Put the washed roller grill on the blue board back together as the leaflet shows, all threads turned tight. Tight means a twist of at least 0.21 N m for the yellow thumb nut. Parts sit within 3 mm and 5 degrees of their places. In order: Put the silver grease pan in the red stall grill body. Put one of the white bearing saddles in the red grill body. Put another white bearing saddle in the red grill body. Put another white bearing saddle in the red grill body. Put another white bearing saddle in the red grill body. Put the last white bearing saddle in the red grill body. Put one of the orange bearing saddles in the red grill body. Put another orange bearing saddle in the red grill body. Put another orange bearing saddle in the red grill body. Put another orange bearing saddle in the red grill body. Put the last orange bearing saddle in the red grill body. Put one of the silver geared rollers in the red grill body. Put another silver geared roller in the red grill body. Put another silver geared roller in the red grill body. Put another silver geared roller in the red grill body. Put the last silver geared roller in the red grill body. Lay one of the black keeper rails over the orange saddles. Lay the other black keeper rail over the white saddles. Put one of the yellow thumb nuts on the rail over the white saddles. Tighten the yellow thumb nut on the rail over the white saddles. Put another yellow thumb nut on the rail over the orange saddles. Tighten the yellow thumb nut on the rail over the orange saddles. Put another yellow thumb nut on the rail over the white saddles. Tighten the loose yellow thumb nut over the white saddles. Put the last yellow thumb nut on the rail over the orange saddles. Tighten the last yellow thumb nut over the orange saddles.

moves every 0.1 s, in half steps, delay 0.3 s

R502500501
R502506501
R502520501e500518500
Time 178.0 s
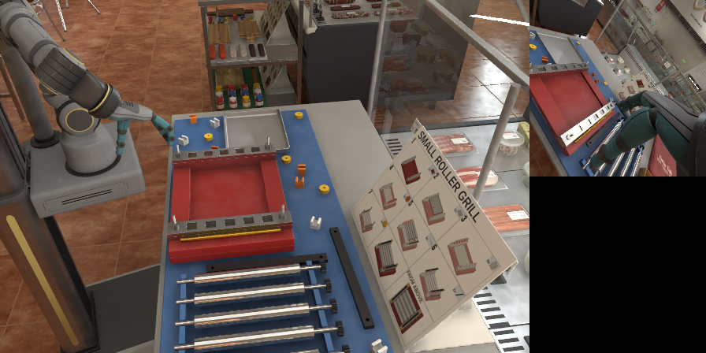C539 R437633437500600500593500537081t513490603i518589604m503590605e367587487

R502538501e500536500
R502554501e500552500
R502560501e500554500
R502558501e500552500
R503548499e500550500
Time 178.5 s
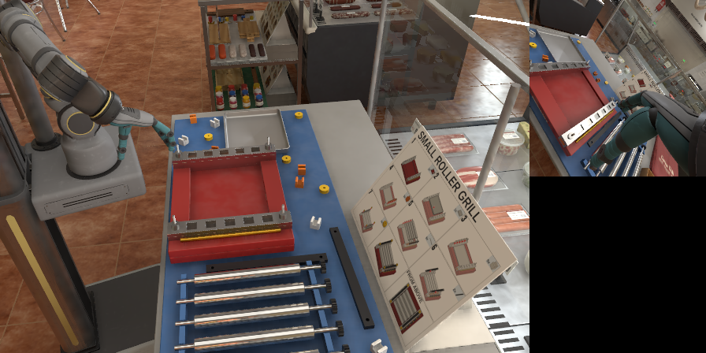C539 R437640437500600500593500537081t513490603i518589604m503590605e367592487

R503530499e502544501
hold
hold
hold
hold
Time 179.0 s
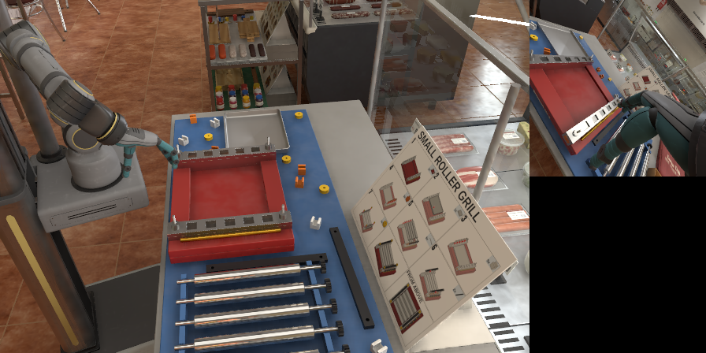C539 R437648437500600500593500537081t513490603i518589604m503590605e367602487

hold
R512500530499500502500t500503501i500497501m500497500
R523500561497500505500t500509501i500491501m500491500
R538500599496500509500t500512501i500489501m500488500
R546500619496500513500t500512500i500488500m500488500
R551500630495500515500t500511500i500490500m500488500
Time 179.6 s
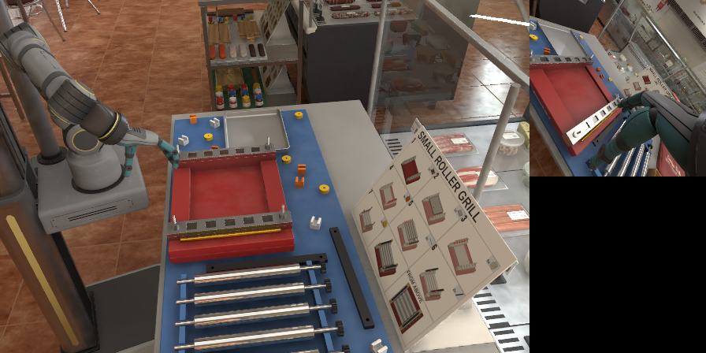C539 R439648443498600499593502537075t513495605i518582606m503584605e365602489

R550500632495500515500t500511500i500489500m500488500
R547500622496500513500t500513500i500489500m500488500
R539500606497500510500t500512500i500489500m500488500
R531500580498500508500t500510500i500488500m500488500
R524500559t500509500i500494500m500495500
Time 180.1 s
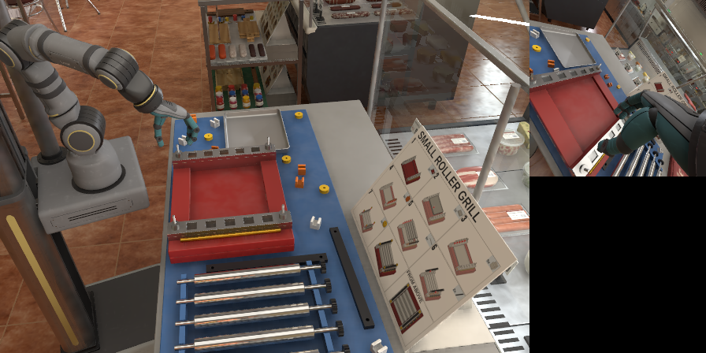C539 R448648468488599495592513536043t513511605i518567606m503567605e361602493

R514500534t500503500i500494500m500495500
Rt500504500
Rt501507498i500493498m500496499
Rt500502500i500499500m500499500
Ri500501500
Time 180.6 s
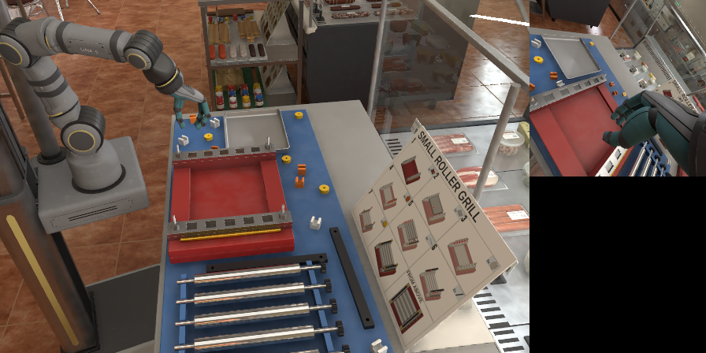C539 R453648480485599494592516536021t513522605i518555606m503556605e363602494

hold
hold
R503500499
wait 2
B501503495
B505511482
R504500502 B510522463
B516531447
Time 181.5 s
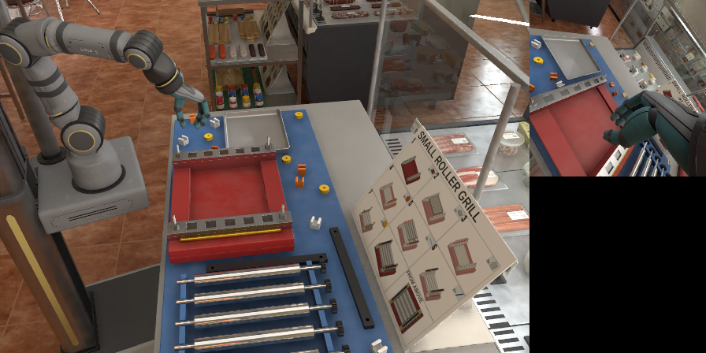C539 R453648480485599495592516536018t513524605i518555605m503555605e363602494

B518537438
B519537437
B516533443
R501500498 B513525457
B507514476
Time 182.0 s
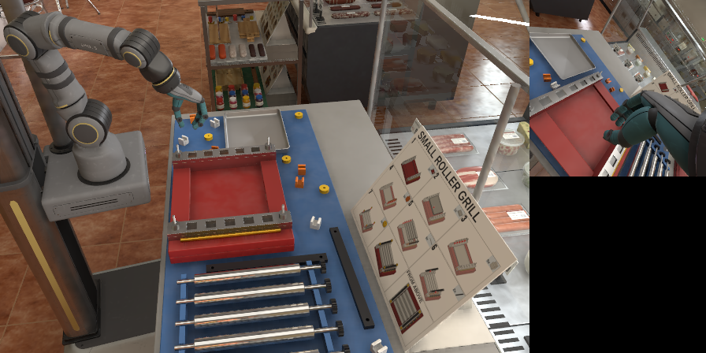C539 R451648481484599497597516519018t513524605i518555605m503555605e365602511

hold
hold
hold
hold
hold
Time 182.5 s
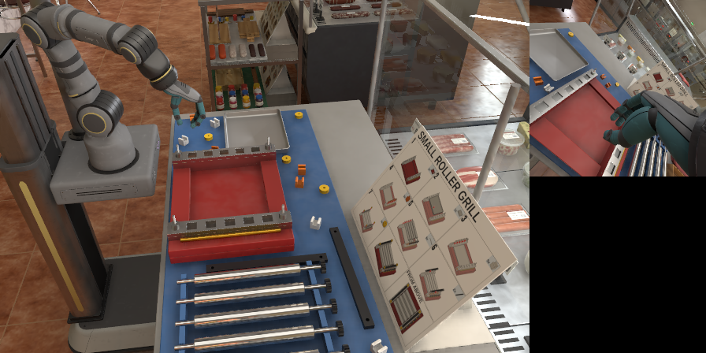C539 R450648482484599498598516511018t513524605i518555605m503555605e366602518

hold
R522500529499500502500
R544500560500500504500
R567502594499500506500
R580502609500500509500
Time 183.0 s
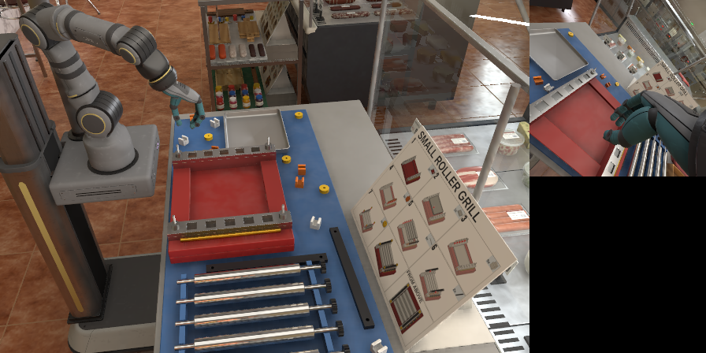C539 R452648484484599498598516511018t513524605i518555605m503555605e367602518

R586506619499500511500
R587508621499500511500
R587514621499500511500
R587516621499500511500
R586522619500500513500
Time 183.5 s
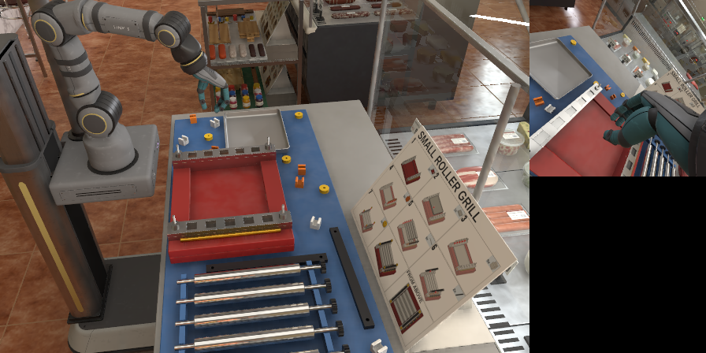C539 R467649505477597497597523511018t513524605i518555605m503555605e377600519

R586526619500500513500
R584534618500500513500
R583542615498500513500
R581552612498500513500
R578560608498500513500
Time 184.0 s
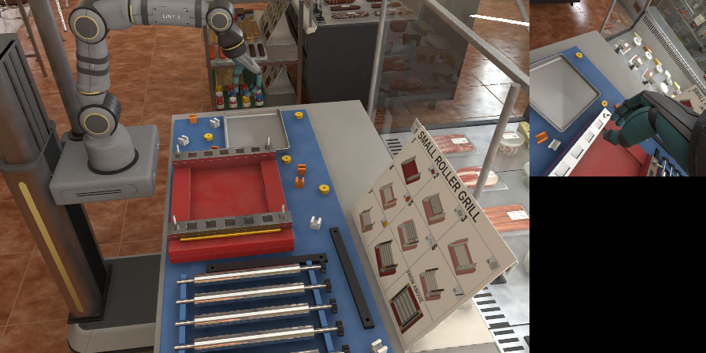C539 R486653532467594496594533510018t513524605i518555605m503555605e399602523

R574572604500500513500
R571586596500500513500
R563602585499500511500
R556614572499500511500
R541624556500500509500
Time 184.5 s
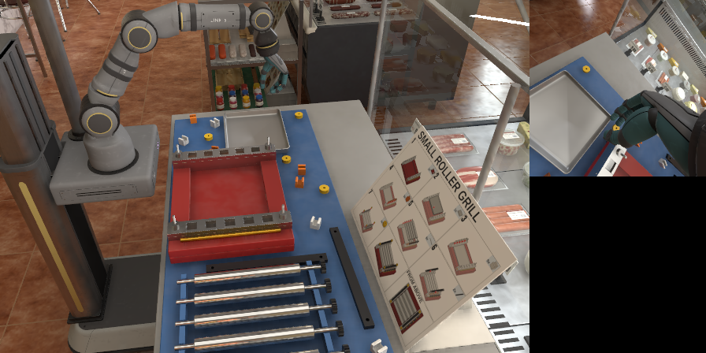C539 R502667555457590495589544510018t513524605i518555605m503555605e424615532

R531628540500500509500
R520618523499500506500
R512600512
R506574505499500502500
R503550499
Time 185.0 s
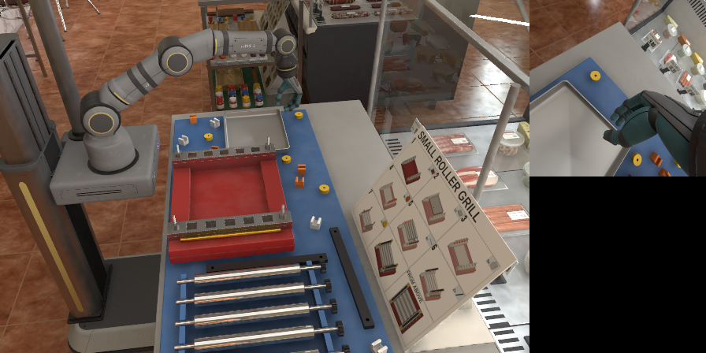C539 R511696568449586494585551509018t513524605i518555605m503555605e438636540

R501526498
hold
R501502498
hold
hold
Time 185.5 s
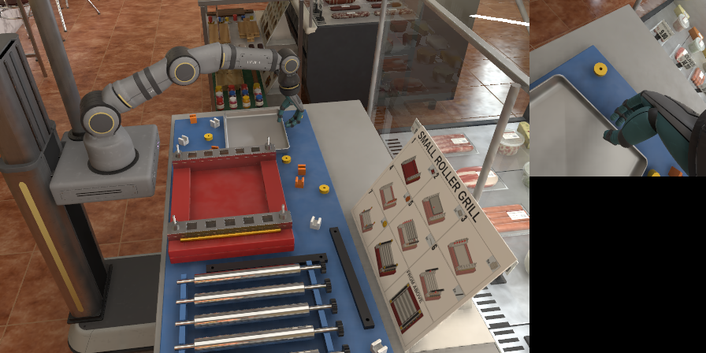C539 R512704569449586494585552509018t513524605i518555605m503555605e440640541

R500512500
R499522502
R499530502
R500526500
R503520499
R501514498
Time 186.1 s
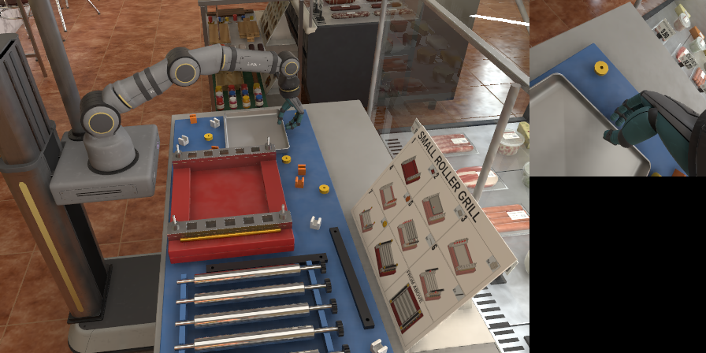C539 R512708569449586494585552509018t513524605i518555605m503555605e441641541

R501508498
hold
hold
hold
hold
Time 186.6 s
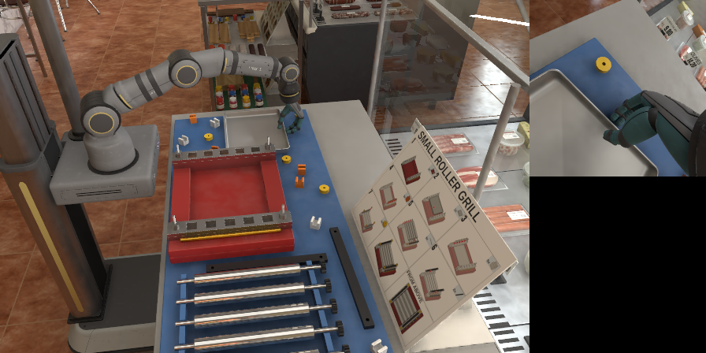C539 R512711569449586494585552509018t513524605i518555605m503555605e441643541

hold
hold
R498498499
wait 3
Rt500504500i500497500m500497500
Rt500506500i500495500m500495500
Rt500506500i500495500m500494500
Rt500506500i500494500m500494500
Rt500506500i500494500m500494500
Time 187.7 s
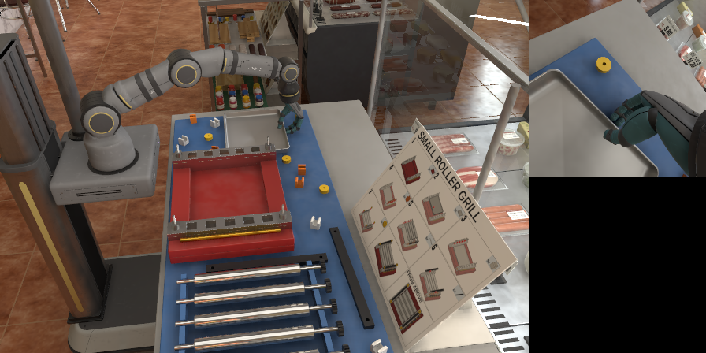C539 R512711569449586494585552509011t513528605i518551605m503551606e441642541

Rt500505500i500494500m500499500
R499494497i500498499m500498499
R498478499t501513495i499491496m500495497
R496458498t503524488i499484492m501490495
R493430496t504531481i498479489m501488494
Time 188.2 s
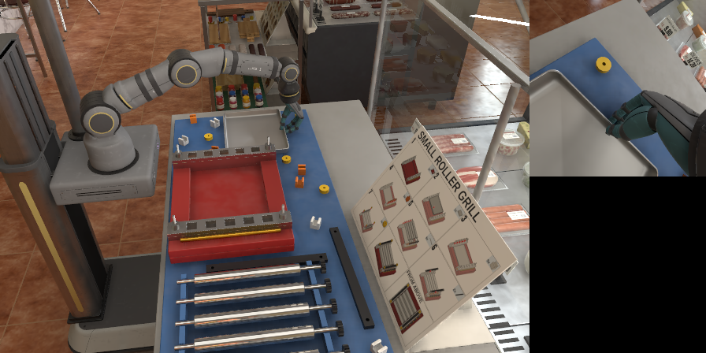C539 R512711569449586494585552509002t513533605i518547606m503547606e441642541

R486408493
R481390493t504532482m500487494
R477382493
R477390493
R474402494501498503500
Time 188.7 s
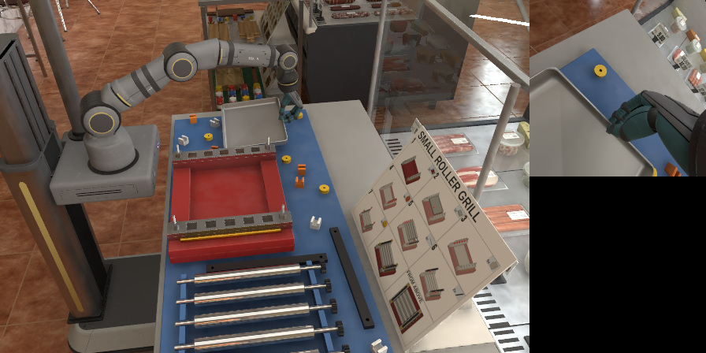C539 R510696568449586494586551509000t513534604i518544605m505546605e438635540

R472422493
R468440493
R468464493
R470482494
R479494494
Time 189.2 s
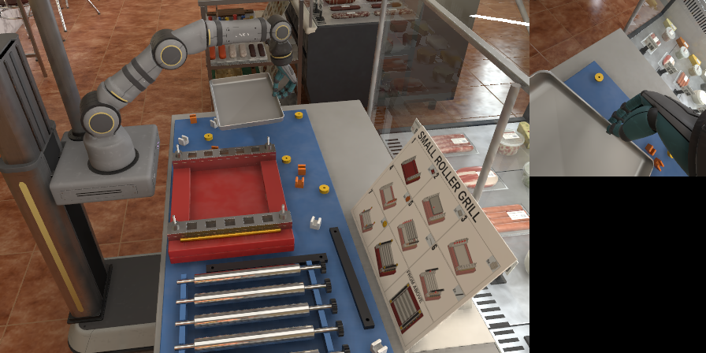C539 R504675567449586494585551510000t513534604i518543604m507546606e432625538

R488498496t506532482i498483491m497487493
hold
hold
hold
hold
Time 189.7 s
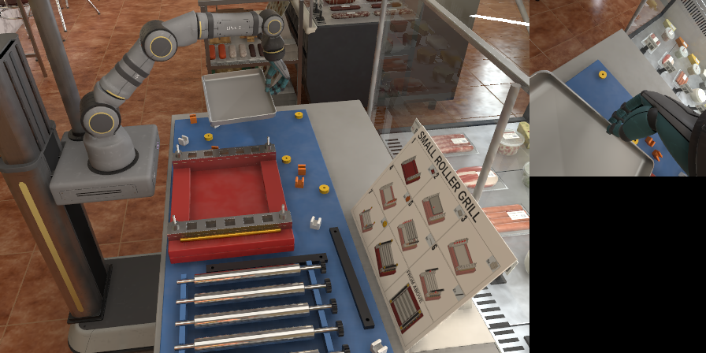C539 R500674567449586494585551510000t513534604i518544605m507546605e428620537

B499494500
B498484500
B497472500
B496461500
B495450501
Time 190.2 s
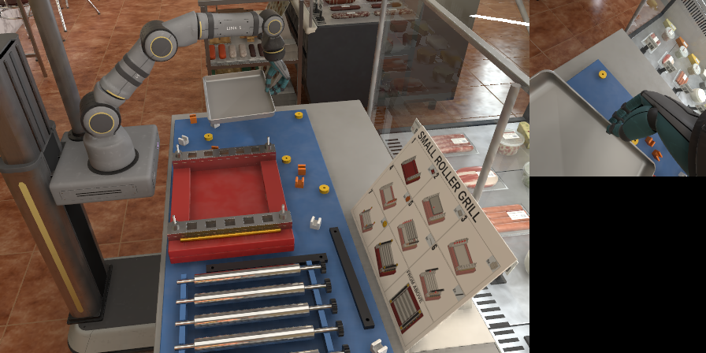C539 R500674563449586494585551510000t514533604i517544605m507546605e428621535

B494442501
B493435501
B492431501
Rt506533481m498486492 B492429501
B492429501
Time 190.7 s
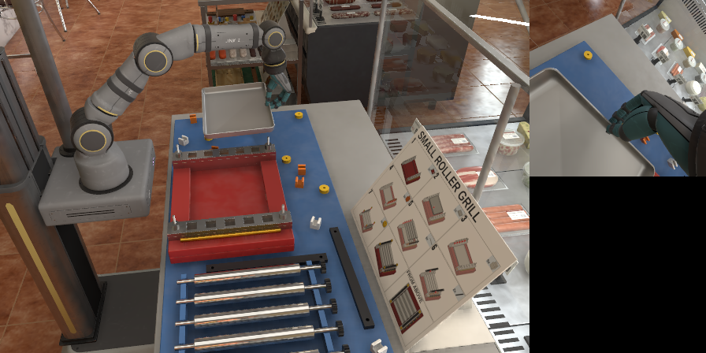C539 R500674539449586494585551510000t514533604i517544605m507546605e428620509

Rt506532481m499487493 B492431501
Rt506533481m501492496 B493436501
Rm502495498 B494443501
Rt503533481i499480490m502497499 B495451501
B496461501
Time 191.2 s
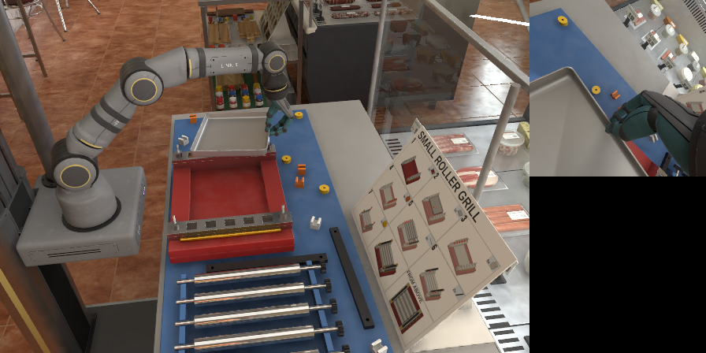C539 R500674501449586494585551511000t517534604i517545605m502542604e429621475

Rt501532481m501494496 B497473500
B498485500
hold
hold
hold
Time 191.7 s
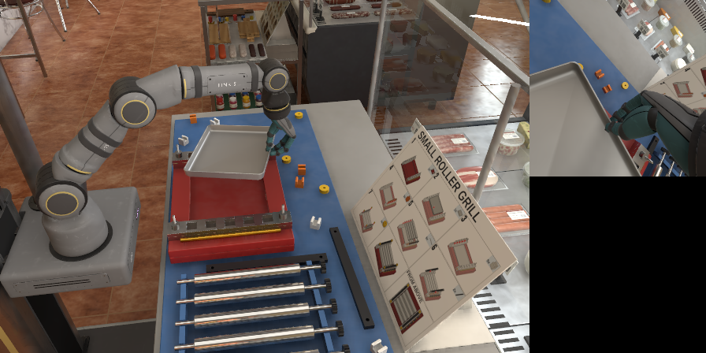C539 R501674486449586494585551511000t516534604i517546605m503544604e429621457

Rt500531482i499479489
hold
hold
R487504491
R475512483
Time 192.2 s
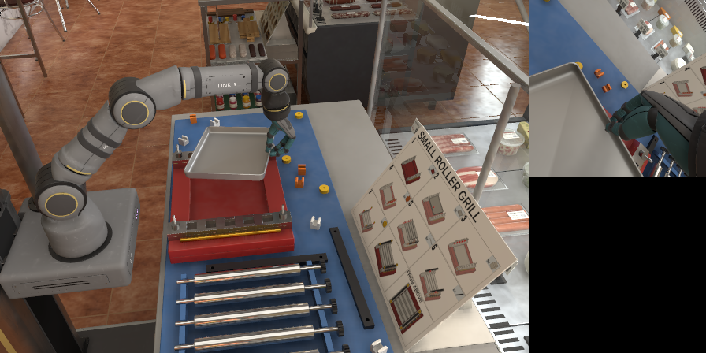C539 R501674487449586494585551511000t516534604i517546605m503544604e429621457

R470530480
R473546482
R483556489t499531481m501493497
R490554493
R497544496
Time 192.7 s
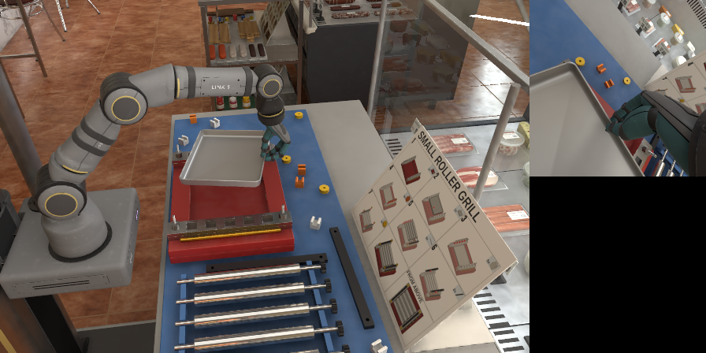C539 R496679484449586494585551511000t515534604i517546605m503544604e425616455

R499534497
R501520498
hold
hold
hold
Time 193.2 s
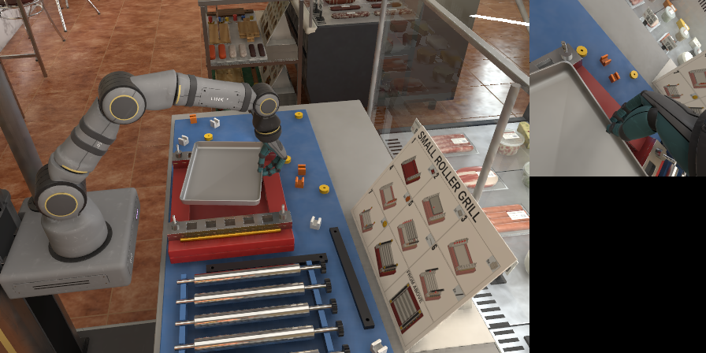C539 R495688484449586494585551511000t514534604i517545605m504545605e425616455

hold
R500498500499498502500i499481490m499491496
R500498500499494502500
R502498501501492503500
R503498499501490503500
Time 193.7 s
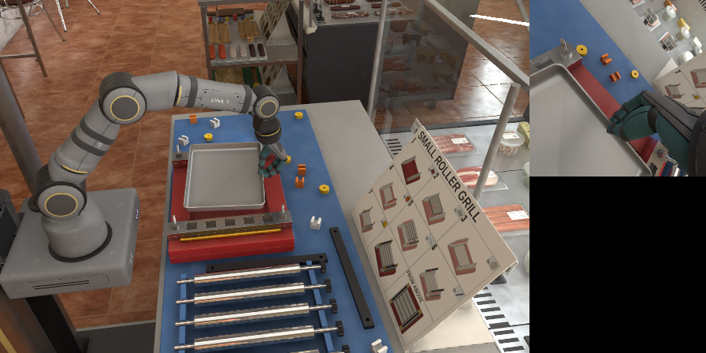C539 R495689484449586494585551511000t512534604i517545605m504545605e425617455

R503498499501488503500m502493497
R503498499499488502500
R502498501500490500500
R503498499500492500500i499481490m501491495
R503498499
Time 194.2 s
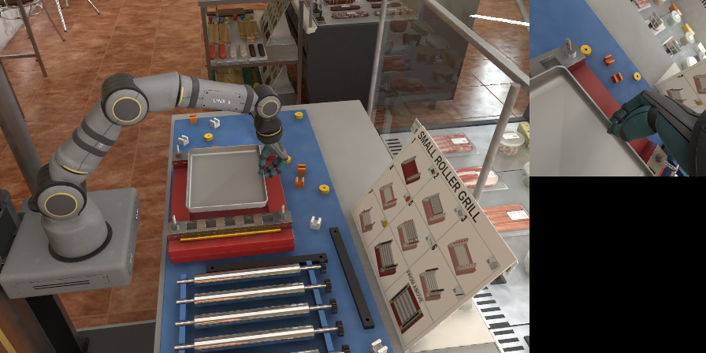C539 R496689484449585489584552518000t512534604i517545605m503546606e426617455

hold
R500498500499498502500
hold
hold
hold
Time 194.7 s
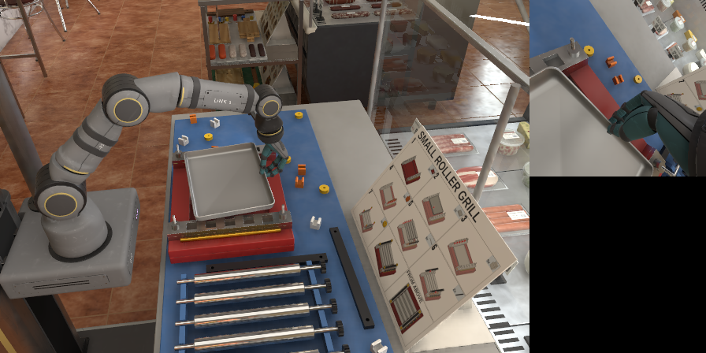C539 R496689484450586487583552521000t512534604i518545605m504546605e427618455

R501498498501502503500
R501498498501504503500
R499498497499506502500
R499498497500508500500
R499498497500510500500
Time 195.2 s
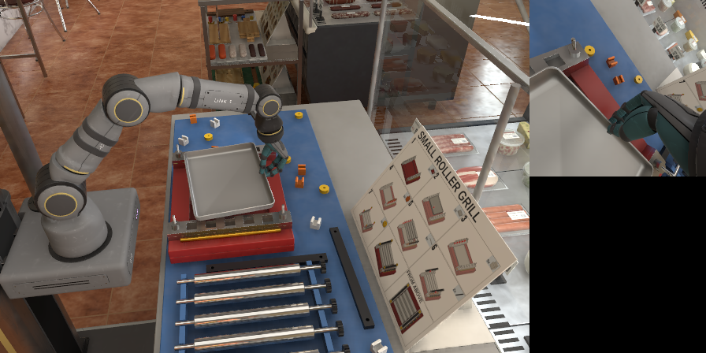C539 R496689484449585488583552520000t512534604i518544605m504546605e427618455

R501496498502512501500
R499496497499512502500
R499496497499510502500
R499498497499508502500
hold
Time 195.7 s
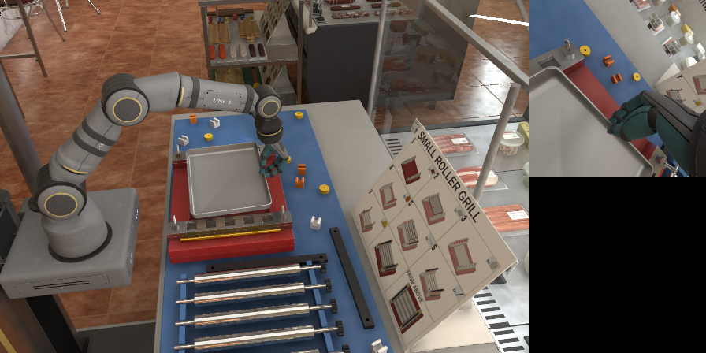C539 R496689484449586492585552514000t512534604i518544605m504546605e426617455

Rt504531482i498482491m500489495
hold
hold
R499516497502500496500
R498534499502500492500
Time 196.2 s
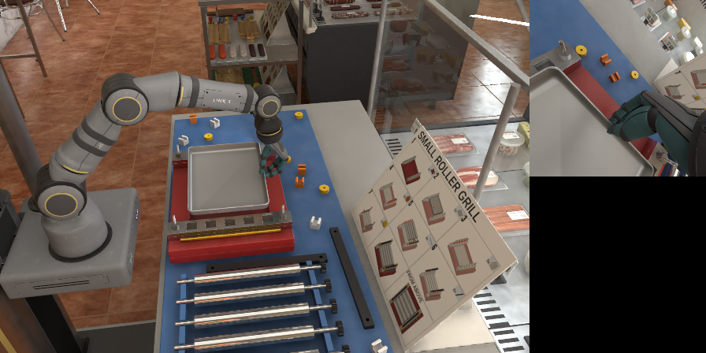C539 R496689484449586493585552511000t513534604i518544605m504546605e426617455

R498544499500500491500
R498544499501500494500
R498538499500500496500
R499532497501500498500
R501522498
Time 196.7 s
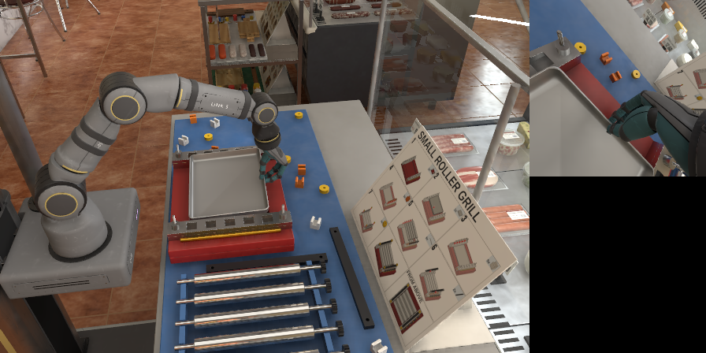C539 R496695484453588494587547511000t513534604i519544605m504546605e425617456

R501516498
hold
hold
hold
R498500499500500500500t503525488i498487494m500493497
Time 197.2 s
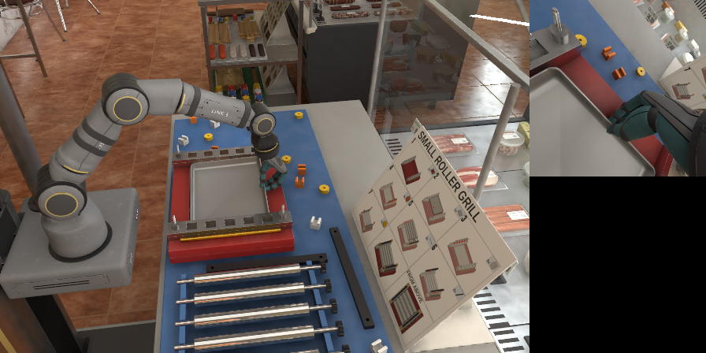C539 R496701484454589494588546511000t513534604i519544605m504545605e426618456

Rt501509497i499495498m500497499
Rt500499500i500501500m500501500
R501498498t499499500m500502500
Rt499499499i500502500m500503500
Rt500499499i500503500m500503500
Rt500495499i500507500m500506500
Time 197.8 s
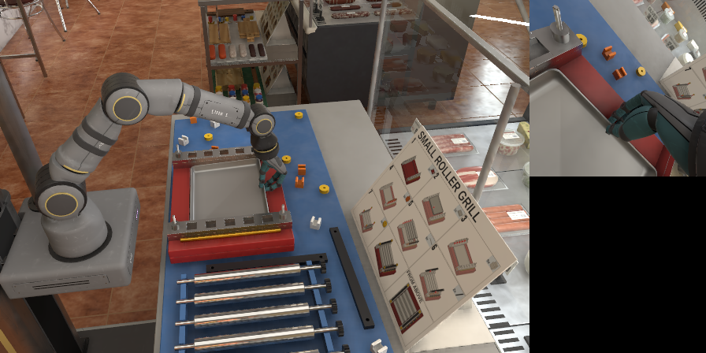C539 R496701484455589494588546511001t513532605i519545605m504546605e426618456

Rt500493500i500510500m500508500
Ri500511500m500509500
Ri499510501m500508501
R501498498i499509501m499507501
R505478494501502498500m499506502
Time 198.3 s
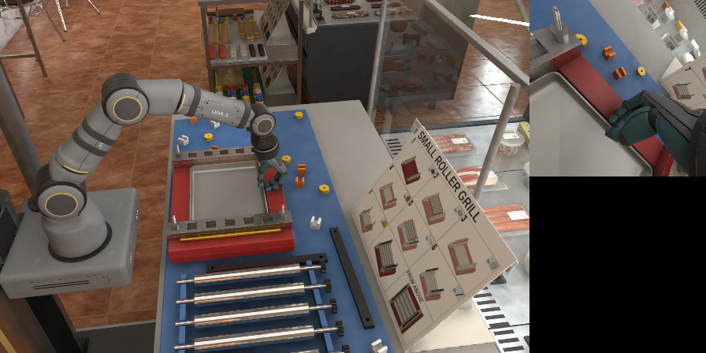C539 R496701484454589494588546511012t513526604i519551604m504551604e426618456

R515456487500506496500i499507502
R544448466503518486500i499502501m500500501
R571458442502528479500i500496500m500497500
R596476425500540469500i501494500m500496500
R601490418497544465500
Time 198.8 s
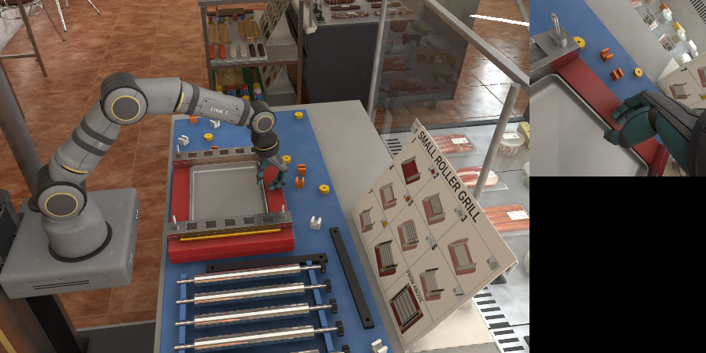C539 R497696483456590495589544510023t513524604i517561606m503559606e425616455

R600504420495546464500
R596514425495542464500
R582534438493536470500
R561548454494528477500
R535552475495516487500
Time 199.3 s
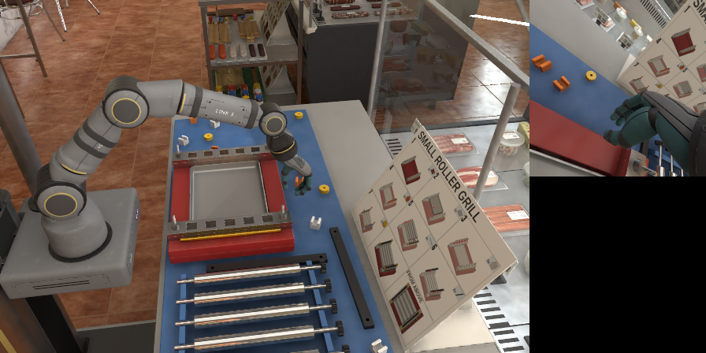C539 R518693467478597504596523481018t513524604i518555606m503555606e429620454

R515546487497508492500
R504530496
hold
R500502500
hold
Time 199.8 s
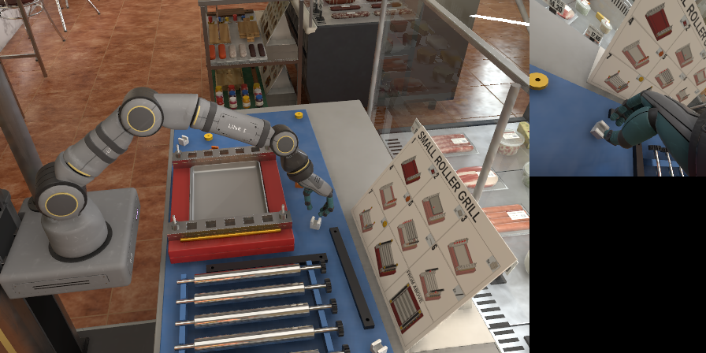C539 R529702459491600503593510465018t513524604i518555606m503555606e434626457

hold
R500508500t500497500i500503499m500503499
R500520500t500493500i500506499m500506499
R500526500t500494500i500506500
R500526500
R500522500
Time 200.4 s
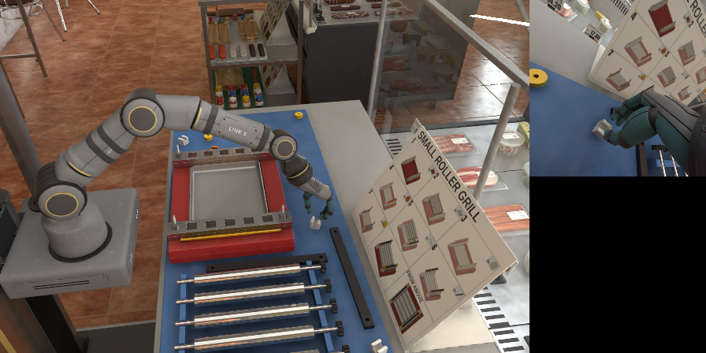C539 R529704460492600503593509465020t513523604i518556605m503556605e434627458

R500518500
R500514500
R501510498
hold
hold
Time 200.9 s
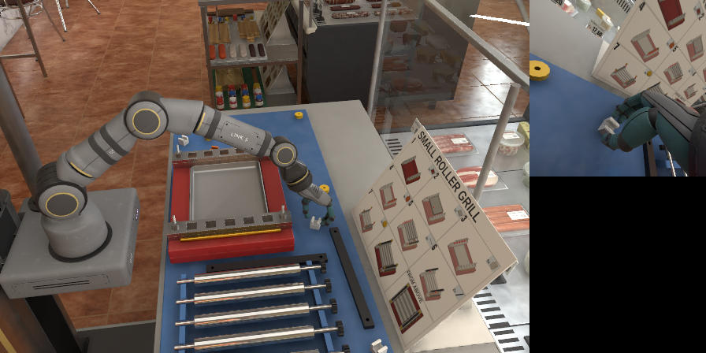C539 R529709460492600503593509465030t513518604i518561605m503561605e435629458

hold
Rt500502500i500497500m500498500
Rt500504500i500495500m500496500
Rt500504500i500495500
Rt500504500i500494500m500496500
Rt500503501i500494500m500496501
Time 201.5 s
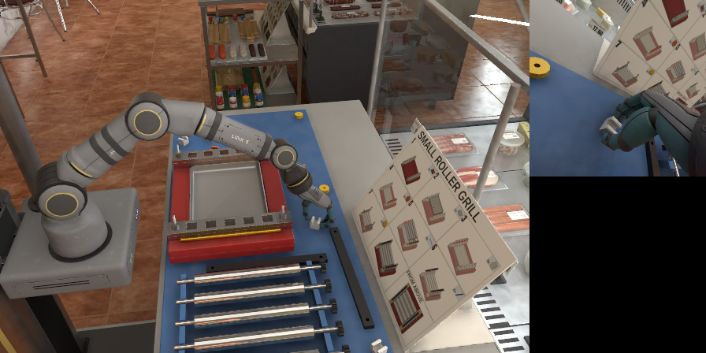C539 R529710460492600503593509465027t513520604i518559605m503559605e436629458

Rt500499500i500499499m500496500
Rt500503499i500497499m501500500
Rt501510497i499494498m501499499
Rt501517495i499490497m500498498
Rt501517495i499489497m500496498
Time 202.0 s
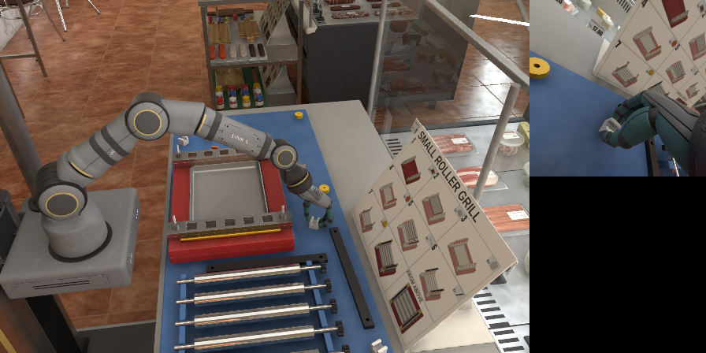C539 R529710460492600503593509465022t513520605i518555605m503555605e436629458

R498494499m500495498
R495468502501498498500t502515496
R487436509503496499500
R463412524503492499500
R436406540503488499500
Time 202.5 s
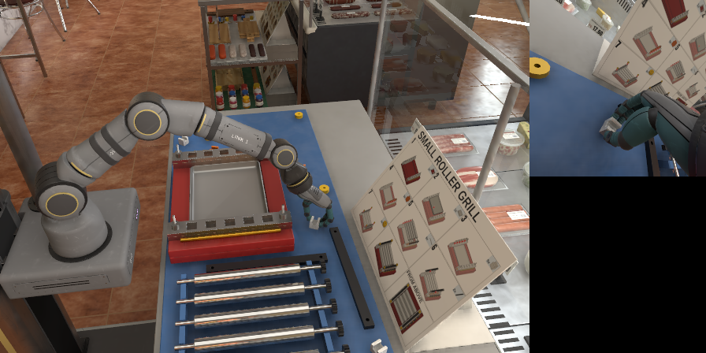C539 R529709460492600503593509466019t512523604i518554605m503556605e435628458

R411416554503484499500
R397430563504484500500
R389448570504482500500
R384460572506482501500
R382470575506480501500
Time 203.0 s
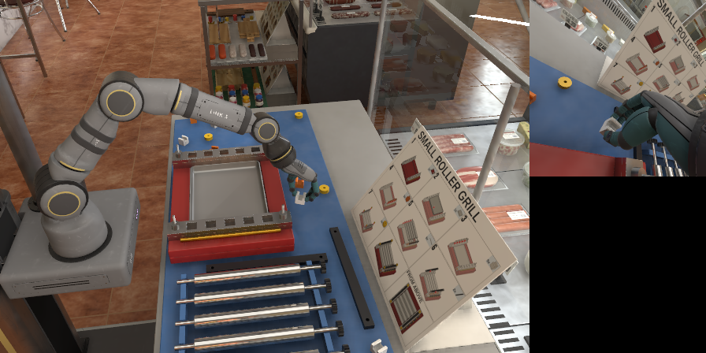C539 R515691469493600505596508474019t512523604i517554605m503556605e420613457

R380476575506480501500
R380482575506480501500
R379486576506480501500
R379488576506480501500
R379490576506480501500
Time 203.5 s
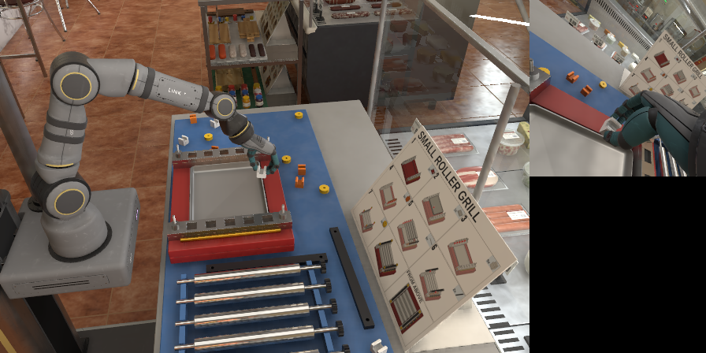C539 R489684485493599508599508489019t512523604i517554605m503556605e401603453

R380494575506482501500
R380496575505482503500
R383500574504484502500
R389504570504486502500
R409518557504488502500
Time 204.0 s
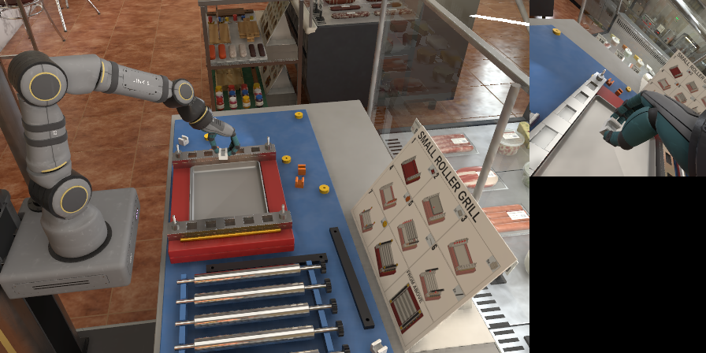C539 R463682502492599511600507503019t512523604i517554605m503556605e389600445

R431532544504490502500
R461542525
R483538512
R497526501
hold
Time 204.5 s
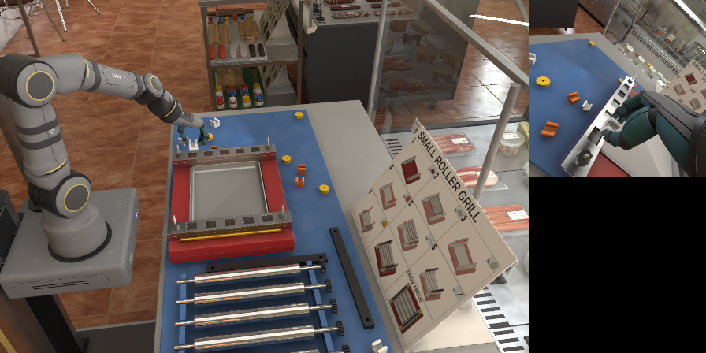C539 R444686515491599513599508512019t512523604i517554606m503556605e386600445

hold
hold
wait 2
R501500498504504496500
R500500496509508491500
R500502496
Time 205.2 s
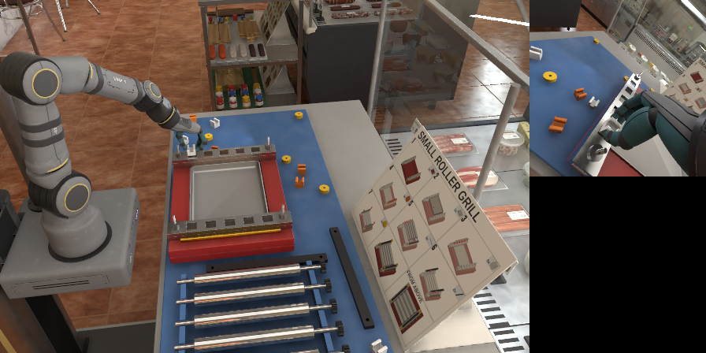C539 R444690515490599513599508513019t512523604i517554605m503556605e387600446

R502502496
R503506499503502499500
R503506499
R502504496
R501502494
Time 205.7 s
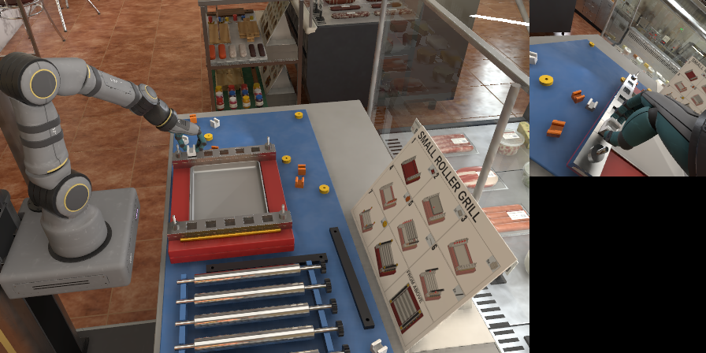C539 R444690515495598517600504509019t512523604i517554606m503556605e387600446

hold
R502502496
R501504498
R503506499497500501500
R501508503485500499500t503515496
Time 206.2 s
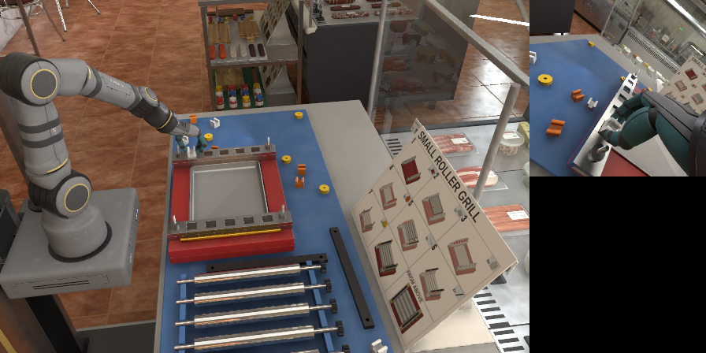C539 R444691514495598518600503509019t512523604i517554606m503556605e387600446

R501508507475500496500
R500506509477500497500
R500504504
hold
hold
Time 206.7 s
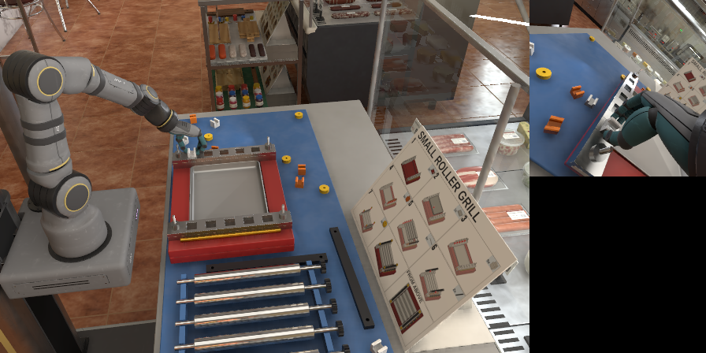C539 R444693515496600507600503508019t514523604i517554606m504555605e389600450

hold
Rt501508498i500494498m500498499
R501498498t501500500i500499500m500499500
Rt500499500i500501500m500501500
Rt500499500i500502500m500502500
Rt500498500i500502500m500503500
Rt500498500i500503500m500503500
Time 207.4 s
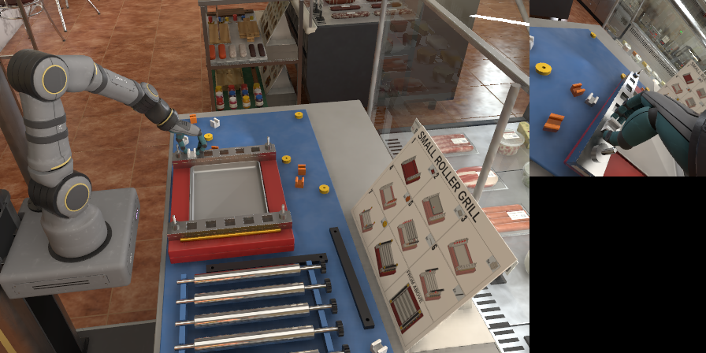C539 R444693515496600505600503508022t514521604i518555606m503556605e389601451

Rt500497500i500503500
hold
Rt500497500
R498500499t500497500
R503492504500498500500
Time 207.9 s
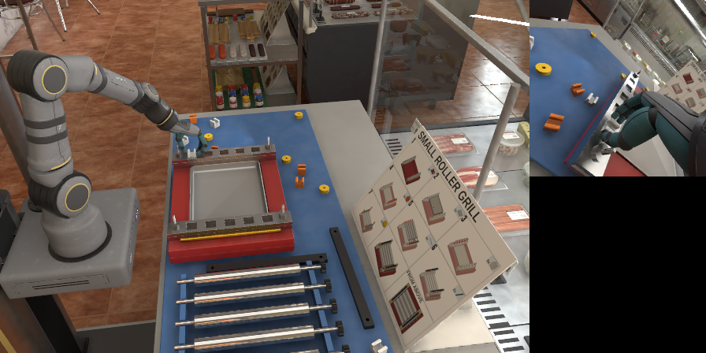C539 R444693515496600505600503508027t514520604i518559606m503559605e389601451

R508480511t500496500
R528474529499490497500
R552482553496482496500t499500500i500502500
R568502570494474495500m500501500
R572526576492472494500i500501499
R556548559496476494500
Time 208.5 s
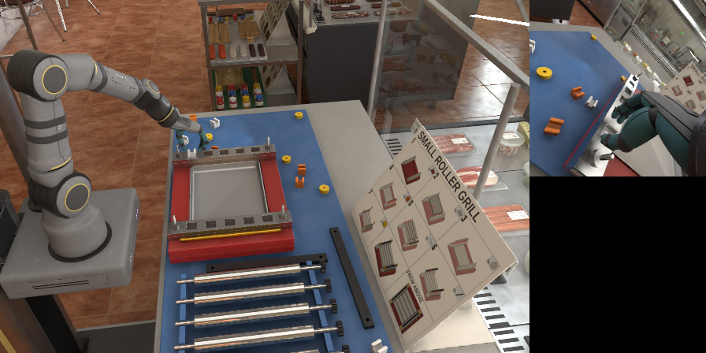C539 R446690518497600505599503512031t513516604i518560606m503560605e391601453

R534564535497484496500
R513566511
R502556501
R501538498
R501520498
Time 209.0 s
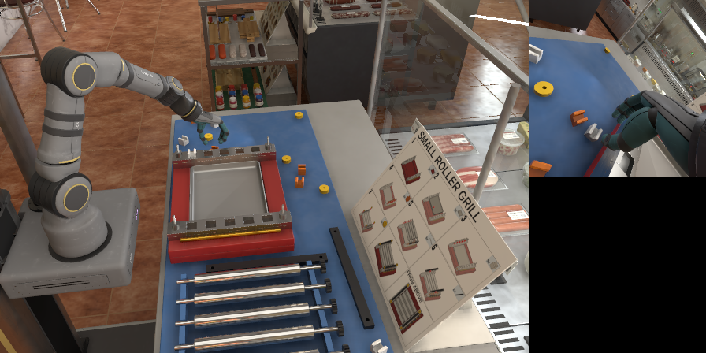C539 R458698531499600499596501528031t513517604i518561605m503561605e400607466

hold
hold
hold
R501510498
R501520498
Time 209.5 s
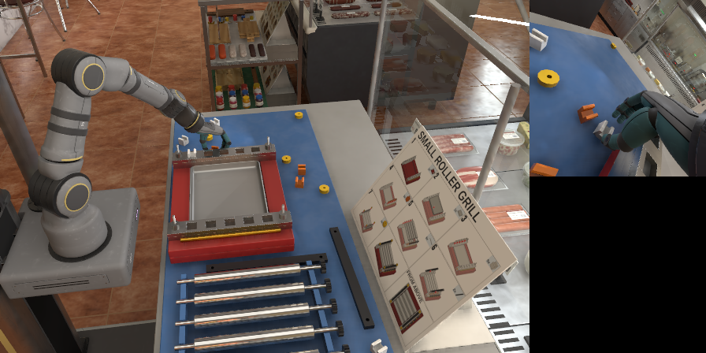C539 R458705531500600500596500528031t513517604i518561605m503561605e401609469

R501526498
R501524498501500498500
R501522498
R501518498
R501514498
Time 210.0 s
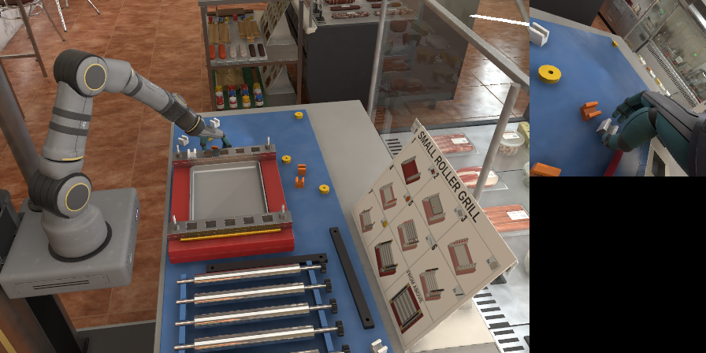C539 R458709531500600500596500528031t513517604i518561605m503561605e401610471

R501510498
hold
hold
hold
Rt500502500i500499500m500498500
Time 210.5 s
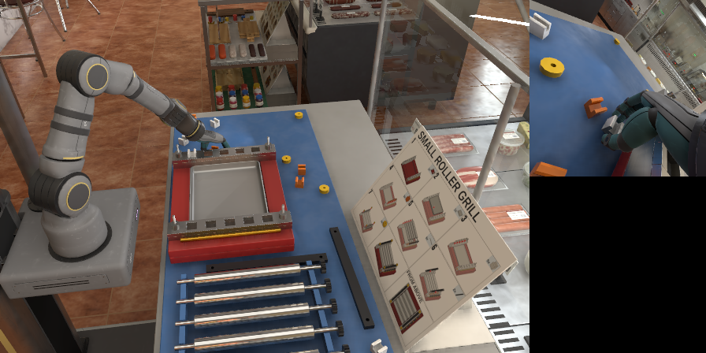C539 R458712531501600500596500528031t513517604i518561605m503561605e401611473

Rt500505500i500497500m500496500
Rm500496500
Rt500504500i500497500m500496500
Rt500503500i500497500m500496500
Rt500503500i500497500m500496500
Rt500499500i500497500m500501500
Ri500497500m500501500
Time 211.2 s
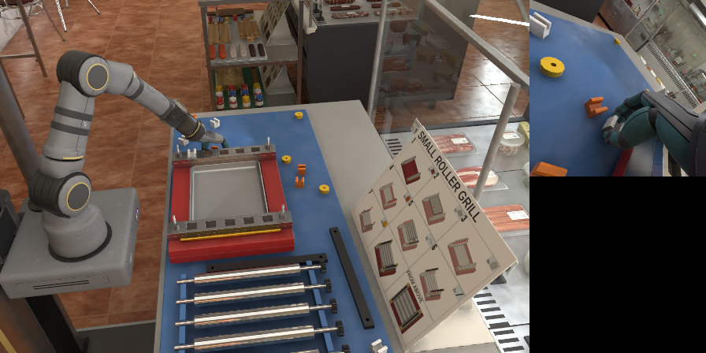C539 R458712531501600500596499528021t513523604i518557605m503555605e401611473

Ri500499501
Rt500506499i500498500m500497500
Rt501513497i500495498m500495498
Rt501517495i500491497m500494498
R501494498
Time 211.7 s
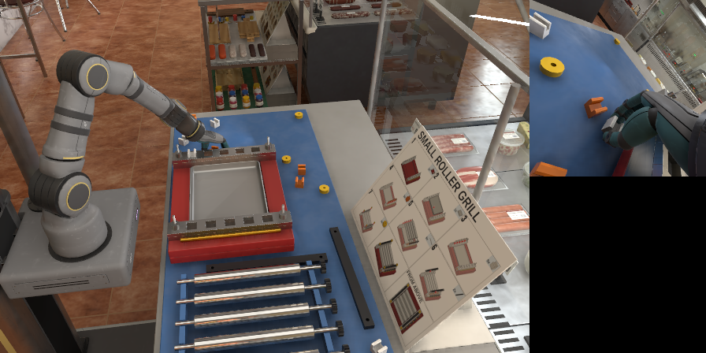C539 R458712531501600500596499528020t513522604i518555606m503555605e401611473

R501468498m500494498
R501434498500498500500t501514496i499491497
R501396498500490500500
R500378496501478498500
R496390489502454496500
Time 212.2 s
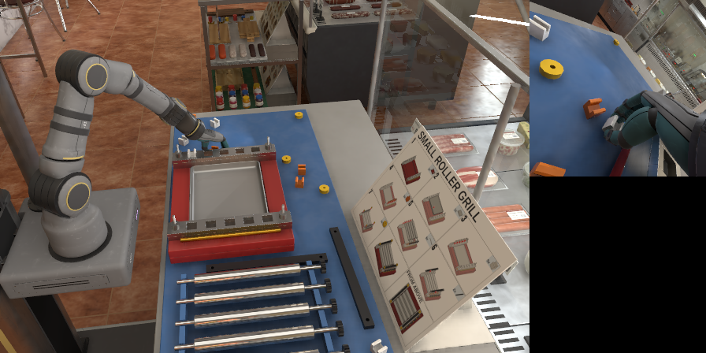C539 R458708531501600500596499528017t513525604i518555605m503554605e401609471

R495418482503434495500
R495454478503430495500
R496480476504438496500
R495496473504446496500
R495500473504448496500
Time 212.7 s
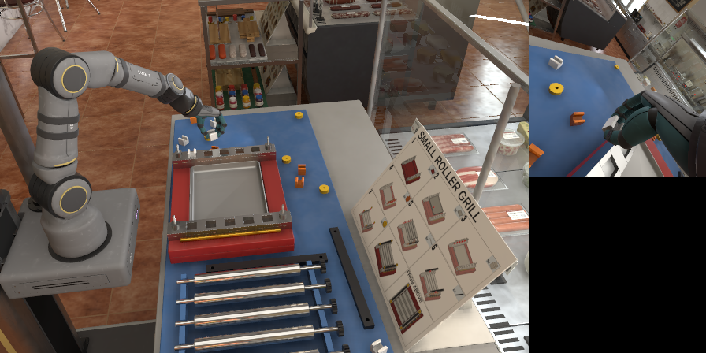C539 R457687528503600502578496563017t513525604i517554605m503554605e396602455

R497500474504448496500
R498500477504448497500e528502462
R498502477505444498500e539506457
R496500471506434496500e554512446
R495500469510424498500e565520441
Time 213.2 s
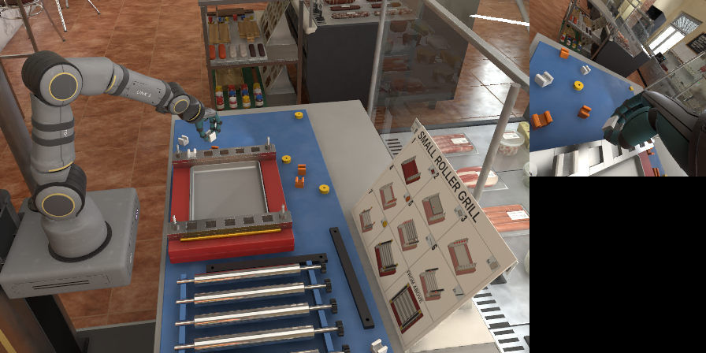C539 R456687523504600506548492587017t513525604i517554605m503554605e398601447

R495502464510416498500
R495510466509424500500
R496526476507448499500
R498534486
R500528496
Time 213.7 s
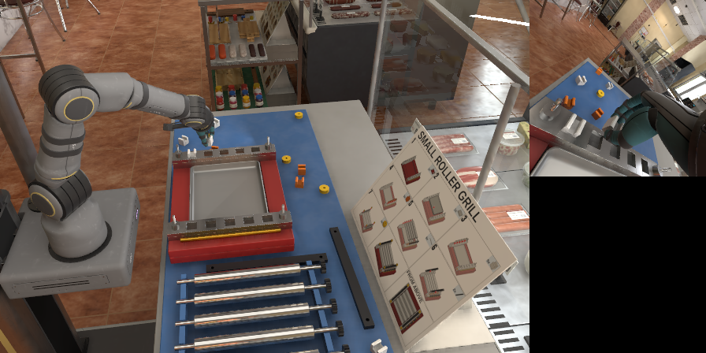C539 R454688517501599514495486599017t513525604i517554605m503554605e411606435

R501512498499498502500
hold
hold
hold
R499500497501496498500
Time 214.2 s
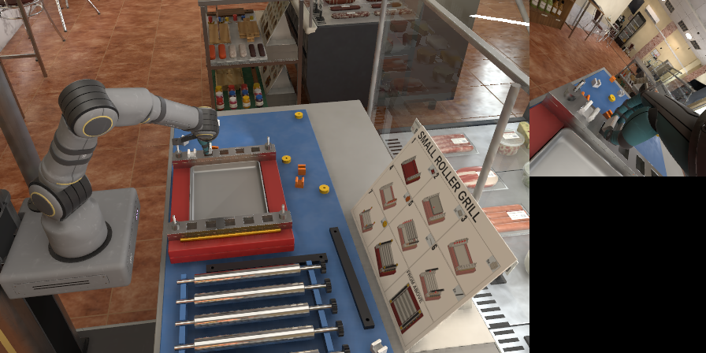C539 R454692516499599515488485598017t513525604i517554605m503554605e417609432

R499502497503492495500
R499504497
R501504498
R500506500
R500506500t500515496i500492498m501494498
R501504498
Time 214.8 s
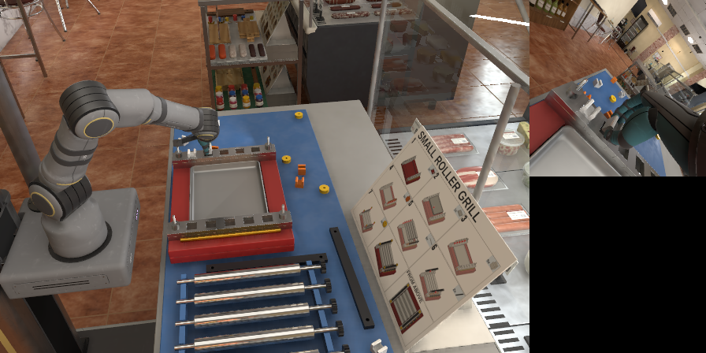C539 R454692516501599516484484597017t513525604i517554605m503554605e418610432

R502502496
R503502495
R502502496498500499500
R500504500489500499500
R500506504481500497500
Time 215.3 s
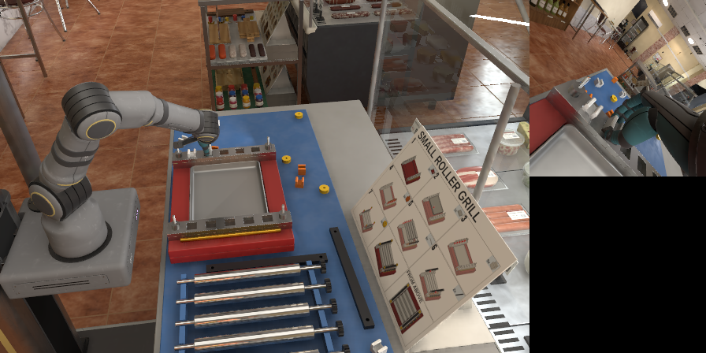C539 R454693515501599516484484597017t512525604i518554605m504554605e418610431

R500506504483500498500
hold
hold
hold
R500498500
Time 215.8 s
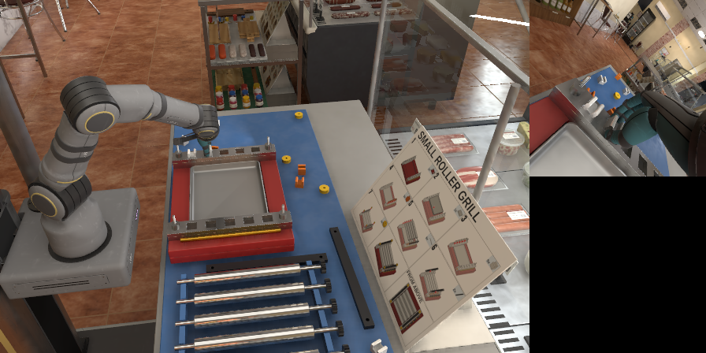C539 R454694516502600507484493599017t512525604i518555605m504555605e417609436

R500492500
R500488500
R500488500
R501492498
hold
hold
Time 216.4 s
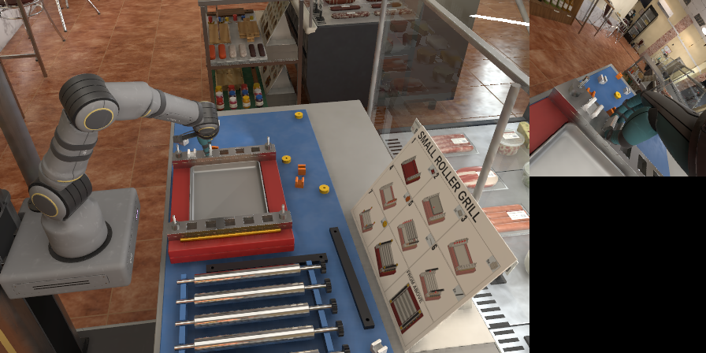C539 R454693516502600507485493599017t512525604i518555605m504555605e415608436

hold
R501488498511502501500
R502482496519506503500
R502492496519506503500
R501508498
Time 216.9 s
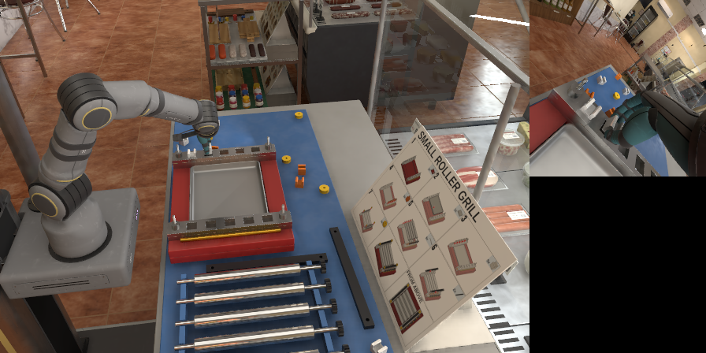C539 R454692516502600508484492598017t512525604i518555605m504555605e415608436

R500514500
hold
R501502498t502514495m500492497
hold
hold
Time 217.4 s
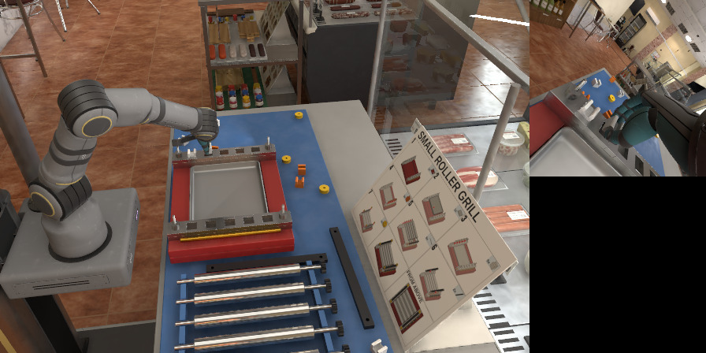C539 R454692516501599516487484598017t512525604i518555605m504555605e417609432

hold
R501502498500498500500
R501506498500494500500
R502508496
hold
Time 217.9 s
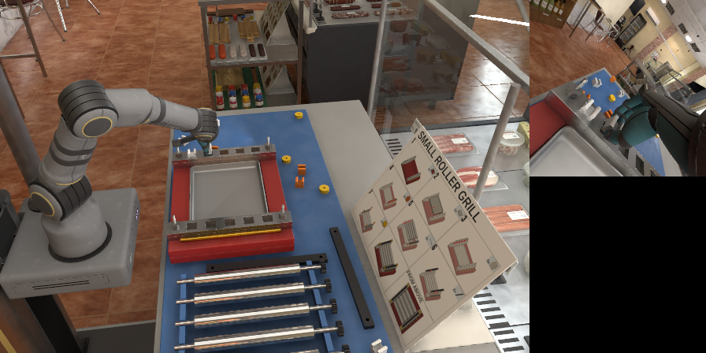C539 R454692516501599516487484598017t513525604i518555605m503554605e417609432

R502502496
R501502498498500499500
R499506502487500498500
R499508506475500496500
R499506506477500497500
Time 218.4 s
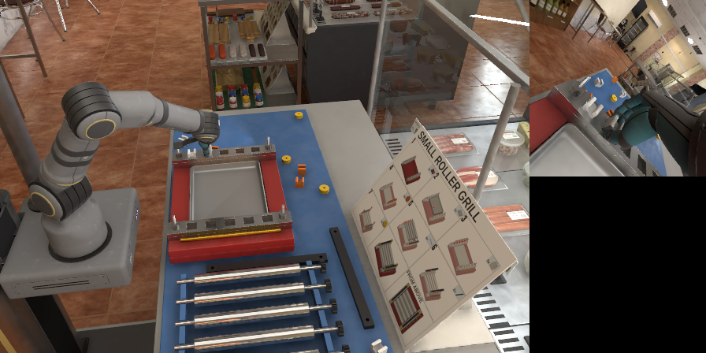C539 R454694515501599516485485598017t513525604i518555605m503554605e418610432

hold
hold
hold
R500496500
R500490500
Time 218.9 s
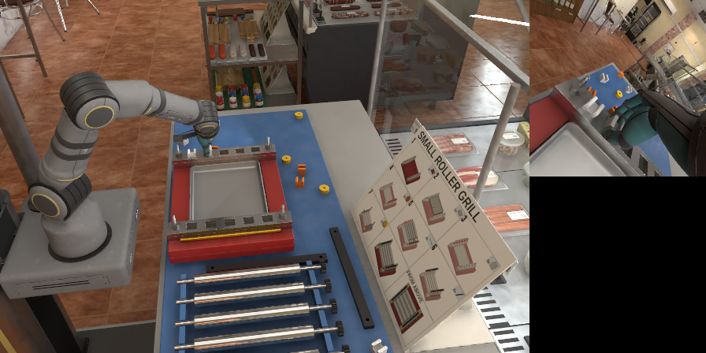C539 R454694516502600504484496599017t513525604i518554605m503554605e416608438

R500486500
R501488498
R501492498
R503496499
hold
hold
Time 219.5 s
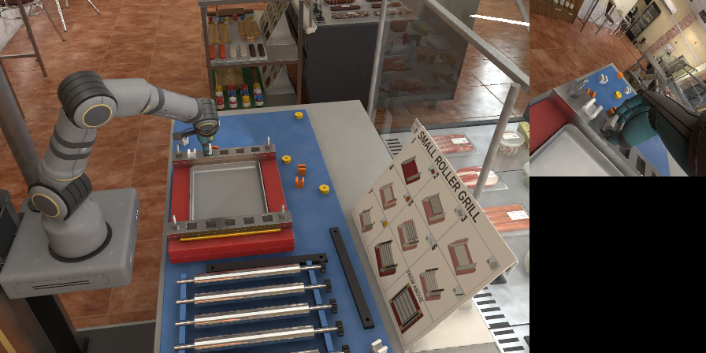C539 R454692516502600504485496599017t513525604i518554605m503554605e415607438

hold
R500488496514498503500
R501482494525498504500
R501490494525498504500
R500508496
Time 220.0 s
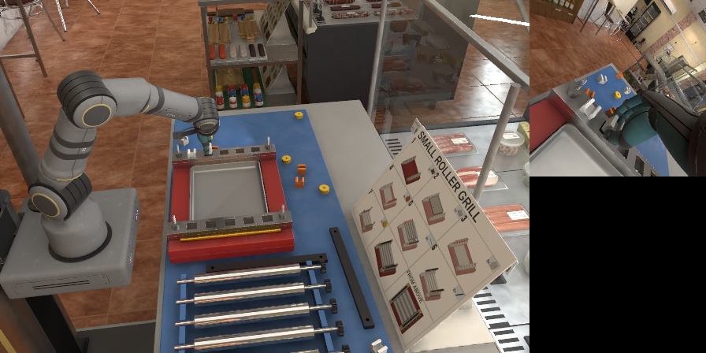C539 R454692516502600506484495599017t513525604i518554605m503554605e415608437

R500514500
R501510498
hold
hold
hold
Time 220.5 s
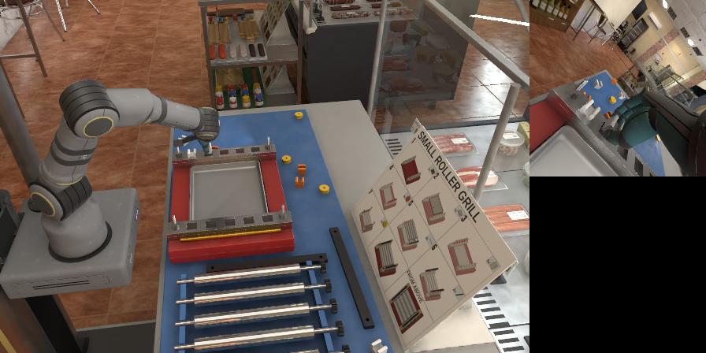C539 R454692516500599517483484597017t513525604i518554605m503554605e417609432

R500504500t500515496
R501506498502500501500
R501508498
R503504495
hold
R502502496498500499500
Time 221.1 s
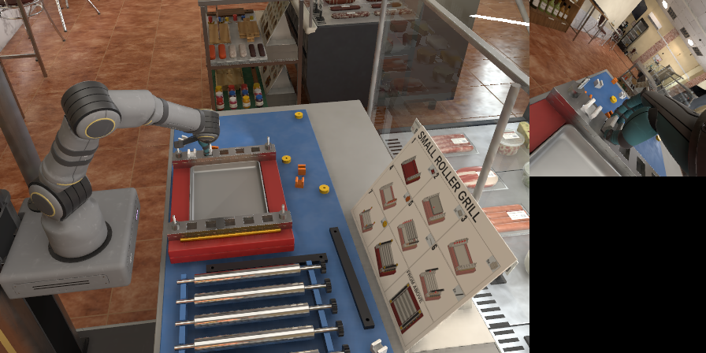C539 R454693515500598517483483597017t513525604i518554605m503554605e418610432

R499506502486500497500
R499508506475500496500
R499508506477500497500
hold
hold
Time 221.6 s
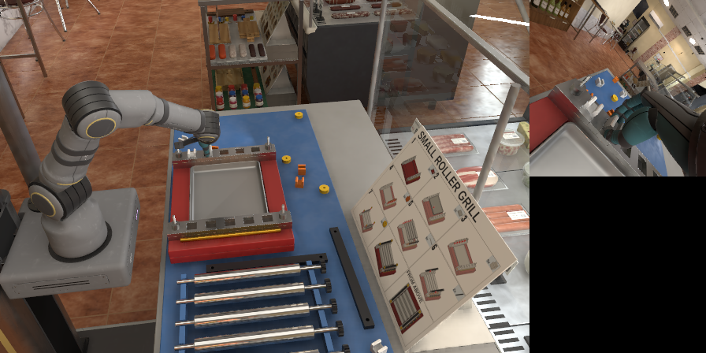C539 R454694515501599511483489598017t513525604i518555605m503554605e417609435

hold
R500498500
R500492500
R500488500
R503486499
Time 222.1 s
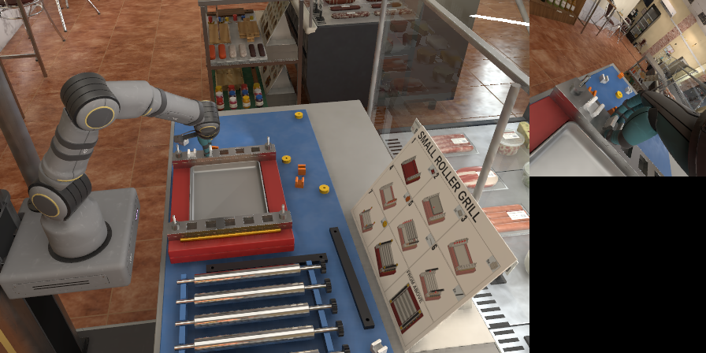C539 R454694516502600505483495598017t513525604i518555605m503554605e416608438

hold
hold
hold
R499488497513502502500
R498482495522504504500
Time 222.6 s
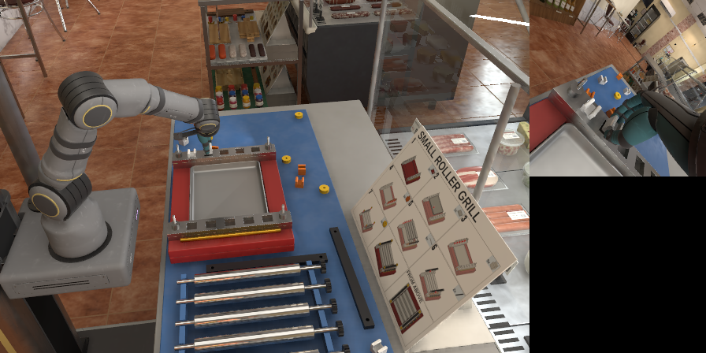C539 R454692516502600505483495598017t513525604i518555605m503554605e415608438

R500490496521504504500
R500508496
R501514498504500500500
hold
hold
hold
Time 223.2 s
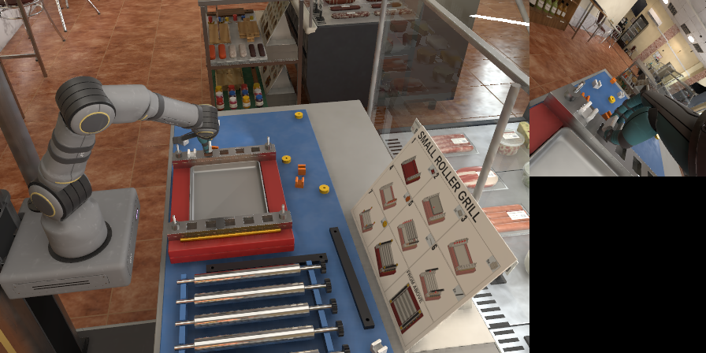C539 R454691516500599516485485598017t513525604i518555605m503554605e416609433

R502504501
R502508501
R503508499
R502506496
R500502496
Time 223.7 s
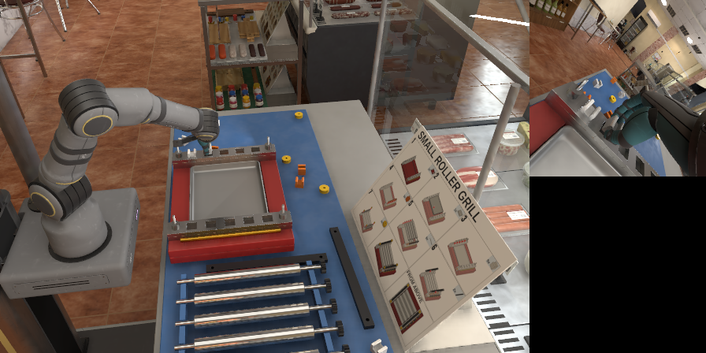C539 R454693516500599516485484598017t513525604i518555605m503554605e417609433

R500502496497500501500
R499504502487500500500
R499508506475500496500
R499506506478500496500
R500506504
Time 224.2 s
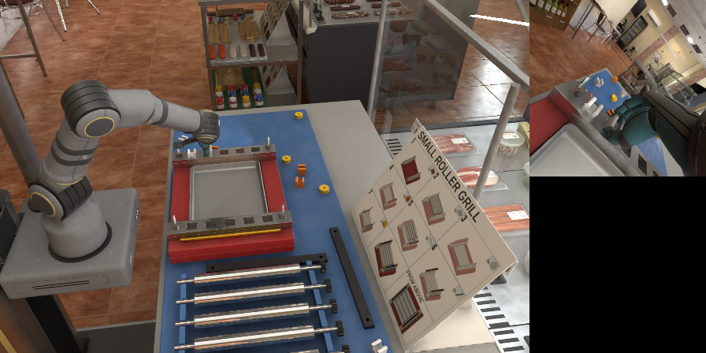C539 R454694515500599514485486598017t513525604i518555605m503554605e417609433

hold
hold
R502498501
R502492501
R502488501
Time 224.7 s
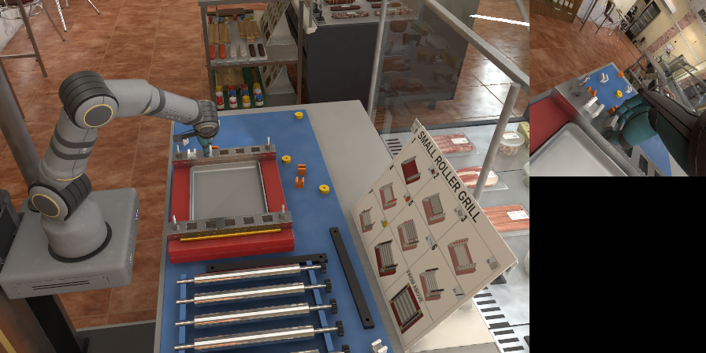C539 R454694516502600504485496599017t512525604i518554605m503554605e415608438

R500486500500500500500
hold
hold
hold
R502488496513500502500
R501482494525500504500
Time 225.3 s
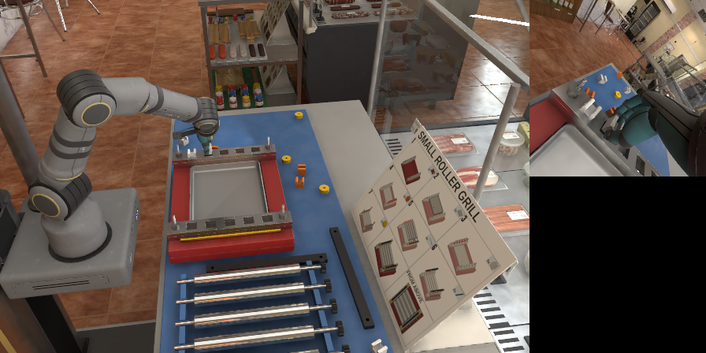C539 R454692516502600504485496599017t513525604i518554605m503554605e414607439

R502490492
R501508494513500502500
R501514498504500502500
hold
hold
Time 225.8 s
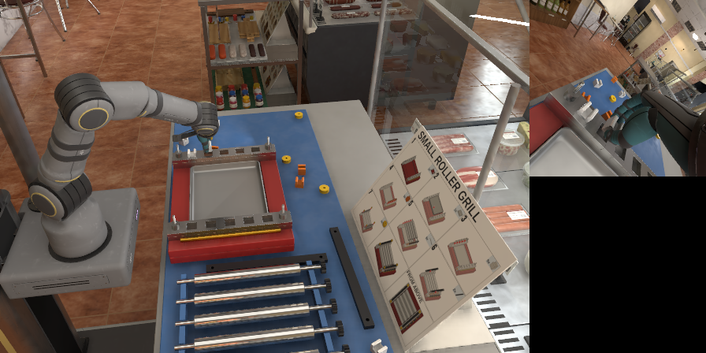C539 R454691516501599515485485598017t513525604i518554605m503554605e415608434

hold
R500504500
R502508501
R501508498
R502504496
R501502494
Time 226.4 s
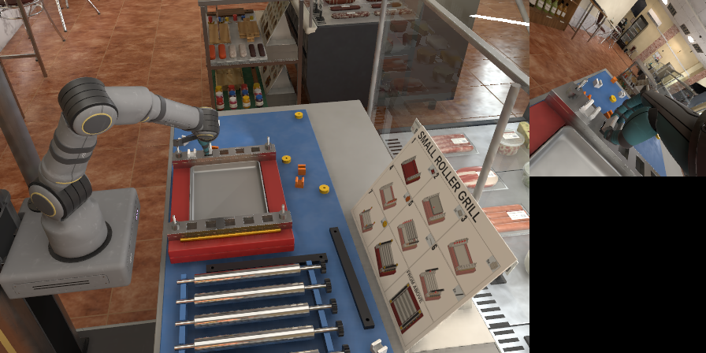C539 R454692516500599516485485598017t513525604i518554605m503554605e417609433

R502502496
R502504501489500499500
R500504504479500496500
R499504506479500496500
hold
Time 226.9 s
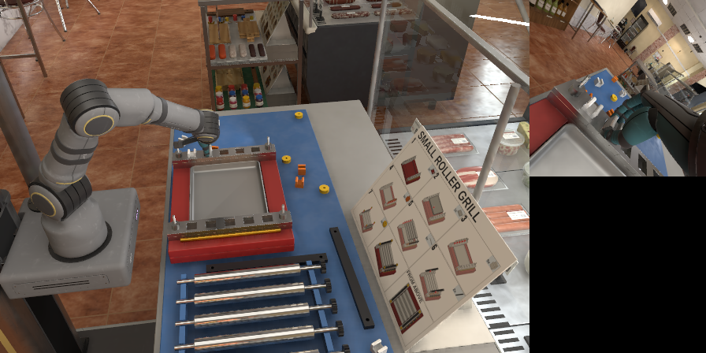C539 R454694515500599516485485598017t513525604i518554605m503554605e417609434

hold
hold
Rt501511496i500495498m500494497
Rt500504499i500498499m500498499
Rt500499500i500501500m500501500
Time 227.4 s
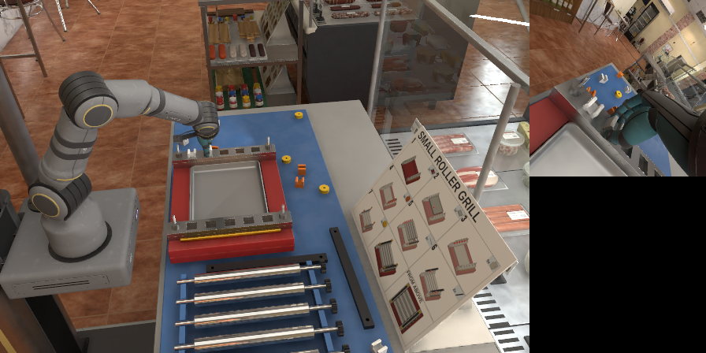C539 R454694516502600505485495599017t513525604i518555605m503554605e415608438

R501500498t500499500i500501500m500501500
Rt500498500i500502500m500502500
Rt500497500i500502500m500502500
Rt500494500i500505500m500505500
Rt500493500
Ri500502500
Rt500498500
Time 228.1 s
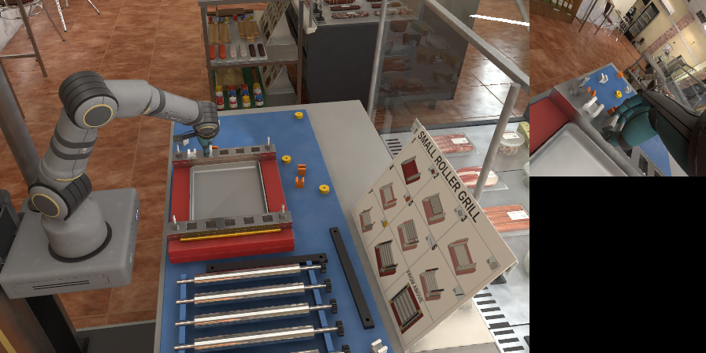C539 R454694516502600505485495599024t513522604i518559605m503558605e415608438

R500496500500502500500
R498474504500504500500
R491454513500508500500
R471450544500520500500
R452464574497534501500
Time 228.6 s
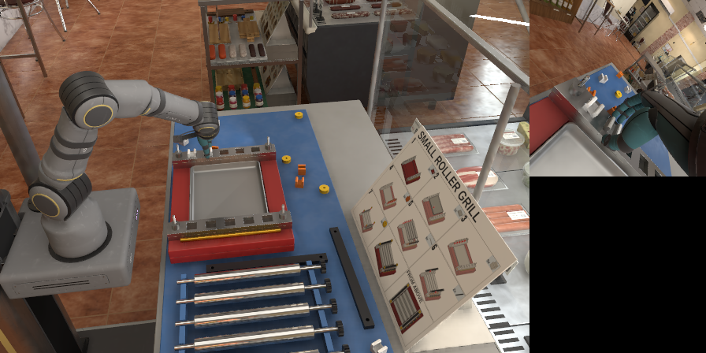C539 R454694516502600505486495599031t512517604i518561605m503561605e415607438

R438482599496544503500
R431496607495550502500
R434506606496552503500
R437512600497552501500
R439524595499550502500e477510573
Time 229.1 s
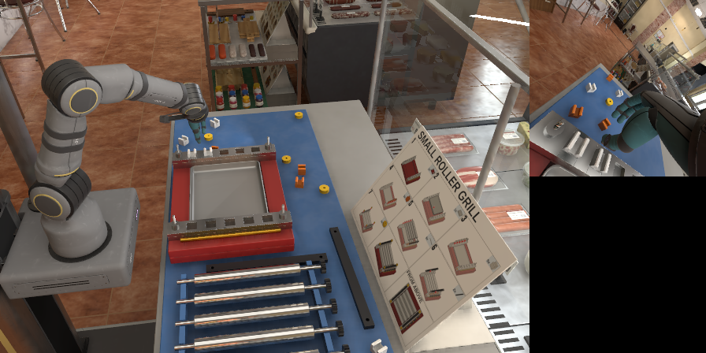C539 R446686529502600503507497600031t512517604i518561605m503561605e405603447

R441536591500546500500
R453552577500540500500
R466562555500532500500
R483562530500522500500
R495554511500514500500
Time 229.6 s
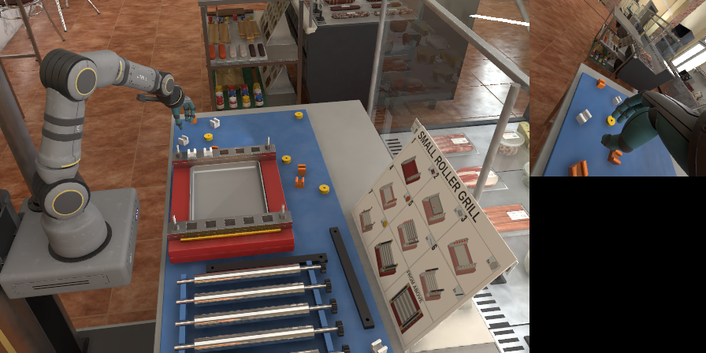C539 R432691550500600500543500590031t512517604i518561605m503561605e399606464

R502536501
R503518499
hold
hold
R501502498
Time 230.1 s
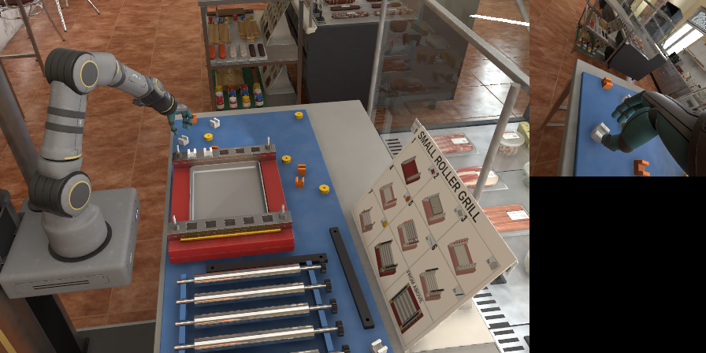C539 R429703556500600500555500584031t512517604i518561605m503561605e396609473

R501510498
R500520496
R500524496
R500524496
R501522498
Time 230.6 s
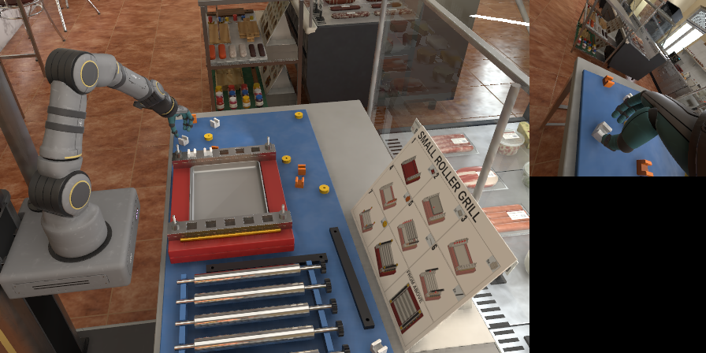C539 R429705556500600500555500584031t512517604i518561605m503561605e396610474

R501518498
R503514499
R501508498
hold
R501500498
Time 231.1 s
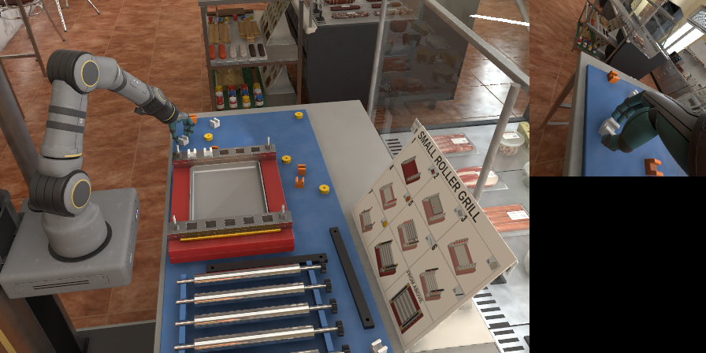C539 R429709556500600500555500584031t512517604i518561605m503561605e395612477

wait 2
Rt500504501i500496501m500495500
Ri500496501
Rt500504500i500495500m500495500
Rt500506500i500492500m500494500
Rm500494500
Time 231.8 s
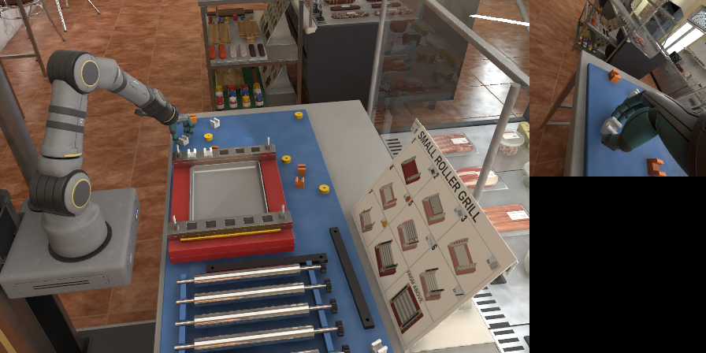C539 R429710556500600500555500584025t513520605i518557606m503557605e394612477

Rt500501500i500497500m500499500
Rt501507498i499495498m500498499
Rt501514496i499491497m500497498
Rt502519494i499489495m500495497
Rt502517495
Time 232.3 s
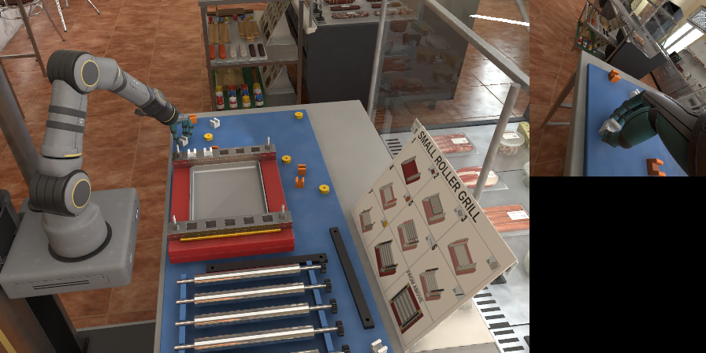C539 R429710556500600500555500584021t512521605i518554606m503555606e394612477

R504484497t502518495i500487496m501493498
R504458496
R512426488502504501500
R524402474502508501500
R545398455502514501500
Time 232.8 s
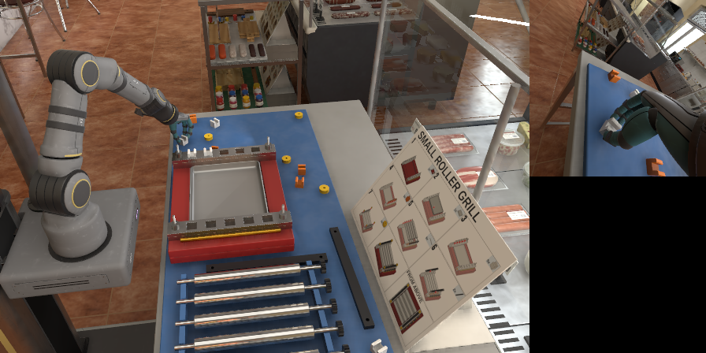C539 R429708556500600500555500584019t513522605i518553606m504554605e395611476

R562408437501522503500
R576428424503532504500
R585446415504544506500
R590462409506554505500
R592474405508564506500
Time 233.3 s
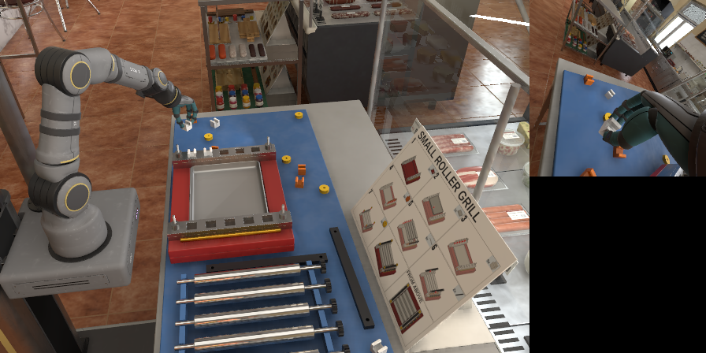C539 R439688546499600501565500576019t513522605i519553606m504554606e395604461

R592482405509568504500
R591488407509570504500
R581504418509564504500
R564524434508556502500
R541540458506540501500
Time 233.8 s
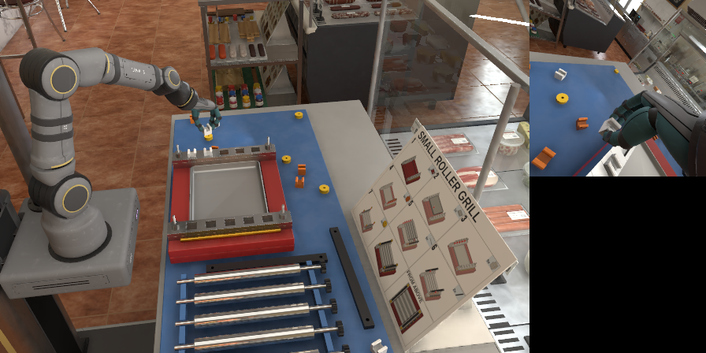C539 R458682526497600509592499539019t513522605i519553606m504554606e393602453

R521542479503522499500
R506534492
hold
hold
hold
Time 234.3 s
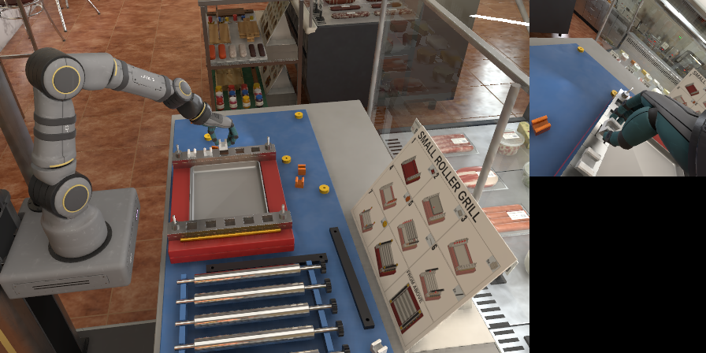C539 R467689517499599514599499512019t513522605i519553606m504554606e396603456

R503500499
hold
R503502499500502500500
R503506499
R503508499499502497500
R502506496
R502504496
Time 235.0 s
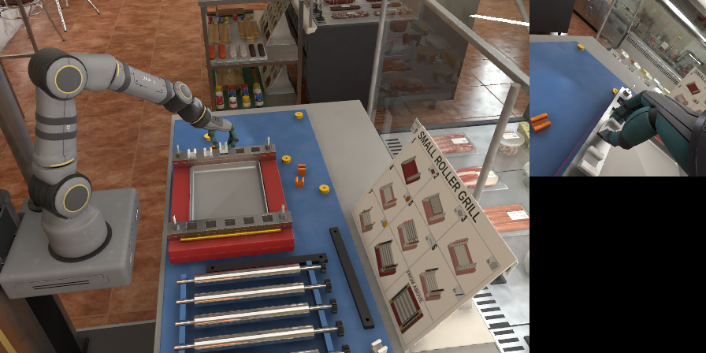C539 R467690517499599514599499511019t513522605i519553606m504554606e396603457

hold
R502504496
R502504496
R501506498
R500506500497500501500t503518495
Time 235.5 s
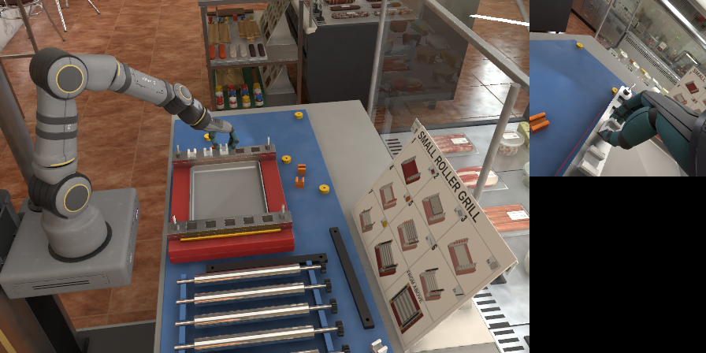C539 R467692517500599513599498511019t513522605i519553606m504554606e396603457

R501506503489500499500
R499506506479500498500
R501506507477500497500
R500504504
hold
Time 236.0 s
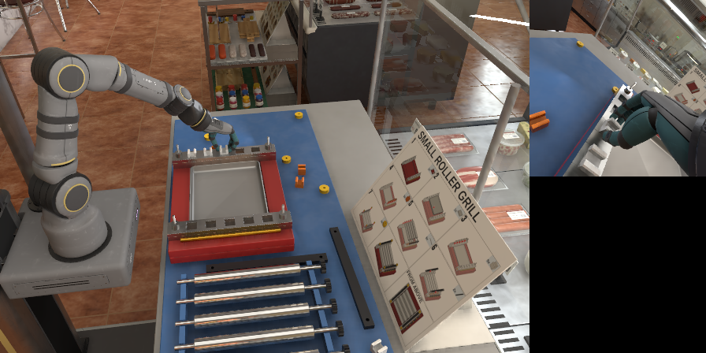C539 R467693517501600510599498511019t514522605i519553606m504553606e397604459

hold
Rt501514496i499491497m500496498
Rt500505499i499497499m500499499
Rt500499500i500501500m500501500
R499500497t500499500i500501500m500501500
Rt500498500i500502500m500502500
Rt500498500i500502500m500502500
Rt500495500i500507500m500506500
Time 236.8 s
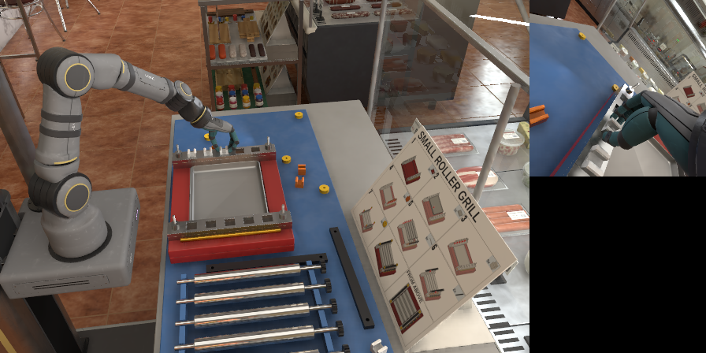C539 R467694518501600501599498511022t513520605i518554606m504555606e397605461

Rt500497500
Rt500499500i500504500
Rt500501500
R502494501
R498472508500498500500i499499500
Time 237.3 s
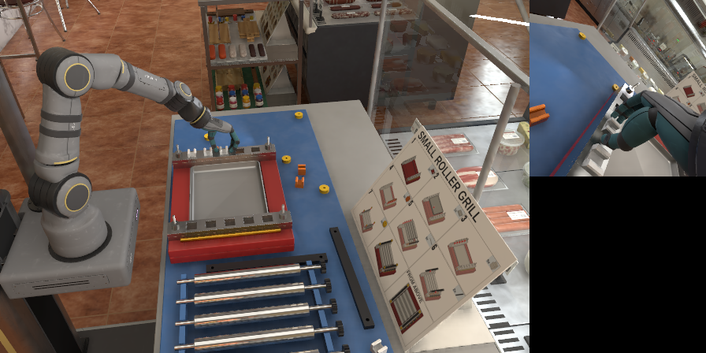C539 R467694518501600501599498511032t513516605i518561606m504561606e397605461

R493450523500494500500i499499500
R484448559500484500500i499500500
R478462598500474500500i500500499
R473484625499464502500
R472494633499460502500
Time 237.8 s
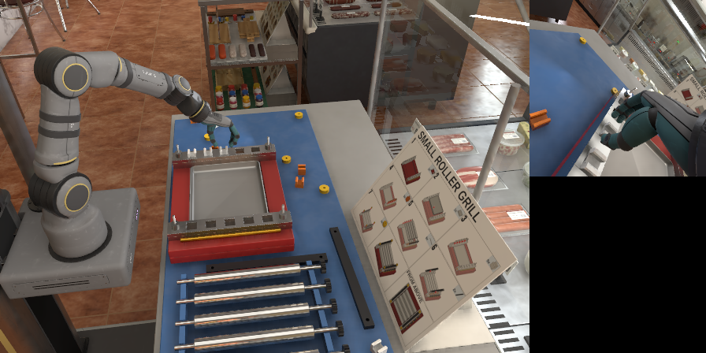C539 R466687522502600501599498514031t513517605i518561606m504561606e397604460

R470502632500456500500
R470506632502454501500
R470514632502454501500
R472520633502456501500
R473532627502458501500
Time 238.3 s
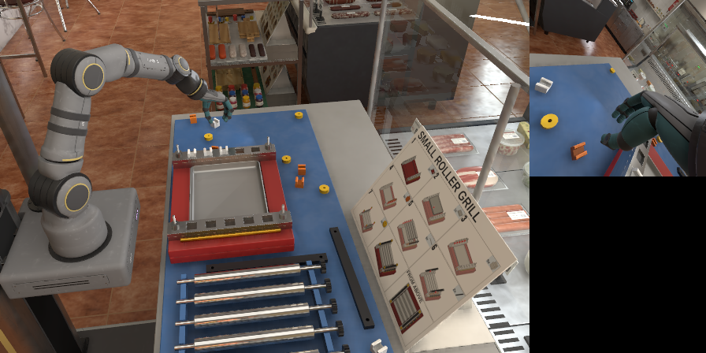C539 R459686550501600500590499543031t513517605i518561605m504561606e402611472

R474544619502462501500
R481558591502468501500
R486566564503476499500
R495562533503484499500
R497550514
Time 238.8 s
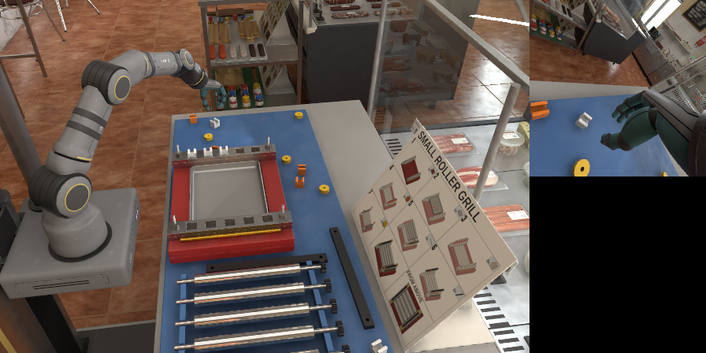C539 R453695579499600499572501569031t513517605i518561605m504561606e409626487

R501528503
hold
hold
hold
hold
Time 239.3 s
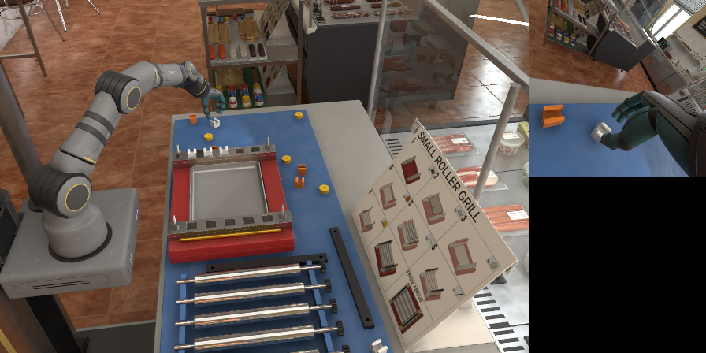C539 R452703582500600500568500573031t513517605i518561605m504561606e411632490

hold
R501512498
R499524497
R500534496
R502530496
R501522498
R500514500
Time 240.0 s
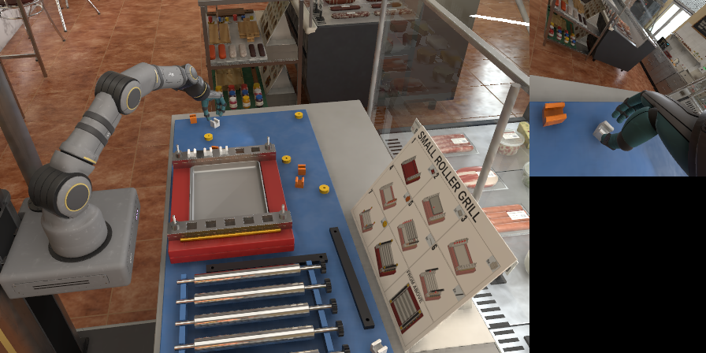C539 R452706582500600501568500573031t513517605i518561605m504561606e411633491

hold
R501504498498502499500
hold
hold
hold
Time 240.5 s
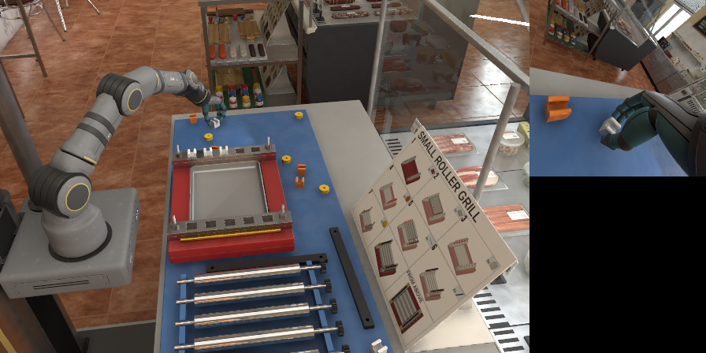C539 R452710582500600500569500573031t513517605i518561605m504561606e411635492

Rt499504499i500498500m500497499
Rt499506499i500496500m500494499
Rt500505500i500496500m500495500
Rt500504500i500496500m500496500
Rt500498500i500496500m499500500
Rt500498500i500498500
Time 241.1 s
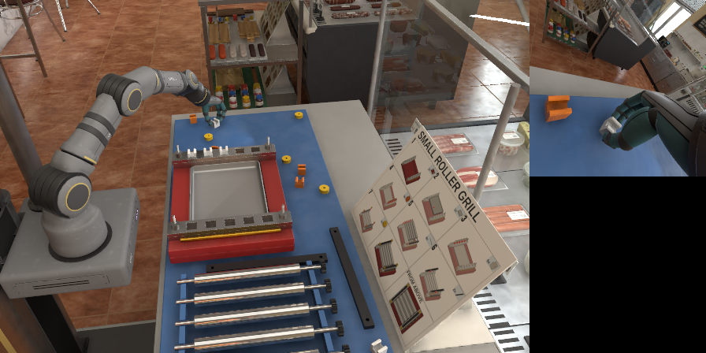C539 R452710582500600500569500572023t513522604i518558605m504557605e410635492

Rt501506498i500498499m500498499
Rt501513497i500494498m500496499
R500494496t502517495i499491497m500494498
R502466492502504501500t501515496i499490497
R505434485502508501500
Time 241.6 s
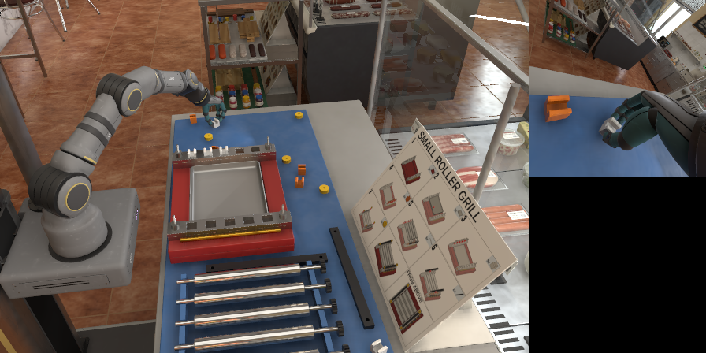C539 R452710582500600500569500572020t513523604i518555605m503556605e410635492

R518408460504518502500
R530402430504526504500
R543414401504534504500
R550432382506538505500
R552454372504542504500
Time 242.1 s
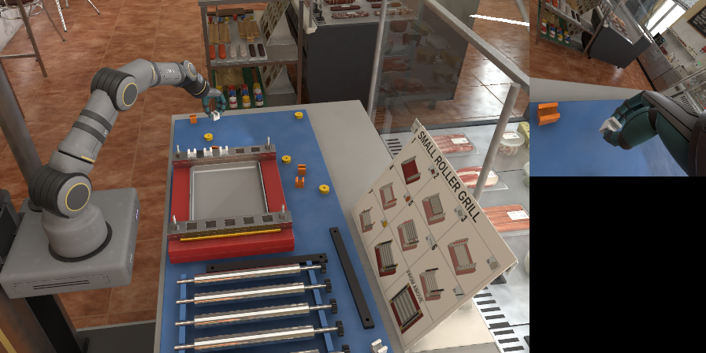C539 R456695574499600502577499564019t513524604i517555605m503555605e409626486

R556466365506544505500
R557476363506544505500
R558482361507544504500
R555490362505542503500
R552496368505538503500
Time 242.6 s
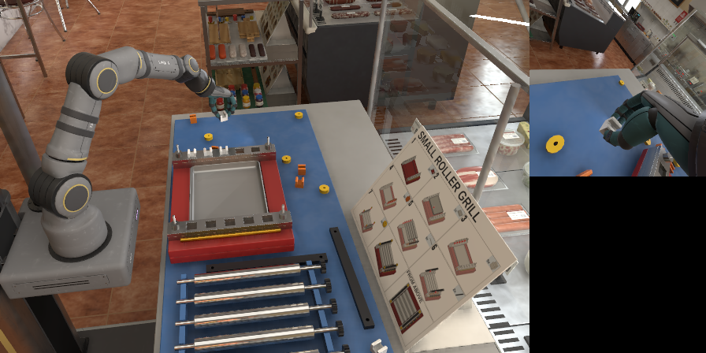C539 R467686546497600508593499537019t513524604i517555605m503555605e404611471

R548504381504530502500
R542512402504522502500
R527524437502514501500
R513532469
R504526491t500514496
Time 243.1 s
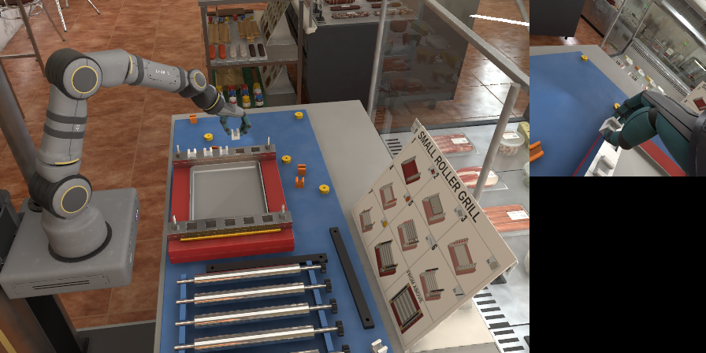C539 R477686521499599513599500514019t513524604i517555605m503555605e401605461

hold
R501502498
hold
hold
R501504498499500497500
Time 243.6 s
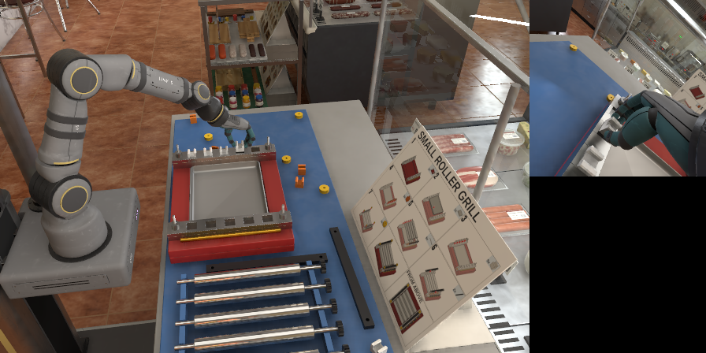C539 R478690519499599513599500512019t512524604i517555605m503555605e402606461

R498508499498498495500
R499508497
R500504496
R503502495
R502502496
R502504496
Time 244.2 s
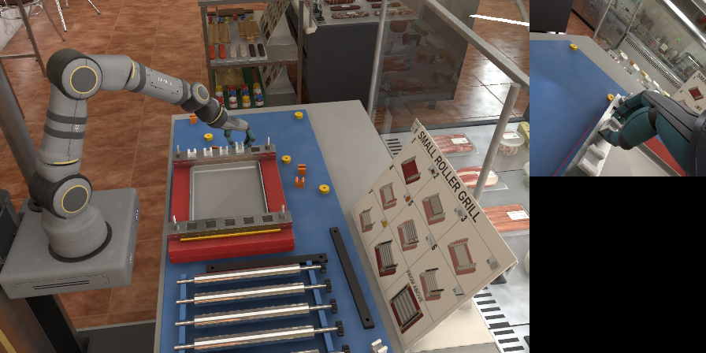C539 R478691519501599512599497513019t512524604i517555605m503555605e401606462

R501506498
R501508498498500499500
R500508500496500500500
R501506503486500497500
R499506506477500497500
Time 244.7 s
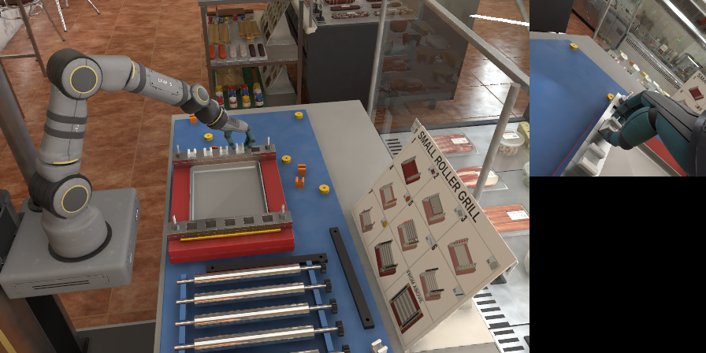C539 R478692518501599512599497513019t512524604i517555605m503555605e402606462

R500504504479500496500
hold
hold
hold
Rt500507498i500495499m500497499
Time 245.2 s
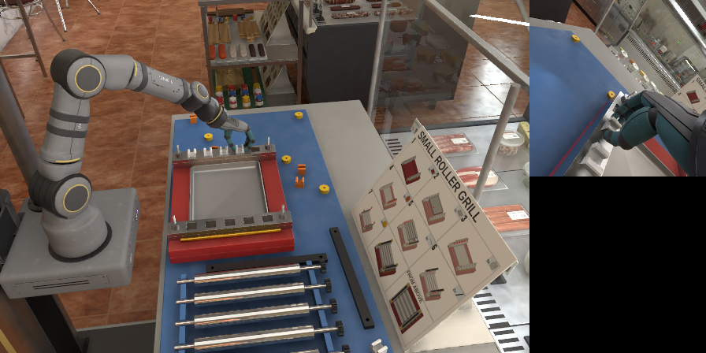C539 R478694519503600501599497513019t512524604i517555605m503555605e402608466

R501500498t499500500i500499500m500499500
Rt500499500i500501500m500501500
Rt500499500i500502500m500502500
Rt500498500i500502500m500503500
Rt500498500i500503500m500503500
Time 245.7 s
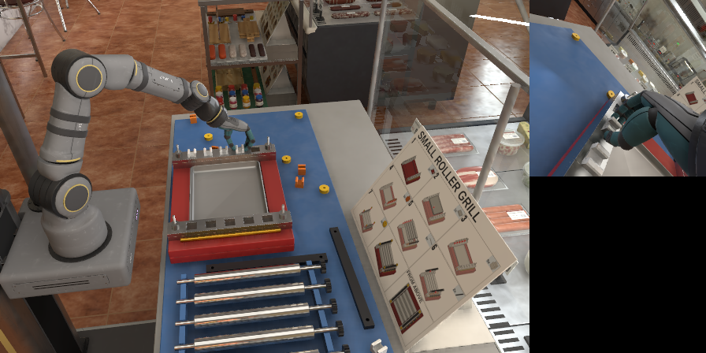C539 R478694519503600500599497513022t512522604i517556605m503556605e402608466

Rt500498500
Rt500498500m500502500
R504486491500502500500i500501500
R513464478500506500500t501498500m501501500
R531452451501514498500i500501500
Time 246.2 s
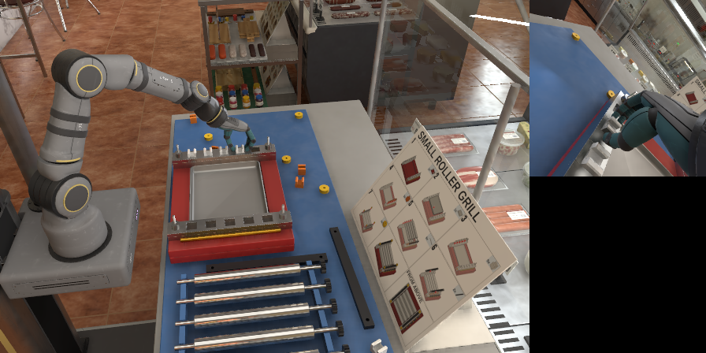C539 R478694519503600500599497513027t512520604i517559605m503559605e402608466

R554458418502524496500
R570474392500536496500
R578484378500542496500
R579492376498546495500
R580494375498550495500
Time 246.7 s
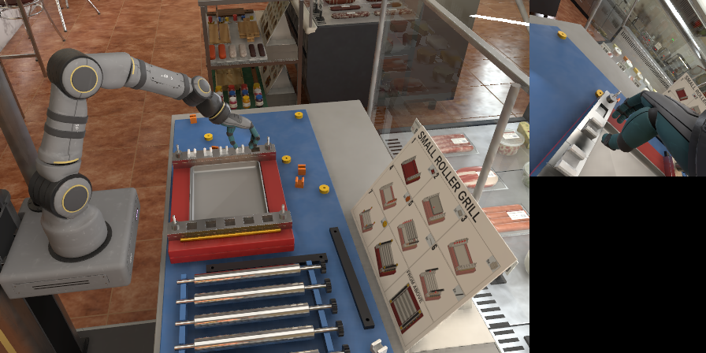C539 R484687510504600501600496503030t513518604i517560605m504561605e402606461

R580496375497552492500
R580498375497552492500
R579500376496552494500
R581502377496552494500
R580504379496550494500
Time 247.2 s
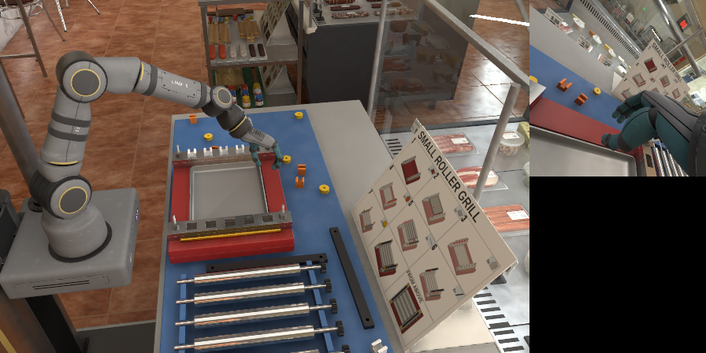C539 R501685482508600498594492468030t513518604i517561605m504561605e408608461

R580506379496546494500
R572510386496538496500
R563514400497532496500
R549518424497522496500
R536520446499516497500
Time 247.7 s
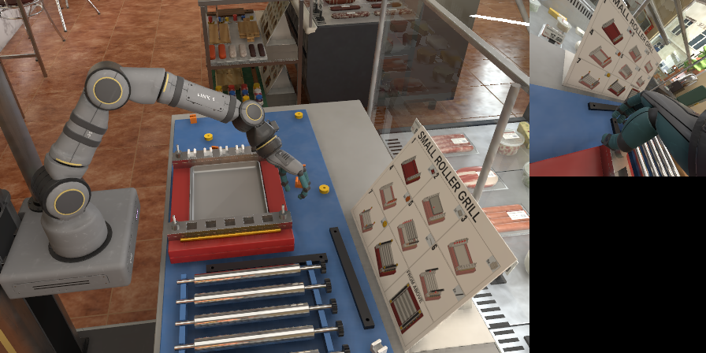C539 R518686455510599492575487435030t513518604i517561605m504561605e421616462

R520518468
R510512485498504499500
hold
R500500500
hold
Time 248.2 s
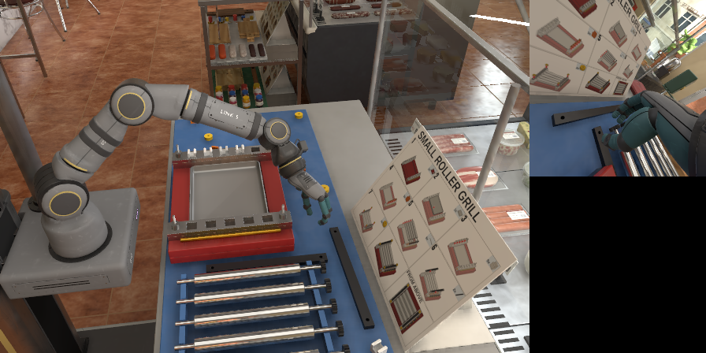C539 R527690441510599489565485425030t513518604i517561605m504561605e429623461

hold
B500497500
B502488500
B504474500
B507460500
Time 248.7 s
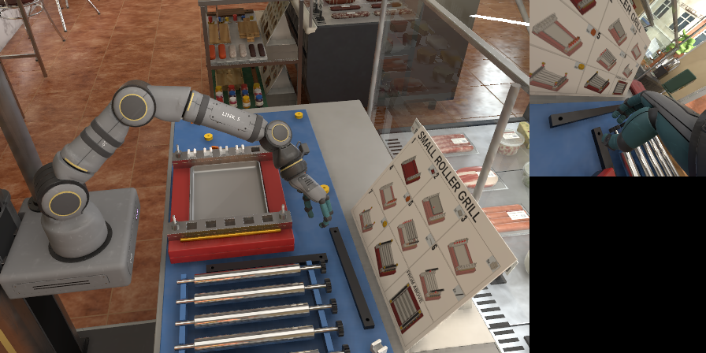C539 R527690441510599488565484425030t513518604i517561605m504561605e429623461

B508449500
B510441500
B510435500
B511433500
B510435500
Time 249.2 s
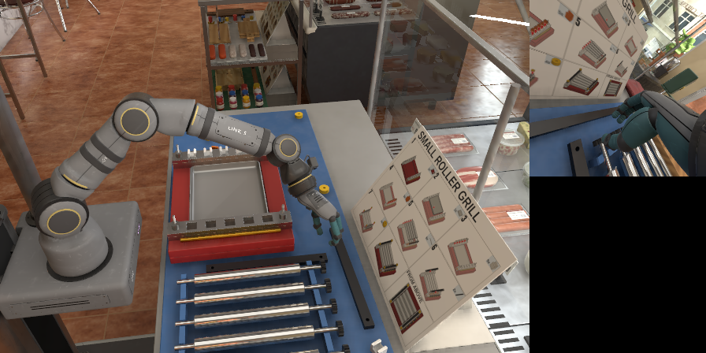C539 R533690421510599488565485425030t513518604i517561605m504561605e435623441

B510441500
B508449500
B507460500
B504473500
B502487500
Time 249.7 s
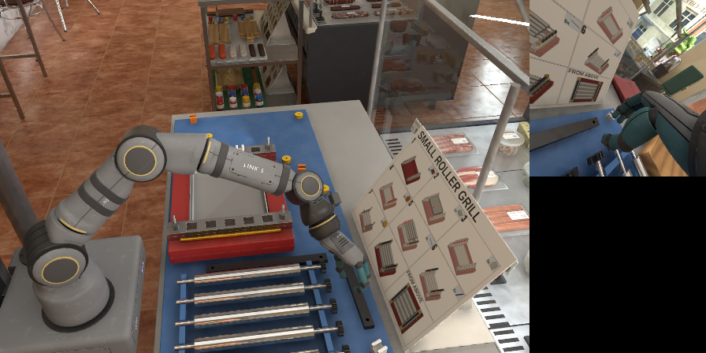C539 R542690391510599488565485425030t513518604i517561605m504561605e444623411

hold
hold
hold
hold
R512500479500504500500
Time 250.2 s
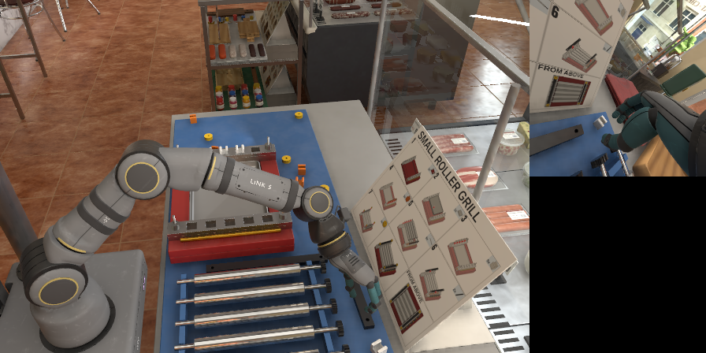C539 R544690385510599488565485425030t513518604i517561605m504561605e446623404

R524504461500510500500
R537514438498518499500
R541528431499524497500
R536546442499524497500
R525556459499520497500
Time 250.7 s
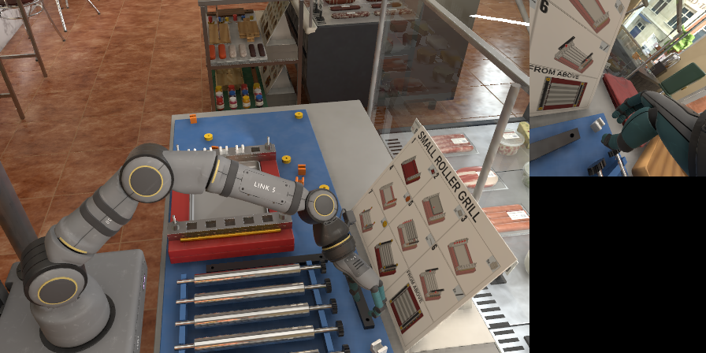C539 R548692377509599487559484421030t513518604i517561605m504561605e450626403

R512556479
R504544491
R501526498
hold
hold
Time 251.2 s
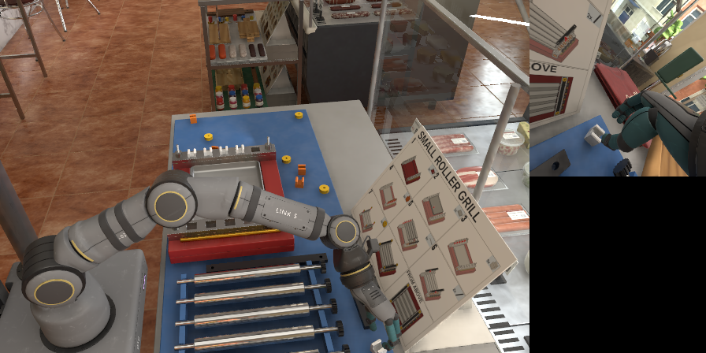C539 R552702371509599486550483415030t513518604i517561605m504561605e457638400

hold
R502512501500502500500
R502524501
R502532501
R501530498
R500522500
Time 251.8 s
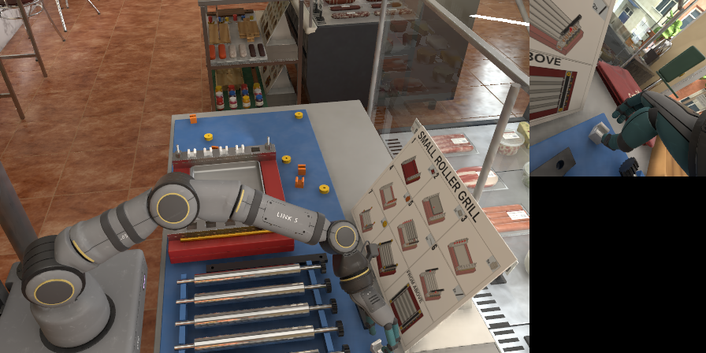C539 R553704371509599485550483415030t513518604i517561605m504561605e458640401

R501516498
R500508500
hold
hold
hold
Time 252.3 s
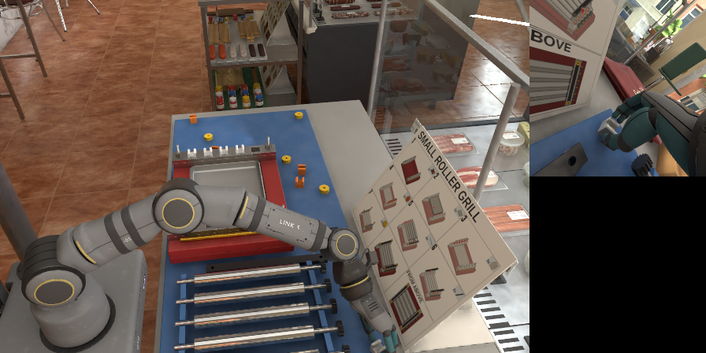C539 R553710371509599485550483415030t513518604i517561605m504561605e459643401

Rt500502500i501498500m500498500
Rt500504500i501496500m500496500
Ri500496500m500496500
Rt500504500i500496500m500496500
Rt500503500i500496500m500495500
Rt500498500i500495500
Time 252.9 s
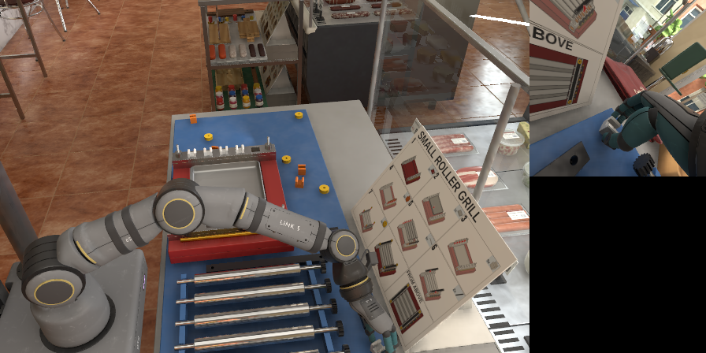C539 R553710371509599485550483415024t513521604i518557605m504558605e459642401

Rt500504499i500497499m500499499
Rt501511497i499495498m500499498
R500496500t501518495i499493497m500498498
R500470500500494500500t501516496m500496499
R497438505501488498500i500491497m500495499
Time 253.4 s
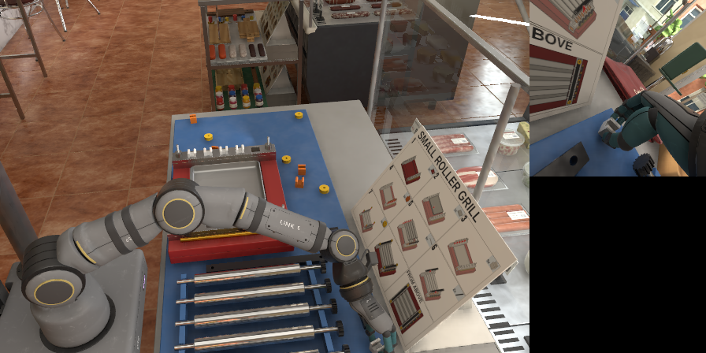C539 R553710371509599485550483415020t513522604i518555605m504555604e459642401

R490406524502476496500
R483394547502464496500
R474400574502452496500
R468416596504446496500
R463438611504444496500
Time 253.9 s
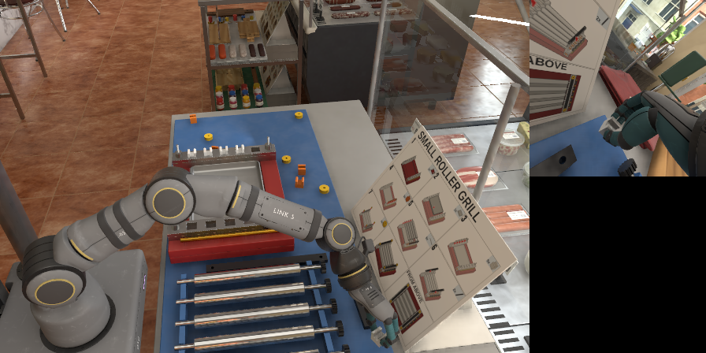C539 R552697375512598487559483421019t513523604i518555605m504555605e453631402

R460454621506442496500
R460470625505444498500
R461480624505448498500
R464490612505456498500
R470494597505466498500
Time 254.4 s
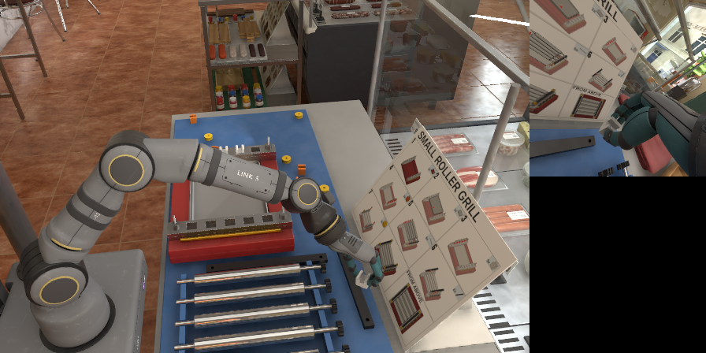C539 R544683399519598497586482452019t513523604i518555605m504555605e438615403

R478496572504476500500
R485498553503484499500
R491500527502492501500
R496500512
hold
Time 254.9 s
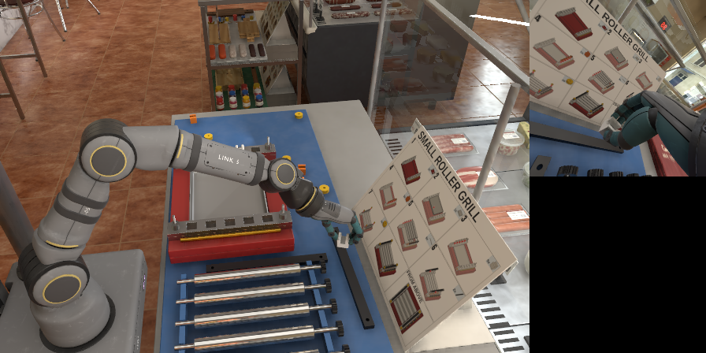C539 R538681420520598504595482475019t513523604i518555605m504555605e433612403

hold
hold
B499502500
B497509500
B493519500
B489530499
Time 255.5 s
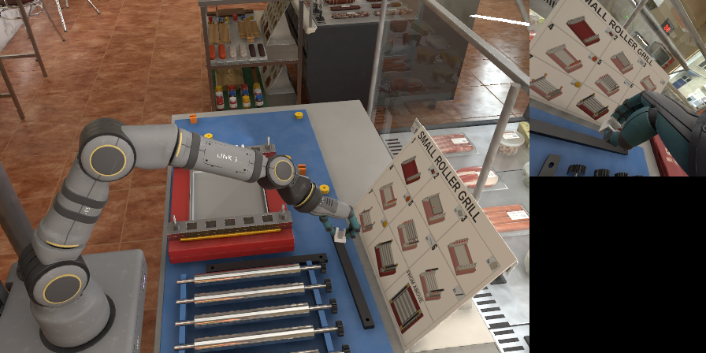C539 R538682421519598505595482476019t513523604i518555605m504555605e432612403

B486539499
B483548499
B480555500
B478562499
B477566499
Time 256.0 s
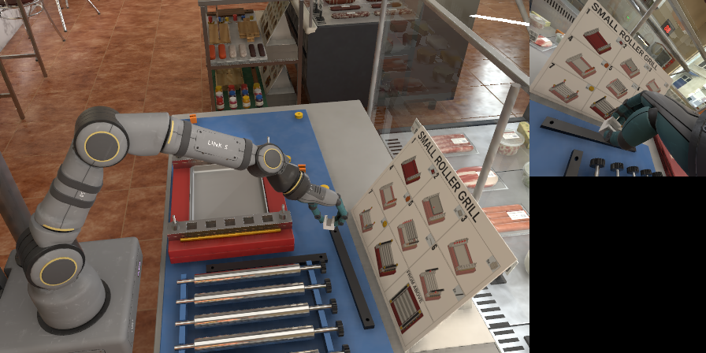C539 R530682436519598505595482476019t513523604i518555605m504555605e425612418

B476568499
R500500500 B475568499
B476568499
B477565499
B478560499
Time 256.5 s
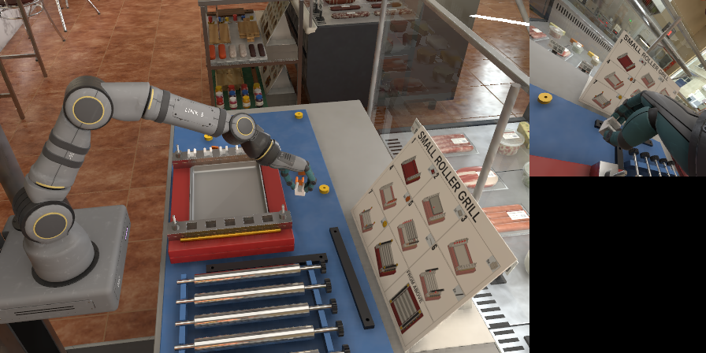C539 R515682467519598505595482475019t513523604i518555605m504555605e409612449

B480554499
B483547500
B487538500
B490528500
B494518499
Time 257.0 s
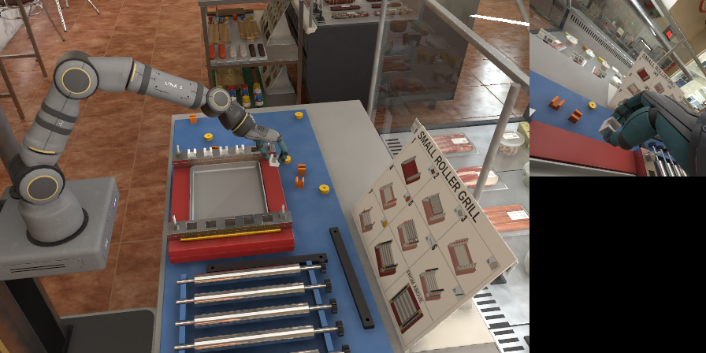C539 R501682494520598505595482475019t513523604i518555605m504555605e396612477

hold
hold
hold
hold
hold
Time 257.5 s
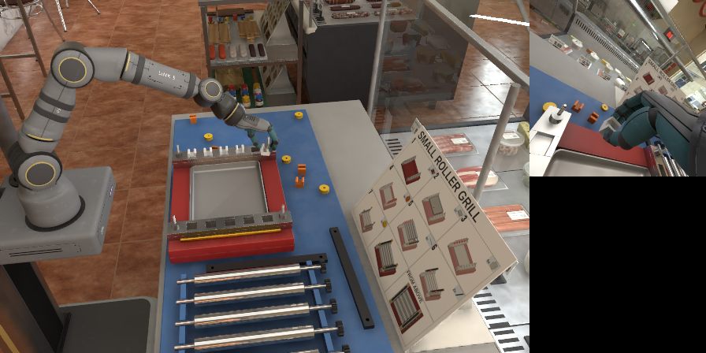C539 R497682501519598505595482475019t513523604i518555605m504555605e392612484

hold
R499500502500498500500
R492500521500492500500
R483500543503482499500
R473502572505466498500
R469508585507454499500
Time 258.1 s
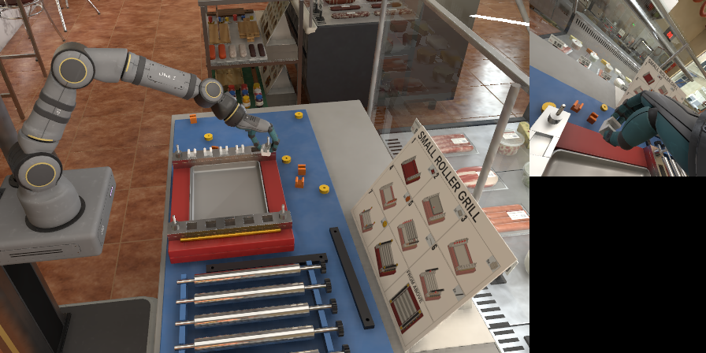C539 R497682502519598505595482476019t513523604i518555605m504555605e392612484

R469518585507454499500
R475530568504462500500
R483538543503476499500
R493538519
R498526504502496501500
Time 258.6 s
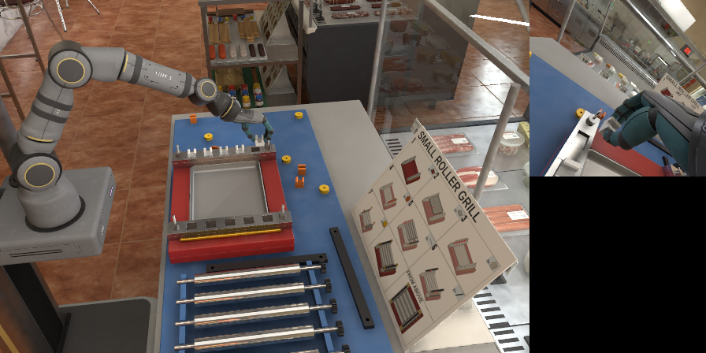C539 R491684518518598513598482501019t513523604i518555605m504555605e391611483

hold
hold
hold
R502506492497496505500
R500506487495492511500
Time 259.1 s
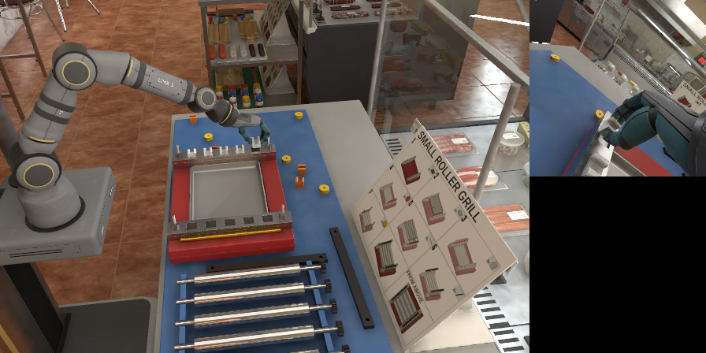C539 R490690522517597516598482509019t513523604i518555605m503555605e393612483

hold
hold
R499500497
hold
hold
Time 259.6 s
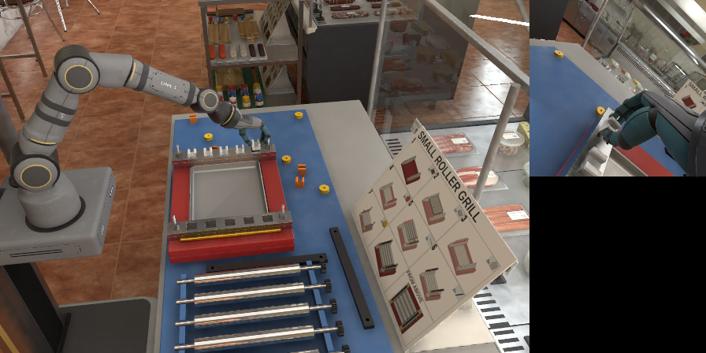C539 R490691520512598514598487512019t513523604i518555605m504555605e395612479

hold
R501502498499500502500
R501504498497502501500
R502504496
R500502496
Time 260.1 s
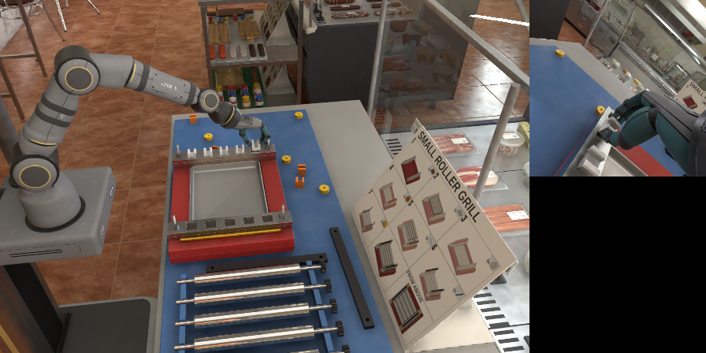C539 R490691520511598514598487513019t513523604i518555605m504555605e395612479

R501502494
R500504496
R501506498
R500508500499500502500
R501510503491500500500
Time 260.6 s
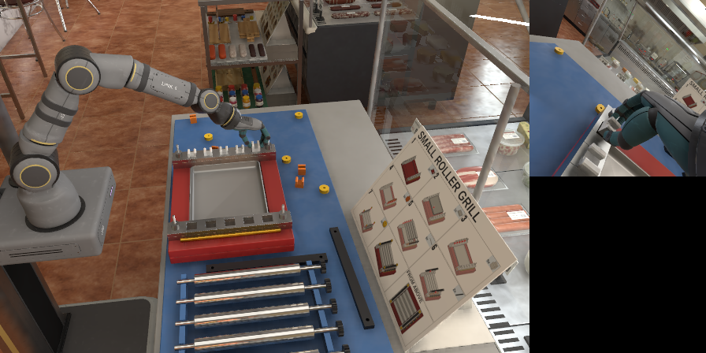C539 R490691519511599513598487512019t513523604i518555604m504555605e395612480

R500510504483500498500i499492498
R501508503483500498500
hold
hold
hold
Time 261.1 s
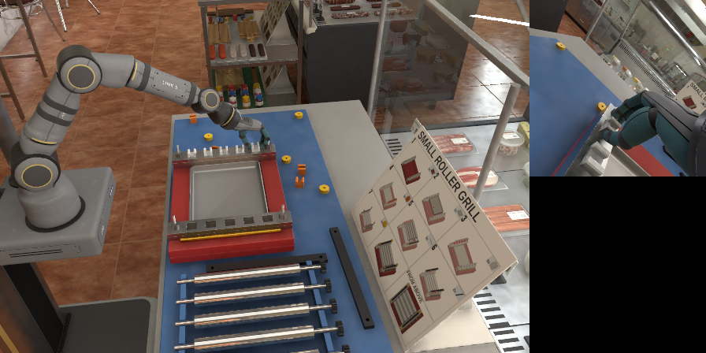C539 R489693520512599505598488513019t513523604i517555605m504555605e395613484

Rt500508498i500496499m500498499
Rt499500500i500499500m500499500
Rt500499500i500501500m500501500
Rt500499500i500502500m500502500
Rt500498500i500503500m500503500
Rt500498500i500503500m500503500
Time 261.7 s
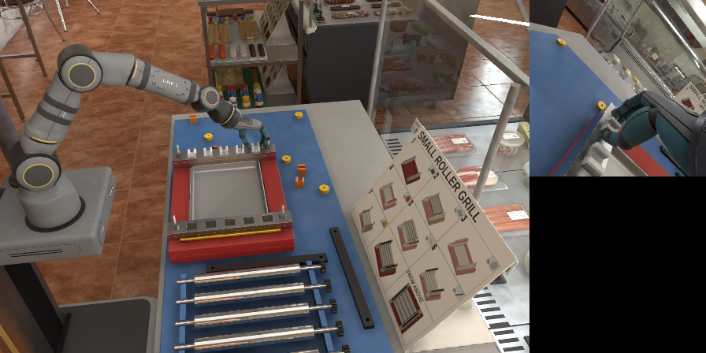C539 R489693520512599504598488513022t513521604i517555605m503556605e395613484

Rt500498500
Rm500502500
R493484501t500499500i500501500m500502500
R483458503499496502500t500499500i500501500
R455446509498492504500i500501500
R418454517498484508500
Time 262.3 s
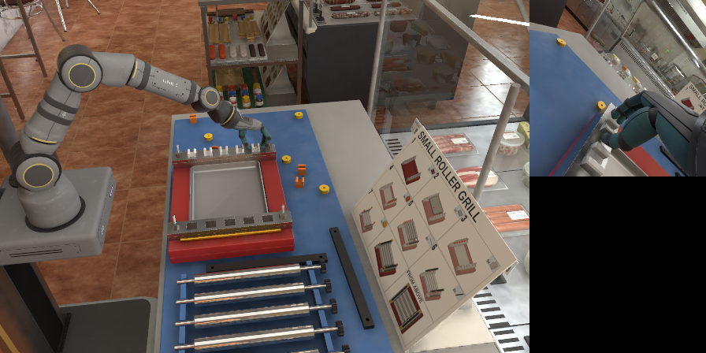C539 R489693520512599504598488513028t513519604i517559605m503560605e395613484

R384474527496478512500
R366490532495472515500i500501500
R361504533492470516500
R361514533492468516500
R365524533492468516500
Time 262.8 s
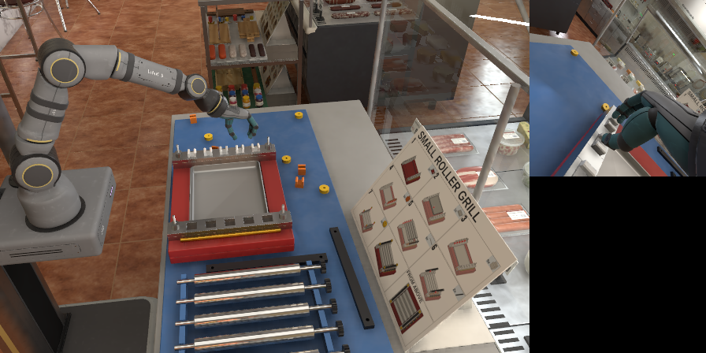C539 R474685524507600504597492523030t513518604i517560605m503561605e383605478

R370538532493470514500
R388554527493474514500
R414570520495480511500
R447572512496486509500
R475564505
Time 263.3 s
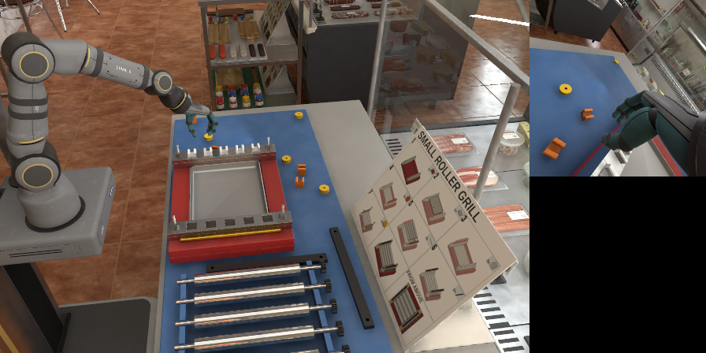C539 R444689531497600498590504544030t513518604i517561605m503561605e372601474

R492542503499496502500
R500522500
R500508500
hold
hold
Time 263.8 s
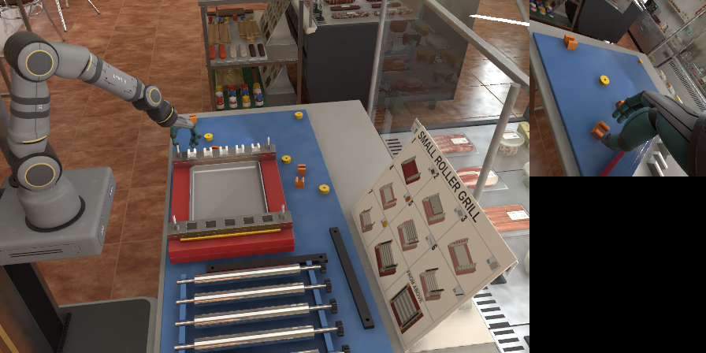C539 R435702533492600495585509552030t513518604i517561605m503561605e375603477

hold
R501508498
R501520498
R499526497
R501526498
R501522498
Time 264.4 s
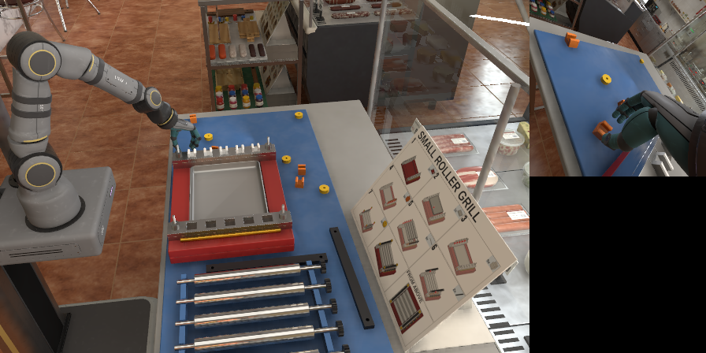C539 R435704533493600495585509552030t513518604i517561605m503561605e376603478

R501518498
R502514496500502500500
R501508498
hold
hold
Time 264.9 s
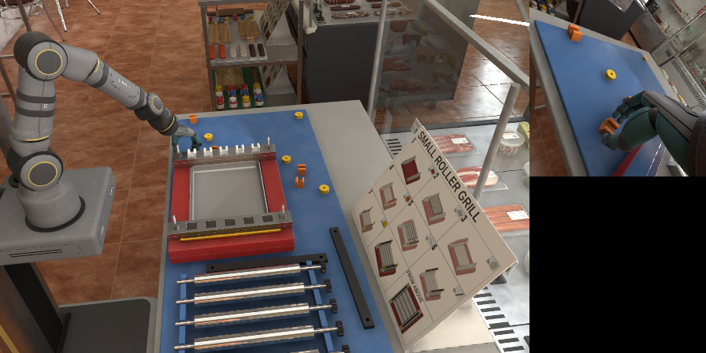C539 R435709533492600495585509551030t513518604i517561605m503561605e378604481

R501500498
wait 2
Rt500502500i500498500m500497500
Rt500504500i500496500m500495500
Rt500504500m500495500
Rt500504500i500496500m500495500
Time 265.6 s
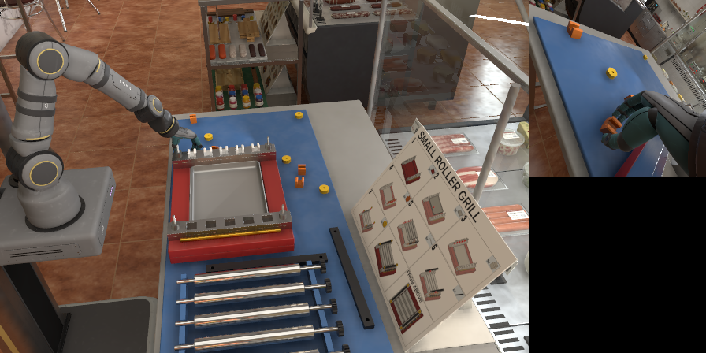C539 R435710533492600495586509551028t513519604i517560605m503559605e378604482

Rt500503500i500496500m500495500
Rt500499500m500500499
Rt500503499i500499500m500499499
Rt501510498i500496499m500497499
Rt501516496i500493498m500495499
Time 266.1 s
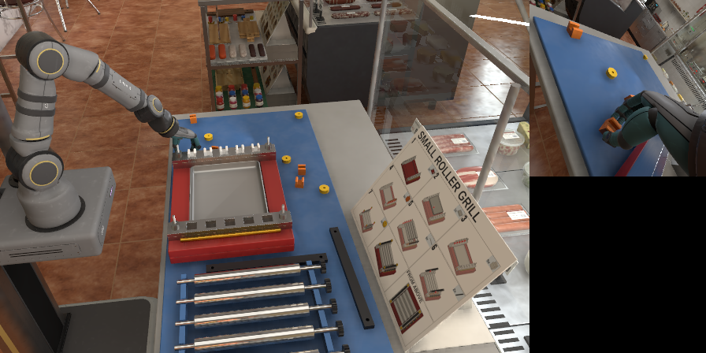C539 R435710533493600495586509551022t513521605i517556605m503555606e378604482

Rt501516495i500491497m500494498
R503494499t501516496i500490497m500493498
R504468500502502501500
R509434500502504501500
R516396499502506501500
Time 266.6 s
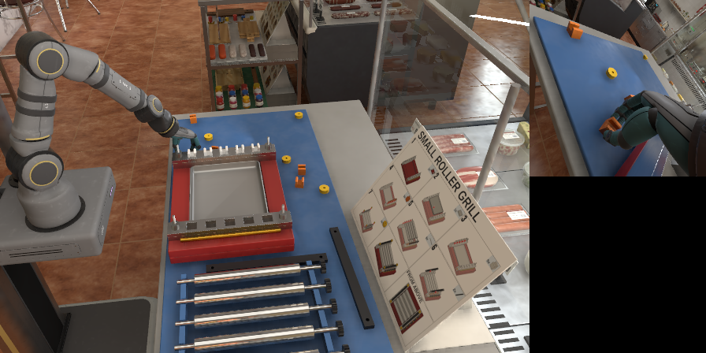C539 R435710533492600495586509551019t513523604i518555605m503555605e378604482

R523376494502508501500
R532372480504510502500
R540380460505512503500
R548402430505514503500
R554428404504516504500
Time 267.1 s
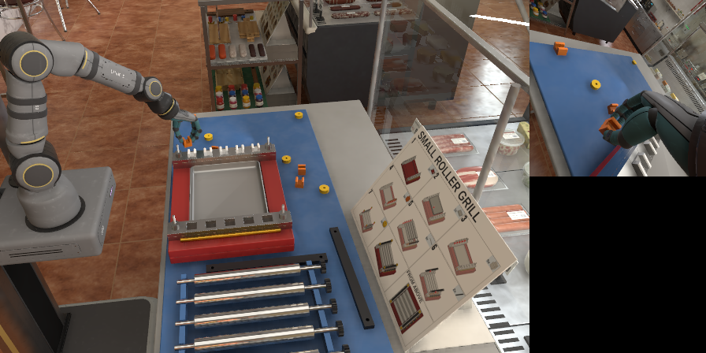C539 R439689532492600497588508547019t513523604i518555605m503555606e370601473

R554460382503516504500
R552482372504516502500
R544494363504514502500
R535500361504514502500
R527502360504514502500
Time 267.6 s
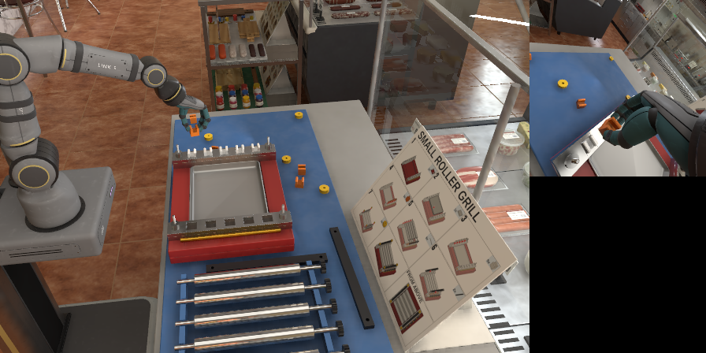C539 R449674512490599502593509537019t513523604i518555605m503555606e364600468

R520504360504516500500
R510508358504516500500
R501510358504514502500
R497512358504514502500
R493516360504514502500
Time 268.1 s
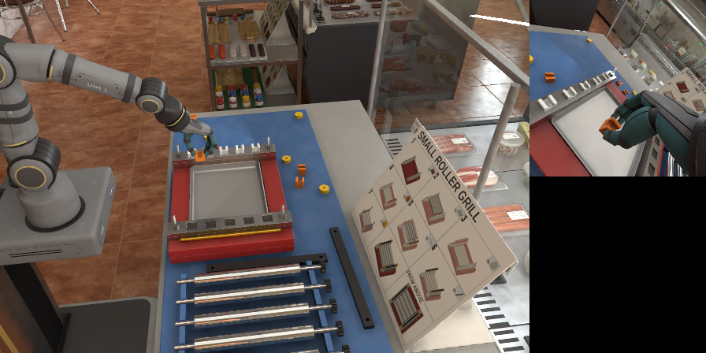C539 R455675482490599507596508526019t513523604i518555605m503555606e362600464

R493526365504514502500
R493536374502512501500
R496548400502510501500m501493497
R498554428500508500500
R500552460500506500500
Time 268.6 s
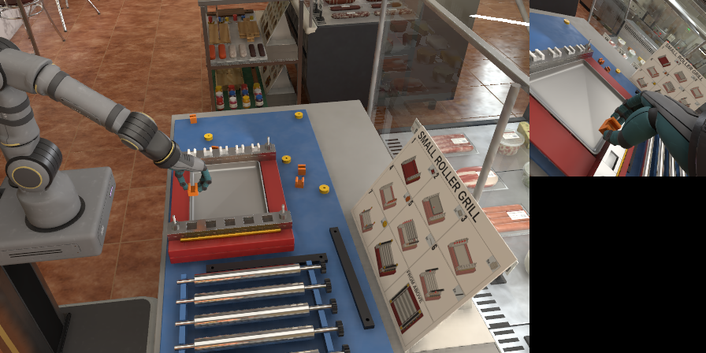C539 R453679452490599512598508517019t513523604i518555605m503555606e365600462

R500542482
R500526496
hold
hold
hold
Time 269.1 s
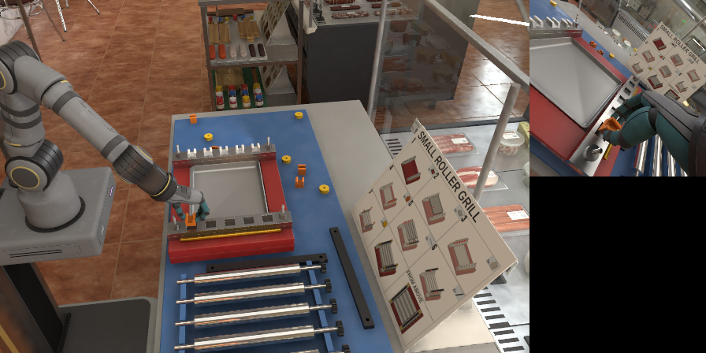C539 R453689442490599512599508513019t513523605i518555605m504554605e372601461

hold
hold
R502500501
R504500502
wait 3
R500500500500494496500
R497500501497488492500
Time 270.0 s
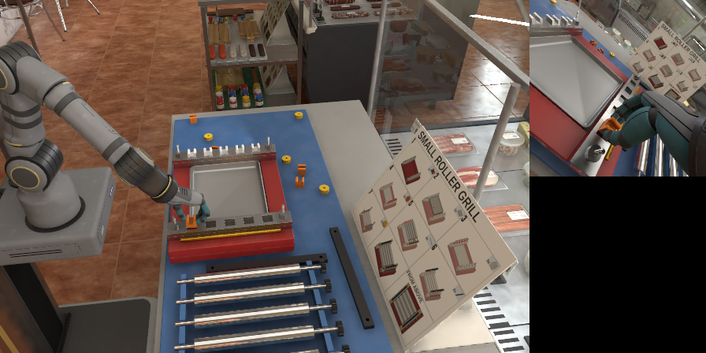C539 R453690443490599512599508513019t513523605i518555605m504554605e373601461

R497502501497488492500
R498504499
R500506500
R501506498
R501504498
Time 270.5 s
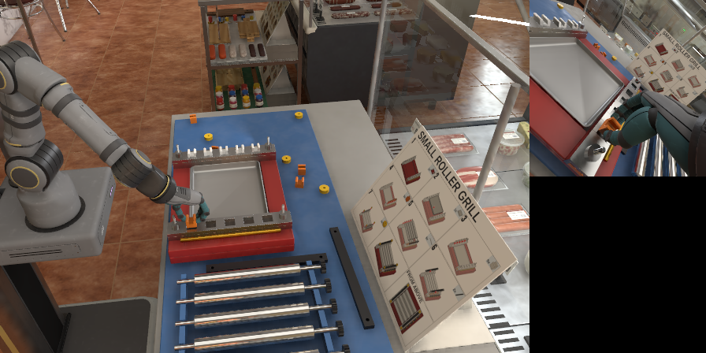C539 R453690443494599510598504519019t513523605i518555605m504554605e372601461

R502504496
R502502496
R502502496
R501504498
R500506500
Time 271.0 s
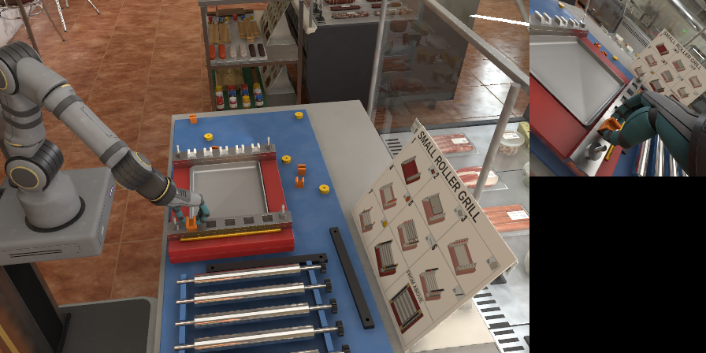C539 R453691442493599510598505519019t513523605i518555605m504554605e373601461

R502508501497500501500
R501510503496500500500
R501508507485500499500
R500506509477500497500
R501502507479500496500
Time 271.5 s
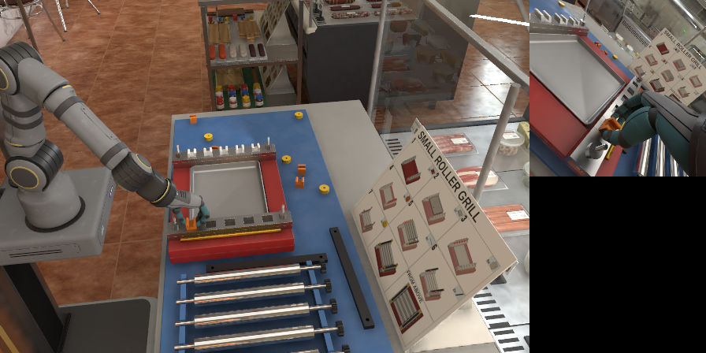C539 R453692442493599509598505519019t514523605i518555605m504554605e373601461

hold
hold
hold
Rt500512496i500494498m500495498
Rt500504499i500498499m500498499
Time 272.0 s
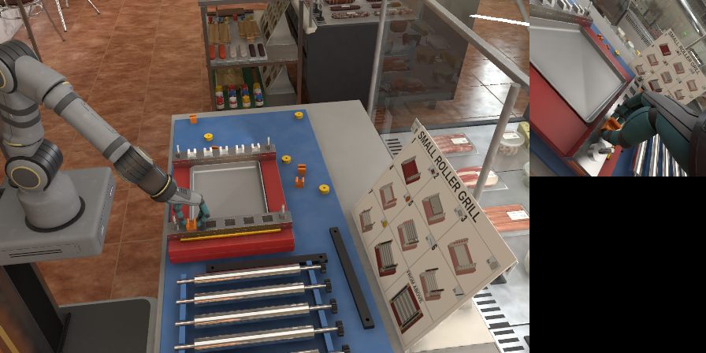C539 R453693443495600498598505518019t513523605i518555605m504554605e371601462

R500500500t500499500i500501500m500501500
Rt500499500i500501500m500501500
Rt500499500i500502500m500502500
Rt500498500i500502500m500503500
R501500498t500496500i500504500m500504500
Ri500503500m500504500
Rt500498500
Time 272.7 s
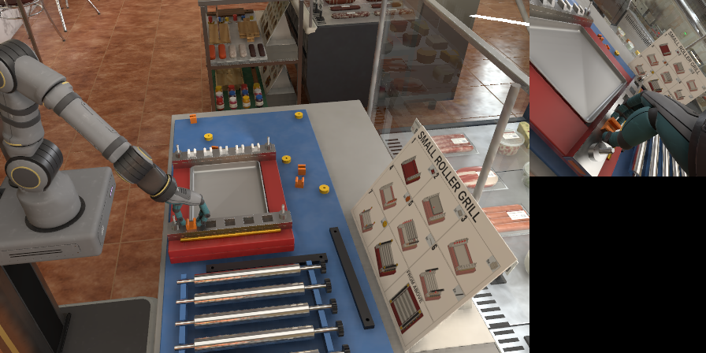C539 R452693443495600498598505518023t513520605i518557605m504556605e371601462

hold
R499496502500498500500t499499500
R498470513500490500500
R496442531500482500500t499498500
R489434571500466500500
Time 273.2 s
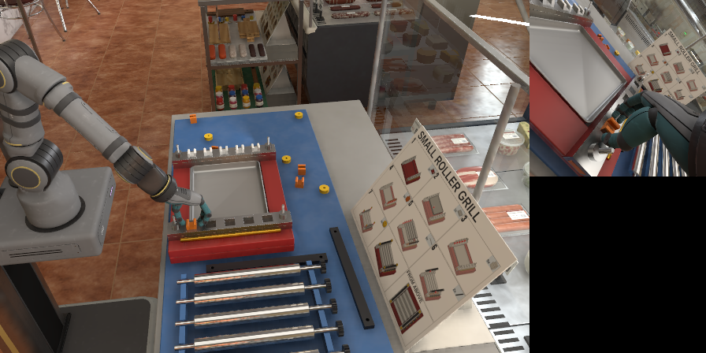C539 R452693443495600498598505518029t513518605i518560605m504561605e371601462

R484446608501452498500t500499500
R482466634501440498500t500501500
R481480642503434499500t500501500
R479490646503432499500
R481496647504430500500
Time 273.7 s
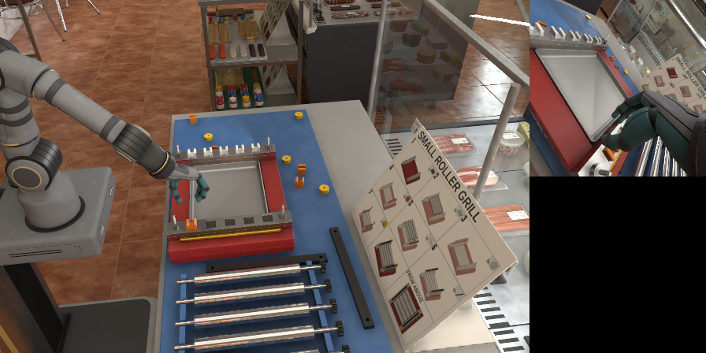C539 R450682460497600497590504543031t513517605i518560605m504561605e361600462

R480500649503432499500
R481502647504432500500
R480502649504434500500
R481504647504436500500
R481504647503442499500
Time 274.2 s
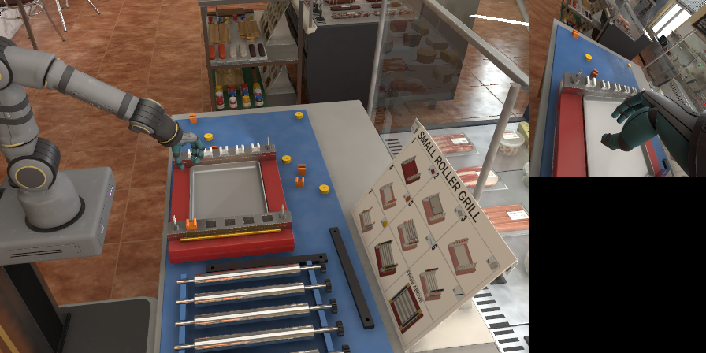C539 R445681495499600497553503585030t513518605i518560605m504561605e364600464

R481506647503446499500
R481506647504450500500
R481508647504454500500
R481510647504460500500
R479512646503466499500
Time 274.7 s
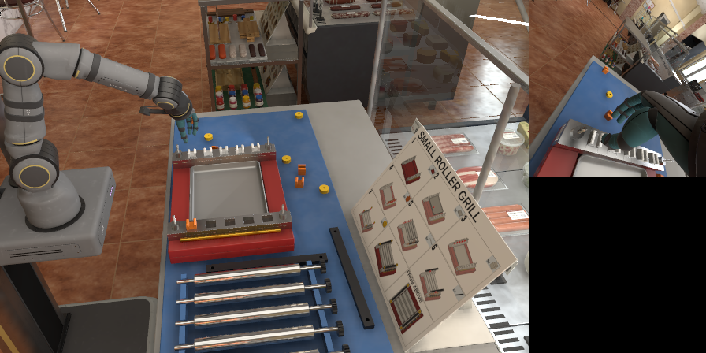C539 R442682524500600498516502599030t513518605i518560605m504561605e375602471

R480516644502470501500
R480518644502476501500
R482524643502480501500
R481530642503484499500
R484540635503488499500
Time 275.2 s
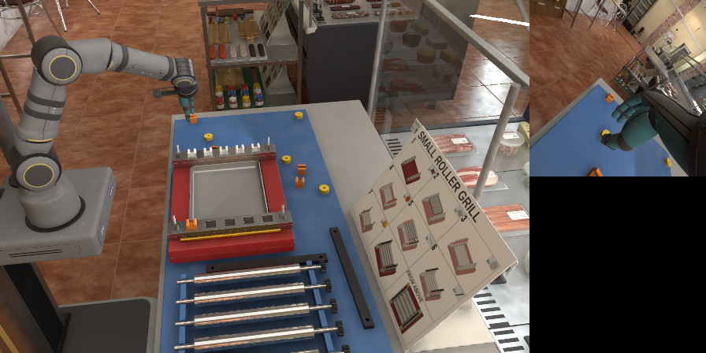C539 R437685556499600499489501599030t513518605i518560605m504561605e388609484

R485550624
R489560595503496499500
R492564565
R497556532
R500544513
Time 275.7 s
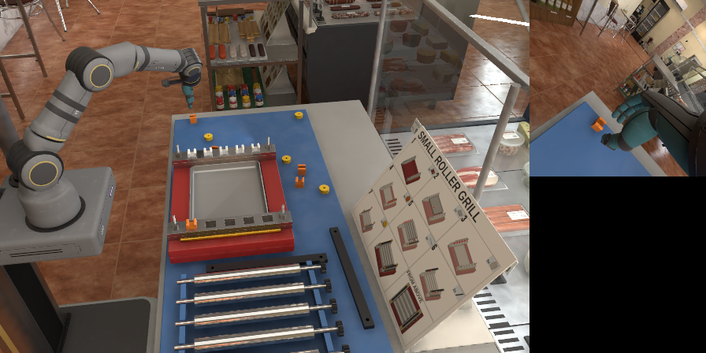C539 R433694585499600499480501598030t513518605i518560605m504561605e395624501

R502524501
hold
R502502496
hold
hold
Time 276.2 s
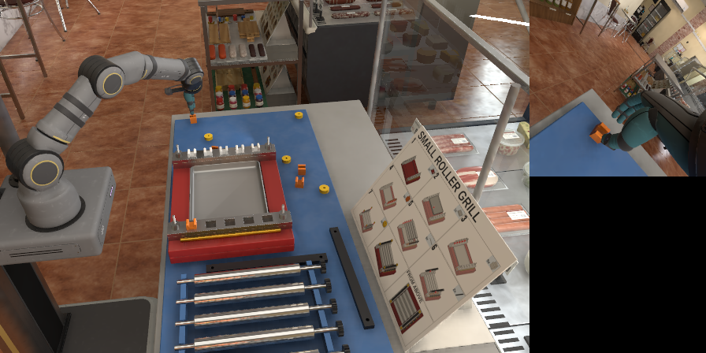C539 R433703589500600500480500598030t513518605i518560605m504561605e397629505

hold
hold
hold
R499498497
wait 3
R502508496
R500518496
R500526496
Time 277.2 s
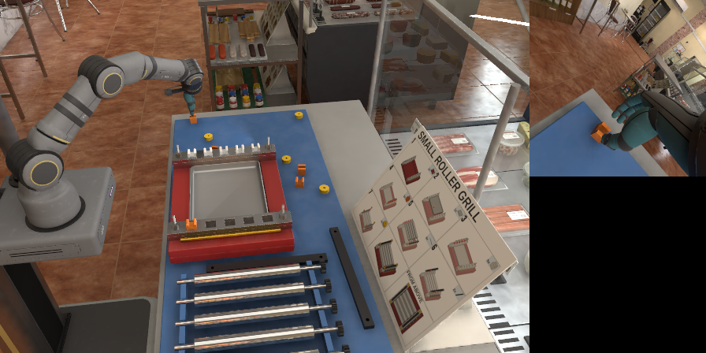C539 R433703589500600500480500598030t513518605i518560605m504561605e397629505

R499524497
R499520497
R499516497
R501514498
R501510498
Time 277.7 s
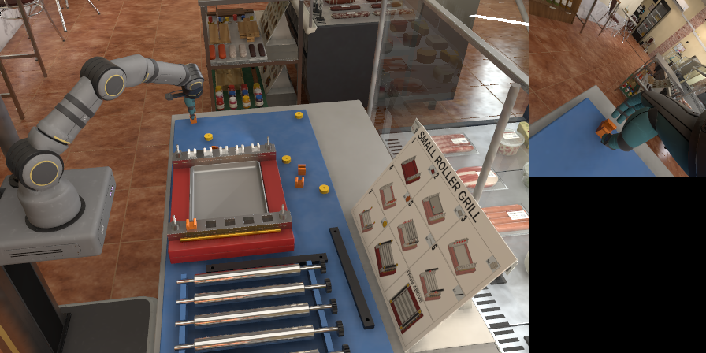C539 R433708589500600500480500598030t513518605i518560605m504561605e398631505

hold
hold
hold
Rt500503500i500499500m500497500
Rt500505500i500496500m500495500
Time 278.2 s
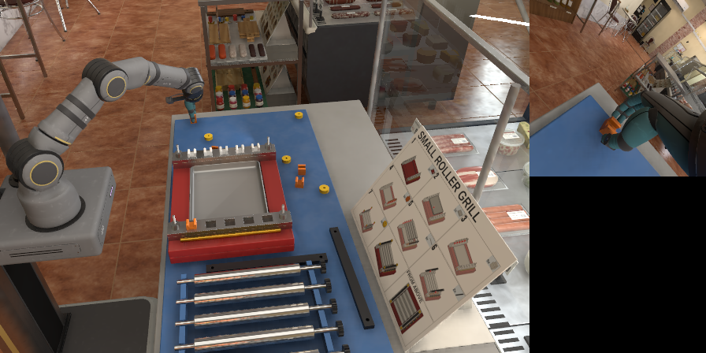C539 R433710588500600500480500598030t513518605i518560605m504561605e399632505

Rt500505500m500495500
Rt500505500i500496500m500495500
Rt500505500i500496500m500495500
Rt500501499i500501500m500499499
Rt500507498i500497499m500498499
Rt501513496i499493498m500496498
R501494498t501517495i499490497m500494498
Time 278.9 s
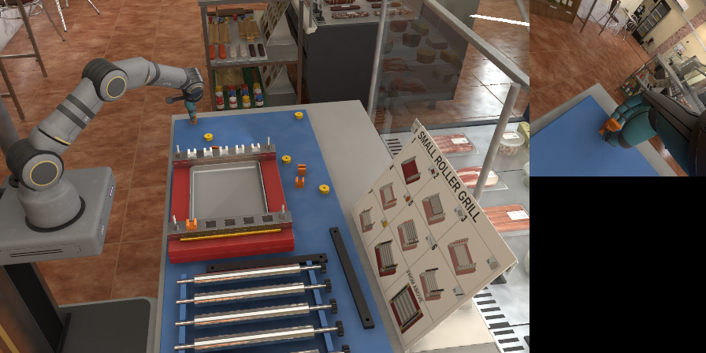C539 R433710588500600500480500598021t513522605i518556605m504555606e399631505

R501466494
R504432484502502501500e480464486
R510406458502504501500m500494498
R516400432500506500500
R522412402500508500500
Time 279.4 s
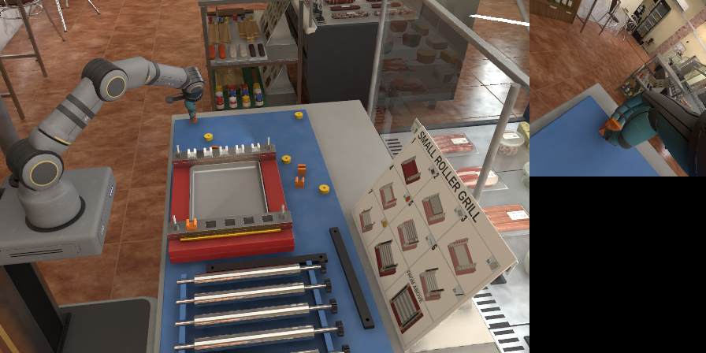C539 R433707588500600500480500598019t513524604i517556605m503555605e398629504

R527428384499510502500
R528448371499514502500
R530460368498516504500
R530470363498522504500
R533476362498526504500
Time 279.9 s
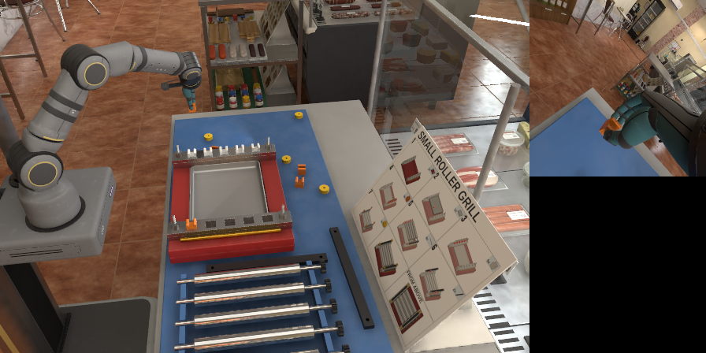C539 R437687568500600501487499599019t513524604i517556605m503555605e392614490

R531484361498530504500
R532488359498534504500
R532492359500538504500
R532494359500544504500
R533496362500548504500
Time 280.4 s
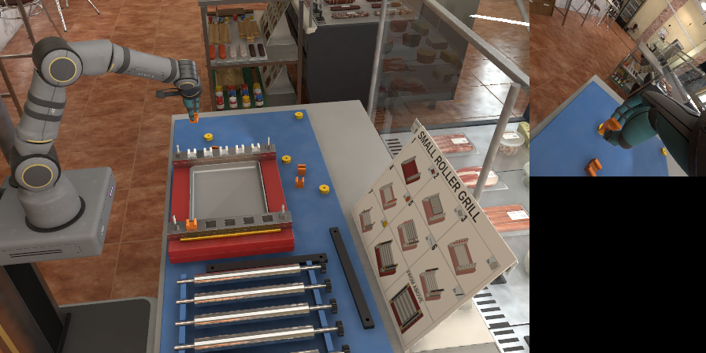C539 R443683541498600501504499600019t513524604i517556605m503555605e383605476

R533498362500552504500
R533500362500556504500
R532502359502558505500
R531502361502562505500t500515496
R531502361502564505500
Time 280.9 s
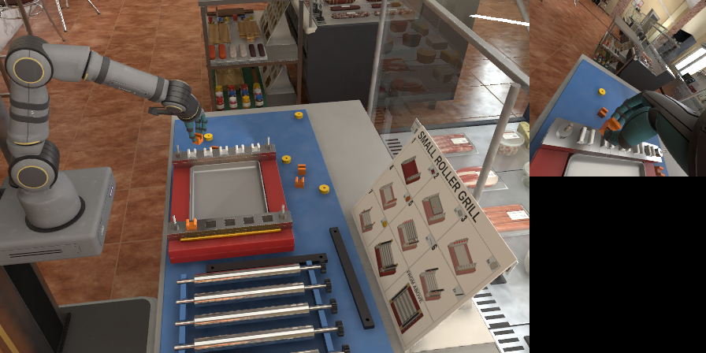C539 R450682508495600503542499591019t513524604i517556605m503555605e375602468

R531502361503566504500
R531504361503566504500
R531506361503566504500
R530508363503564504500
R530510368504560502500
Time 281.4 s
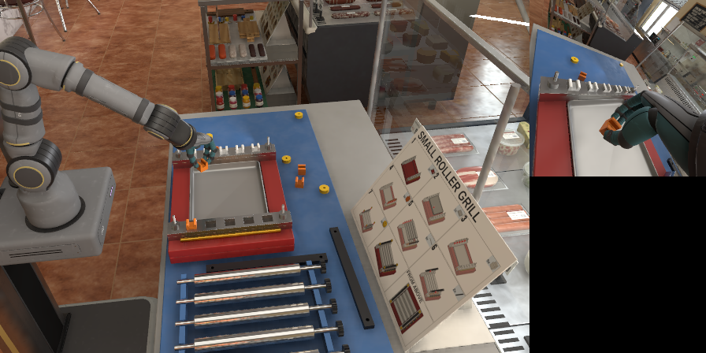C539 R457682478495599509580499560019t512524604i517556605m503555605e371601464

R528512376504554500500
R523520395503544499500
R518526419502532501500
R510530453500520500500
R506528479
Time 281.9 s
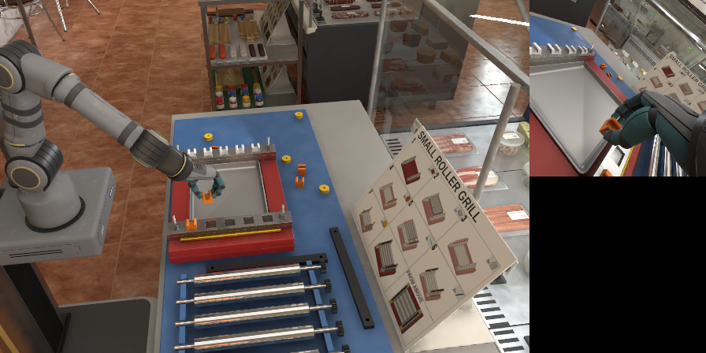C539 R462684452498599514597499523019t512524604i517556605m503555605e375602461

R501520494
hold
hold
hold
hold
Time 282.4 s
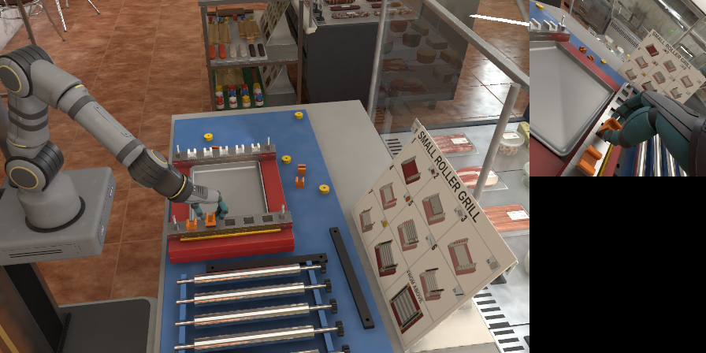C539 R464690444499599514599499512019t512524604i517556605m503555605e379603460

hold
R502500501
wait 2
R501500503501494498500
R501500503500488496500
R501502503
R500504500
R500506500500498500500
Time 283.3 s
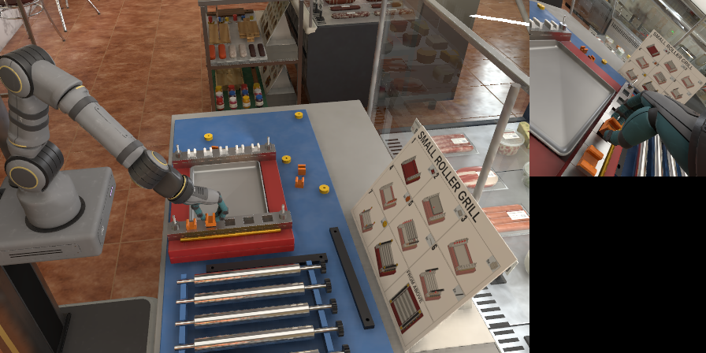C539 R464690444500599514599498515019t512524604i517556605m503555605e379603460

R500506500
R501506498
hold
R502504496
R502504496
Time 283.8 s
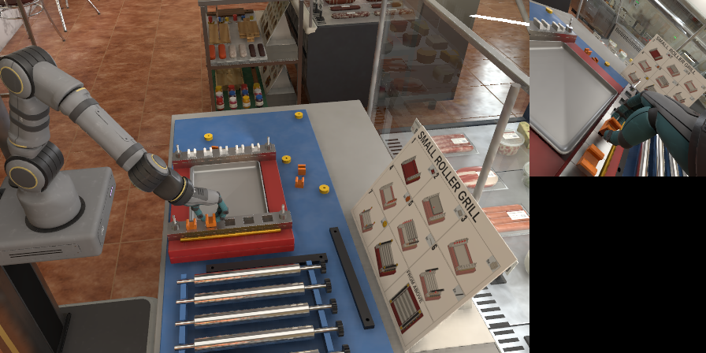C539 R464691444500599514598497517019t512524604i517556605m503555605e380603460

R503506499
R503508499
R502506501498500499500
R501506503494500499500
R501506507486500497500
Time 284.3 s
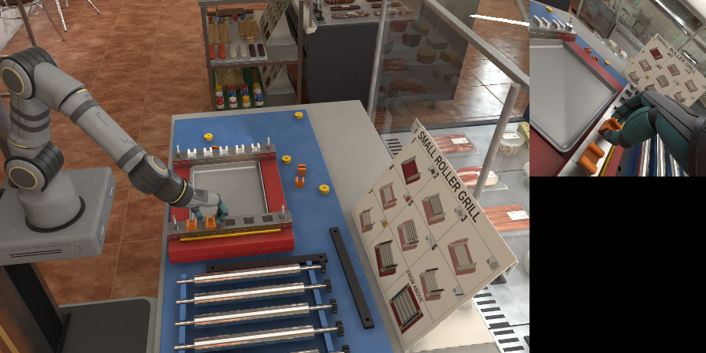C539 R464692444500599514598497517019t513524604i517555605m503555605e381603459

R500508509477500497500
R501506507481500497500
hold
hold
hold
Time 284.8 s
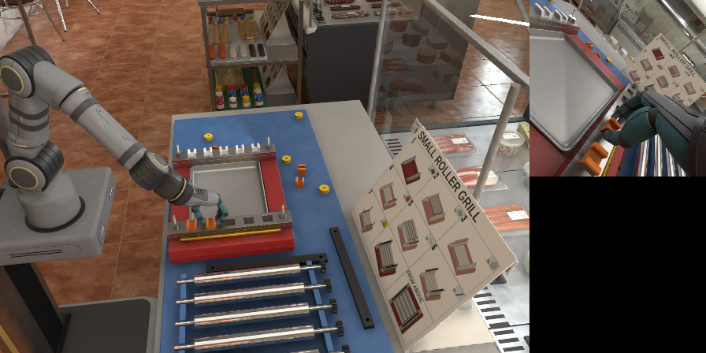C539 R464694445502600503598498518019t512524604i517555605m503555605e379603461

Rt500508498i500496499m500497499
Rt500501500i500499500m500499500
R500500500t500499500i500501500m500501500
Rt500499500i500502500m500502500
Rt500498500i500503500m500503500
Rt500498500i500503500m500503500
Rt500497500i500503500m500503500
Rt500497500m500503500
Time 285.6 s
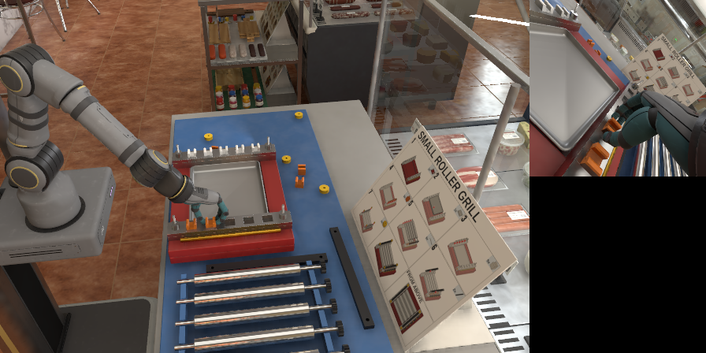C539 R464694445502600502598498518024t512521605i517558605m503557605e378603461

hold
hold
R500488509499498502500
R498468526499494502500
R497456561500484500500
R493460599500474500500
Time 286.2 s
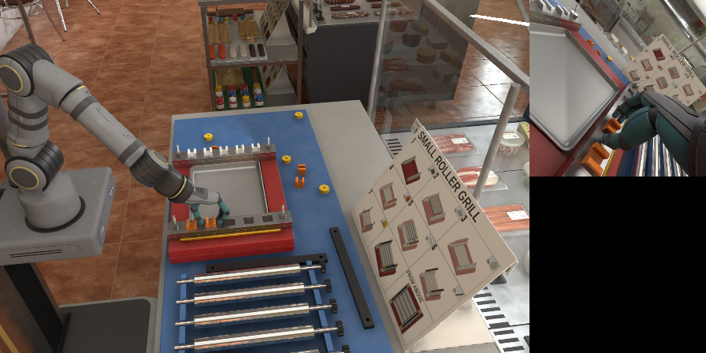C539 R464694445502600502598498518030t512518605i517561605m503561605e378603461

R489474631500464500500
R486486645499458502500
R487492648499452502500
R487494648500448500500
R487494648500446500500
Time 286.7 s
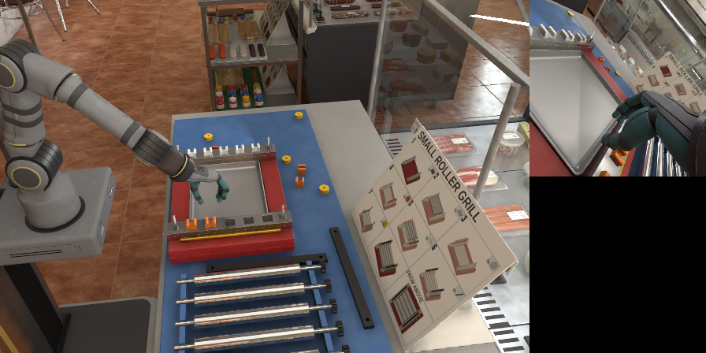C539 R462686463501600502594498534030t512518605i517561605m503561605e371601464

R487496648500446500500
R488496646500446500500
R487498648500444500500
R488500646500446500500
R488504646500448500500e548518542
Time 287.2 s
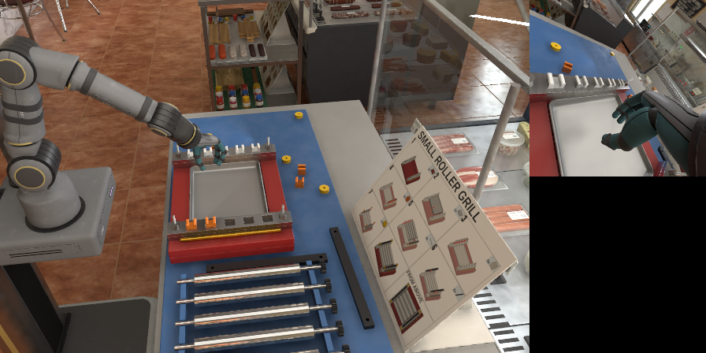C539 R459685496500600501574499567030t512518605i517561605m503561605e374601468

R488518641502452501500
R489538635500454500500
R490558611500462500500
R494574575501470498500
R497574541503480499500
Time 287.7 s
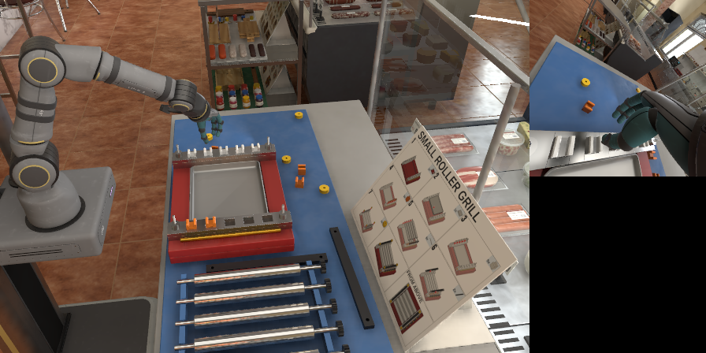C539 R457687528499600500542500591030t512518605i517561605m503561605e386606476

R499562515
R500542504
hold
R502508496500500500500
hold
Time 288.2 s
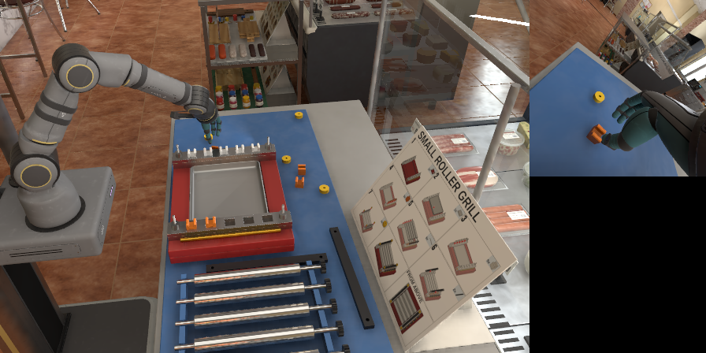C539 R455702541500600500524500597030t512518605i517561605m503561605e396613481

R501498498
hold
R499504497
R500518496
R498530495
R500532496
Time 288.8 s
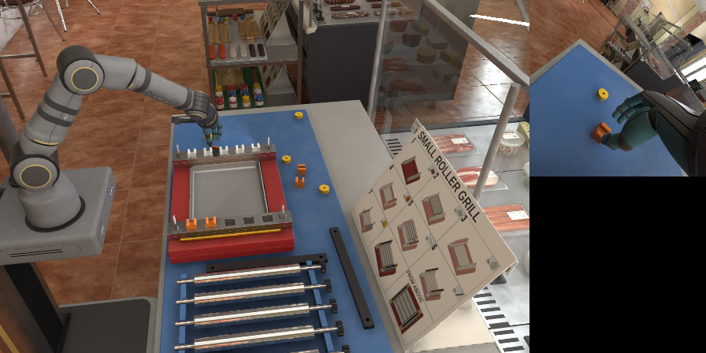C539 R455703541500600500524500597030t512518605i517561605m503561605e396613481

R500526496
R501518498
R501510498
hold
R501502498
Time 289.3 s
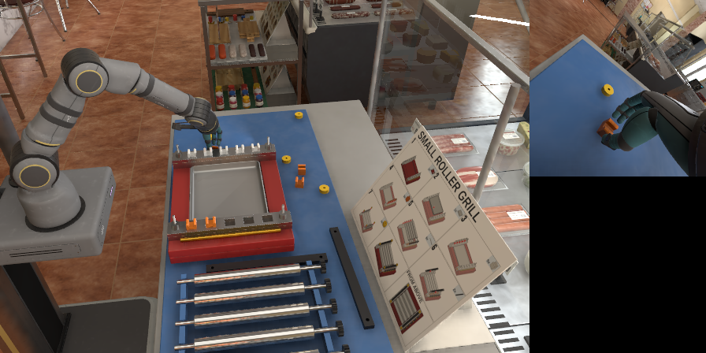C539 R455709541500600500524500597030t512518605i517561605m503561605e399615481

hold
hold
hold
hold
hold
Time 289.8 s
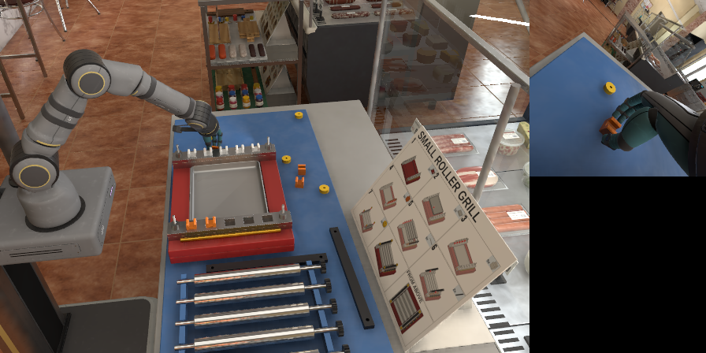C539 R455710541500600500524500597030t512518605i517561605m503561605e399616481

R499498497
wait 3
Rt501505500i500499501m501497500
Rt501507500i500496501m501495500
Rm500495500
Rt500505500i501494500m500494500
Rt500500499i501493500m500499500
Rt500504499i500496499m500498499
Rt501511497i499494498m500497498
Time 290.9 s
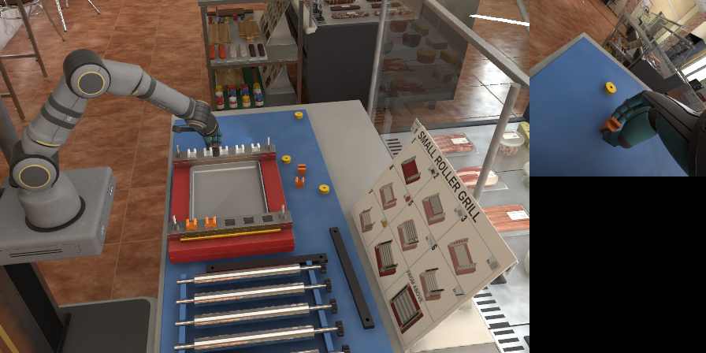C539 R455710540500600500524500597022t513523605i517558606m503557606e399615481

Rt502518495i499491497m500495498
R501494498500502500500t502519494i500490496
R502466496500506500500m500495498
R502430492502512501500i500489497
R504396479501520503500t501517495i499489497m500494498
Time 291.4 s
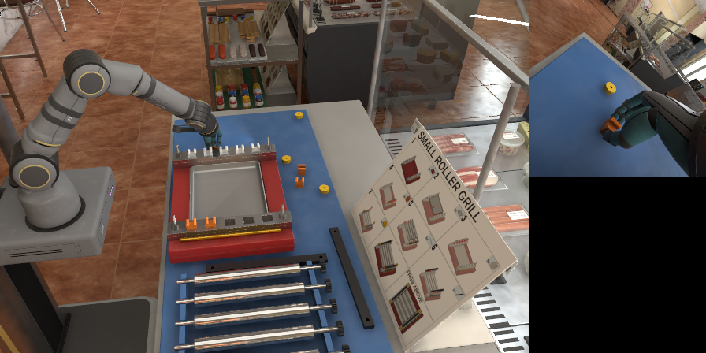C539 R455710540500600500524500597019t513524604i517555606m503556605e399615481

R509380460501528503500
R517388430502536505500
R522408402503542504500
R527440377504546506500
R529466365502546505500
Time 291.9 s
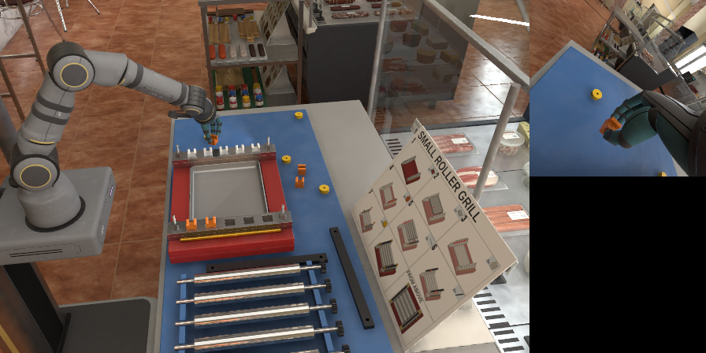C539 R456690535499600501540500592019t513524604i518556605m503556605e387607478

R532486359504548506500
R533496358503550504500
R533500358504552504500
R531500357504552504500
R531500357504550504500
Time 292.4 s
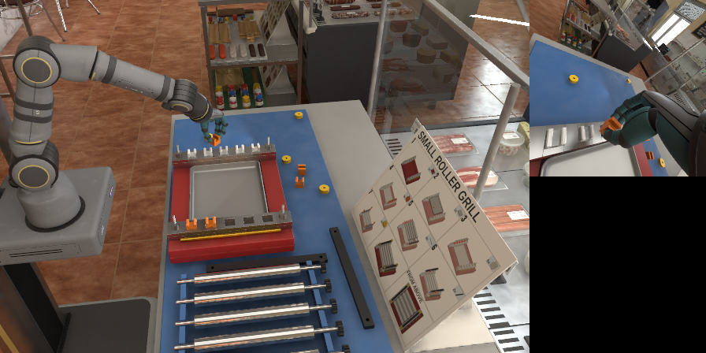C539 R462682506496600505570499572019t513524604i518556605m503556605e379602470

R531500357504550502500
R531502357504548502500
R530502359504546502500
R531504361504542502500
R530510368504536502500
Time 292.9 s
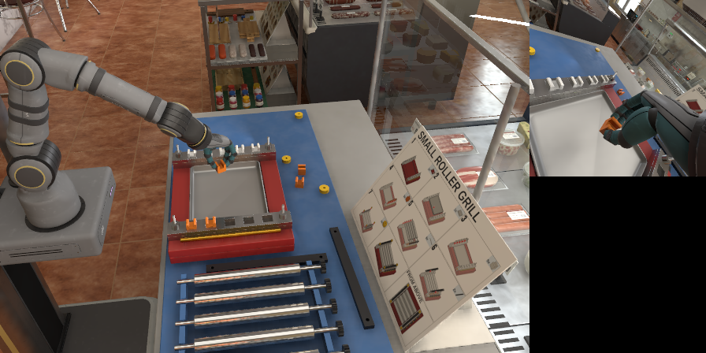C539 R468682478496599510590499544019t513524604i518556605m503556605e378602465

R526522385502530501500
R518532411502522501500e538518490
R511538447500514500500
R505536476
R503524495
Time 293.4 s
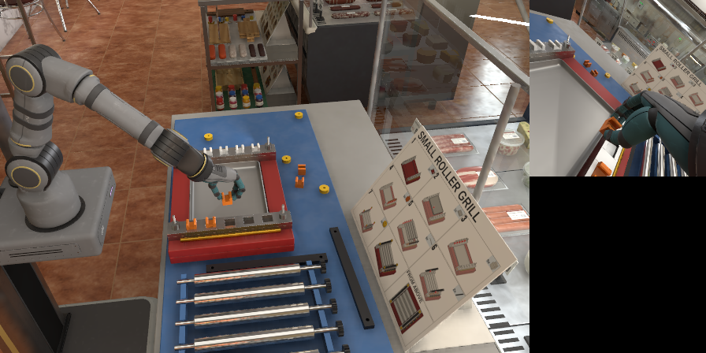C539 R474684450498599514599500516019t513524604i518556605m503556605e385605461

hold
R500502500
hold
hold
R500504500501498498500
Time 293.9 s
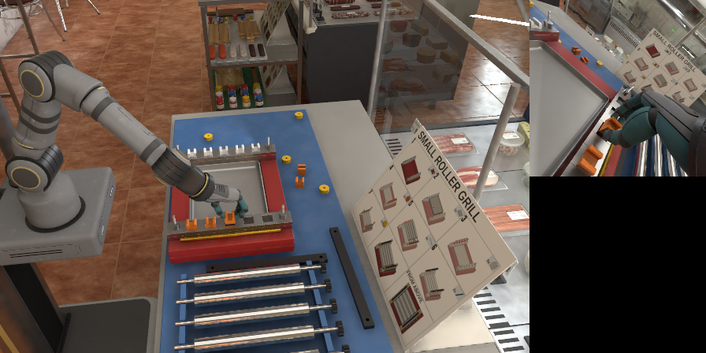C539 R475690445499599514599500512019t513524604i518556605m503556605e388606461

R500510500500496496500
R501510498
R500508496
R500504496500498500500
hold
R501506498
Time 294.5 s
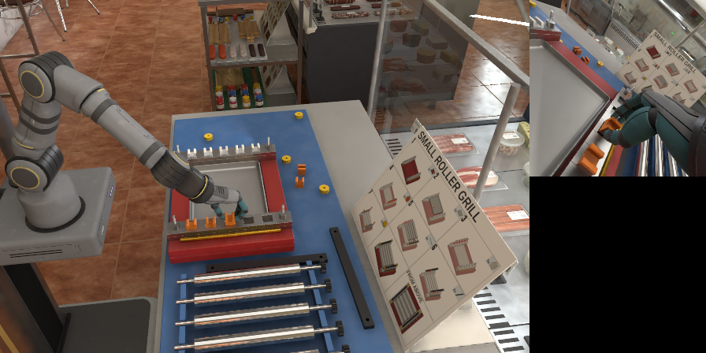C539 R475691445501599514599498514019t513524604i518556605m503556605e388607460

R503508499
R502510501
R502508501496500500500
R500506504486500497500
R501506507477500497500
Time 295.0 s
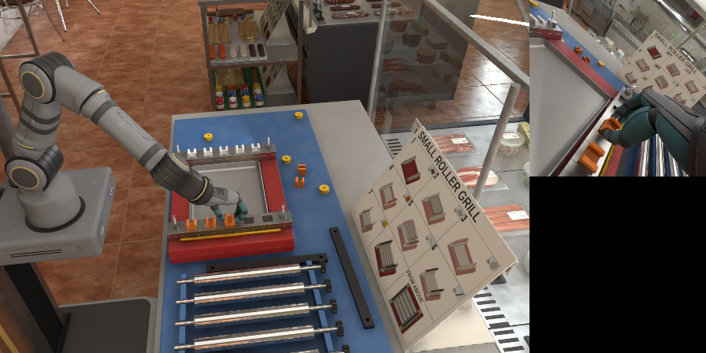C539 R475692445500599514599498515019t513524604i518555605m503556605e389607460

R501504507479500496500
hold
hold
hold
Rt501513497i500491498m501496499
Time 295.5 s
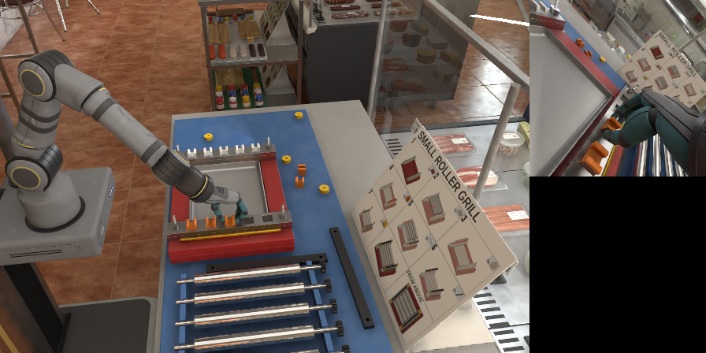C539 R475694446502600502599498515019t513524604i518555605m503556605e387606462

R501500498t500504499i500497499m500499499
Rt500499500i500501500m500501500
Ri500502500
R500500500t500499500i500502500m500502500
Rt500498500i500502500m500503500
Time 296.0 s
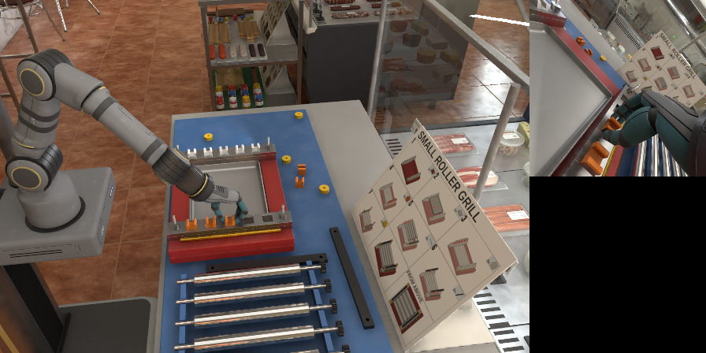C539 R475694446502600502599498515020t513523605i518556606m503556605e387606462

Rt500495500i500504500m500505500
Ri500503500m500503500
Rt500497500
hold
R500496500
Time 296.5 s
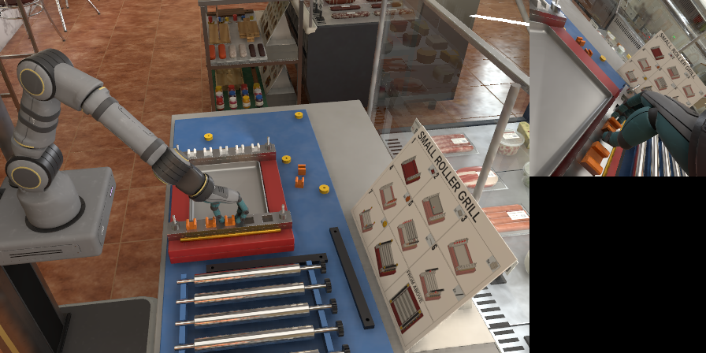C539 R475694446502600502599498515030t513518605i518561606m503561605e387606462

R504474506500502500500
R507452521500504500500
R518448558499510502500
R530464593499516502500
R537488610499518502500
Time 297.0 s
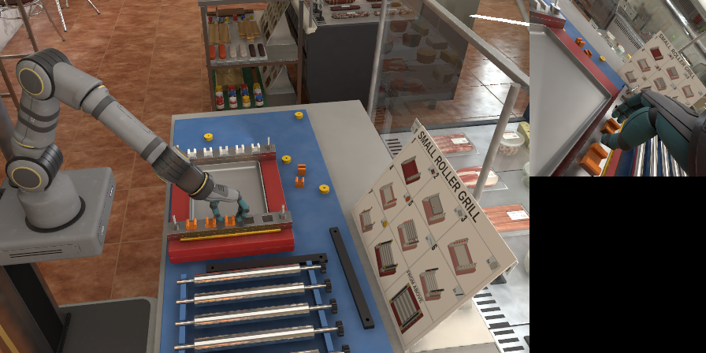C539 R475690447502600502599498514031t513517605i518561606m503561605e385605463

R534506602497518501500
R525520575500514500500
R514528547500510500500
R507524521
hold
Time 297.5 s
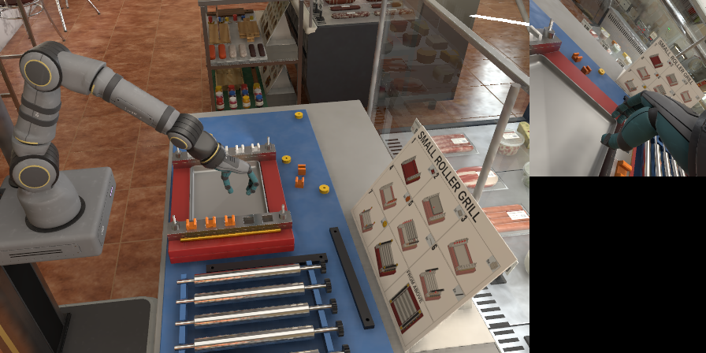C539 R482688468501600501600499501031t513517605i518561606m503561605e386606472

hold
hold
R500498500 B501500500
B509501500
B523502500
B540504500
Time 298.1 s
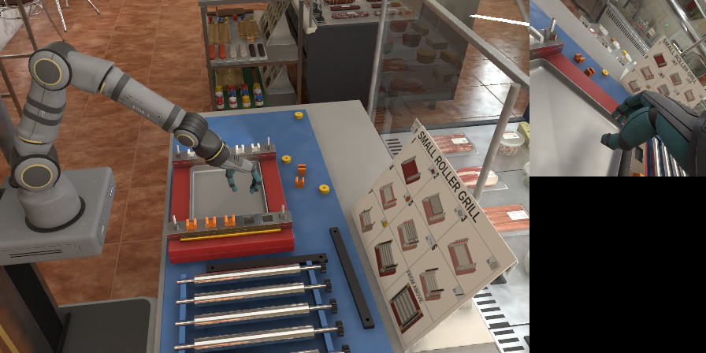C539 R483690470501600501600499500031t513517605i518561606m503561605e388607474

B551505500
B555505500
B552504501
B543504501
B527503500
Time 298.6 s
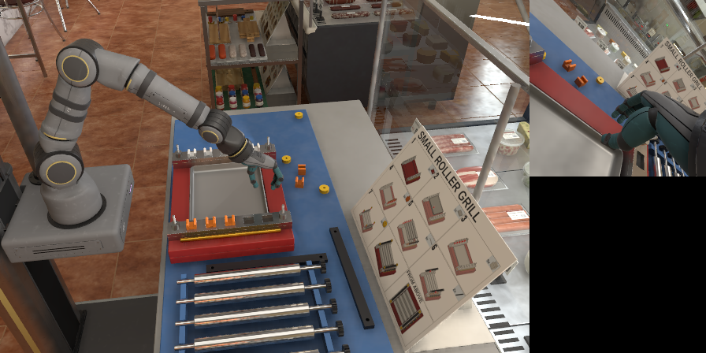C539 R502690474501600501600499500031t513517605i518561606m503561605e407607478

hold
hold
hold
hold
hold
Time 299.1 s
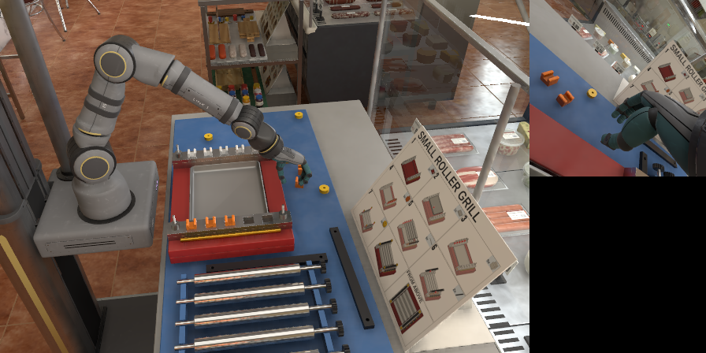C539 R513690476501600501600499500031t513517605i518561606m503561605e418607480

hold
R509500527500504500500
R518502558500508500500
R528510597499512502500
R533520613499516502500
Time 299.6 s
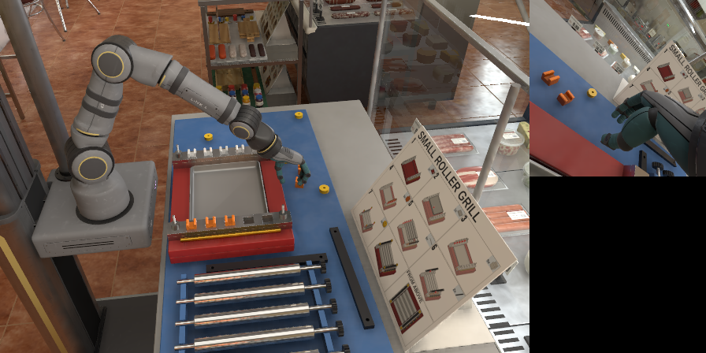C539 R514690477501600501600499500031t513517605i518561606m503561605e418607481

R532540607497518501500
R525554584497516501500
R514560547
R507552521500506500500
R503534504
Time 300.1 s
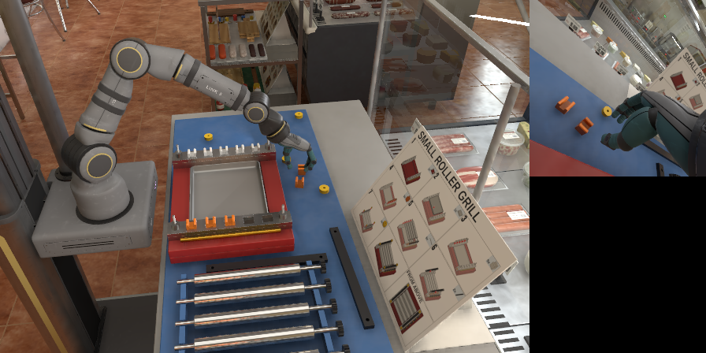C539 R520696498500600500599500488031t513517605i518561606m503561605e423615498

R500516500
hold
hold
hold
R499512497
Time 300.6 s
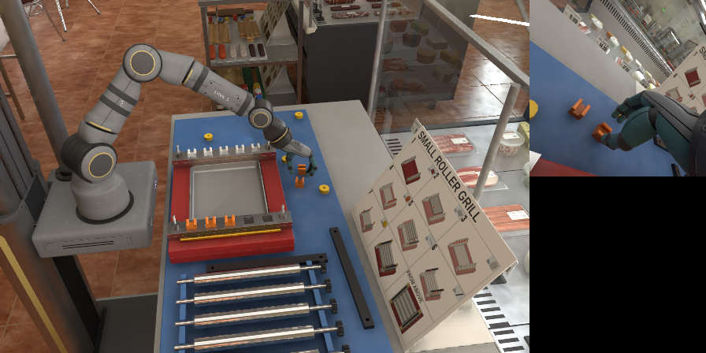C539 R521703501500600500599500486031t513517605i518561606m503561605e426619502

R497524496
R497532496
R499530497
R499522497
R500516500
hold
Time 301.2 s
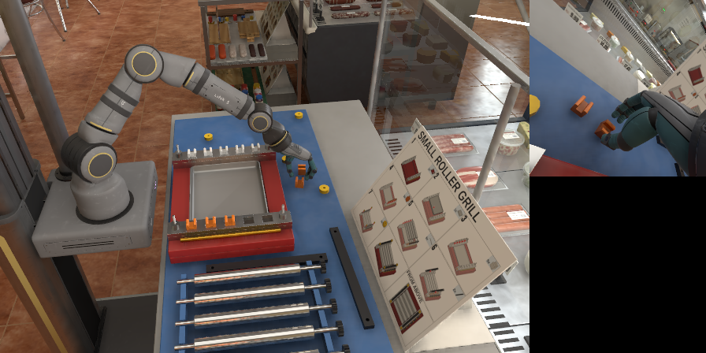C539 R521708501500600500599500486031t513517605i518561606m503561605e427621502

hold
hold
Rt500504500i500496500m500497500
Rt500506500i500494500m500495500
Rt500506500i500494500m500495500
Rt500506500i500493500m500495500
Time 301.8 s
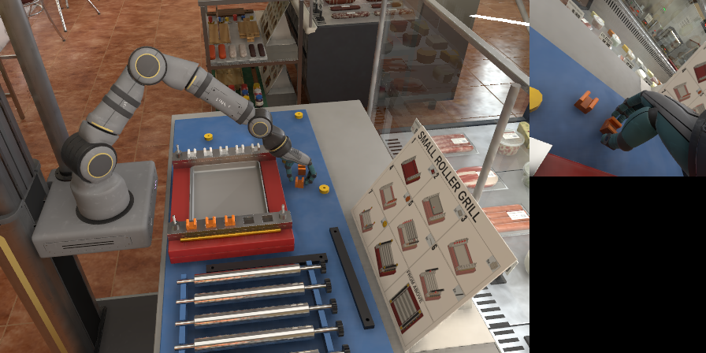C539 R520710501500600500599500486030t513518605i518560606m503560605e428621502

Rt499500500i500498500m500495500
Rt500506498i500495498m500498499
Rt501513496i499492497m500498498
Rt502519494i499489496m500497498
R501494498m500496498
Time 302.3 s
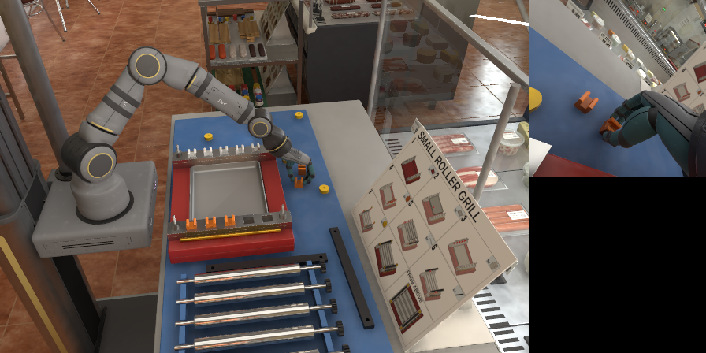C539 R521710501500600500599500486021t513521605i518555606m503555606e428621502

R502468496503498499500m500495499
R502436487503496499500t501516495
R498406463505492498500
R492398436505488498500
R478410404507486499500
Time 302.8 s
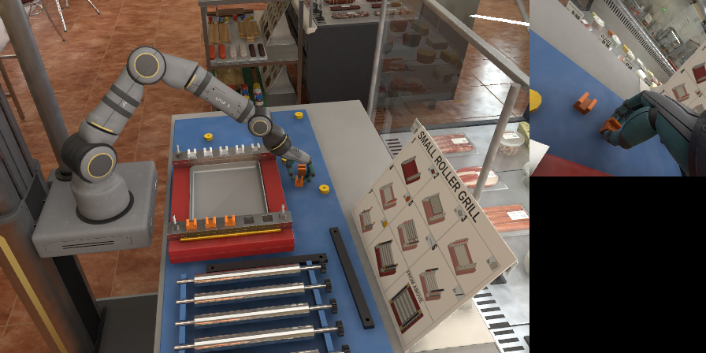C539 R521705501500600501599500487019t513523604i517555605m503556605e426619501

R464430384509484500500
R449452374509484500500
R437466375509484500500
R424478379508484502500
R414486386508484502500
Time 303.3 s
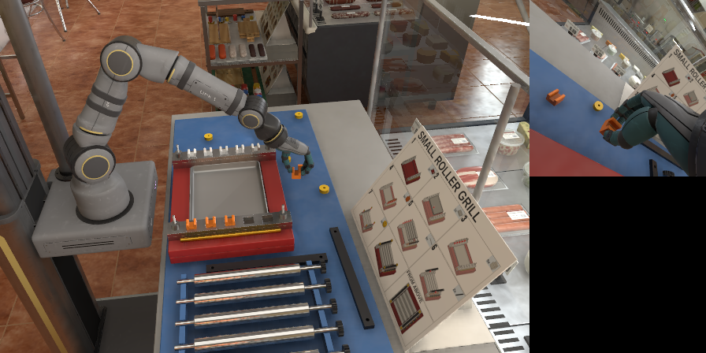C539 R514687478501600507600499498019t513523604i517555605m503556605e418607481

R407492391506486501500
R405496399506488501500
R415506411504490500500
R430514425504492502500
R457528452
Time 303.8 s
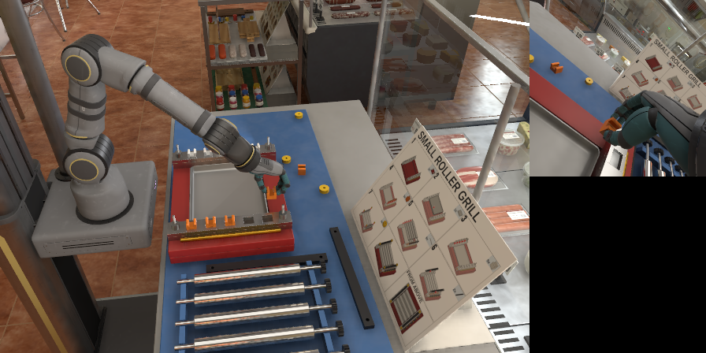C539 R496684457500599512600499508019t513523604i517555605m503556605e405601469

R479534474501496503500
R495528493
hold
hold
hold
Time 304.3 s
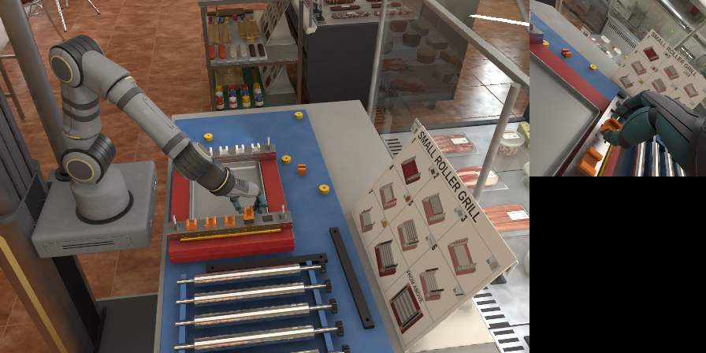C539 R486690447499599513599499512019t513523604i517555605m503556605e404601467

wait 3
R503500499
hold
Rm501494498
hold
hold
R502506501499502497500
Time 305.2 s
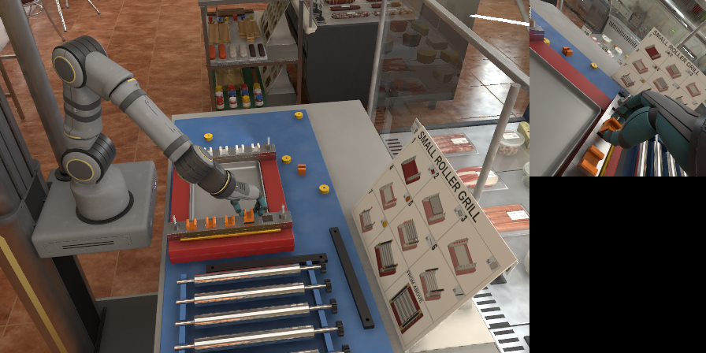C539 R487690447499599513599499512019t513523604i517555605m504555605e404601467

R502510501497502496500
R500512500497502496500
R501508498
R502504496
R502502496
R501504498
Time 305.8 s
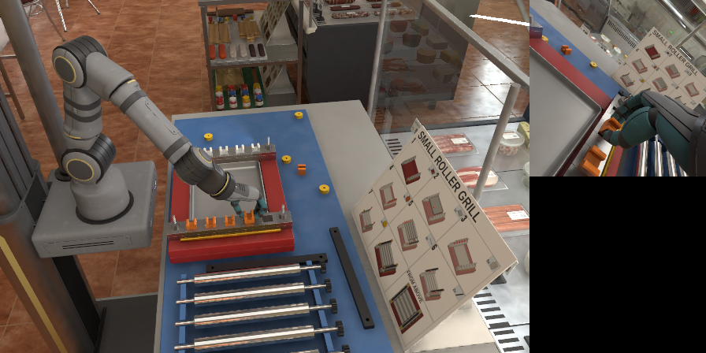C539 R487691447501599512599498511019t513523604i517554605m504555605e405601467

R500506500
R502508501498500499500
R501506503494500499500
R500506504486500497500
R501506507478500496500
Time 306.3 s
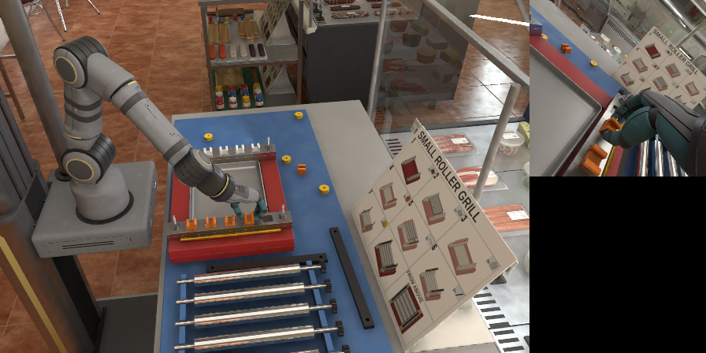C539 R487693447501599512599498511019t513523604i517554605m504555605e405602467

R501506507479500496500
hold
hold
hold
Rt501512497i500492498m500496498
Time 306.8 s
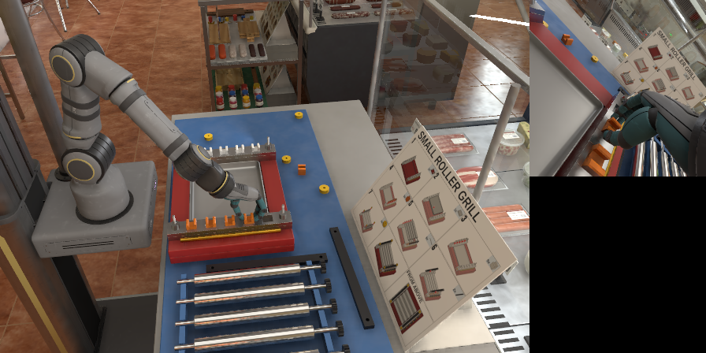C539 R487694447503600500599497511019t513523604i517554605m504555605e403601468

R500500500t500504499i500497499m500499499
Rt500499500i500501500m500501500
Rt500499500i500501500m500501500
Rt500498500i500502500m500502500
Rt500498500i500502500m500503500
Rt500496500i500504500m500504500
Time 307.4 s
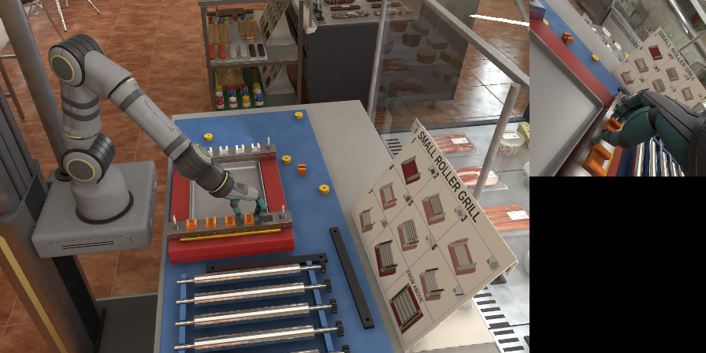C539 R487694447503600500599497511022t513521604i518556605m504556605e402601468

Rt500497500i500504500
hold
hold
R502496501
R505474507500494500500
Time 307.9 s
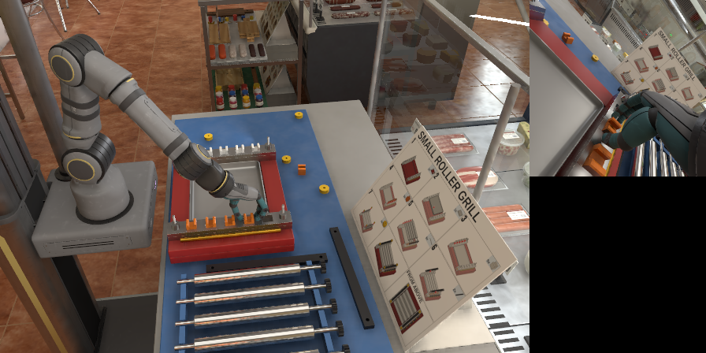C539 R487694447503600500599497511030t513518604i518560605m504560605e402601468

R513452522500486500500
R531448555501470498500
R546464588502456496500
R560482613503442495500
R564494619504434493500
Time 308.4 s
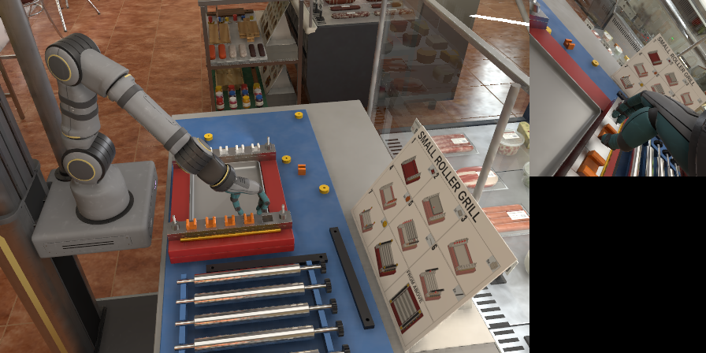C539 R489688451504600500598497519031t513518604i518561605m504561605e400601468

R566500620505426494500e581522518
R566504620506424492500
R566508620508420493500
R565510617508422493500
R565516617509422496500
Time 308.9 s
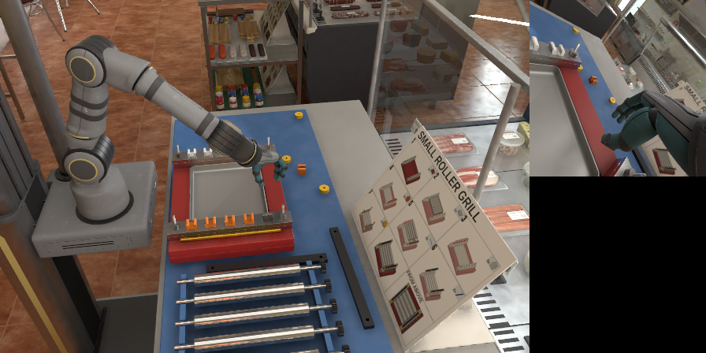C539 R502686476506600505577492563031t513518604i518561605m504561605e414604471

R566522615509426496500
R565534613508430497500
R560544604508438497500
R544556582507450499500
R531564555505462498500
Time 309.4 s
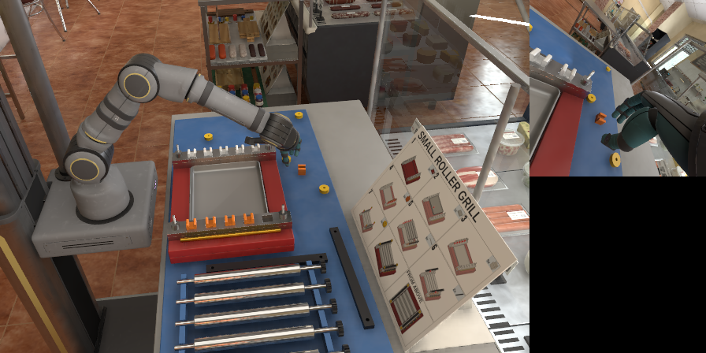C539 R518690505503599514525486596031t513518604i518561605m504561605e437619474

R517558529504478497500
R508546511
R503526504
hold
R501502498500500500500
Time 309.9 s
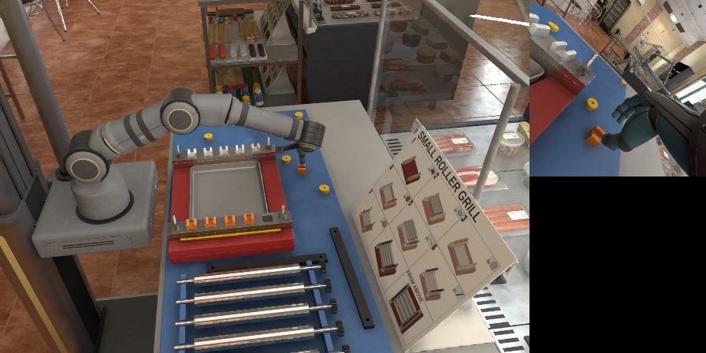C539 R523702515500598517503483598031t513518604i518561605m504561605e450639477

hold
hold
R499510497
R499520497
R499526497
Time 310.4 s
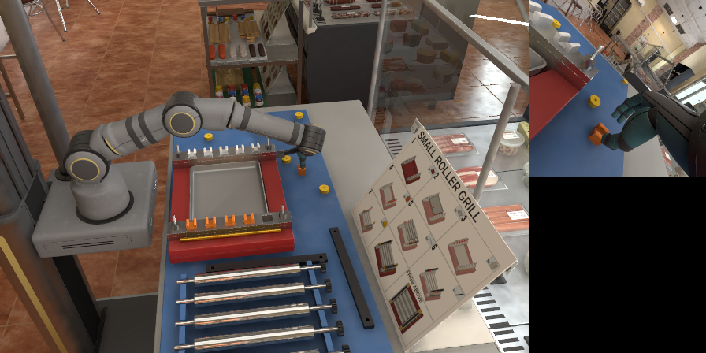C539 R523703515500598517503483598031t513518604i518561605m504561605e451640477

R499526497
R499522497
R498518499
R500512500
R500508500
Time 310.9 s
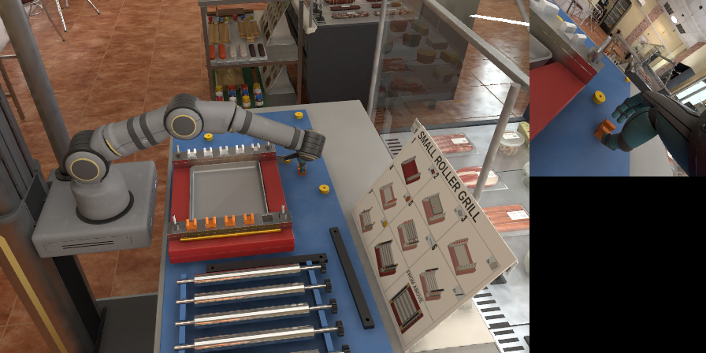C539 R523708515500598517503483598031t513518604i518561605m504561605e451642477

hold
hold
hold
hold
hold
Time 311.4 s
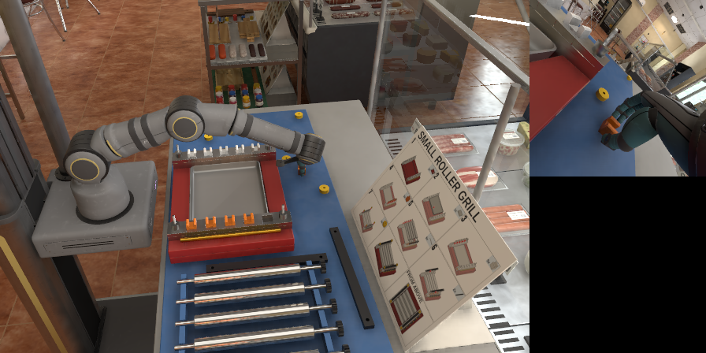C539 R523710515501598517503483598031t513518604i518561605m504561605e452643477

hold
R498498499
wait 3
Rt500503500i500497500m500497500
Rt500506500i500495500m500495500
Ri500495500m500495500
Rt500505500i500494500m500495500
Rt500499500i500496500m500499500
Rt500506499i500496499m500499499
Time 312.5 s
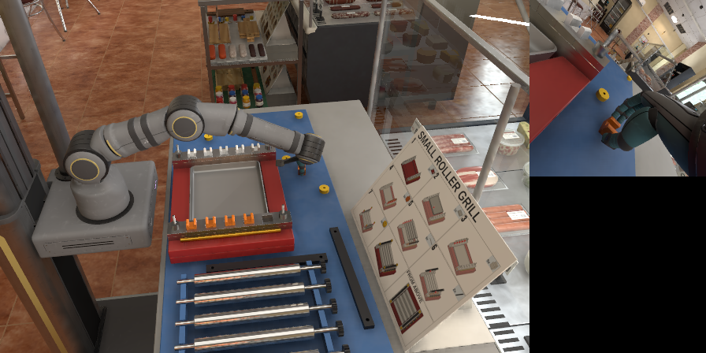C539 R523710515501598517503483598024t513521604i518558605m504557605e451642477

Rt501512496i500493497m500497498
Rt502518495i500491497m500495498
R499496497500502500500
R498470495502508501500i499490497
R496438489501516503500m500494499
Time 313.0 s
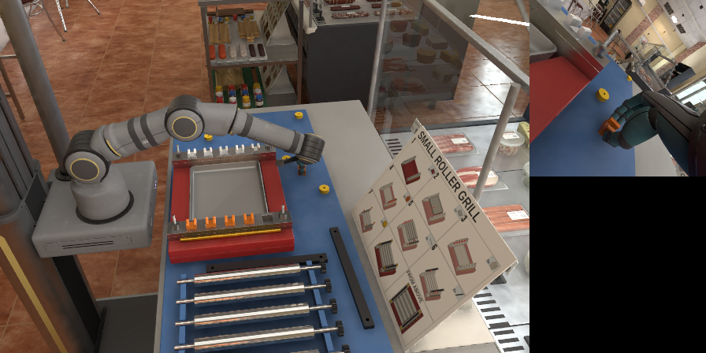C539 R523710515501598517503483598020t513523604i518555605m504556605e451642477

R489410468501530503500
R478400445500544504500e436392490
R467408414502558505500
R460422397504566506500
R456442382504572506500
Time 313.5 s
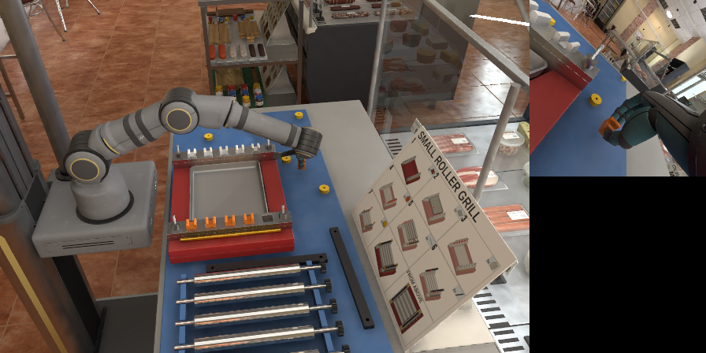C539 R522700512502598518515482597019t513523604i517555605m503555605e445629475

R454456377503574508500
R453470374504576509500
R452478371505578507500
R452484371506576505500
R452488371504574504500
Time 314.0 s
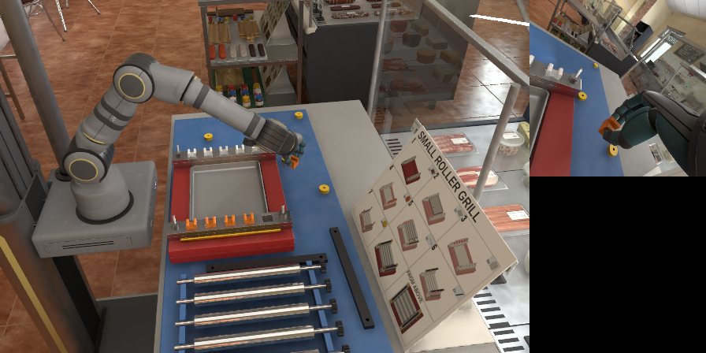C539 R512684485507598518566482573019t513523604i517555605m503555605e425609470

R453494374505566503500t500515495m500495498
R455500379505560503500
R461518398504548502500
R472534426504538502500
R486544457502522501500
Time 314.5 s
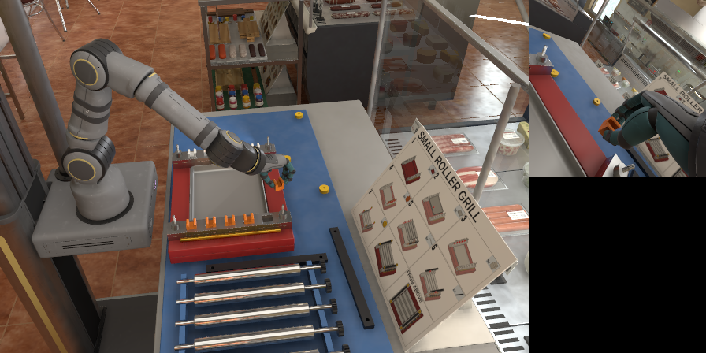C539 R503682460514597517593481531019t513523604i517555605m503555605e409603467

R494540481
R500526496499504502500
hold
R502502501
hold
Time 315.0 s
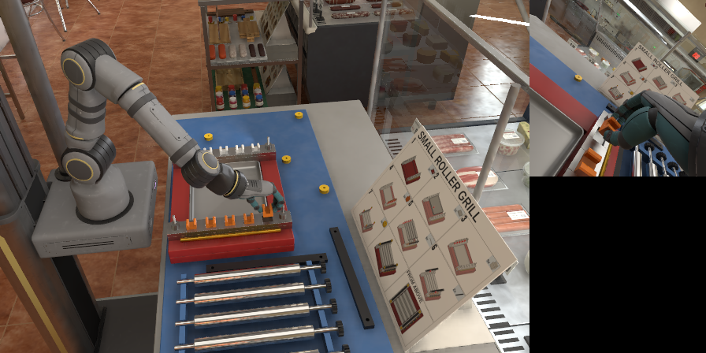C539 R498690448517597516598481509019t513523604i517555605m503555605e410603466

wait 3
R502500501
hold
hold
R502502501496496503500
R502502501492494503500
R502504501
R502504501
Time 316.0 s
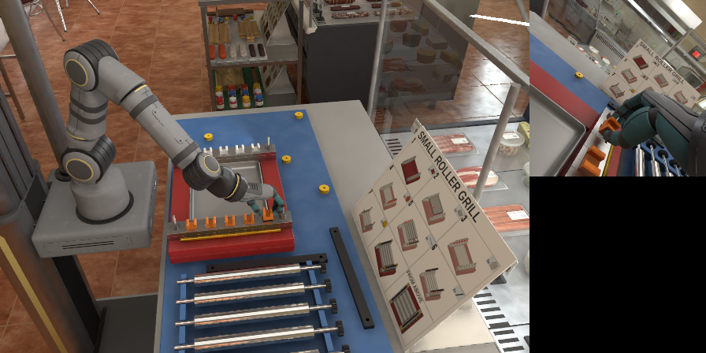C539 R498690448517597516598482509019t513523604i517555605m503555605e410603466

R502506501499498502500
R502506501
R501506498
R500504496
hold
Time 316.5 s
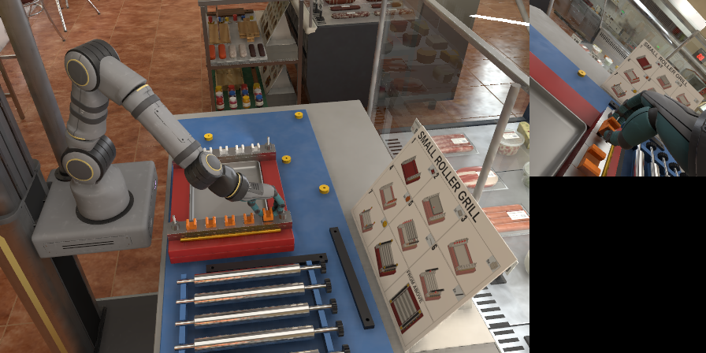C539 R498691448515598513598484512019t513523604i517555605m503555605e411603466

R502502496
R503504499
R502506501498500499500
R501508503490500497500
R499508506483500498500
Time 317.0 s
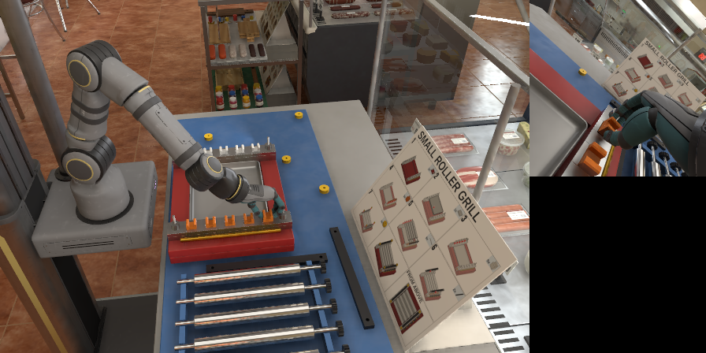C539 R498692447514598513598484513019t513523604i517555605m503555605e412604466

R500506504485500499500
R501504503491500500500
hold
hold
hold
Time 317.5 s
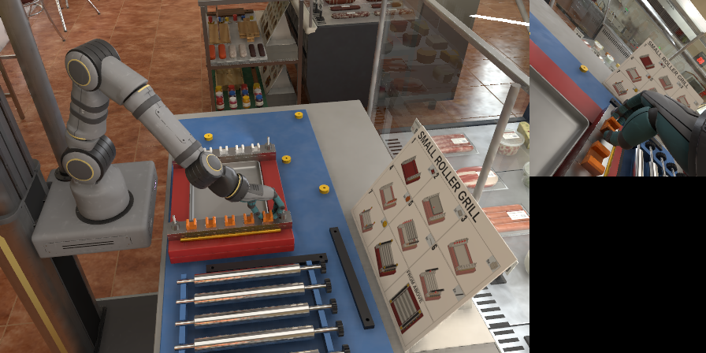C539 R498693448515599505598484514019t513523604i517555605m503555605e411603467

Rt500508498i500495499m500497499
Rt501500500i500499500m500499500
Rt500499500i500501500m500501500
Rt500499500i500502500m500502500
Rt500498500i500502500m500503500
Rt500497500i500503500m500503500
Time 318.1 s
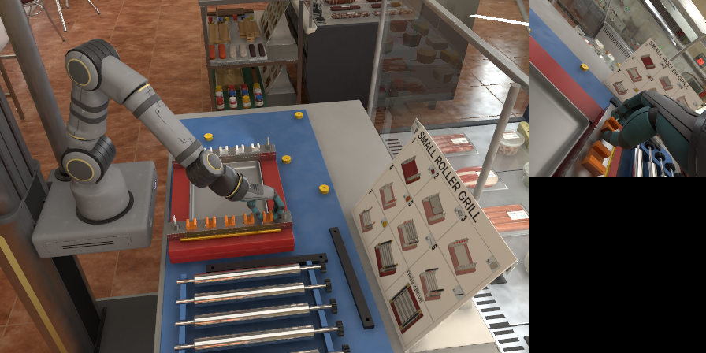C539 R498693448515599504598484514021t513522604i517556605m503556605e410603467

Rt500496500i500503500m500503500
Rt500496500
Rt500496500
Rt500496500
R501486503500494500500
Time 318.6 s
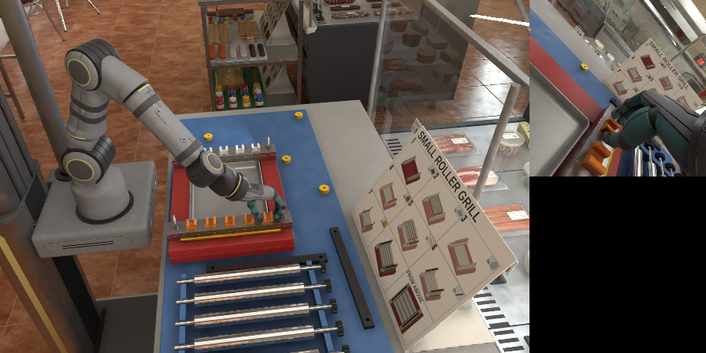C539 R498693448515599504598484514027t513520604i517560605m503559605e410603467

R499460506500482500500
R496442521499462502500t500499500
R493444541497440505500t500501500
R490460560494424508500t500502500m501502500
R487476567494416508500
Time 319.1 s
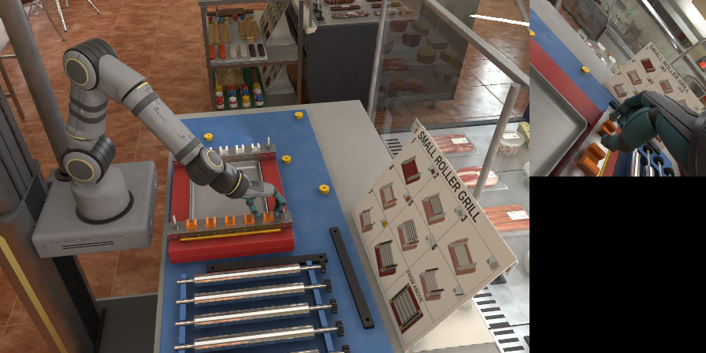C539 R498688449515599506596484523031t513516604i517560605m503559605e408602467

R487488567495420506500
R488494561497432505500
R490498547498454504500
R496498527499476502500
hold
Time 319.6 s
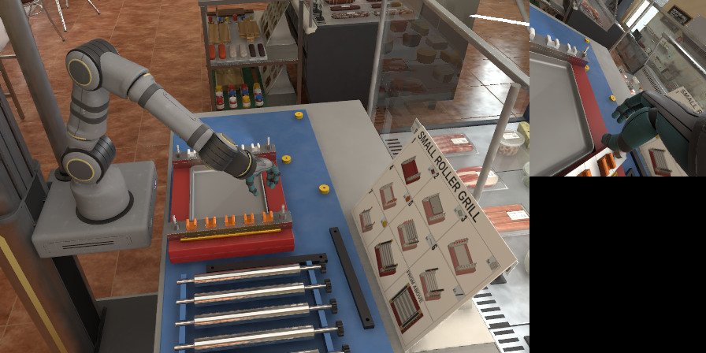C539 R495683463506600507569491572030t513518604i517560605m504561605e412604467

hold
R500500500
hold
B500497500
B499489500
B497476500
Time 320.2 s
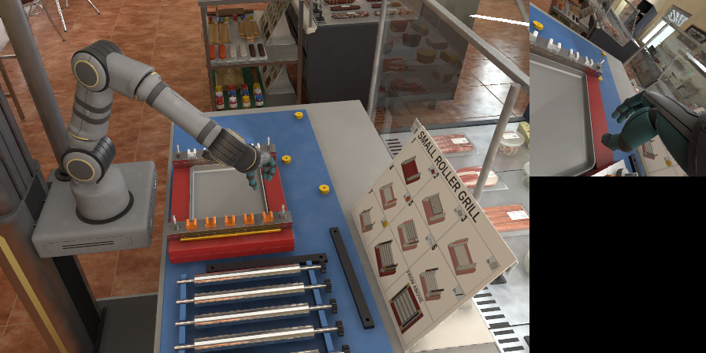C539 R494682466505600507561492579030t513518604i517560605m504561605e413604467

B494463500
B493452501
B492443501
R501500498 B491436501
B490432500
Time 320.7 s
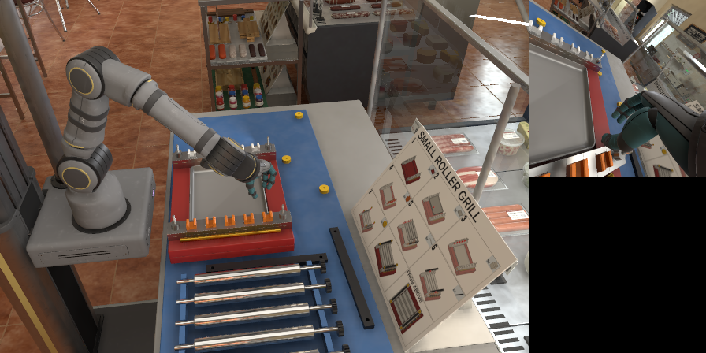C539 R494682453505600507561492579030t513518604i517560605m504561605e413604453

B490432500
B491433500
B492437501
B492444501
B493454501
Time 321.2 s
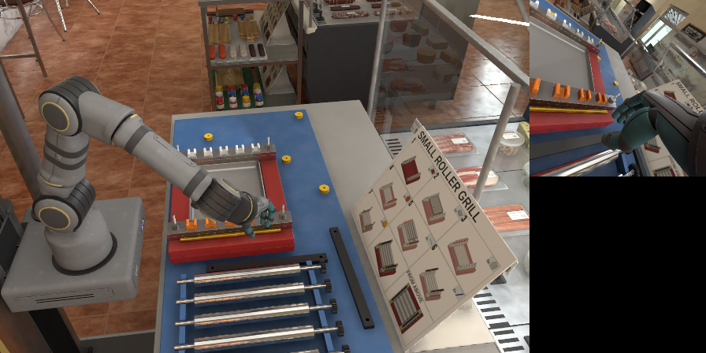C539 R493682419505600507561491579030t513518604i517560605m504561605e412604420

B495465500
B497478500
hold
hold
hold
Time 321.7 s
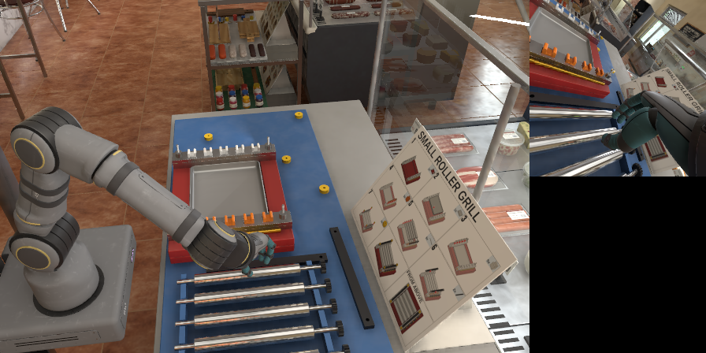C539 R493682397505600507561491579030t513518604i517560605m504561605e412604399

hold
hold
hold
R500500504500498500500t500499501i500501500m500501500
R496502522499484502500i500502500
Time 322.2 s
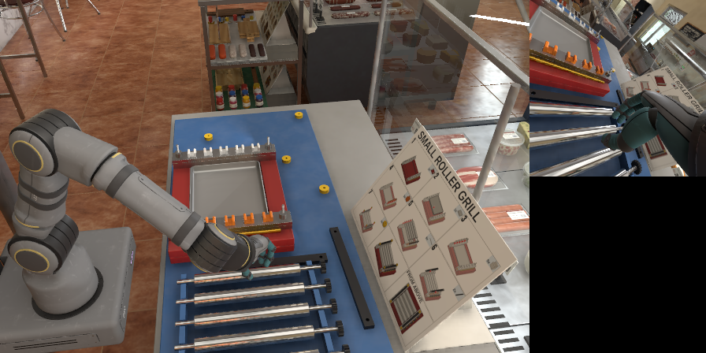C539 R493682398505600507561492579030t513518604i517560605m504561605e412604398

R488504546496466503500m500501500
R485512562495448502500m500501500
R484522568493436501500
R486538560493430501500
R488552550492428503500
R491566536493432501500
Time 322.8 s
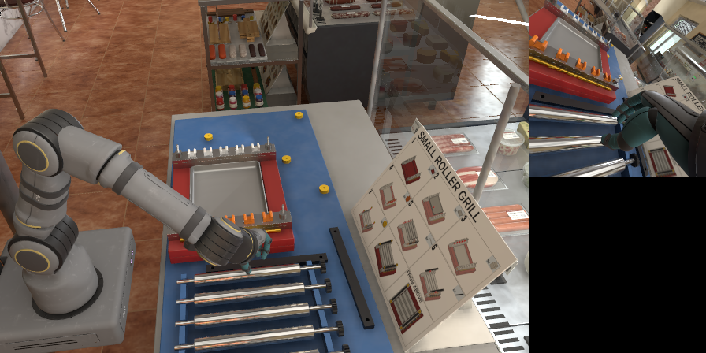C539 R491684406502600506543494590033t513517605i517562605m504562605e415605399

R496572522495440502500
R497564510496460500500
R498550504498478499500
R500528500
R498514499
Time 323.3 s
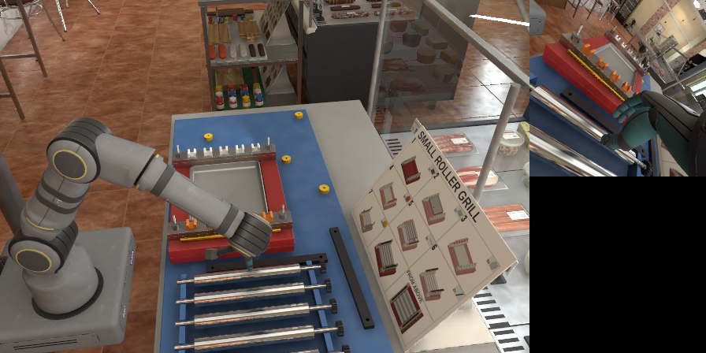C539 R488696415500600501493499600033t513517605i517562605m504562605e427612401

hold
hold
hold
hold
hold
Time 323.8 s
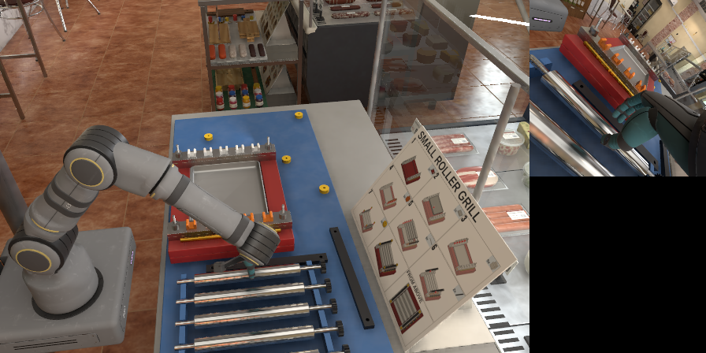C539 R488702415500600500488500599033t513517605i517562605m504562605e429614400

R501498498
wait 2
R499512497
R498526499499502502500
R498532499
R500530500
R500522500
R500516500
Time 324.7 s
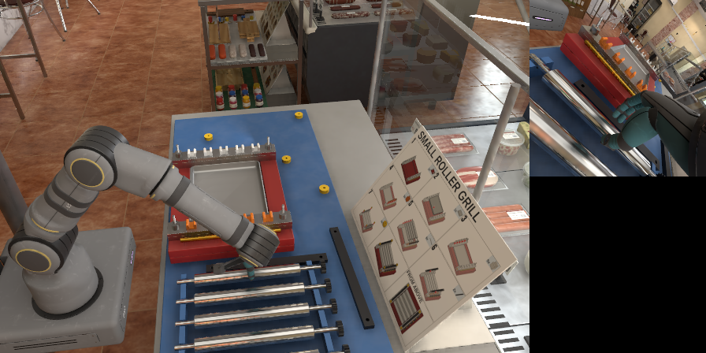C539 R488704415500600500488500599033t513517605i517562605m504562605e430615400

hold
hold
hold
Rt500504500i500497500m500497500
Rt500506500i500495500m500495500
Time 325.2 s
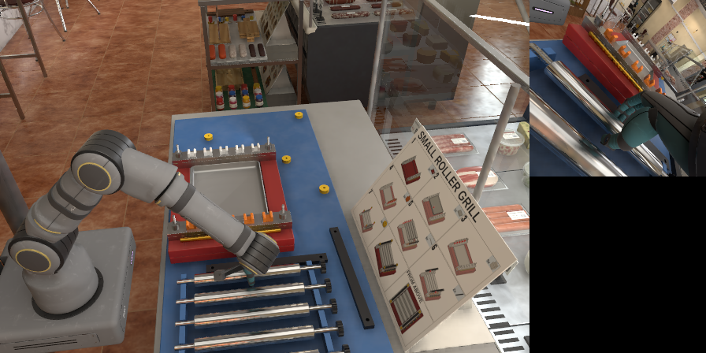C539 R488708415500600500489500599033t513517605i517562605m504562605e432616400

Rt500506500i500495500
Rt500506500i500499500m499500500
Rt500506498i500497499m500499499
Rt501514495i500491497m500495498
Rt502522492i500484495m501492497
Rt502523491i500484495m500491497
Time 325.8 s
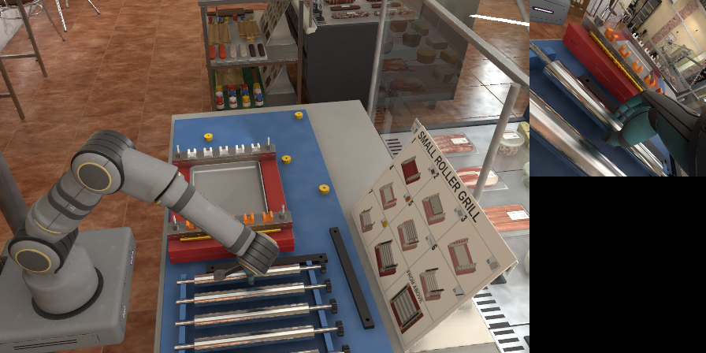C539 R488708415500600500489500599025t513522605i517559606m503560605e432616400

R502494501t502523492
R504466500500506500500
R510430503498514499500
R521394508494530499500
R528374521488546501500
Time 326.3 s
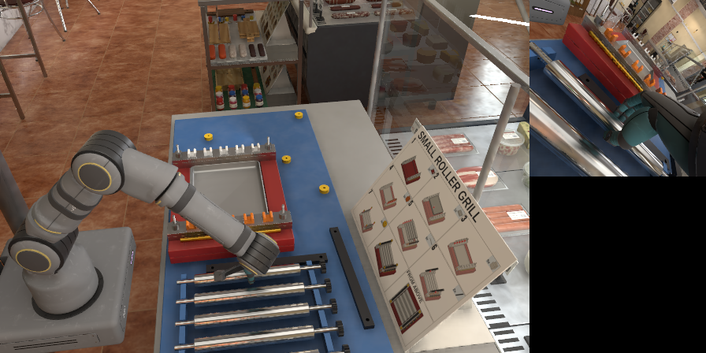C539 R488707415499600500489500599022t513523604i518558605m503558605e431615400

R527376549483560503500
R516392580480570504500
R494428611482574505500
R473460625486574506500
R453486631491572504500
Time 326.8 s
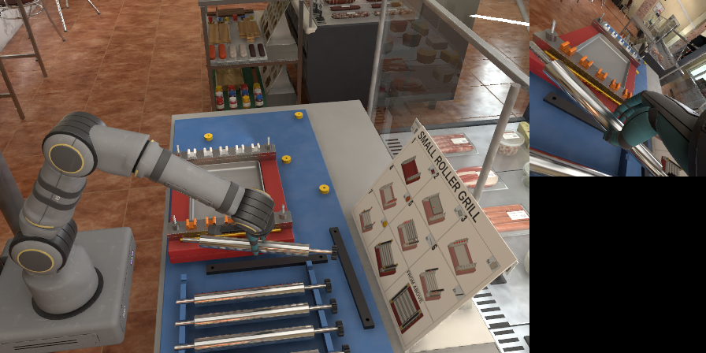C539 R493683422497599490524510597022t513523604i518557605m503558605e418607405

R437496627497570501500
R421500619504568497500
R407502610508566493500
R398502597510562489500
R395504586511560487500
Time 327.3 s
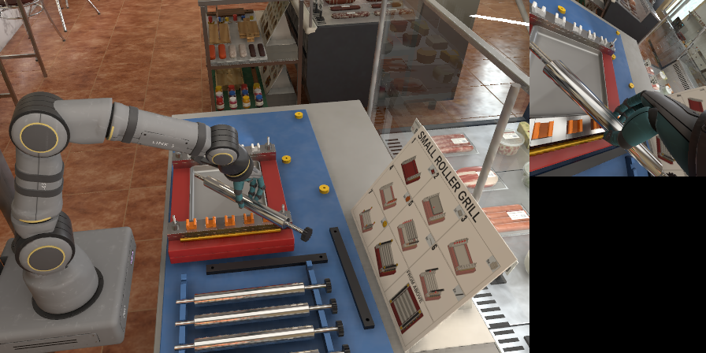C539 R482679449488599488570517570022t513523604i518557605m503558605e403601409

R391510575509558487500
R389516570507556486500
R402526563505550485500
R421534552505544489500
R451542536504532493500
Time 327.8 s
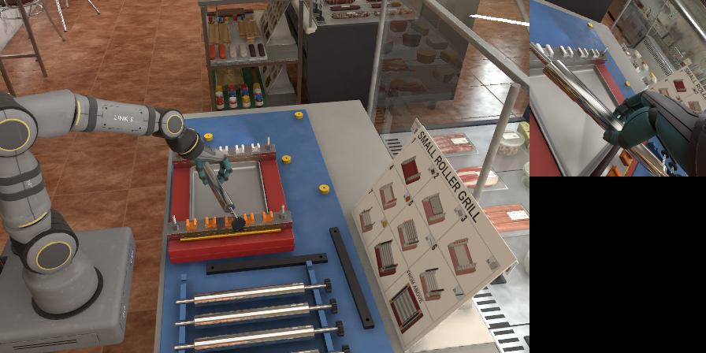C539 R459681469494600498594506533022t513523604i518557605m503558605e390600406

R475542519
R493530505
hold
R502504496
hold
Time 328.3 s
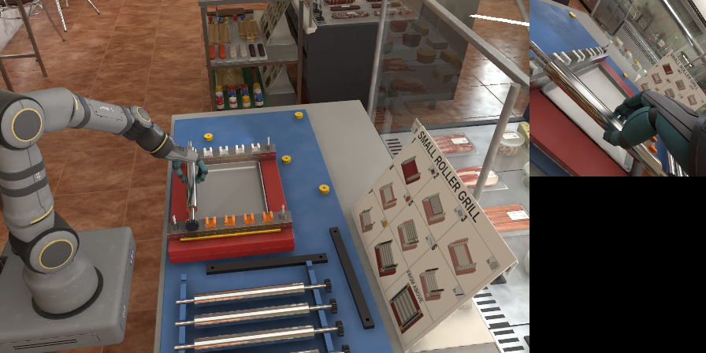C539 R448689477500600500599500512022t513523604i518557605m503558605e393600411

hold
hold
hold
R500500500500504500500
R499504502
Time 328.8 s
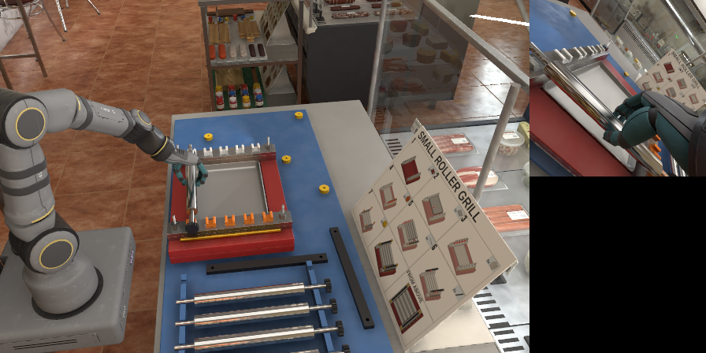C539 R448690477500600500599500512022t513523604i518557605m503558605e393600411

R499510502500504500500
R500512500
R501512498
R501510498
R501508498
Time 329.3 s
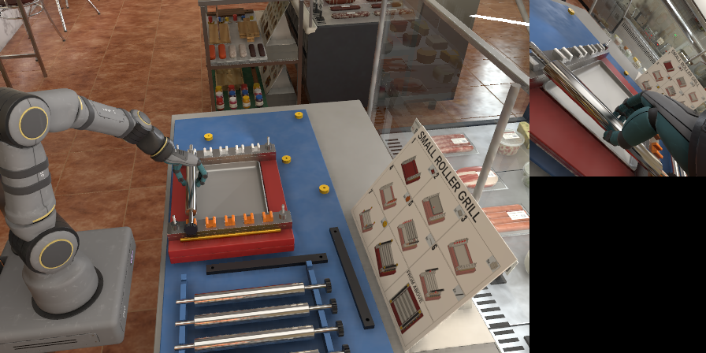C539 R448692477500600500599500510022t513523604i518557605m503558605e394601413

R501508498
hold
hold
hold
R501498498t502517495i499488497m501494499
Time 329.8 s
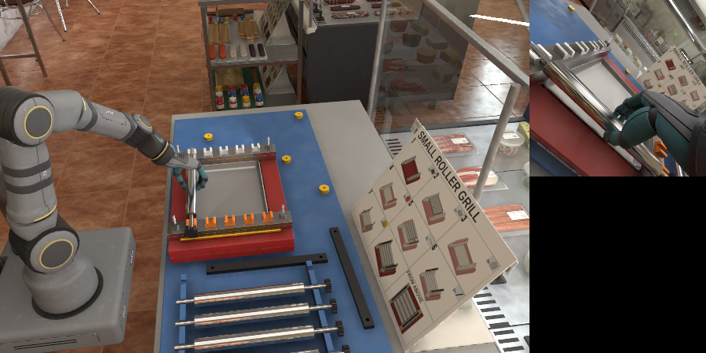C539 R448694477500600500599500510022t513523604i518557605m503558605e395601414

Rt501506498i499496499m500498499
Rt500499500i500501500m500501500
Rt500499500
Rt500499500i501502500m500502500
Rt500498500i500502500m500502500
Rt500497500i500503500m500503500
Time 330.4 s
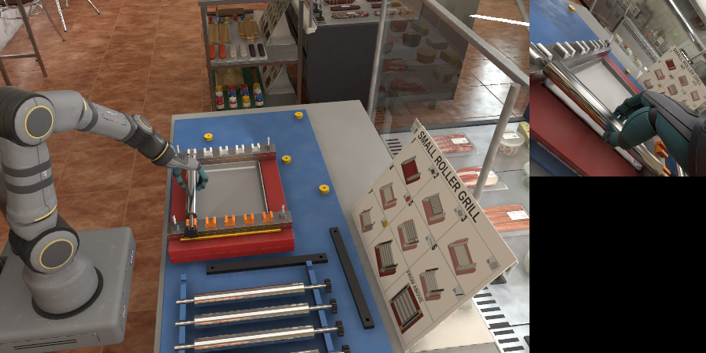C539 R448694477500600500599500510026t513521604i518559605m503560605e395601414

Ri500502500m500501500
R504494497t500497500i500501500
R507470495499496502500
R516444486499490502500
R546440462499474506500
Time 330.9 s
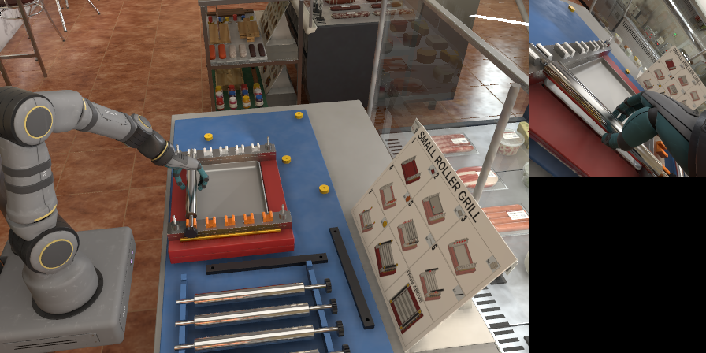C539 R448694477500600500599500510031t513518604i518562605m503562605e395601414

R577454440496456512500
R602476426495446515500
R607488424495444515500
R604494420494444513500
R599498413494444513500
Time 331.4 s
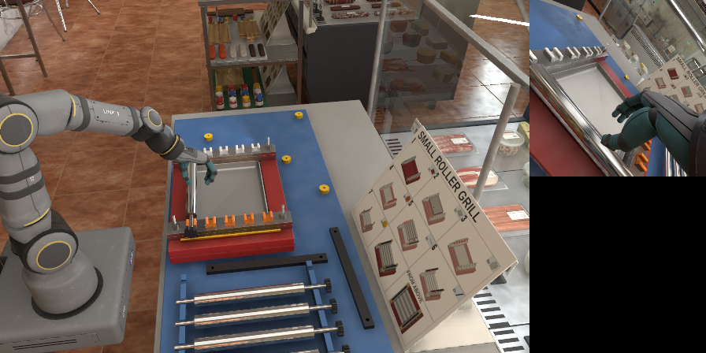C539 R458684468494600498595507531033t513517604i518562605m503562605e391600407

R593500403494440508500
R587504393495436506500
R574506383497432501500
R561506374503430499500
R544510366509428496500
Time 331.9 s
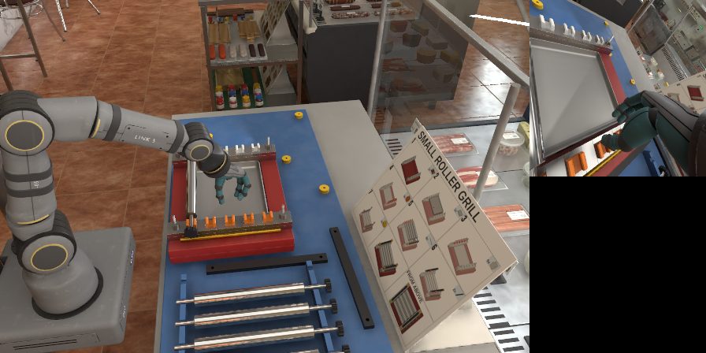C539 R479684449488599489572517567033t513517604i518562605m503562605e402601408

R529514360514426494500
R517524359517424493500e571528470
R508534363521424495500
R502548383520432496500
R502562411514446498500
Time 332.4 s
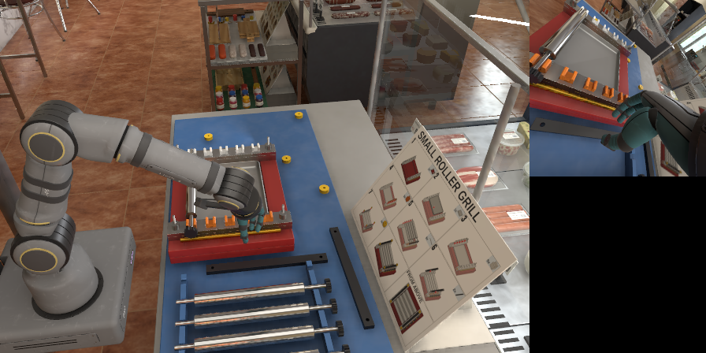C539 R489687416498600492522508597033t513517604i518562605m503562605e415605404

R500564446507464499500
R499556475502480501500
R499538493
R501520498
hold
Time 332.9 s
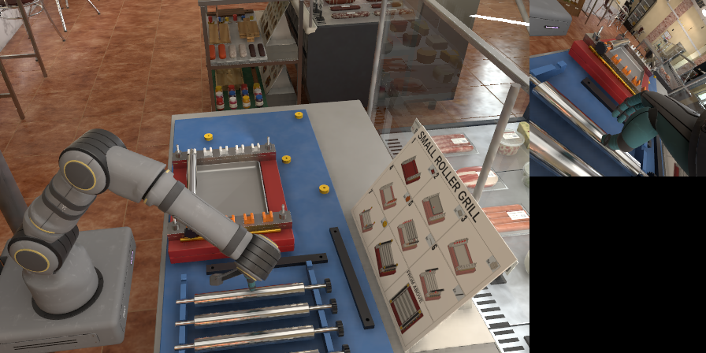C539 R489699402500600501490499599033t513517604i518562605m503562605e430615397

hold
hold
R500510500
R501520498
R501528498
R502526496501498498500
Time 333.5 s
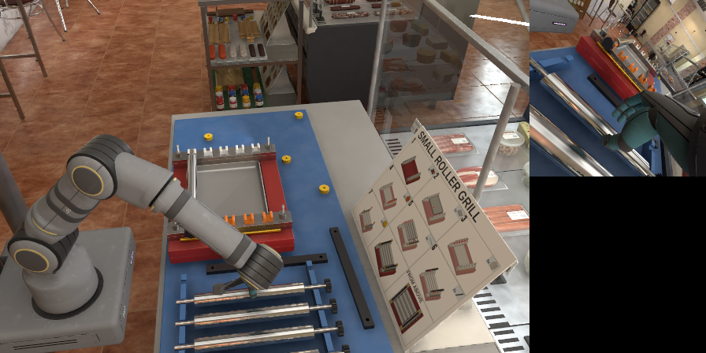C539 R489702402499600500489500599033t513517604i518562605m503562605e431616397

R501522498
R500518500
R500514500
R500510500
hold
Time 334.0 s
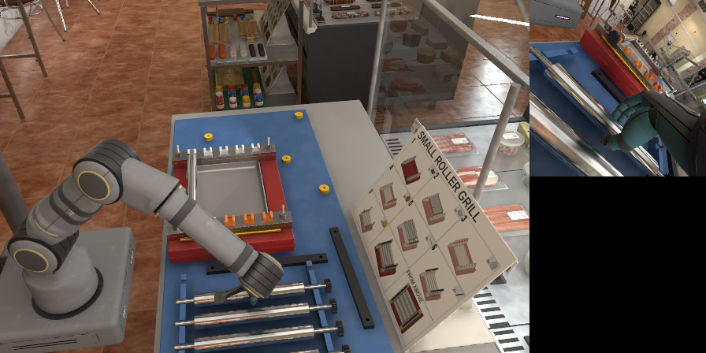C539 R489707401500600500488500599033t513517604i518562605m503562605e434618396

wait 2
Rt500503500i500498500m500498500
Rt500505500i500495500m500496500
Rt500505500m500496500
Rt500504500i500495500m500496500
Rt500501500i499499500m501500500
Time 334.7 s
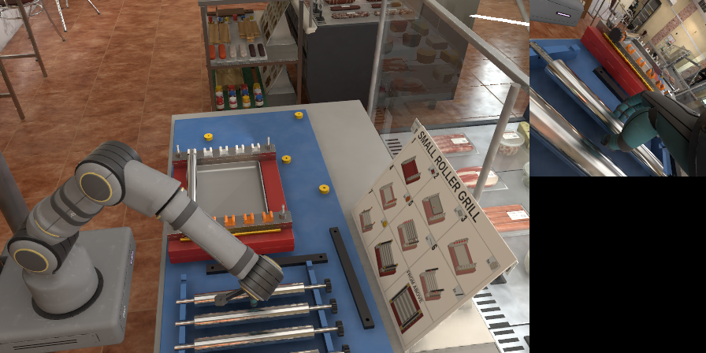C539 R489708401500600500488500599030t513518604i518561605m503561605e434618396

Rt501509498i499494499m500498499
Rt502518494i499489496m500495498
Rt502524492i499485495m500492497
R500494500500502500500t502522492
R502466501500506500500t502522492i500484495m500491497
R504430504500514500500m500492498
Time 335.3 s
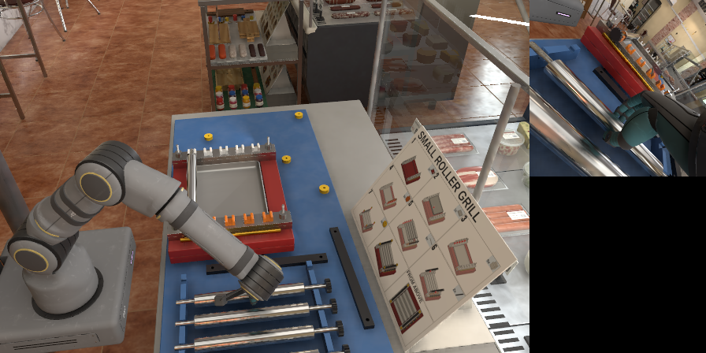C539 R489709401500600500488500599022t513523604i517557605m503558605e434618396

R508396520500530500500
R508378542500546500500
R506386574500560500500
R498404602500568500500
R488434623500572500500
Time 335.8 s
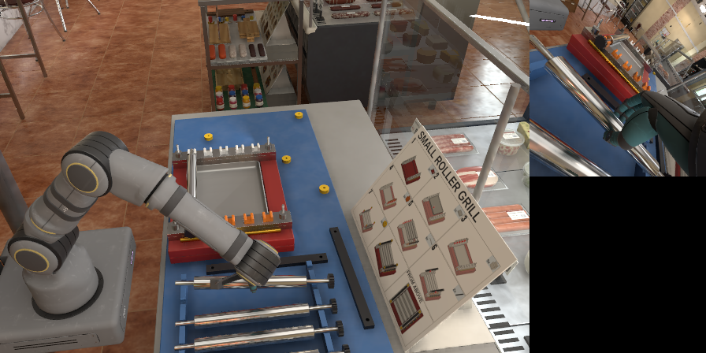C539 R491694404500600500504500600022t513523604i518557605m503558605e426611398

R478454634502574501500
R465472637502572501500
R457484635502570501500
R449492624500562500500
R446496614500558500500
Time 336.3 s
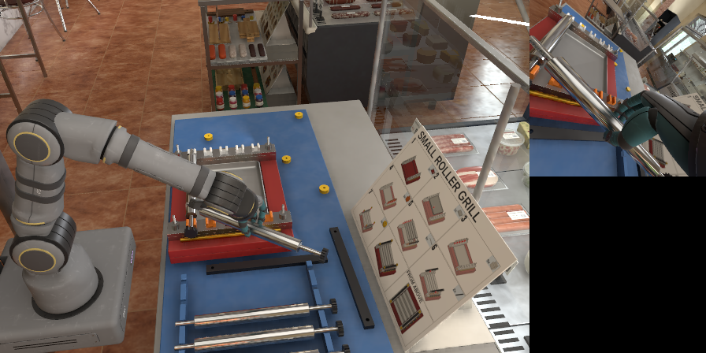C539 R487679433500600500559501581022t513523604i518557605m503558605e405602404

R445498602500552500500
R442500594503550499500
R440502589503548499500
R436508589502548501500
R431514593500552500500
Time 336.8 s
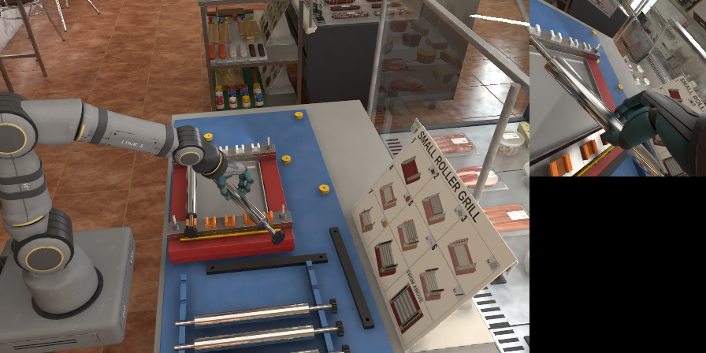C539 R476679455499600499585501553022t513523604i518557605m503558605e393600405

R436524589501550498500
R447536576502544496500
R465544552504532497500
R482544527503520499500
R494534508
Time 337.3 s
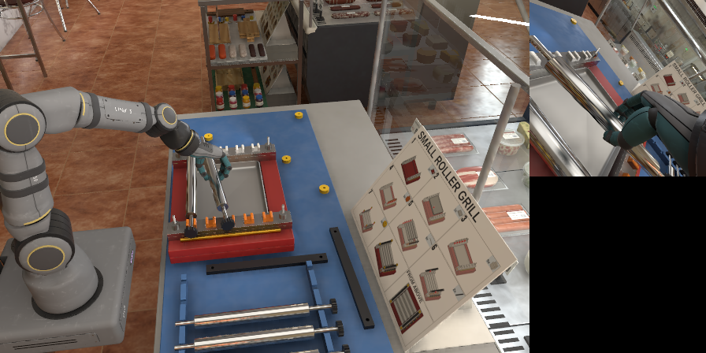C539 R462683475500600499598500520022t513523604i518557605m503558605e395600410

hold
R501506498
hold
hold
hold
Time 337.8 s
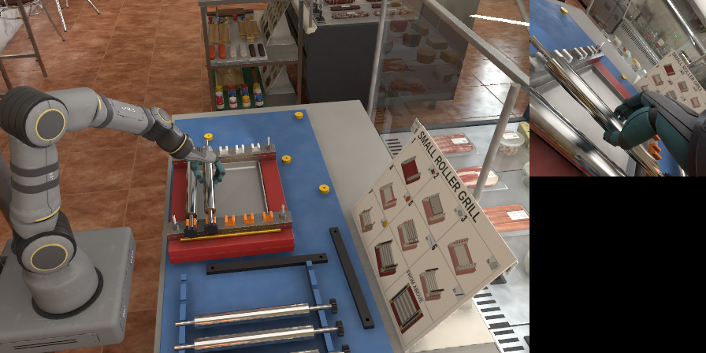C539 R459690478500600500599500512022t513523604i518557605m503558605e401602414

R501502498493500501500
R500506500487502500500
R500512500487502500500
R500512500
R501512498
R501510498
R501510498
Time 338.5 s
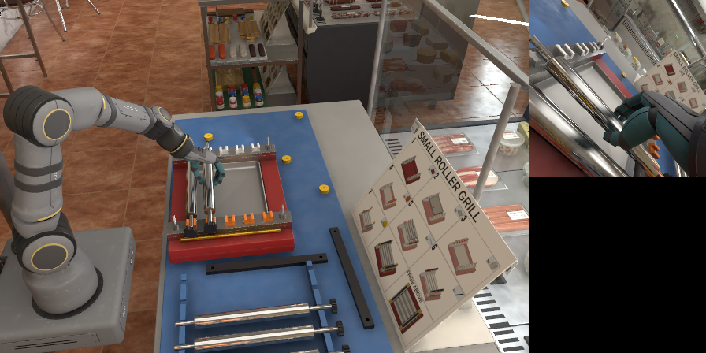C539 R459692479500600494599500511022t513523604i518557605m503558605e403603417

R501508498
hold
hold
hold
R501498498t501517495i499489497m500493498
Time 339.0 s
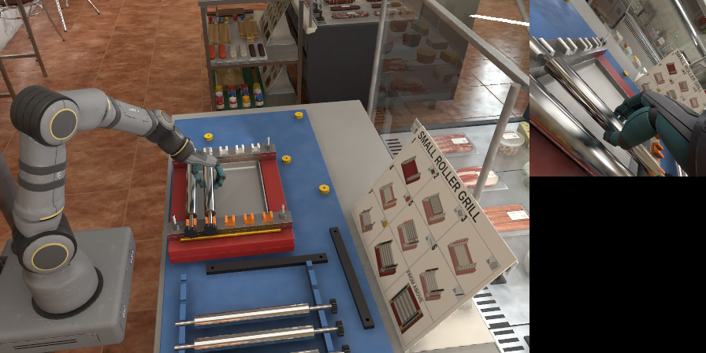C539 R459694479500600494599501511022t513523604i518557605m503558605e405603417

Rt500506499i500496499m500498499
Rt500499500i500501500m500501500
Rt500499500i500501500
R501500498t500499500i500502500m500502500
Rt500498500i500502500m500502500
Rt500497500i500503500m500504500
Rm500502500
Rt500497500i500501500
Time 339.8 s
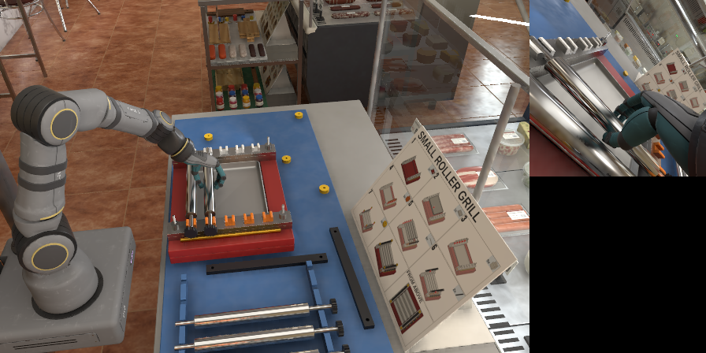C539 R459695479500600494599500511028t513520604i518560605m503561605e405603417

hold
R501494498
R503470495500496500500
R510444485500492500500
R531440455500478500500
R552454423502464501500
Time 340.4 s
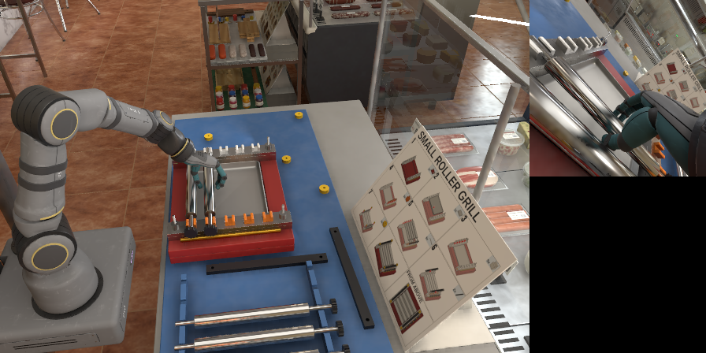C539 R459694478500600494599500511033t512517604i518562605m503563605e404603417

R567474406502454501500
R569486407502452501500
R567494415502454501500
R561498418502458501500
R555500420503460499500
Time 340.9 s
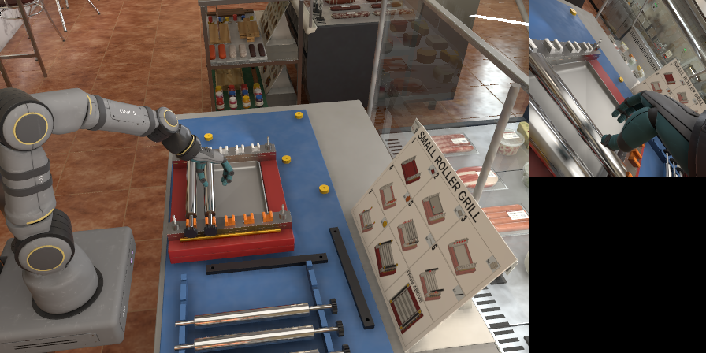C539 R468685466501600495595501532033t512516604i518562605m503563605e394600408

R553500415501458498500
R553500408500454500500
R553502397502450501500
R548502385504444502500
R542504376504440500500
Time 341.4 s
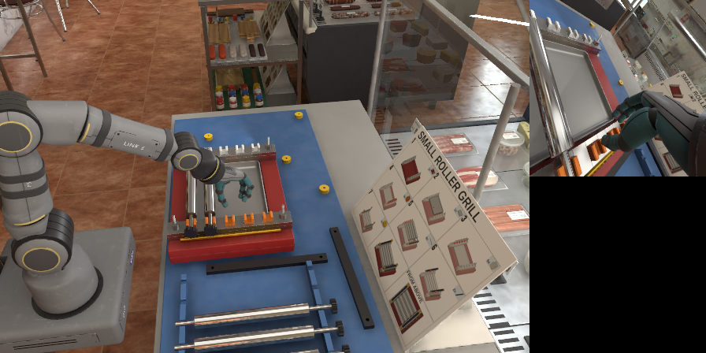C539 R480684448502600496580501560033t512516604i518562605m503563605e397600406

R534506369502436501500
R525510365502434501500
R517516363501432503500
R508522363501432503500
R503534372501434503500e584550461
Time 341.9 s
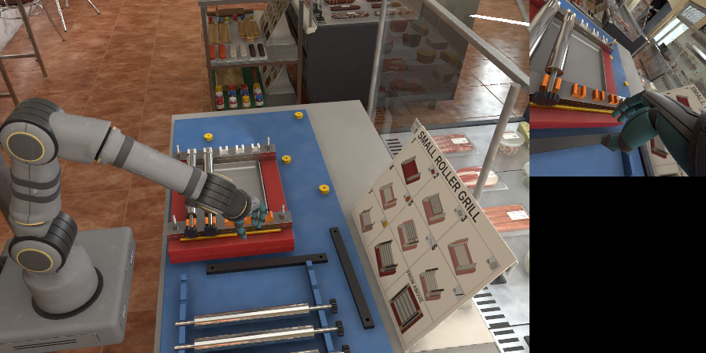C539 R489685422502600499547500588033t512516604i518562605m503563605e411604401

R502544383499442502500
R502556411499454502500
R503560441499466502500
R502554470499480502500
R502542487
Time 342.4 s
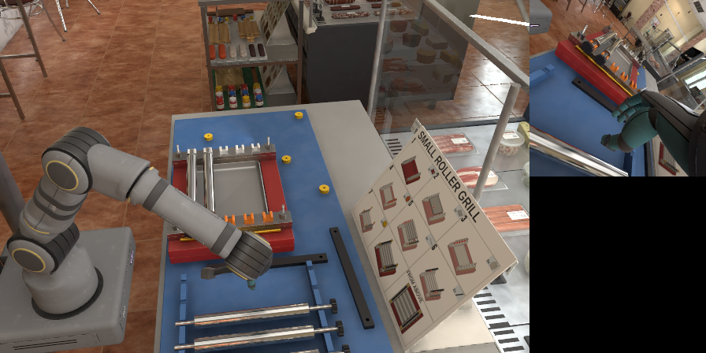C539 R491692394501600500500500600033t512516604i518562605m503563605e428614392

hold
R500510500
hold
hold
hold
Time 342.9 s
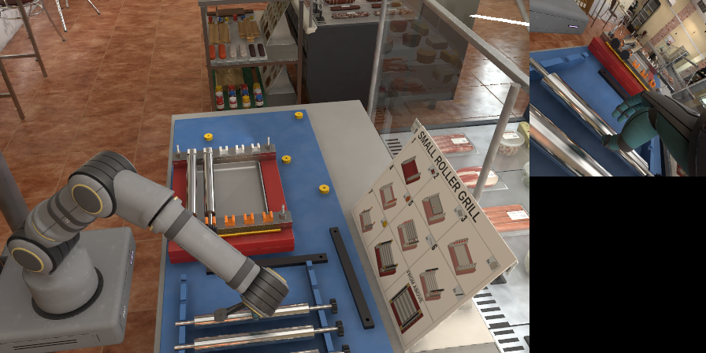C539 R491701388500600500488500599033t512516604i518562605m503563605e433619389

R500512500
R501524498
R501532498
R501530498
R502524501
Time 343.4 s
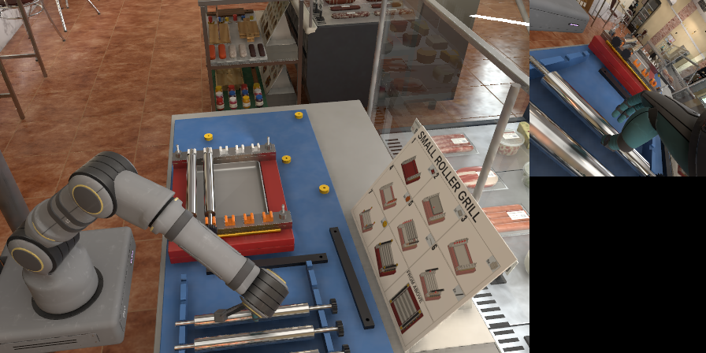C539 R491703388500600500488500599033t512516604i518562605m503563605e434620389

R502516501
R500508500
hold
hold
R500500500
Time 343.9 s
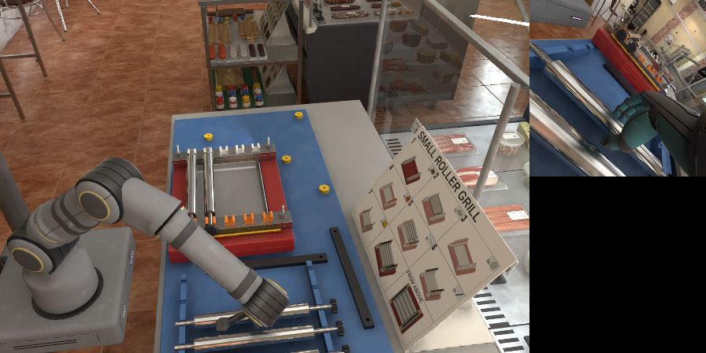C539 R491708388500600500488500599033t512516604i518562605m503563605e436622389

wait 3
Rt500505500i500495500m500495500
hold
Rt500505500i500495500m500495500
Rt500504500i499501500m500495500
Rt500504499i499497499m500498499
Rt501513496i499491497m500496498
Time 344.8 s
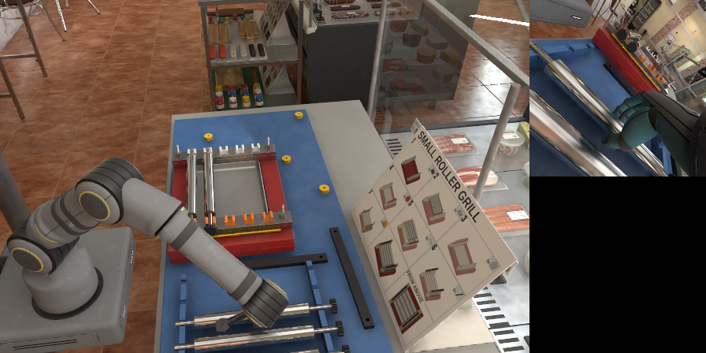C539 R491708388500600500488500599026t513520604i518558605m503559605e436622389

Rt502521493i500485496m501493497
Rt502523492i500485496m501492497
R502480501500502500500m501491497
R504450502500508500500i499485495m500491497
R508418515500518500500
R510396538500534500500
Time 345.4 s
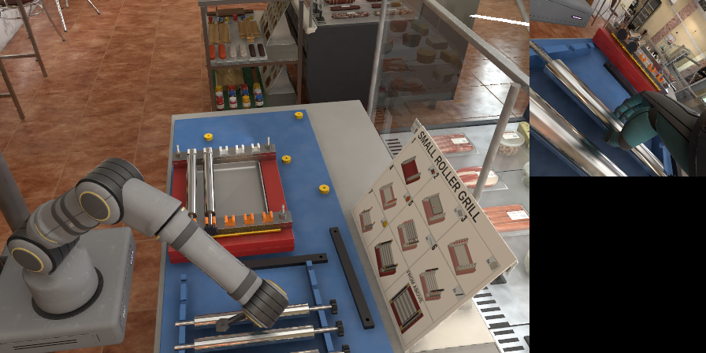C539 R491709388500600500489500599022t513522604i518557605m504557605e436622389

R513396569500546500500
R515410597500556500500
R514434616500562500500
R509456630502564501500
R500470634503564499500
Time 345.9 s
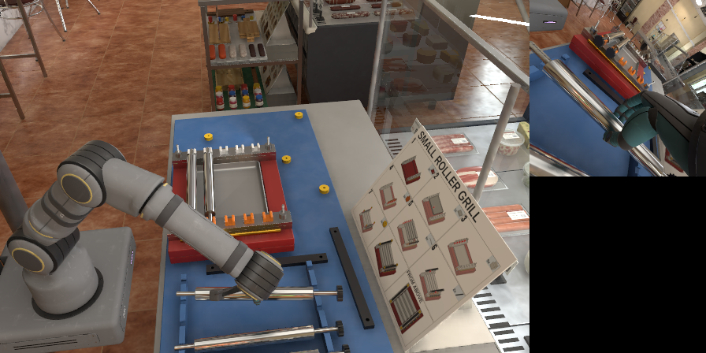C539 R493690396500600499510501599022t512522604i518556605m503557605e425611395

R492482637501564498500
R482488636501562498500
R471494635500560500500
R463496629500558500500
R458498620500554500500
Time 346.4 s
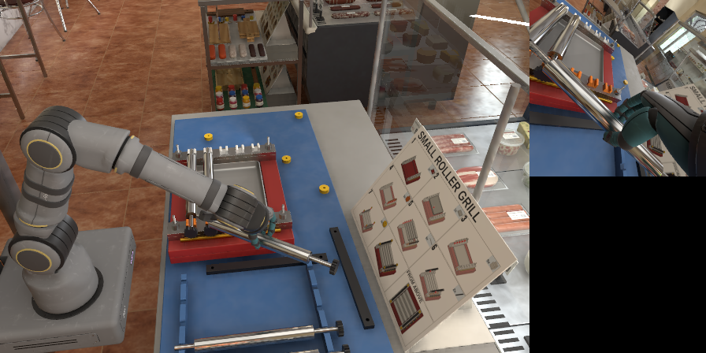C539 R494683424500600500555500583022t512522604i518556605m503557605e410603404

R454498611500550500500t503523492m500492497
R452500601503546499500
R450500596503546499500
R448502595503546499500
R443504601500550500500
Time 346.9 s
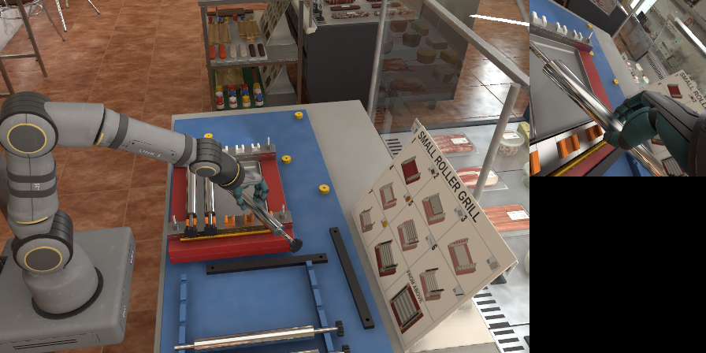C539 R486683451499600499584501554022t513522604i518556605m503557605e400601408

R447512599500548500500
R456520588501542498500
R472526564501530498500
R484532537
R495528515
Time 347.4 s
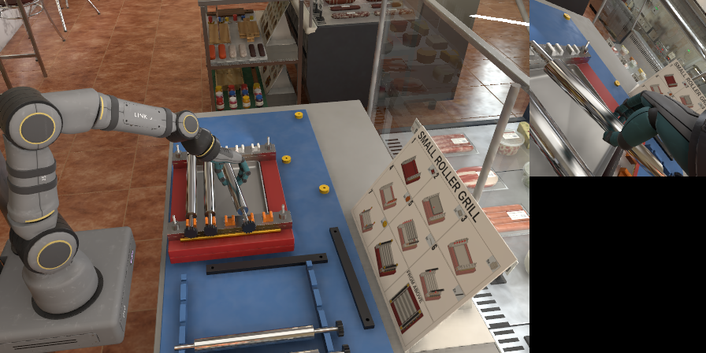C539 R474684473499600499598501522022t513522604i518556605m503557605e401602416

hold
hold
hold
R502498496500502500500
hold
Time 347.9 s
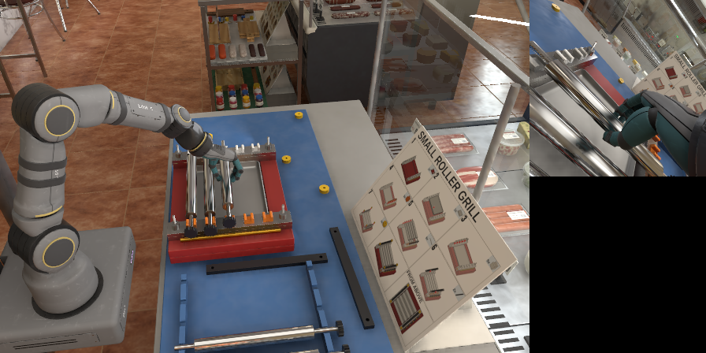C539 R471690480500600500599500512022t513522604i518556605m503557605e403604421

R501500498
R501504498500498500500
R501510498
R501512498
R501512498
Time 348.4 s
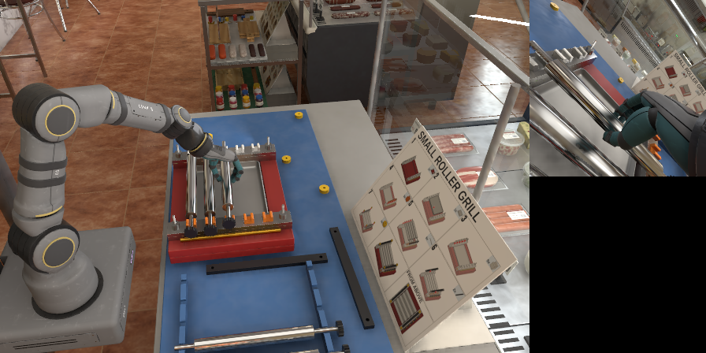C539 R471690480500600500599500512022t513522604i518556605m503557605e403604421

R501512498
R502510496
R501508498
R501504498
hold
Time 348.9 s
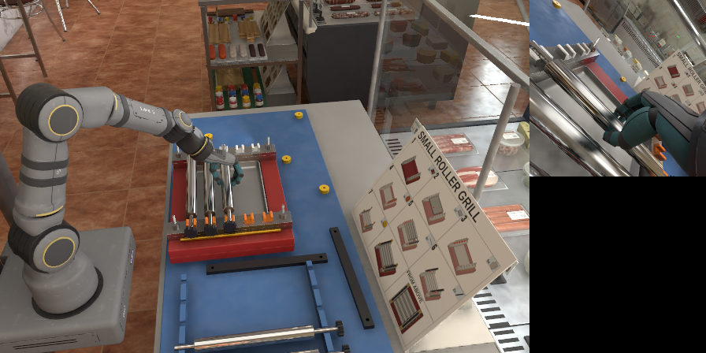C539 R471694480500600499599500513022t513522604i518556605m503557605e404604422

R501500498
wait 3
Rt501513496i500492498m500496499
R499498497t500501500i500499500m500499500
Rt500499500i500501500m500501500
Rt500499500i500502500m500502500
Rt500499500i500502500m500502500
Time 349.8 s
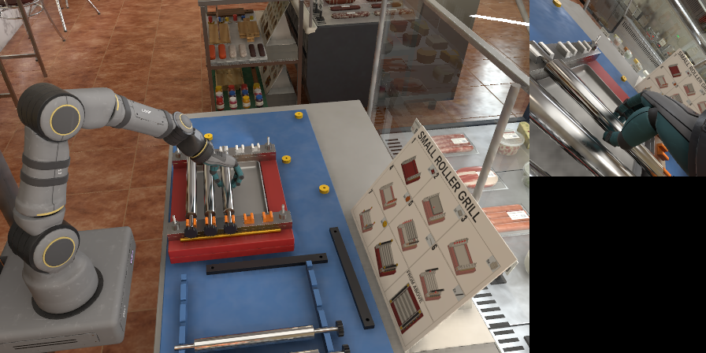C539 R471695480500600500599500512023t513521604i518557605m503557605e404605422

R501500498t500498500i500502500m500503500
Rt500496500i500503500m500503500
Ri500502500m500502500
hold
Rt500499500
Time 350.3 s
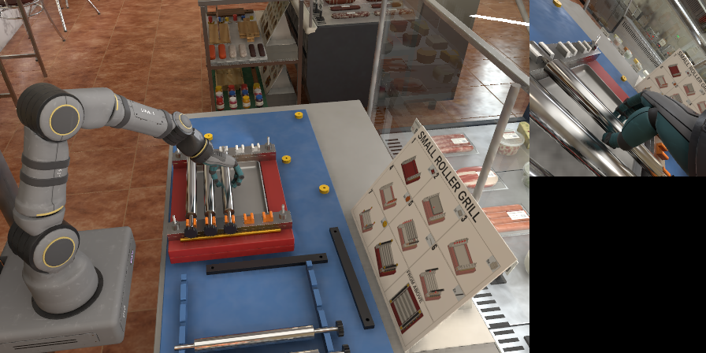C539 R471694480500600500599500512029t513519604i518560605m503561605e404604422

R503484495500498500500
R504456487500494500500
R516436463500486500500
R537442425500470500500
R553464397500460500500
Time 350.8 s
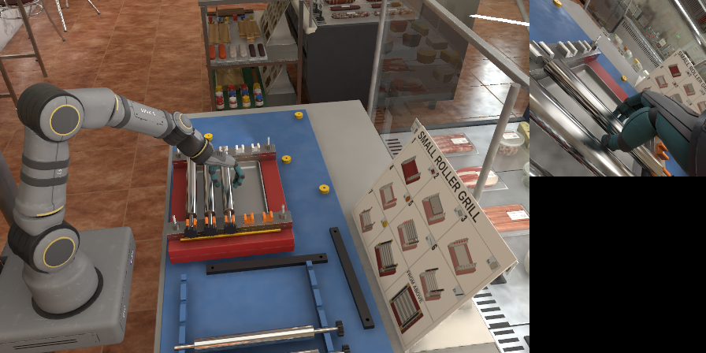C539 R471693479500600499599500513033t513516604i518561605m503562605e403604421

R561484392500456500500
R558492401500458500500
R555498407500458500500
R553498406500460500500
R551500402500458500500
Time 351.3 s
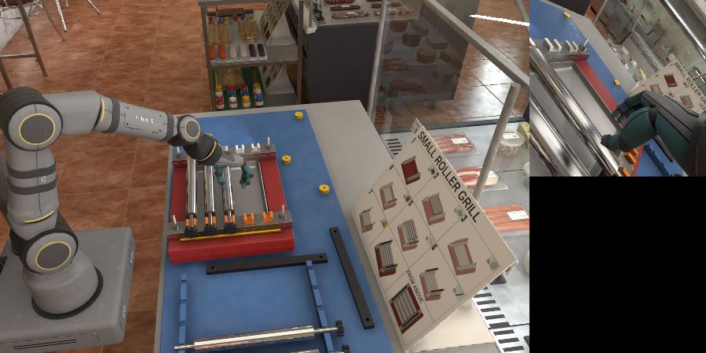C539 R479684462500600500593500536033t513516604i518562605m503562605e400601410

R549500393500454500500
R547500378501448498500
R541502364501442498500
R534504356501440498500
R522506352500438500500
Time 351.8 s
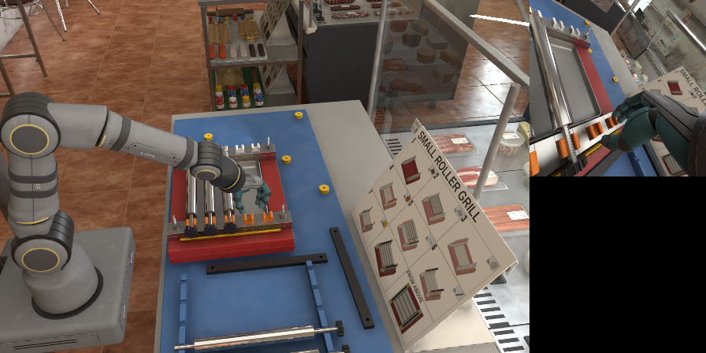C539 R490684441499600499577501563033t513516604i518562605m503562605e406602405

R511508351500436500500e569534460
R501512351500436500500
R493518352500434500500
R487528355500436500500
R484538361499438502500
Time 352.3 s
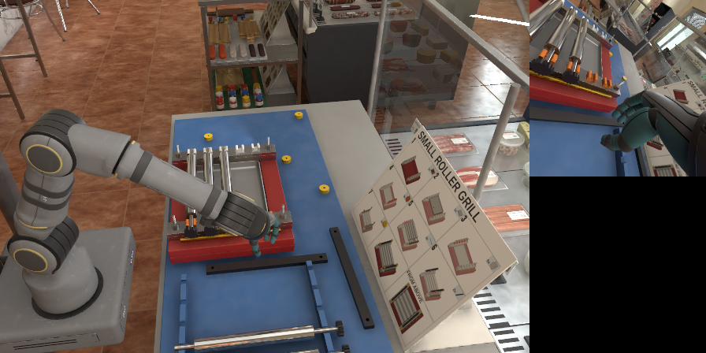C539 R496685409500600500541500591033t513516604i518562605m503562605e419608397

R486550384499448502500
R491560411499460502500
R495560446500474500500
R499552475
R501532494498496499500
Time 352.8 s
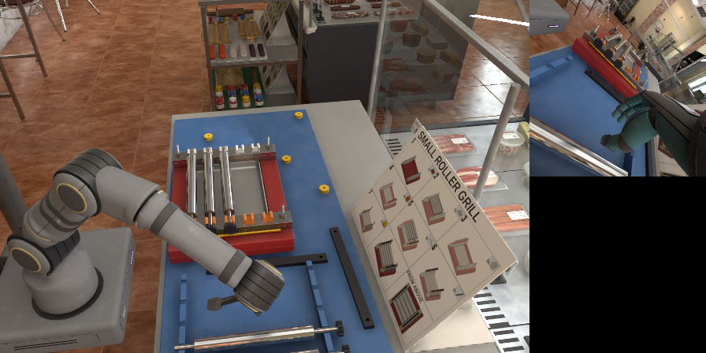C539 R493693379500600500497500600033t513516604i518562605m503562605e432620384

R500516500
hold
hold
hold
R500512500
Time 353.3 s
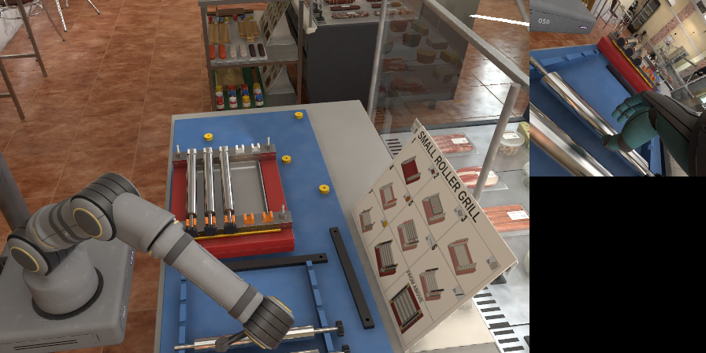C539 R493702375500600500488500599033t513516604i518562605m503562605e435624382

R500524500
R500532500
R500530500
R500524500
R500516500
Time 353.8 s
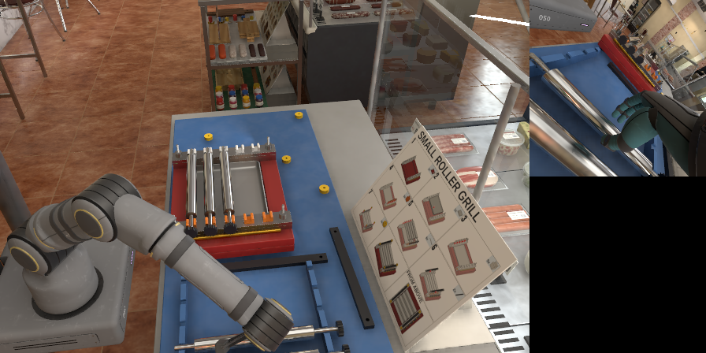C539 R493706375500600500489500599033t513516604i518562605m503562605e436625381

hold
hold
hold
R500500500t500503500i500497500m501497500
Rt500505500i500495500m501495500
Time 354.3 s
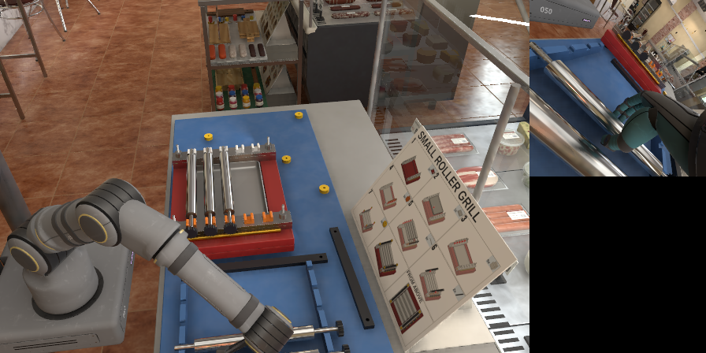C539 R493708375500600500489500599033t513516604i518561605m503562605e437626381

Rt500505500m500495500
Rt500504500i499500500m500499500
Ri500498499m500499499
Rt501512497i500492498m500496498
Rt502520493i500486496m500492497
Rt502523492i499485495m500491497
R502494501t502523492i499484495
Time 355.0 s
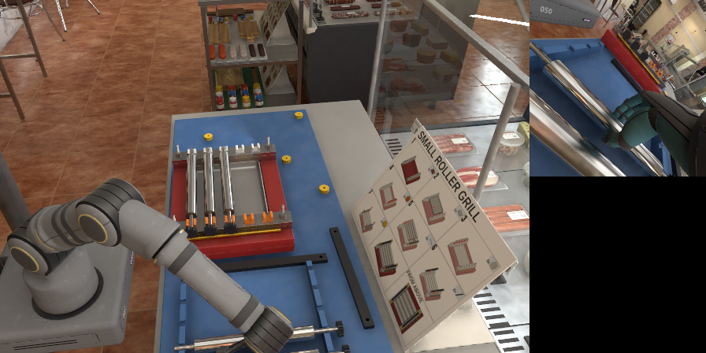C539 R493708375500600500489500599025t513520605i518558605m504558605e437626381

R500464504500506500500
R500428513500512500500
R497400538500524500500
R492392570500536500500
R490406602500548500500
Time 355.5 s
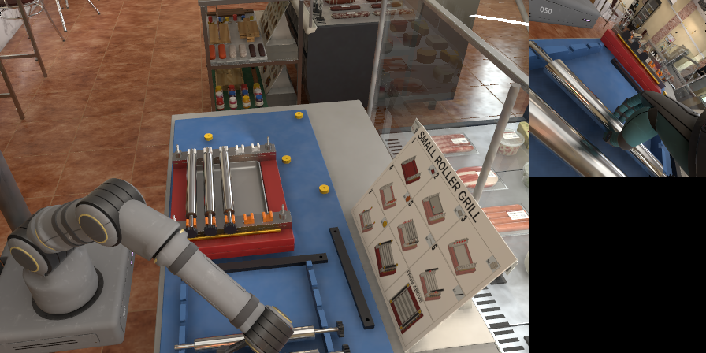C539 R493706375500600500490500600022t513522604i518556605m503557605e435624382

R485426624502554501500
R485450638502558501500
R485464642502560501500
R484476644500564500500
R483482646500566500500
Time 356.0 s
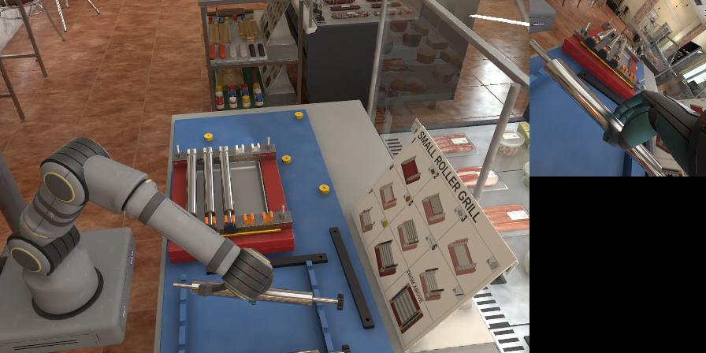C539 R491686394500600500522500598022t513522604i518556605m503557605e419608394

R485490647500566500500
R484494644500566500500
R486498632500560500500
R487498621501554498500
R489498613501548498500
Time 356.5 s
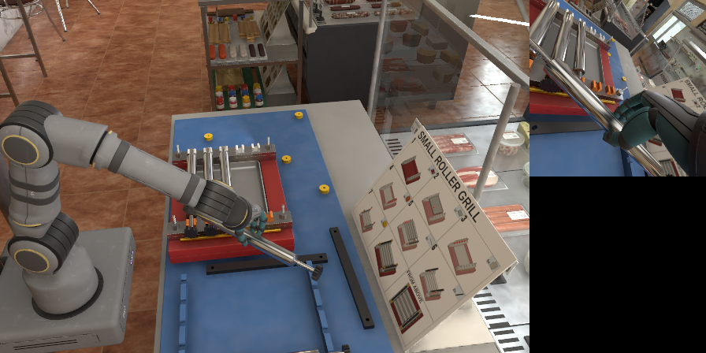C539 R488682426499600499565501576022t513522604i518556605m503557605e402601403

R490498609503546499500
R490500609503544499500
R490502614503544499500
R490506623501546498500
R490512623501544498500e537522570
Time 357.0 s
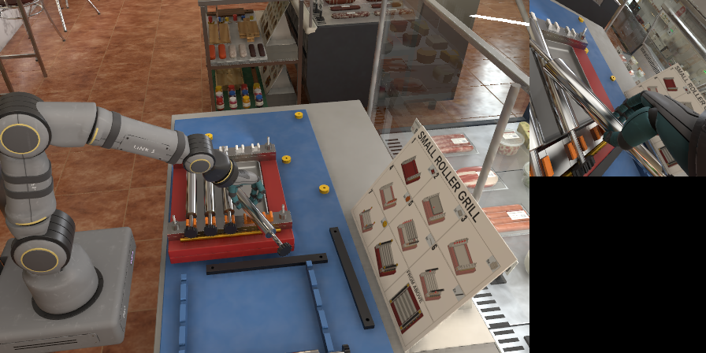C539 R485682452499600499589501545022t513522604i518556605m503557605e400601408

R492520610501538498500
R492526579501526498500
R497532541
R500526513
hold
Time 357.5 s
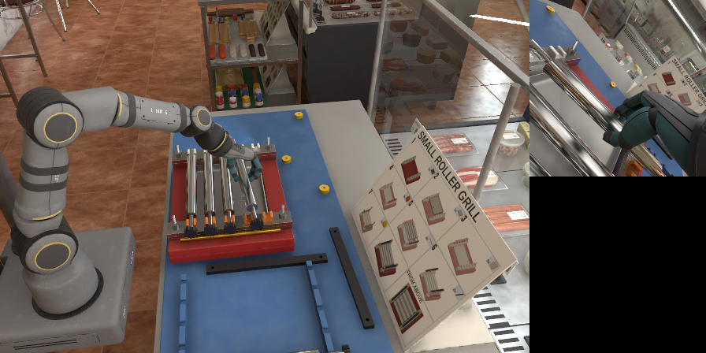C539 R483685478499600499599501516022t513522604i518556605m503557605e408606421

R499504497
hold
hold
hold
R501498498
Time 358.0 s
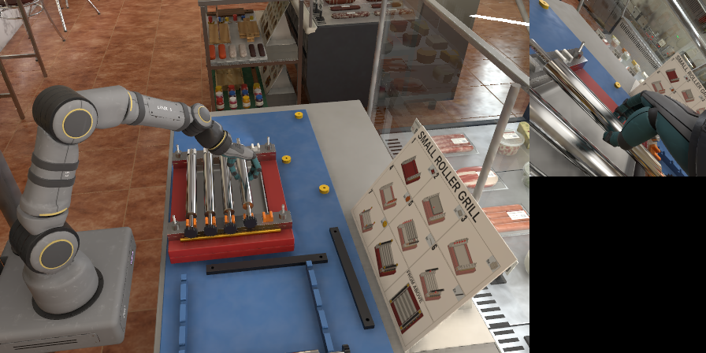C539 R482690481500600500599500512022t513522604i518556605m503557605e409607424

hold
R502504501498502499500
R502508501496504500500
R502512501
R503512499
R501512498498500499500
R501510498
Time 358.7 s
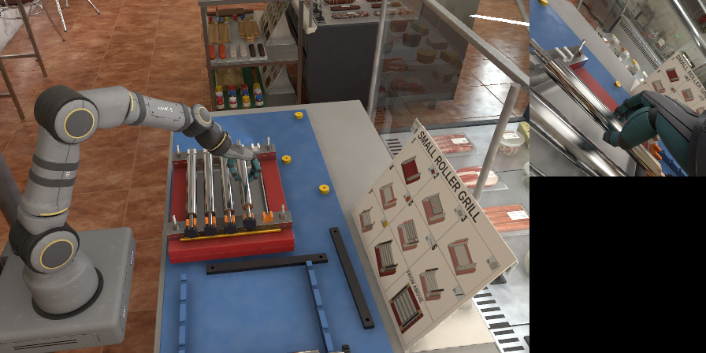C539 R483692481500600498599500511022t513522604i518556605m503557605e410608425

R498508499
R501506498
R501504498
hold
hold
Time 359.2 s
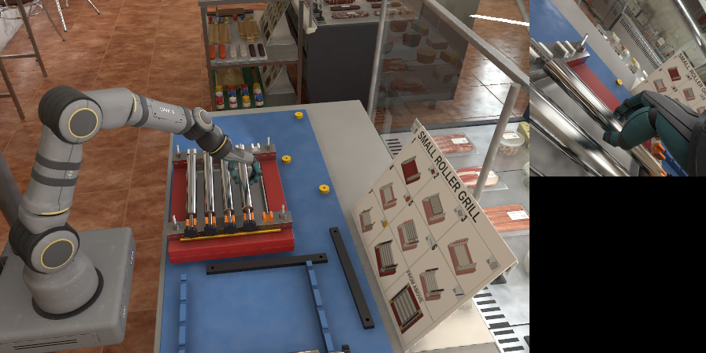C539 R483694481500600497599500511022t513522604i518556605m503557605e411608426

hold
R499498497t500512497i499493498m500496499
Rt500499500i500499500m500499500
Ri500501500m500501500
Rt500499500i500502500m500502500
Rt500499500i500502500m500503500
Rt500498500i500503500m500503500
R501500498t500497500i500503500
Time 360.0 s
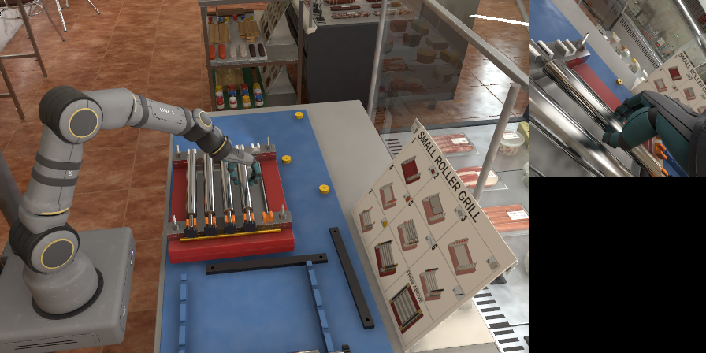C539 R483694481501600497599500511026t512519605i518558605m503558605e411608426

Rt500497500i500501500
Ri500501500
hold
R501482494500498500500i500501500m500501500
R503454486500496500500
R504438455502488501500
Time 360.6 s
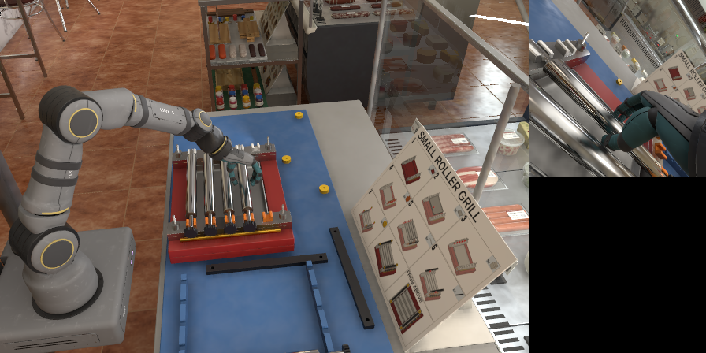C539 R482694481500600497599500511032t512516604i518561605m503561605e411608426

R510446413502476501500
R513466379502464501500t500501500
R513482370500460500500
R513492375500458500500
R513496384499460502500
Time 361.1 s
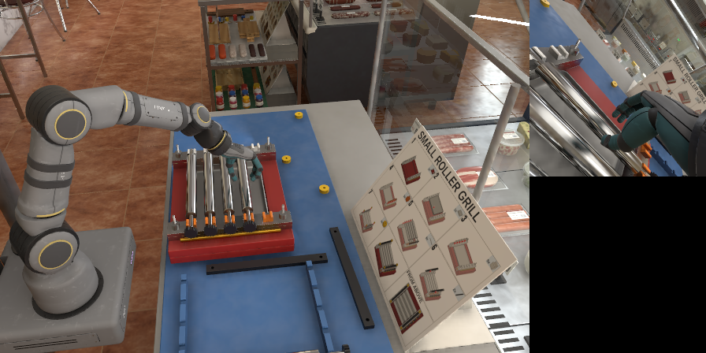C539 R484685469500600498597500523033t512516604i518562605m503562605e405603416

R513498393499460502500
R512500394499458502500
R514502386500452500500
R515500376503446499500
R517500368503442499500
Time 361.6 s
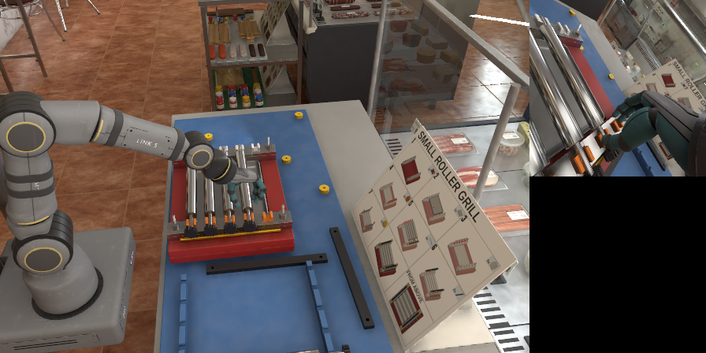C539 R486684446500600498588501548033t512517604i518562605m503562605e399601406

R518502361502438501500
R518506357500438500500
R517508354500436500500
R515512353500438500500
R514514355499440502500
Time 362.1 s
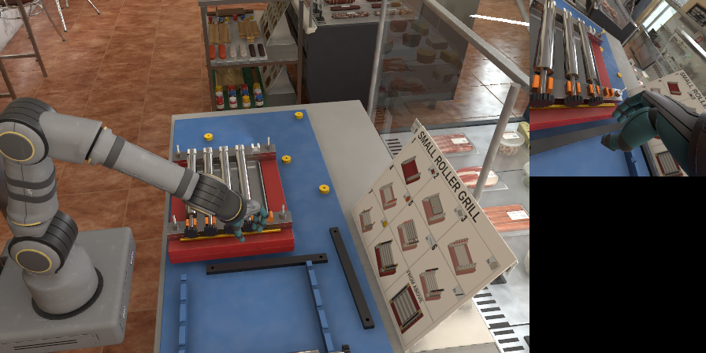C539 R489684418501600499561500580033t512517604i518562605m503562605e407603401

R516518356499444502500
R515522358499446502500
R515530362499452502500
R513538370499456502500
R511550396500466500500
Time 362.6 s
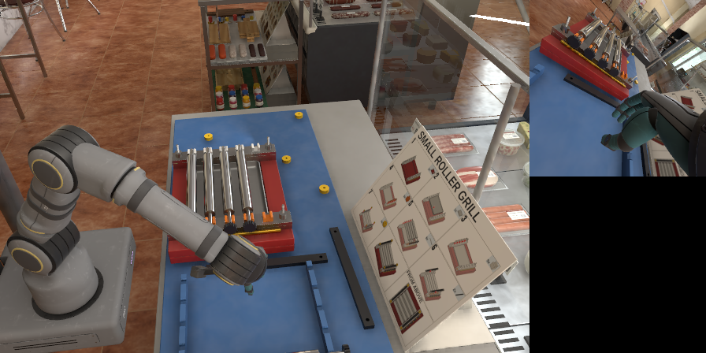C539 R492687386501600500519500598033t512517604i518562605m503562605e425613389

R508556426500474500500
R504554460500484500500
R502542483
R502524496
hold
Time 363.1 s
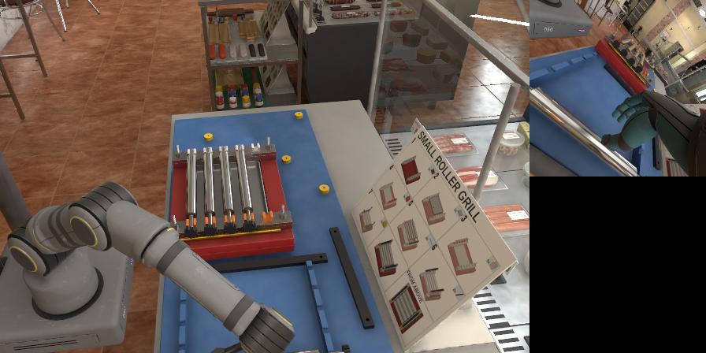C539 R494697363500600501491499600032t512517604i518562605m503562605e437630376

R500502500
hold
hold
R500510500
R502520501
R502528501
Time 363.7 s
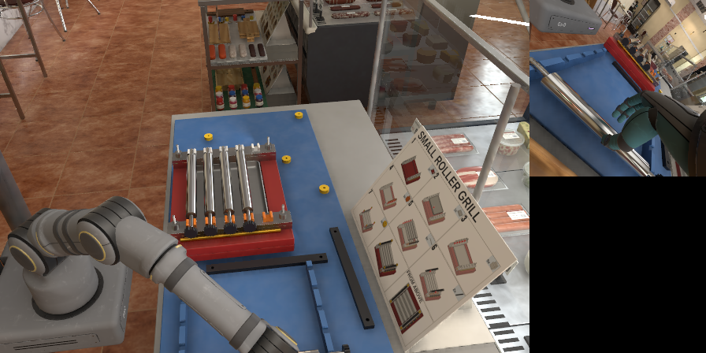C539 R494701361500600500489500599032t512517604i518562605m503562605e438631376

R503526499
R501522498
R500518500
R500514500
R500510500
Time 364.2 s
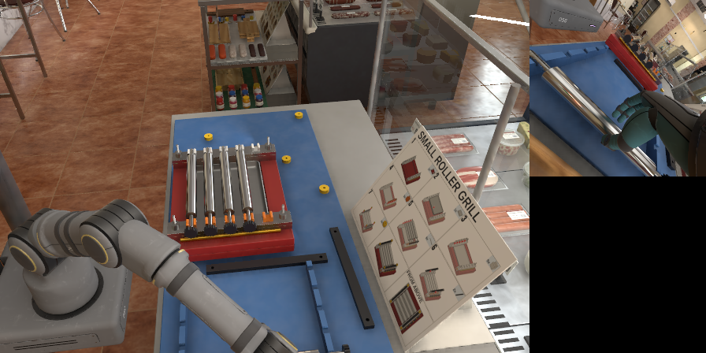C539 R494706361500600500489500599032t512517604i518562605m503562605e439633375

hold
hold
hold
Rt500503500i500498500m500497500
Rt500505500i500496500m500495500
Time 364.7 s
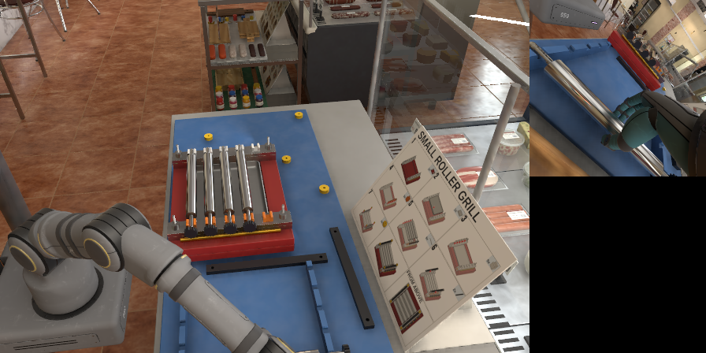C539 R494709361500600500489500599032t512517604i518562605m503562605e439634375

Rt500505500i500496500
Rt500505500i500496500m500495500
Rt500501500i499500500m500499500
Rt501509498i500495499m500497499
Rt502518494i500489497m501494498
Rt502524491i500485495m501492496
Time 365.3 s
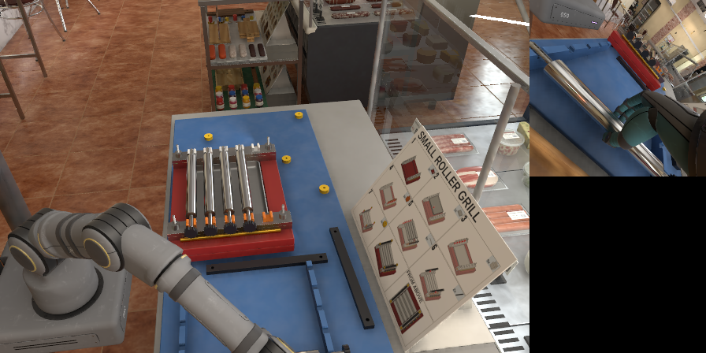C539 R494709361500600500489500599023t513522604i518558605m503558605e439634375

R499494502m500492497
R499468506498506499500i499484495m500490497
R498440517498512499500
R497430546500524500500t502523492
R495440573500534500500i499485496m500491497
R494462580502532501500
R493480568500524500500
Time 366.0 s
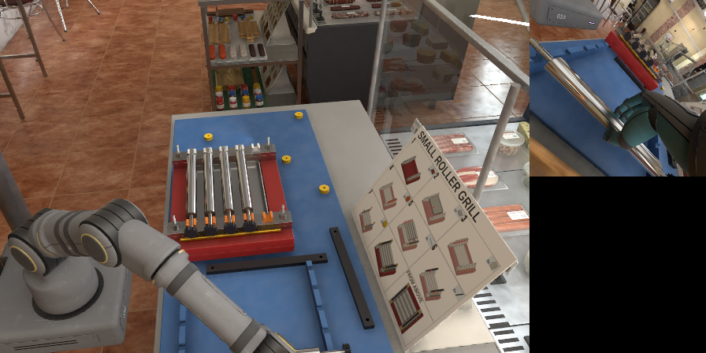C539 R494703363500600499493501600022t513523604i518557605m503557605e436628377

R496492540502514501500
hold
R500498504
hold
hold
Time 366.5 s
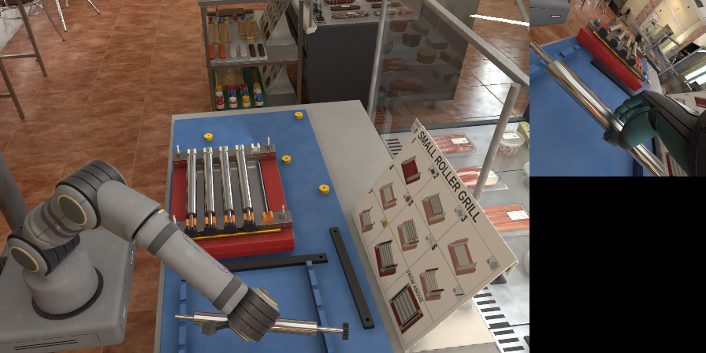C539 R493697377500600500513500599022t513523604i517557605m503557605e430618384

B502504500
B507515500
B515529500
B520540500
B521541500
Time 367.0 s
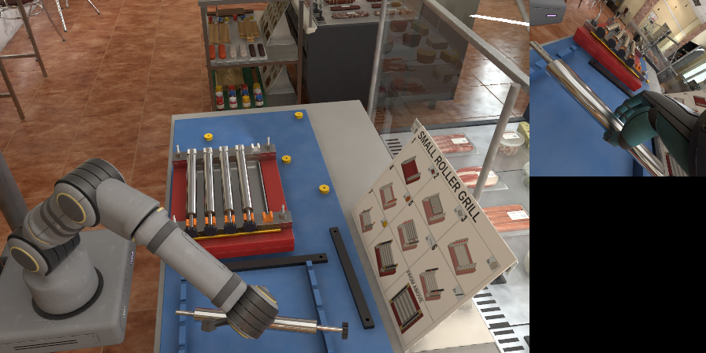C539 R493697377500600500513500599022t513523604i517557605m503557605e431618386

B517534500
B510519500
hold
hold
hold
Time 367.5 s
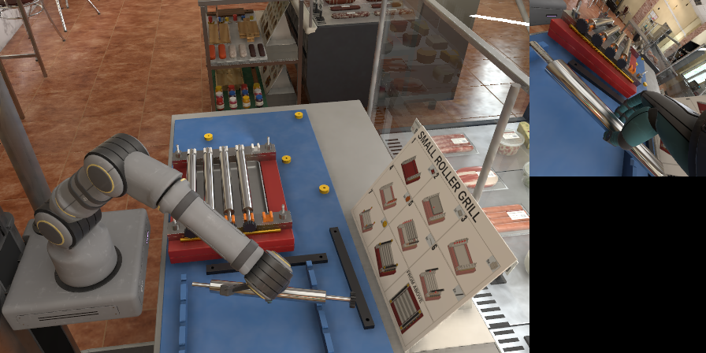C539 R500697397500600500513500599022t513523604i517557605m503557605e437618404

hold
hold
hold
R499468515500510500500
R498438535500520500500
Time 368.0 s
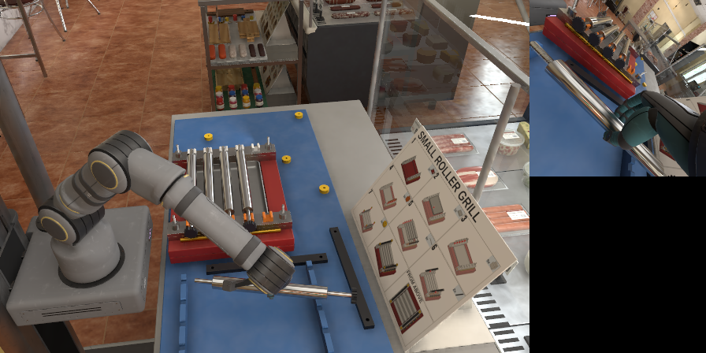C539 R500697396500600500513500599022t513523604i517557605m503557605e437618404

R495420573500536500500
R490426605500546500500
R489442631500556500500
R488456641500560500500
R486470645500564500500
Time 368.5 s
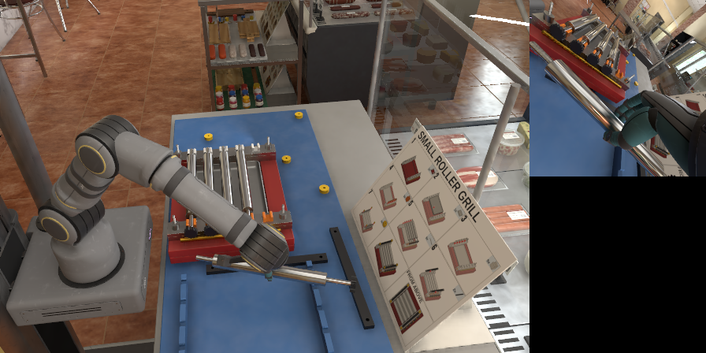C539 R500686407500600500530500595022t513523604i517557605m503557605e428610410

R487478648502566501500
R487484648502570501500
R488488646500570500500
R489492635500562500500
R490494623501554498500
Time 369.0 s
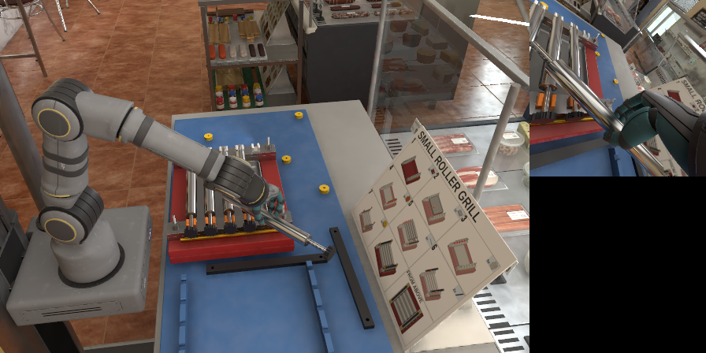C539 R497679438499600500571501570022t513523604i517557605m503557605e409601422

R492498615501550498500
R492504615501548498500
R493512617501546498500
R496528603502540496500
R498546581501534498500
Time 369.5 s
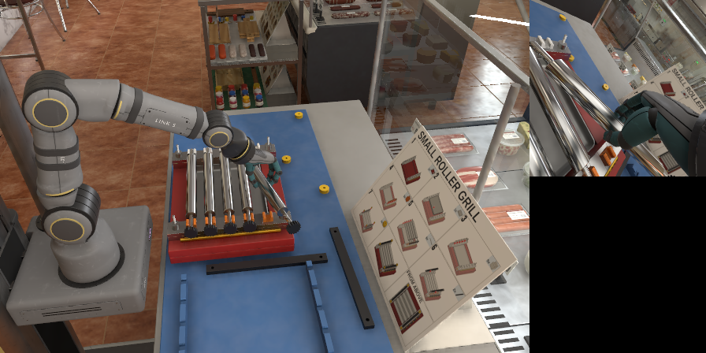C539 R494679469499600499595501531022t513523604i517557605m503557605e406601426

R498552548503524499500
R498548521
R500530504
hold
Rt501523492i500485495
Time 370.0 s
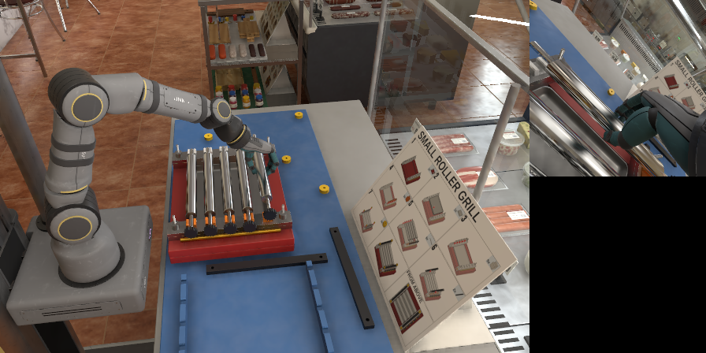C539 R494688483500600500599500512022t513523604i517557605m503557605e415604433

hold
hold
R499502497
R499508497
R499512497
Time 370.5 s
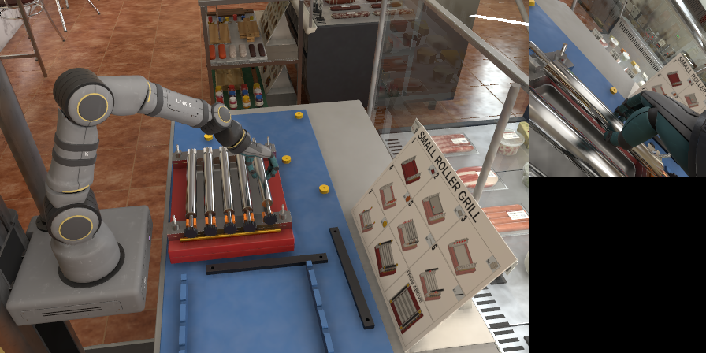C539 R494690483500600500599500512022t512523604i518556605m503557605e415604434

R501512498
R501512498
R501512498
R501512498
R501508498
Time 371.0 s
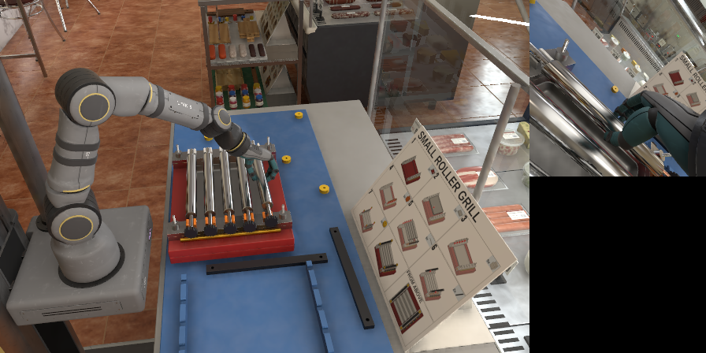C539 R494692483500600500599500512022t512523604i518556605m503557605e416604435

hold
hold
hold
Rt501518495i499489497m501494498
Rt500506499i500496499m500498499
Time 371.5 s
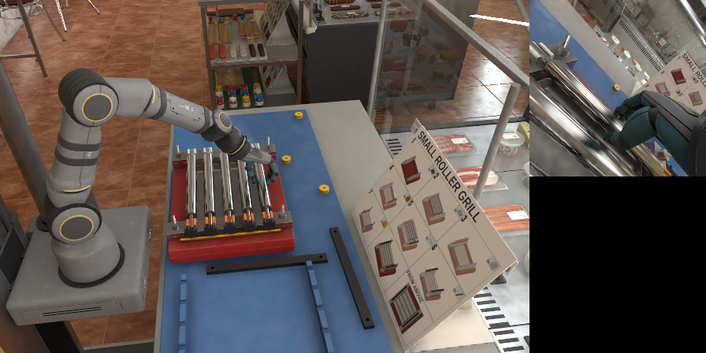C539 R494695483500600500599500512022t512523604i518556605m503557605e417605435

Rt500499500i500501500m500501500
R498500499t500499500i500501500
Rt500499500i500502500m500502500
Rt500498500i500502500m500502500
R501498498t500496500i500504500m500504500
hold
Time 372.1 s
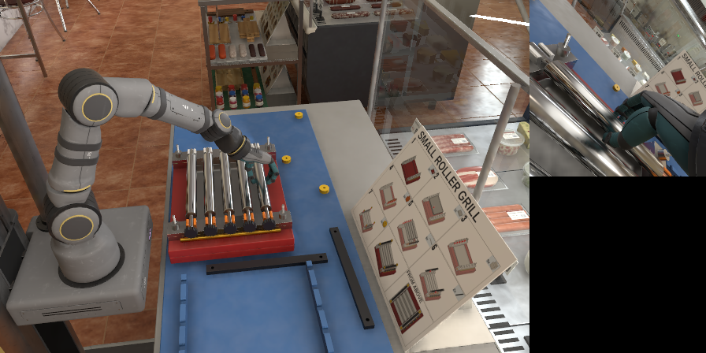C539 R494695483500600500599500512026t512520605i518559605m503559605e417605435

Ri500502500m500502500
hold
R501496498i500499500
R504470496
R512444486
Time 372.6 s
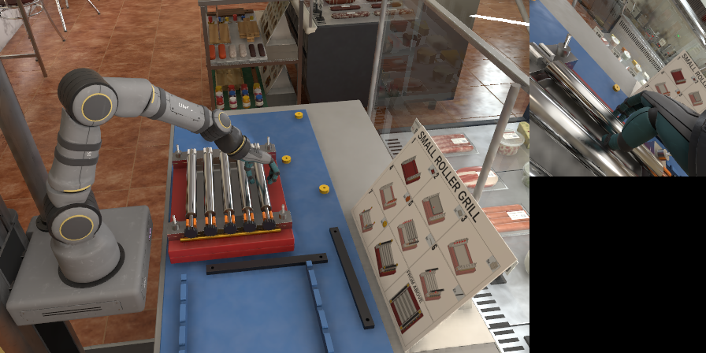C539 R494694483500600500599500512033t512517605i518562605m503563605e417605435

R537438456499500497500
R564452425
R587476402500498496500i500501500
R595488393
R595500391500498496500
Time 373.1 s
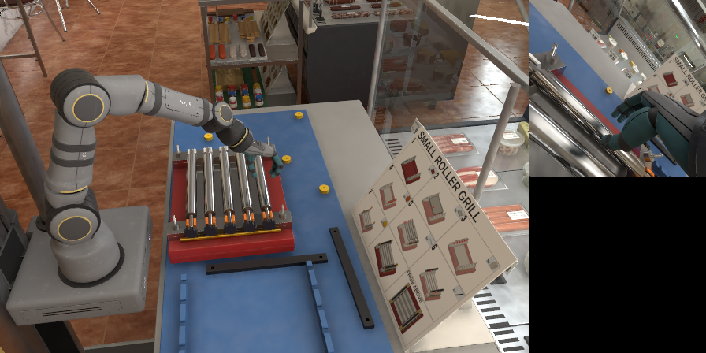C539 R499686477501600500599499512033t512516605i518561605m503563605e415603432

R595504391500500496500
R594510392501500494500
R594512392501500494500
R594520392501498494500
R591528393501498494500
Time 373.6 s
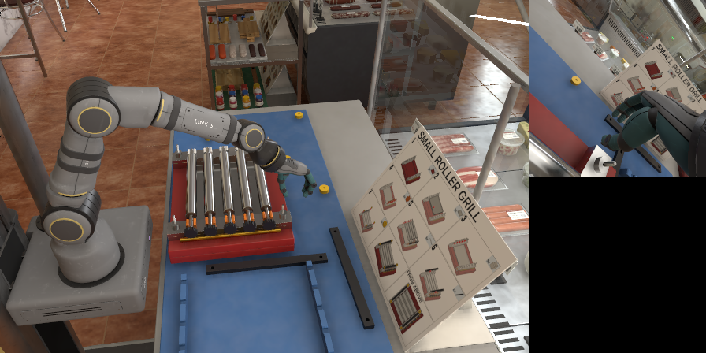C539 R519685453504600500599496513033t512516605i518562605m503563605e424606426

R587542398
R578554409500500496500
R559568431500500496500
R540574455
R519566476
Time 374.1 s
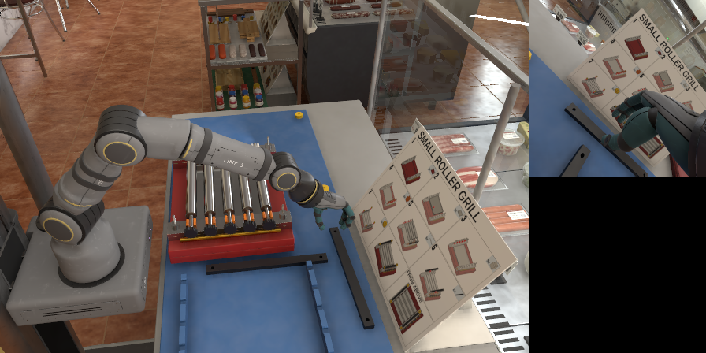C539 R539692431507600501599493514033t512516605i518562605m503563605e439616414

R509550491
R502530496
hold
hold
hold
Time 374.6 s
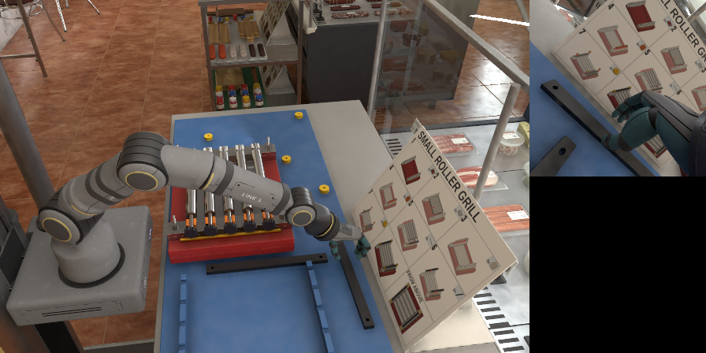C539 R544705425508600501599492514034t512516605i518562605m503563605e445624410

hold
hold
R499498502
hold
hold
R500500500
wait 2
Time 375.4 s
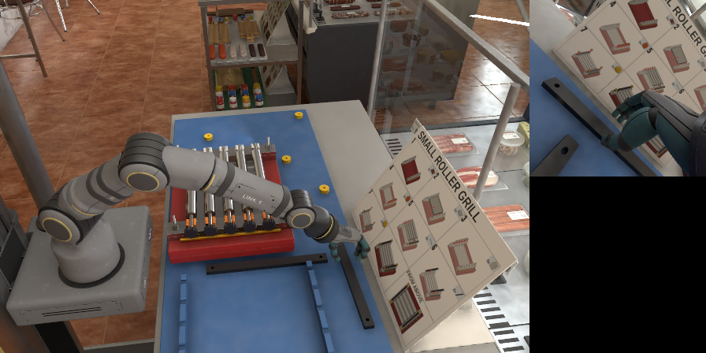C539 R544705425508600501599492514034t512516605i518562605m503563605e445624411

R502510501t501504500i500498500m500499500
R502520501t501513498i499492499m500496499
R502528501t501505499i500497499m500498499
R500526500501500498500t500499500i500499500m500498500
R500522500i500502501
R500518500
R501514498
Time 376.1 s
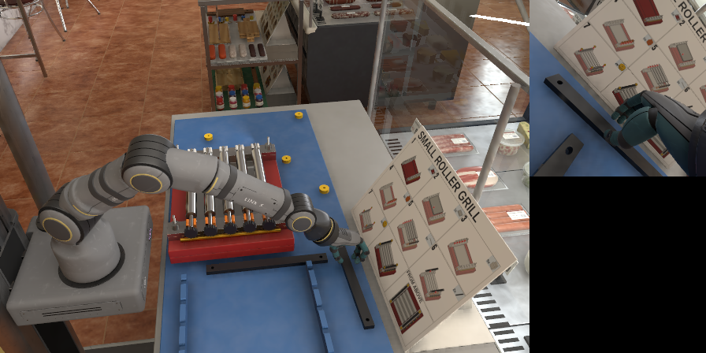C539 R544709425509600501599491514023t513523604i518558605m503560605e447626411

R501510498t500499500
hold
hold
hold
hold
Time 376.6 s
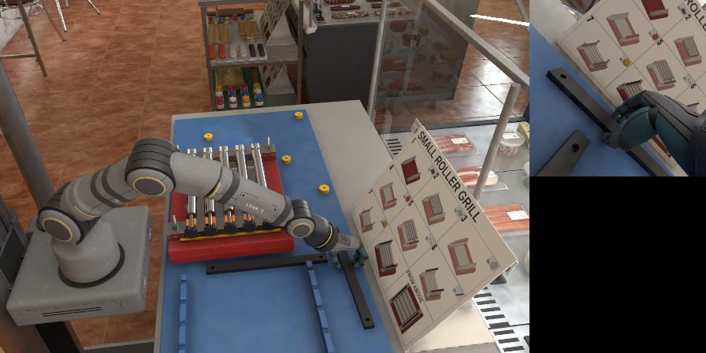C539 R544712425509600501599491514027t513520604i518559606m503559605e448627411

Rt500502500i500495499m500497500
Rt500504500i500493499m500495500
Ri500494500m500495500
Rt500505500i500501500m500495500
Rt500505500i500502500m500495500
Rt500503499i500497499m500499499
Rt501510497i500491498m501497498
Rt502518494i500486496m501494497
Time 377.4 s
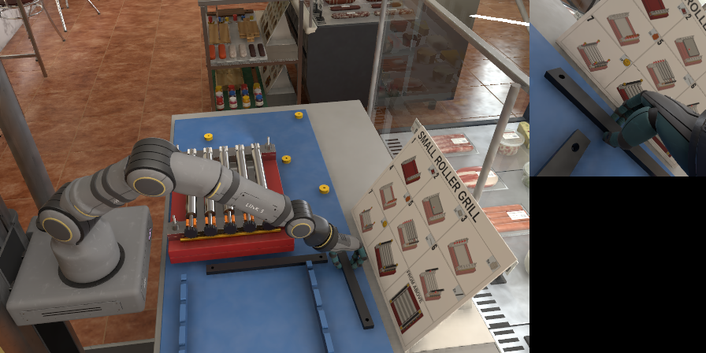C539 R544712425509600501599491514020t512522605i518556605m503554606e448627411

R500496500t502520493i499487496m500493497
R497470501i499487496
R495436502500502500500t502519494
R479402505500508500500
R461386512500514500500
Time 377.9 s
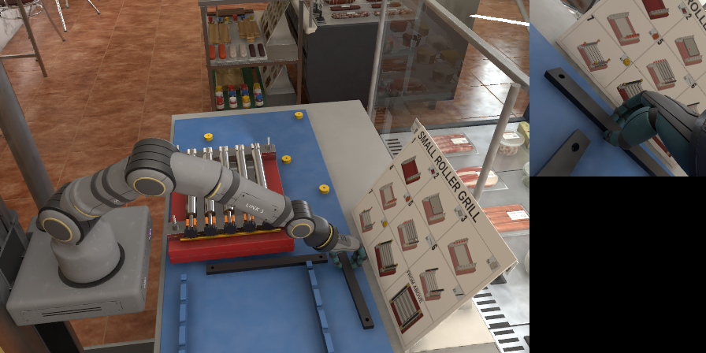C539 R544712425509600501599491514017t513524604i518553605m503554605e448627411

R436388522499526502500
R416400530497536501500
R397418536497552501500e392428587
R387432538497564501500
R386450535499574502500
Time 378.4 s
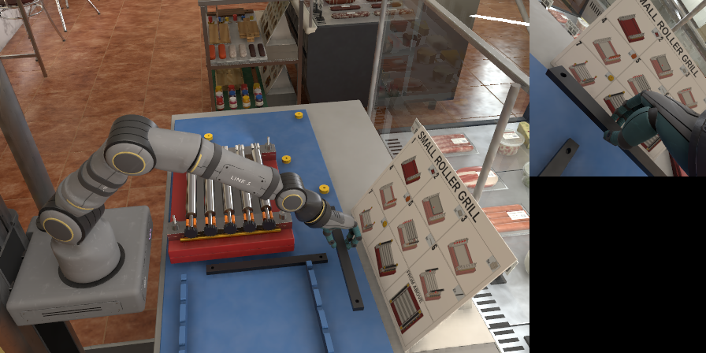C539 R536692428509600500600491504017t513524604i517553605m503553605e434612420

R394462534497580501500
R402474532497582501500
R407480530496582500500
R410486529497582501500
R412490530496582503500
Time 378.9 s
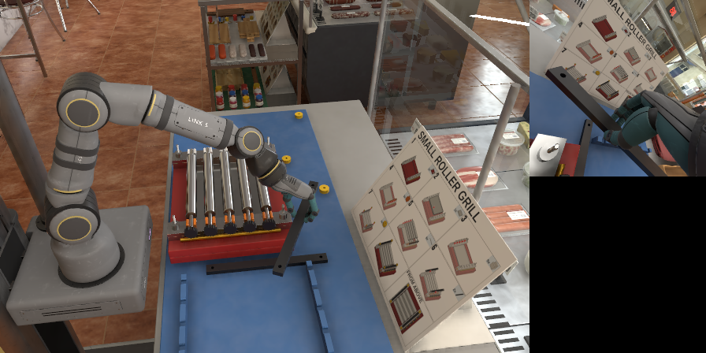C539 R513680436507600496589492455017t513524604i518553605m503553605e414603431

R412494530498582504500
R412498530498580504500
R415506527498576504500
R423516524498566504500
R449528517498546504500
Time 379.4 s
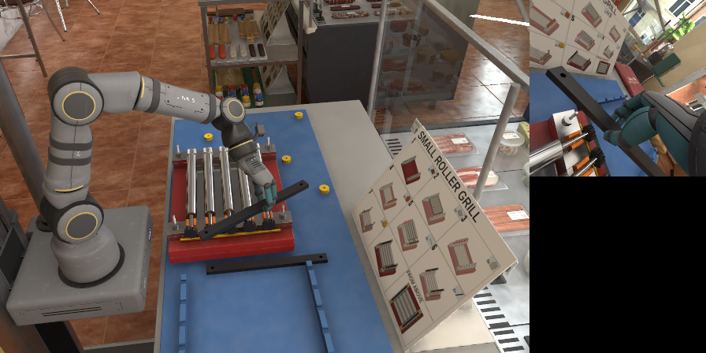C539 R493677442503600491547491412017t513524604i518553605m503553605e412603435

R474532507
R495524502
hold
hold
hold
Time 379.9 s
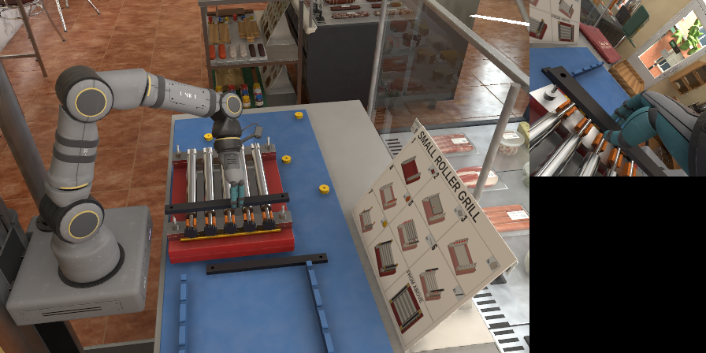C539 R480682446498600490512491401017t513523604i518553605m503553605e415605439

hold
hold
hold
R502500496
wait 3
R502500496
R503502495503502499500
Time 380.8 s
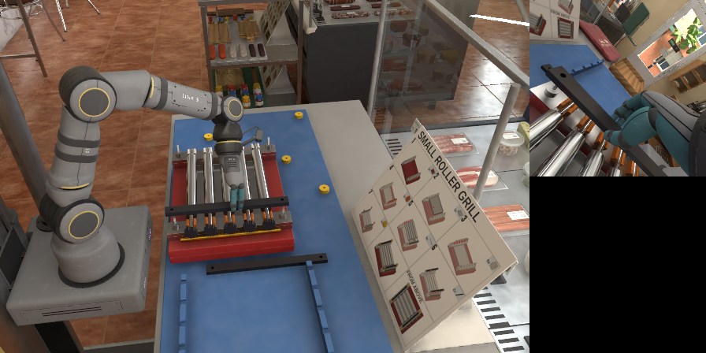C539 R481683446498600490512491401017t513523604i518553605m503553605e415605439

R503504495
R502504496
R501504498
R501506498
R501506498
R501508498
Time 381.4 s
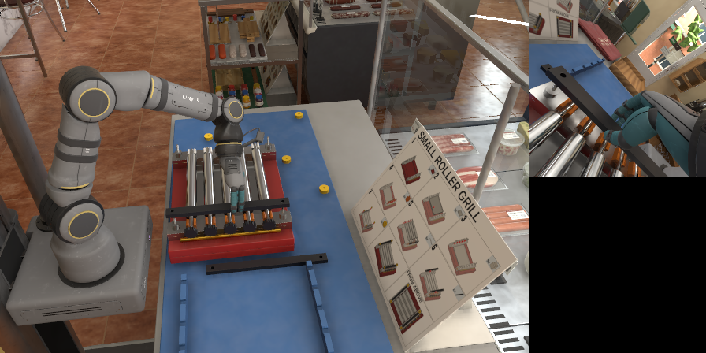C539 R481683446498600492511492401017t513523604i518553605m503553605e415605439

hold
hold
hold
R500506500
R500514500
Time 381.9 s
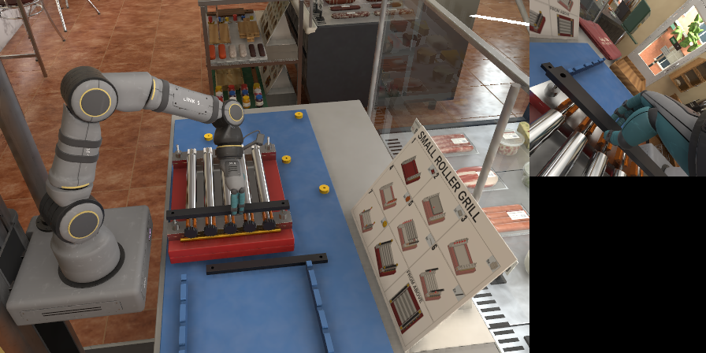C539 R481685446498600492511492401017t513523604i518553605m503553605e416605439

R501518498
R501518498
R501514498t501519494i499486495m501494498
R501512498
R501508498
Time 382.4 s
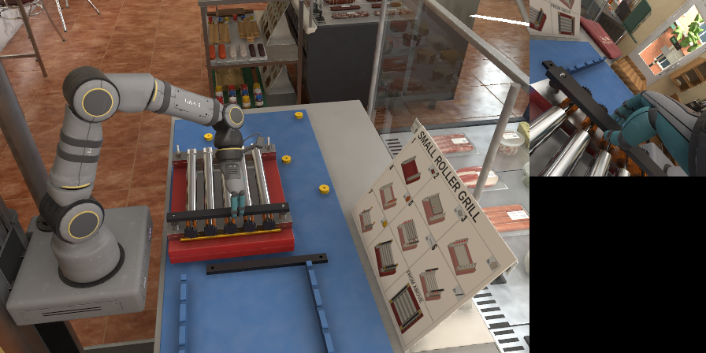C539 R481688446498600492511492401017t513523604i517553605m503553605e417606440

R501506498
hold
hold
hold
R501500498t501515496i500490497m500496499
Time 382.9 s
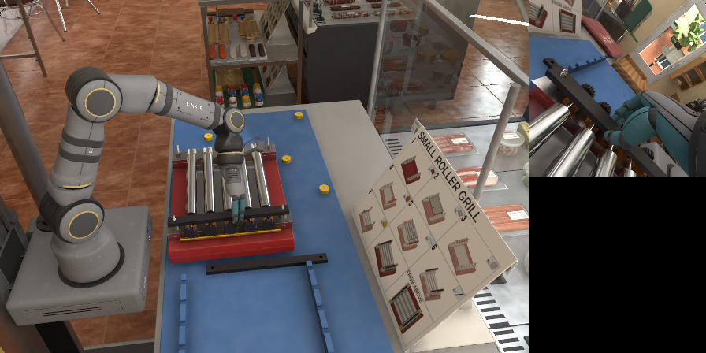C539 R481690446498600491511492401017t512523604i517552605m503553605e417606441

R500500500t500505499i500496499m500499500
Rt500499500i500501500m500501500
Rt500499500i500501500m500501500
Rt500498500i500502500m500502500
Rt500498500i500502500m500502500
Rt500496500i500504500m500504500
Rt500498500
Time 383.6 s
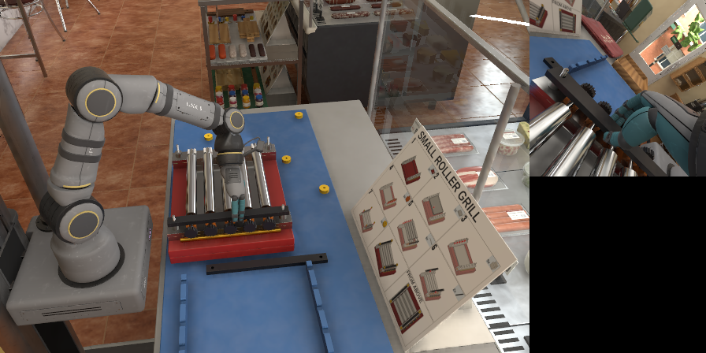C539 R481690446498600492511492401022t512521604i517555605m503556606e418606441

Ri500503500
Rt501500500
R503496499i501501500
R507474495503500499500
R516452486504500500500
R545448460512500499500
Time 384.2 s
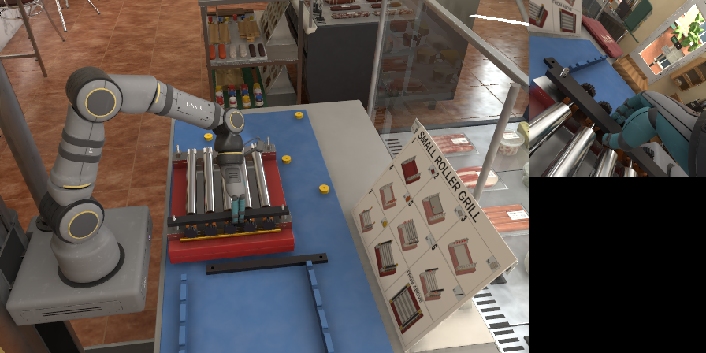C539 R481690446498600492511492401028t512519604i517559606m503559606e418606441

R574462436520500501500
R595484417526500502500
R596506414530500502500
R578548429530500499500
R554586451530500499500
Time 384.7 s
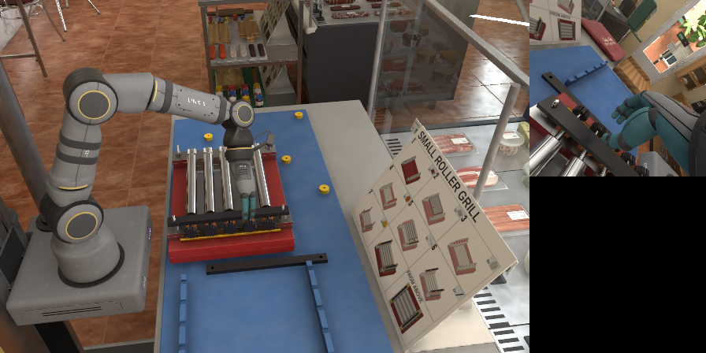C539 R491682437498600502511502401028t513519604i518559606m503559606e419606437

R529604472525500499500
R513598487520500501500
R504578496512500499500
R501558498
R498532499
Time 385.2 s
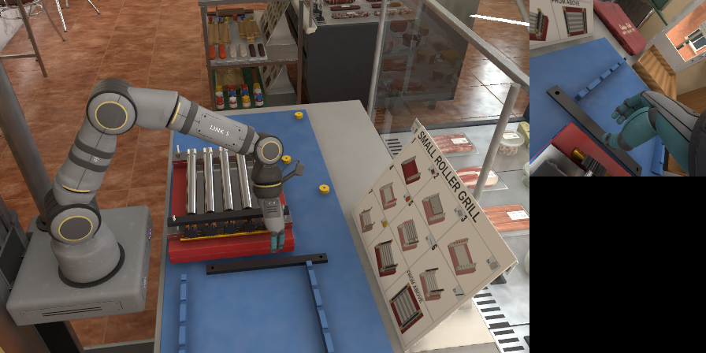C539 R503698427497598522511522403028t513519604i518559606m503559606e429610435

R498514499
R500502500
hold
hold
hold
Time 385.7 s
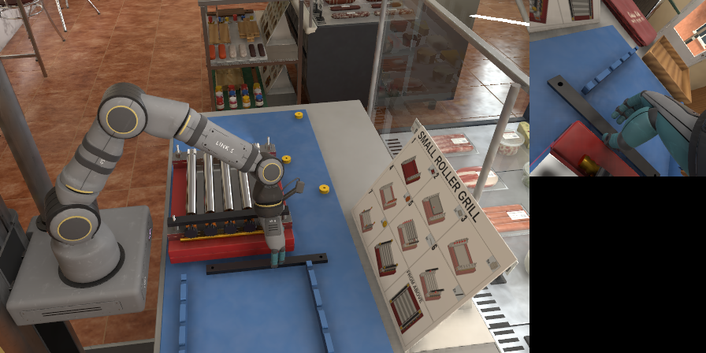C539 R503705427497597524511524404028t513519604i518559606m503559606e432612436

R500514500
R500526500
R500534500
R501532503
R501524503
R499518502
Rt500497501
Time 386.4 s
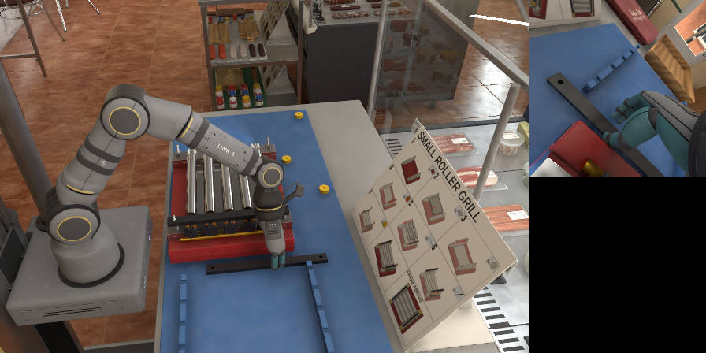C539 R503709427497597524511524404026t513521604i518559606m503559606e434614436

hold
Rt500497501
Rt500497500i500501500
hold
Rt500503500i500497500m500496500
Rt500505500i500495500m500494500
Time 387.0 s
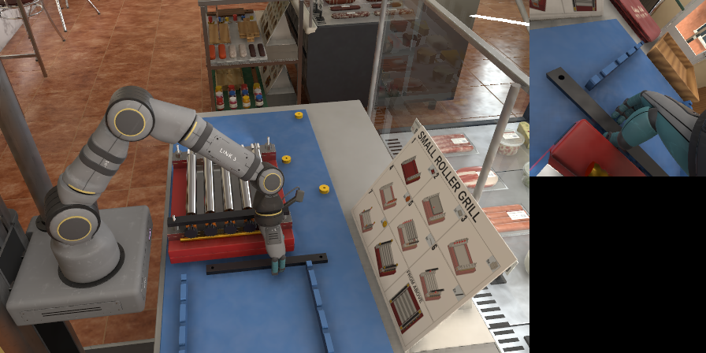C539 R503712427498597524511524404026t513520605i518559605m503559606e435614437

Rt500505500m500494500
R499500502t500505500i500494500m500494500
Rt500501500i500499500m500498499
Rt501509497i500495498m500496498
Rt501517494i499491497m500494497
R501500498t502522492i499488496m500492497
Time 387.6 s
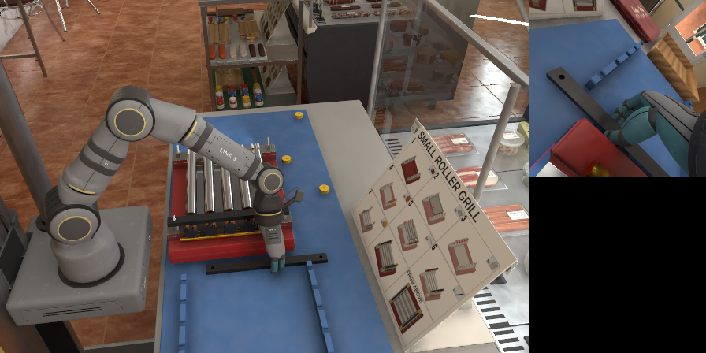C539 R503712427497597524511524403019t513523605i518555606m503554606e435614437

R501494498t502519493
R501468498t502515495
R501430498t502516494
R501390498t502518493i500490496m501493497
R500366500500498500500
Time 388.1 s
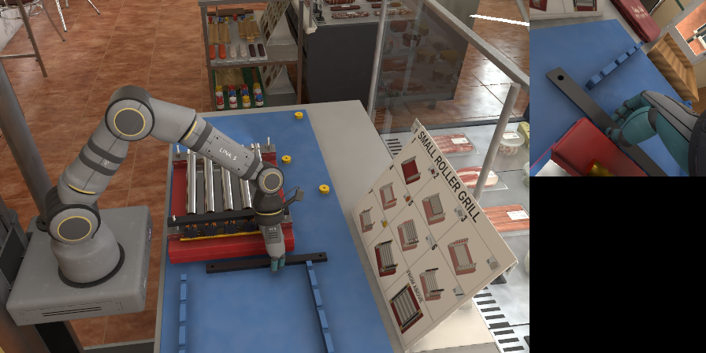C539 R503711428497597524511524404012t513528604i517552605m503553605e434614437

R499356502502486501500
R497354505501470503500
R494362517499448502500
R488372534499430502500
R478396554499420502500
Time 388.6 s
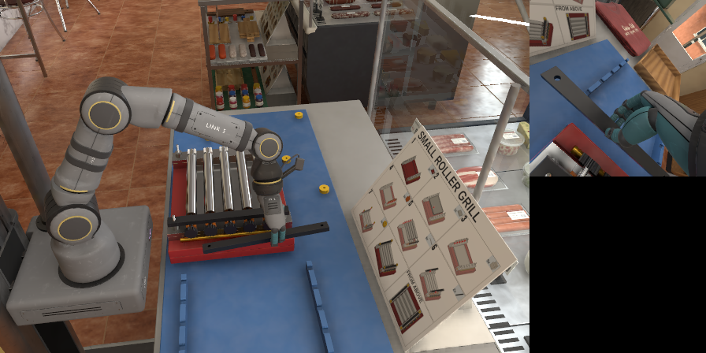C539 R503683428496597524518525405011t513528604i518551604m504552605e423607432

R471418568499416502500
R464446581499414502500
R463464589500414500500
R461480588500416500500
R461490588502416501500
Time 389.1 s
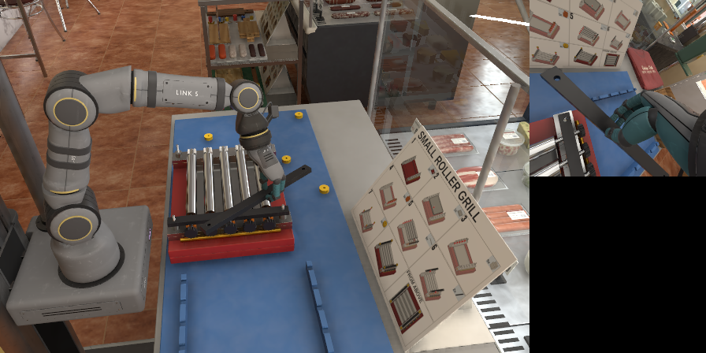C539 R497661440483597517567524430011t513528604i518551604m504552605e410602428

R461498588501416503500
R462500586499414502500
R463500584499414502500
R463500584500414500500
R463500584500416500500
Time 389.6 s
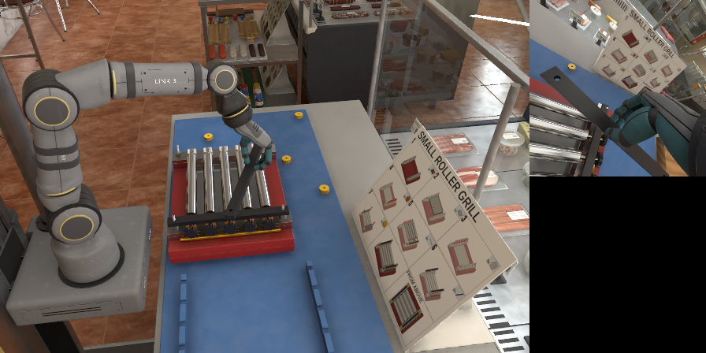C539 R488659459476597502596524484011t513528604i518551604m504552605e403600426

R460502585500416500500
R460502585500416500500
R460504585500416500500
R459504587500416500500
R456506588500414500500
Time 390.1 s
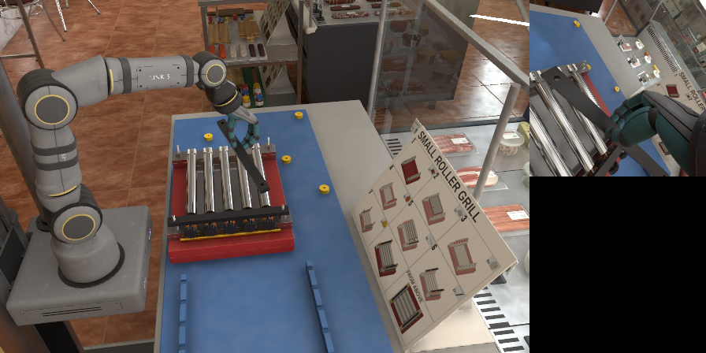C539 R480659477480597486586525545011t513528604i518551604m504552605e403600427

R455506591500414500500
R453510595500414500500
R449514602500416500500
R448524604500418500500
R452544597501424498500
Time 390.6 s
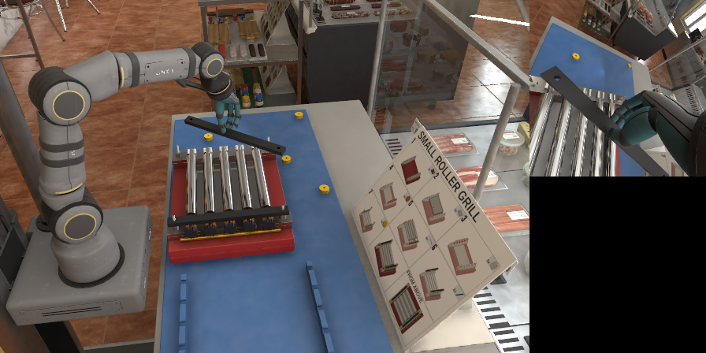C539 R470661499494597475535525590011t513528604i518551604m504552605e408602432

R461566579503436499500
R476582548503460499500
R489582521
R496566503500496500500
R499546497
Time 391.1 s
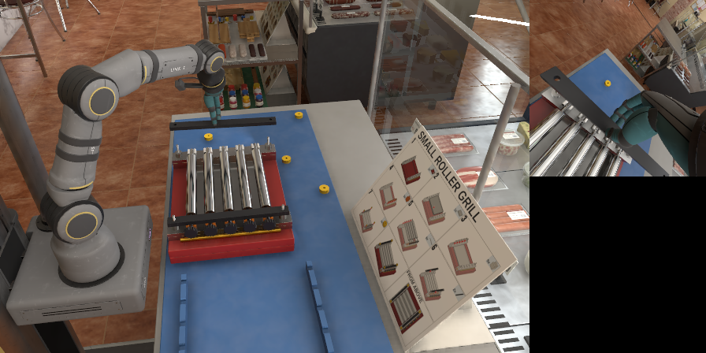C539 R462672517506597476491525596011t512528604i518551604m504552605e417606442

R499524497
hold
hold
hold
R493500501488506496500
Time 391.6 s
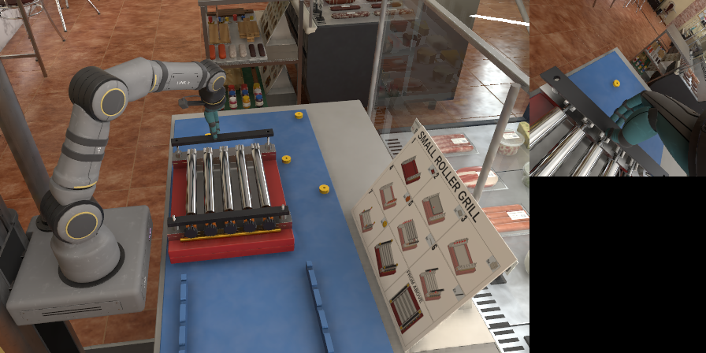C539 R461682517506597476489525596011t512528604i518551604m504552605e419608444

R487500505479512492500
R487500505479512492500
hold
R499500497
hold
hold
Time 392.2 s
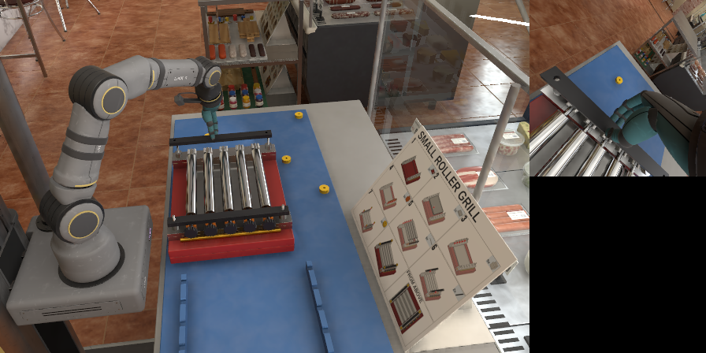C539 R459682518508594466495535594011t512528604i518551604m504552605e417608447

hold
R509498500
R513498500498500499500
R513498500
hold
R504496497
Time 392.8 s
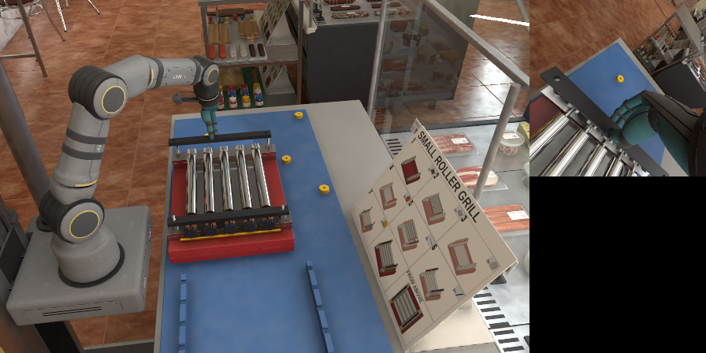C539 R459682518508593465496535594011t512528604i518551604m504552605e418609447

hold
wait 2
R501500498
R500502500
R501504498
R501504498
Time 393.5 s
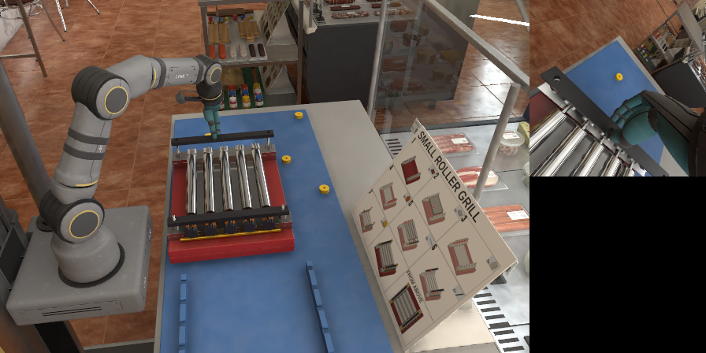C539 R461682518509593465496536593011t512528604i518551604m504552605e418609447

R501504498
R501504498
R501506498
R499508497
hold
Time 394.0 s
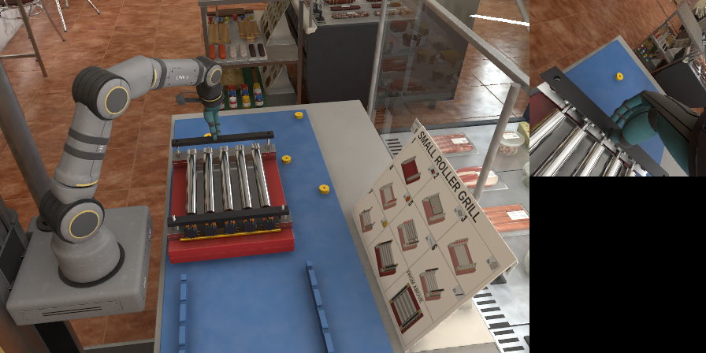C539 R461683518509593465496536593011t512528604i518551604m504552605e419609448

hold
R501498498
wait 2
R501506498
R501514498
R501518498
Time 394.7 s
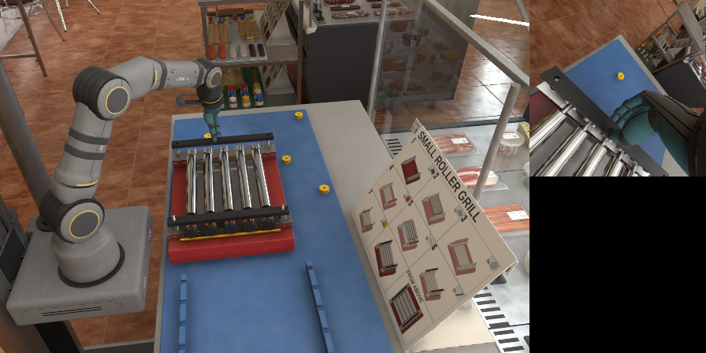C539 R461684518509593465496536593011t512528604i518551604m504552605e419609448

R501516498
R501514498
R501512498
R501508498
R501504498
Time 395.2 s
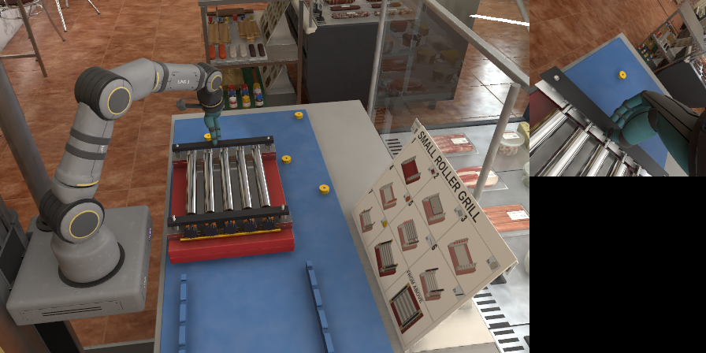C539 R461688518509593464496536593011t512528604i518551604m504552605e419610449

R501502498
hold
hold
hold
R501498498499500502500t502518493i499490497m500493497
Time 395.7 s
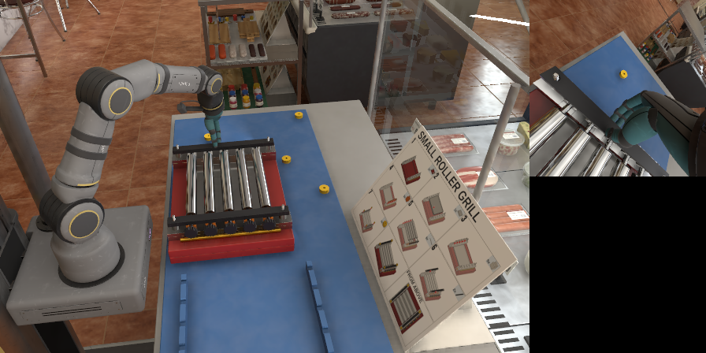C539 R461690518509593465496536593011t512528604i518551604m504552605e420610449

R502498496t502512496i499494498m500496498
Rt501501499i500503500m500502499
Rt500492501i500508501m500507500
Rt500491501i500508501m500507500
Rt500490501i500506501
Rt500495500
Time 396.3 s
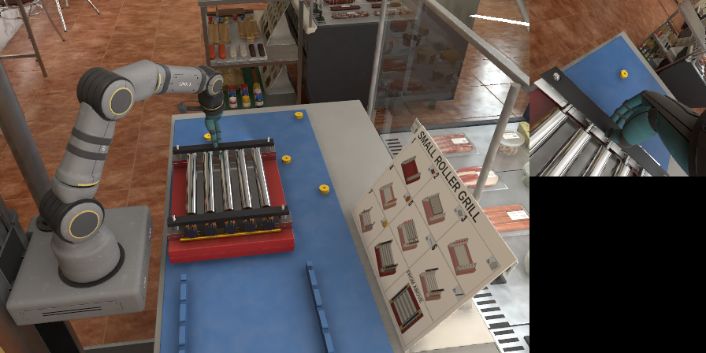C539 R461689518508593464495536593015t513527604i518554604m504555605e420610449

Rt500499500
R500496500
R496482512504498500500
R489470530506496501500
R480472568514492503500
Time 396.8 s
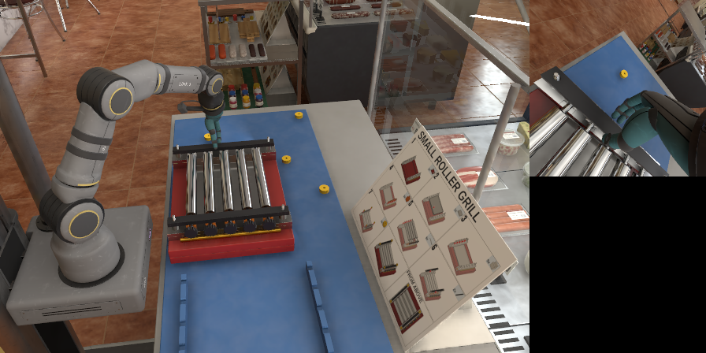C539 R461689518508593464495536593029t512518605i518560605m504560605e420610449

R469488603521486506500
R464506627529482510500
R464518632532480512500
R465534628532480512500
R466548617532480512500
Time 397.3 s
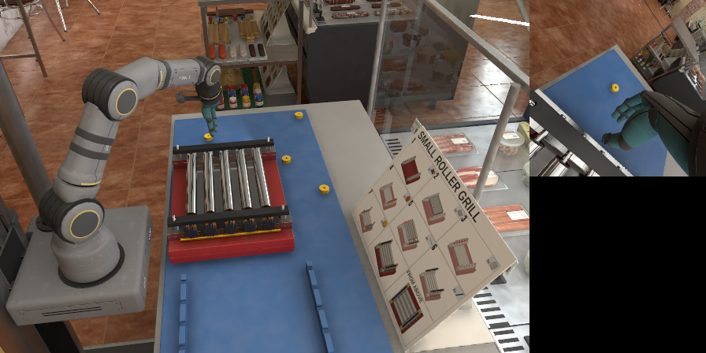C539 R455686537507597477486523596029t512519605i518560605m504560605e422615454

R474566592528484512500
R483576561522488509500
R493572532515492505500
R498558513
R499534502
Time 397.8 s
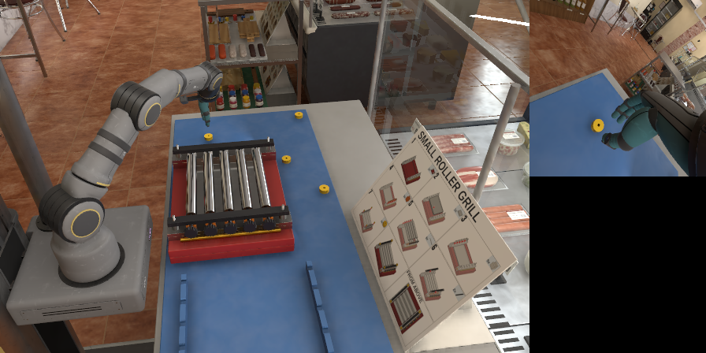C539 R449699559501600497473503596029t512519605i518560605m504560605e430629466

R501514498502500501500
hold
R501498498
hold
R499500497t500497500i500502500m500502500
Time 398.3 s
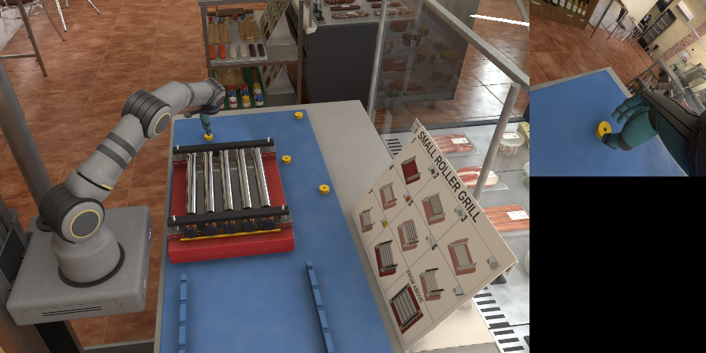C539 R449705561500600500471500596029t512519605i518560605m504560605e432633467

R499508497i500503500m500503500
R499518497500498500500
R499526497i500501500
R499526497
R499522497500498500500
R501518498
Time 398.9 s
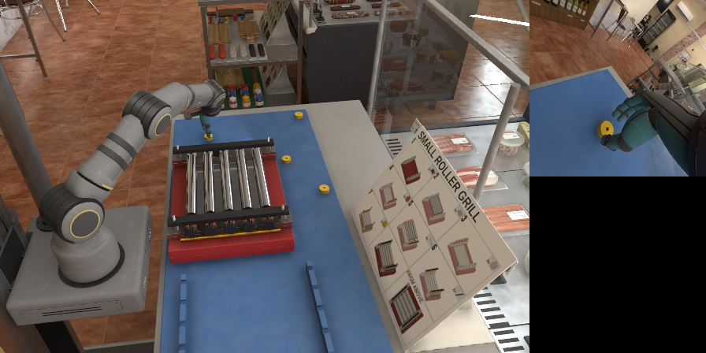C539 R449708560500600500471500596034t512516605i518563605m504563605e433634467

R501512498
R501508498
R500504500
hold
hold
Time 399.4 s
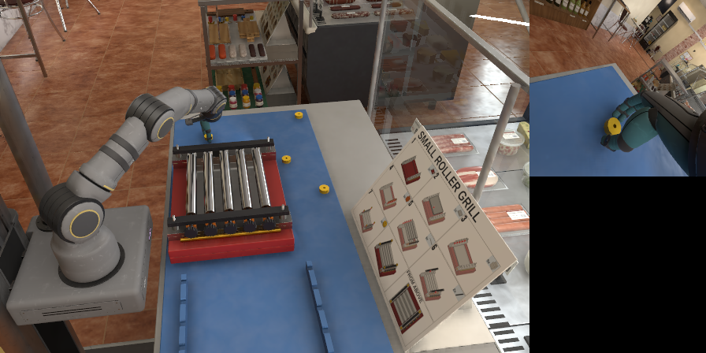C539 R449712560500600500470500595034t512516605i518563605m504563605e434636468

R501498498
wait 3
Rt500506500i500494500m500496500
hold
Ri500494500m500496500
Rt500505500i500494500m500496500
Rt500504500i500494500m500496500
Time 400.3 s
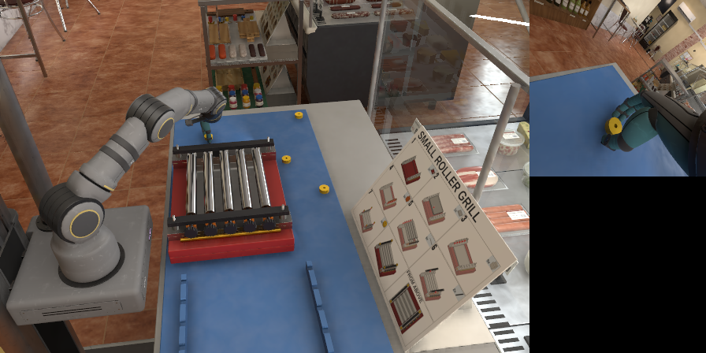C539 R449712560500600500470500595027t512520605i518558606m504560605e434637468

Rt500499500i500499500m500496501
Ri500500499m500498500
Rt501507498i500494498m500500499
Rt501513497i500491498m500499499
hold
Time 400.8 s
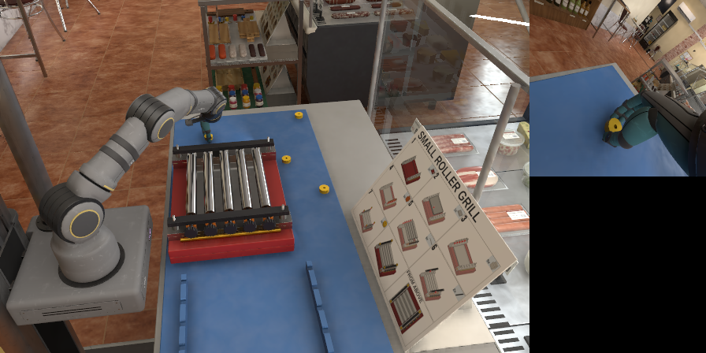C539 R449712560500600500470500595023t512520605i518555606m504556606e434637468

R499482497502496501500m500498499
R500456496502488501500i499492498m500497499
R498424490500470500500
R496400480500450500500t502511497
R492392467500432500500t502512497i499491497m500497499
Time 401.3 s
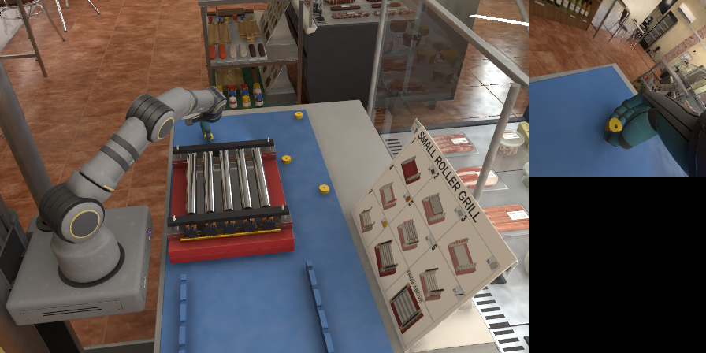C539 R448710560500600500468500595020t512523604i518554606m503557605e434636467

R490398453500424500500t502513497i499490497m500496499
R485414441500422500500t502514496i499489496
R483428431499422502500
R480442423499420502500i500490497
R477454417499420502500
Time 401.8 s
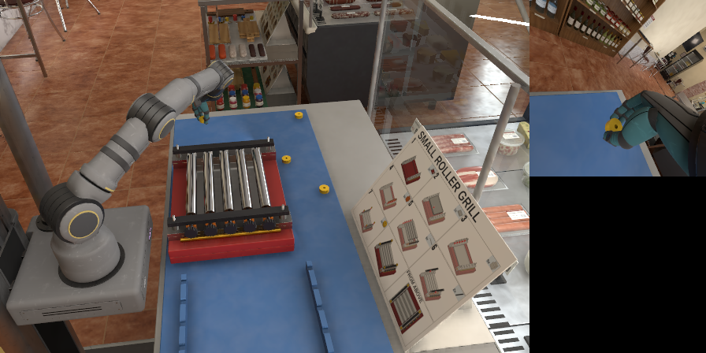C539 R446687552501600501424500566019t512523604i517553606m503556605e435635466

R474464413498420499500e493476487
R473470406498422499500
R471478401498422499500
R470484394497422501500
R469490395497428501500
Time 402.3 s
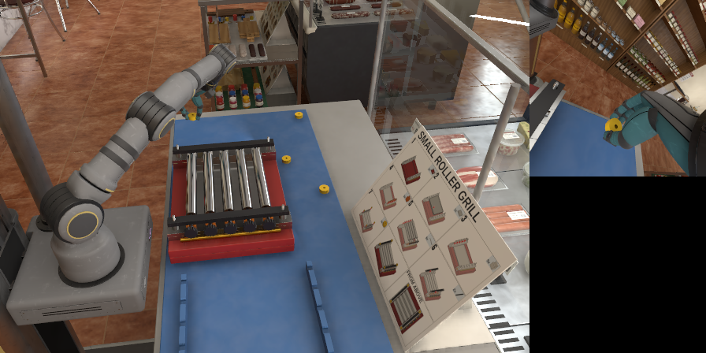C539 R441678534501600501401500512019t512523604i518554606m503556605e435631463

R473494402497438501500
R477504424499456502500
R486516451499474502500
R494520477
hold
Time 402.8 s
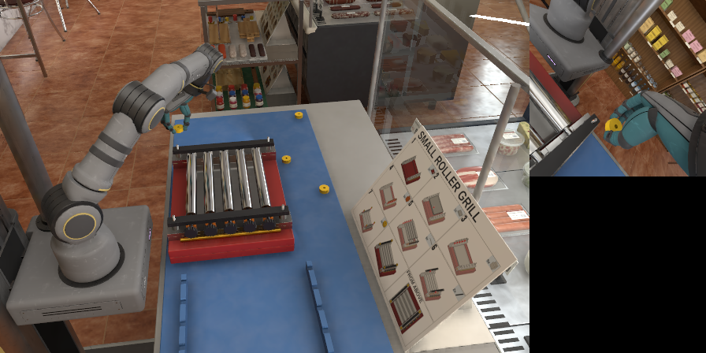C539 R435677515500600501405500469019t512523604i518554606m503556605e432620453

hold
R501500498
hold
R501500498
R501504498
R504512497
R505518498
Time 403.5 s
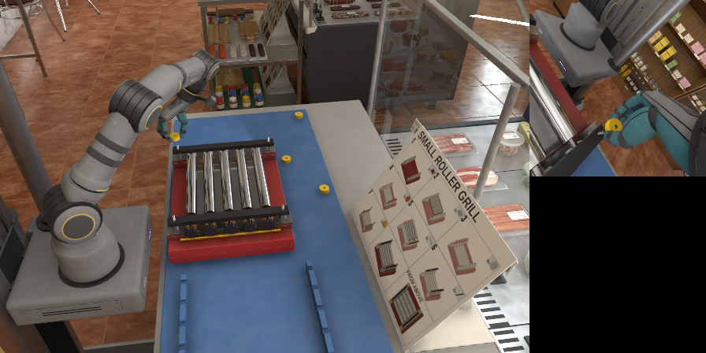C539 R434679513499600500407500464019t512523604i518554606m503556605e432620452

R504518497
R503514499
R501512498
R501510498
R501510498
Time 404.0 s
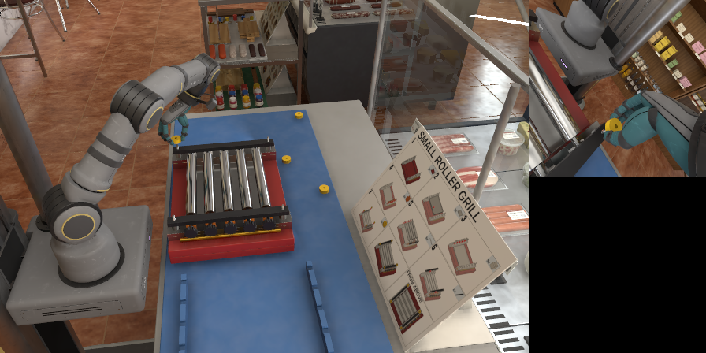C539 R435682513499600500407499464019t512523604i518554606m503556605e433620452

R501506498
R501504498
hold
hold
hold
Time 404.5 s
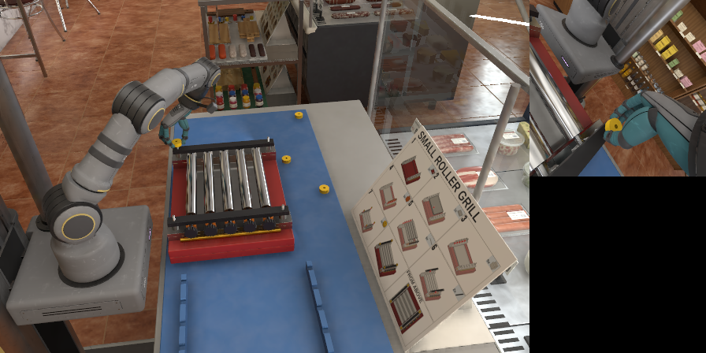C539 R435685513499600500407500464019t512523604i518554606m503556605e434621453

hold
Re479492510
Re464486518
Re453482523
Ri499489496m501496498e454484524
Re454488524
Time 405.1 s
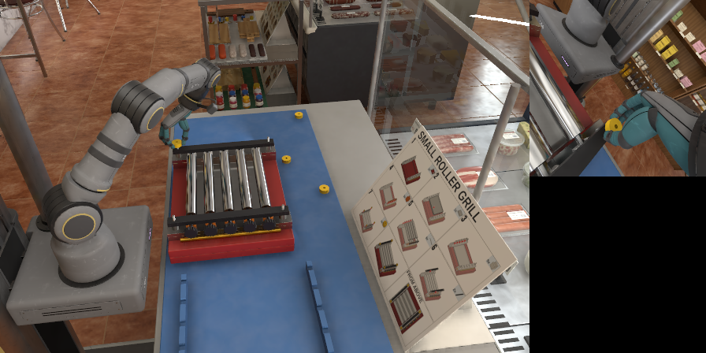C539 R435685513499600500407499464019t512523604i518554606m503556605e431620454

R501498498499500497500e456492525
Re457496523
Re457498523
Re458500526
Re458504526
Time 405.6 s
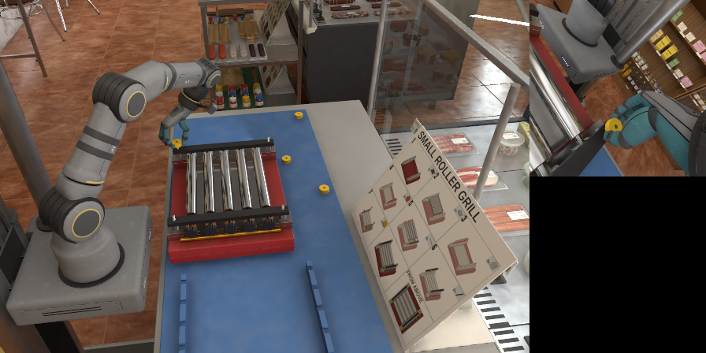C539 R435685513500600500407500464019t512523604i518553605m504556605e421617459

R501500498e457506528
Re457510528
R501502498
R501504498
R502506496
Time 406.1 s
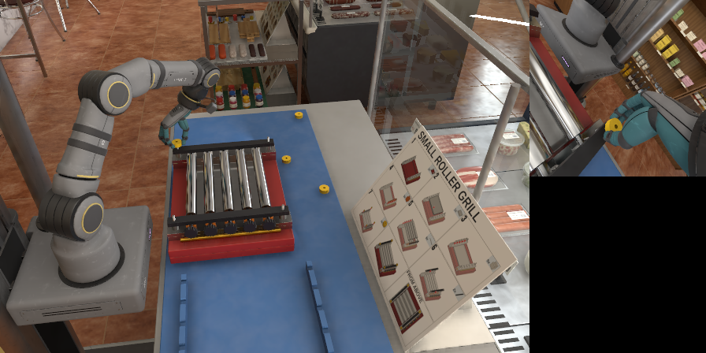C539 R435685513500600500407500464019t512523604i518553605m504556605e412618465

R501506498
R501504498500504500500
R501502498500510500500
R501502498502538501500
R500502500502578501500
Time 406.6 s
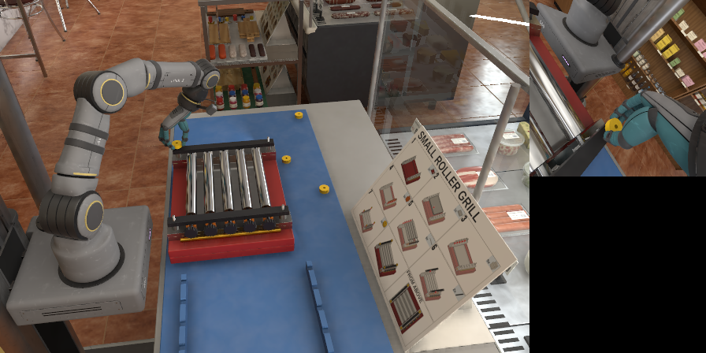C539 R434686513500600500407500464019t512523604i518553605m504556604e410619466

R498500499500614500500e483456449
R498500499500630500500t503513497
R499500502500632500500
R499500502502626501500
R500502500502622501500
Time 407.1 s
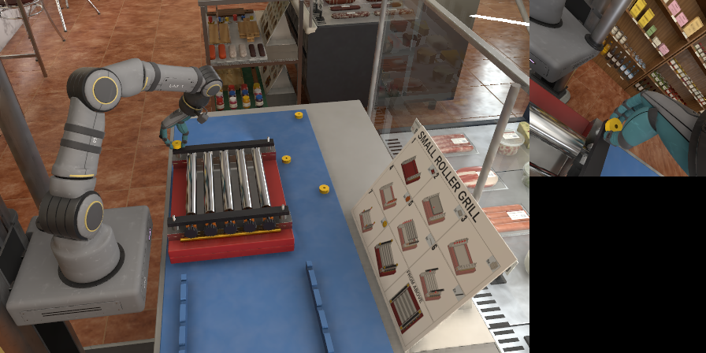C539 R434686513501600500402501522019t512523604i518553605m504556604e408612459

R502502501502620501500
R502502501500620500500
R502502501498620499500
R502502501500612500500
R504502500501594498500
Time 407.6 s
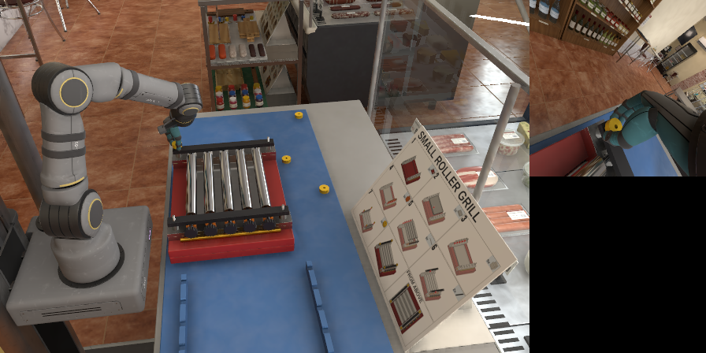C539 R433686513500600500460500592019t513523605i518553605m504556604e402602438

R504502500501576498500
R504502500501564498500
R503502499500560500500
R502502501500558500500
R504502500500560500500
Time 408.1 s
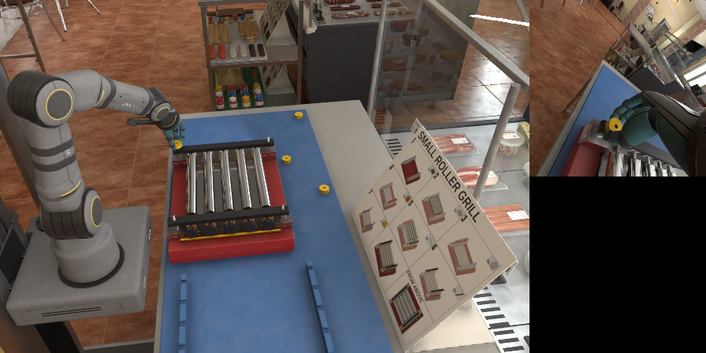C539 R433686514500600499529501596019t513523605i518553605m504556604e400600426

R504502500499558497500
R504502500499558497500
R506502501499560497500
R506502501499564497500
R507502499499570497500
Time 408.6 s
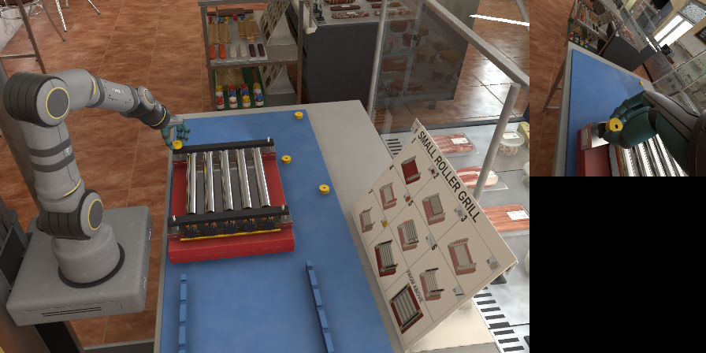C539 R433686514499600500567500574019t512523605i518553605m504556604e398600427

R507502499498578499500
R507502499498588499500
R507502499498598499500e490518578
R505502498498608499500t503514496
R505502498498616499500
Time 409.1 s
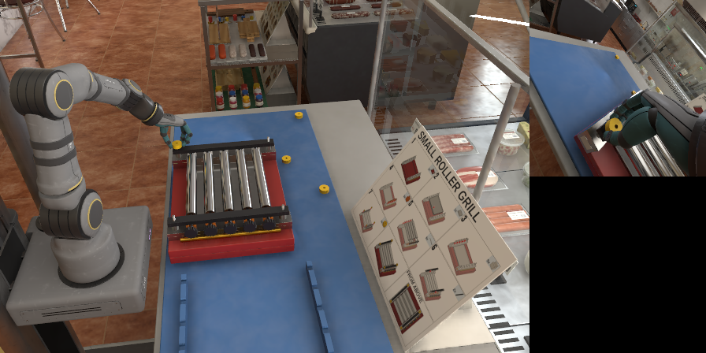C539 R434686514499600501596501529019t513523605i518553605m504556604e398601436

R506502496498626499500
R506502496498632499500
R504502496497634501500
R504502496497634501500
R503502495497634501500
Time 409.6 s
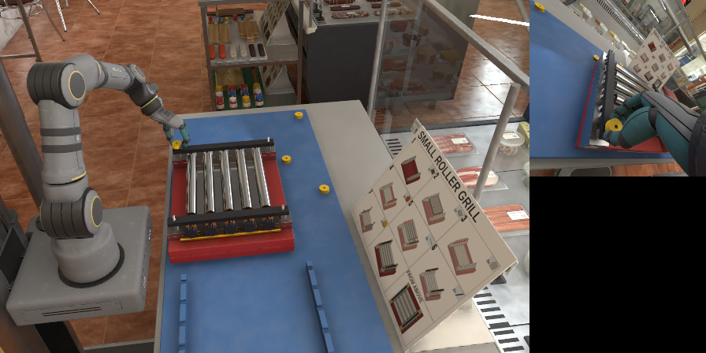C539 R435686514500600502583501444019t513523605i518553605m504556604e397608455

R503502495497614501500
R502502496497570501500
hold
hold
hold
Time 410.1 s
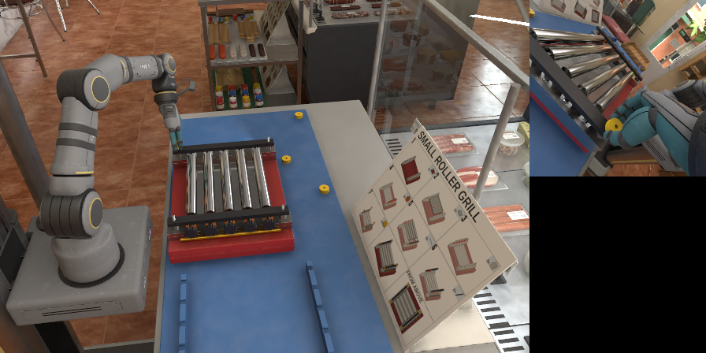C539 R435686513501600501508501400019t513523605i518553605m504556604e402619468

R503502499499500502500t502511497i499492498m500498500
R503502499499498502500t501504499i499497499m500499500
R503502499499490502500t500499500i500501500m500501500
R503502499499474502500t500499500
R501502498499438502500t500498500i500501500m500502500
R500500500500400500500t500498500i500502500m500502500
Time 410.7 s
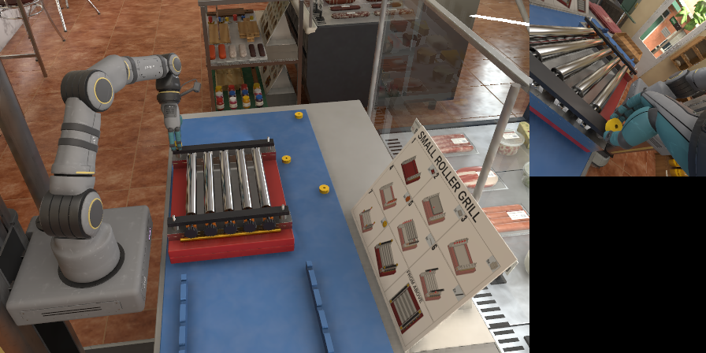C539 R435686513501600501507501400021t513522604i518554605m504557605e403619469

R500498500500374500500t500494500i500506500m500505500
R499496502498364499500t500494500i500507500
R500496500498364499500
R497498501501364498500t500499500
R498498499501364498500
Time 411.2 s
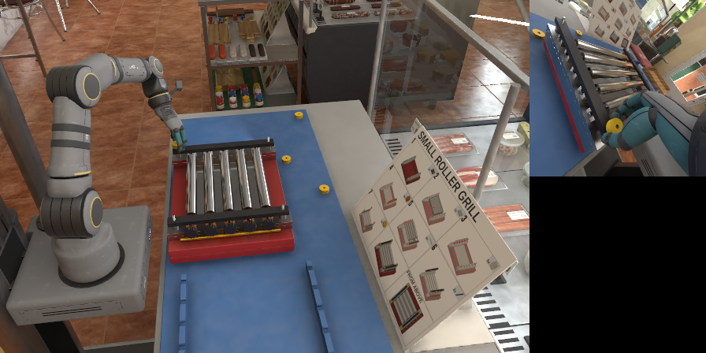C539 R435687514499600500569501428031t513517605i518560605m504561605e398611459

R498498499501364498500
R498498499500364500500m499500501
R498498499500368500500
R499498497500384500500
R500498496502402501500
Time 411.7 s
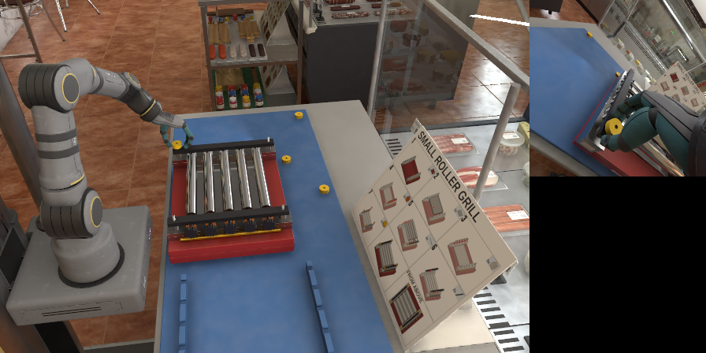C539 R434687514500600500594500533034t513515605i518562605m504563605e397602438

R502498496502416501500
R503498499502426501500
R503498499500434500500
R503498499500438500500
R502498496500438500500
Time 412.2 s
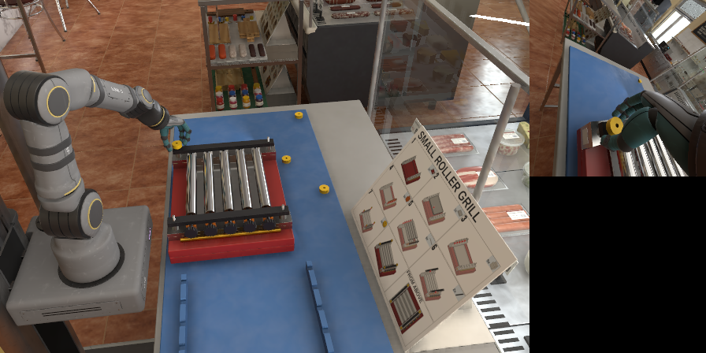C539 R434687514500600500555500584034t513515605i518562605m503563606e398600427

R501498498502434501500
R501498498500426500500
R500498500502414501500
R501496498502396501500e502514577
R503496499502380501500
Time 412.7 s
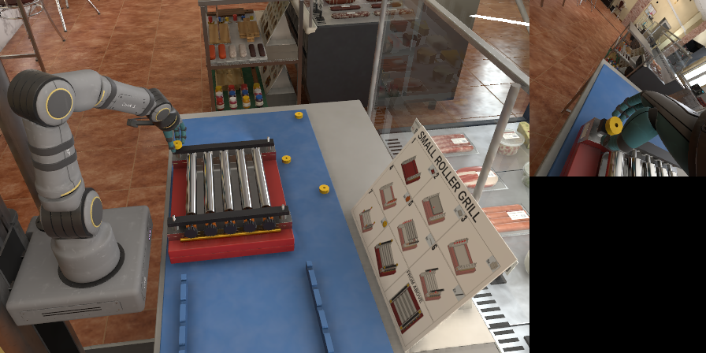C539 R434687513500600499509501600034t513515605i518562605m503563606e400600429

R501496498502368501500
R504500497502366501500
R503502495499364502500
R503502495499364502500e533560595
R503500495499364502500
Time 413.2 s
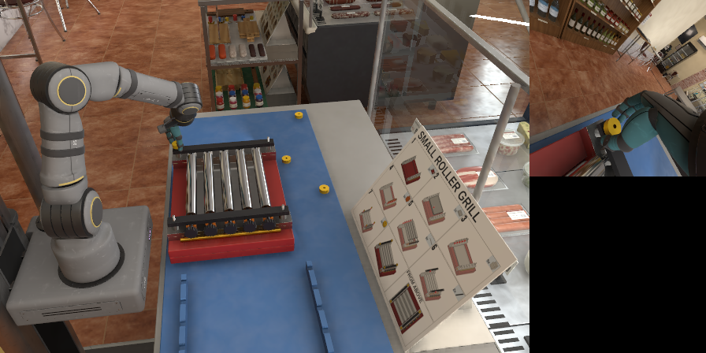C539 R434686513501600500429500570034t513515605i518562605m503563606e403606449

R502500496499364502500
R502500496500364500500
R504500497500374500500e520538537
R504498497500412500500
R503498499500456500500
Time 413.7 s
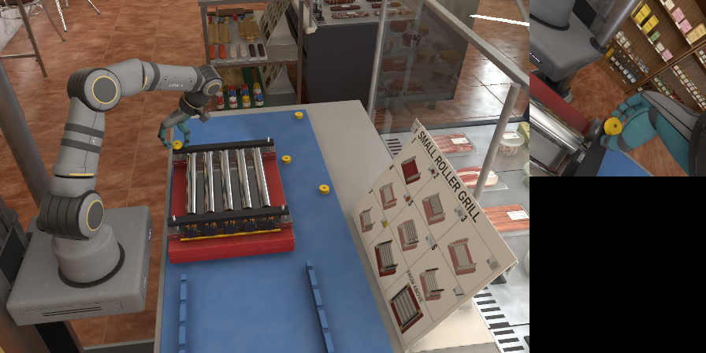C539 R434686513500600500403500475034t513516605i518562605m503563606e409618466

hold
hold
R501500498
Rt500503500i500497500m500496500
Rt500505500i500495500m500494500
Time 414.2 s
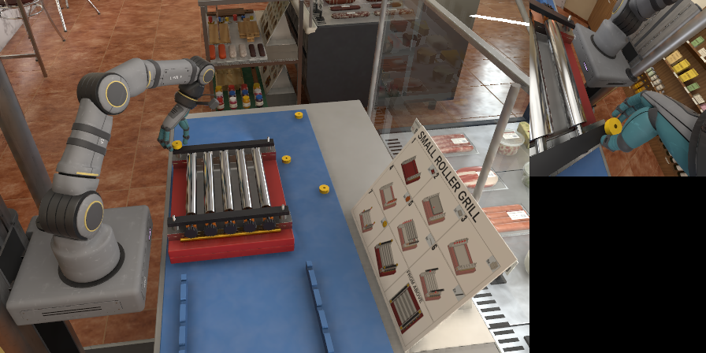C539 R434686513500600500420500440034t513516605i518562605m503563606e411621468

Rt500505500m500494500
Rt500505500i500495500m500494500
Rt500504500i500495500m500494500
Rt499500500i500495500m500499499
Rt500503499i499498499m501498498
Rt500510497i499495498m501496498
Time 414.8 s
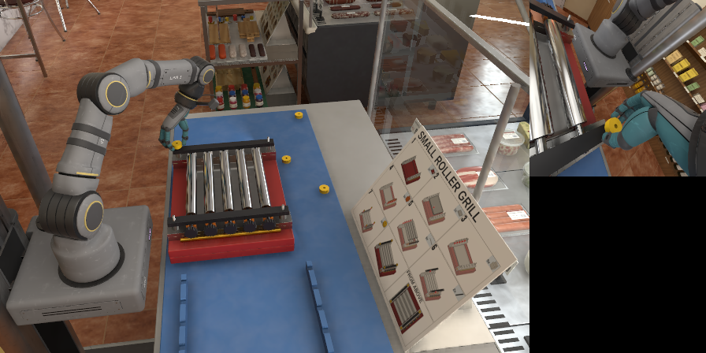C539 R434686513500600500420500440022t513521605i518556606m503556606e411621468

Rt501512497i499494498m501495498
hold
R501498498500506500500t501510498
R501498498500544500500e517486479
R499498497500588500500m500495499
R498498499500620500500
R498498499500632500500t501511497i500493498
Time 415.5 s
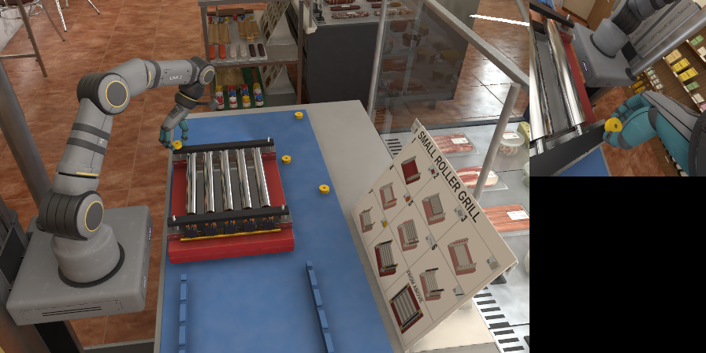C539 R434686513500600500417500445021t513522604i518555605m504556605e412620468

R499498502500634500500t501513497i500493498m500494498
R500498500502634501500t501514496i499492498
R502498501502634501500t501515496
R502498501502634501500i499492498
R502498501500632500500i500491497
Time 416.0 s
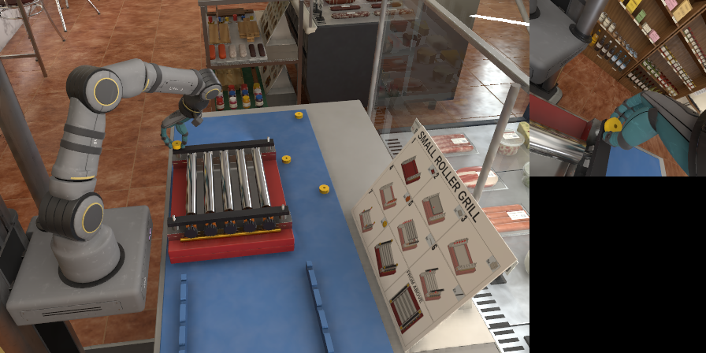C539 R434687513501600500407501537020t513522604i518555605m503555605e410610454

R502498501500628500500
R502498501500616500500
R502500501500600500500
R504500500501582498500
R504500500501568498500
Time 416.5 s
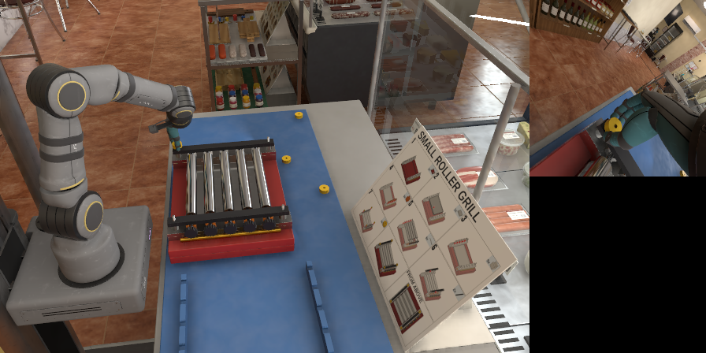C539 R434687514500600499487501599020t512522604i519555605m503555605e402601434

R504498500501560498500
R503498499500556500500t502512497i499493499m500496499
R502500501502556501500t502510498i499495499
R503500499502558501500
R504500500502560501500i499494498
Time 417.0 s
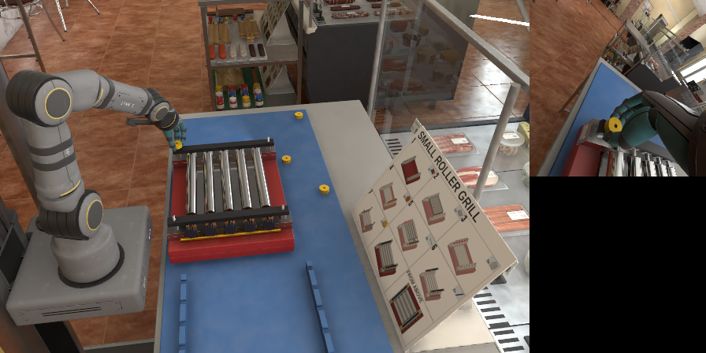C539 R434687514501600499532501595020t513522604i519555605m503555605e399600427

R504500500500564500500t502512497i499493498
R504500500500574500500t503513496i499492497
R504500500500588500500t503515496i499491497m501495498
R505500498501608498500
R505500498501622498500e501516579
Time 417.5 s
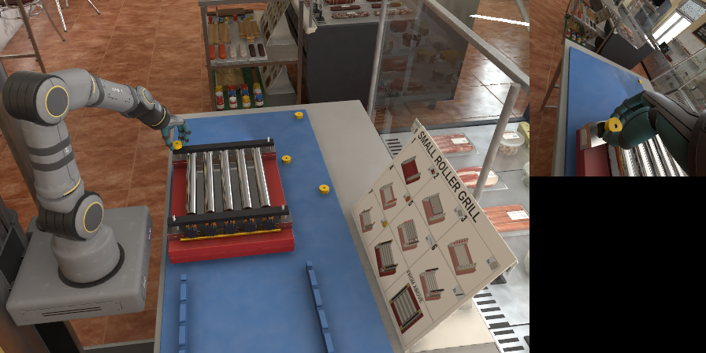C539 R434687514500600499571501571020t513522604i518555605m503555606e398600429

R505500498501632498500
R505498498500634500500
R505500498500634500500
R504500497500634500500
R504500497500634500500
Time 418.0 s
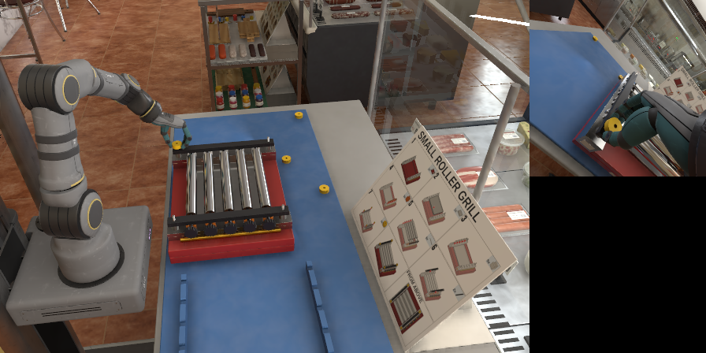C539 R435687514500600500599500489020t513521605i518555605m504554605e398604444

R504500496499636502500
R503500495499634502500
R502500496499628502500
R502500496499590502500
hold
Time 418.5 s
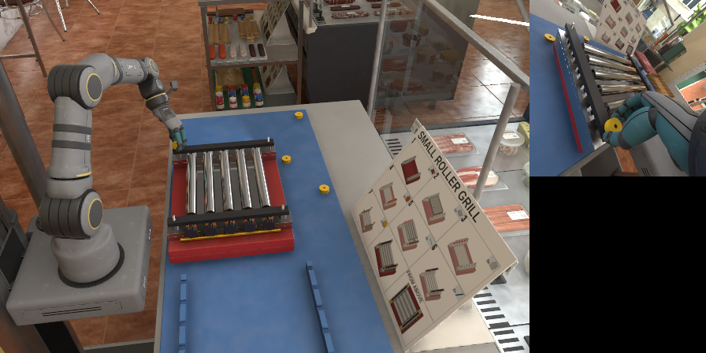C539 R435687513501600500543500410020t513521604i518555605m504555605e402615463

hold
hold
Rt502512497i500494499m500497499
R503500499500498500500t501504499i500498499m500499499
R503500499500490500500t500499500i500501500m500501500
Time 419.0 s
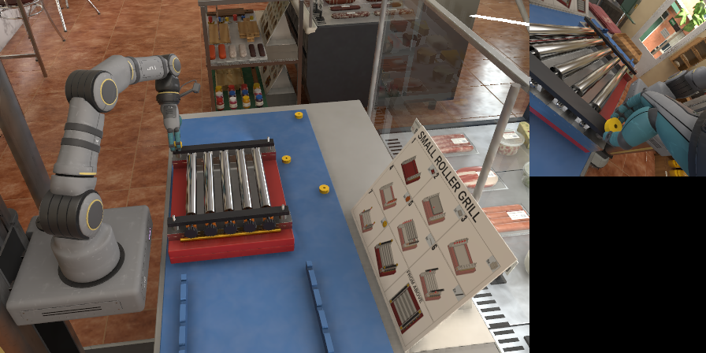C539 R435687513500600500506500400020t513522604i518555605m504555605e405619468

R503500499500476500500t500499500m500501500
R503498499500438500500t500498500i500502500m500502500
R503500499500400500500t500498500i500503500m500502500
R500498500500374500500t500495500i500506500m500506500
R500498500500364500500t500496500
R499498502500364500500
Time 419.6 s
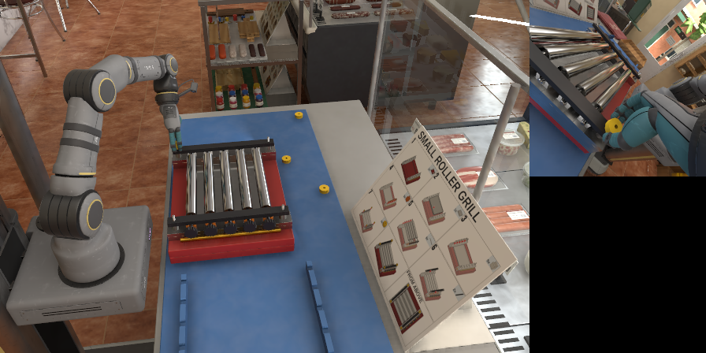C539 R435687513500600500527500404025t512519605i518557605m503557605e403616465

R499498502500362500500
R497498501500362500500t500501500
R498498499500364500500t500501500
R498498499500364500500
R498498499500368500500
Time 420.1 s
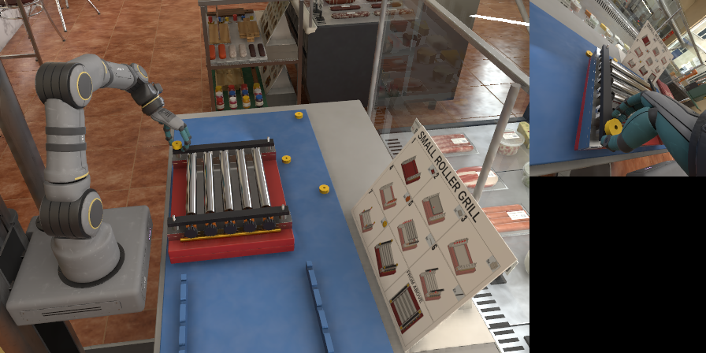C539 R435687514500600500596500473034t512515605i518562605m503562605e399604446

R499498497501384503500
R499498497501402503500
R501498498501418503500
R501498498502428501500
R504498497502436501500
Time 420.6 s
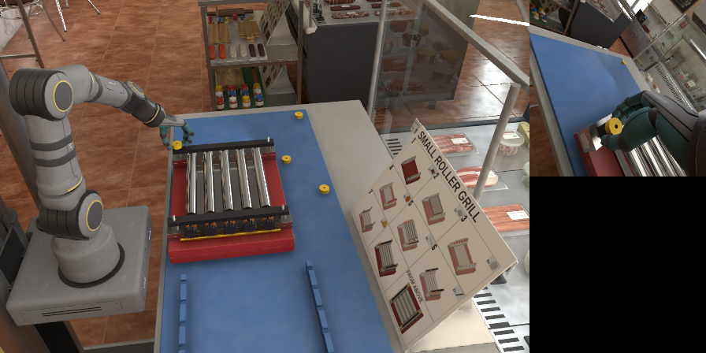C539 R434687514500600499576501565034t512516605i518562605m503562605e398600429

R504498497502440501500
R503498499500438500500
R500498500500434500500
R498498499500422500500
R498498499502408501500
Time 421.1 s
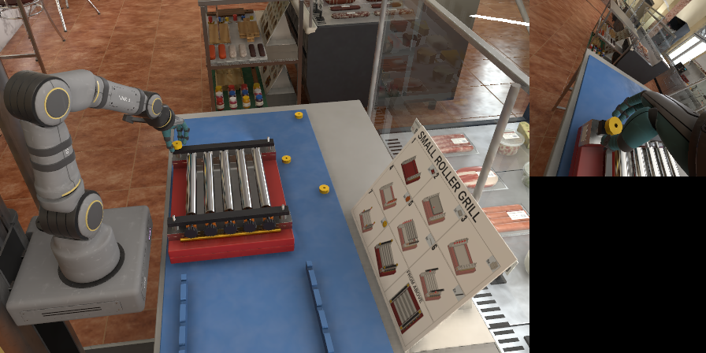C539 R434687514500600499534501594034t512516605i518562605m503562605e399600427

R501498498504390502500
R501498498504374502500e526524591
R504498497502366501500
R502500496500362500500
R503500495500362500500
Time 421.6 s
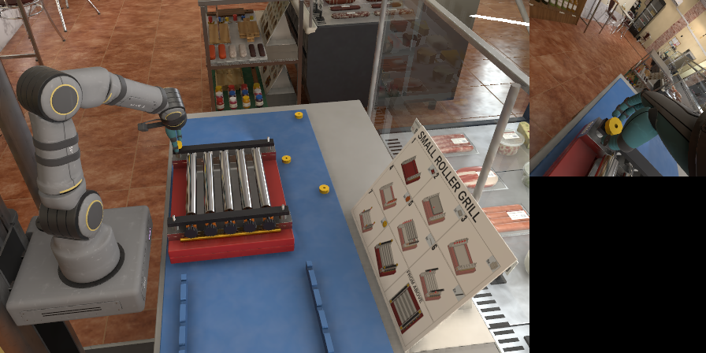C539 R434687513500600499460501592034t512516605i518562605m503562605e403602438

R503502495499362502500
R503500495499364502500e531558582
R503500495497364501500
R502500496498364499500
R504500497498370499500
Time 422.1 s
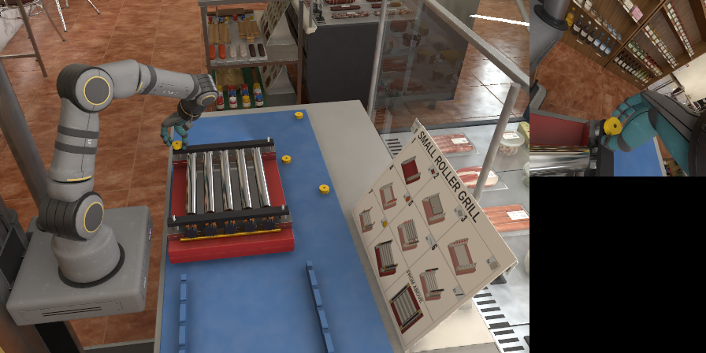C539 R434687513501600501402500521034t513516605i518562605m503562605e411613458

R503500499500406500500
hold
R501500498500486500500
hold
hold
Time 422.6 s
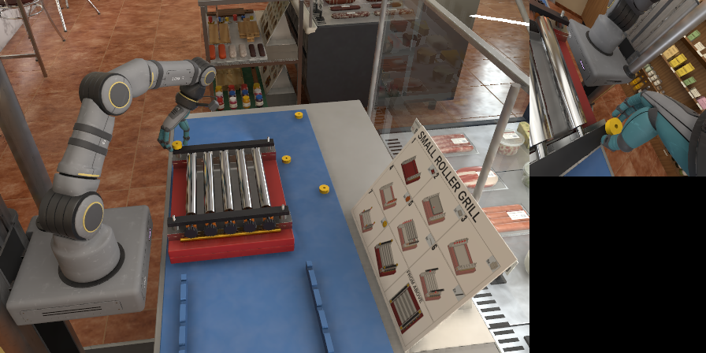C539 R434687513500600500424500435034t513516605i518562605m503562605e413621468

R501498498500500500500t500502500i500499501m500497500
Rt500505500i500496501m500495500
Rt500505500m500494500
Rt500505500i500493500m500494500
Rt500499500i500493500m500494500
Rt500499500i500493500m500494500
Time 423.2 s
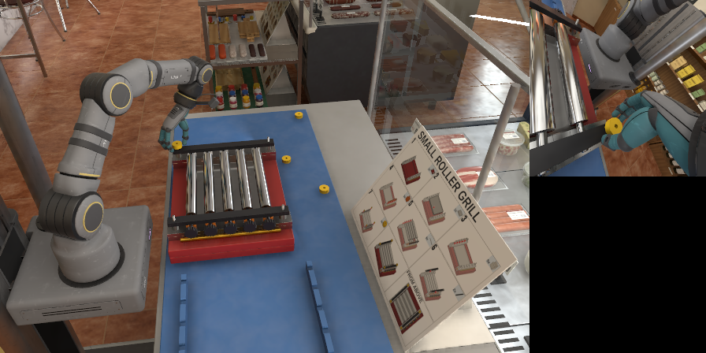C539 R434687513500600500425500434028t513519605i518560606m503559606e413621468

Rt500503499i499497499m500499499
Rt501511498i499495498m500498498
Rt501516496i499492497m500497498
Rt502517496i500490497m500495498
R501498498500504500500i500489497m501494498
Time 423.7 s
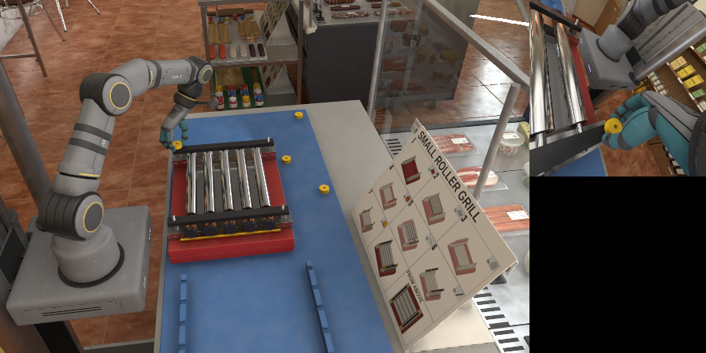C539 R434687513500600500425500434023t513519605i518554606m503555606e413621468

R501498498500540500500
R499498497500584500500
R499498497500620500500
R498498499500634500500
R500498500500636500500
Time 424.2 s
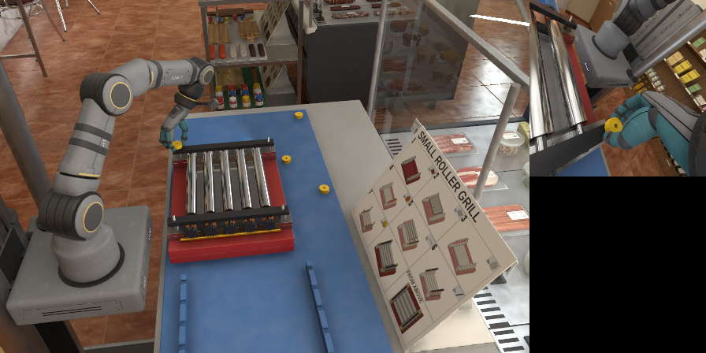C539 R434687513500600500413500451020t512521604i519554606m504555605e413620466

R500498500502636501500
R500498500502636501500
R500498500500634500500
R502498501500634500500
R502498501500632500500
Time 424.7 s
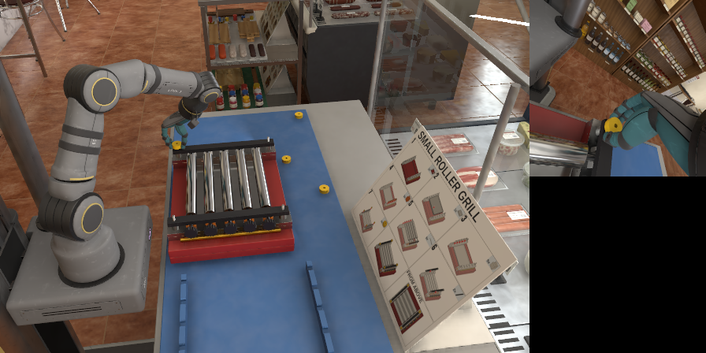C539 R434687513500600500412500548020t512521604i519554606m504554605e410608451

R502498501501624498500
R503498499501610498500
R503498499501590498500
R503498499501574498500
R504500500501562498500
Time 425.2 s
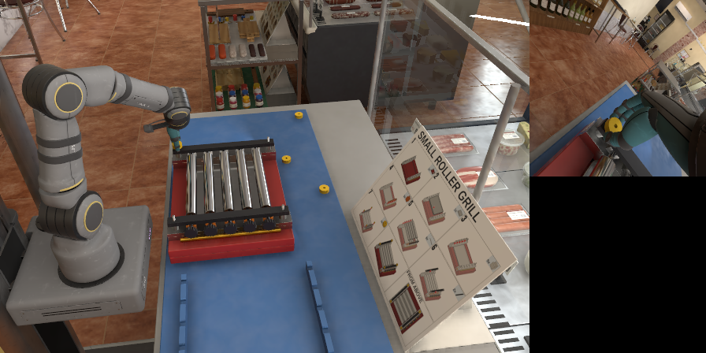C539 R434687514500600499490501599020t512521604i519554606m504554605e401601432

R504498500500558500500
R503498499500556500500
R503498499500556500500t503515496i498489496
R503500499501558498500
R504500500500562500500
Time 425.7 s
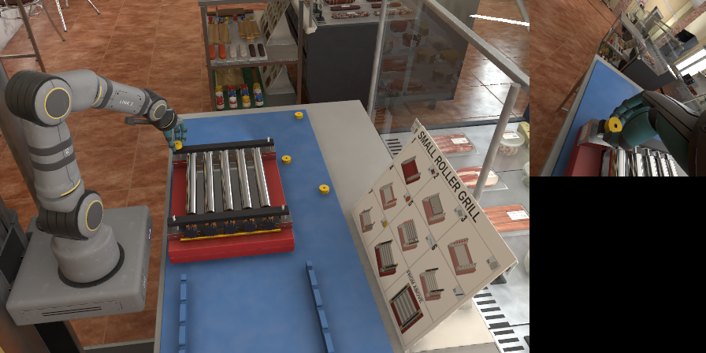C539 R434687514500600499543501590020t512522604i519554606m504555605e399600427

R504498500501572498500
R504498500501584498500
R505498498501604498500
R505498498503620499500
R505498498503632499500e505522589
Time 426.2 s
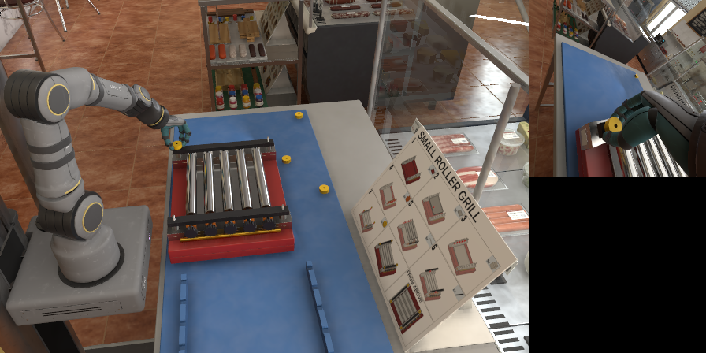C539 R434687514500600499578501563020t513521605i518554606m504554605e398600430

R505498498501634498500
R505498498500636500500m500496499
R504498496500636500500
R504498496500636500500
R504498496500634500500
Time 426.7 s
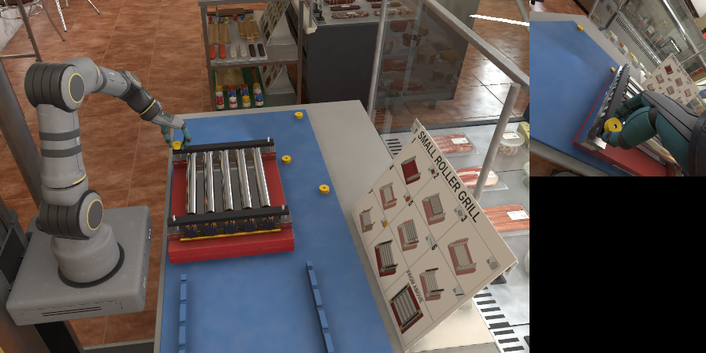C539 R435687514500600500596500472020t513521605i518554605m504554605e399605448

R504498496500634500500
R503498495500630500500
R502498496500594500500
R504498497499550502500
R504498497502516501500
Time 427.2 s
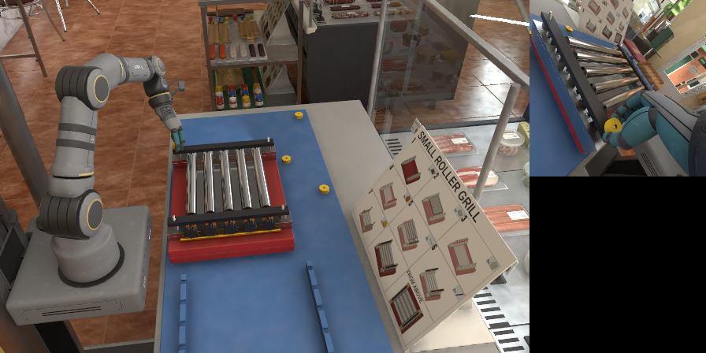C539 R435687513501600500527499404020t513521605i518554605m504554606e404617466

hold
hold
Rt502513497i500492498m500497499
R504498497501498503500t501505499i500497499m500499499
R503498499501490503500t500499500i500501500m500501500
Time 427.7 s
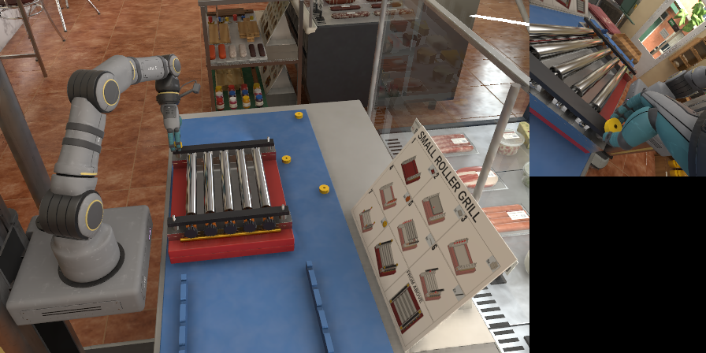C539 R435687513501600499506499400020t512521605i518554605m504554606e406619468

R503498499502474501500t500499500
R503498499502438501500t500499500i500502500m500502500
R502498501502400501500t500498500i500502500m500503500
R502498501500374500500t500495500i500506500m500506500
R501498503500364500500i500507500m500507500
R500498500500364500500t500498500
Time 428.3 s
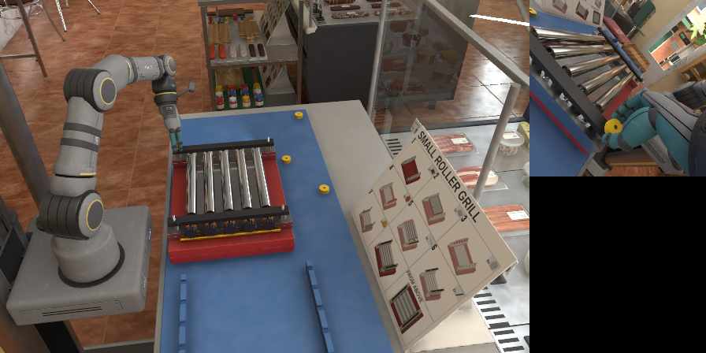C539 R435687513500600500536500407025t512518605i518556606m503556606e404616464

R499498502500364500500t500501500m500502500
R498498499500364500500
R500500500500364500500
R498500499500364500500
R498500499502368501500
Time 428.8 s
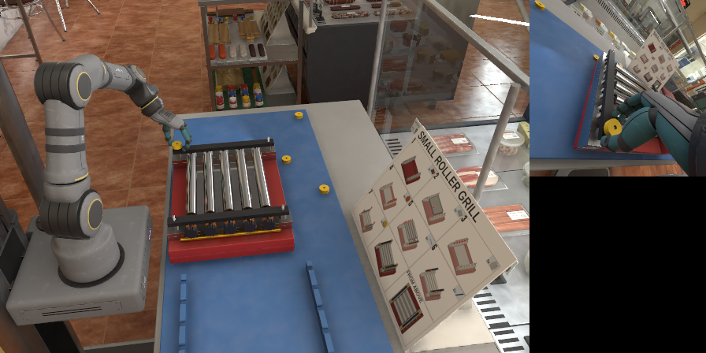C539 R435687514500600499598500483035t512515605i518563606m503563606e399604446

R499498497501384503500
R502498496501402503500
R501498498501418503500
R503498499502428501500
R503496499502436501500
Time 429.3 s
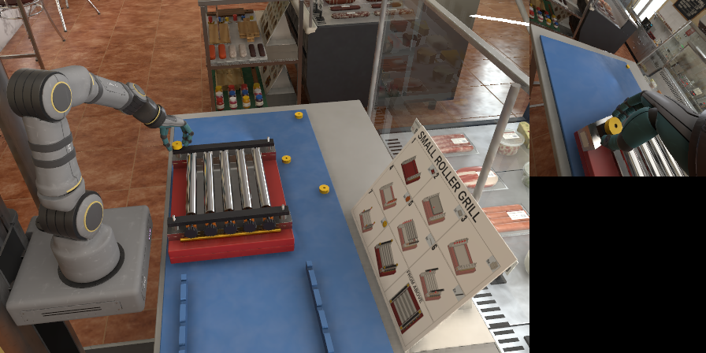C539 R434687514500600499572501569034t512516605i518563606m503563606e398600429

R504498497500440500500
R503498499500438500500
R501500498500434500500
R500498500502420501500
R500498500502406501500
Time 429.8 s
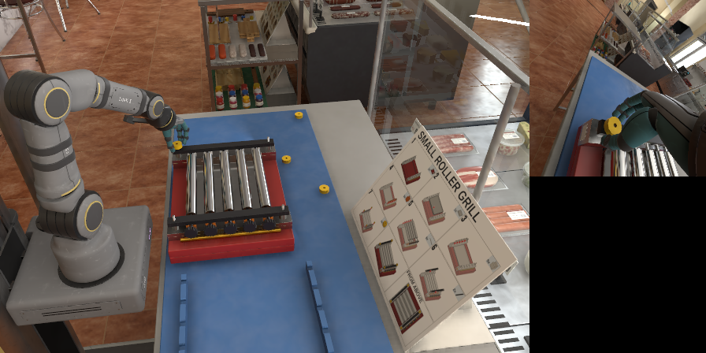C539 R434687513500600498530501595034t512516605i518563606m503563606e399600428

R500496500504388502500
R501498498502376501500e531524587
R502498496502366501500
R502500496500364500500
R503500495499362502500
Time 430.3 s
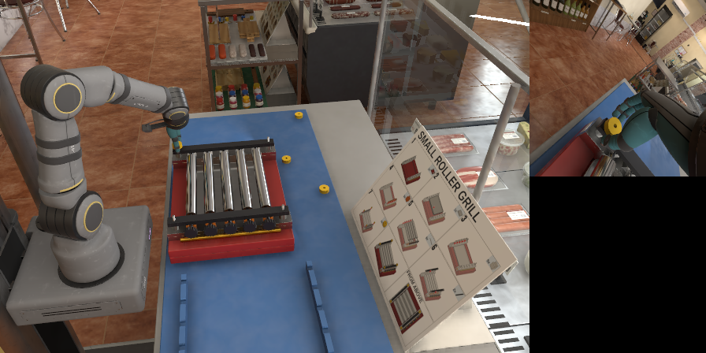C539 R434687513501600499459501591034t512516605i518563606m503563606e404602438

R503500495499364502500
R503500495499364502500
R503500495497364501500e522558573
R503500495498364499500
R504500497498370499500
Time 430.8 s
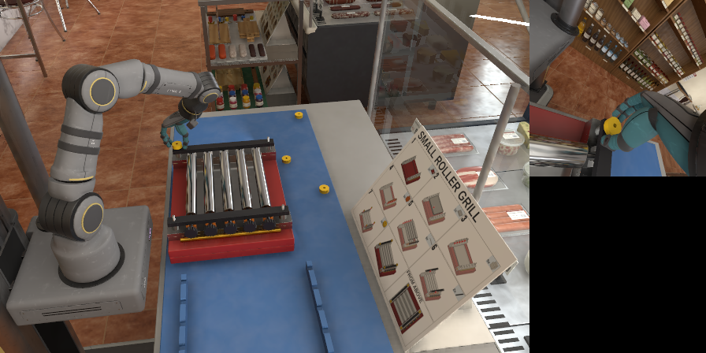C539 R434686513500600501401500512034t512516605i518563606m503563606e413612457

R503500499500406500500
R503500499498450499500
hold
hold
R501500498500500500500
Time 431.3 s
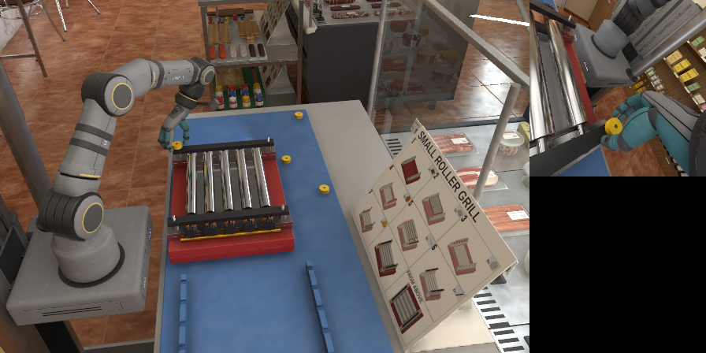C539 R435687513500600500424500435034t512516605i518563606m503563606e414621467

Rt500504500i500497500m500497500
Rt500507500i500494500m500494500
R501498498
Rt500506500i500494500m500494500
Rt500500499i500494500m500494500
Ri500494500m500499500
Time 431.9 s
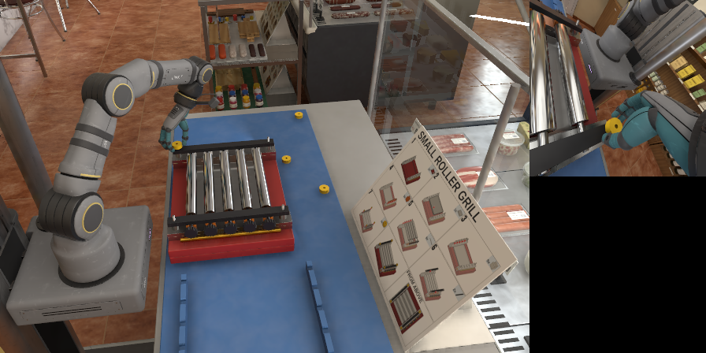C539 R435687513500600500425500434025t513520605i518558606m503558606e414621467

Rt500505499i500498499m500498499
Rt501512498i500496498m500497498
Rt501518496i499492497m500495498
Rt501515496
R501498498500506500500t500511497i499493498
R499498497500540500500
R499498497500584500500
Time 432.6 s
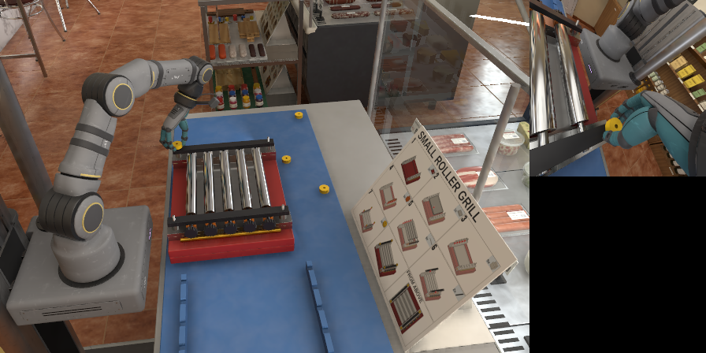C539 R435687513500600499425500434020t513523605i518555605m503556606e414621467

R498498499502618501500
R498498499502632501500
R497498501502634501500t501512497e478446436
R499498502500634500500
R499498502500634500500t501513497i500492498
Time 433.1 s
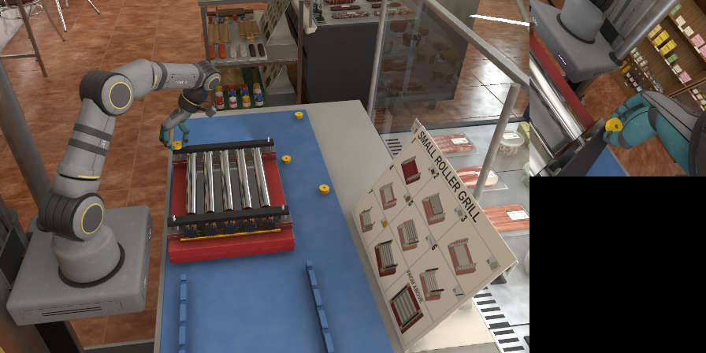C539 R434687513500600500401500488020t513522604i518555605m503556606e414615460

R501498503500634500500t500515496i500491498m500494498
R501498503500634500500t500516495i499491497
R504500502500632500500i499491497
R504500502501624498500m501495498
R504500500501612498500
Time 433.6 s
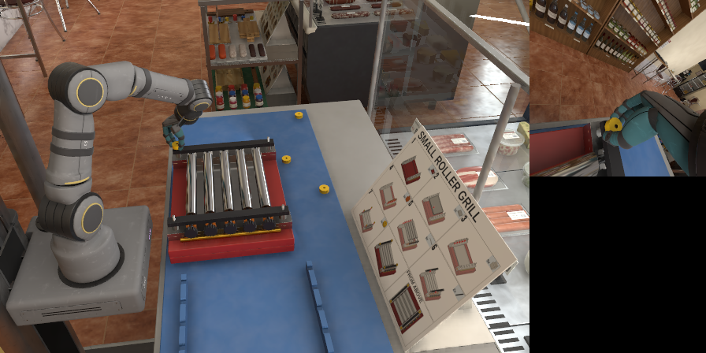C539 R434687513500600499438501579019t513522605i518554605m503555605e406604443

R504500500501592498500
R506500501501576498500
R506500501501564498500
R506500501500558500500
R506498501502556501500
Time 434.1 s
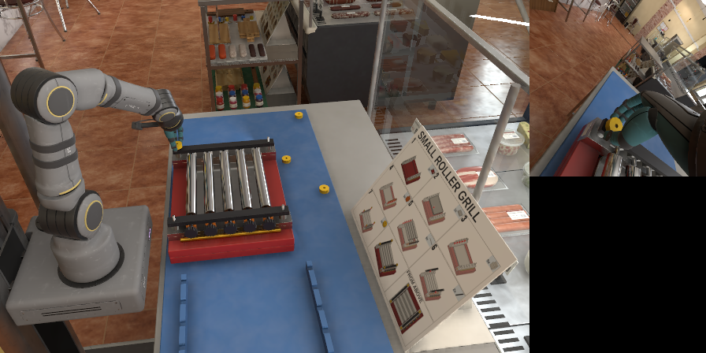C539 R434687513500600499519501598019t513523604i518554605m504556605e400600429

R506500501500556500500
R507500499500560500500
R507500499500562500500
R507500499500572500500
R507500499501584498500t501514497i499492498
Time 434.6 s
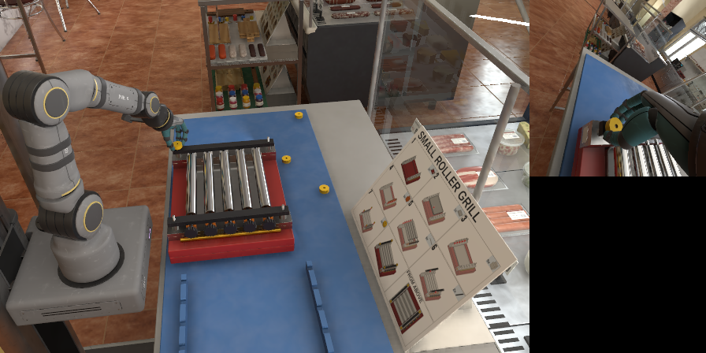C539 R434687514500600500554501584019t513523604i518554605m504556605e398600427

R507500499501604498500t501515496i499491497m500494498
R508500497501620498500
R508500497500632500500
R507500495500634500500i499492498e508532600
R507500495498636499500
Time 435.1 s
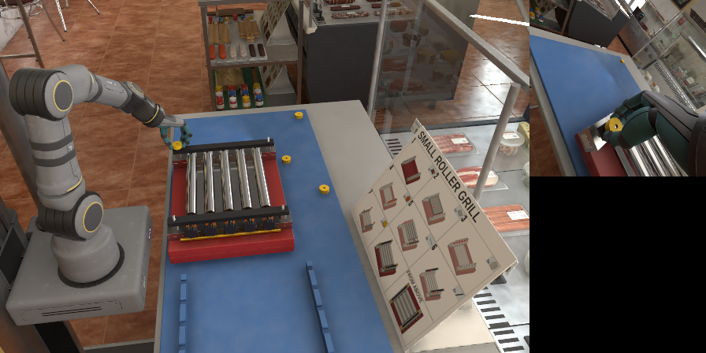C539 R434687514500600500597500523019t513522605i518553605m504555605e399601435

R505500494498636499500
R505500494497636501500
R504500493499634502500
R502500492499634502500
R501500494500630500500
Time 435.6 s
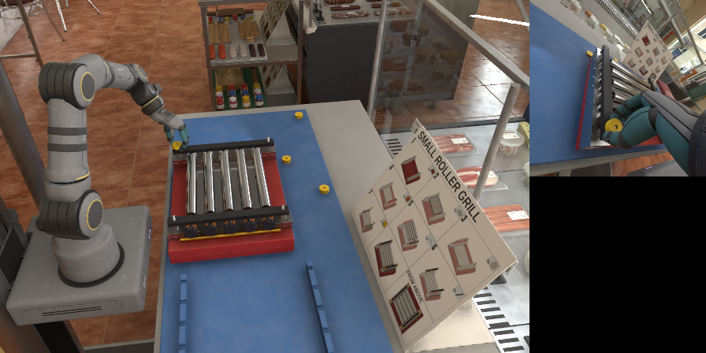C539 R435687514500600500570500429019t512522605i518553605m504555605e401610457

R501500494499594502500
R500500496499550502500
Rt503517495
hold
hold
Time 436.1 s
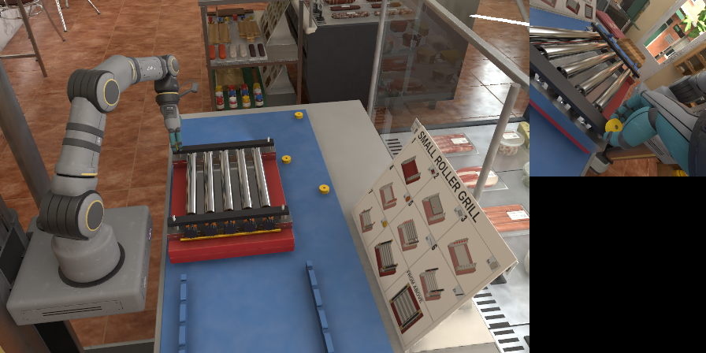C539 R435687513501600499506499400019t512522605i518553605m504555605e407619467

Rt501509498i500496499m500497499
R501500498502498501500t500501500i500499500m500499500
R501500498502490501500t500499500i500501500m500501500
R501500498502474501500t500499500i500502500m500502500
R500500500501440503500t500499500i500503500m500503500
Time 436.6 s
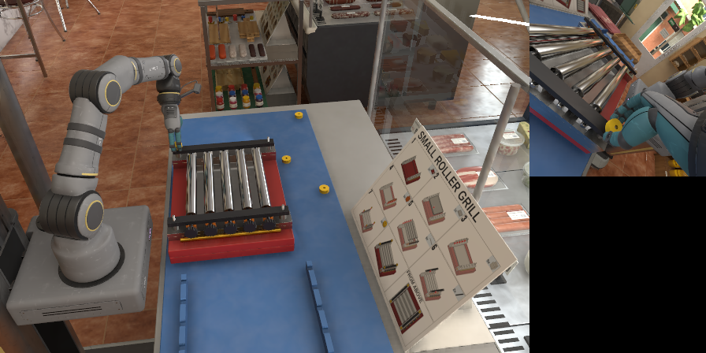C539 R435687513501600499506499400021t512521605i518553605m503555605e407619468

R500500500499406502500t500498500i500503500m500503500
R500498500500380500500t500495499i500507500m500506500
R499498502500372500500t500495499
R499498502500370500500t500498500i500505500
R499498502500370500500
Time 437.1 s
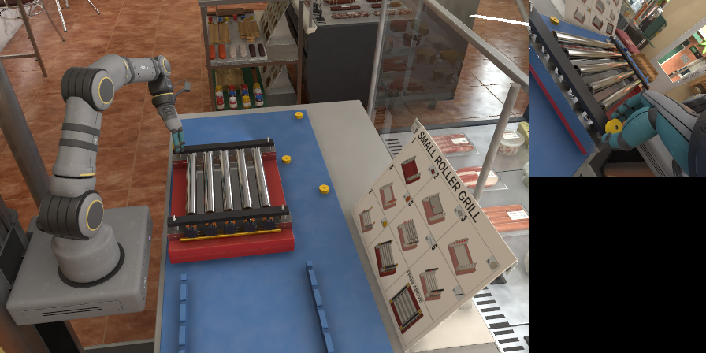C539 R435687513500600500551500414028t512517605i518557605m503559605e403614462

R500498500500370500500t500502500
R498498499502372501500
R498498499502372501500
R498498499502374501500
R499498497500382500500
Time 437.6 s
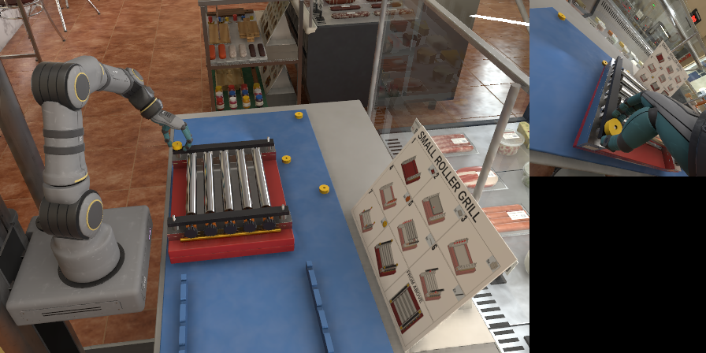C539 R435687514500600499600500496034t513516604i518562605m503562605e399603444

R499500497500392500500
R501498498502408501500
R503498499502424501500
R504496497502436501500
R504498497500442500500
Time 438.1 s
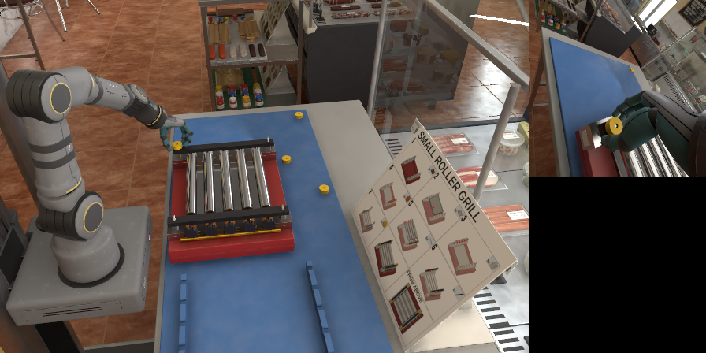C539 R434687514500600499567501574034t513516604i518562605m503562605e398600429

R504498497500442500500
R503500499500440500500
R501500498501432503500
R500498500502420501500
R500496500502402501500
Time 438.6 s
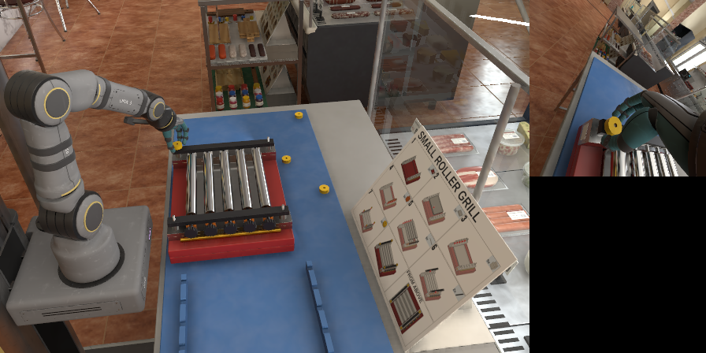C539 R434687513500600499527501596034t513516604i518562605m503562605e399600428

R500496500502388501500
R501498498502378501500
R502500496502372501500e539532593
R502500496502370501500
R502500496499370502500
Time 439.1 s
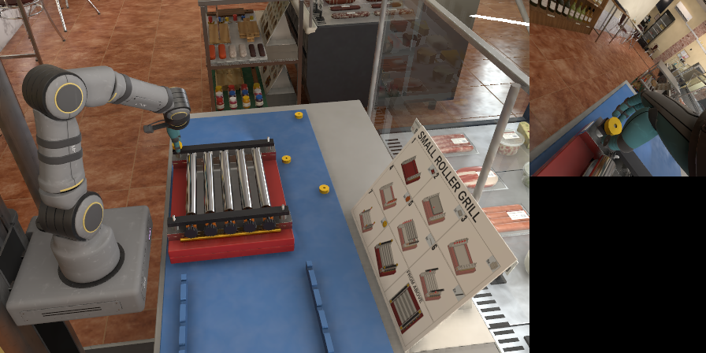C539 R434687514501600500448501585034t513516604i518562605m503562605e404602438

R503500495497372501500
R503500495497372501500
R503500495500372500500
R504500497500384500500e512548557
R504500497500424500500
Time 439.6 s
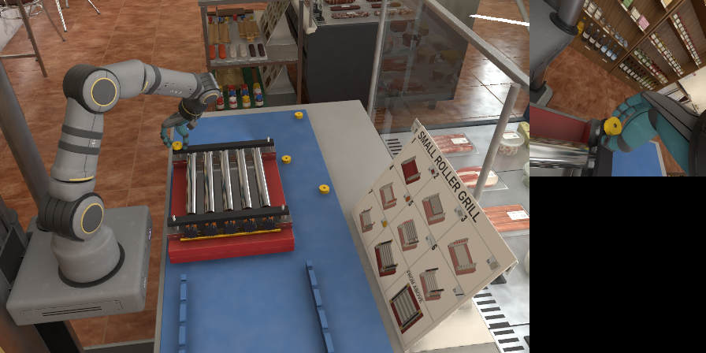C539 R434687513500600500401500513034t513516604i518562605m503562605e413612457

hold
hold
hold
R500500500500500500500
hold
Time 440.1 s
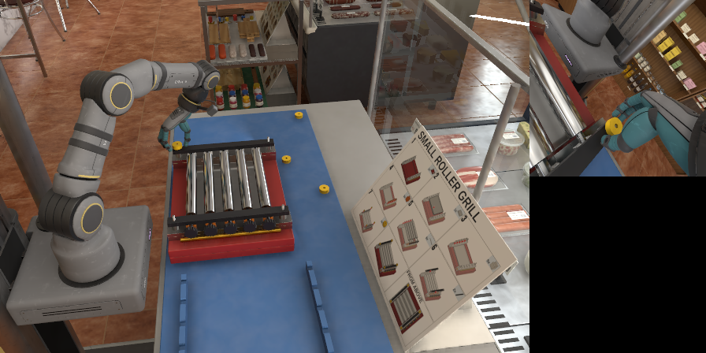C539 R435687513500600500408500461034t513516604i518562605m503562605e415618464

hold
Rt500504500i500496500m500496500
Rt500505500i500495500m500495500
Ri500495500m500495500
Rt500504500i500495500m500495500
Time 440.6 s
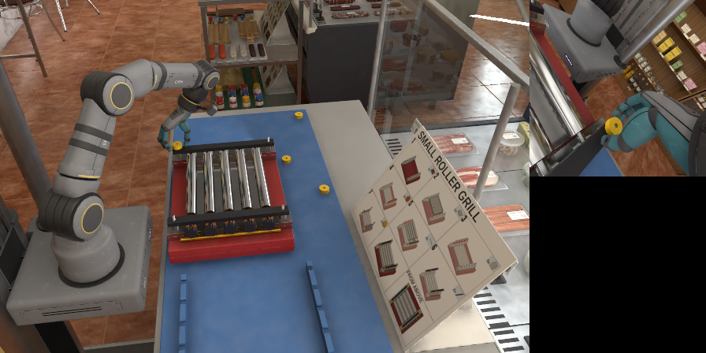C539 R434687513500600500408500461032t513517604i518562605m503562605e415619464

Rt500504500i500495500m500495500
Rt500499500i500499500m500499500
Rt500505499i500496499m500498499
Rt501511497i499493498m500497498
R501498498500514500500t501515496i499490497m500495498
R501498498500552500500
R499498497500594500500t501514496i500490497m500494498
R498498499500620500500t502514496
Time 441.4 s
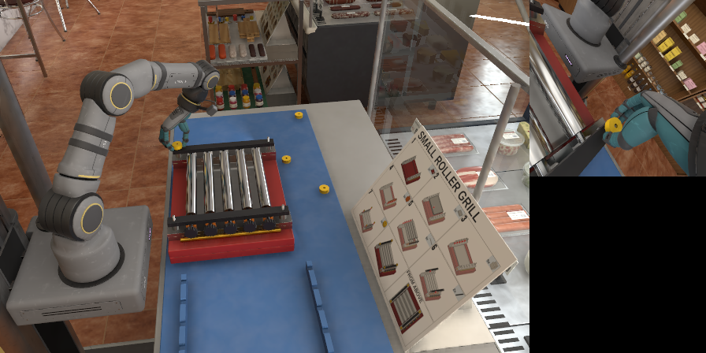C539 R434687513500600500408500461021t513522604i518556605m503556605e415618464

R498498499500630500500
R500498500500630500500e460448427
R500498500502630501500
R500498500502630501500
R500498500502630501500
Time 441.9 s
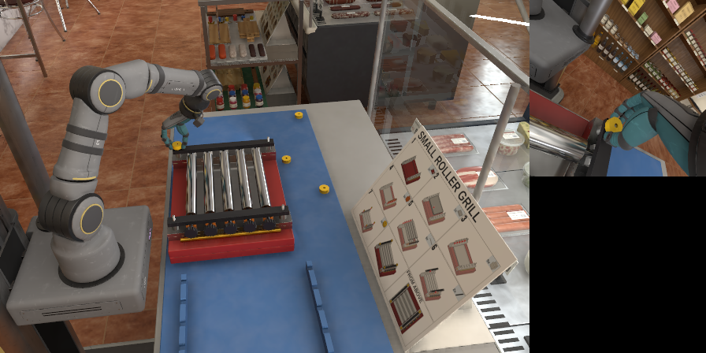C539 R434687513501600499406501534020t512522604i518555605m503555605e411609452

R502498501500626500500
R502498501500616500500
R502498501500596500500
R503498499501578498500
R503498499501564498500
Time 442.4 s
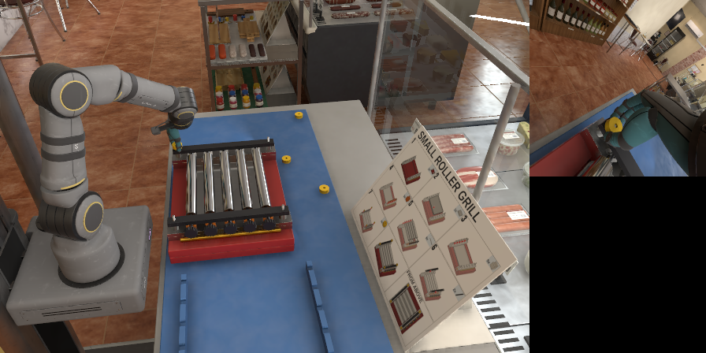C539 R434687513499600499476501597020t512522604i518555605m503554605e402601433

R502498501501558498500
R502498501500556500500
R502498501500554500500
R502498501500554500500
R503498499500556500500t504514496i499490497m501496499
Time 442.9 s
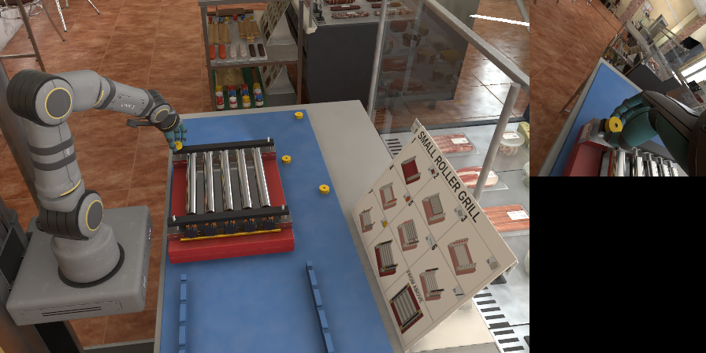C539 R434687514500600500535500594020t512522604i519555605m503555605e399600427

R504498500500562500500
R504498500500572500500
R504498500500588500500
R504498500501606498500
R504498500501620498500
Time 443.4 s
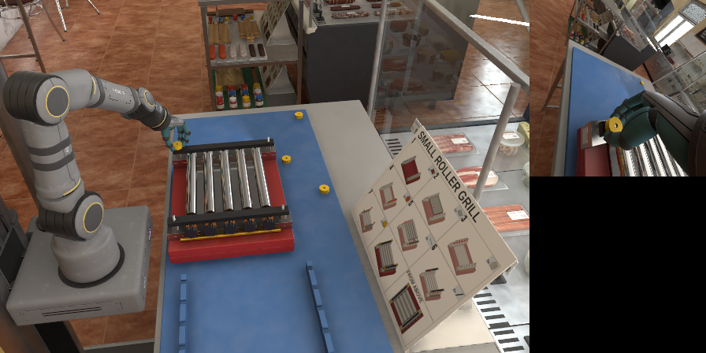C539 R434687514499600499568501573020t512522604i518555605m503555605e398600429

R504498500499628497500
R504498500498632499500e506532599
R505498498498634499500
R504498497500634500500
R504498496500632500500
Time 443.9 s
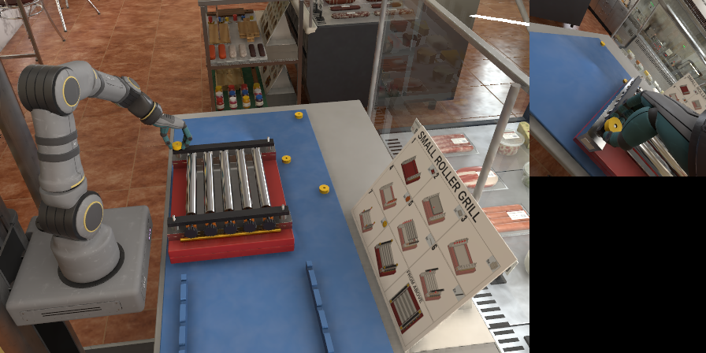C539 R434687514500600500600500500020t513522604i518554605m503554605e400604444

R504498496499632502500
R504498497499618502500
R504498497499580502500
R504498497499538502500
Rt505516496
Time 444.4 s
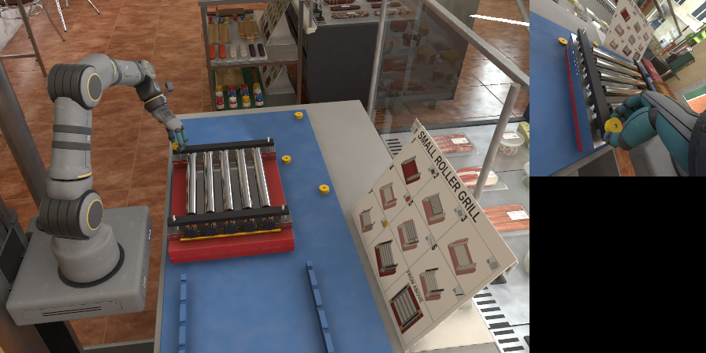C539 R435687514501600500547500412020t512522604i518554605m503555605e403614463

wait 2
Rt504510498i499494498m500497499
R504498497499498502500t501502500i500499500m500499500
R503498499499490502500t500499500i500501500m500501500
R501498498499476502500t500499500i500502500m500502500
R501498498499446502500t501499500i500502500m500503500
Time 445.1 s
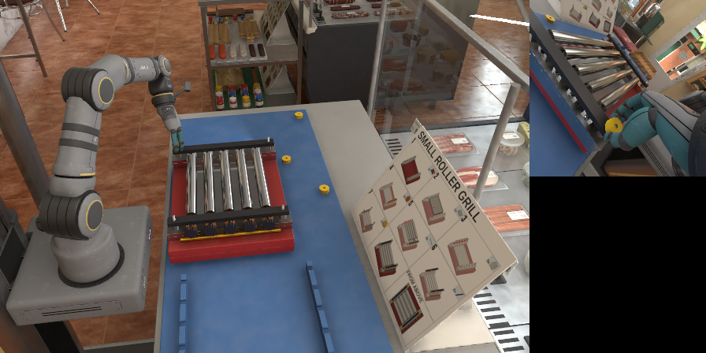C539 R435687513500600500532500405021t511521604i518555605m503555605e405616465

R501498498500418500500t501498500i500503500m500503500
R500498500500398500500t501495500i500505500m500506500
R500498500502390501500i500505500
R500498500500390500500t501498500
R500498500500390500500
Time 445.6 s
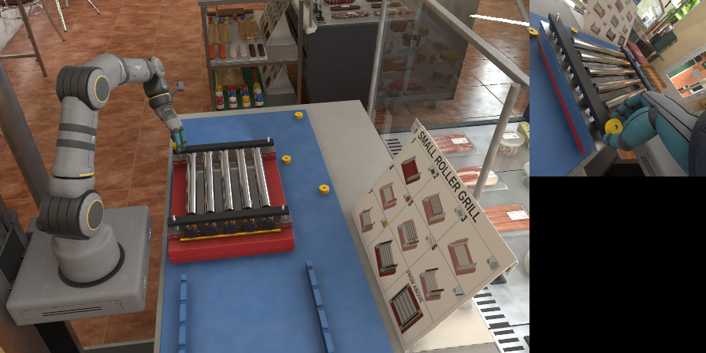C539 R435687514500600500562500422027t511518604i518558605m503559606e402611459

R498498499500390500500
R498498499500390500500i499501500
R499498497502390501500
R501498498502396501500
R501496498502428501500
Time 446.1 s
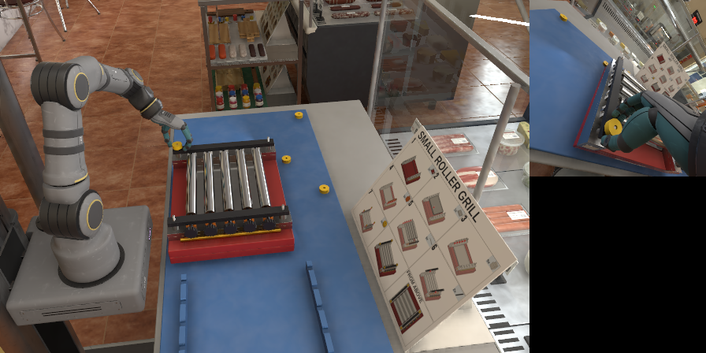C539 R435687514500600499600500503034t512516604i518562605m503563606e399603442

hold
R501498498500490500500
hold
hold
Rt500503500i500497500m500497500
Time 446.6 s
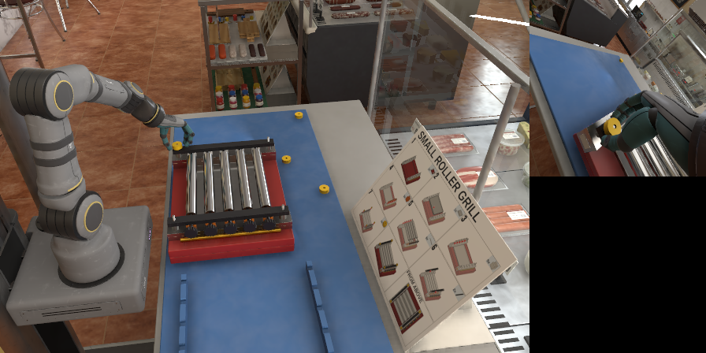C539 R434687514500600500587500549035t512516604i517563605m503563606e398601432

Rt500505500i500495500m500494500
Rt500505500
Rt500505500i500495500m500494500
Rt500501500i500495500m500494500
Rt500499500i500495500m500494500
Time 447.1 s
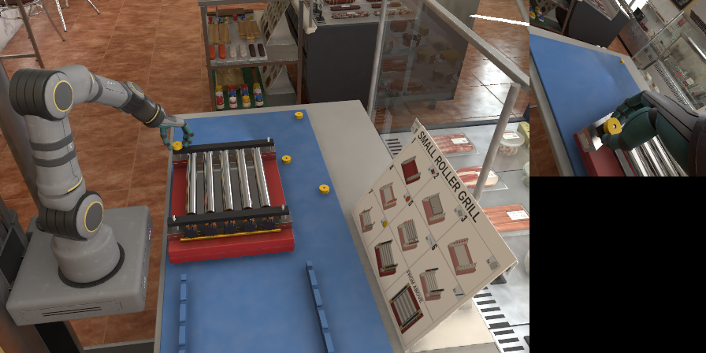C539 R434687514500600500587500550026t512520604i517558605m503558606e398601432

Rt500501500i500499500m500499500
Rt501511497i500495498m500498498
Rt502520494i500490496m501495497
Rt502524492i500486495m501493497
R502498501502506501500
R502498501502528501500m500493497
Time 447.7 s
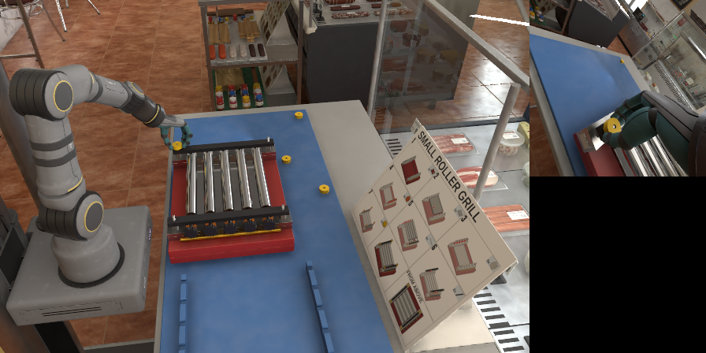C539 R434687514500600500587500550020t513521604i518555605m503554605e398601432

R503498499500556500500
R503500499500576500500
R504500497500584500500
R504500497500584500500t506522493
R504498497500584500500
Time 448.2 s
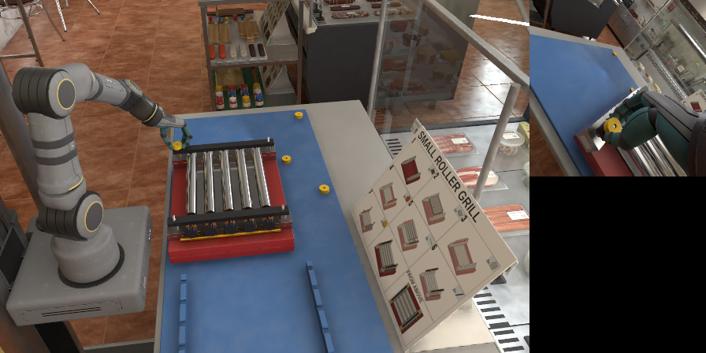C539 R434687514500600500597500525019t510522604i519554605m503554605e399601437

R504500497500584500500t508523493
R504500496500584500500
R503500495500584500500
R503500495499584502500t510523492
R502500496499586502500
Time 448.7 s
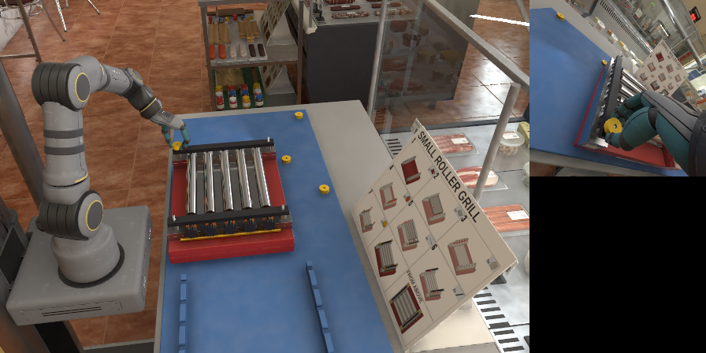C539 R435687514500600501593500463019t508522604i519553605m503554605e401606450

R502500496497582501500
R502500496498558499500t512523492m500492497
hold
Rt515522492
hold
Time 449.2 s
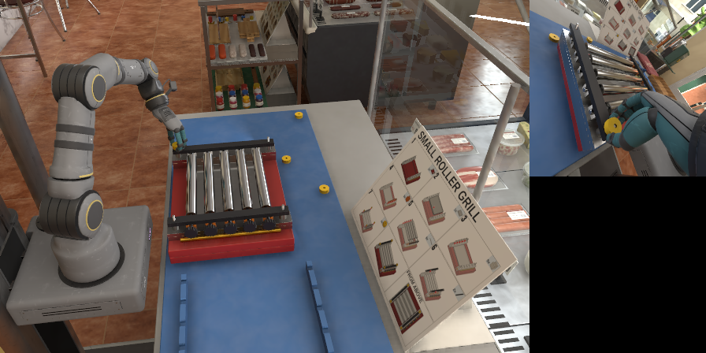C539 R435687513500600500556500417018t506523604i519553605m503554605e404613461

Rt517523492i497488496
R502500496500506500500
R502500496500528500500
R504500497502550501500
R504500497501548503500
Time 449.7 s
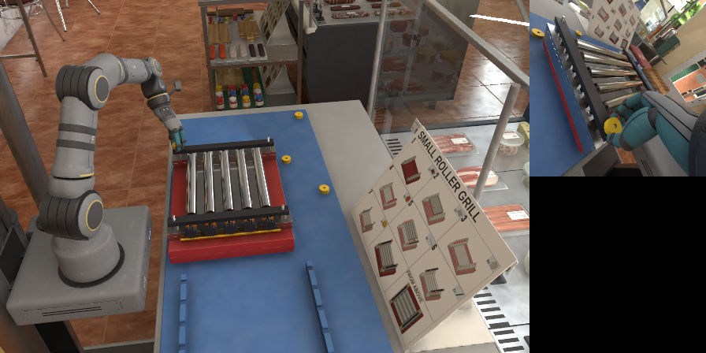C539 R434687513500600500553500415018t508523604i518553605m503554605e404613462

hold
R504500497500510500500
hold
hold
R505500498500530500500
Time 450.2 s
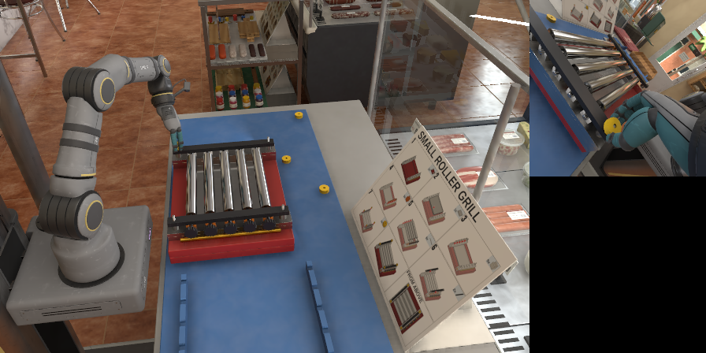C539 R434687513500600500532500405019t507522604i518554605m503554605e406616465

R507500499500552500500
R507500499500550500500
R507500499500528500500
R505500498
hold
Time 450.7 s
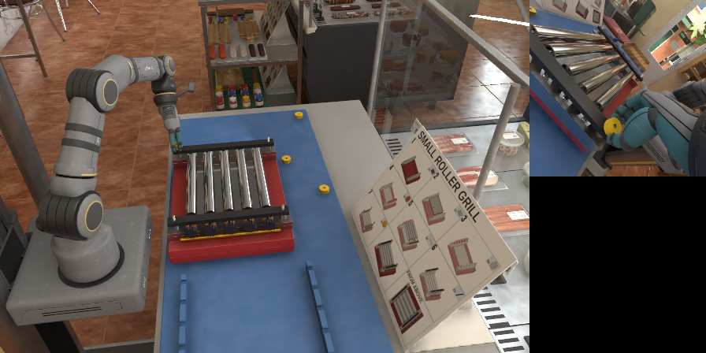C539 R435687513500600500512500401018t505523603i518553605m503554605e407619467

hold
Rt511512498i499493498m500496499
Rt500499500i500499500m500500501
R505500498502492501500i500501500m500501500
R504500500502478501500t502498500i500502500m500502500
R502498501502442501500t503498500i500503500m500502499
R502498501500408500500t502498500i500504500m500503499
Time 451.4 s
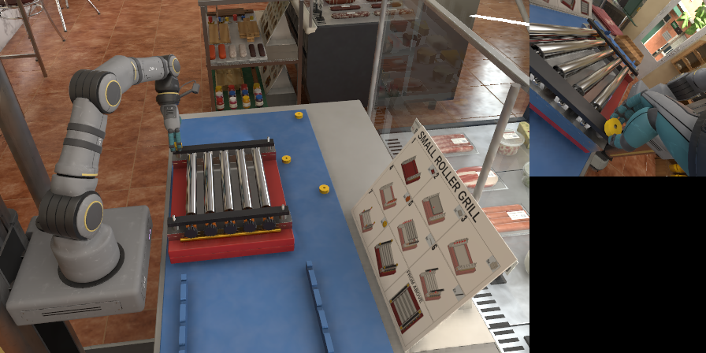C539 R435687513500600500508500400020t502522603i518553605m503555606e408619467

R500498500500382500500t505494501i500507500m500506500
R500498500500372500500t507495501m501505500
R500498500500372500500t507497501i499504500
R499498502501372498500
R497498501501372498500t503501500
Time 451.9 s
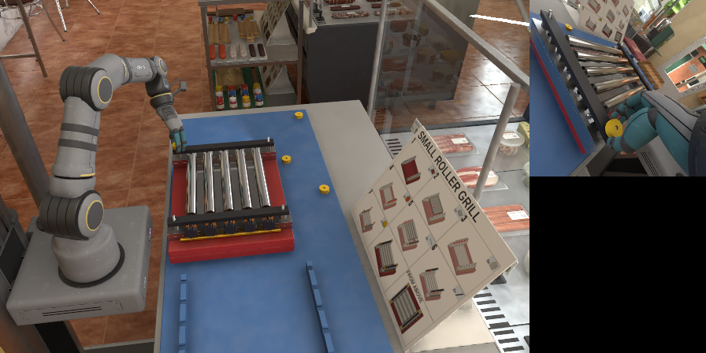C539 R435687514500600500561500421030t506517604i518560605m503560605e403611459

R498498499501380498500
R499498497500416500500
R501498498
hold
R501498498502500501500
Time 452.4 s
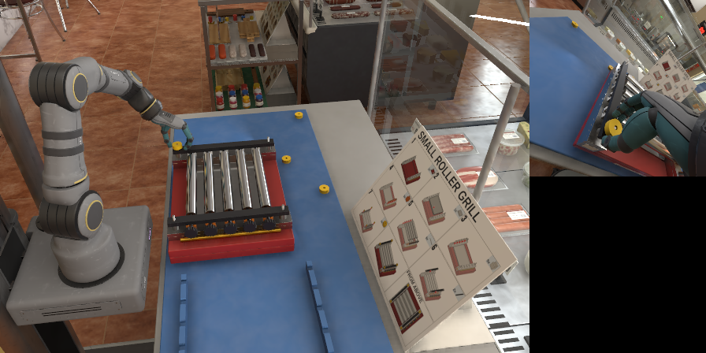C539 R435687514500600500600500504034t512516604i518562605m504562605e399602440

hold
hold
Rt501502500i500498500m500498500
Rt501504500i500496500m500495500
Rt500504500
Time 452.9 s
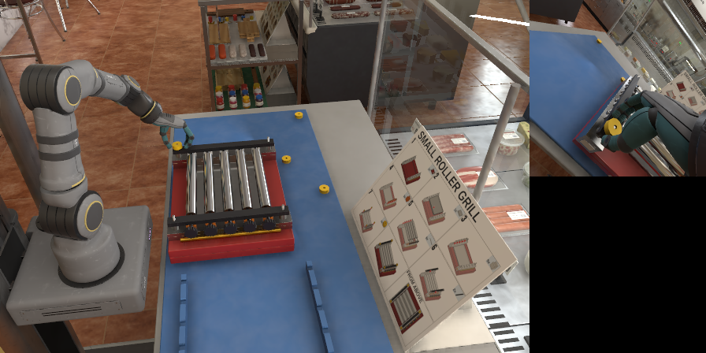C539 R435687514500600500599500515034t512516604i518562605m504562605e399602439

Rt500504500i500496500m500495500
Rt500503500i500496500m500495500
Rt500499500i500496500m500495500
Ri500496500m500498500
Rt500501500i500501500
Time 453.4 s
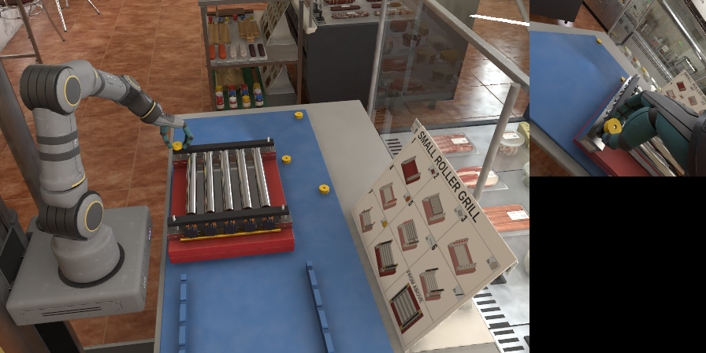C539 R434687514500600500599500514024t513520604i517557605m504556605e399602439

R501500498t501511498i500495499m500497499
Rt502521494i500489496m500494497
R501500498500504500500t502525491i499485494m500491496
R504500497500528500500t502524492i499486495
R504498496500556500500t502521494i499488496
R503500495499576502500t503523493i500487496m501490497
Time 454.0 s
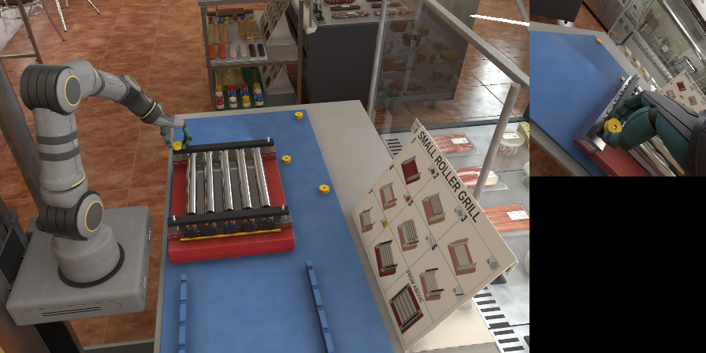C539 R434687514500600500599500514020t513522604i518554605m503554605e399602439

R504500493499584502500t505525491i499487495m501490496
R502500492500586500500
R501500494500582500500t508524492i498486495e502528559
R501500494498556499500t511524491
hold
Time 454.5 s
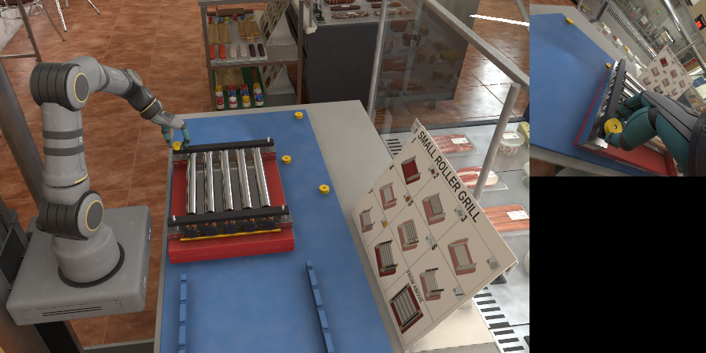C539 R435687514499600500595501470018t508522604i519553605m504554605e401606450

R500498496500508500500t515525491i499488495
Rt517525491
hold
R502500496499506502500
R502500496499528502500t518525491i497487495
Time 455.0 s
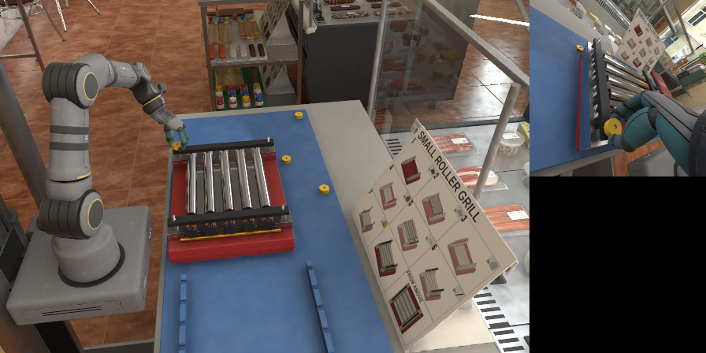C539 R435687513500600500582500442017t504523603i519552604m504554605e401609455

R501500498499550502500
R501498498500548500500t519526490
hold
Ri499485494m500495498
hold
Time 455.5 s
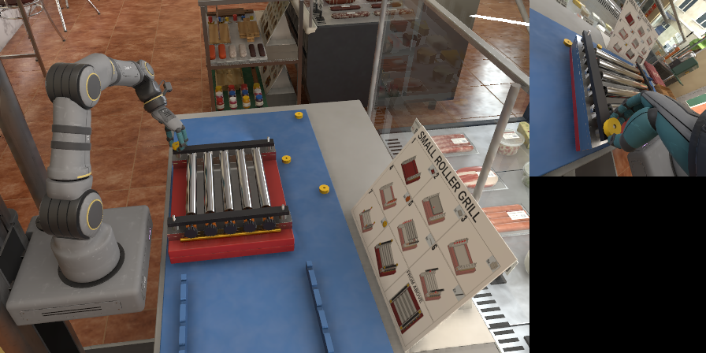C539 R434687513499600500568500426016t505524603i517553605m504551604e402611459

hold
R507498504502526501500
R509498504502552501500
R511500505500570500500
R513498506501570498500
R512498504501552498500t511521493i500486495
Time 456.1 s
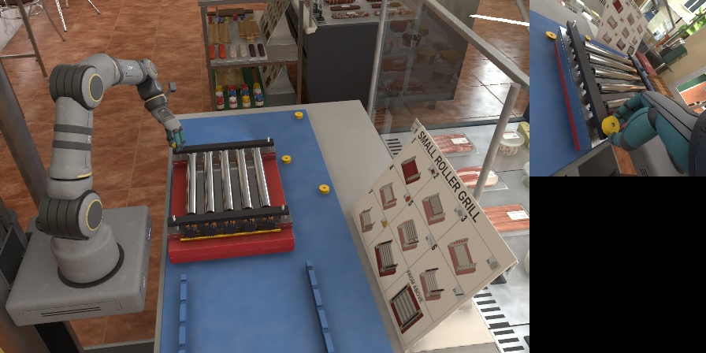C539 R434687512499600500555500417014t505525603i517554605m504550603e403613461

hold
R509498504502510501500
hold
hold
Rt514517496
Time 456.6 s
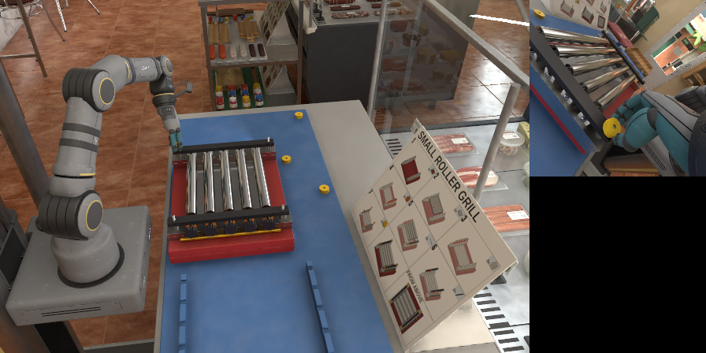C539 R434687513500600499525499403011t498528601i518552604m504552604e405617466

R507498504502498501500t514511498i500492497m500498499
R507498504502490501500t513499502i500502500m500505501
R507498504502476501500t511490503i500509501m500510501
R507498504503446499500t512488503i499510501m500510501
R506498501502416501500t511490502i499508501
R500498500502394501500t511493501i500503500
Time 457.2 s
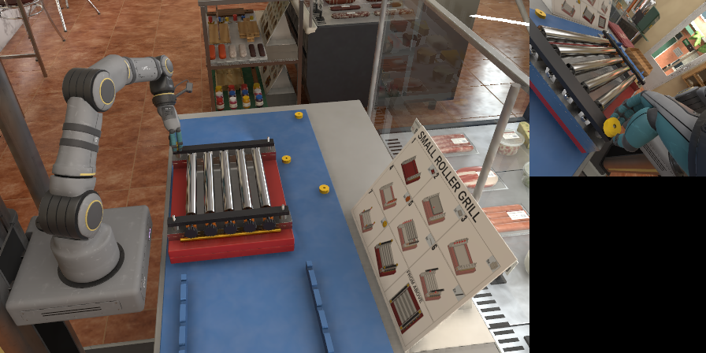C539 R435687513500600499533499405024t505521603i518558605m503559605e405617466

R500498500502388501500t505498501
R498498499501388498500t500501500
R498498499501394498500m500499500
R498498499500426500500
R501498498500462500500t499501500
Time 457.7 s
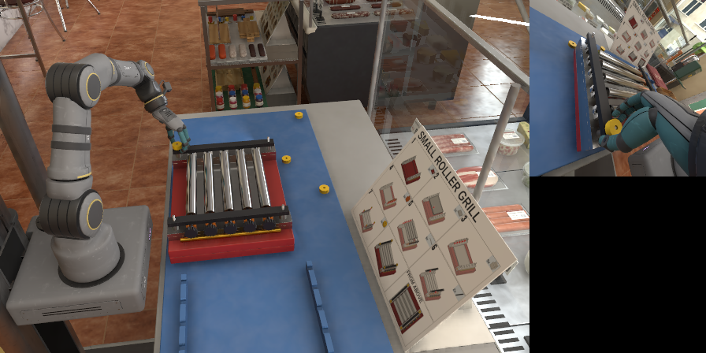C539 R435687514500600500586500449036t515514605i518563605m503563605e401608454

hold
hold
hold
Rt500505500i500495500m500495500
hold
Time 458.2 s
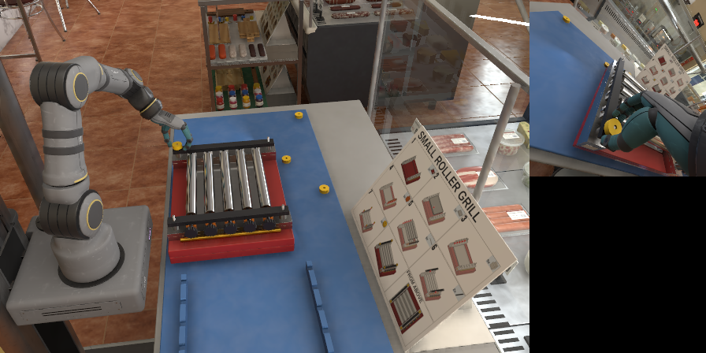C539 R435687514500600500598500480034t513516605i518563605m503562605e400605447

Rt500505500i500495500m500495500
Rt500499500i500495500m500495500
Rt500499500i500495500m500495500
Ri500495500m500495500
Ri500495500m500495500
Rt500506499i500497499m500498499
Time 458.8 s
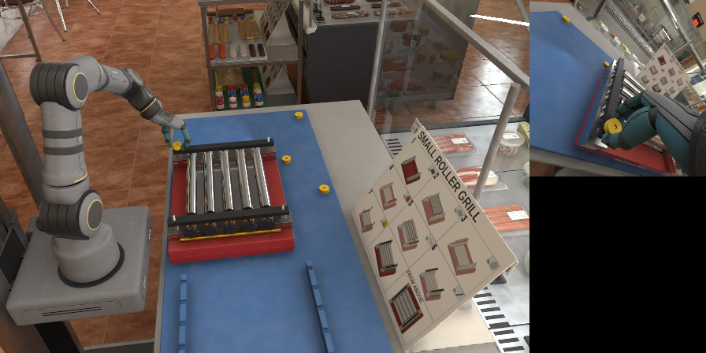C539 R435687514500600500598500480025t513518605i518555605m503555605e400605447

Rt501518496i499491497m500496498
Rt503527491i499486494m500493496
R501498498502514501500t503529490i499483493m500491496
R502498496502538501500t502521494i500487495m501493497
R503498495500560500500t502519494i499488495
R501500494500572500500i499489496
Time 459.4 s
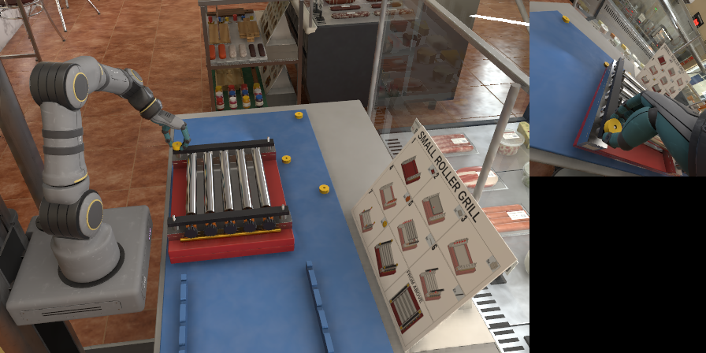C539 R435687514500600500598500478020t513520604i518553605m503553605e400605447

R499500493500560500500
R499498493499538502500t505522493i499488495m500491496
Rt508524492i499487495m500490496
Rt509527490i499486494m500488495
hold
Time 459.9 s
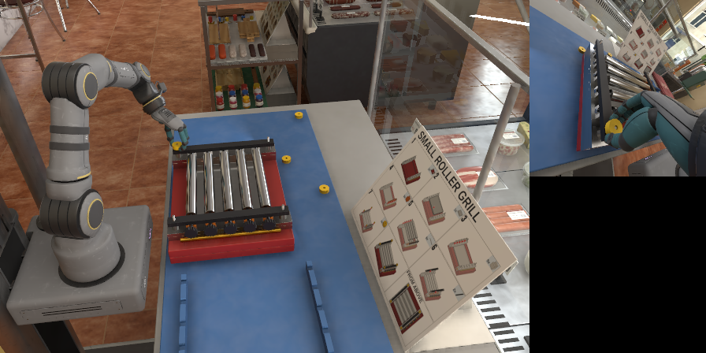C539 R435687514500600501580500440019t508521604i518551604m504554605e401609455

Rt510527490
R498498495500514500500m499488495
R497498492500540500500
R497498492500550500500
R497498492500538500500
R495498493t512526490i497487495
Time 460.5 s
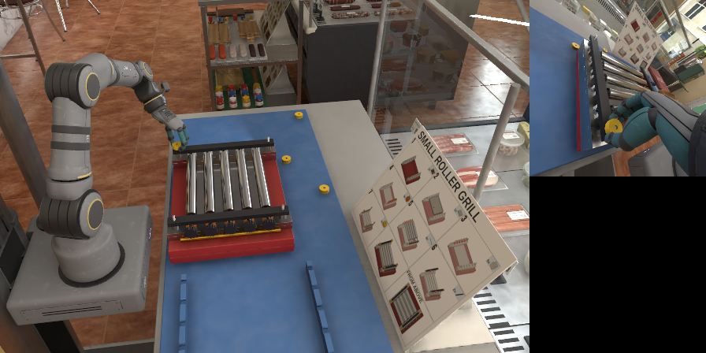C539 R435687514500600501574500433018t509522604i520550604m504554605e402610457

hold
R496498494
R496498494499502502500
Rt513526490i497486493m501487494
hold
Rt507514496i498493497m501493497
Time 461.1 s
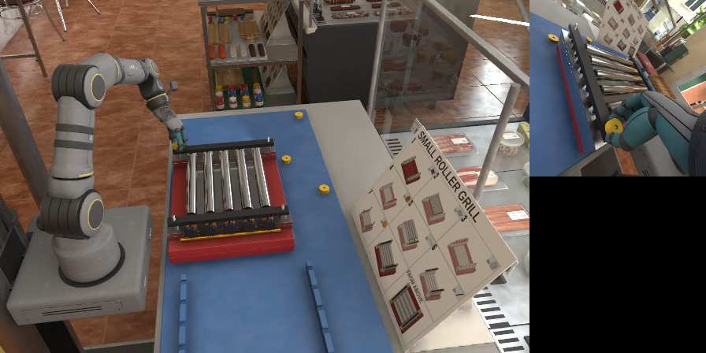C539 R435687514500600501563500422017t509522604i520550605m503555606e402612460

Rt499500500i500500501m500500501
Rt500499500i500501500m500501500
Rt500499500i500501500m500501500
R504486491500496500500t500499500i500501500m500502500
R517460488500486500500t500498500i499502500m500503500
R546444478500468500500t502494500i500509500m500507500
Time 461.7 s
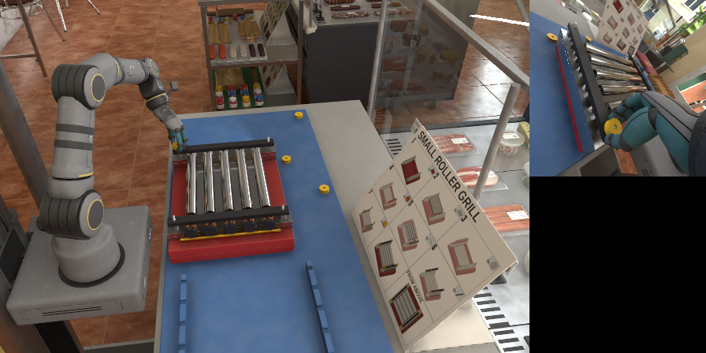C539 R435687513500600500562500422022t508520604i521553605m503556606e402612460

R582452460500446500500t504496500i498509500
R606472448500428500500t504498500
R613486440500418500500t502501500
R607492442501414498500t501502500i499501500m500500499
R602496443501414498500i499500500
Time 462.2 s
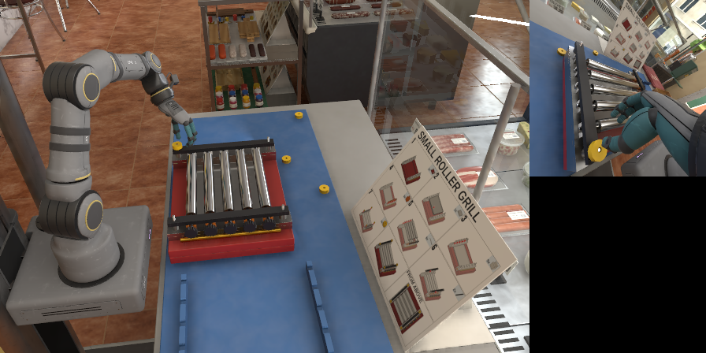C539 R446679508499600500581501442035t511514604i519562605m503563606e403606449

R598500451501414498500
R600504456500416500500
R605506468502418501500
R612508477502422501500
R622510485503428499500
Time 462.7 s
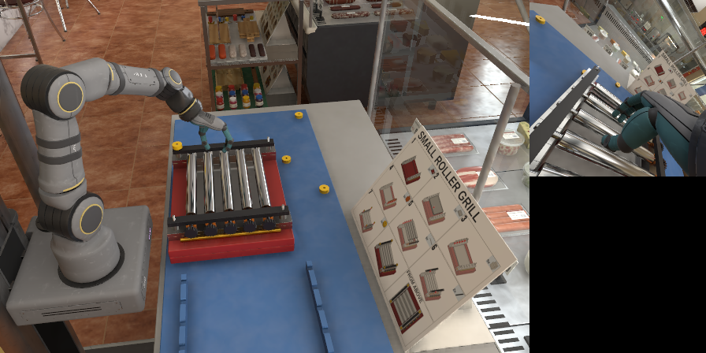C539 R468679496499600500600501502034t512516604i518562605m503563605e402601433

R634512491502436496500
R645516496502446496500
R648522498504456497500
R648530500503464499500
R646536499504470500500
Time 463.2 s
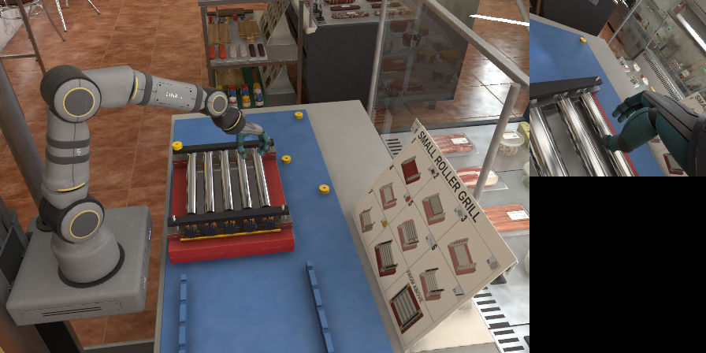C539 R494681493499600499585501552034t512516604i518562605m503563605e414604437

R640546501503476499500
R631558498503484499500
R613570498503488499500
R584578497
R556576499503496499500
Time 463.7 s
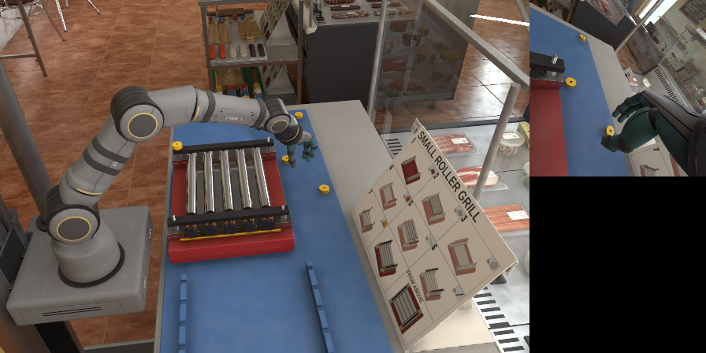C539 R525689493499600499572501570034t512516604i518562605m503563605e441621440

R527564500
R511546501
R502524501
hold
hold
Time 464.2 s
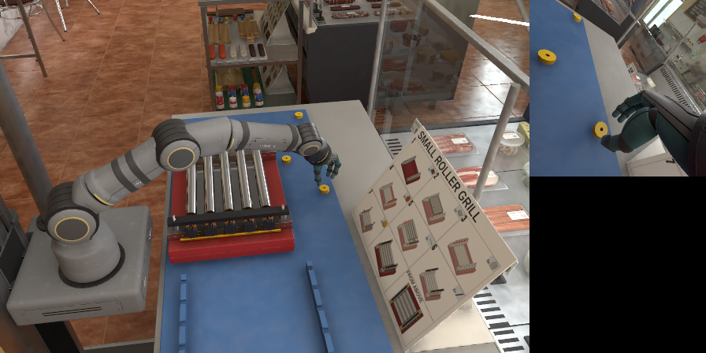C539 R537705492499600500569501572034t512516604i518562605m503563605e452638441

hold
R497512501501502498500
R496524503501506498500
R496532503
R497528501500504500500
R498522499500502500500
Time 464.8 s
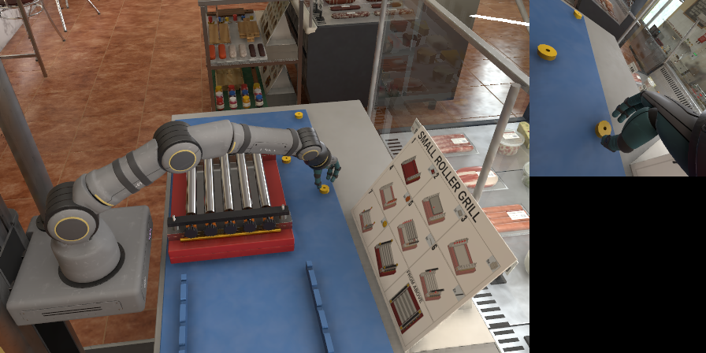C539 R537707493500600500570500572034t512516604i518562605m503563605e452638441

R498516499
hold
hold
hold
Rt501502500i500498500m500498500
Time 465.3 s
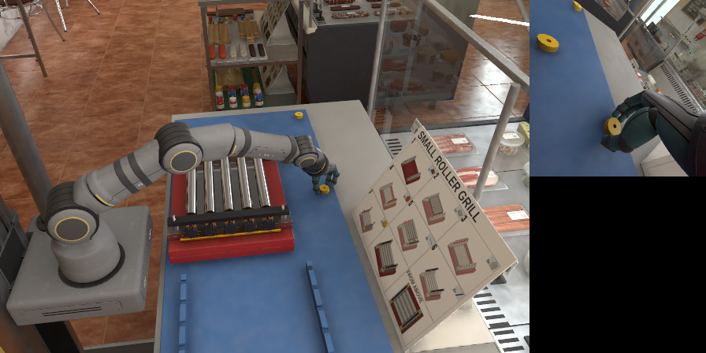C539 R537712493500600500572500570034t512516604i518562605m503563605e453639442

Rt501504500i500495500m500496500
Rm500496500
Rt500504500i500495500m500496500
Rt500503500i500495500m500496500
Rt500503500i500495500m500496500
Rt500503500i500497500m500496500
Rt500499500i500501500m500498500
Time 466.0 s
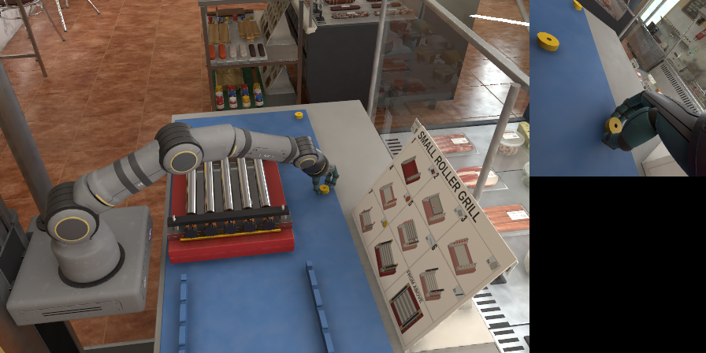C539 R537712493500600500572500570024t513520604i518557605m503558605e453639442

Rt500504499i500497499
Rt501510498i499493498m500498499
R501494498500498500500
R499468497500490500500m501497499
R496434494500478500500t500509498i500493498
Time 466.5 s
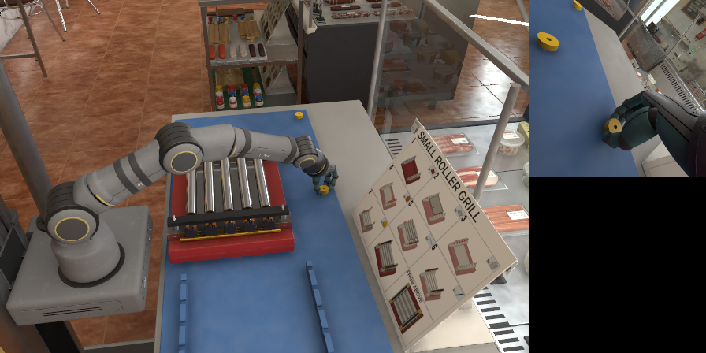C539 R537712493500600500572500570021t513521604i518554605m503555605e453639442

R489398481500456500500
R479382465500436500500t500510498
R466384447500422500500t501511497i500493498m500496498
R453400432500416500500t501513497i499492498
R441420421502414501500m500495498
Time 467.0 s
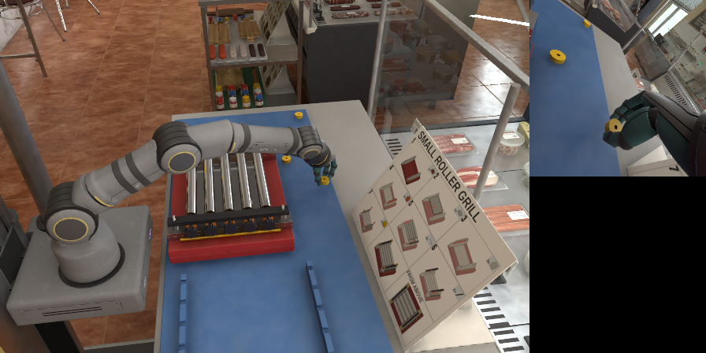C539 R535698491501600500554500584020t512522604i518553605m504555605e453636437

R432438413501414503500t502513497
R428454406501414503500
R428464402499414502500
R433476397499414502500
R436482395499416502500
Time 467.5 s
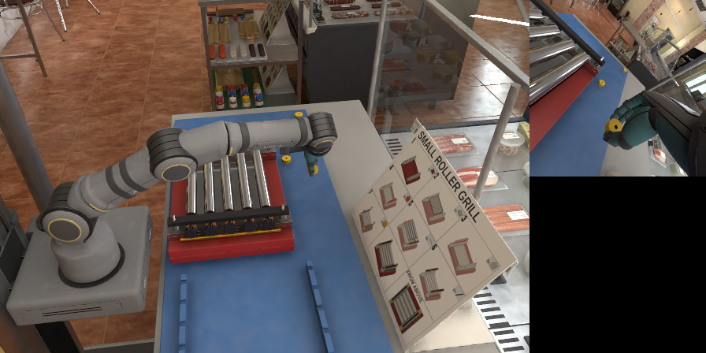C539 R523681475501600500494500600019t513522604i517553605m504555605e452632426

R442490397499426502500
R448498407499440502500
R463510435499460502500
R478522462
R491520487499492502500
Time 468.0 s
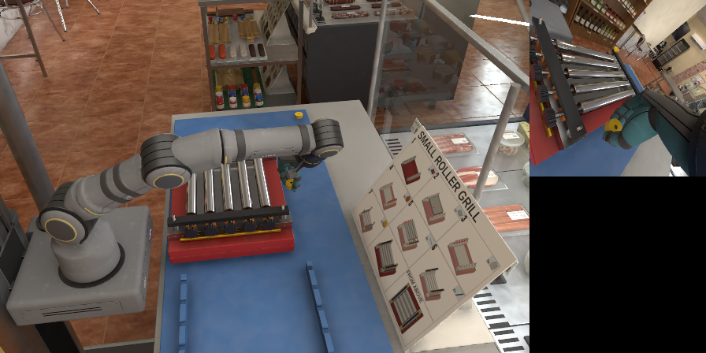C539 R509677451501600501437500578019t513522604i517553605m504555605e451630418

hold
hold
hold
R500508500499500502500
R500514500
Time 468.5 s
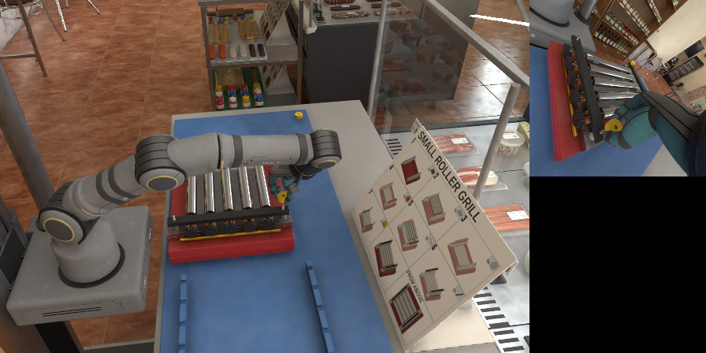C539 R507680448500600501433500574019t513522604i517553605m504555605e450629416

R500518500
R499516497
R499512497
R499510497
R500510500
R500510500
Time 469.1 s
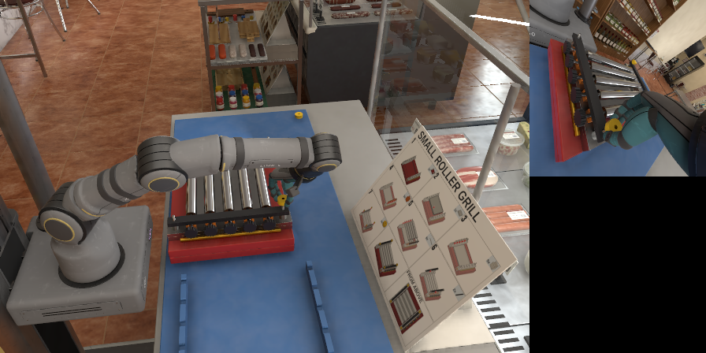C539 R507683448500600500433500574019t513522604i517553605m504555605e450630416

hold
hold
hold
R501504498
R501506498
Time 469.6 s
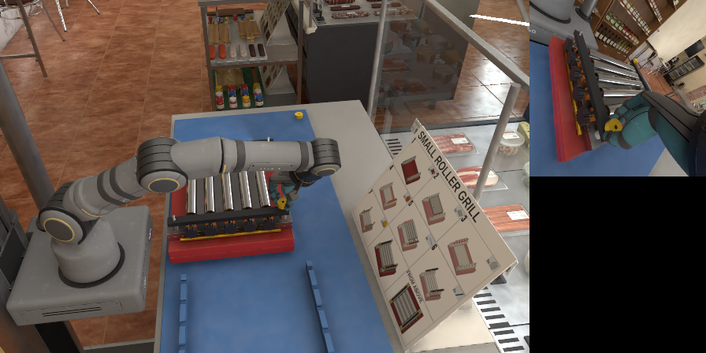C539 R507685448500600500433500574019t513522604i517553605m504555605e451630416

R501508498
R501506498
R501504498500506500500
R500504500500518500500
R500502500500554500500
R499502502500592500500
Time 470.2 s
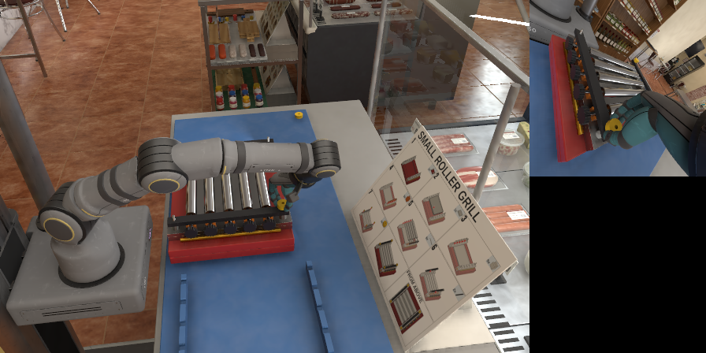C539 R507686449500600500433500574019t513523604i517554605m504556605e451630416

R501502503500616500500
R501502503500624500500
R504502502500622500500
R504504502500622500500
R504504502500624500500
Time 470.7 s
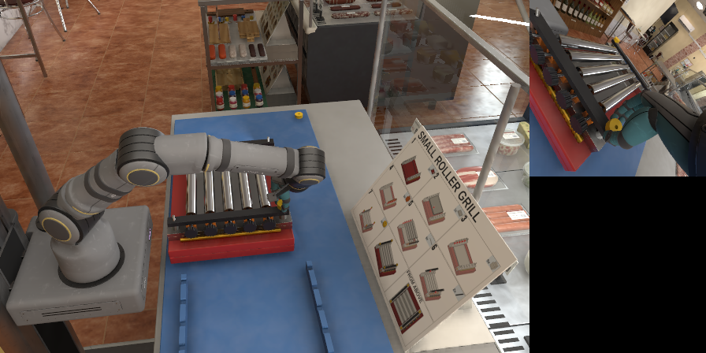C539 R506686449500600500480500598019t513523604i517553605m504555605e439617411

R504504500500624500500
R504504500500616500500t500513496i500492497m500496499
R505504498500604500500
R504504497500590500500
R504504497500578500500
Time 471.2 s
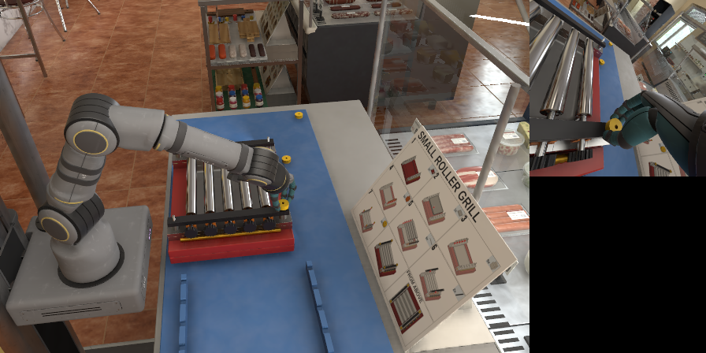C539 R507686450500600500573500569019t513523604i518553605m504555605e421605419

R504504497500570500500
R504504497500566500500
R504504497500564500500
R504504497497564501500
R504504496497570501500
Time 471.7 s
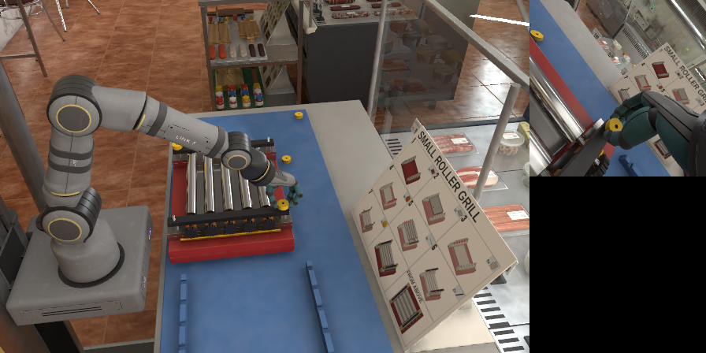C539 R507686450500600501599500515019t513523604i518553605m504556605e415603427

R504504496497578501500
R505504494498594499500
R505504494497610501500
R504504491497622501500
R504504493497628501500
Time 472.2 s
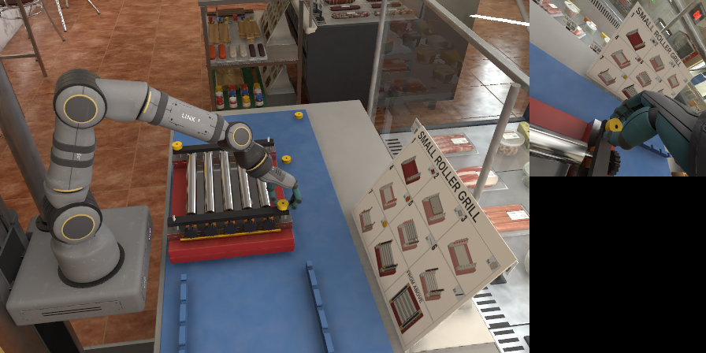C539 R508686450500600501595501468019t513523604i518553605m504556605e416604435

R502504492497628501500
R502504492497626501500
R499504493499626502500
R499504493499628502500i500494499
R497504492499630502500
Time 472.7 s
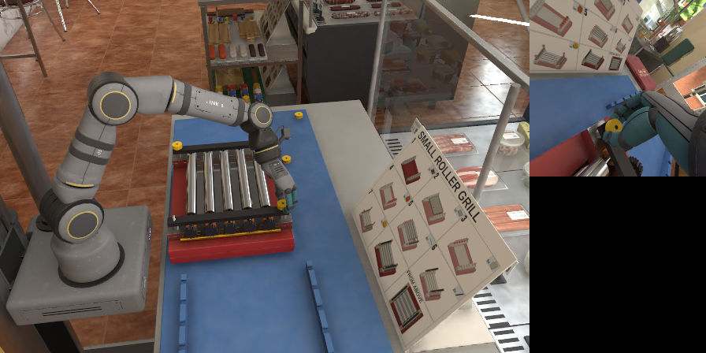C539 R508686449500600501532501405019t512522604i518552605m504555605e429615448

R496504494499622502500
R497504496498586504500
R497504496
R499504497501514503500t504514496i499495498
hold
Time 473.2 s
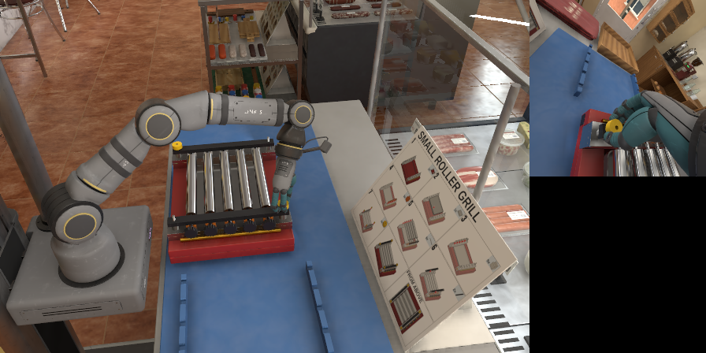C539 R508686448501600500442501418019t511522604i519552605m503555605e446634450

hold
Rt503510498i499496499m500497499
R499504497499496502500t501503500i500498500m500499500
R499504497499488502500t500499500i501500500m500501500
R501502498500474500500t500499500i500501500m500502500
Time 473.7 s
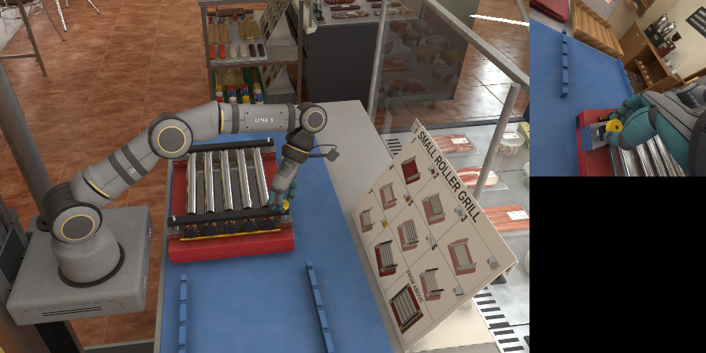C539 R508686448500600500433501426019t512522604i518552605m503555605e448636449

R502500501500440500500t499499500i500502500m500503500
R501498503500404500500t499498500i500503500m500503500
R500498504500378500500t500495500i500508500m500505500
R498498504498368499500t500495500i500508500
R499498502498366499500m500503500
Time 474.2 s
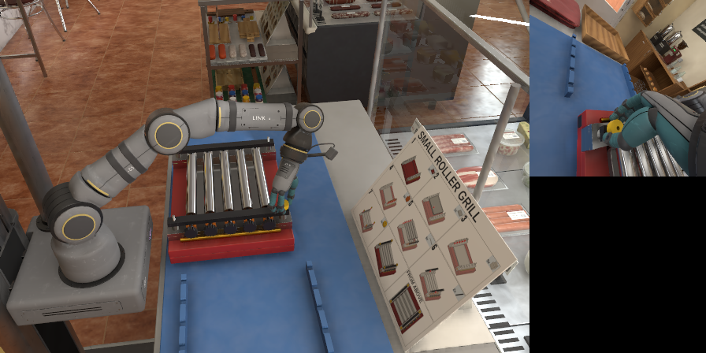C539 R508687448500600500451501413023t512519604i518553605m503557605e442629451

R499498502498366499500t501500500i499503500
R498498504500368500500
R497498505500368500500
R498498504500368500500m500501500
R497498501501370498500
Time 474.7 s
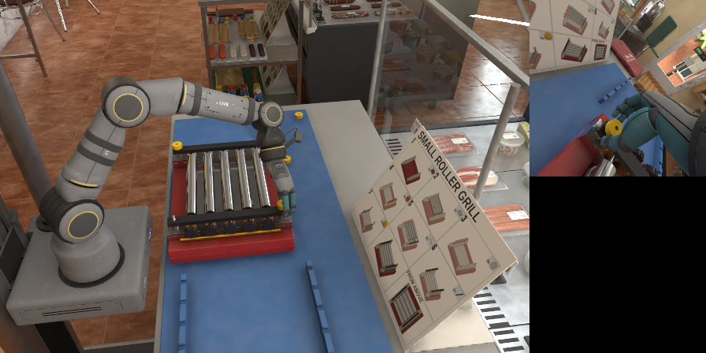C539 R508687449500600500554500416034t513515604i518562605m503562605e424610445

R497498501503384499500
R498496499503400499500
R501496498501414498500
R502498496501420498500
R502498496500420500500
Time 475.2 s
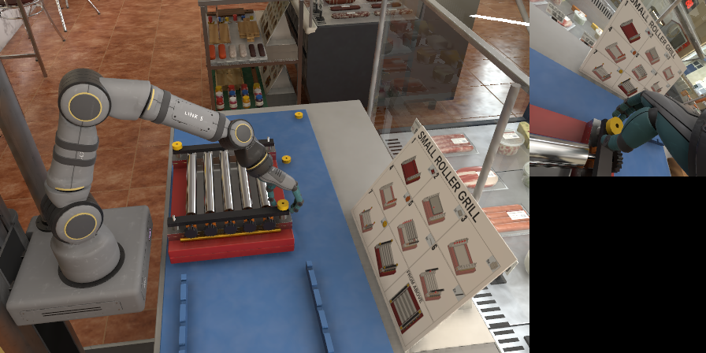C539 R507687450499600500599501485034t513516604i518562605m503563605e415603431

R501498498500416500500
R502496501503406499500
R502496501504392500500
R502496501504380500500
R501496498504372500500e583548445
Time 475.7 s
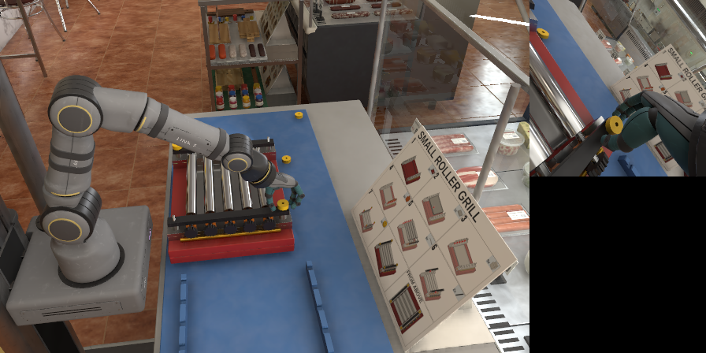C539 R507687449499600498589501546034t513516604i518562605m503563605e418604422

R501496498502368501500
R500498496502368501500
R500498496502368501500
R500500496502368501500
R501500494501368503500
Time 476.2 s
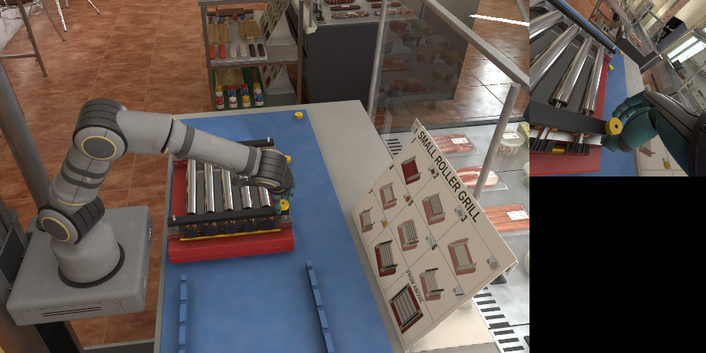C539 R507686449501600499518501598034t513516604i518562605m503563605e435614412

R502500496499368502500
R500500496499378502500
R499500497499418502500
R499500497499460502500
hold
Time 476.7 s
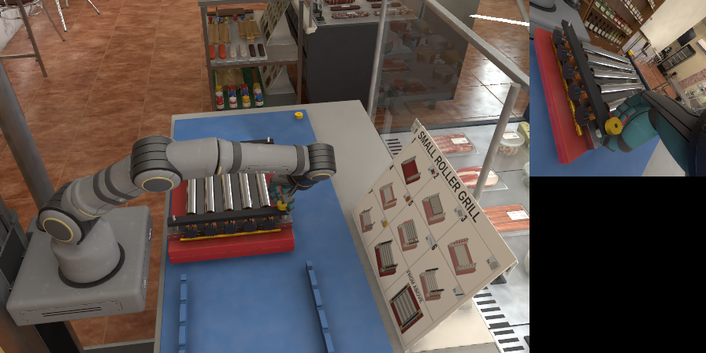C539 R507686449501600500427500568034t513516604i518562605m503563605e453634418

hold
hold
Rt500505500i500496500m500496500
hold
Rt500505500i500496500m500496500
Rt500504500i500496500m500496500
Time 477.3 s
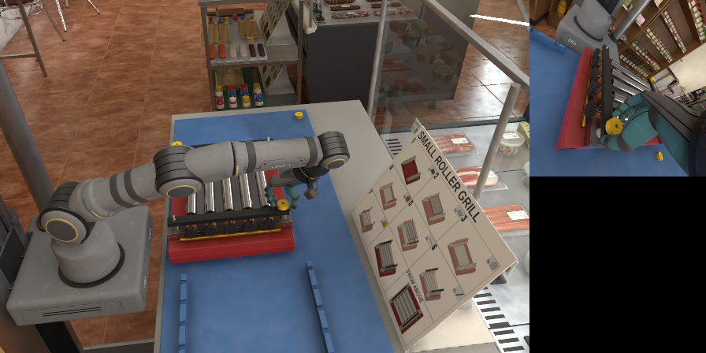C539 R507687449500600500411500547034t513516604i518562605m503563605e456639422

Rt500504500i500496500m500496500
Rt500499500i500496500m500496500
Rt500501500i500499500m500501500
Rt500508498i500497499m500499499
Rt501514496i500494498m500497499
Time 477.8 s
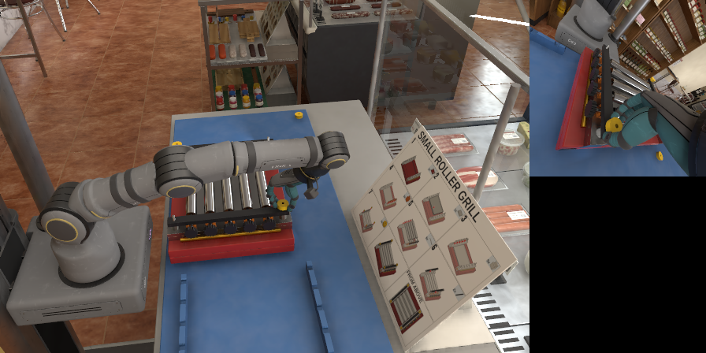C539 R507687449500600500412500547023t513520605i518556605m503557605e456639422

Rt501516496i500492498m500496499
R500498500500526500500t500511497i500493498
R499498502500570500500t500509498i499494498
R497498501500608500500
R498498504500626500500
R499498502500628500500
R501498503500626500500t500511497i500493499
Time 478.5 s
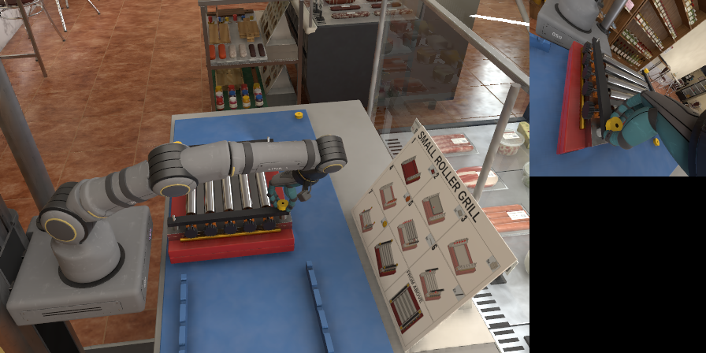C539 R507687449500600500431500573020t513523604i518555605m503557605e451631415

R501498503501622498500t500513497m501496499
R502498501501620498500t501514496i500492498
R504498502501620498500
R504500500500622500500t501516495i499491497m500494498
R504500500500618500500
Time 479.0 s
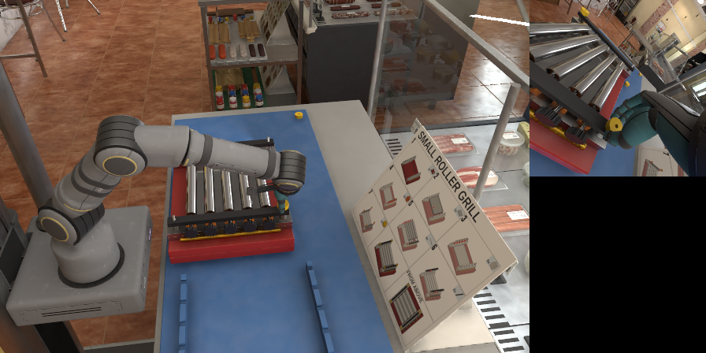C539 R507687449500600499519501598020t513523604i518554605m504556605e432612412

R503500499498606499500
R504500497498590499500
R504498497498576499500
R504498497501570498500
R504500497501566498500
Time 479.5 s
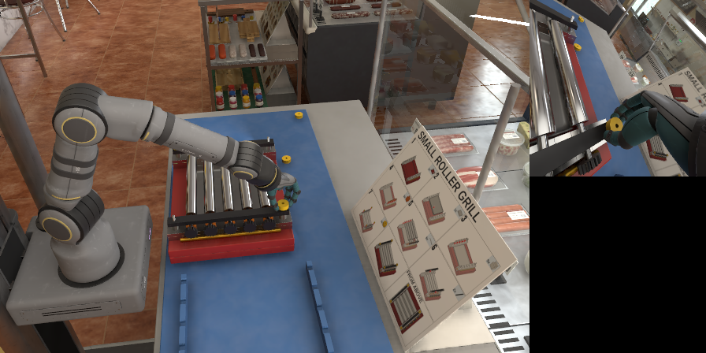C539 R507687450499600499589501546019t513523604i518555605m504556605e418604421

R504500497500564500500
R504500497500564500500t502515496
R504500496500570500500
R503498495500578500500
R503498495500592500500
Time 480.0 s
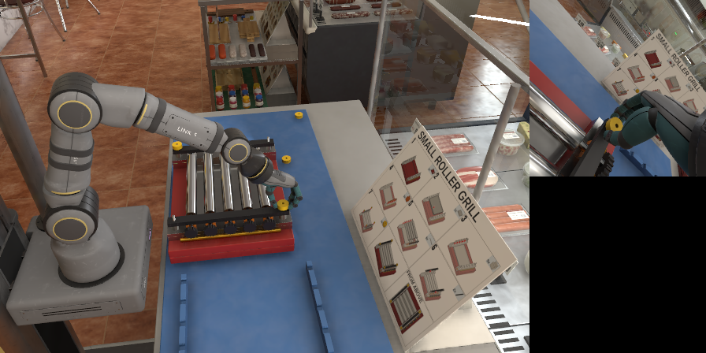C539 R507687450499600500600501503019t513523604i518555605m504556605e415603428

R503498495498610499500
R503498495498622499500
R503500495498626499500
R501500494498626499500
R501500494498624499500
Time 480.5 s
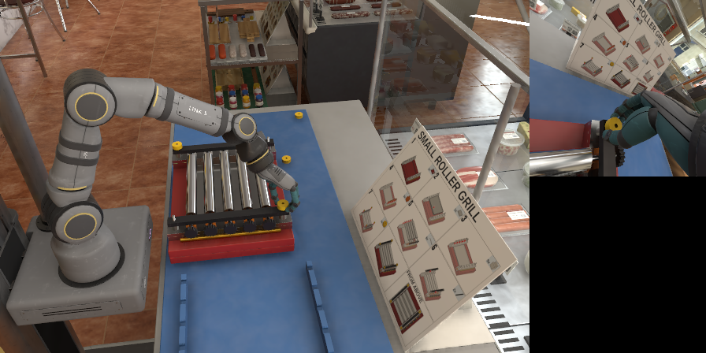C539 R508687450499600500577501436019t515523605i518554605m504555605e420606438

R499500493500624500500
R499500493500626500500
R498500495500628500500
R498500495500630500500
R497500496502604501500t500517495m500496499
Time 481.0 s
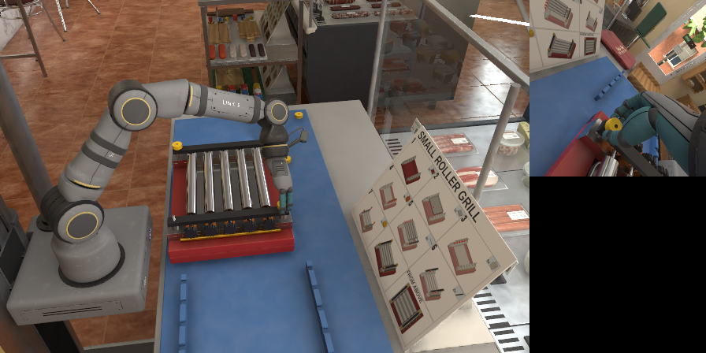C539 R508687449500600499484499401019t514522605i518554605m504555605e435621450

R497498496502560501500
hold
R497498496502504501500
hold
Rt501515496i499493498
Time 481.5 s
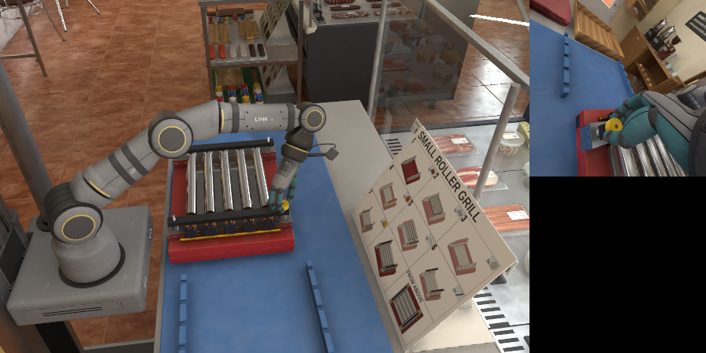C539 R508687449500600498434499425019t513523605i518554605m503555605e448636449

Rt500507498i500497499m500498499
Rt500500499i500501500m500501500
R498500499504494502500t500499500
R500500500504484500500i500502500m500502500
R500500500503454499500t500499500i500503500m500503500
R500498500503416499500t500498500i500504500m500504500
R500498500500386500500t499495500i500506500m500506500
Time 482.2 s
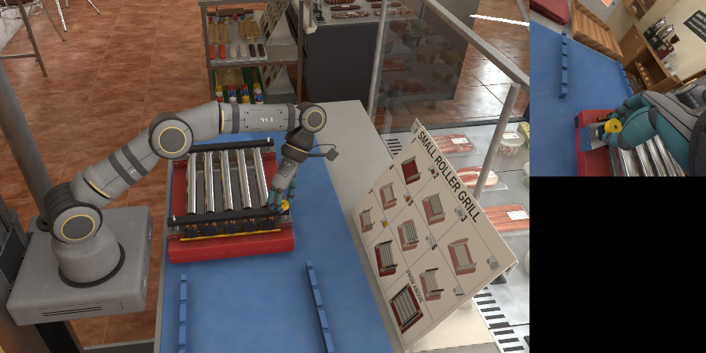C539 R508687448500600499436499423023t513519605i518555605m503556605e448635449

R500498500500372500500
R502500501500368500500t499498500
R501500503500366500500
R500500504500366500500
R498498504502366501500t500501500
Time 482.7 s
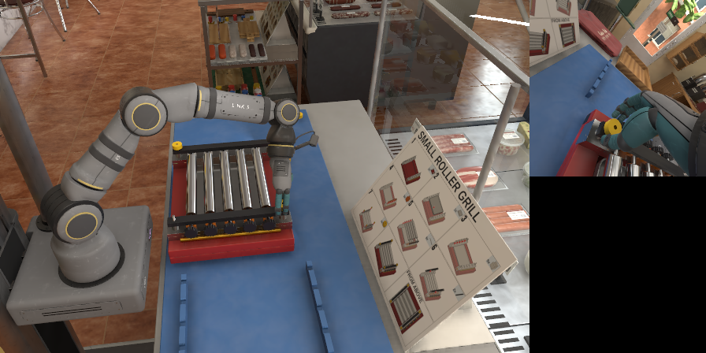C539 R508686448500600500508500400034t513515605i518561605m503563605e432618449

R497498501502368501500i500501501
R497500501502368501500
R497500501502378501500
R499498502503392499500
R500498500503406499500
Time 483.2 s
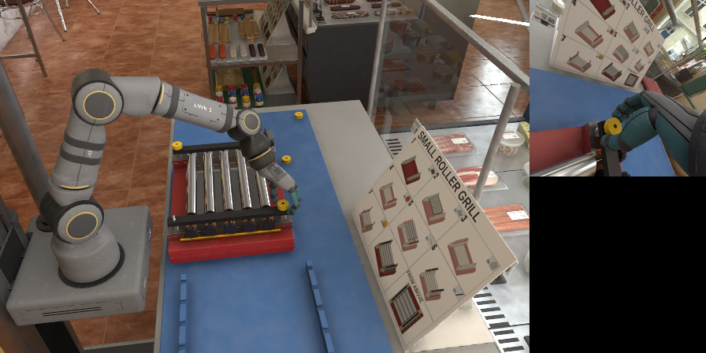C539 R508687449499600500588501453034t513516605i518563606m503563605e417605436

R501498498501416498500
R502498496501420498500
R504498497503418499500
R503496499503412499500
R502496501504398500500
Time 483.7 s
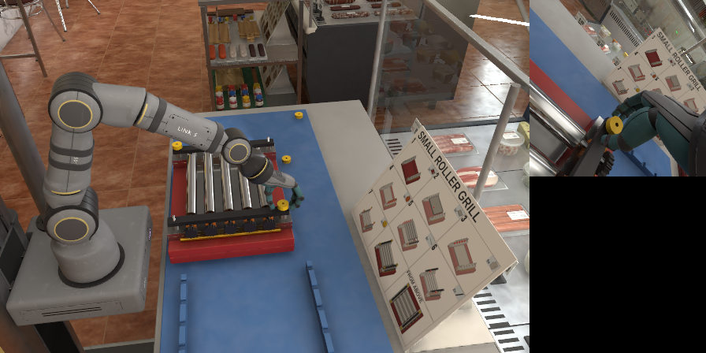C539 R507687449499600498596501530034t513516605i518563606m503563605e415603426

R502496501504386500500e562530444
R503496499504374500500
R501496498504370500500
R501498498502368501500
R499498497502368501500
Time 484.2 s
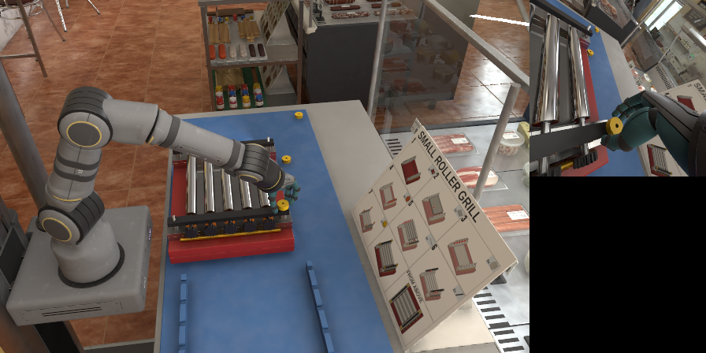C539 R507687450500600499553501585034t513516605i518563606m503563605e425607415

R500500496502368501500
R501500494502370501500
R502500496501370503500
R502500496499372502500
R501500498499402502500
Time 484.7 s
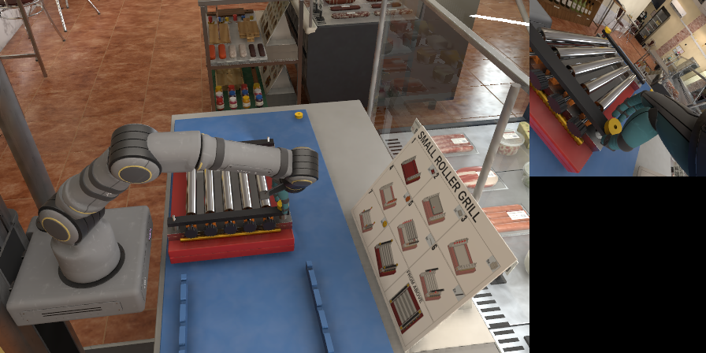C539 R507686449501600500457501590034t513516605i518563606m503563605e445624412

R499500497499444502500
hold
hold
hold
Rt500502500i500497500m500499500
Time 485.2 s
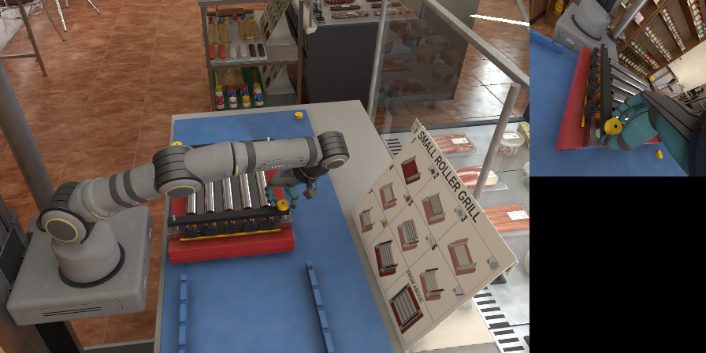C539 R507687448500600500412500547034t513516605i518563606m503563605e456639421

Rt500506500i500493500m500495500
Ri500493500
Rt500505500i500492499m500495500
Rt500500499i500492500m500495500
Ri500498499m500495500
Rm500497500
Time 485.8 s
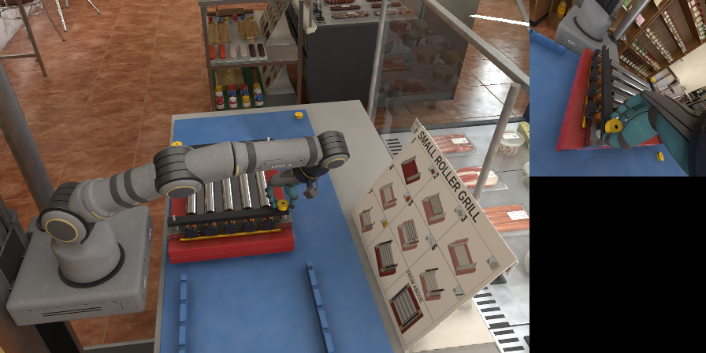C539 R507686448500600500412500547024t513520605i518556606m503558605e456639421

Rt501508499i499495498m500500499
Rt501513498i499491498m500498499
Rt501513498i499490498
Rm500497499
R499500502500530500500
R501500503500574500500m501496498
R499498502500612500500t501512497i500490497
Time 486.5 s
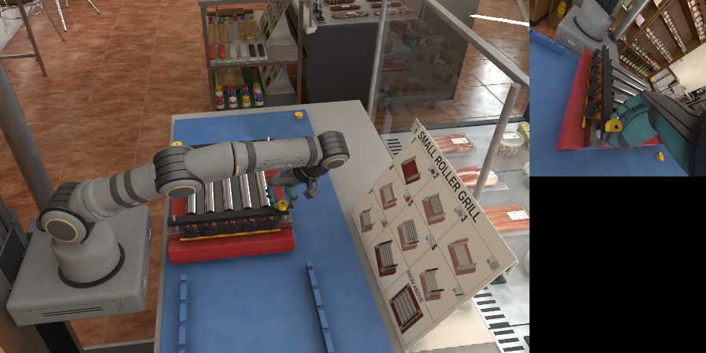C539 R507686448500600500412500547021t513521605i518554606m503556605e456639421

R501498503500628500500t501513497
R501500503500628500500t501514496i499489496
R501500503501624498500t501516496i499488496m500496499
R502500501501620498500
R504500502501620498500i499490497
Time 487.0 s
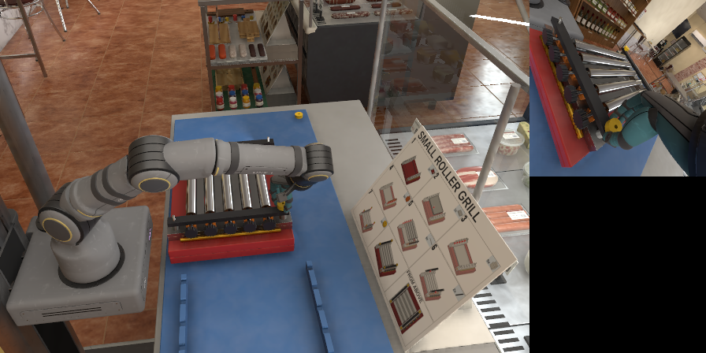C539 R507687449499600499466501594021t513521605i519553606m504555605e444623411

R504500500500620500500t503516496
R504500500500624500500
R505500498500616500500
R505500498499604497500
R505500498499588497500
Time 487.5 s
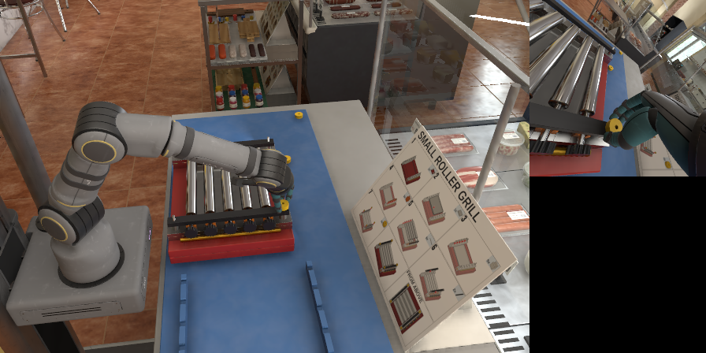C539 R507687450499600500554501584020t512522605i519553606m504556605e425607415

R504500497498576499500
R504500497500570500500
R504500497500566500500
R502502496500564500500
R502502496500564500500t502513497
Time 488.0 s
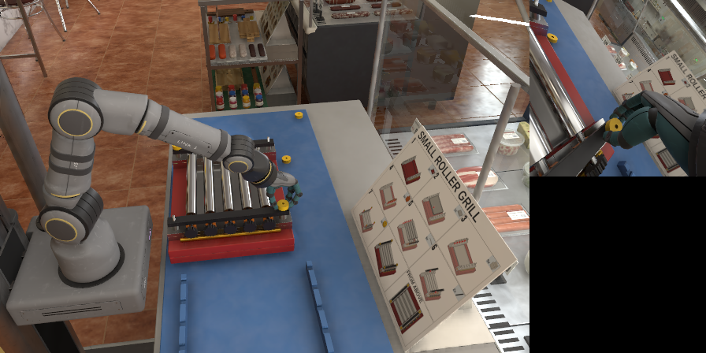C539 R507687450499600499595501531019t513522605i519553606m504556605e416603424

R503502495500570500500t502511497i498491497m500497499
R503500495500578500500t502513497i498490497m500496499
R503500495498594499500t502514495i499489496
R504502493498612499500i499488496m500496498
R502502492498624499500t501515496
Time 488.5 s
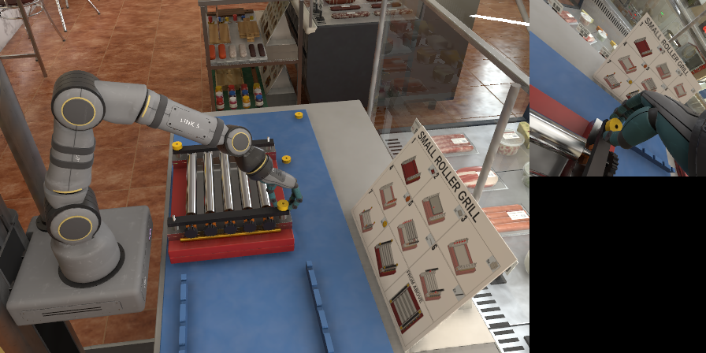C539 R508687450499600501597501475020t513522605i518553606m504556605e415603431

R501500494500628500500
R499500493500626500500
R498500495500624500500
R496502494499626502500
R496502494499628502500
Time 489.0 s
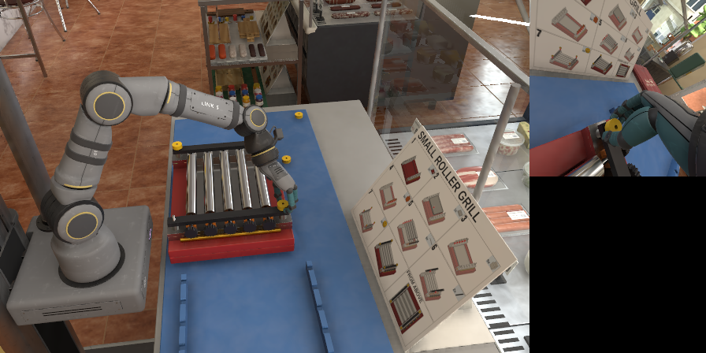C539 R508687449500600500538500408020t514521605i518552605m503555604e425611444

R496502496501630503500
R496502496502628501500
R496502498502598501500
R496500498502556501500
hold
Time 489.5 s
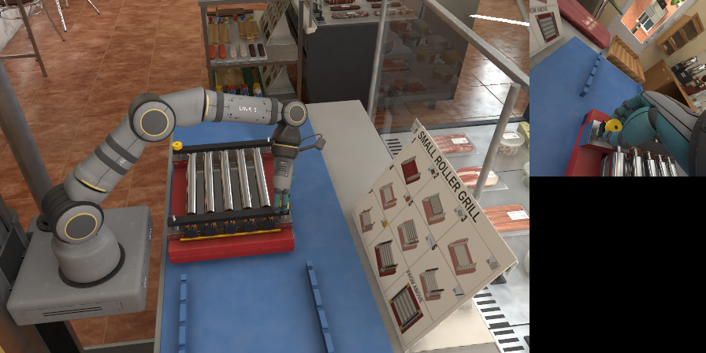C539 R508687448501600499454500411019t513521605i518552605m503555604e443629450

hold
hold
Rt500511497i500494498m500498500
R497500501502496501500t500503500i500499500m500499500
R497500501502488501500t500499500i500501500m500501500
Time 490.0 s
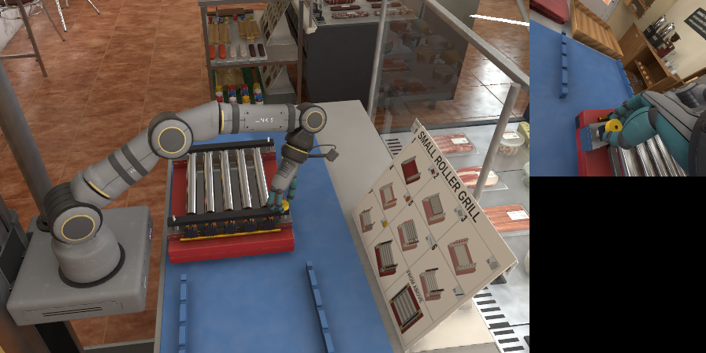C539 R508687448500600499433500426020t513521605i518552605m503555605e448635449

R500502500502474501500t500499500i500502500m500502500
R502502501502438501500t500499500i500502500m500503500
R502500501502404501500t499498500i500502500m500503500
R501498503502378501500t499495500i499508500m500506500
R501498503502368501500t499496499m500504500
R501500503502364501500t500499500
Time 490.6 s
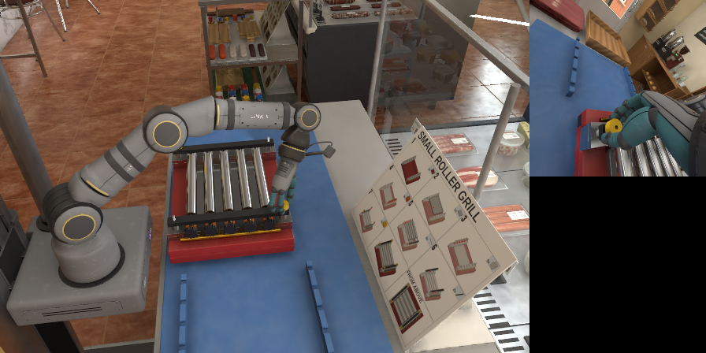C539 R508687448500600499458499409026t513518605i518555606m503558605e442629451

R501500503500364500500t500501500m500501501
R498500504500366500500t500501500
R498500504502366501500
R498500504502366501500
R498500504503368499500
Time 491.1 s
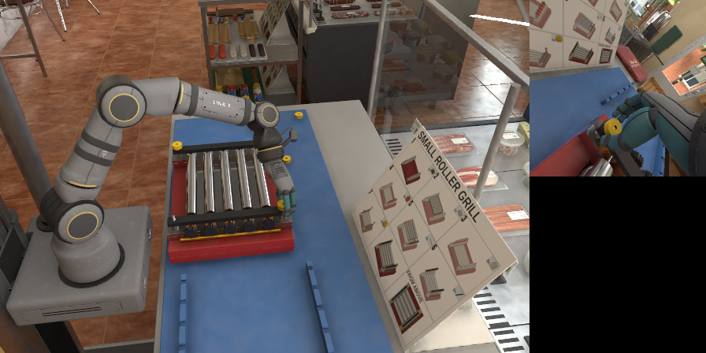C539 R508687449500600499553499415034t513516605i517562606m503562605e424610444

R498498504503382499500
R497498501503398499500
R500496500501412498500
R501498498501418498500m500501500
R501498498501420498500
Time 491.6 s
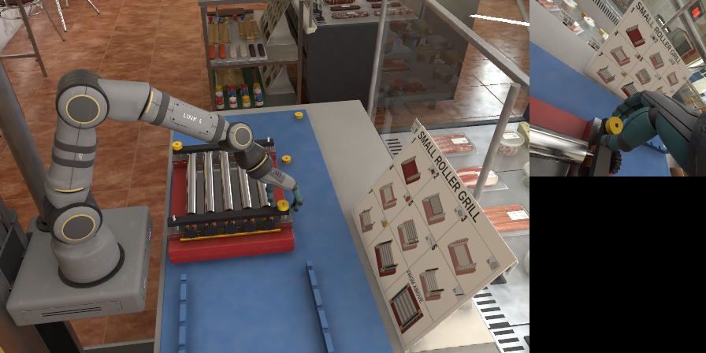C539 R507687450499600500600501492034t513516605i517562606m503562606e415603430

R501498498503416499500
R502496501503408499500
R502496501503392499500e552524441
R502496501503380499500
R503496499504372500500
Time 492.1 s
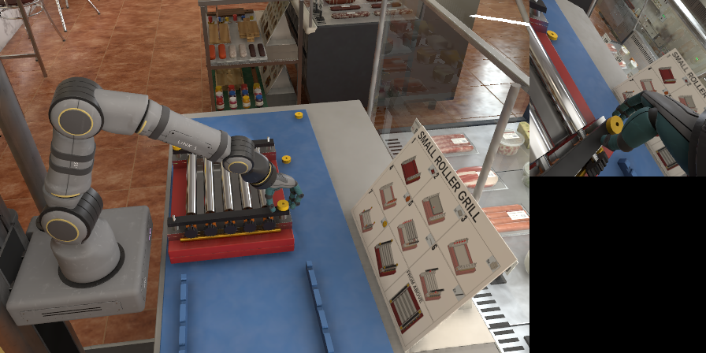C539 R507687449499600498581502558034t513516605i517562606m503563606e418604421

R501496498504368500500
R502496496504368502500
R500498496502368501500
R502498496502368501500
R502500496502368501500
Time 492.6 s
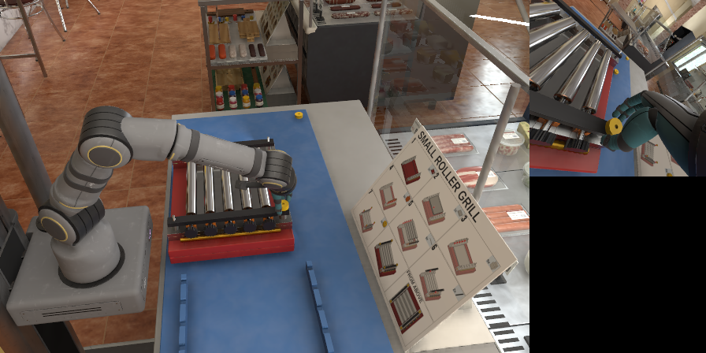C539 R507687449500600499508501600034t513516605i517562606m503563606e435614410

R502500496502368501500
R502500496500378500500
R498500499500416500500
hold
R498498499
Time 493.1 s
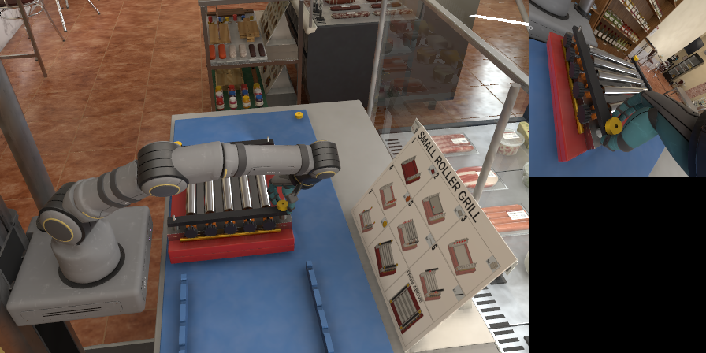C539 R507687449500600500416500555034t513516605i517562606m503563606e454635417

hold
hold
Rt500504500i500495500m500496500
Rt500505500i500494500m500494500
Rt500505500i500494500m500494500
Rt500505500i500493500m500494500
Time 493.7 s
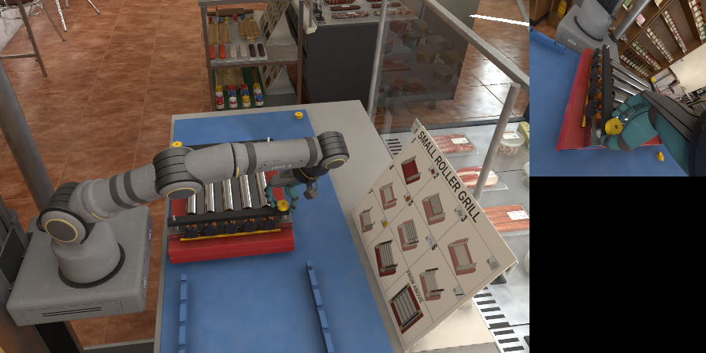C539 R507687449500600500411500546034t513516605i517562606m503563606e456639421

Rt499500500i500494500m500494500
Rt500501499i500498499m500499499
Rt500508498i500495498m500498498
Rt501514496i500492497m500497498
R501500498500510500500t501517496i500490497m500495498
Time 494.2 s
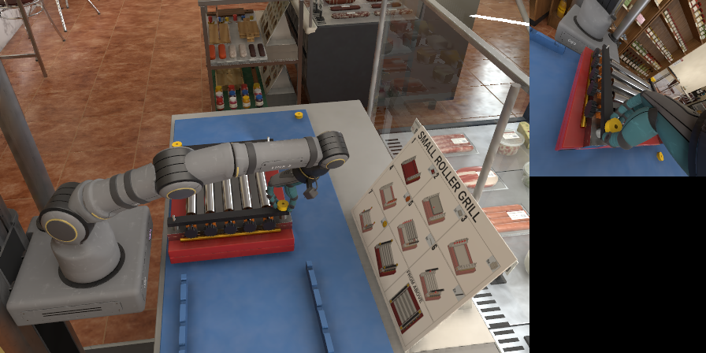C539 R507687449500600500411500546023t513519605i518555606m503556606e456639421

R500498500500548500500t501515496
R499498502500590500500i499490497
R499498502500620500500i499489497
R499498502502628501500
R501498503502628501500
R501498503502622501500
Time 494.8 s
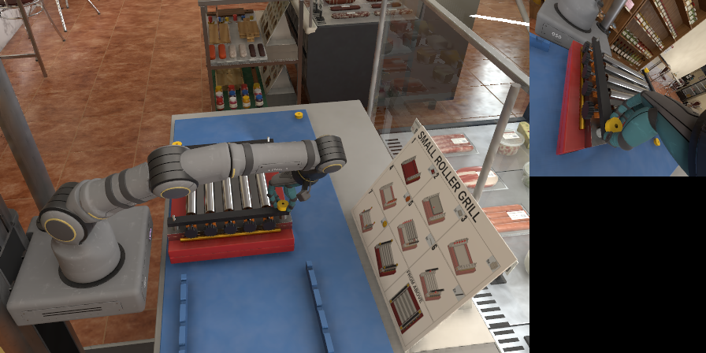C539 R507687449500600499431501572020t512522604i518555605m503555605e450630413

R503498504500620500500
R504498502500618500500t503515496i499490497
R504498502500622500500
R504498500501620498500
R503498499498612499500
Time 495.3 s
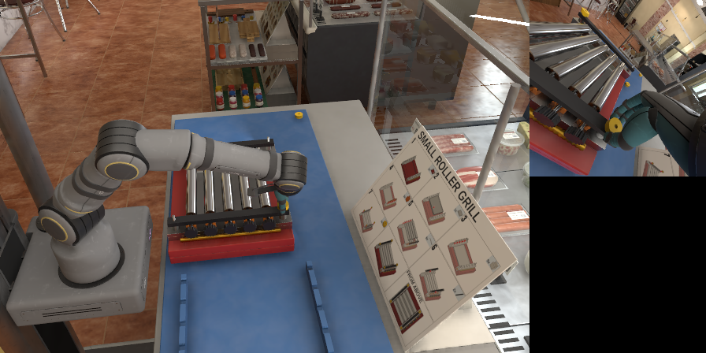C539 R507687450499600500518500598020t512521604i518554605m503554605e431612411

R503500499498598499500
R503500499498582499500
R503500499501572498500
R503498499500566500500
R503498499500564500500
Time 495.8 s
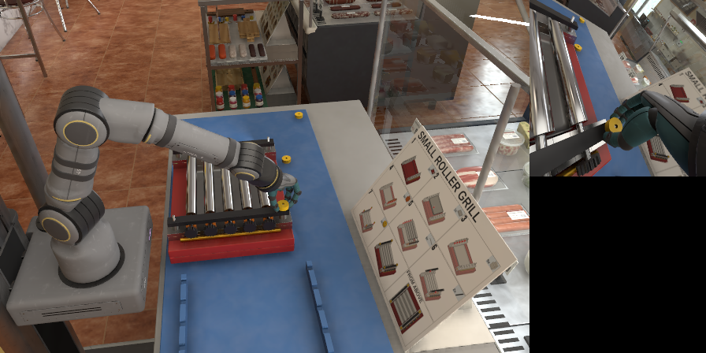C539 R507687450499600500586501551020t512521604i518554606m503554605e418604421

R503498499500564500500
R503500499500566500500
R504500497500572500500
R504498497498582499500
R504498496498600499500
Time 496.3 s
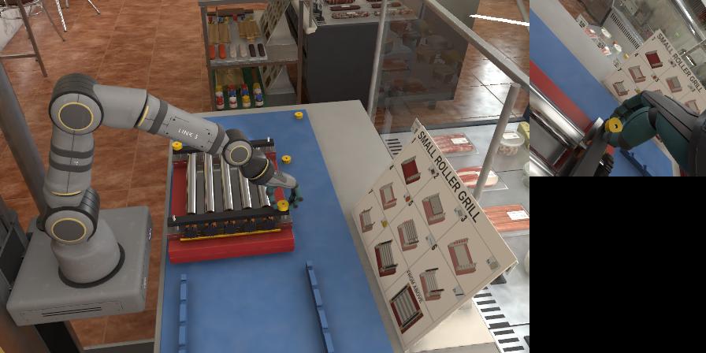C539 R507687450499600500600501504020t512521604i518554606m503555605e415603429

R504498496498616499500t504515496m501497499
R503498495498626499500
R503498495500630500500
R503500495500628500500
R500500496500628500500
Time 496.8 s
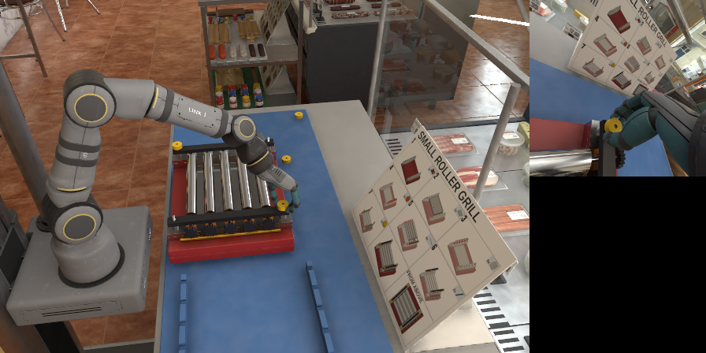C539 R508687449500600500579501439020t513521604i518554606m503554605e421607439

R500500496499628502500
R500500496501630503500
R500500496501630503500
R498500495502622501500
R497500496501584503500
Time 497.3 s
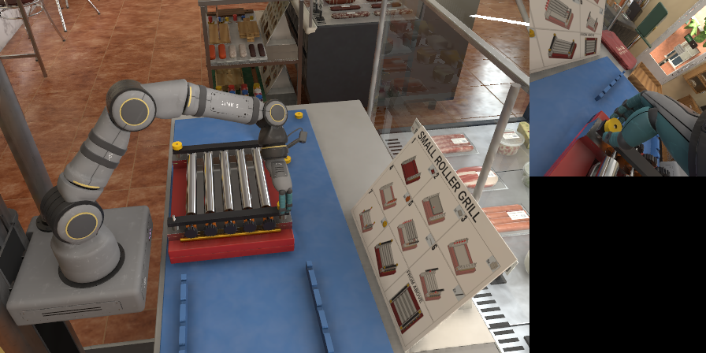C539 R508687449501600500494500400021t513521604i518554606m504554605e437622450

hold
hold
hold
Rm500498500
Rt502507499i499495499m500499500
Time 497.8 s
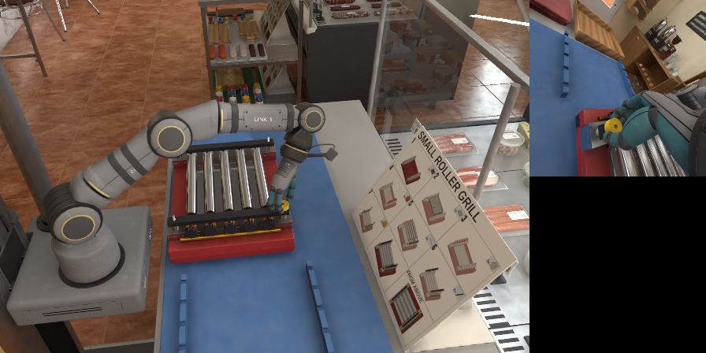C539 R508687449500600499434499425021t513521604i518554606m504555605e448635449

R502498496503498499500t499500500i500501500m500501500
R502498496501490498500t500499500
R501498498500476500500t500499500i500502500m500502500
R501500498500440500500t501498500i500502500m500502500
R502500501500404500500t501497500i500503500m500503500
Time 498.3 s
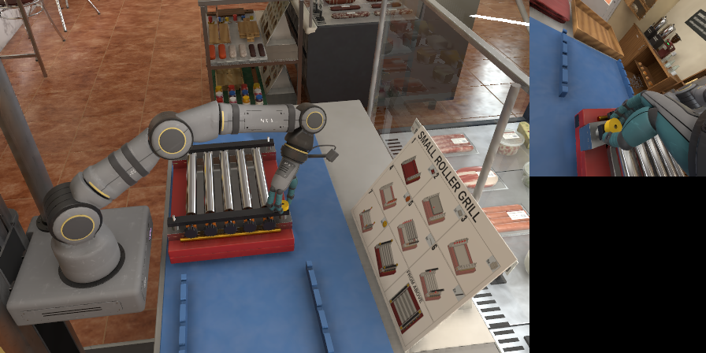C539 R508687448500600500435500424024t512519605i518555606m503556605e448635448

R502498501500378500500t500495500i500507500m500505500
R501498503500370500500t500498500m500505500
R501498503500368500500
R499498502500368500500
R499498502501366498500
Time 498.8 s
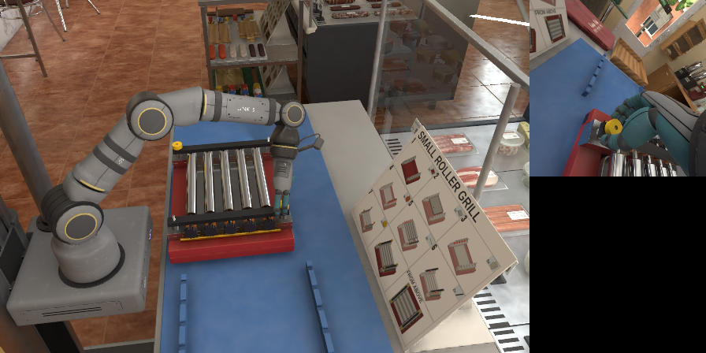C539 R508687449500600500506500400034t513515605i518562606m503562605e435620450

R498500504501368498500
R498500504502368501500
R498500504502372501500
R498498499502384501500
R498498499503400499500
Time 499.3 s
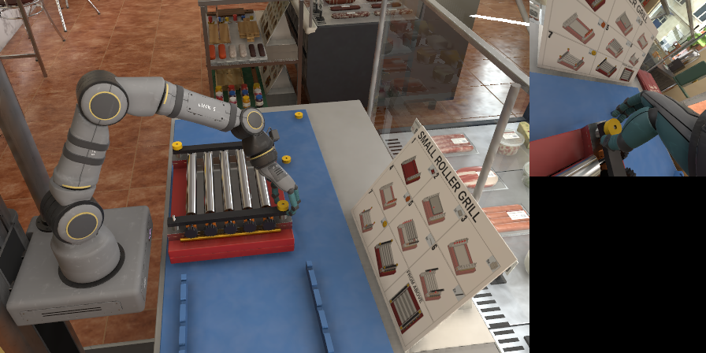C539 R508687449499600500582500443035t513516605i518563606m503563605e419606437

R501498498501412498500
R501498498501418498500
R502498496501420498500
R501498498503416499500
R503498499504408500500e539514444
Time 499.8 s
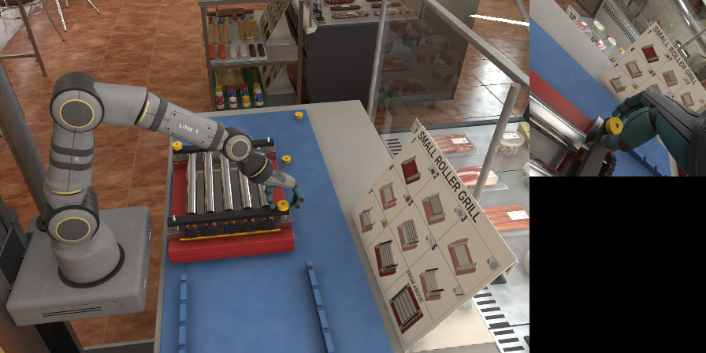C539 R507687450499600499599501517035t513516605i518563606m503563605e415603427

R502496501504394500500
R502496501504380500500
R500496500504372502500
R501498498504368502500
R500498496504368502500
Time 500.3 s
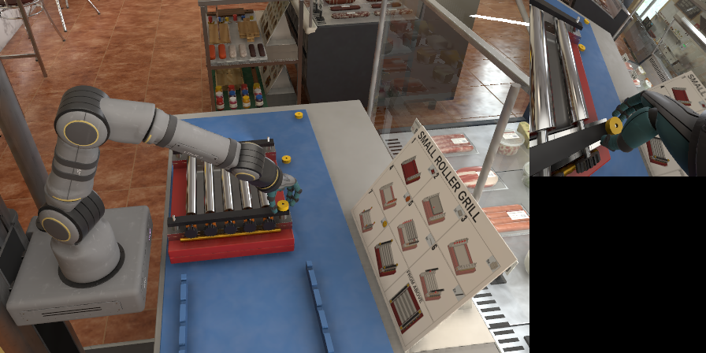C539 R507687450500600499562501578035t513516605i518563606m503563605e423606416

R501498494502368501500
R500500496502370501500
R500500496501370503500
R500500496501370503500
R500500496499378502500
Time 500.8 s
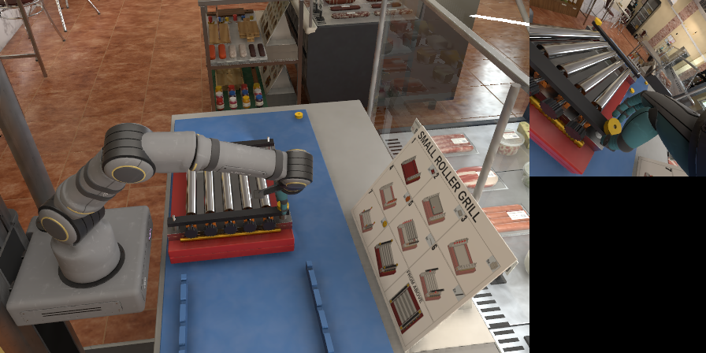C539 R507687449501600500459500591035t513516605i518563606m503563605e443622410

R499502497499418502500
R498500499499460502500
hold
hold
hold
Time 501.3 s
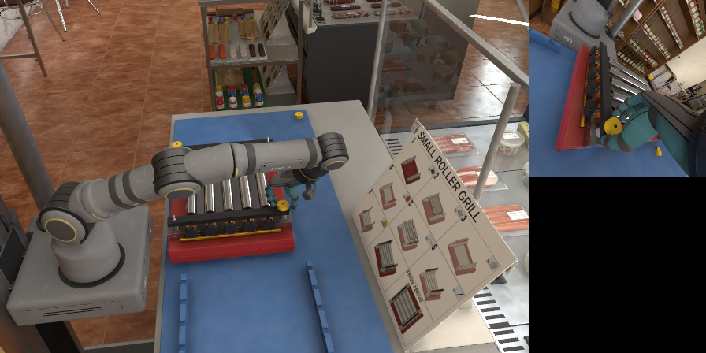C539 R507687449500600500412500547035t513516605i518563606m503563605e456639420

Rt500505500i500495500m500497500
Rt500507500i500493500m500495500
R501500498i500493500m500495500
Rt500505500i500493500m500495500
Rt499500500i500493500m500495500
Rt500499500i500498499m500495500
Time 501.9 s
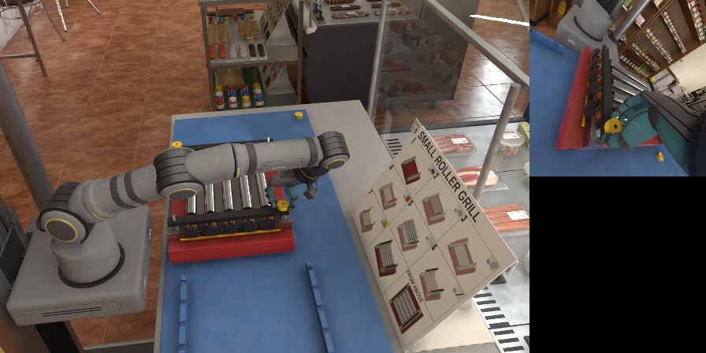C539 R507687449500600500411500546025t513520605i518557606m503558605e456639421

Rt500505498i500495498m500499499
Rt501512497i499493497m500499499
Rt501517495i499489497m500497498
Ri499489497m500496498
R500498500500510500500m500495498
R499498502500548500500
R499498502500590500500
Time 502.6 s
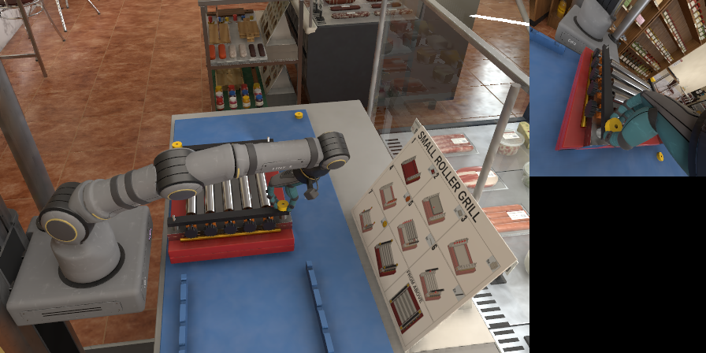C539 R507687449500600500411500546020t513523604i518554606m503556605e456640421

R501498503500620500500
R501498503500628500500
R501498503500626500500
R501498503501622498500
R504498502501618498500
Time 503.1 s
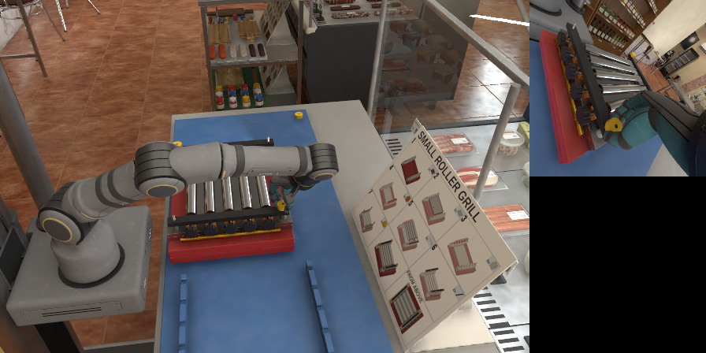C539 R507687449500600500455500589020t513522604i518554606m503556605e447626410

R504500502501618498500
R504500500500620500500
R504500500500622500500
R505500498500612500500
R504500497498598499500
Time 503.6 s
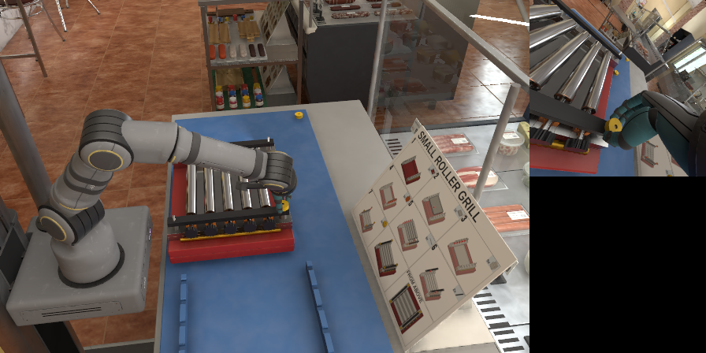C539 R507687450500600500544500590020t513522604i518553606m503555605e428609412

R504500497498584499500
R504500497500574500500
R504500497500568500500
R504500497500564500500
R502500496500564500500
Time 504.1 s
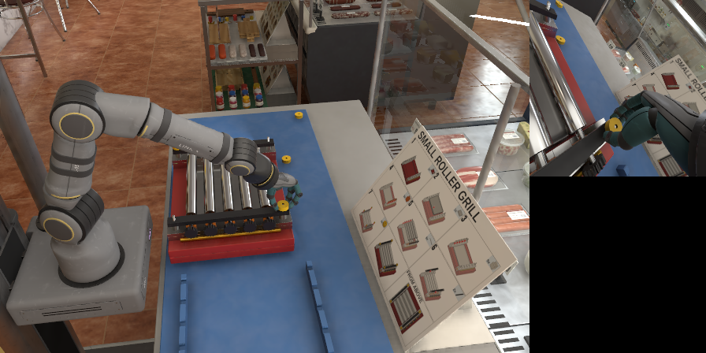C539 R507687450500600499593501537019t513522604i518554606m503555605e417603423

R502500496500566500500
R503500495500572500500
R503500495498582499500
R503500495498600499500
R503500495498616499500
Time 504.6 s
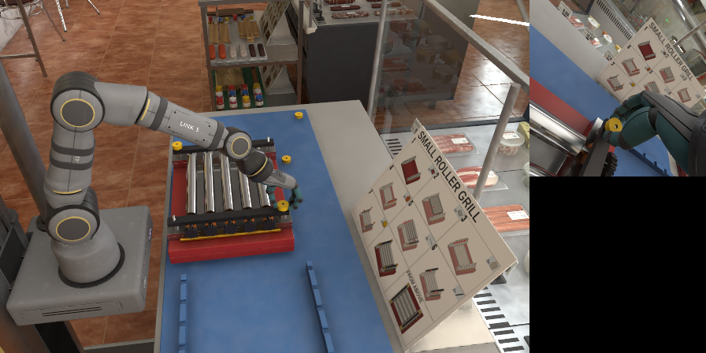C539 R508687450499600500599501489019t513522604i518554606m503556605e415603430

R503500495498626499500
R501500494500628500500
R501500494500626500500
R499500493500626500500
R498502495500628500500
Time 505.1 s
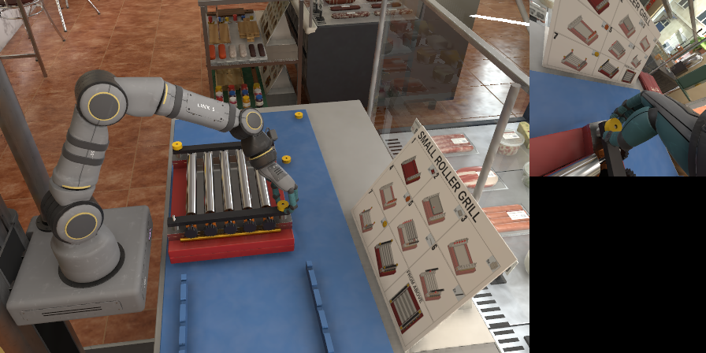C539 R508687449500600500557500418020t513522604i518553606m503555605e424609442

R498502495500630500500
R497502496502630501500
R497502496502620501500
R497500496502582501500
hold
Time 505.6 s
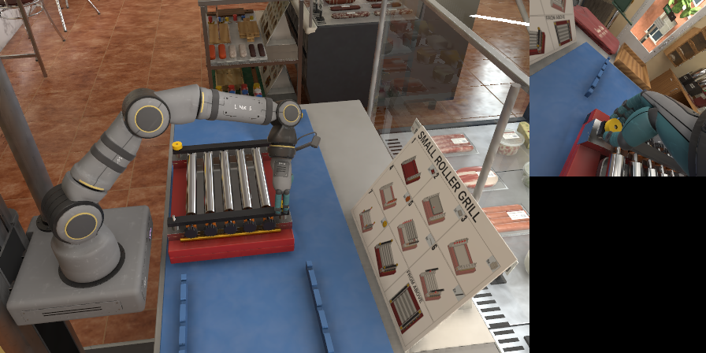C539 R508687449501600499465500406020t513522604i518553606m503555605e441627450

R498500499502512501500
hold
hold
hold
R499500497502498501500t501511498i499493498m500498500
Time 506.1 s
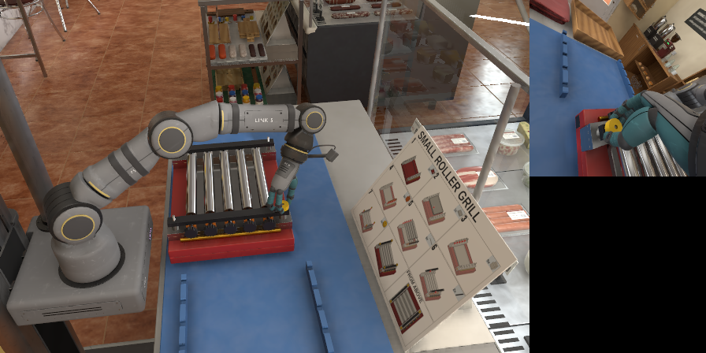C539 R508687448500600499433499425020t513522604i518553606m503555605e448635449

R499500497502496501500t500503500i500498500m500499500
R498500499502488501500t500499500i500501500m500501500
R500500500502474501500i500502500m500502500
R502502501502440501500t500499500i500502500m500503500
R502500501502408501500t500498500i500503500m500503500
R502500501502382501500t500495500i500507500m500505500
R500498500501374498500i500507499
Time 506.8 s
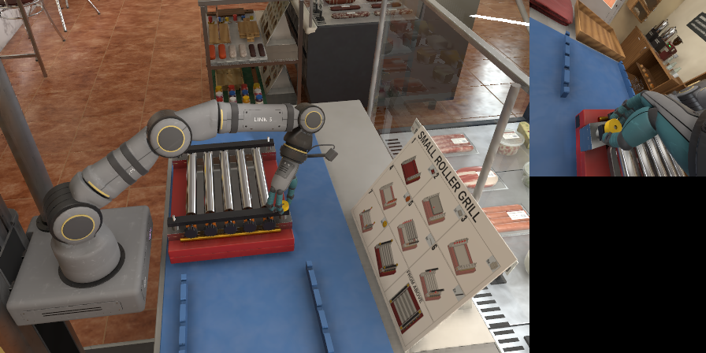C539 R508687448500600499441499420023t513519605i518555606m503556605e445632450

R502498501501370498500
R499498502501372498500t499500500m500502500
R501498503500372500500t500501500i500501500
R499498502500372500500
R499498502500372500500
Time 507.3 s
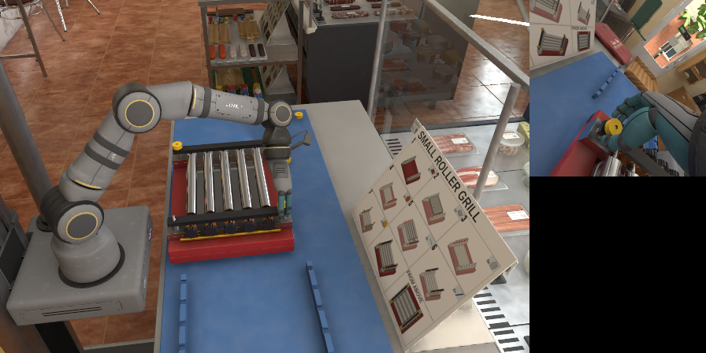C539 R508687449500600500524500403034t513515605i518562605m503562605e428614446

R499498502502374501500
R499500502502382501500
R500500500503392499500
R501498498503404499500e495492444
R502498496501414498500
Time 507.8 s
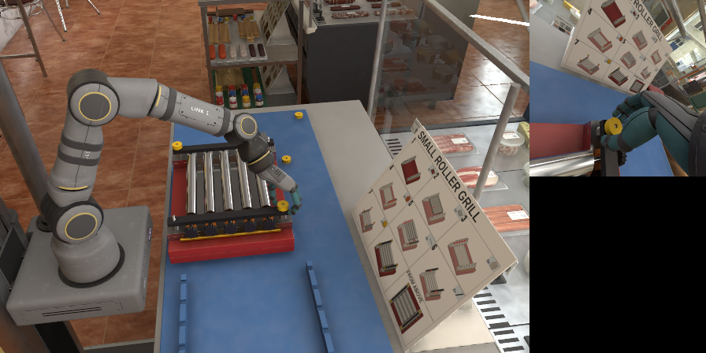C539 R508688450499600499593501464034t513516605i518563605m503563605e416604433

R503498495501418498500
R501498498503416499500
R501498498504406500500t499500500
R502498501504396500500
R503496499504384500500
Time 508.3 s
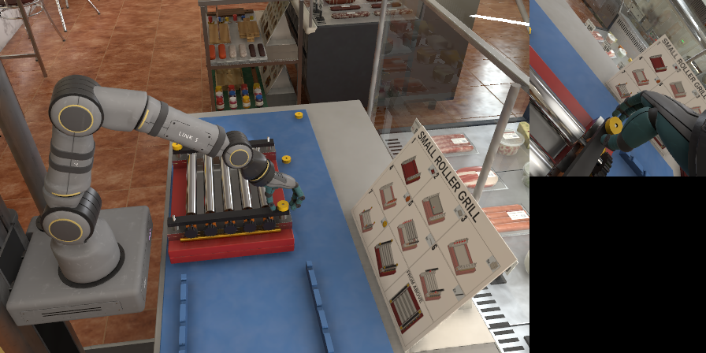C539 R507688449499600498594501533034t513516604i518563605m503563605e417604422

R503496499504378500500
R501496498504400502500
R502498496504442502500
hold
hold
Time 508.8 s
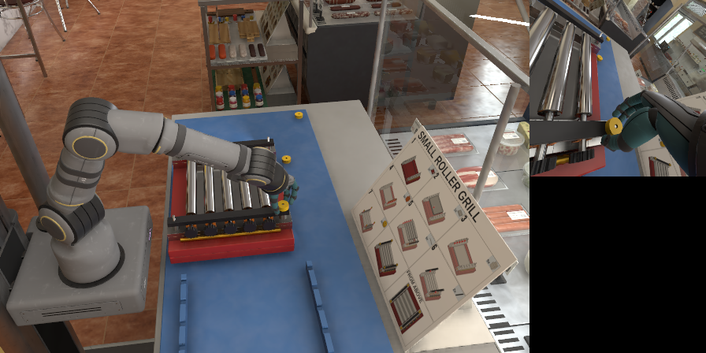C539 R507687450500600499540501592034t512516604i518563605m503563605e430611409

hold
R500500500500500500500t500503500i500498500m500497500
Rt500505500i500496500m500496500
Rm500496500
Rt500504500i500496500m500496500
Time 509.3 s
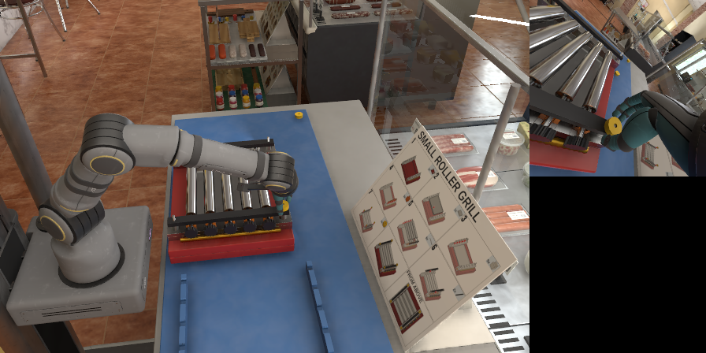C539 R507687449500600500524500597033t512517604i518562605m503562605e432613408

Rt500499500i500496500m500496500
Rt500499500i500496500m500496500
Ri500496500m500496500
Ri500501500m500495500
Rt501506499i500498500m500499500
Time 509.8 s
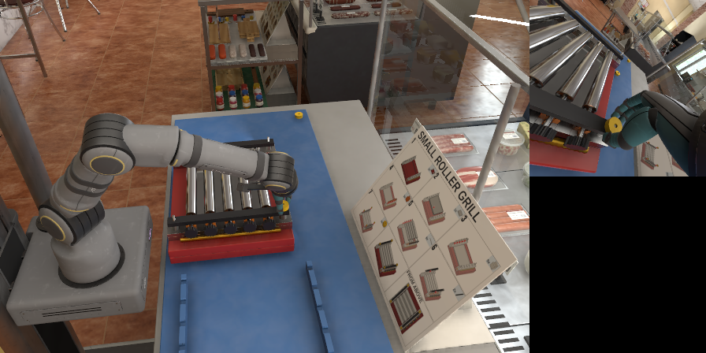C539 R507687449500600500524500597024t512519605i518556605m503555605e432613408

Rt501514497i499493498m501497498
R501500498500506500500t501514497i499492498
R500500500500530500500t501511497i499494498
R502498501500558500500t501512497i500492498m500496499
R502498501500576500500t502515496i500491497m500495498
R502498501500582500500
R503498499500578500500t502516496i499490497m500494498
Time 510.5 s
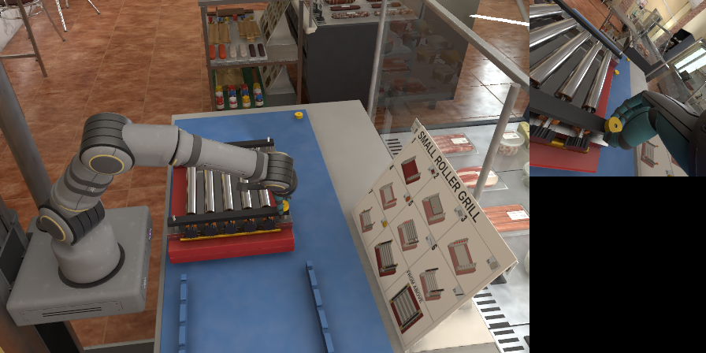C539 R507687449500600500533500594021t512522604i517555605m504555605e429611410

R503498499500572500500t502517495
R503498499500562500500t503518495i499489497m500494498
R503498499500556500500
R501500498500550500500
R501500498500548500500
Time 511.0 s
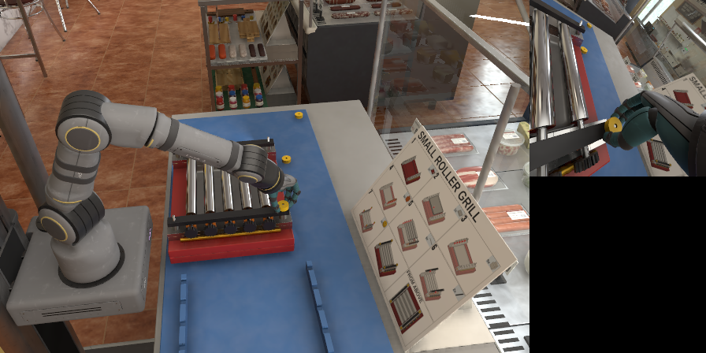C539 R507687449499600500582501557020t512522604i518554605m503554605e420605418

R501500498498546499500
R501500498500544500500
R501500498500544500500
R501500498500544500500
R501500498500544500500
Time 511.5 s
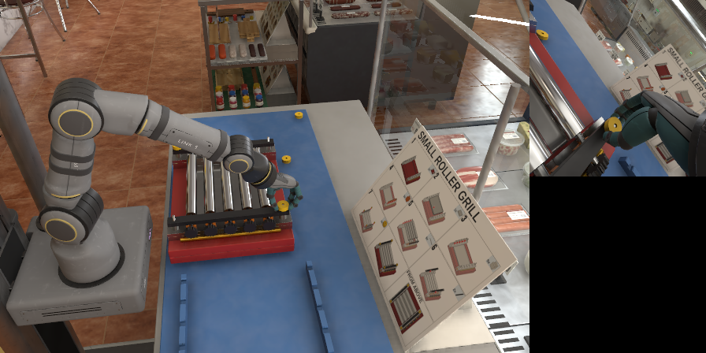C539 R507687449500600500596500527020t513522604i518554605m503554605e416603425

R501500498500546500500
R502498496500548500500t502520494i499487496
R502498496500554500500t502521493i499486495m500493498
R502498496500562500500
R502500496500570500500
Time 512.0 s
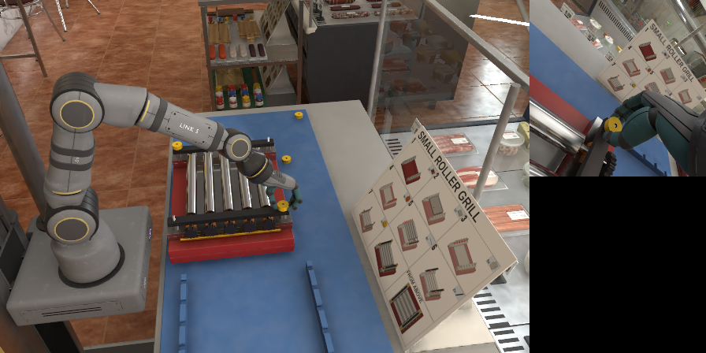C539 R507687449499600500600501491019t513522604i518554605m503554605e415603429

R502500496498578499500m501494498
R502500496498584499500
R500500496500586500500
R500500496500586500500
R498500495500586500500t505523492
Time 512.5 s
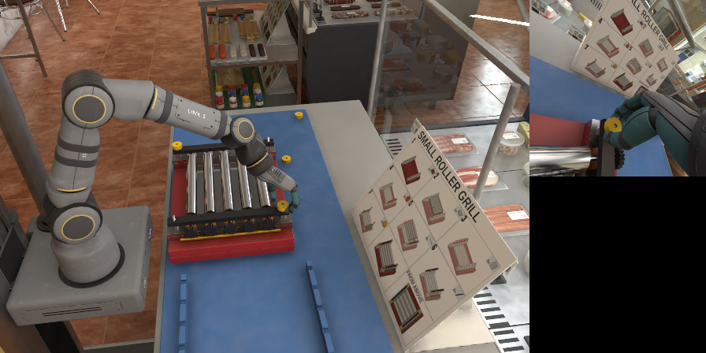C539 R508687449500600500585500447019t512522604i518554605m503553605e419606436

R497500496500586500500
R497500496500586500500
R497500496500586500500
R497500496499586502500t509523493m500492497
R496500496501580503500
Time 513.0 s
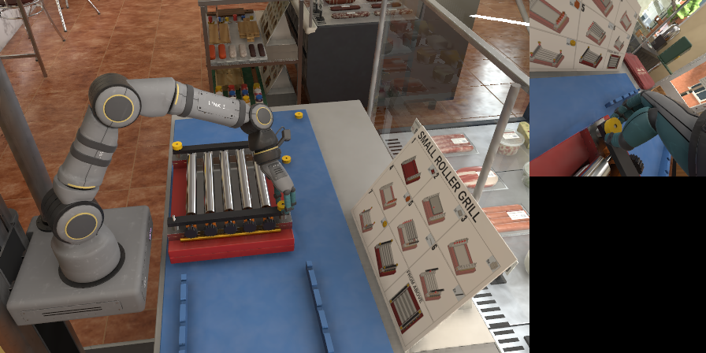C539 R508687449500600500536500407019t509522604i518553605m504554605e429614445

R493500496501556503500
Rt510523492i499490496m500491496
hold
hold
Rt510522493
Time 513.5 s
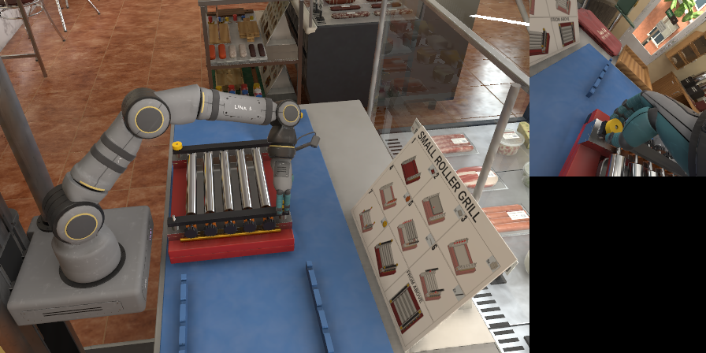C539 R508687449500600499482499402019t508522604i518551604m504555606e438623449

Rt505511498i499496499m500496499
R494498499502502501500t499500500i499500500m500500501
Rt500499500i500501500m500501500
R496496500502500501500t500499500i500501500m500502500
R500474504502490501500t500499499i500501499m500502499
R508450515502478501500t500498500i500502500m500504500
R524446537502454501500t502495500i499507500m500506500
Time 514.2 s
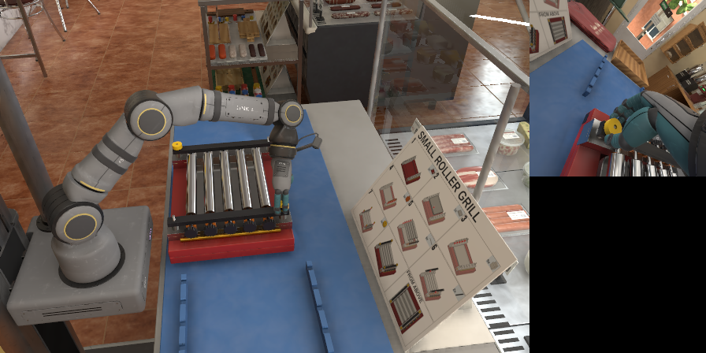C539 R508687449500600499479499402023t509519605i519554605m504556606e438623449

R539460557500434500500t503496500
R546482570500420500500t503498500
R546494570501416498500t502500500i499502500
R546504570503416499500
R545512567503420499500
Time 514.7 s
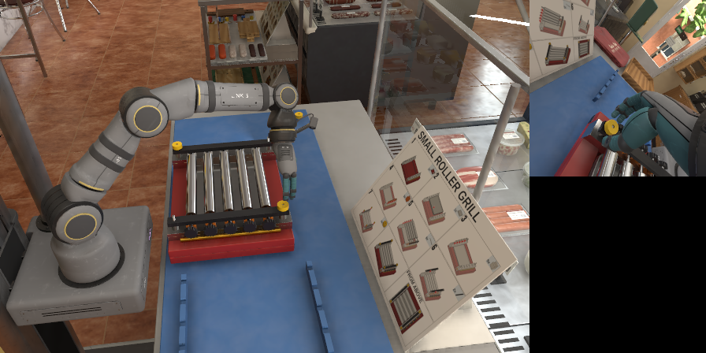C539 R513679457499600499515499401034t511515604i519561605m504563606e436622450

R538522554500434500500
R526530538501452498500
R515524519501472498500
R505512507
hold
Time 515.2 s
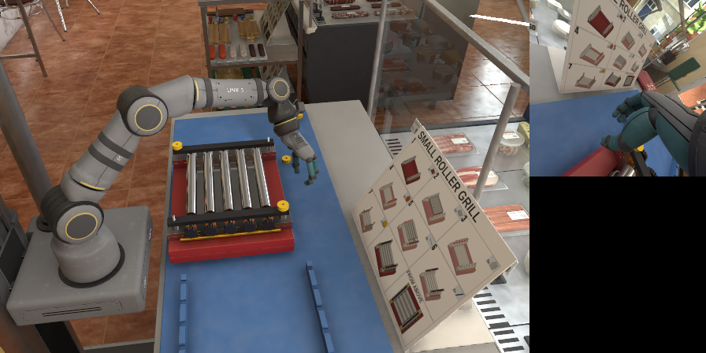C539 R522682470500600499564500423034t512515604i518562605m504563606e435622451

hold
hold
B500505500
B500514500
B500525500
B500534500
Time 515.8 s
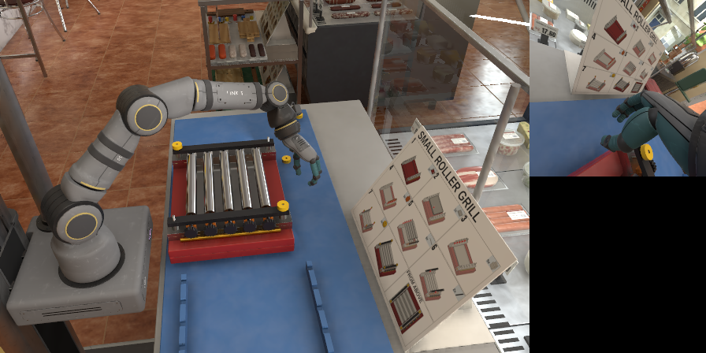C539 R522683472500600500568500427034t512515604i518562605m504563606e435622452

B500543500
B499552500
B499559500
B499565500
B500570500
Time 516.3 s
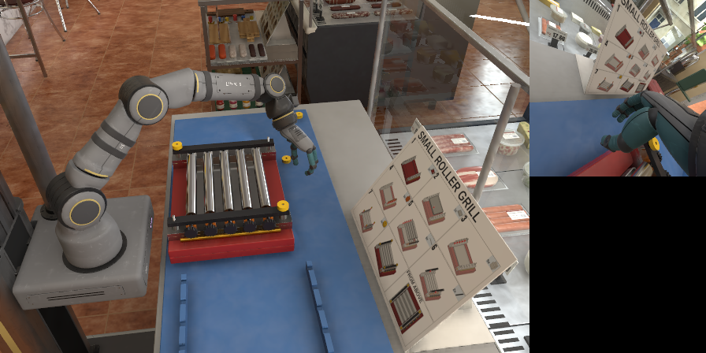C539 R520683490500600500568500426034t512515604i518562605m504563606e433622470

B500573500
B500574500
R501500498 B499574500
B499572500
B499569500
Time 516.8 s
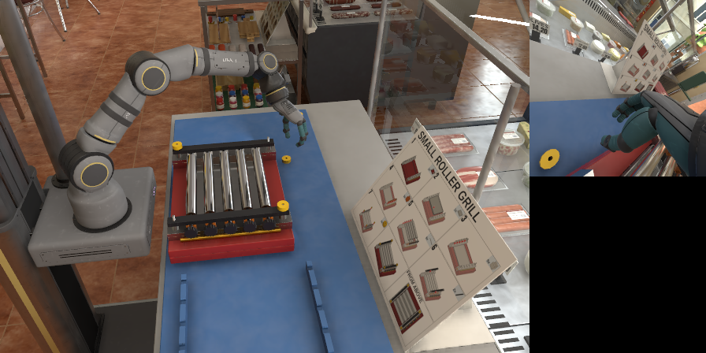C539 R516683521500600500568500426034t512515604i518562605m504563606e428622504

B500565500
B500559500
B500551500
B500543500
B500534500
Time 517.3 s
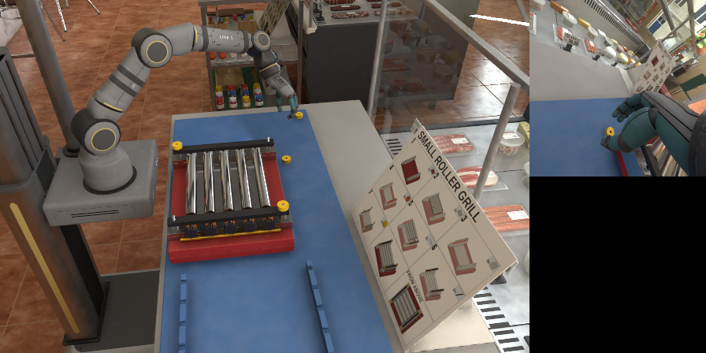C539 R512683556500600500568500426034t512515604i518562605m504563606e424622538

B500524500
B500513500
hold
hold
hold
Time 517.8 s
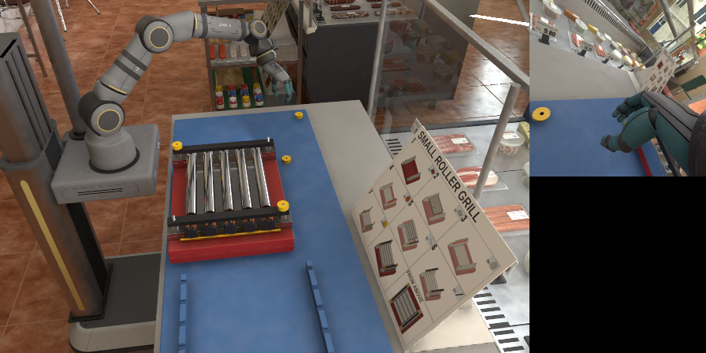C539 R509683574500600500568500426034t512515604i518562605m504563606e422622553

hold
R520500523500482500500
R541502547500460500500
R558510567500436500500
R562522573500424500500
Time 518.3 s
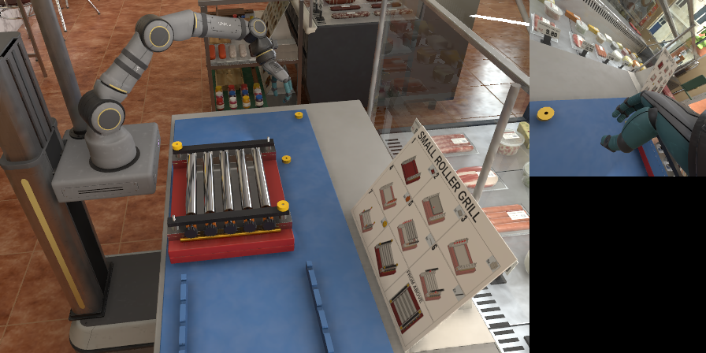C539 R509683574500600500568500427034t512515604i518562605m504563606e422622554

R559538570500416500500
R554554562503412499500
R541574547503416499500
R529584532503426499500
R514580516501448498500
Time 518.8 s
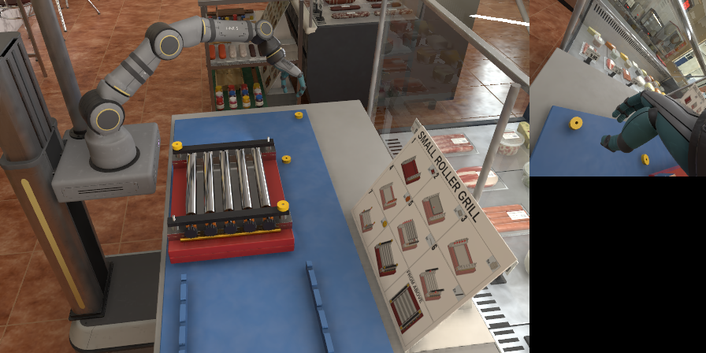C539 R521688588499600499595500468034t512515604i518562605m504563606e430630554

R508564506503470499500
R502538501503486499500
hold
hold
hold
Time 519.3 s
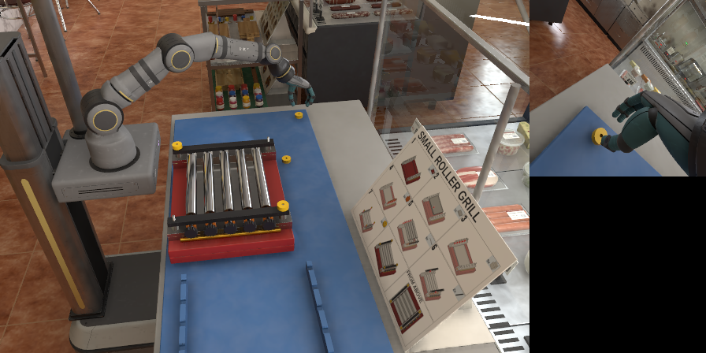C539 R526704594500600499599500511034t512515604i518562605m504563606e436636550

R496510496500498500500
R493520492500496500500
R491526491500494500500
R494524490
R496520494
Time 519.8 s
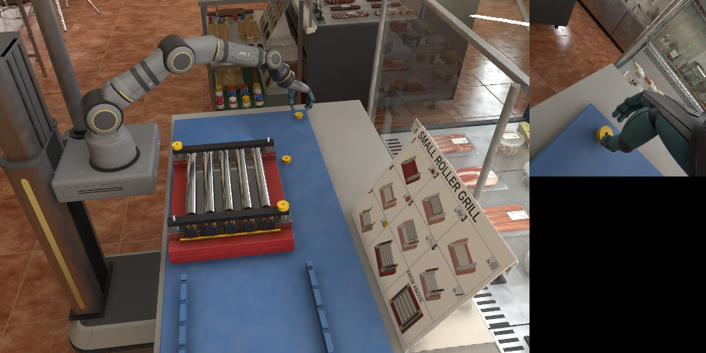C539 R525707593500600500599500514034t512515604i518562605m504563606e436636550

R498518495
R501512498
R500508500
R500504500
hold
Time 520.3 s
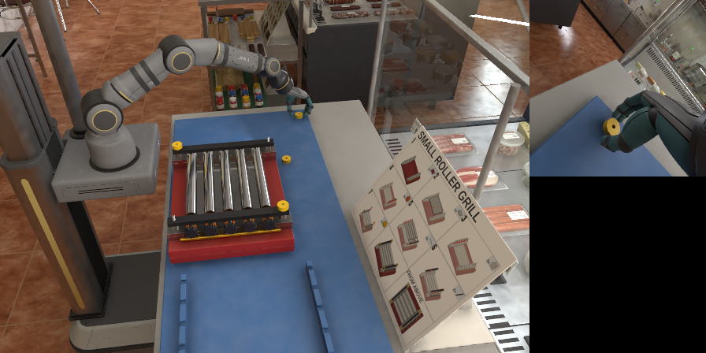C539 R525712592500600500599500515034t512515604i518562605m504563606e436636549

hold
hold
Rt500503500i500498500m500496499
Rt500505500i500496500m500494499
Rt500505500
Rt500505500i500496500m500495500
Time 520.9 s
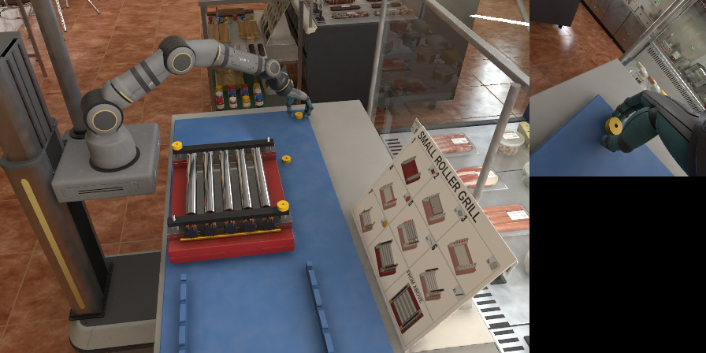C539 R525712593500600500599500515033t512516604i518562605m504562606e436636549

Rt500504500i500496500m500496500
Rt500504500i500496500m500498500
Rt500499500i500496500m500501500
Rt500503500i500499500m500499500
Rt501508498i500497499m500497499
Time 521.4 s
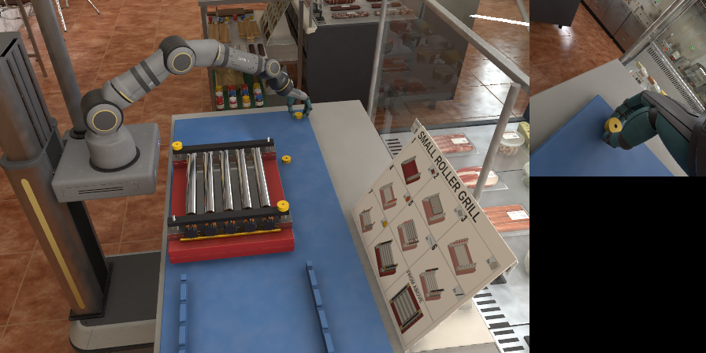C539 R525712593500600500599500515022t512521605i518556605m504556605e436636549

Rt501511497i500496498m500496498
R499494497t501509498i500496499m500497499
R496466494500498500500i499495499m500496499
R492434489499496502500
R478406471499492506500t501509498
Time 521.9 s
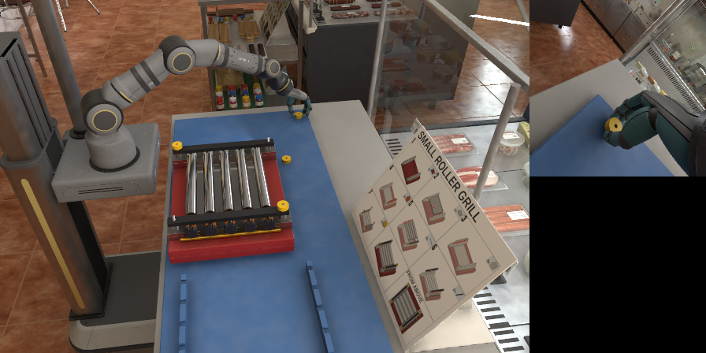C539 R525712593500600500599500515020t513523604i518555605m504556605e436636549

R462396450499486511500
R449398428496478516500
R439408412496470518500t500511497i500493498m500495498
R435424401493460519500t500512497
R434438394494448517500t501513496
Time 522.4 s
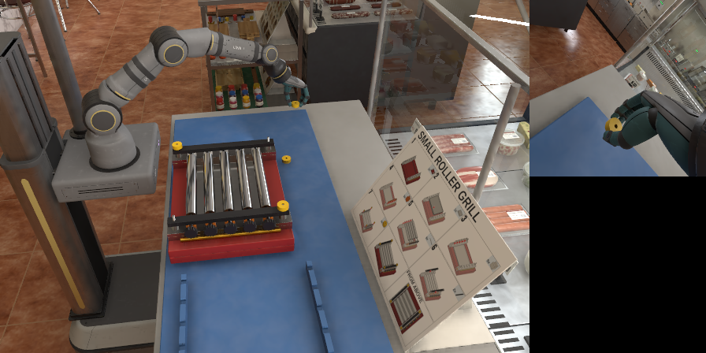C539 R518692584494600498597506525020t513523604i517555605m503556605e431624540

R439450394494434513500i500493498
R445460395496424509500
R457470403499418502500
R468478408504416500500e491506415
R478484413509416496500e503522417
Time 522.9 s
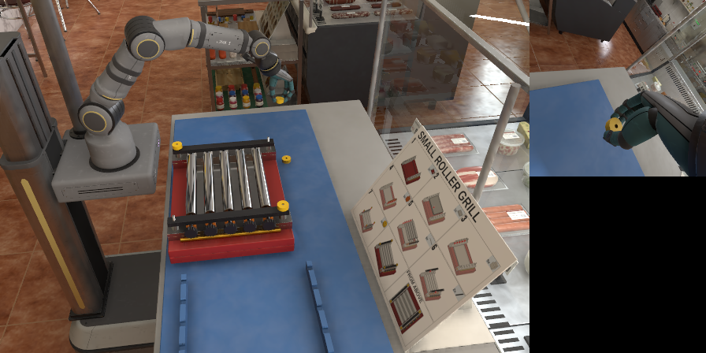C539 R505681563488599490580516558019t513523604i518555605m503556605e421613521

R486488415511416496500
R492490418513418495500
R494494417514418498500
R495496411515418501500
R495498406514416503500
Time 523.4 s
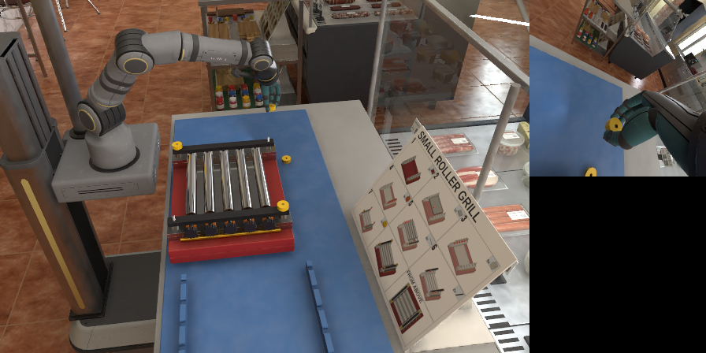C539 R500677543498600491525509596019t513523604i518555605m503556605e421617504

R493500407512422504500
R490504412508430502500
R491514437504452502500
R494522463502472501500
R497522487499488502500
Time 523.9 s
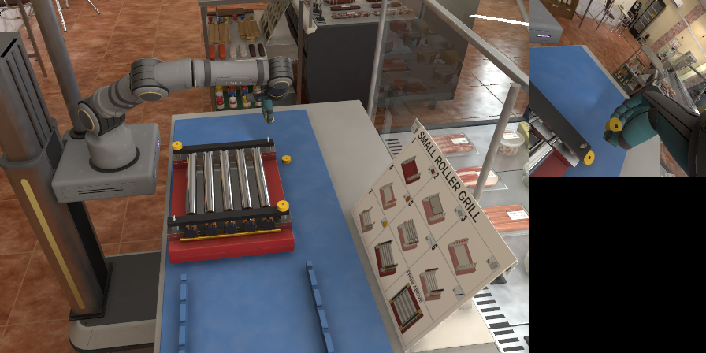C539 R499676526501600500472500596019t513523604i518555605m503556605e431631497

Rt499508498i499495499m501496499
hold
hold
Rt500508498
hold
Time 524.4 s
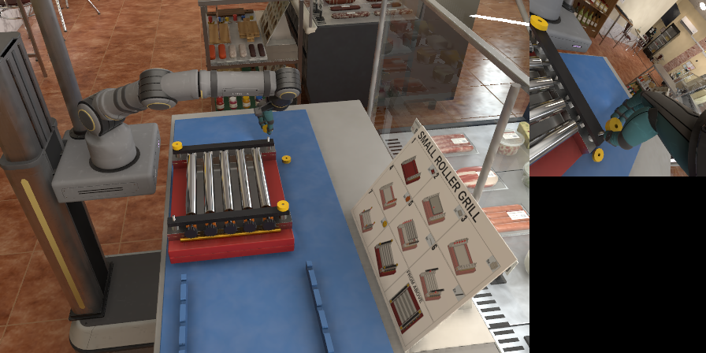C539 R498680521500600500460500592020t512523604i517555605m504556605e433634497

Re498490508
Re499482520
Re499476529
Re501478534
Re501480534
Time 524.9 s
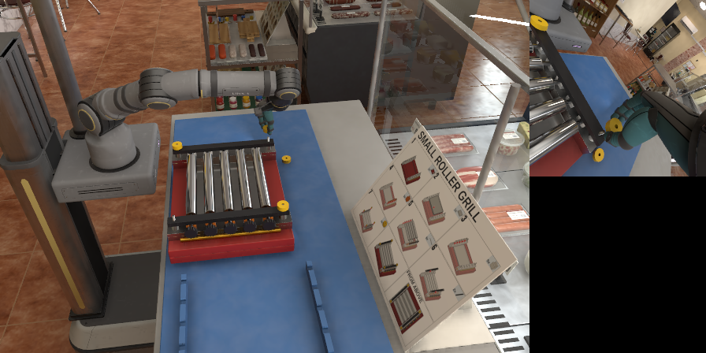C539 R498680521500600500460500592020t512523604i517555605m504556605e433633498

Rt502509498e503484535
Re503486535
Re504488533
hold
hold
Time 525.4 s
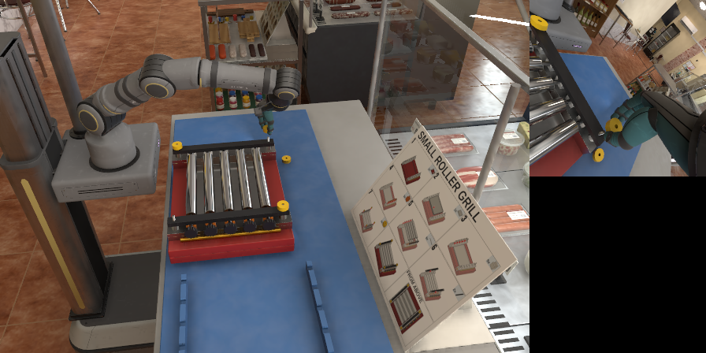C539 R498680521500600500460500592020t512523604i517555605m504556605e434629506

hold
hold
R501508498500502500500
R500514496
R500518496
R500516496
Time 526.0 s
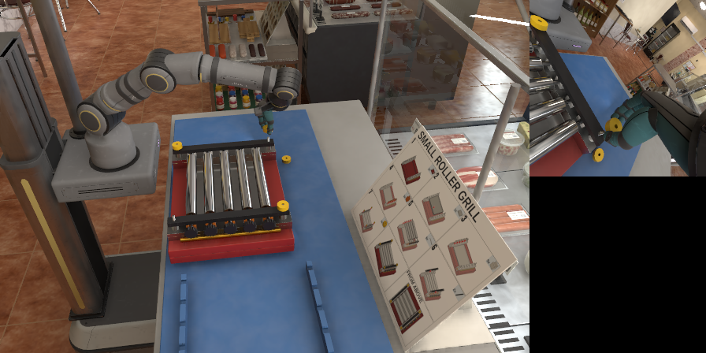C539 R498680521500600500460500592020t513523604i517555605m504556605e434628508

R501514498
R501512498
R500510500
R500508500
R500508500
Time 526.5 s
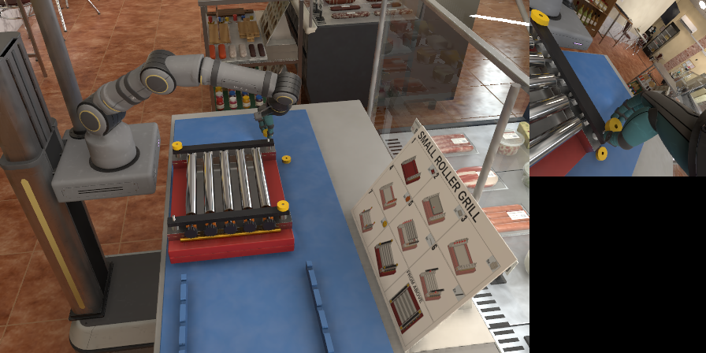C539 R498683521500600500461500592020t513523604i517555605m504556605e434628507

hold
hold
hold
R500502500
R500504500
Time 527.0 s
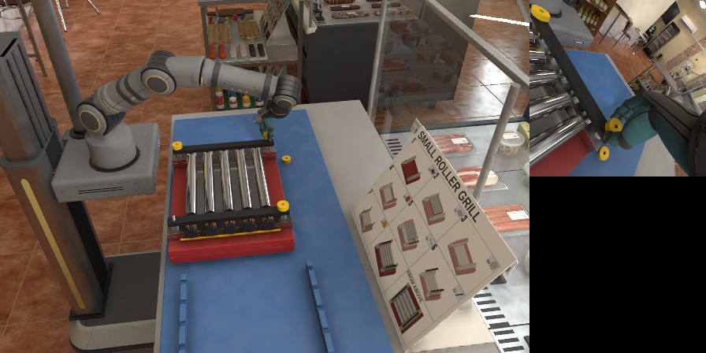C539 R498685521500600500461500592020t513523604i517555605m504556605e434629507

R500506500
R501506498500502500500
R501504498500506500500
R500502500500518500500
R500500500500552500500t500510498i500494498
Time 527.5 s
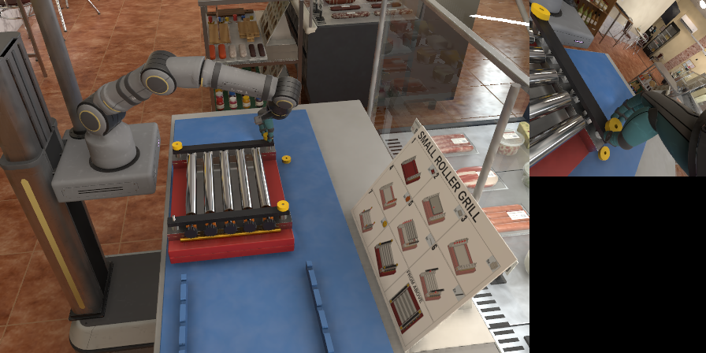C539 R498686521500600500461500592020t513523604i517555605m504556605e434629507

R499500502500590500500i500493498m500495499
R501500503500616500500t501511497m500495498
R501500503500624500500t501510497i500494498
R502500501500626500500t502511497
R502500501500626500500t502513497i500493498
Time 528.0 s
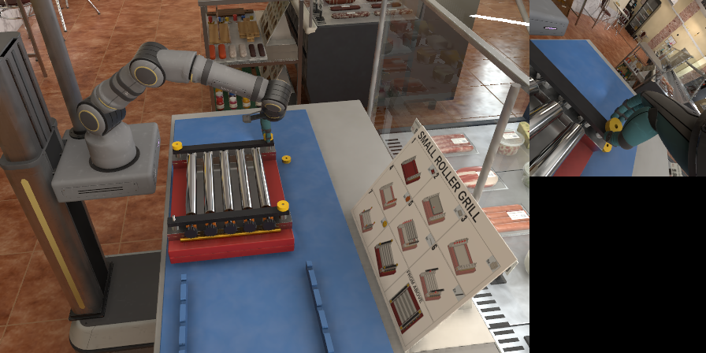C539 R498686521500600500505500600020t512523604i518554605m504556605e426619507

R503500499500626500500
R503502499500622500500
R503502499498610499500i499493498m500494498
R503502499498596499500
R503502499498582499500
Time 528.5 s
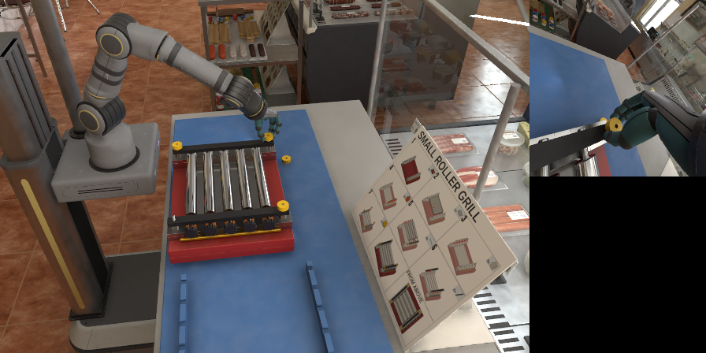C539 R498686522499600500584500554019t512523604i519554605m504556605e408606516

R503502499500572500500
R503502499500566500500
R503502499500564500500
R504502497499564502500
R504502497497566501500
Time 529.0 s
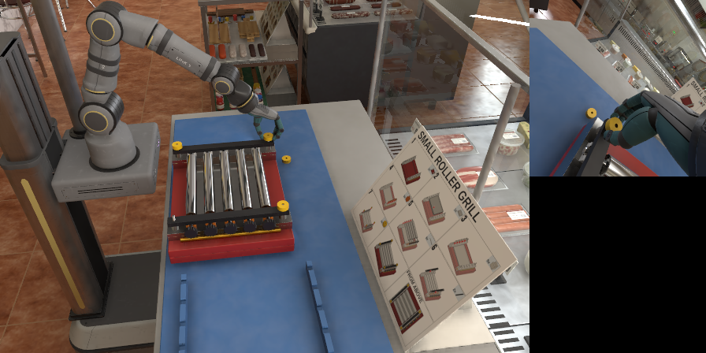C539 R499686522500600501600500493019t513524604i518555605m504556605e403603525

R504502497497574501500
R504502497497584501500
R503502495497600501500
R503502495497614501500
R503502495496620503500
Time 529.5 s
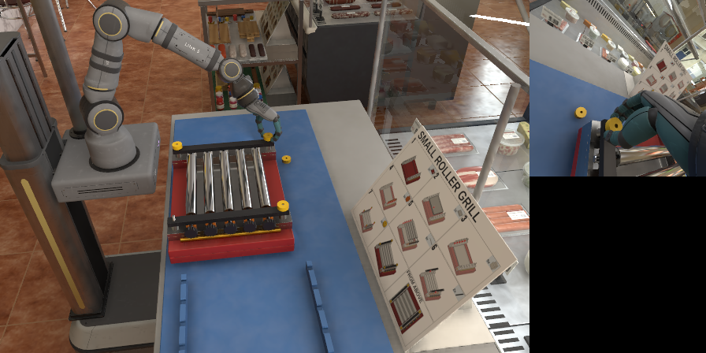C539 R499686522500600501583501444019t513523604i518555605m504556605e405605534

R503502495496620503500
R501502494499616502500
R500502496499616502500
R498502495499616502500
R498502495499620502500
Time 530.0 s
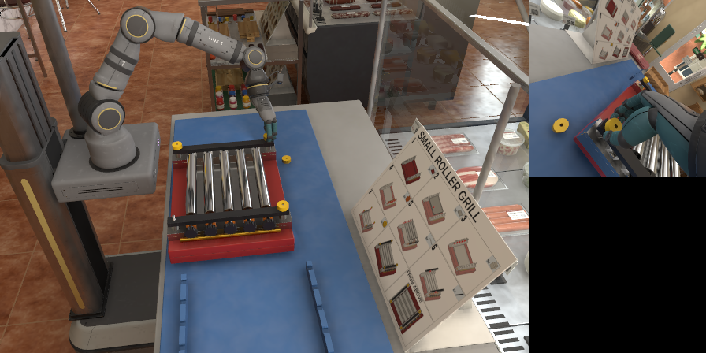C539 R500686521501600501510501401019t513522605i518553605m504555605e419615546

R497502496499622502500
R497502496501618503500
R497502496500584504500
hold
R498502499501512503500
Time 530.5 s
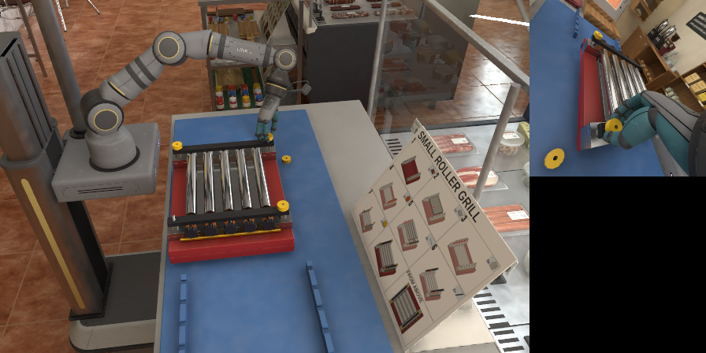C539 R499686520502600499428501430019t512522605i518553605m504555605e437634543

hold
Rt504514496m500496499
Rt503511497i499496498m500497499
Rt501504500i500499500m500499500
R498502499502498501500t499499500i500501500m500501500
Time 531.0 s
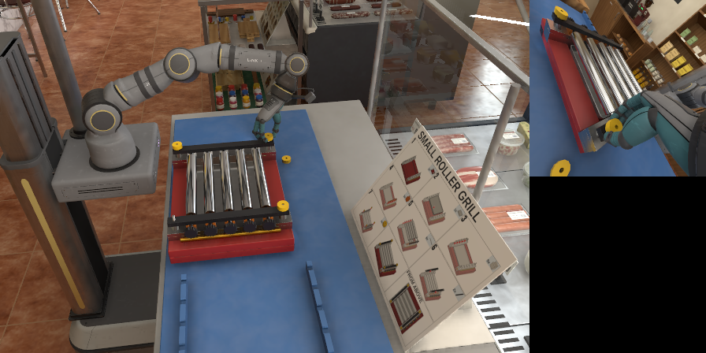C539 R499686520501600499416500445019t512522605i518553605m504555605e441639539

R500502500502490501500t499499500
R500502500500474500500t500499500i500502500m500502500
R502500501500440500500t500498500i500503500m500503500
R502498501500406500500t500495499i500506500m500506500
R501498503500380500500t500495499i500506500
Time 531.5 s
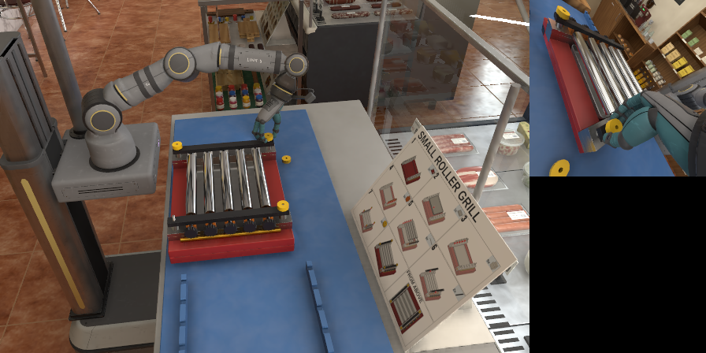C539 R499687520500600500419500441023t511520605i518555605m504557605e440638540

R501498503498370499500t501497500
R498498504498368499500t501499500
R498498504498368499500
R498498504500370500500i500501500
R500498504500370500500t500501500
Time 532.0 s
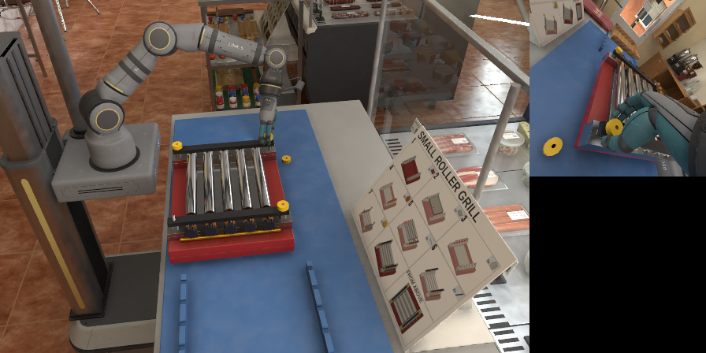C539 R500687520500600500489500401034t512515604i518561605m504563605e424620548

R501498503500370500500
R499498502500372500500
R497498501500384500500
R498498499501398498500
R501498498501410498500
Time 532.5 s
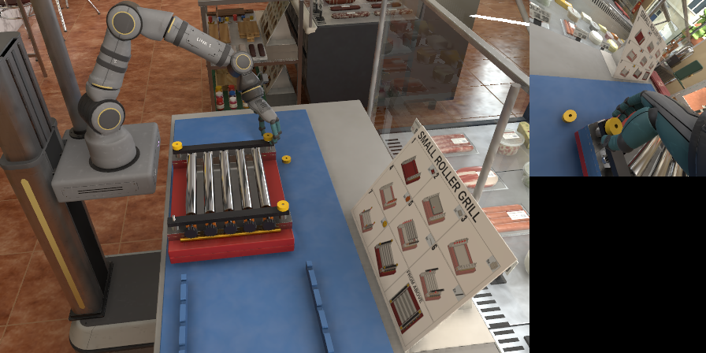C539 R499687521499600500577501436034t512516604i518562605m504563605e407606536

R501498498501416498500
R501496498500418500500
R501496498503416499500
R501496498503408499500
R503498499504394500500
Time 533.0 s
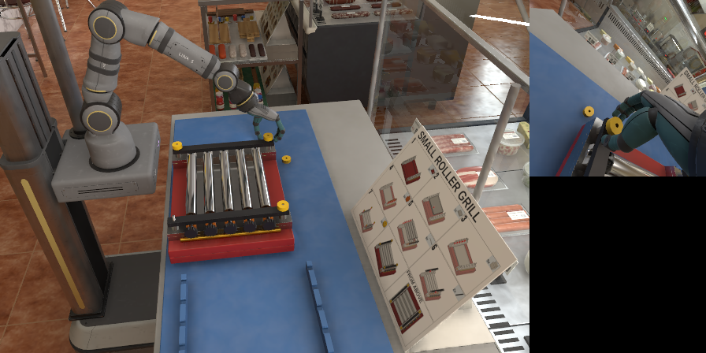C539 R498687522499600499600501501034t512516604i518562605m504563605e404603524

R503496499504380500500
R503496499504372500500
R501496498504370500500
R499498497502370501500
R499500497502370501500
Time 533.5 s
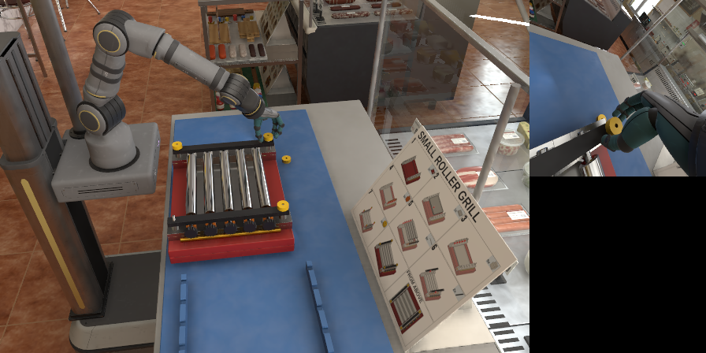C539 R498686522500600499568501573034t512516604i518562605m504563605e412608513

R500500496502370501500
R499500497502370501500
R500500496501370503500
R499500497501388503500
R499500497501428503500
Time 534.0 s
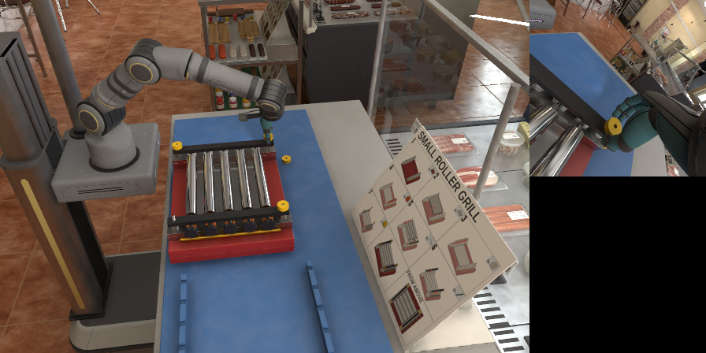C539 R498686521501600500476501597034t512516604i518562605m504563605e431625506

R498500499499468502500
hold
hold
hold
hold
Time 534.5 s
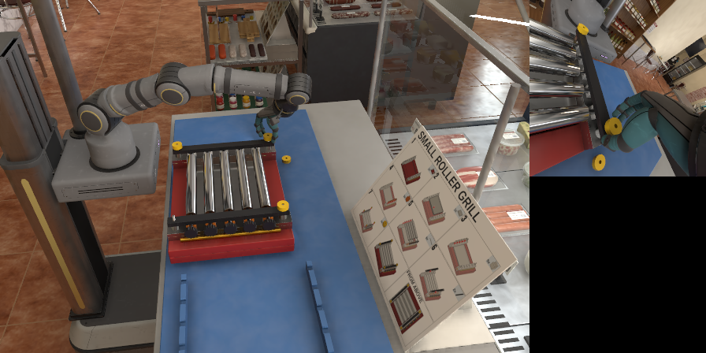C539 R498686521500600500431500573034t512516604i518562605m504563605e441638510

hold
hold
R499498502
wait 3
Rt500501500m500499500
Rt500505500i500496500m500495500
hold
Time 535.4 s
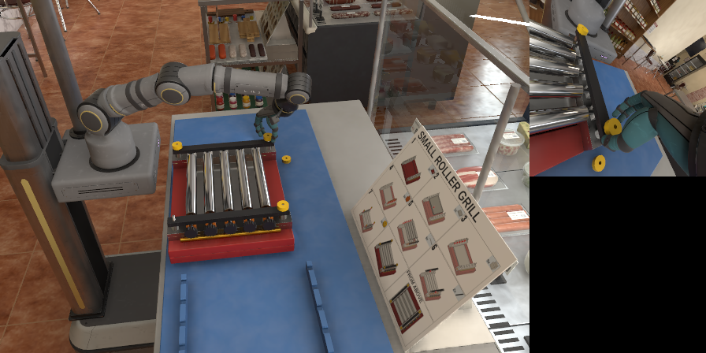C539 R498686521500600500432500573033t512516604i518562605m504563605e441638510

Rt500504500m500495500
Rt500499500i500497500m500495500
Ri500497501m500495500
Ri500497501m500495500
Ri500496500m499500500
Ri500494500m500501500
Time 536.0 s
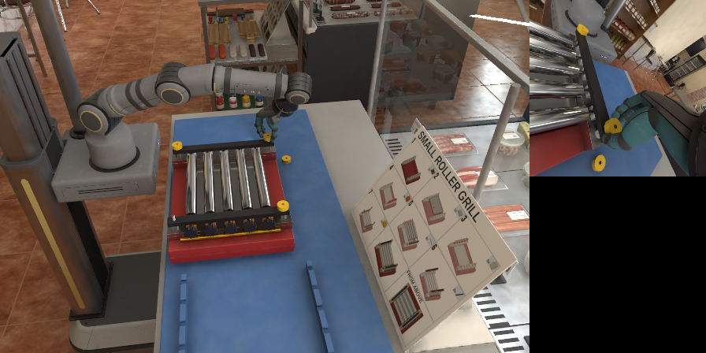C539 R498686521500600500432500573025t512518604i518557605m504555605e441638510

Ri500494500
Rt500503500i500499500m500498500
Rt501507499i499496498m500497499
Rt501511498i499494497m500495498
Ri499493497
R501500498500504500500t500510498i500492498m500495499
R500500500500536500500t500510498
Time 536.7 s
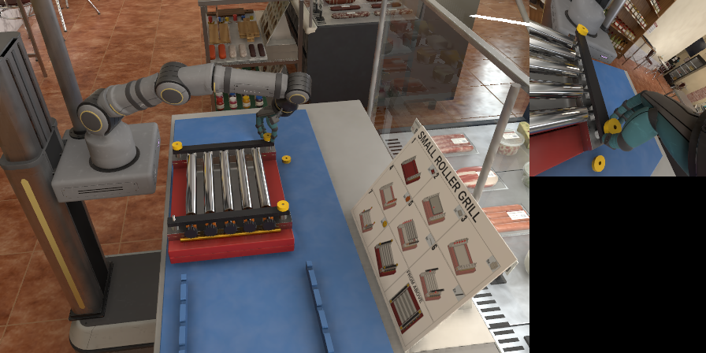C539 R498686521500600500432500573021t513520604i518553605m503554605e441638510

R502500501500576500500
R502498501500612500500t501511497i499492497m501495498
R502500501500626500500t501513497i499491497e417400488
R502500501500628500500t501515497i499490497m500494498
R502500501501626498500
R503498499501624498500t501515496i499491497m500494498
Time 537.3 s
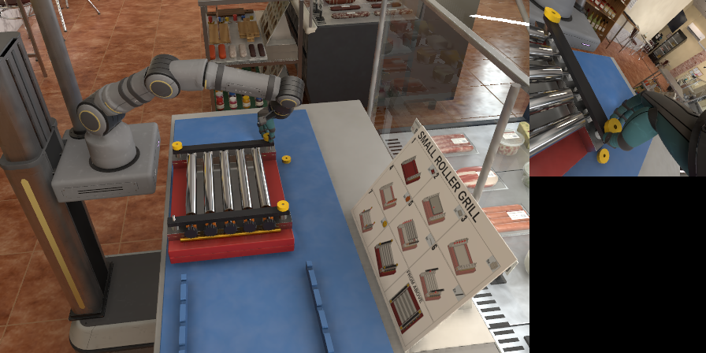C539 R498686521500600499470501595020t513520604i518553605m504553605e431625506

R503500499501624498500
R504500497500624500500
R504500497500622500500
R504500497500610500500
R502500496500596500500
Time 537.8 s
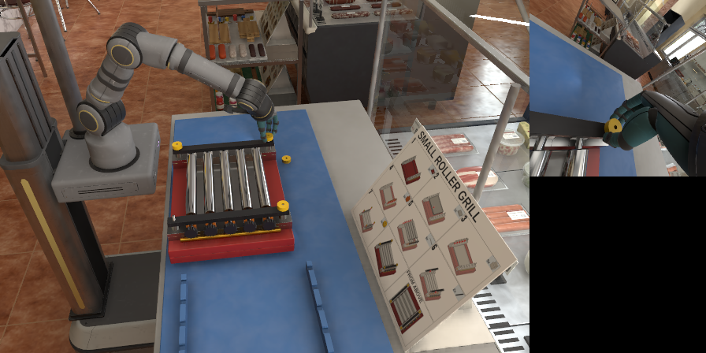C539 R498686522500600500561500579019t512521604i518552605m503553606e412608513

R502500496500582500500
R502500496498572499500
R502500496498566499500
R502502496498562499500
R502502496499562502500
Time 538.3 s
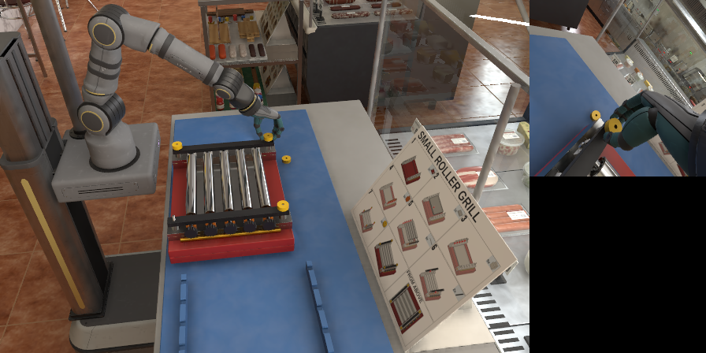C539 R499686522499600501599500514019t512521604i518553605m503554606e404604522

R500502496499564502500
R500502496499572502500
R500500496497582501500
R501500494497598501500
R501500494497612501500
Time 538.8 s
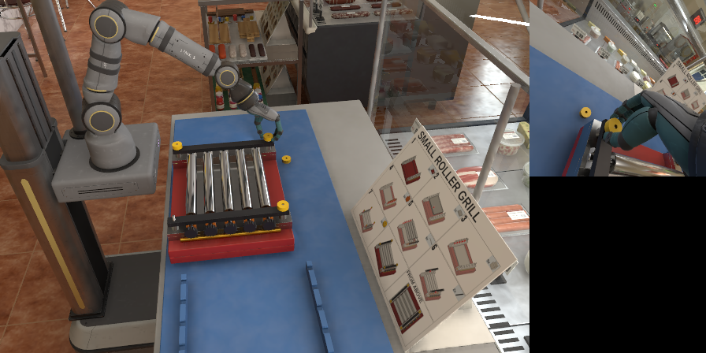C539 R499686522500600501594501467019t512521604i518553605m503554606e404604530

R498502495497618501500
R498502495497618501500
R497502496497614501500
R497500496499612502500
R497500496499614502500
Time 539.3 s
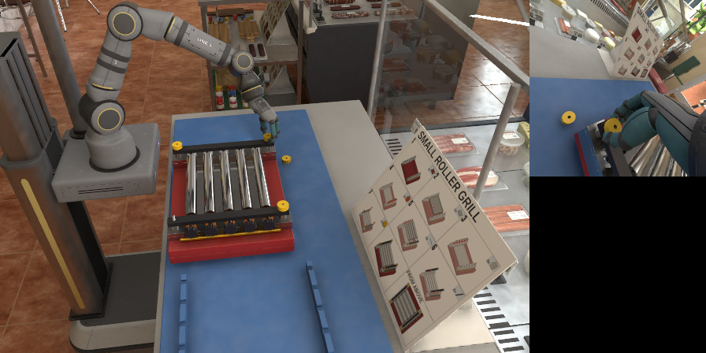C539 R499686521500600501544501410020t513521604i518553605m503553605e414611543

R497502496502616501500
R496502498502620501500
R496502498502622501500
R496502498501592503500
R498502499501550503500
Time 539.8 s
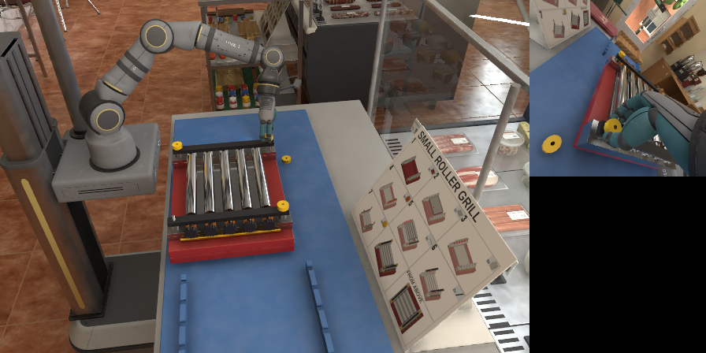C539 R499686520501600500459500409019t513520604i518552605m503553605e432627547

hold
Ri500492498m500494497
hold
Rt502513497i500494498m500495498
Rt501505499i499498499m500498499
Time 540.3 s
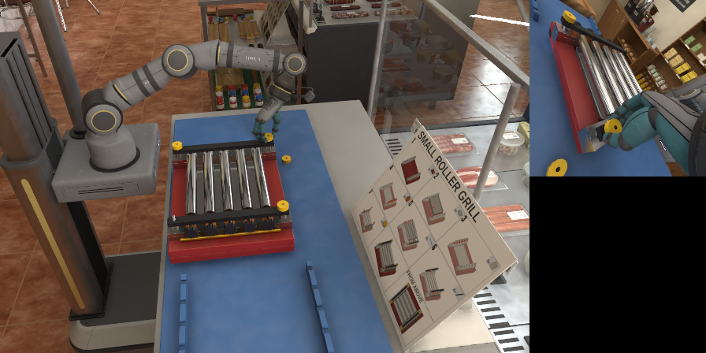C539 R499686520500600499420500440019t512520604i518552605m503553605e440638541

Rt500499500i499500500m500501500
R500500500500490500500i499501500m500501500
R500500500500480500500t500499500i500502500m500502500
R502500501500448500500t500498500i500503500m500503500
R502500501501414498500t500496500i500505500m500505500
R502498501500384500500t500494500i500508500m500508500
R500496500500374500500t500498500
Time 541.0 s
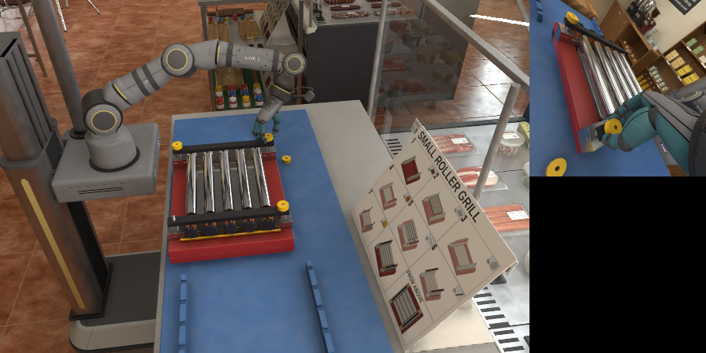C539 R499687520500600500425500434024t513518604i518554605m503555605e438635543

R502498501500370500500t500501500
R502498501500372500500
R501500503500370500500
R501498503499372497500
R501500503501372498500
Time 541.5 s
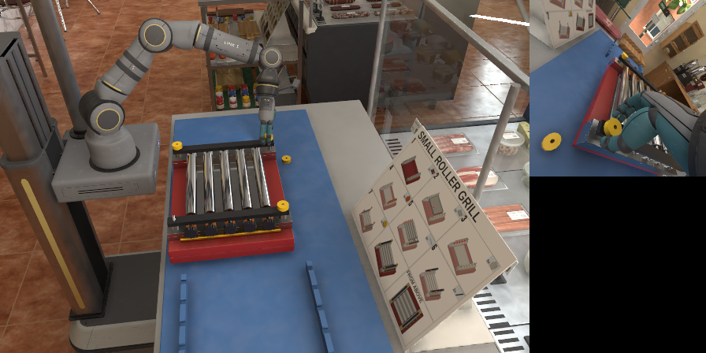C539 R499687521500600500500500400035t512515604i518562605m503563605e419616547

R501498503501372498500
R499500502500382500500
R500498500501396498500
R500498500501408498500
R501496498501416498500
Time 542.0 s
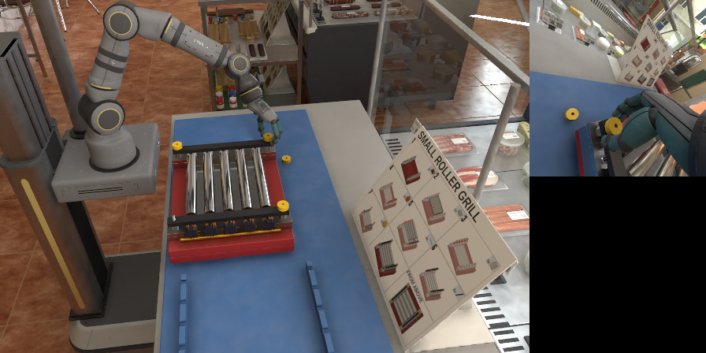C539 R499687521499600500583501444034t513516604i518562605m503563605e405605533

R499496497501416498500
R501496498503412499500
R503496499503404499500
R503496499503392499500
R502496501503380499500
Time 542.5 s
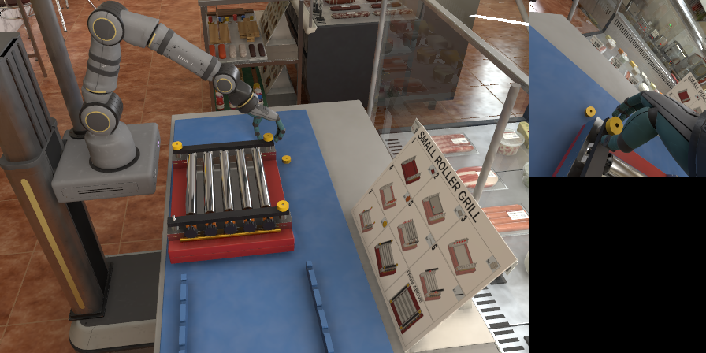C539 R498687522499600499600501509034t512516604i518562605m503563605e404604522

R500498500504374500500
R501498498504372500500
R500498496502372501500
R500498496502372501500
R497500496502372501500
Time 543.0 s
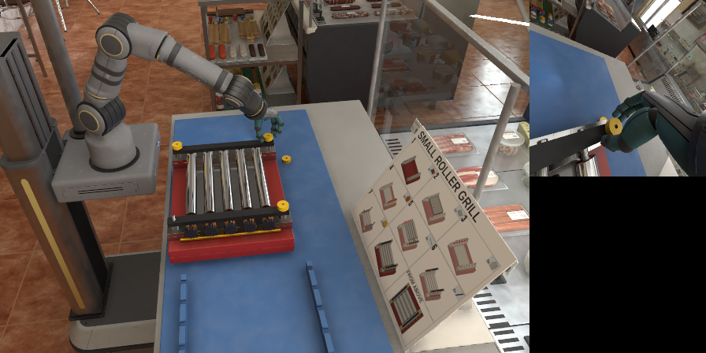C539 R498687522500600499551501586034t512516604i518562605m503563605e416611510

R498500495502374501500
R500500496500374500500
R500500496499390502500
R498502499499428502500
R498500499
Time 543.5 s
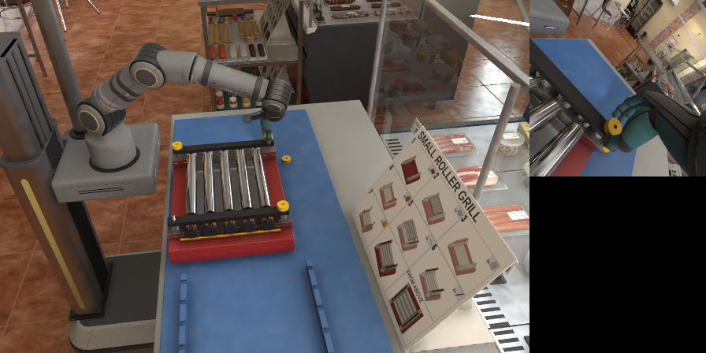C539 R498686521501600500467500594034t512516604i518562605m503563605e435630507

hold
hold
hold
Rt500505500i500496500m501496500
Ri500495500m501495500
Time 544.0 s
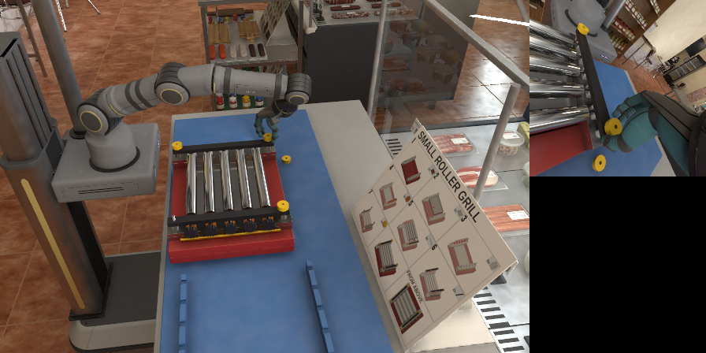C539 R498687521500600500432500573034t512516604i518562605m503563605e441638510

Rt500505500i500495500
Rt500504500i500495500m500495500
Rt500499500i500495500m500495500
Ri500495500m500495500
Rt500501500i500499500m499500500
Rt501508499i500497499m500500499
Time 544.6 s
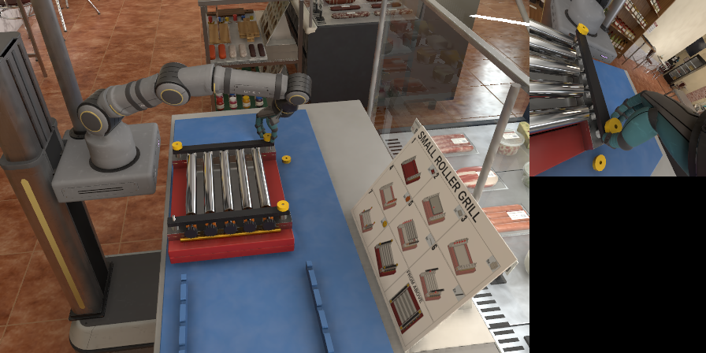C539 R498687521500600500432500573024t513520605i518556605m504557605e441638510

Rt501514497i500494498m500498499
Rt501515496i499492497m500496498
R500500500500516500500t500510497i499494498m500497499
R499500502500556500500t500509498
R501498503500596500500
R501498503500620500500
R503498504500626500500
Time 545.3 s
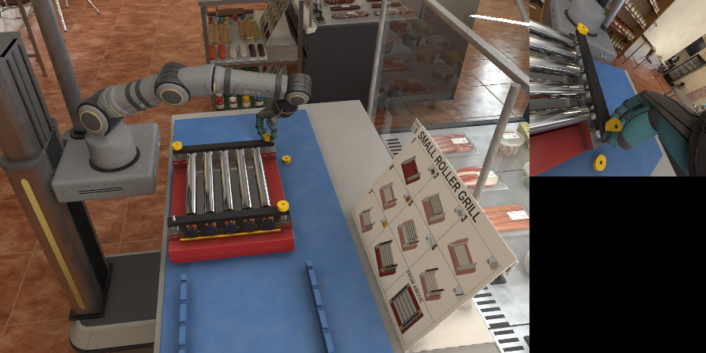C539 R498687521500600500435500576020t513522604i518554605m503555605e439635509

R503498504500624500500
R504498502501622498500t501511497i500493498m500497499
R504500502501622498500t501513497
R504500500501624498500t501515496i500492498m500496499
R504500500500624500500
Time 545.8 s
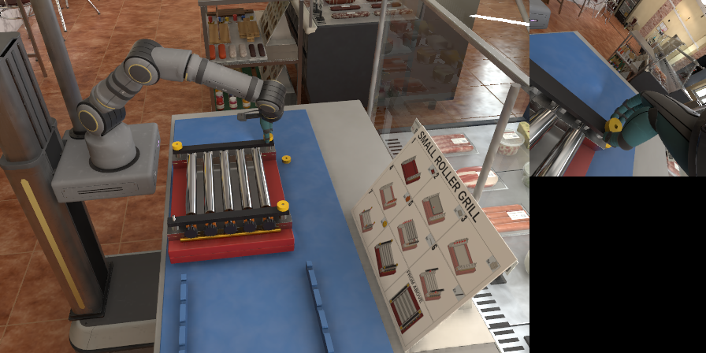C539 R498687522500600499527501596020t513521604i518553605m503555605e421615507

R504500497500618500500t501516496i499491498m500495499
R504500497500604500500i499491497
R504500497498588499500
R504500497498576499500t502513497i499492497
R504500497500568500500t501511497m501495498
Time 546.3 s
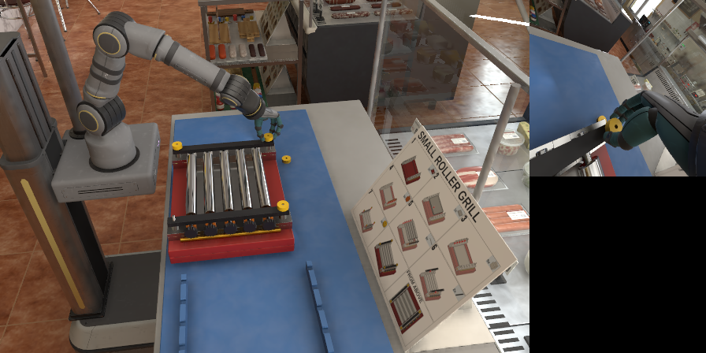C539 R499687522499600500592501538019t512522604i518554605m503555605e406605518

R502500496500566500500t501510498i499493498m501496499
R502500496500564500500
R502500496500564500500
R502500496500568500500t501512497i499492498
R502500496500576500500t501513496i499491497m500495498
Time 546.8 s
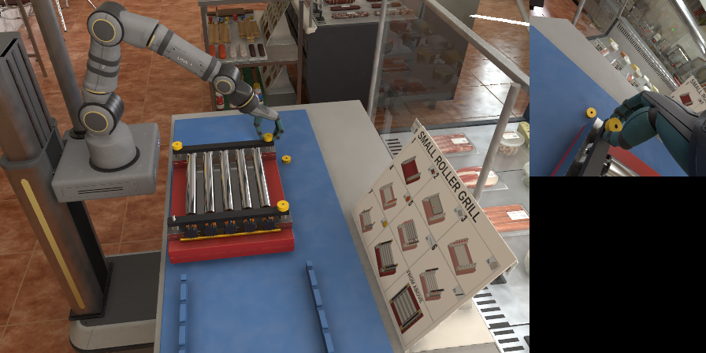C539 R499687522499600500599501486020t513522605i518554605m504555605e403603526

R503500495498588499500t501512497i499492498e523516556
R501500494498606499500t501513496i499491497
R501500494498618499500t501515496i499491497
R501500494500620500500t500513496
R498500495500616500500t500515496
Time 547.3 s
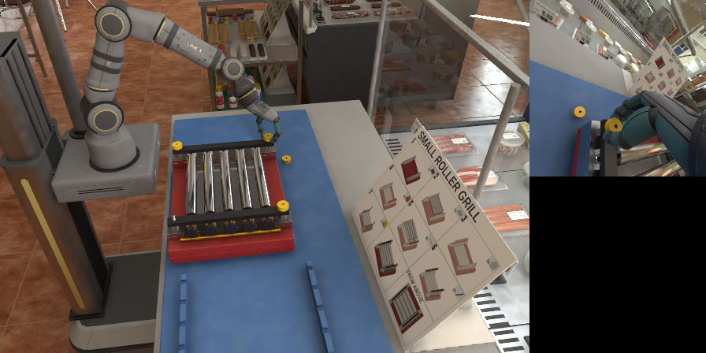C539 R499687521499600500579501439020t513522604i518554605m504555605e407606537

R498500495500614500500
R497500496500612500500t501516496
R497500496500616500500
R496500496500618500500
R496500496502624501500
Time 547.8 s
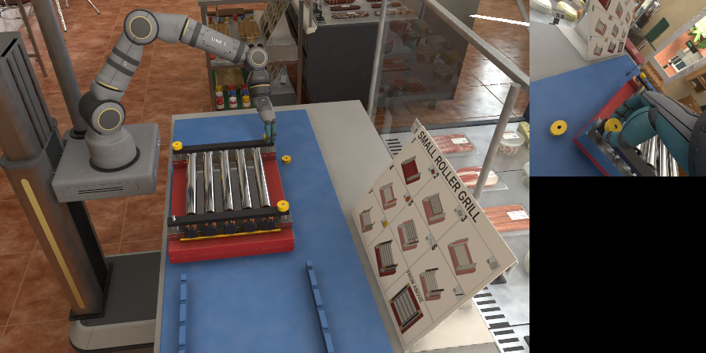C539 R499687521500600500502500400020t513521604i518553605m504554605e422619547

R495500497502610501500
R496500498504572502500
hold
hold
hold
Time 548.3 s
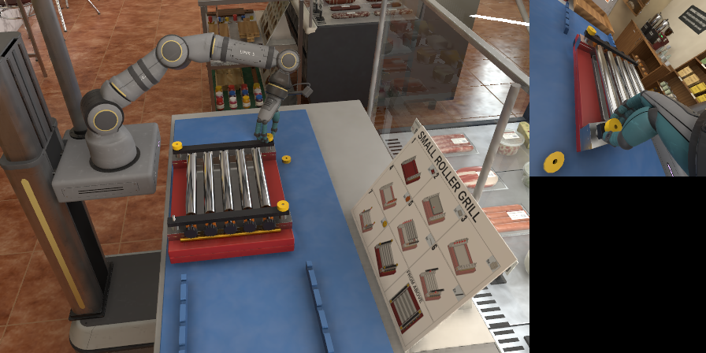C539 R499687520500600499425499434019t513521605i518553605m504554605e439637542

Rt501514497i500493498
R498500499503498499500t500506499i500497500m500498500
R498500499503490499500t500499500i500501500m500501500
R498500499502474501500
R500500500502440501500t500499500i500502500m500502500
R503500499502406501500t499499500i500503500m500503500
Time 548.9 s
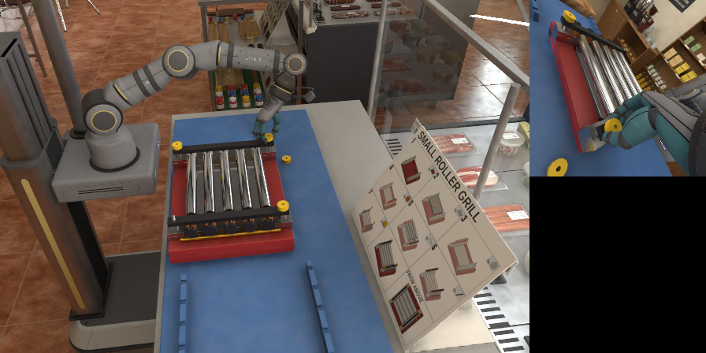C539 R499687520500600499421500439021t513520605i518553605m504555605e440637541

R502500501503380499500t499496500i500505500m500505500
R502498501501372498500t499496499i500507500m500506500
R501498503501370498500t499497499
R501500503500370500500t499500500
R501502503502368501500t500501500
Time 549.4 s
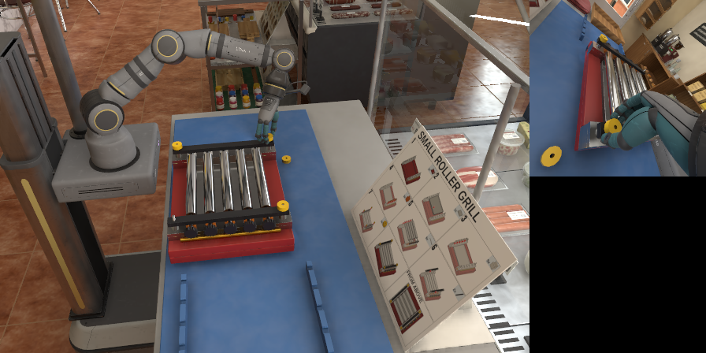C539 R499687520500600500466500406029t513517605i518558605m504559605e426623548

R500502504502370501500
R500500504502370501500
R500500504501374498500
R500500504501384498500
R499498502501398498500
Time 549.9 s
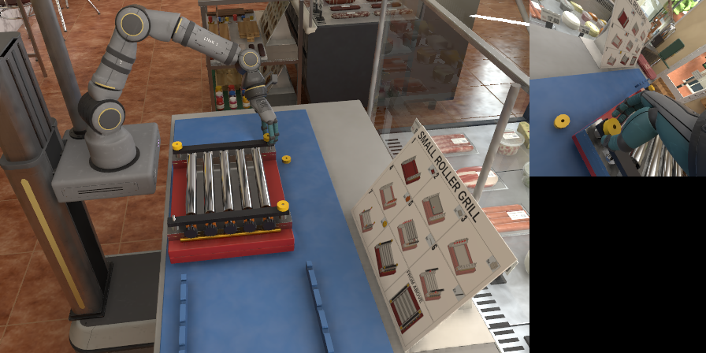C539 R499687521499600500566501425034t513516604i518562605m504562605e409607539

R500496500501408498500
R501496498501414498500
R501496498503414499500
R502496501503410499500
R502496501504400497500
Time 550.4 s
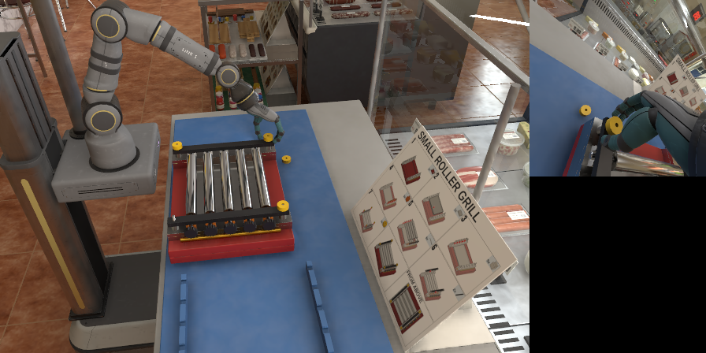C539 R499687522499600499599501486034t513516604i518562605m504562605e404603526

R502496501504388497500
R502496501504378497500
R503496499504374497500
R501496498503372499500
R499498497503372499500
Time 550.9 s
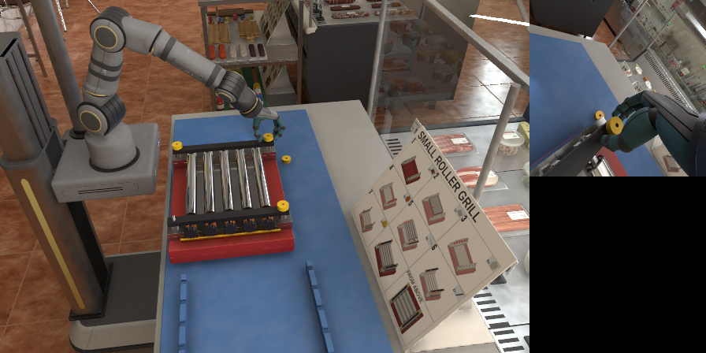C539 R498687522499600499583502556034t513516604i518562605m504562605e410607515

R499498497502372501500
R500500496502372501500
R500500496500372500500
R499500497500372500500
R499498497502396501500
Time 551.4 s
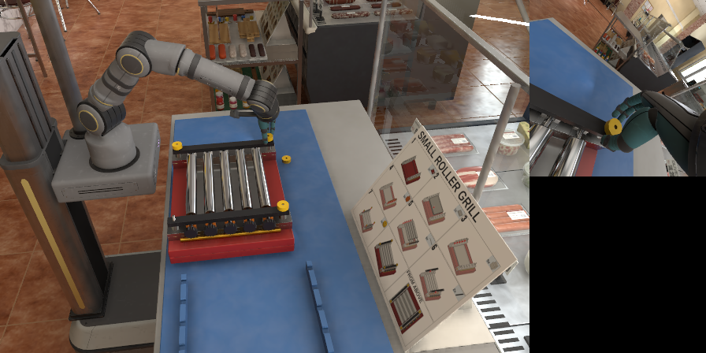C539 R498687522500600499501501600034t513516604i518562605m504562605e428622506

R500498500502438501500
hold
hold
hold
hold
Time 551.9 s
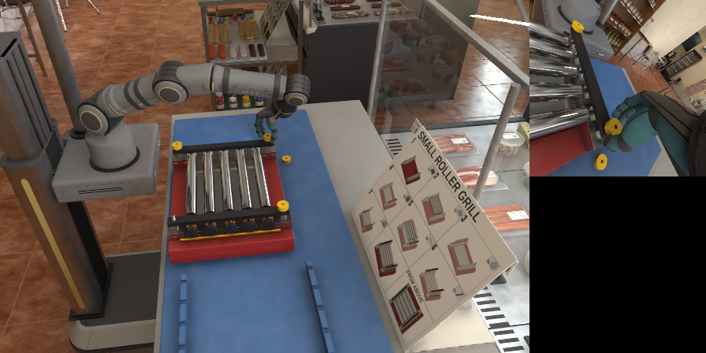C539 R498687521500600500432500574034t513516604i518562605m504562605e440638510

Rt500505500i500495500m500495500
hold
Rt500505500i500495500m500495500
Rt500499500i500495500m500495500
Ri500495500m500495500
R500500500i500495500m500495500
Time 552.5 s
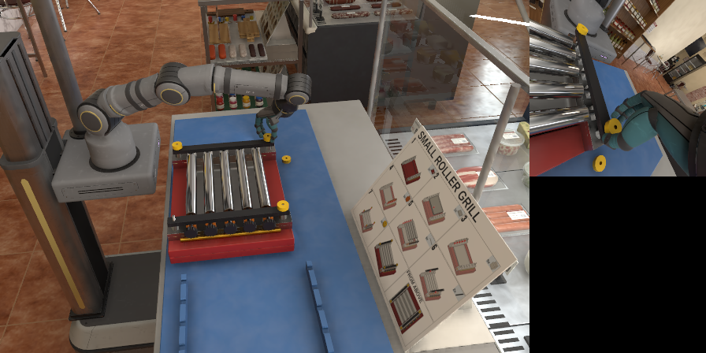C539 R498687521500600500432500573026t513519605i518558605m504558605e441638510

Ri500494500m499500500
Rt500504499i499498499m500499499
Rt500510498i499495498m500497498
Rt501515497i499491496m500495498
R501500498500522500500t500510499i500493498m500496499
R502500501500562500500
R502498501500602500500t500508498
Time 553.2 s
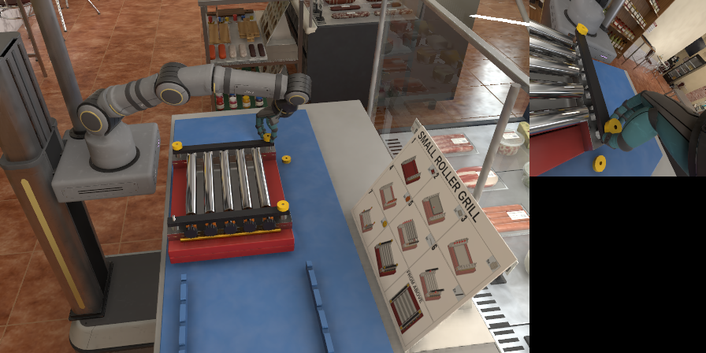C539 R498687521500600500432500573020t513520604i518553605m503554605e441638510

R501498503500624500500t501510497i499492497m500495498
R504500502500628500500t501511497i499491497
R504500502500626500500t501513497i499490497m500494498
R504498500501624498500i499491497
R504498500501624498500
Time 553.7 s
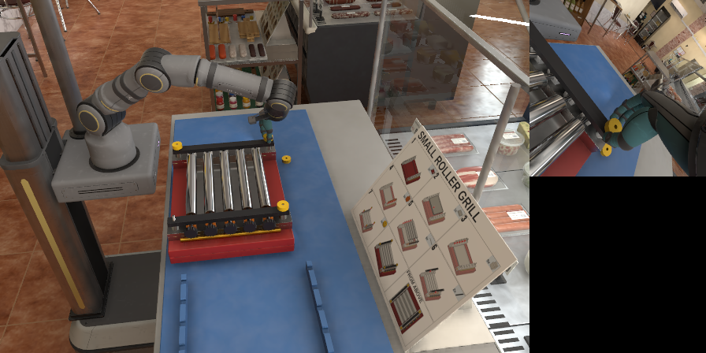C539 R498687522500600499503501600020t513521604i518552605m503554605e428622506

R503500499500624500500
R504500497500624500500
R504500497500616500500
R502500496498602499500
R502500496498586499500
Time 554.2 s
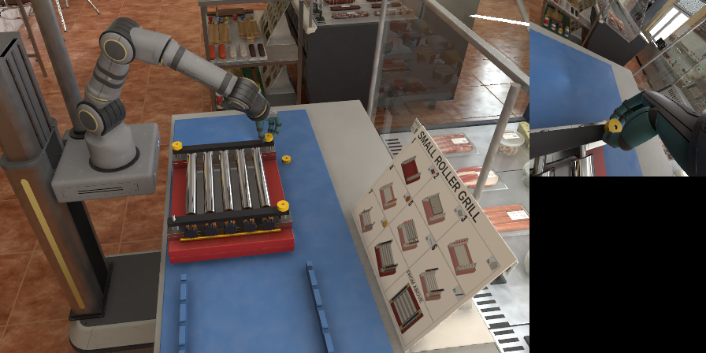C539 R499687522499600500577501564019t512521604i518552605m503554605e411607514

R502500496498574499500
R502500496500566500500
R502502496500562500500
R502502496500562500500
R502502496497564501500
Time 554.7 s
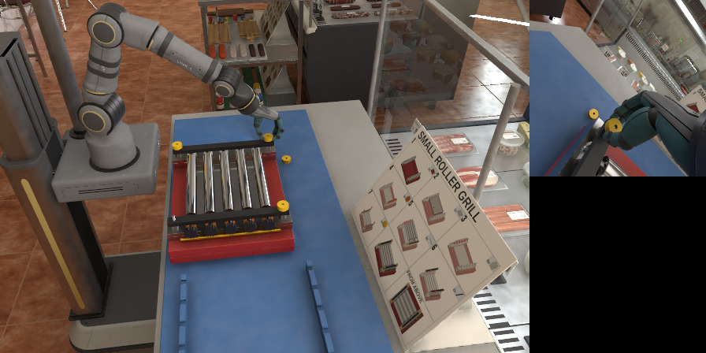C539 R499687522500600500600500503019t513521604i518553605m503554605e404603523

R500502496497570501500
R501500494497578501500
R501500494497592501500
R501500494497608501500
R499500493497618501500e556542572
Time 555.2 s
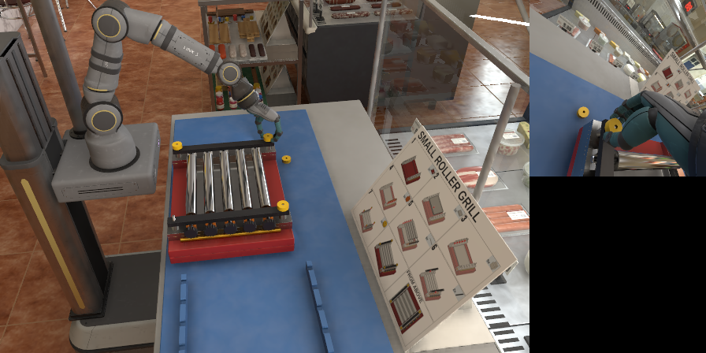C539 R499687522500600501586501448019t513521604i518553605m503554605e405604532

R498500495497620501500
R498500495497616501500
R497502496500612500500
R497502496500612500500
R497502496500614500500
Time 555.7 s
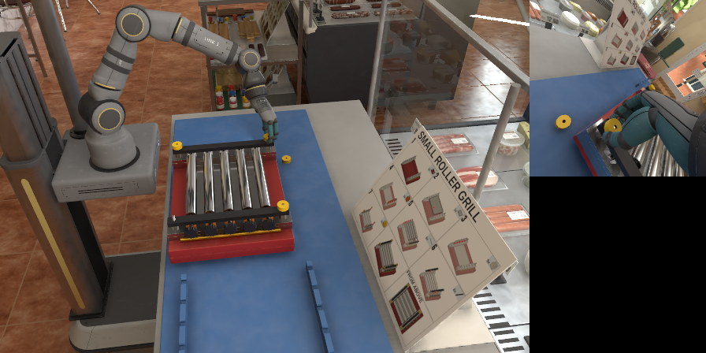C539 R499687521500600500516500401019t513521604i518552605m503553605e417613545

R497502496499620502500
R496502498502624501500
R496502498502602501500
R496502498502562501500
hold
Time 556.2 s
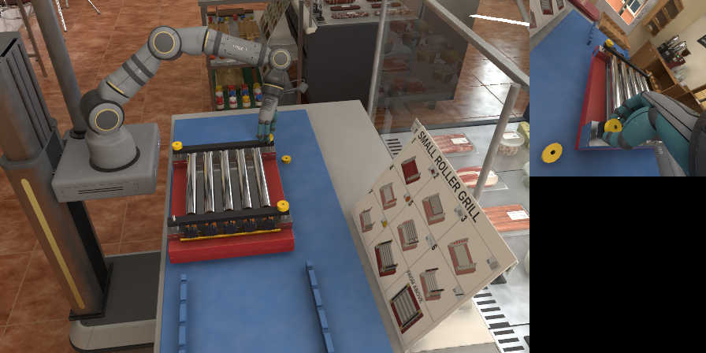C539 R499687520501600499439500420019t513521604i518552605m503553605e435631546

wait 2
R500500500t501511497i499495498m501497498
R500500500500496500500t500504499i500498499m500499499
R500500500500488500500t500499500i500501500m500501500
R500500500500474500500t500499500i500501500m500501500
R502500501502440501500t500498500i500502500m500502500
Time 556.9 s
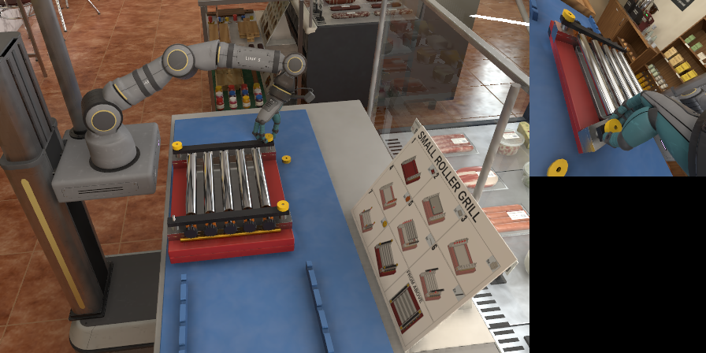C539 R499687520500600500420500440020t513520604i518552605m503553605e440638541

R502500501500406500500t500498500i500502500m500503500
R502498501500380500500t499495500i500508500m500507500
R502498501500372500500i500509500m500507500
R502498501500370500500t500499500i500507500
R502500501500370500500t500501500i500503500
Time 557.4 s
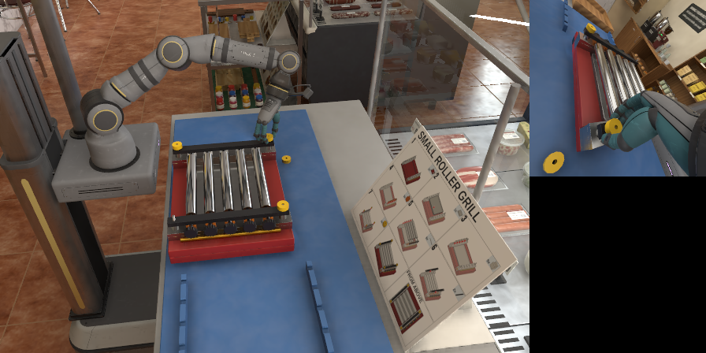C539 R499687520500600500449500414026t513517604i518555605m503556605e431627548

R501498503500370500500
R501500503500370500500t500501500
R500500504501370498500
R500500504501372498500
R498498504501384498500
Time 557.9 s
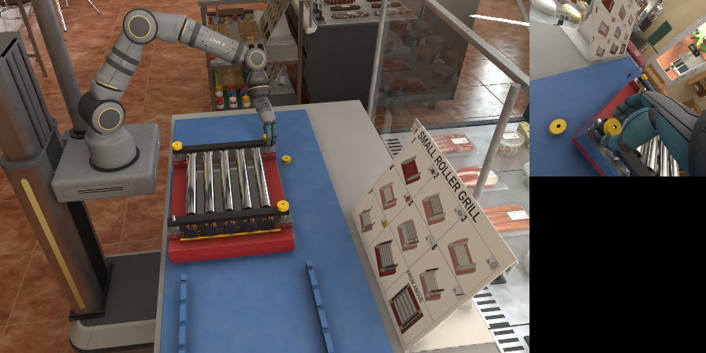C539 R499687521499600500542500409035t513515604i518563605m503563605e412609542

R499496502501398498500
R500496500501412498500
R501496498501418498500
R501498498501416498500
R501498498503410499500
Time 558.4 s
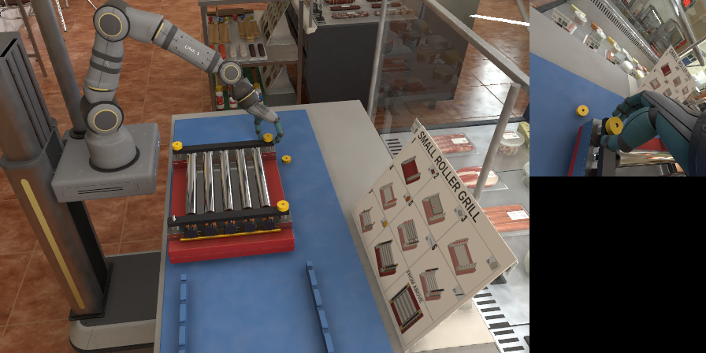C539 R499687522499600500598501480035t513516604i518563605m503563605e404603528

R503496499503400499500
R502496501503388499500
R502496501503378499500
R500498500503374499500
R501498498503372499500
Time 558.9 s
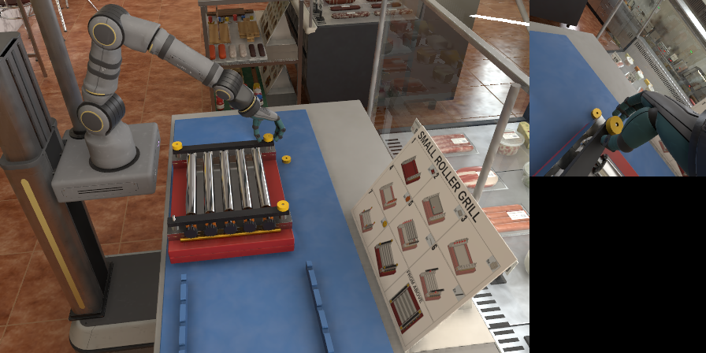C539 R498687521499600499592501540035t513516604i518563605m503563605e408605517

R499498497503372499500
R500498496502372501500
R500500496502372501500
R499500497502372501500
R499502497500372500500
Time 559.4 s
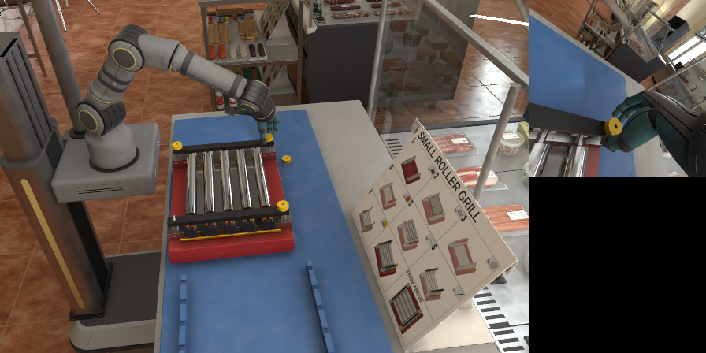C539 R498687522501600499520501598035t513516604i518563605m503563605e424618506

R499500497499396502500
R499500497499438502500
R500500500499476502500
hold
R500500500
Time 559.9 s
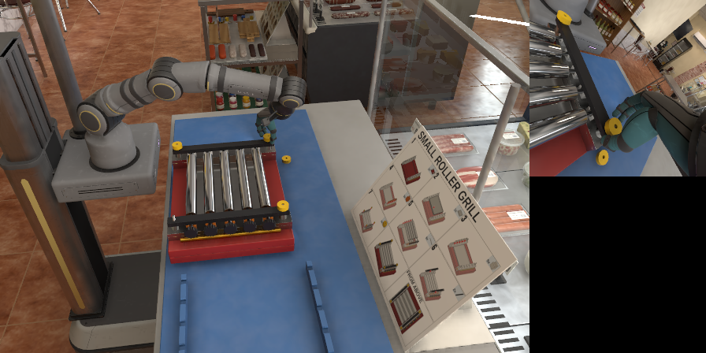C539 R498687521500600500433500575035t513516604i518563605m503563605e440637510

hold
Rt500505500i500496500m500496500
hold
Rt500505500m500496500
Rt500504500i500496500m500496500
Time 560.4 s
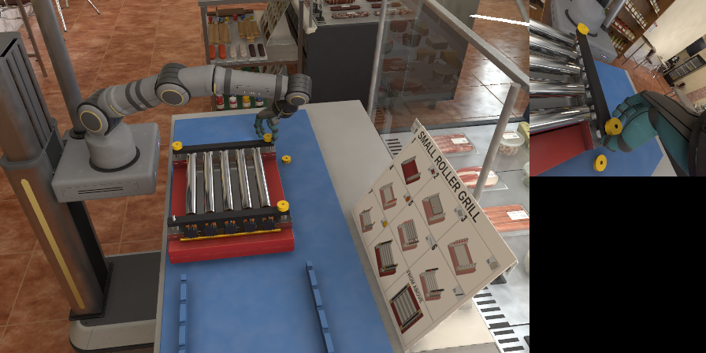C539 R498687521500600500432500573033t513517604i518562605m503562605e441638510

Rt500499500m500496500
Ri500496500m500496500
Ri500496500m500496500
Ri500496500m500501500
Ri500496500
Rt500505499i499499499m501498499
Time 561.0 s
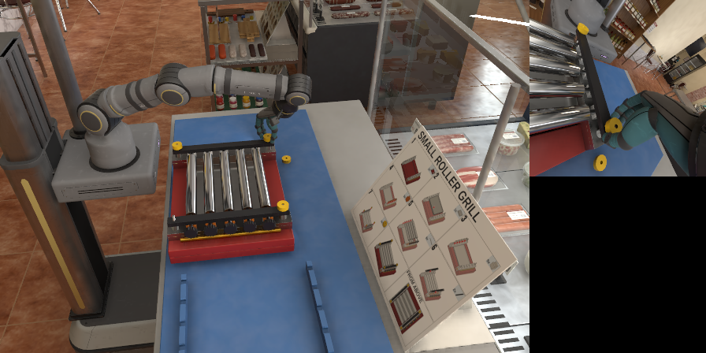C539 R498687521500600500432500573024t513519605i518554605m503556605e441638510

Rt501510498i499496498m501496499
hold
R500500500500522500500t500509498i500494499m500496499
R501498503500564500500t500509498
R501498503500602500500
R501498503500624500500t500510498i499493498m500495499
R502498501500626500500t500511498
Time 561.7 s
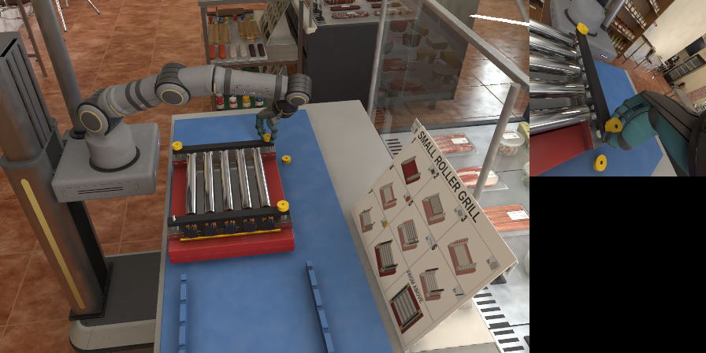C539 R498687521500600500437500577021t513521604i518554605m504555605e438635508

R502498501501624498500t501512497
R504498500501622498500t501514496i499492497m500495498
R504500500501622498500
R504500500500624500500
R504500497500624500500
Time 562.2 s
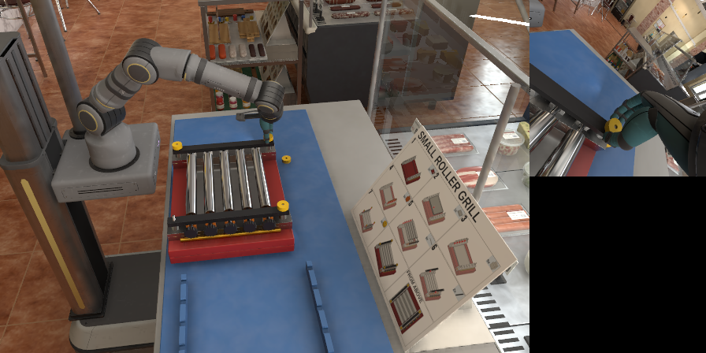C539 R498687522500600500522500598020t513521604i518553605m503554605e420615507

R504498497500616500500
R504500496498602499500
R504500496498586499500
R503500495498574499500
R502498496500568500500
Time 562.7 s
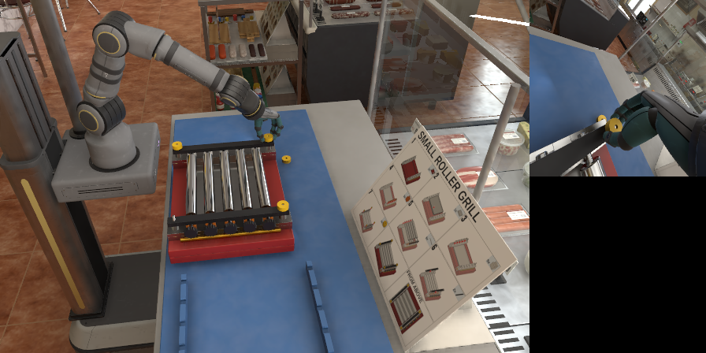C539 R499687522499600500591500542019t513522604i517554605m503554605e406605518

R502500496500564500500
R502500496500564500500
R502500496500564500500
R502500496500570500500
R501498494500578500500t499513497i500492498
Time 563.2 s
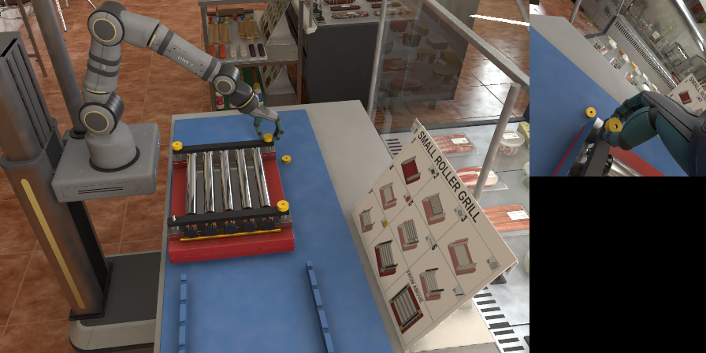C539 R499687522500600500599500489019t514522604i517554605m503554605e404603527

R501498494498592499500
R501498494498608499500
R501500494498618499500
R499500493500620500500
R498500495500616500500
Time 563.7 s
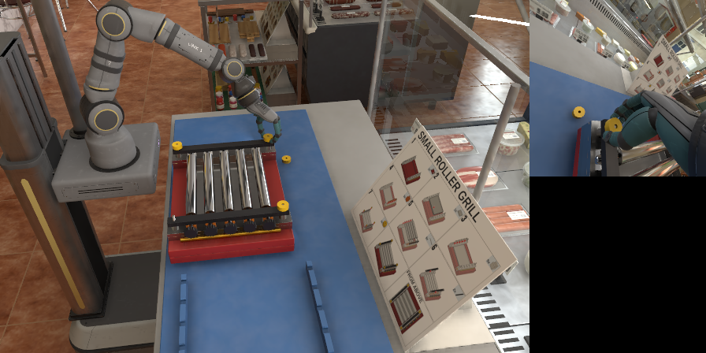C539 R499687521500600500577500436020t513522604i518553605m503554605e408606537

R498500495500612500500
R496500496500614500500
R496500496502616501500
R496500496502620501500
R496500498502624501500
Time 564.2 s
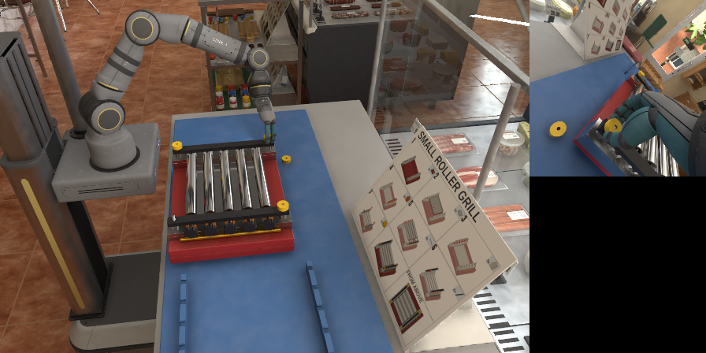C539 R499687521501600500500500400020t512521604i518552605m503554605e423619547

R496500498502604501500
R496500498504564502500
hold
hold
R498500499502500501500t502514496i499495498
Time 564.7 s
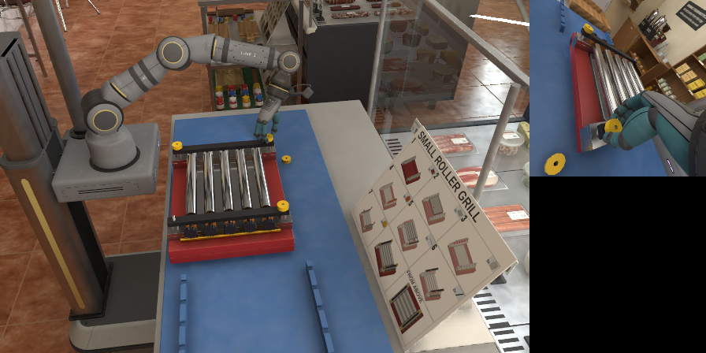C539 R499687520500600499424499435020t511521604i518552605m503554605e439637541

hold
hold
Rt501507498i500497499m500497499
R498498499503498499500t499500500i500499500m500500501
R498498499503488499500t500499500i500501500m500501500
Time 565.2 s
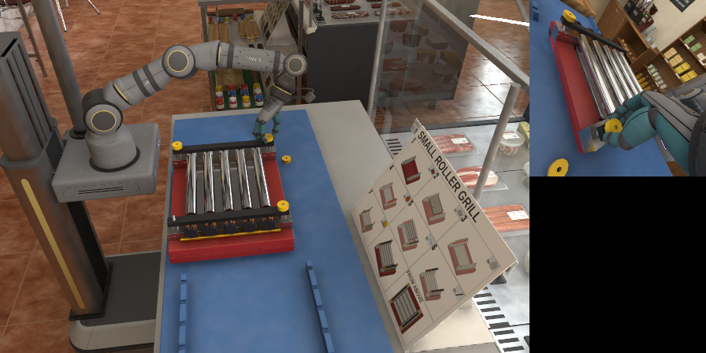C539 R499687520500600499420499440020t512521604i518553605m503554605e440638541

R500500500502474501500t500499500i500502500m500502500
R500500500500440500500t500499500i500502500m500503499
R502500501500408500500t499498500i500503500m500503500
R502498501501382498500t499495500i500507500m500506500
R502498501500374500500t500496500
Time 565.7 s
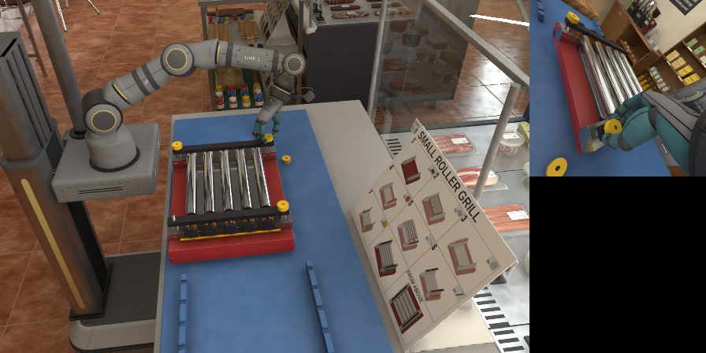C539 R499687520500600500426500433024t513518604i518554605m503555605e437634543

R502498501500372500500t501499500m500504500
R501500503500372500500i500502500
R501500503500370500500
R500500504500370500500t500501500
R498500504500372500500
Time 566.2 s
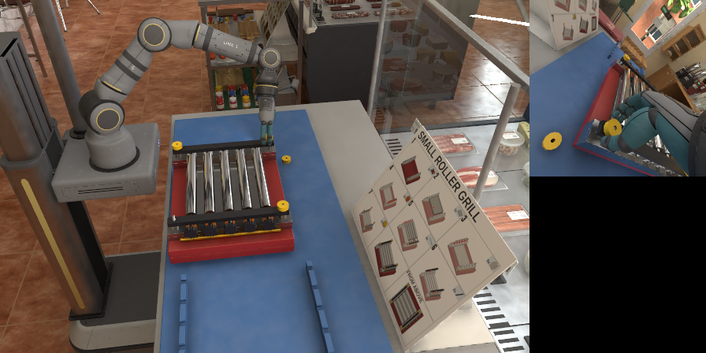C539 R499687520500600500503500400034t512515605i518561605m503562605e419615546

R499500502503376499500
R499500502503386499500
R500498500503398499500
R500496500501410498500
R501496498501418498500
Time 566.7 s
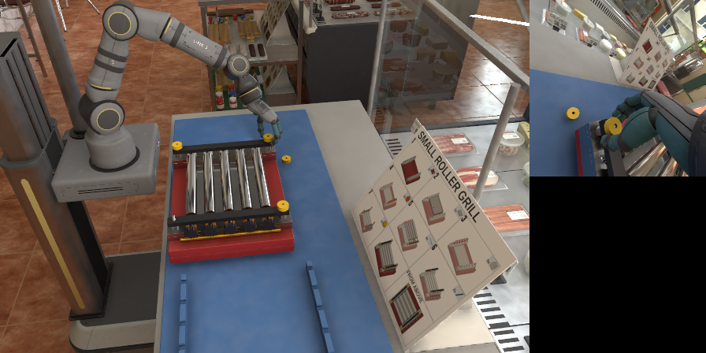C539 R499687521499600500584501446034t513516604i518562605m503562605e405604533

R501496498501434498500
R503496499
R503498499503484499500
hold
hold
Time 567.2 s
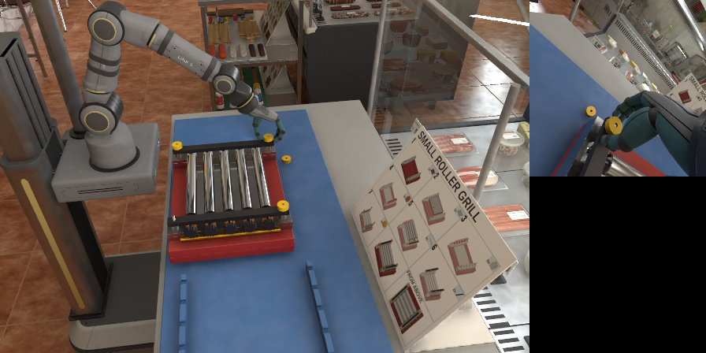C539 R499687521500600499600501508034t513516604i518562605m503562605e404603523

hold
hold
Rt500505500i500497500m500495500
hold
Rt500505500i500497500m500495500
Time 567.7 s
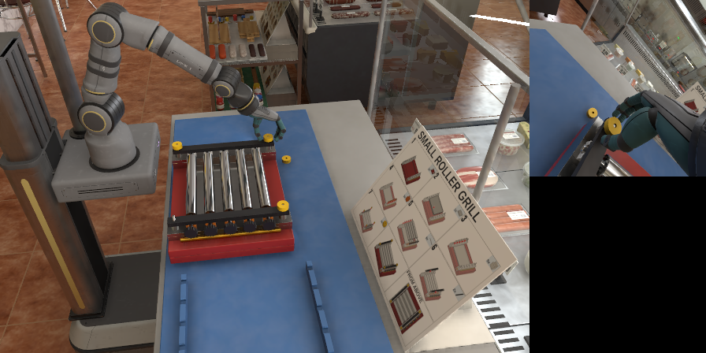C539 R499687521500600500600500509034t513516604i518562605m503562605e404604522

Rt500504500i500497500m500495500
Rt500499500i500497501m500495500
Rt500499500i500497501m500495500
Ri500496500m501500500
Ri500494500m500501500
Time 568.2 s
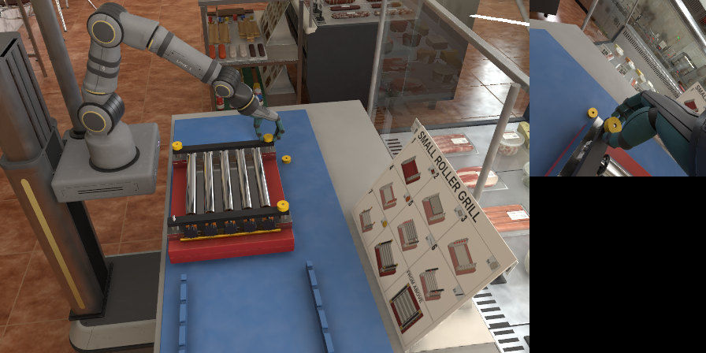C539 R499687521500600500600500509023t513520605i518557605m503555605e404604522

Rt500502500i500498500m500499500
Rt501508499i499495499m500496499
Rt501513497i499492497m500494498
R500500500t501516496i499489496m500494498
R500500500500512500500
R500500500500532500500t501510498i500493498m500496499
R500500500500550500500
R500500500500560500500t502511497i500492497m501496498
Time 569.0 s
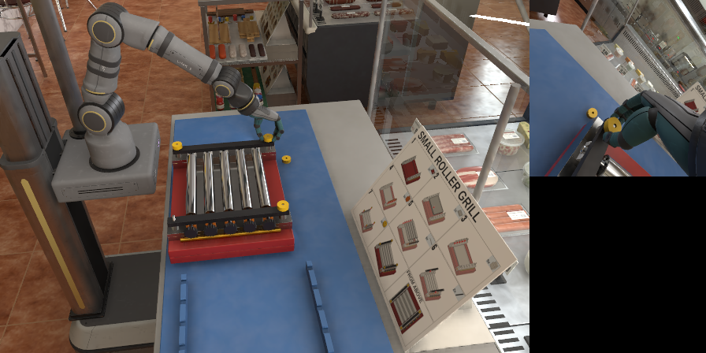C539 R499687521500600500600500509020t512521604i518554605m503553605e404604522

R501500498500564500500t502512497i499491497m501495498
R501500498498568499500t503514496i499490497m501494498
R501498498498576499500m500494498
R503498499498590499500
R503500499500604500500
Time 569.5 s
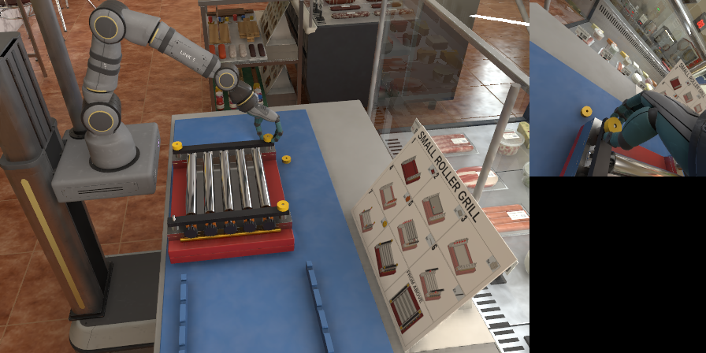C539 R499687521500600501594501466020t512522604i518554605m504554605e404604530

R502500496500614500500
R502498496500618500500
R501498498497614501500
R501500498499612502500
R501500498499610502500
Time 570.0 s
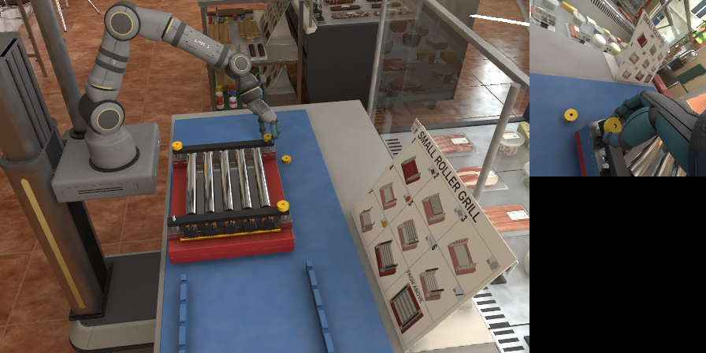C539 R499687521500600501552501415020t512521604i518554605m503553605e413610542

R501500498500612500500
R499498497500616500500
R499500497502598501500
R499500497502560501500
hold
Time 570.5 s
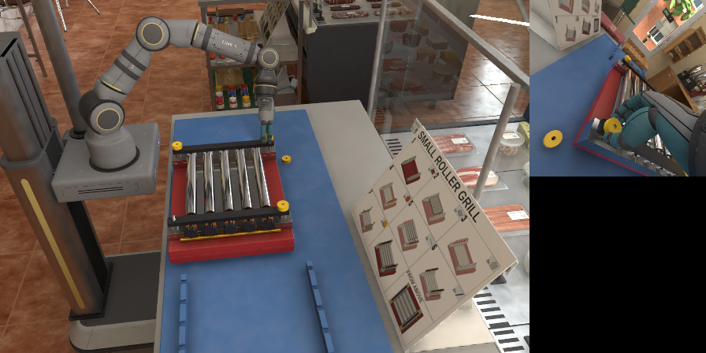C539 R499687521501600500470500405020t511521604i518554605m503553605e429625547

R501498498502506501500
hold
Rt505515496
hold
Rt502508499i500496499m500497499
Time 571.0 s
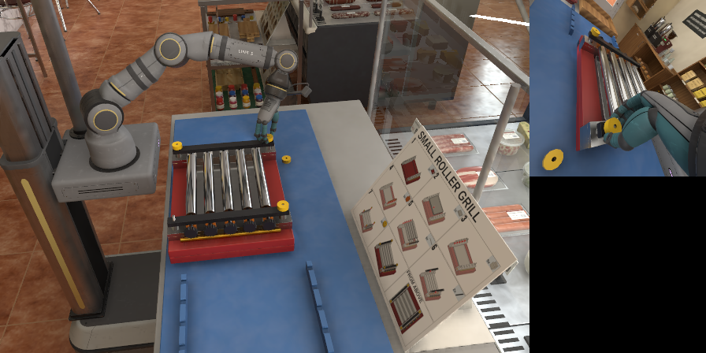C539 R499687521500600500439500421020t511521604i518554605m503553605e435631545

Rt499500500i500499500m500499500
R501498498500494500500t500499500i500501500m500501500
R501500498500484500500t500499500i500502500m500502500
R501500498500458500500t501498500i500502500m500503500
R503500499500420500500t500498500i500503500m500503500
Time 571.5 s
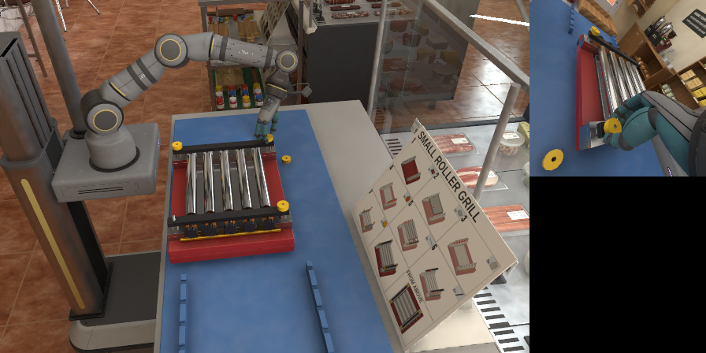C539 R499687521500600500439500421022t510519605i518554606m503554606e435631545

R502498501500388500500t501494500i500507500m500508500
R501498503500370500500t501497500
R499498502500366500500t502499500
R499500502500366500500m501501500
R499500502500366500500t501501500
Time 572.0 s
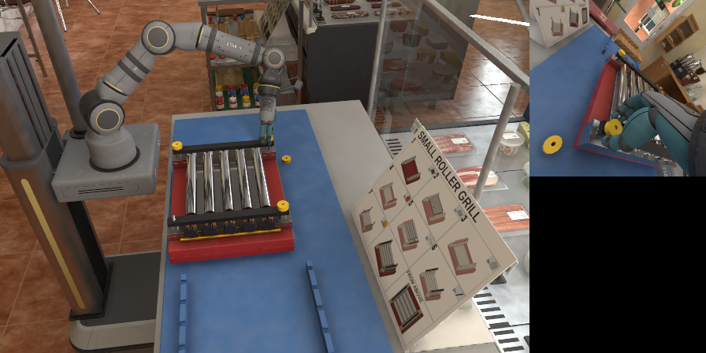C539 R499687521500600500504500400035t511514605i518562606m503562606e423619547

R498500504501366498500
R499498502501390498500
R500496500499434497500
hold
hold
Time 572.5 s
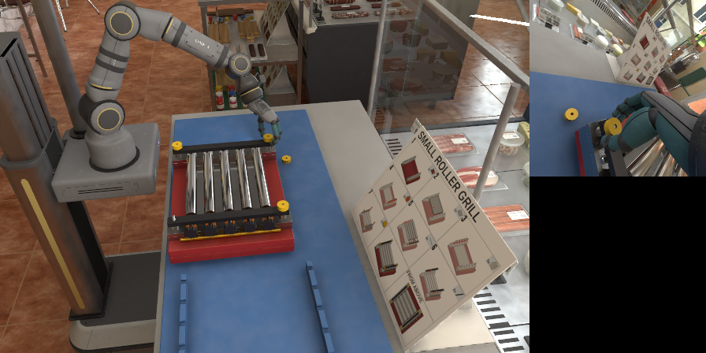C539 R499687521500600500580500440035t512515605i518563606m504563606e406605535

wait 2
Rt500505500i500494500m500494500
hold
Rt500505500i500494500m500494500
Rt500505500i500494500m500494500
Rt500499500i500494500m500494500
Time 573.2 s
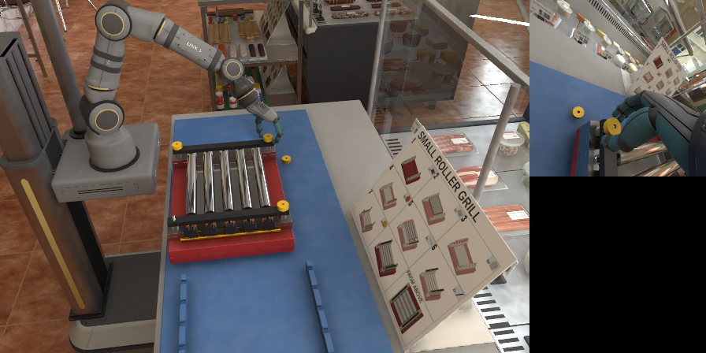C539 R499687521500600499586499450027t513519605i518559606m504558606e405604533

Ri500496500m500494500
Rt501509498i499494498m500497498
Rt502520495i499490496m500496497
Rt503526491i499486494m500494496
Rt503524492m500493497
R501500498502514501500t503524492i499485495m500492497
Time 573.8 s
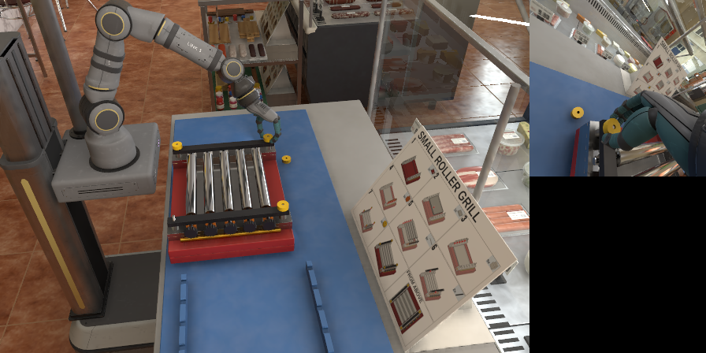C539 R499687521500600499586499450020t512521604i518554605m504553605e405604533

R501500498502538501500
R501500498502564501500
R500500496500580500500
R500500496500584500500
R499500497497584501500
R499500497499582502500
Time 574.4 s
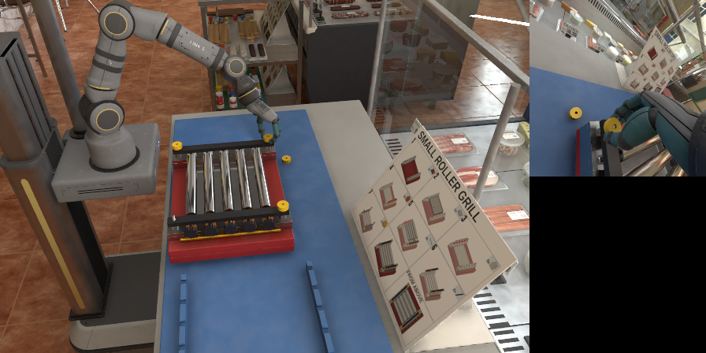C539 R499687521500600501567501426019t511522604i517554605m503553605e408607538

R497500496499580502500
R497500496500578500500
R497500496500576500500t508523492
R496500496500578500500
R495500497502580501500t511524492
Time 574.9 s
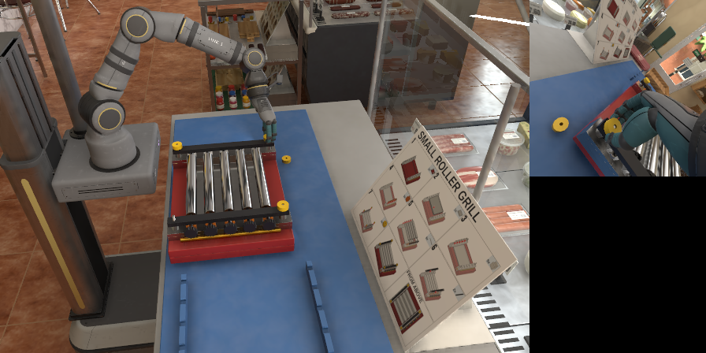C539 R499687521500600500517500402019t508522604i518553605m503554605e419615546

R495500497501566503500
R496500500501542503500
Rt514524492
hold
hold
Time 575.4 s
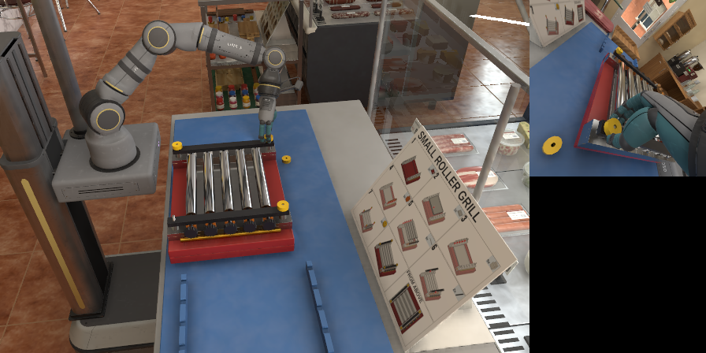C539 R499687521500600500462500408019t506522604i518552605m503554605e429625548

Rt512519495i499489496m500493497
Rt504506499i500496499m500498499
Rt500499500i500501500m500501500
R498496499t500499500i499502500m500501500
R505472503501494498500t500498500i499502500m500502500
R520448510501484498500t500498500i499502500m500503500
R553450528501462498500t502495500i500505500m500506500
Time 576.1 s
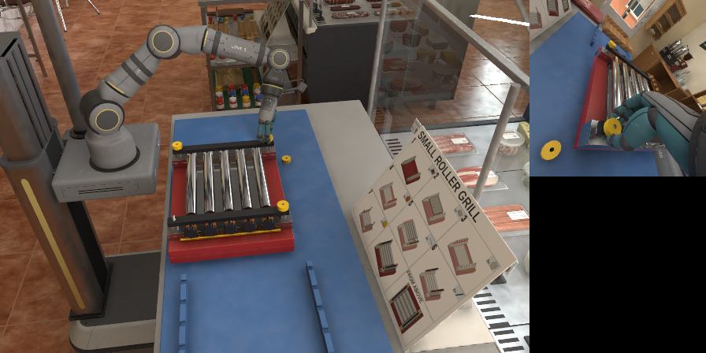C539 R499687521500600500459500409021t505520604i519554606m503555606e430626548

R580480542500442500500t504496501i500507500m500507500
R577540538500426500500t505497501m500505500
R552588526500422500500t505499501
R522614513500428500500
R508612506501440498500t502501500
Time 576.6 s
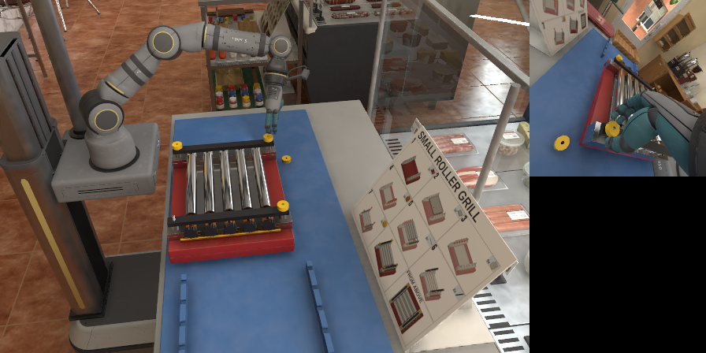C539 R508680526500600500482500402033t508516604i518561606m503562606e432629548

R502590501501462498500
R500566500501480498500
R498538499
hold
Rt501500500
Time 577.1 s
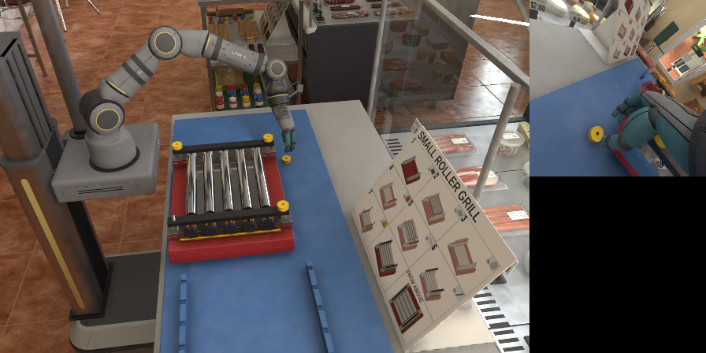C539 R513702528500600500526500404035t512516605i518563606m503563606e430628551

R501500498
hold
hold
R500512500500496500500
R499524502500494500500
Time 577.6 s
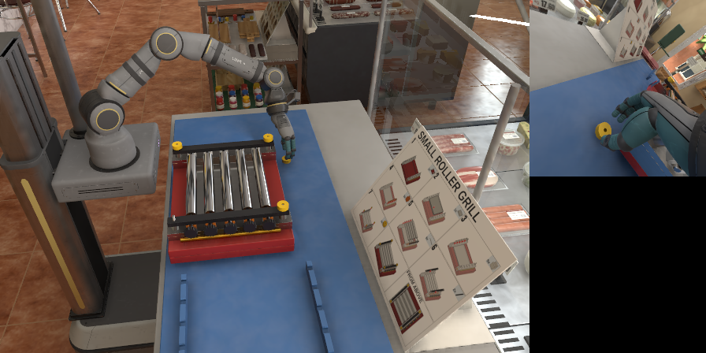C539 R513705528500600500528500404034t513516605i518563606m503563606e430628551

R499532502500494500500
R499530502500496500500
R500524500
R500516500
R501508498
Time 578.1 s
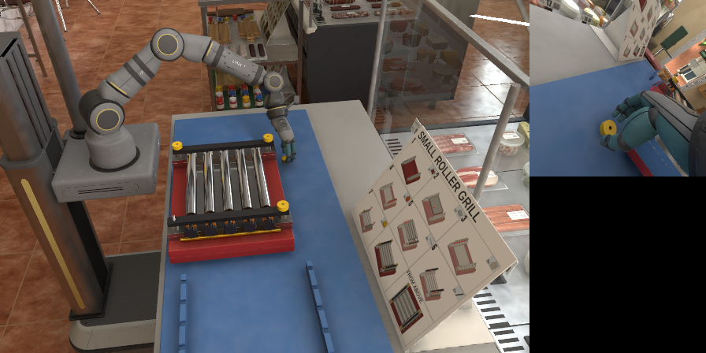C539 R513710529500600500531500405034t513516605i518563606m503563606e431630552

hold
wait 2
Rt500506500i499494500m500494500
hold
Rt500506500i500494500m500494500
Rt500506500i500494500m500494500
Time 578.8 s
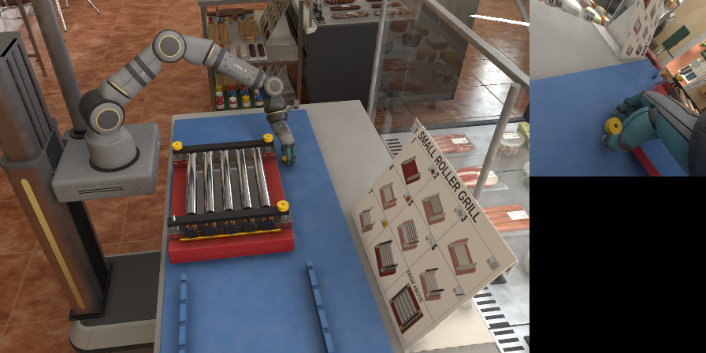C539 R513712529500600500531500405034t513516605i518563606m503563606e431631552

Ri500494500m500494500
Rt500501499i500498499m500498499
Rt500507498i500496498m500498498
Rt501513496i500494498m500497498
Rt501516495i500492497m501495498
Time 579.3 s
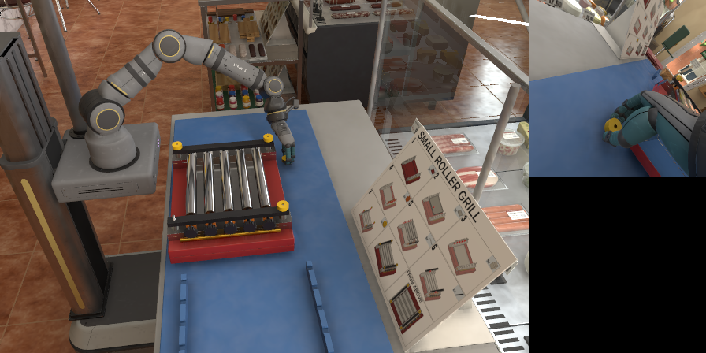C539 R513712529500600500531500405021t513521605i518555606m503555606e431631552

Rt501515496
R501482498500496500500i499491497
R503450499500488500500i499492498m500494498
R509412500500474500500
R514384498500458500500
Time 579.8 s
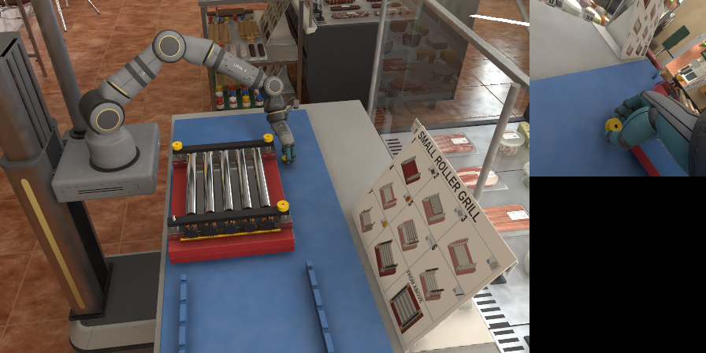C539 R513712529500600500531500405019t513523604i518554605m504556605e431631552

R518370491500444500500
R515364478500434500500
R503382457500428500500
R485414428502424501500
R467452401502420501500
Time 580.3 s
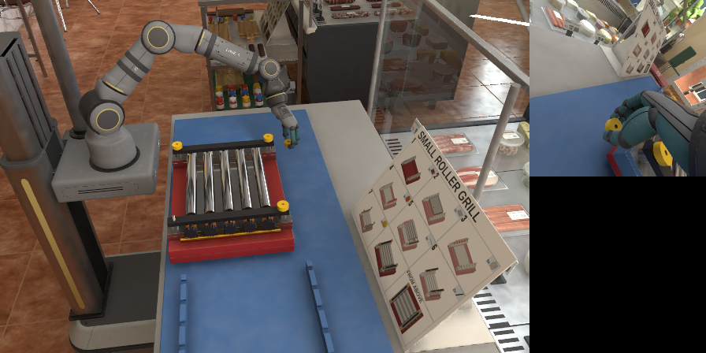C539 R515691528500600500556500417019t513523604i518554605m503556605e423618545

R452478385502418501500
R444492378500420500500
R438498378500424500500
R433498379500426500500
R426500383501424498500
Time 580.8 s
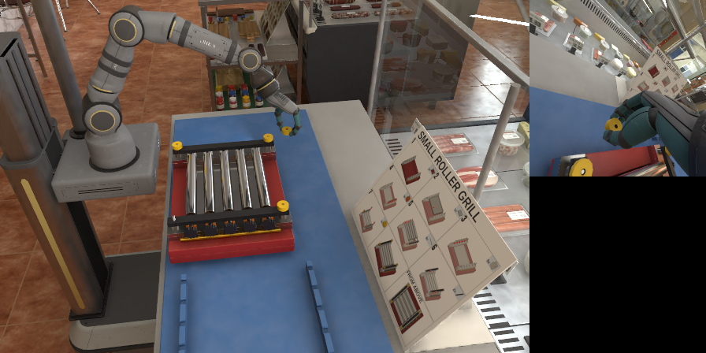C539 R510677511499600501593501462019t513523604i518554605m503556605e410606525

R422500387501424498500
R415500393503422499500
R408500398503422499500
R401500402502422501500
R397502406502422501500
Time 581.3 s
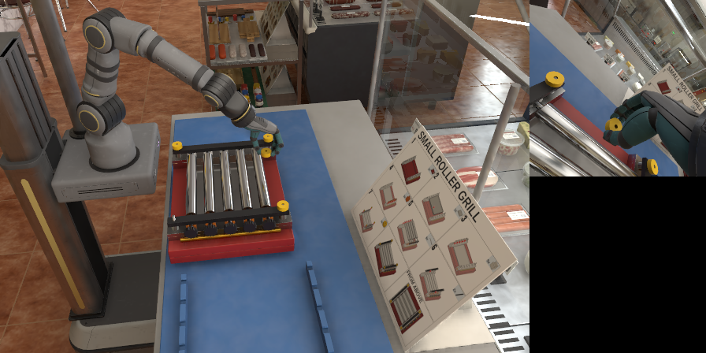C539 R494676485500600499598500518019t513523604i518554605m503556605e403605512

R392502411502422501500
R388502415502422501500
R384502418501424503500
R386502419501428503500
R390502421502432505500
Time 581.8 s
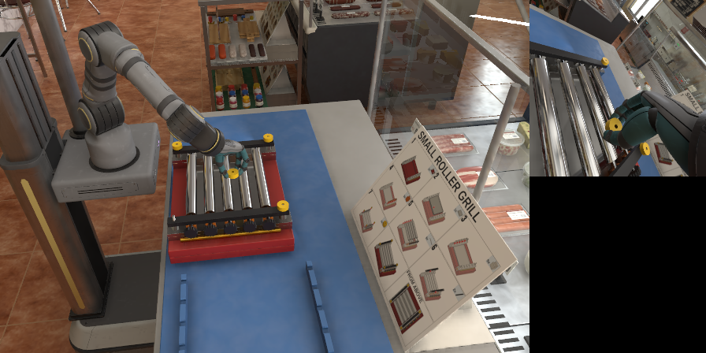C539 R472676464501600499572500569019t513523604i518554605m503556605e404609499

R403502425503442504500
R419504433500452504500
R441508448501468503500
R466518470501480503500
R485522486
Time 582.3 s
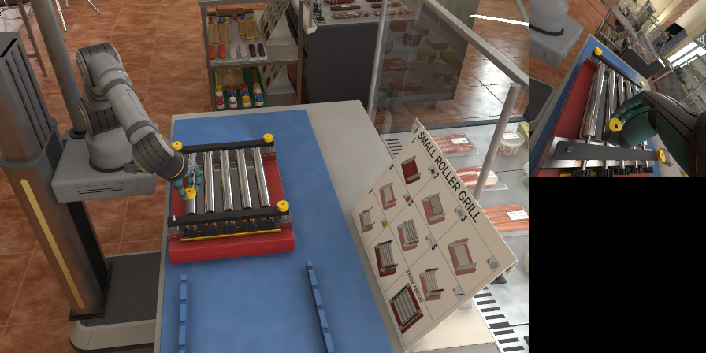C539 R448676447501600500530500596019t513523604i518554605m503556605e404617487

hold
R500506500499500502500
R501500503
hold
hold
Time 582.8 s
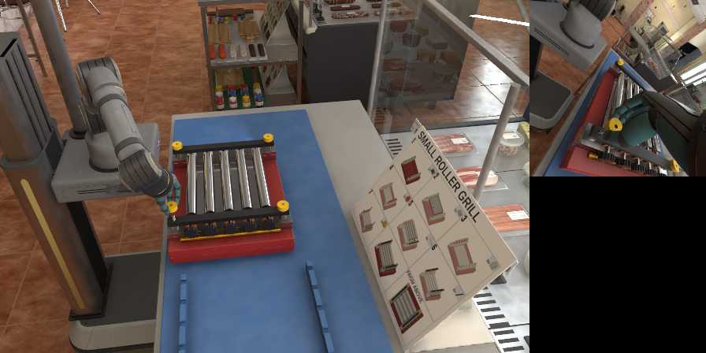C539 R442679441500600501518499598019t513523604i518554605m503556605e405620483

R502508501
R502516501
R502520501
R502518501
R502514501
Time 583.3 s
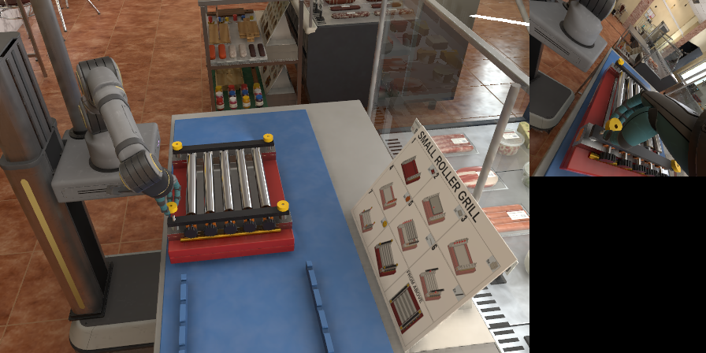C539 R442681442500600500518500598019t513523604i518554605m503556605e405620483

R502512501
R502510501
R502510501
hold
hold
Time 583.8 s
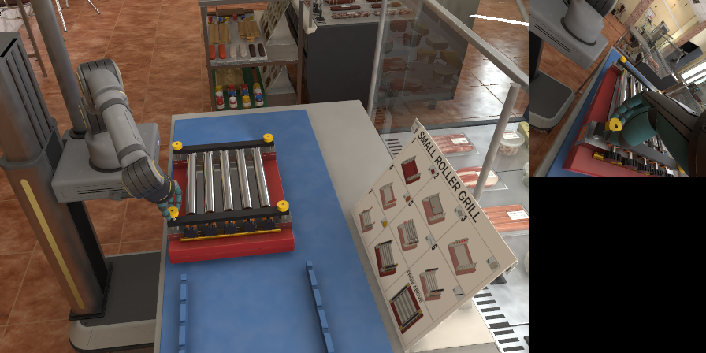C539 R442684442500600500518500598019t513523604i518554605m503556605e405620483

hold
R500502500
R500506500
R500508500
R502506501
R502504501500504500500
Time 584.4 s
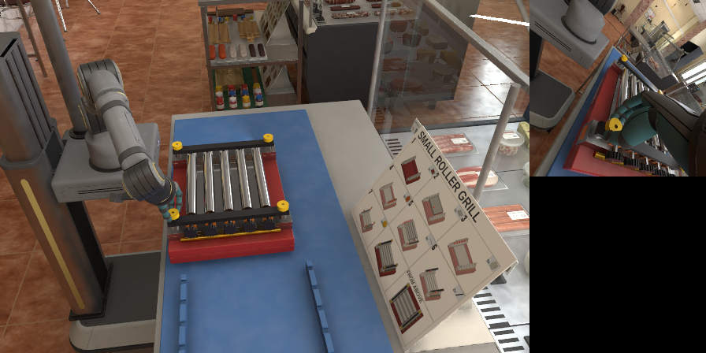C539 R442685442500600500518500598019t513523604i518554605m503556605e405621482

R502502501500518500500
R501502503500554500500
R503502504500594500500
R503502504500622500500
R504502502500632500500
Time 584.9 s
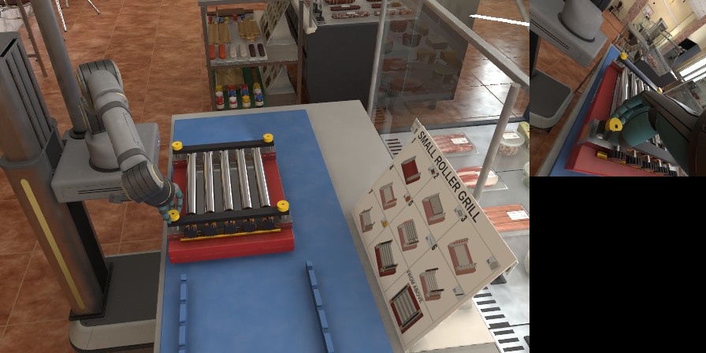C539 R442686442500600500535500594019t513523604i518554605m503556605e404619483

R505502503500634500500
R506502501500634500500
R504502500500634500500
R504502500500632500500
R504502500500626500500
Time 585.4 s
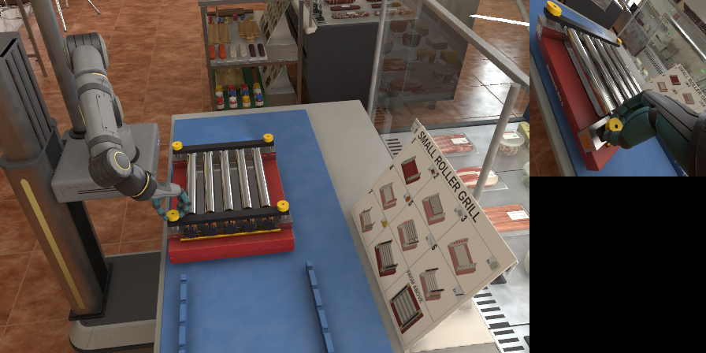C539 R443686442500600500595500532019t513523604i518554605m503555605e395607498

R503502499499618502500
R503502499499600502500
R501502498500584500500
R501502498498568499500
R503502499498560499500
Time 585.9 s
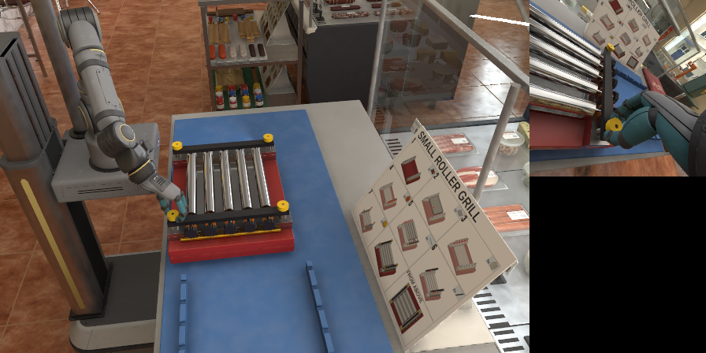C539 R443686442499600500578501438019t513524604i518554605m503556605e389601515

R503502499499556502500
R503504499500556500500
R501504498499558502500
R501504498499562502500
R500502496499570502500
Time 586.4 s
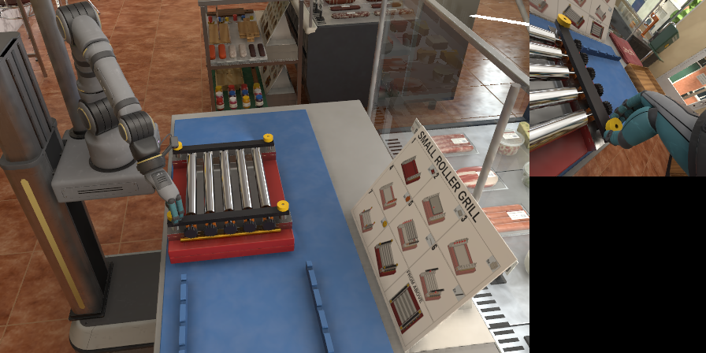C539 R444686442500600500547500412019t512524604i518554605m503556605e388600518

R500502496499582502500
R500502496499602502500
R500502496501618503500
R498502495501628503500
R497504496501632503500
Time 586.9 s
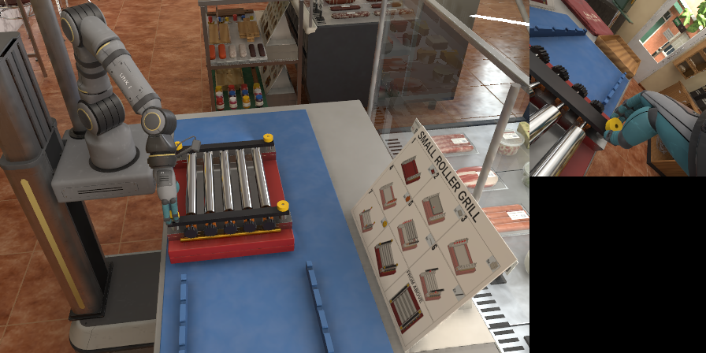C539 R444686441501600500492500400019t513524604i518554605m503556605e393601515

R497504496500634504500
R496504498501634503500
R496502498501634503500e569564434
R496502500501634503500
R497504501501634503500
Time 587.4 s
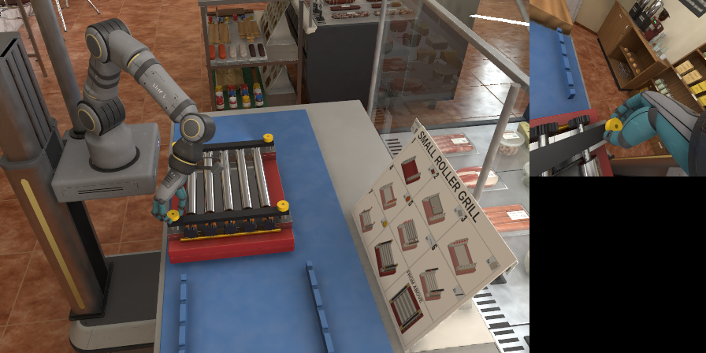C539 R443686441501600500413501451019t513523604i518554605m503556605e411610505

R497504501502626501500
R497502501502588501500
R499502502
R499502502502514501500
hold
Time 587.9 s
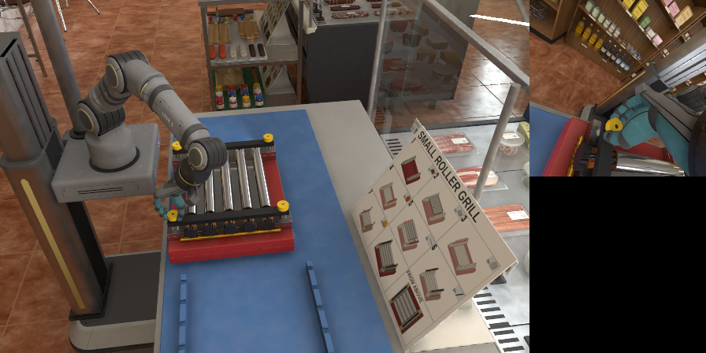C539 R442686441500600499409501542019t513523604i518554605m503556605e419622492

hold
Rt502510497i499494498m500495498
R502502501502496501500t501503499i500498499m500498499
R502502501502488501500t500499500i500501500m500501500
R502502501502474501500t500499500i500502500m500502500
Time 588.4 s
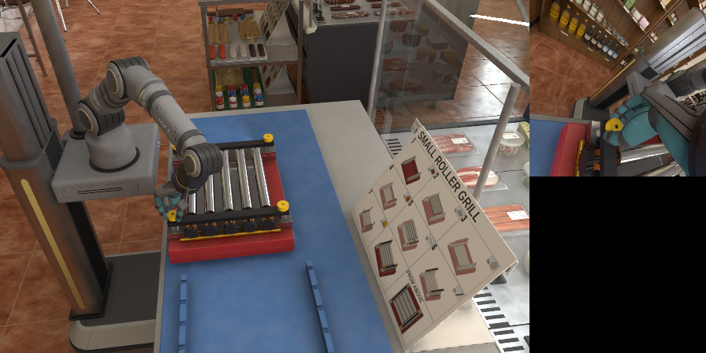C539 R442686441500600499412501548019t513523604i518554605m503556605e419623491

R502502501500438500500t500499500i500502500m500502500
R504500500500400500500t500498500i500502500m500503500
R504498502499374502500t500495500i500506500m500506500e463440557
R504498502499364502500t499494500i500506500m500505500
R504498502499362502500t499496500
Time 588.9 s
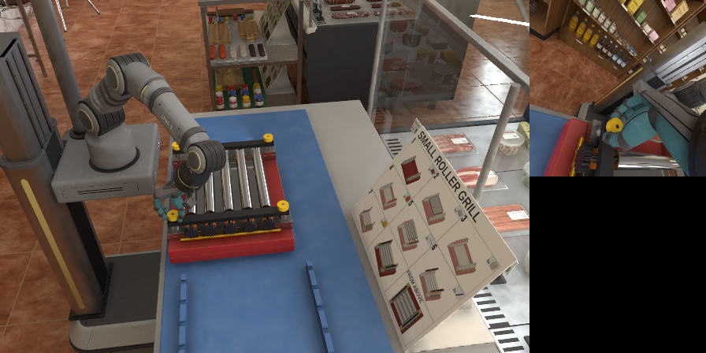C539 R443687441501600500402501518024t513520604i518556605m503558605e418619495

R504498502500362500500t500499500
R504496502500364500500
R503496504500364500500
R503498504500364500500
R503500504498368499500
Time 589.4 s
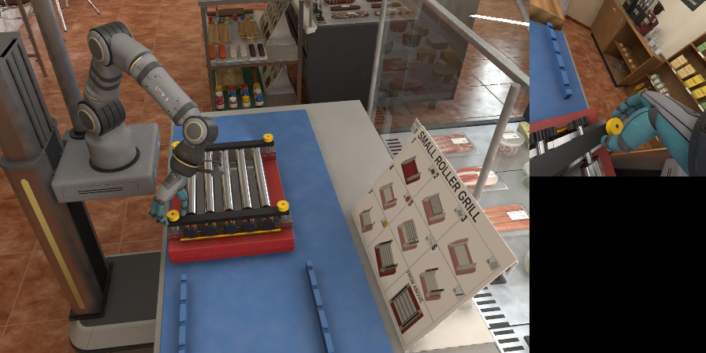C539 R443687441500600500434501425034t513516604i518562605m503563605e405606508

R501500503498384499500
R501498503500400500500
R500498500500416500500
R501498498501428498500
R499498497498436499500
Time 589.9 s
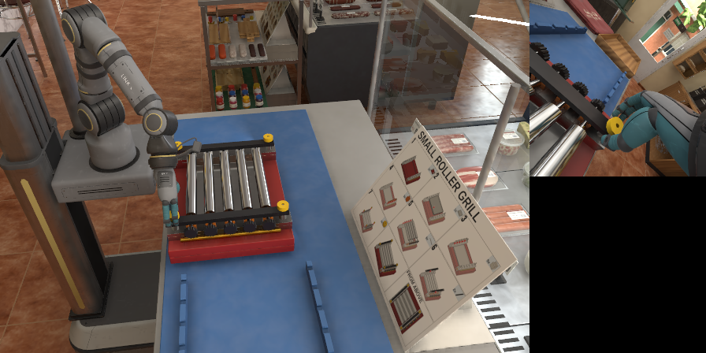C539 R444687442499600500522501402034t513516604i518562605m503563605e390601517

R498498499500438500500
R500498500500438500500
R502498501500432500500
R504498500501416498500
R502498501499398497500
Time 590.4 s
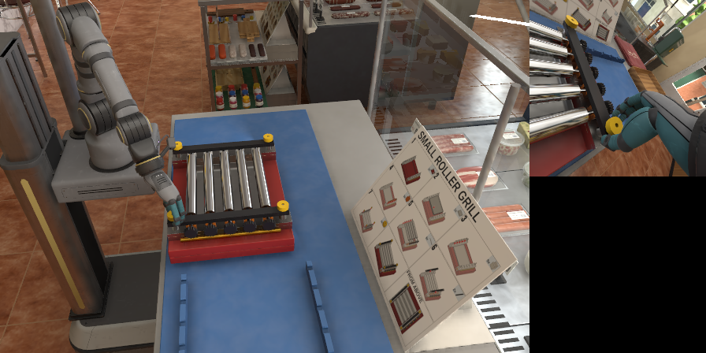C539 R443687442499600501570501428034t513516604i518562605m503563605e388601517

R503498499499382497500
R500498500499372497500
R500500500500366500500e536536404
R497500501502362501500
R497502501502362501500
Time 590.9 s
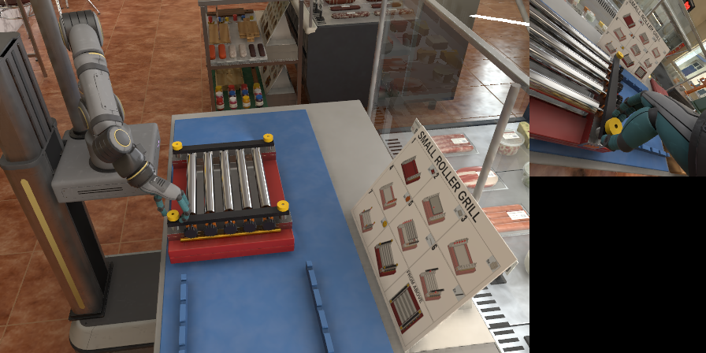C539 R443686442500600499600500491034t513516604i518562605m503563605e393603506

R497502501502362501500
R498502499502364501500
R498500499500364500500
R498500499499366502500
R500500500499376502500
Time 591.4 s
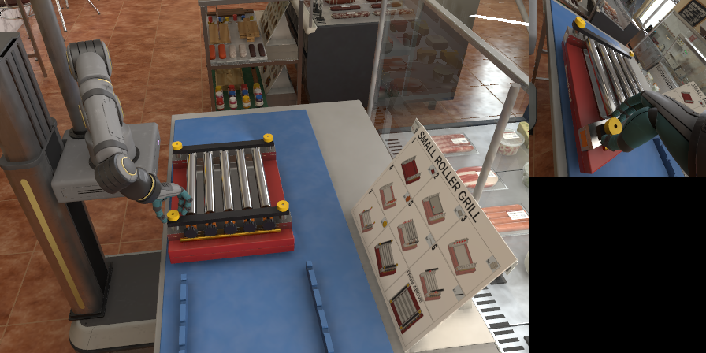C539 R442686442500600500549500587034t513516604i518562605m503563605e401615487

R502500501501416503500
R502500501501458503500
hold
hold
Rt500501500
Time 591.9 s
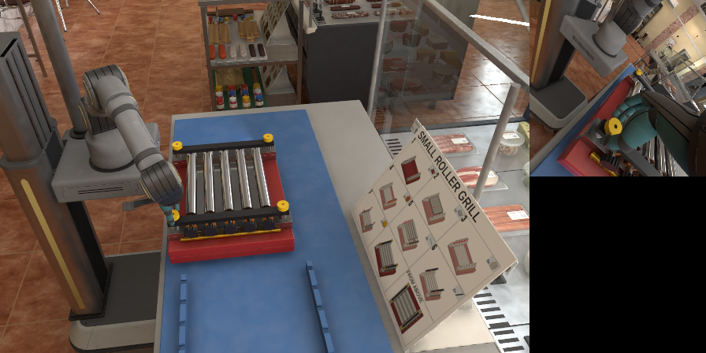C539 R442686442500600501484499599034t513516604i518562605m503563605e409624481

Rt500505500i500496500m500495500
hold
Rt500505500i500496500m500495500
Rt500504500i500496500m500495500
Rt500499500i500496500m500495500
Ri500496500m500495500
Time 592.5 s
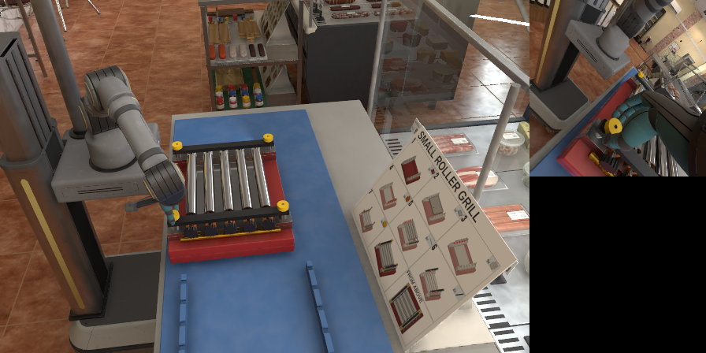C539 R442686442500600500483500599027t513520605i518559605m503559605e409624481

Ri500496500m501500500
Rt500501500i500499500m500499500
Rt500508499i500497499m500497499
Rt501512497i499495498m500495498
R502500501500528500500t501510498
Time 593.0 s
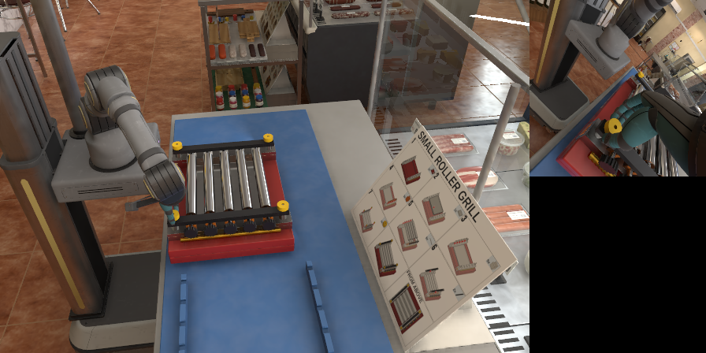C539 R442686442500600500483500599023t513520605i518555605m503555606e409624481

R502500501500570500500t501510497i499495498
R502500501498610499500t500510498
R504500502500628500500
R504498502500634500500t500511497i500493498m500495498
R504498500501634498500t500512497i500492498
R504498500501634498500t500514496m501494498
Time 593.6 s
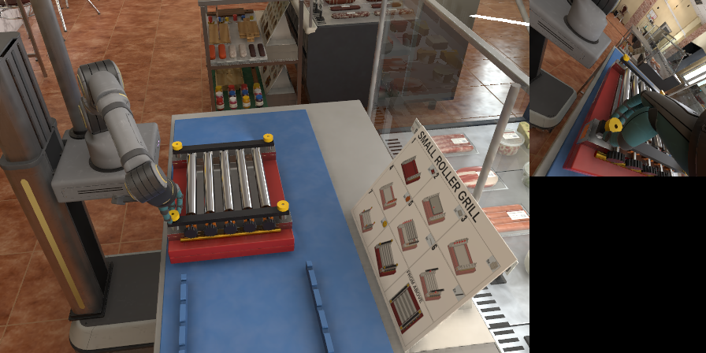C539 R442687442500600500545501589021t513522604i517554604m503555605e403618484

R504498500500632500500
R503500499500632500500i499492498
R504500497500632500500m500494498
R504500497498628499500
R502500496499620502500
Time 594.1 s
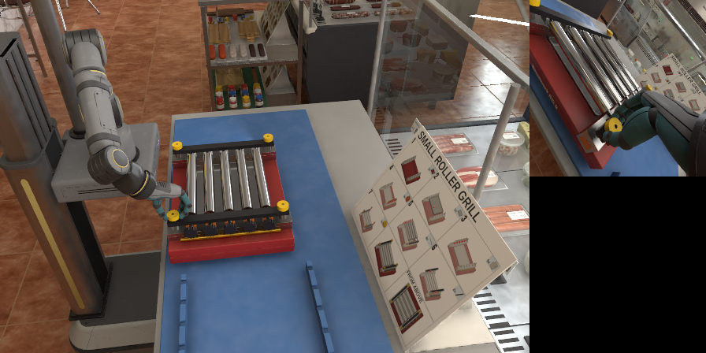C539 R443687442500600500598500519020t513522604i518554605m504555605e394606500

R501500498499602502500
R499500497500584500500
R499500497498570499500
R499500497498560499500
R501500498499556502500
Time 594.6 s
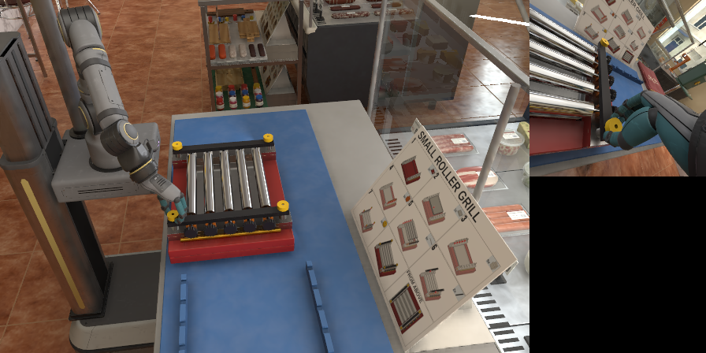C539 R443687442500600501579501438020t513522604i518554605m503555605e388601515

R501500498499554502500
R501500498499556502500
R499500497499558502500
R499500497500568500500
R497500496500582500500
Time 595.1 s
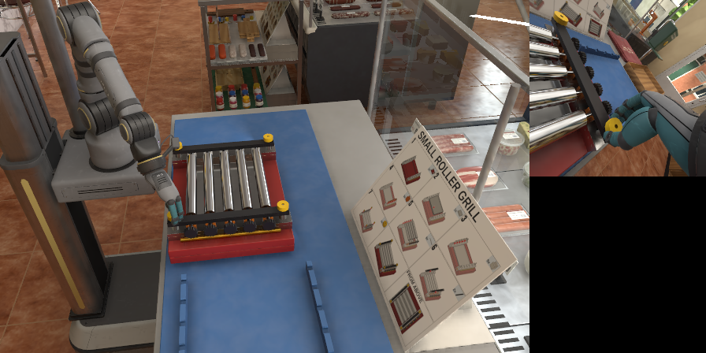C539 R444687442500600500541500409020t512522604i518554605m503555605e388600518

R497500496499600502500
R497500496499616502500
R497500496499628502500
R497500496499632502500
R496500498499634502500
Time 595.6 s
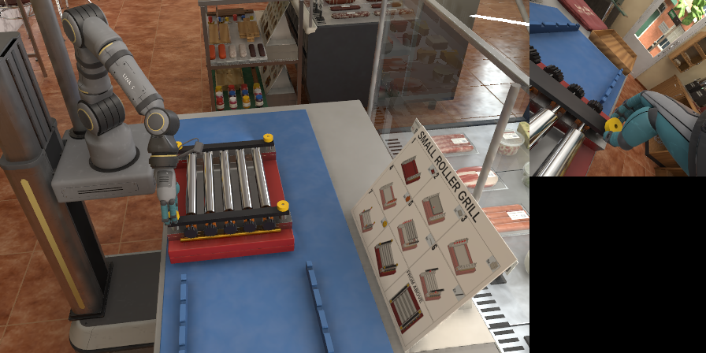C539 R443687441501600500473500404020t513522604i518554605m503555605e395602514

R496500500500634500500
R497500501500634500500
R497500501502632501500e559564435
R497502501502632501500
R498502504503632499500
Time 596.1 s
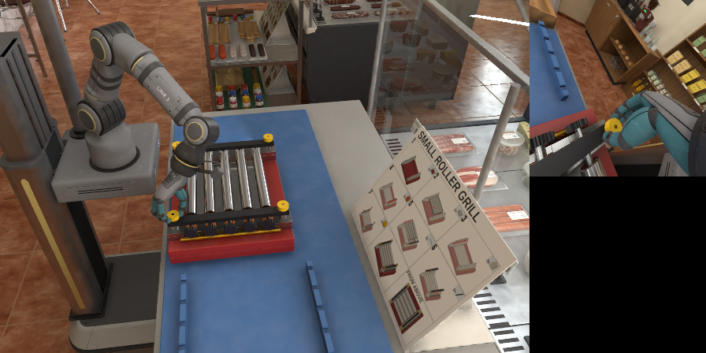C539 R443687441501600499407500463020t513521604i518554605m503554605e412611503

R498500504500604500500
R501500503500560500500
R501500503500522500500
Rt500509498i500496499m500496499
Rt500510498i500495499
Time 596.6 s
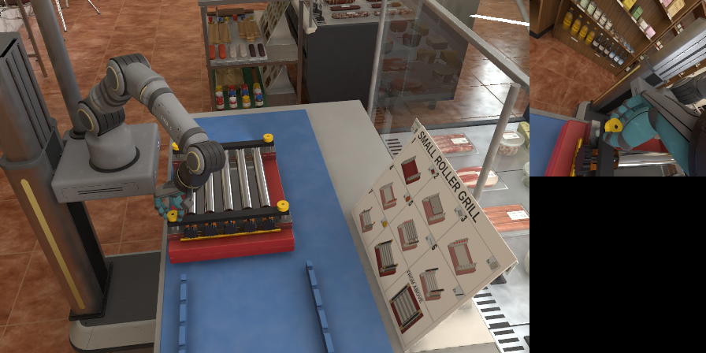C539 R442687441500600500412500547020t513521604i518554605m503555605e420623491

Rt500511497m500495498
Rt500506499i500497499m500498499
Rt500501500i499500500m501500500
R500500500500492500500t500499500i500501500m500501500
R500500500500484500500t500498500i500502500m500502500
R503500499500454500500t500498500i500502500m500503500
R503500499500416500500t500497500i500504500m500504500
R503500499500382500500t500496500i500506500m500506500
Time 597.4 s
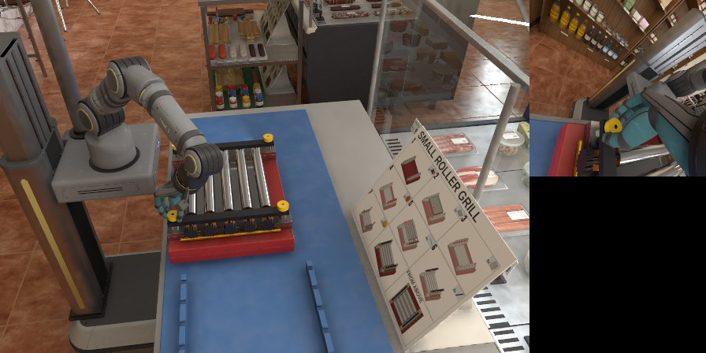C539 R442687441500600500411500546023t513519605i518555605m503556605e419623492

R502498501500368500500t500498500e452434561
R503498499500364500500
R503498499497364501500i500502500
R504498500497364501500
R505498503498364499500
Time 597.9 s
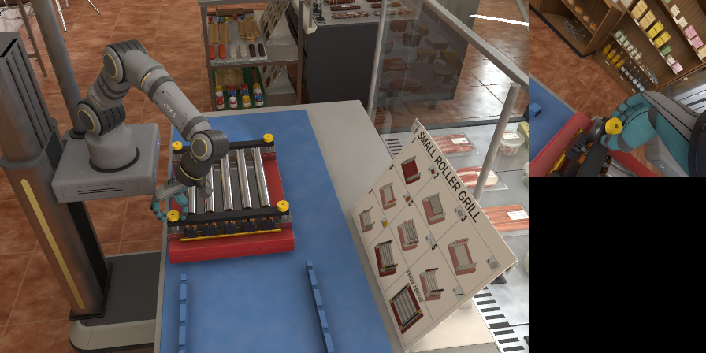C539 R442687441500600501403500476033t513516604i518561605m503562605e413612502

R503498504500364500500
R501498503500364500500
R501498503500376500500
R501498503500396500500
R502500501501412498500
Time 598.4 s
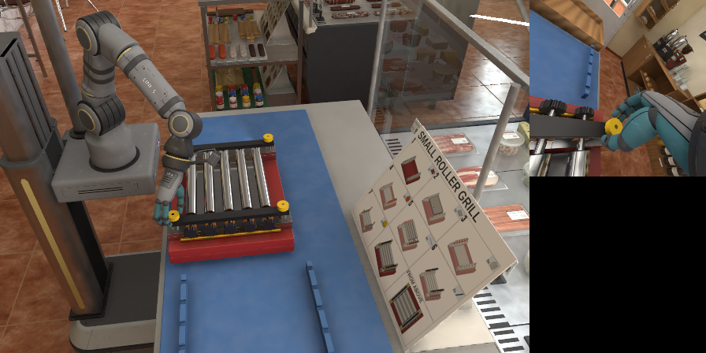C539 R443687441500600500471500404034t513516604i518563605m503563605e395602514

R500500500501424498500
R499498497501434498500
R499498497498440499500
R501498498498440499500
R502500501500436500500
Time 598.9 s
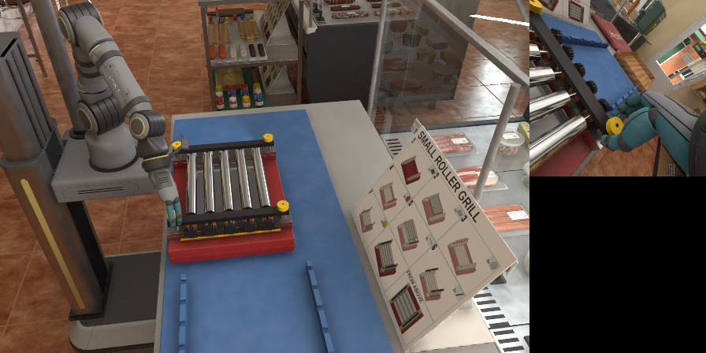C539 R443687442500600501548501412034t513516604i518563605m503563605e388601518

R502500501500426500500
R504498502500410500500
R503498499499394497500
R502498501501378498500
R500500500501368498500
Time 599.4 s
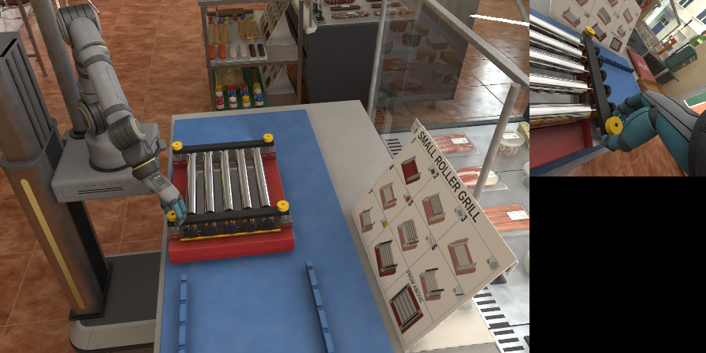C539 R443687442499600500585501447034t513516604i518563605m503563605e389601514

R499500502500364500500e536542406
R499500502500364500500
R497500501502364501500
R497502501502364501500
R498502499501364503500
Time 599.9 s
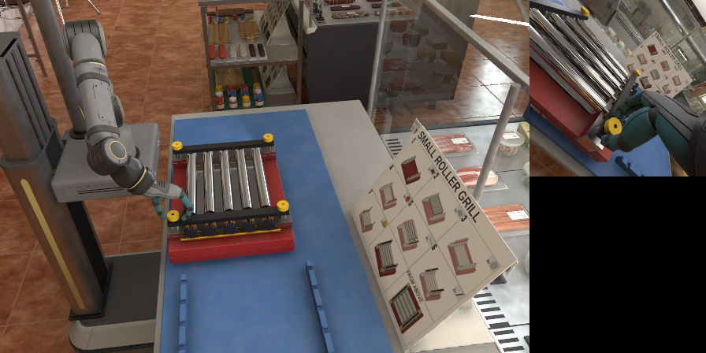C539 R443687442500600499595500530034t513516604i518563605m503563605e396608496

R498502499499364502500
R498500499499364502500
R500500500502390501500
R502500501501434503500
R502500501499474502500
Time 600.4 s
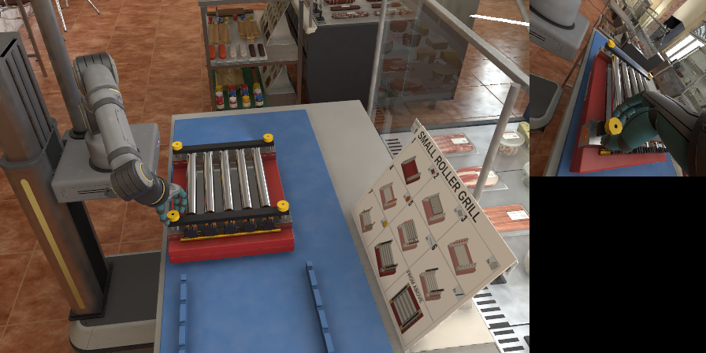C539 R442687442501600499523500597034t513516604i518563605m503563605e406621482

hold
hold
hold
Rt500505500i500495500m500495500
hold
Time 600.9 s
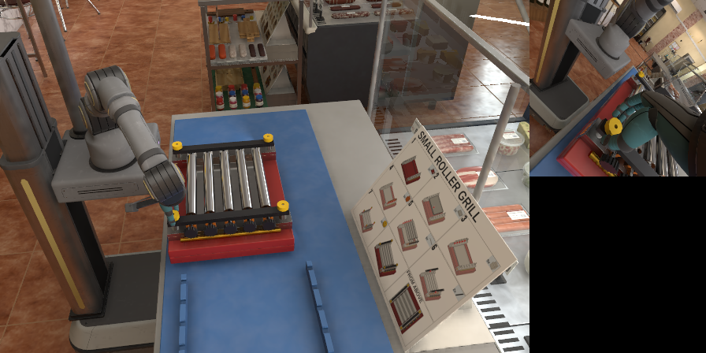C539 R442687442500600500483500599034t513516604i518563605m503563605e409624481

Rt500505500m500495500
Rt500504500i500495500m500495500
Rt500499500m500495500
Ri500495500m500495500
Rt500504499i500499499m500499499
Rt501511498i499496499m500498499
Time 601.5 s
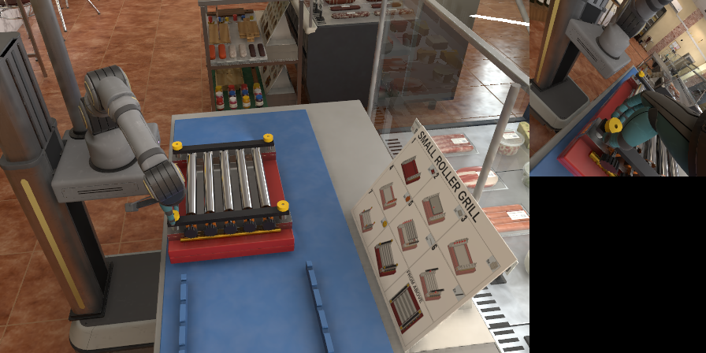C539 R442687442500600500483500599023t513520605i518556605m503556606e409624481

Rt501517496i499493498m500497498
Rt501516496i499492498m500495498
R500500500500524500500t501516496i500491497m500494498
R501500503500566500500
R501498503500606500500i500491497
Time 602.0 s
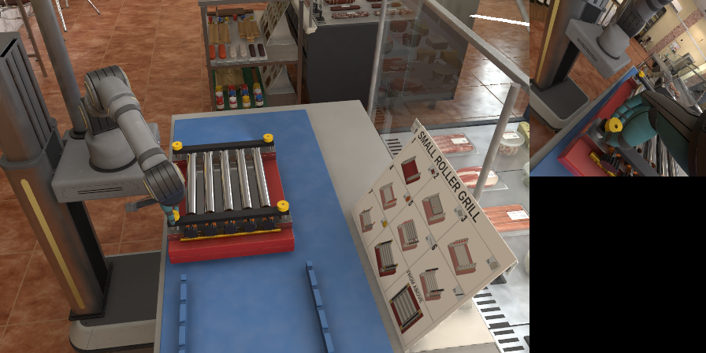C539 R442687442500600500483500599021t513522604i517555605m503555605e409624481

R503498504500628500500
R504498502500634500500
R504498500501634498500
R504498500501634498500
R504498500499634497500
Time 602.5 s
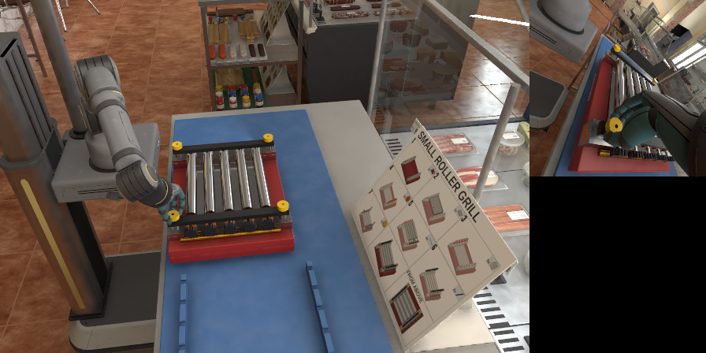C539 R442687442499600499552501585020t512522604i518555605m503555605e402616486

R503498499500634500500
R503498499500632500500
R503498499500628500500
R501500498497618501500
R501500498497604501500t503515495
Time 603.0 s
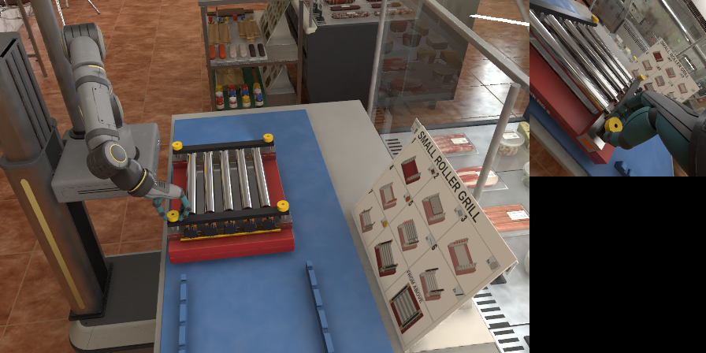C539 R443687442500600500600500500020t512522604i519555605m503554605e393604504

R501498498498586499500
R502498496500570500500
R502498496500560500500
R502498496500556500500
R501498498498554499500
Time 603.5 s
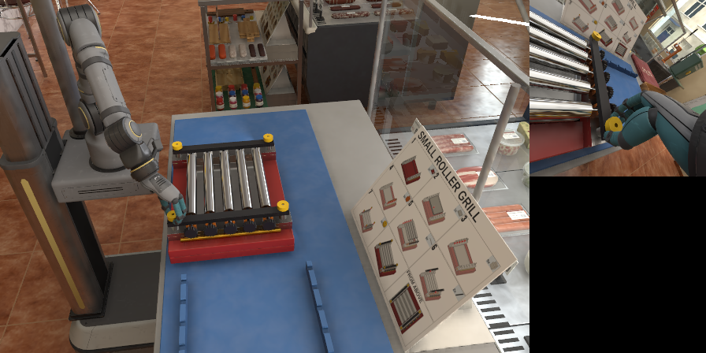C539 R443687442500600500572500431020t513523604i519556605m503555605e388601516

R501498498500556500500
R501498498500558500500
R502498496500568500500
R500498496497580501500
R500498496497596501500
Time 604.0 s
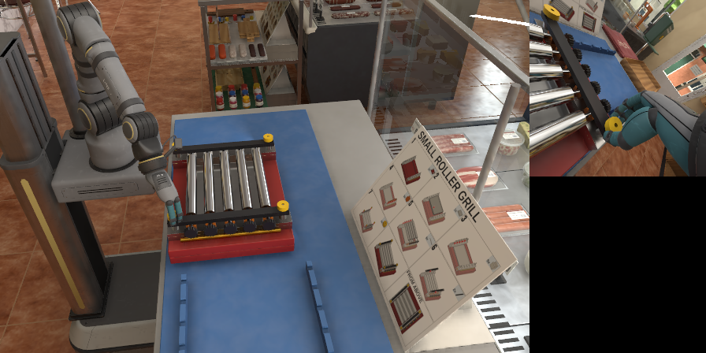C539 R443687442500600501534501406020t513523604i519556605m503555605e388601518

R500498496498614499500
R497498496498626499500
R497498496500634500500
R496498498500634500500
R496498498500636500500
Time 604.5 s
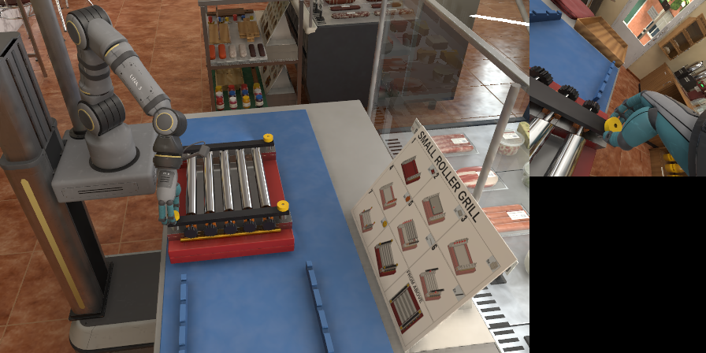C539 R443687441500600500466500406020t513521604i518555605m503554605e398603513

R496498498500636500500
R498498499500636500500
R497498501500634500500e549564433
R497498501501634498500
R497498501503610499500
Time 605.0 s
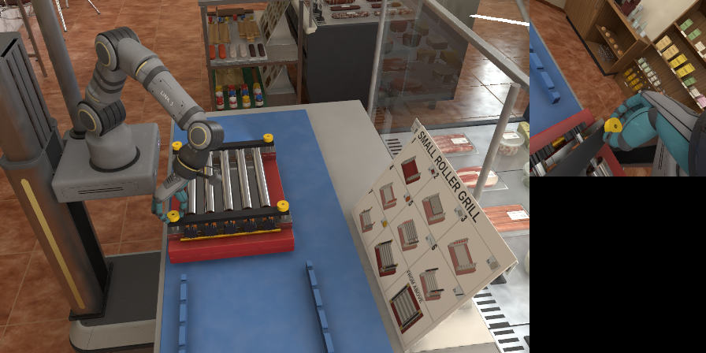C539 R443687441500600499401500490020t512521604i518554605m503554605e415614501

R497498501503566499500
Rt504516496m501496498
R498498499501506498500
R498498499
hold
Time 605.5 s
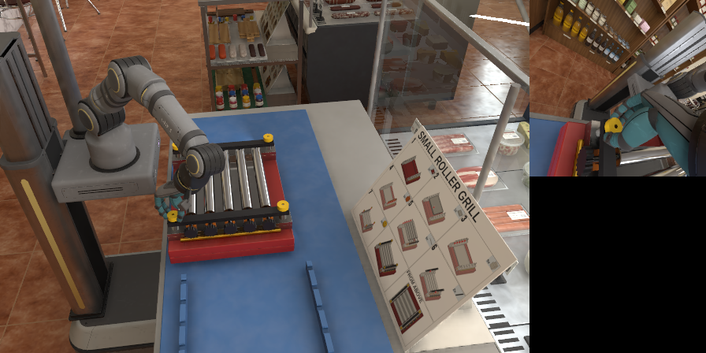C539 R442687441499600500412499547020t512521604i518554605m503554605e420623491

Rt502508498i499496499m500498499
Rt500500499i500499500m500499500
R498498499501494498500t500499500i500501500m500501500
R500498500501486498500t500499500i500502500m500502500
R500498500501458498500t501499500i500503500m500503500
R503500499500418500500t501498500i500503500m500503500
R503500499500384500500t501496500i500505500m500506500
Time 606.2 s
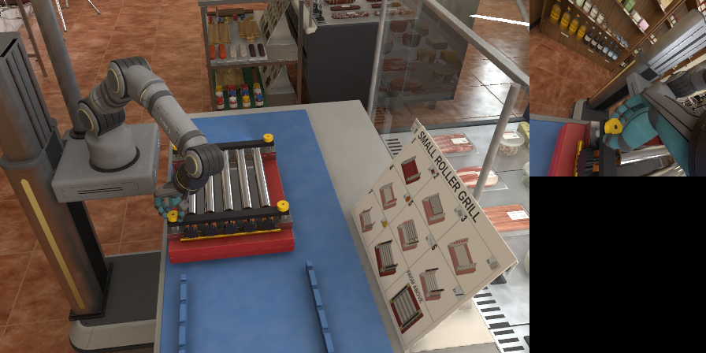C539 R442687441499600500411500545024t512518604i518555605m503555605e420623491

R504498500500368500500t500497500i500505500
R503498499500364500500t500499500
R503498499500364500500
R504500502500364500500
R505500503500364500500m500501500
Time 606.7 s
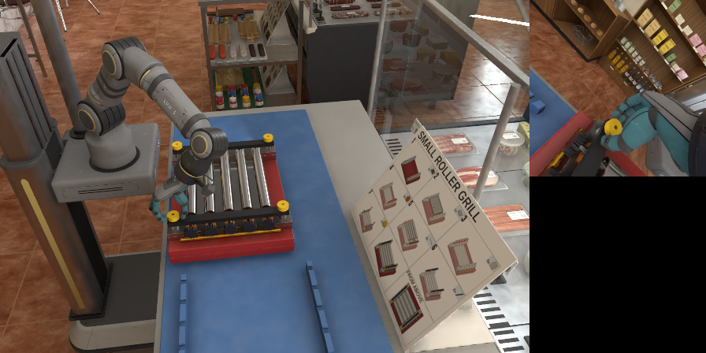C539 R442687441500600500405500468034t512515604i518562605m503562605e414612503

R503500504500364500500
R503498504500364500500
R503498504500374500500
R503498504501392498500
R502500501501408498500
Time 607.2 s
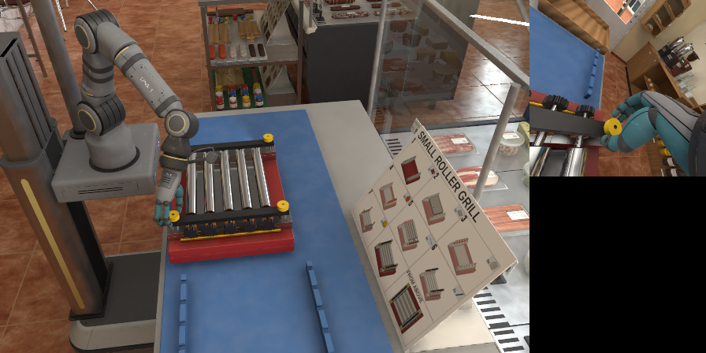C539 R443687441499600500479500402034t513516604i518562605m503563605e396602514

R500500500501422498500
R501498498499432497500
R501498498498438499500
R501498498500440500500
R501500498500438500500
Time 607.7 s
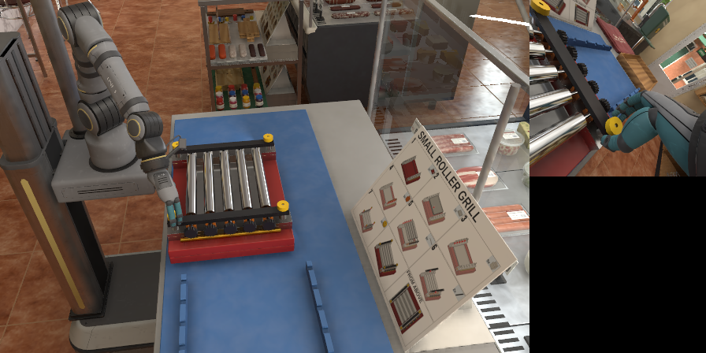C539 R443687442499600501548501412034t513516604i518562605m503563605e388601518

R502500501500428500500
R502498501501410498500
R502498501501392498500
R502498501501376498500e530522426
R502498501499368497500
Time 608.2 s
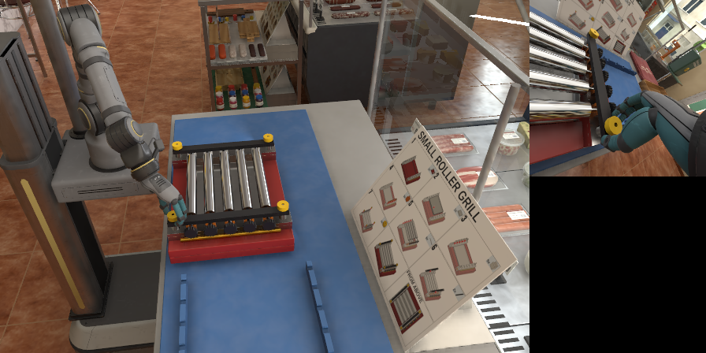C539 R443687442499600500585501447034t513516604i518562605m503563605e389601514

R499500502501364498500
R497500501500364500500
R497502501501364503500
R497502501501364503500
R498502499501364503500
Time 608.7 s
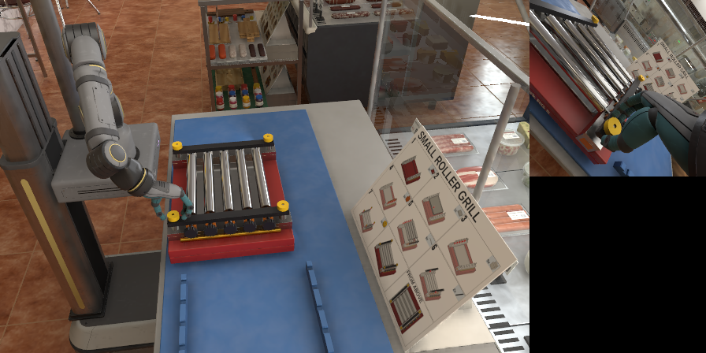C539 R443687442500600499592500540034t513516604i518562605m503563605e397608496

R498500499502364501500
R498500499502364501500
R500500500501390503500
R500500500499434502500
R502500501499474502500
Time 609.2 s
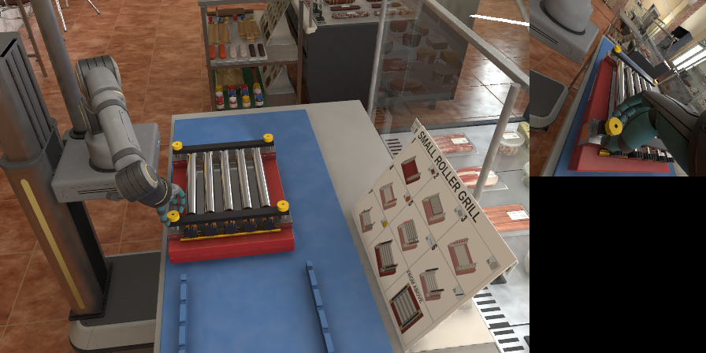C539 R442687442501600500512500599034t513516604i518562605m503563605e406621482

hold
hold
hold
hold
Rt500502500i499498500m500497500
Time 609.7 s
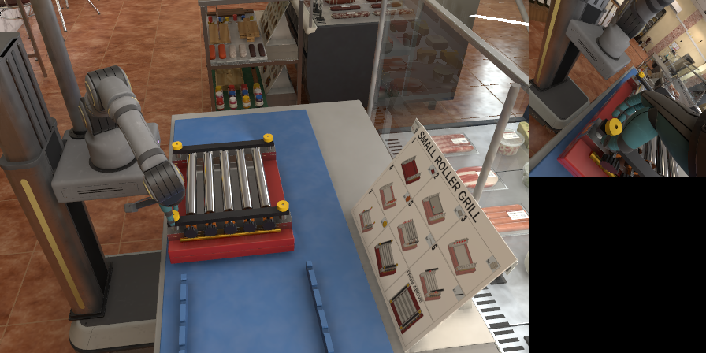C539 R442687442500600500483500599034t513516604i518562605m503563605e409624481

Rt500505500i499496500m500495500
hold
Rt500504500i500496500m500495500
Rt500499500i500496500m500495500
Ri500496500m500495500
Ri500496500m501500500
Ri500496500m500501500
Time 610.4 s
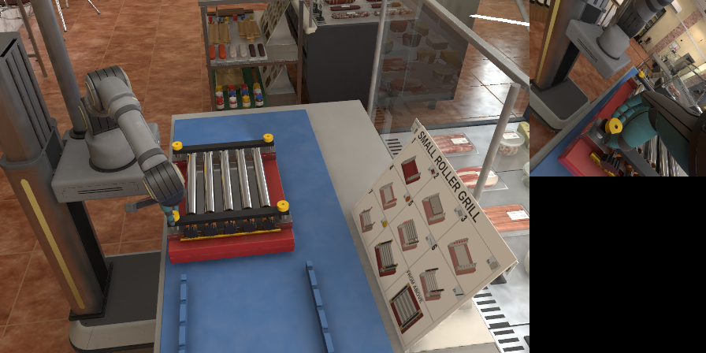C539 R442687441500600500483500599025t513520604i517558605m503557605e409624481

Rt500501500i501500500m500499499
Rt501507499i500497499m500496499
Rt501511498i500494498m500495499
hold
R500498500500508500500t500510498i500494498m500495498
R502500501500544500500
R502500501500588500500t500509498
R502498501500620500500t501510498i499494499m501495499
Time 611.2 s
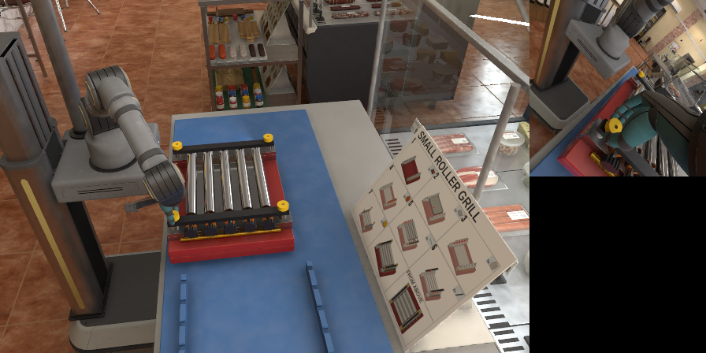C539 R442687442500600500483500599021t513521604i518554605m503555605e409624481

R504498502500632500500
R504498502500634500500t501511497i499493498m500494498
R504500500498634499500t501512497i499491497m500493497
R504500500498634499500t501513496
R504500497498634499500t501513497
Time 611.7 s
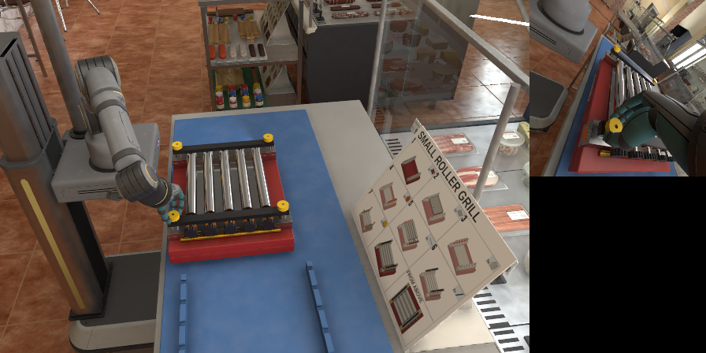C539 R442687442499600500552501585020t513521604i518554605m504555606e401615487

R504500497501634498500
R502500496500632500500
R502500496500624500500
R500500496499614502500
R499500497498594499500
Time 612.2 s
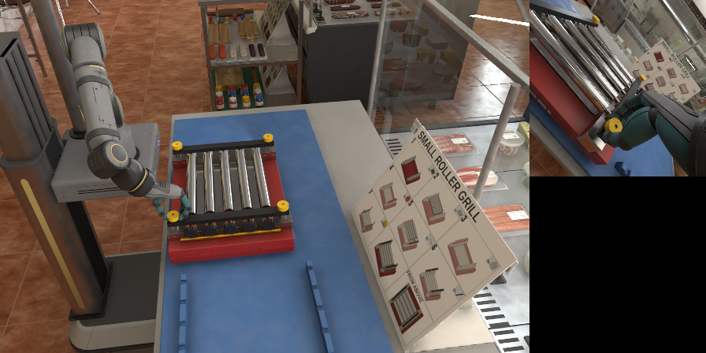C539 R443687442500600500600500501020t513521604i518553605m503554605e393604506

R499500497498578499500
R499500497498564499500
R499500497499558502500
R499500497499554502500
R499500497499554502500
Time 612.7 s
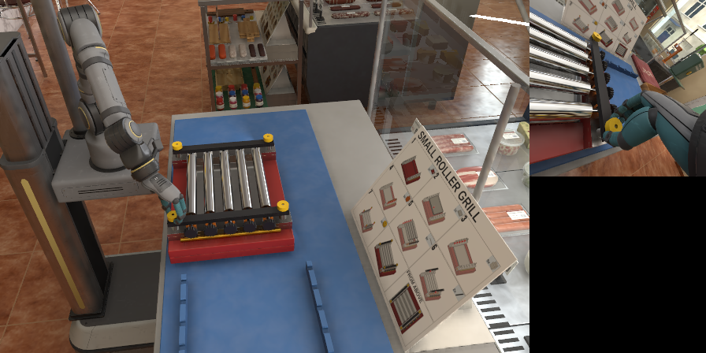C539 R443687442500600500572500431020t513522604i518554605m503554605e388601516

R499500497499556502500
R499500497499560502500
R497500496499572502500
R497500496499586502500
R497500496499606502500
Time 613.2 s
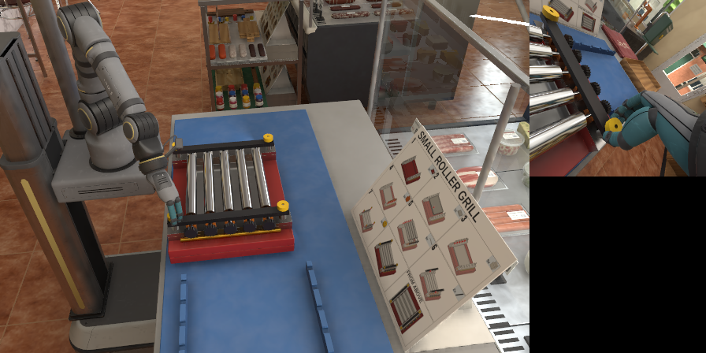C539 R444687442500600501538500407020t513522604i518554605m503554605e389601517

R497500496499622502500
R497500496499632502500
R496500498499634502500t499513496
R496500500499634502500
R496500500499634502500
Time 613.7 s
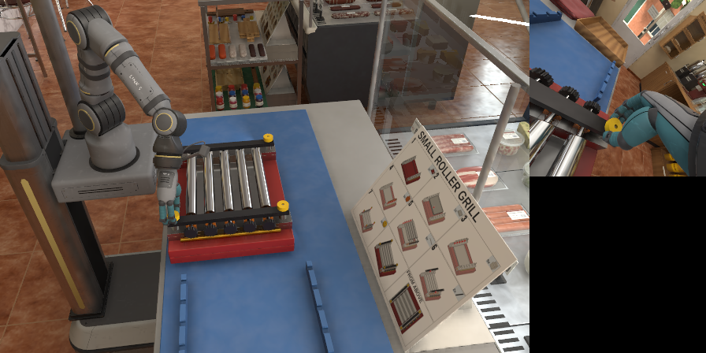C539 R443687441501600500465501406020t514521604i518553605m503554605e400604512

R496500503499632502500e567560437
R496500503502632501500
R496500503502632501500
R498500504502626501500
R498500504500588500500
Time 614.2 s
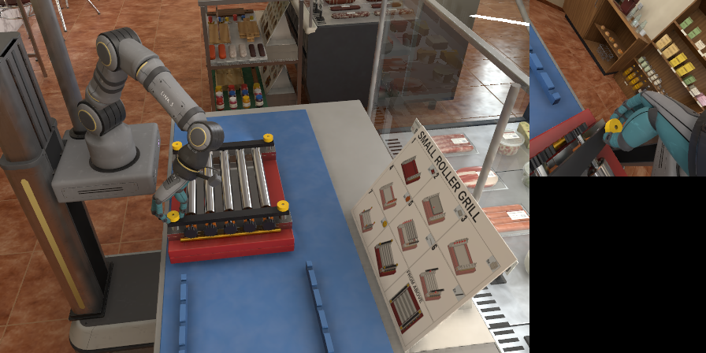C539 R443687441500600499402500480020t512521604i518552605m503554605e416615499

hold
R501500503t502511497i500495498
Rt502510498i500496499m500495499
Rt502512498
Rt501510498m500496499
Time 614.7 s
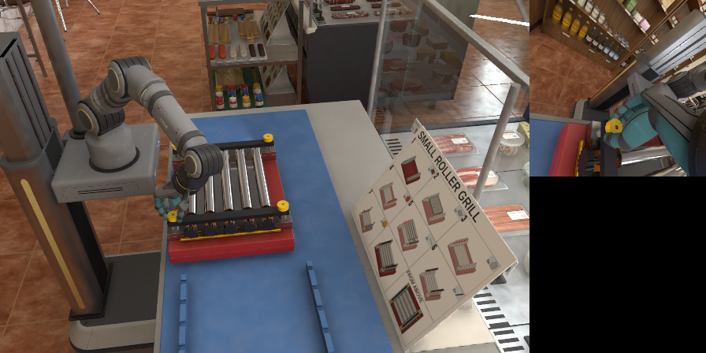C539 R442687441500600500412500548020t511521604i518552605m503554605e420623491

Rt500503499i500498499m500499499
R502500501500498500500t500499500i500500499m500500499
R502500501500490500500t500499500i500501500m500501500
R502500501500474500500t500498500i500502500m500502500
R502500501500438500500t500498500i500502500m500503500
R502500501499400502500t499495500i500506500m500507500
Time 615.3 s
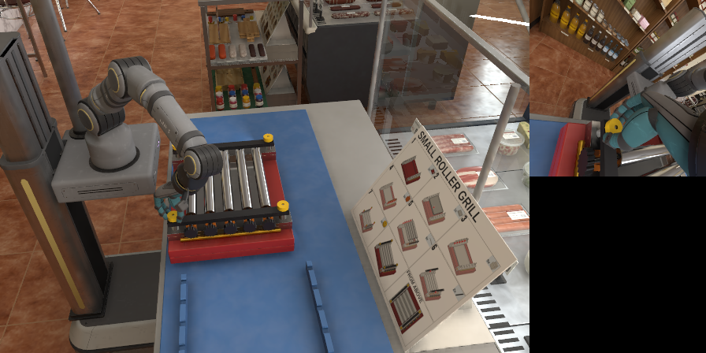C539 R442687441500600500411500546023t512519604i518554604m503555605e420623492

R503498499499374502500t500496500i500506500
R503498499499364502500t500498500i499505501e446434560
R503498499500362500500t501501500i499503501
R502498501500362500500
R504498502500362500500i500501500
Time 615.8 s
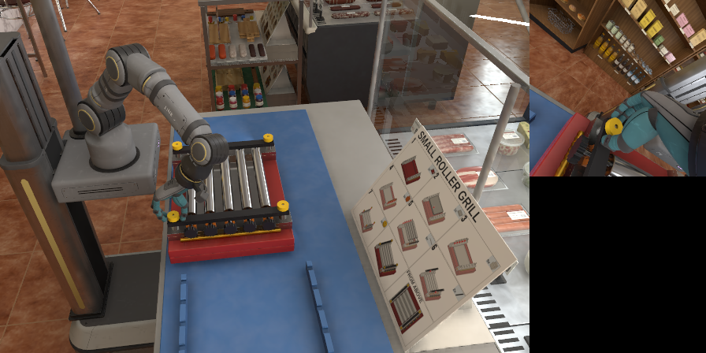C539 R442687441500600500403500478034t512515604i518561605m503562605e415614501

R504498502500362500500
R504498502500362500500
R501498503498366499500
R501498503498384499500
R501500503500404500500
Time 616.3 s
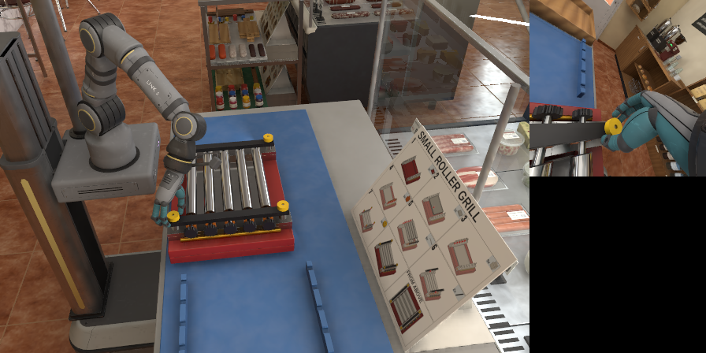C539 R443687441499600501471500404034t513516604i518563605m503563605e398603513

R502500501501420498500
R500500500501430498500
R499498497498438499500
R499498497500440500500
R500498500500438500500
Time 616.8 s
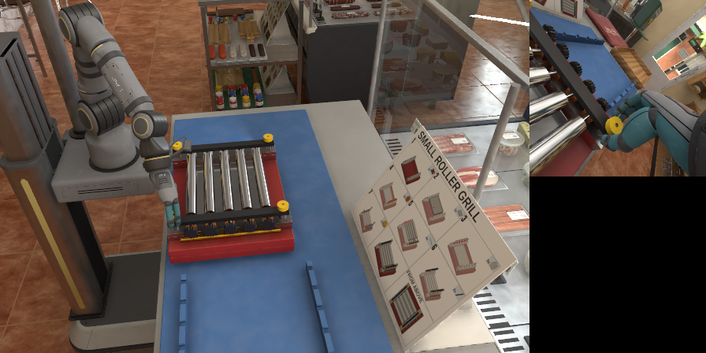C539 R443688442499600501540501408034t513516604i518563605m503563605e388601517

R502498501500432500500
R502498501500418500500
R504498500500400500500
R503498499501382498500
R502500501501370498500
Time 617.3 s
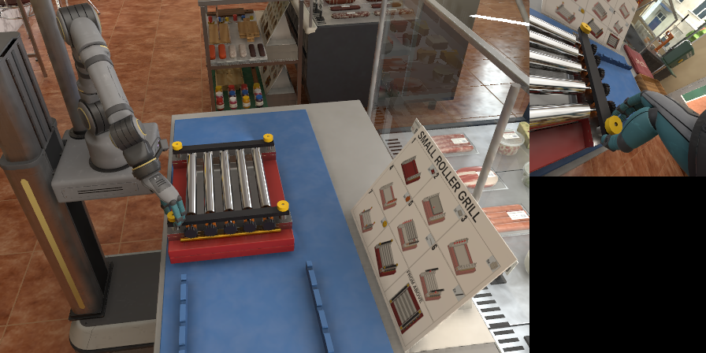C539 R443687442499600500577501436034t513516604i518563605m503563605e389601515

R499500502501364498500
R499500502500362500500
R497500501500360500500
R497502501502360501500
R497502501502362501500
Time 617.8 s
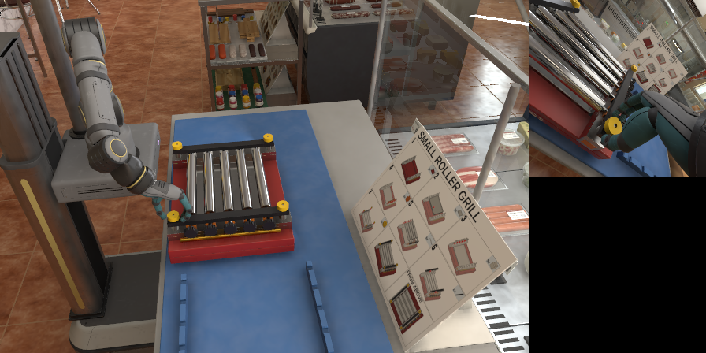C539 R443687442500600499598500522034t513516604i518563605m503563605e397607498

R498502499501368503500
R498500499501406503500
R500500500501450503500
hold
hold
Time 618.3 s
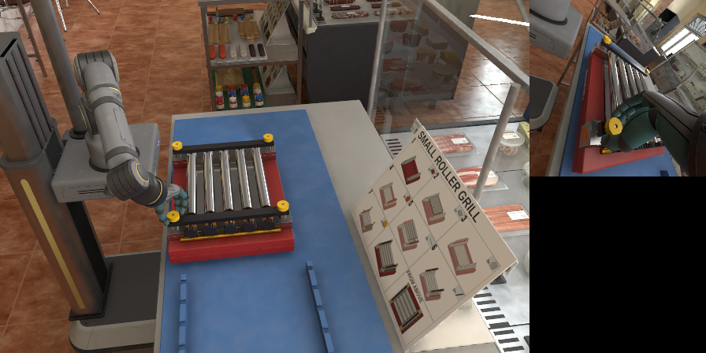C539 R442687442501600499531500595034t513516604i518563605m503563605e406620483

hold
Rt500505500i500495500m500495500
hold
Ri500494500m500495500
Rt500504500i500494500m500495500
Rt500499500i500494500m500495500
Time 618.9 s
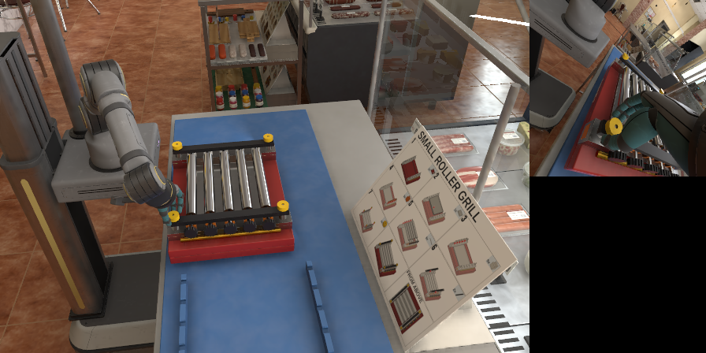C539 R442687442500600500519500598029t513518604i518560605m503560605e407621483

Rt500501500i500498500m500499500
Rt500507498i500496498m501499499
Rt501514496i500493497m501497498
R500500500500520500500t501515496i499491497m500496498
R502500501500560500500i499490497m500495498
R504498502498600499500
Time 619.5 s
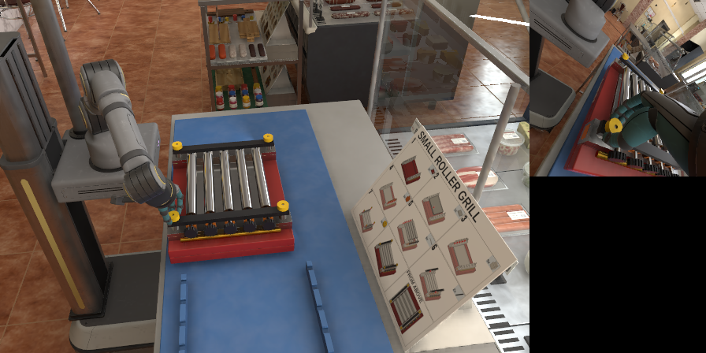C539 R442687442500600500519500598022t513522604i518555605m504557605e407621483

R504498502498622499500
R504498502500628500500
R504498500501628498500
R504498500501628498500
R503498499498628499500
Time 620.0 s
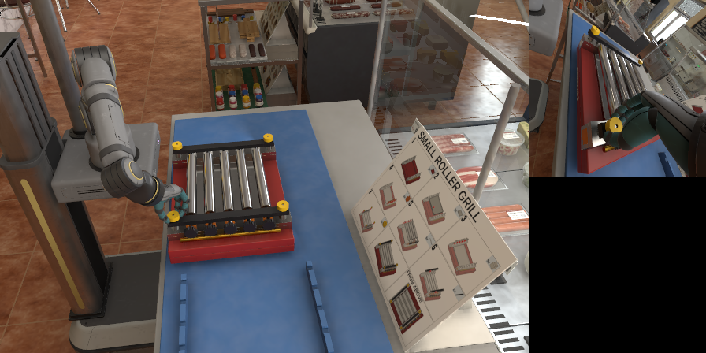C539 R442687442499600499576501565021t512522604i518555605m503556605e400612491

R503500499500626500500
R504500497500624500500
R502500496500612500500
R501498498497594501500
R501498498497576501500t503514497
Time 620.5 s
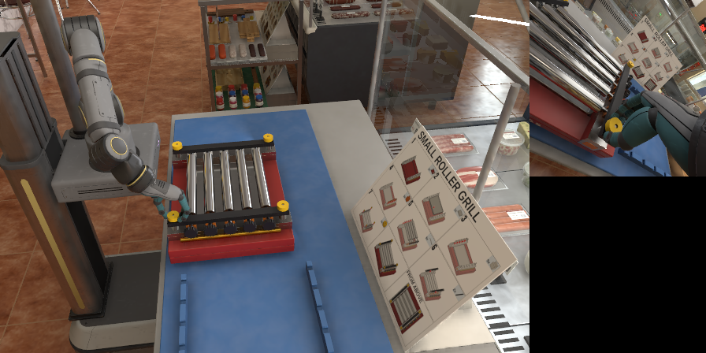C539 R443687442500600500597500474021t512522604i518555605m503556605e392602509

R501498498498564499500
R499500497500558500500
R501500498500554500500
R501500498500552500500
R501500498500554500500
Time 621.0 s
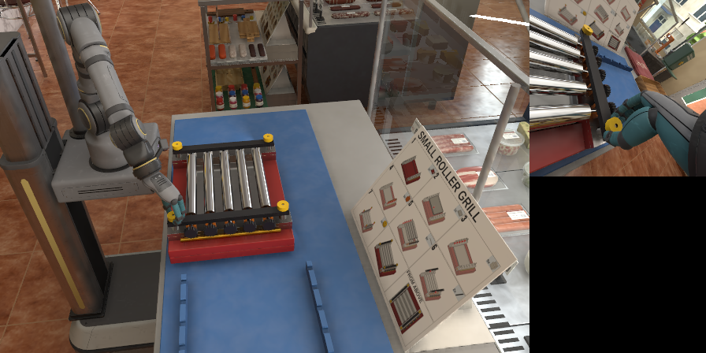C539 R443687442500600500565500424020t513523604i518556605m503556605e388601517

R501500498500556500500
R500498496498564499500
R500498496498576499500
R500498496498594499500
R500500496500612500500
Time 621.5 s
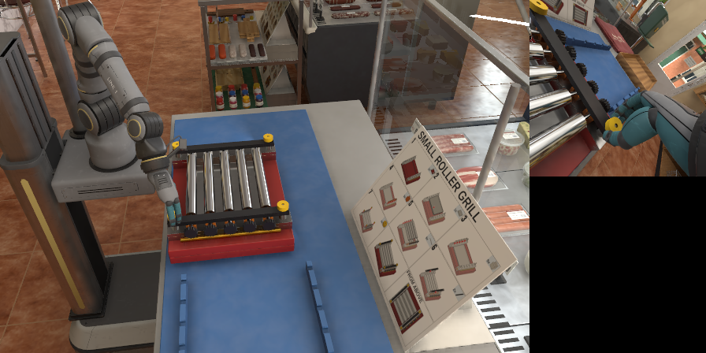C539 R443687442500600501529501404020t513523604i518556605m503556605e389601517

R500500496500622500500
R497500496499628502500e579532454
R496500498497630501500
R496500498500630500500
R496500498500630500500t500515496m500498500
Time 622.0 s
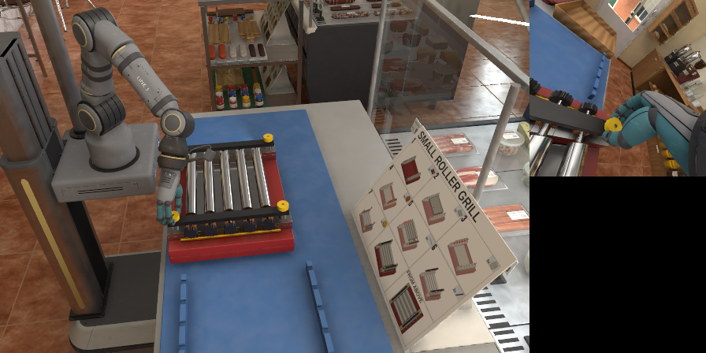C539 R443687441500600500450500413021t514522605i518555605m503555605e402604511

R496500498500630500500
R497500501500630500500
R497500501500610500500
R497500501501568498500
hold
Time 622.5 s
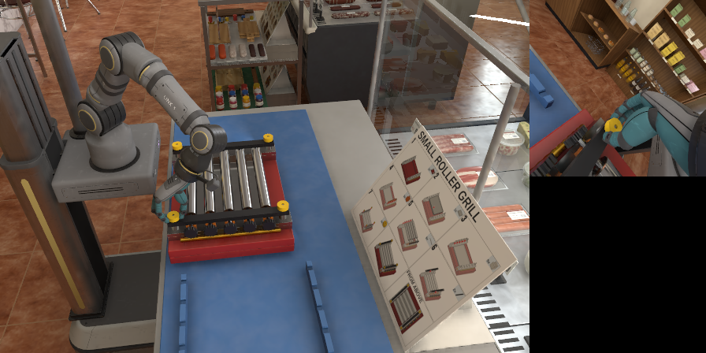C539 R443687441500600499400500493021t512521605i518554605m503555605e417616499

hold
Rt504515496i500492498m500496499
hold
Rt502508498i500495499m500498499
Rt500501500i499500500m501500500
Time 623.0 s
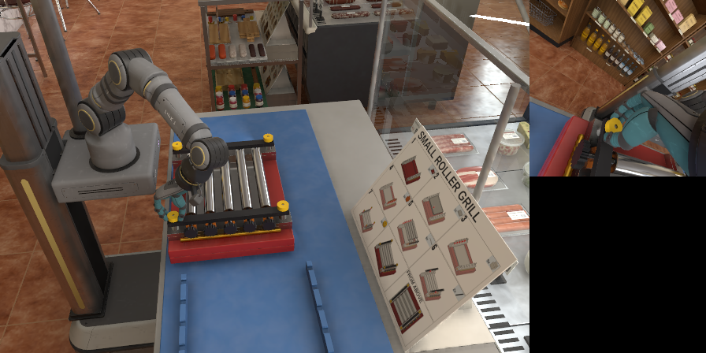C539 R443687441500600499403500523021t511522604i518554605m503555605e420620495

R500500500501496498500t499499500i499501500m500501500
R500500500500486500500t499499500i499502500m500502500
R500500500500466500500t500499500i500502500m500503500e488482512
R502500501500434500500t500498500i500503500m500504500
R502498501500408500500t501496500i500506500m500506500
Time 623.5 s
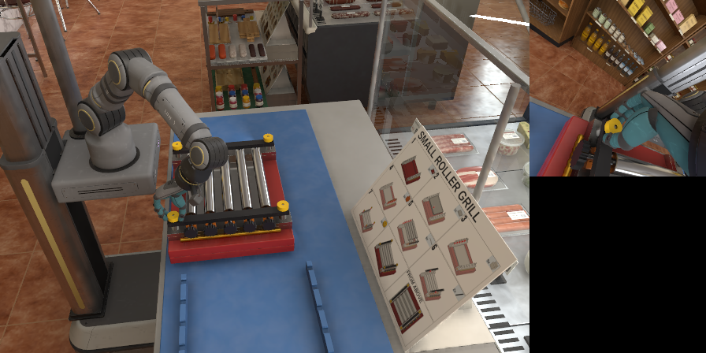C539 R442687441500600499402500520024t511519605i517556605m503556605e420620496

R504498502500394500500
R504498500500390500500t501498500
R504498500500390500500t501500500
R504498502500390500500
R502498501499390502500
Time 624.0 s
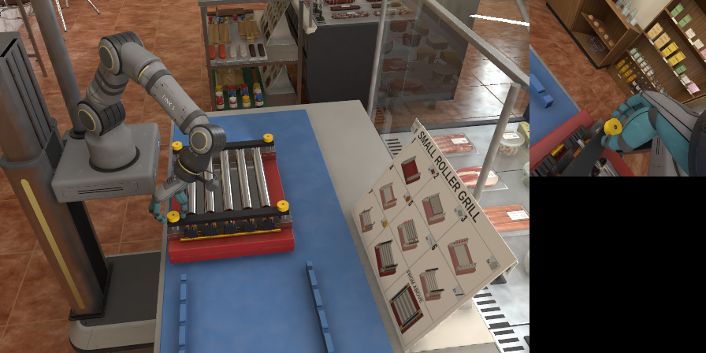C539 R443687441500600500413500450034t512515605i517562605m503563605e412611504

R502498501499390502500
R502498501500390500500
R501498503500408500500
R502498501500442500500
R502500501
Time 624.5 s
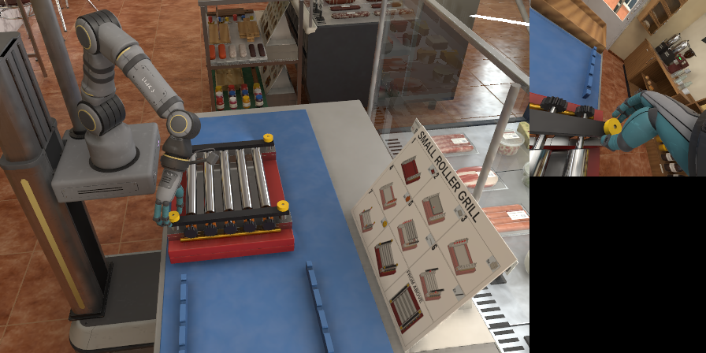C539 R443687441499600500471500404034t513516605i517562605m503563605e397603513

R503500499
hold
hold
Rt500506500i500495500m500495500
hold
Rt500506500i500495500m500495500
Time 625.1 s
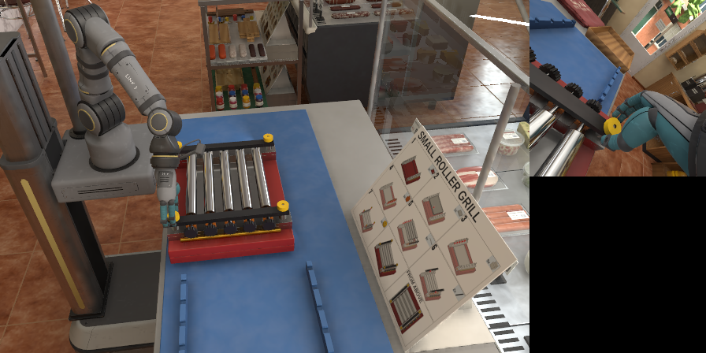C539 R443687441499600500497500400034t513516605i517562605m503563605e393601516

Rt500501500i500495500m500495500
Ri500495500m500495500
Ri500499500m500495500
Rm500494500
Rt501510498i500494498m500498499
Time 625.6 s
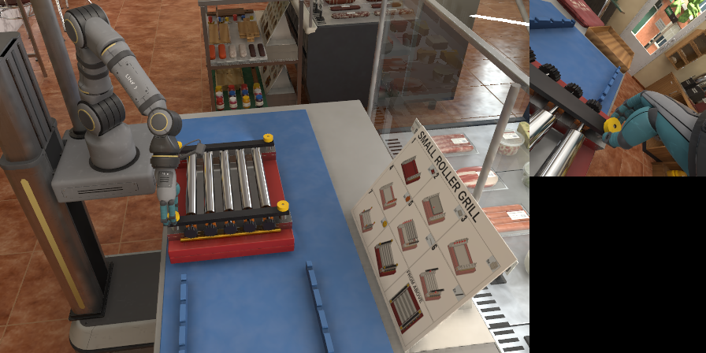C539 R443687441500600500496500400023t513519605i517556606m503555606e393601516

Rt501518495i500488496m500496497
Rt501519494i500488496
R502500501500512500500t501518495i500488497m501495498
R500500500500540500500
R501500498500564500500
R501500498500580500500t502518495i499488496
R498500499500582500500
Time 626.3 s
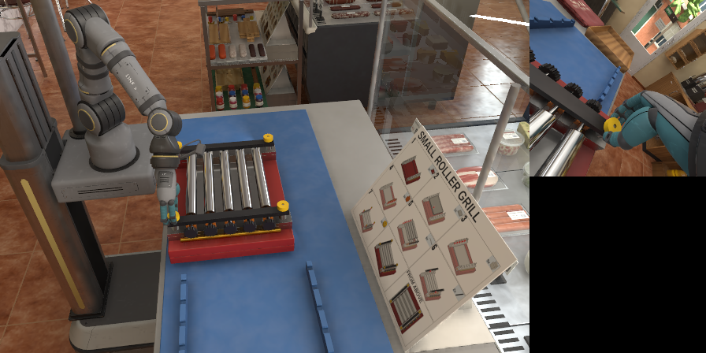C539 R443687441500600500493500400020t512522604i518555605m503554605e394602515

R498500499500584500500t506521493i498487495m500494497
R498500499500584500500m500493497e549526464
R497500501500584500500t508523492i498486495
R497500501500582500500t508524492i499485495
R499500502500582500500
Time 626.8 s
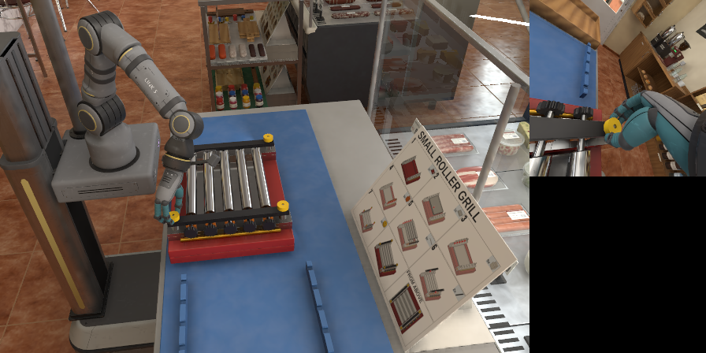C539 R443687441500600500433500426019t509522604i518553605m504553605e405606509

R499500502500584500500t509524492
R499500502500584500500
R499500502502570501500t512524492
R499500502502544501500
Rt514524491m500493497
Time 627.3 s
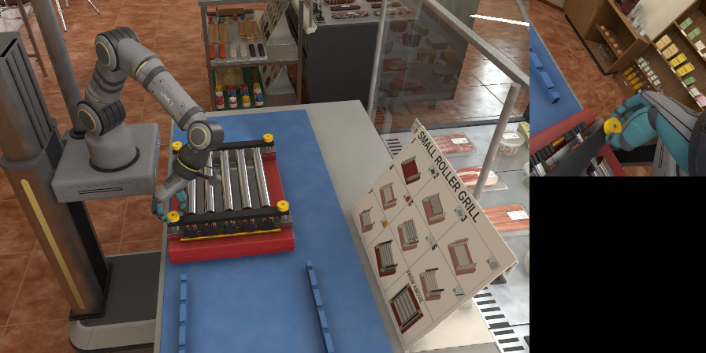C539 R443687441500600499404500473018t508522604i519552605m504553605e415613501

hold
Rt516525491
hold
R499500502500514500500
R500500500500540500500
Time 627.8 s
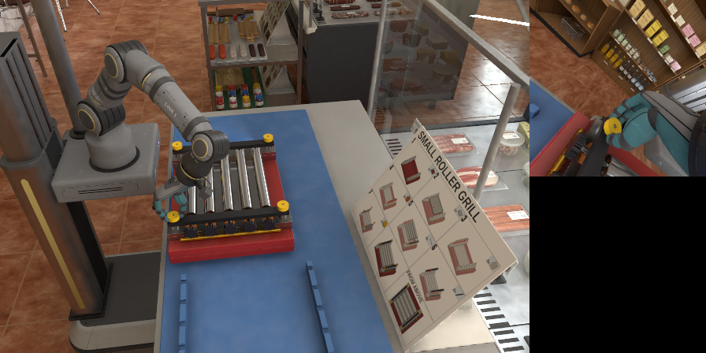C539 R442687441500600500400500498018t507522604i520552605m504554605e418616499

R500500500500552500500t517525491i497485494
R500500500500540500500
hold
R500500500
hold
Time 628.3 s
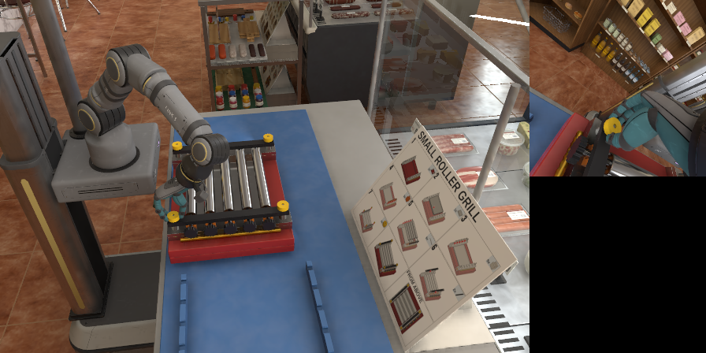C539 R442687441499600500402499518018t507522604i519552605m504554605e419620496

hold
R500500500501530498500
R499500497501552498500
R499500497500550500500
hold
hold
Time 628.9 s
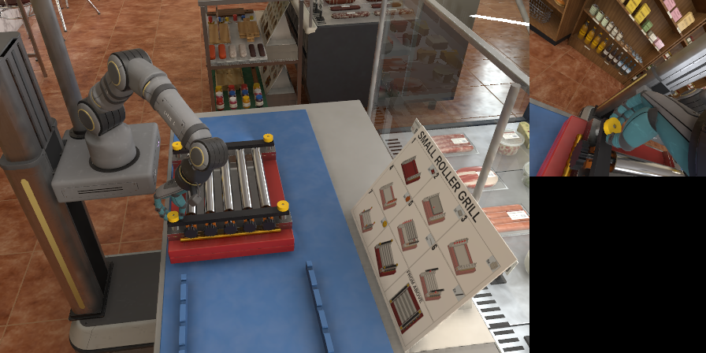C539 R442687441500600500406500534018t507522604i519553605m504554605e420621494

R500500500500506500500
hold
hold
Rt501517493i499488495m500491497
Rt497505498i500492497m500494498
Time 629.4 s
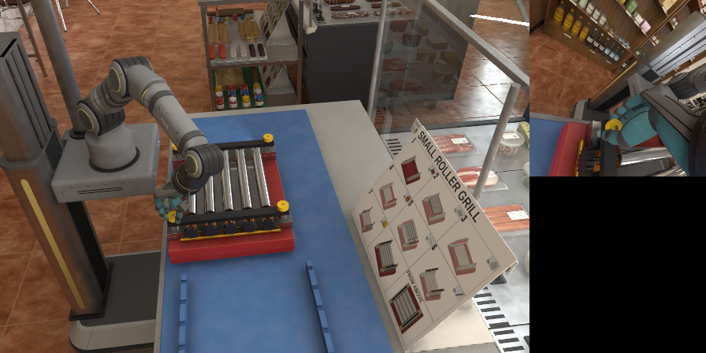C539 R442687441499600500411500546012t521527603i518550605m503554605e420623492

Rt499492504i500499500m500499500
R510498503501496498500t500488505i500502501m500502501
R508500502501488498500t500488504i500503500m500503500
R508500502500474500500t499489503i500503500m500503500
R508502502498440499500t498489503i500503500m500503500
R508500502498408499500t495486503i500508500m500506500e480456541
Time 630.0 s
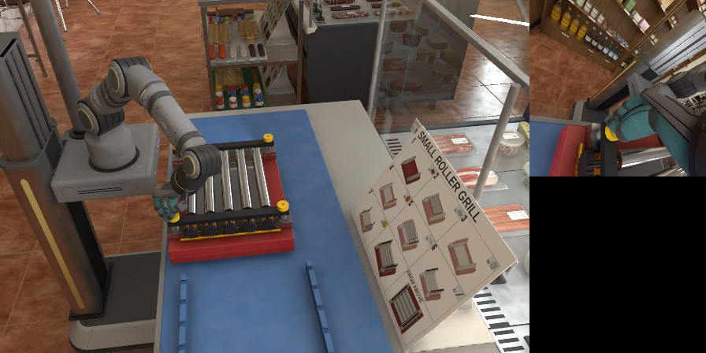C539 R441687441500600500411500546001t526538599i518550605m503554605e420623492

R504498502500384500500t492483503i500511500m500507500e463444553
R504498500500376500500t488484502i500510500
R504498500499372502500t488489501i500505500
R506498501500374500500t494498500i500501500
R504498502499374502500t498502500
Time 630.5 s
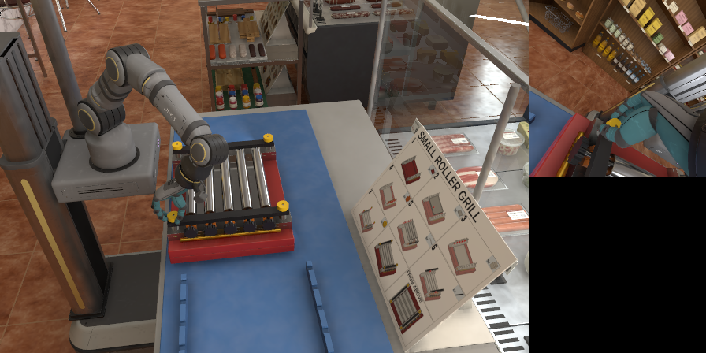C539 R442687441500600500400500492028t521520604i518560605m503561605e415614500

R504498502500382500500
R503498504498418499500
R501498503498458499500
hold
hold
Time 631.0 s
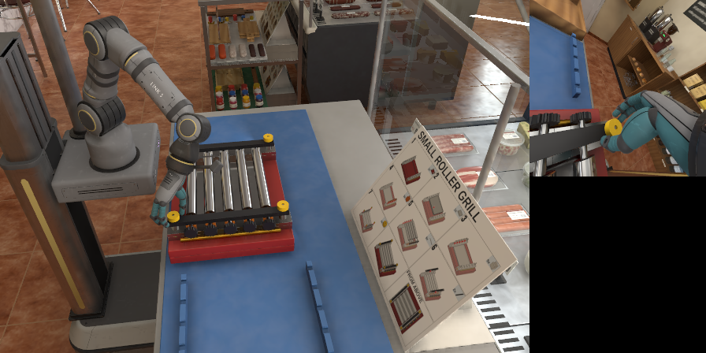C539 R443687441500600500452500412035t513515604i518563605m503563605e401604511

hold
Rt500505500i500496500m500496500
hold
Rm500496500
Rt500504500i500496500m500496500
Rt500499500m500496500
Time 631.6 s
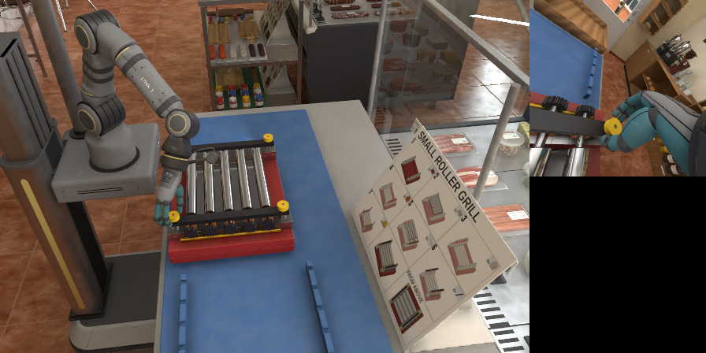C539 R443687441500600499457500410031t513518604i518561605m503561605e400604512

Ri500497500m500496500
Ri500497500m500496500
Ri500497500m500501500
Ri500496500m500501500
Rt500505500i500499500m500498500
Rt501514497i500493498m501495499
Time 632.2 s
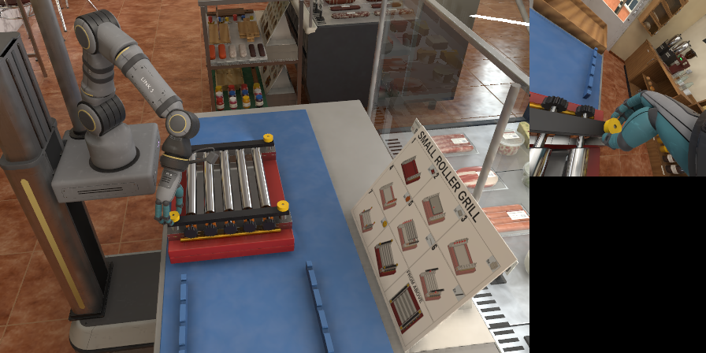C539 R443687441500600499457500410024t513518604i518555605m503556605e400604512

Rt501515496m501494498
R500500500500514500500t501512497m500496498
R498500499500540500500t501513497i499492498m500495498
R498500499500564500500t501516496i499490497m500494498
R498500499502578501500
R497500501502580501500t504519494i499488496m500492498
R497500501502580501500
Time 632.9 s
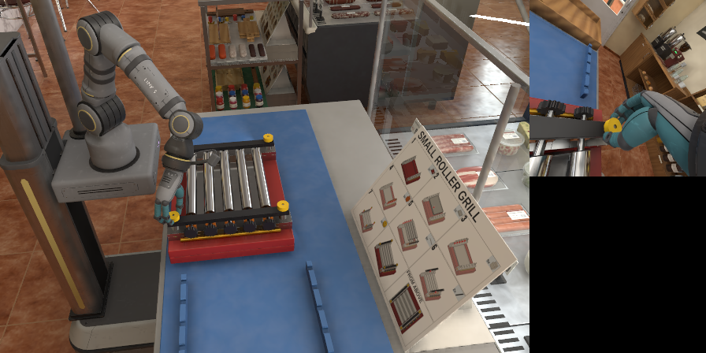C539 R443687441500600499441500419020t511521604i518554605m503554605e403605510

R499500502500566500500t508522493i499488495m500492497
R499500502500540500500t511524492i499487495
Rt513525491i498487495m501491496
Rt515525491
Rt516525491
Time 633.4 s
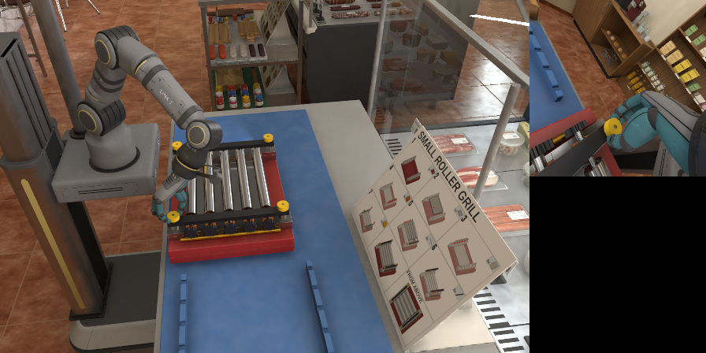C539 R443687441500600500408500461018t505522603i519552604m503553605e413611504

hold
R499500502500516500500t517526491e504506488
R499500502500542500500
R499500502500552500500t518526490
R501500503500538500500
Rt521526490m499490496
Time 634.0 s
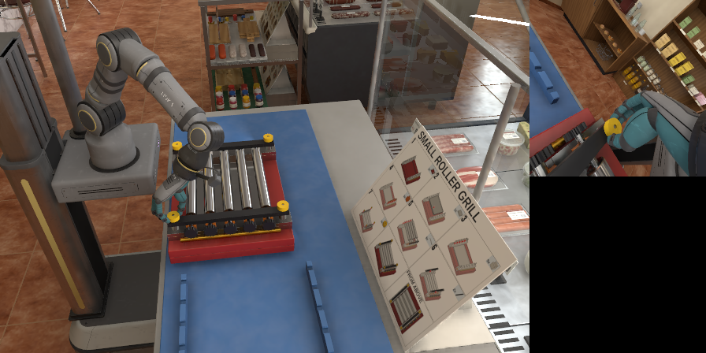C539 R442687441500600500405500469018t505522603i518552604m504553605e414612503

hold
Ri499484494m500493497
Rm500497499
hold
hold
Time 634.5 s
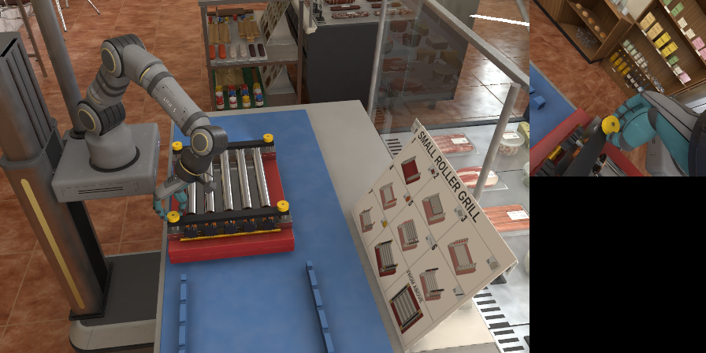C539 R442687442500600500401500484015t508524603i517554605m503549604e416614501

R501500489500526500500
R501500489500552500500
R500500487500572500500
R500498487498572499500
R500498487498550499500i499483493
R498500490500526500500
R497500492m501492496
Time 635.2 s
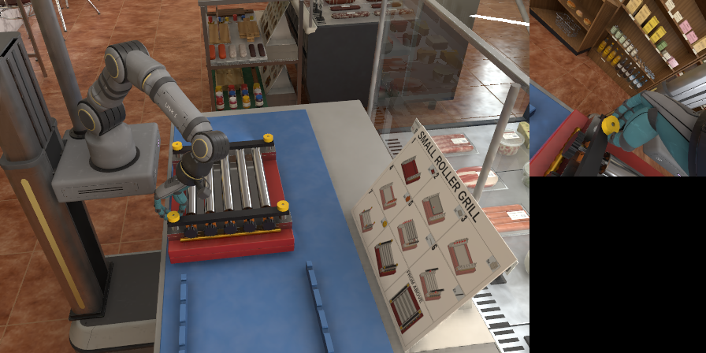C539 R443687442500600500402500518017t508523603i518554605m503551605e419619496

R497500492500504500500
hold
Rt511519494i499487495m501494498
Rt505506499i499495499m500498500
R497500492498500499500t500499500i500501500m500501500
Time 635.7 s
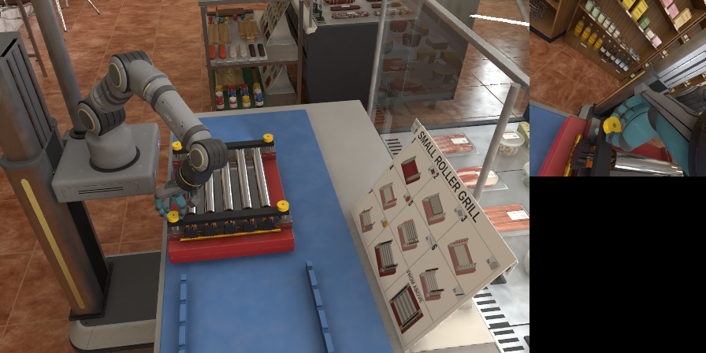C539 R443687442500600501404500529017t508523603i518554605m502552605e420621494

R499500493498490499500t501499500i500502500m500501500
R499500493498476499500t502499500i500502500m500502500
R502500496500448500500t503499500i500503500m500502500
R501498498500422500500t503495500i500506500m500506499
R503498499500404500500t505494500i500506500m501508499e463450542
R502498501498398499500t505496501i499504500m501506500
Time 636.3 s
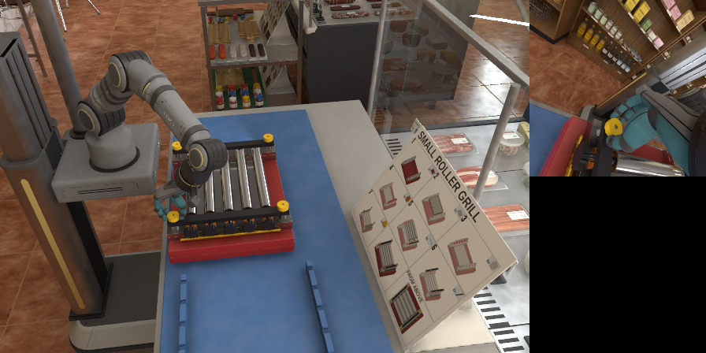C539 R442687441500600500402500521023t506520604i519556605m502555605e419619496

R504498502498396499500t503499501
R504498502498396499500
R504498502500396500500t501501500i500501500
R504498502499402502500
R501500503499432502500
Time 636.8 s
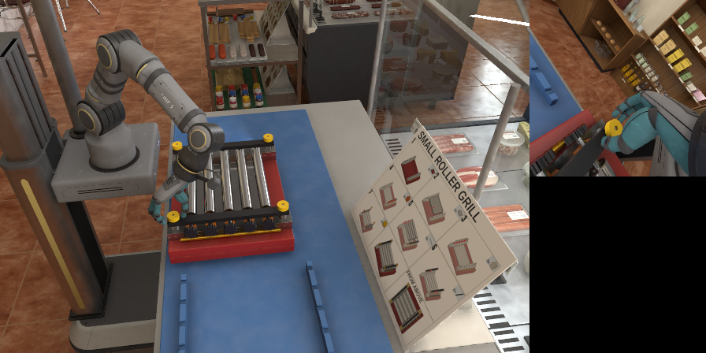C539 R443687440500600500413500451035t512515604i518562605m503563605e410609506

hold
hold
hold
hold
Rt500505500i500496500m500495500
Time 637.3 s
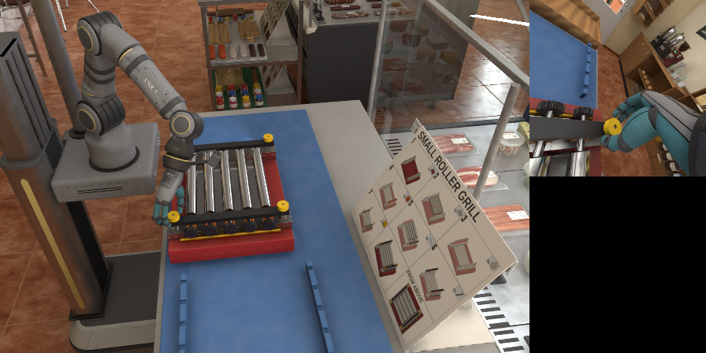C539 R443687441499600500450500413034t513516604i518563605m503563605e402604511

hold
Ri500496500m500495500
Rt500499500i500496500m500495500
Ri500496500m500495500
Ri500496500m500495500
Ri500496500m500495500
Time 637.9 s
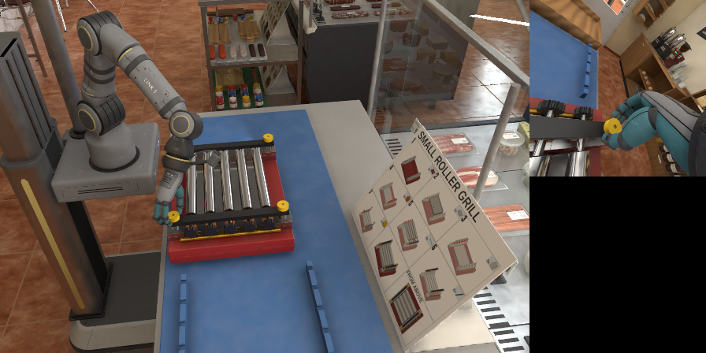C539 R443687441500600500450500413026t513519604i518559605m503558605e402604511

Ri500496500m500501500
Rt500505499i500498499m500498499
Rt501516496i499492497m500495497
Rt502521494i499488495m501492497
Rt502519495i499488496
R500498500500512500500
R500498500501538498500t502519494i500488496m500492497
R499500502501560498500t502522493i500486495m500491497
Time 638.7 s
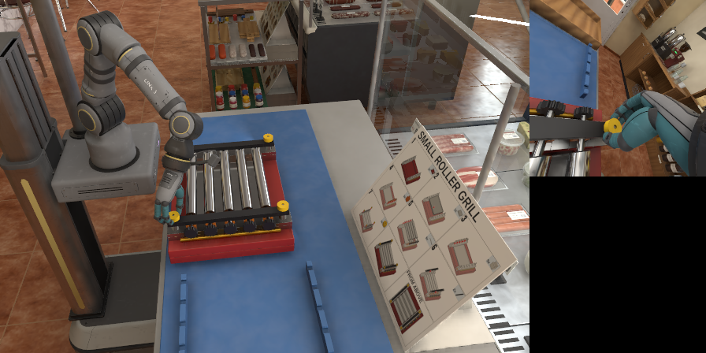C539 R443687441500600500450500413020t513521604i518553605m504553605e402604511

R499500502500572500500t503521494i499487496m500492497
R499500502500576500500t504518495i498489496
R499500502500576500500t506518495
R498500504500562500500t509521494i499488496m500492497
R500498504500538500500t511524492i499486495m500491496
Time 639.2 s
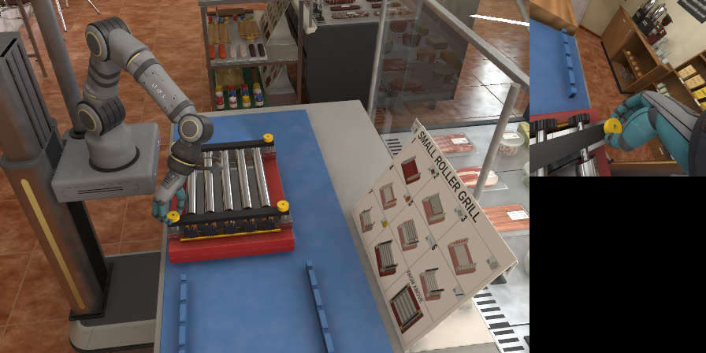C539 R443687441500600500420500440019t508521604i518552605m504553605e409608507

R501498503t513526491i499485494m500490496
Rt514526491
Rt515525491
Rt516525491
R499500502502514501500
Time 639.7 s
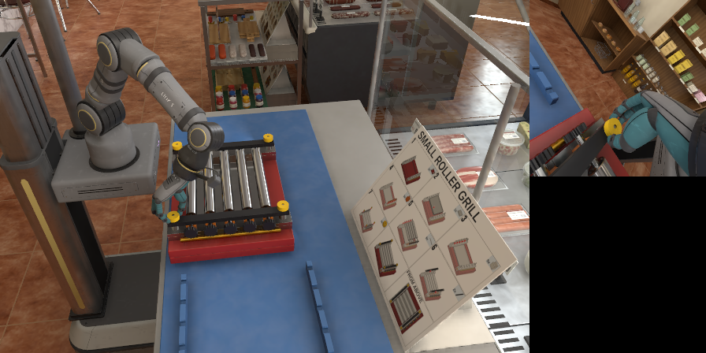C539 R443687441500600500406500465017t505522603i520551604m503553605e414611504

R499500502502540501500t517526490e514520476
R500500500500552500500
R501498498500538500500t518526490i496484493
hold
Rt522526490
R503498499
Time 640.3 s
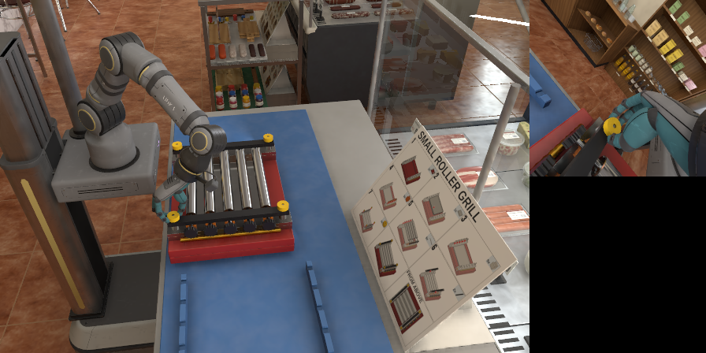C539 R442687441500600500401500484016t504523603i521552605m503552605e416614500

Rm501495497
hold
hold
R503500490498522499500
R503500490498540499500
R502498487500556500500
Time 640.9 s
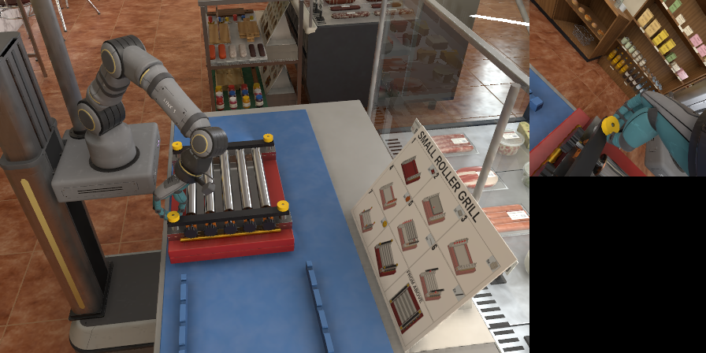C539 R442687442500600501401500487015t507523603i516553605m504549604e416615500

R502498487500556500500
R502500487500540500500
R502498487498522499500t511522492i501484494
hold
hold
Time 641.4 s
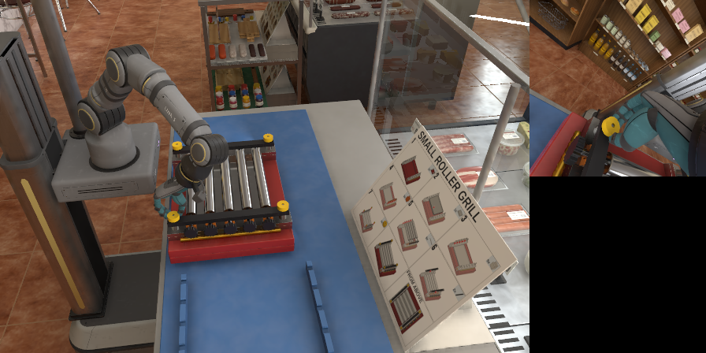C539 R442687442500600501402500520013t503525602i516553605m504550604e419619496

hold
Rt514519494
R501498489498498499500t512513497i500490496m500498499
R501498489498490499500t510500501i500501500m500506501
R503498490498476499500t508491502i500509500m500511501
R503498490501440498500t509490502i500510500m500511501
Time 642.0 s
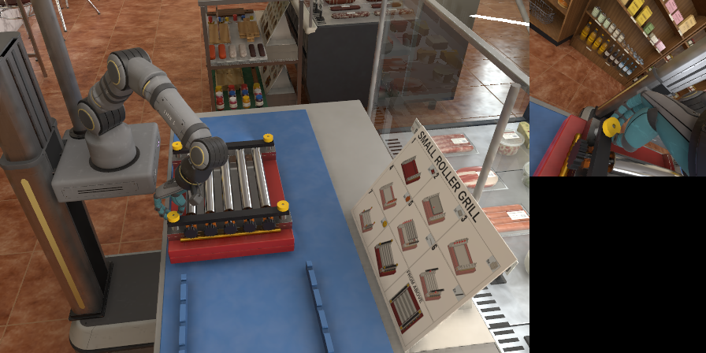C539 R442687442500600500403500523012t500527601i517553605m504551604e419620495

R501498494501406498500t511491502i500509500
R502498501500380500500t509494501i500503500
R503498504498370499500t505498501i500500501
R504498502498368499500t501501500
R504498502500376500500m500499500
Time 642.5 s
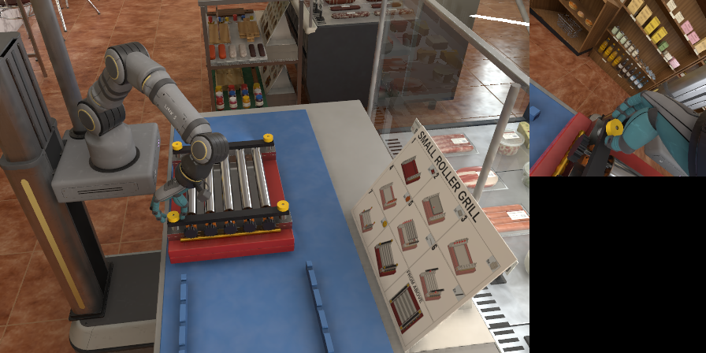C539 R442687440500600500403501474035t512515604i518564605m504563605e415613502

R503498504499414502500t499501500
R503500504500456500500
hold
hold
hold
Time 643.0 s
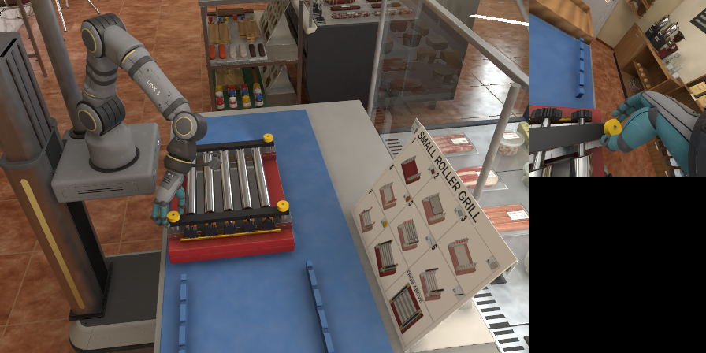C539 R443687441500600500448500415034t513516604i518563606m504562605e402604511

Rt500502500i500496500m500498500
Rt500505500i500493500m500495500
hold
Rt500504500i500493499m500495500
Rt500504500i500493499m500495500
Rt500499500i500498500m500495500
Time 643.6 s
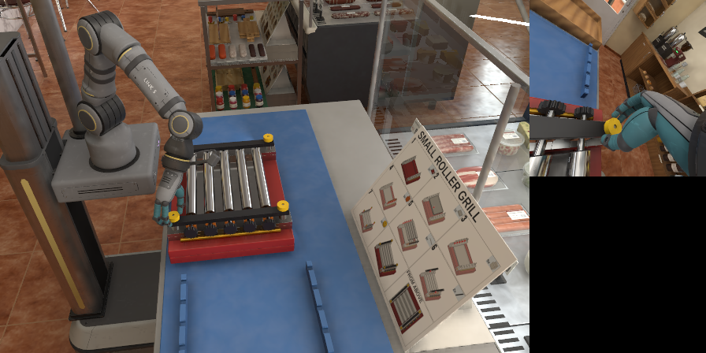C539 R443687441500600500450501413027t513518604i518558606m504559605e402604511

Rm500495500
Rt500511498i500493498m500498499
Rt502522493i499487495m500495497
Rt502523493i499486495m500495497
R500500500499504502500t502520494
R498498499500526500500t502520493m500493497
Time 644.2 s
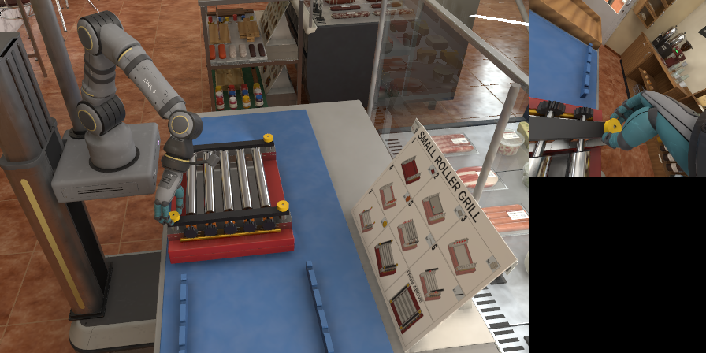C539 R443687441500600500450501413020t513521604i518553605m504555605e402604511

R497498501500550500500t502523492i499485494m500492497
R497500501500568500500t503526490i499483493e537522470
R496500503499574502500t505527490m501491496
R494500504500576500500t507527490
R496498503500572500500t509527490i498483493
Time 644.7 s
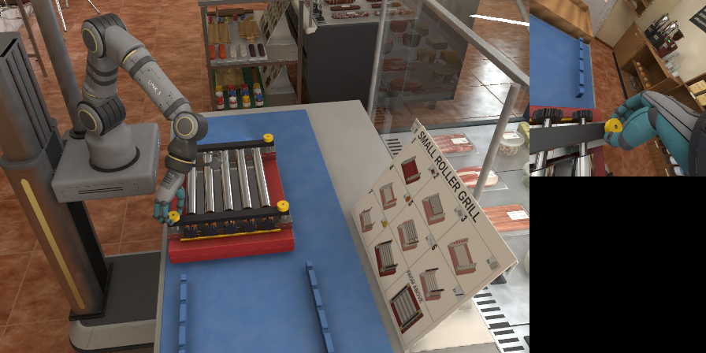C539 R443687441500600500428500431019t509522604i519553605m503555605e406606509

R496498503500552500500
Rt513527490
hold
Rt517527490
hold
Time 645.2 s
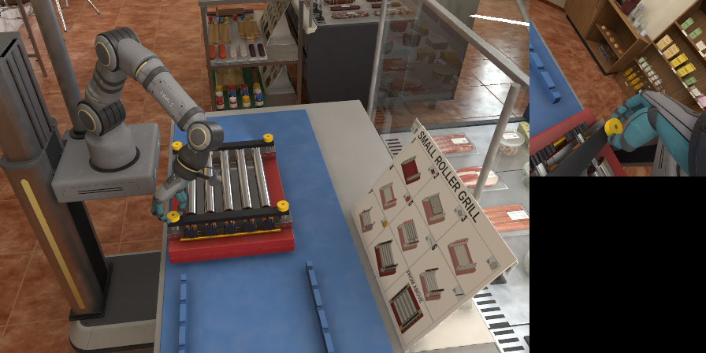C539 R443687441500600499407500463018t504523603i518552605m504554604e413611503

R498498504502508501500t518528489m499492497
R498498504502530501500
R498498504500552500500
R498500504500548500500t519528488
hold
Rt522528488i498483493
hold
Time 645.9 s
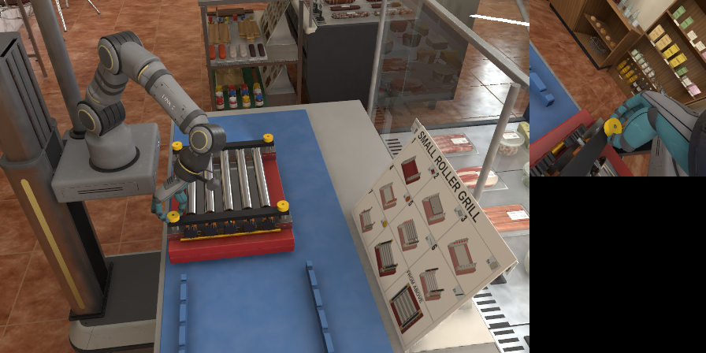C539 R442687441500600500402500481018t504523603i518552605m503553604e416614501

R501498494i499480492m500498499
hold
hold
R500498491500528500500
R501498489500552500500
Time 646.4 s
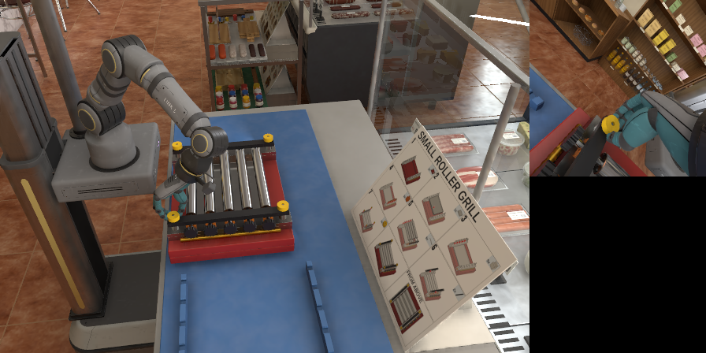C539 R442687442500600500401500487015t508524603i515554605m503549603e416614500

R500498487500572500500
R499498484498572499500t507524491i504482493m501497499
R496498480498552499500t507525490i504481493m501495499
R495498482498528499500i503479493
hold
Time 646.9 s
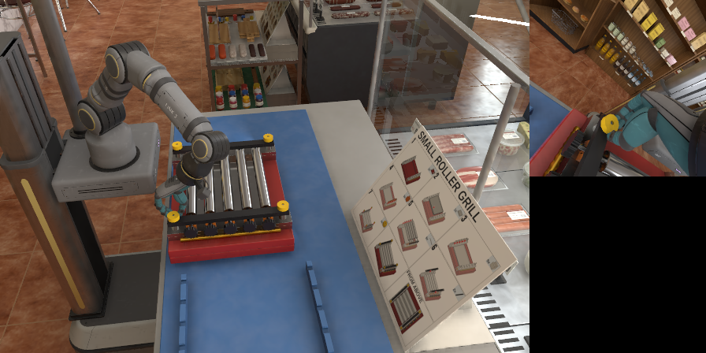C539 R443687443500600501401500516011t508527603i513553605m503549602e420619496

hold
hold
Rt511518493
R496498480498496499500t510510497i498486494m500502500
R496498480498488499500t508496501i498499498m500511502
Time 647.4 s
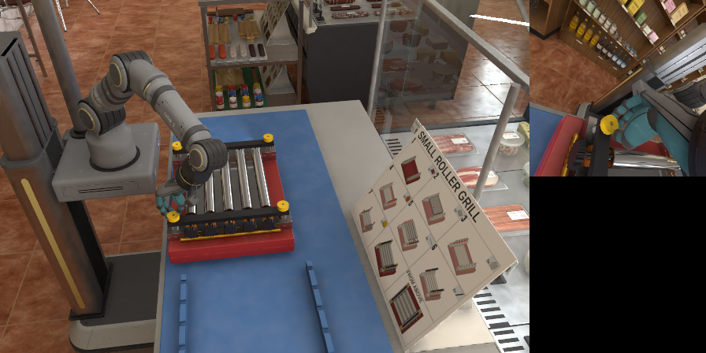C539 R443687443500600501406499533004t503532601i519553606m504546602e420621494

R496498480496474498500t506486503i499508500m500514503
R498498481496446498500t507485503i500509500m500513503
R502498487498418499500t511485503i500509500m500509501
R504500497500398500500t513491501i500504500e463452544
R504498502500390500500t506497501m500502500
R502498501498390499500t502502500i500499500
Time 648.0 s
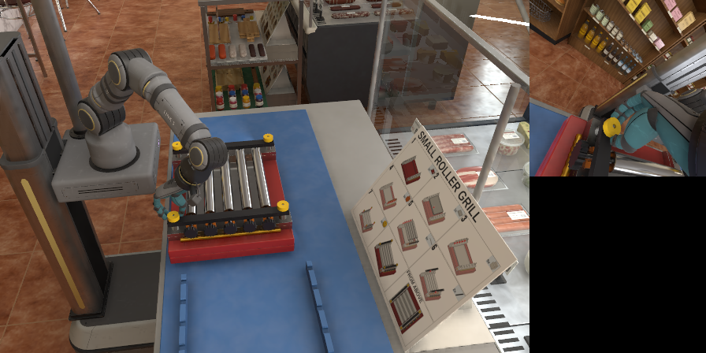C539 R442687440500600500401500514030t506518604i518561606m504560605e419618497

R504498502498390499500t498503500
R504498502498392499500
R503498504499396502500
R503498504499428502500
R501500503500464500500t500501500
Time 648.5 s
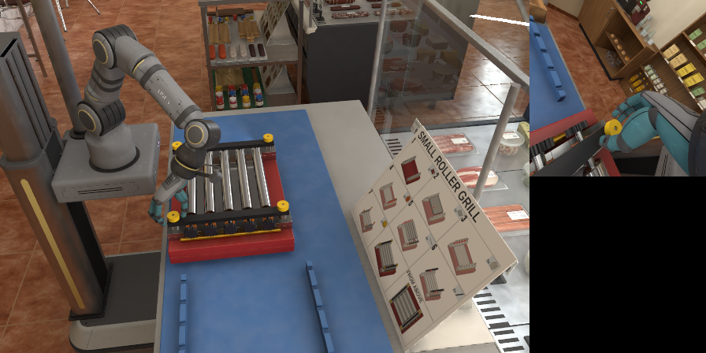C539 R443687440501600500422501437035t513515605i518563605m504563605e407607508

hold
R501500498
hold
Rt500503500i500497500m500497500
Rt500505500i500495500m500495500
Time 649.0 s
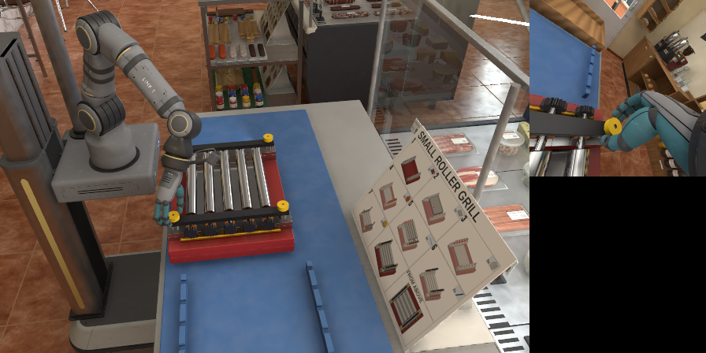C539 R443687441500600500454500411034t513516605i518563605m504563605e401604512

Ri500495500m500495500
Rt500505500i500494500m500495500
Rt500499500i500494500m500495500
Ri500494500m500495500
Ri500499500m500495500
Rt500507499i500496499m500499499
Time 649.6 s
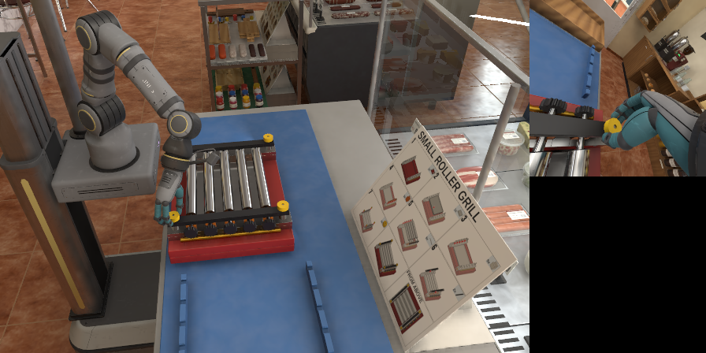C539 R443687441500600500453500412024t513520605i518556606m504557605e401604512

Rt501516497i499491497m500496498
Rt502522494i499486495m500494497
R502500501500504500500m500493497
R500500500500526500500t501520494i499486495m500492497
R498498499500550500500i499486495
R497500501500568500500t502523492i499484494m500491496
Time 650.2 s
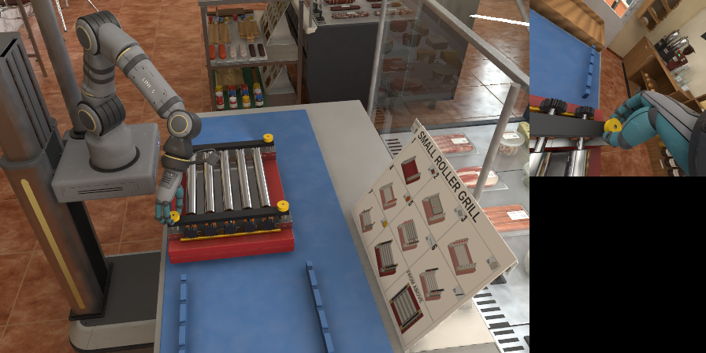C539 R443687441500600500453500412019t513521605i518553605m504554605e401604511

R496500503500574500500t505526491i499483494m500489496
R496500504499576502500t507528489i498482493m501488495
R496500504501574503500t510528489
R496500504502552501500i497482492
Rt513528489m500490496
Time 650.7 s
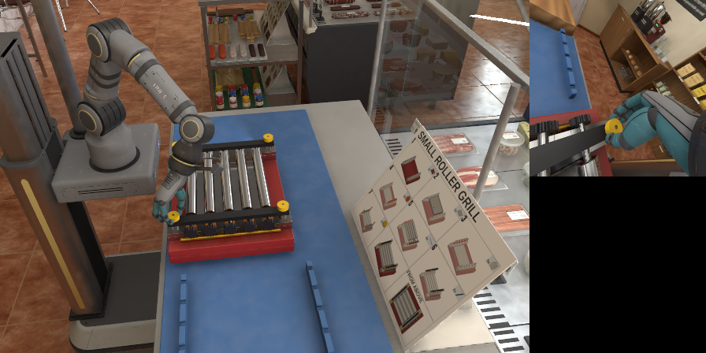C539 R443687441501600500419500441018t506522604i519552605m503554605e409608507

R498498504500508500500
Rt516529489
hold
R500500504500506500500t517529489
R500500504500528500500
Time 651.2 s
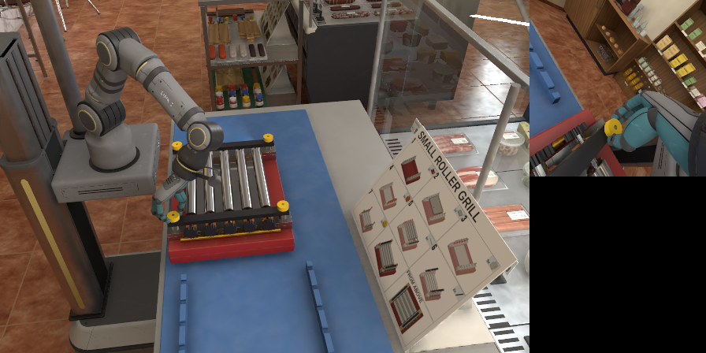C539 R443687441500600500408500461018t504522604i517552605m504553605e413611504

R499500506500550500500t519529488e519522471
R500498504502548501500
hold
Rt521530488
hold
hold
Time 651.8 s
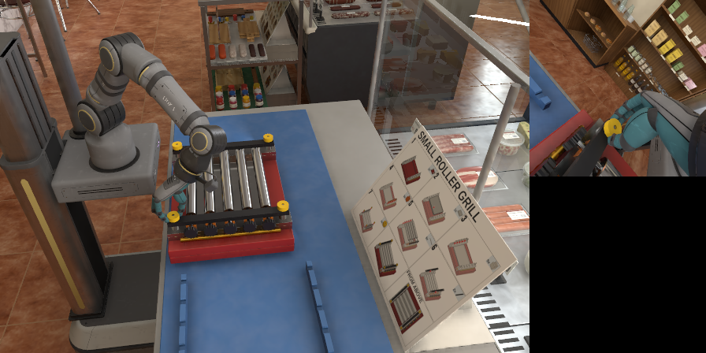C539 R442687441500600500402499482018t503522603i517552605m504553605e416614500

R502500505501504498500t512516497i500490497m500495498
Rt499500500i500499500m500499500
Rt500499500i500501500m500501500
R503494504t501498500i499502500m500502500
R503468504t502498500i499502500m500502500
R501434503t501497500i499502500m500503500
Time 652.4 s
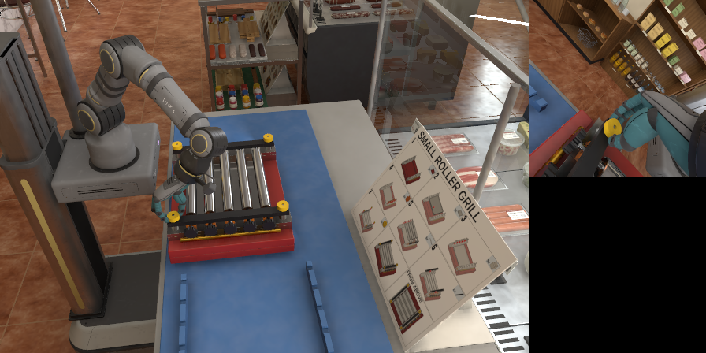C539 R442687441500600500401500484021t502521603i518554606m504554606e415614500

R493396510t504493500i500508499m500508500
R485376522t506490501i500513500m500512500
R471384539t507492501i501511500
R463408553499500502500t505496501i501506500
R461446556t503499500
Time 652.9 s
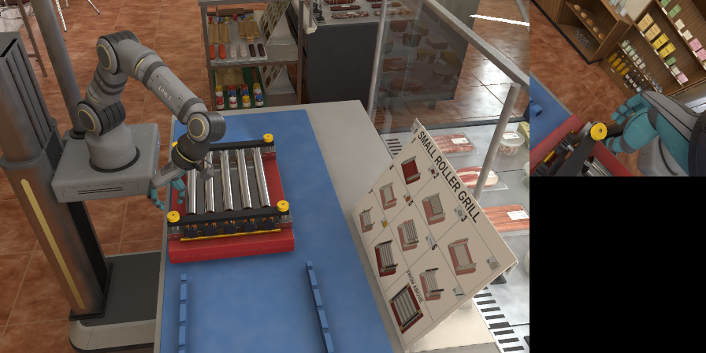C539 R441669444501600500401501485040t508512604i517565606m504565606e412611503

R467474548t502500500
R479492530
R491498513t501500500
hold
hold
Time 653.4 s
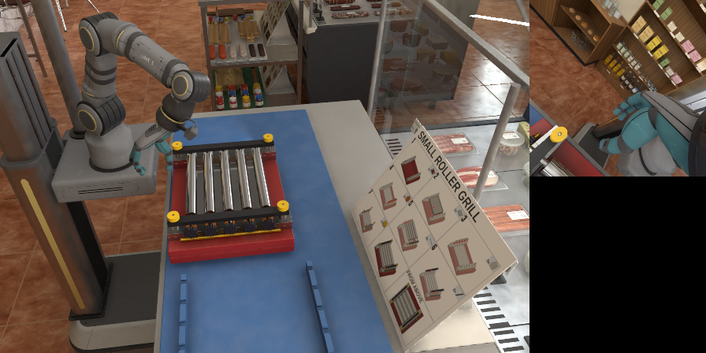C539 R434660453500600499401500485045t512510604i518568605m504568606e401604512

hold
hold
hold
hold
hold
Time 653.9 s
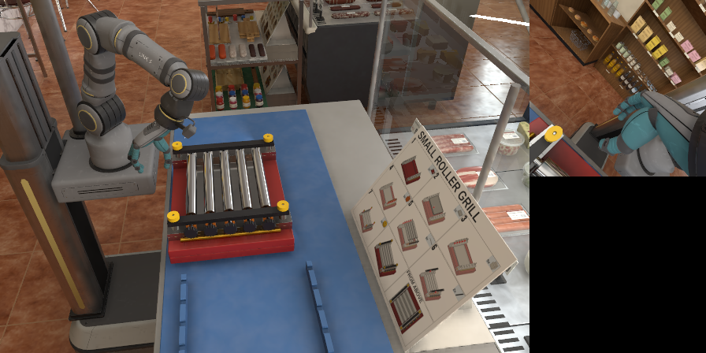C539 R434660454500600500401500485045t512510604i518568605m504568606e401604512

hold
hold
hold
hold
hold
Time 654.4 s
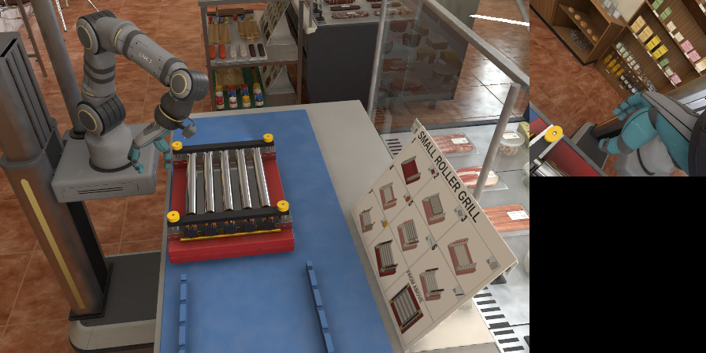C539 R434660454500600500401500485045t512510604i518568605m504568606e401604512

done
